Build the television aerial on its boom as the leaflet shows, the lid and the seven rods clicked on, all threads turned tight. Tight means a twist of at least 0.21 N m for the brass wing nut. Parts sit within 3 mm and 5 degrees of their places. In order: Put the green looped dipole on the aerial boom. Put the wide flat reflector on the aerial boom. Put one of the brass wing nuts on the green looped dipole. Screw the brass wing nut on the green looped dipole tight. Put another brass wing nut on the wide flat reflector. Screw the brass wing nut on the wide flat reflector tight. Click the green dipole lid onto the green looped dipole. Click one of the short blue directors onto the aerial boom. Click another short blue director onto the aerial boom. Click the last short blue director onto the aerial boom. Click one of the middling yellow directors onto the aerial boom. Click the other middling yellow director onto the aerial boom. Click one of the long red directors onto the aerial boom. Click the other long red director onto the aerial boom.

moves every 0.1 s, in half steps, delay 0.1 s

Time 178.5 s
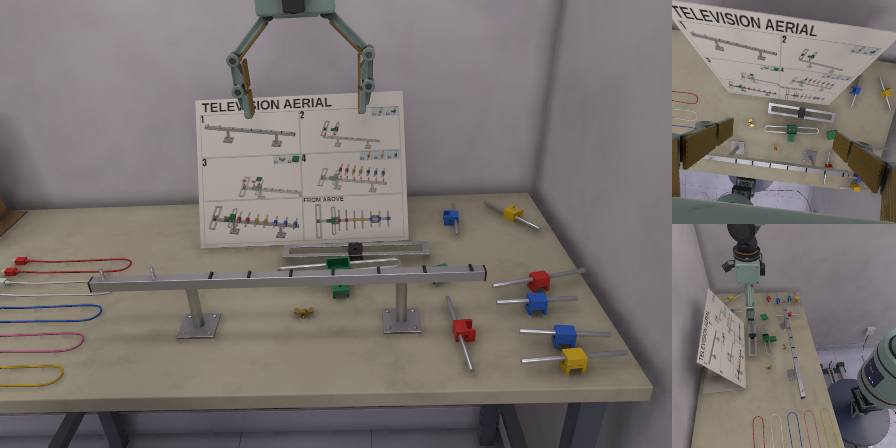C529 R483568476500600500600500498176e453411388

hold
R500504500
R500514500e500514500
R500530500e500532500
R500544500e500544500
R500554500e502548504
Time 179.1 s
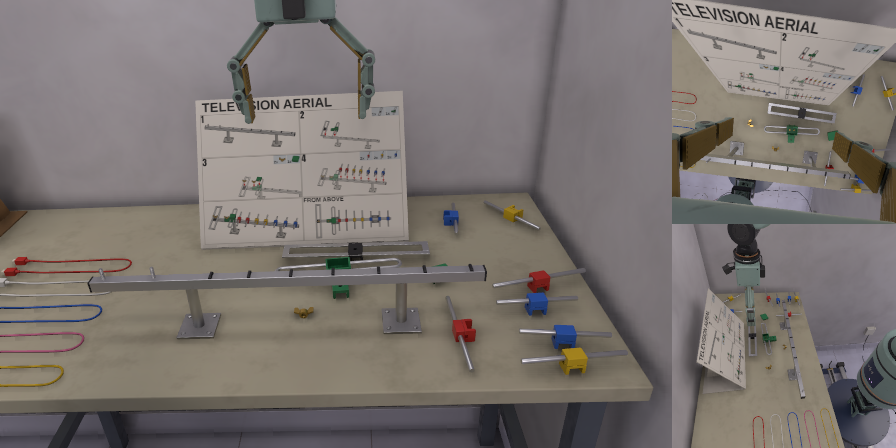C529 R483573476500600500600500498176e453417388

R500552500e502546504
R500546500e500544502
R500540500e500542498
R500542500e500542498
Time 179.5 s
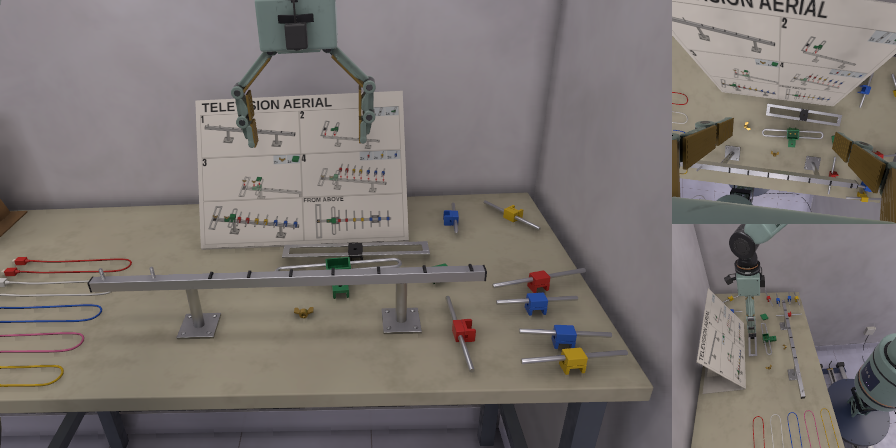C529 R483583476500600500600500498176e453426388

R500542500e500542500
R500542500e500542500
R500542500e500542500
R500542500e500542500
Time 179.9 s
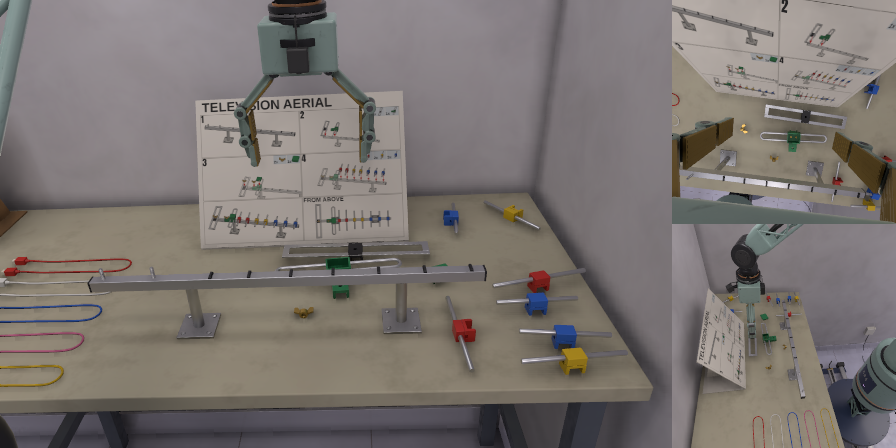C529 R483592476500600500600500498176e453435388

R500536500e498540498
R500526500e498534492
hold
hold
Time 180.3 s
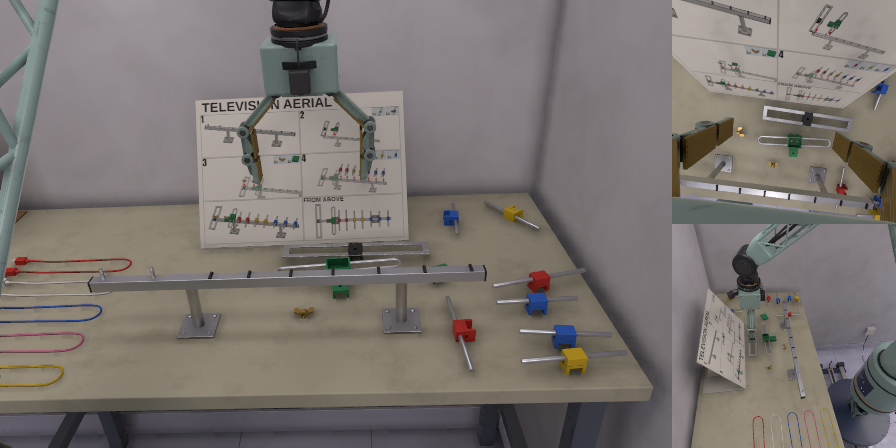C529 R483599476500600500600500498176e453442387

hold
hold
hold
R504504488500498500460
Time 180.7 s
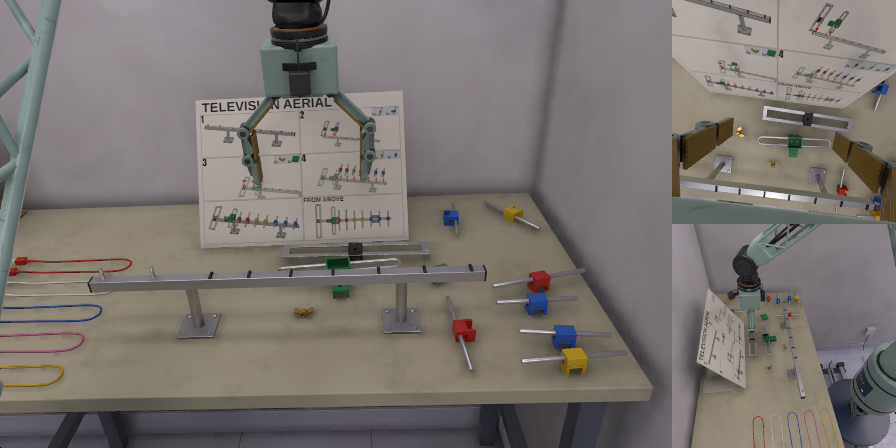C529 R483599476500600500600500498176e453441388

R510508474500498500460
R518518454500496500460
R524530438500494500500
R530542422500494500500
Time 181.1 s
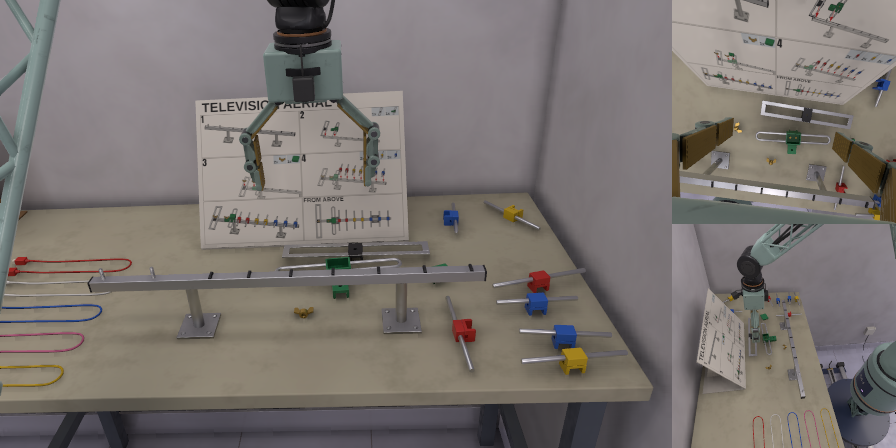C529 R485602469500600500600500501176e455440384

R534550414500494500500
R530556420498494500500
R524556436496496498460
R516548458496498498460
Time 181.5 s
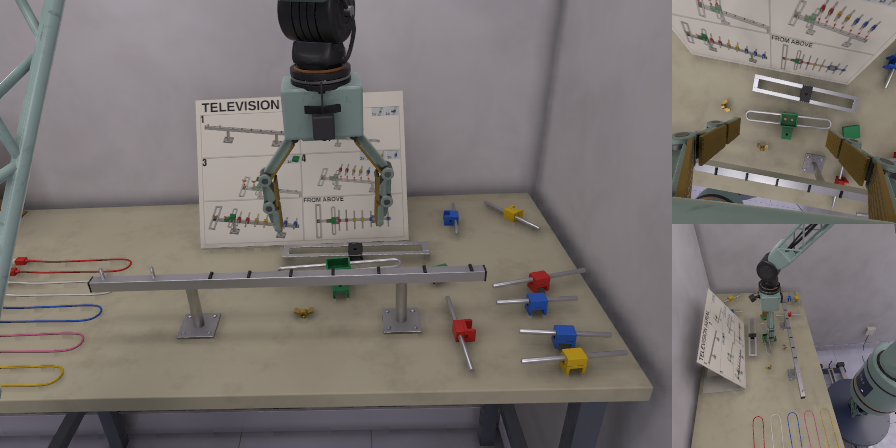C529 R492612452499600501600501505143e461439381

R510538474498498498460
R506524488498498498460
R502514496498500498460
R500506500498500500460
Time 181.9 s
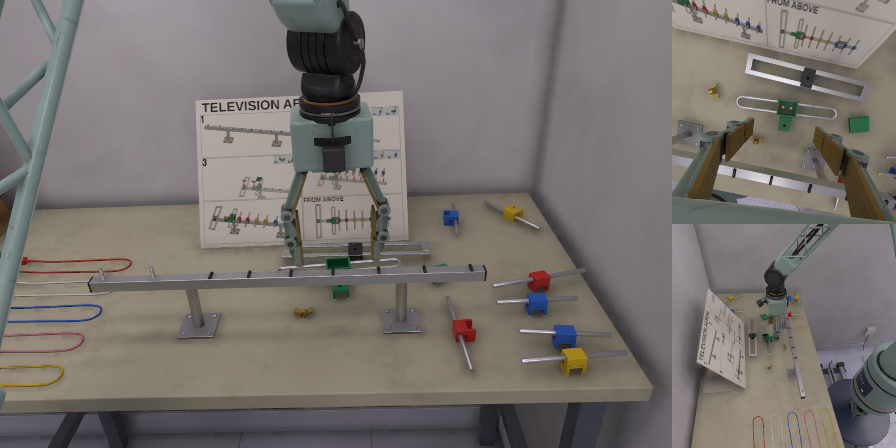C529 R494619447500600500600500507101e463441383

R500502500500500500460
R500500500500500500464
hold
hold
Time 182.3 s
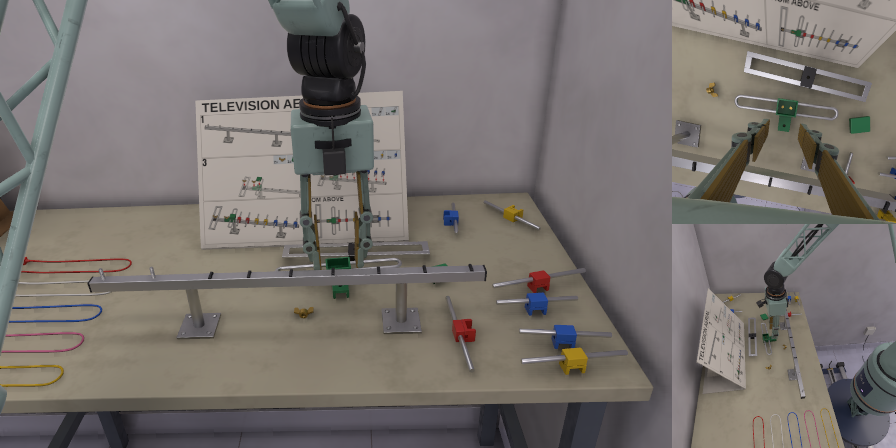C529 R494620447500600500600500506045e463441383

hold
R500506500
R500514500
R500526500
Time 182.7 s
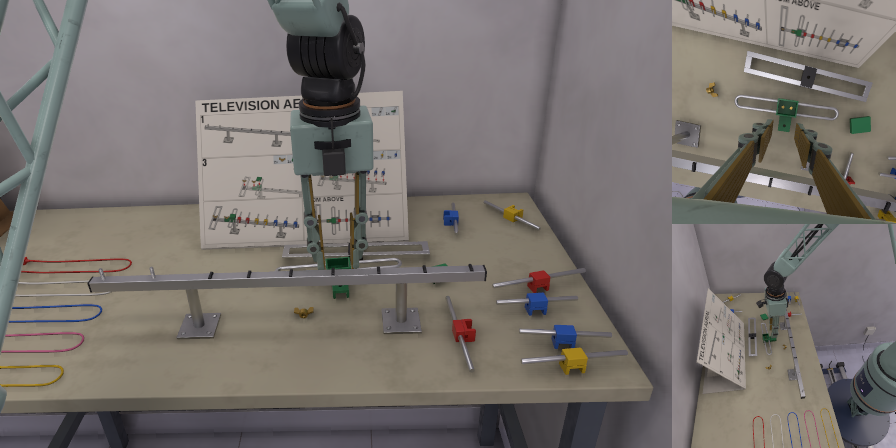C529 R494621447500600500600500506044e463442384

R500534500
R500538500
R500538498
R500534500
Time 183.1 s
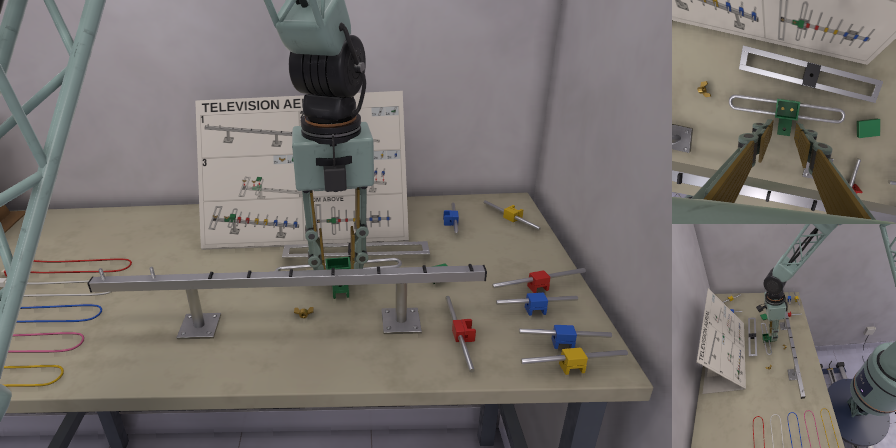C529 R494629447500600500600500506044e466446389

R500526500
R500518500
R502512500
R500508500
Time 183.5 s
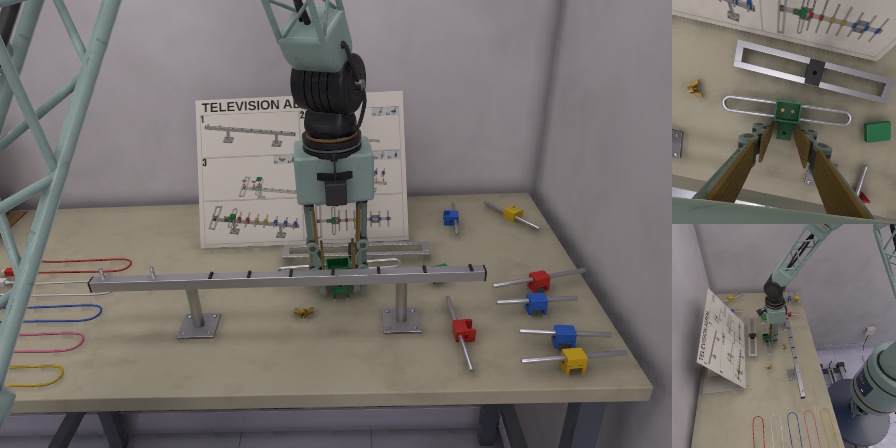C529 R494633447500600500600500506044e467448392

hold
R500500500
hold
R500500500500500500460
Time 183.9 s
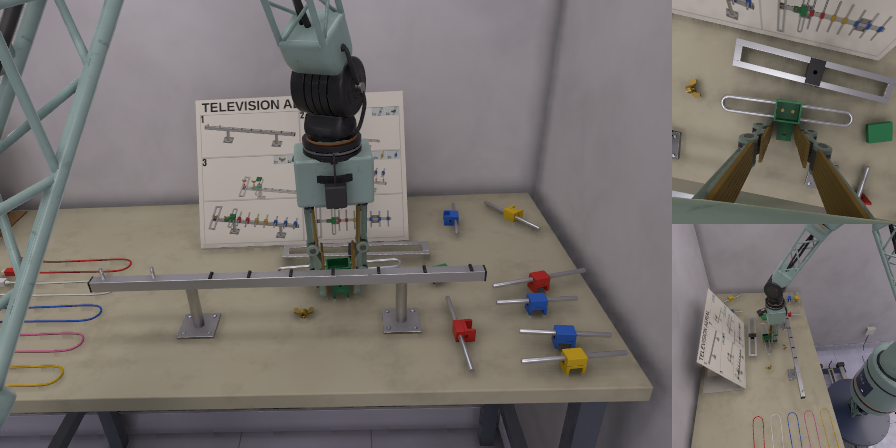C529 R494634447500600500600500506044e467448392

R500500500500500500460
R500500500500500498460
R500500500500500500461
R500500500500500500500
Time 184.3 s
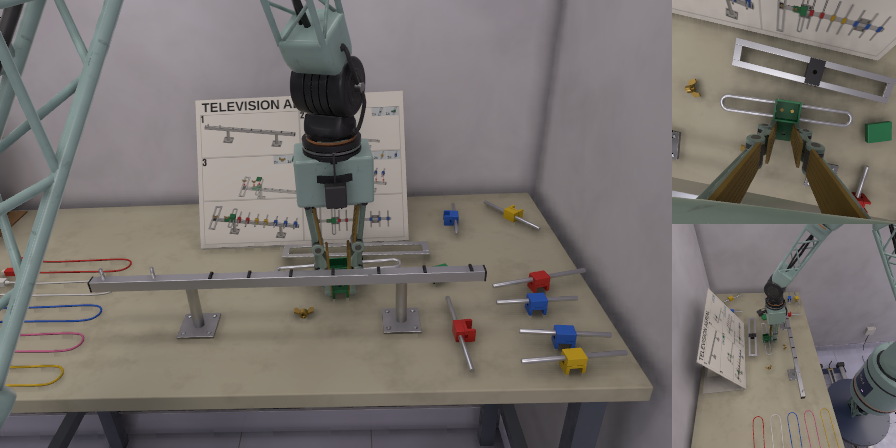C529 R494634447500600500600500506027e467448392

hold
hold
hold
R500494500
R498486500500504500500
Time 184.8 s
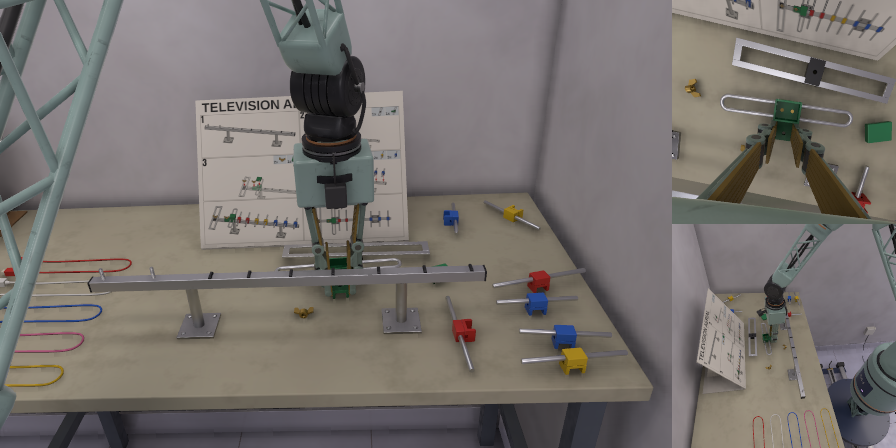C529 R494633447500600500600500506027e467448392

R496472500500510500500
R492464498500516500500
R484452494500524500500
R476446494500532500500
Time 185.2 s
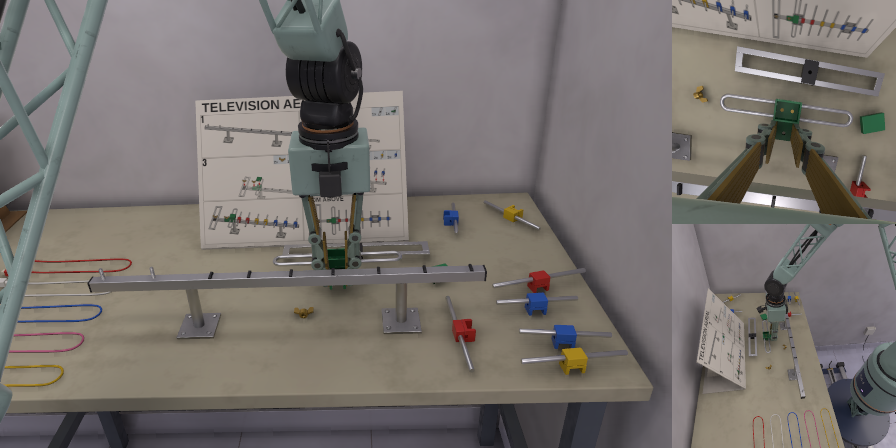C529 R492626447500600500600500495027e463444387

R464442490498536500500
R454446488498538502500
R442450484498540502500
R436452482500540502500
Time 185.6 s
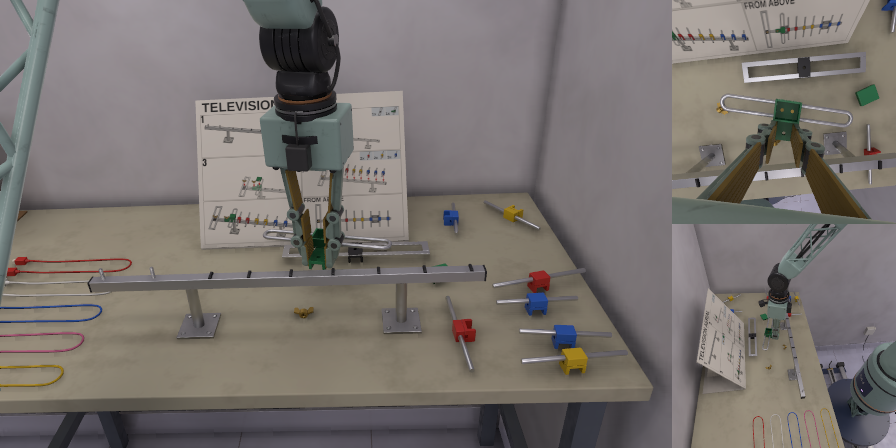C529 R483615444501600500594499467027e455436378

R428454482500538502500
R422458478498538504500
R418464478498540504500
R414464476498540504500
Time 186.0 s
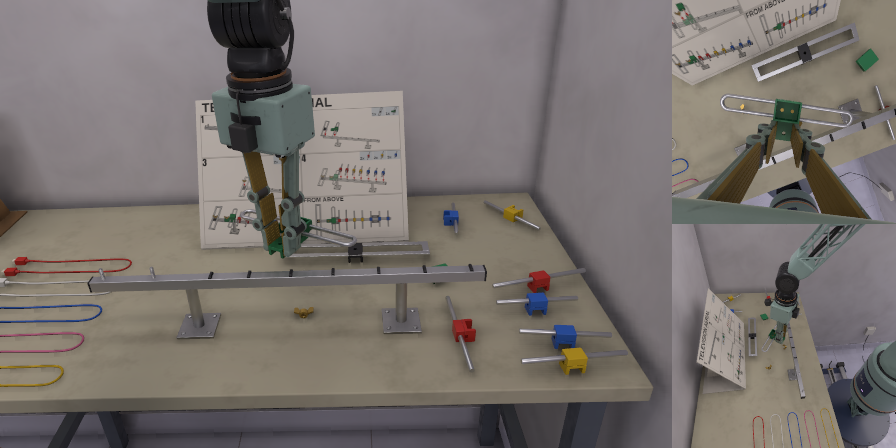C529 R467606440502600500581499441027e444430368

R412468476498538504500
R412474476498538504500
R414480476498540504500
R414482476500540506500
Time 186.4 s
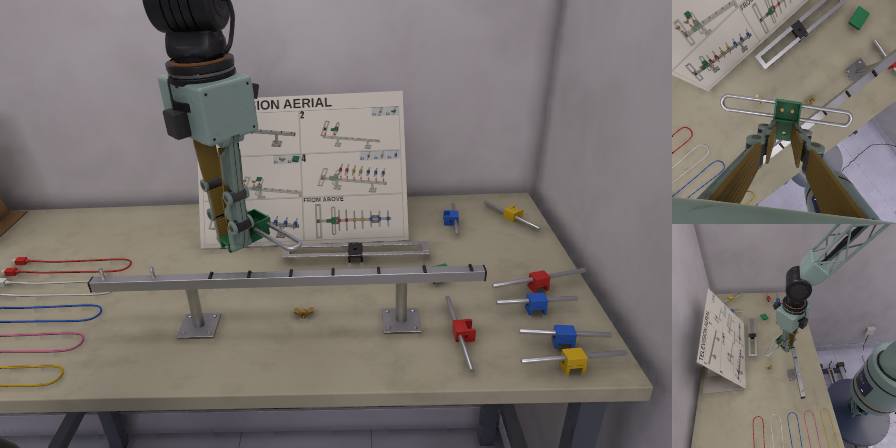C529 R449600435502600500561499420027e434425360

R420486478500538506500
R424492480500538506500
R432498484498540504500
R438502484498540504500
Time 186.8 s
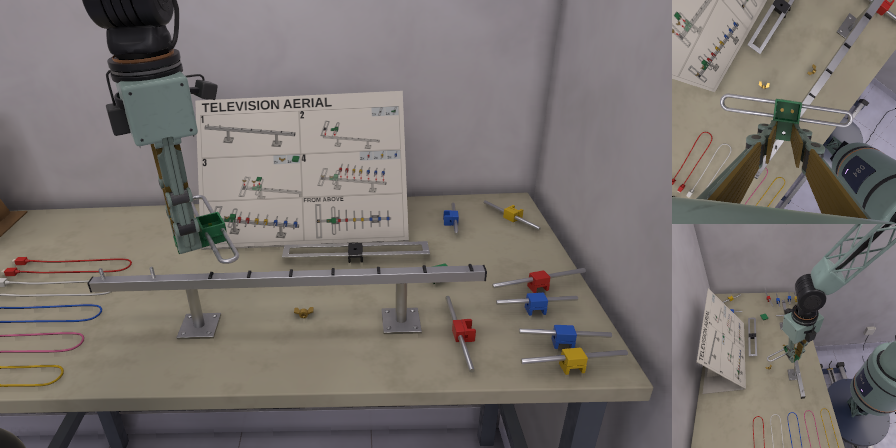C529 R433597431502600500535500406027e427423355

R448508486500540504500
R458514488500538504500
R472520492500534504500
R482524496500528504500
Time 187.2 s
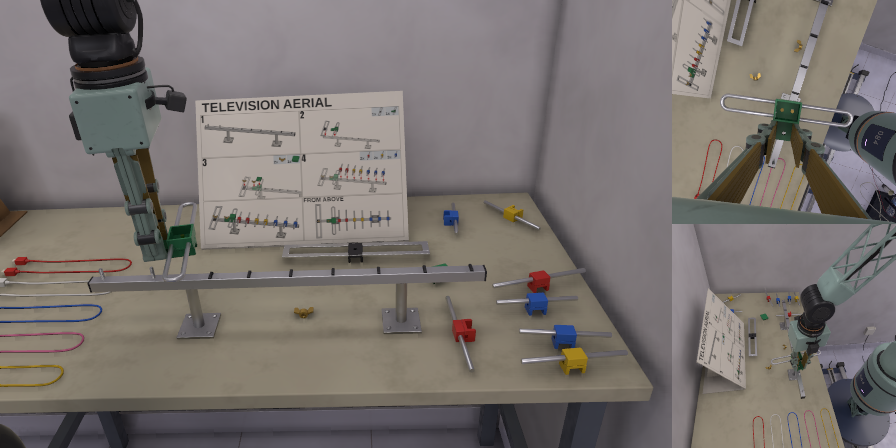C529 R424600428501600500509500400027e423423355

R490524498500520502500
R494522498500512502500
R498516500
R500510500500502500500
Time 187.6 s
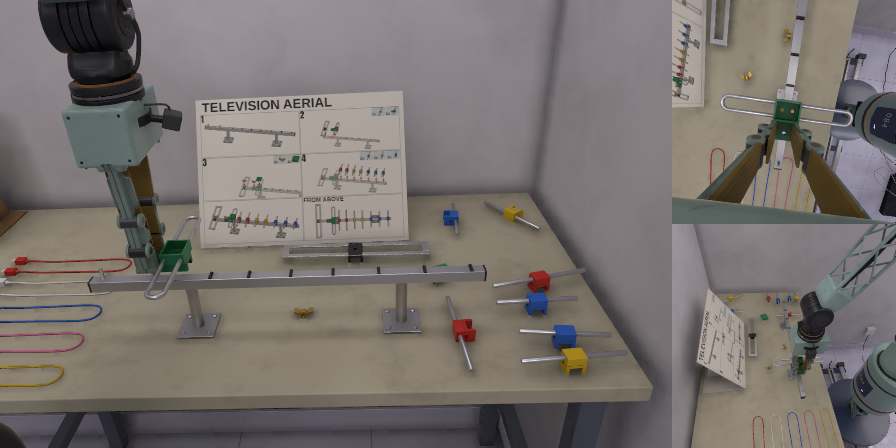C529 R423605428500600500498500400027e423424359

hold
hold
hold
hold
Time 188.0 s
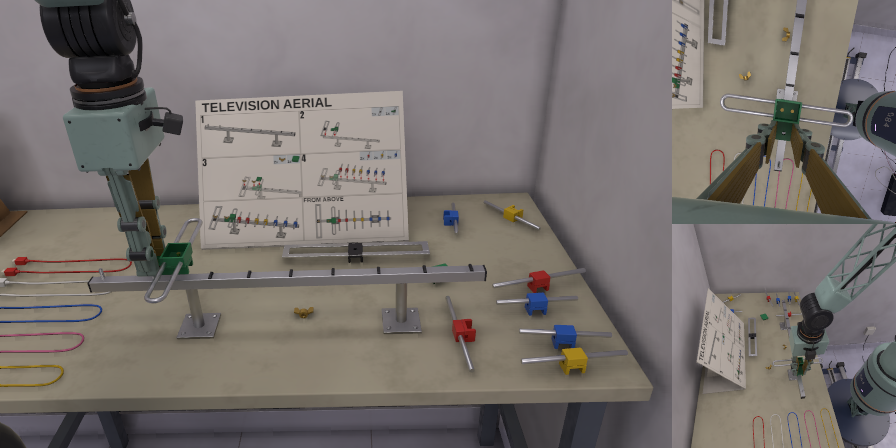C529 R423605428500600500498500400027e423425360

hold
R500504500
R500510498
R500514498
R500518500
R500520500
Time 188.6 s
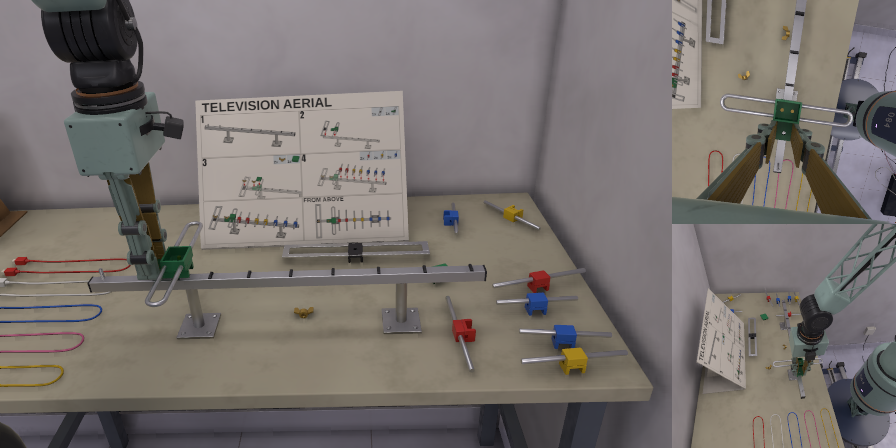C529 R423607428500600500498500400027e423426362

R500520500
R500514500
R500510500
R500504500500500500500
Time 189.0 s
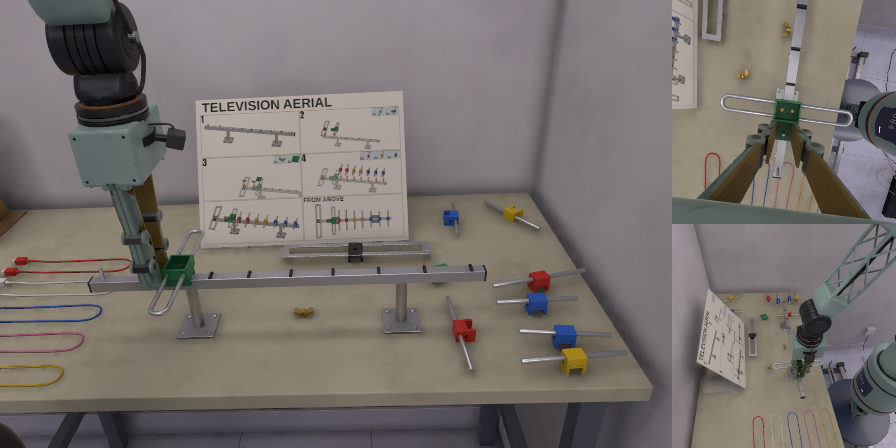C529 R423611428500600500498500400027e423427365

hold
hold
R500502500500500500513
hold
hold
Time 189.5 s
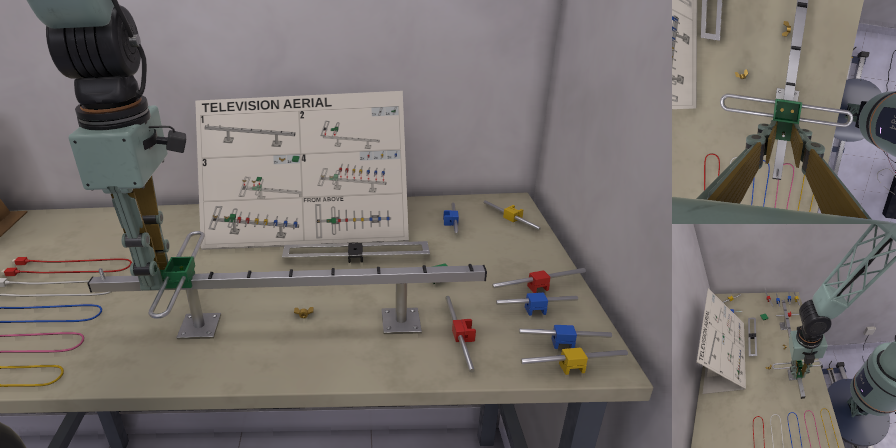C529 R423612428500600500498500400029e423427366

hold
hold
hold
R500494500
R502486500
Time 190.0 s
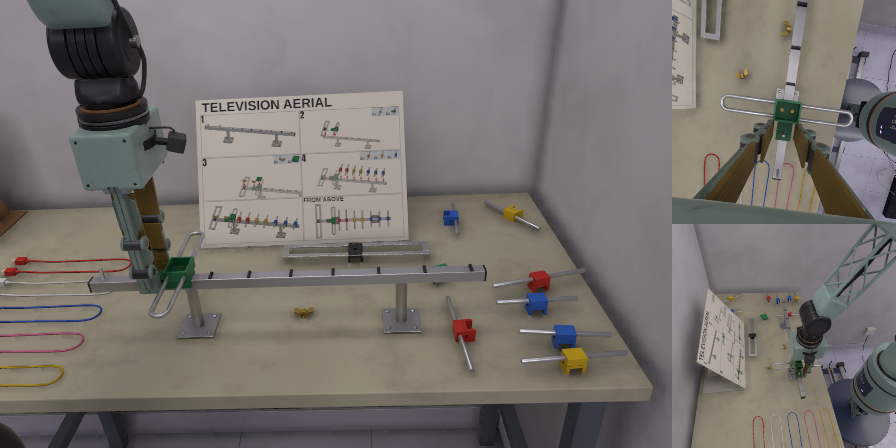C529 R423612428500600500498500400040e423427365

R504470502
R508458506
R522446514
R538444524500500500480
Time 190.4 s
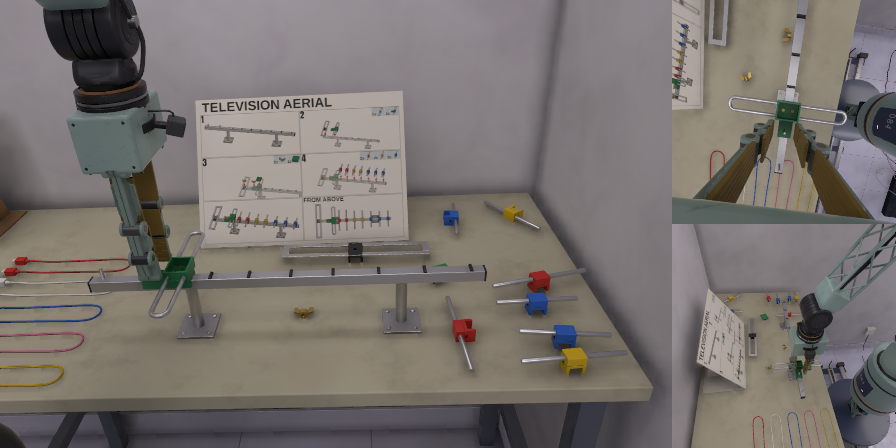C529 R425603429500600500498500400040e424424358

R560452538
R574462548
R588480558
R594494560
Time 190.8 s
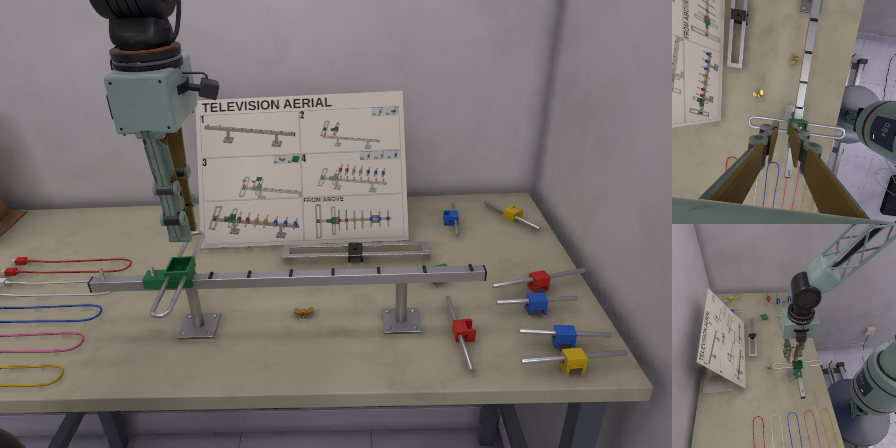C529 R439595438498600500498500400020e431424358

R598508562500502496500
R596516562500502496500
R596524562
R596528562
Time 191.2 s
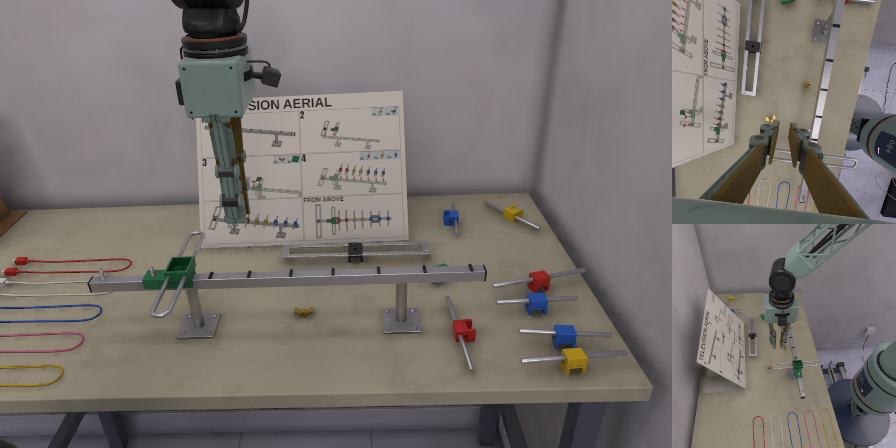C529 R459597451498600499497499400020e440430370

R594532560
R592538560
R590546558
R584552554
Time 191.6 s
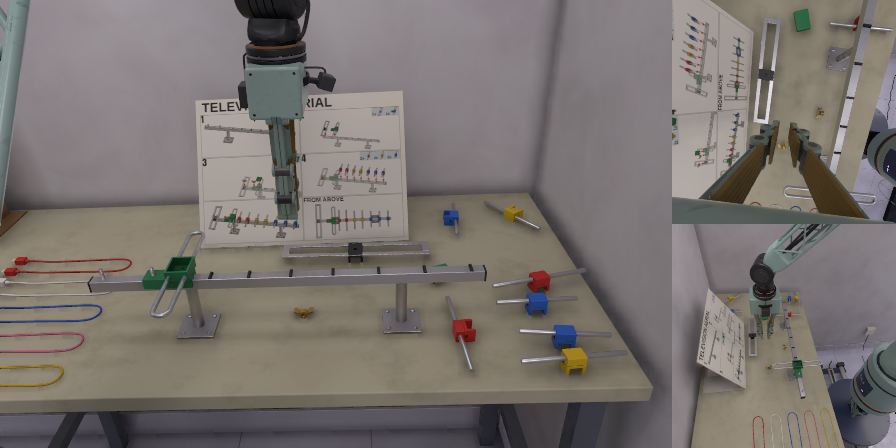C529 R478604464498600498497498400020e452439384

R572556544504502496500
R556558536
R538552524
R522542514
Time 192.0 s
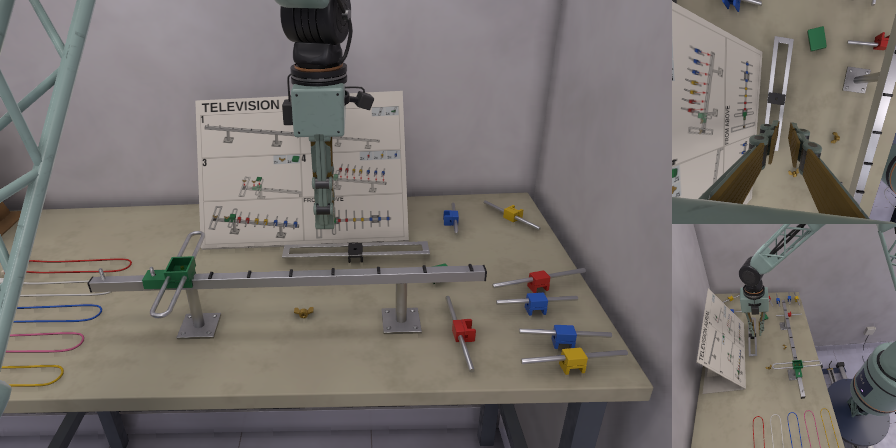C529 R490616471498600499497499400020e460448394

R510526504
R504514502
R500506500
hold
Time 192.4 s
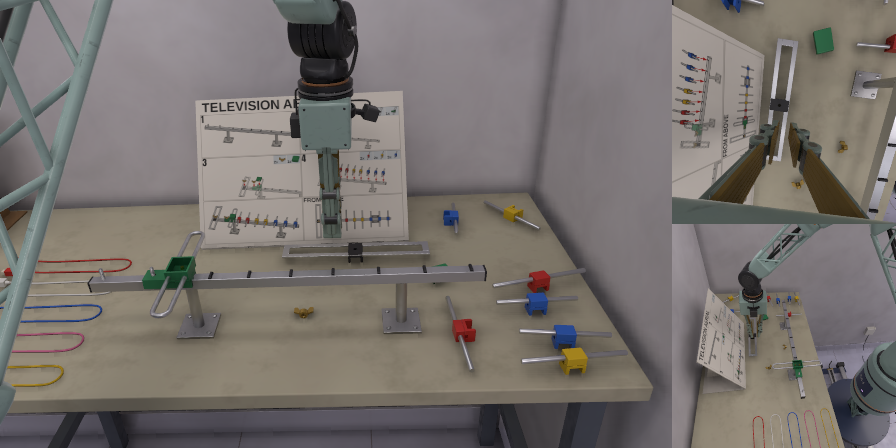C529 R491619472499600500497500400020e461450396

hold
hold
hold
R500506500
R500514500
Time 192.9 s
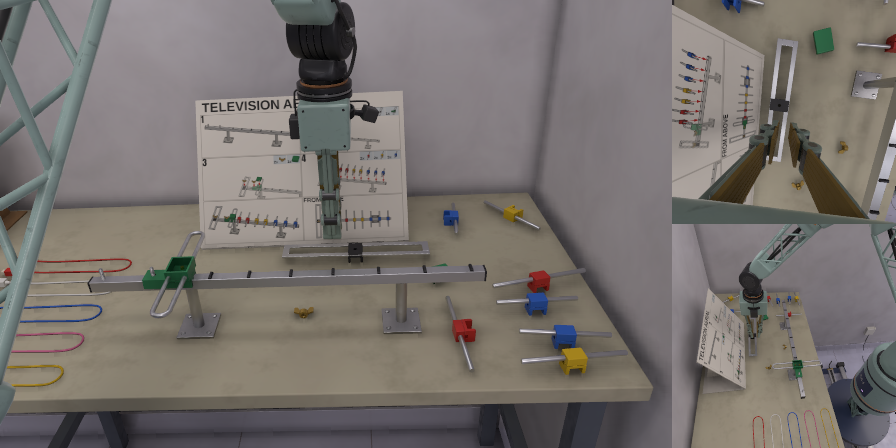C529 R491620472500600500497500400020e461450396

R500528500
R500536498
R500540498
R502536500
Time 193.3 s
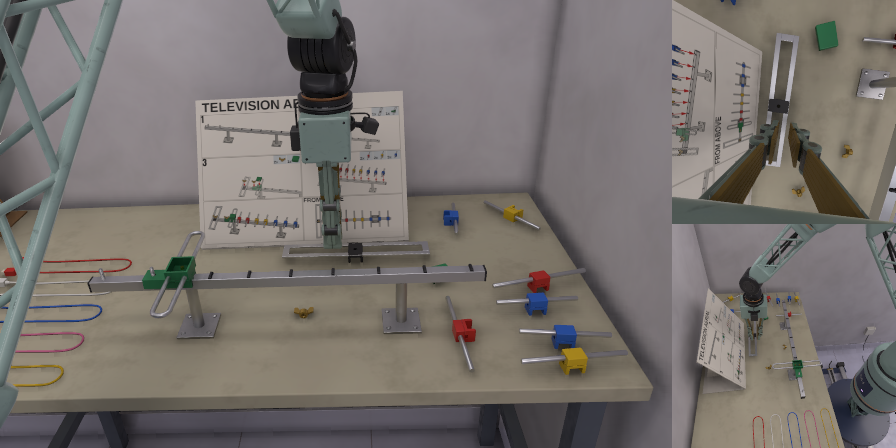C529 R491626472500600500497500400020e463453400

R500532500
R500526500
R500518500
R500512500
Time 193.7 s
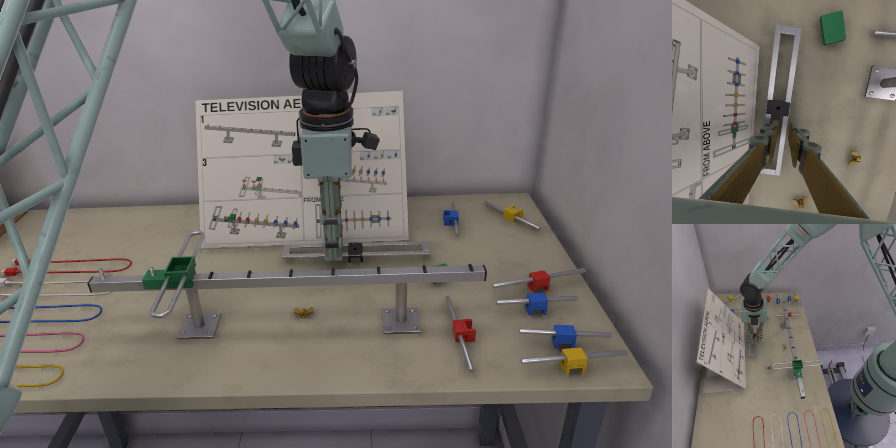C529 R491632472500600500497500400020e464456403

R500508500
hold
hold
R500500500500500500480
hold
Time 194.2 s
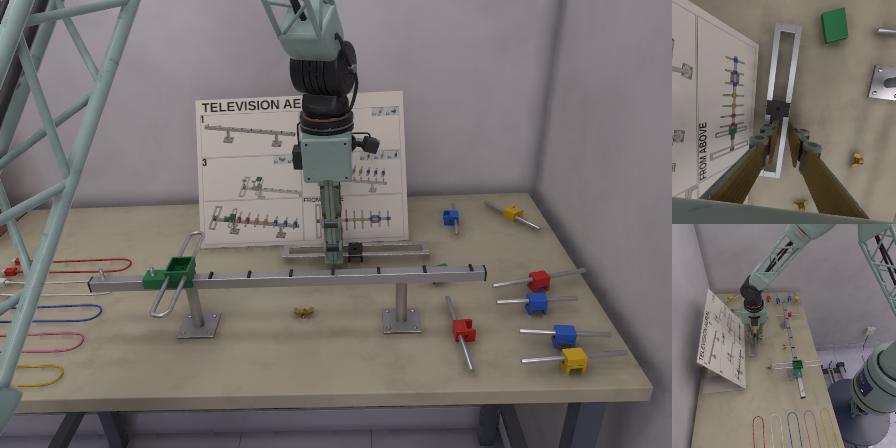C529 R491633472500600500497500400020e464456403

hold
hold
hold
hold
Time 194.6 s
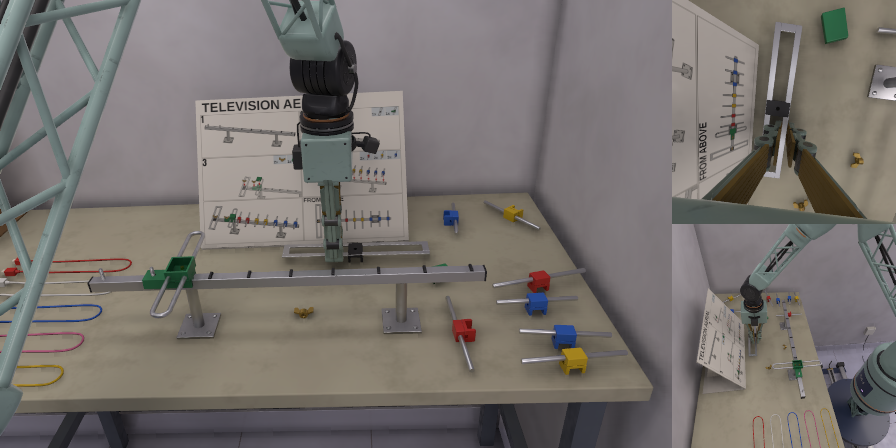C529 R491633472500600500497500400008e464456403

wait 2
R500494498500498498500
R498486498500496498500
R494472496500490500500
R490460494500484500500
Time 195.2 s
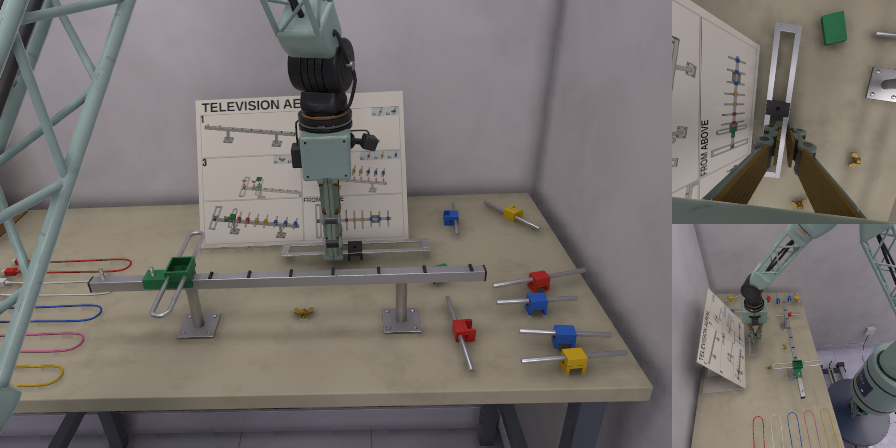C529 R491630471500600500500500400010e463454402

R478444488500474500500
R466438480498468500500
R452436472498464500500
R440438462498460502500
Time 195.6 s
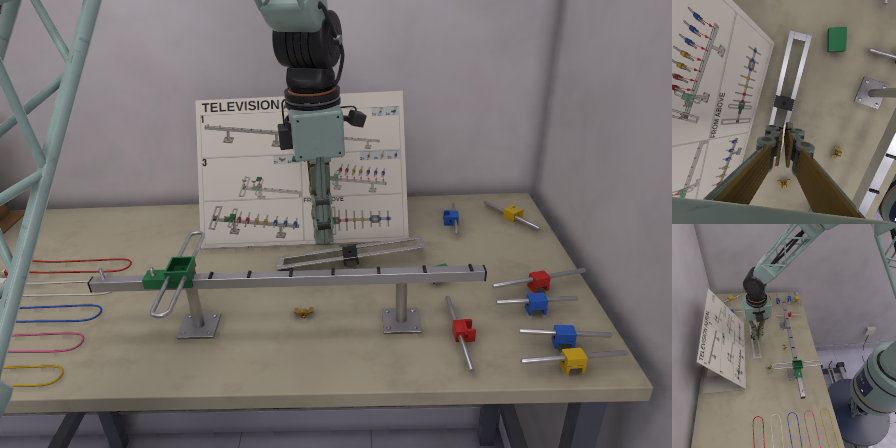C529 R484618468501600501522501402000e457446393

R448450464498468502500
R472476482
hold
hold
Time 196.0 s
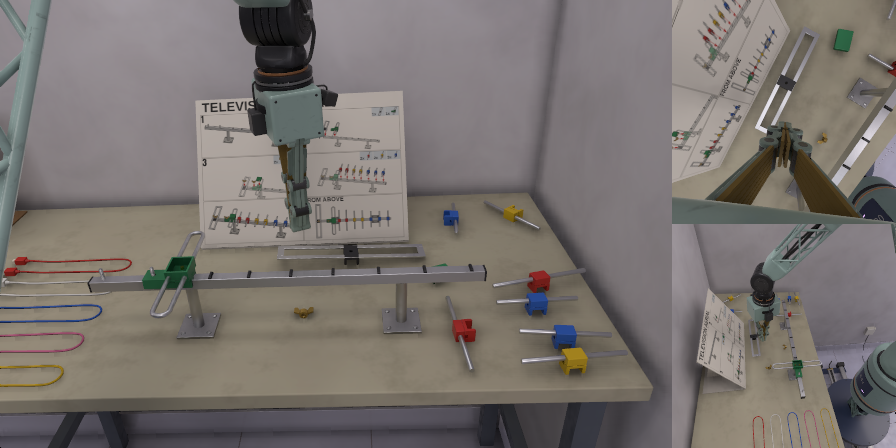C529 R477612463501600501535500406000e451440386

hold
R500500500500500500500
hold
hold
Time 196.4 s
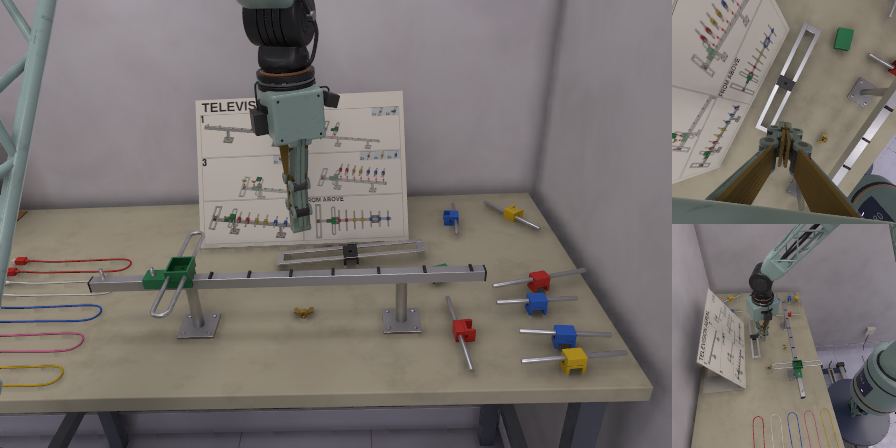C529 R477612463500600500535500406000e452441387

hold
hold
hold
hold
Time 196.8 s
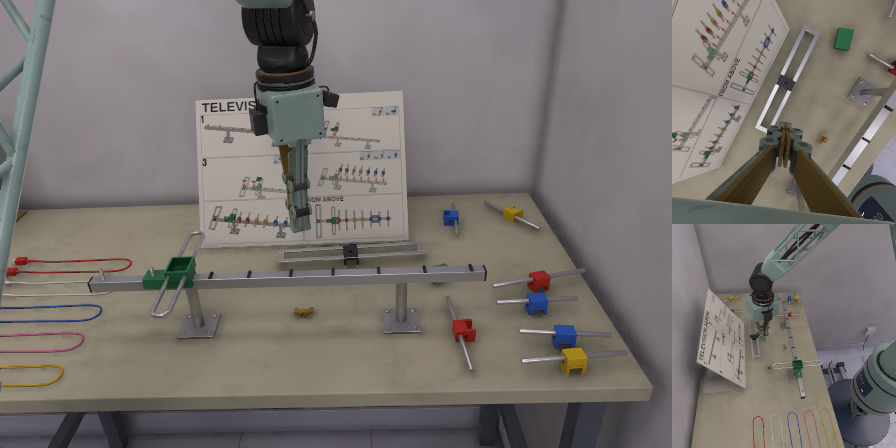C529 R477612463500600500535500406000e452441387

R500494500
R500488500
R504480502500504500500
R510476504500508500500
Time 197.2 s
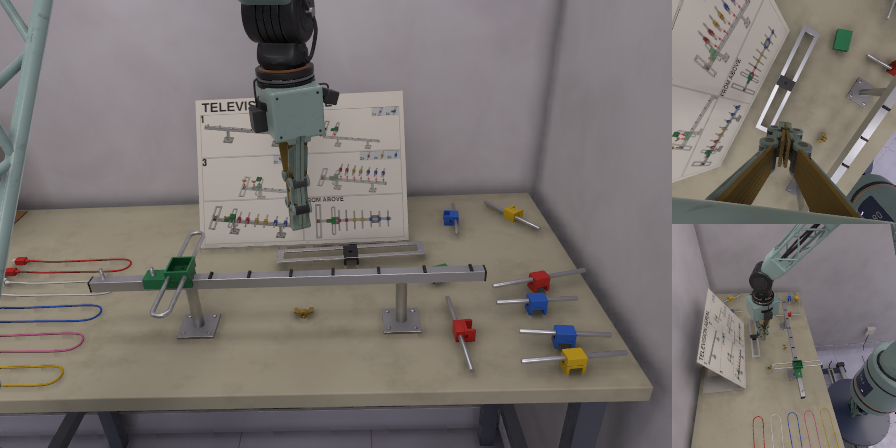C529 R478610463500600500534500406000e451440385

R526478512500514500500
R544488520500520500540
R562508528498528502540
R572524532500534500540
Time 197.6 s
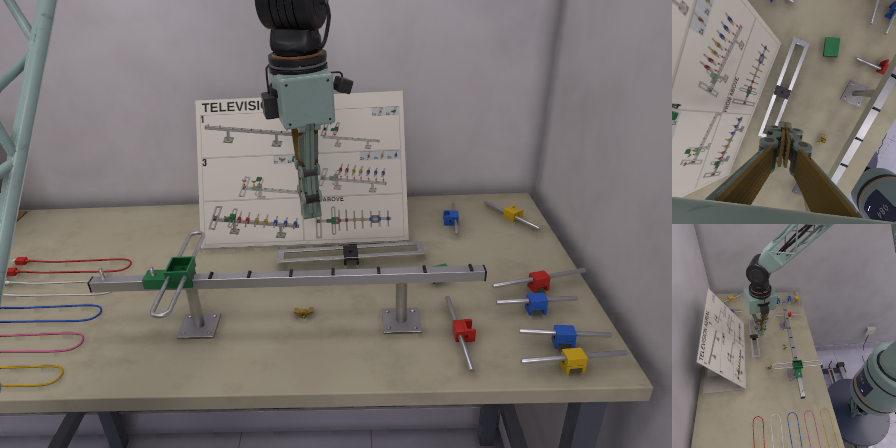C529 R486607467500600500521500402008e456441387

R568538530500532500540
R554540524502526498538
R538536518502518498500
R520530510502512498500
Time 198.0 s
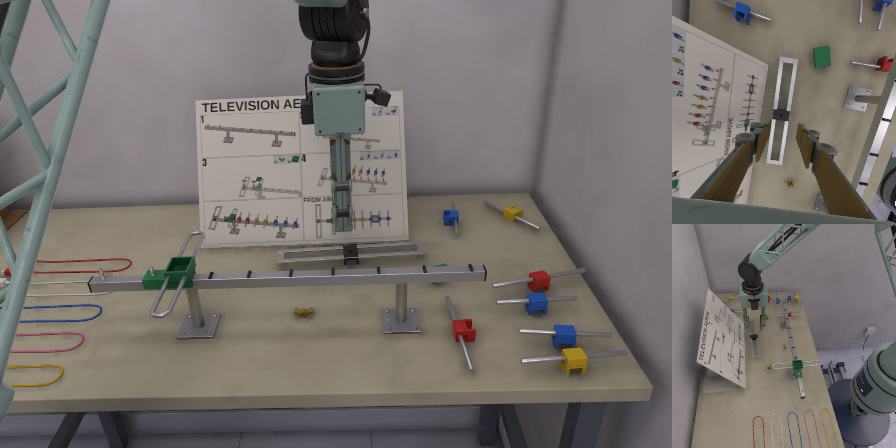C529 R498615472499600499501499400060e464449394

R508520504
R502512500
R500506498
hold
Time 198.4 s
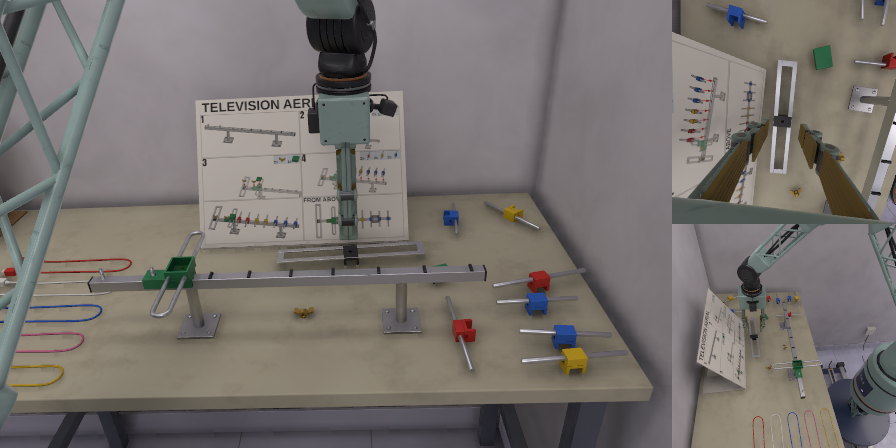C529 R499618473499600500499500400060e465450396

hold
hold
hold
R500506502
R500514502
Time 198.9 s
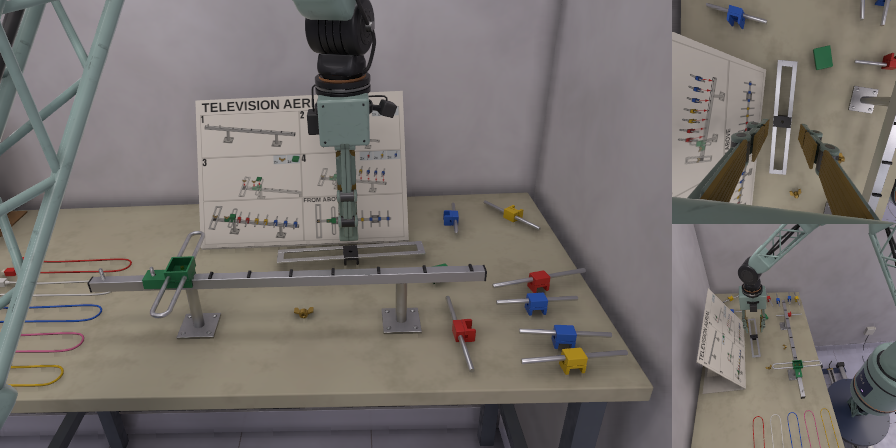C529 R499618473500600500499500400060e465450396

R500526504500496500500
R502534502500494500500
R502538504500494500500
R502538504
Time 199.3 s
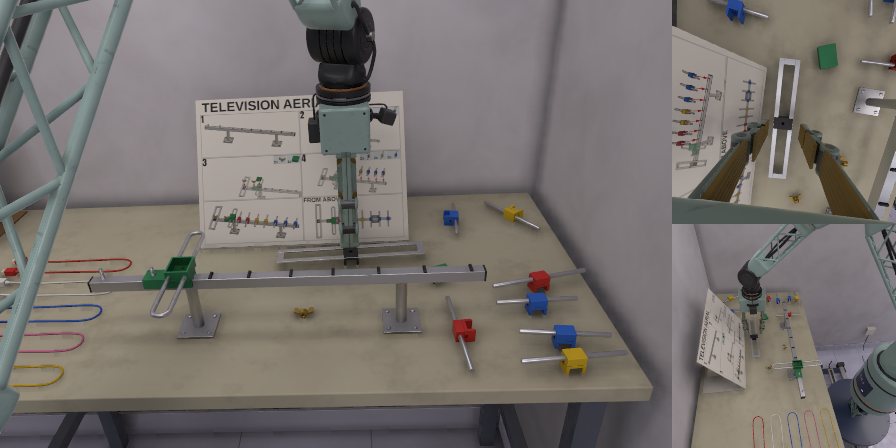C529 R499624473500600500502500400060e467454400

R500532504500498498500
R500526500500498498500
R500518500
R502514500
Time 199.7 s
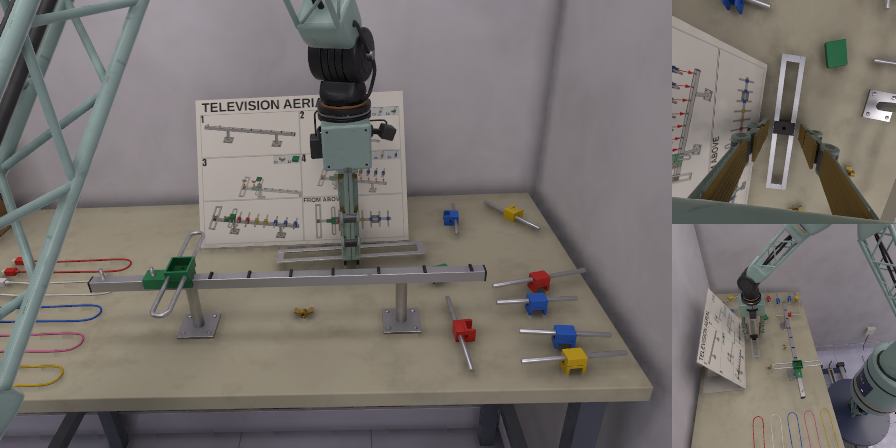C529 R499630474500600499503499400060e468457403

R500508500
hold
hold
R500498500502500500460
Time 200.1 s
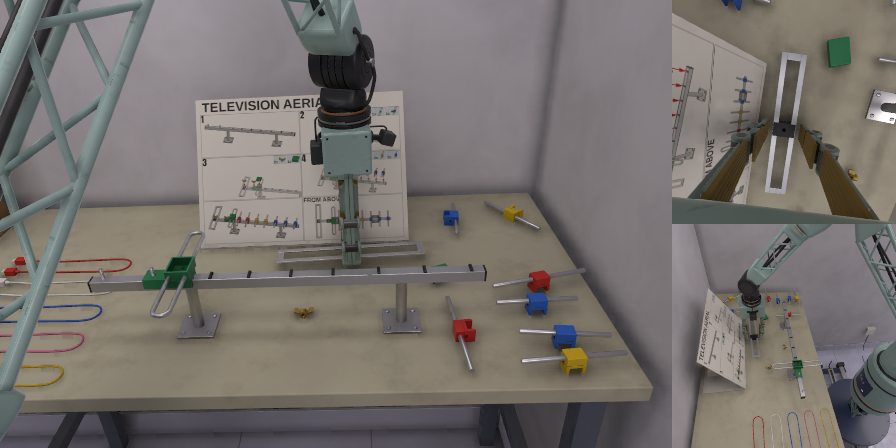C529 R499632474500600500503500400060e468458403

R500500500500500500460
R500500500500500500460
R500502502500500500460
R500500500500500500460
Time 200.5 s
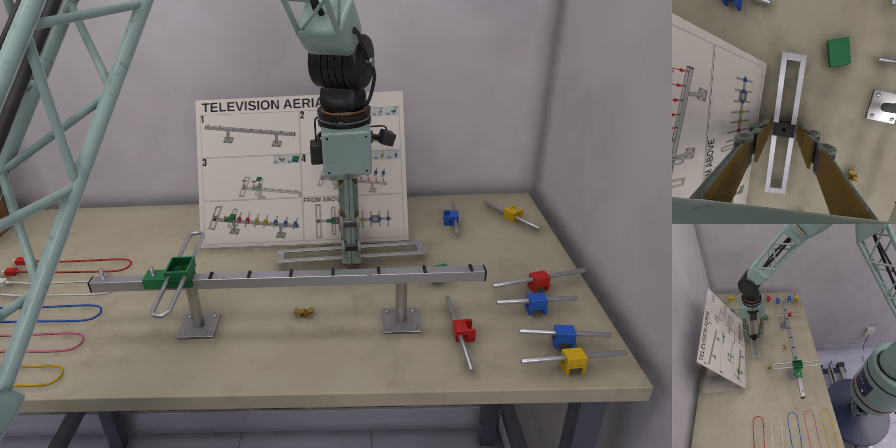C529 R499632474500600500504500400043e468457403

R500500500500500500490
R500498500500500500490
R500500500500500500490
R500500500
hold
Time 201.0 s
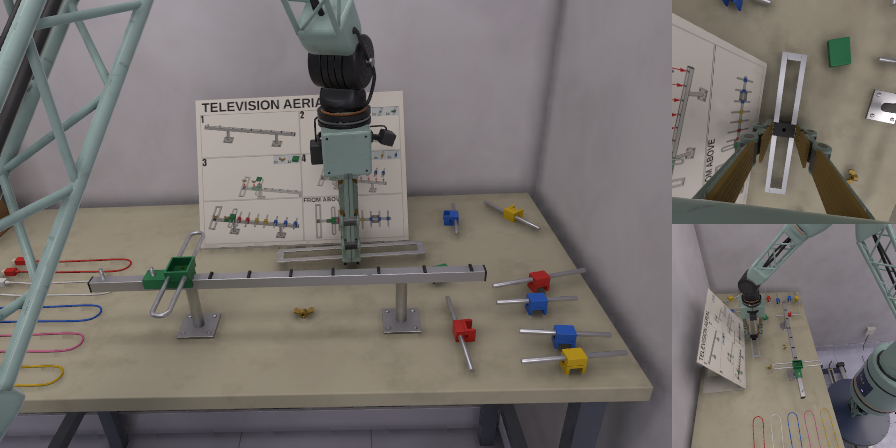C529 R499632474500600500504500400043e468458403

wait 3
R500494500
R500486500500496500500
R496472498500490500500
R488462494500484500500
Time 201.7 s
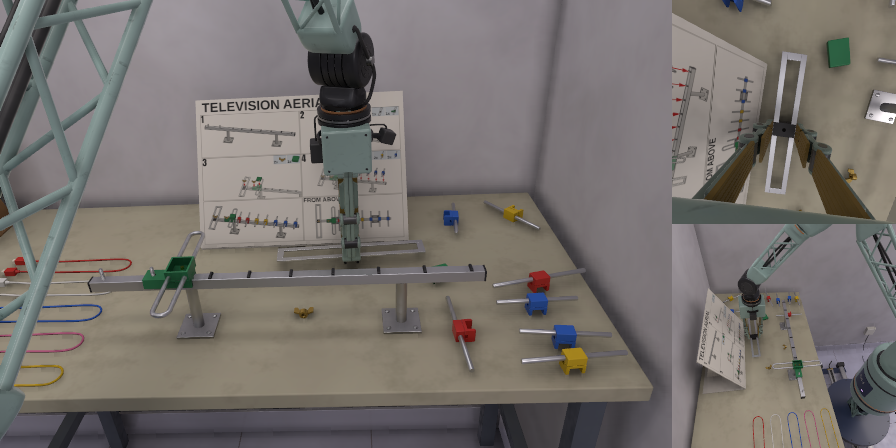C529 R499630474500600500506500400043e467456402

R476448490500478500500
R466440484500470500500
R450436476498466502500
R436438470498464502500
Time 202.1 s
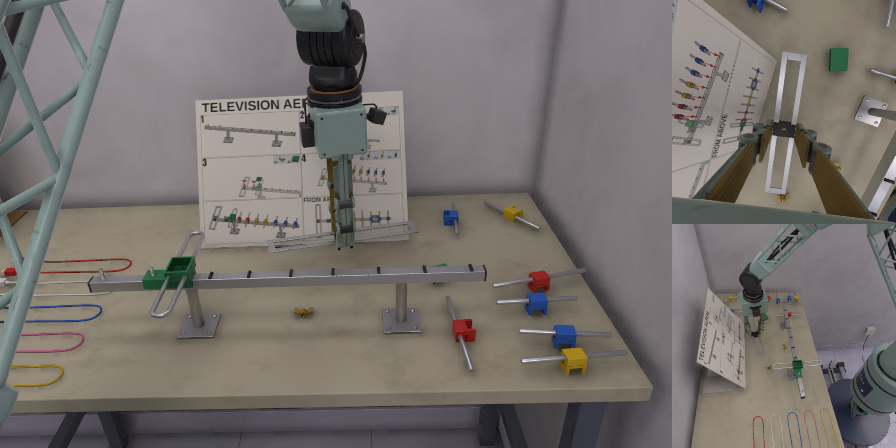C529 R493619471501600501524501403043e461447394

R426440466498466502500
R418446462498466502500
R414450460496468502500
R410454458496470502500
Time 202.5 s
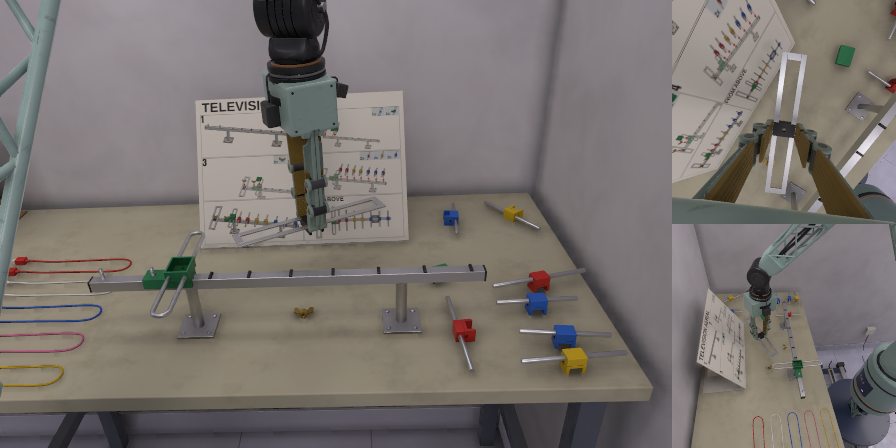C529 R478607464501600502547501412043e449437382

R410458458496470504500
R408462456496470504500
R406466456496472504500
R404470456498472504500
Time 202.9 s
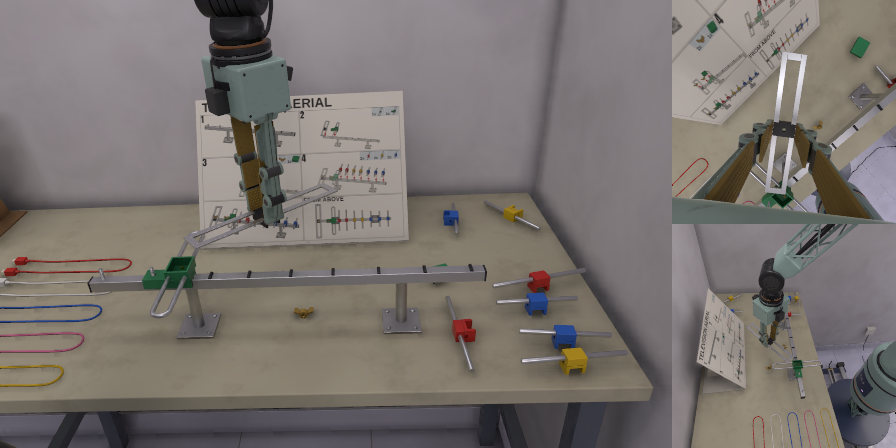C529 R459598455502600501565500424043e438430370

R404474456498472504500
R404476454496472504500
R402478454496470504500
R402484454496468504500
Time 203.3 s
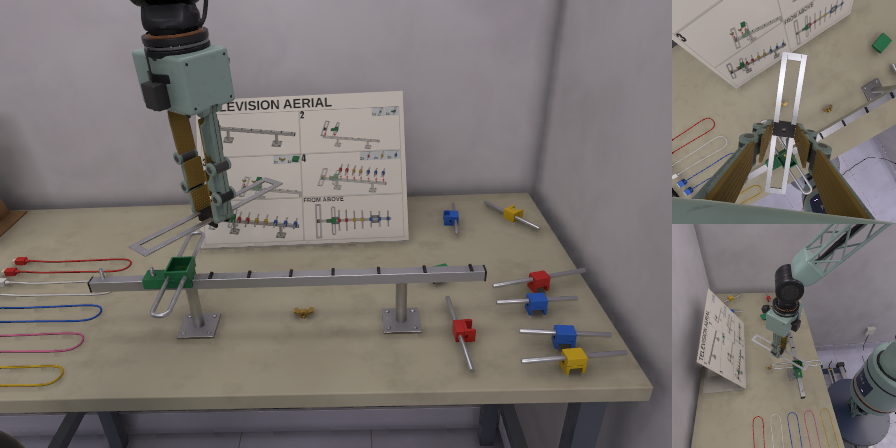C529 R439592446502600501580499439043e428424359

R402490454496468506500
R404496456498468506500
R408502458498464506500
R416510460498462504500
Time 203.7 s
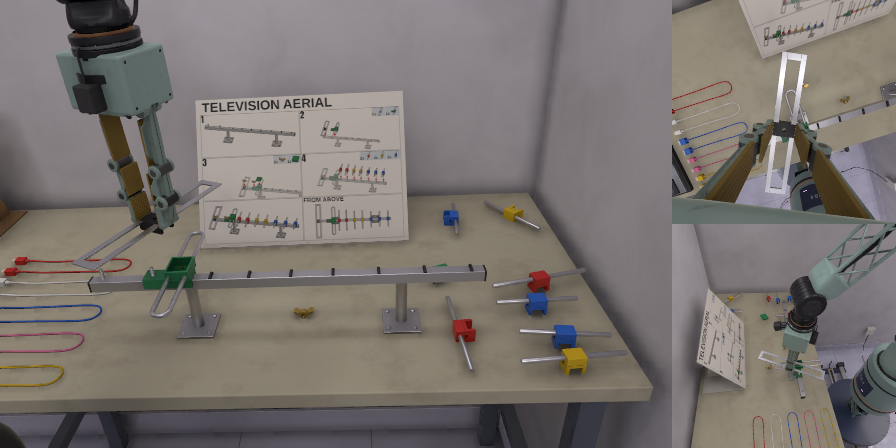C529 R419591436502600501592499460043e420422352

R430520468496464504500
R442530474496466504500
R458538482498468506500
R472540488498474504500
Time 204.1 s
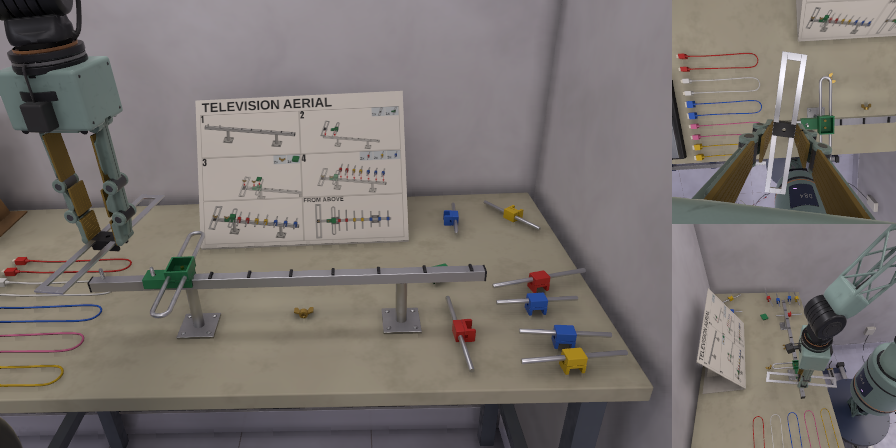C529 R405595430502600500599498486043e415422353

R486536492498482504500
R492530498500490502500
R498520500500494502500
R500512500
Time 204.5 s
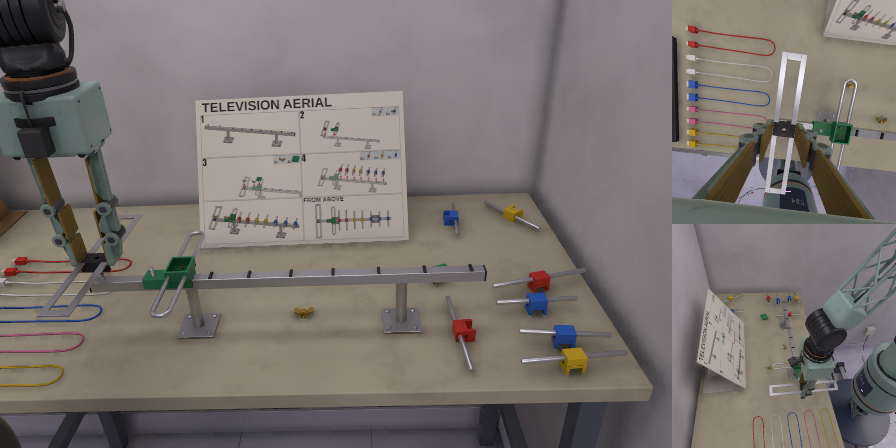C529 R402602428500600500600500497043e414424358

hold
hold
hold
hold
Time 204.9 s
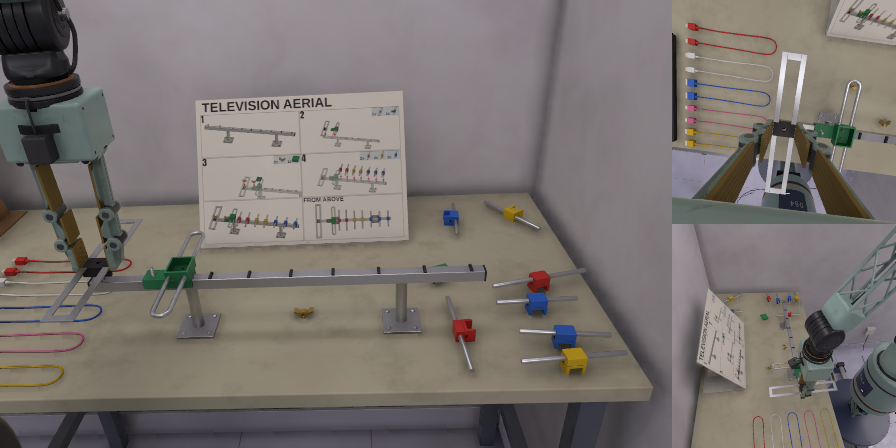C529 R402603428500600500600500498043e414424358

hold
R500504500
R500510500
R500516500
R500518500
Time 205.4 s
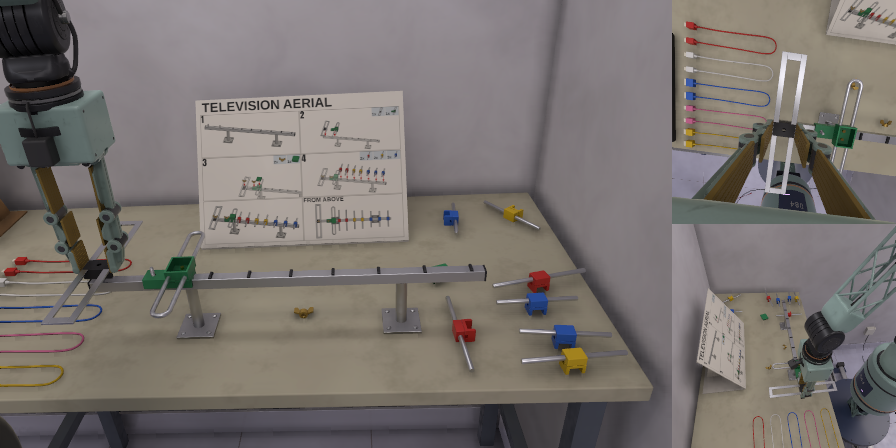C529 R402605428500600500600500498043e414425360

R500520500502500500500
R500518500
R498516500
R498510500
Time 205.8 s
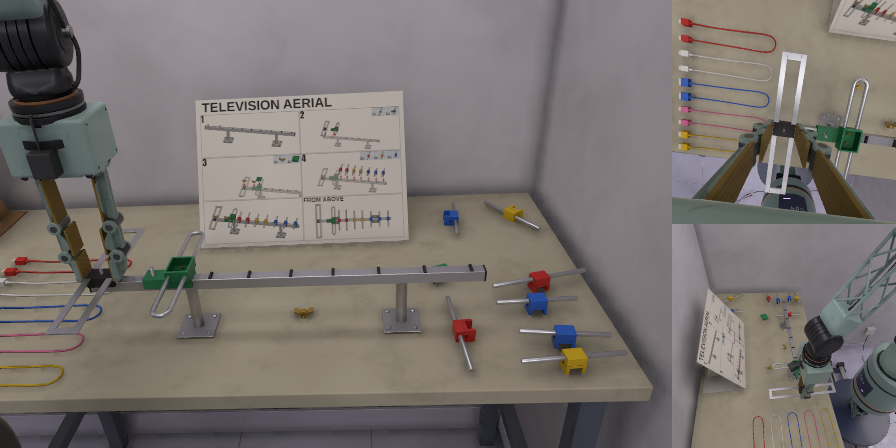C529 R402609428500600500600500498043e413426363

R500506500
hold
hold
R500502500500500500513
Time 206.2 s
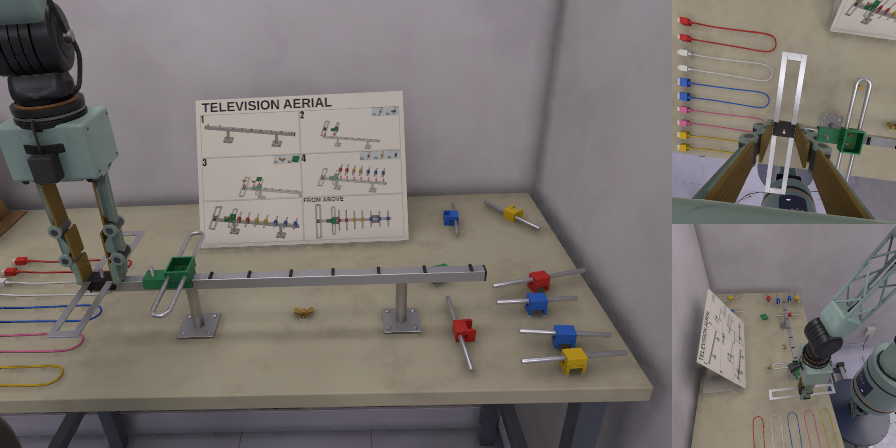C529 R402610428500600500600500498043e413427364

hold
hold
hold
hold
hold
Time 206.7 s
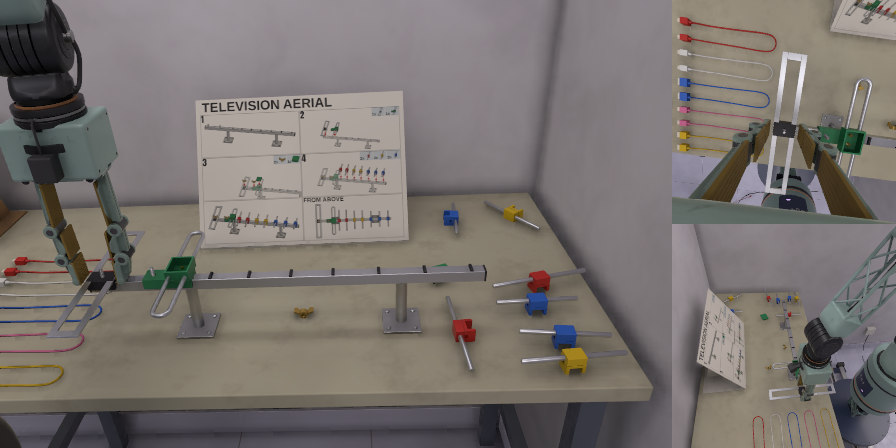C529 R402610428500600500600500498056e413427364

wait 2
R500496500
R500488500
R502480500500498500500
R502474500502494502500
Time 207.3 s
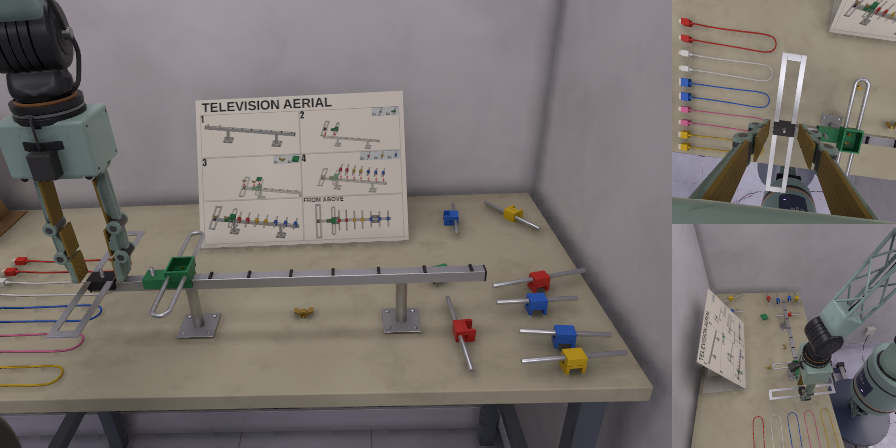C529 R402608428500600500600500499056e413426362

R504472502504486504500
R508474502504478508492
R514482504506472510500
R520486504508466512500
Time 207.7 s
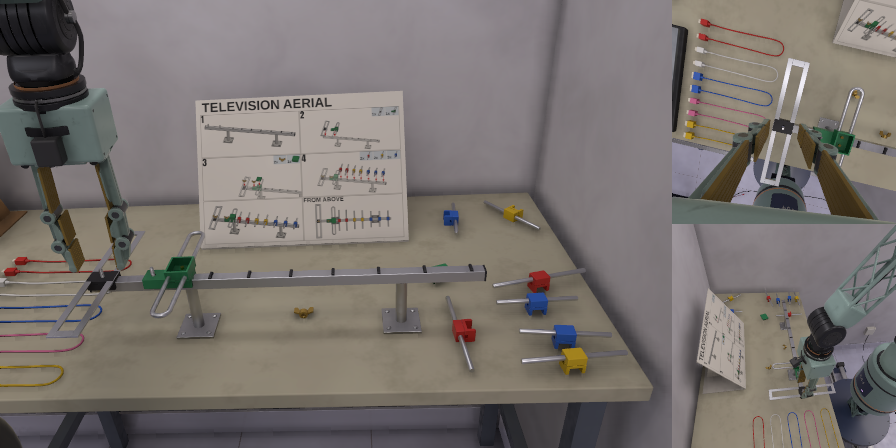C529 R404602429495600503599505513050e417423356

R526488504508464512500
R532490506508462512500
R536488508508462514500
R538486510510464514500
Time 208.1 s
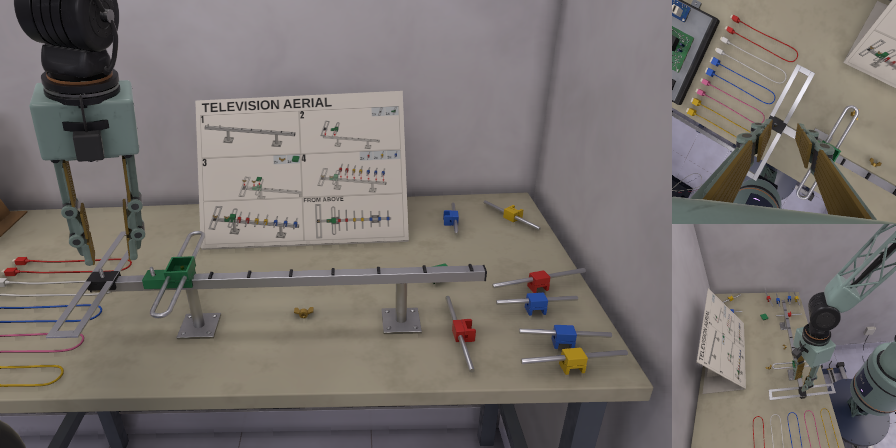C529 R410600430484598507591512540048e423422353

R542486514510464512500
R546486512508464510500
R550488514508462510500
R552488514508462512500
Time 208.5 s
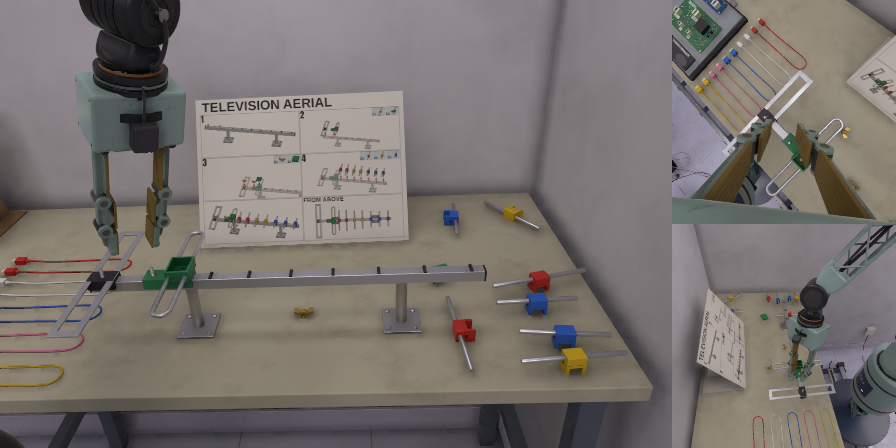C529 R419597433473596507576517563048e431423354

R552488516508464512500
R554488516508464512500
R554488516510464510500
R554490516510462510500
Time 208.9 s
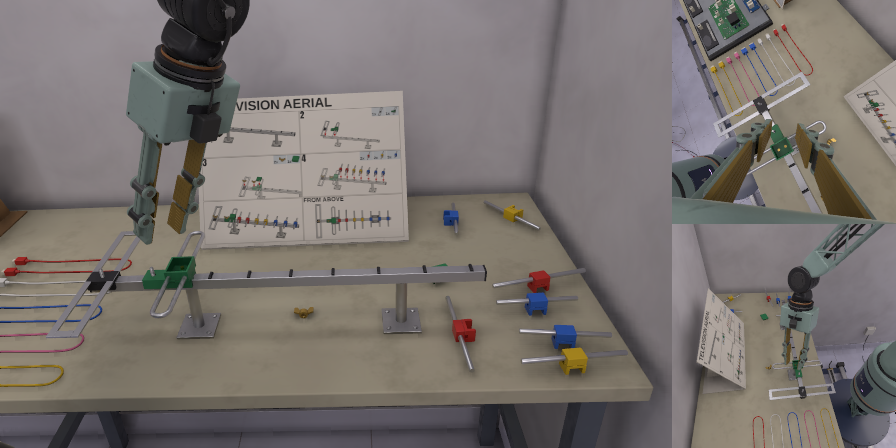C529 R431594436462592505554518582048e441425359

R552490516508462512500
R550490518508464512500
R548492516508464512500
R546494516508464510500
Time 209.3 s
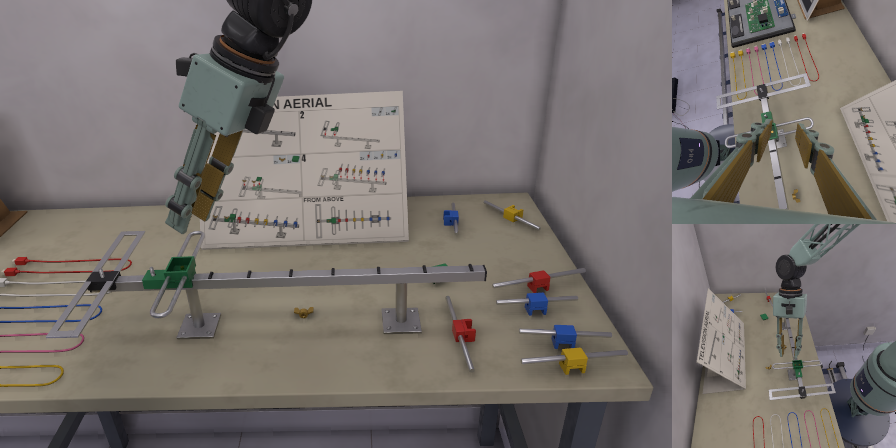C529 R441591439453588500528515595048e450430366

R544496516508464510500
R540496514508462512500
R538498512508462512500
R532500512506464512500
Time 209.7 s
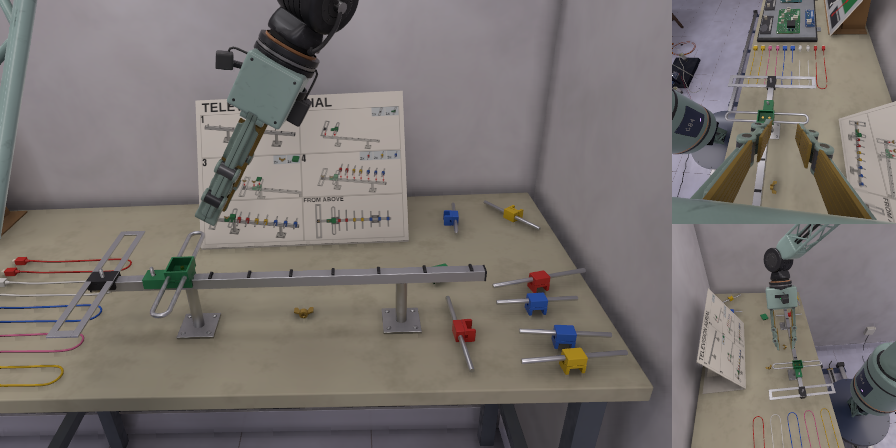C529 R450590442447584492501510599048e459435374

R526500510506464512500
R520504510508464512500
R514506506508466512500
R508504504506472510500
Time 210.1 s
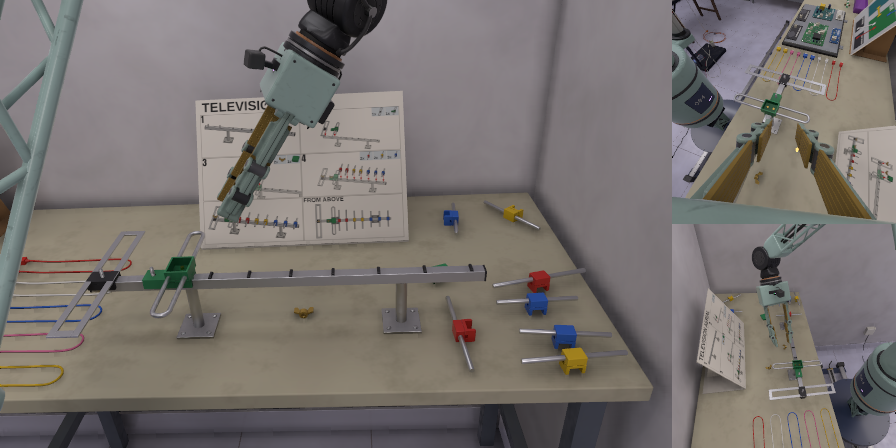C529 R455591444443580482474503597048e464441383

R504504504504480506500
R502502502502488504500
R502502500502494502500
hold
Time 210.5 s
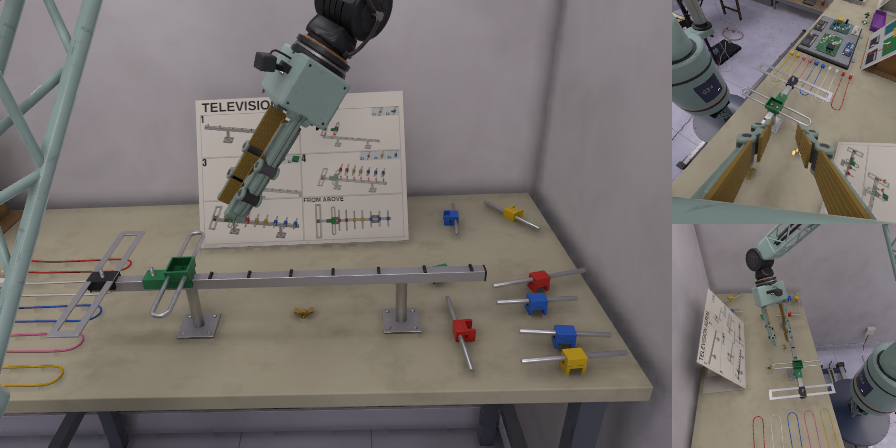C529 R456591445443579478464500593048e466444386

R498500500
hold
hold
B500507500
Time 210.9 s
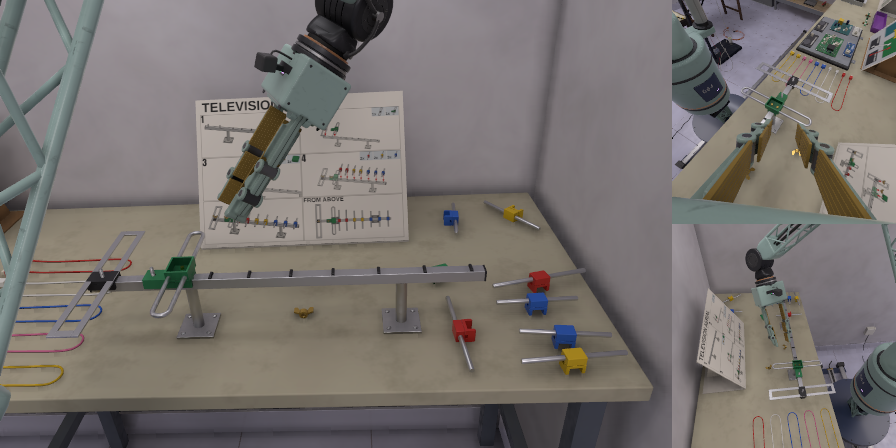C529 R456591445443579478464500593048e466444386

B500519500
B500534500
B500545500
B500554500
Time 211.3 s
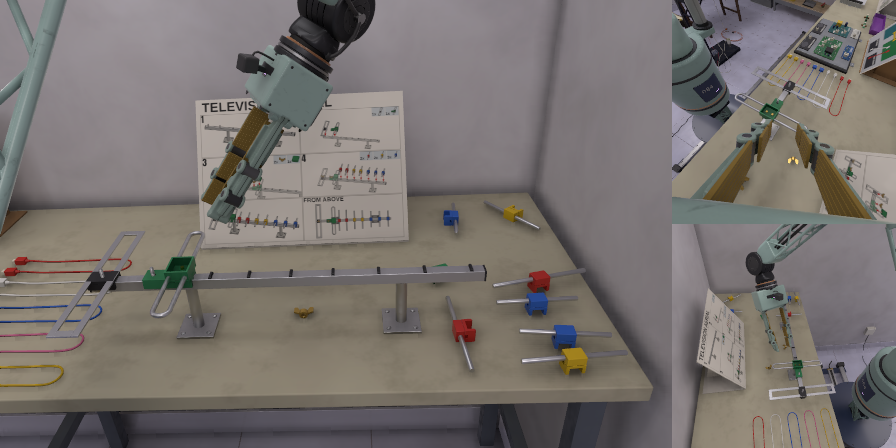C529 R444591445442579478464500593048e454444386

B500559500
B500560500
B500557500
B500551500
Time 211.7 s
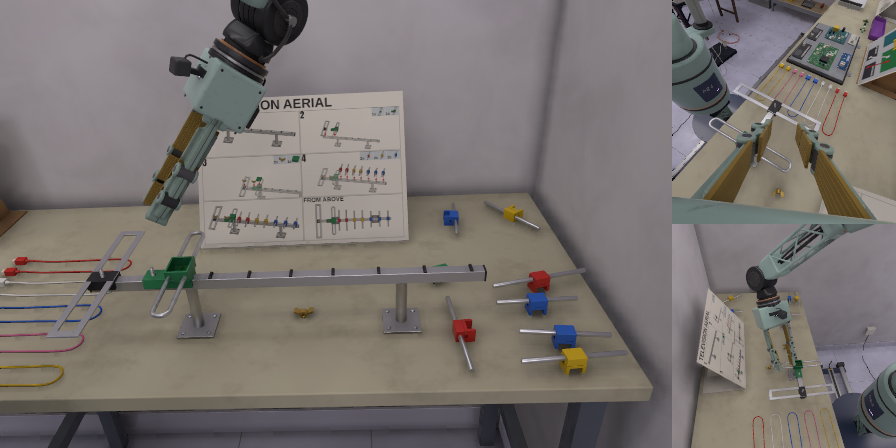C529 R419591445443579478464500593048e429444387

B500542500
B500530500
B500516500
hold
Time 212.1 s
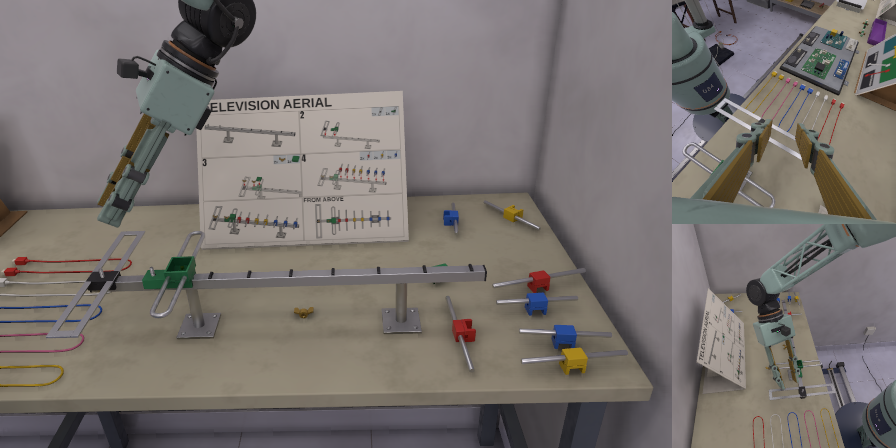C529 R405591446443579478464500593048e415444387

hold
hold
hold
hold
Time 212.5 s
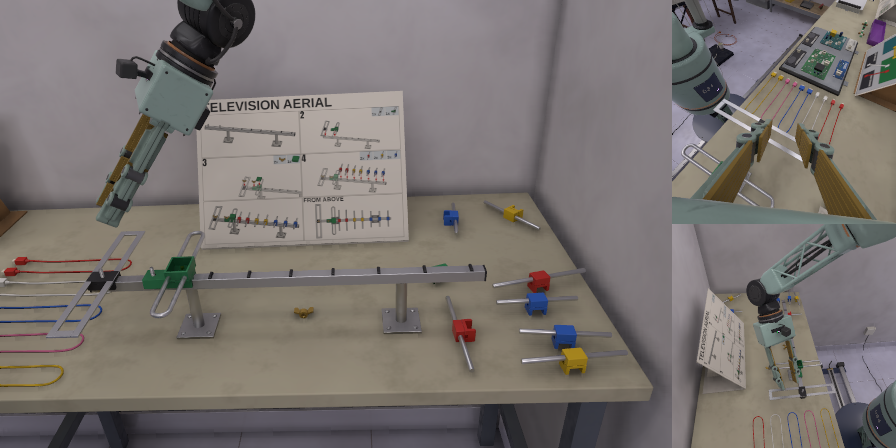C529 R406591446443579478464500593048e416444387

R510496502
R522492506
R542492514
R560498520
R582512526
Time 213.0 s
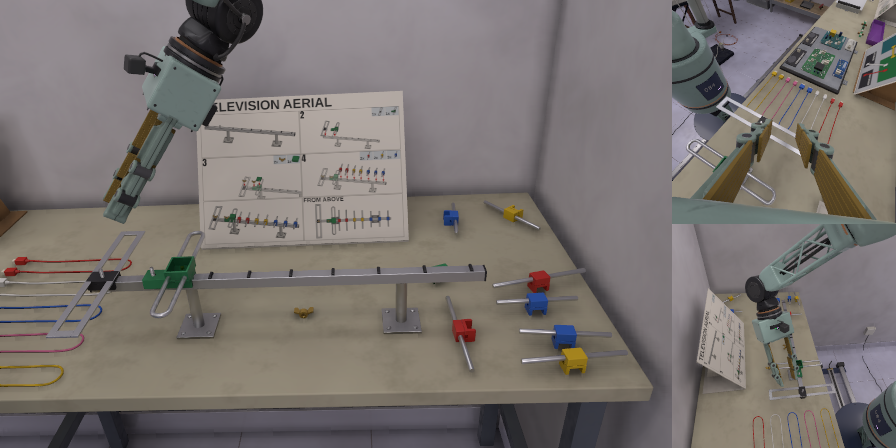C529 R412590448443579478464500593048e419446388

R594524528
R600538530
R596544530
R594552528
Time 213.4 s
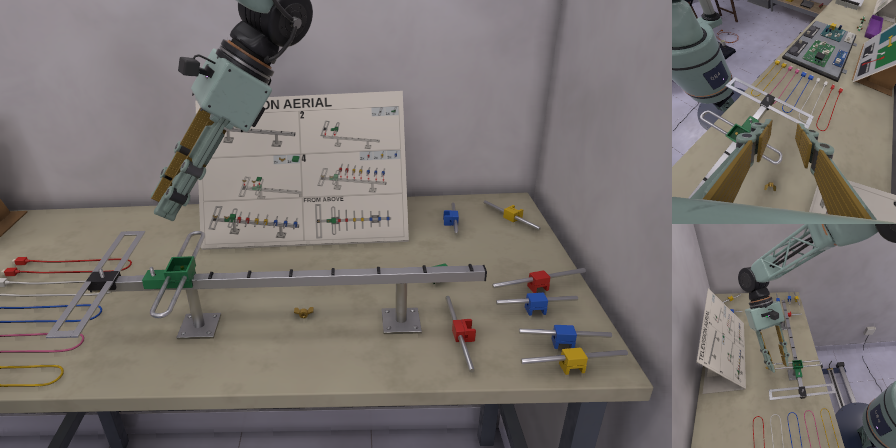C529 R431595454442578478464500593048e433457395

R592558528
R588566526
R580570524
R566570520
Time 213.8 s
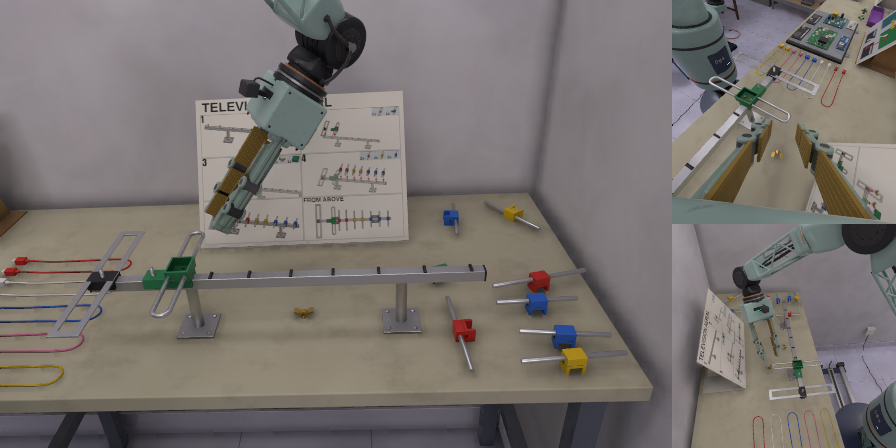C529 R450607459442578477464500593048e446471403

R552568518
R532558510
R518544506
R506526502
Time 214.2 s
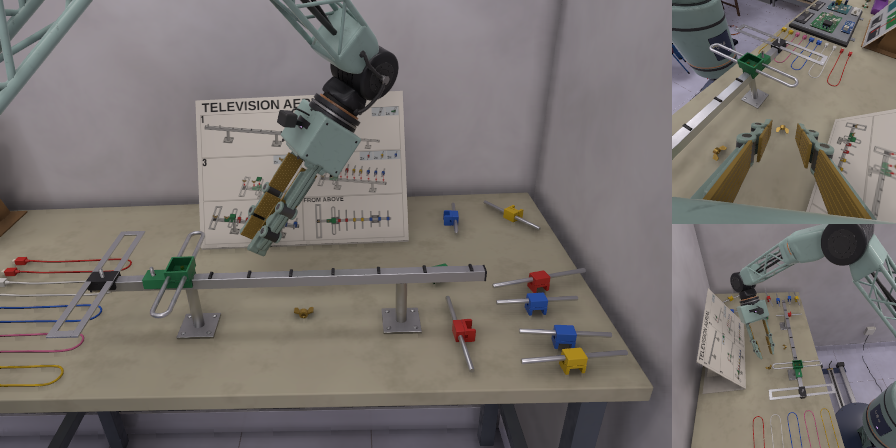C529 R459620462441578477464500593048e453481408

R502514502
hold
hold
R500500500
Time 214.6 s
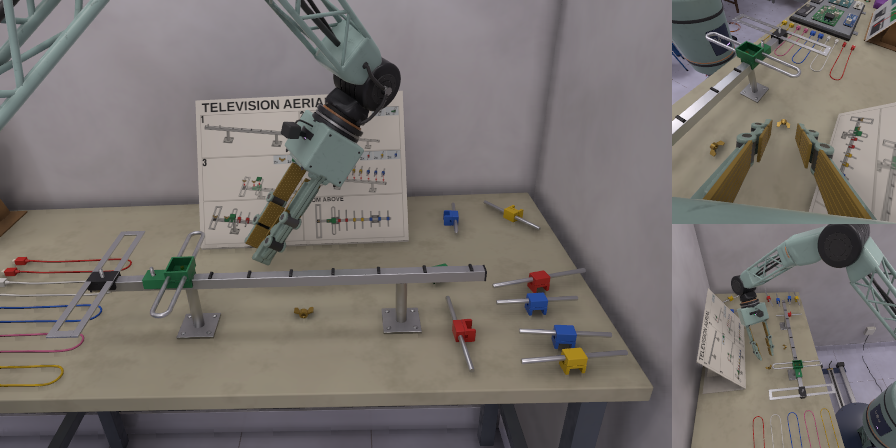C529 R460622462442578478464500593048e453482408

hold
hold
hold
R496506498
R492512496
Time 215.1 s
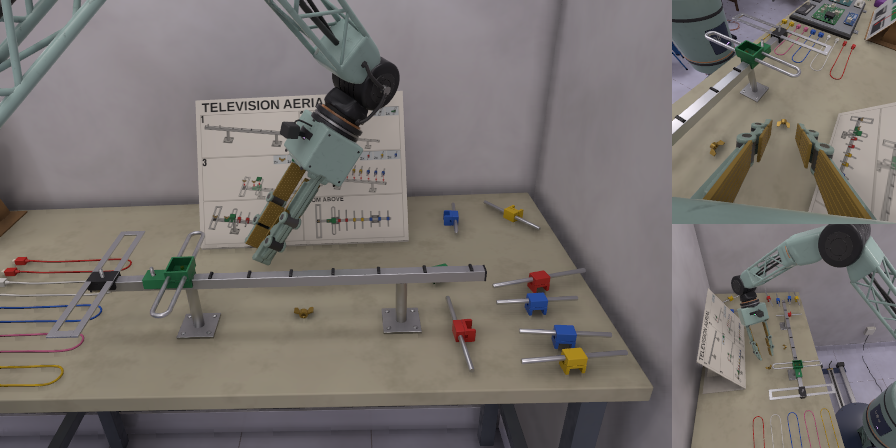C529 R460623462443579478464500593048e453481408

R486520494
R480526492
R478530492
R480530492
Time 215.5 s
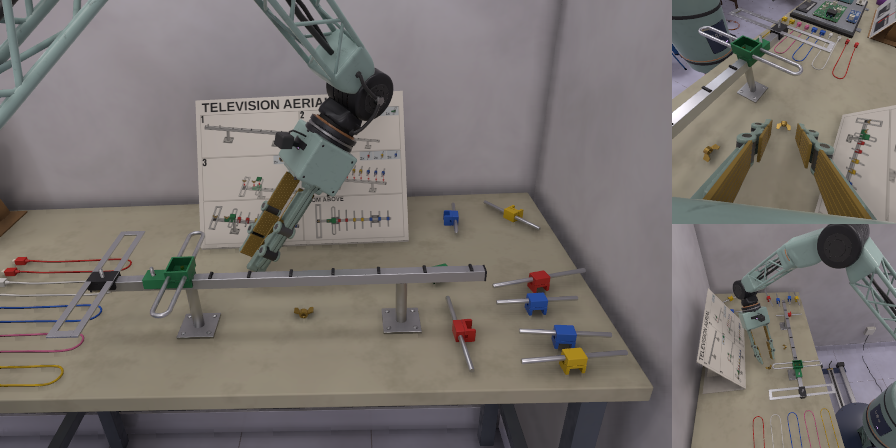C529 R456628461442579478464500593048e452482409

R482526492
R486520494
R490514496
R494510496
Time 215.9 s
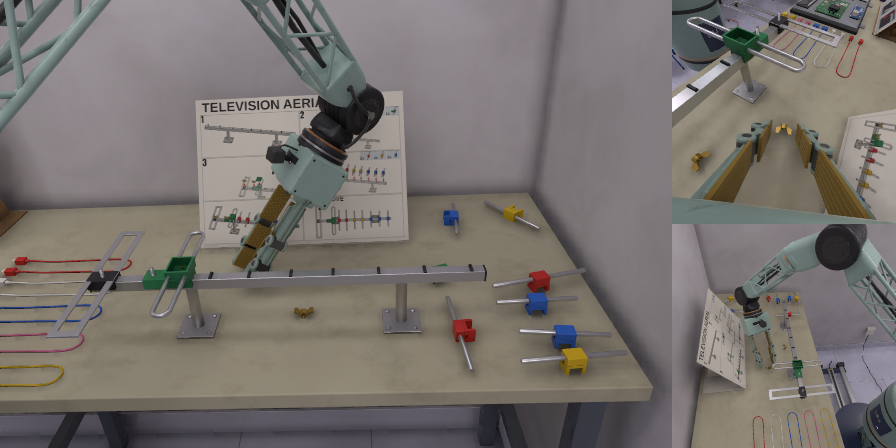C529 R453632459442579478464500593048e452483410

R496506498
hold
hold
R500500500500500500460
R500502500500500500460
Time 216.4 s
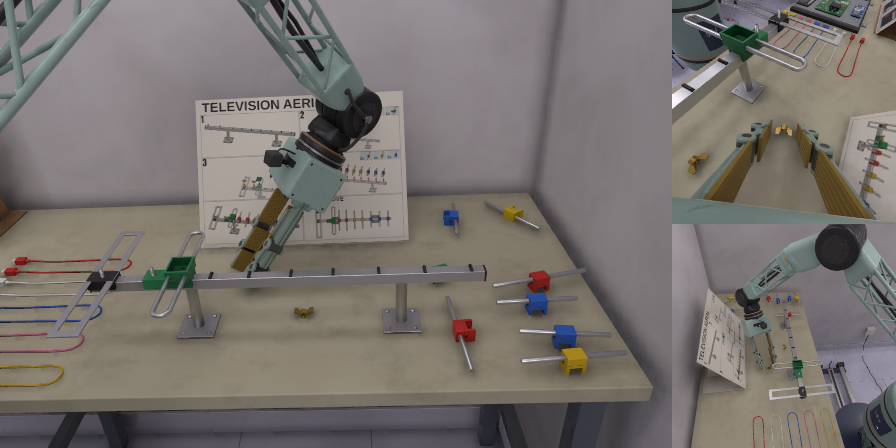C529 R452633459442579478464500593048e452483410

R500502500500500500460
R500500500500500500460
R500498500500500500466
hold
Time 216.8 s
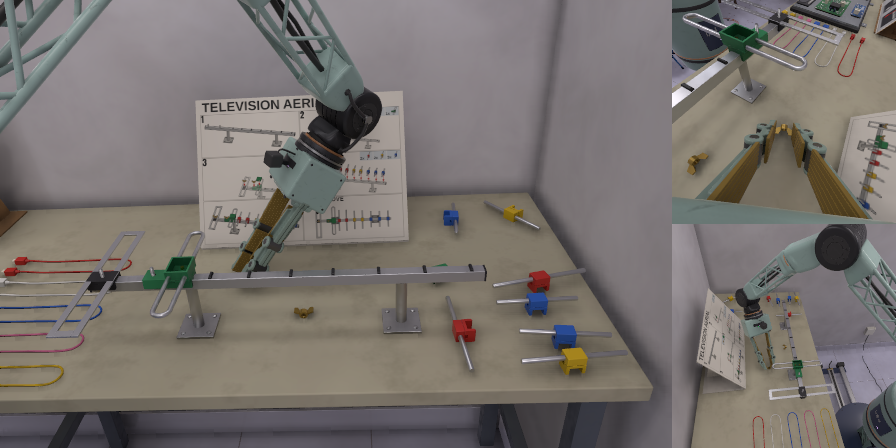C529 R452633459442579478464500593031e452483410

R500500500
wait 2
R500492500
R498482500500502496500
R496462498500504490500
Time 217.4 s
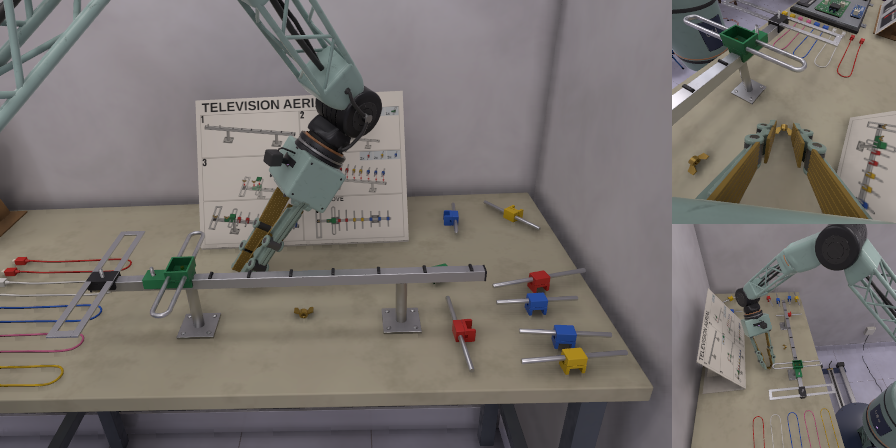C529 R452632459443579478465500594031e451482410

R494444496500504484500
R490426492500506474500
R486414490500508468500
R480412484502510464500
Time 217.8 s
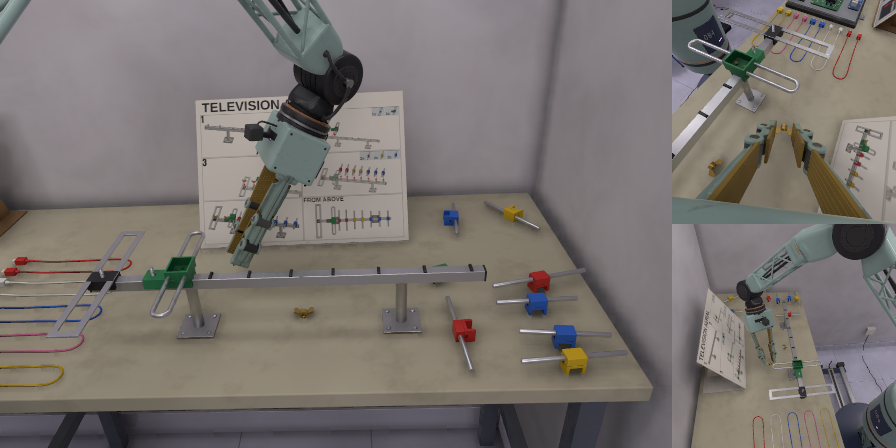C529 R450618458455588482470505595031e439464401

R478414482500510464500
R472420476500510462500
R468426474498510462500
R464434470498510462500
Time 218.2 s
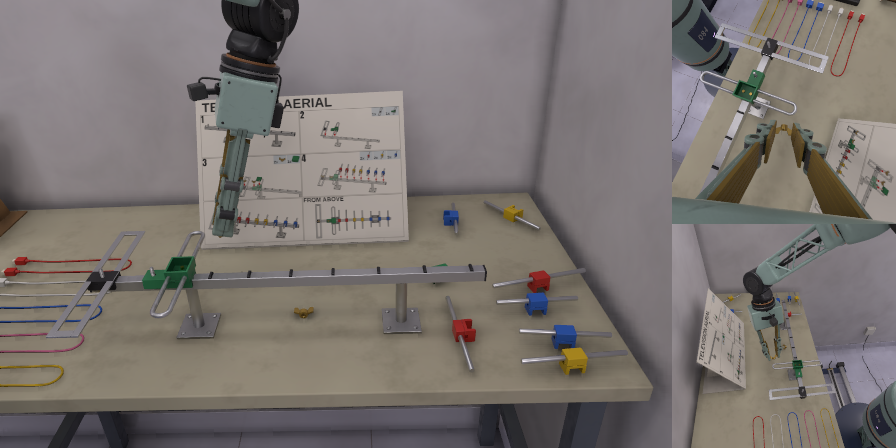C529 R445601453478597486481509598031e419444385

R464440470498512460500
R460448466500512460500
R458456464500512460500
R458466464498510462500
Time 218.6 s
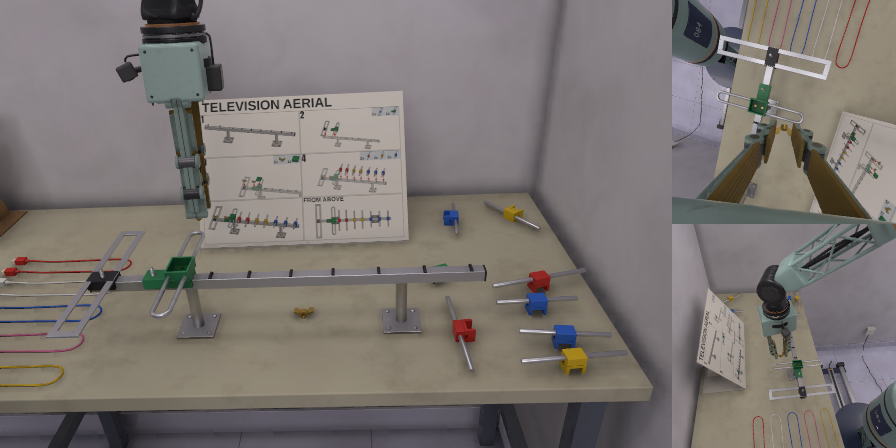C529 R437590446505599489493512599031e399431371

R458474464498512462500
R458484464498512462500
R460490464498512462500
R462500468498512462500
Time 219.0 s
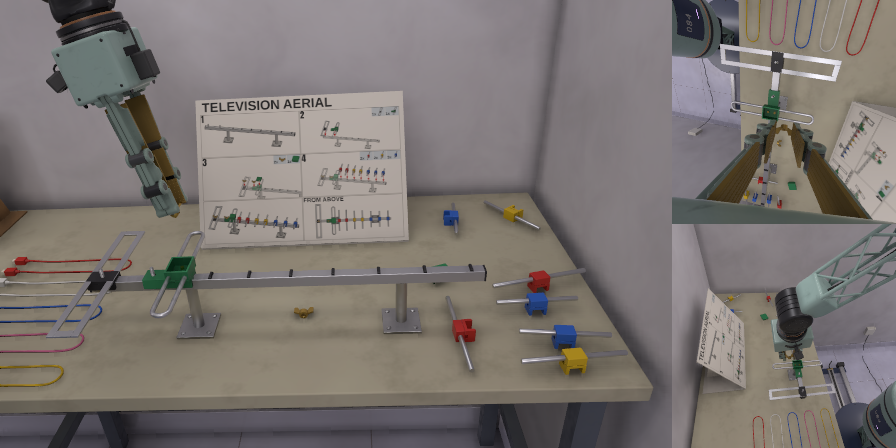C529 R428586438531594488504511599031e385426363

R462508470498514462500
R466518472498514460500
R470524474498514462500
R474534480500512462500
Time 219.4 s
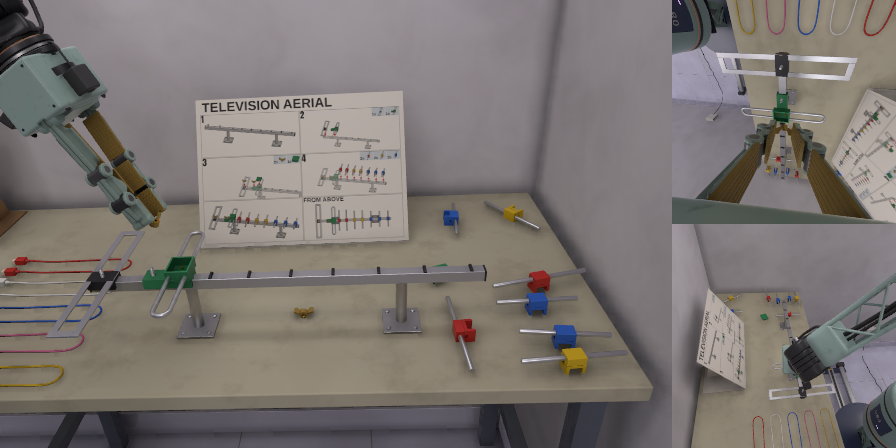C529 R421589432555582485516508598031e374428370

R478540484500512462500
R482546490500512466500
R488548494500512470500
R492544496498508478500
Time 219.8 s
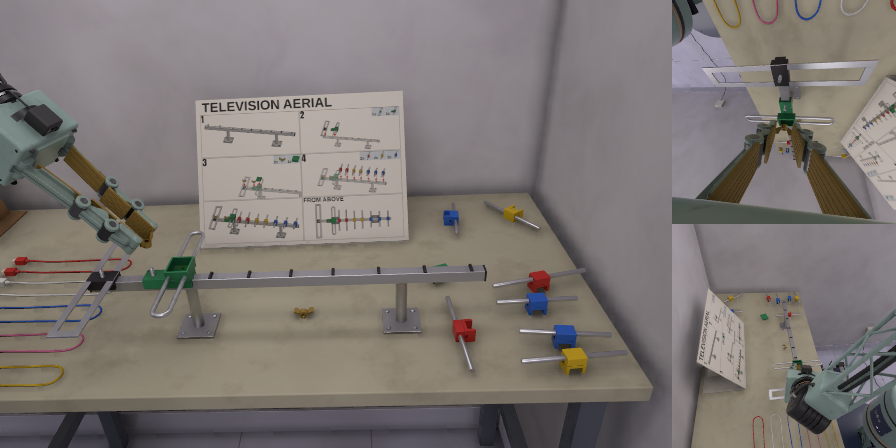C529 R417598430572566480526501597031e363439389

R496536498498504488500
R498524498500502496500
R500514498
R500506498
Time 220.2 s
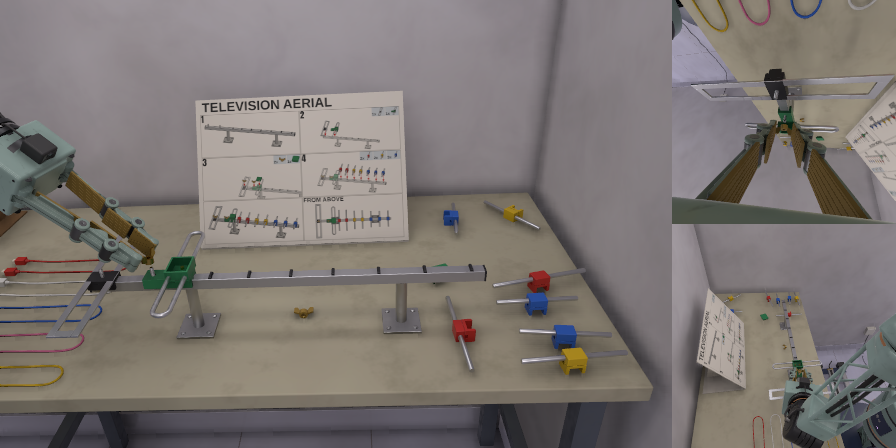C529 R416603430576561478528500596031e360445398

R500502500
hold
hold
hold
hold
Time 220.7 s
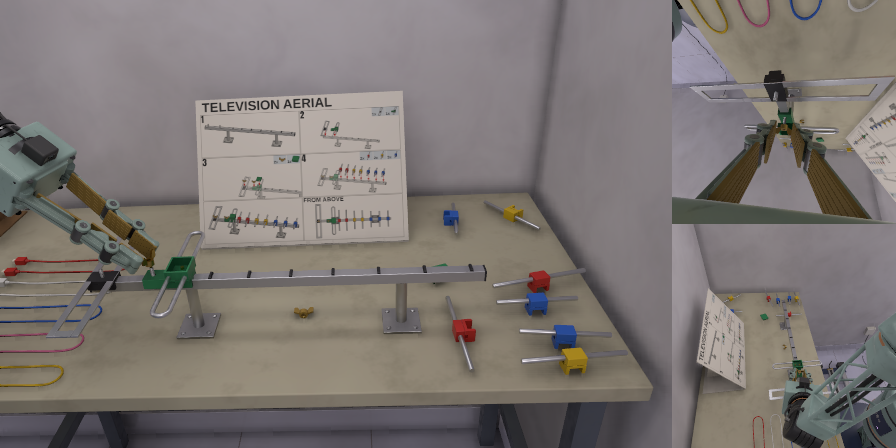C529 R416604430576562478528500596031e360445398

hold
R500502498
R502504498
R502506500
R500506500
R500506500
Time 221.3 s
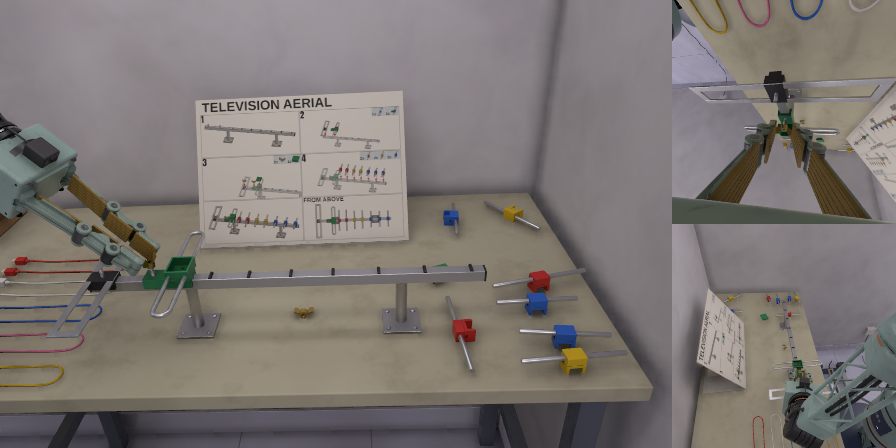C529 R417605429576562478528500596031e360446398

R500506500
hold
hold
hold
hold
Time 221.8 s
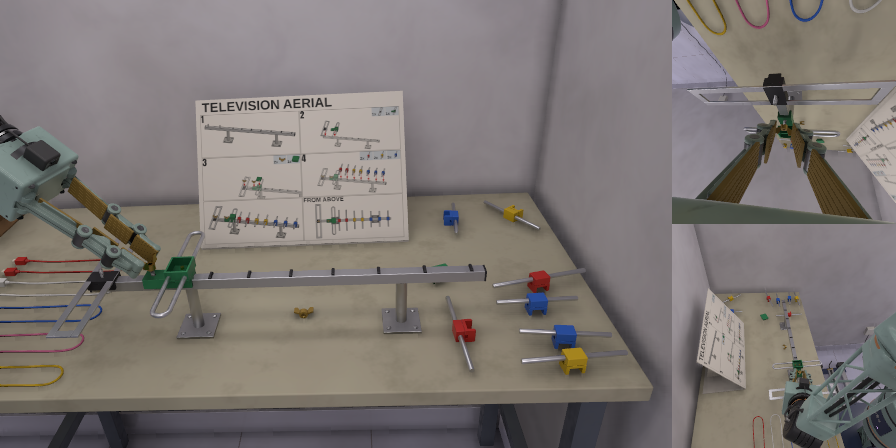C529 R417606429575562478528500596031e360446399

hold
R500502500
R500506500
R500508500
R500508500
hold
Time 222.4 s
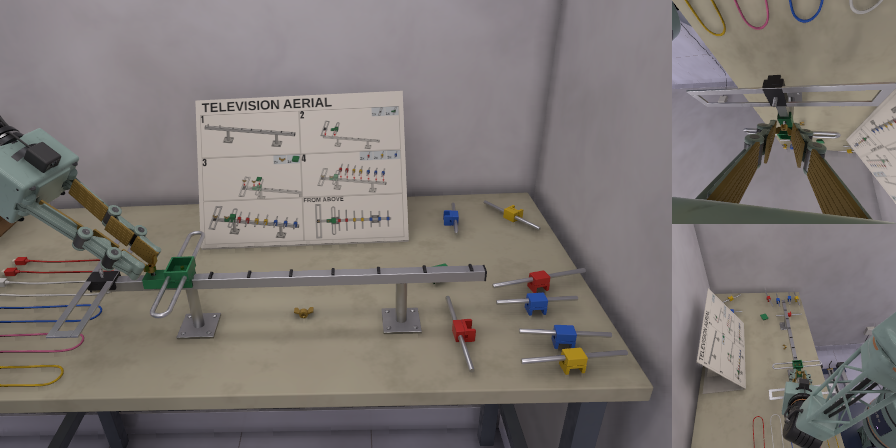C529 R417607429576562478528500596031e360447400

R500502500500500500511
hold
hold
hold
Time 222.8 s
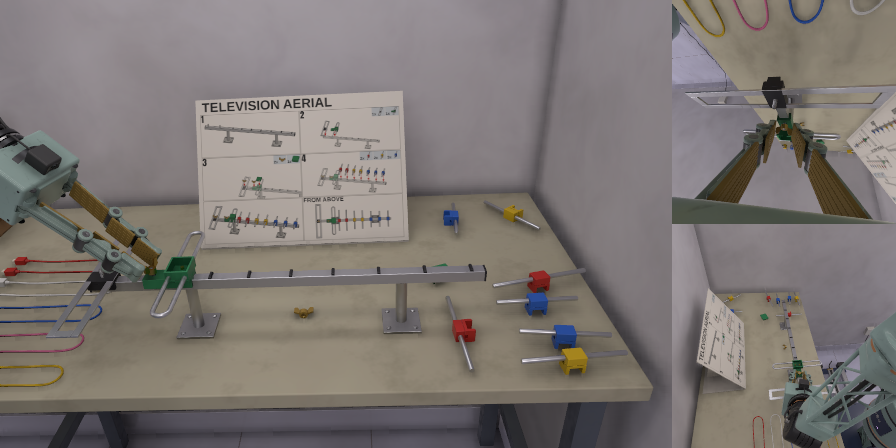C529 R417607429576562478528500596042e360447400

R500498500
R500492500
R500486500500498500500
R500484500500490504500
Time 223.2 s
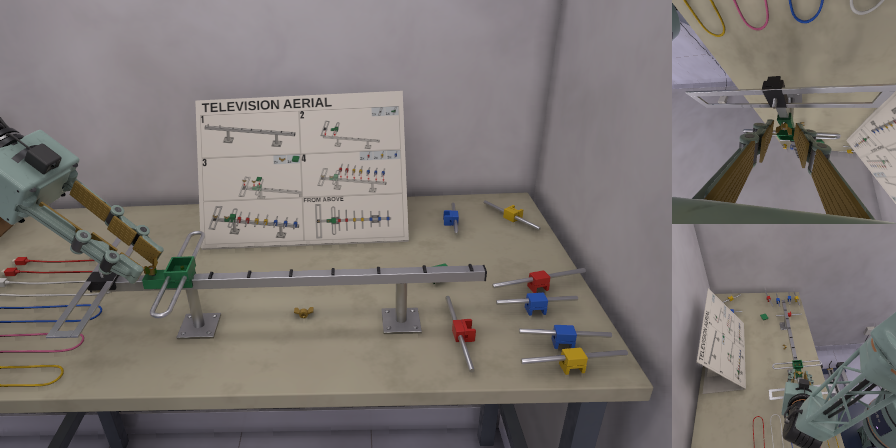C529 R417606429576562478528500596042e360446399

R500486500502482508500
R502490500504474512500
R502498502502470514460
R502500500502474514460
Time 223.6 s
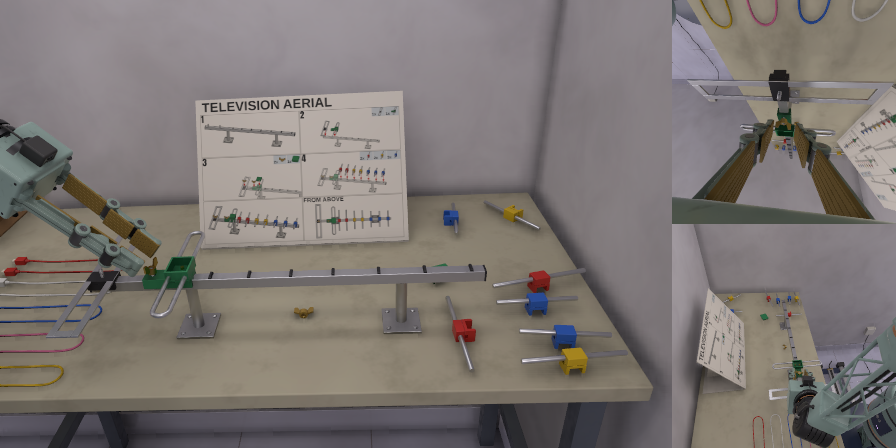C529 R417604430574566490514500599042e361439389

R500500502502482510460
R500500500502490506460
R502502506
R502500500
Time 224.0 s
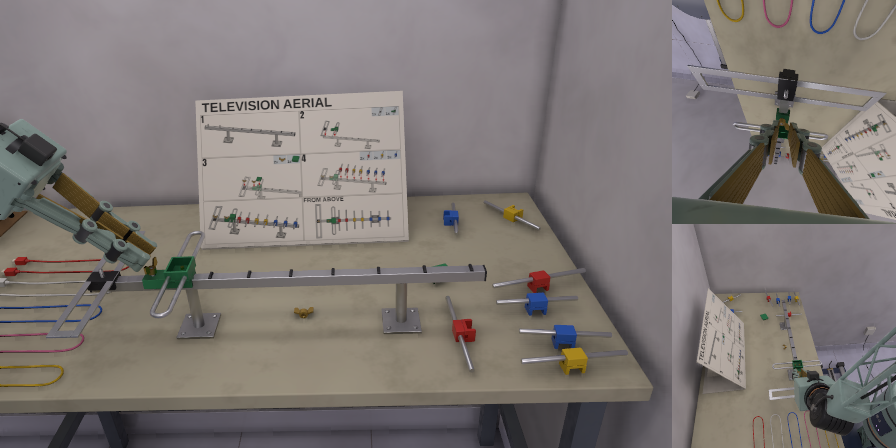C529 R417604430571571499502500600005e363436384

hold
hold
hold
hold
hold
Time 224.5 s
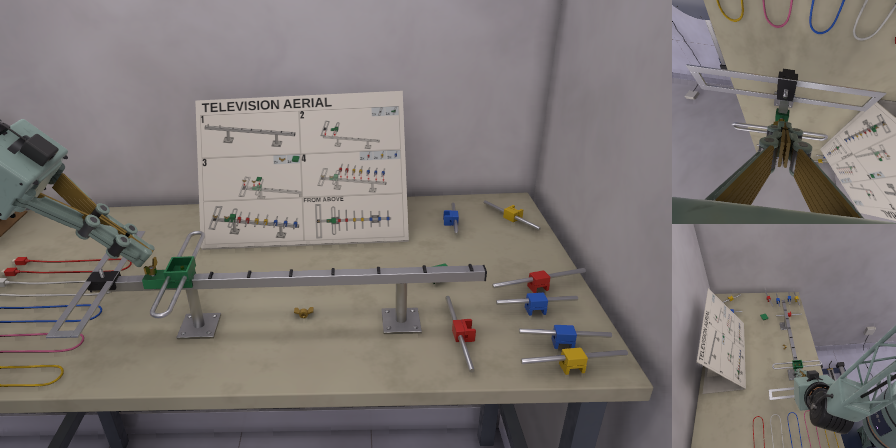C529 R417604430571571499502500600000e363436384

hold
R508500516
R518500528
R526502524
R528500508
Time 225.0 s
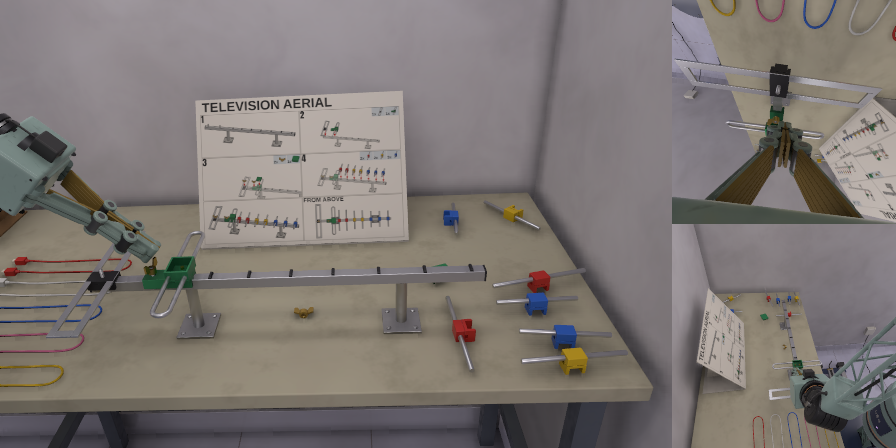C529 R420604434571571498503501600000e365437386

R526500490
R524500472
R512500458
R502500452
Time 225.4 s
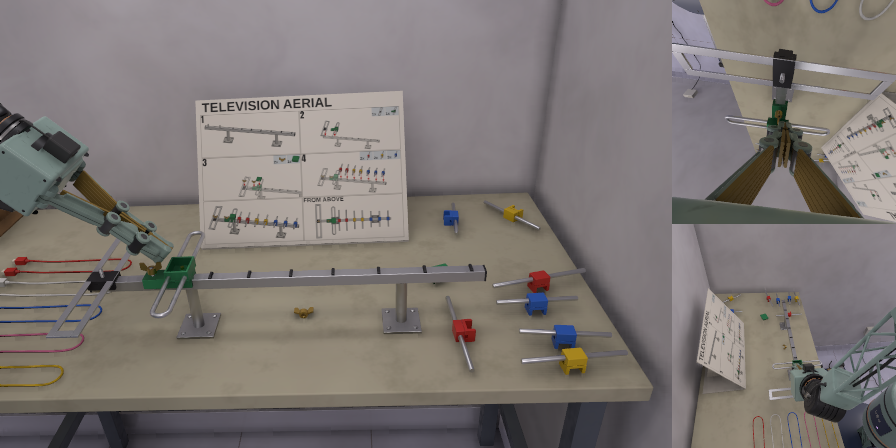C529 R425604430570571499502500600000e368436384

R490500452
R482502462
R472500480
R472500498
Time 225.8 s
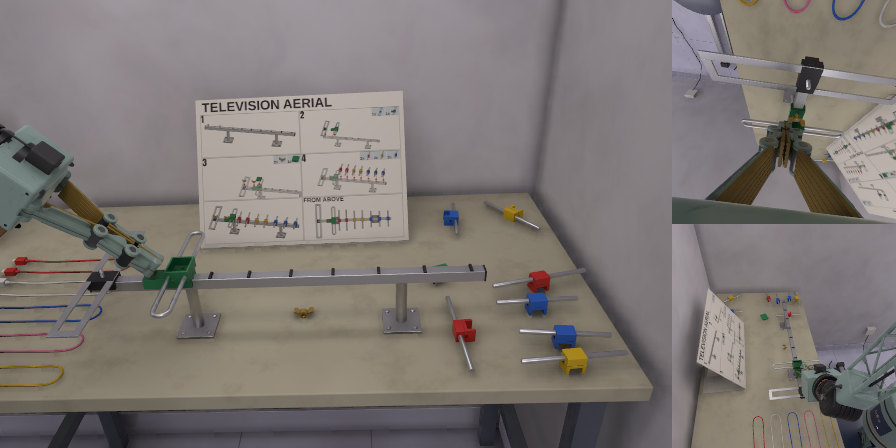C529 R422604422571570500502499600000e366434381

R472502518
R478502534
R492502546
R502502550
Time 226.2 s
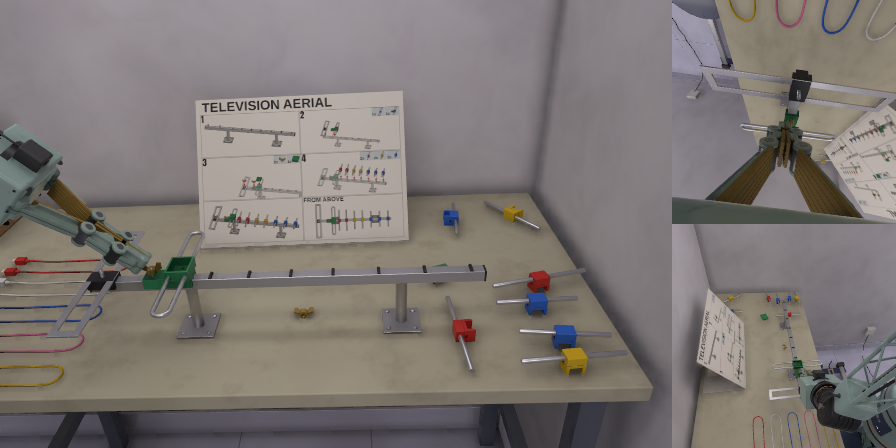C529 R417604427571570498502500600000e363436384

R514502544
R522502534
R528500514
R528500496
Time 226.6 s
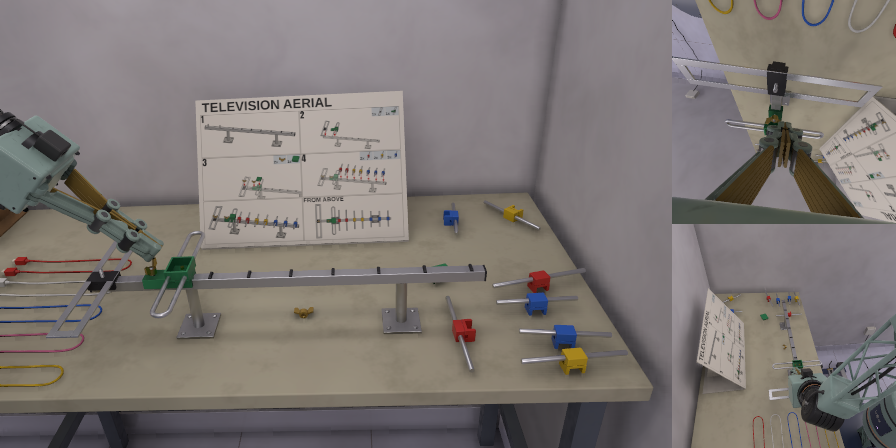C529 R421604434571571497503501600000e366437387

R526500476
R520500460
R506500452
R496500450
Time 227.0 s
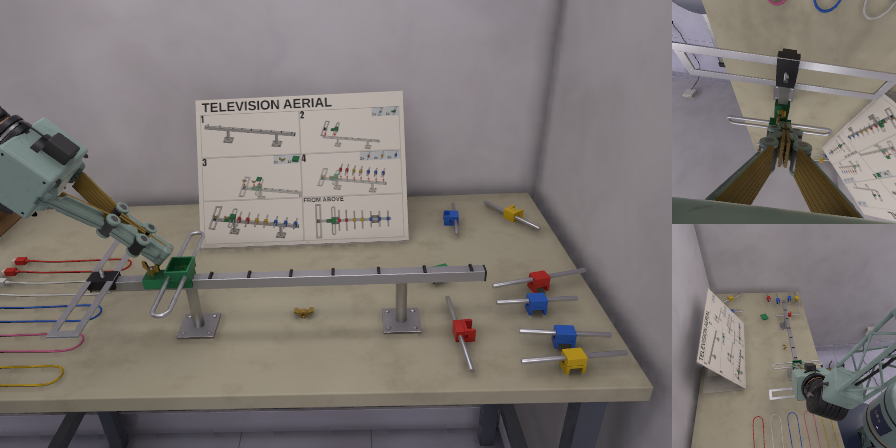C529 R425604427571571499502500600000e368435383

R484502460
R476502474
R472500492
R472502510
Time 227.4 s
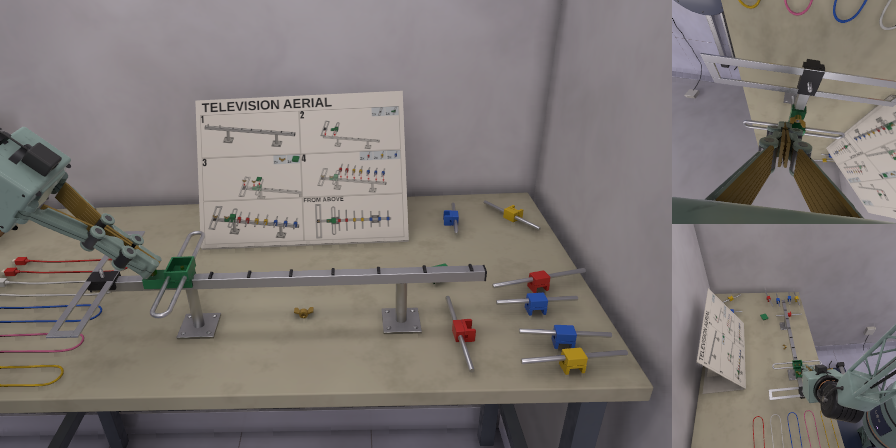C529 R421604422571570499502499600000e365434381

R476502530
R484502544
R498500550
R510500548
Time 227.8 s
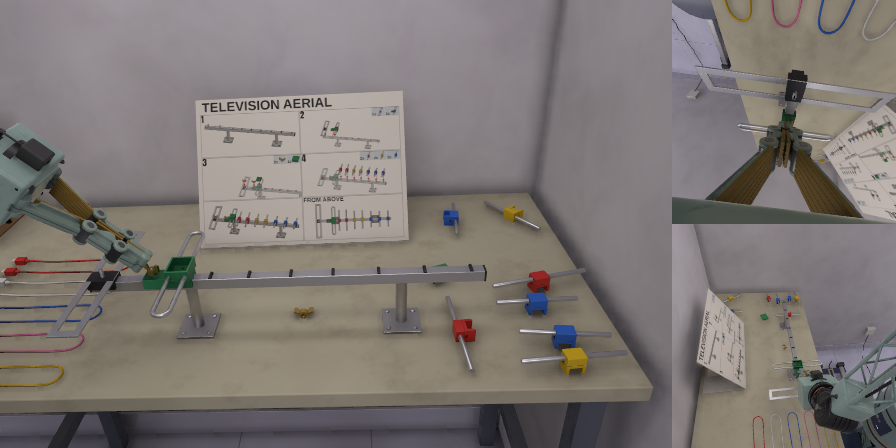C529 R417604429571570498503500600000e363436384

R522502536
R528502520
R528500502
R528502484
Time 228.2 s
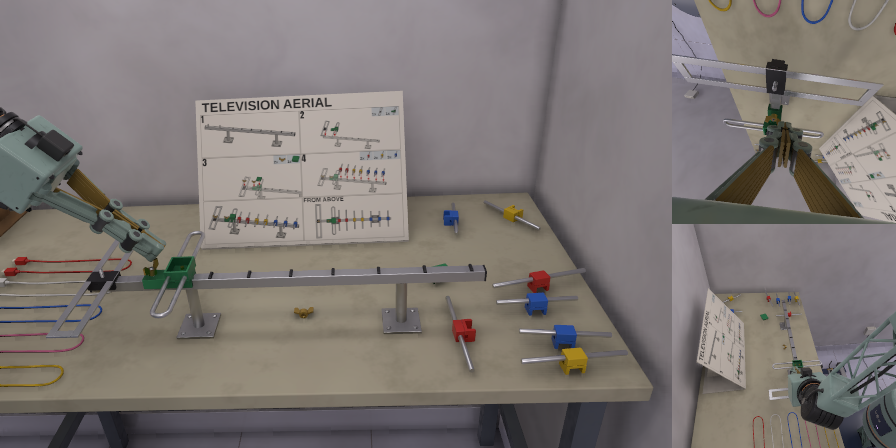C529 R422604434570571498503501600000e366437386

R520500464
R510500454
R498500452
R490502454
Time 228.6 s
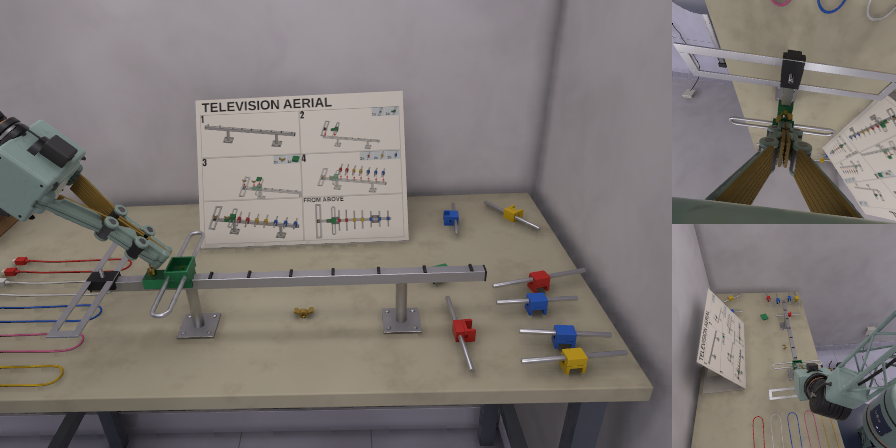C529 R424604426571571499502499600000e368435383

R478502470
R472500484
R472500506
R474502524
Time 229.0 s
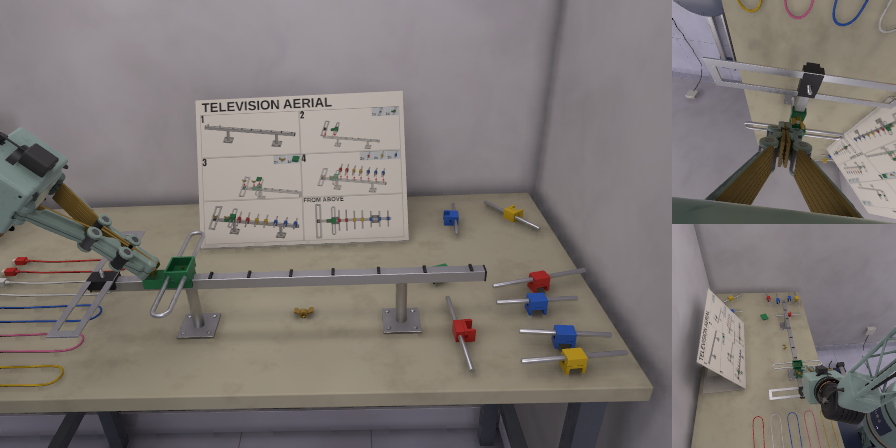C529 R420604422571570499502499600000e364434381

R484502540
R494502548
R506500548
R516500542
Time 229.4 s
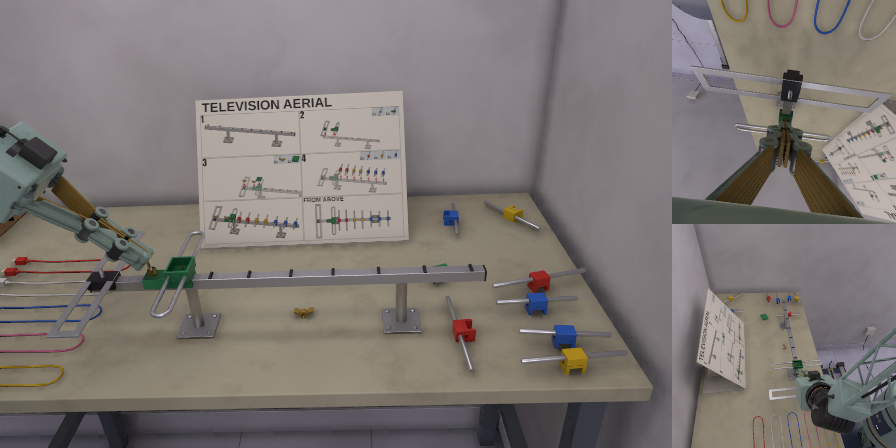C529 R418604431571570497503501600000e363437385

R526502524
R530502508
R528502490
R526500472
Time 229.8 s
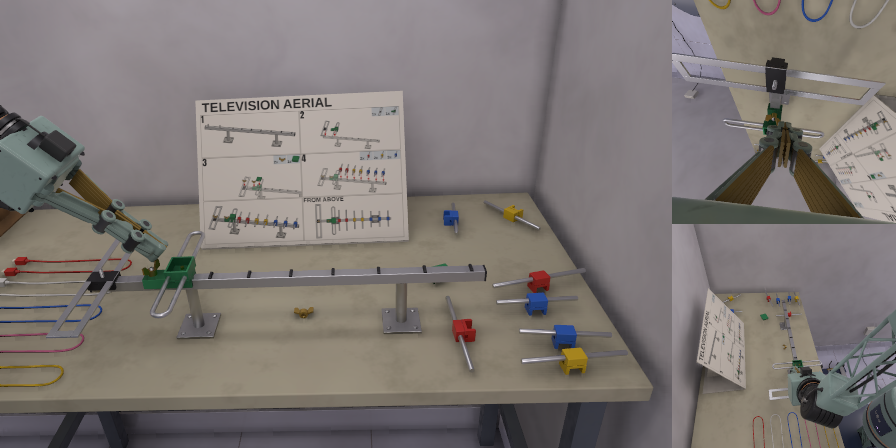C529 R423605433570571498503501600000e367437386

R514500456
R504500452
R492500452
R482502462
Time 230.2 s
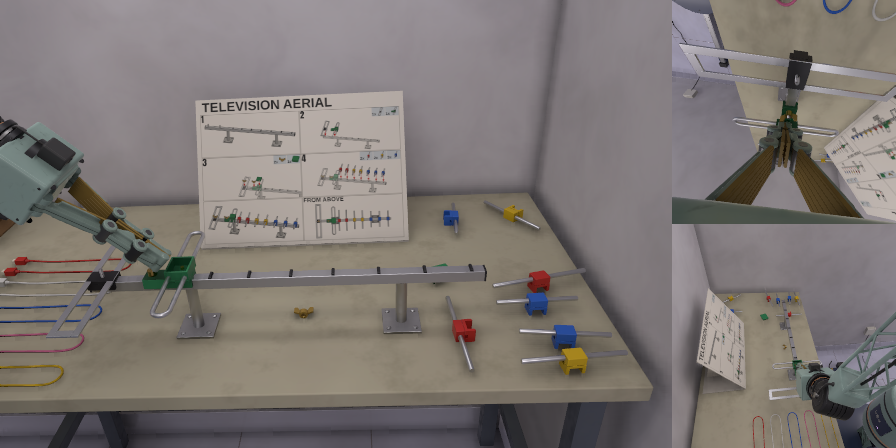C529 R424605424571571499502499600000e367435382

R472500480
R470500500
R474502520
R478502532
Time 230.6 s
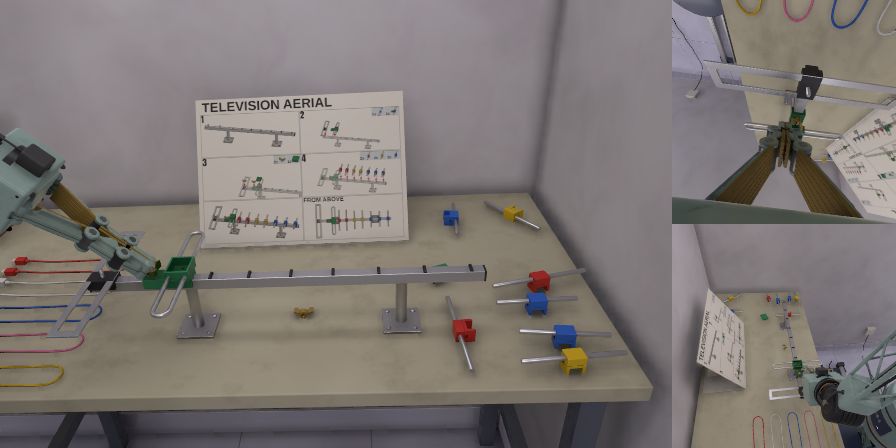C529 R419604423571570499502499600000e364435382

R488502526
hold
hold
hold
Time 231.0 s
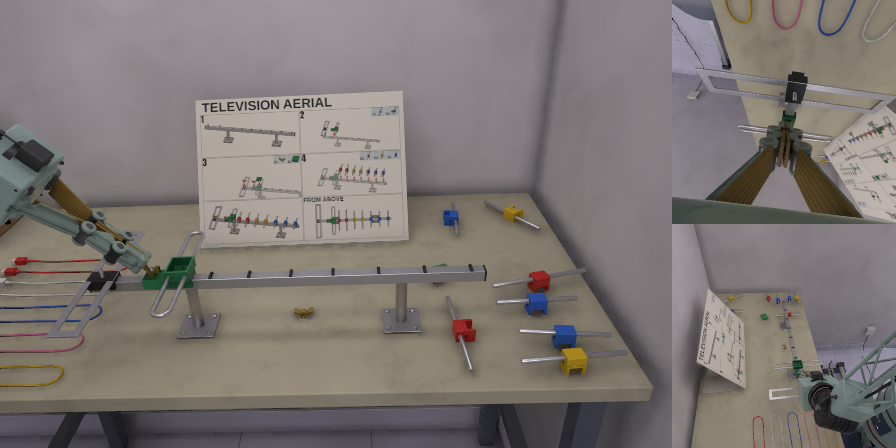C529 R417605426571571498502500600000e363436384

R500496500
R502490500
R502482500502504506500
R502478500504508510500
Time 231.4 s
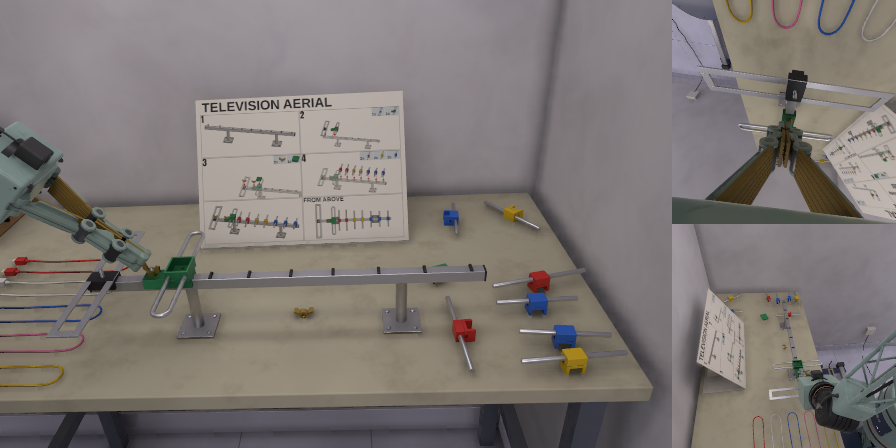C529 R417603426570572498503500600000e364434381

R504478502506514518500
R504482504508518522524
R508484504508520528500
R506490502510522530500
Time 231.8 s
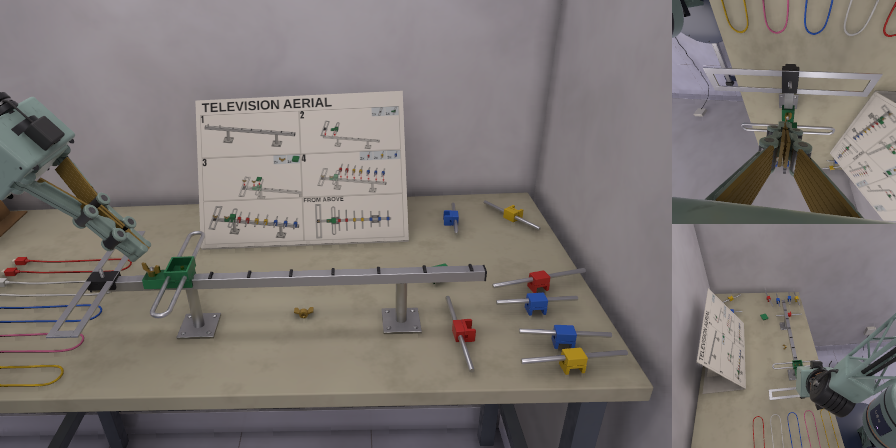C529 R418599427558581494515496599000e371429371

R508494504510524530500
R506498504512524530500
R506500504512522530500
R508502502512522532500
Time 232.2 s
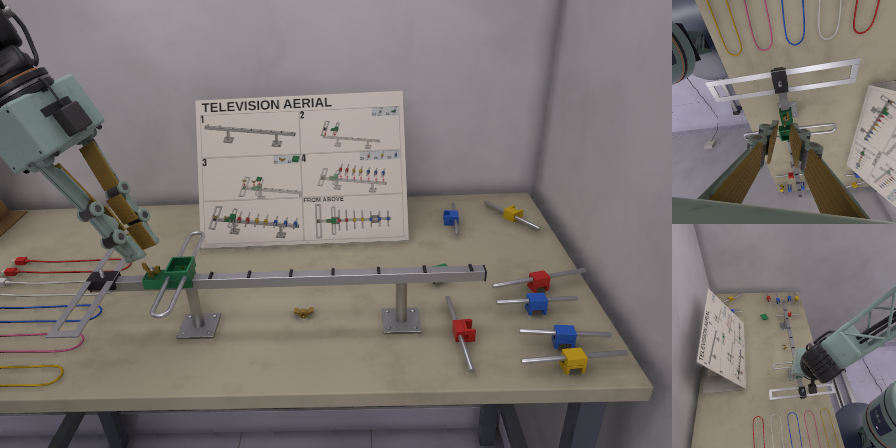C529 R419598427538592493533494594024e380426363

R508506504510524532500
R508508502510524532500
R506510500510522530500
R508510500512522528500
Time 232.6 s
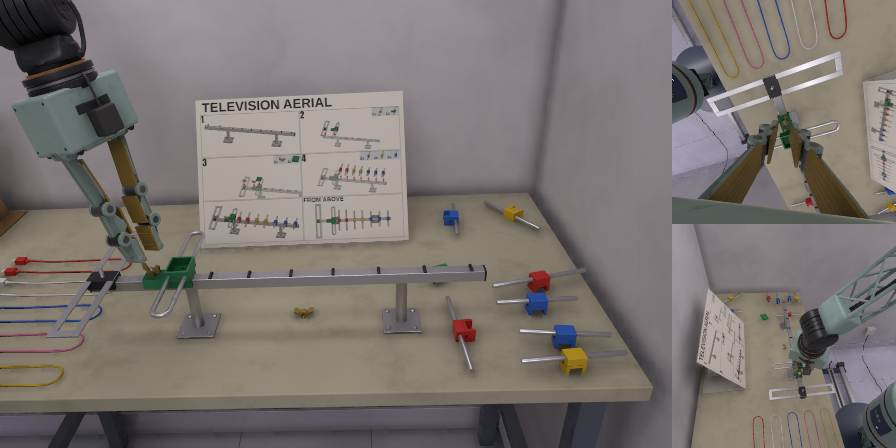C529 R421600428516599495550496587024e388425360

R506512502510518524500
R506512500508514520500
R502510500504510514500
R502506498504506508500
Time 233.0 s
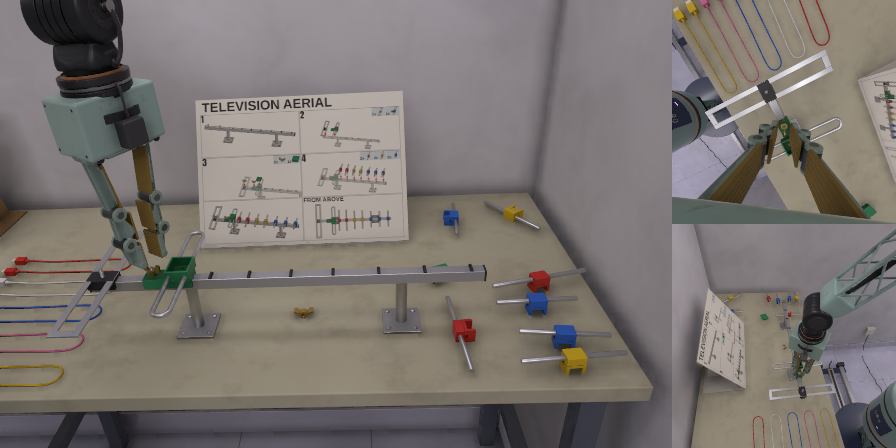C529 R422602428502600499559500580024e395425359

R500504500
hold
R500500502500500500500
R500500500
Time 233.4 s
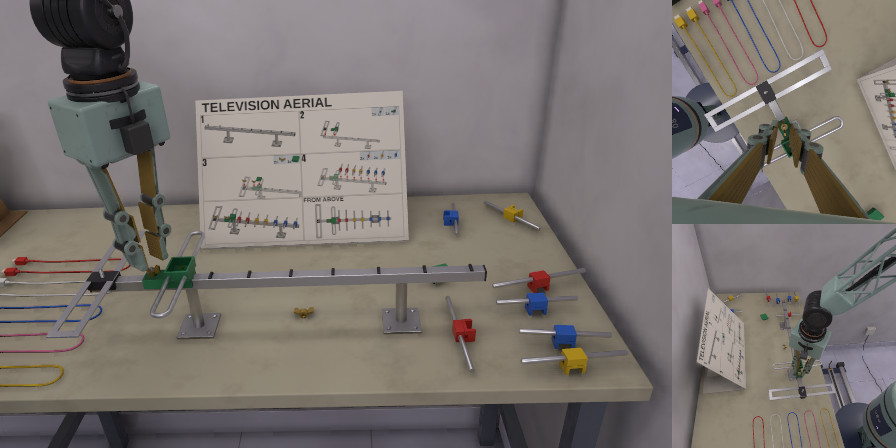C529 R422602428500600500560500580024e395425359

hold
hold
hold
R500500500500494500490
R500502500500486500500
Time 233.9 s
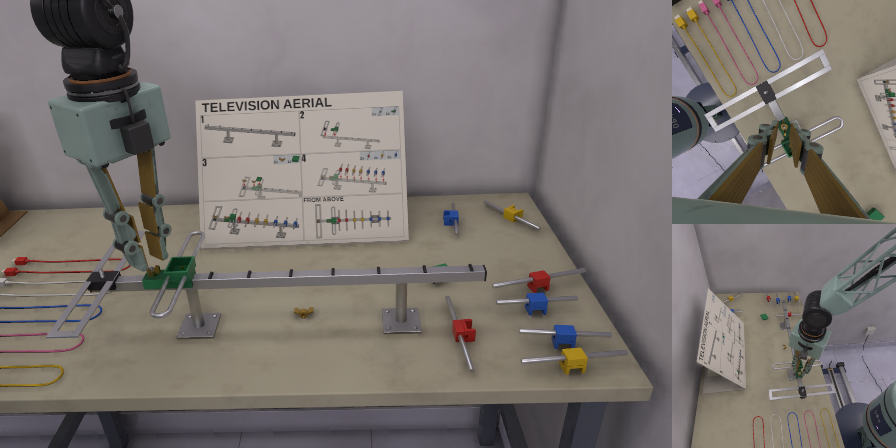C529 R422602428500600500559500581024e395425359

R500502500500476500500
R500502500500472500500
R498502500500472500500
R500504500500476500500
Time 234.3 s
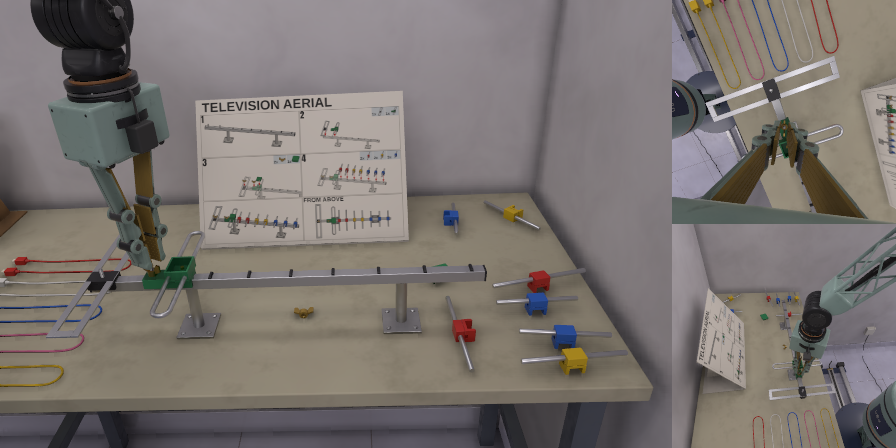C529 R422603428500600500543500590014e395426359

R500508500500486500500
R500510500
R500512500
R500510500
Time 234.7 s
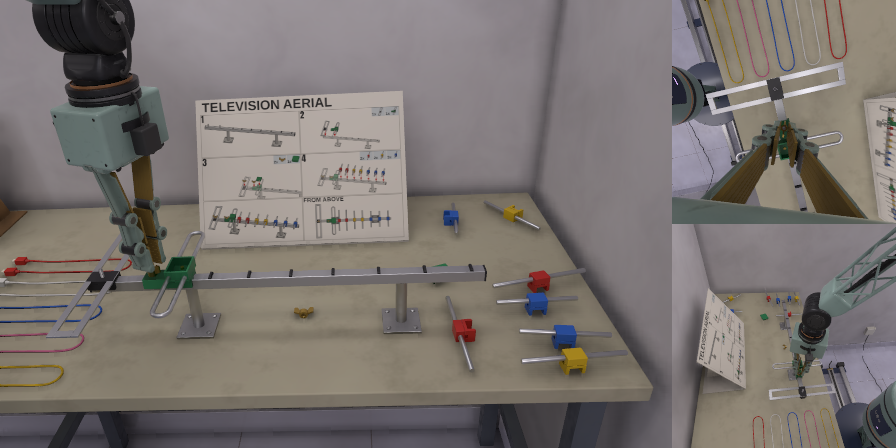C529 R422605428500600500537500593014e396426361

hold
hold
R500500500500500500486
hold
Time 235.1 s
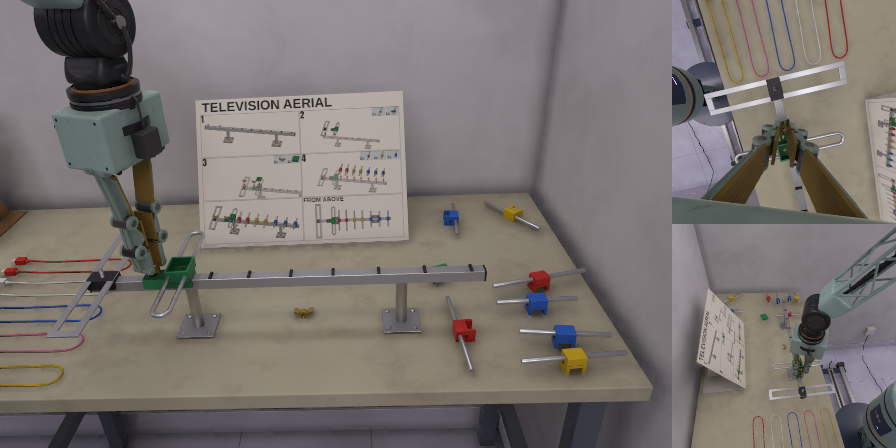C529 R422605428500600500537500593014e396427362

hold
hold
hold
hold
R500500498500504500500
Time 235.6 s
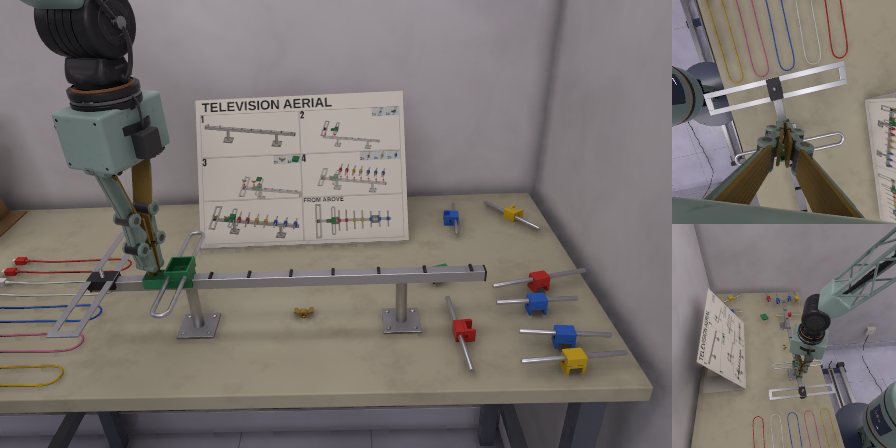C529 R422605428500600500537500593002e396427362

R500500498500530500500
R500500498500560500500
R500500498498576500500
R500500498498580500500
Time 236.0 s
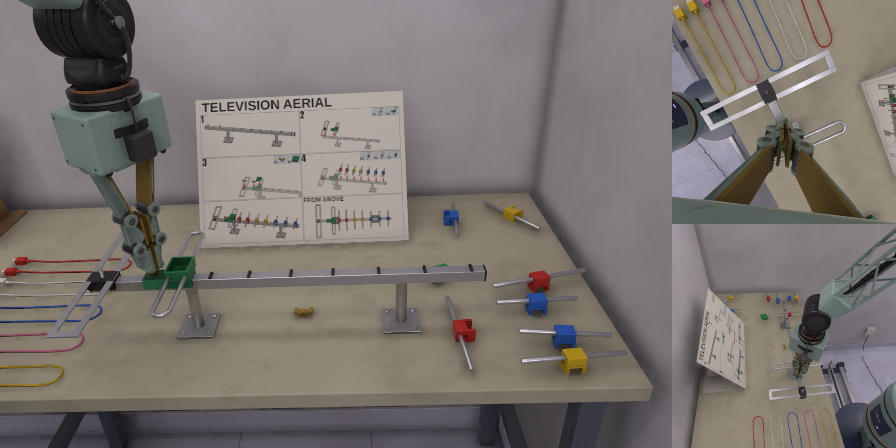C529 R422606428500600500567500574002e396427362

R500500498500580500500
R500500498500580500500
R500500498500578500500
R500500498500578502500
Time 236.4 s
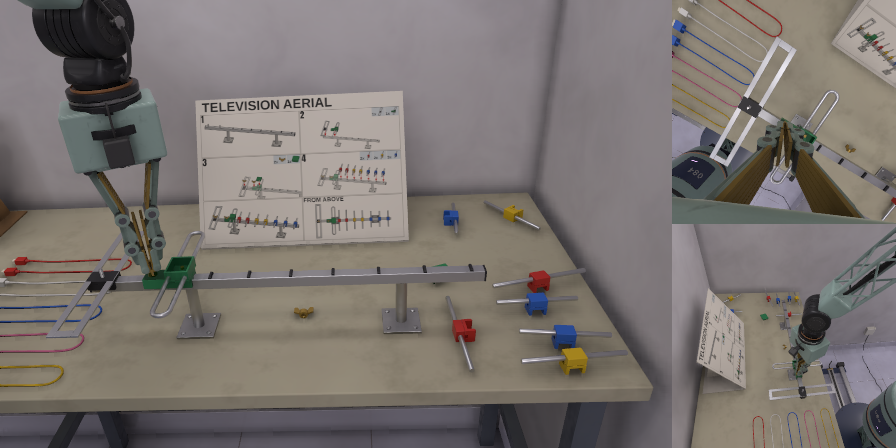C529 R422606428500600500597500525002e396427362

R498500498500580502500
R498500498500580500500
R498500498500580500500
R500500498500578500500
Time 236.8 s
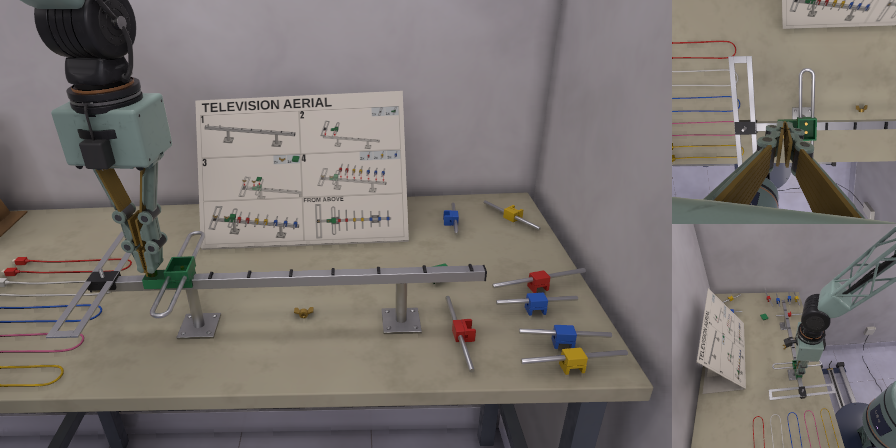C529 R422606428501600500595499469002e396427362

R500500498500578502500
R498500498500580502500
R498500498500582500500
R498500498500576500500
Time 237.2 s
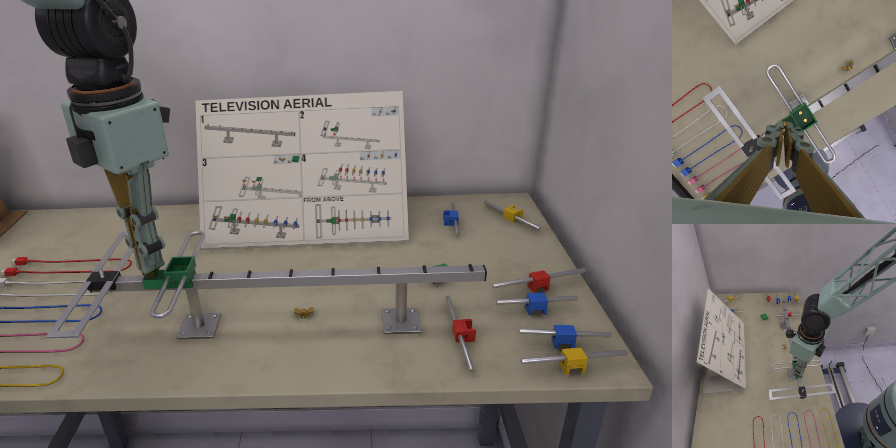C529 R422606428500600500564500423002e396427362

R498500498500548500500
R498500498500522500500
hold
hold
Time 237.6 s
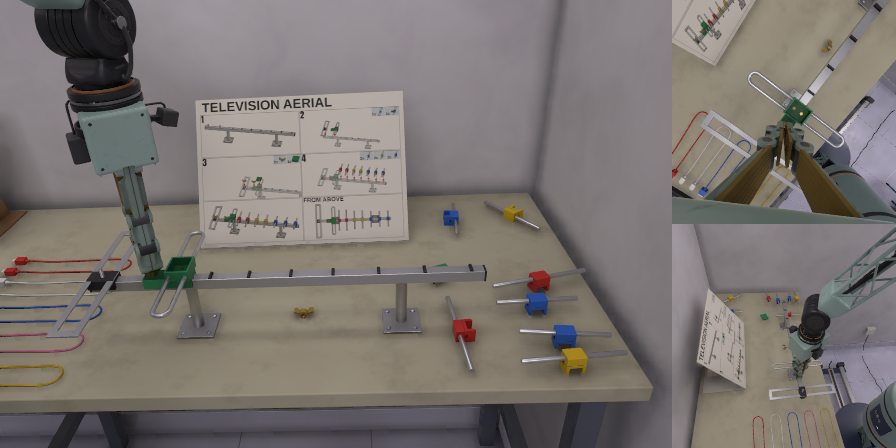C529 R422606428500600500547500412002e396427362

hold
R498500498500504500510
R498500498500502500508
hold
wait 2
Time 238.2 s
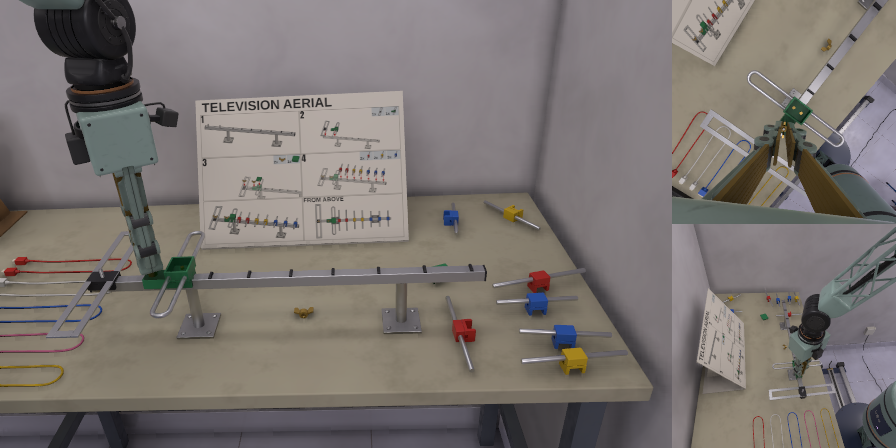C529 R422606428500600500546500411014e396427362

hold
hold
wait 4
R500494500
R500486500500502500500
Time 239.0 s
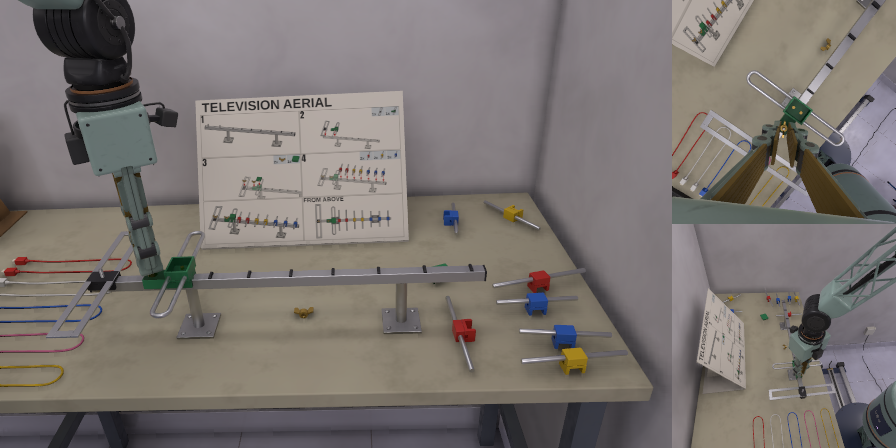C529 R422605428500600500546500411014e396426361

R500478500500504500500
R502474502498506498500
R504470502496514494500
R506470504494520492534
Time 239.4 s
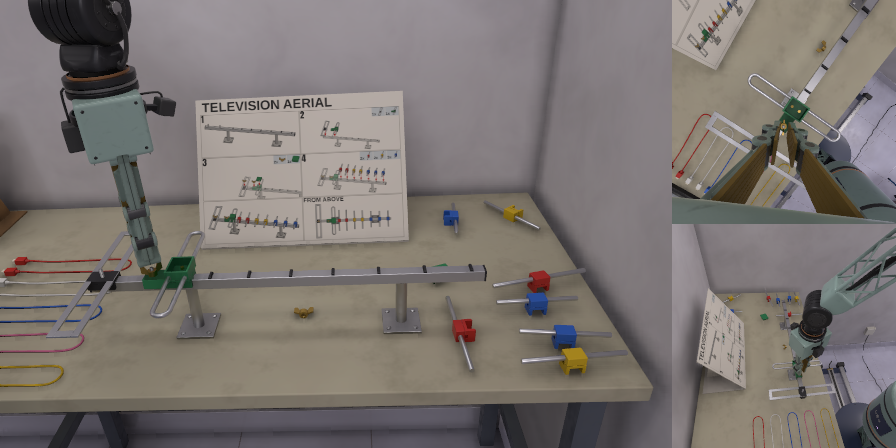C529 R422600428502600499541498409014e394425358

R508476504492528488500
R514484508490532486500
R518490510490534484500
R524496510490536484500
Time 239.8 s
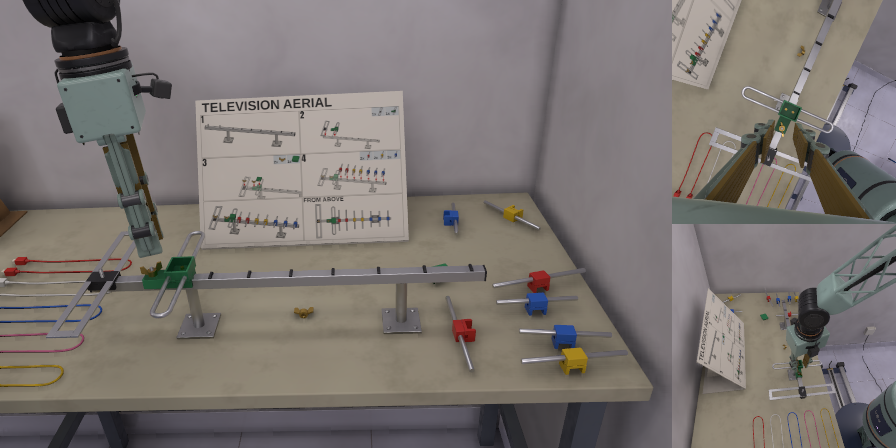C529 R425596429510599492519490402048e392425360

R530498512490536484500
R534500514490534484500
R540504514490534484500
R542506514490534482500
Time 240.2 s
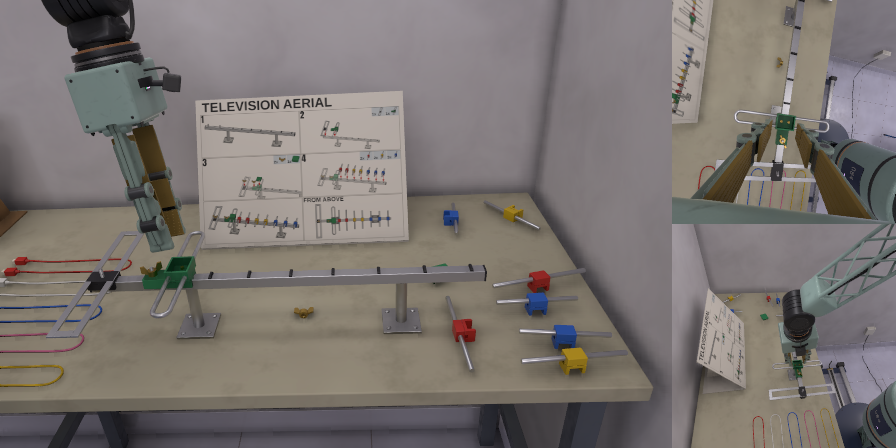C529 R432596432517597482492483402048e394429369

R546510514490534482500
R548512516490534482500
R552514518490534484500
R550516518490534484500
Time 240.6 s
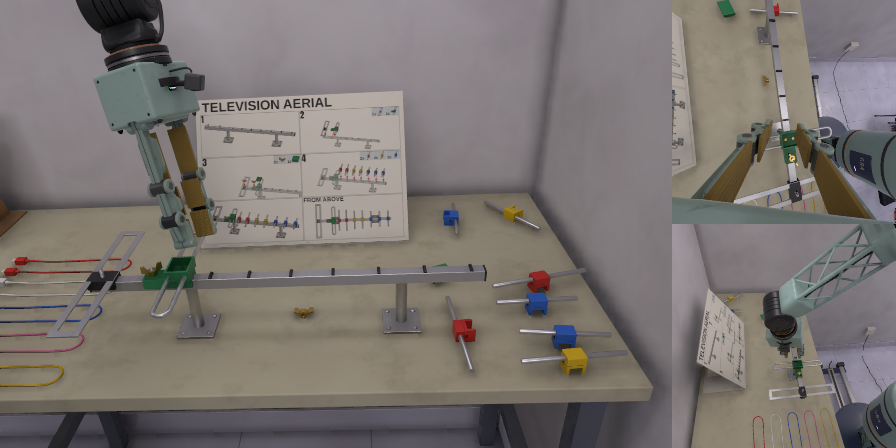C529 R442598435520593470465478409048e399436381

R552518516490534482500
R554520516490534482500
R554522518490534482500
R554524518490534482500
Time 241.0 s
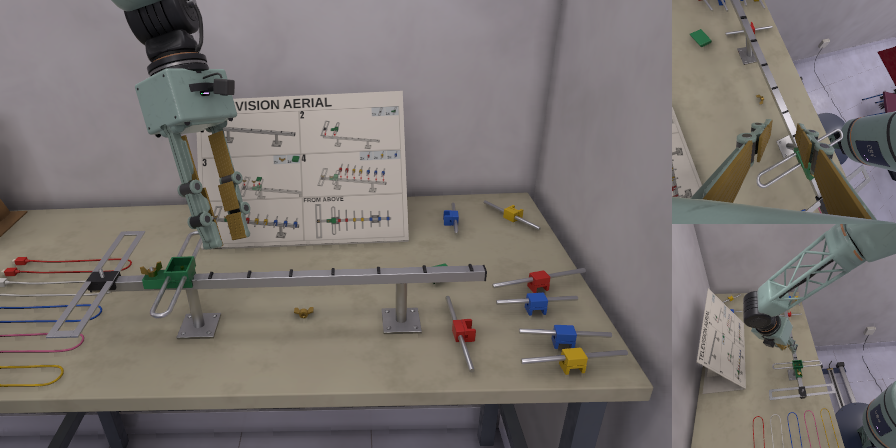C529 R453601439521588458440477423048e406446394

R552526516490534482500
R552526514490534482500
R550526514490534482500
R548528516490534482500
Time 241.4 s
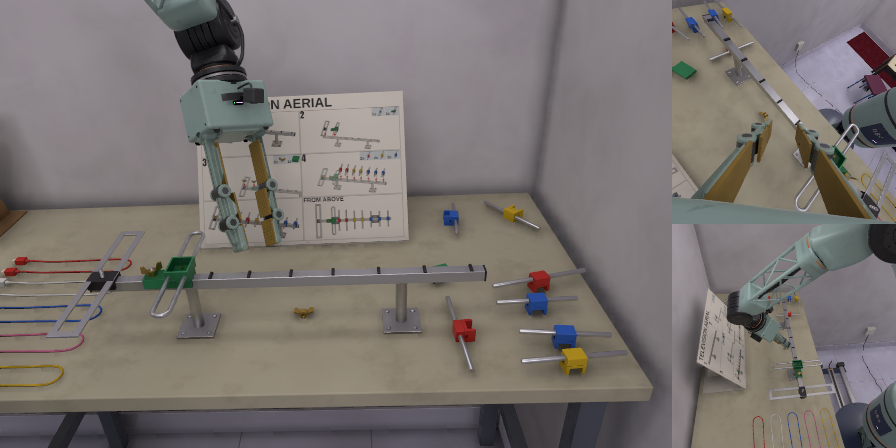C529 R464606442518582446420480443048e415458406

R544530514490532482500
R540530512490532482500
R536530510490534484500
R534530508492534484500
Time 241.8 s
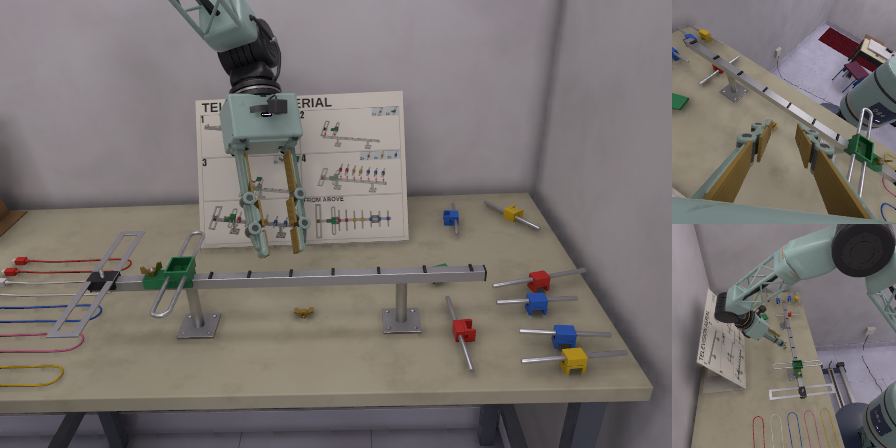C529 R472612445512576437407487467048e425472416

R528528508492534484500
R522528508490532484500
R516530506490528486500
R512530502492524488500
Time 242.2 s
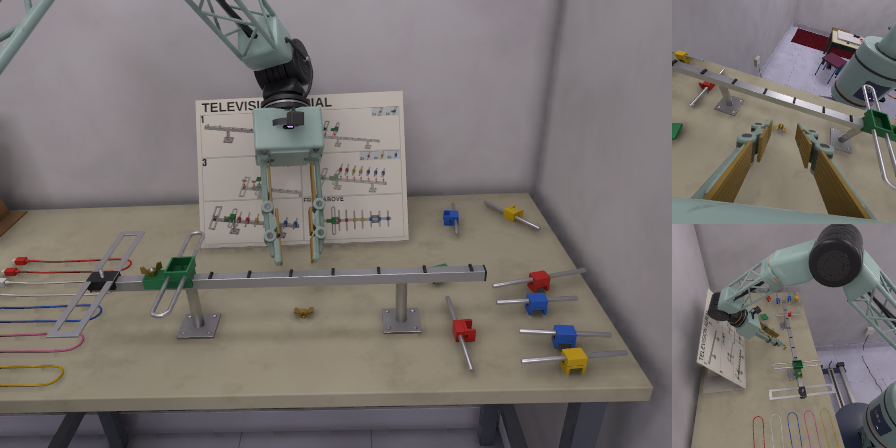C529 R477618446504571430401496491048e433485423

R506528500496516492500
R502524500498510494500
R500518500
R502510502
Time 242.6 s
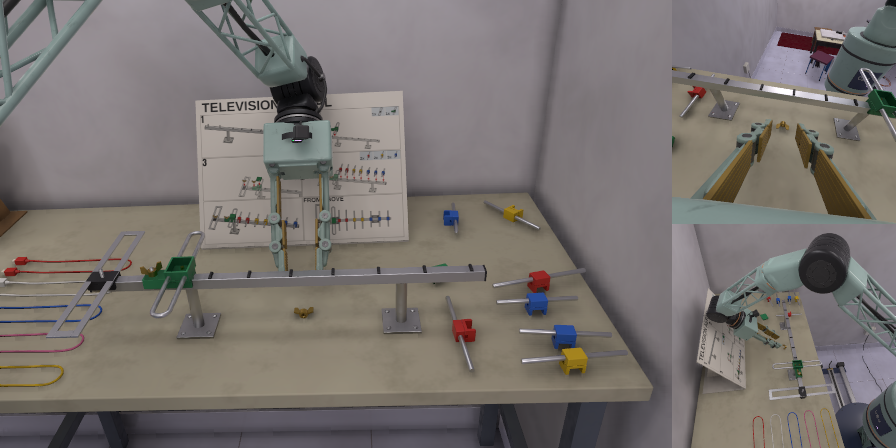C529 R478623447500569428400500500048e436490426

R500504500
hold
R500500500
hold
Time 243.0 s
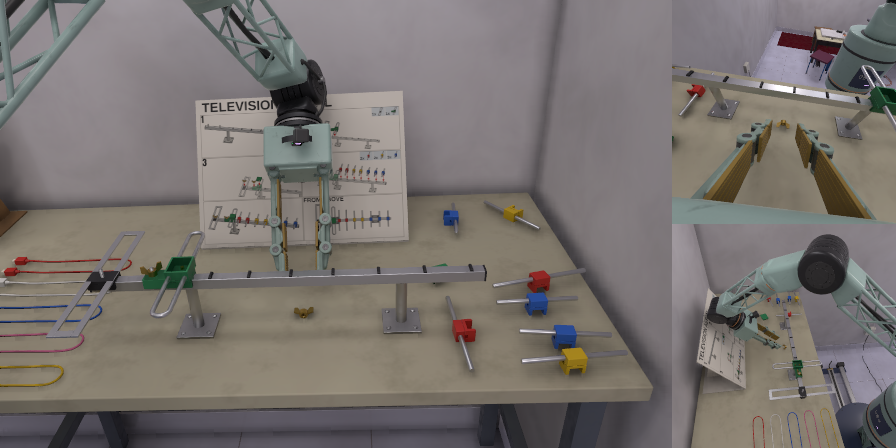C529 R478624447501569428400500499048e436491426

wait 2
R500504496
R500510490
R502518480
R502524474
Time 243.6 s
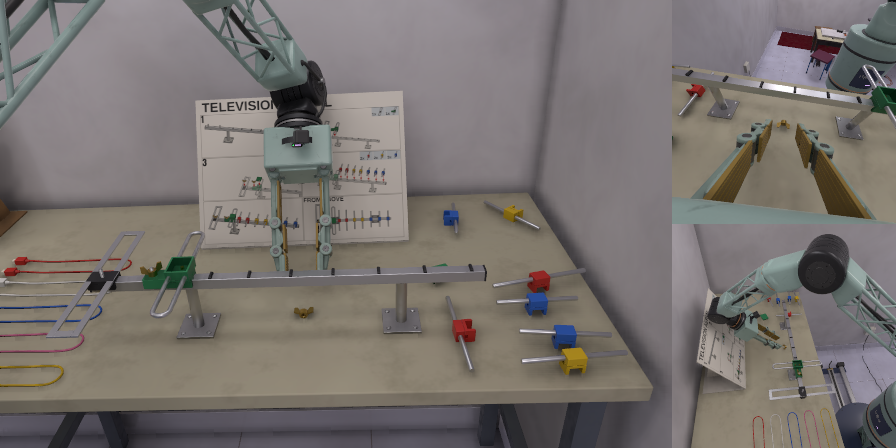C529 R478625445501569428400500499048e437491425

R502526472
R500526472
R500522476
R500518480
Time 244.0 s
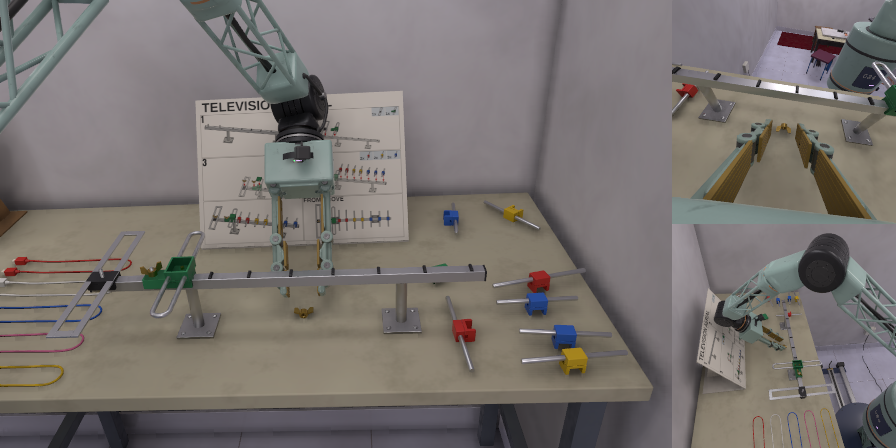C529 R479631439501569428400500499048e438491425

R500512486
R502510490
hold
R500502498
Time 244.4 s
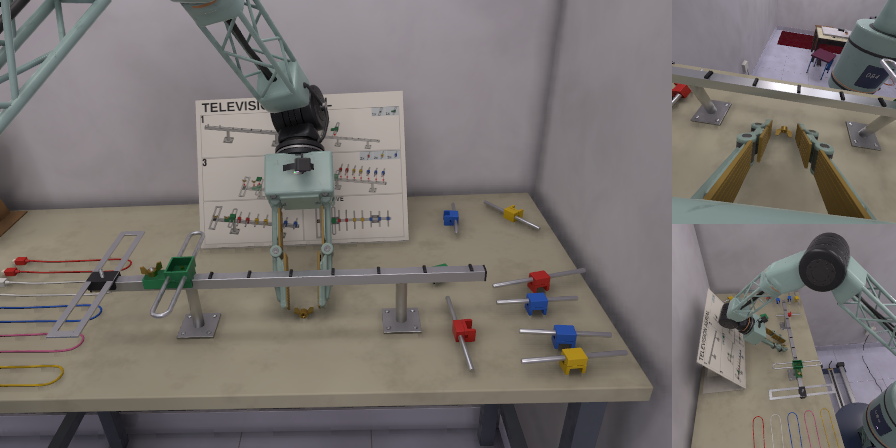C529 R479633437501569428400500499048e439491424

hold
R500500500500500500460
R500500500500500500460
R500500500500500500460
R500500500500500500460
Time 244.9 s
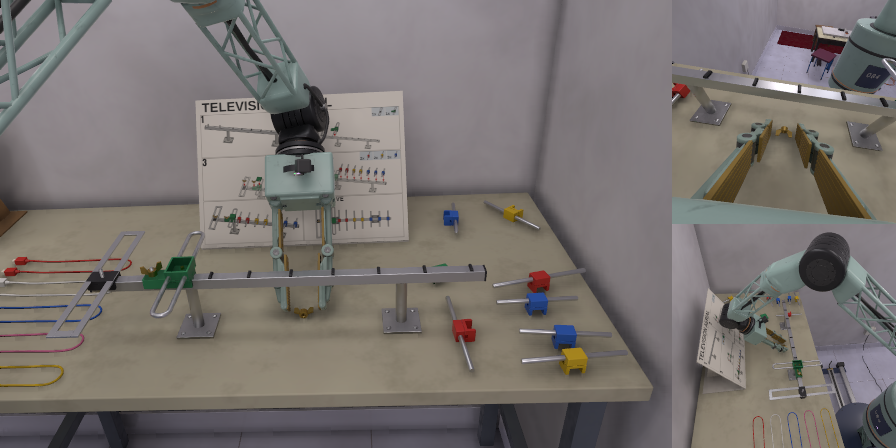C529 R479633436501569428400500499038e439490424

R500500500500500500468
hold
hold
hold
R500496504500500502500
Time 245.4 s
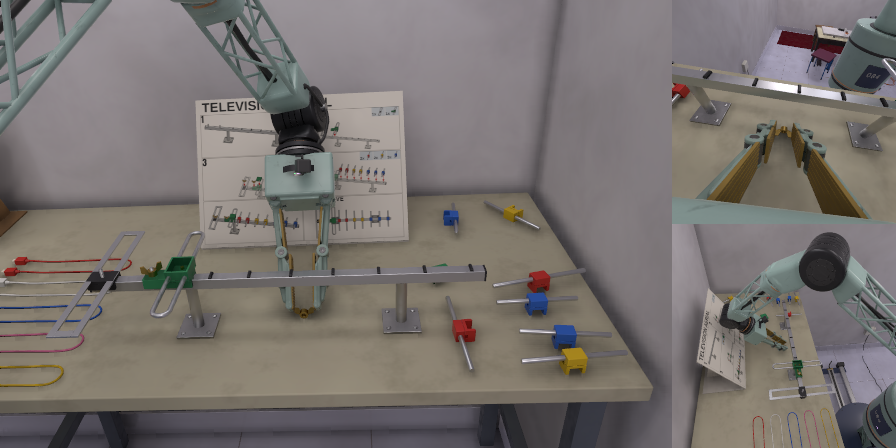C529 R479633436501569428400500499031e439490424

R500490510502498502500
R498482516506494506500
R494474518510490510500
R488466520516486514500
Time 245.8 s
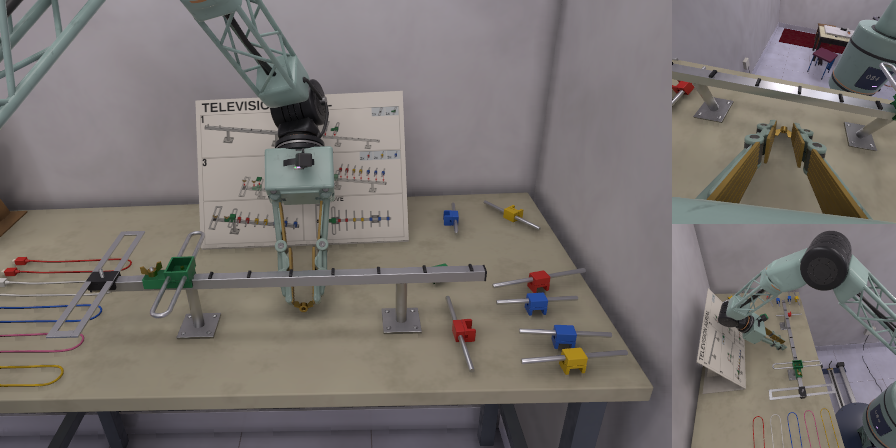C529 R478630439501572431400496495031e438487423

R482462522520484518500
R476456518522480522500
R470454514524478524500
R462452508524480524500
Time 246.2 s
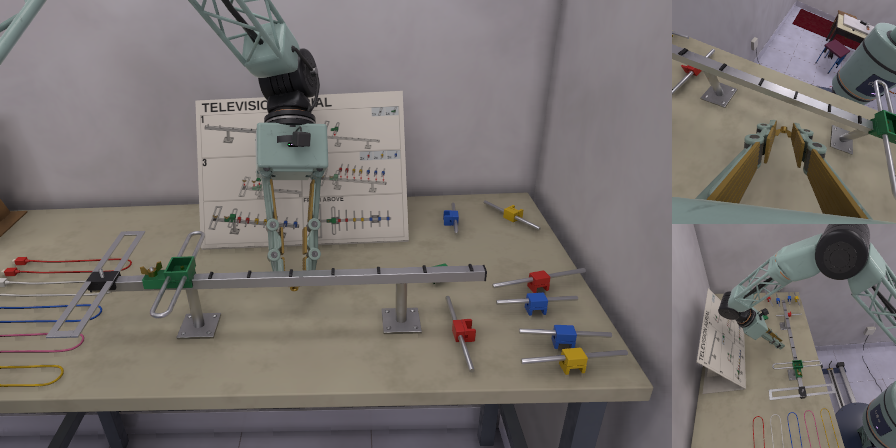C529 R473621443499581442404484479031e433474414

R456452506526480524500
R450452502524480526500
R444452496524480526500
R440452494524480526500
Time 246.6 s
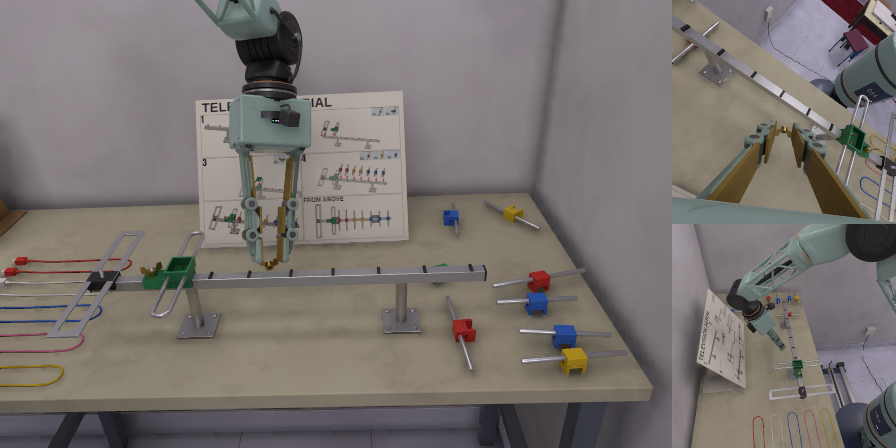C529 R463612443494590456412474460031e426459402

R438452490524478526500
R434456488522478526500
R432458486522480526500
R430460484522480528500
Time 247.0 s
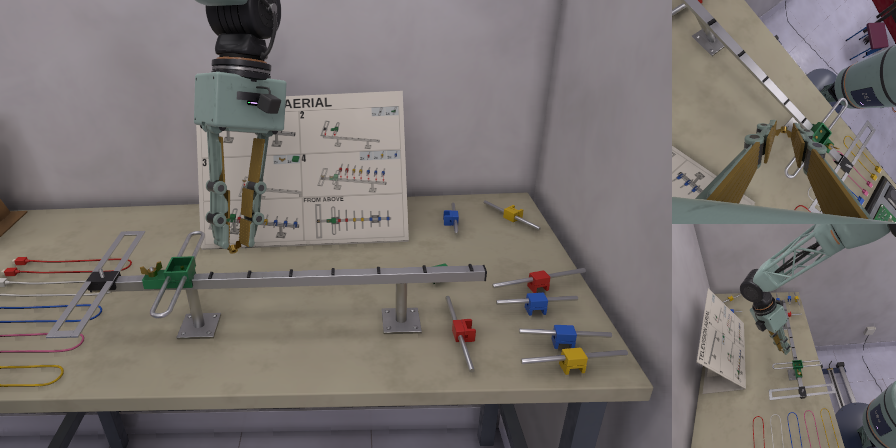C529 R449602441486594470425470441031e419446388

R430462482522480528500
R428466480522480528500
R428468480522478528500
R432472480522478528500
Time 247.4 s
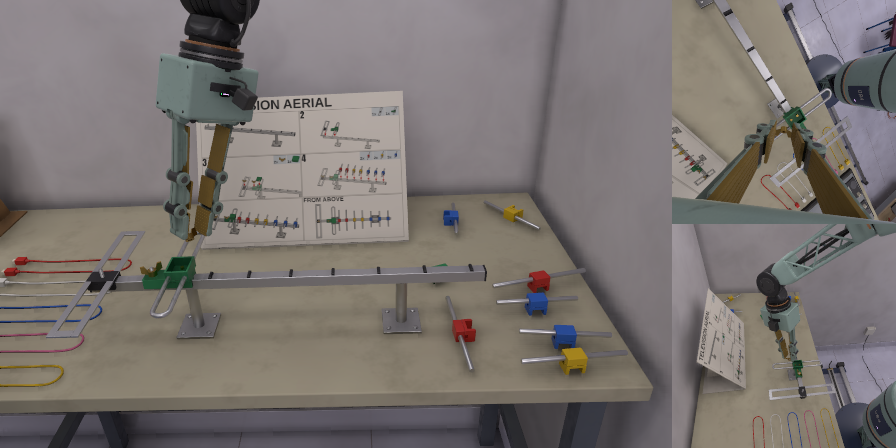C529 R435595437474595482441469425031e414437375

R436478480522478528500
R438484480522478528500
R440488482522478528500
R444494482522478528500
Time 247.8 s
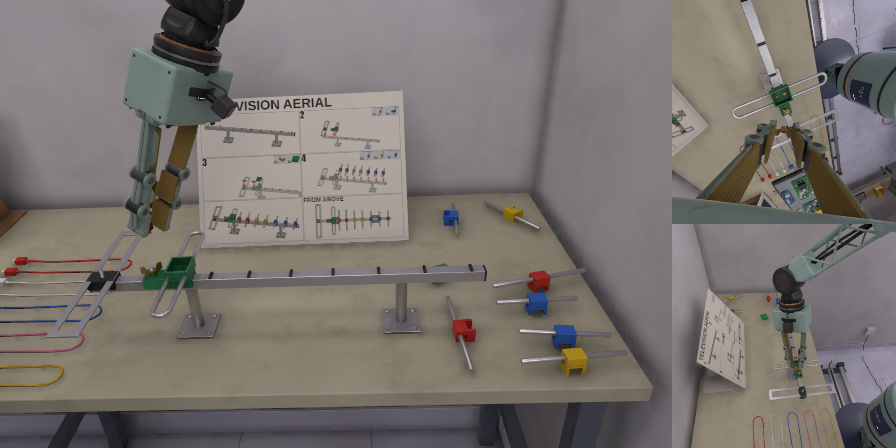C529 R421591433460591492460475412031e412432367

R450498482522478528500
R456506484522478528500
R462512486522478528500
R470522488522478526500
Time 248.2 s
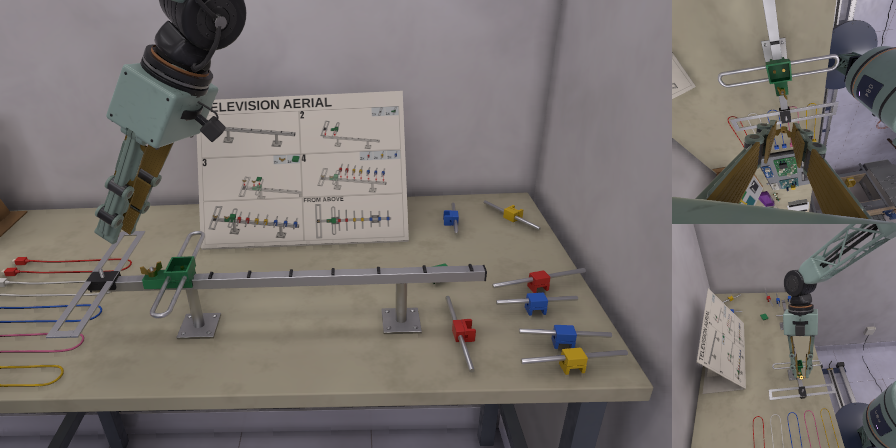C529 R412592430445584498480484403031e415433366

R476528490522480526500
R482534494520482522500
R492534496516484518500
R496532496512488512500
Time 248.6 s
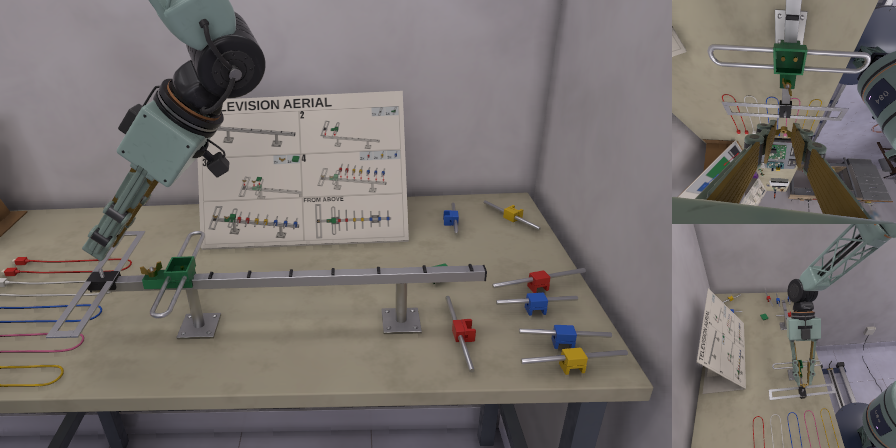C529 R408598428433575501495497400031e424439373

R498530498506494508500
R498520498
R500512500
R500504500
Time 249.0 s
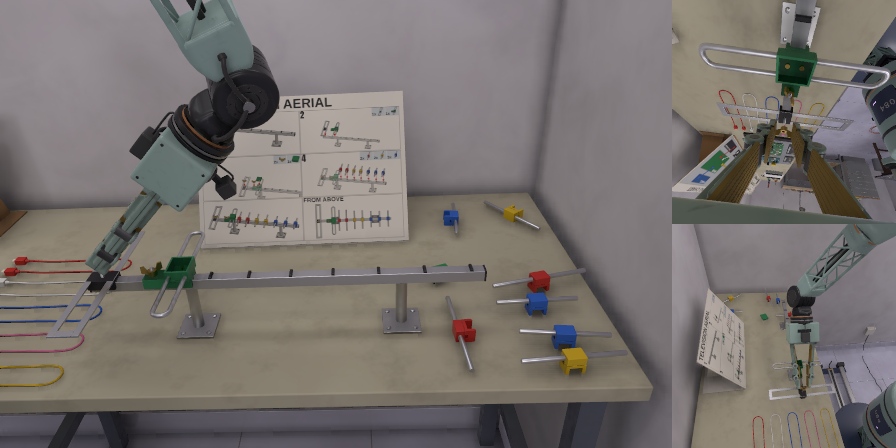C529 R407603428430572501498500400031e429443377

hold
hold
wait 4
R500502500
R502506500
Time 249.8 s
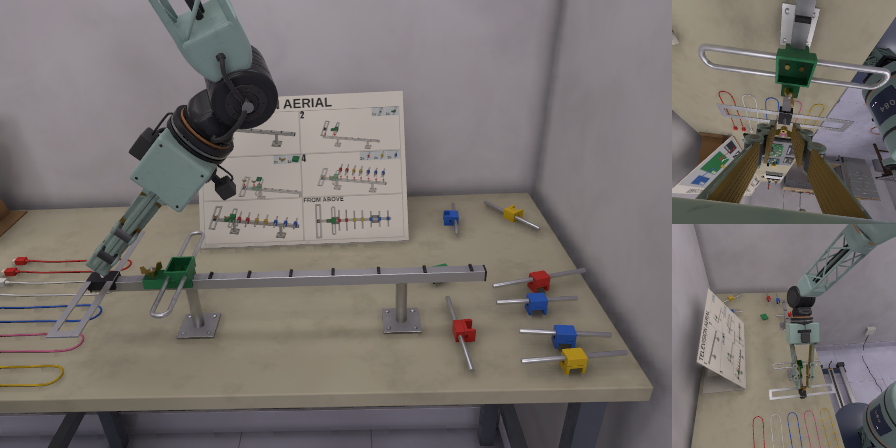C529 R408603428431572501498500400031e428442377

R502508500
R500508500
R500506500502500500500
R500506500
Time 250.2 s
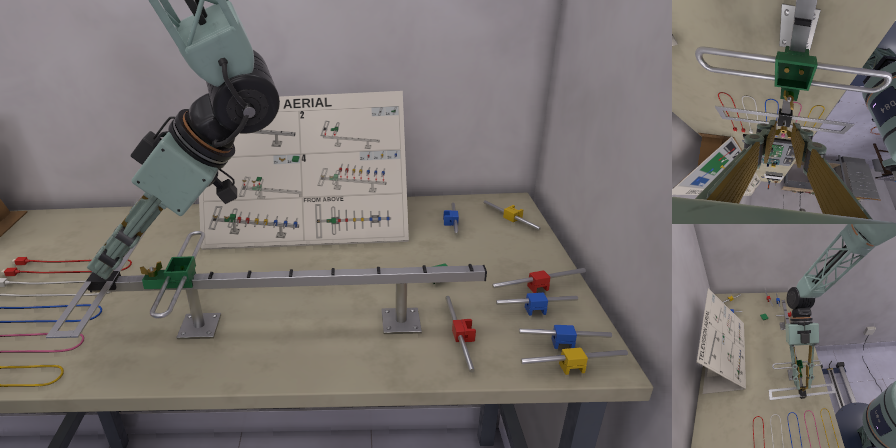C529 R408605428431572502498500400031e429443377

hold
R500502500
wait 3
R500502500
R500506500
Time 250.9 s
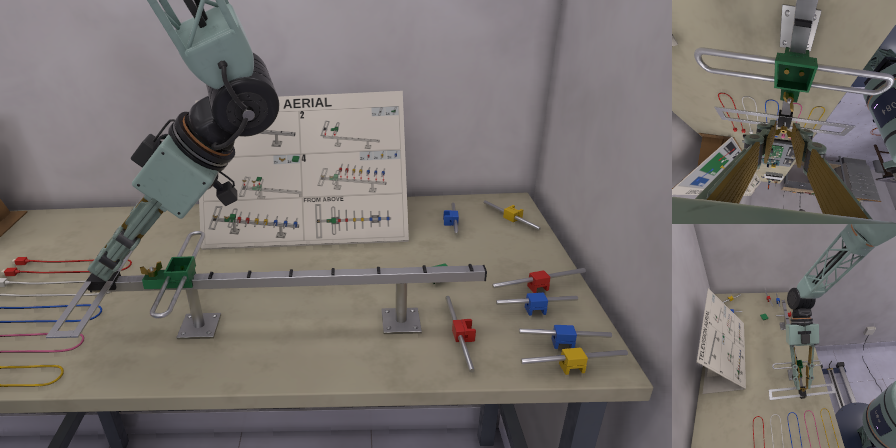C529 R408605428431572502498500400031e430444378

R500508500
R500508500
hold
R500502500500500500511
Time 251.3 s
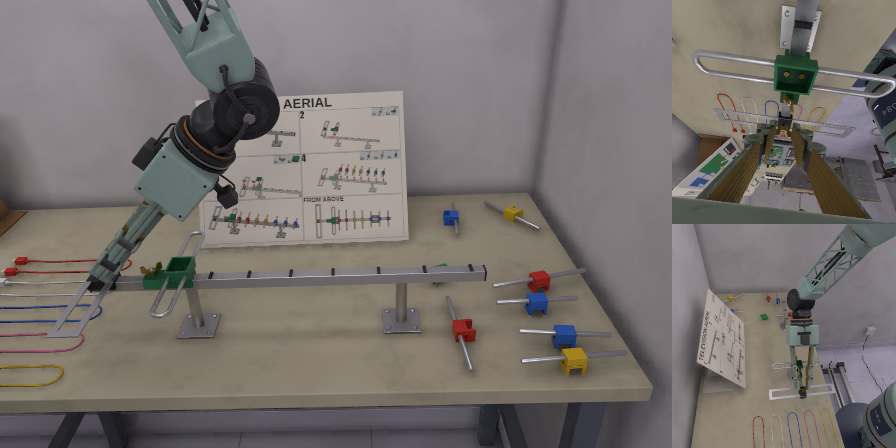C529 R408607428431572502498500400031e430444379

hold
hold
hold
R500498500
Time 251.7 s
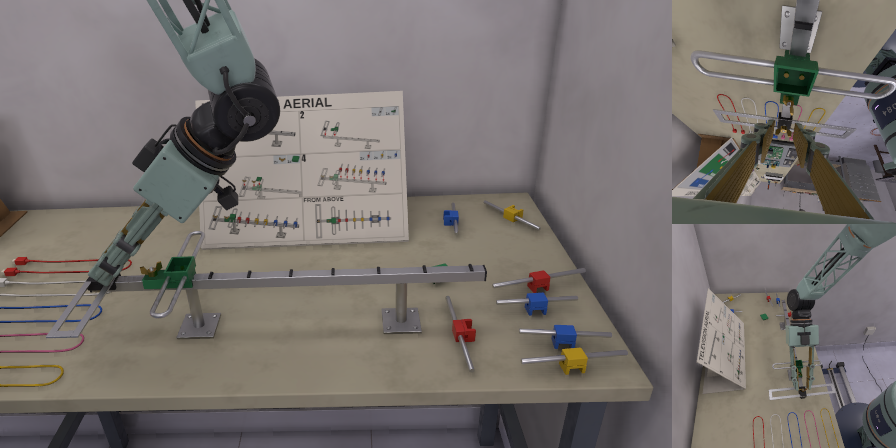C529 R408607428431572502498500400042e431444379

R500492500
R498486500
R496484500500500502500
R494488500500498504500
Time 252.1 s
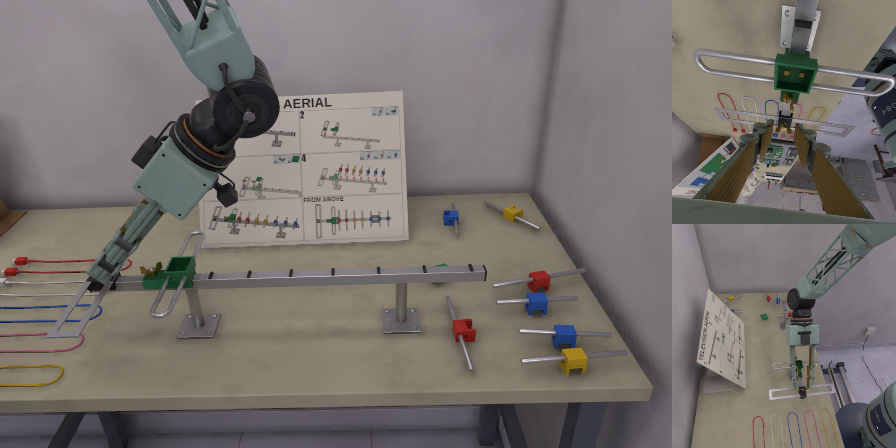C529 R407605428431572502498500400042e429443377

R496494500
hold
hold
R500500500500500500460
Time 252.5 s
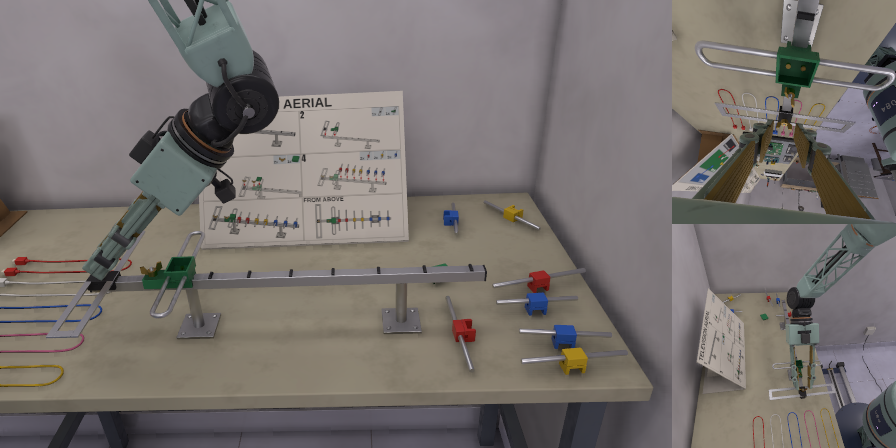C529 R407604428430571501498500400042e429443378

R500500500500500500460
R500500500500500500460
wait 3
R500500500500500500460
hold
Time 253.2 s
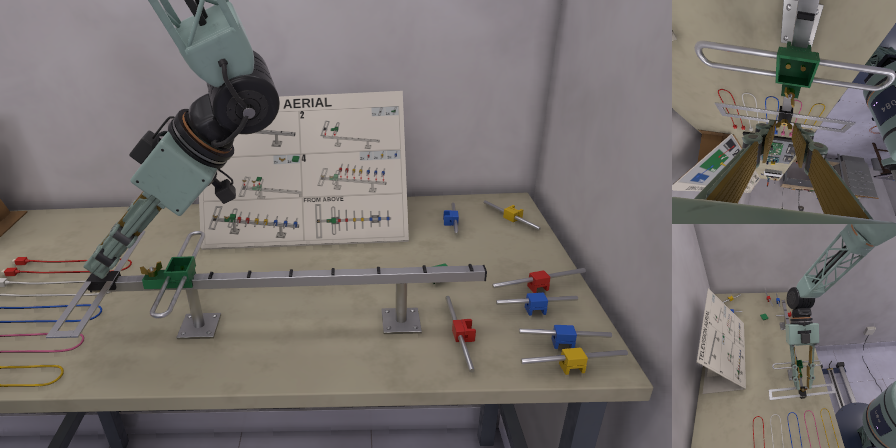C529 R407604428429571501498500400020e429443378

hold
hold
hold
hold
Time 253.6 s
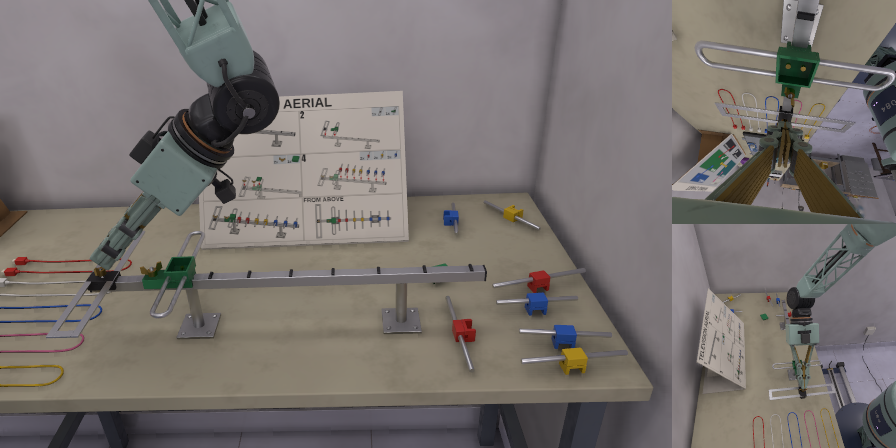C529 R407604428429571501498500400000e429443378

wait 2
R494500482
R488500464
R480498464
R476500480
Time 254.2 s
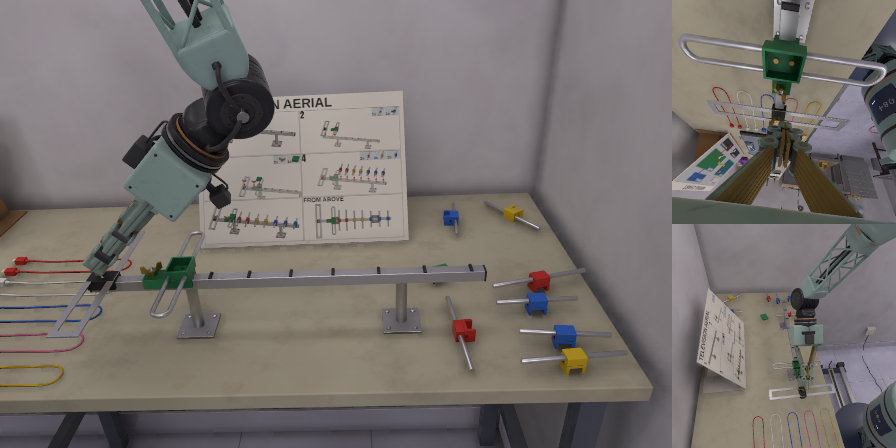C529 R405604423429571502498501400000e429441375

R472500500498500500500
R472502516
R480500534
R490502544
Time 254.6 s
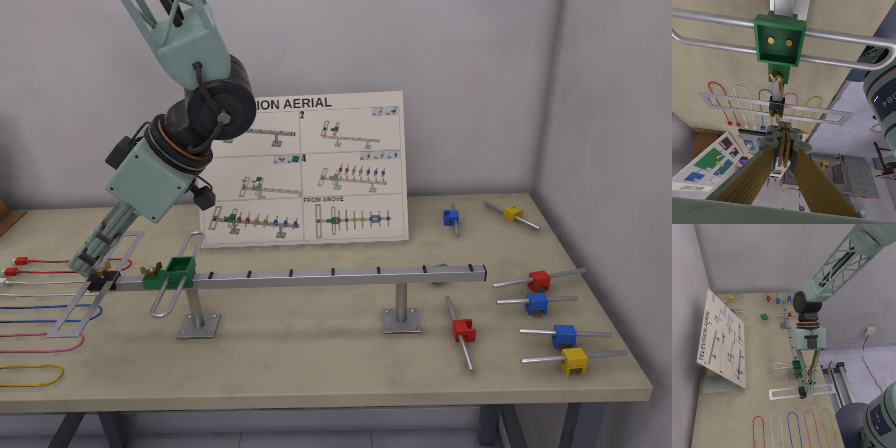C529 R400604425430571501498500400000e425441376

R500502548
R512502546
R522500530
R528500516
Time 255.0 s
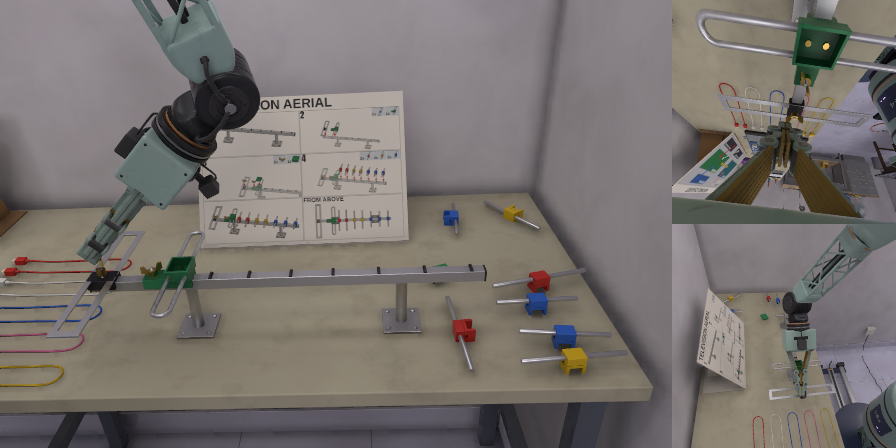C529 R401604434429571500499499400000e426444381

R530502496
R528502478
R518502460
R508500452
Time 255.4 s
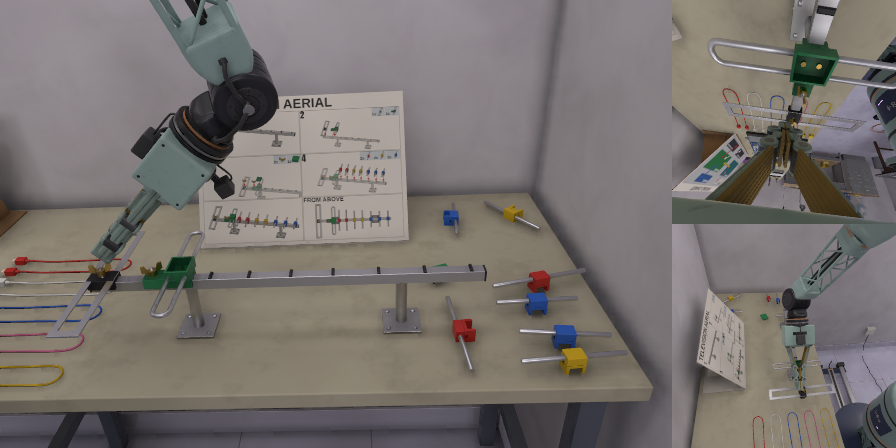C529 R406604430429570502498500400000e429444379

R496500452
R484500458
R474500476
R472500492
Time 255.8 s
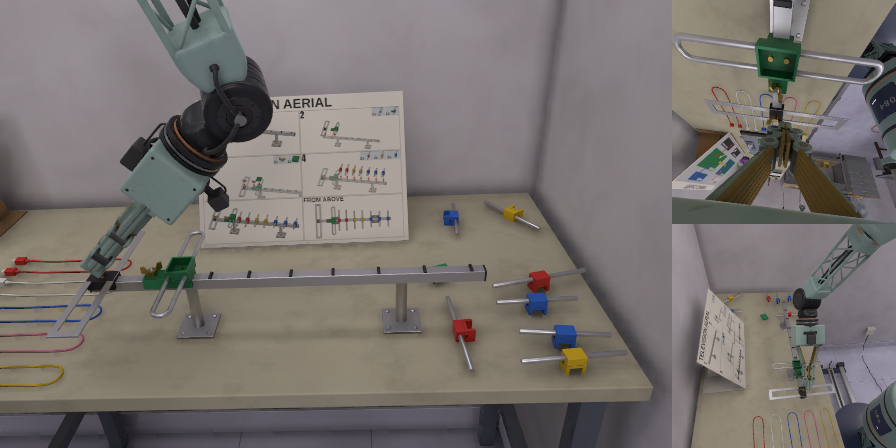C529 R404604422429571503497501400000e428441374

R472502512
R476502528
R486502544
R496502548
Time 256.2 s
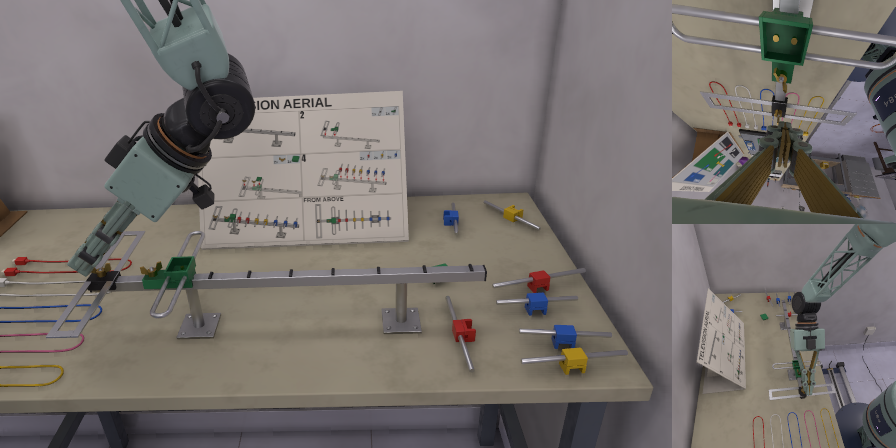C529 R399604427430571501498500400000e425442378

R510502546
R520502536
R528500520
R528500502
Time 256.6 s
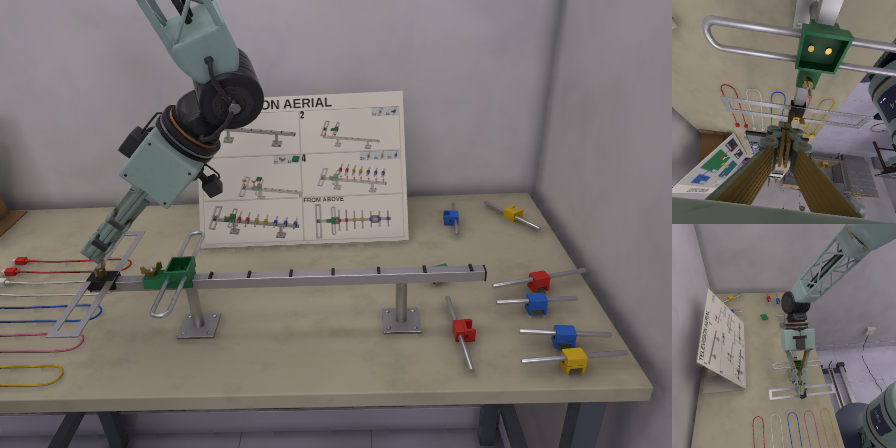C529 R402604434429571500499499400000e427445381

R528502484
R522502466
R512500454
R500500452
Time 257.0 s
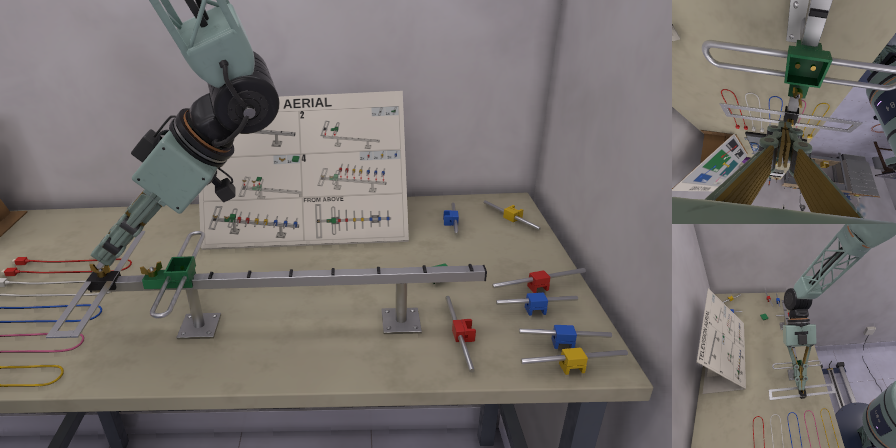C529 R407604429429570502497501400000e430444378

R486500456
R478502468
R472500486
R470500504
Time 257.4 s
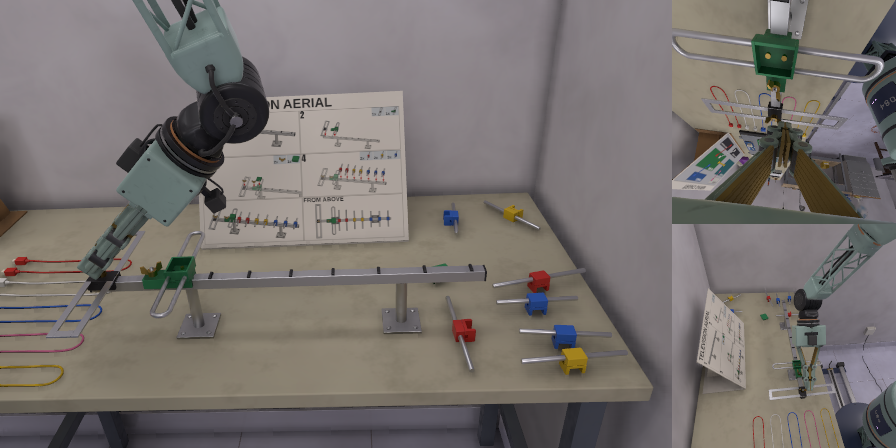C529 R403604422429571503497501400000e428441374

R474500526
R484502538
R496502546
R504502548
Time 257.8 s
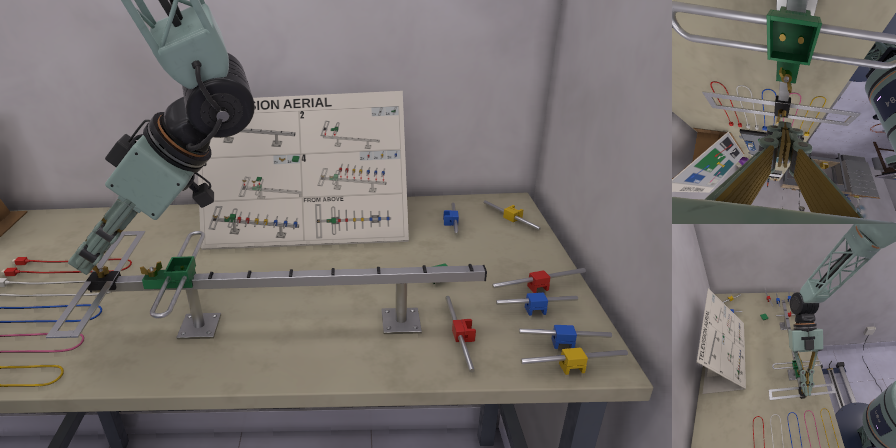C529 R399604428430571501498499400000e425442379

R516502542
R526500526
R530500506
R530502490
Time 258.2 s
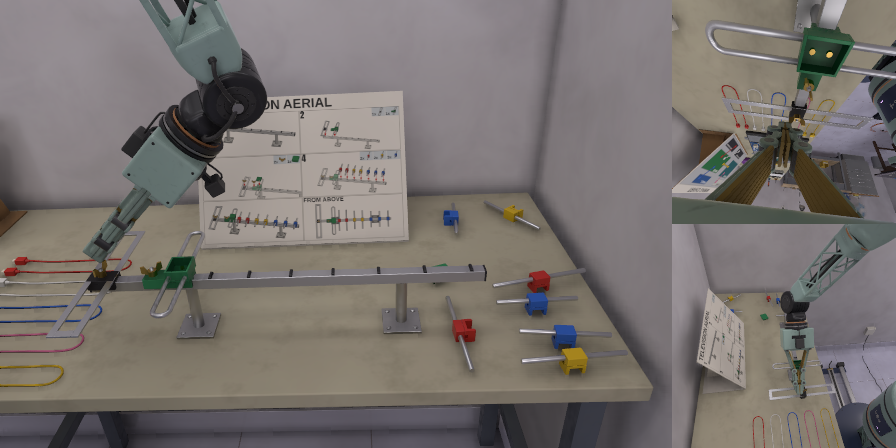C529 R403604434429571500499499400000e427445381

R524502470
R516502458
R502500452
R492500452
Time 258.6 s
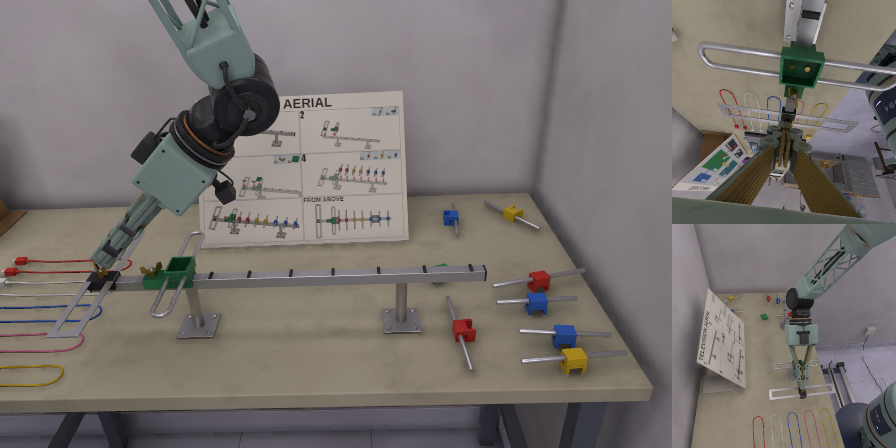C529 R407604427429570502497501400000e430443377

R480500464
R474500480
R470502500
R472502516
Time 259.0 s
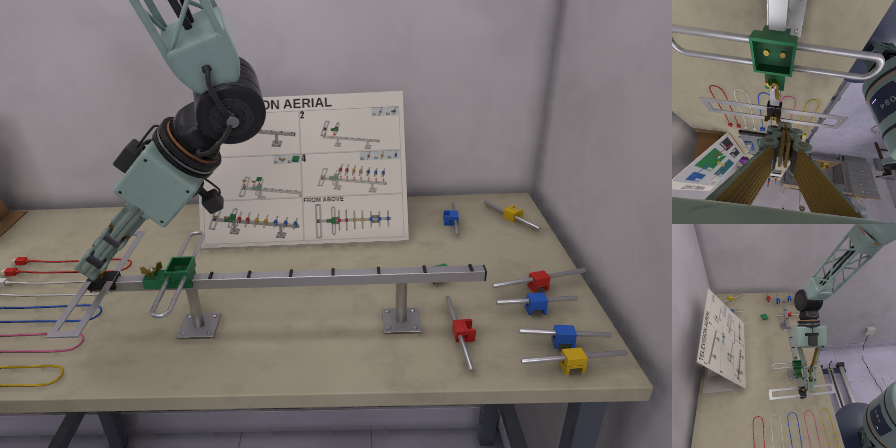C529 R402604422429571502497501400000e427441375

R480502536
R490500546
R502502548
R512502544
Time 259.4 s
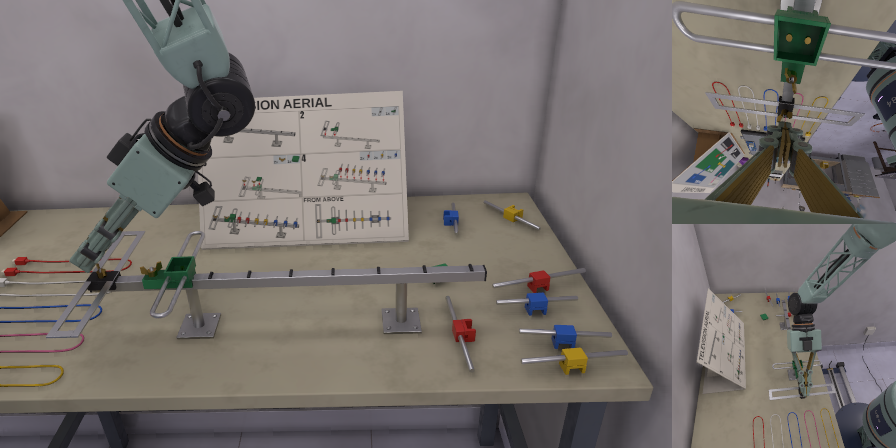C529 R399604430430571501498499400000e425443380

R524502530
R528500514
R530500494
R526502480
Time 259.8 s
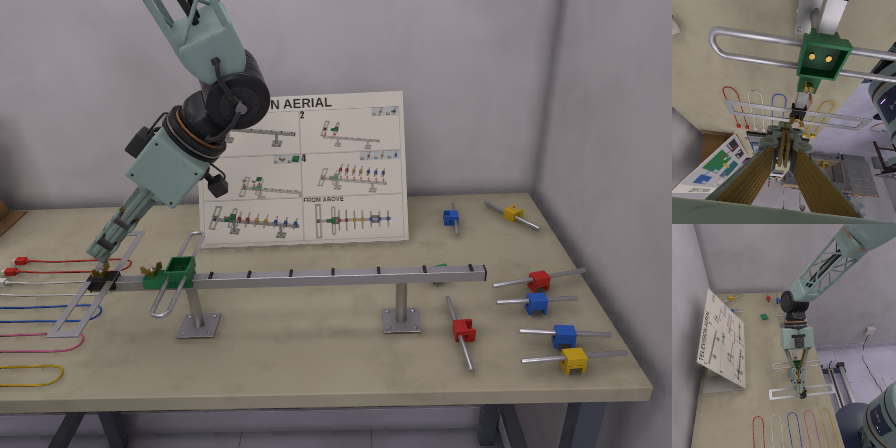C529 R404604434429571501498499400000e428445381

R516502482
R506500492
hold
hold
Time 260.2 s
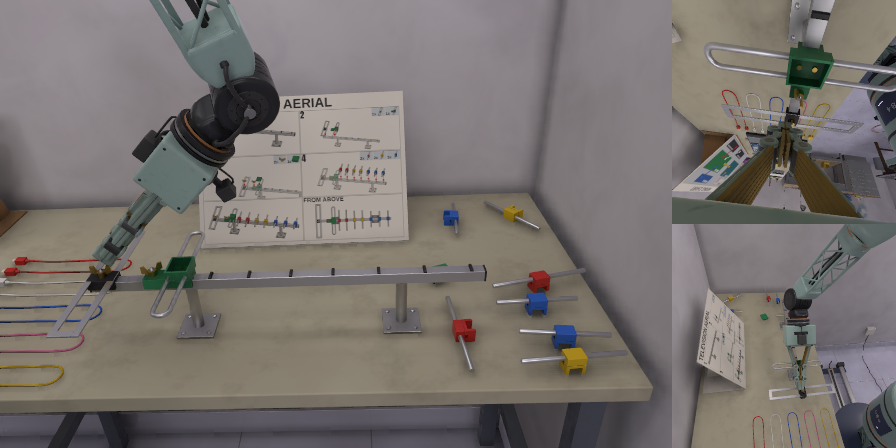C529 R406605432429571502498500400000e429445380

hold
hold
R502500498
hold
hold
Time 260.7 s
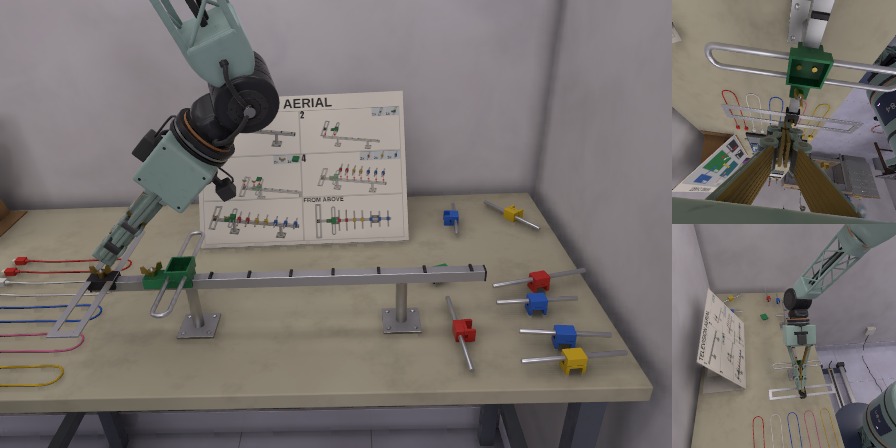C529 R406605431429571502498500400000e429445380

hold
R502494500
R502488500500498500500
R500484500502492500500
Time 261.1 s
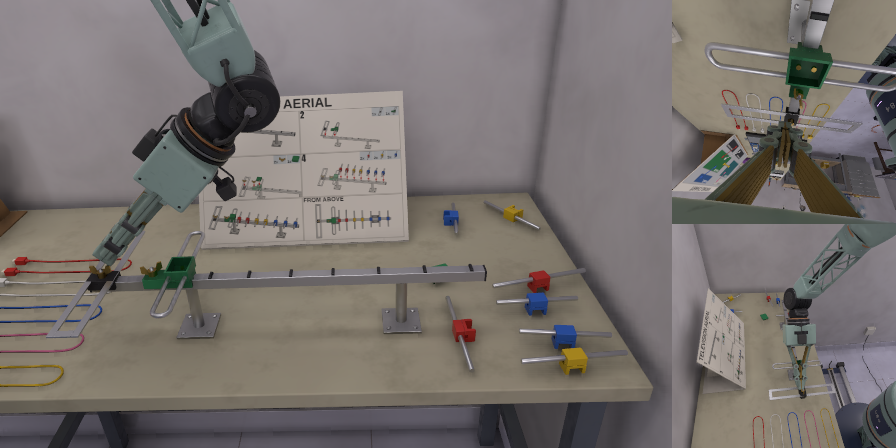C529 R407603431429571501498500400000e429444379

R500484500504488498500
R498484502508480498500
R498486502512474498524
R498492504512468498500
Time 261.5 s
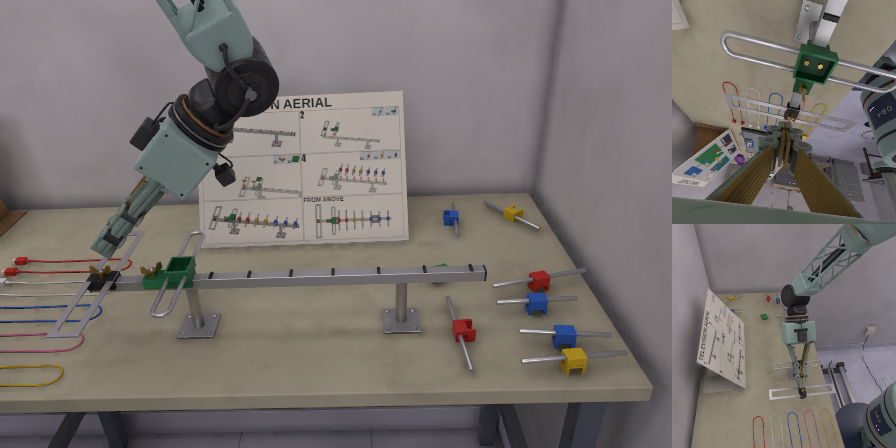C529 R406600432431572496512506401000e426443379

R500494502512464498500
R498496502514464498500
R498496502514464498500
R498496500514464498500
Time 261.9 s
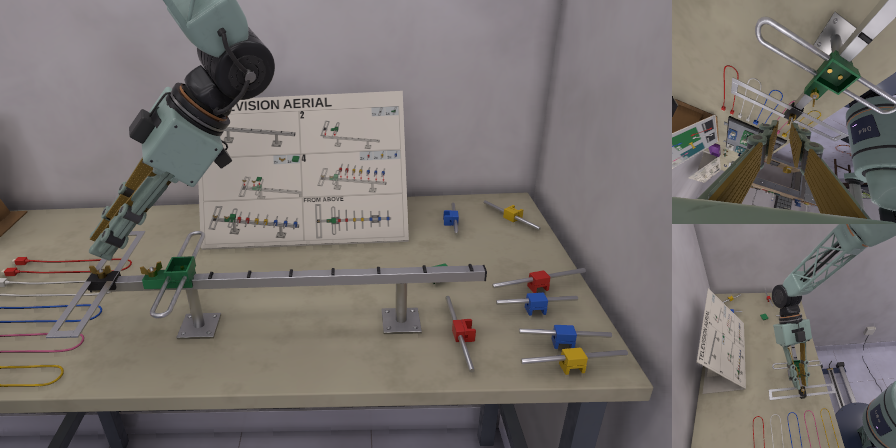C529 R406599432434574486537515408024e423443382

R498498502514464498500
R498498500514466498500
R498498502514466496500
R498498500514464496500
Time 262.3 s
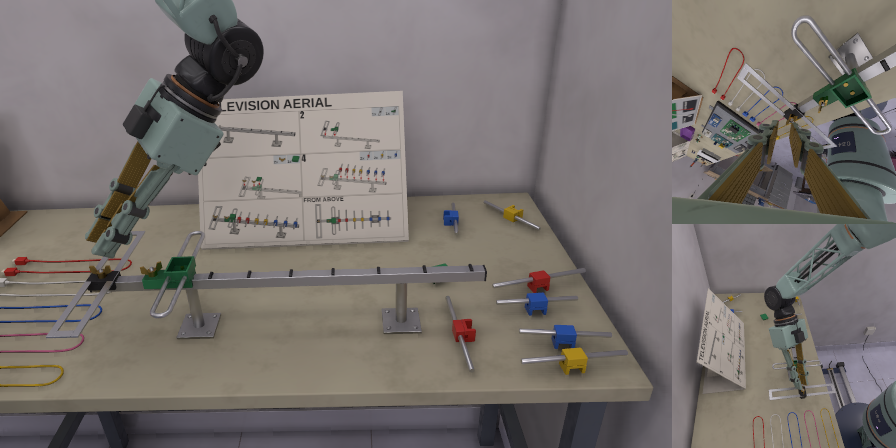C529 R406598432440577478559523423024e419443384

R496498500514464496500
R498498500514464498500
R496498500516464498500
R498500500516464496500
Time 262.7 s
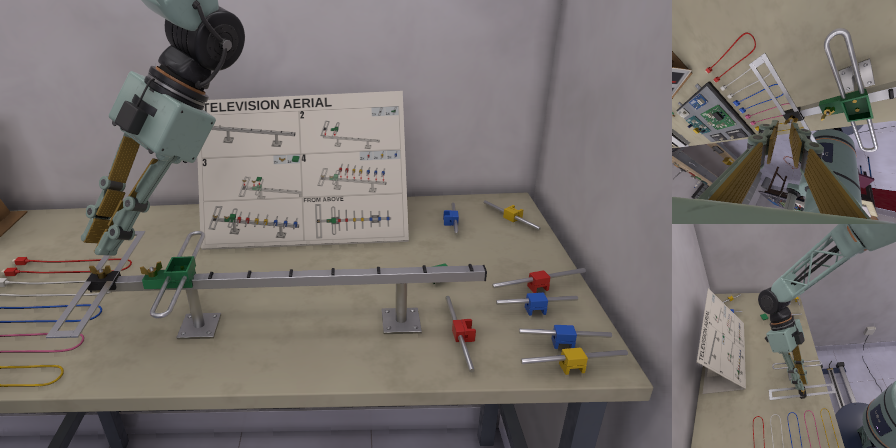C529 R406598432448581472577530444024e414442385

R496498498514466496500
R498500498514466496500
R498500498514464496500
R496500498514464496500
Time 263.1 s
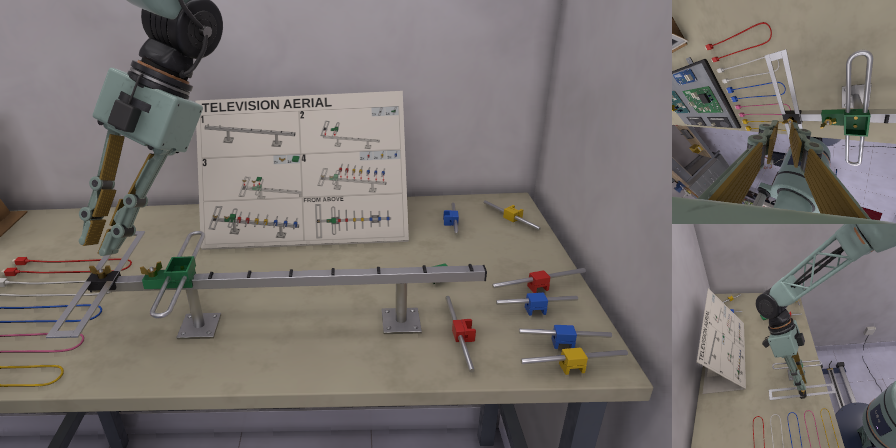C529 R405598432458585469589533469024e408440384

R496500498514464496500
R496500498514464496500
R496500498516466496500
R496502496516466496500
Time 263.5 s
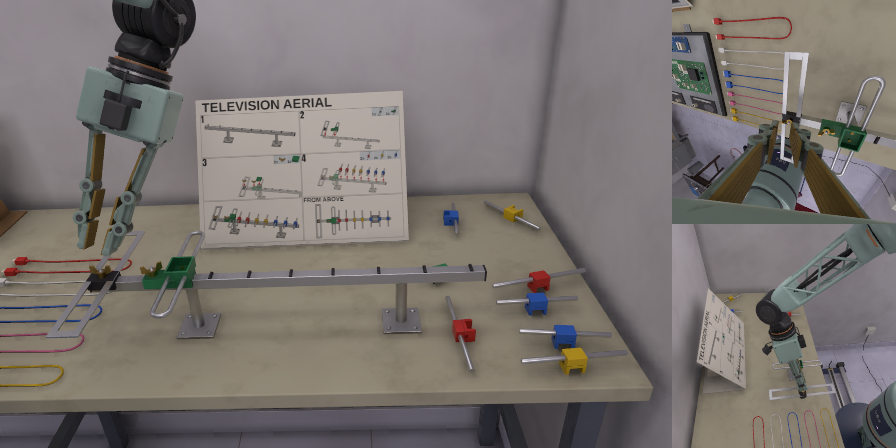C529 R404598431468589468595532496024e403437382

R498500496516464496500
R498500498514464496500
R496502496514464496500
R498502498514466496500
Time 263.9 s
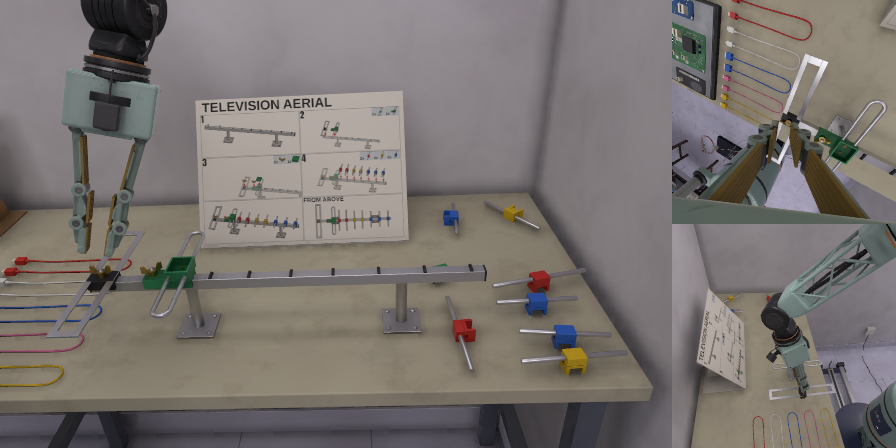C529 R403599431478593471592529525024e397434378

R498502496516466496500
R498502496516466496500
R498502496516464496500
R496502498514464496500
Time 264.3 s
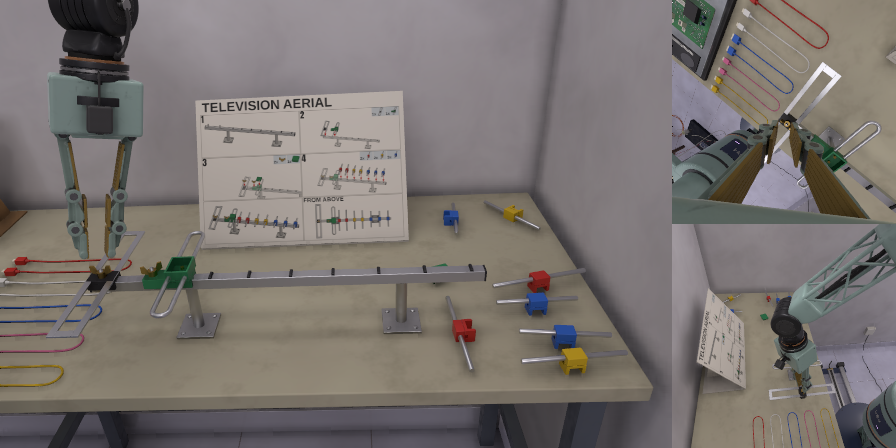C529 R403599430487596477583523550024e393431372

R496502496514464496500
R498504496516466496500
R500502496516466498500
R498504496516464498500
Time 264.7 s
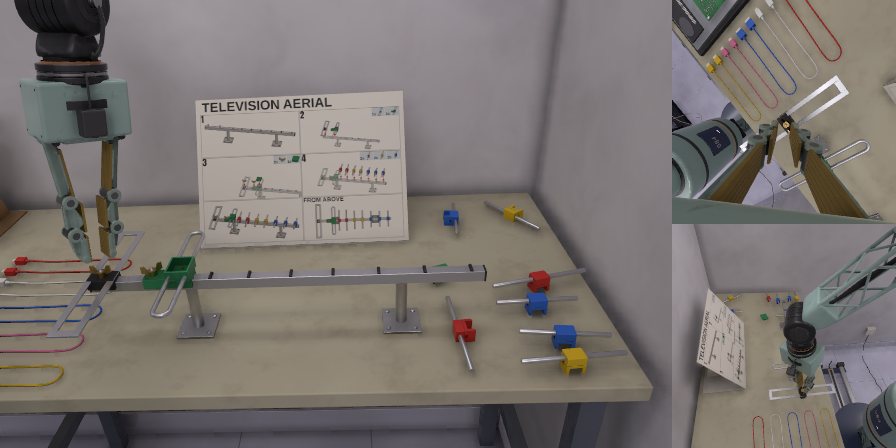C529 R403600429494599485568515572024e389428366

R498504498516464496500
R498502496516466496500
R500504496514468496500
R500506496512472498500
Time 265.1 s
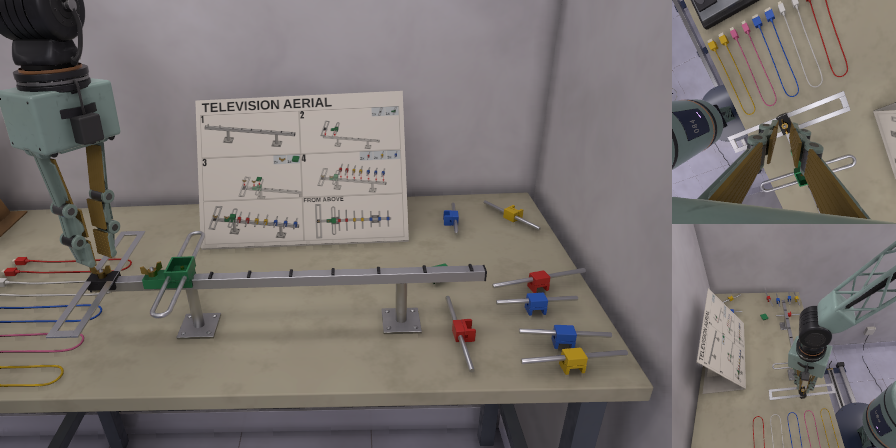C529 R402601429499600495547505588024e387425360

R498506498510478498500
R500506498506486498500
R500504498504492500500
hold
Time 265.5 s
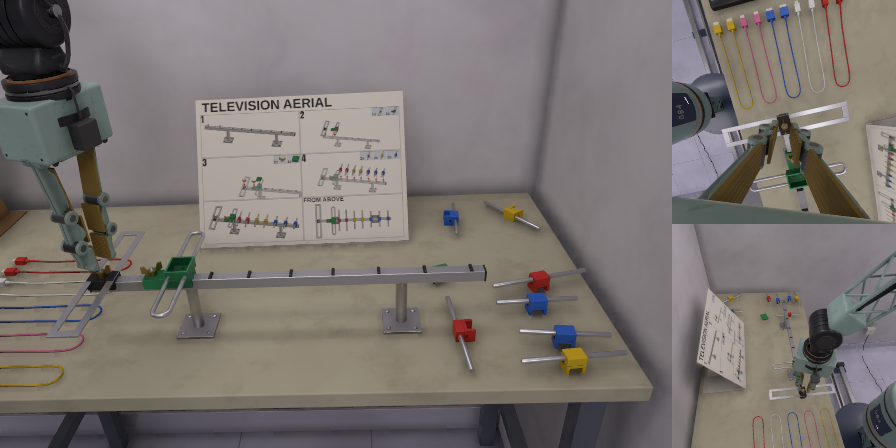C529 R402602428500600500536500593024e386424358

hold
hold
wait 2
R500502500500492500490
R498502500500484500500
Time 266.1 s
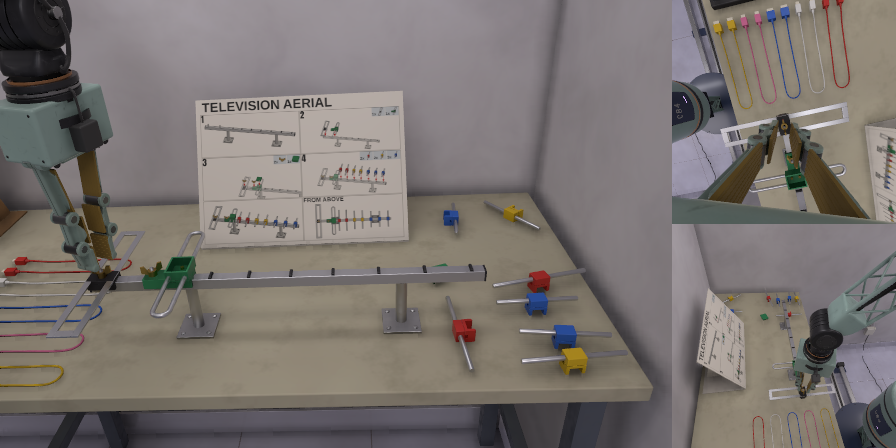C529 R402602428500600500536500593024e386424358

R498504500500474500500
R498504500500468498500
R500504502500466500500
R498504502500470500500
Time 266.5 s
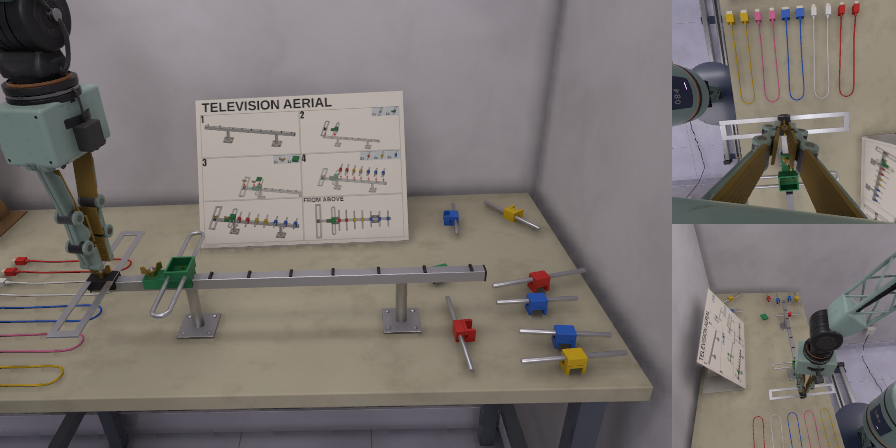C529 R402603428500600500517500599014e386424359

R500506500500482500500
R498510500500492500500
R500512500
R500512500
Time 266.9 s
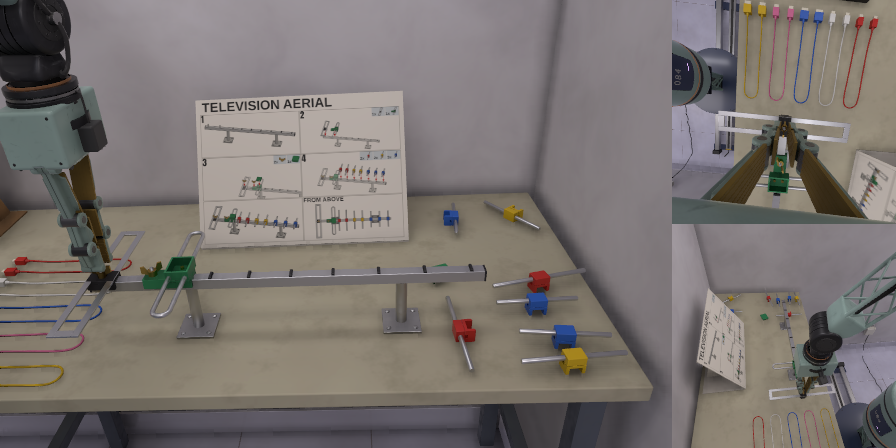C529 R402604428500600500505500600014e386425360

hold
hold
hold
R500500500500500500486
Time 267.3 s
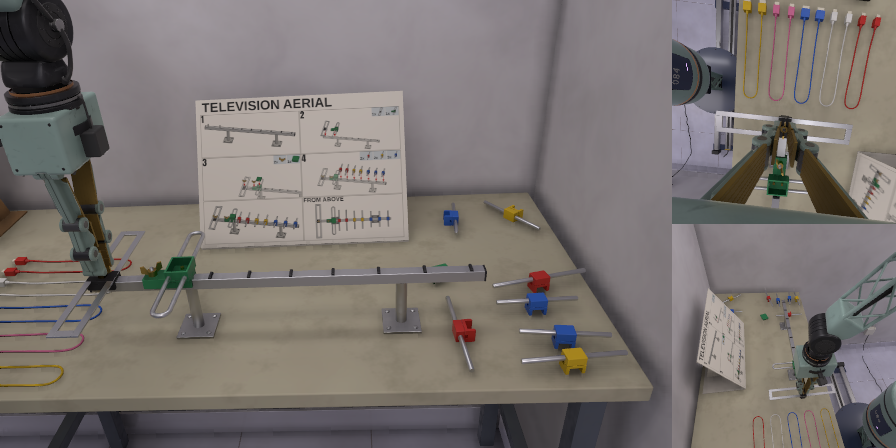C529 R402606428500600500505500600014e386425361

hold
hold
hold
hold
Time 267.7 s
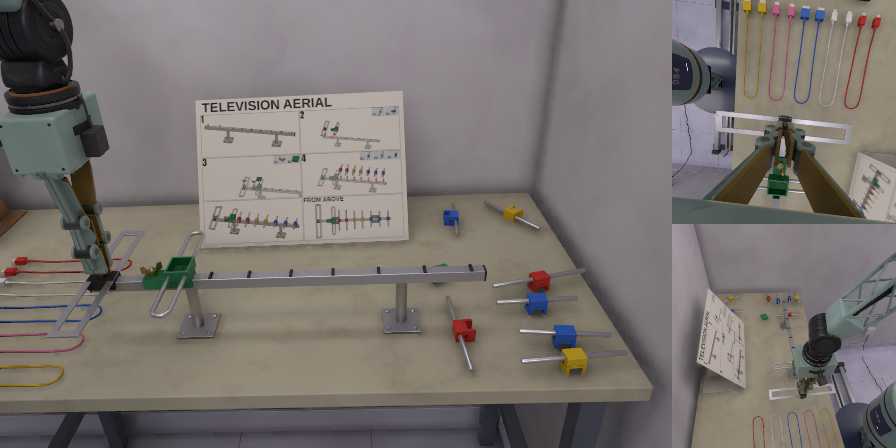C529 R402606428500600500505500600002e387425361

hold
R500500500500518500500
R500500500500548500500
R500500500500572500500
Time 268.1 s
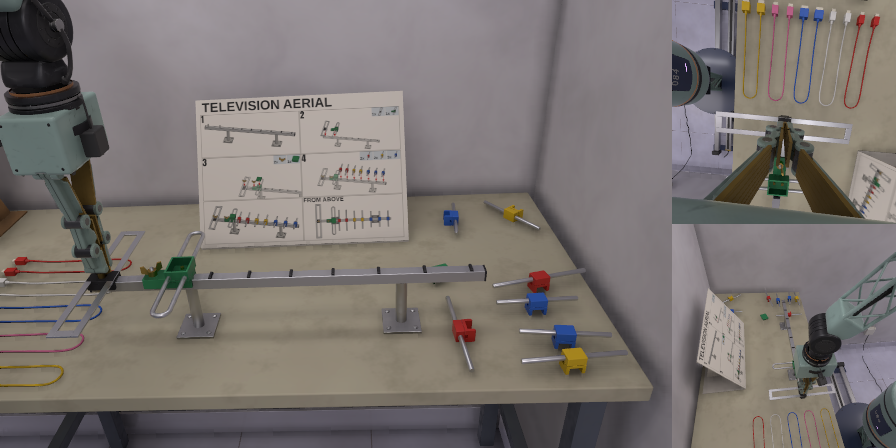C529 R402606428500600500514500599002e386425361

R500500500500580500500
R500500500500580500500
R500500498500580500500
R500500498500580500500
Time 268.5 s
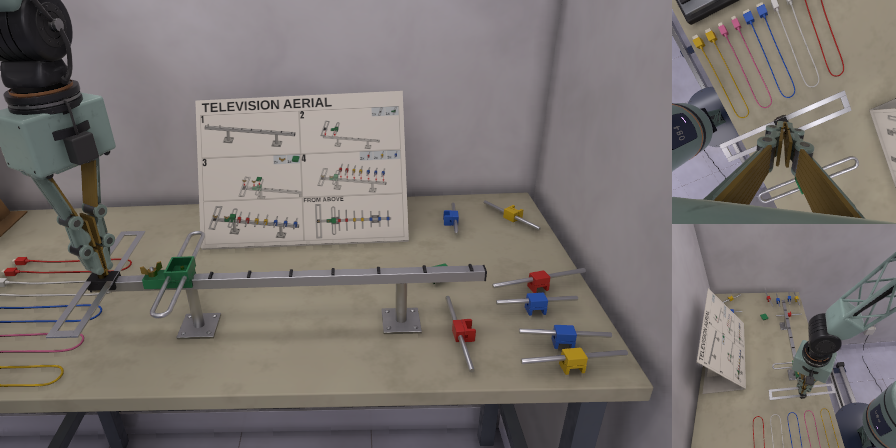C529 R402606429500600500566500575002e386425361

R500500498500580500500
R500500498500578502500
R500500498500580502500
R500500498500580500500
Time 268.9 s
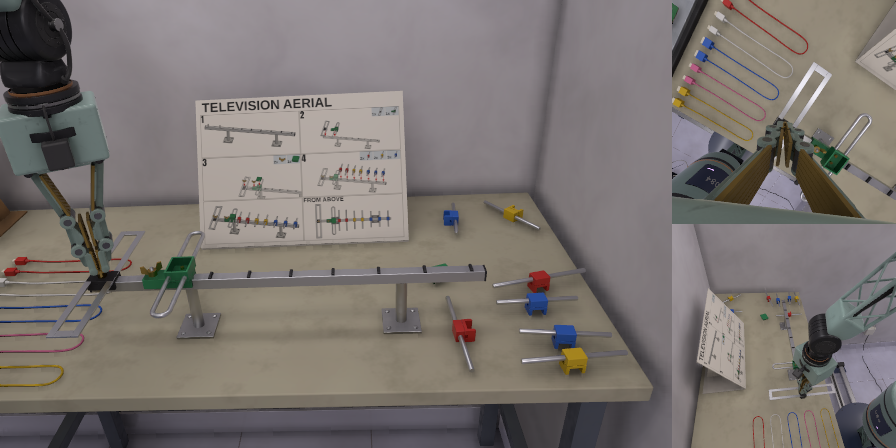C529 R402606429500600500596500527002e387425361

R498500498500580500500
R498500498500580500500
R498500498500580502500
R498500498500580500500
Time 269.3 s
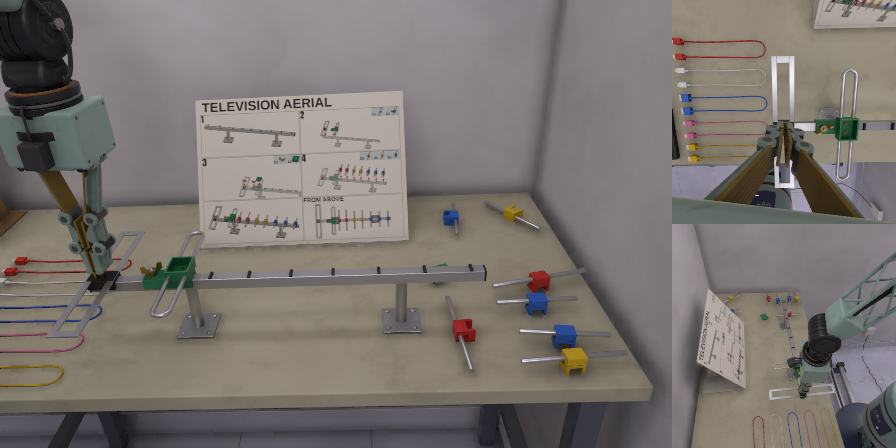C529 R402606429500600500595500469002e387425361

R498500498500582502500
R498500498500564502500
R498500498500534502500
hold
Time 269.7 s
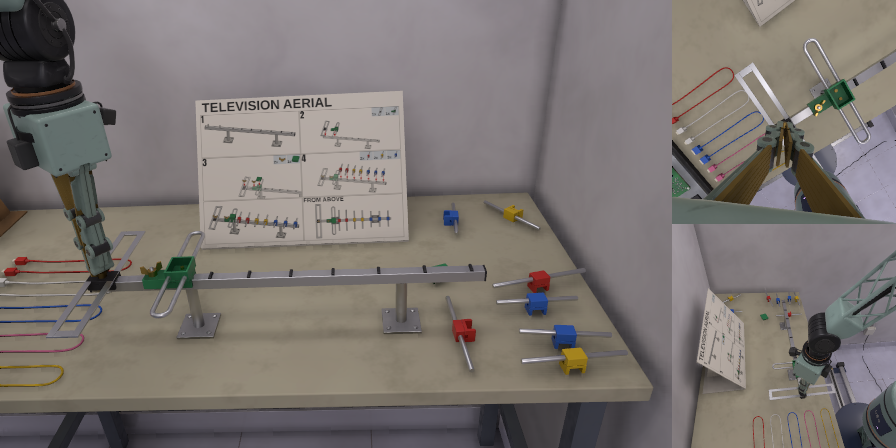C529 R402606429500600500570500428002e387425361

hold
R496500498
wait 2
R496500498500504500510
R496500498500502500508
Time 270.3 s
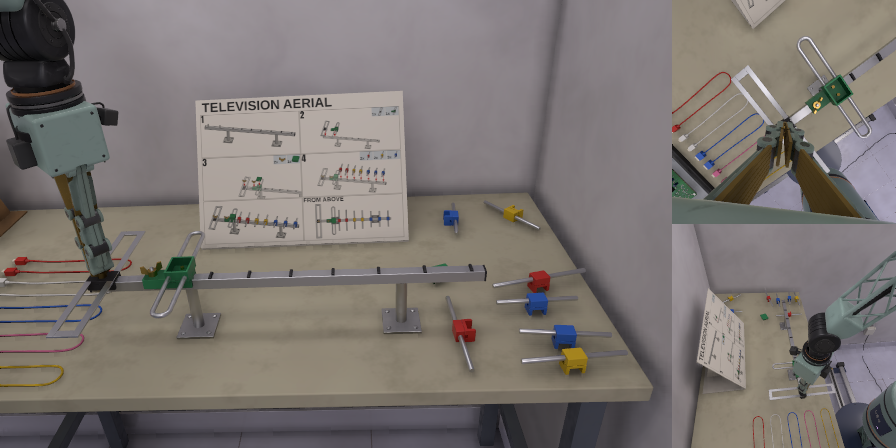C529 R402606429500600500569500427002e387425361

hold
hold
hold
hold
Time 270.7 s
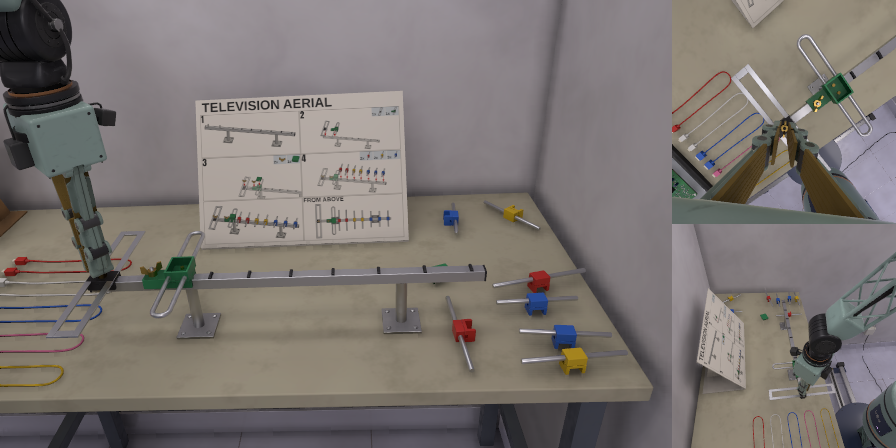C529 R402606428500600500568500427014e386425361

hold
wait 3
R500494500
R500488500500502500500
R502478500500504500500
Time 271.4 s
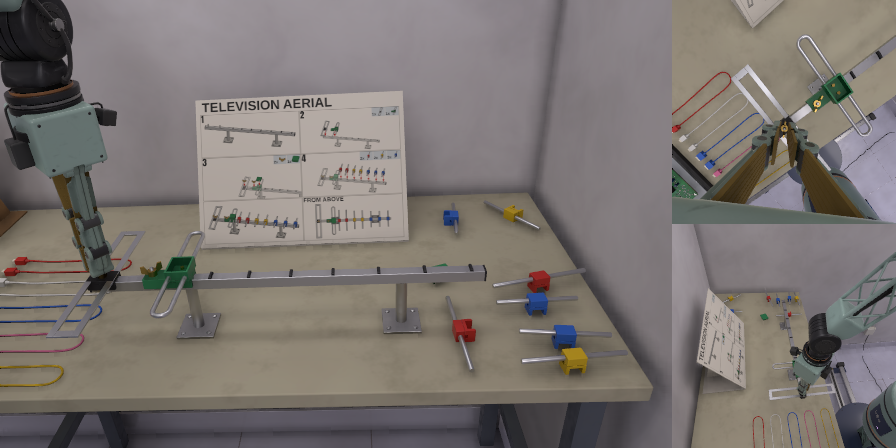C529 R402605428500600500568500427014e386425360

R506472502500508500500
R512468502500514500500
R520470504498522500540
R536476508498530500540
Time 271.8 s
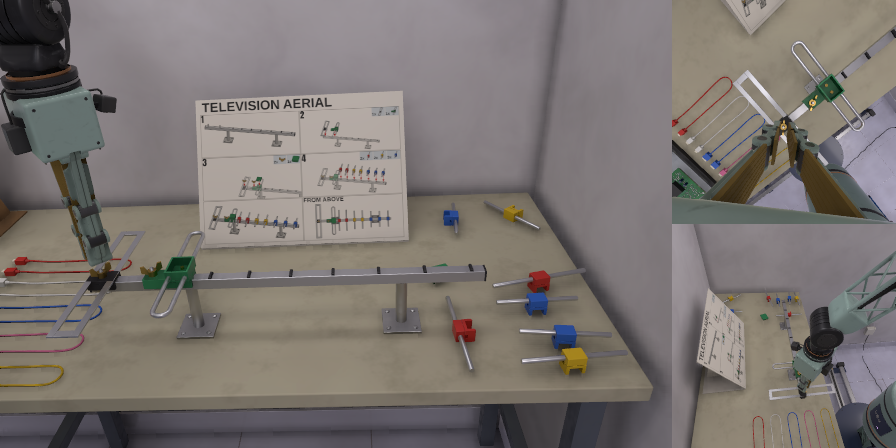C529 R403599429500600500562500422014e386423355

R548484510498536500540
R560490512498538500540
R570492516500538500534
R580496516500538500500
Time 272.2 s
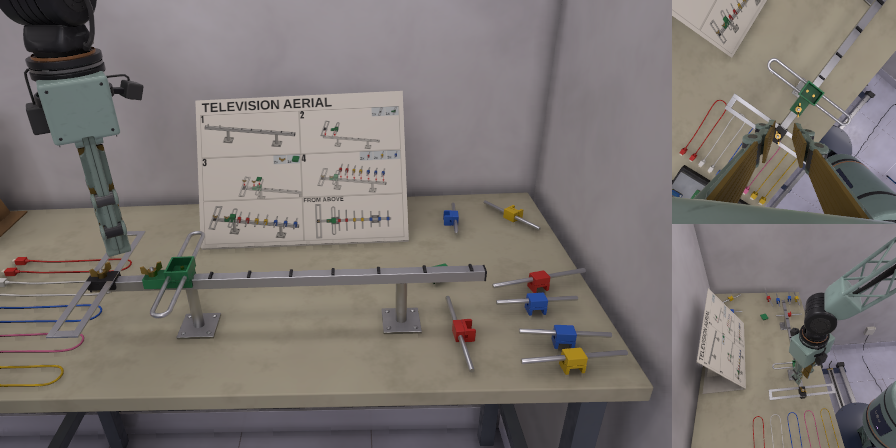C529 R414595431499600499540500408050e391424356

R586498516498538498500
R592504520498538496500
R596506520498538496500
R602506520500540496500
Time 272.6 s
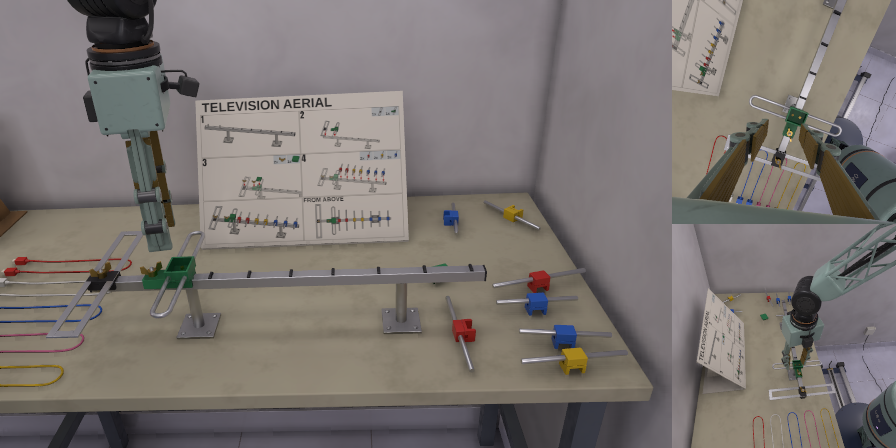C529 R432595435498600499513499401062e401427361

R604508520500538496500
R606508520500538496500
R610510522500536494500
R610512522502536494500
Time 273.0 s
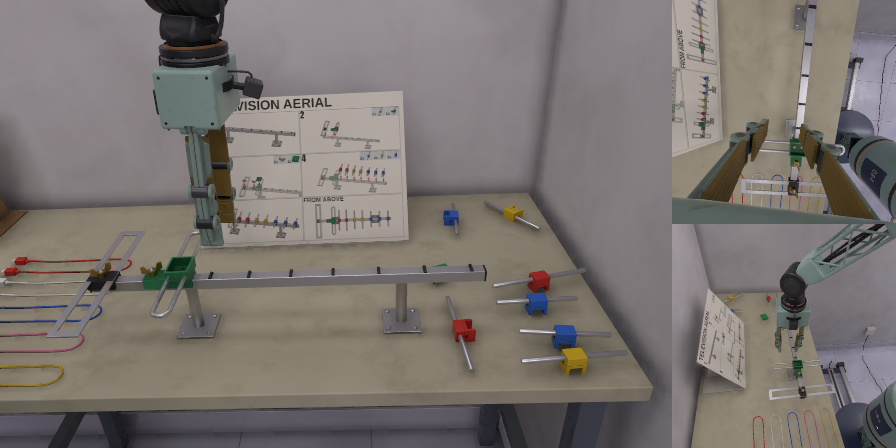C529 R454597439497600499485498401062e414433367

R610514524502534494500
R610514522502534494500
R610518524502534494500
R608518522502534494500
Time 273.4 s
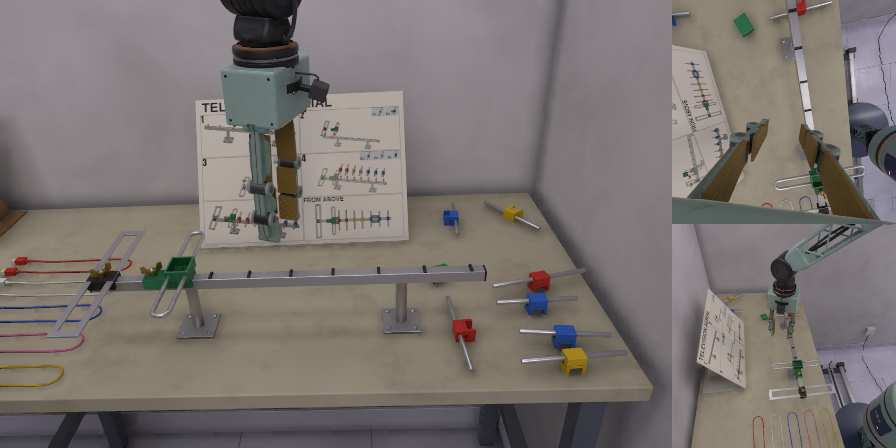C529 R477599443497600499460498408062e427440372

R610518522502534494500
R610520522502532494500
R608520522504532492500
R608524524504534492500
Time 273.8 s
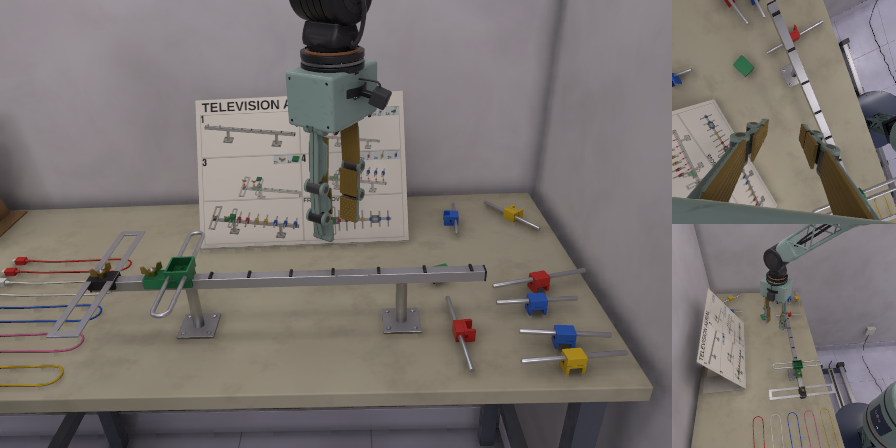C529 R500603448498600500439499421062e441449377

R608524522502536494500
R606528522502536494500
R600532520502536494500
R588532518502536494500
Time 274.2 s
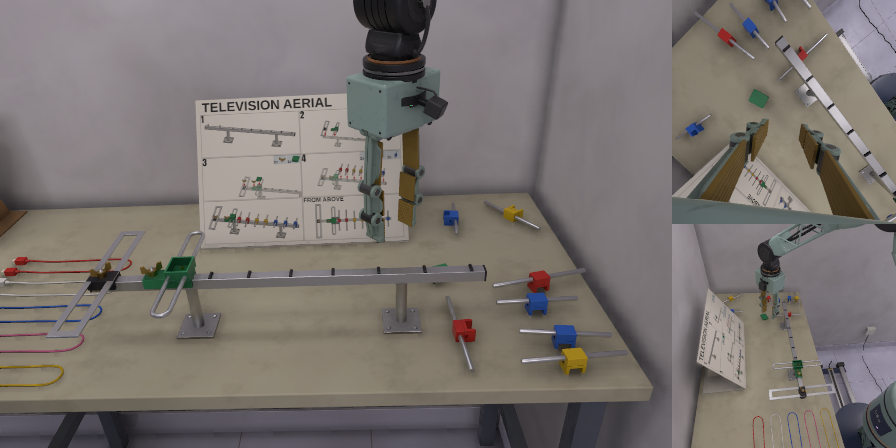C529 R522608452499600501420500439062e454460382

R574534518502536496500
R556534514502532498500
R540534510500528498500
R522532504500520496500
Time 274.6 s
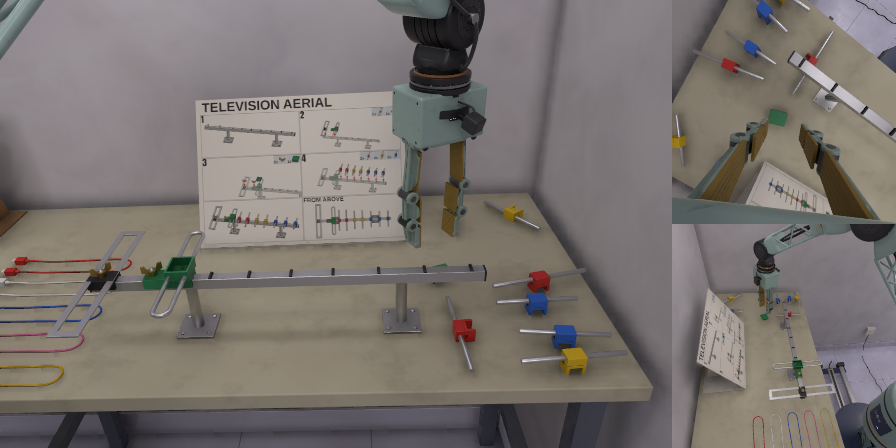C529 R536615455498600500408499461062e464470386

R510524504500512496500
R502518502
R500512502
R498504500
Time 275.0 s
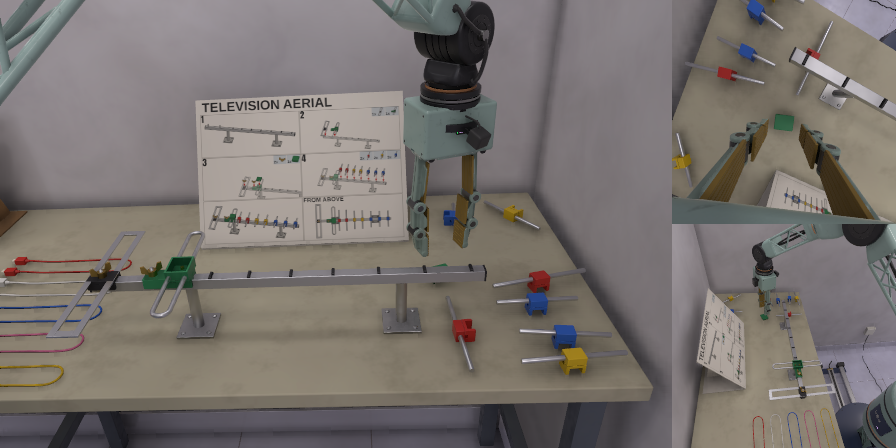C529 R538620455499600500405499468062e465473388

R500500500
hold
hold
hold
R500506500
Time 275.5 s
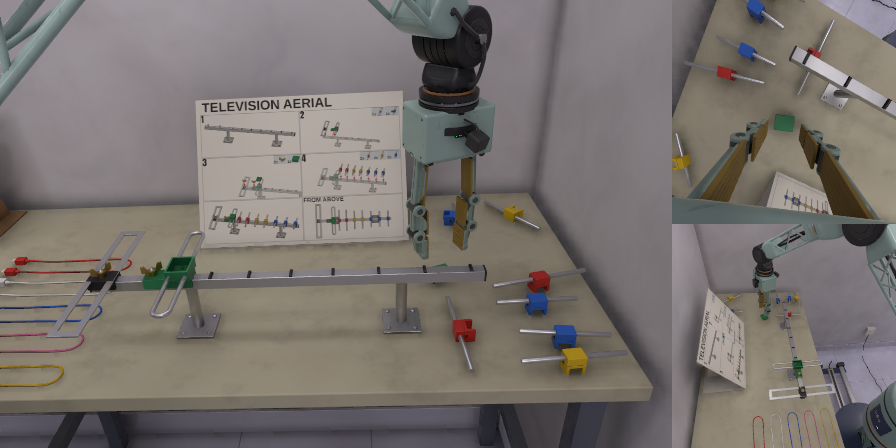C529 R538620455500600500405500468062e465472388

R500514500
R500528500
R500534500
R500538500
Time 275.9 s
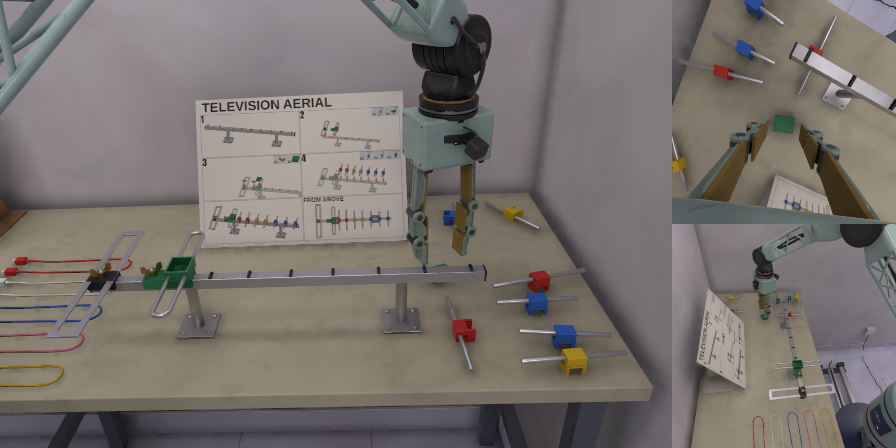C529 R538625455500600500405500468062e467475389

R502536500500498500500
R500534500
R500528500
R500518500
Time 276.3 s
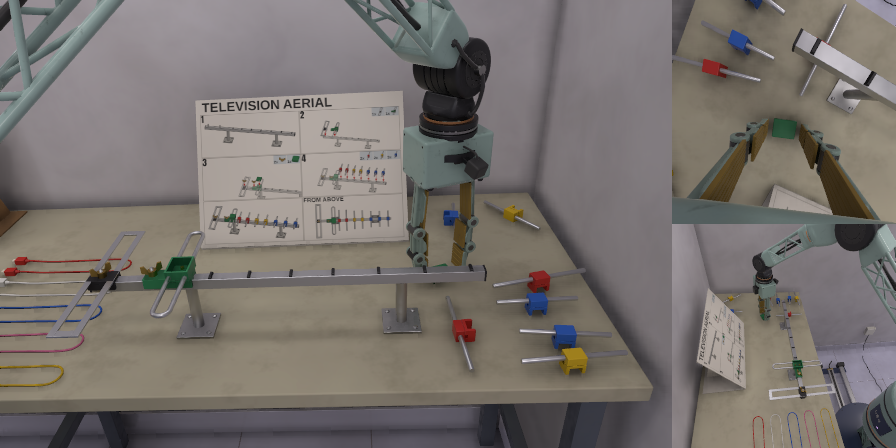C529 R538632455500600500405499467062e469478391

R502512500
R500508500
hold
hold
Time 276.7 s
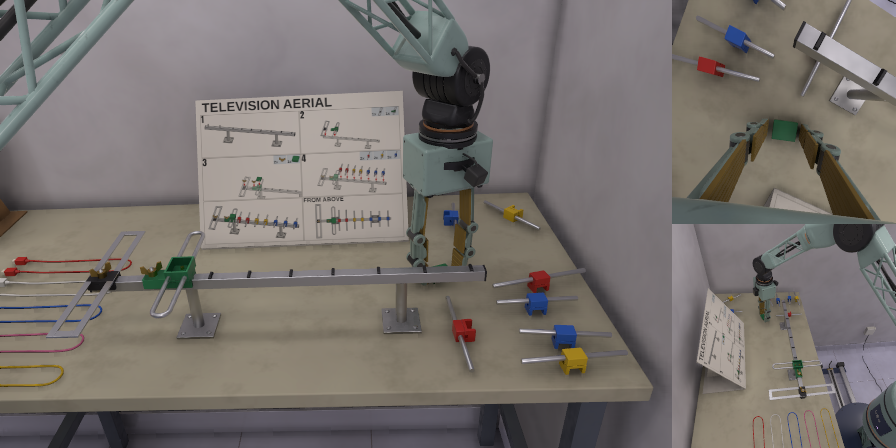C529 R539634455500600500405500467062e469479391

R500500500500500500460
R500500500500500500460
R500500500500500500460
R500500500500500500460
R500500500500500500490
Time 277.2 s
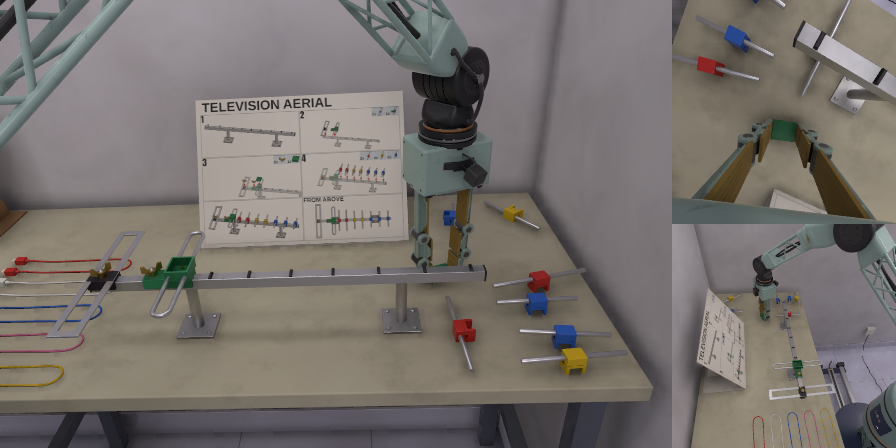C529 R539634455500600500405500467045e469479391

R500500500500500500490
R500500500500500500490
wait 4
R498494498
R496486498502496500500
R486472496502490498500
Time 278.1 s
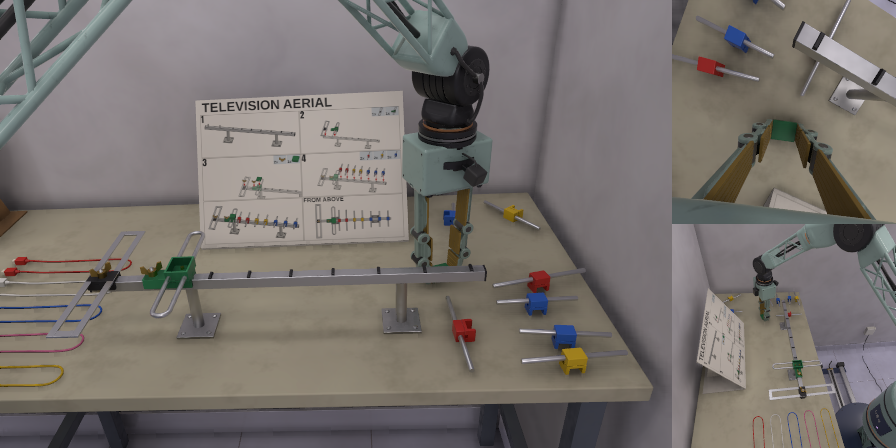C529 R538633455500600500406500466044e468478390

R472460492502484498500
R450448488500478498500
R430444482500472500500
R412444478498470502500
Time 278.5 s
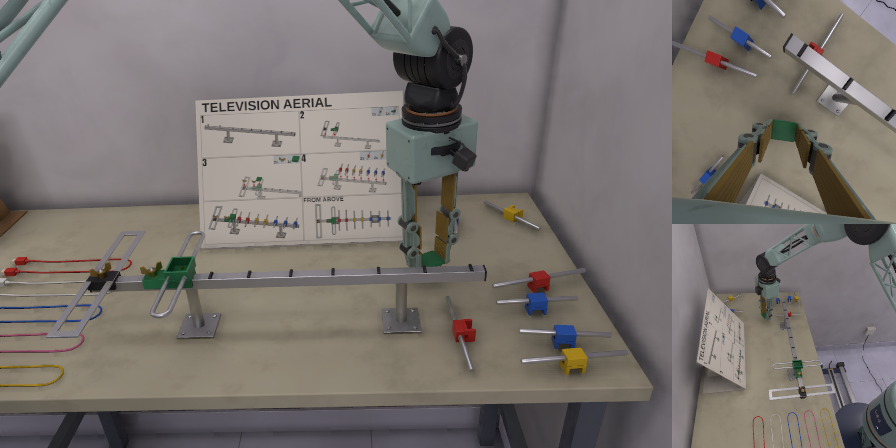C529 R529623453502600502412503452044e460466386

R404446474496472502500
R398452474496472504500
R394454472496472506500
R394458472496474506500
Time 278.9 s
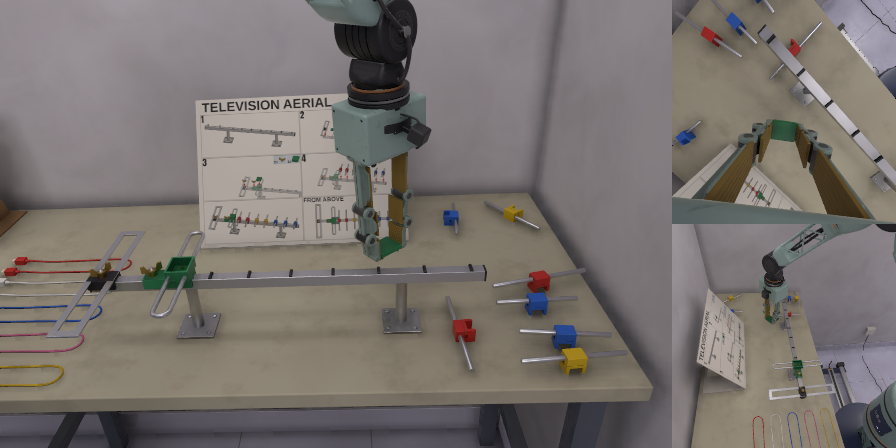C529 R508613447503600502424504435044e444452379

R392460472494474506500
R392464474494474506500
R392466472496474506500
R392466472496472506500
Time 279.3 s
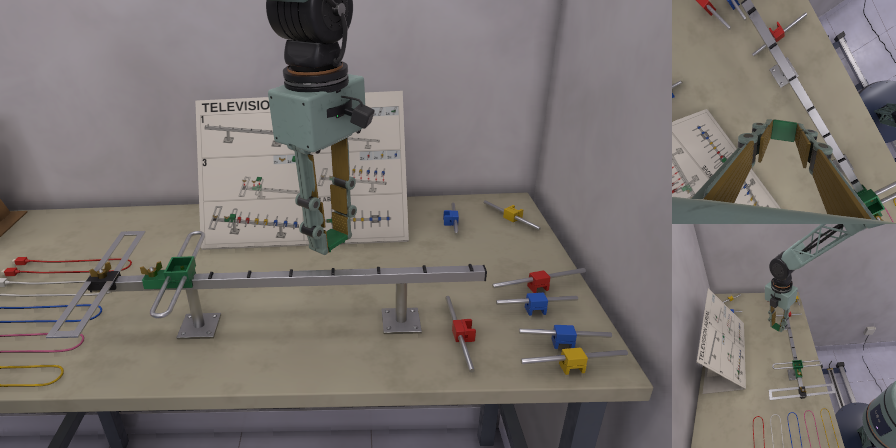C529 R486605441502600501437502422044e429441372

R390466472496472506500
R390470472496470504500
R390472470498468504500
R390476472498468504500
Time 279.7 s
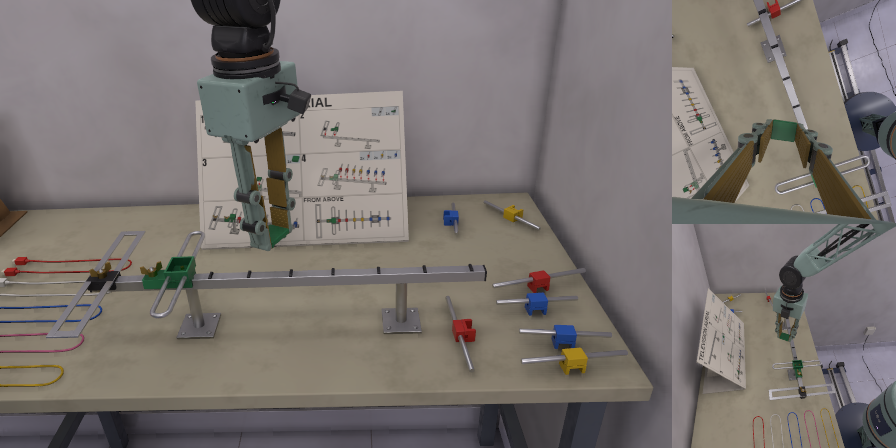C529 R463599435502600501456502410044e414432364

R390480472498466506500
R398488474498464506500
R408494476498462506500
R426506482498466506500
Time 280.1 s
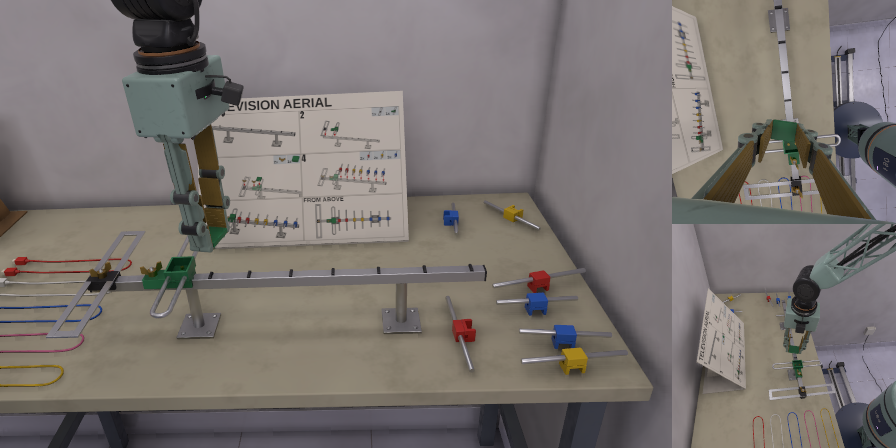C529 R442596430502600501481501402044e402426357

R444516486498470504500
R466522492498478504500
R482522496498486504500
R494520500
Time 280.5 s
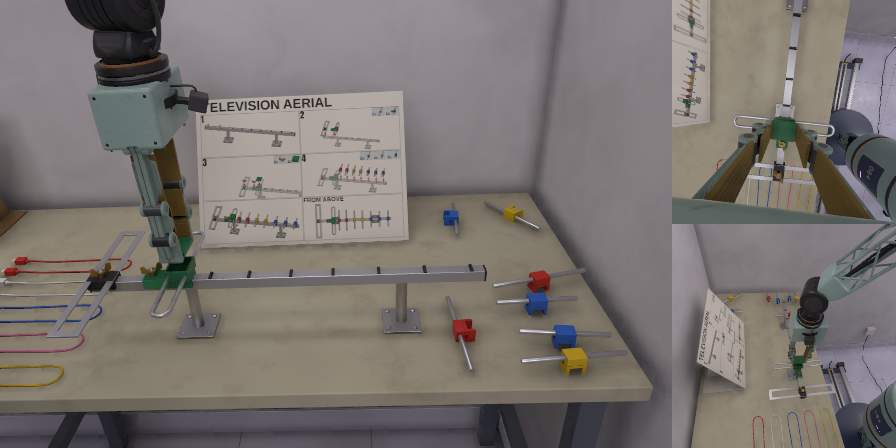C529 R433599428501600500497500400044e399426358

R498512500
R500506500
hold
hold
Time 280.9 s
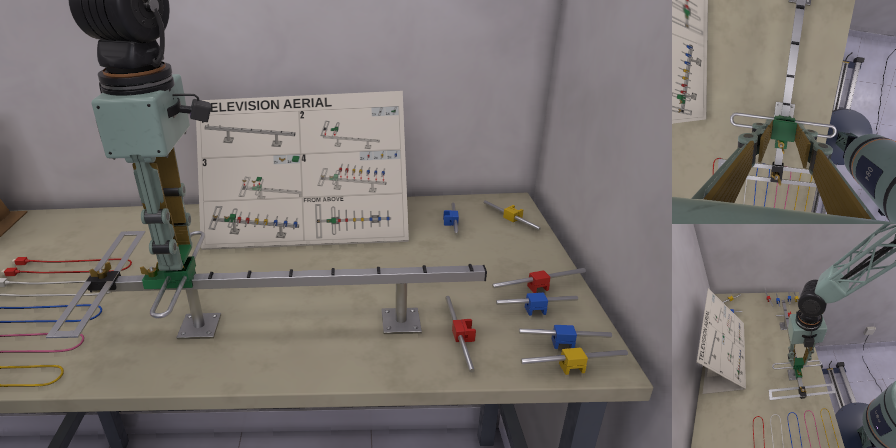C529 R433601428500600500498500400044e400426359

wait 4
R502500500
R502502502
R502504502
R502504500
R502506498
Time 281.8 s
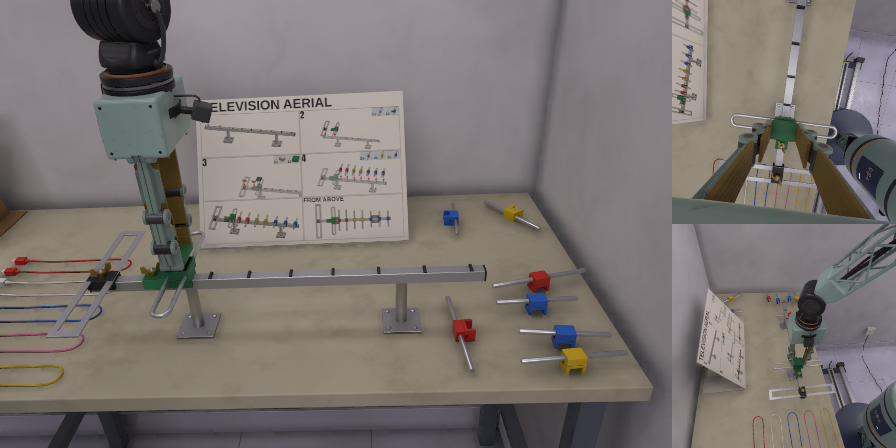C529 R433602428500600500498500400044e401427360

R500510500
R500512500
R500510500
R500506500
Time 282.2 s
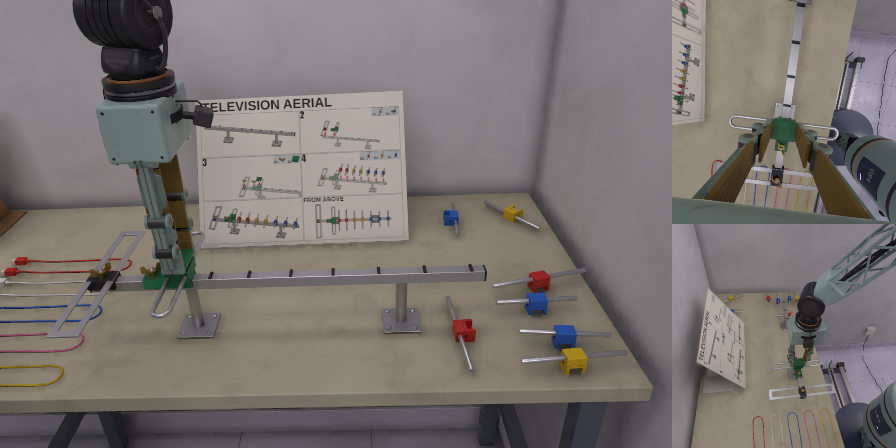C529 R433604428500600500498500400044e402427361

hold
hold
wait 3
R500502502
hold
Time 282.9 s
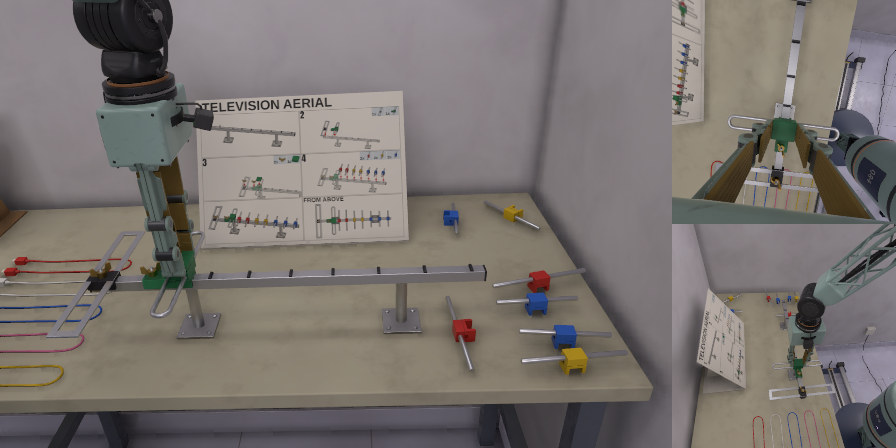C529 R433604428500600500498500400044e402427362

hold
R500506500
R500510500
R500512502
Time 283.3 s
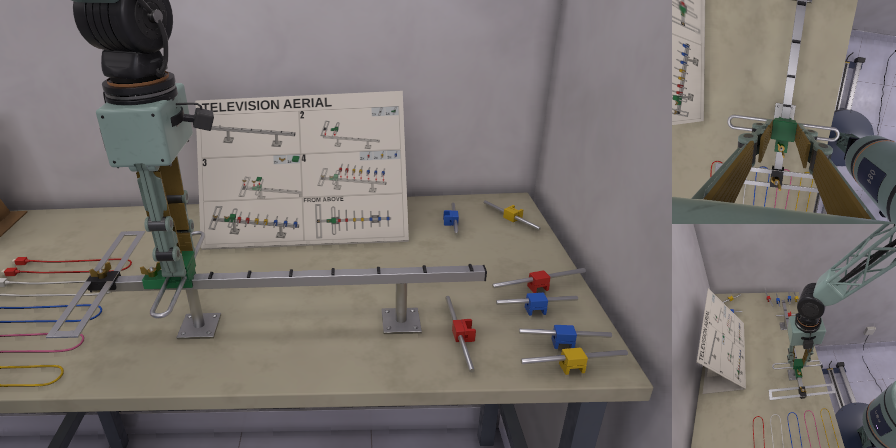C529 R433604428500600500498500400044e402427362

R500514502
R500514502500500500500
hold
R500510502
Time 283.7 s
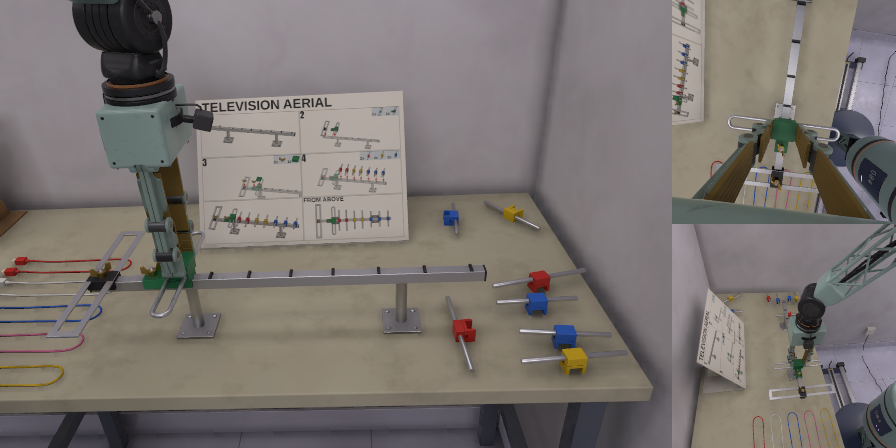C529 R433604428500600500498500400044e402428362

R500504502
R500500502
R500498502
hold
R500496502
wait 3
R500496502500500500513
hold
hold
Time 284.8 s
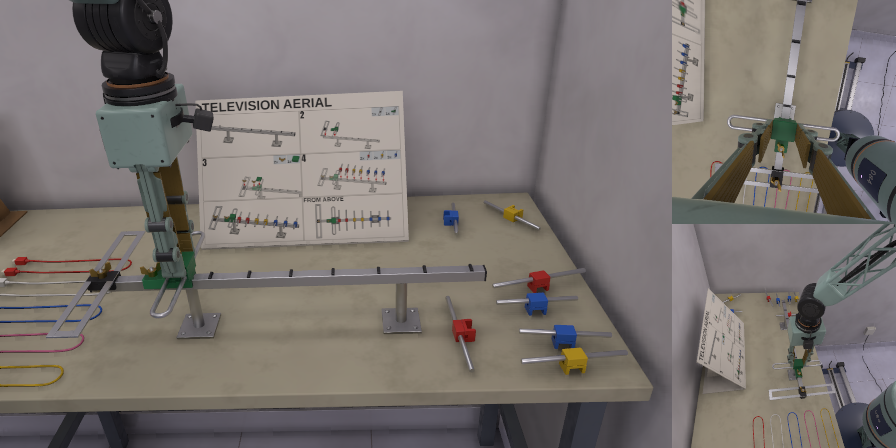C529 R433604428500600500498500400045e402427361

hold
hold
hold
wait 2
R500496500
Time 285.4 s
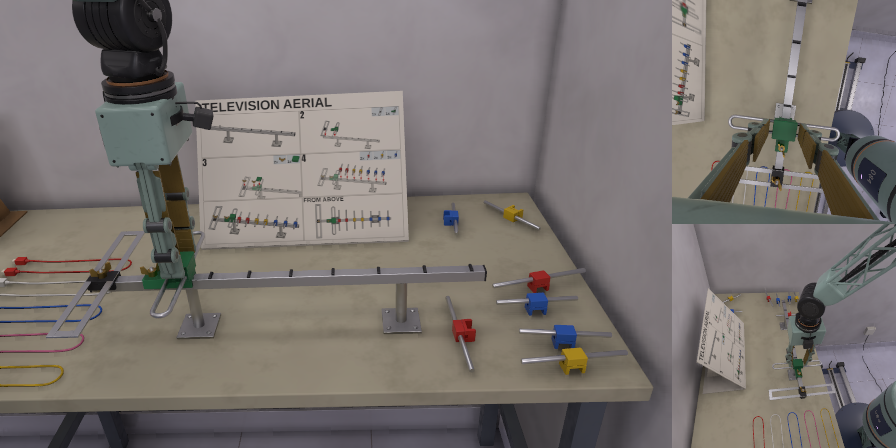C529 R433604428500600500498500400058e401427361

R500488500
R502472502
R508460504
R522450514
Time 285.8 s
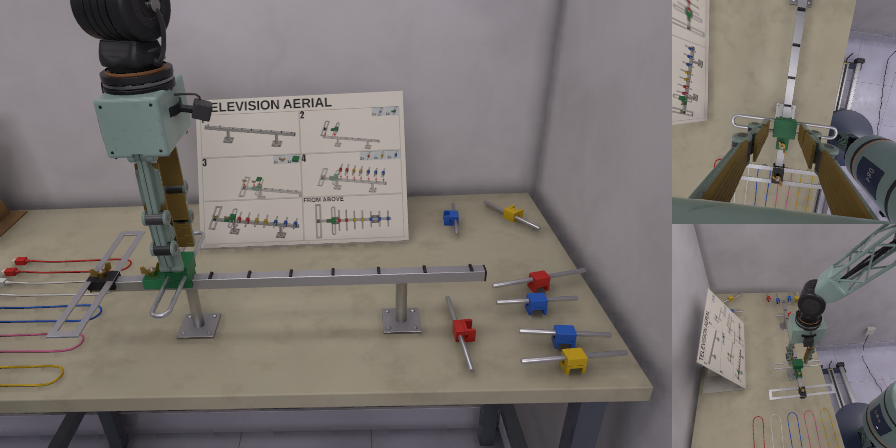C529 R434599429500600500498500400058e400426358

R536444524500502500486
R554442538
R570450548498504500500
R584464556498504500500
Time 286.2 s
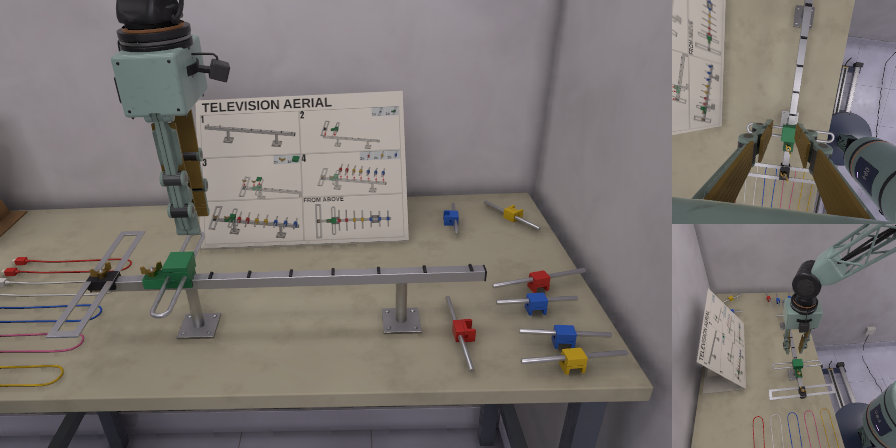C529 R444587436500600500496500400044e402426356

R590472560
R592480562500502498500
R594486564
R594492562502502498500
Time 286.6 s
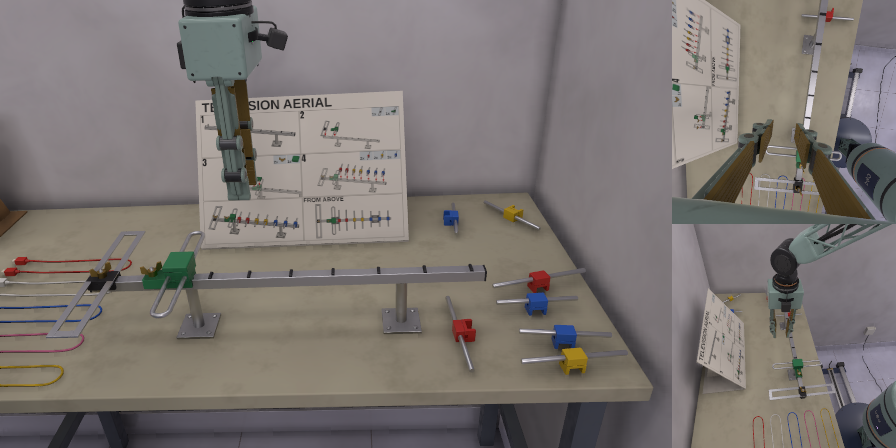C529 R463582448499600499495499400044e412432365

R594496562
R594500564502502496500
R594504564502502496500
R594506564502502496500
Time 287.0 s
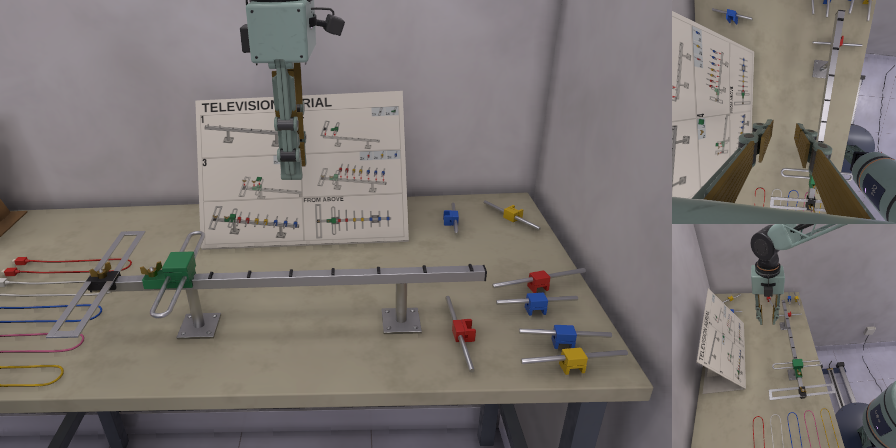C529 R482581461498600499493499400044e424441376

R596510564
R596512564502502496500
R594516564
R594520564504502496500
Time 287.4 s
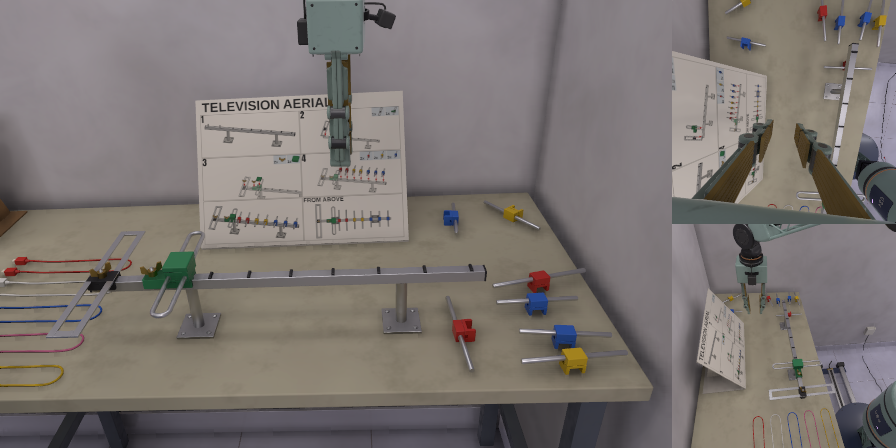C529 R502582474498600498492498400044e438454388

R592524564504502496500
R592528562504502496500
R592532562
R592540560504502496500
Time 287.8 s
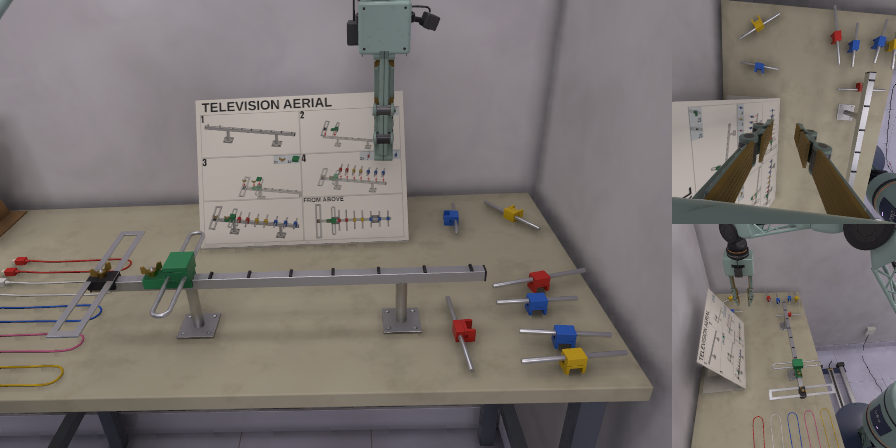C529 R521587487498600499491498400044e451471399

R588546560
R584554558502502496500
R580562554502502496500
R572574548504504496500
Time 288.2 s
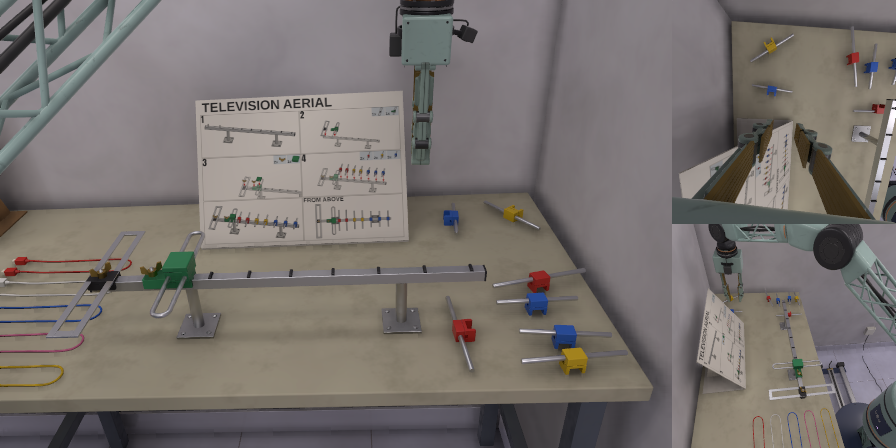C529 R538597498498600498489498401044e464495410

R562582542
R546584534504502496500
R532582524
R518566514
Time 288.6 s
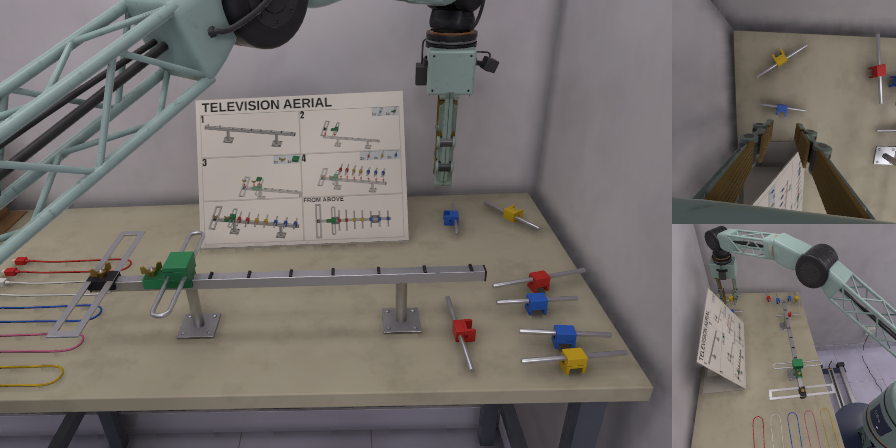C529 R548613505498600499488499401044e472516417

R510548508
R504530504502502498500
R502516502
hold
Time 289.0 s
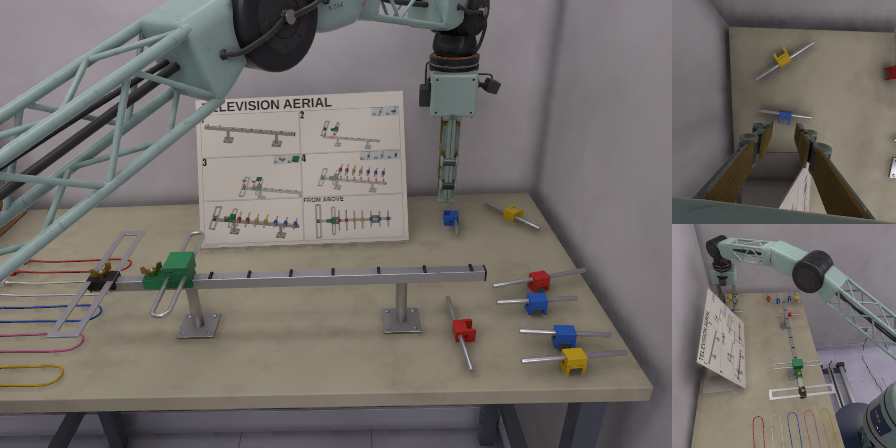C529 R550620506499600500487499401044e473520418

hold
hold
hold
hold
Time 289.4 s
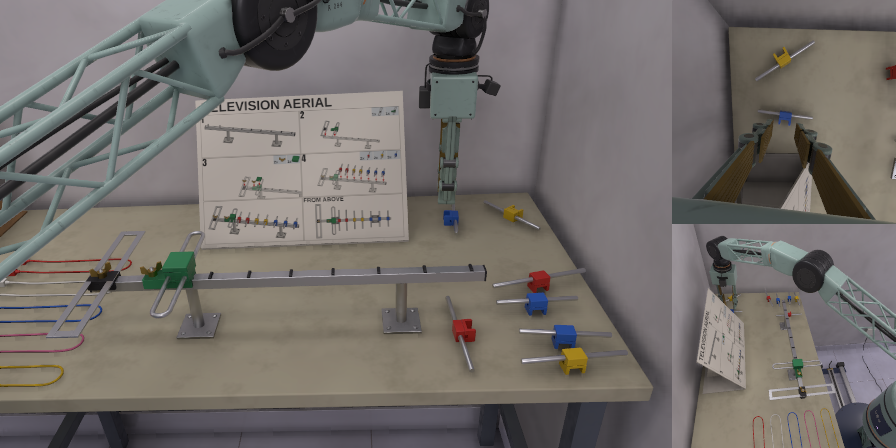C529 R550620506500600500487500401044e473519418

R500506500
R500514500
R500528500
R498536500
R498540500
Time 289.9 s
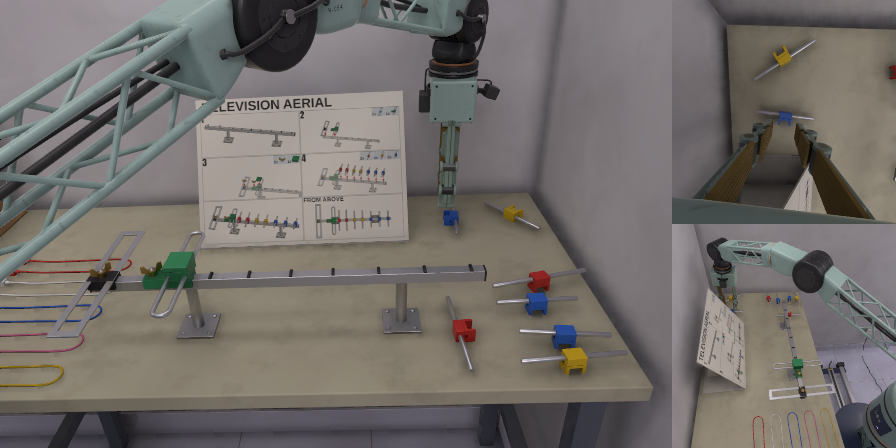C529 R549624506500600500487500401044e474520418

R498536500
R500532500
R500526500
R500518500
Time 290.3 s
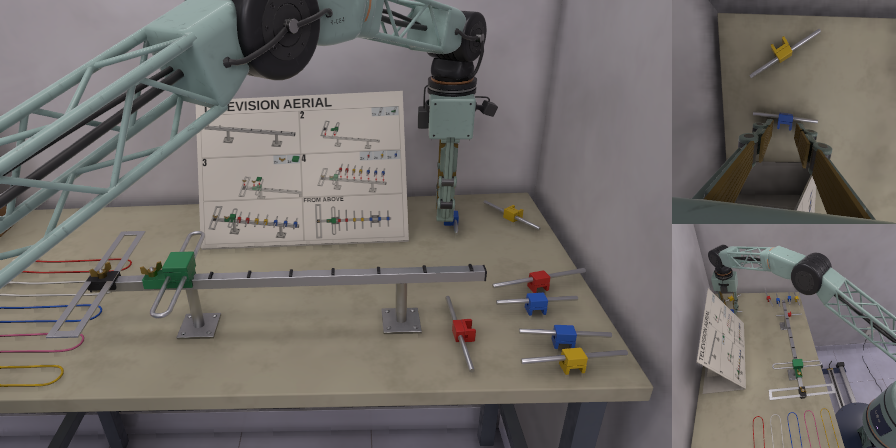C529 R549632506499600500487500401044e474523419

R500512500
R500506500
hold
R500500500
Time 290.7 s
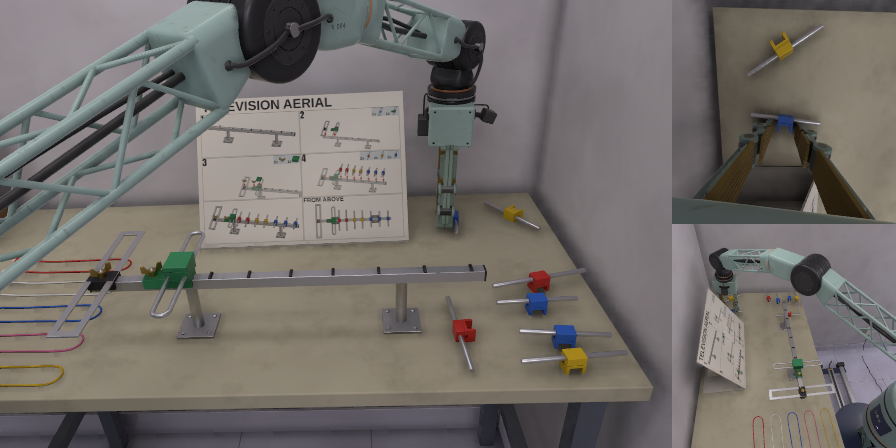C529 R549634506500600500487500401044e474523419

R500500500500500500460
R500502500500500500460
R500500500500500500460
R500500500500500500460
R500500500500500500471
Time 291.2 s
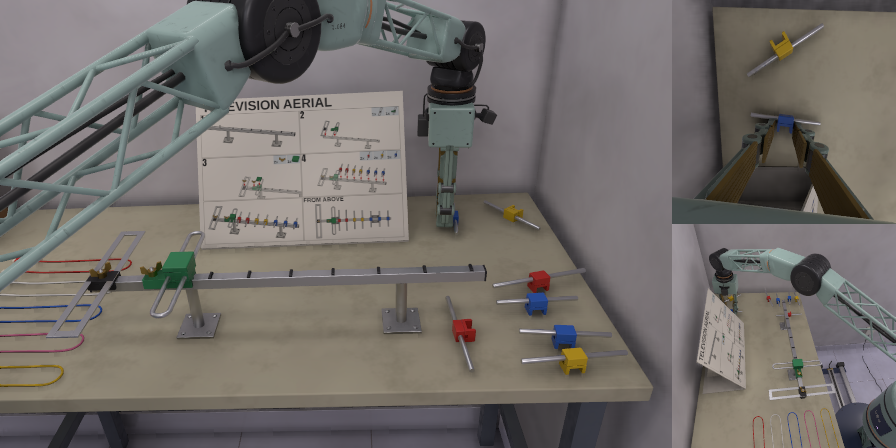C529 R549634506500600500487500401027e474523419

hold
hold
hold
R500494500
R500490500500502500500
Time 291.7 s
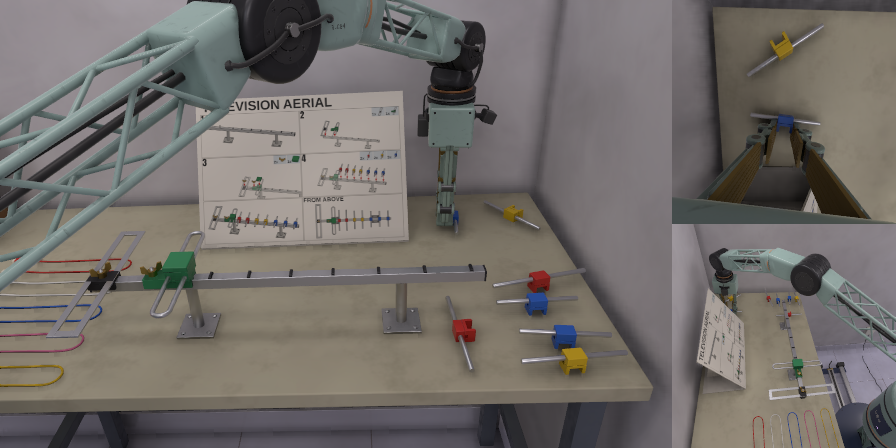C529 R549634506500600500487500401027e474523419

R500484500500510500500
R502482498500516500500
R504480496500524500500
R506482494500532500500
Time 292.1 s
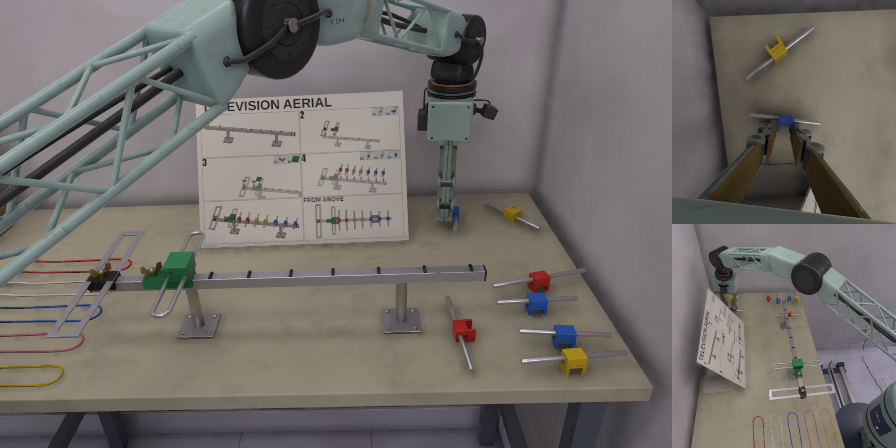C529 R550630505500600500476500403027e474521418

R508486492500536500500
R512488488500538500500
R514490486500538500500
R514492484500538500500
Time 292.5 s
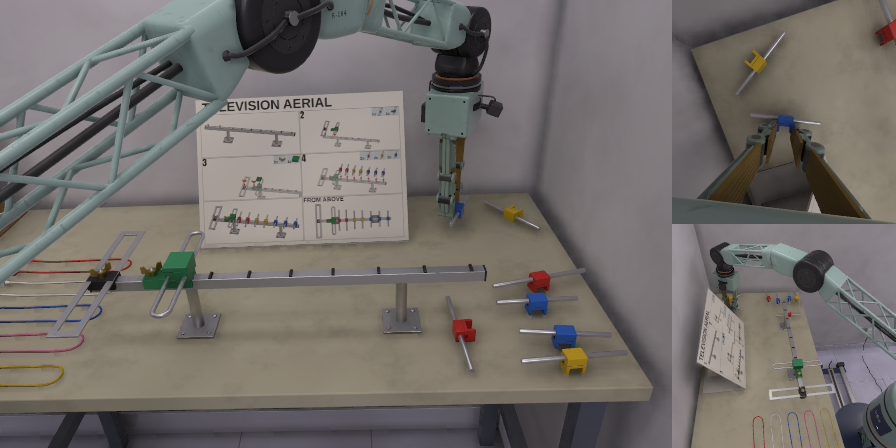C529 R552627503500600500450500413027e475519416

R514492484500538500500
R516492484500538500500
R516496484498538500500
R514498484498538500500
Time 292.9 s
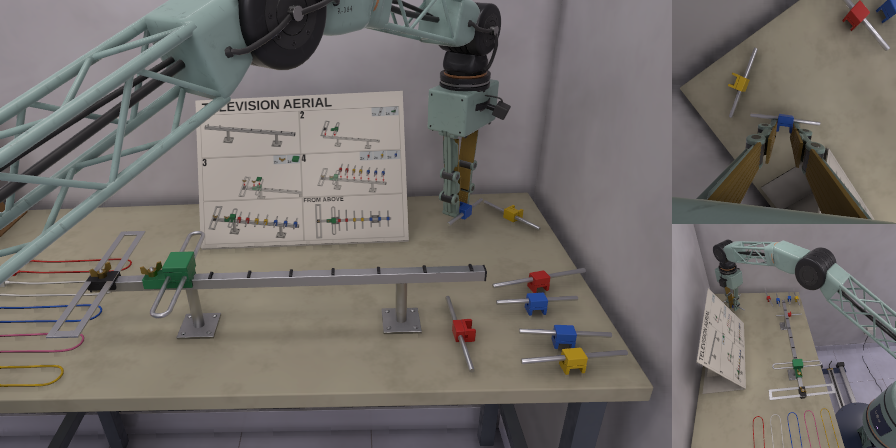C529 R555626500500600500428500431027e476519414

R512500486500540500500
R510502488500538500500
R508506492500536500500
R506510494500532500500
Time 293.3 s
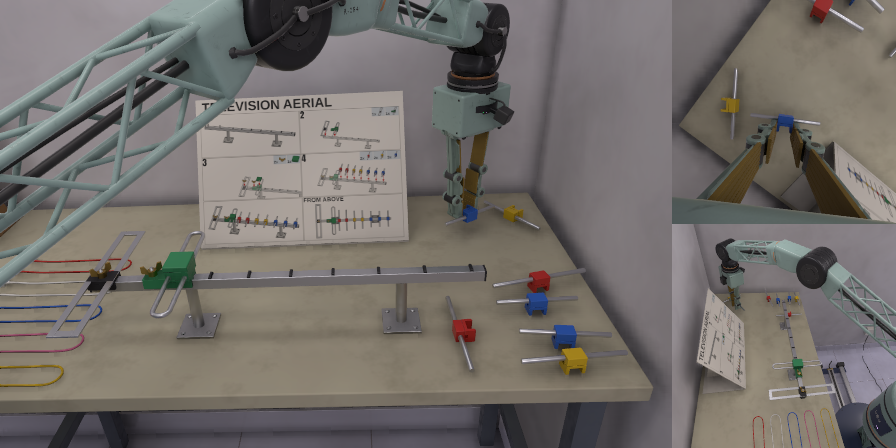C529 R557627497500600500412500453027e478519413

R504514496500526498500
R504520496500518498500
R502524498500510498500
R500522500500504500500
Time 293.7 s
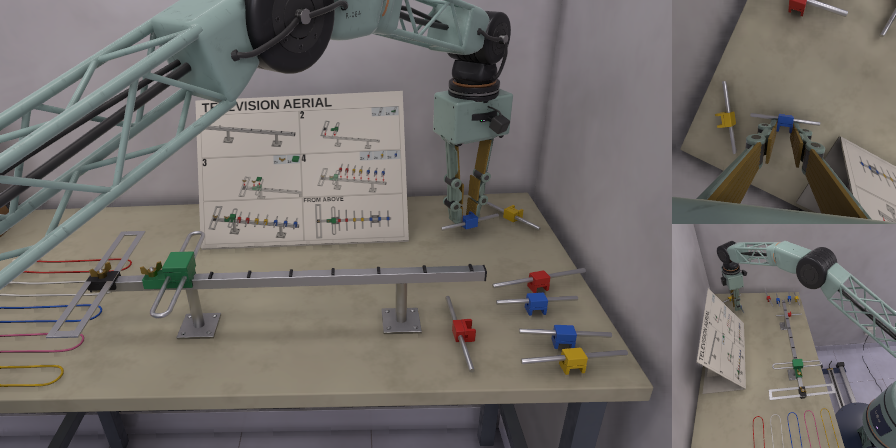C529 R558630496500600500406500466027e478519413

R500520500
R500516500
R500510500
R500506500
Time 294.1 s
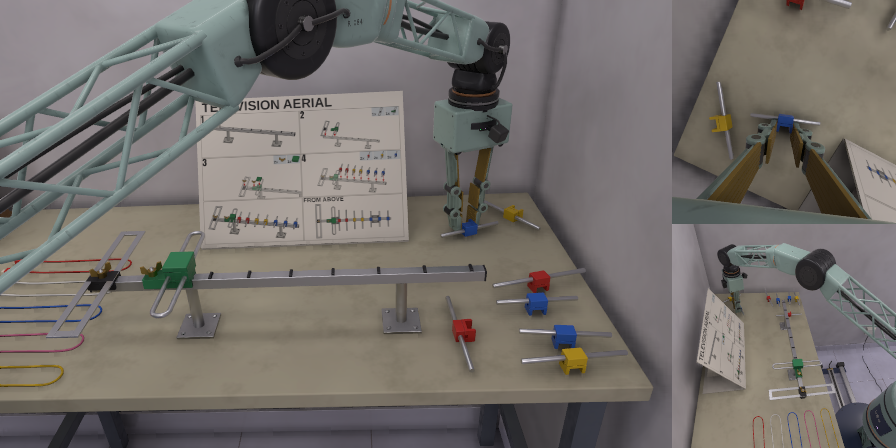C529 R558634497500600500406500467027e479521413

hold
hold
R500502500500502500500
hold
hold
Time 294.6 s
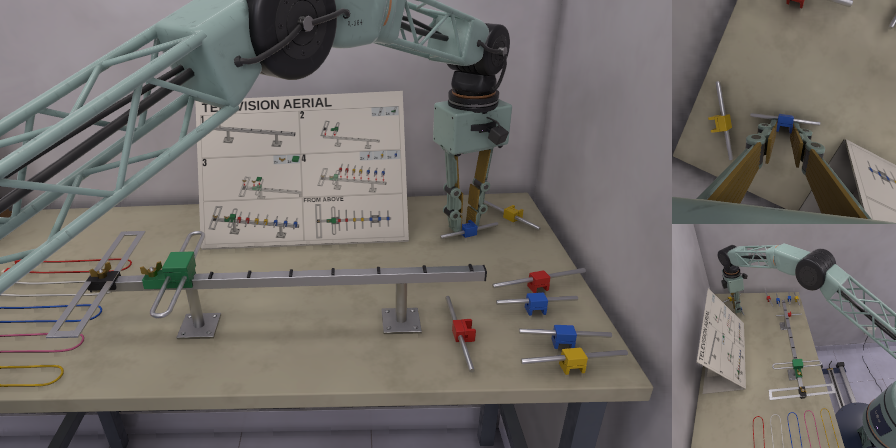C529 R558634497500600500405500468027e479521413

R500502500500500500513
hold
hold
hold
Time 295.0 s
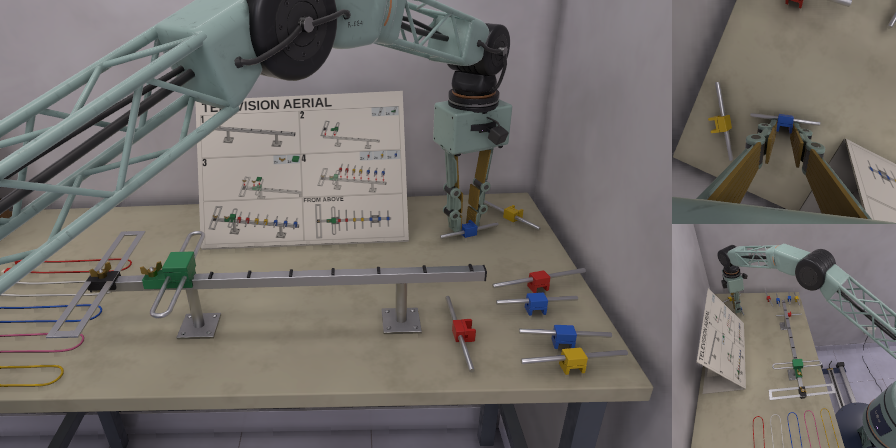C529 R558634497500600500405500468039e479521414

hold
hold
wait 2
R500494500
R500486500
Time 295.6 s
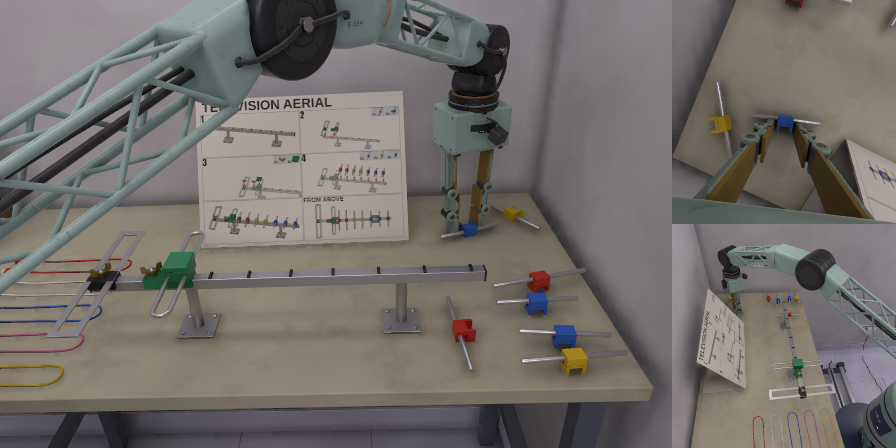C529 R558634497500600500405500468040e479521413

R500478500500496500500
R502474496500492500500
R502472488500484500500
R504470478500478500497
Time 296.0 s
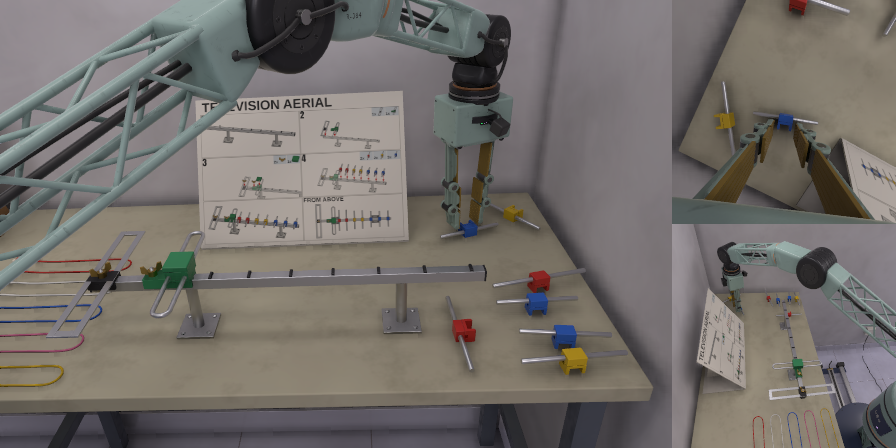C529 R558629496500600500408500462040e478518412

R508472466500470500500
R512476452500464500500
R514478434500462502500
R516476420500462502500
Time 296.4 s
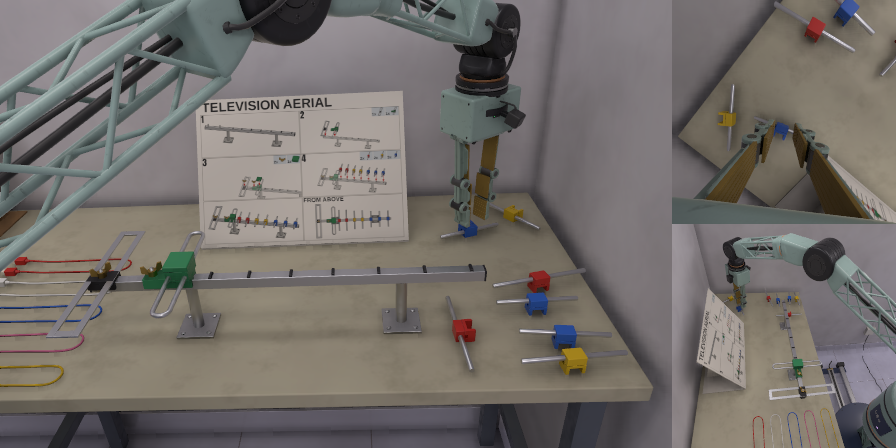C529 R560624486500600501420501440037e479507406

R522474410498462500500
R522476402498460500500
R522476398498462502500
R522476394498462502500
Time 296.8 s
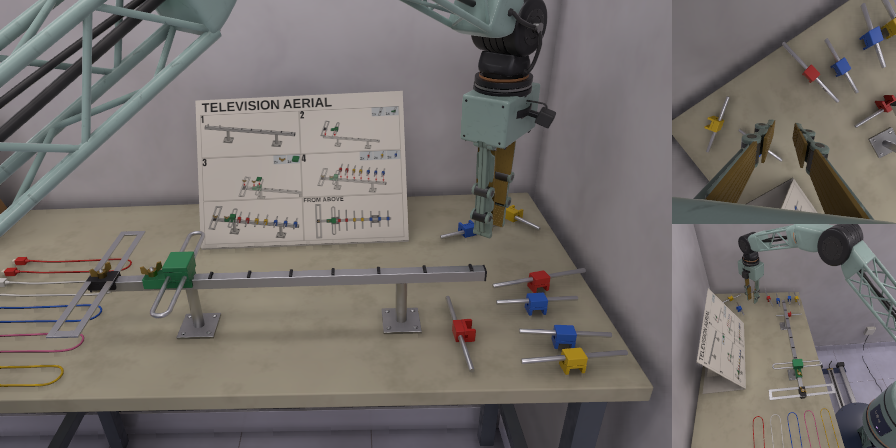C529 R565619466501600501440501420037e480493393

R524478396498462500500
R522480396496462500500
R522482404496462502500
R520486414496460502500
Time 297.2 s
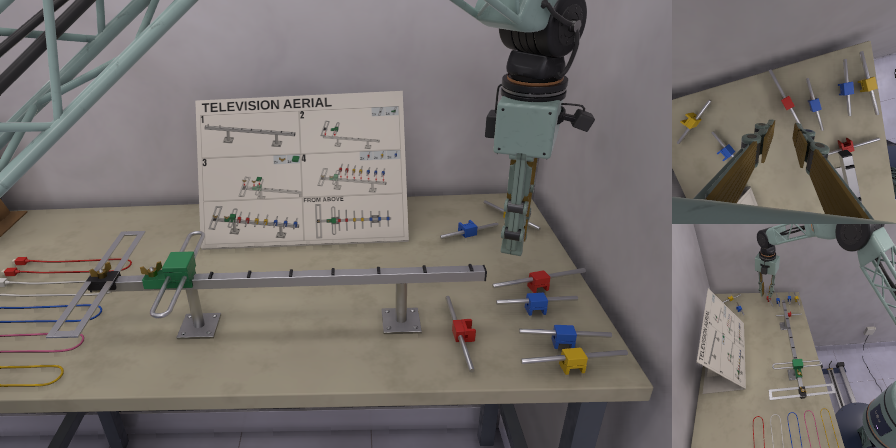C529 R569615445500600501465502406037e481483380

R516490428496462500500
R514496440496462500500
R510502456496466500500
R508512470498472502500
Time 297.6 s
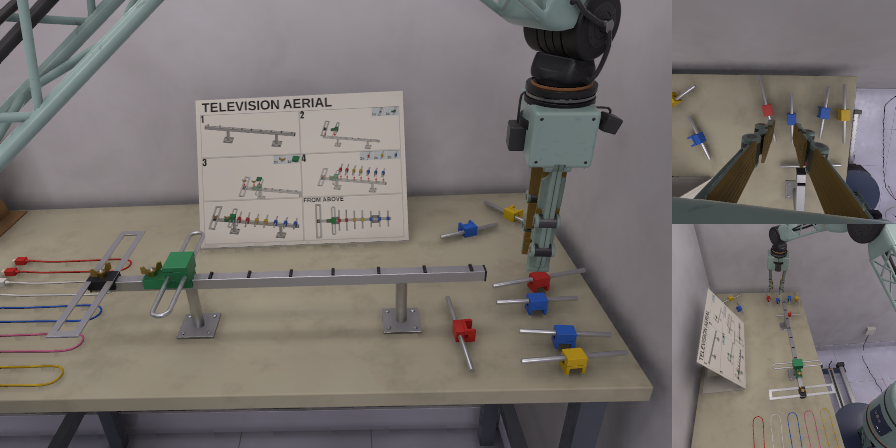C529 R572614431500600501492501400037e482478373

R502516484498482500500
R502516492498490500500
R500514498498494500500
R500510500
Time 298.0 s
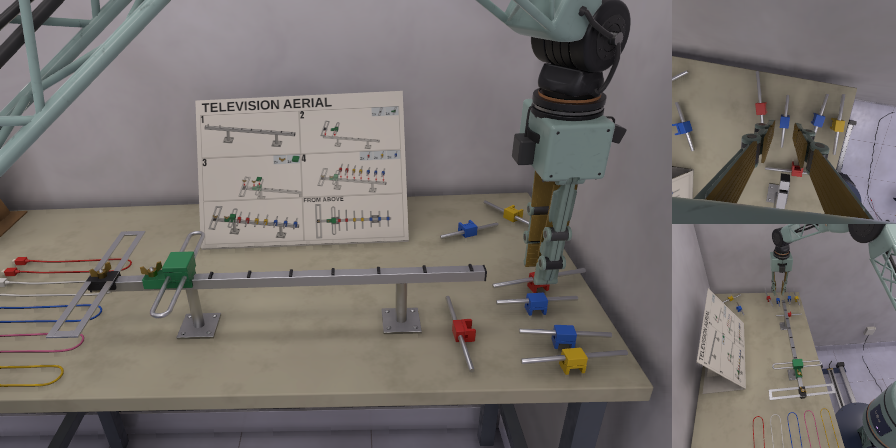C529 R573617429500600500502500400037e484479373

hold
R500502500
hold
hold
hold
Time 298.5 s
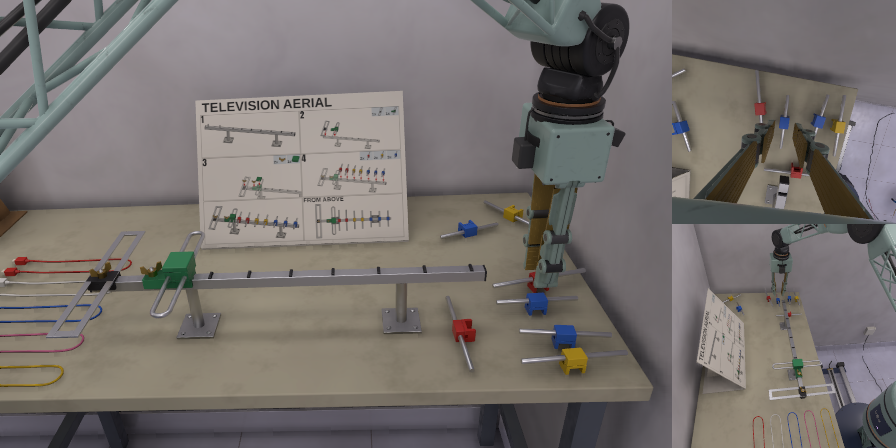C529 R573618429500600500502500400037e484480373

R500506500
R500514500
R502526500
R502532500
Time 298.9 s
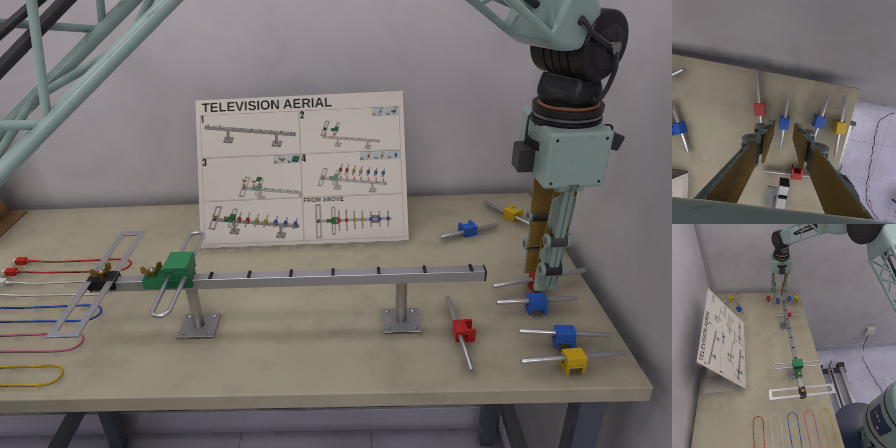C529 R573621429500600500502500400037e485481373

R502538500
R502536500
R502532500
R500526500
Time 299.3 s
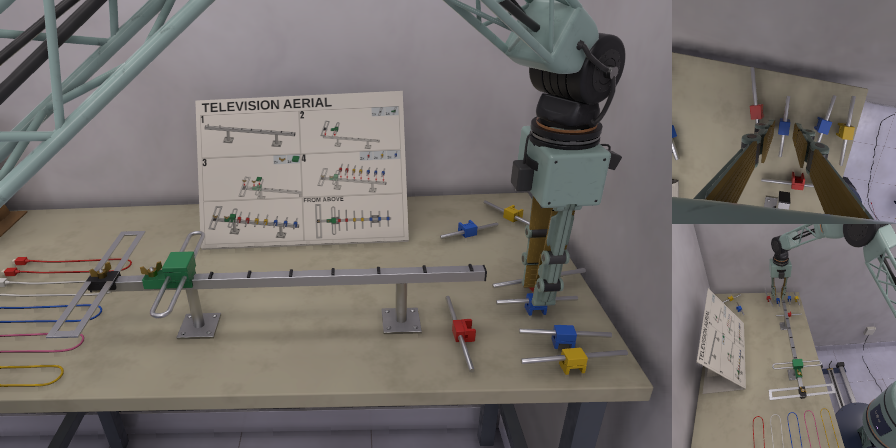C529 R573628429499600500502500400037e487485375

R500518500
R500512500
R500506500
hold
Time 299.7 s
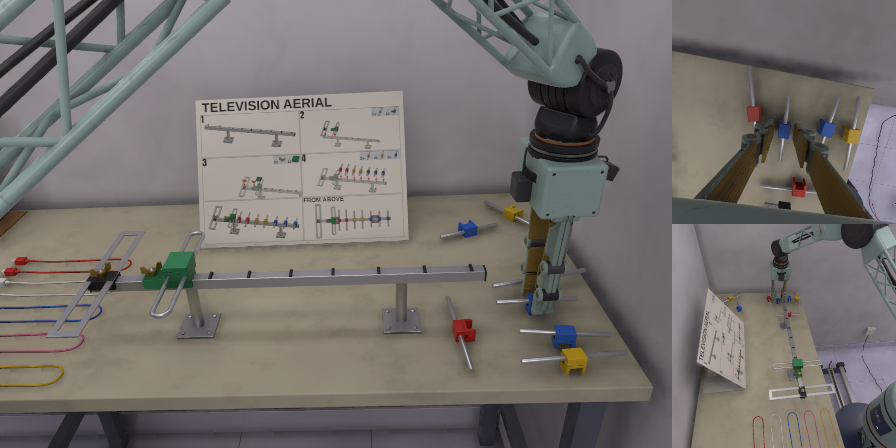C529 R573631429500600500502500400037e488486375

hold
R500500500500500500463
hold
hold
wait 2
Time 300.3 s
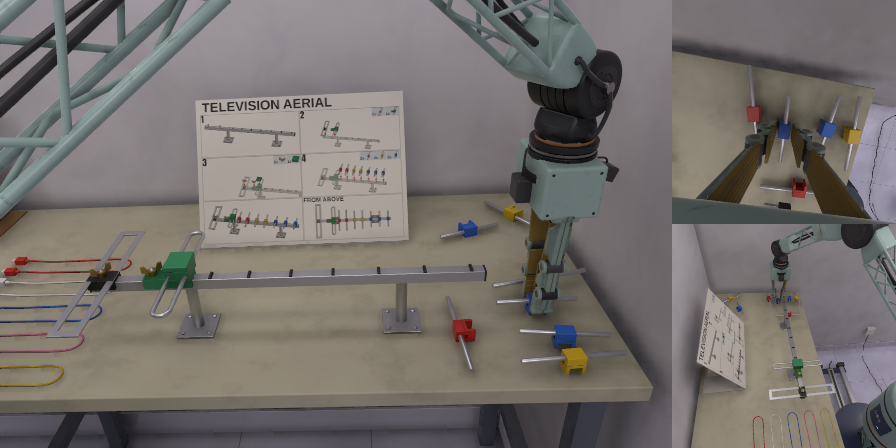C529 R573631429500600500502500400021e488486375

hold
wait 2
R500492500500498500500
R498482500500496500500
R496460498500490500500
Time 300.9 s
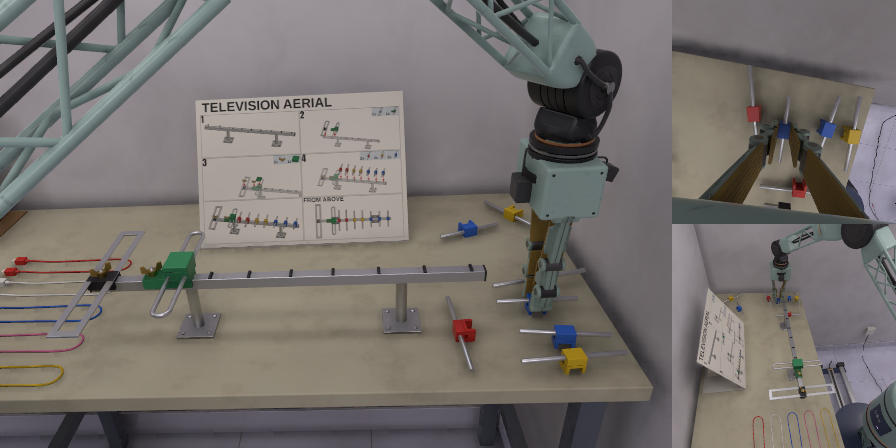C529 R573630429500600500503500400021e487485375

R492442500500484500500
R482422500500476500500
R474412500500468500500
R462408498498462500500
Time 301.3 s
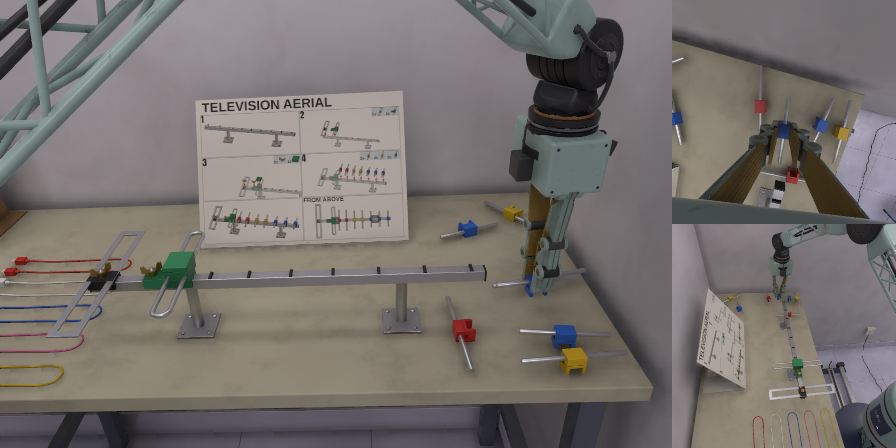C529 R571617429501600501517500401021e481476372

R452414498498460502500
R440424498498460504500
R434432496498460504500
R426442496498460504500
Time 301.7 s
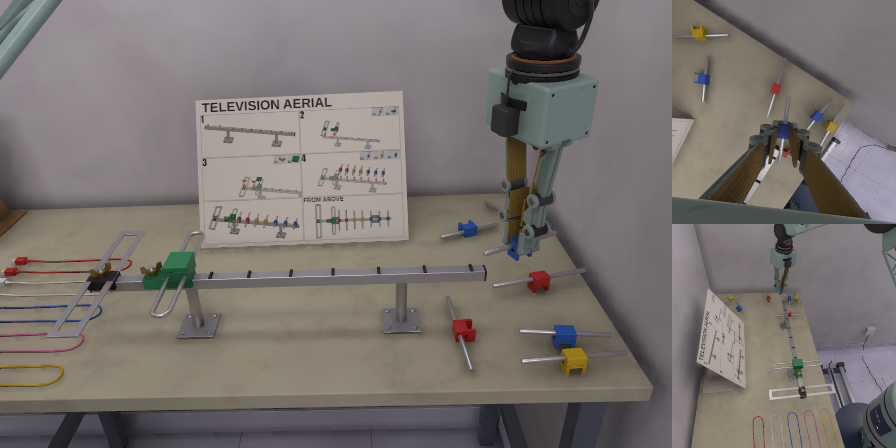C529 R560600429501600501544500410021e469462368

R420452496498460504500
R416460496498460504500
R414468496498460504500
R414478496498460504500
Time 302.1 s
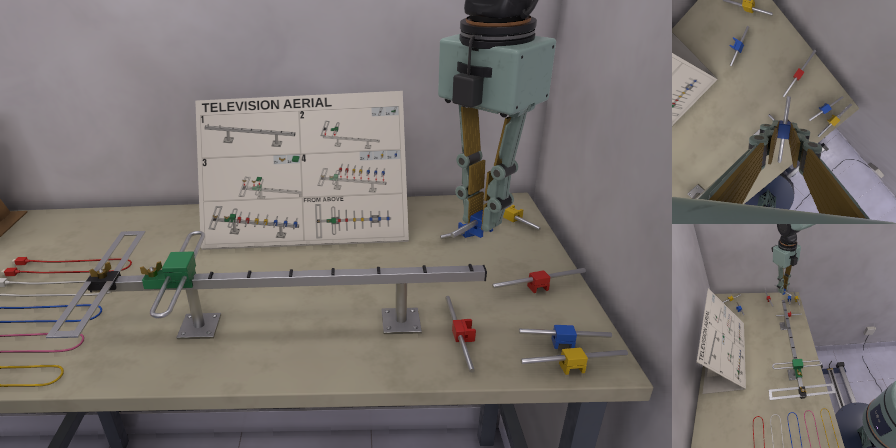C529 R543590428502600501568499427021e456450364

R416488498498460504500
R420498496498460502500
R422506496498460504500
R428514496498460504500
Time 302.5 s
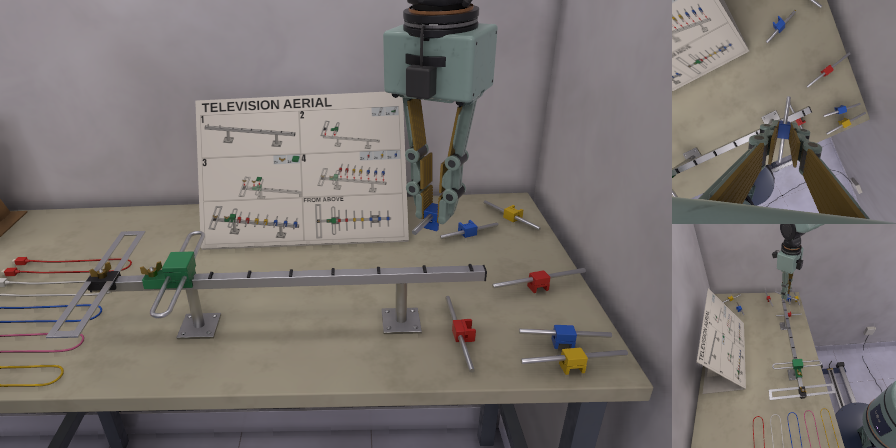C529 R526588427502600500587499450021e445443362

R438522498500460504500
R448532498500460502500
R458540498500462502500
R470546498500466502500
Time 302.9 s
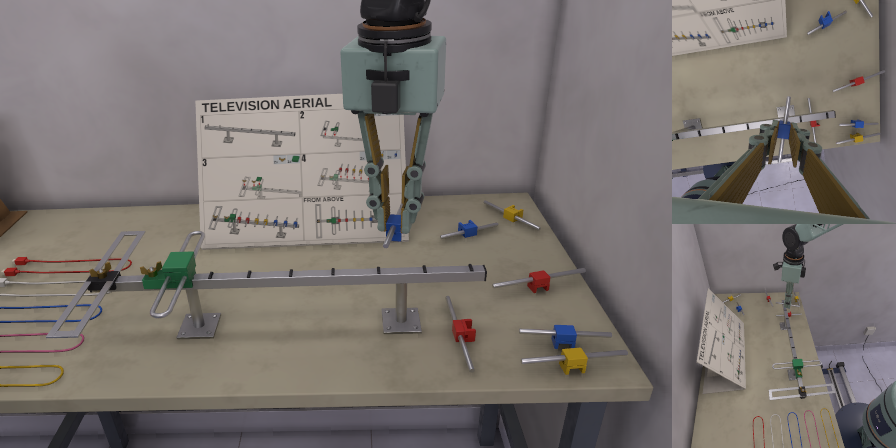C529 R514593426501600500597499478021e440441362

R478546500500472502500
R488540500500480502500
R494532500500488500500
R500520500500494500500
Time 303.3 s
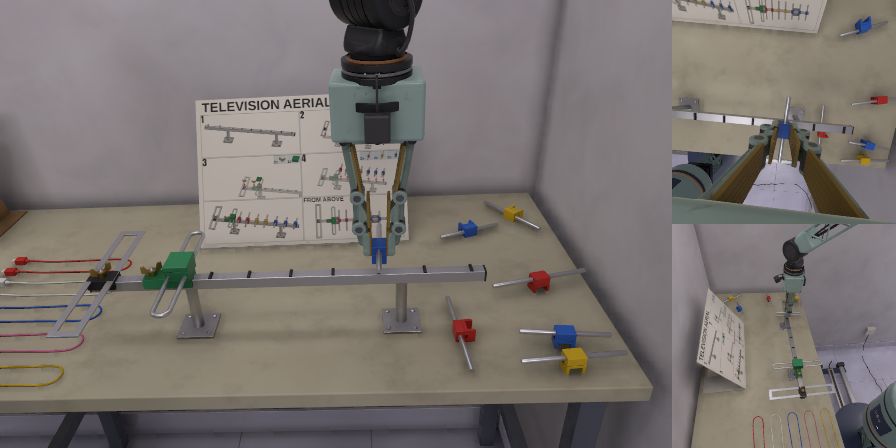C529 R510602426500600500600500496021e442443365

R500512500
R500506500
hold
hold
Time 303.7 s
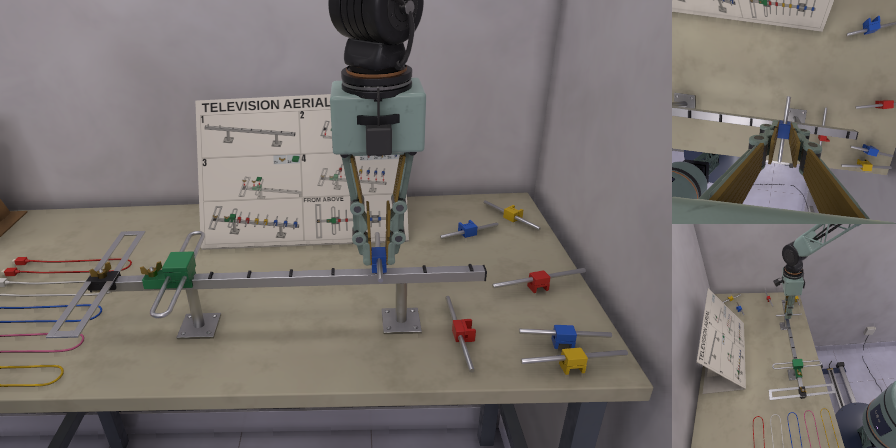C529 R510605426500600500600500497021e443444366

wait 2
R500504500
R500510500
R500516500
R500520500
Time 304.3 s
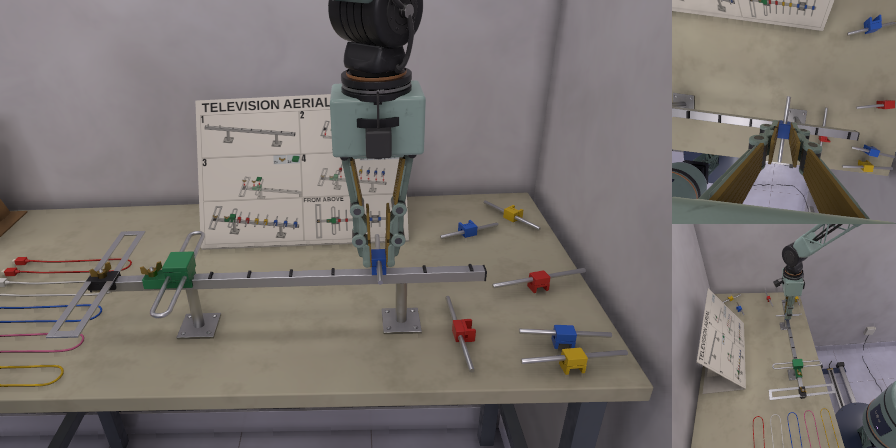C529 R510607426500600500600500497021e444445367

R500520500
R500520502
R500514500
R500516502
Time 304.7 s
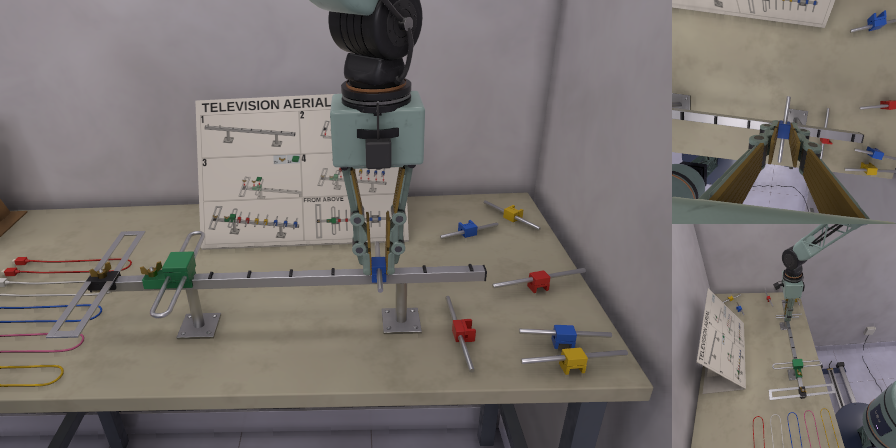C529 R510609426500600500600500497021e445445368

hold
hold
hold
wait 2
R500514500
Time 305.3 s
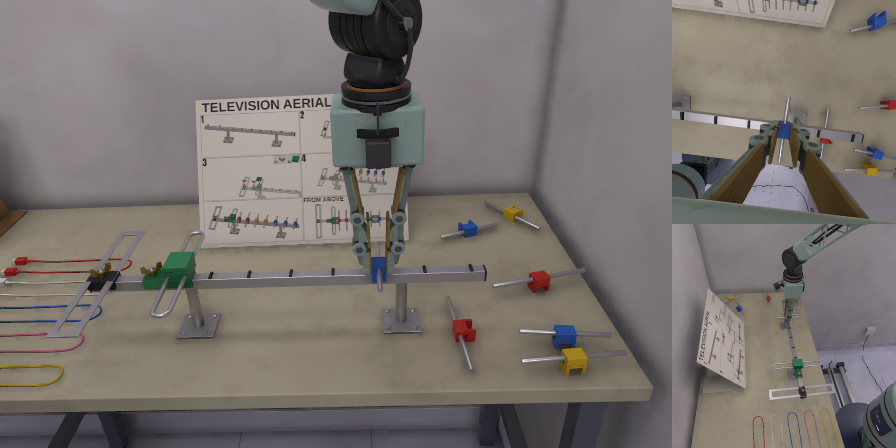C529 R510609426500600500600500497021e445446368

R500512500
R500506500
R500502500
R500498500
R500496500
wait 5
R500496500500500500513
hold
hold
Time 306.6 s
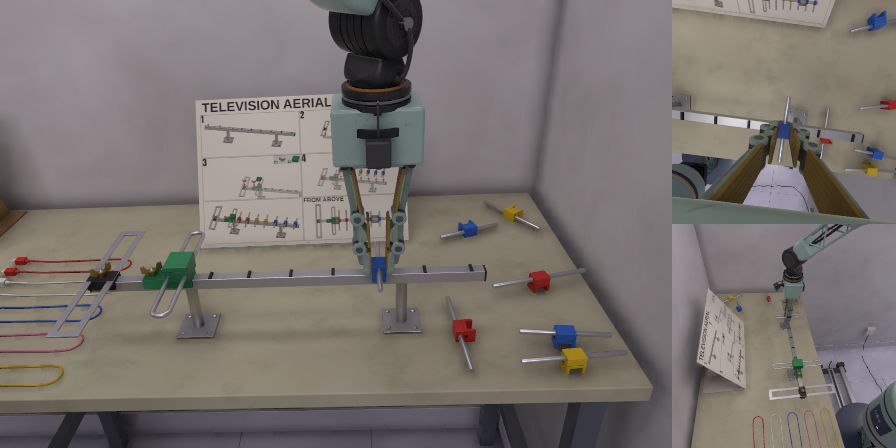C529 R510609426500600500600500497022e445445367

hold
hold
hold
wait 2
R500494500
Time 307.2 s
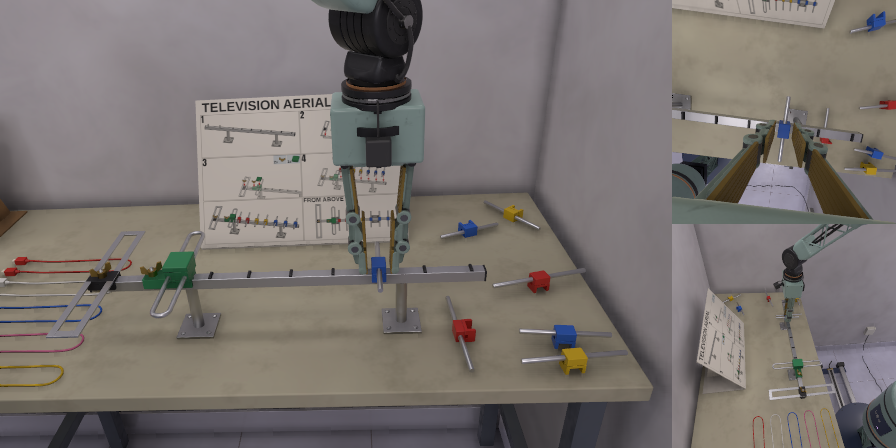C529 R510609426500600500600500497034e444445367

R500486500
R504474496502498500500
R514466492506498500500
R532464484510498500500
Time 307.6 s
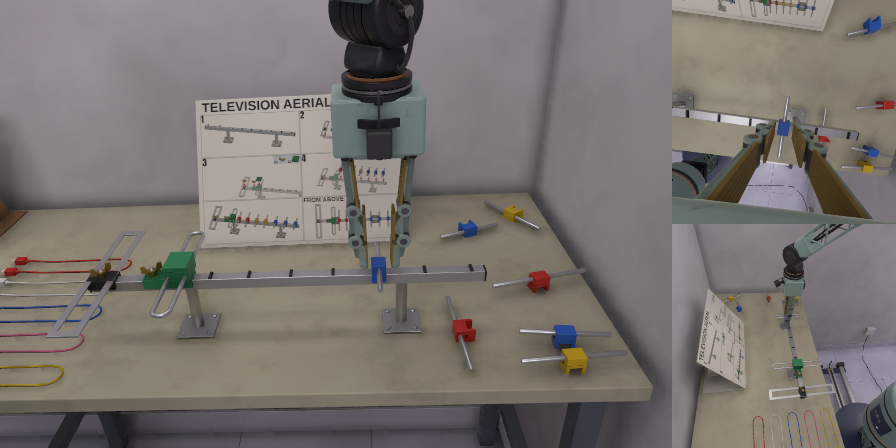C529 R511604425500600502600500498034e443443364

R552470478512498500512
R572490468514498502500
R584512462516498502500
R590538458518498500500
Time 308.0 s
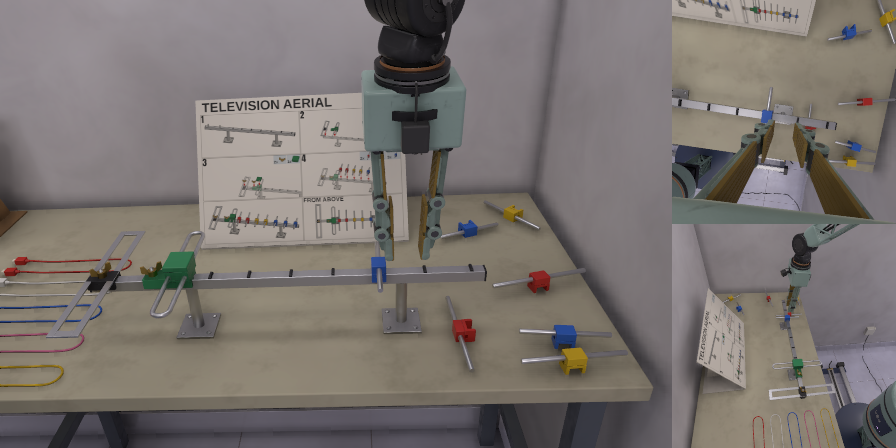C529 R524601420499599511600501500046e450443357

R582554460516498498500
R570566468514498498500
R552566476512498498500
R532556484510500496500
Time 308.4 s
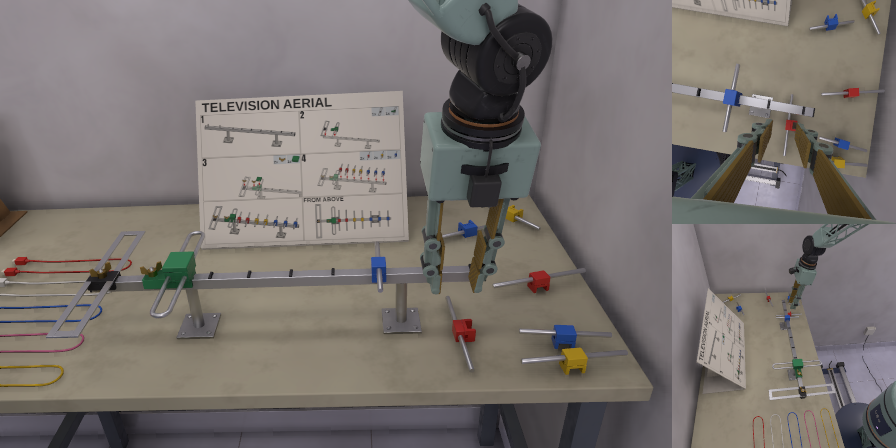C529 R539613413498598521600502502046e464451353

R516546492508500496500
R506530496
R502516498
R498504500
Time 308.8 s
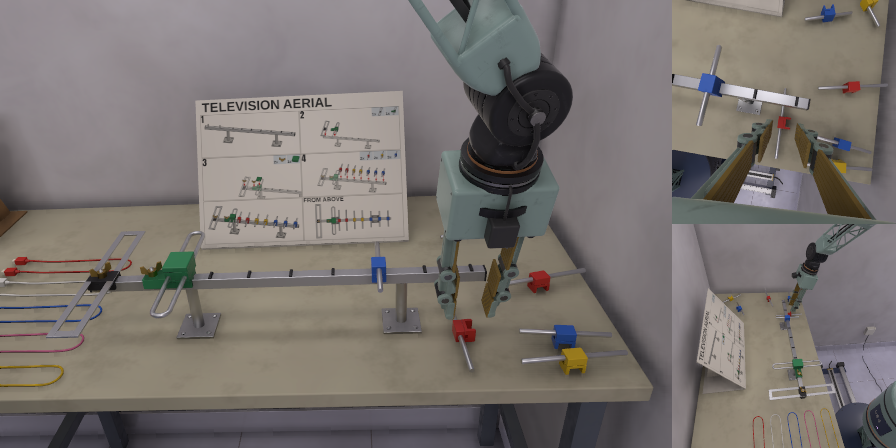C529 R541620411499597525600501502046e469454352

hold
hold
hold
hold
R500506502
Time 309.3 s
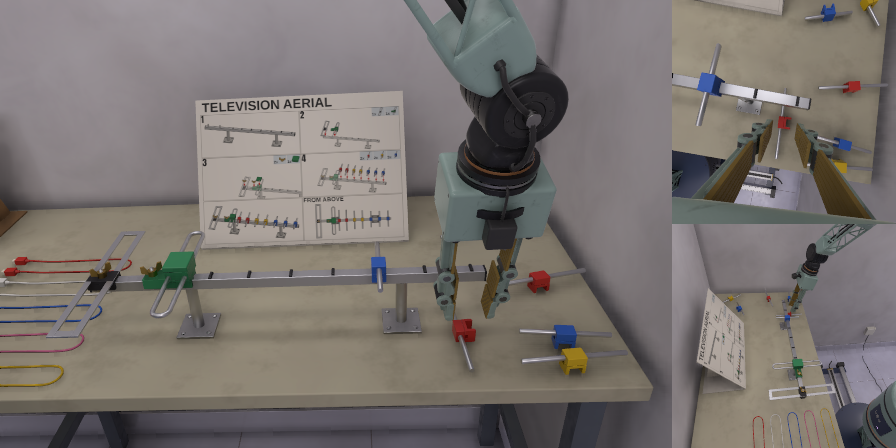C529 R541620411499597525600500502046e468454352

R500514504
R500526506
R500534508500498500500
R500538510
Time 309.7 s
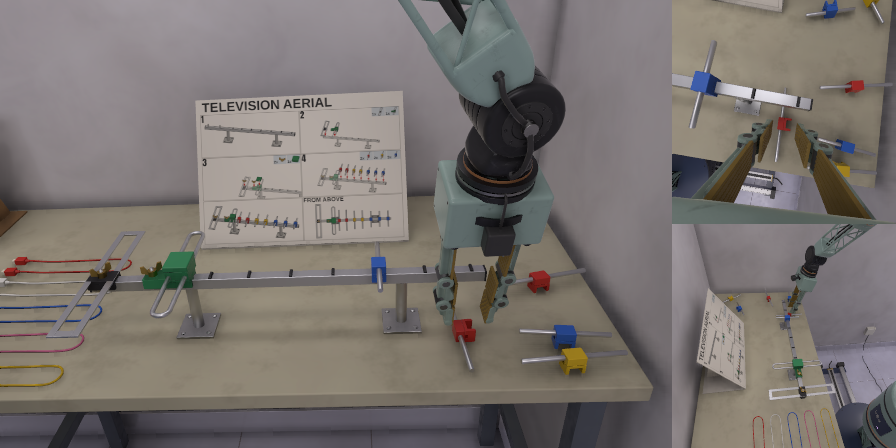C529 R541625412499597524600500503046e471457354

R500538510
R502532508
R502524504
R500518504
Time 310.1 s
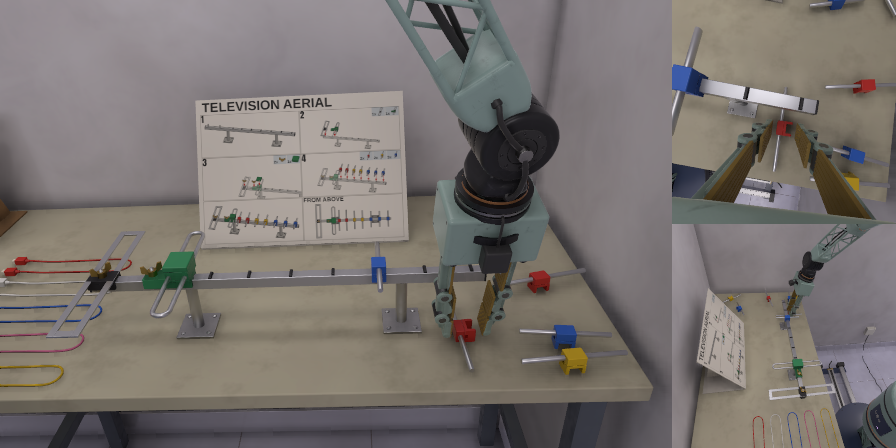C529 R542632414499597524600500503046e474461357

R498514502
R500508502
hold
hold
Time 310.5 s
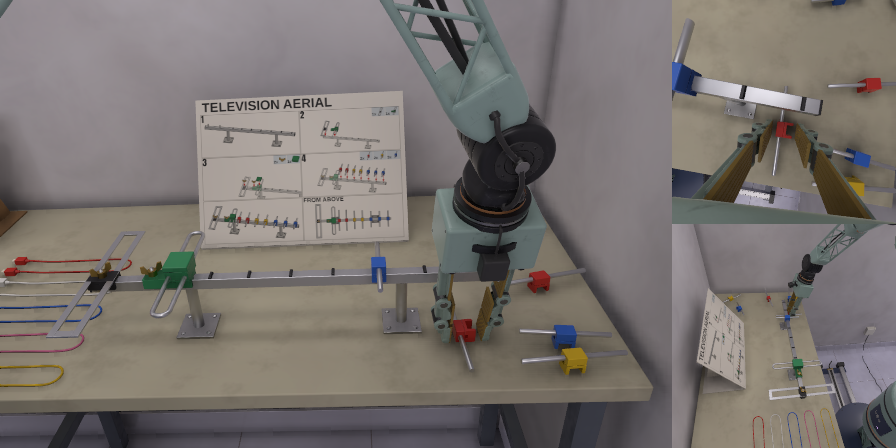C529 R541634415499597524600500503046e475462358

R500500500500500500460
R500500500500500500460
R500500500500500500460
hold
R500500500500500500464
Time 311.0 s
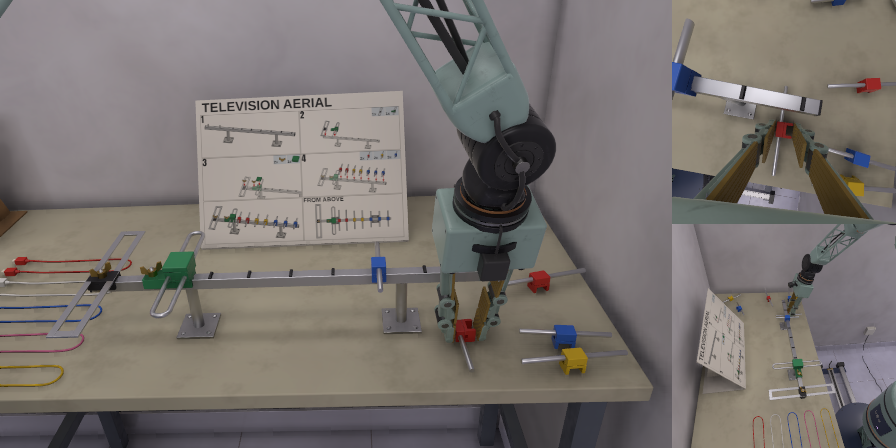C529 R541634415499597524600500503029e475462358

hold
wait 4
R500494498
R500486496
R500476494
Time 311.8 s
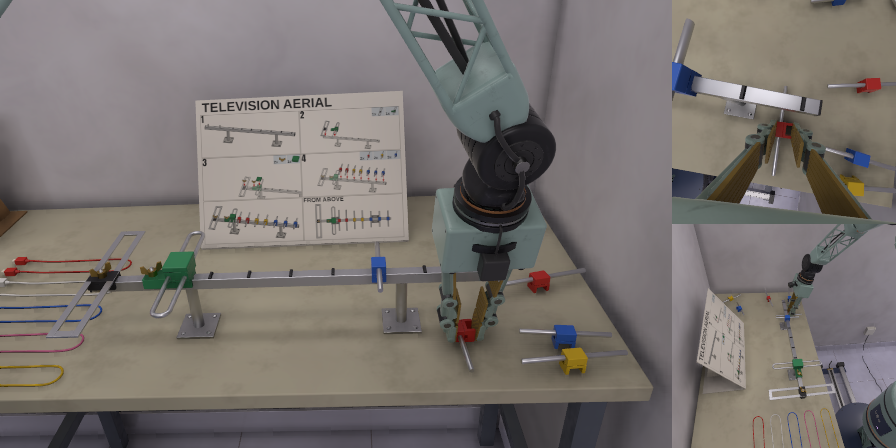C529 R541633414499597524600500503029e474461357

R500468492
R500464486
R500464478
R502472470
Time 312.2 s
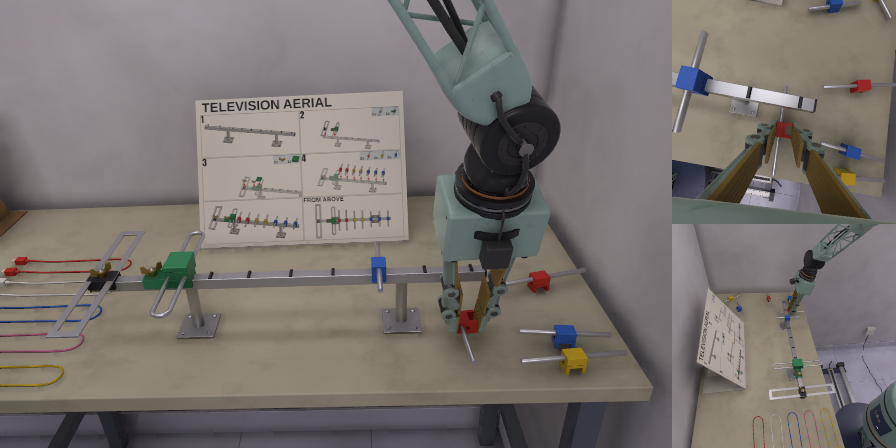C529 R541626412499597525600500503029e471457353

R500482464
R500492458
R500494456
R502490464
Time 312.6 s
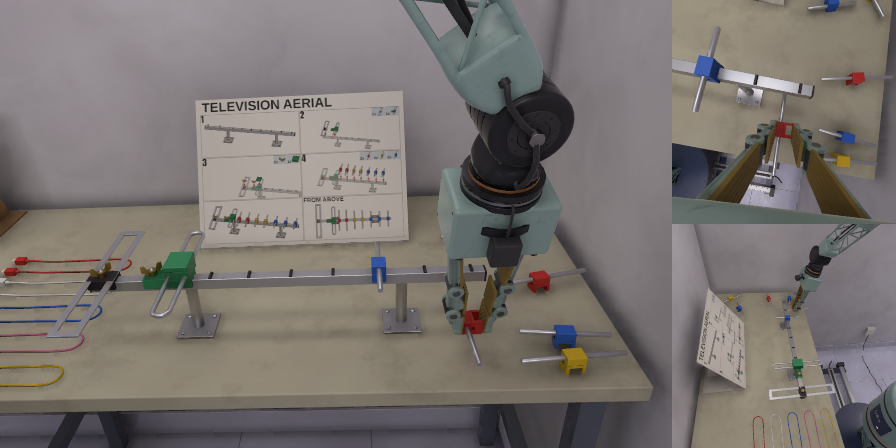C529 R542623404499597525600500503029e470454348

R500480476
R500460486
R498440498
R496424512498496500500
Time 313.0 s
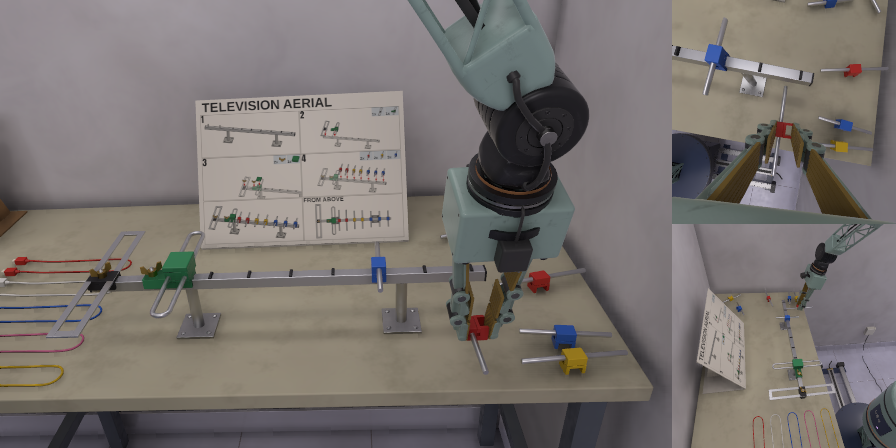C529 R542617400499597525600500503029e466449344

R492420528498490502500
R488426546498484502500
R482444564500476502500
R476468584500468502500
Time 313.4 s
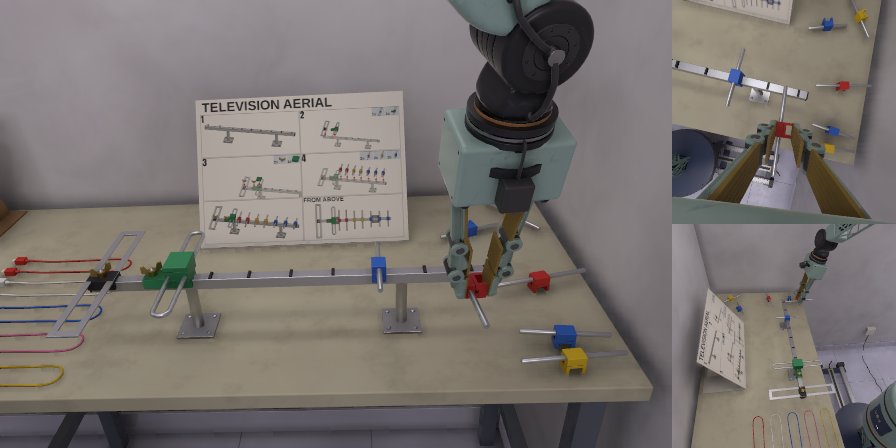C529 R540601406497597524599500511029e459445346

R472488594502462500500
R470510604502460500500
R468524606504460502500
R468538606504462502500
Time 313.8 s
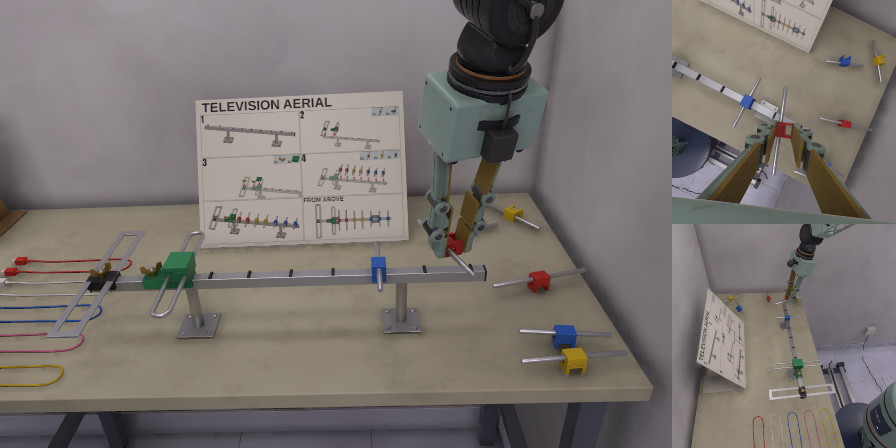C529 R534599426491597521593500538029e460450358

R470546602504462502500
R472558596504462500500
R476570588504462500500
R478578574504468500500
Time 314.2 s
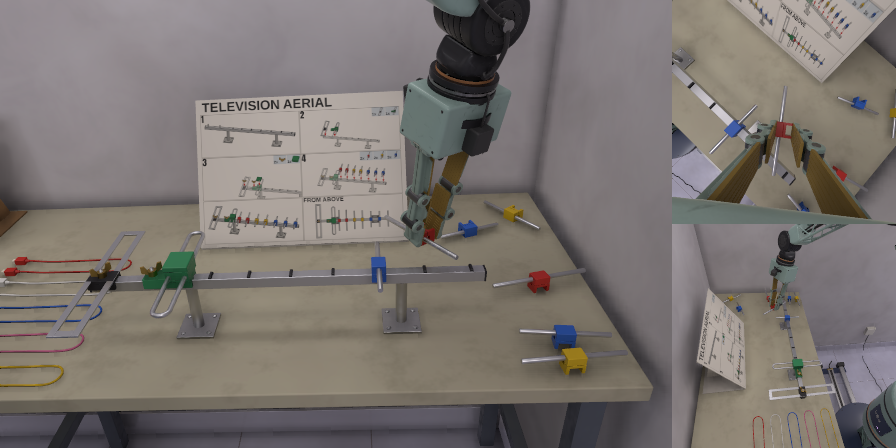C529 R528609446485597517579502562029e464462374

R482582558504474500500
R488578540504482500500
R492568524504490498500
R496552512504496498500
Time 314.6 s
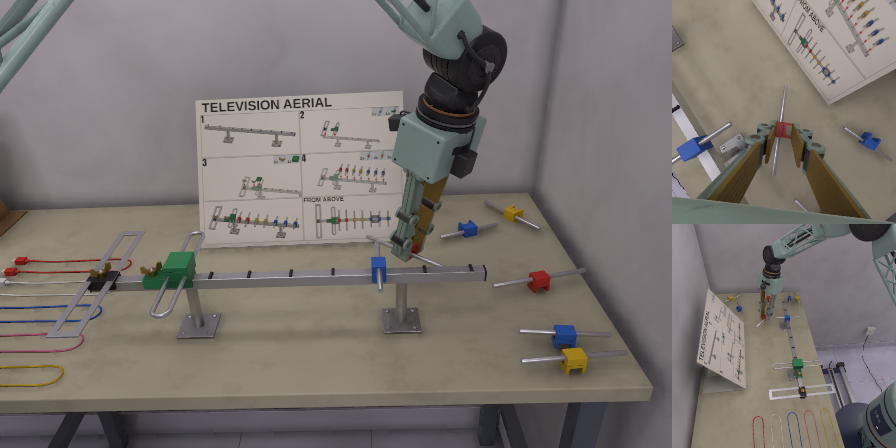C529 R525625457481597514567502575029e469473384

R498538504
R502524500
R500518498
R500512498
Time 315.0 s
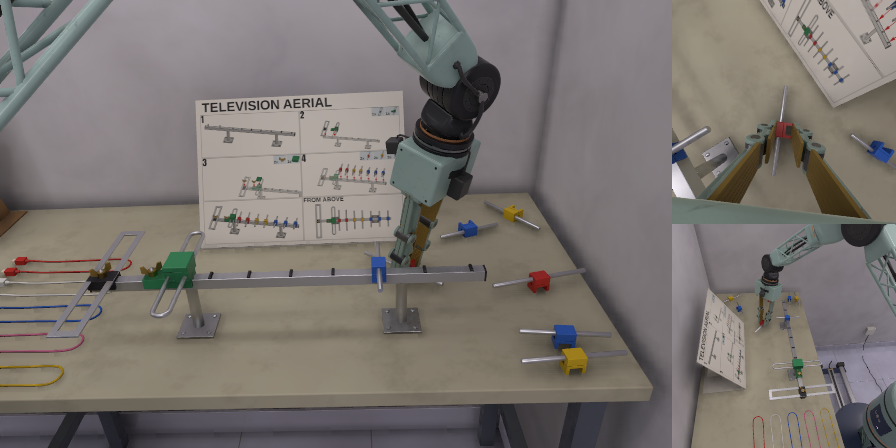C529 R524632458482597516566500575029e471476386

R500508500
hold
hold
hold
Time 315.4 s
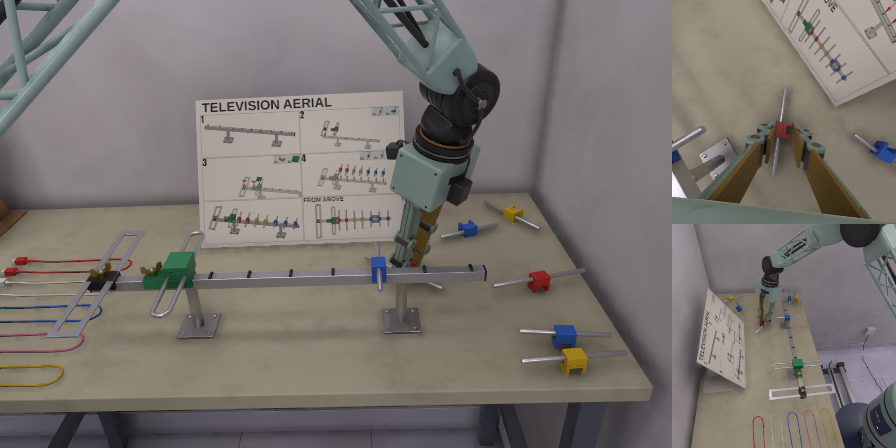C529 R524634458482597516566500575029e471476386

R500500500500500500513
hold
hold
hold
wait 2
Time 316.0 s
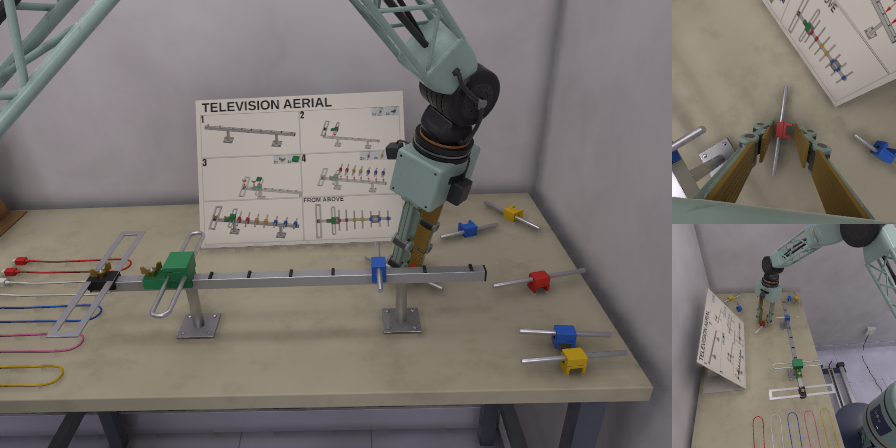C529 R524634458482597516566500575042e471476386

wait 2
R500494500
R500486500
R500474500498500498500
R498462502496500494500
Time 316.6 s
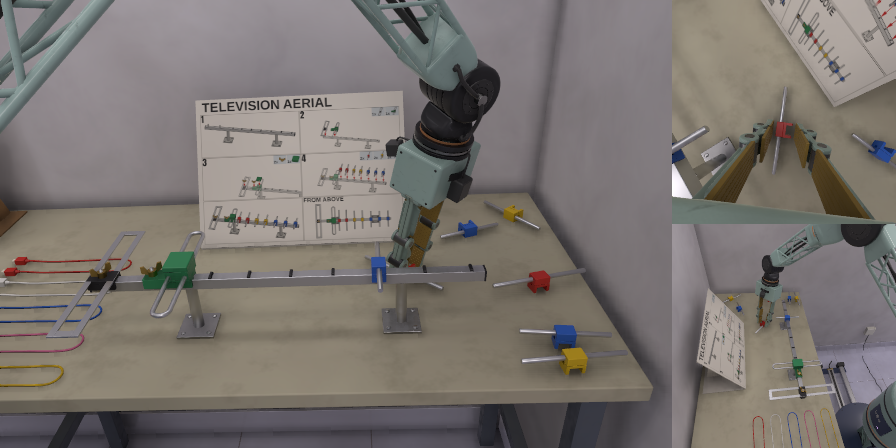C529 R524631458482597515566500575042e470475385

R496448504490500488500
R496442502486500484504
R496452504482498482500
R496470504482498480500
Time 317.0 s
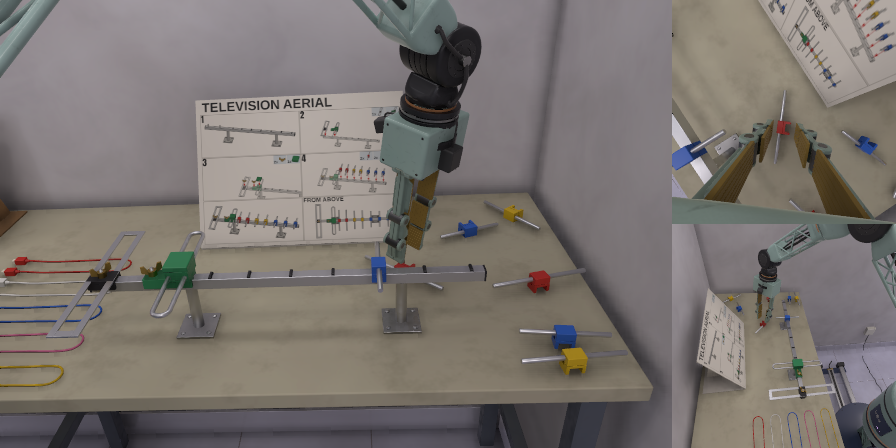C529 R524620458492599508566500575046e461468386

R498490504484500484500
R498506502490500490500
R500512502
R498510500498500498500
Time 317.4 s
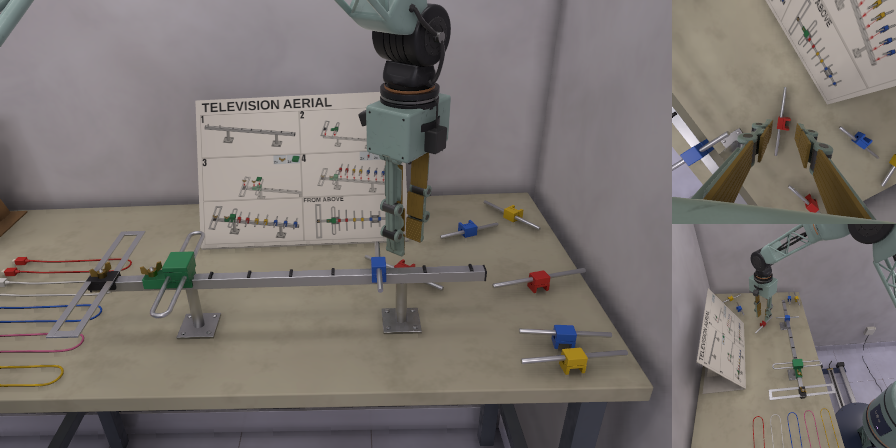C529 R523620459499600501566500575046e457467389

hold
R500502500
hold
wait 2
R500508500
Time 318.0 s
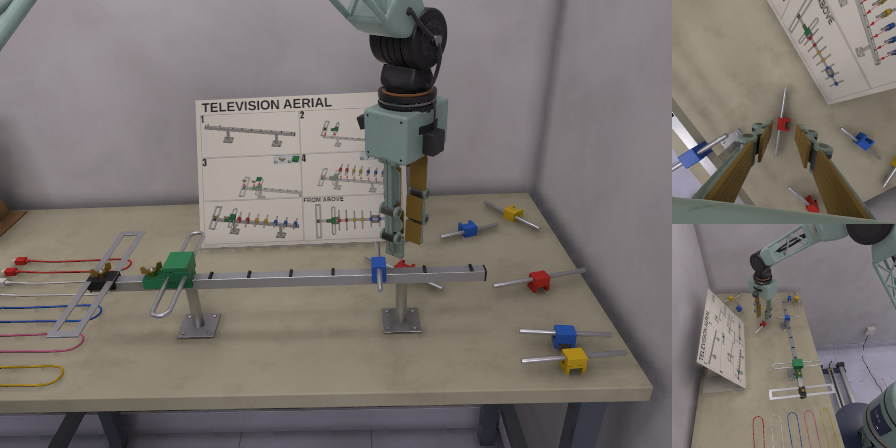C529 R523621459500600500566500575046e457467390

R500516500
R500526500
R500534498
R500538500
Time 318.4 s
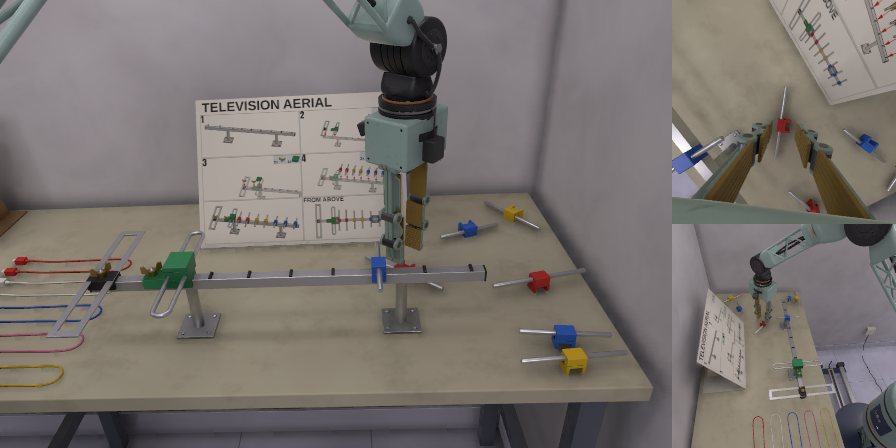C529 R523625459500600500566500575046e458470391

R502538500
R500532500
R500528500
R500518500
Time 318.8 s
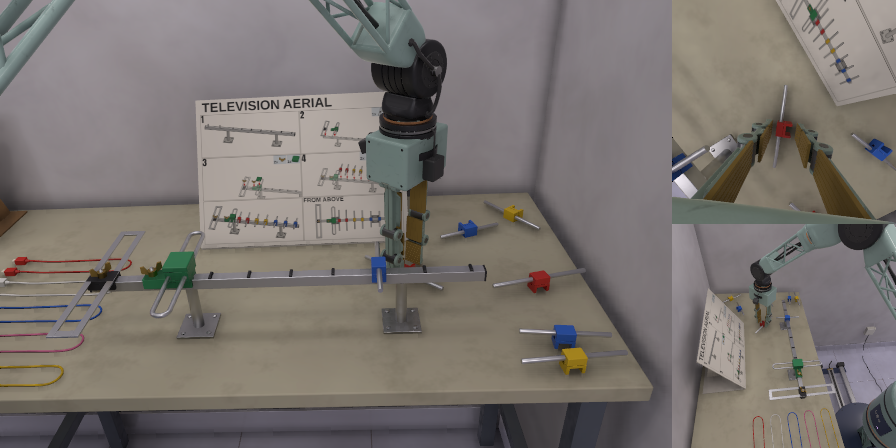C529 R523633459499600500566500575046e460473393

R500512500
hold
R500504500
hold
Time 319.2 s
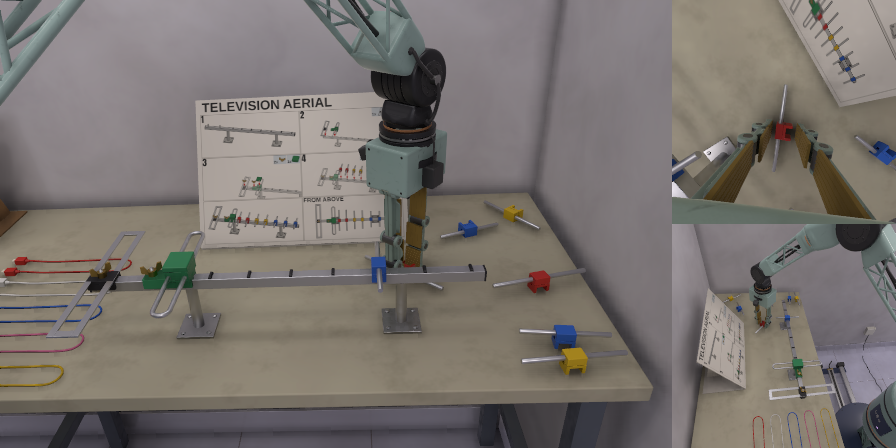C529 R523634459500600500566500575046e461474394

R500500500500500500460
R500500500500500500460
R500500500500500500460
R500500500500500500460
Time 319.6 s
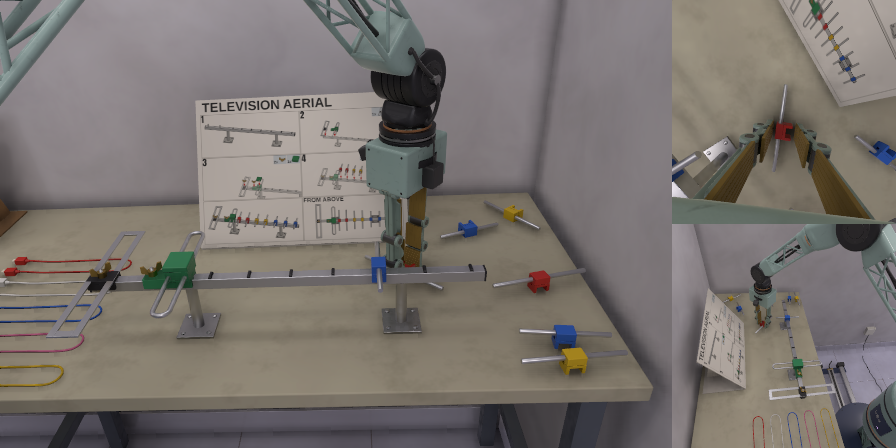C529 R523634459500600500566500575029e461474394

R500500500500500500470
hold
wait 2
R500492500
R500486500
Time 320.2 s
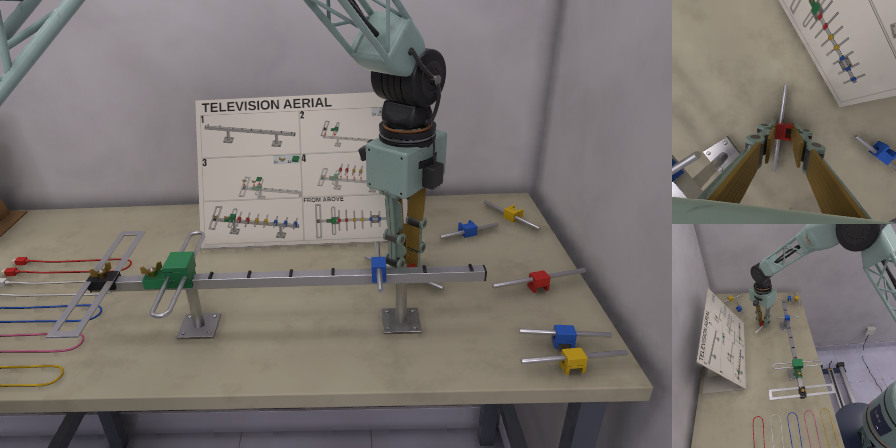C529 R523634459500600500566500575029e461474394

R500480500
R500480500
R498484500
R500494500
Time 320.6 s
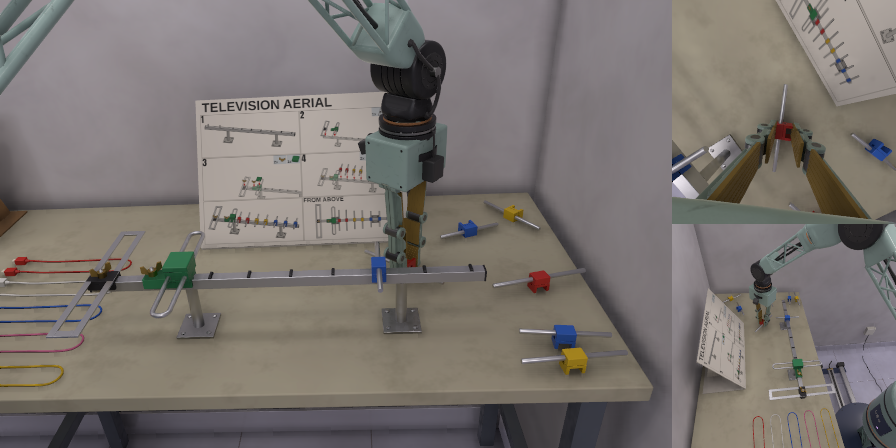C529 R523630459500600500566500575029e460472392

R500510500
R500520500
R500522500
R500516500
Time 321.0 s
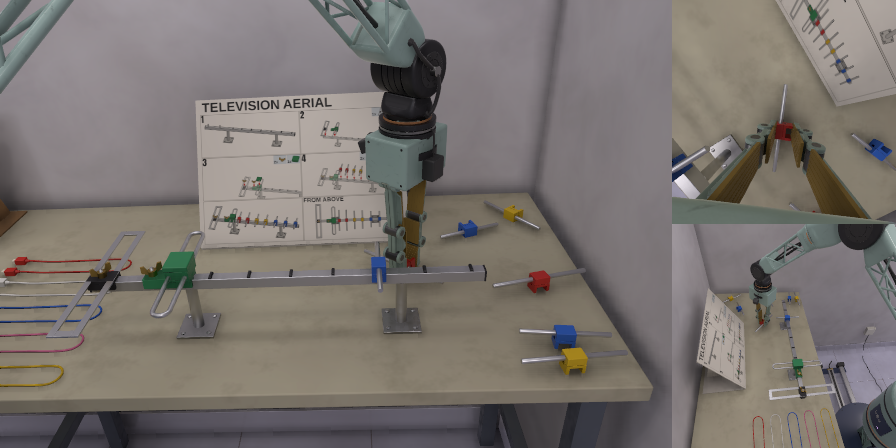C529 R523633459500600500566500575029e461473393

R500508500
R500504500
hold
hold
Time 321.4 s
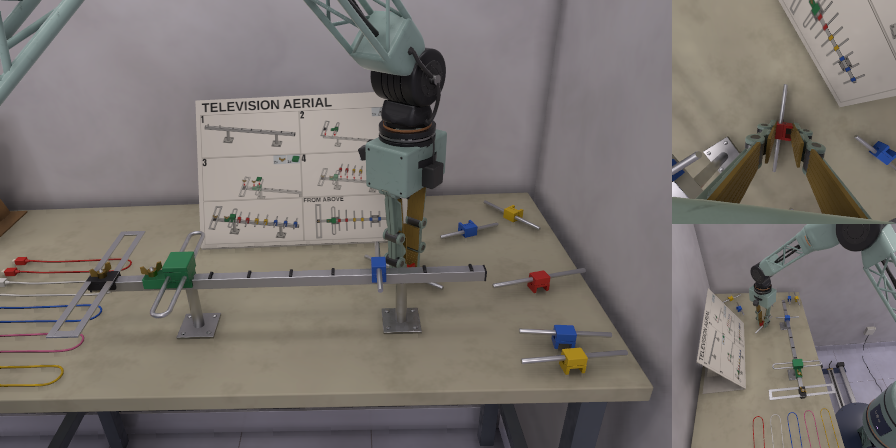C529 R523634459500600500566500575029e461474394

hold
R500500500500500500513
hold
hold
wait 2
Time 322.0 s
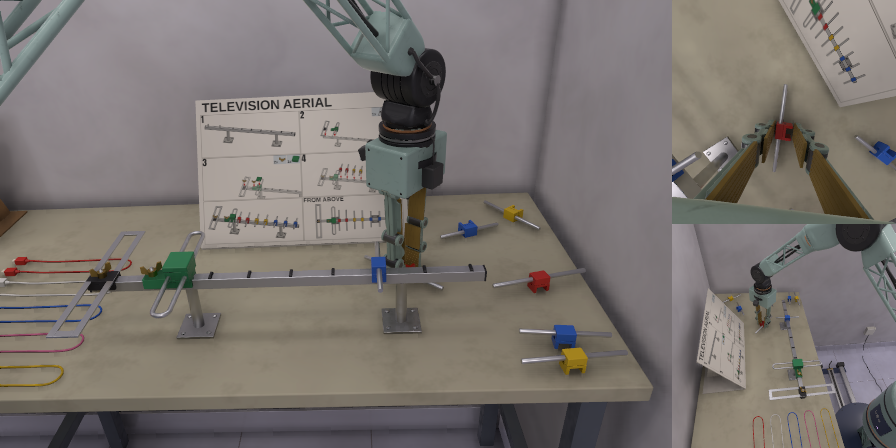C529 R523634459500600500566500575042e461474394

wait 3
R500496500
R500490500
R500478500
R500466500
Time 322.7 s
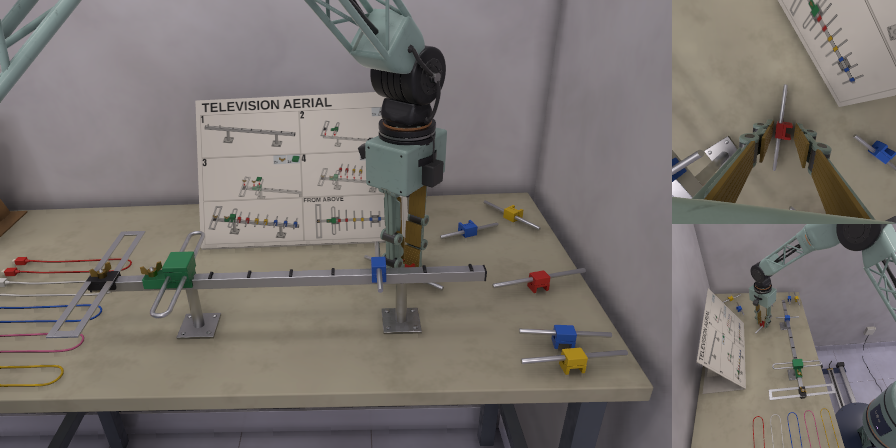C529 R523632459500600500566500575042e460473393

R500452500
R500444500
R500450500498498500500
R500462500498498500504
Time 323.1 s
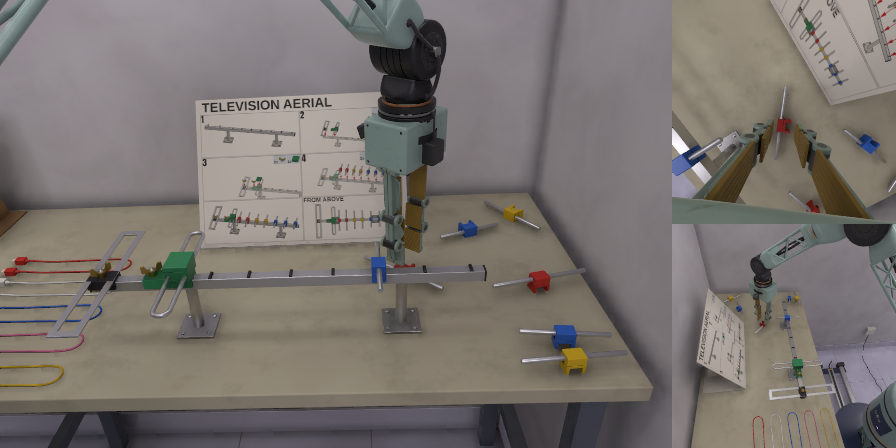C529 R523621459500600500565499576042e457467390

hold
R500498500
R500506500
R500508500
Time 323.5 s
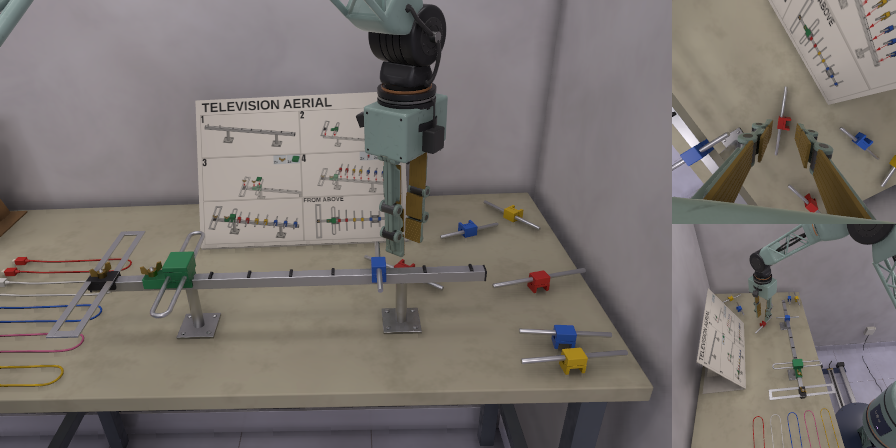C529 R523620459500600500565500576046e457467390

hold
hold
hold
hold
hold
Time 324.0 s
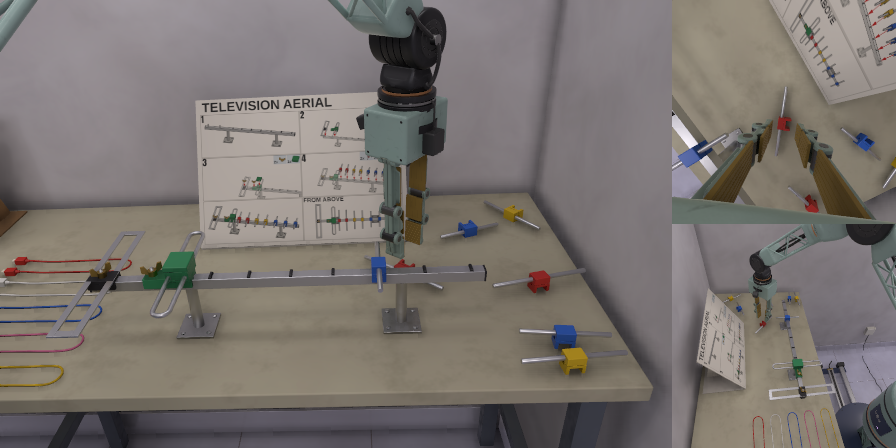C529 R523621459500600500565500576046e457467390

R500506500
R500514500
R500528500
R500536500
R500540500
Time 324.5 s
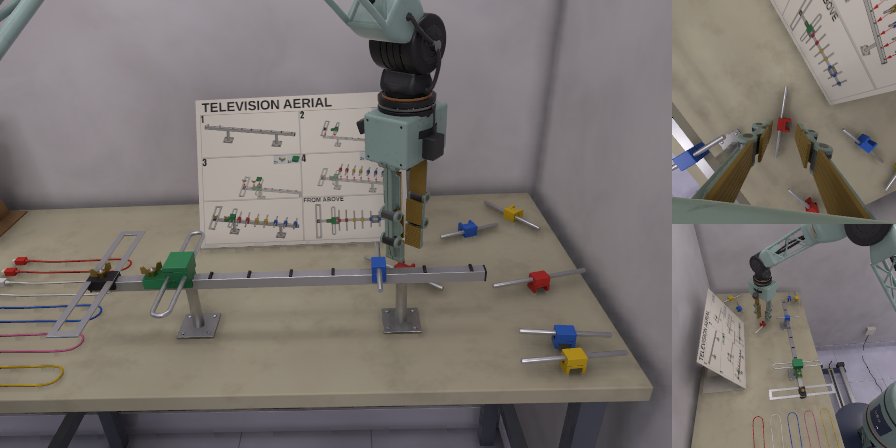C529 R523625459500600499565500576046e458470391

R500536500
R500530500
R500526500
R500520500
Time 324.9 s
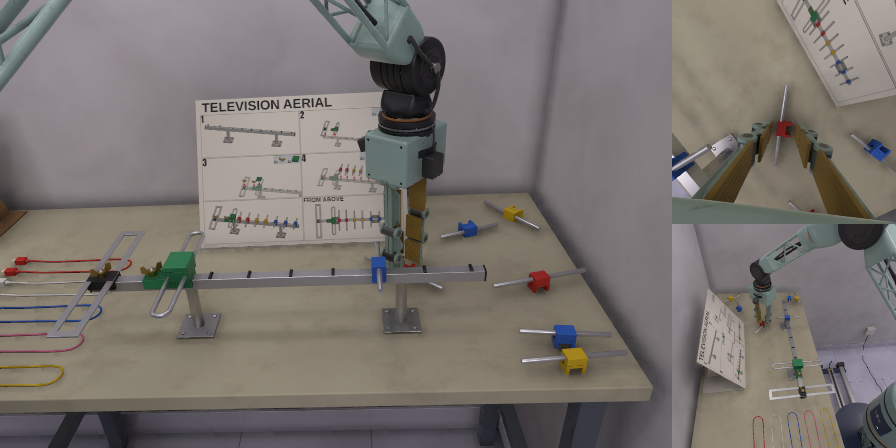C529 R523632459500600499565501576046e460473393

R500514500
R500508500
hold
hold
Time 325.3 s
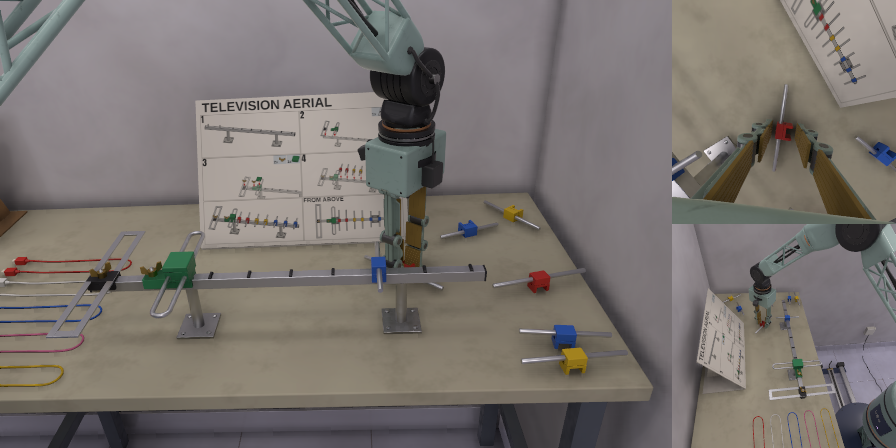C529 R523634459500600500565500576046e461474394

R500500500502500500460
R500500500502500500460
R500500498500500500460
R500498500500500500466
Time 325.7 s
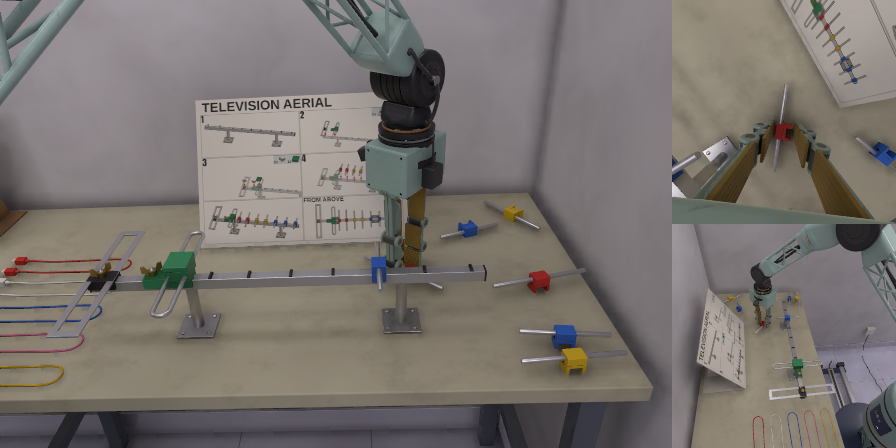C529 R523635459500600500565500576030e461474394

hold
hold
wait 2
R500494500
R500486500
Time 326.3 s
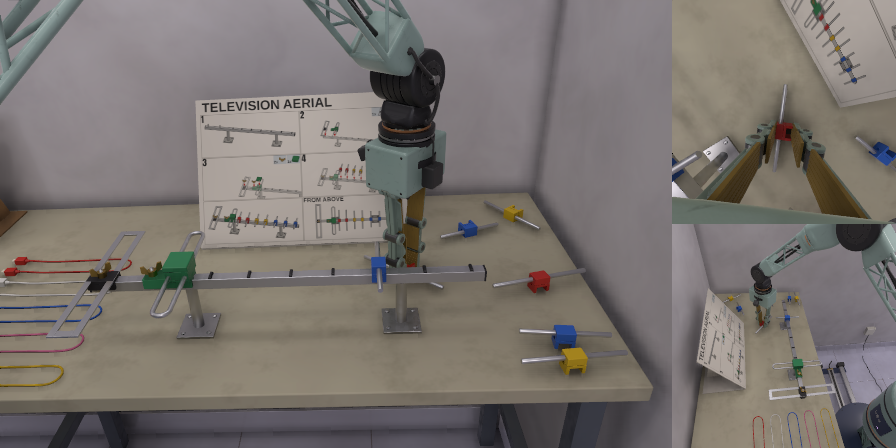C529 R523634459500600500565500576029e461473393

R500478500
R500480500
R500486500
R500496500498502500500
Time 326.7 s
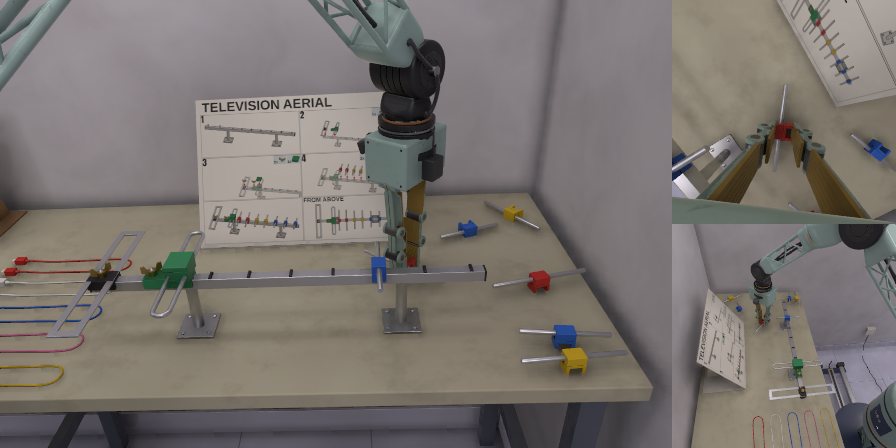C529 R523630459500600501565500576029e459471392

R500510500
R500520500
R500520500
R500514500502500500500
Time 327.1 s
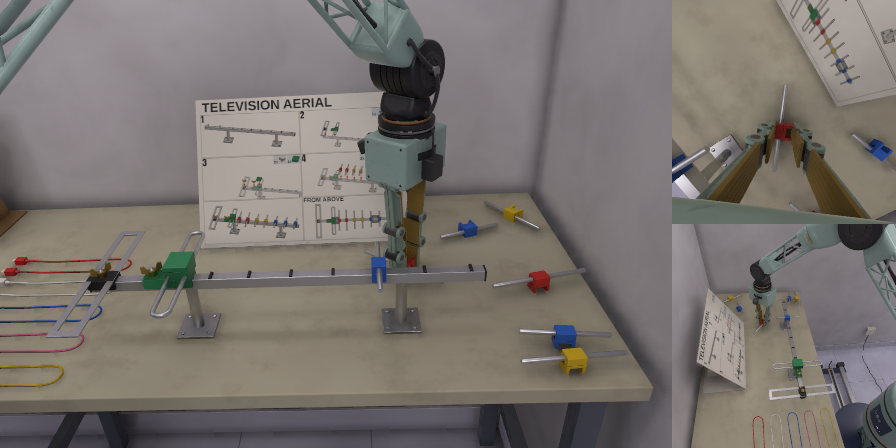C529 R523633459500600499566501575029e460473394

R500508500
R500506500
R500502500
hold
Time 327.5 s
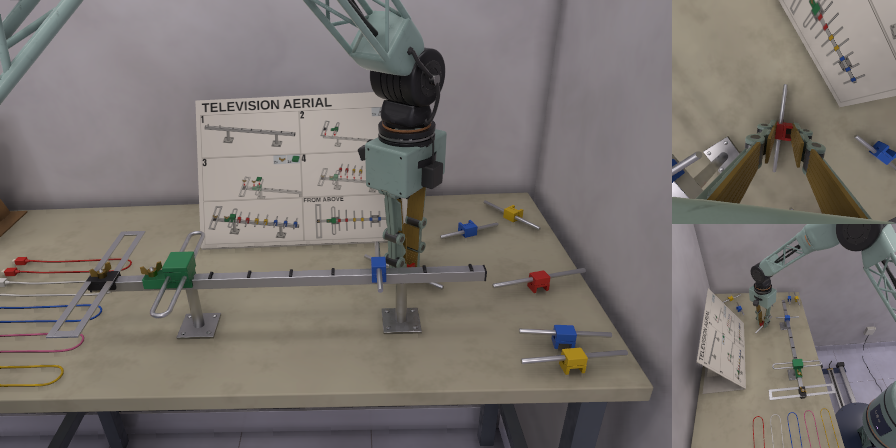C529 R523634459500600500566500575029e461474394

hold
R500500500500500500513
hold
hold
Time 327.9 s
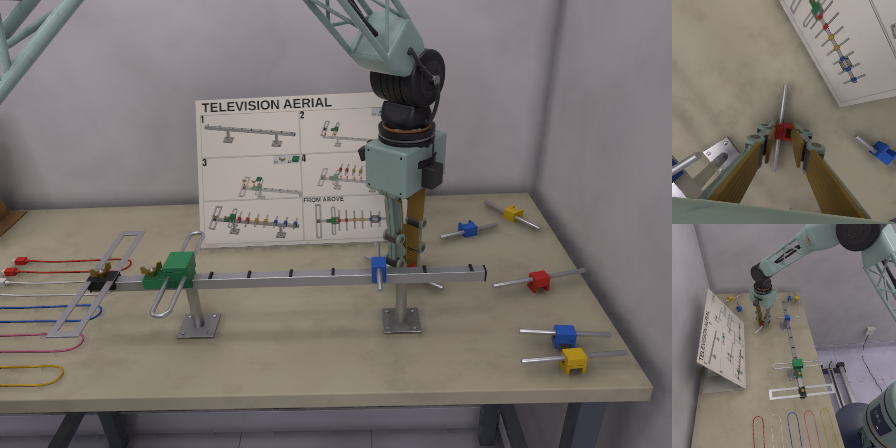C529 R523634459500600500566500575038e461474394

hold
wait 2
R500494500
R500488500
R500478500
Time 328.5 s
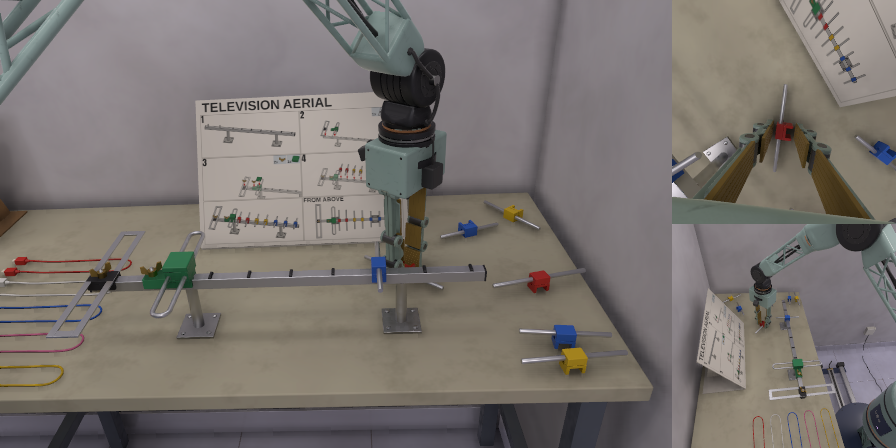C529 R523634459500600500566500575042e460473393

R500468500
R500452500
R500444500
R500450500498498500500
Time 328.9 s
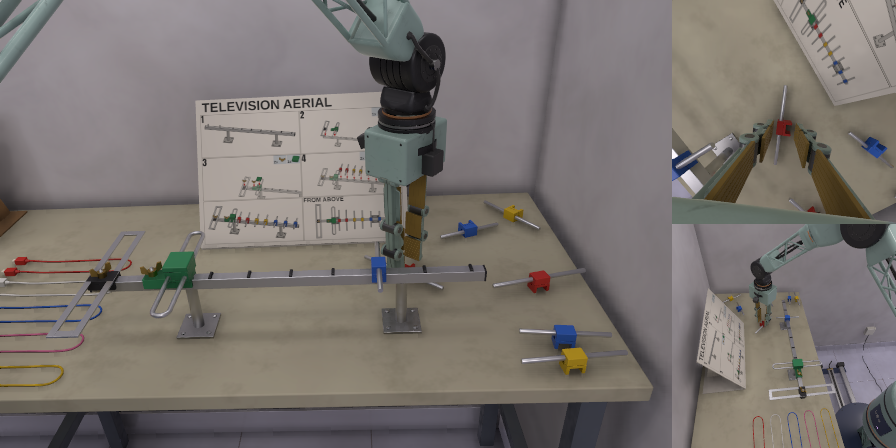C529 R523626459500600501566499575042e458469390

R500462500498498500504
hold
R500498500
R500508500
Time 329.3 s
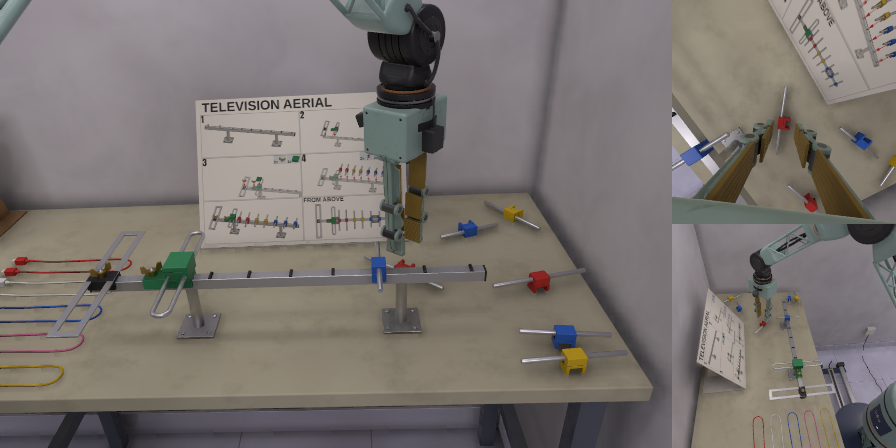C529 R523619459500600500565500576046e456467389

R500508500
hold
hold
hold
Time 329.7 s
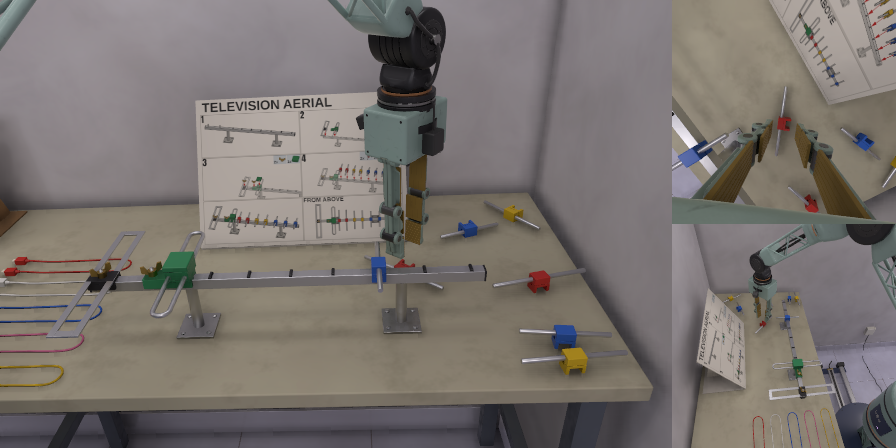C529 R523621459500600500565500576046e457467390

hold
R500502500
hold
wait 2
R500506500
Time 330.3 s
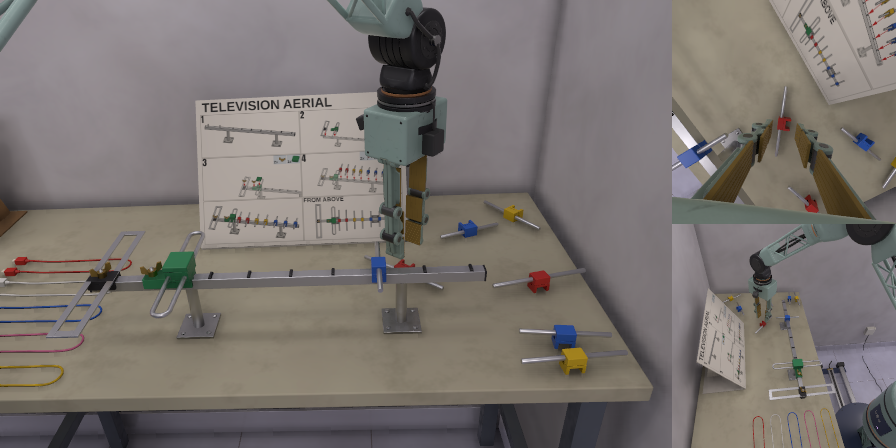C529 R523621459500600500565500576046e457467390

R500514500500498500500
R502526500
R502534500
R500538500
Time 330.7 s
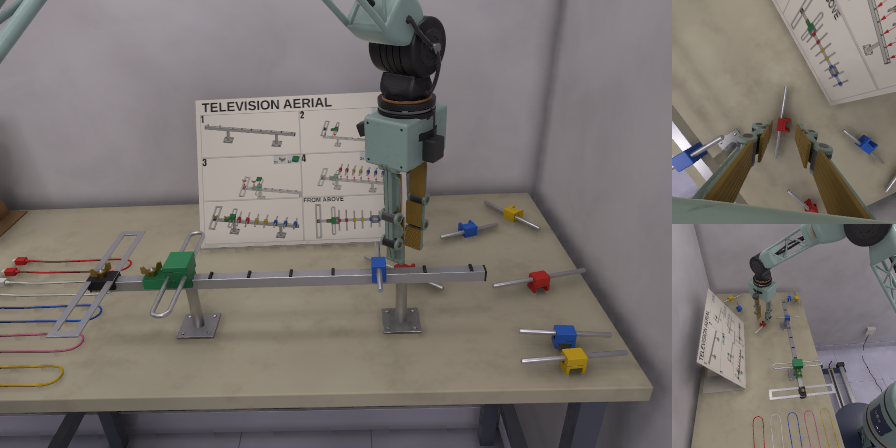C529 R523626459500600499564500576046e458470391

R500536500502500500500
R500532500
R500528500
R500520500
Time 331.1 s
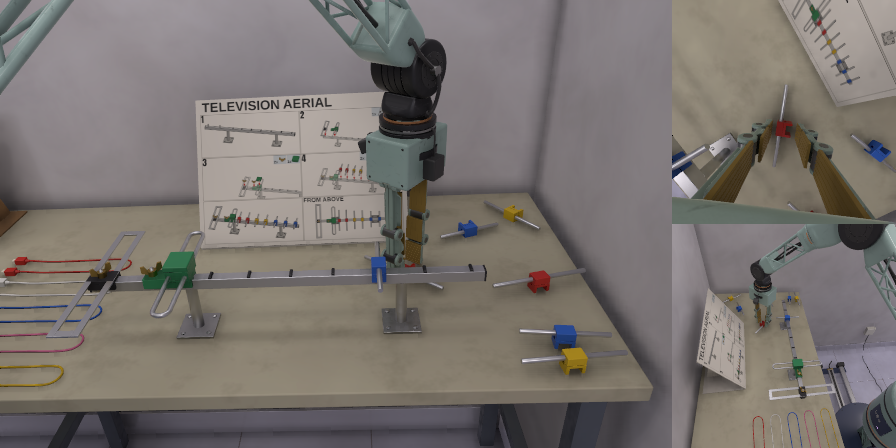C529 R523633459500600500564500576046e460473393

R500512500
R500506500
hold
R500500500500500500460
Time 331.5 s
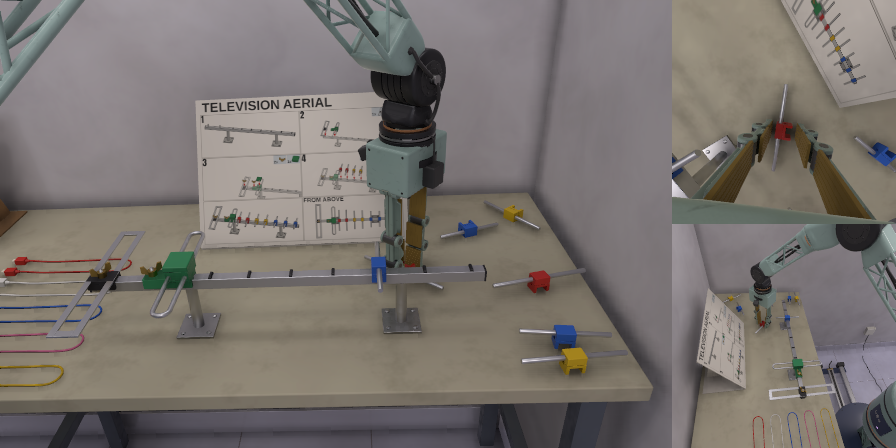C529 R523634459500600500564500576046e461474394

R500500500500500500460
R500502500500500500460
hold
R500500500500500500464
hold
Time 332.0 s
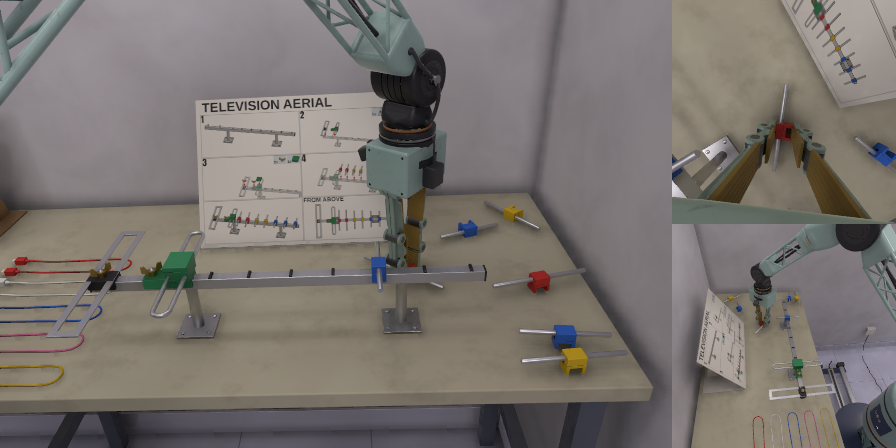C529 R523634459500600500564500576029e461474394

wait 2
R500492500
R500486500
R500480498
R500480500500502500500
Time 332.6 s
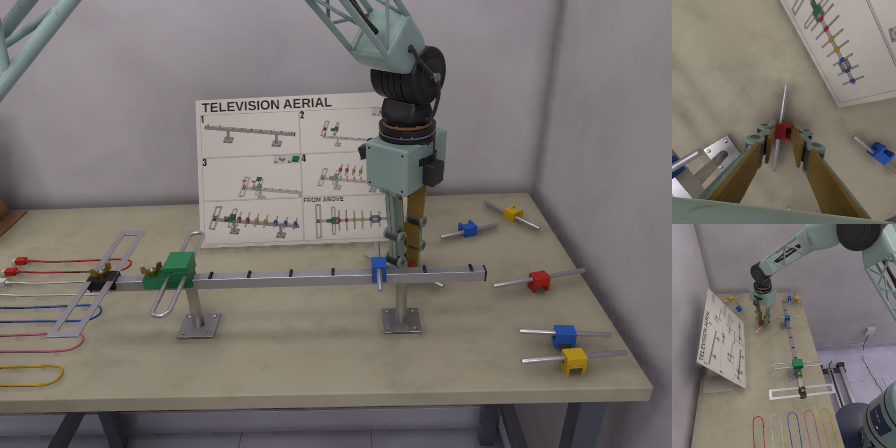C529 R523632459500600500564500576029e460472393

R498486500
hold
R500510500498502500500
R500518500
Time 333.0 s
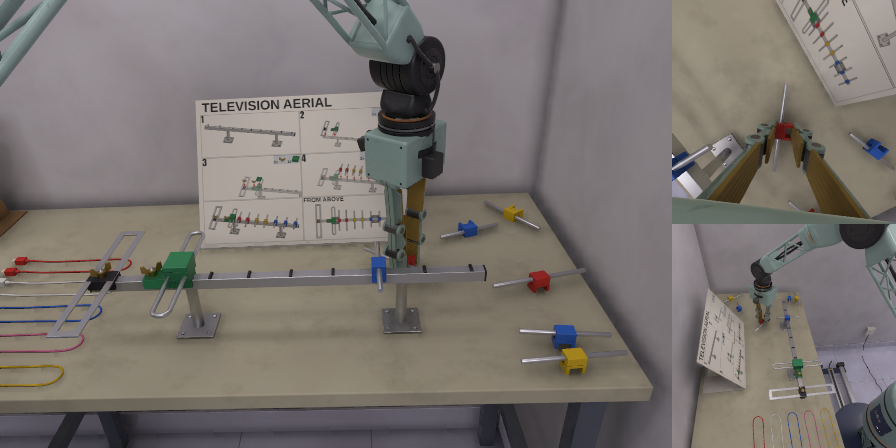C529 R523630459500600500565500576029e460472393

R500520500500500500500
R500516500
R500508500
R500506500
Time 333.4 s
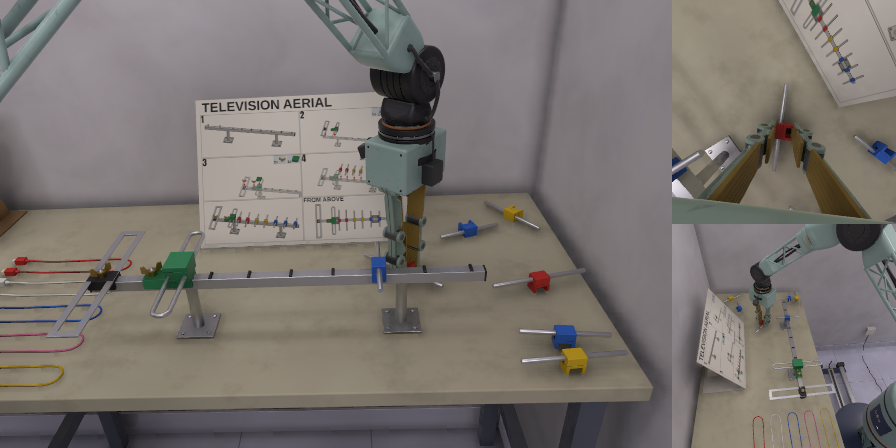C529 R523634459500600500565500576029e461474394

hold
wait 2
R500500500500500500513
hold
hold
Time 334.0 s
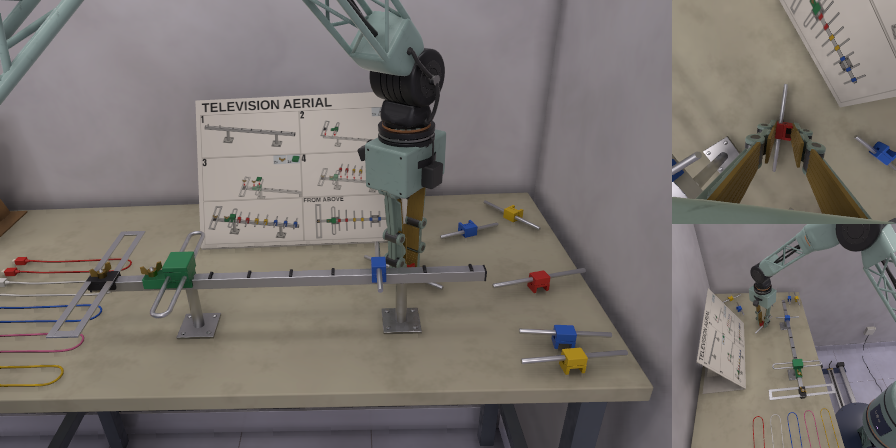C529 R523634459500600500566500576029e461474394

hold
hold
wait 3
R500496500
R500490500
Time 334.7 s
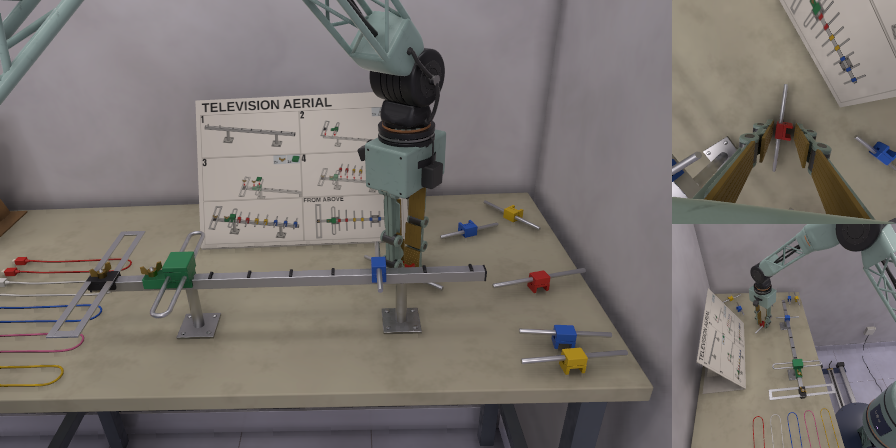C529 R523634459500600500566500576042e461474394

R500478500
R500466500
R500452500
R500444500
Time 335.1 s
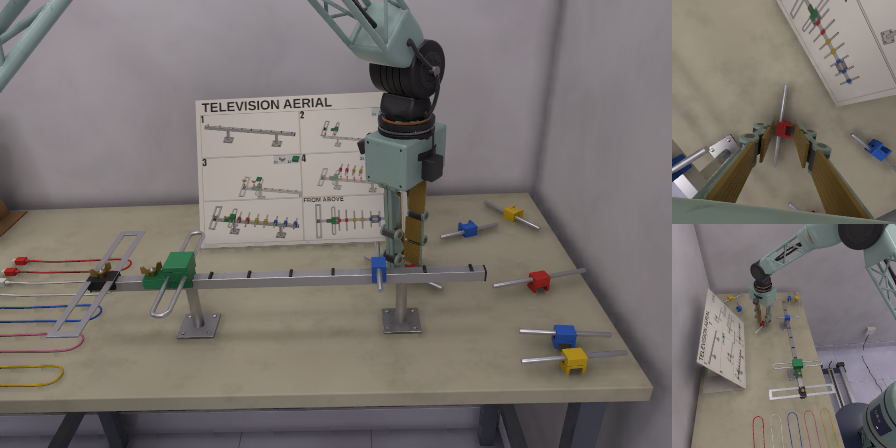C529 R523629459500600500566500576042e459470392

R500450500
R500462500500498500504
hold
R500498500
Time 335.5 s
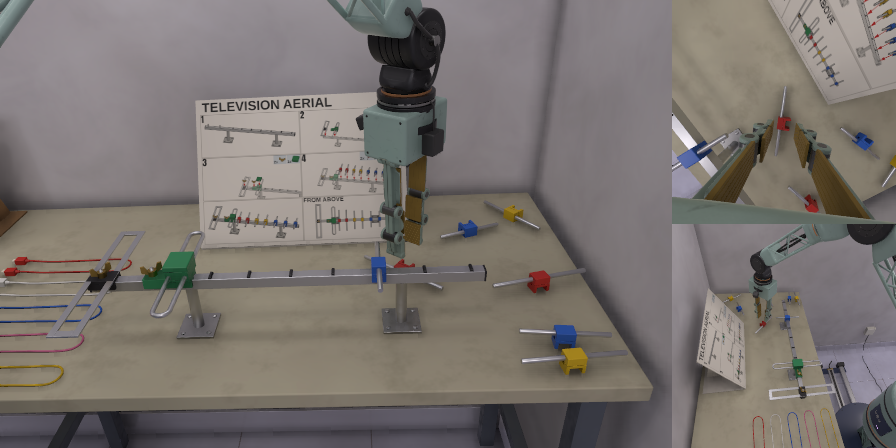C529 R523620459501600501565499576045e456466389

R500506500
R500508500
hold
hold
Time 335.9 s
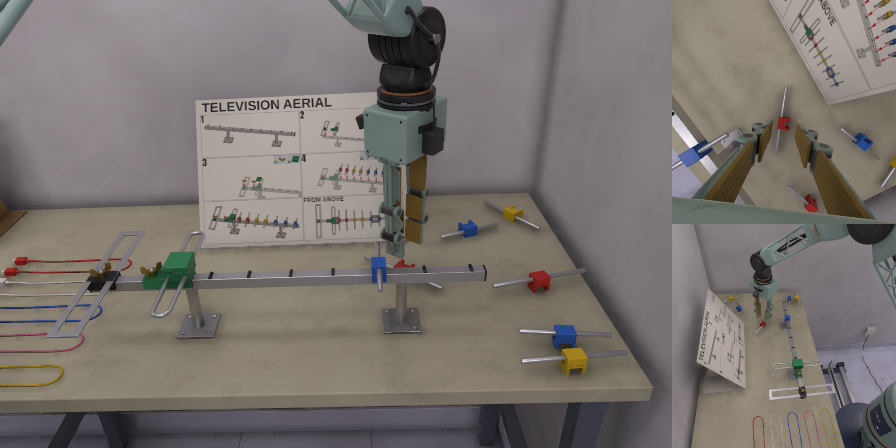C529 R523621459500600500565500576046e457467390

hold
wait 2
R500506500
R500514500
R500526500
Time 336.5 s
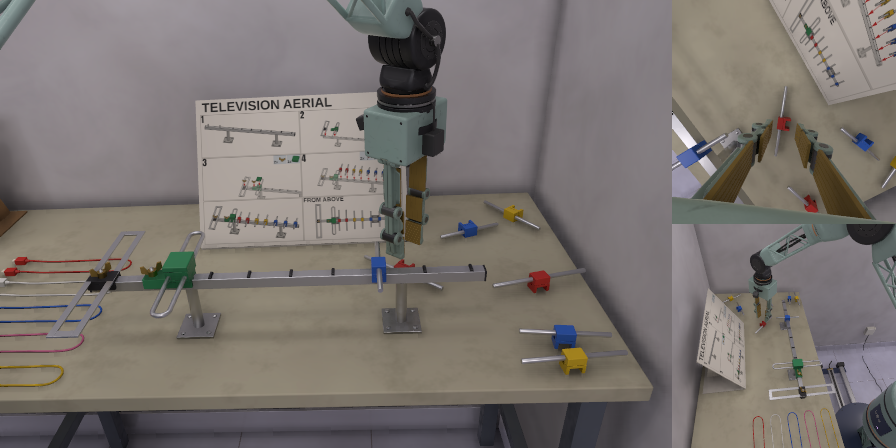C529 R523621459500600500565500576046e457468390

R500534500
R500540500
R500538500
R500532500500500500500
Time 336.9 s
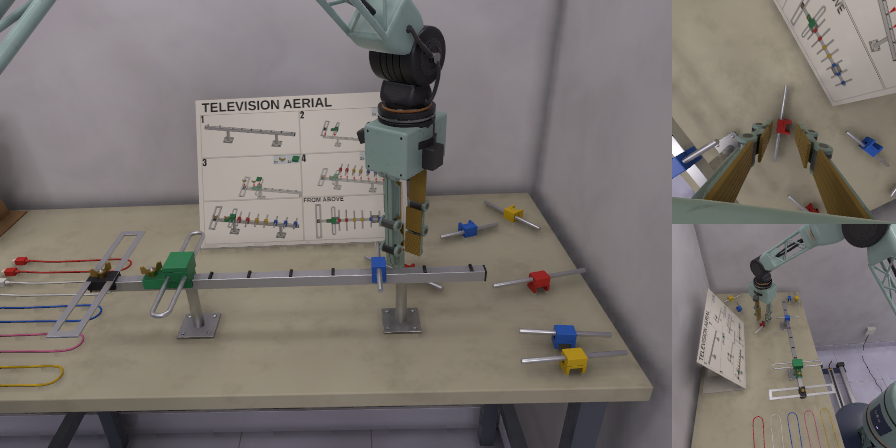C529 R523629459500600500565500576046e459471392

R500526500
R500520500
R500514500
hold
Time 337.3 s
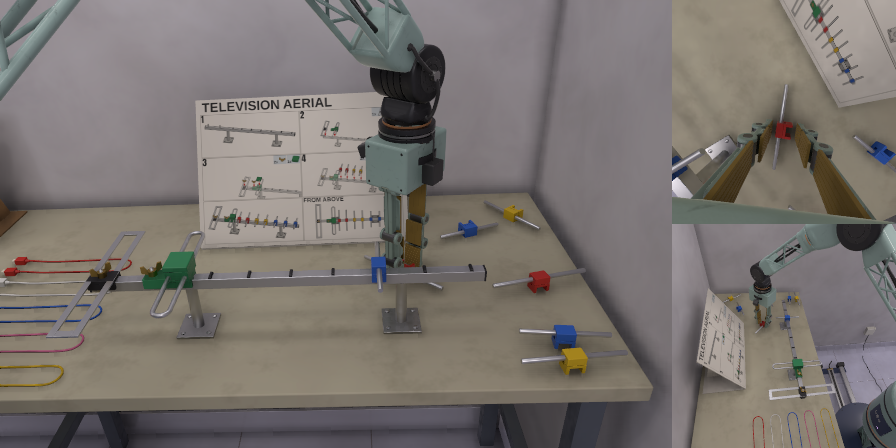C529 R523634459500600500565500576046e461474394

R500502500
R498500500500500500460
R500500500500500500460
R500500500500500500460
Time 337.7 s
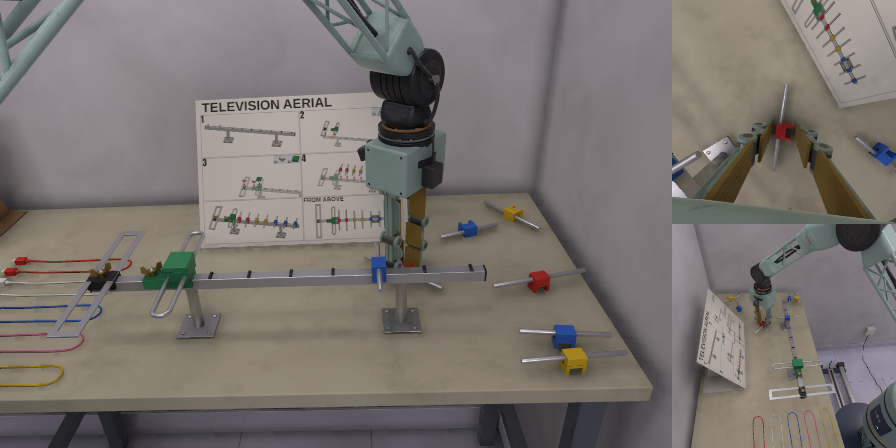C529 R523634459500600500565500576041e461474394

R500500500500500500466
hold
hold
hold
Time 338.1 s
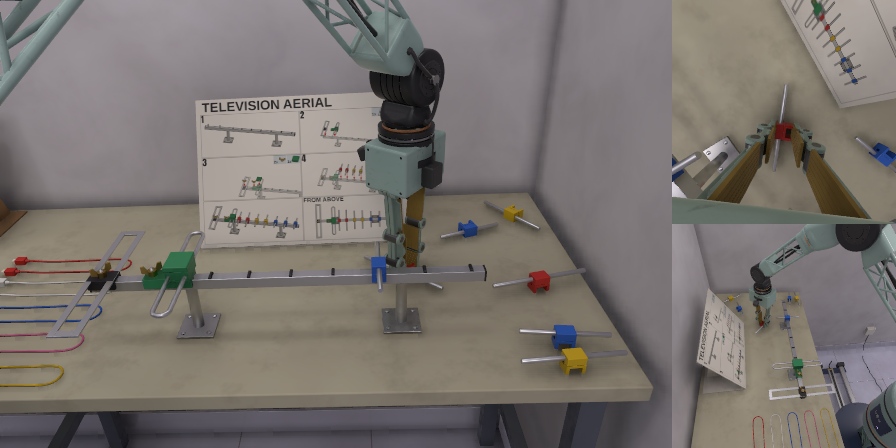C529 R523634459500600500565500576029e461474394

hold
R502496500
R504490500500498500500
R510482502500490500500
R518478504500484500500
R536476508500476500500
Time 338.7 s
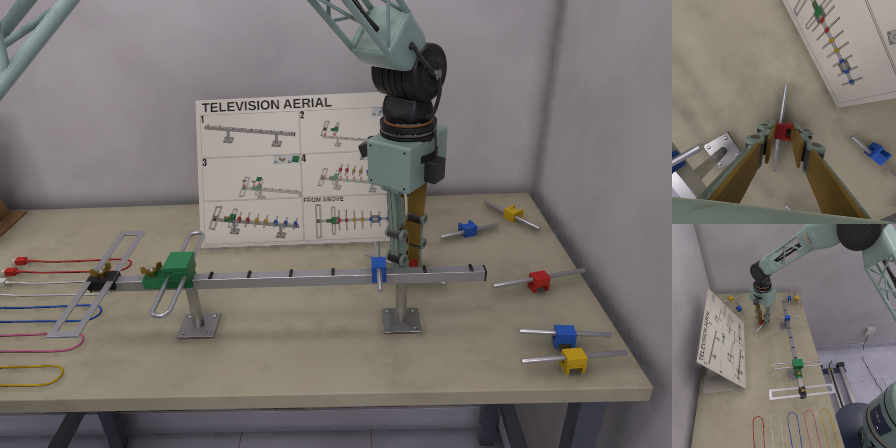C529 R525631459500600500560500580029e461473393

R554478514500468500500
R572482518500464502500
R586488520500462500500
R592494520502460498500
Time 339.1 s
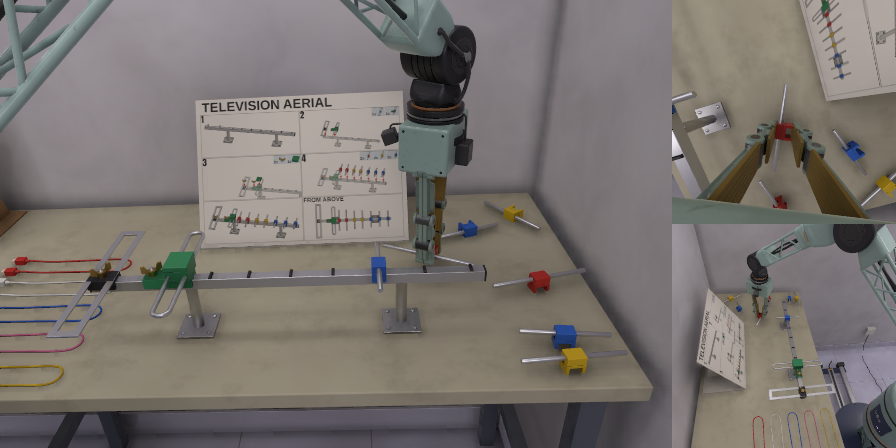C529 R539627463499600499538501593029e468480394

R590498520502460498500
R576504518502464498500
R562510514502468496500
R542518508502474496500
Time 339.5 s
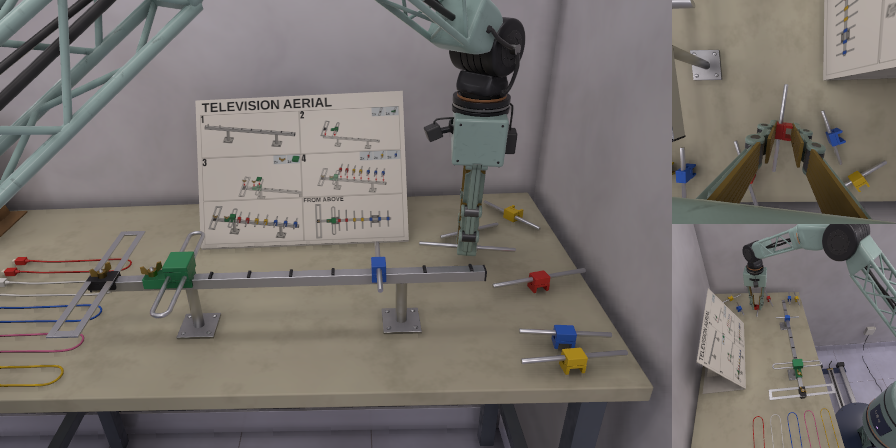C529 R555627466498600499512501599029e477492396

R524522506502480496500
R510526504502488496500
R504522502
R502520502
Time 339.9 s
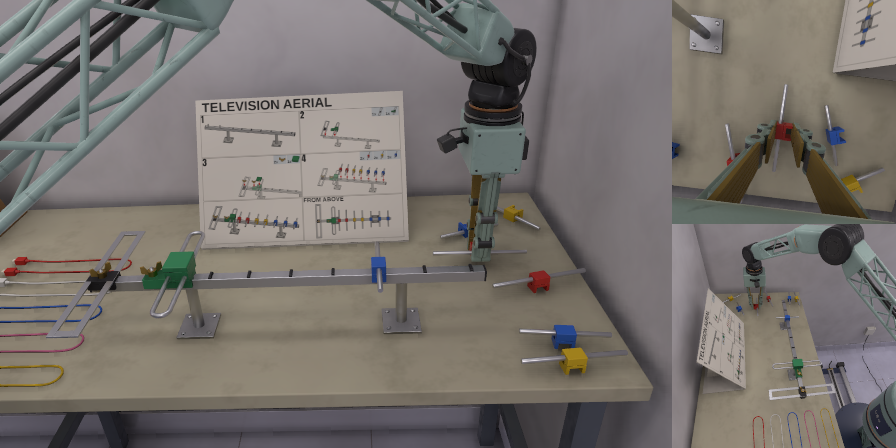C529 R558632467500600500502500600029e479496396

R500518500500500500500
R500510500
R500506500
hold
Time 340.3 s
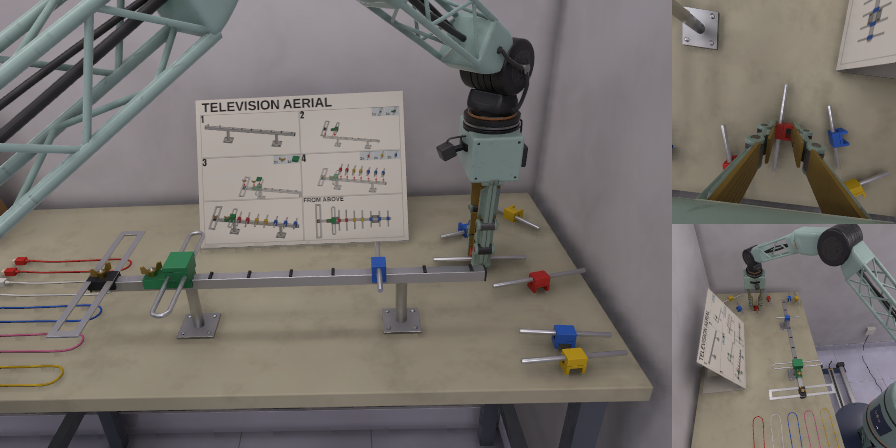C529 R559634467500600500502500600029e480497397

hold
hold
R500500500500500500513
hold
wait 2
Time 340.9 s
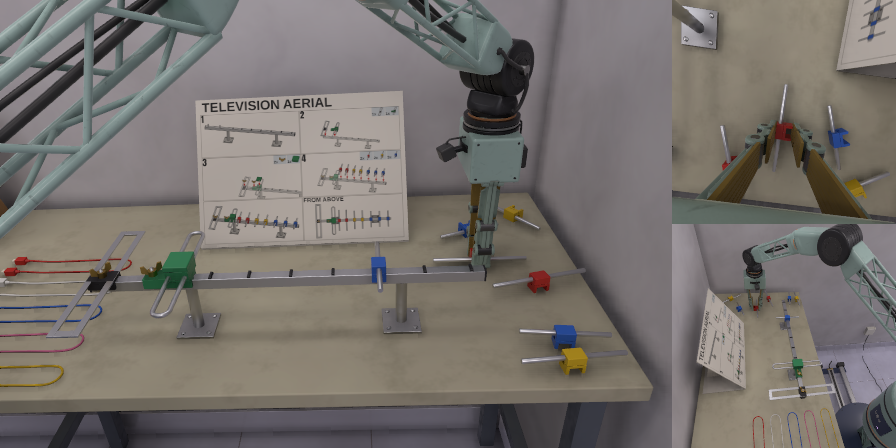C529 R559634467500600500502500600038e480497397

hold
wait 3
R500496500
R500488500
R500478500502502502500
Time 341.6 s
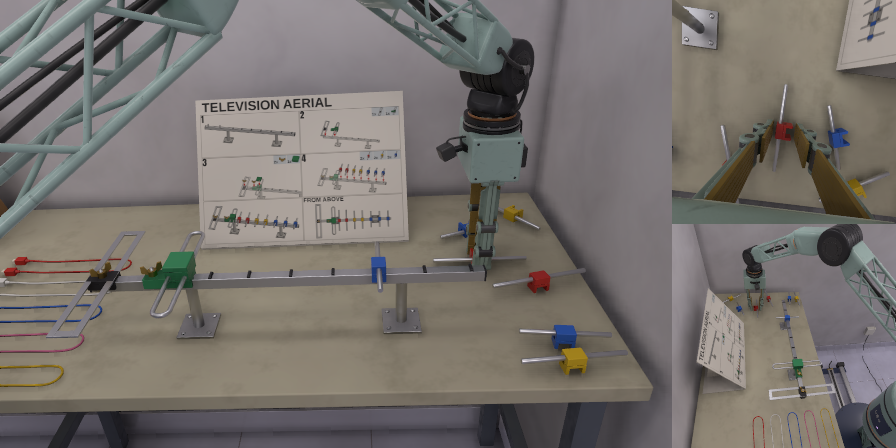C529 R559633467500600500502500600042e479497397

R500474500504506504500
R502472500506514506500
R502474502510520508503
R504478506514526512503
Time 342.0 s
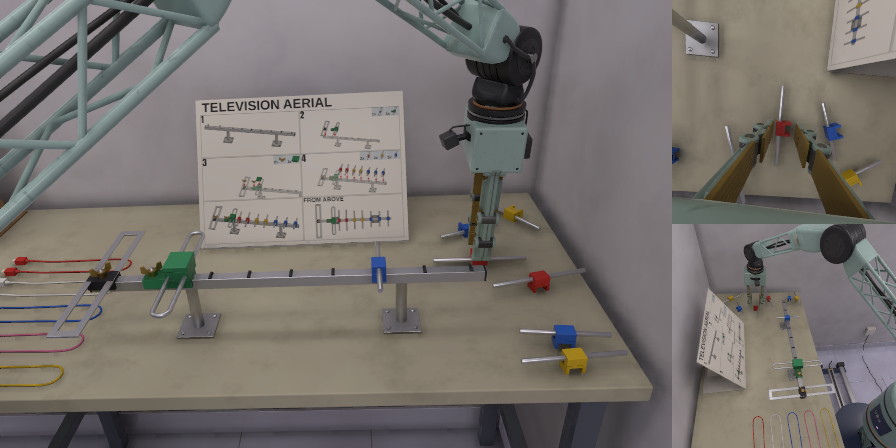C529 R559628467497600504511496599043e480494394

R504482508518530514500
R506484512520532516500
R506482514520532516500
R506484518520532518500
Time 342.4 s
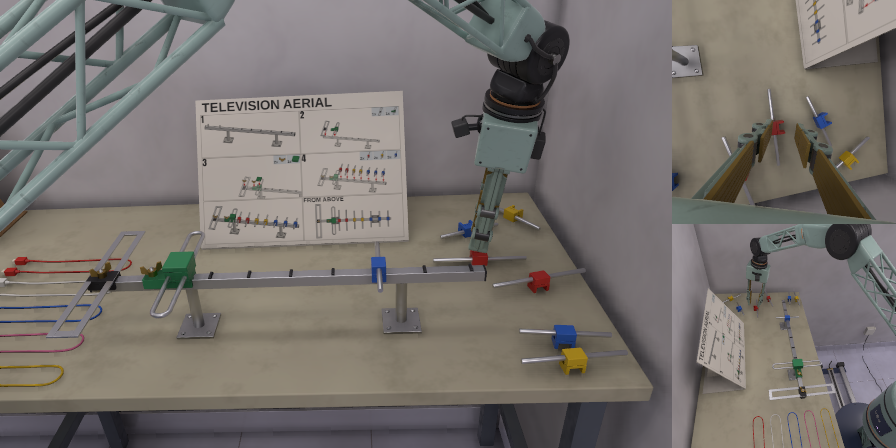C529 R560624470490598518534486593045e483493388

R504484522520532518500
R506484524520532520500
R506486524520532520500
R504488526520530520500
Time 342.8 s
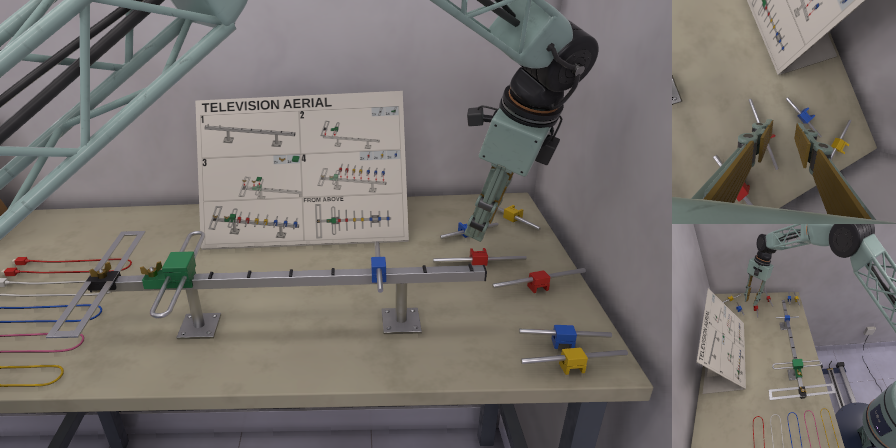C529 R561621474483593533556482581045e487493384

R504486526520530520500
R506488524518532522500
R504490522518532522500
R504494522518530524500
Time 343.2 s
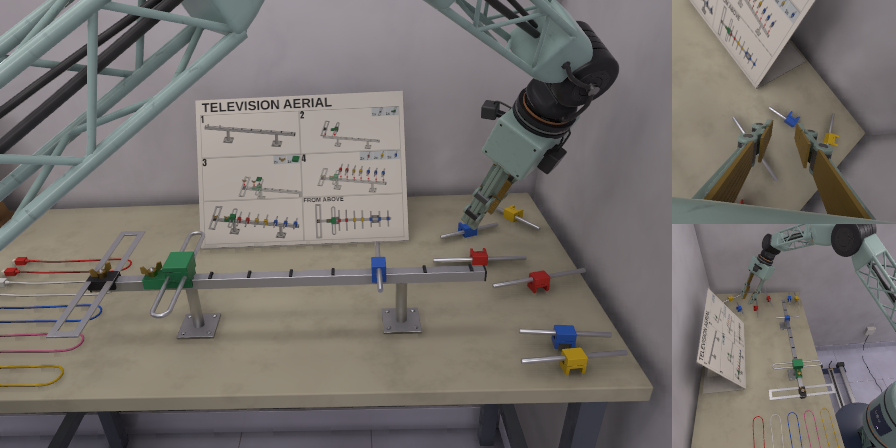C529 R561618480479586547575483563045e490494381

R504496518518530524500
R506500516516530524500
R502500512514528524500
R502508508512526522500
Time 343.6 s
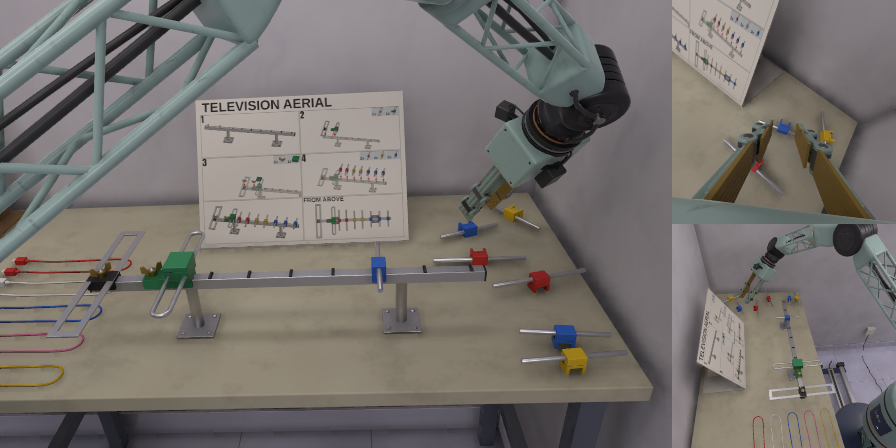C529 R562618483477577560589492545045e493496378

R502516504510522520500
R502516502508514514500
R500518502506508510500
R498514500
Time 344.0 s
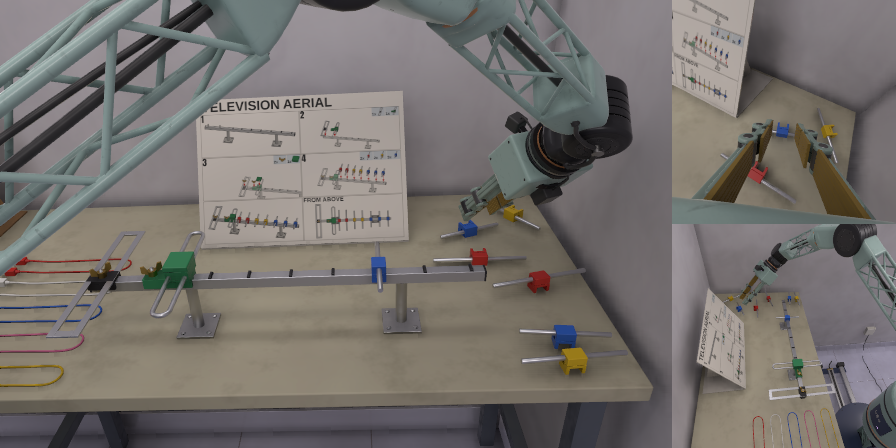C529 R562621484476571566594500534045e496499376

R500510500
R500504500
hold
hold
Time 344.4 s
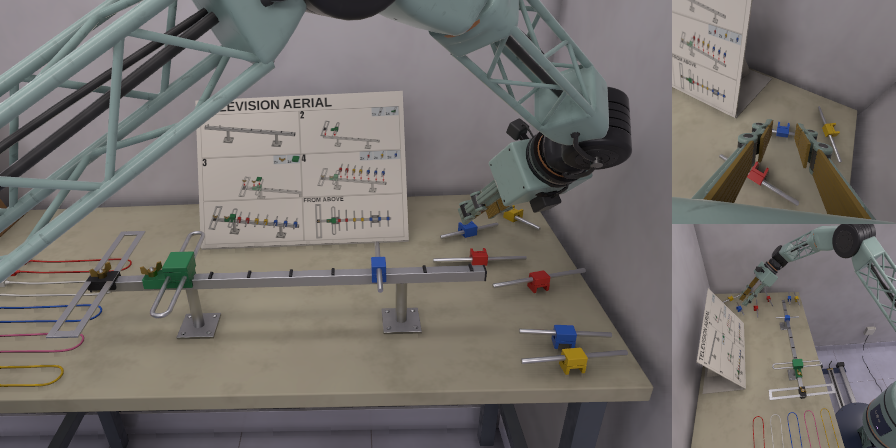C529 R562622484476570567594500533045e497500376

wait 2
R498504504
R496510510500502500500
R494520518
R492526524
R490530526
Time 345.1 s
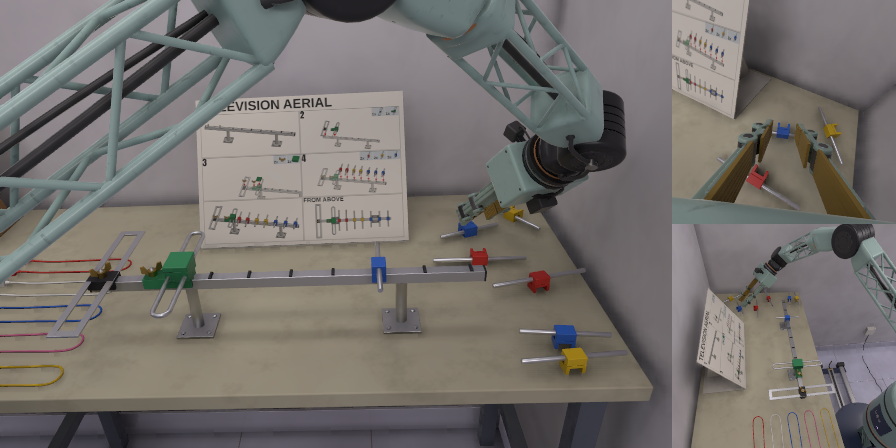C529 R561625486477570567595500533045e497502378

R490528526
R492522522
R494518518
R496512514
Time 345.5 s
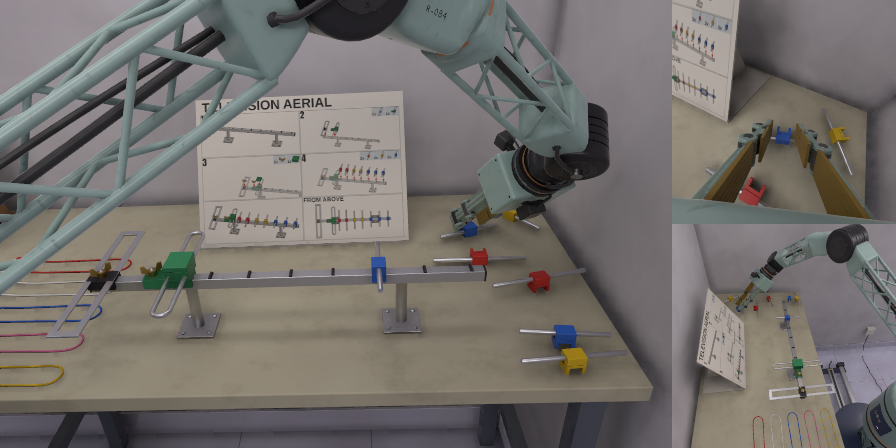C529 R559630491476570567594500533045e497506382

R496510510
hold
R500502502
R500500500
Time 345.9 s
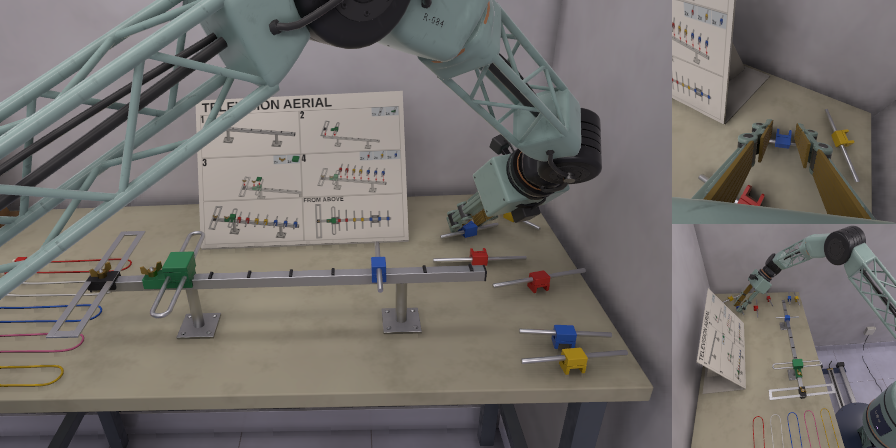C529 R559632493477570567595500533045e496507383

R500502500498500500460
R500500500500500500460
R500500500500500500460
R500500500500500500468
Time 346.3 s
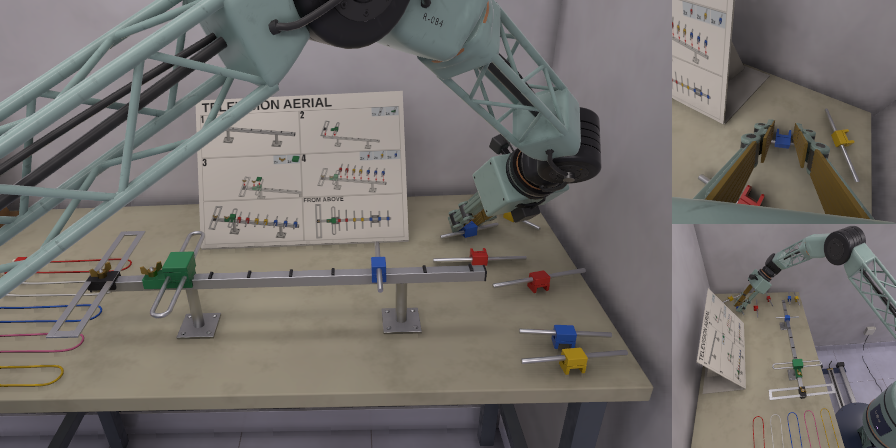C529 R559632493477571567595500533027e496507383

hold
R500500500
hold
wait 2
R500494500
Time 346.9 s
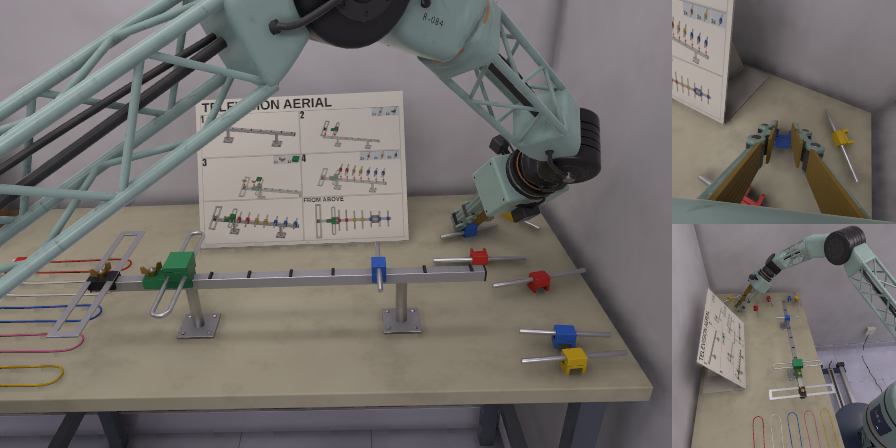C529 R559632493477571567595500533027e496507383

R500488500498500498500
R498480498494496492500
R498476496490492488500
R496470490486488482500
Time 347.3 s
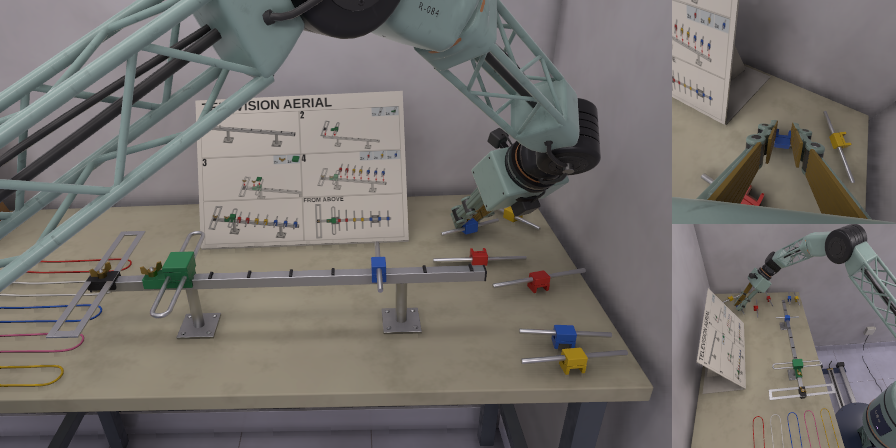C529 R559629493478573564594497535027e494503383

R496466484482484478500
R492464476478482474500
R490464470476480472500
R486464462476480470500
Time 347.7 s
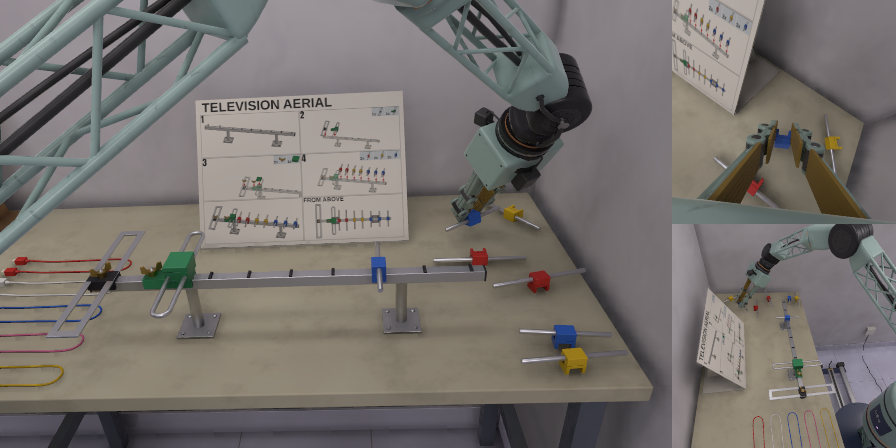C529 R557622488485584553587486547027e487493384

R486464454476480470500
R484466448476480472500
R482466442474480472500
R482466436474480472500
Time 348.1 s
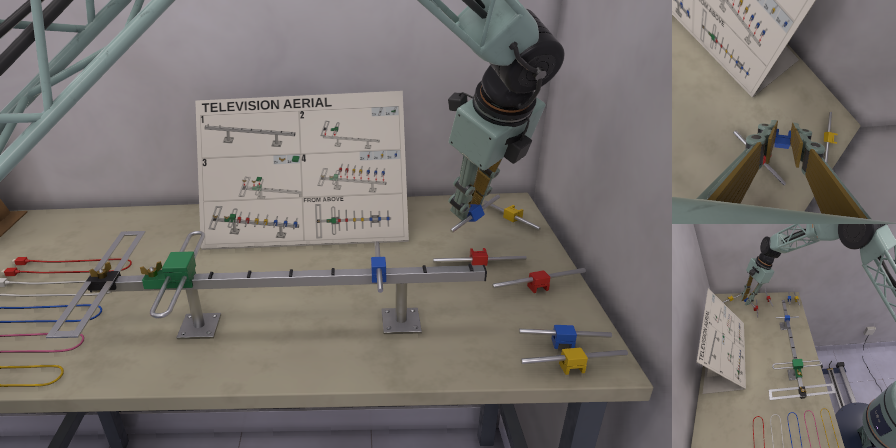C529 R554615478497592539575477561027e476478382

R482468432474480472500
R480470430474480472500
R478472430474480472500
R478474428474482470500
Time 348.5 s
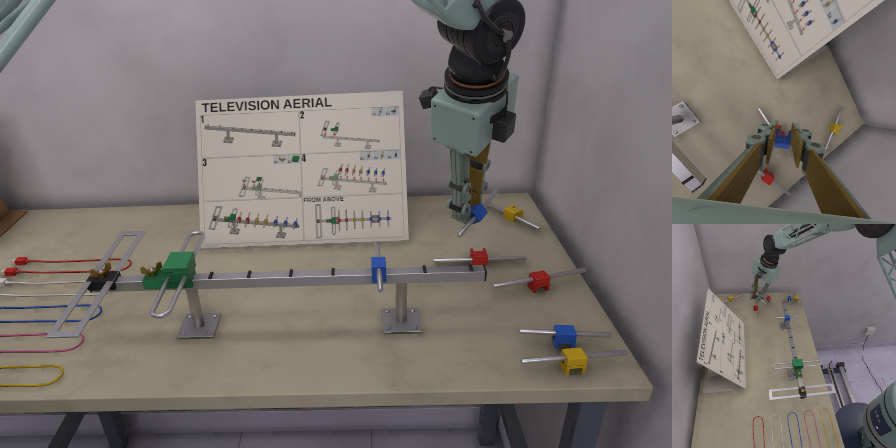C529 R550608463511596526560473575027e464464378

R480476426474482472500
R480480428474482472500
R480482426472482472500
R480486432474482472500
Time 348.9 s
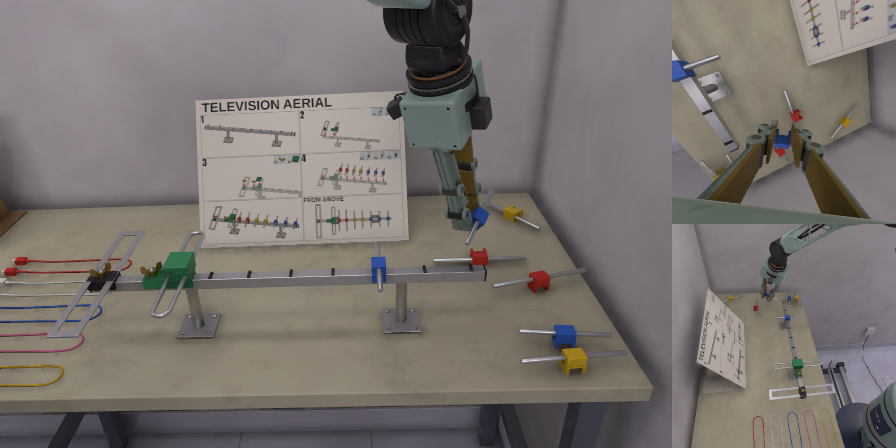C529 R546604448529595514544474586027e452453373

R480490438474482472500
R482492444476484474500
R484496450478486476500
R486500456480486478500
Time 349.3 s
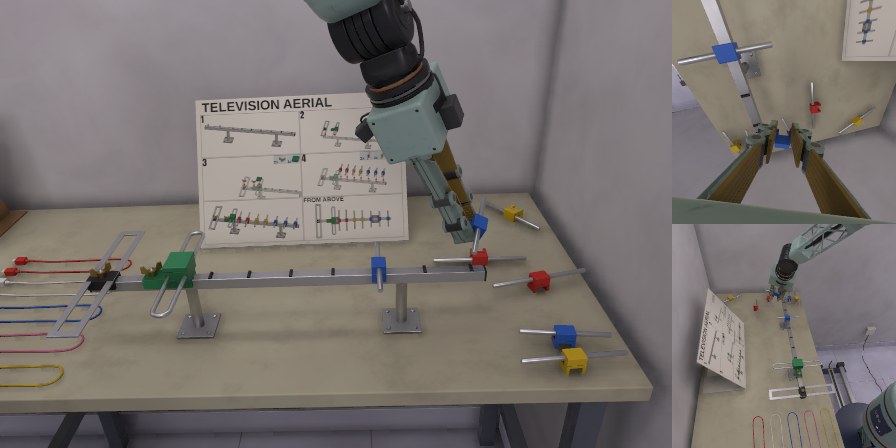C529 R542602436545589506528480594027e443446371

R488504462480486478500
R490504466482486478500
R490508474482486478500
R492512476482486476500
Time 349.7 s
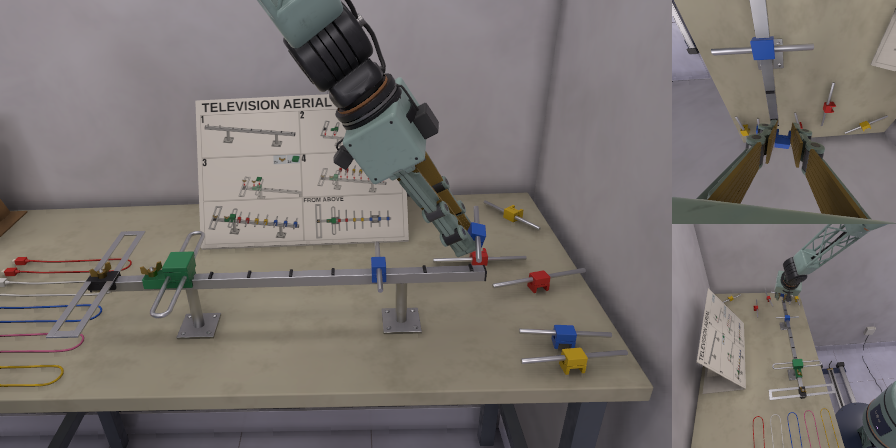C529 R540603429557582501514489598027e439445372

R492518482482486476500
R494522486484488478500
R496524492488490482500
R498524494492494488500
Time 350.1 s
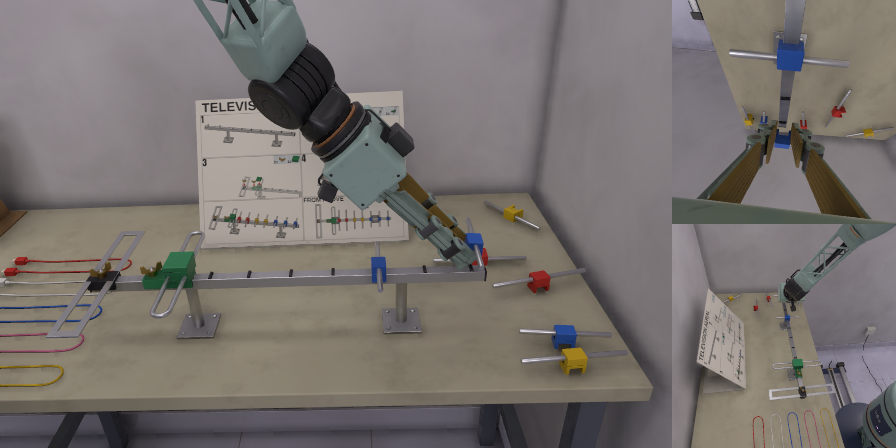C529 R539607426569573499504498600027e438447377

R496520498494496494500
R498516500
R500508500
hold
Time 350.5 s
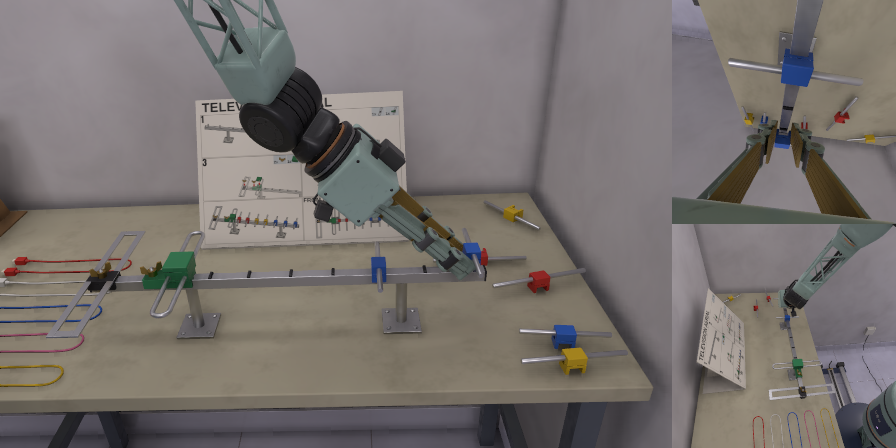C529 R539611426571571498502500600027e439450381

hold
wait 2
R500504500
R500510500
R500516500
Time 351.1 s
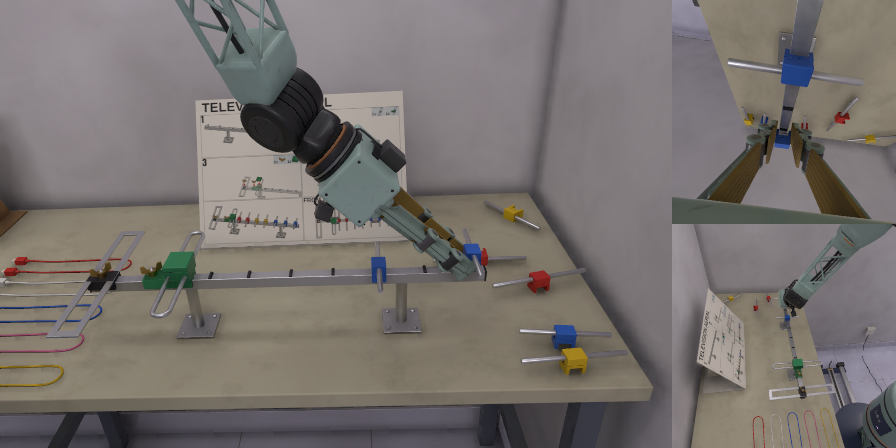C529 R539611426571571498502500600027e440450381

R500518500
R500518500
R502518500
R504514500
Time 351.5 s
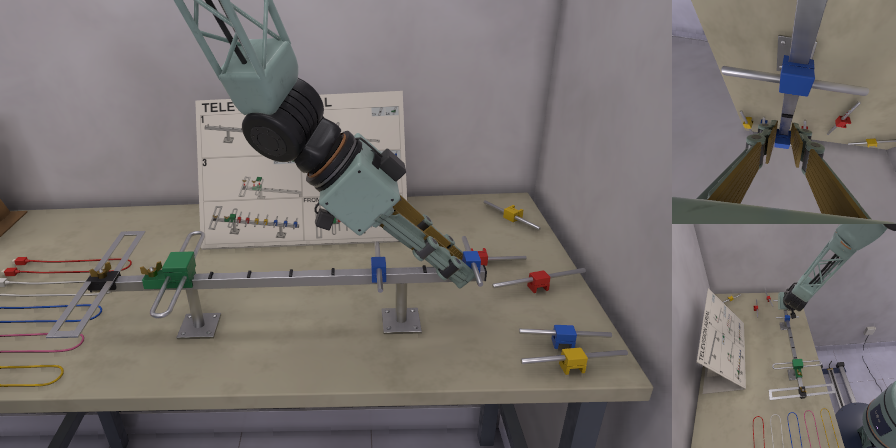C529 R539615426571571498502500600027e441452383

R504514500
hold
hold
hold
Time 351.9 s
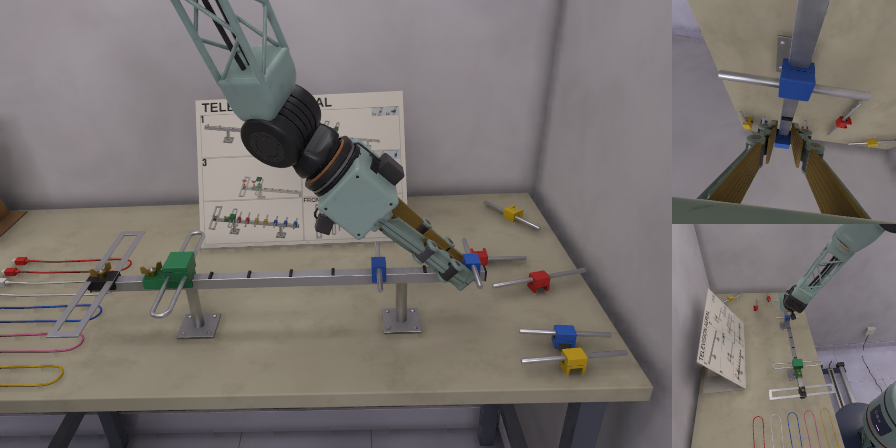C529 R539615426572570498502500600027e442453384

hold
hold
R504508500
R502504500
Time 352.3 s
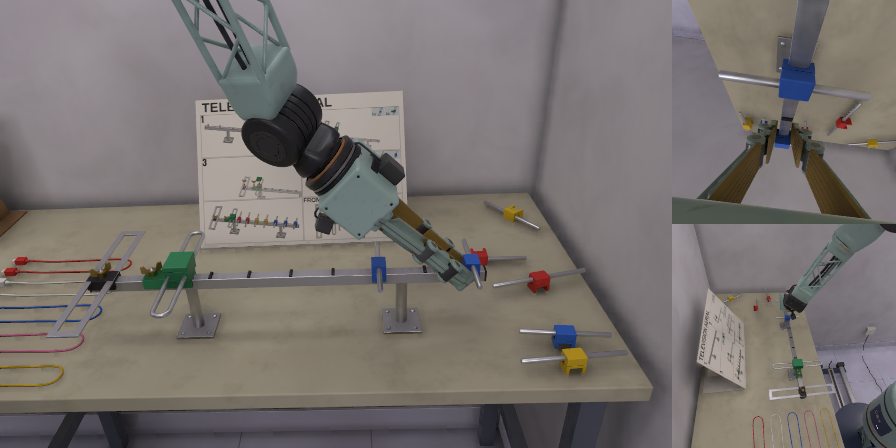C529 R539615426571570498502500600027e442453383

R500500500
R500498500
R500496500
hold
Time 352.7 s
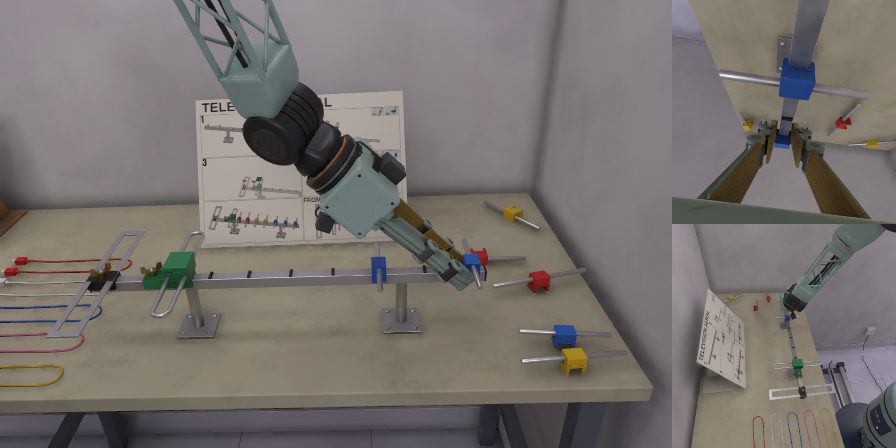C529 R539615426571571499502500600027e441452383

hold
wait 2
R500496500500500500513
hold
hold
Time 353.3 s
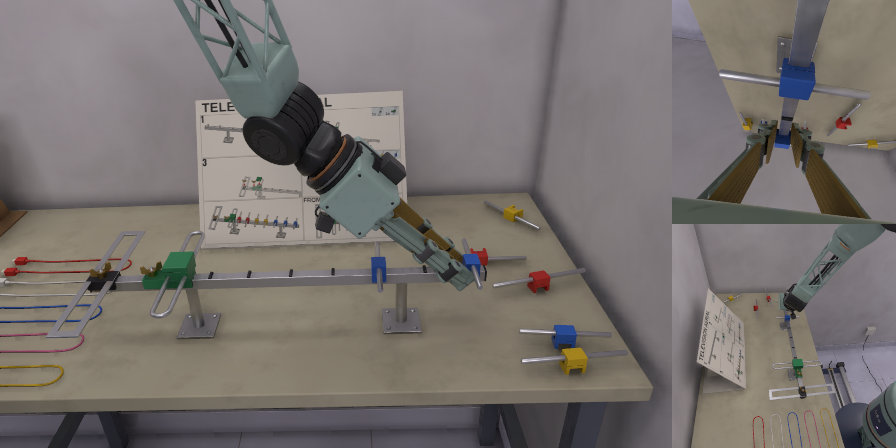C529 R539615426571571499502500600027e441452383

R498500500
hold
hold
hold
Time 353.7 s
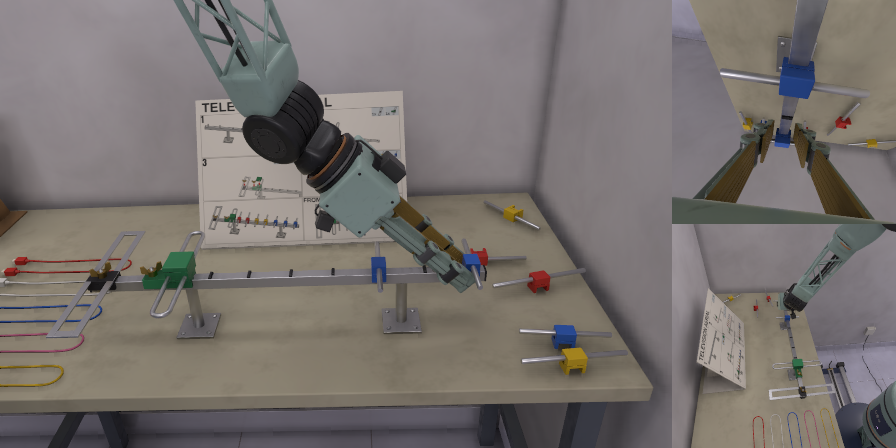C529 R539615426571571498502500600040e441452383

hold
R496496500
R490490500
R482478500500500502500
R478468498500500506500
R478458492500502512500
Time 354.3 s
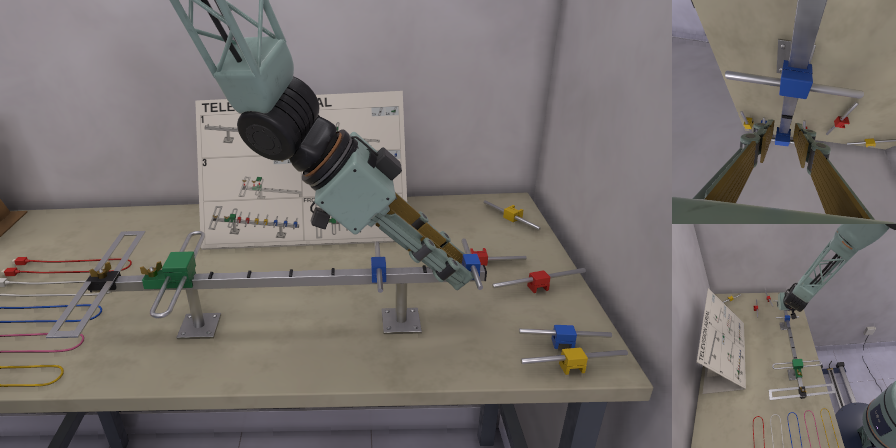C529 R536612426570571499502500600040e438449380

R488456488502502518497
R510460482504502522500
R530468478506504522500
R550482476506504522500
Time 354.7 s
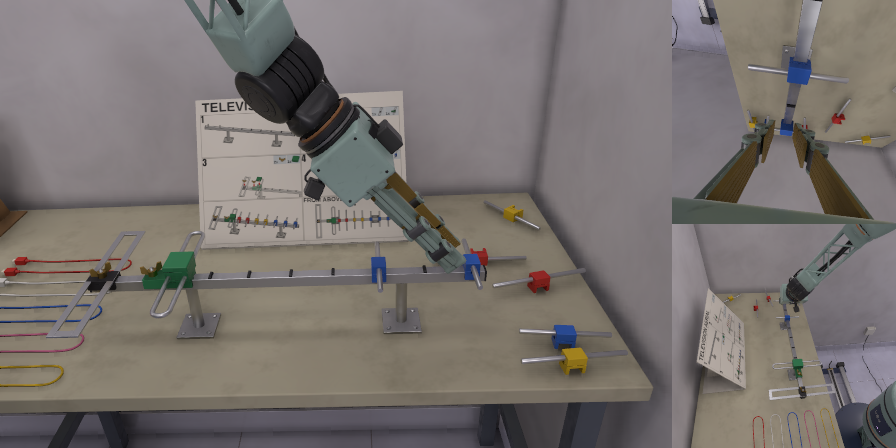C529 R535603423561579499503499600037e436442369

R568492472506506522500
R584506468504506520500
R592516468502508520500
R592524470500506520500
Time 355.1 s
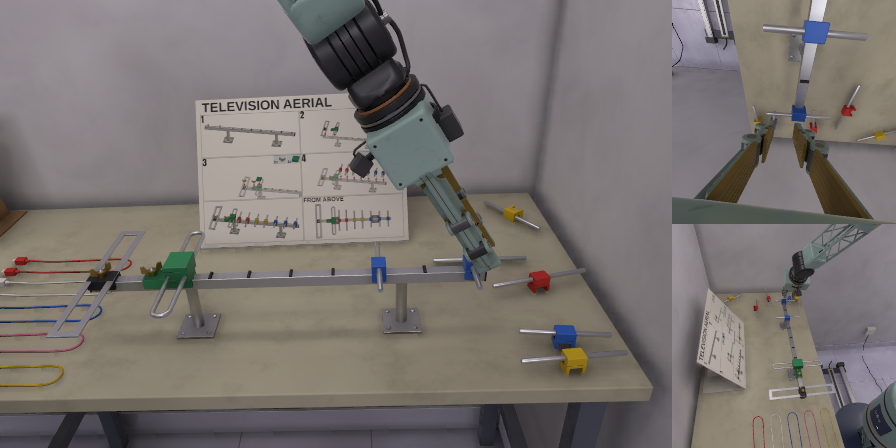C529 R550602417549587499508497600037e448445364

R588534472500506522500
R576540476500504522500
R562544482500502524500
R546544488502500522500
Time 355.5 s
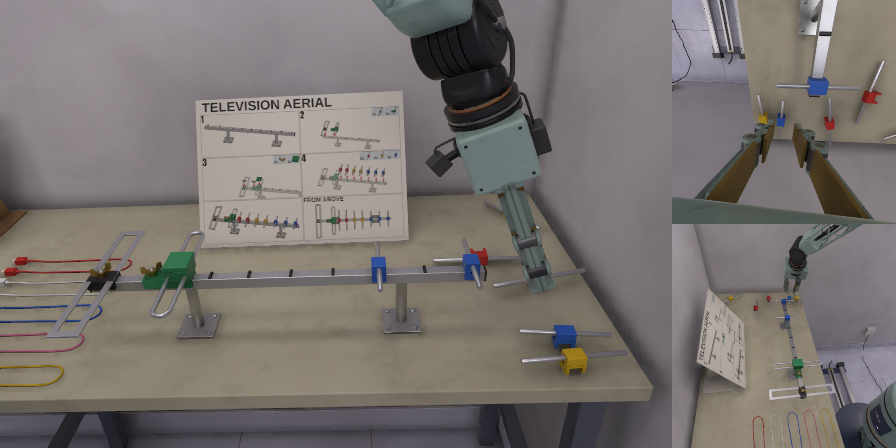C529 R567609411532595496513499599037e466457363

R528538492502500516500
R514530496502498510500
R506520500502498504500
R500512498
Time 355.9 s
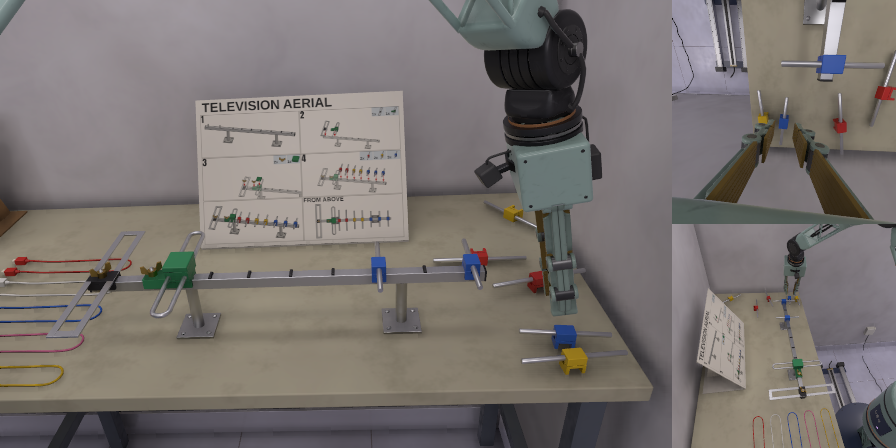C529 R572617410520598497513500599037e474464363

R500506500
hold
hold
hold
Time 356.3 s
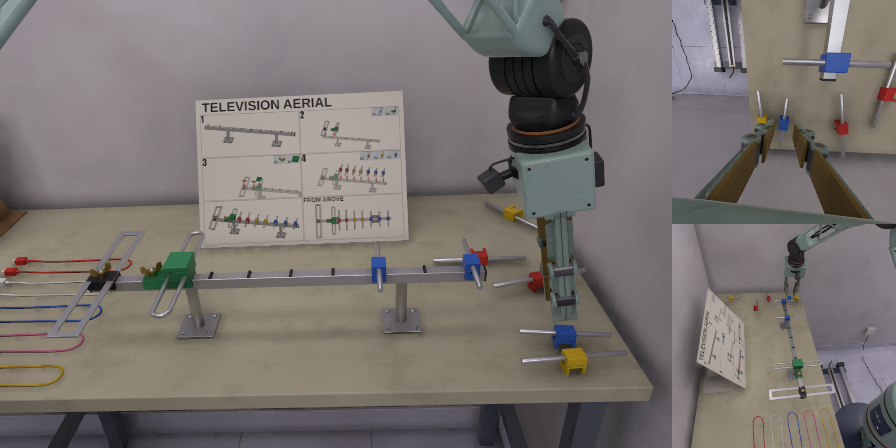C529 R573618410521598498513500599037e474464363

hold
R500508500
R502514500
R504526500
R506534498
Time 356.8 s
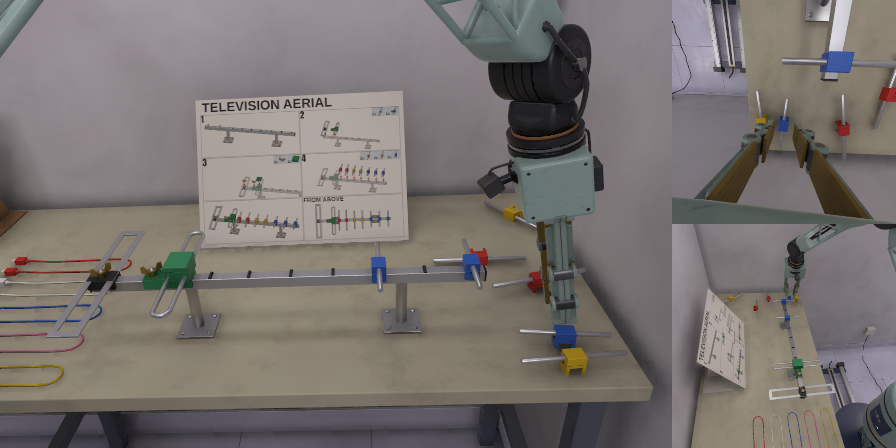C529 R573621410521598498513500599037e476466364

R508538498
R508536498
R506532498
R506526498
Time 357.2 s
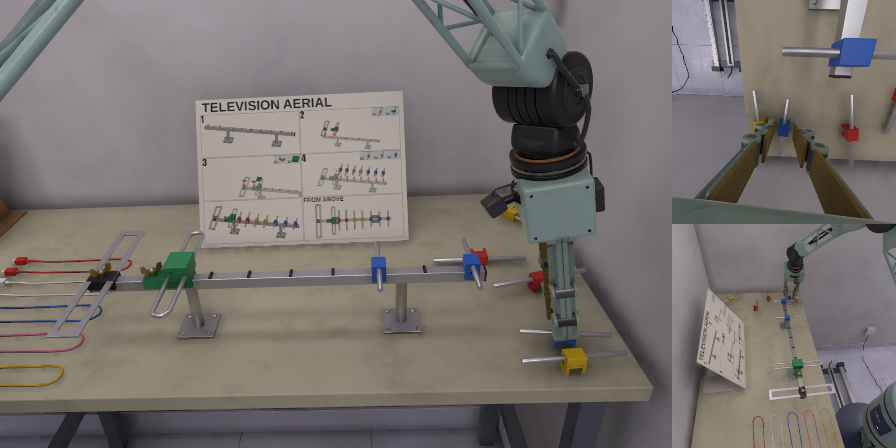C529 R575628409520598497513500599037e479470365

R504518500
R502512500
R502508500
hold
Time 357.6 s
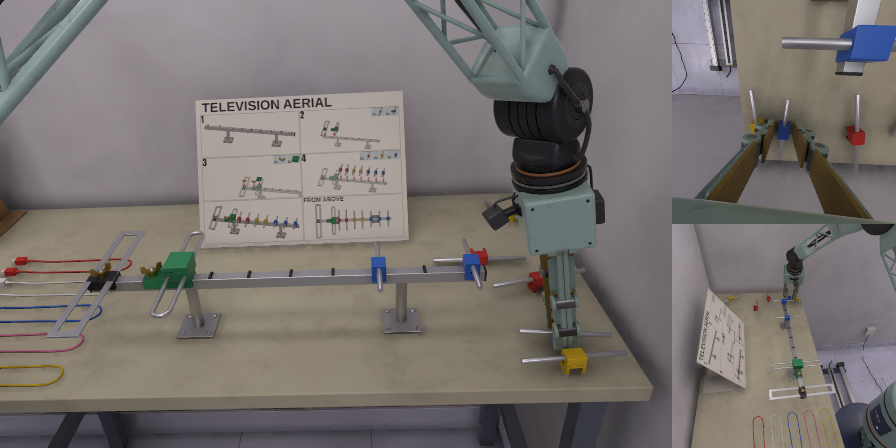C529 R575631409521598497513500599037e481472366

R500502500
R500500500500500500463
R500500500
hold
hold
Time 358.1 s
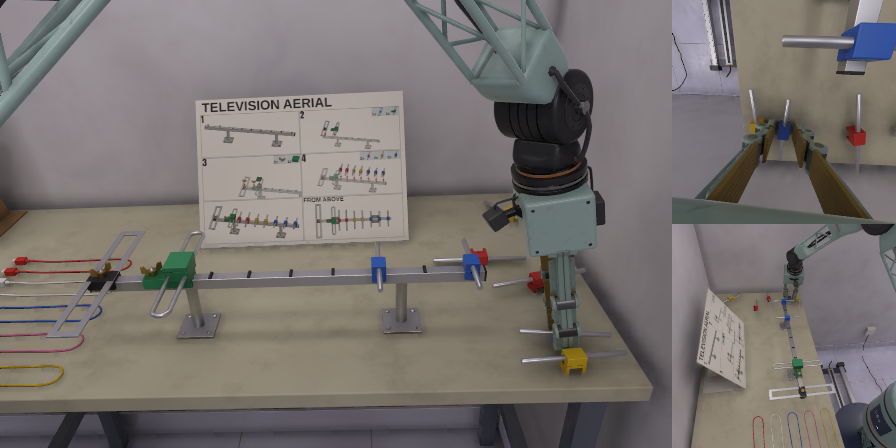C529 R575631409521598498513500599023e481472366

hold
hold
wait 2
R500494500500502500500
R498486500500504500500
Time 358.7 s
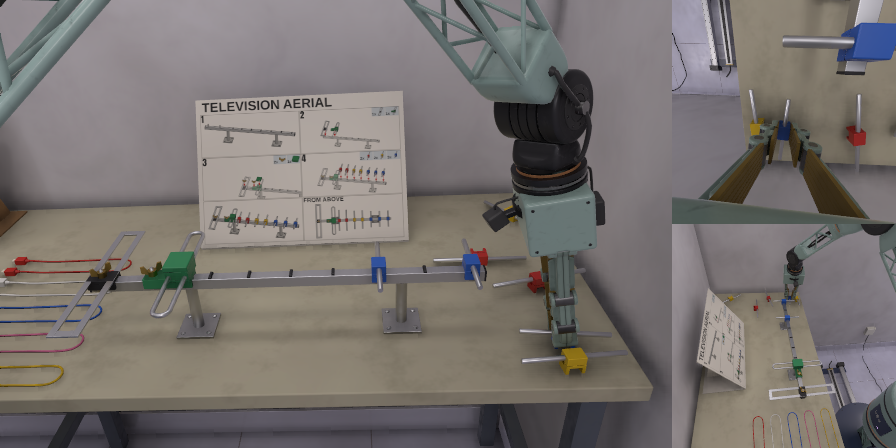C529 R575631409521598497513500599021e481472366

R496472502500510500500
R494460502500516500500
R488446506498524500500
R480436510498530500500
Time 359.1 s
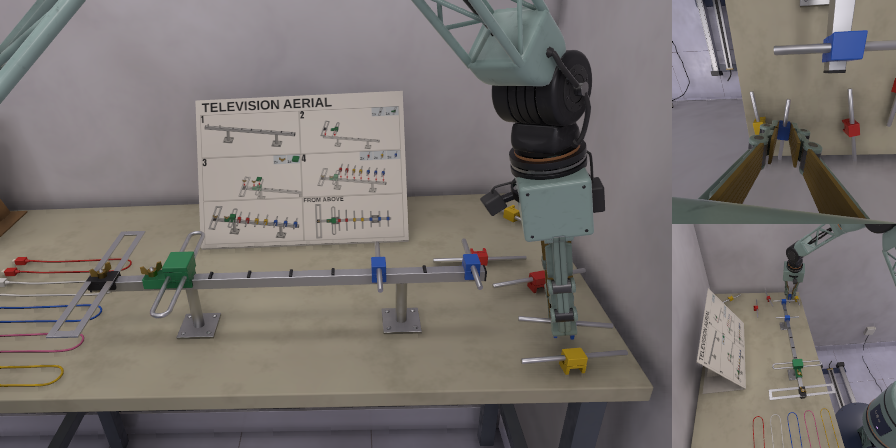C529 R574623410521598496524499597021e477468365

R470432514498536500500
R464434514498538502500
R456436516498538502500
R450442520498538502500
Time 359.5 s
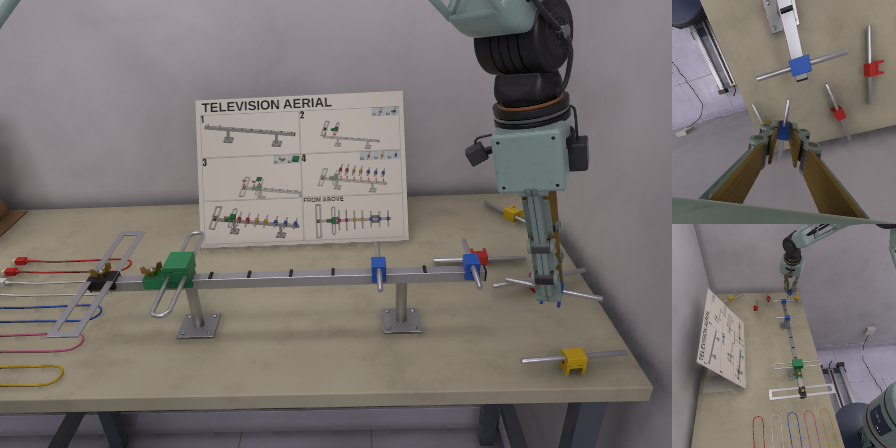C529 R567609413519598490549499587021e469461366

R442444522498540502500
R438450524500540502500
R436454524500540504500
R434458524498538504500
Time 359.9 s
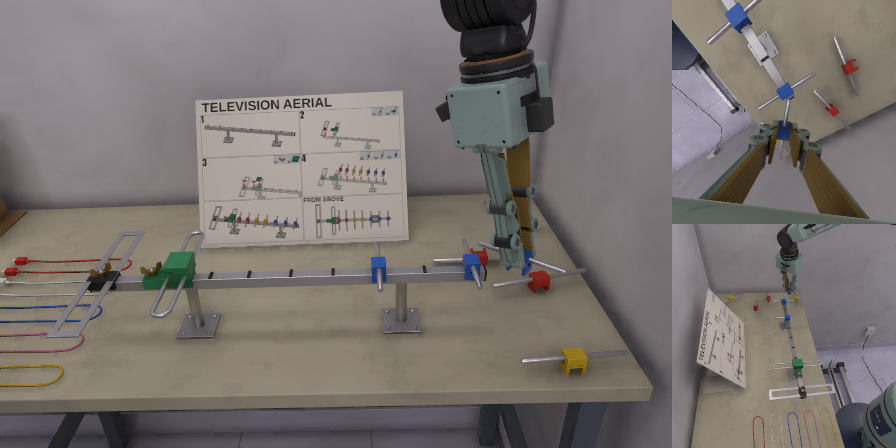C529 R554598417516598486572498570021e460455368

R434466524498538504500
R434474524498540504500
R438484524500540504500
R442492524500540504500
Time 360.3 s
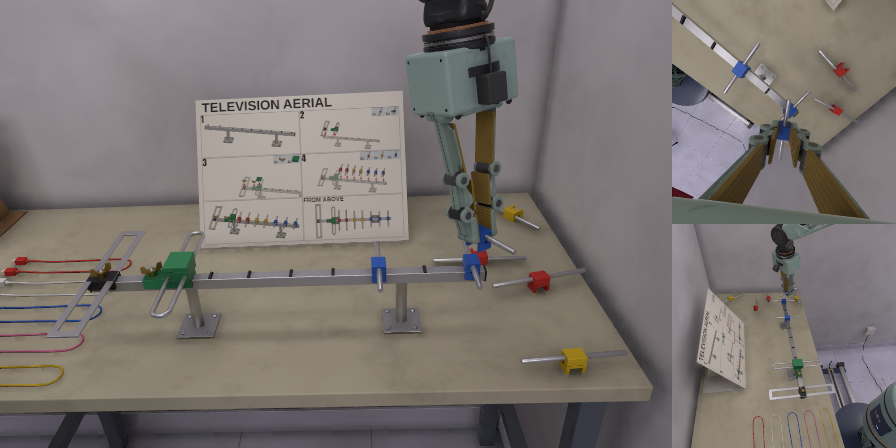C529 R541592422511598482588499547021e453452371

R446500520500538504500
R452510518500538504500
R460522514500538502500
R468530512500538502500
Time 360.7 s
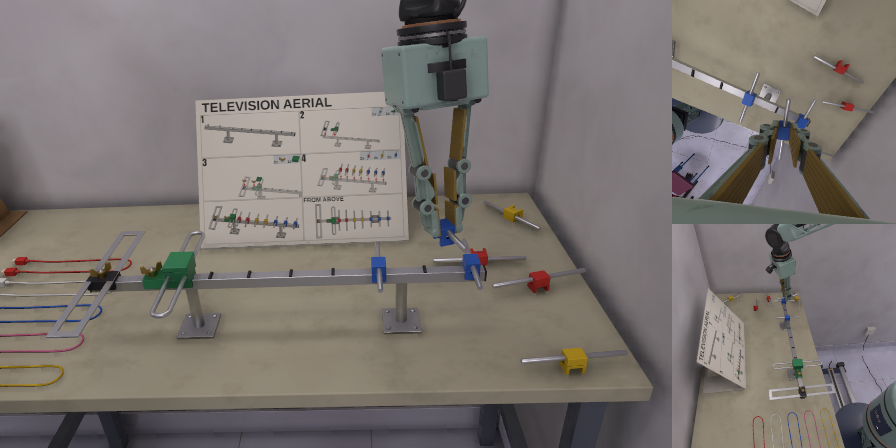C529 R531594426505598480598499521021e451452374

R478538508500534502500
R486540506500528502500
R492538504500520502500
R496530502502512502500
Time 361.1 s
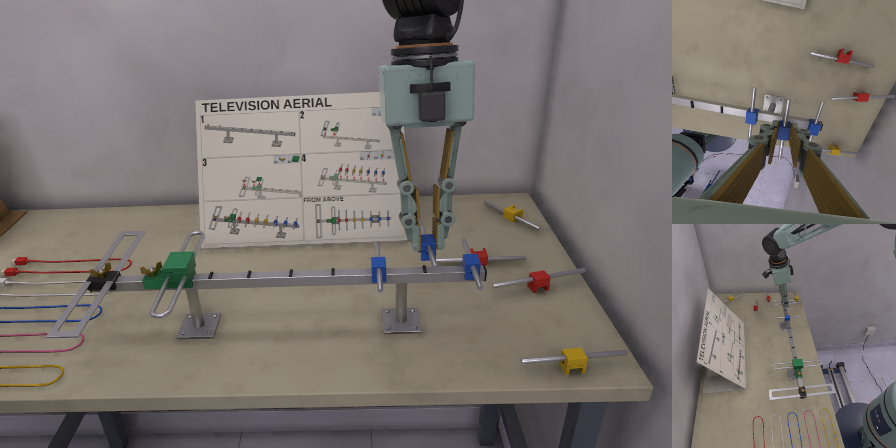C529 R527602428500598478600500500021e454457378

R500522500
R500514498
R500504500500500498500
hold
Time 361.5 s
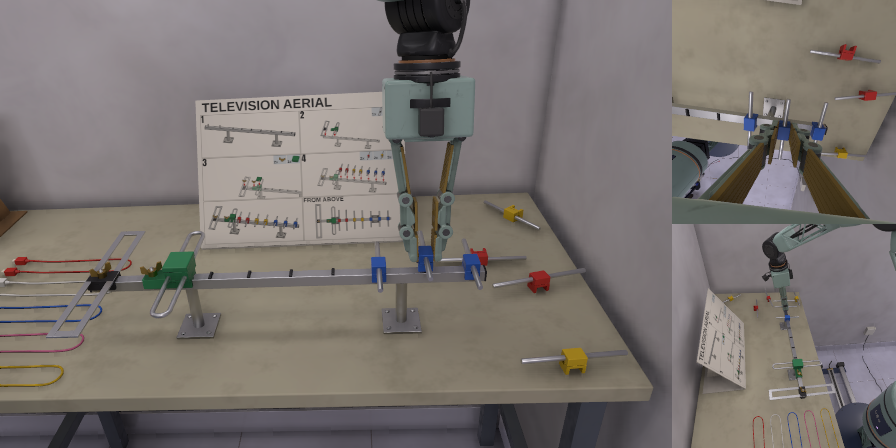C529 R527605428499598479600500498021e455458378

hold
hold
hold
R500504500
R500510500
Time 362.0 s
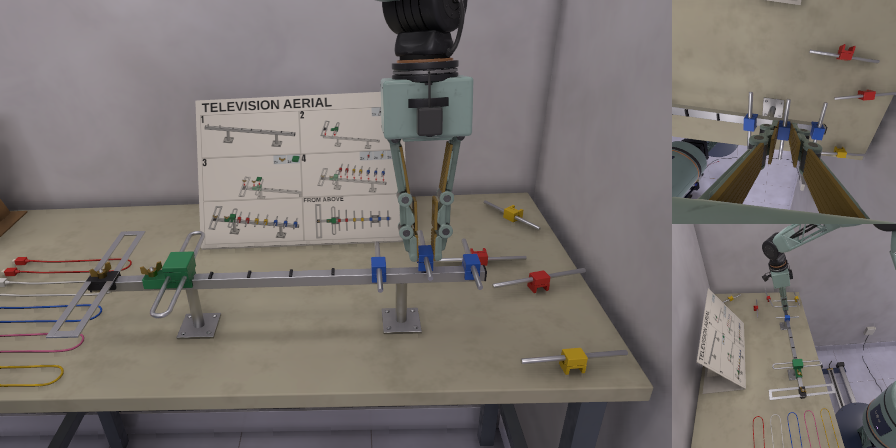C529 R527605428500598479600500498021e455458378

R500516500
R500518500
R500520500
R500522500
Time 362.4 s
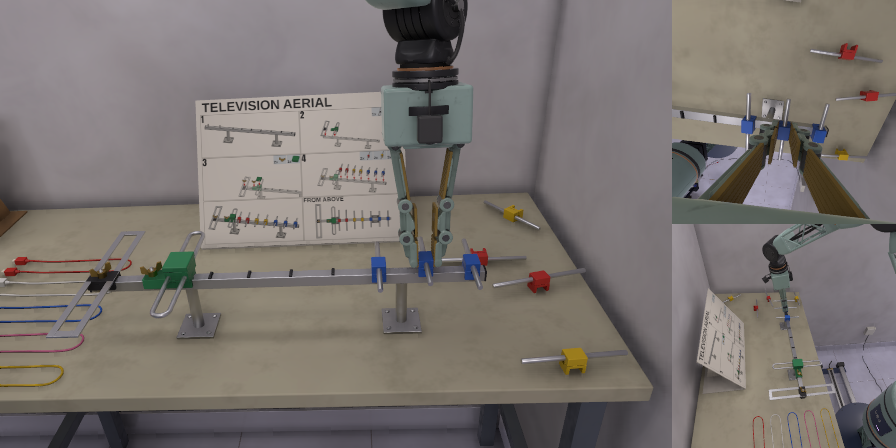C529 R527609428500598480600500498021e456459379

R502514498
R500516500
hold
R500516500
hold
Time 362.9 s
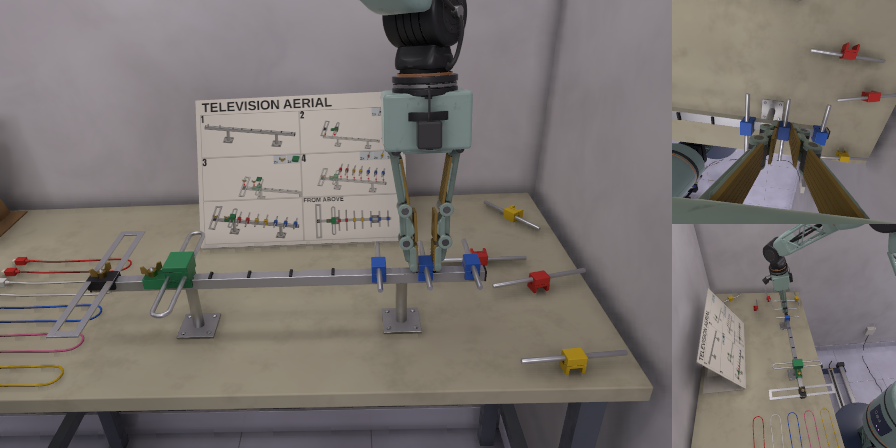C529 R527609428500598480600500498021e456459379

hold
hold
R500512500
R500506500
R500502500
R500498500
R500496500
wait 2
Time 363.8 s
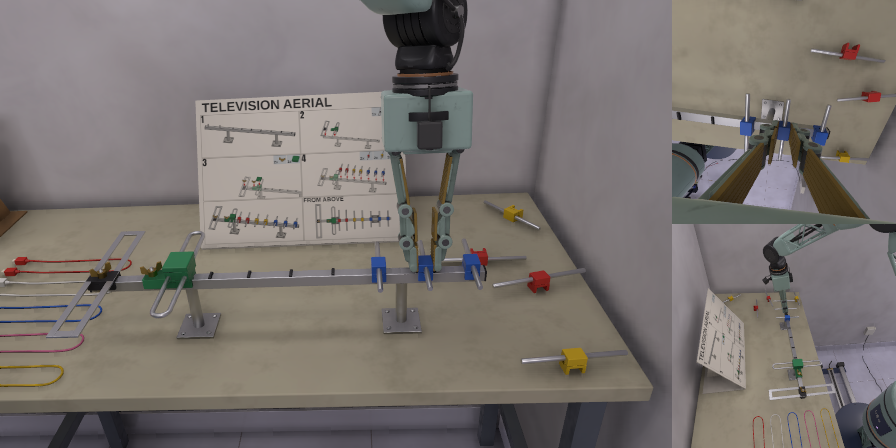C529 R527609427500598480600500498021e456459379

hold
hold
R500496502498500500513
hold
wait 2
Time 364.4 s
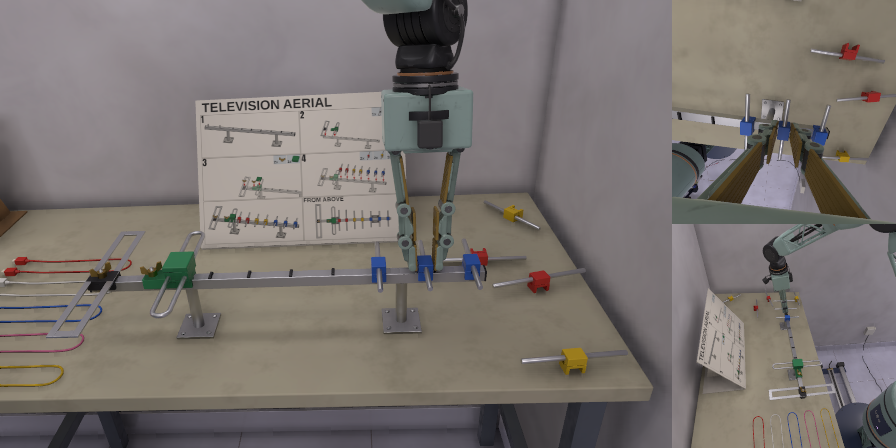C529 R527609428500598480600500498034e456459379

hold
hold
R500496498
R500488500
R500476500502502500500
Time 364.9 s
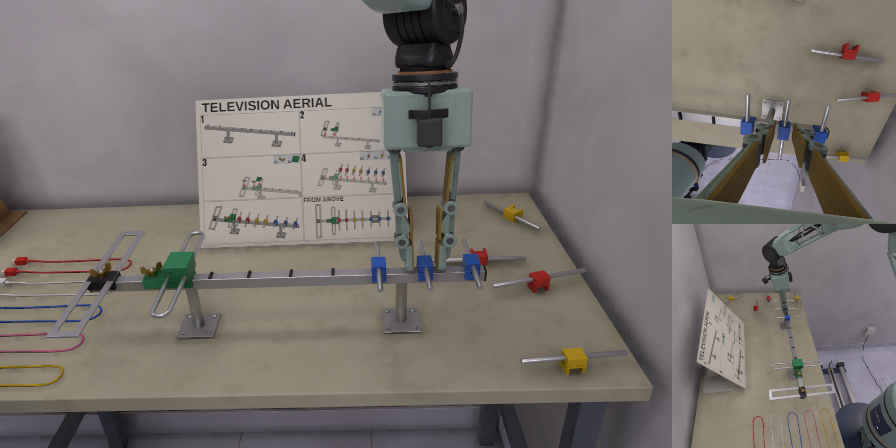C529 R527608428500598479600500498034e456459379

R502470504504506498500
R510466510508512496500
R516466522514518494510
R528472538518522492500
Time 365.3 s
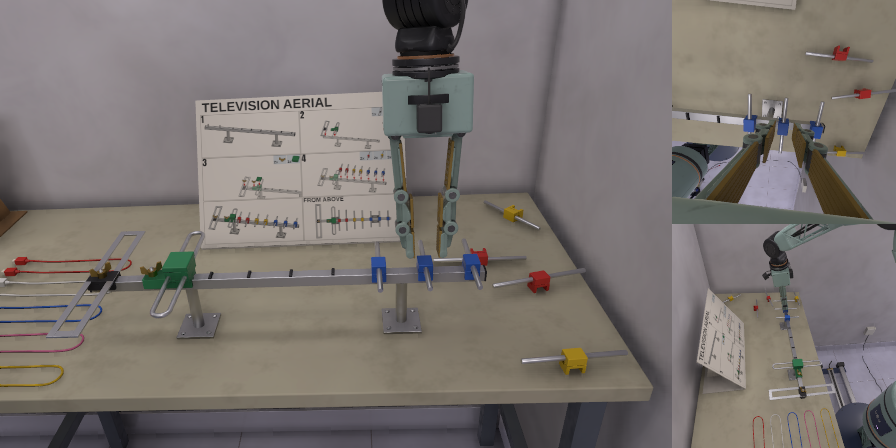C529 R528602429501599483600498492034e454455376

R540478554522526488500
R552490572522528488500
R558496580522528488500
R564502590522526488500
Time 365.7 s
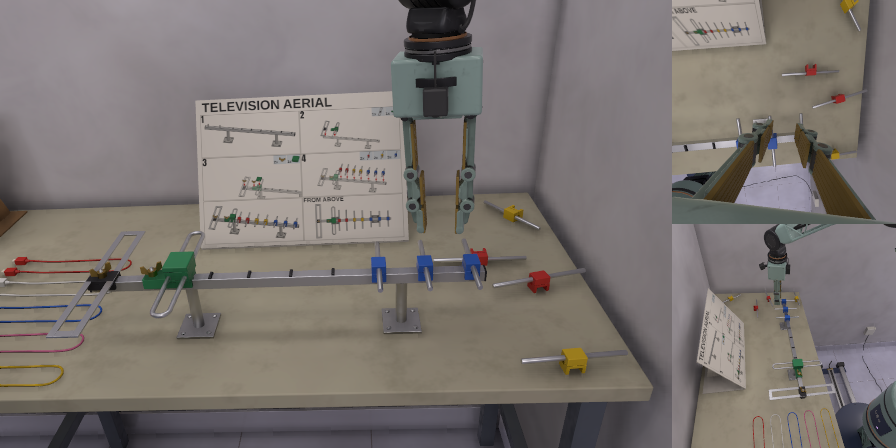C529 R537598441506600496596493472044e456457376

R564508592522524486500
R566512596522522486500
R566516596522522486500
R566518596520522486500
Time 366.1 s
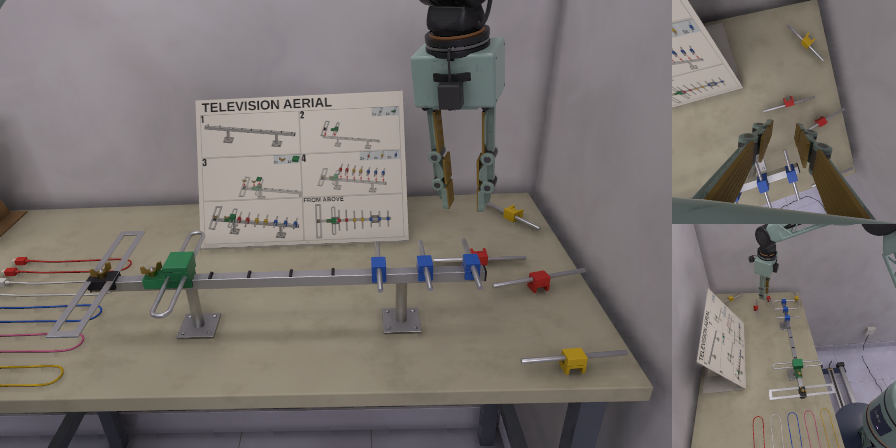C529 R551599460514599507589491455044e461466384

R564520594520520486500
R566524594522522486500
R566528590524522484500
R562532592524524484500
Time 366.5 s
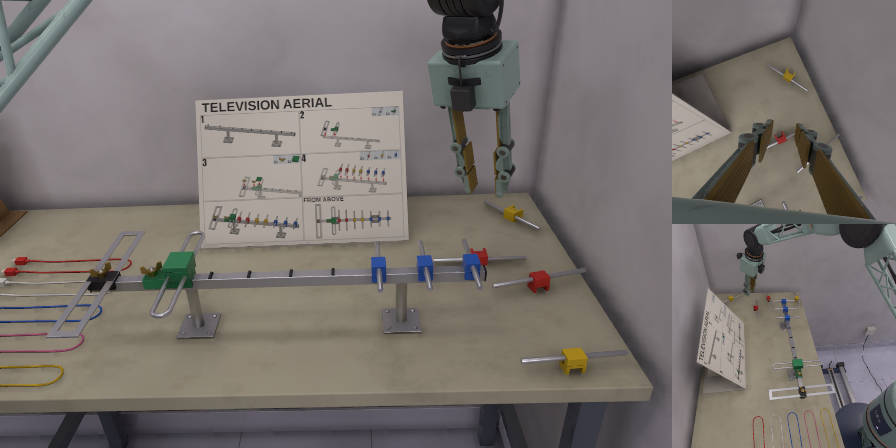C529 R564603479522596515579492440044e467478392

R558536590524524484500
R552538580526526482500
R546540566526528482500
R534540550524526482500
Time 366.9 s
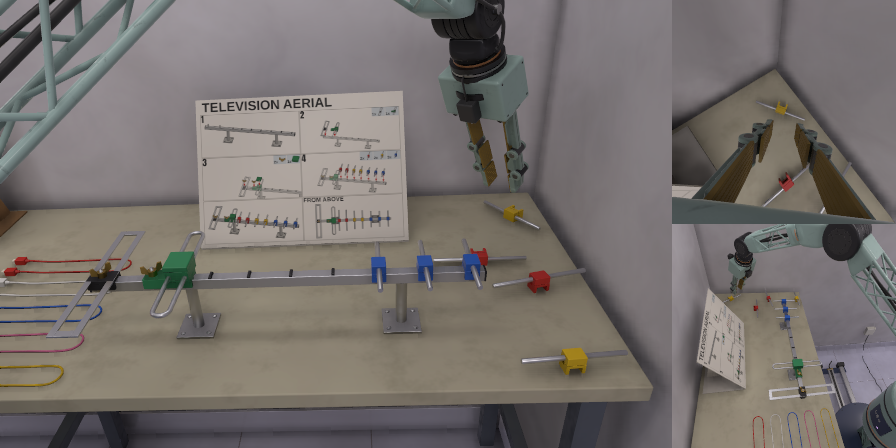C529 R576611497534591524566495425044e470489400

R522542536520520484500
R510534520516514488500
R504528510510508492500
R500524502506504496500
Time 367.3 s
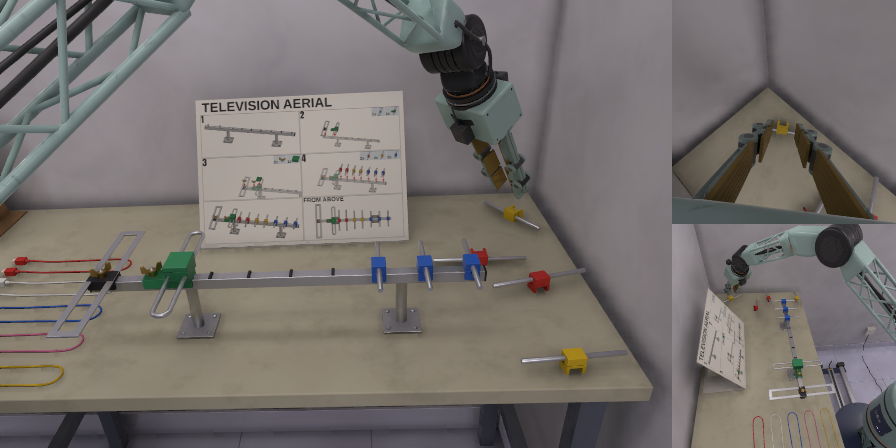C529 R580618503544585528555500416044e470493403

R500514502
hold
hold
hold
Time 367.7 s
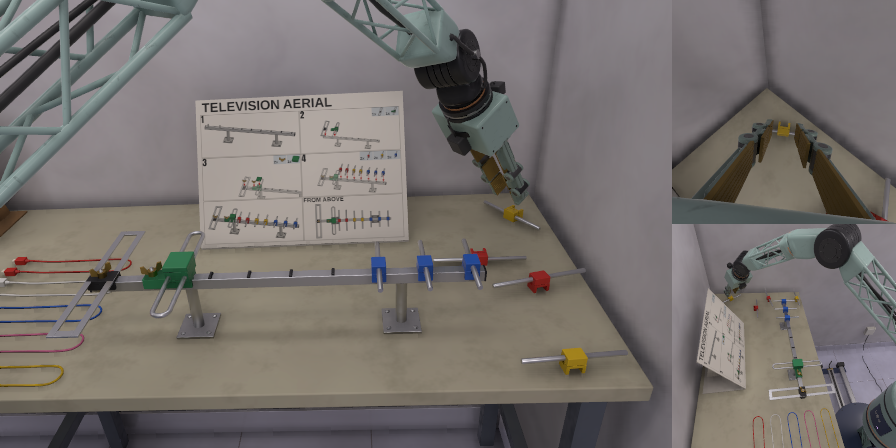C529 R580621503546584530554501416044e470493404

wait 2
R504506500
R506512504
R512524508
R516528510
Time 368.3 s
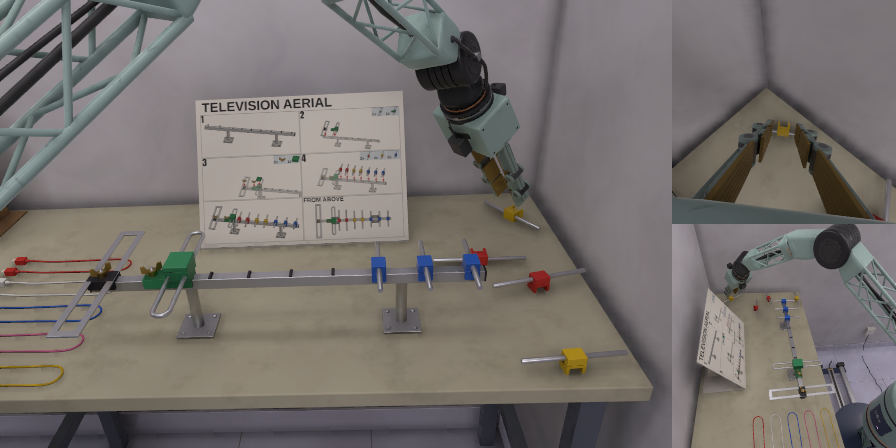C529 R581622504545584530554501416044e471496405

R520532510
R518532510
R516528512500500498500
R512524510
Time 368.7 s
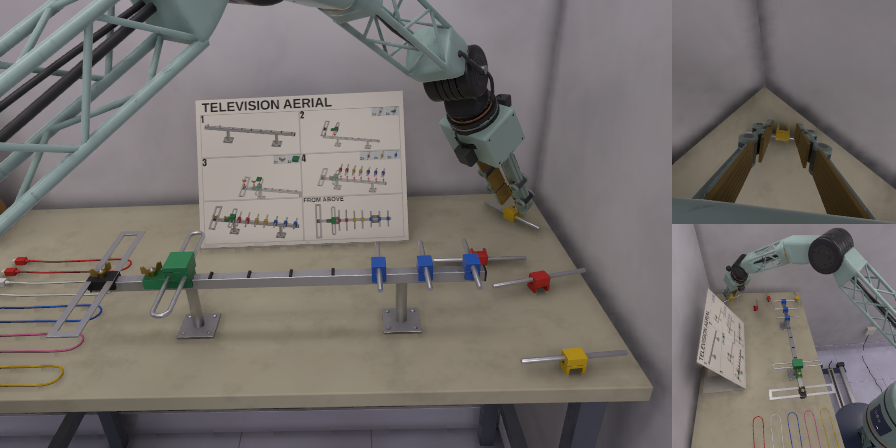C529 R585629506545584529554500416044e474503407

R510516508
R508510504
hold
hold
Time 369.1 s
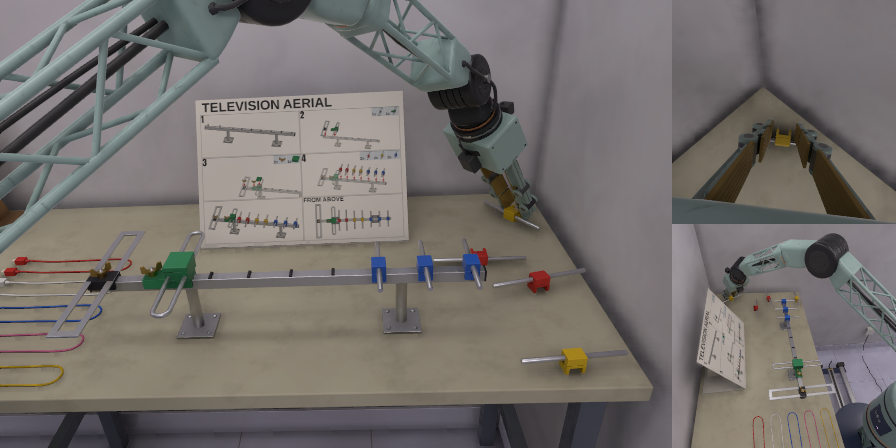C529 R587632507546584529554500416044e475506408

R500500500
hold
R500502500500500500460
R500500500500500500460
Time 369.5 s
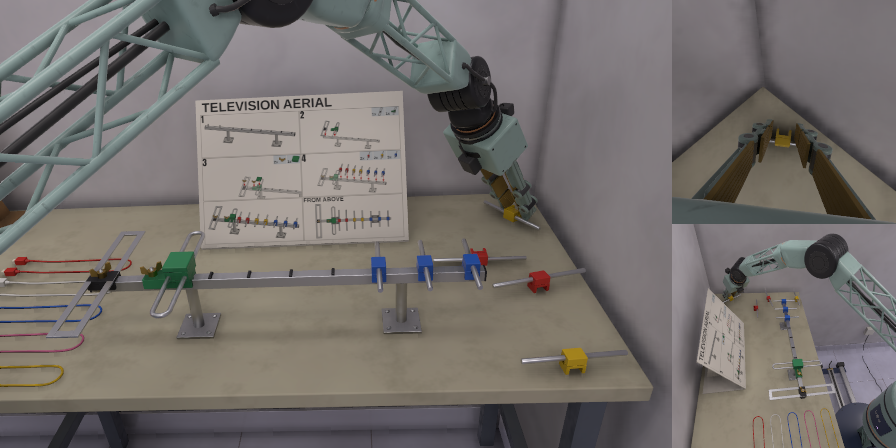C529 R587632507546584529554500416044e475506408

R500500500500500500460
R500500500500500500462
hold
hold
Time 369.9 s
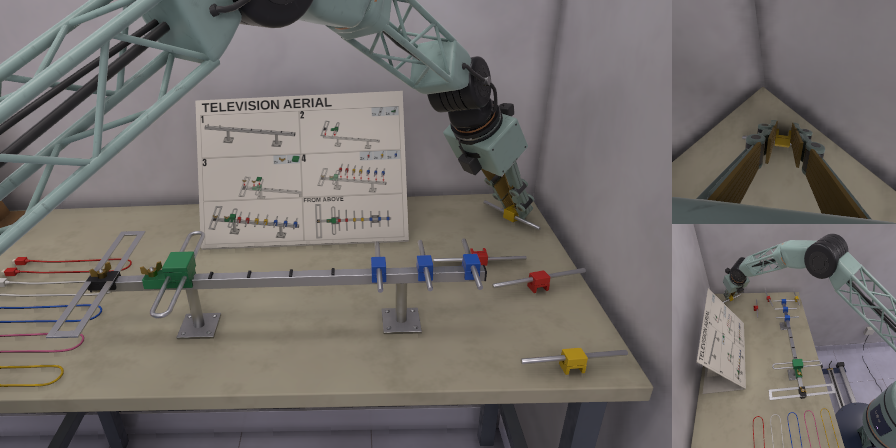C529 R587632508546584529554500416027e475506408

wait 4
R498492498500502500500
R496482498500502502500
R488464492500506508500
R478452484498510514500
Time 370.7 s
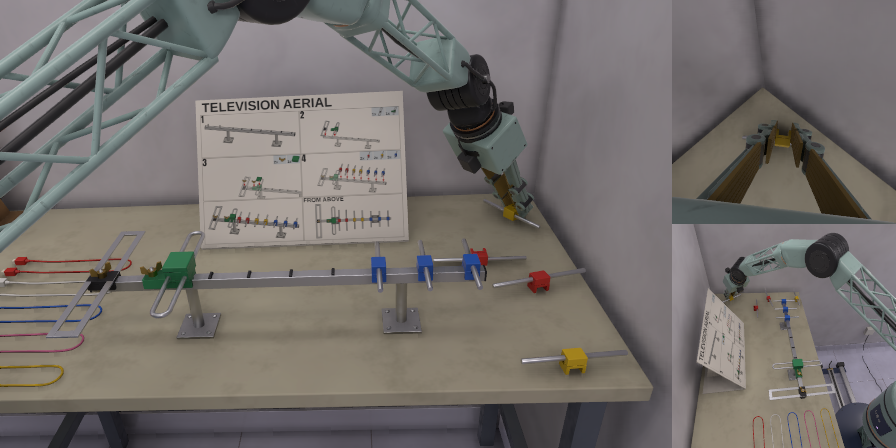C529 R586630507546584529553501415027e474503407

R460438468496512520500
R444434458494514526500
R428438446492514530500
R418446440490512532500
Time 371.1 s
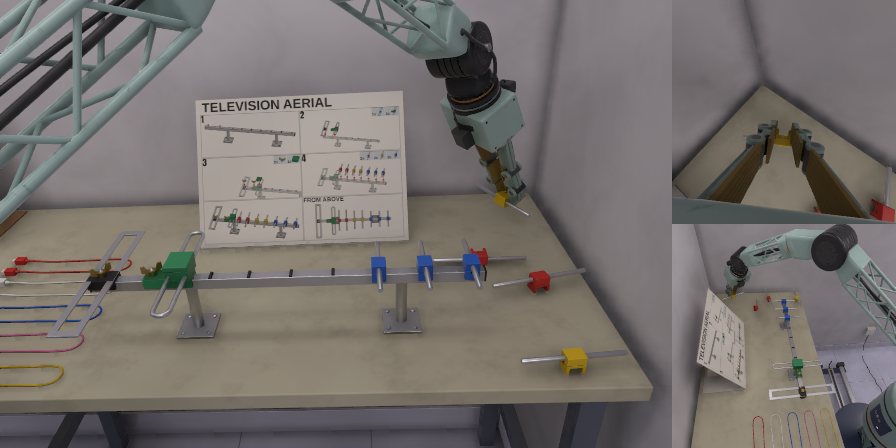C529 R577618500537590524544506410027e470491402

R412458436490510532500
R410462434488508532500
R408468432488508532500
R408472432488508532500
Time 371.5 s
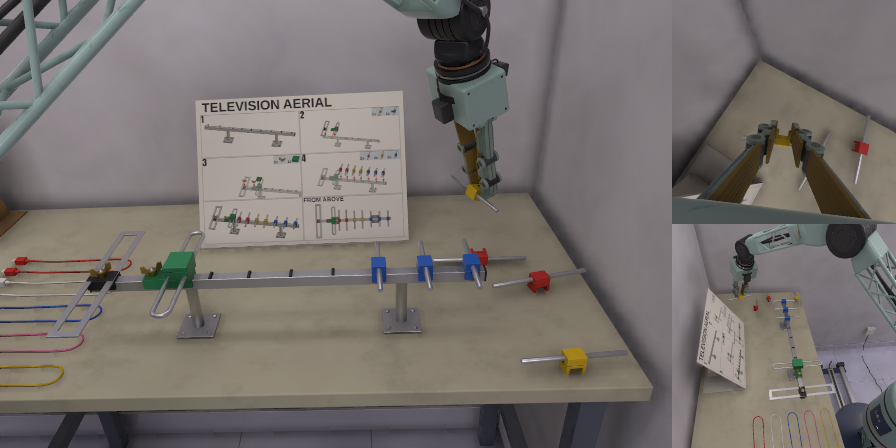C529 R559609487521596517536509407027e464478394

R406476430488506534500
R406478430488506534500
R406482430488506534500
R406484428488506534500
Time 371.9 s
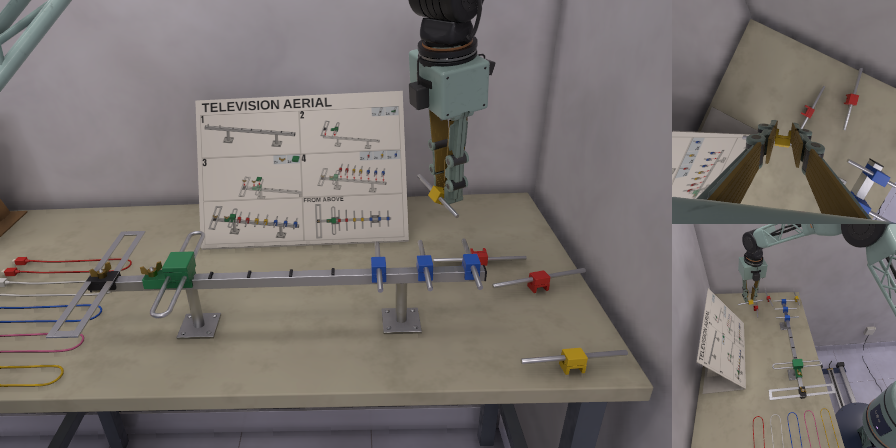C529 R539604472503599511530510405027e460468387

R406486428486506536500
R406488428486506536500
R406492430486506538500
R404494428488508538500
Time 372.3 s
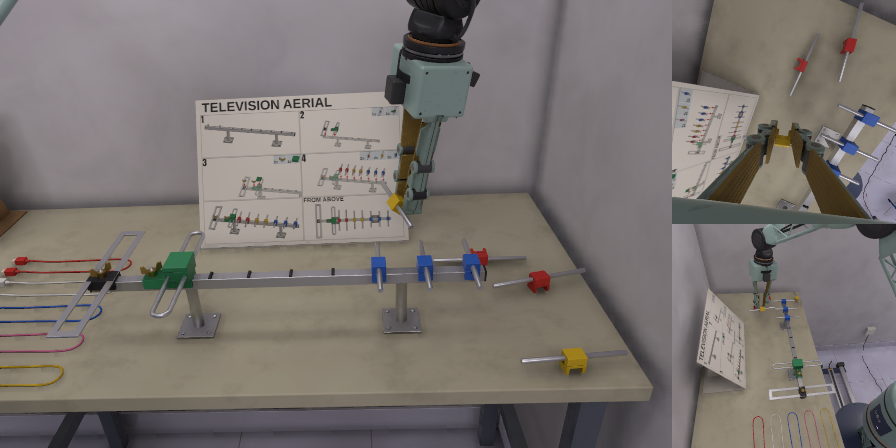C529 R520601457483598505523509403027e458462382

R408496430488508540500
R410498430488508542500
R416504434488508546500
R422506438488508546500
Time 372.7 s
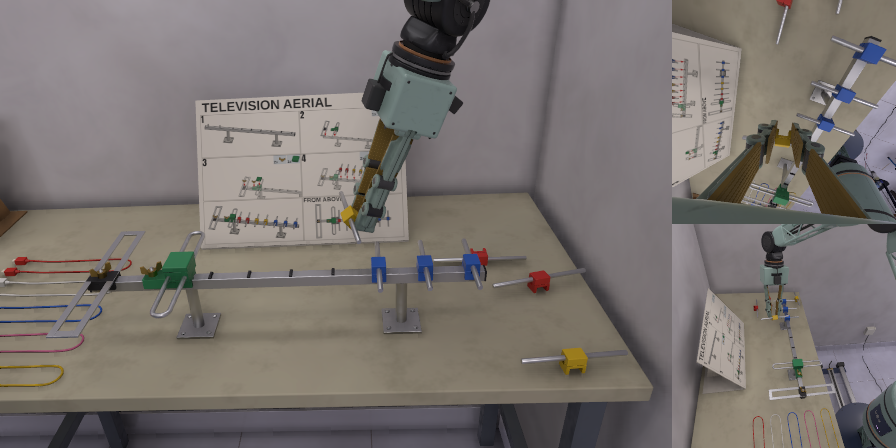C529 R501601443460592500515507401027e460461377

R432510444488508546500
R438514450488510546500
R450518460490510544500
R462522468494510544500
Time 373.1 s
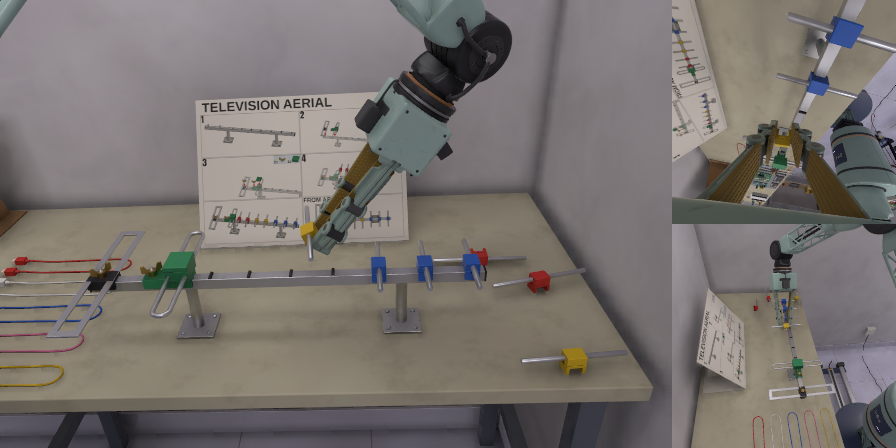C529 R487603432435576498506503400027e469467376

R474526476496510540500
R484528482496510534500
R490528490498506524500
R496524494498502514500
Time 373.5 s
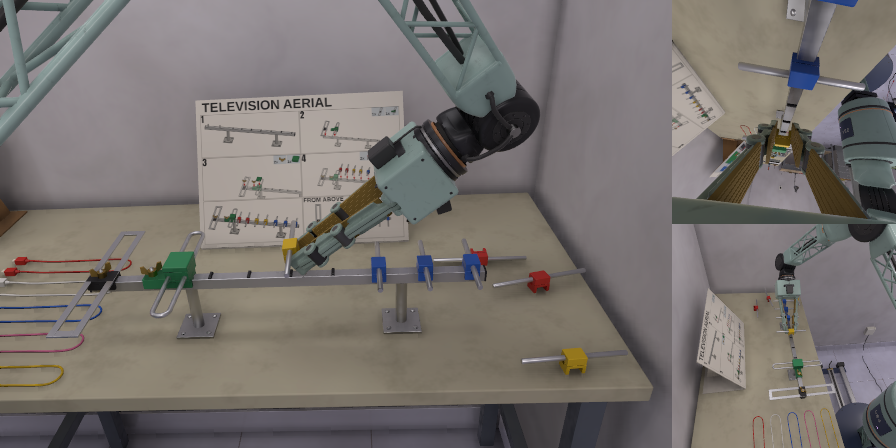C529 R482608427419558501499500400027e481479377

R498518500500502506500
R500512500
R500506500
hold
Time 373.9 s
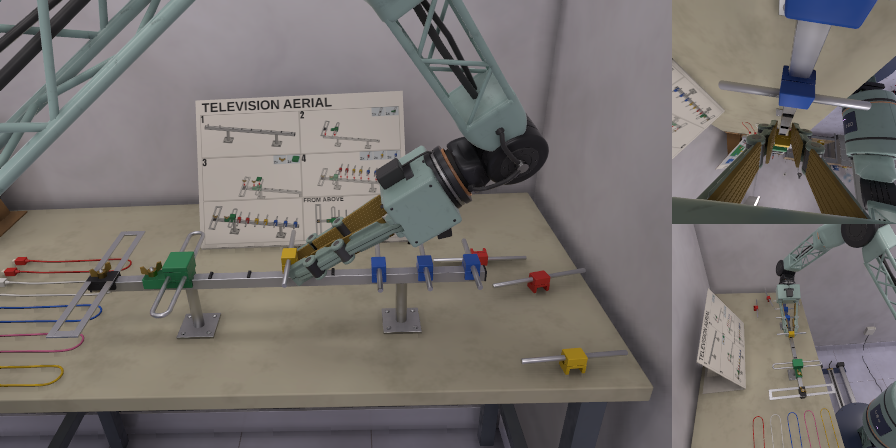C529 R482611427416554502498500400027e483483378

R500500500
hold
hold
R500504500
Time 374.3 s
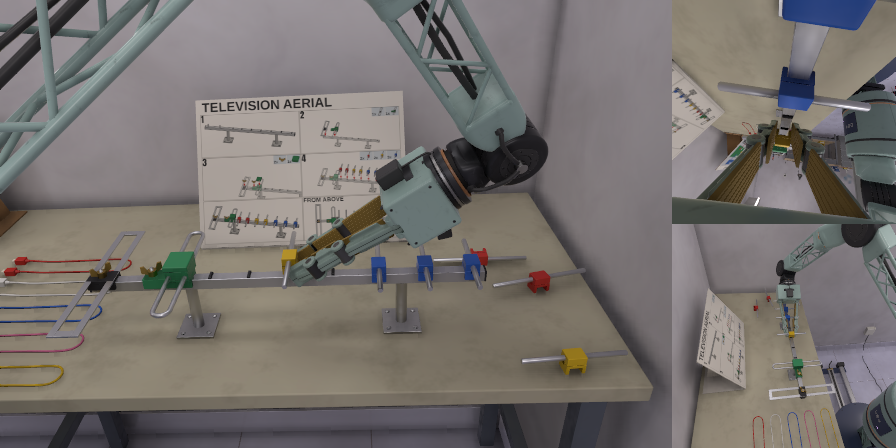C529 R482612427416555502498500400027e483483378

R500508500
R500514500
R500518500
R498520500
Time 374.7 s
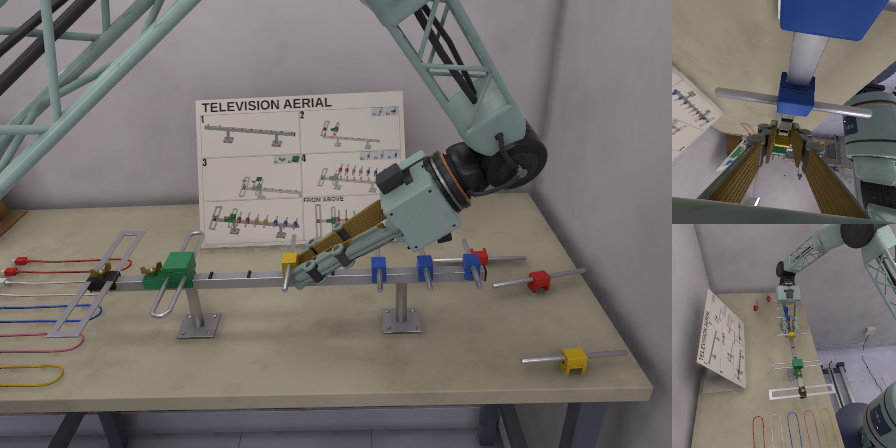C529 R482614427416554502498500400027e484484378

R498520500
R498514500
R498512500
hold
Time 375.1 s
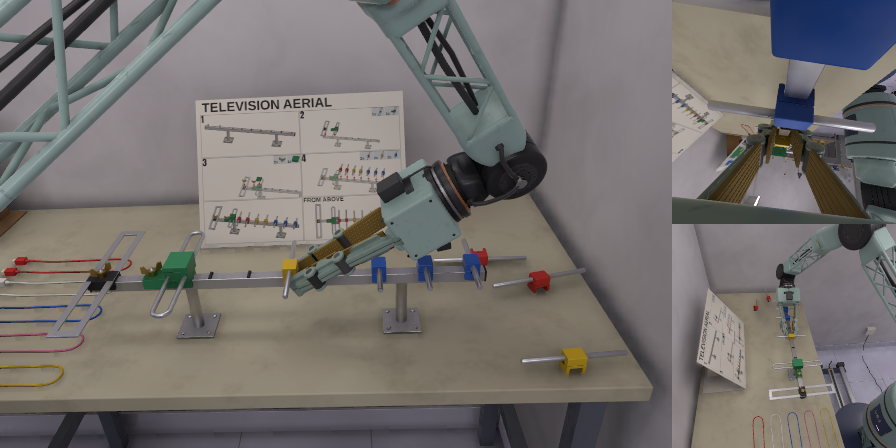C529 R481616427415553502498501400027e485486379

hold
R496510500
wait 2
R498506500
R498504500
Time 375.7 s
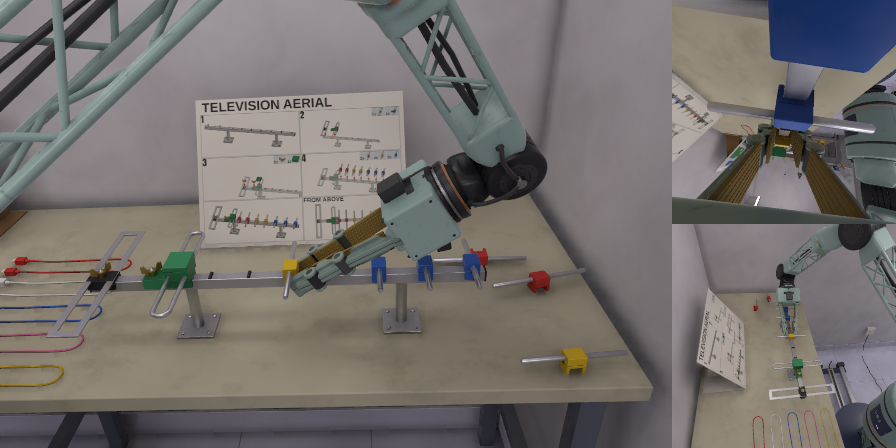C529 R481616427415553502498500400027e485486379

R500500500
R500498500
R500496500
hold
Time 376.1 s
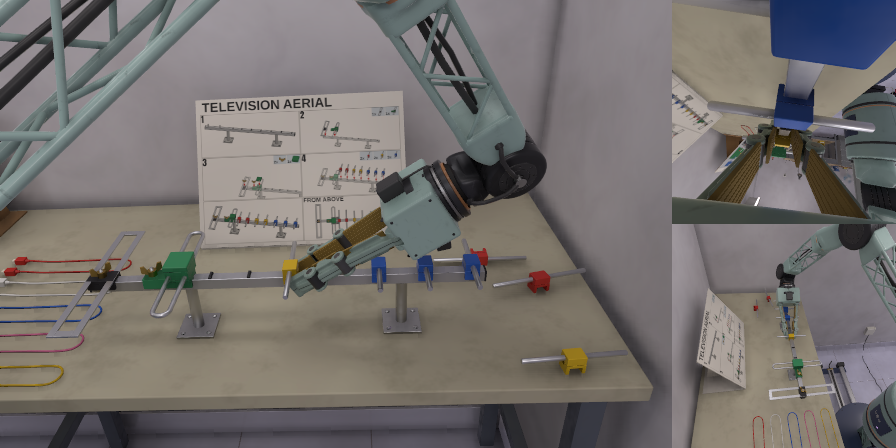C529 R481616427416554502498500400027e485485379

hold
hold
hold
R500498500500500500513
hold
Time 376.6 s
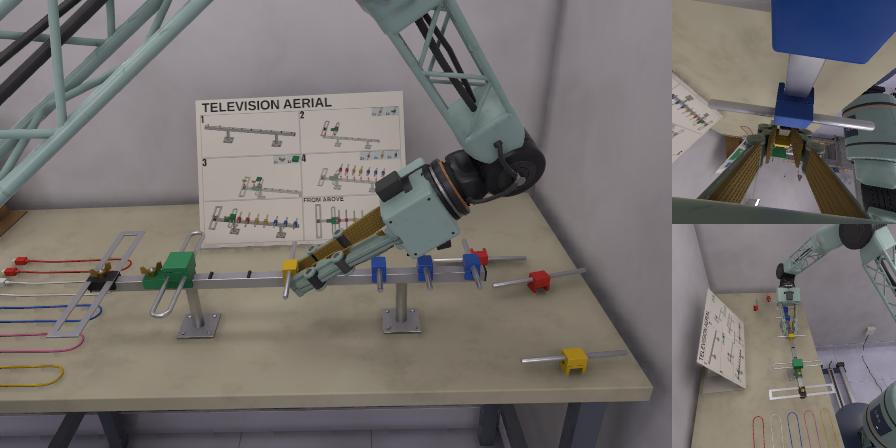C529 R481616427416555502498500400027e484485379

hold
hold
hold
R500500500
hold
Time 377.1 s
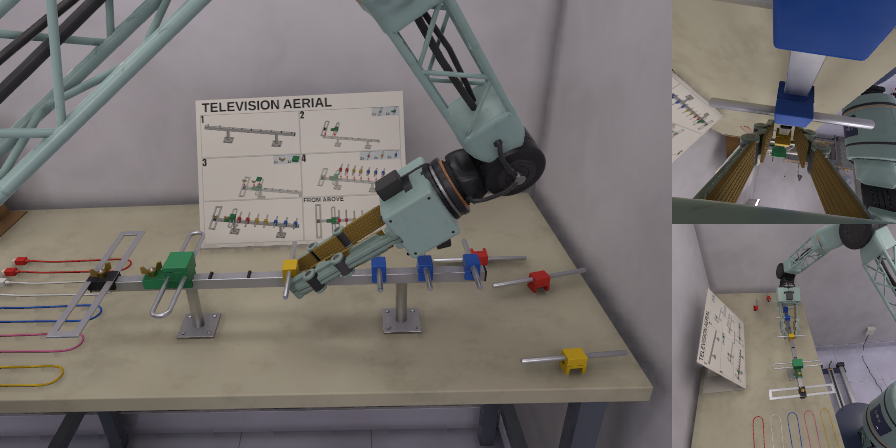C529 R481616427416555502498500400040e484485379

hold
R506498500
R512492500
R520486500
R528482500
R534474498500498498500
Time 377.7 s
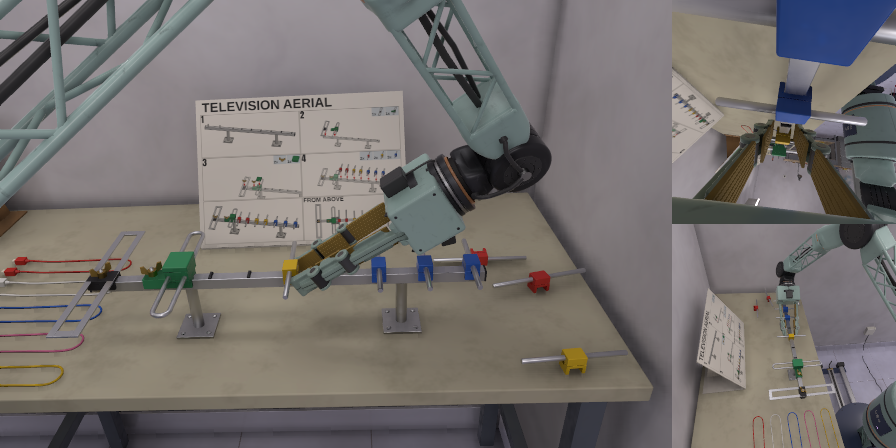C529 R484614427416555502498500400040e485485378

R536464496500498492500
R538454494502498484500
R542450490504498476497
R554450484504498468500
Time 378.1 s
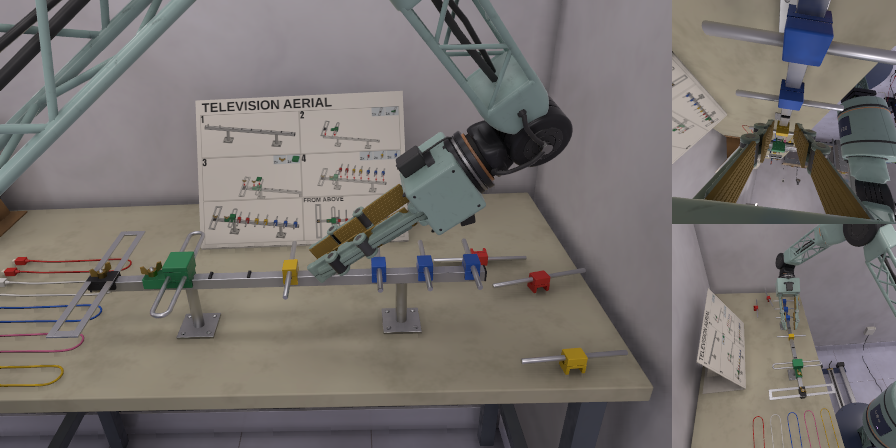C529 R493606426421561502499501400040e482478373

R564454476504498462500
R580466470504500460500
R594476466504500460500
R606488462502502464500
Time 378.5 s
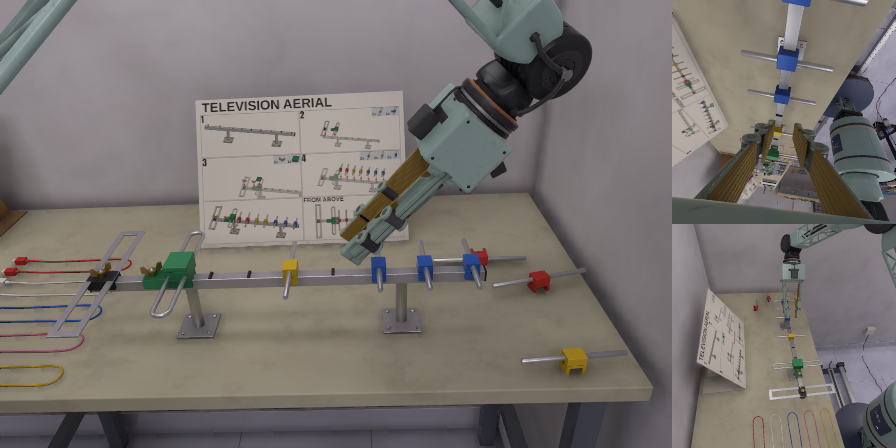C529 R507597421439579504500505400037e474465364

R610496460502504466500
R610506460500504468500
R610510460500502468500
R612516464498502468500
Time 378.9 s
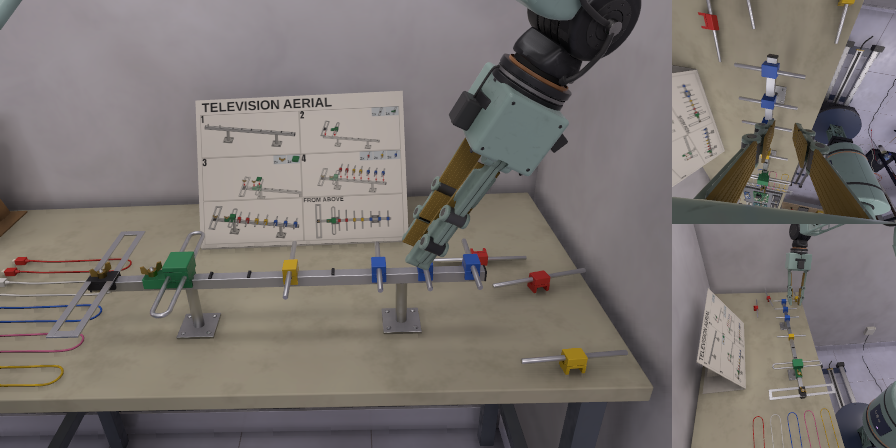C529 R530596412457590506499506400037e476463357

R610522462498502470500
R610528464498502470500
R608534462496500470500
R604538464496498468500
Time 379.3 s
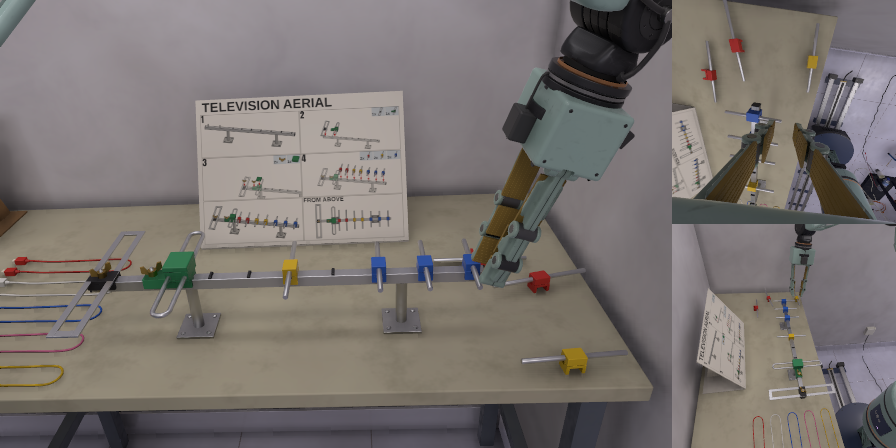C529 R552601405474596506499506400037e481466354

R598546468494496468500
R582550472494494470500
R564552478494492474500
R540546486494494478500
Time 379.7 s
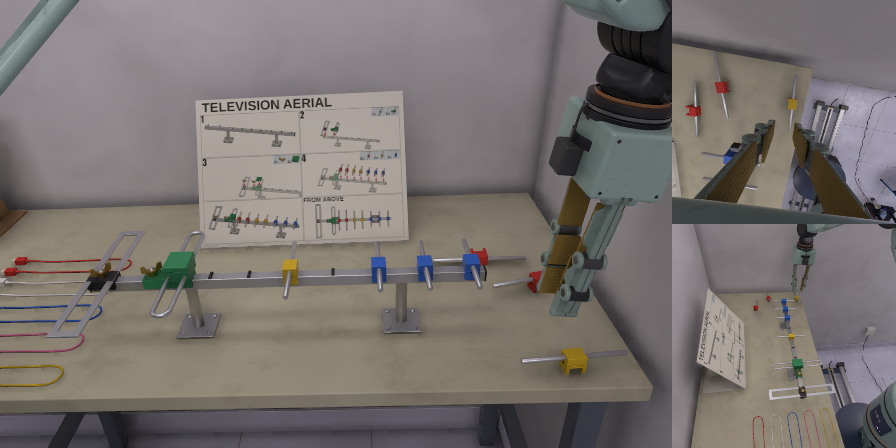C529 R571610398491600503503503400037e485470353

R522538494496494484500
R508526498
R502516498498500494500
hold
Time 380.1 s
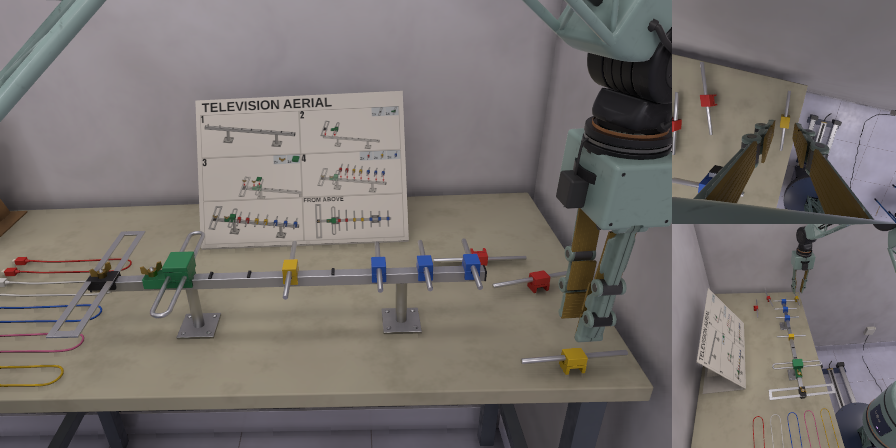C529 R576617397498600500506500400037e485471354

hold
hold
hold
hold
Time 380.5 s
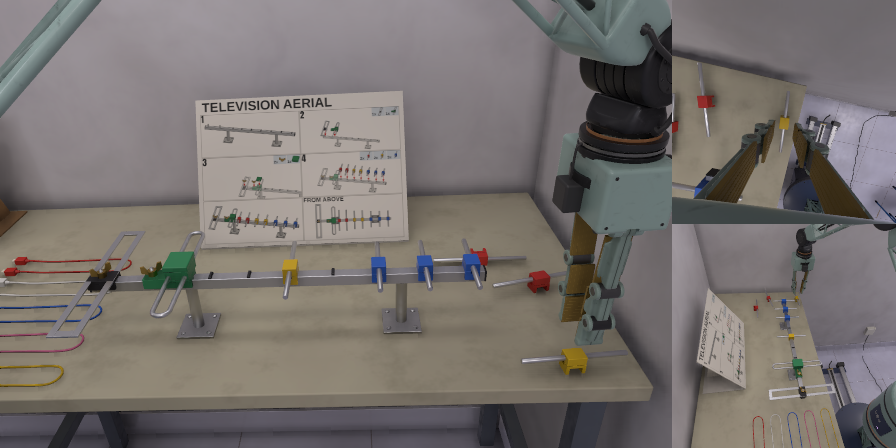C529 R576617397500600500506500400037e485470355

R500508500
R500516500
R502526500
R500534500500498500500
R500540498
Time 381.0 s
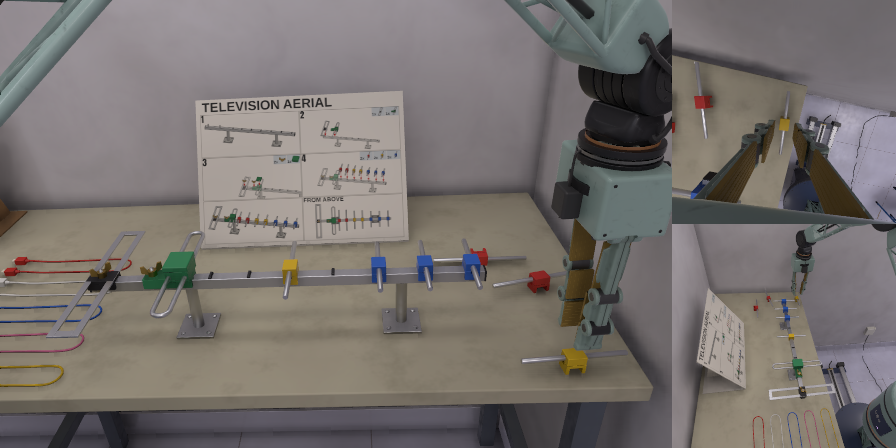C529 R576621397500600500506500400037e487472355

R500540498
R502532498
R500526500
R500520500
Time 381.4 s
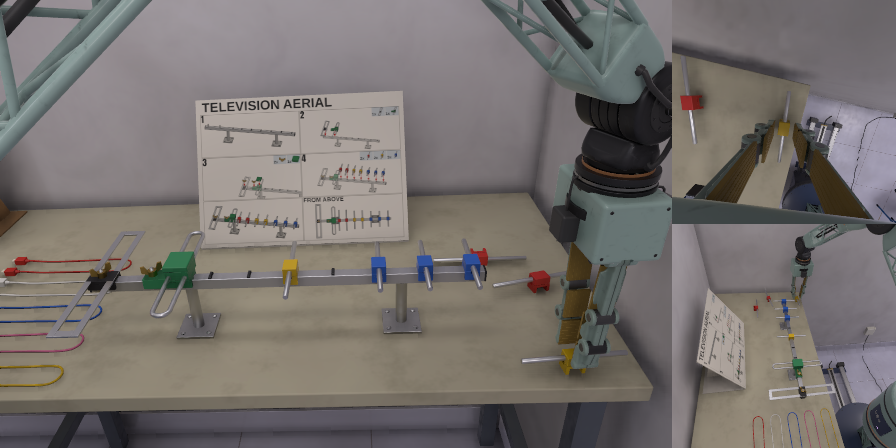C529 R576629396499600500507500400037e489476356

R500514500
R500506500
R500502500
R500500500500500500463
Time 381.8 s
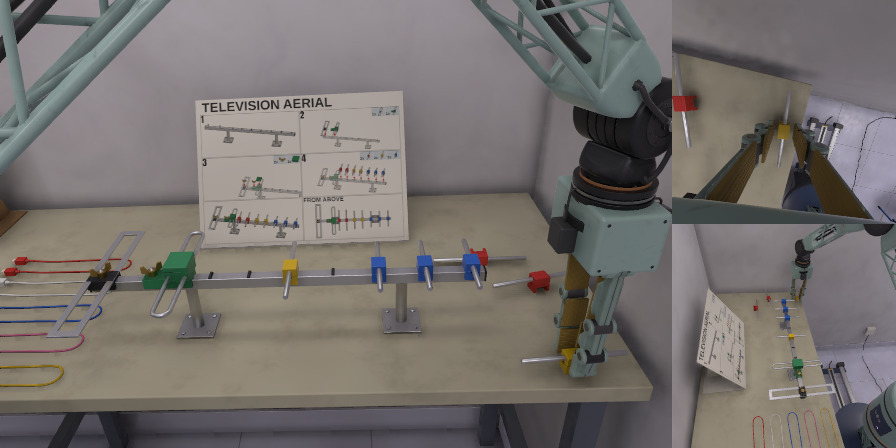C529 R576631396500600500507500400037e490477357

hold
hold
hold
hold
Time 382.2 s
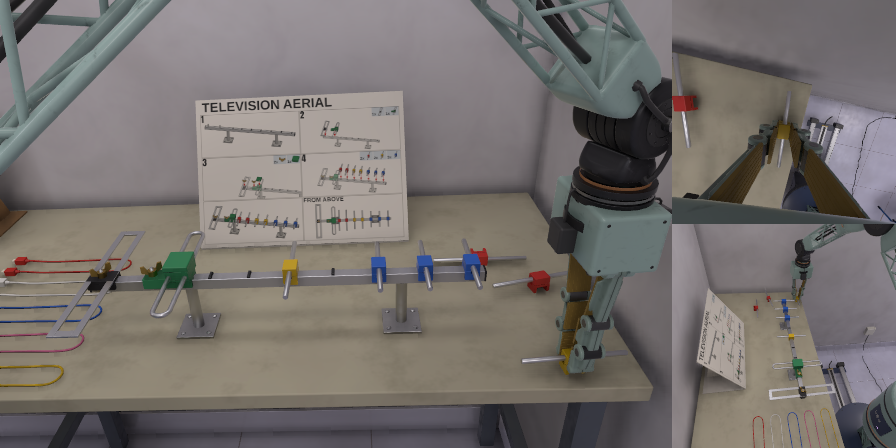C529 R576631396500600500507500400021e490477357

hold
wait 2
R500492500
R498482502500496500500
R494460502500490500500
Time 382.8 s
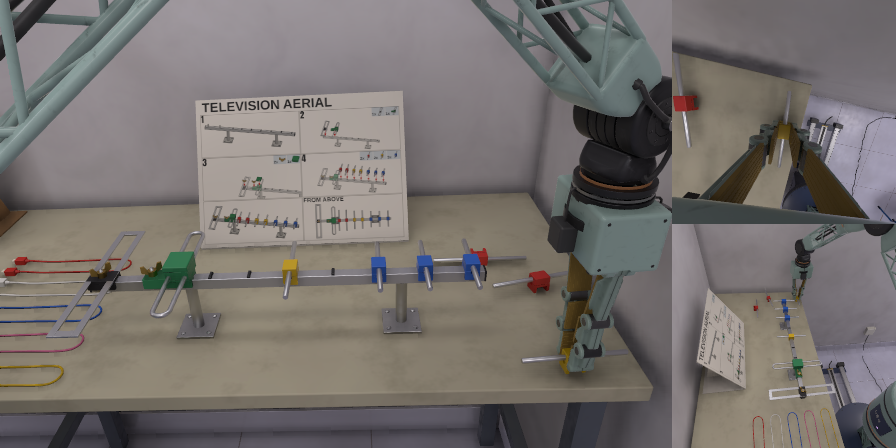C529 R576630397500600500508500400021e489476356

R488442504500484500500
R476420508500474500500
R464408514500468500500
R448406518500464502500
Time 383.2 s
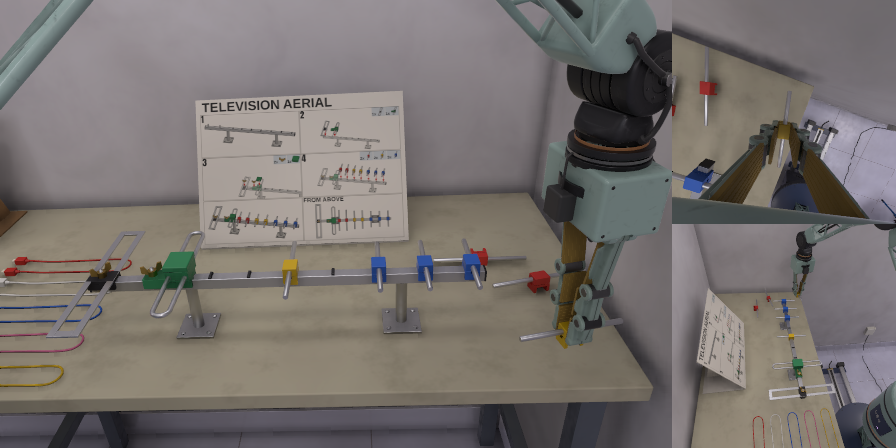C529 R571614398501600500525500403021e481466355

R434414524498462502500
R422426528498460504500
R412434532498460504500
R406444534498462504500
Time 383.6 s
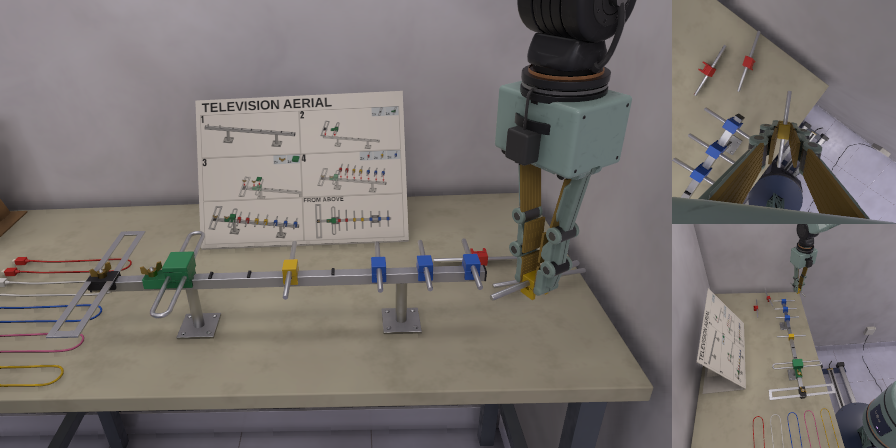C529 R556598404502600500551499414021e466453354

R400452536498464504500
R396462538500464504500
R394470540500464504500
R392480540500462504500
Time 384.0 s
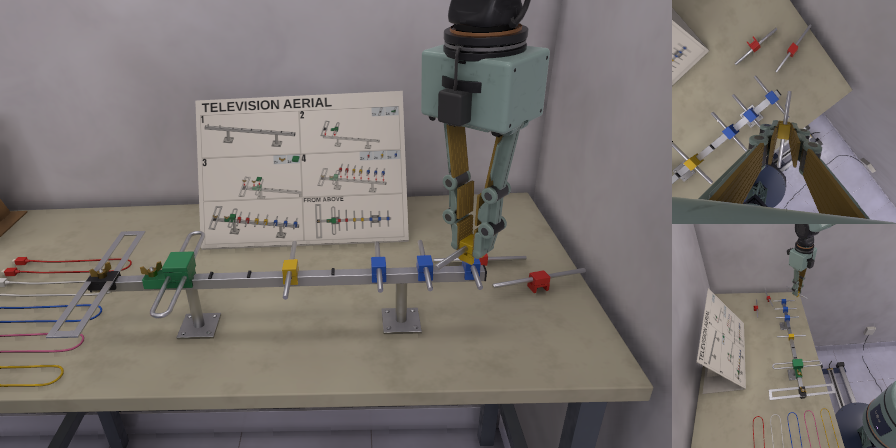C529 R534589411502600500572499430021e450443355

R392488538498462506500
R392496538498462506500
R396504538500460504500
R402514534500460504500
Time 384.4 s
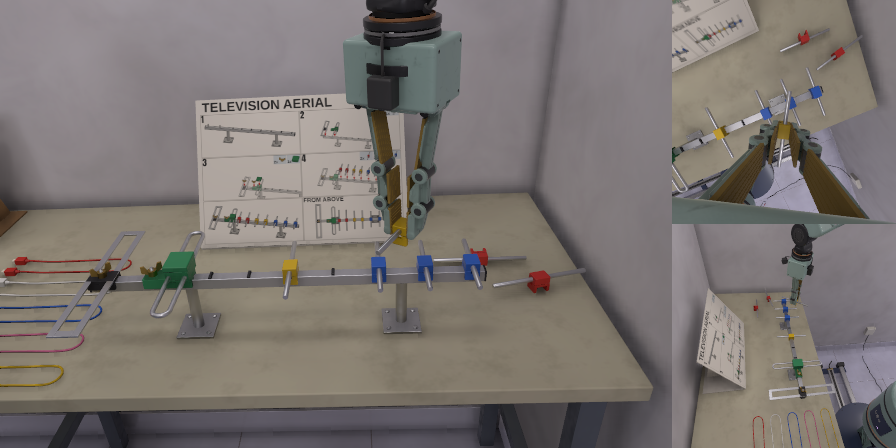C529 R512588419502600499588498453021e437437357

R412522532500460504500
R424534528500460506500
R438542522500460504500
R456548516502464504500
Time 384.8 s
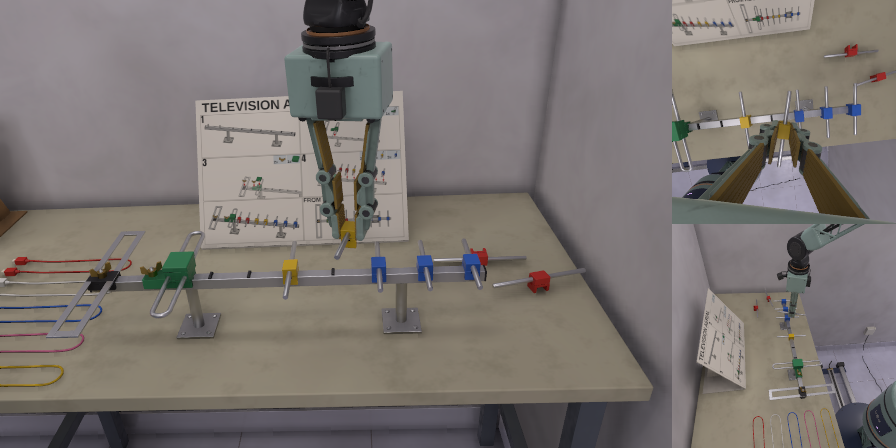C529 R496594425501600499598499481021e431436360

R470550510502470504500
R484544506502480502500
R492534502502488502500
R496522500502494500500
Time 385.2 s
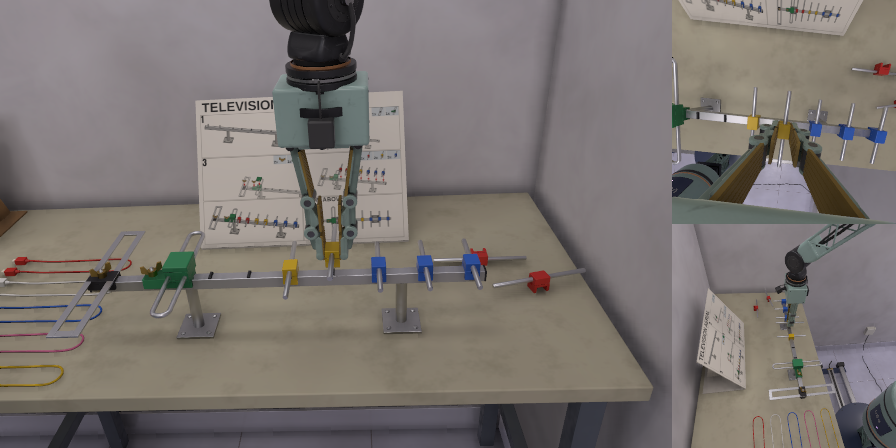C529 R492603426500600500600500497021e432438364

R500514500
hold
hold
hold
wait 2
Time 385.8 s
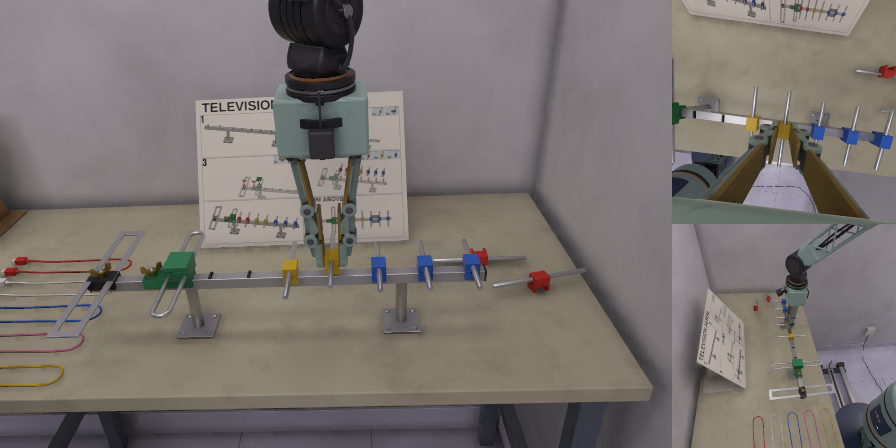C529 R492605426500600500600500498021e433438365

R500504502
R500510502498500500500
R500516502
R500518500
R500520500
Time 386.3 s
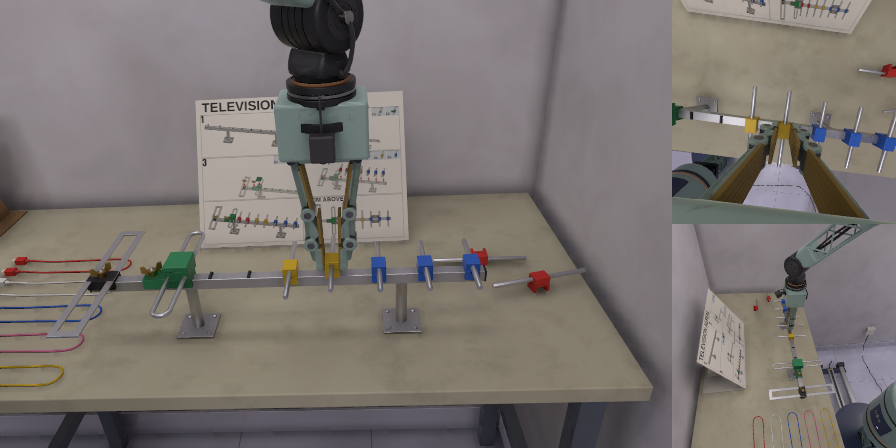C529 R492608427500600499600500498021e434440367

R500520500
R500516500
R498516500
hold
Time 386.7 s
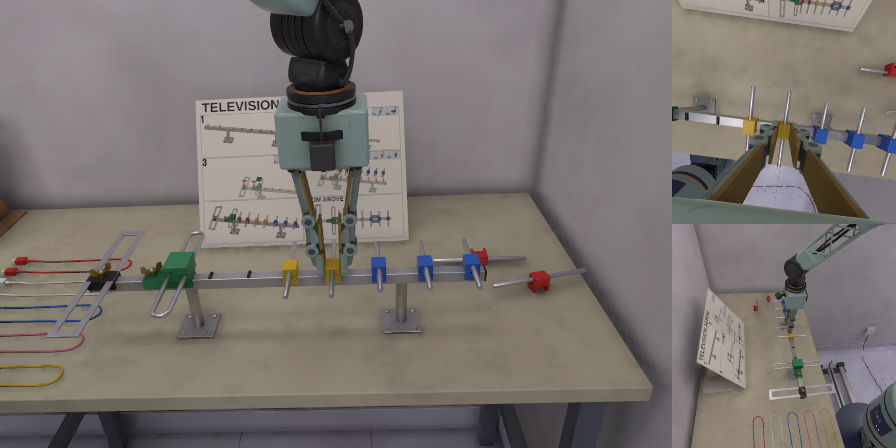C529 R492609427500600500600500498021e435440367

hold
hold
hold
hold
R500514500
R500512500
R500506500
R500502500
R500498500
R500496500
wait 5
R500496500500500500513
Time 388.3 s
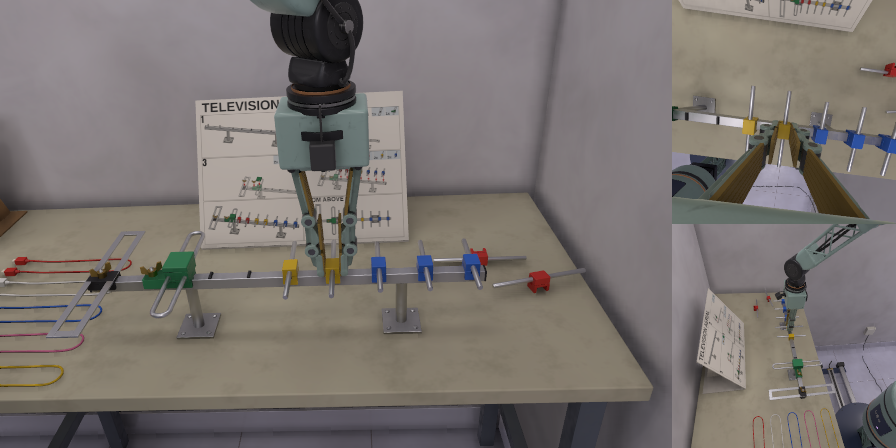C529 R492609427500600500600500498021e435440367

hold
hold
hold
hold
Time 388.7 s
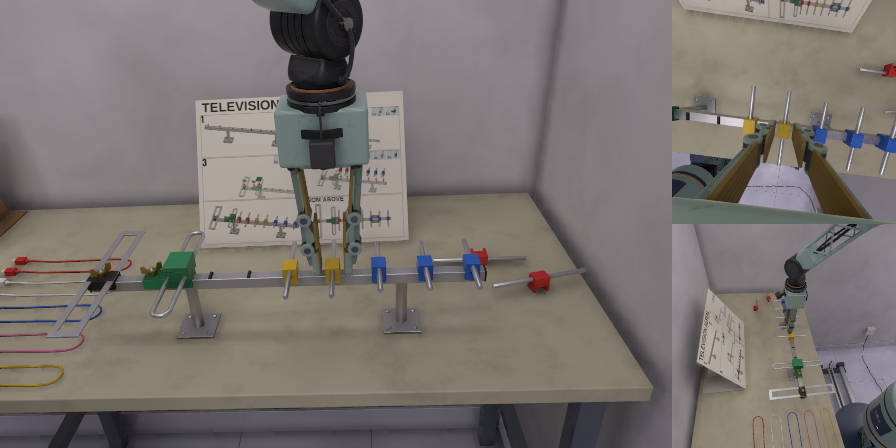C529 R492609427500600500600500498034e435440367

hold
R500494500
R500486500
R504474502504500500500
R514466506508500500500
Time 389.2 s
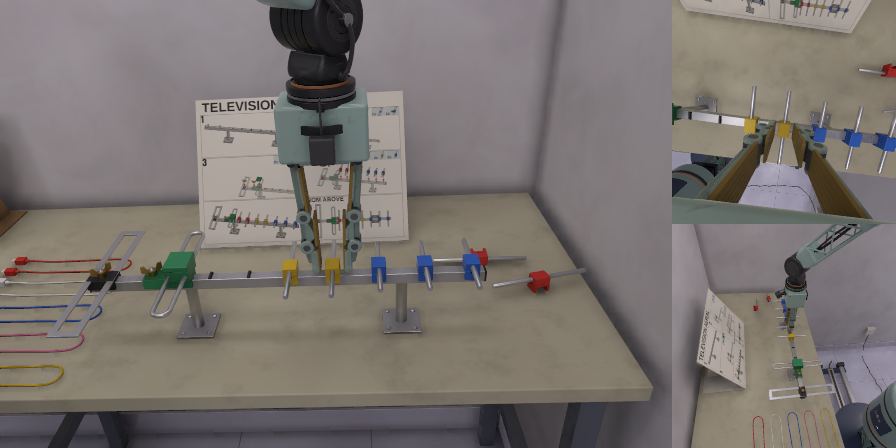C529 R492606427500600500600500498034e433439365

R532462514514500500500
R552466526518500500510
R576476538522500500500
R590488546524500500500
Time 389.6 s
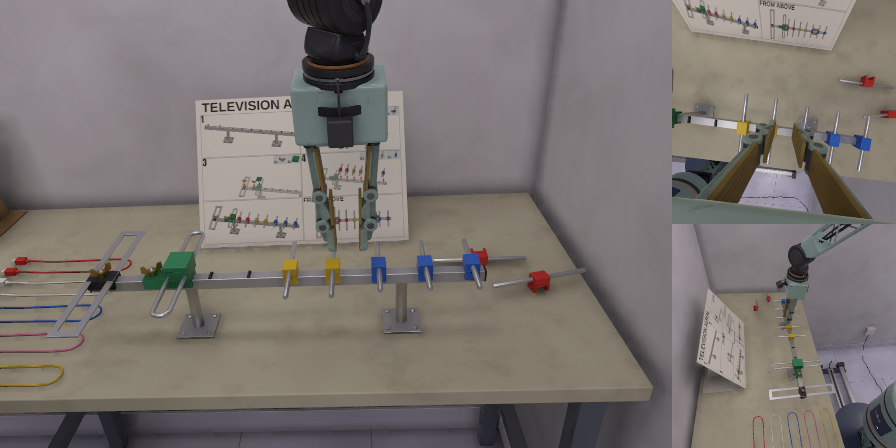C529 R502599432501599512600500498038e436438361

R600502550524500500500
R602510552522500500500
R604518554522500498500
R604522554522500496500
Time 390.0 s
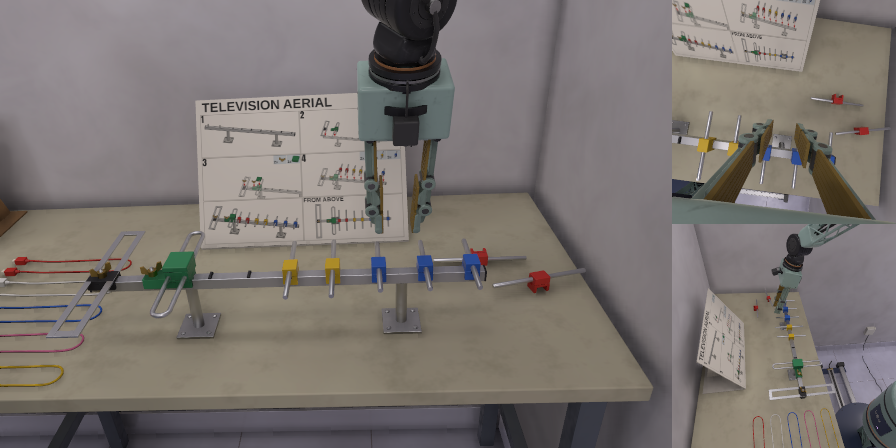C529 R523600442499597525600502498044e450447363

R602528554522500496500
R602534554524502496500
R598542552526502496500
R592546546526502496500
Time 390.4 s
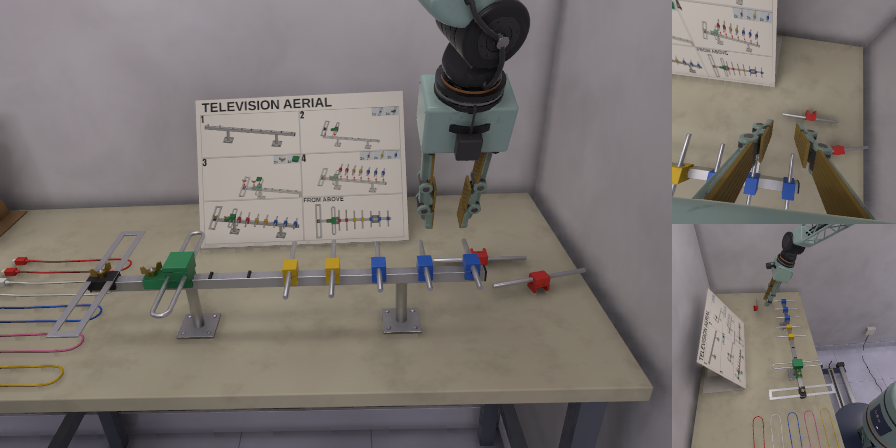C529 R544607453499593538600502499044e466459367

R576552538526502496500
R560554530526502496500
R538548520522502494500
R522540512516502496500
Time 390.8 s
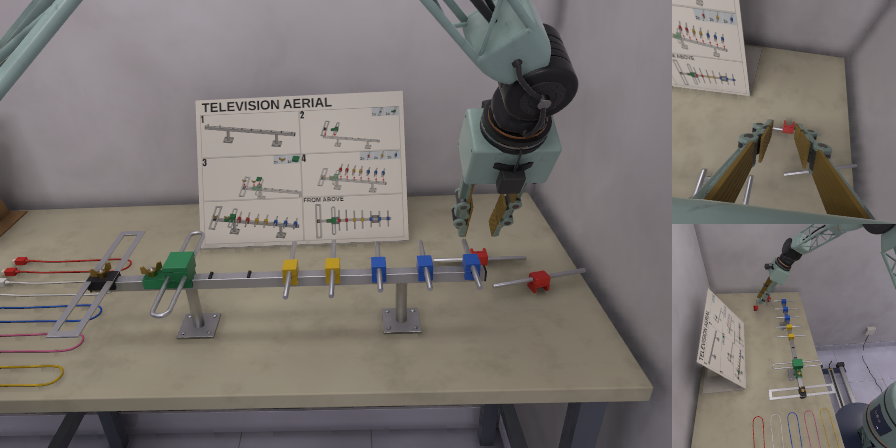C529 R557617460499586551600501499044e479471368

R508526504
R502516500
R498506502502500498500
hold
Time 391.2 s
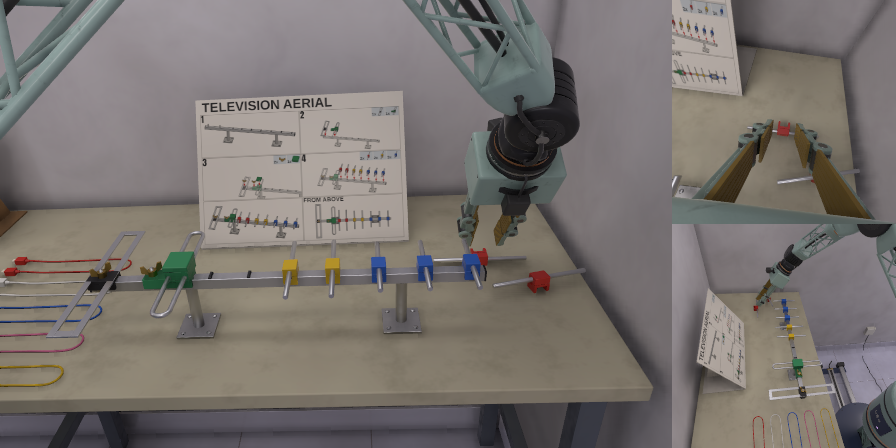C529 R558621460500584554600500498044e481473368

R500500500
hold
hold
R500506504
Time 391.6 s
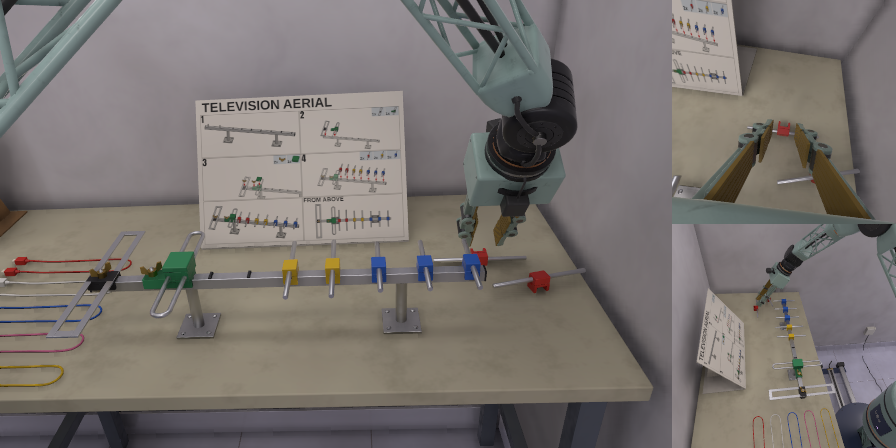C529 R558621460501584554600500498044e481473368

R500512508
R500522514
R500528518500502500500
R500534522
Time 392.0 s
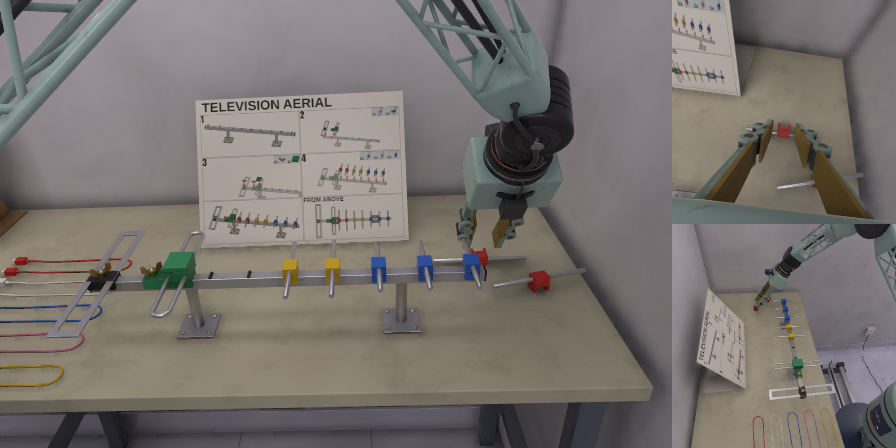C529 R558625463501584554600500498044e482476370

R500534522
R502528518
R500522514
R500516510
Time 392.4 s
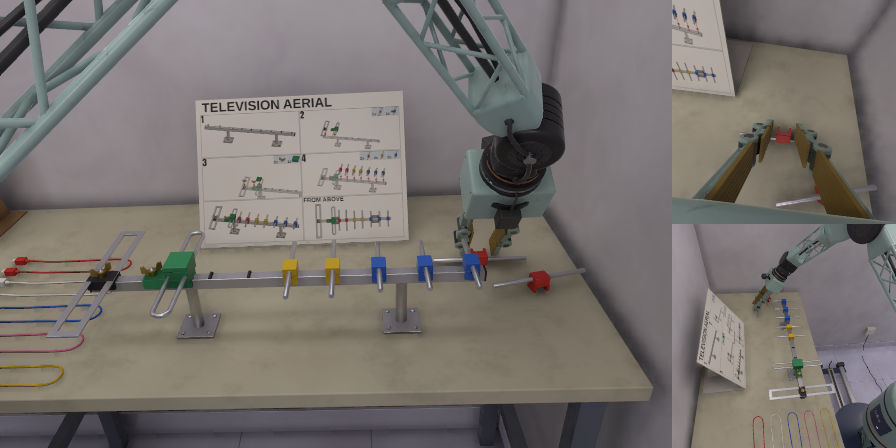C529 R558631467501584554600501498044e484481374

R500510508
R500504504
R500502502
hold
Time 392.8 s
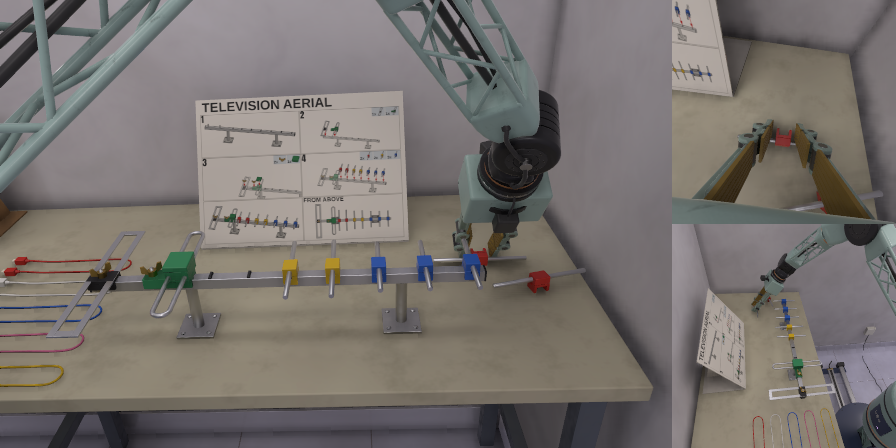C529 R558633468501584554600500497044e484482375

hold
R500500500500500500460
R500500500500500500460
R500500500500500500460
R500500500500500500462
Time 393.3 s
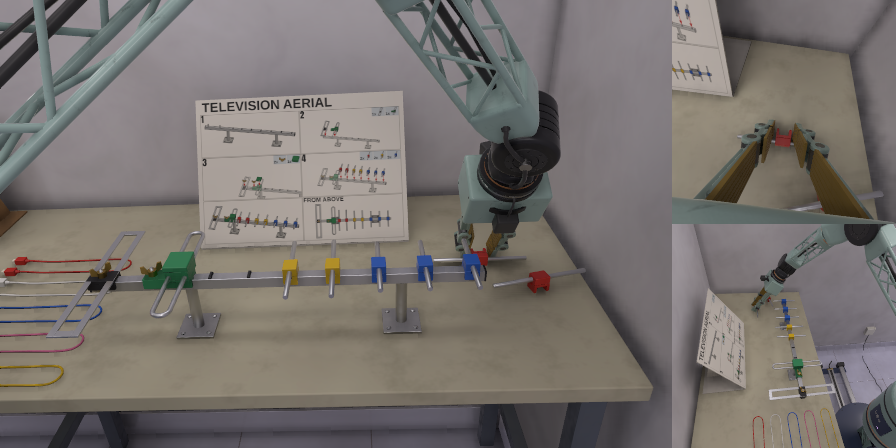C529 R558633468501584554600500497027e484482375

hold
hold
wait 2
R500492500
R498484500500502500500
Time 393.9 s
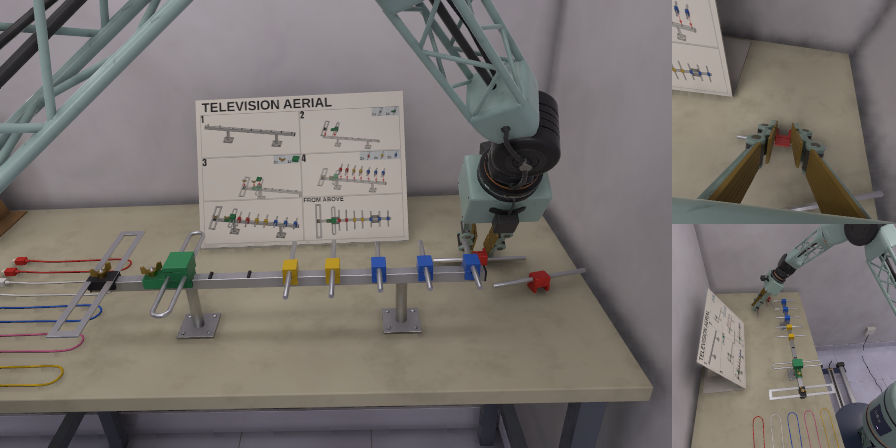C529 R559632468501584554600500497027e484482375

R496468500496506504500
R494456500490510510500
R486442498484514516500
R478434494480516520500
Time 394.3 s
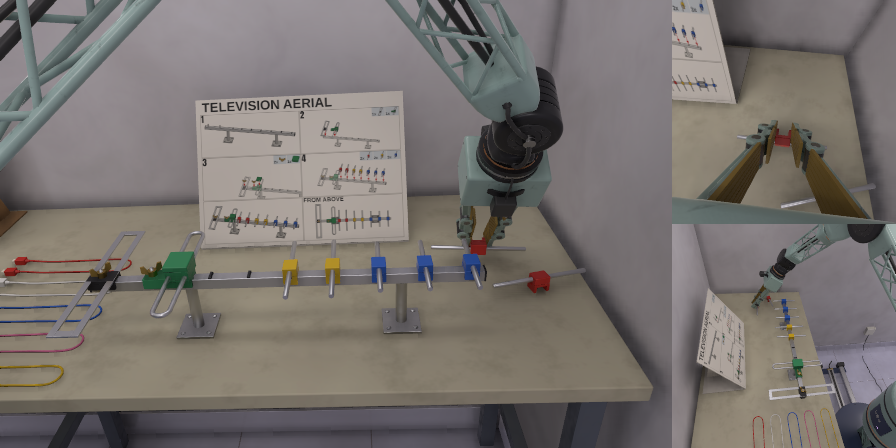C529 R557624468499587550599506490027e480477374

R468428490478520522500
R456430484476522524500
R444436482476522524500
R436440476474522526500
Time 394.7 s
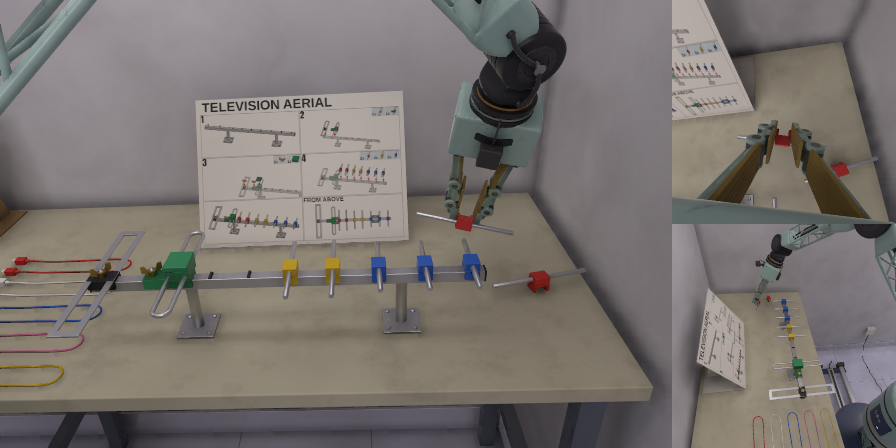C529 R548609465493593537595518473027e473469374

R426446474474522528500
R416452470474522528500
R408458468474520528500
R402462464474520528500
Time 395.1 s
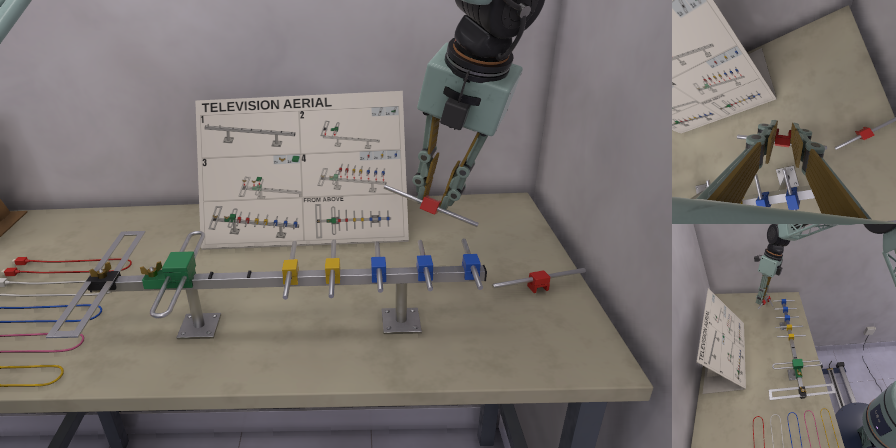C529 R531598459482595524584527454027e465462374

R398470462474520528500
R394474462474522530500
R394478460474522530500
R392482458474522530500
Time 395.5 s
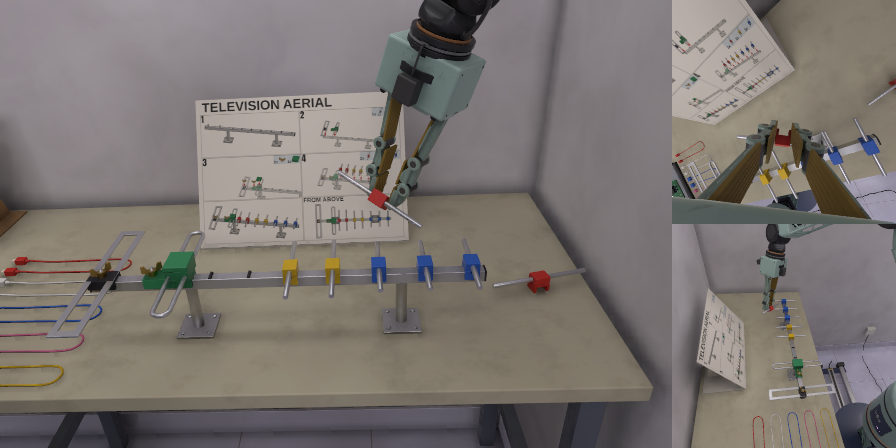C529 R510593451469594513570532436027e457456373

R390490458476522530500
R390494460476522530500
R394498460474520530500
R398504460474520530500
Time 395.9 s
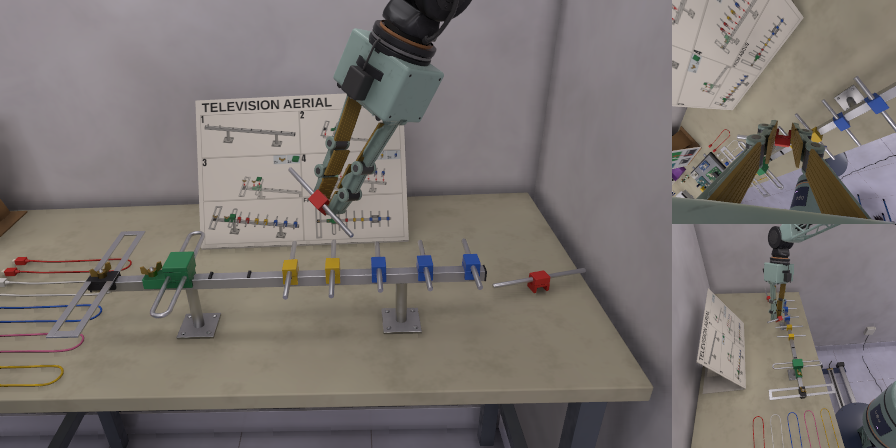C529 R488591443454589505552531420027e452452373

R402510460474522530500
R404512462476522530500
R412518466476522530500
R420522468476522528500
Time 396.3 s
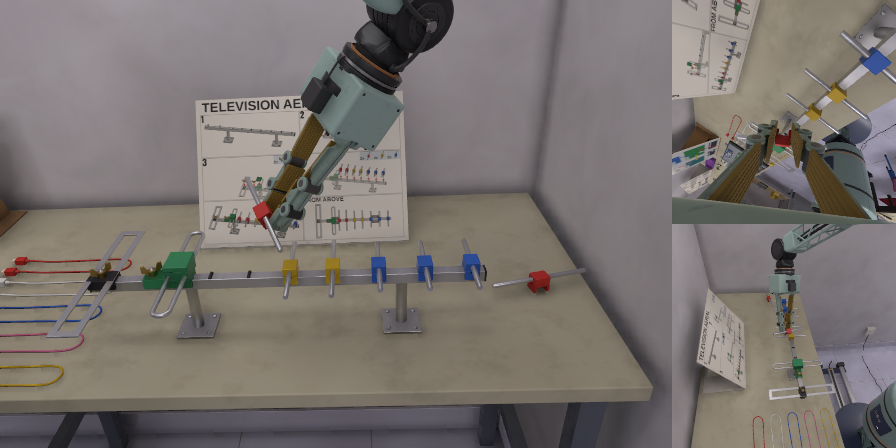C529 R468593435439579500533525409027e451453373

R430528472476522528500
R436532474476524528500
R450538478476524528500
R460540480478522528500
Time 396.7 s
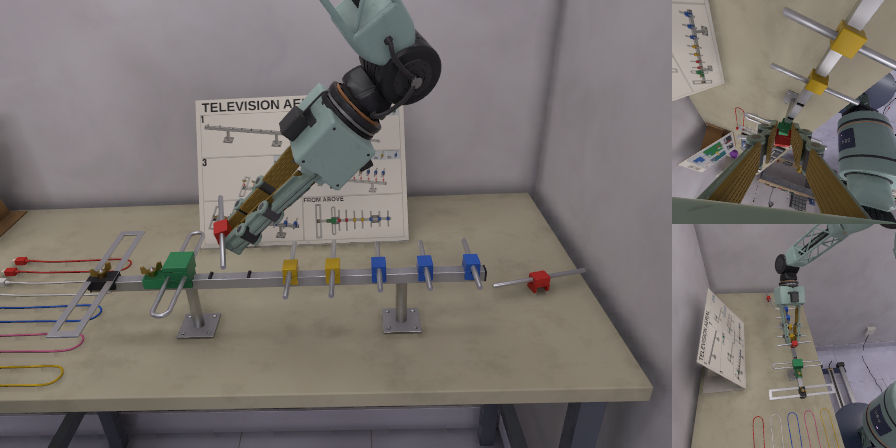C529 R455600430426567499513512402027e457458377

R474544488480520524500
R480544492484518520500
R490538494488512512500
R496530496494508506500
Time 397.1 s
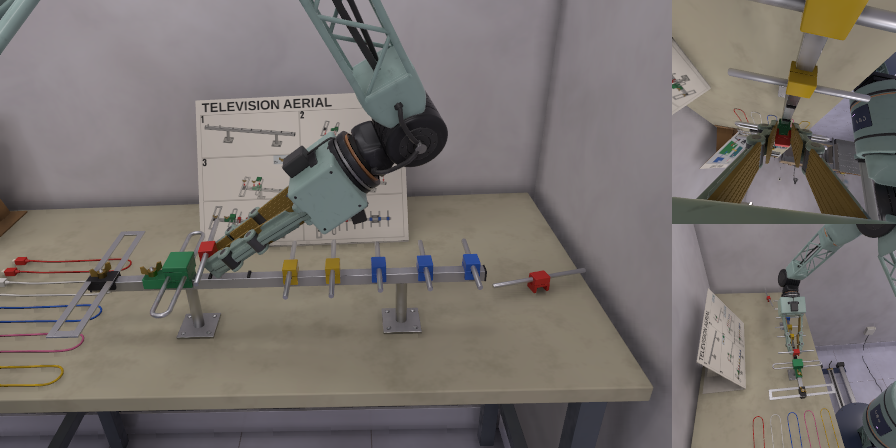C529 R450608428417555501500502400027e466468381

R498520498496504502500
R500512500
hold
R500502500
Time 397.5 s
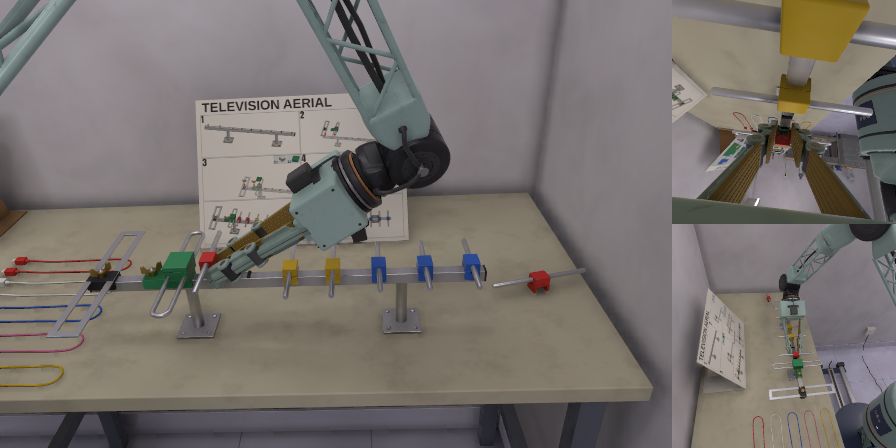C529 R450611427416554502498500400027e468470382

hold
hold
hold
R500504500
R500508500
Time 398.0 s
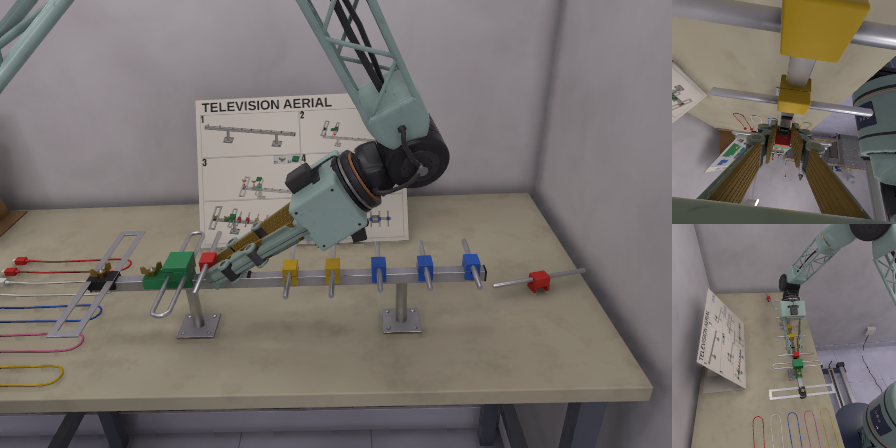C529 R450612427416555502498500400027e468470382

R500514500
R500516500
R498518500
R498518500
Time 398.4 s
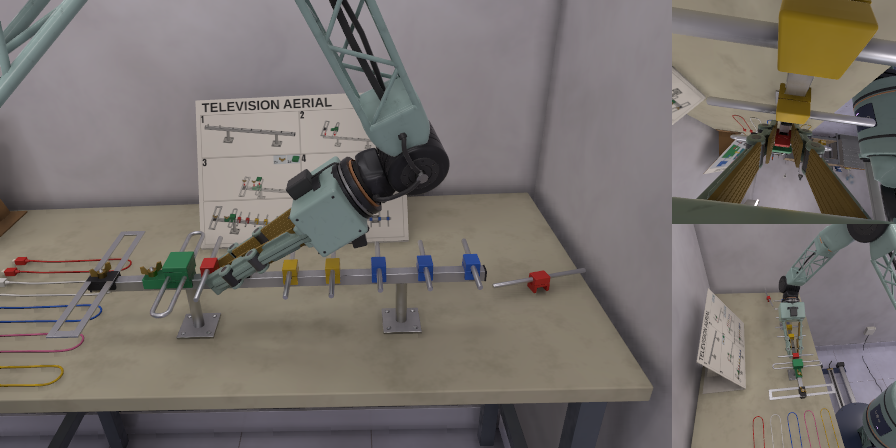C529 R450615427416554502498500400027e469472383

R498514500
R498512500
hold
hold
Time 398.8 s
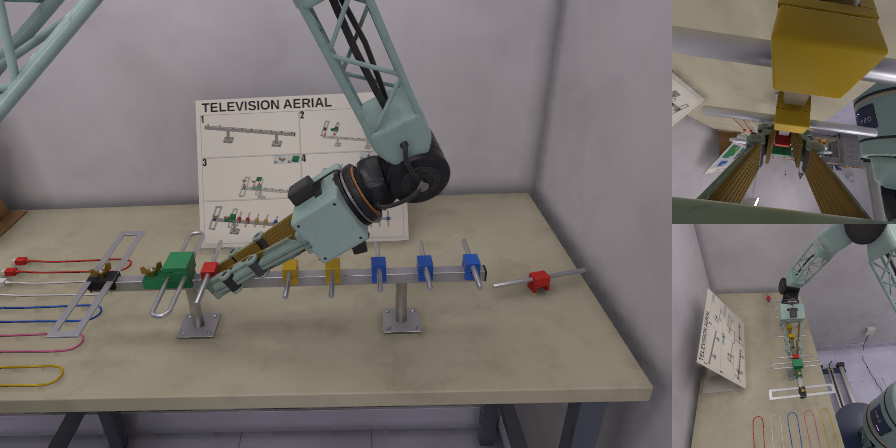C529 R450616427415553502498500400027e470474383

hold
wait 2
R498506500
R498504500
R500500500
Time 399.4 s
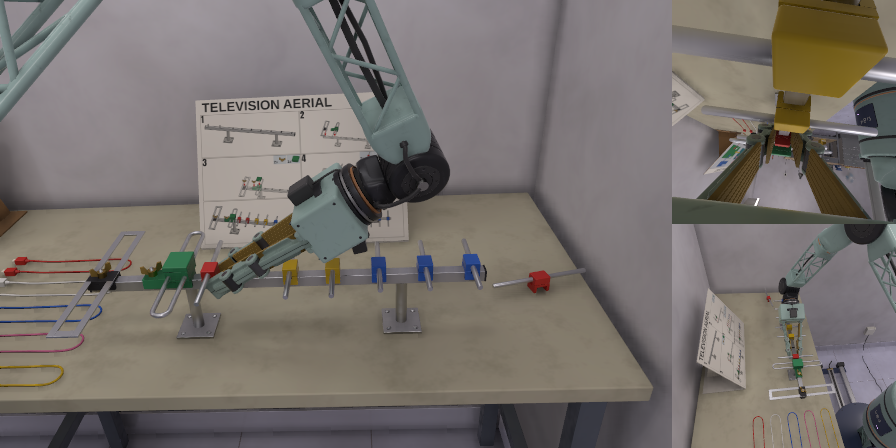C529 R450616427416554502498500400027e470473383

R500496500
hold
hold
hold
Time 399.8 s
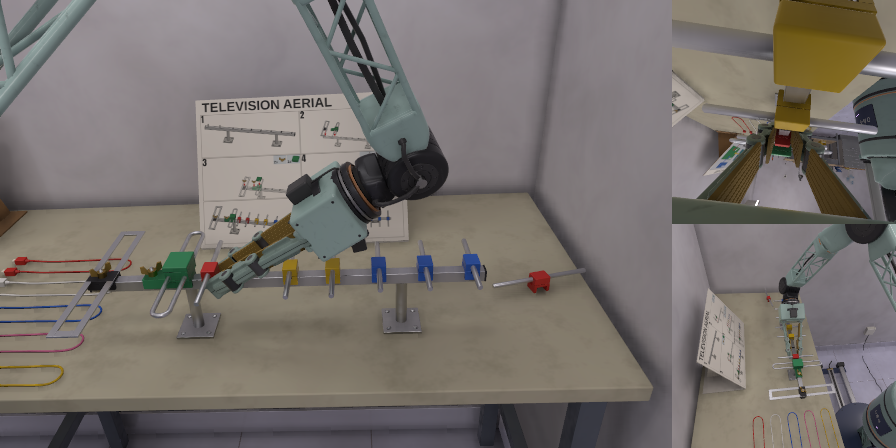C529 R450616427416555502498500400027e469472383

hold
hold
R500496500500500500513
hold
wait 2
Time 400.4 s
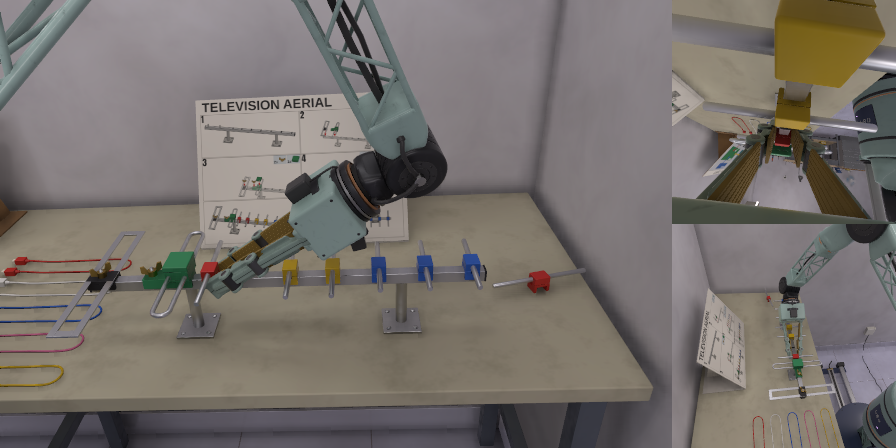C529 R450615427417555502498500400039e469472383

hold
R500500500500500502500
hold
hold
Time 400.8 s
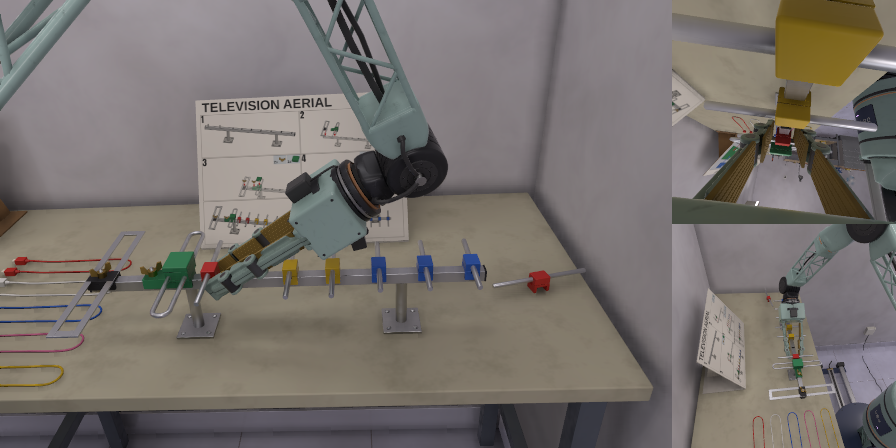C529 R450615427416555502498500400040e469472383

R506498500
R512494500
R520488500
R526482500
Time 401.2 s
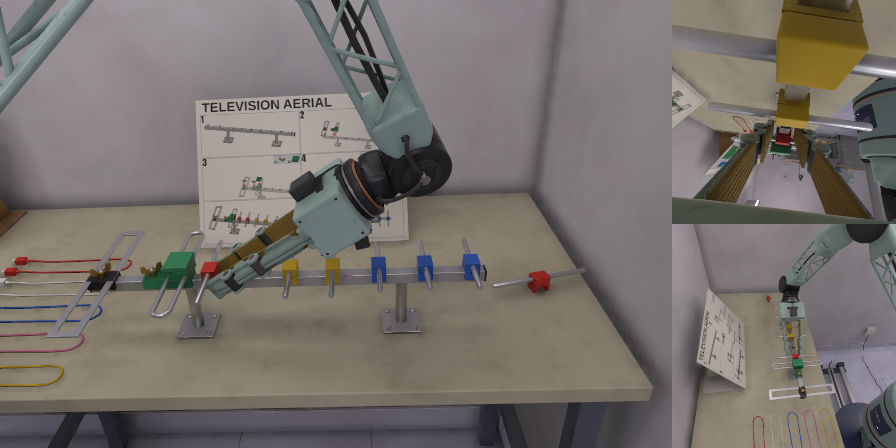C529 R452614427416555502498500400040e470472382

R532474498502498498500
R536468498502496494500
R540460502504494488500
R546454506504492482497
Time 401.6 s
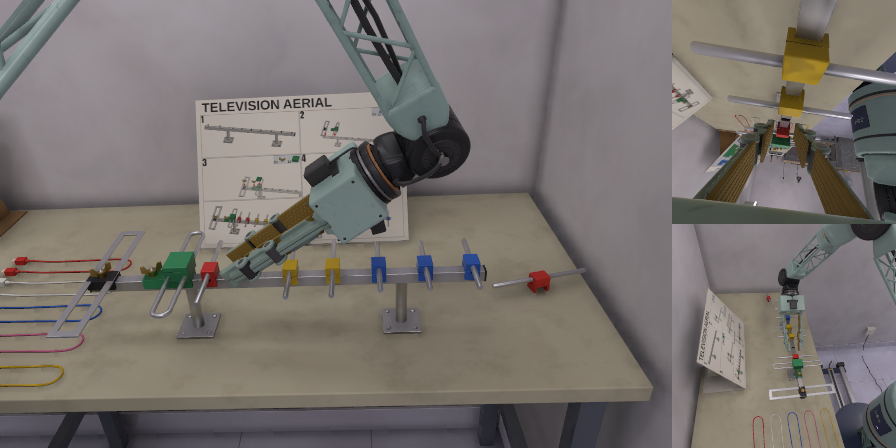C529 R460608427419558501500502400040e469469379

R558452508506492474500
R572456512508492468500
R586464512508492468500
R596474514506494470500
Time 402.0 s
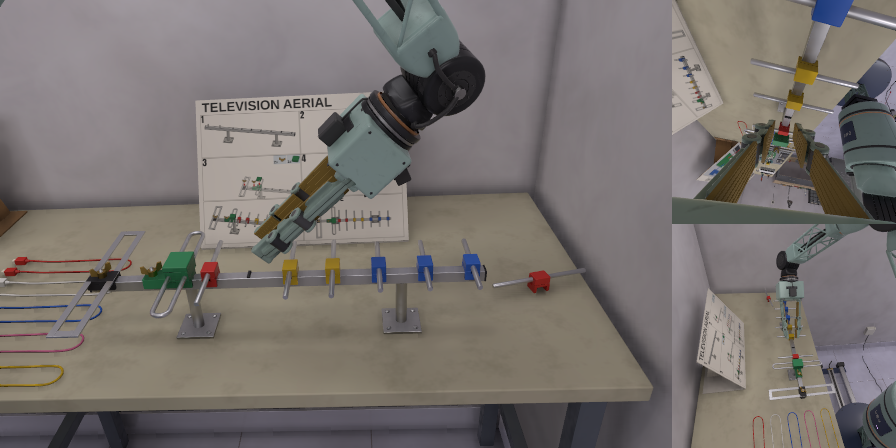C529 R474598429432573500506506400037e462460373

R604484514506496472500
R608490516506498474500
R610496516506500474500
R610502516504500474500
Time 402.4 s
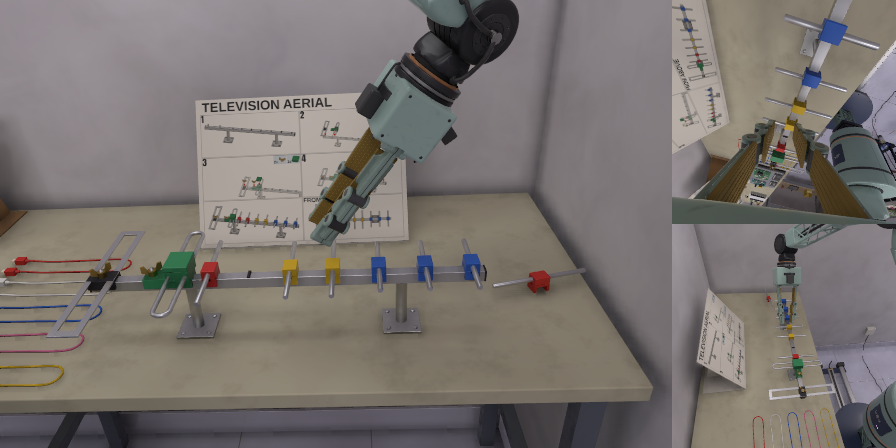C529 R497596433446584502510509401037e464460371

R610506514504500476500
R610510516504500476500
R610512516504500476500
R608512516504502476500
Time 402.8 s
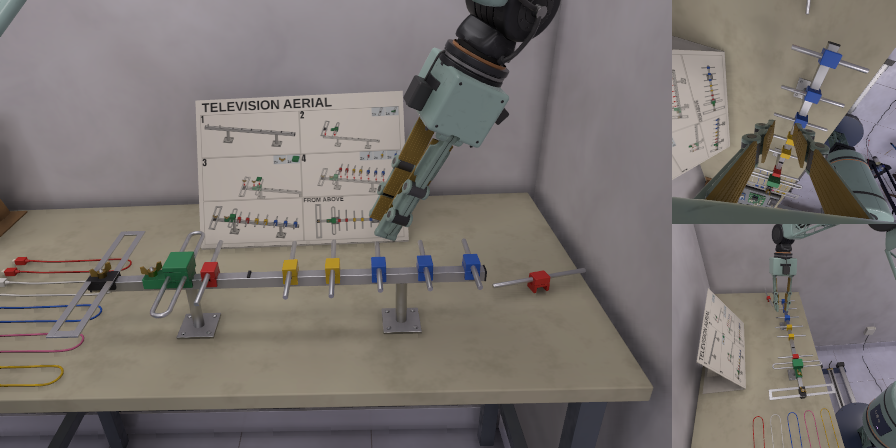C529 R519596436458591504512509401037e469465372

R610518516502502478500
R610518514502500478500
R608522516502500476500
R606522516502500476500
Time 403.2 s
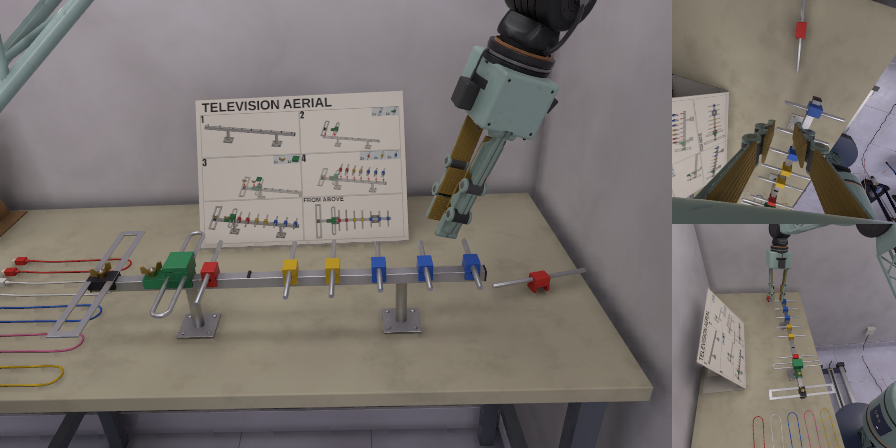C529 R542600438471596504513508401037e477473373

R606526516502498476500
R608530516502498474500
R604536516500496474500
R598542516498496474500
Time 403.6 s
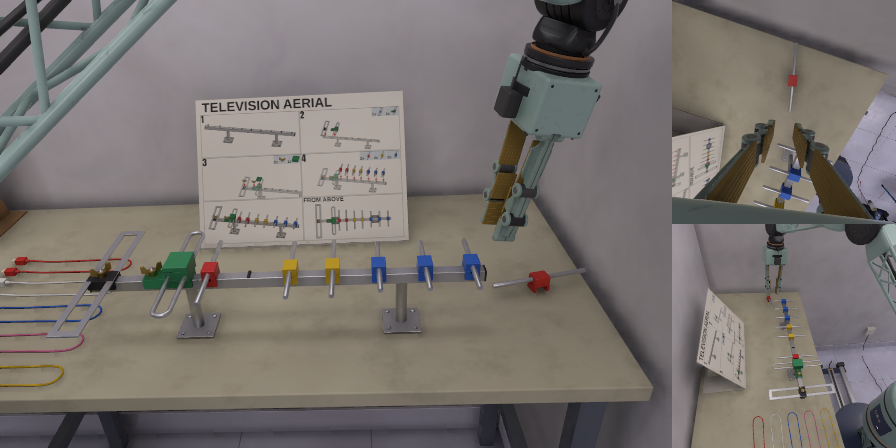C529 R564605442484599504516506402037e484483376

R584548514496494476500
R564548510496494478500
R542542508496496482500
R524534506498498486500
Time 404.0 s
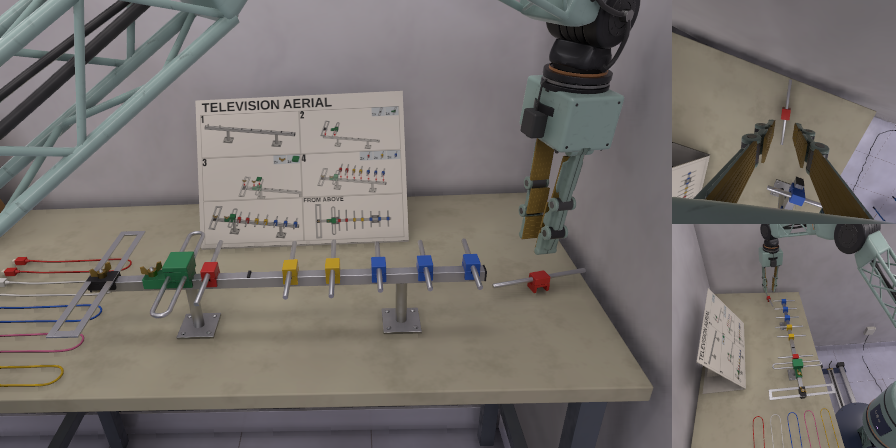C529 R578614444496600500520501402037e488492381

R508524504500498490500
R502516500
hold
hold
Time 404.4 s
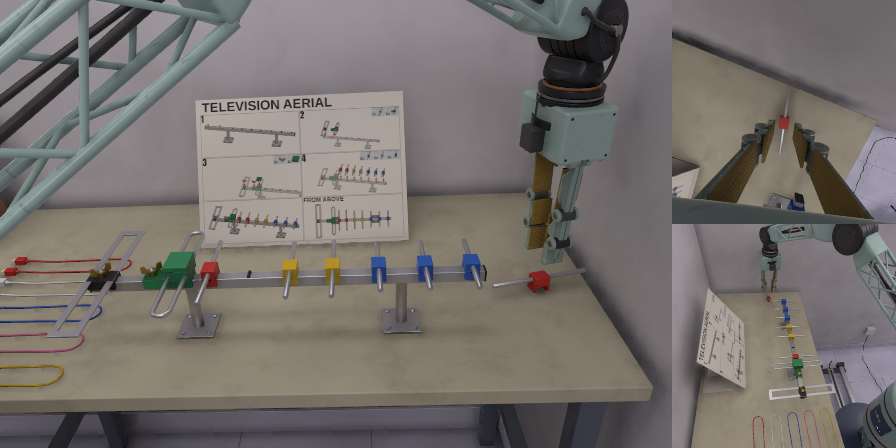C529 R579617444500600500521500402037e488492381

hold
hold
hold
R500508502
R500516502
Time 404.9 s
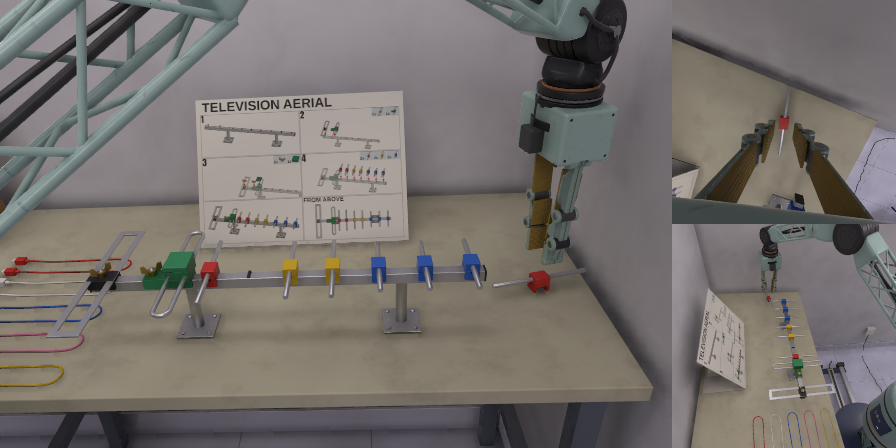C529 R579617444500600500521500402037e488492381

R500528500
R500534500
R500538500
R500538500
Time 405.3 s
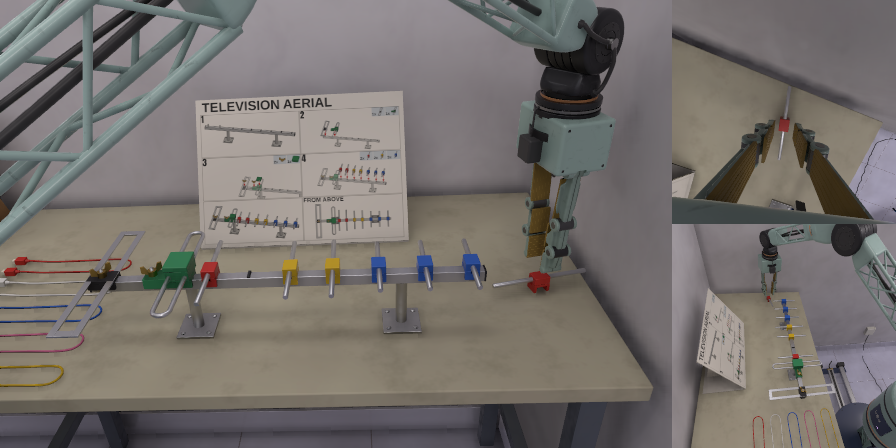C529 R579623444500600500521500402037e489495382

R500532500
R502526502
R500520500
R500514500
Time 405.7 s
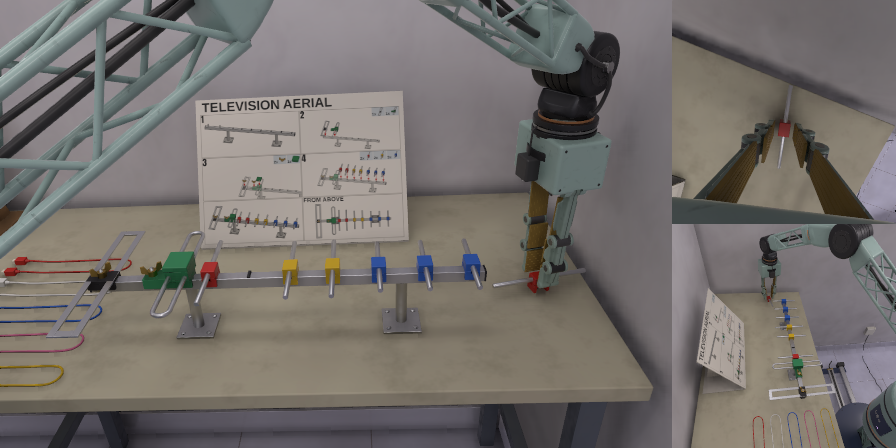C529 R579630444500600500521500402037e490497383

hold
R500502500
R500500500500500500463
hold
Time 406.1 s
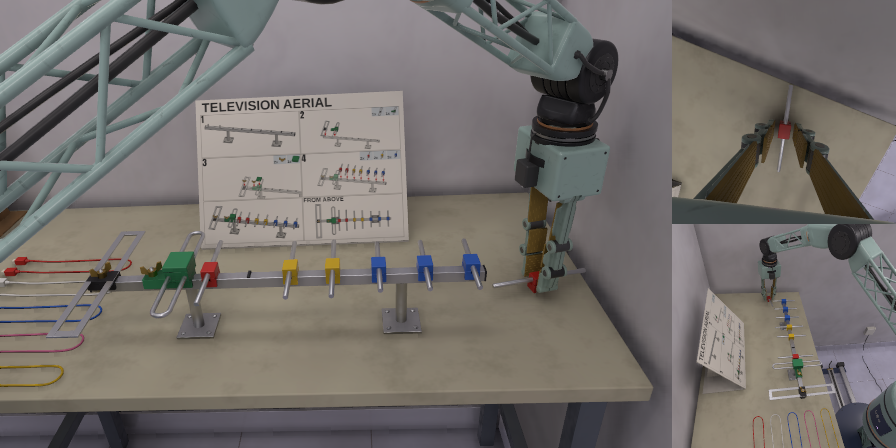C529 R579631444500600500521500402037e491497383

hold
hold
hold
hold
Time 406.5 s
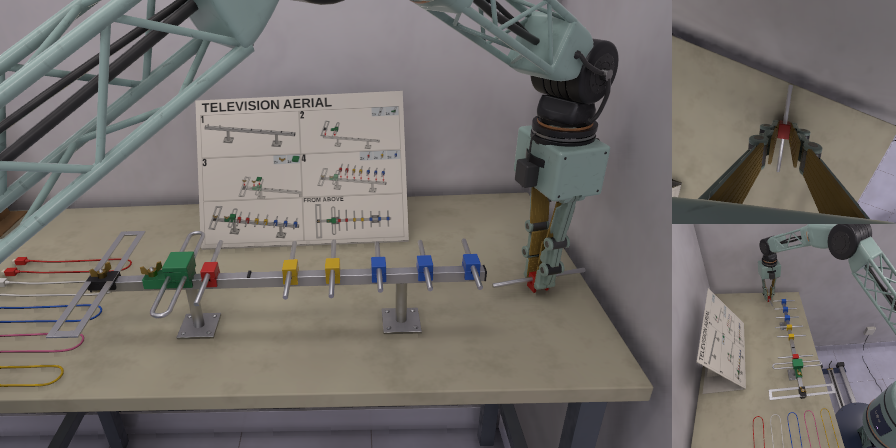C529 R579631444500600500521500402021e491498383

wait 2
R500494500
R500488500
R500476500
R500468500
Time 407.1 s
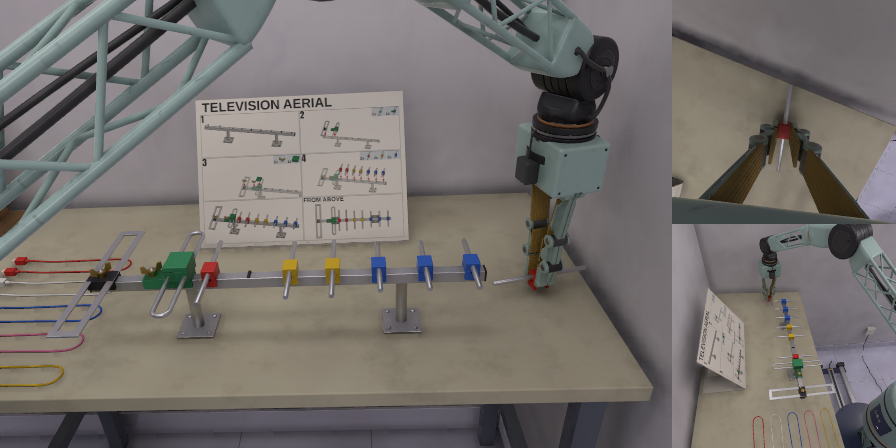C529 R579629444500600500521500402021e490496383

R500458500
R500452500
R500450500
R500448500
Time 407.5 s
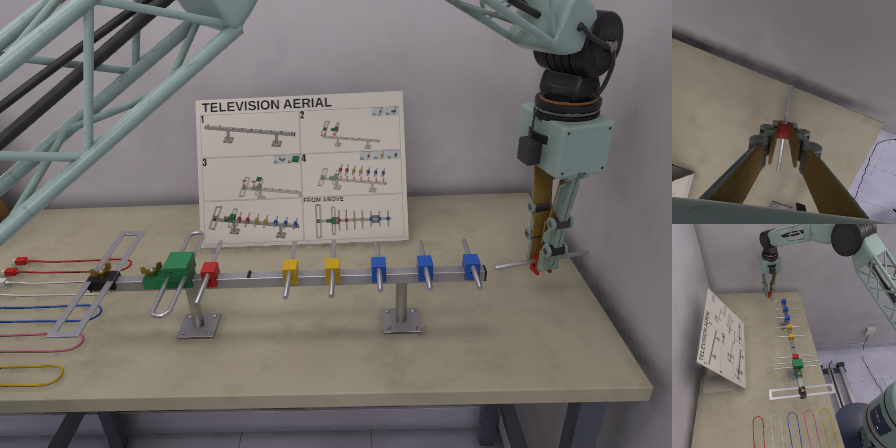C529 R579619444500600500521500402021e488492382

R496452500500498500500
R492452498500494500500
R480452496500488500500
R464454494500482498500
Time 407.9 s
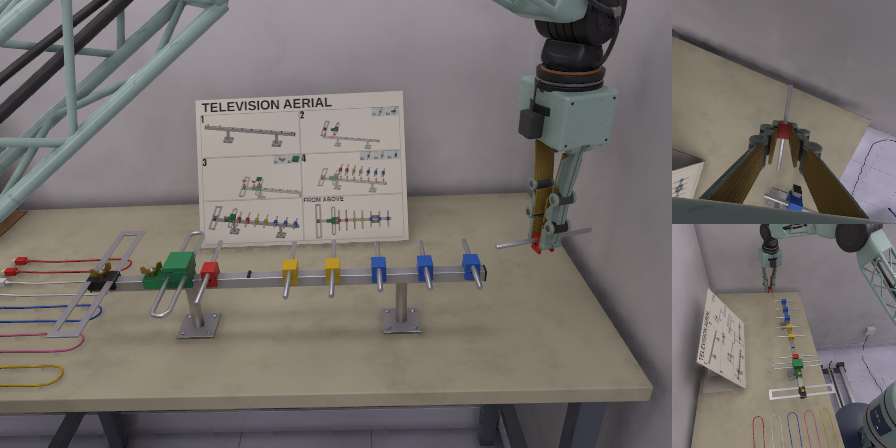C529 R577609444501600501526501403021e485486380

R442460492500474498500
R422462488500468498500
R406468486498468500500
R396472484498470504500
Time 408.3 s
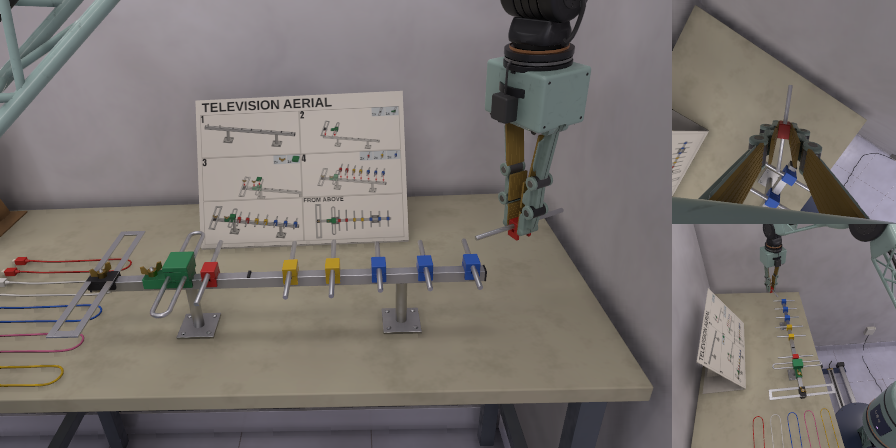C529 R562602442504600502545500411021e472470376

R392478486496472506500
R392482484496474506500
R390484484496474506500
R390486484496474508500
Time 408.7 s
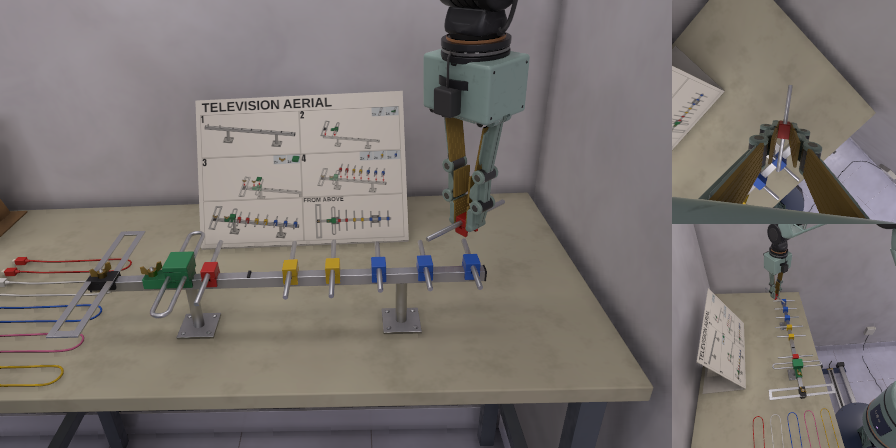C529 R539598439503600502562499422021e457455372

R390488486494474508500
R390490486494474508500
R388492484496474506500
R390494484498472506500
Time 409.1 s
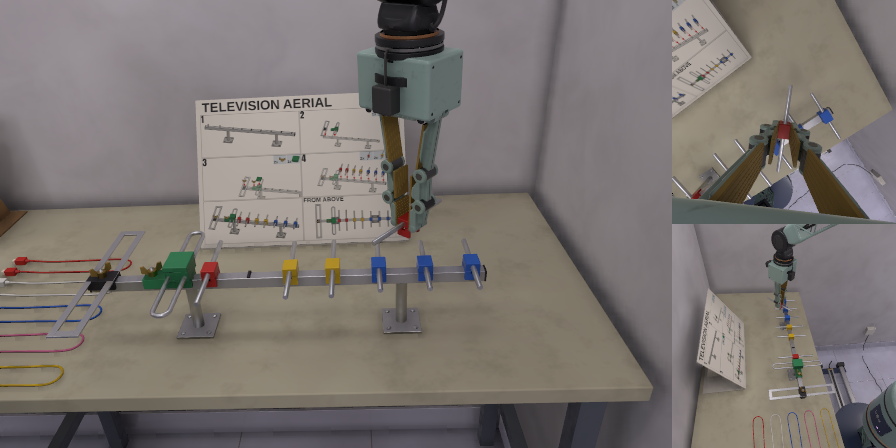C529 R516596435501600500576499435021e444445369

R390494484498472506500
R390496486496472506500
R390500486496472506500
R390502486498470506500
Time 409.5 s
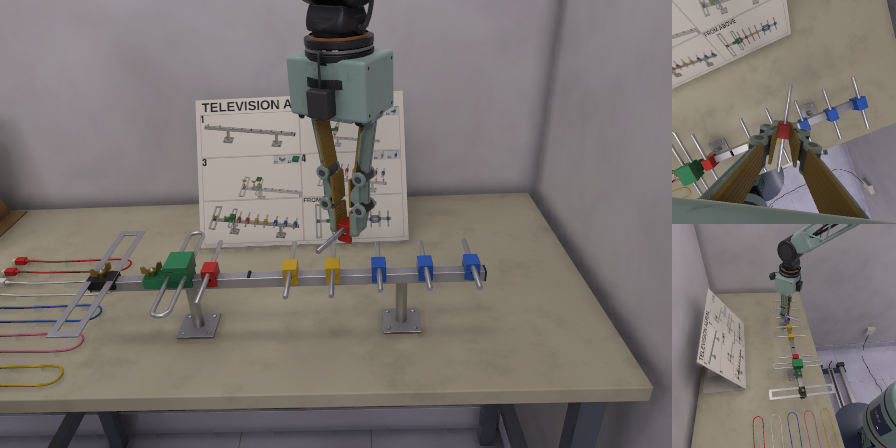C529 R493595432501600499588499452021e430437365

R390506484498466506500
R394508484500464504500
R404514486500464504500
R414516488500464504500
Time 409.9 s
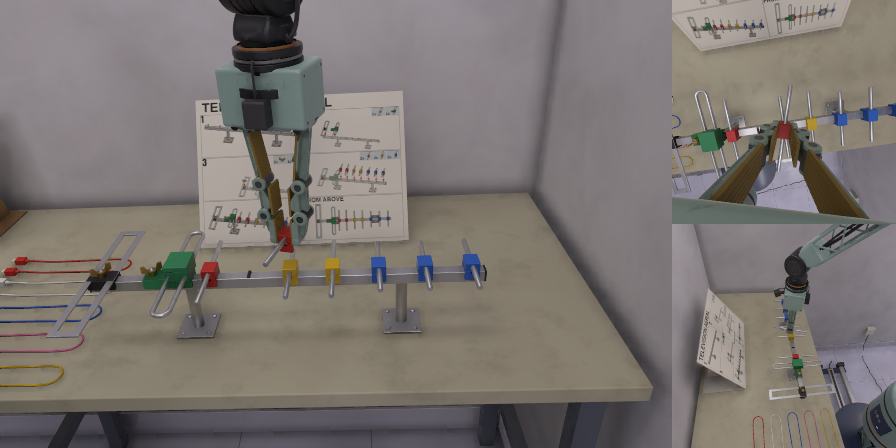C529 R471597429501600499597499476021e418432361

R434524492500468504500
R452528494500474502500
R472530498502482502500
R486524500502488502500
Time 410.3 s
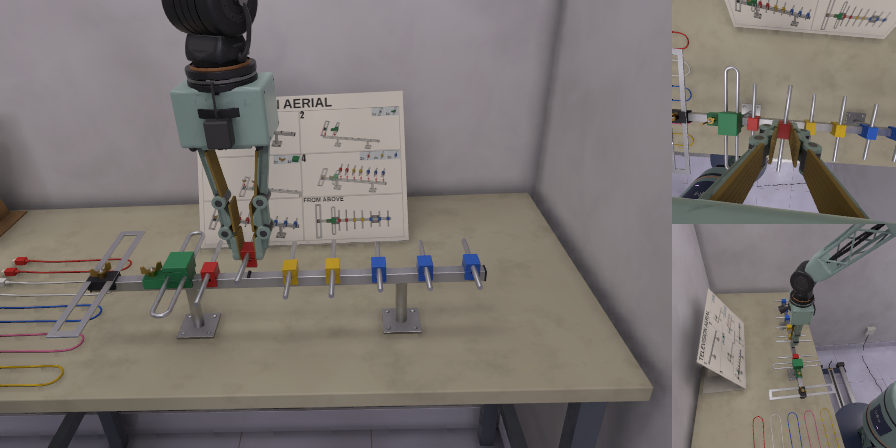C529 R460602427501600499600499495021e414431362

R496518500
R500512500500498502500
hold
hold
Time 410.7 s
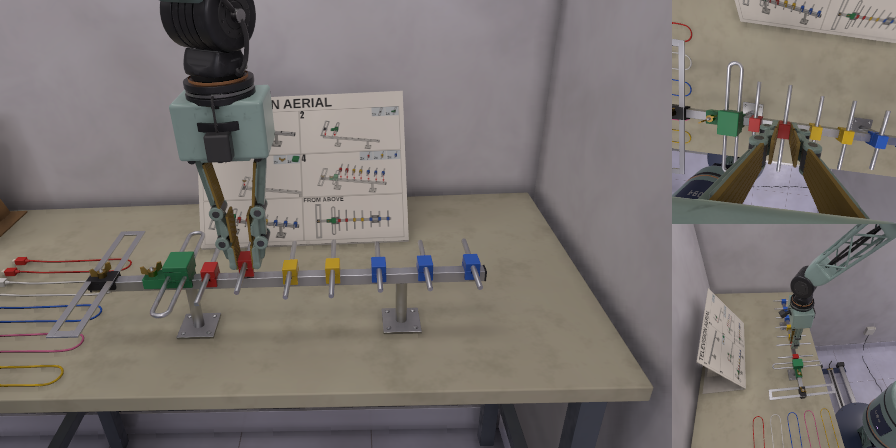C529 R459605427500600500600500498021e415432364

hold
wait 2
R500504500
R500510500
R500516500
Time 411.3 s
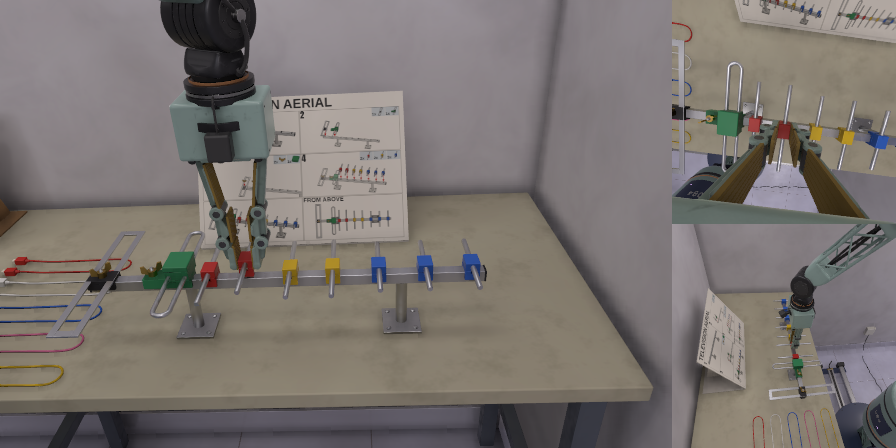C529 R459605427500600500600500498021e416432364

R500518500
R500520500
R500520500
R500516500
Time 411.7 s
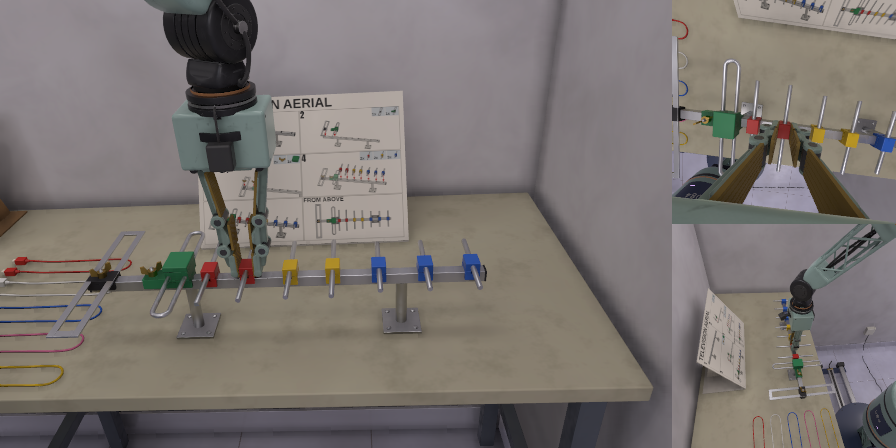C529 R460609427500600500600500498021e417433366

R500516502
hold
R500516502500500500500
hold
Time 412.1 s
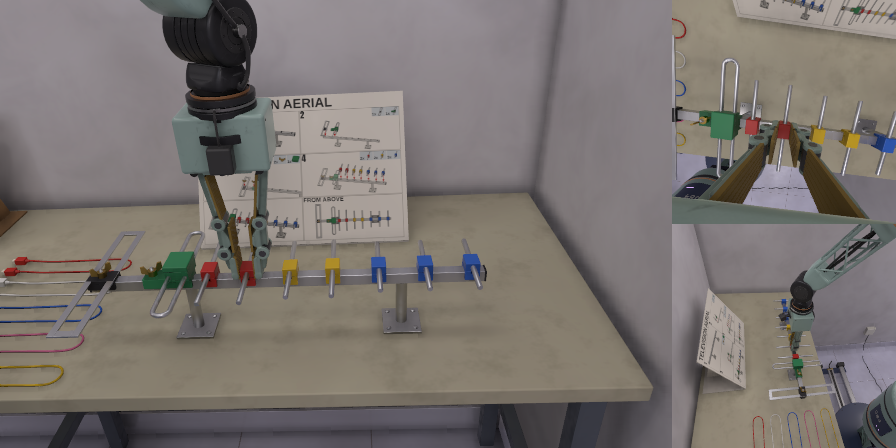C529 R460609427500600500600500498021e417433366

hold
hold
R500514502
R500512502
R500506500
R500502500
R500500500
R500496500
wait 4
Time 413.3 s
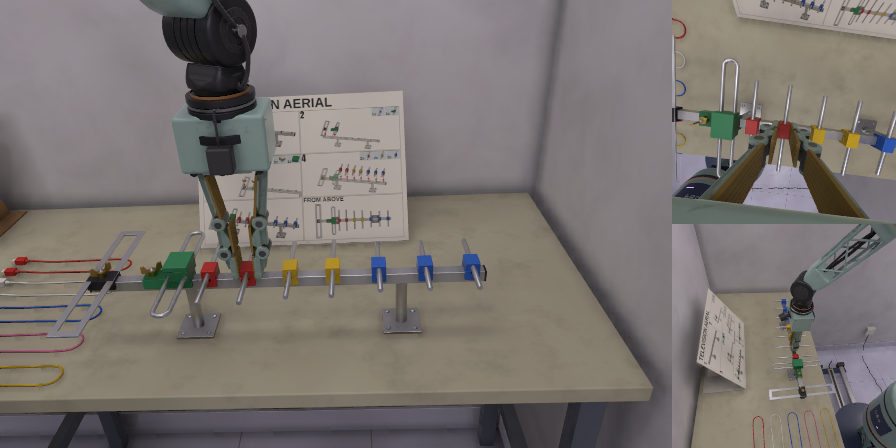C529 R460609427500600500600500498021e417433366

hold
R500496500500500500513
hold
hold
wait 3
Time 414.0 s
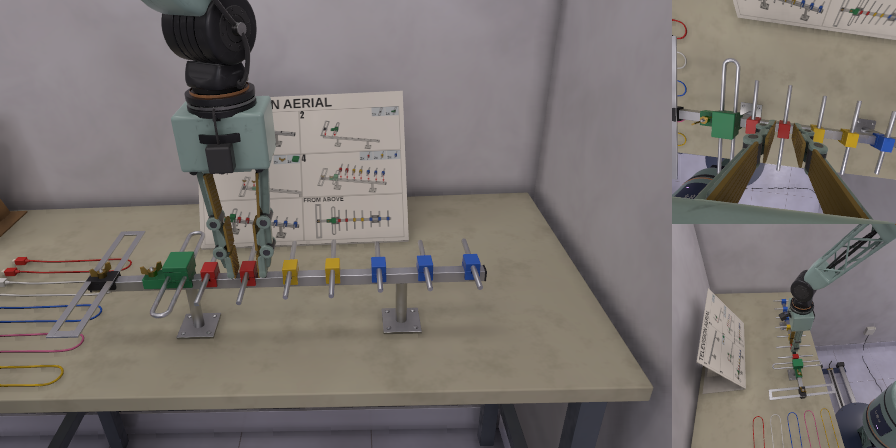C529 R460609427500600500600500498034e417433366

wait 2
R500494500
R500484500
R500468500
R500456500
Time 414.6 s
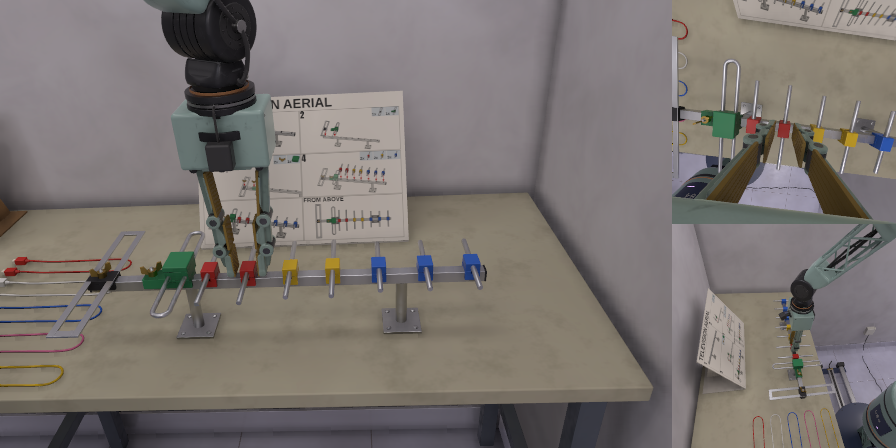C529 R459607427500600500600500498034e415432364

R500444500
R500438500
R500434500
R500434500
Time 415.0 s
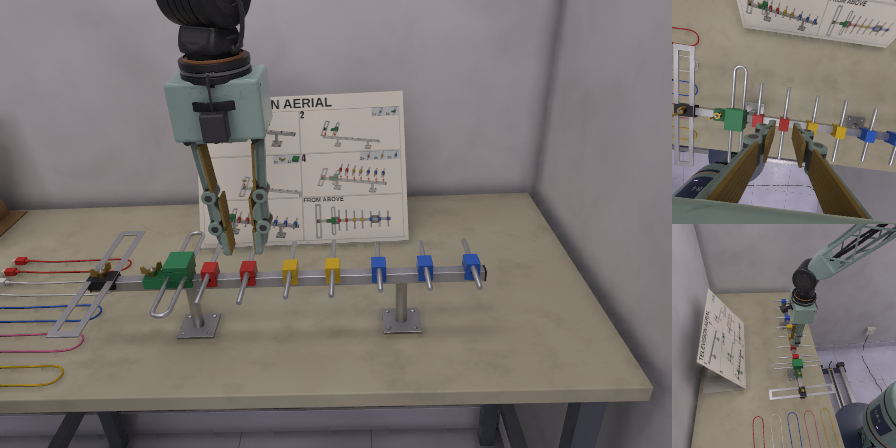C529 R460594427501600500600499498034e410427356

R500434502
R500436500
R500442500
R500452500
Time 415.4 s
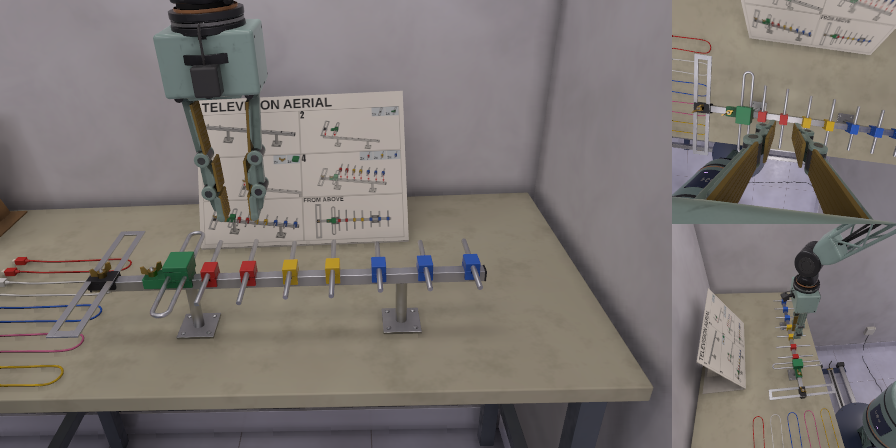C529 R459581427501600501600499498034e405424349

R502464502
R500478500
R500490500
hold
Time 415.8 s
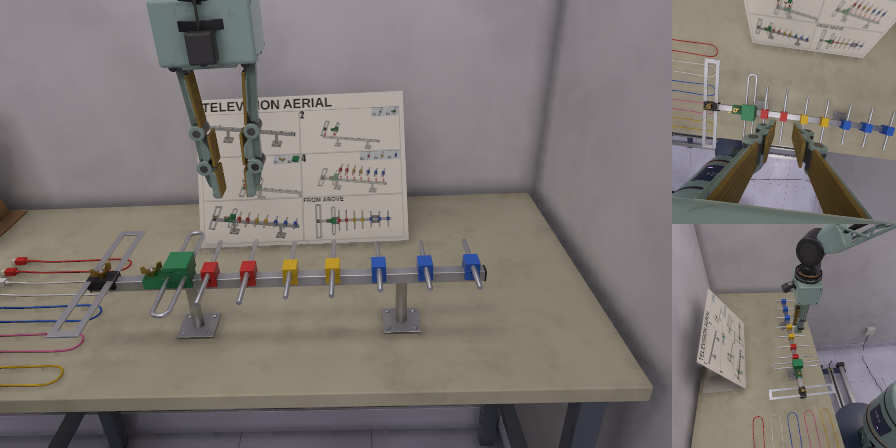C529 R459574427500600500600500498034e404423347

hold
hold
hold
hold
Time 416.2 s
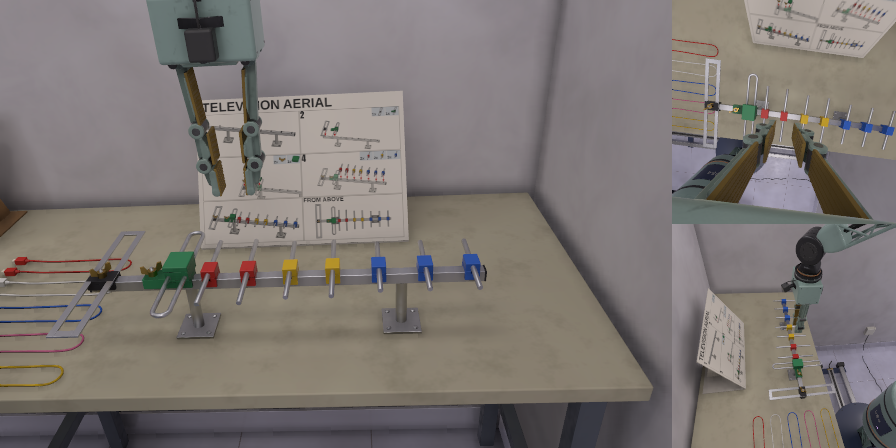C529 R459574427500600500600500498034e404423347

hold
hold
hold
hold
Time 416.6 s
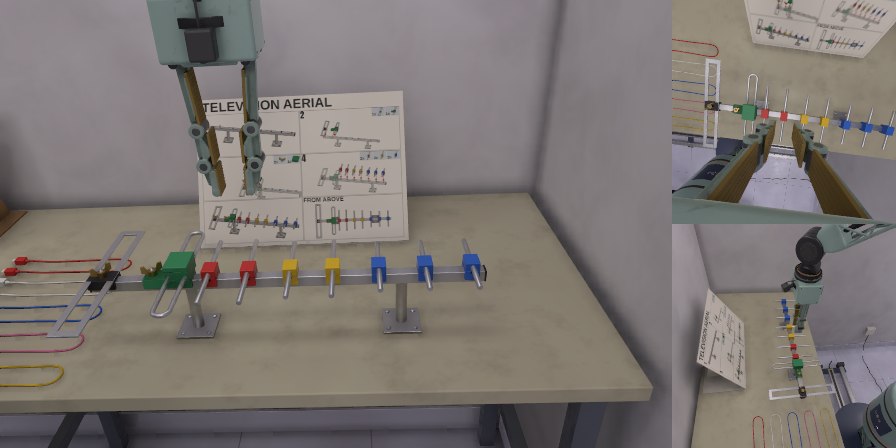C529 R459574427500600500600500498034e404423347

done
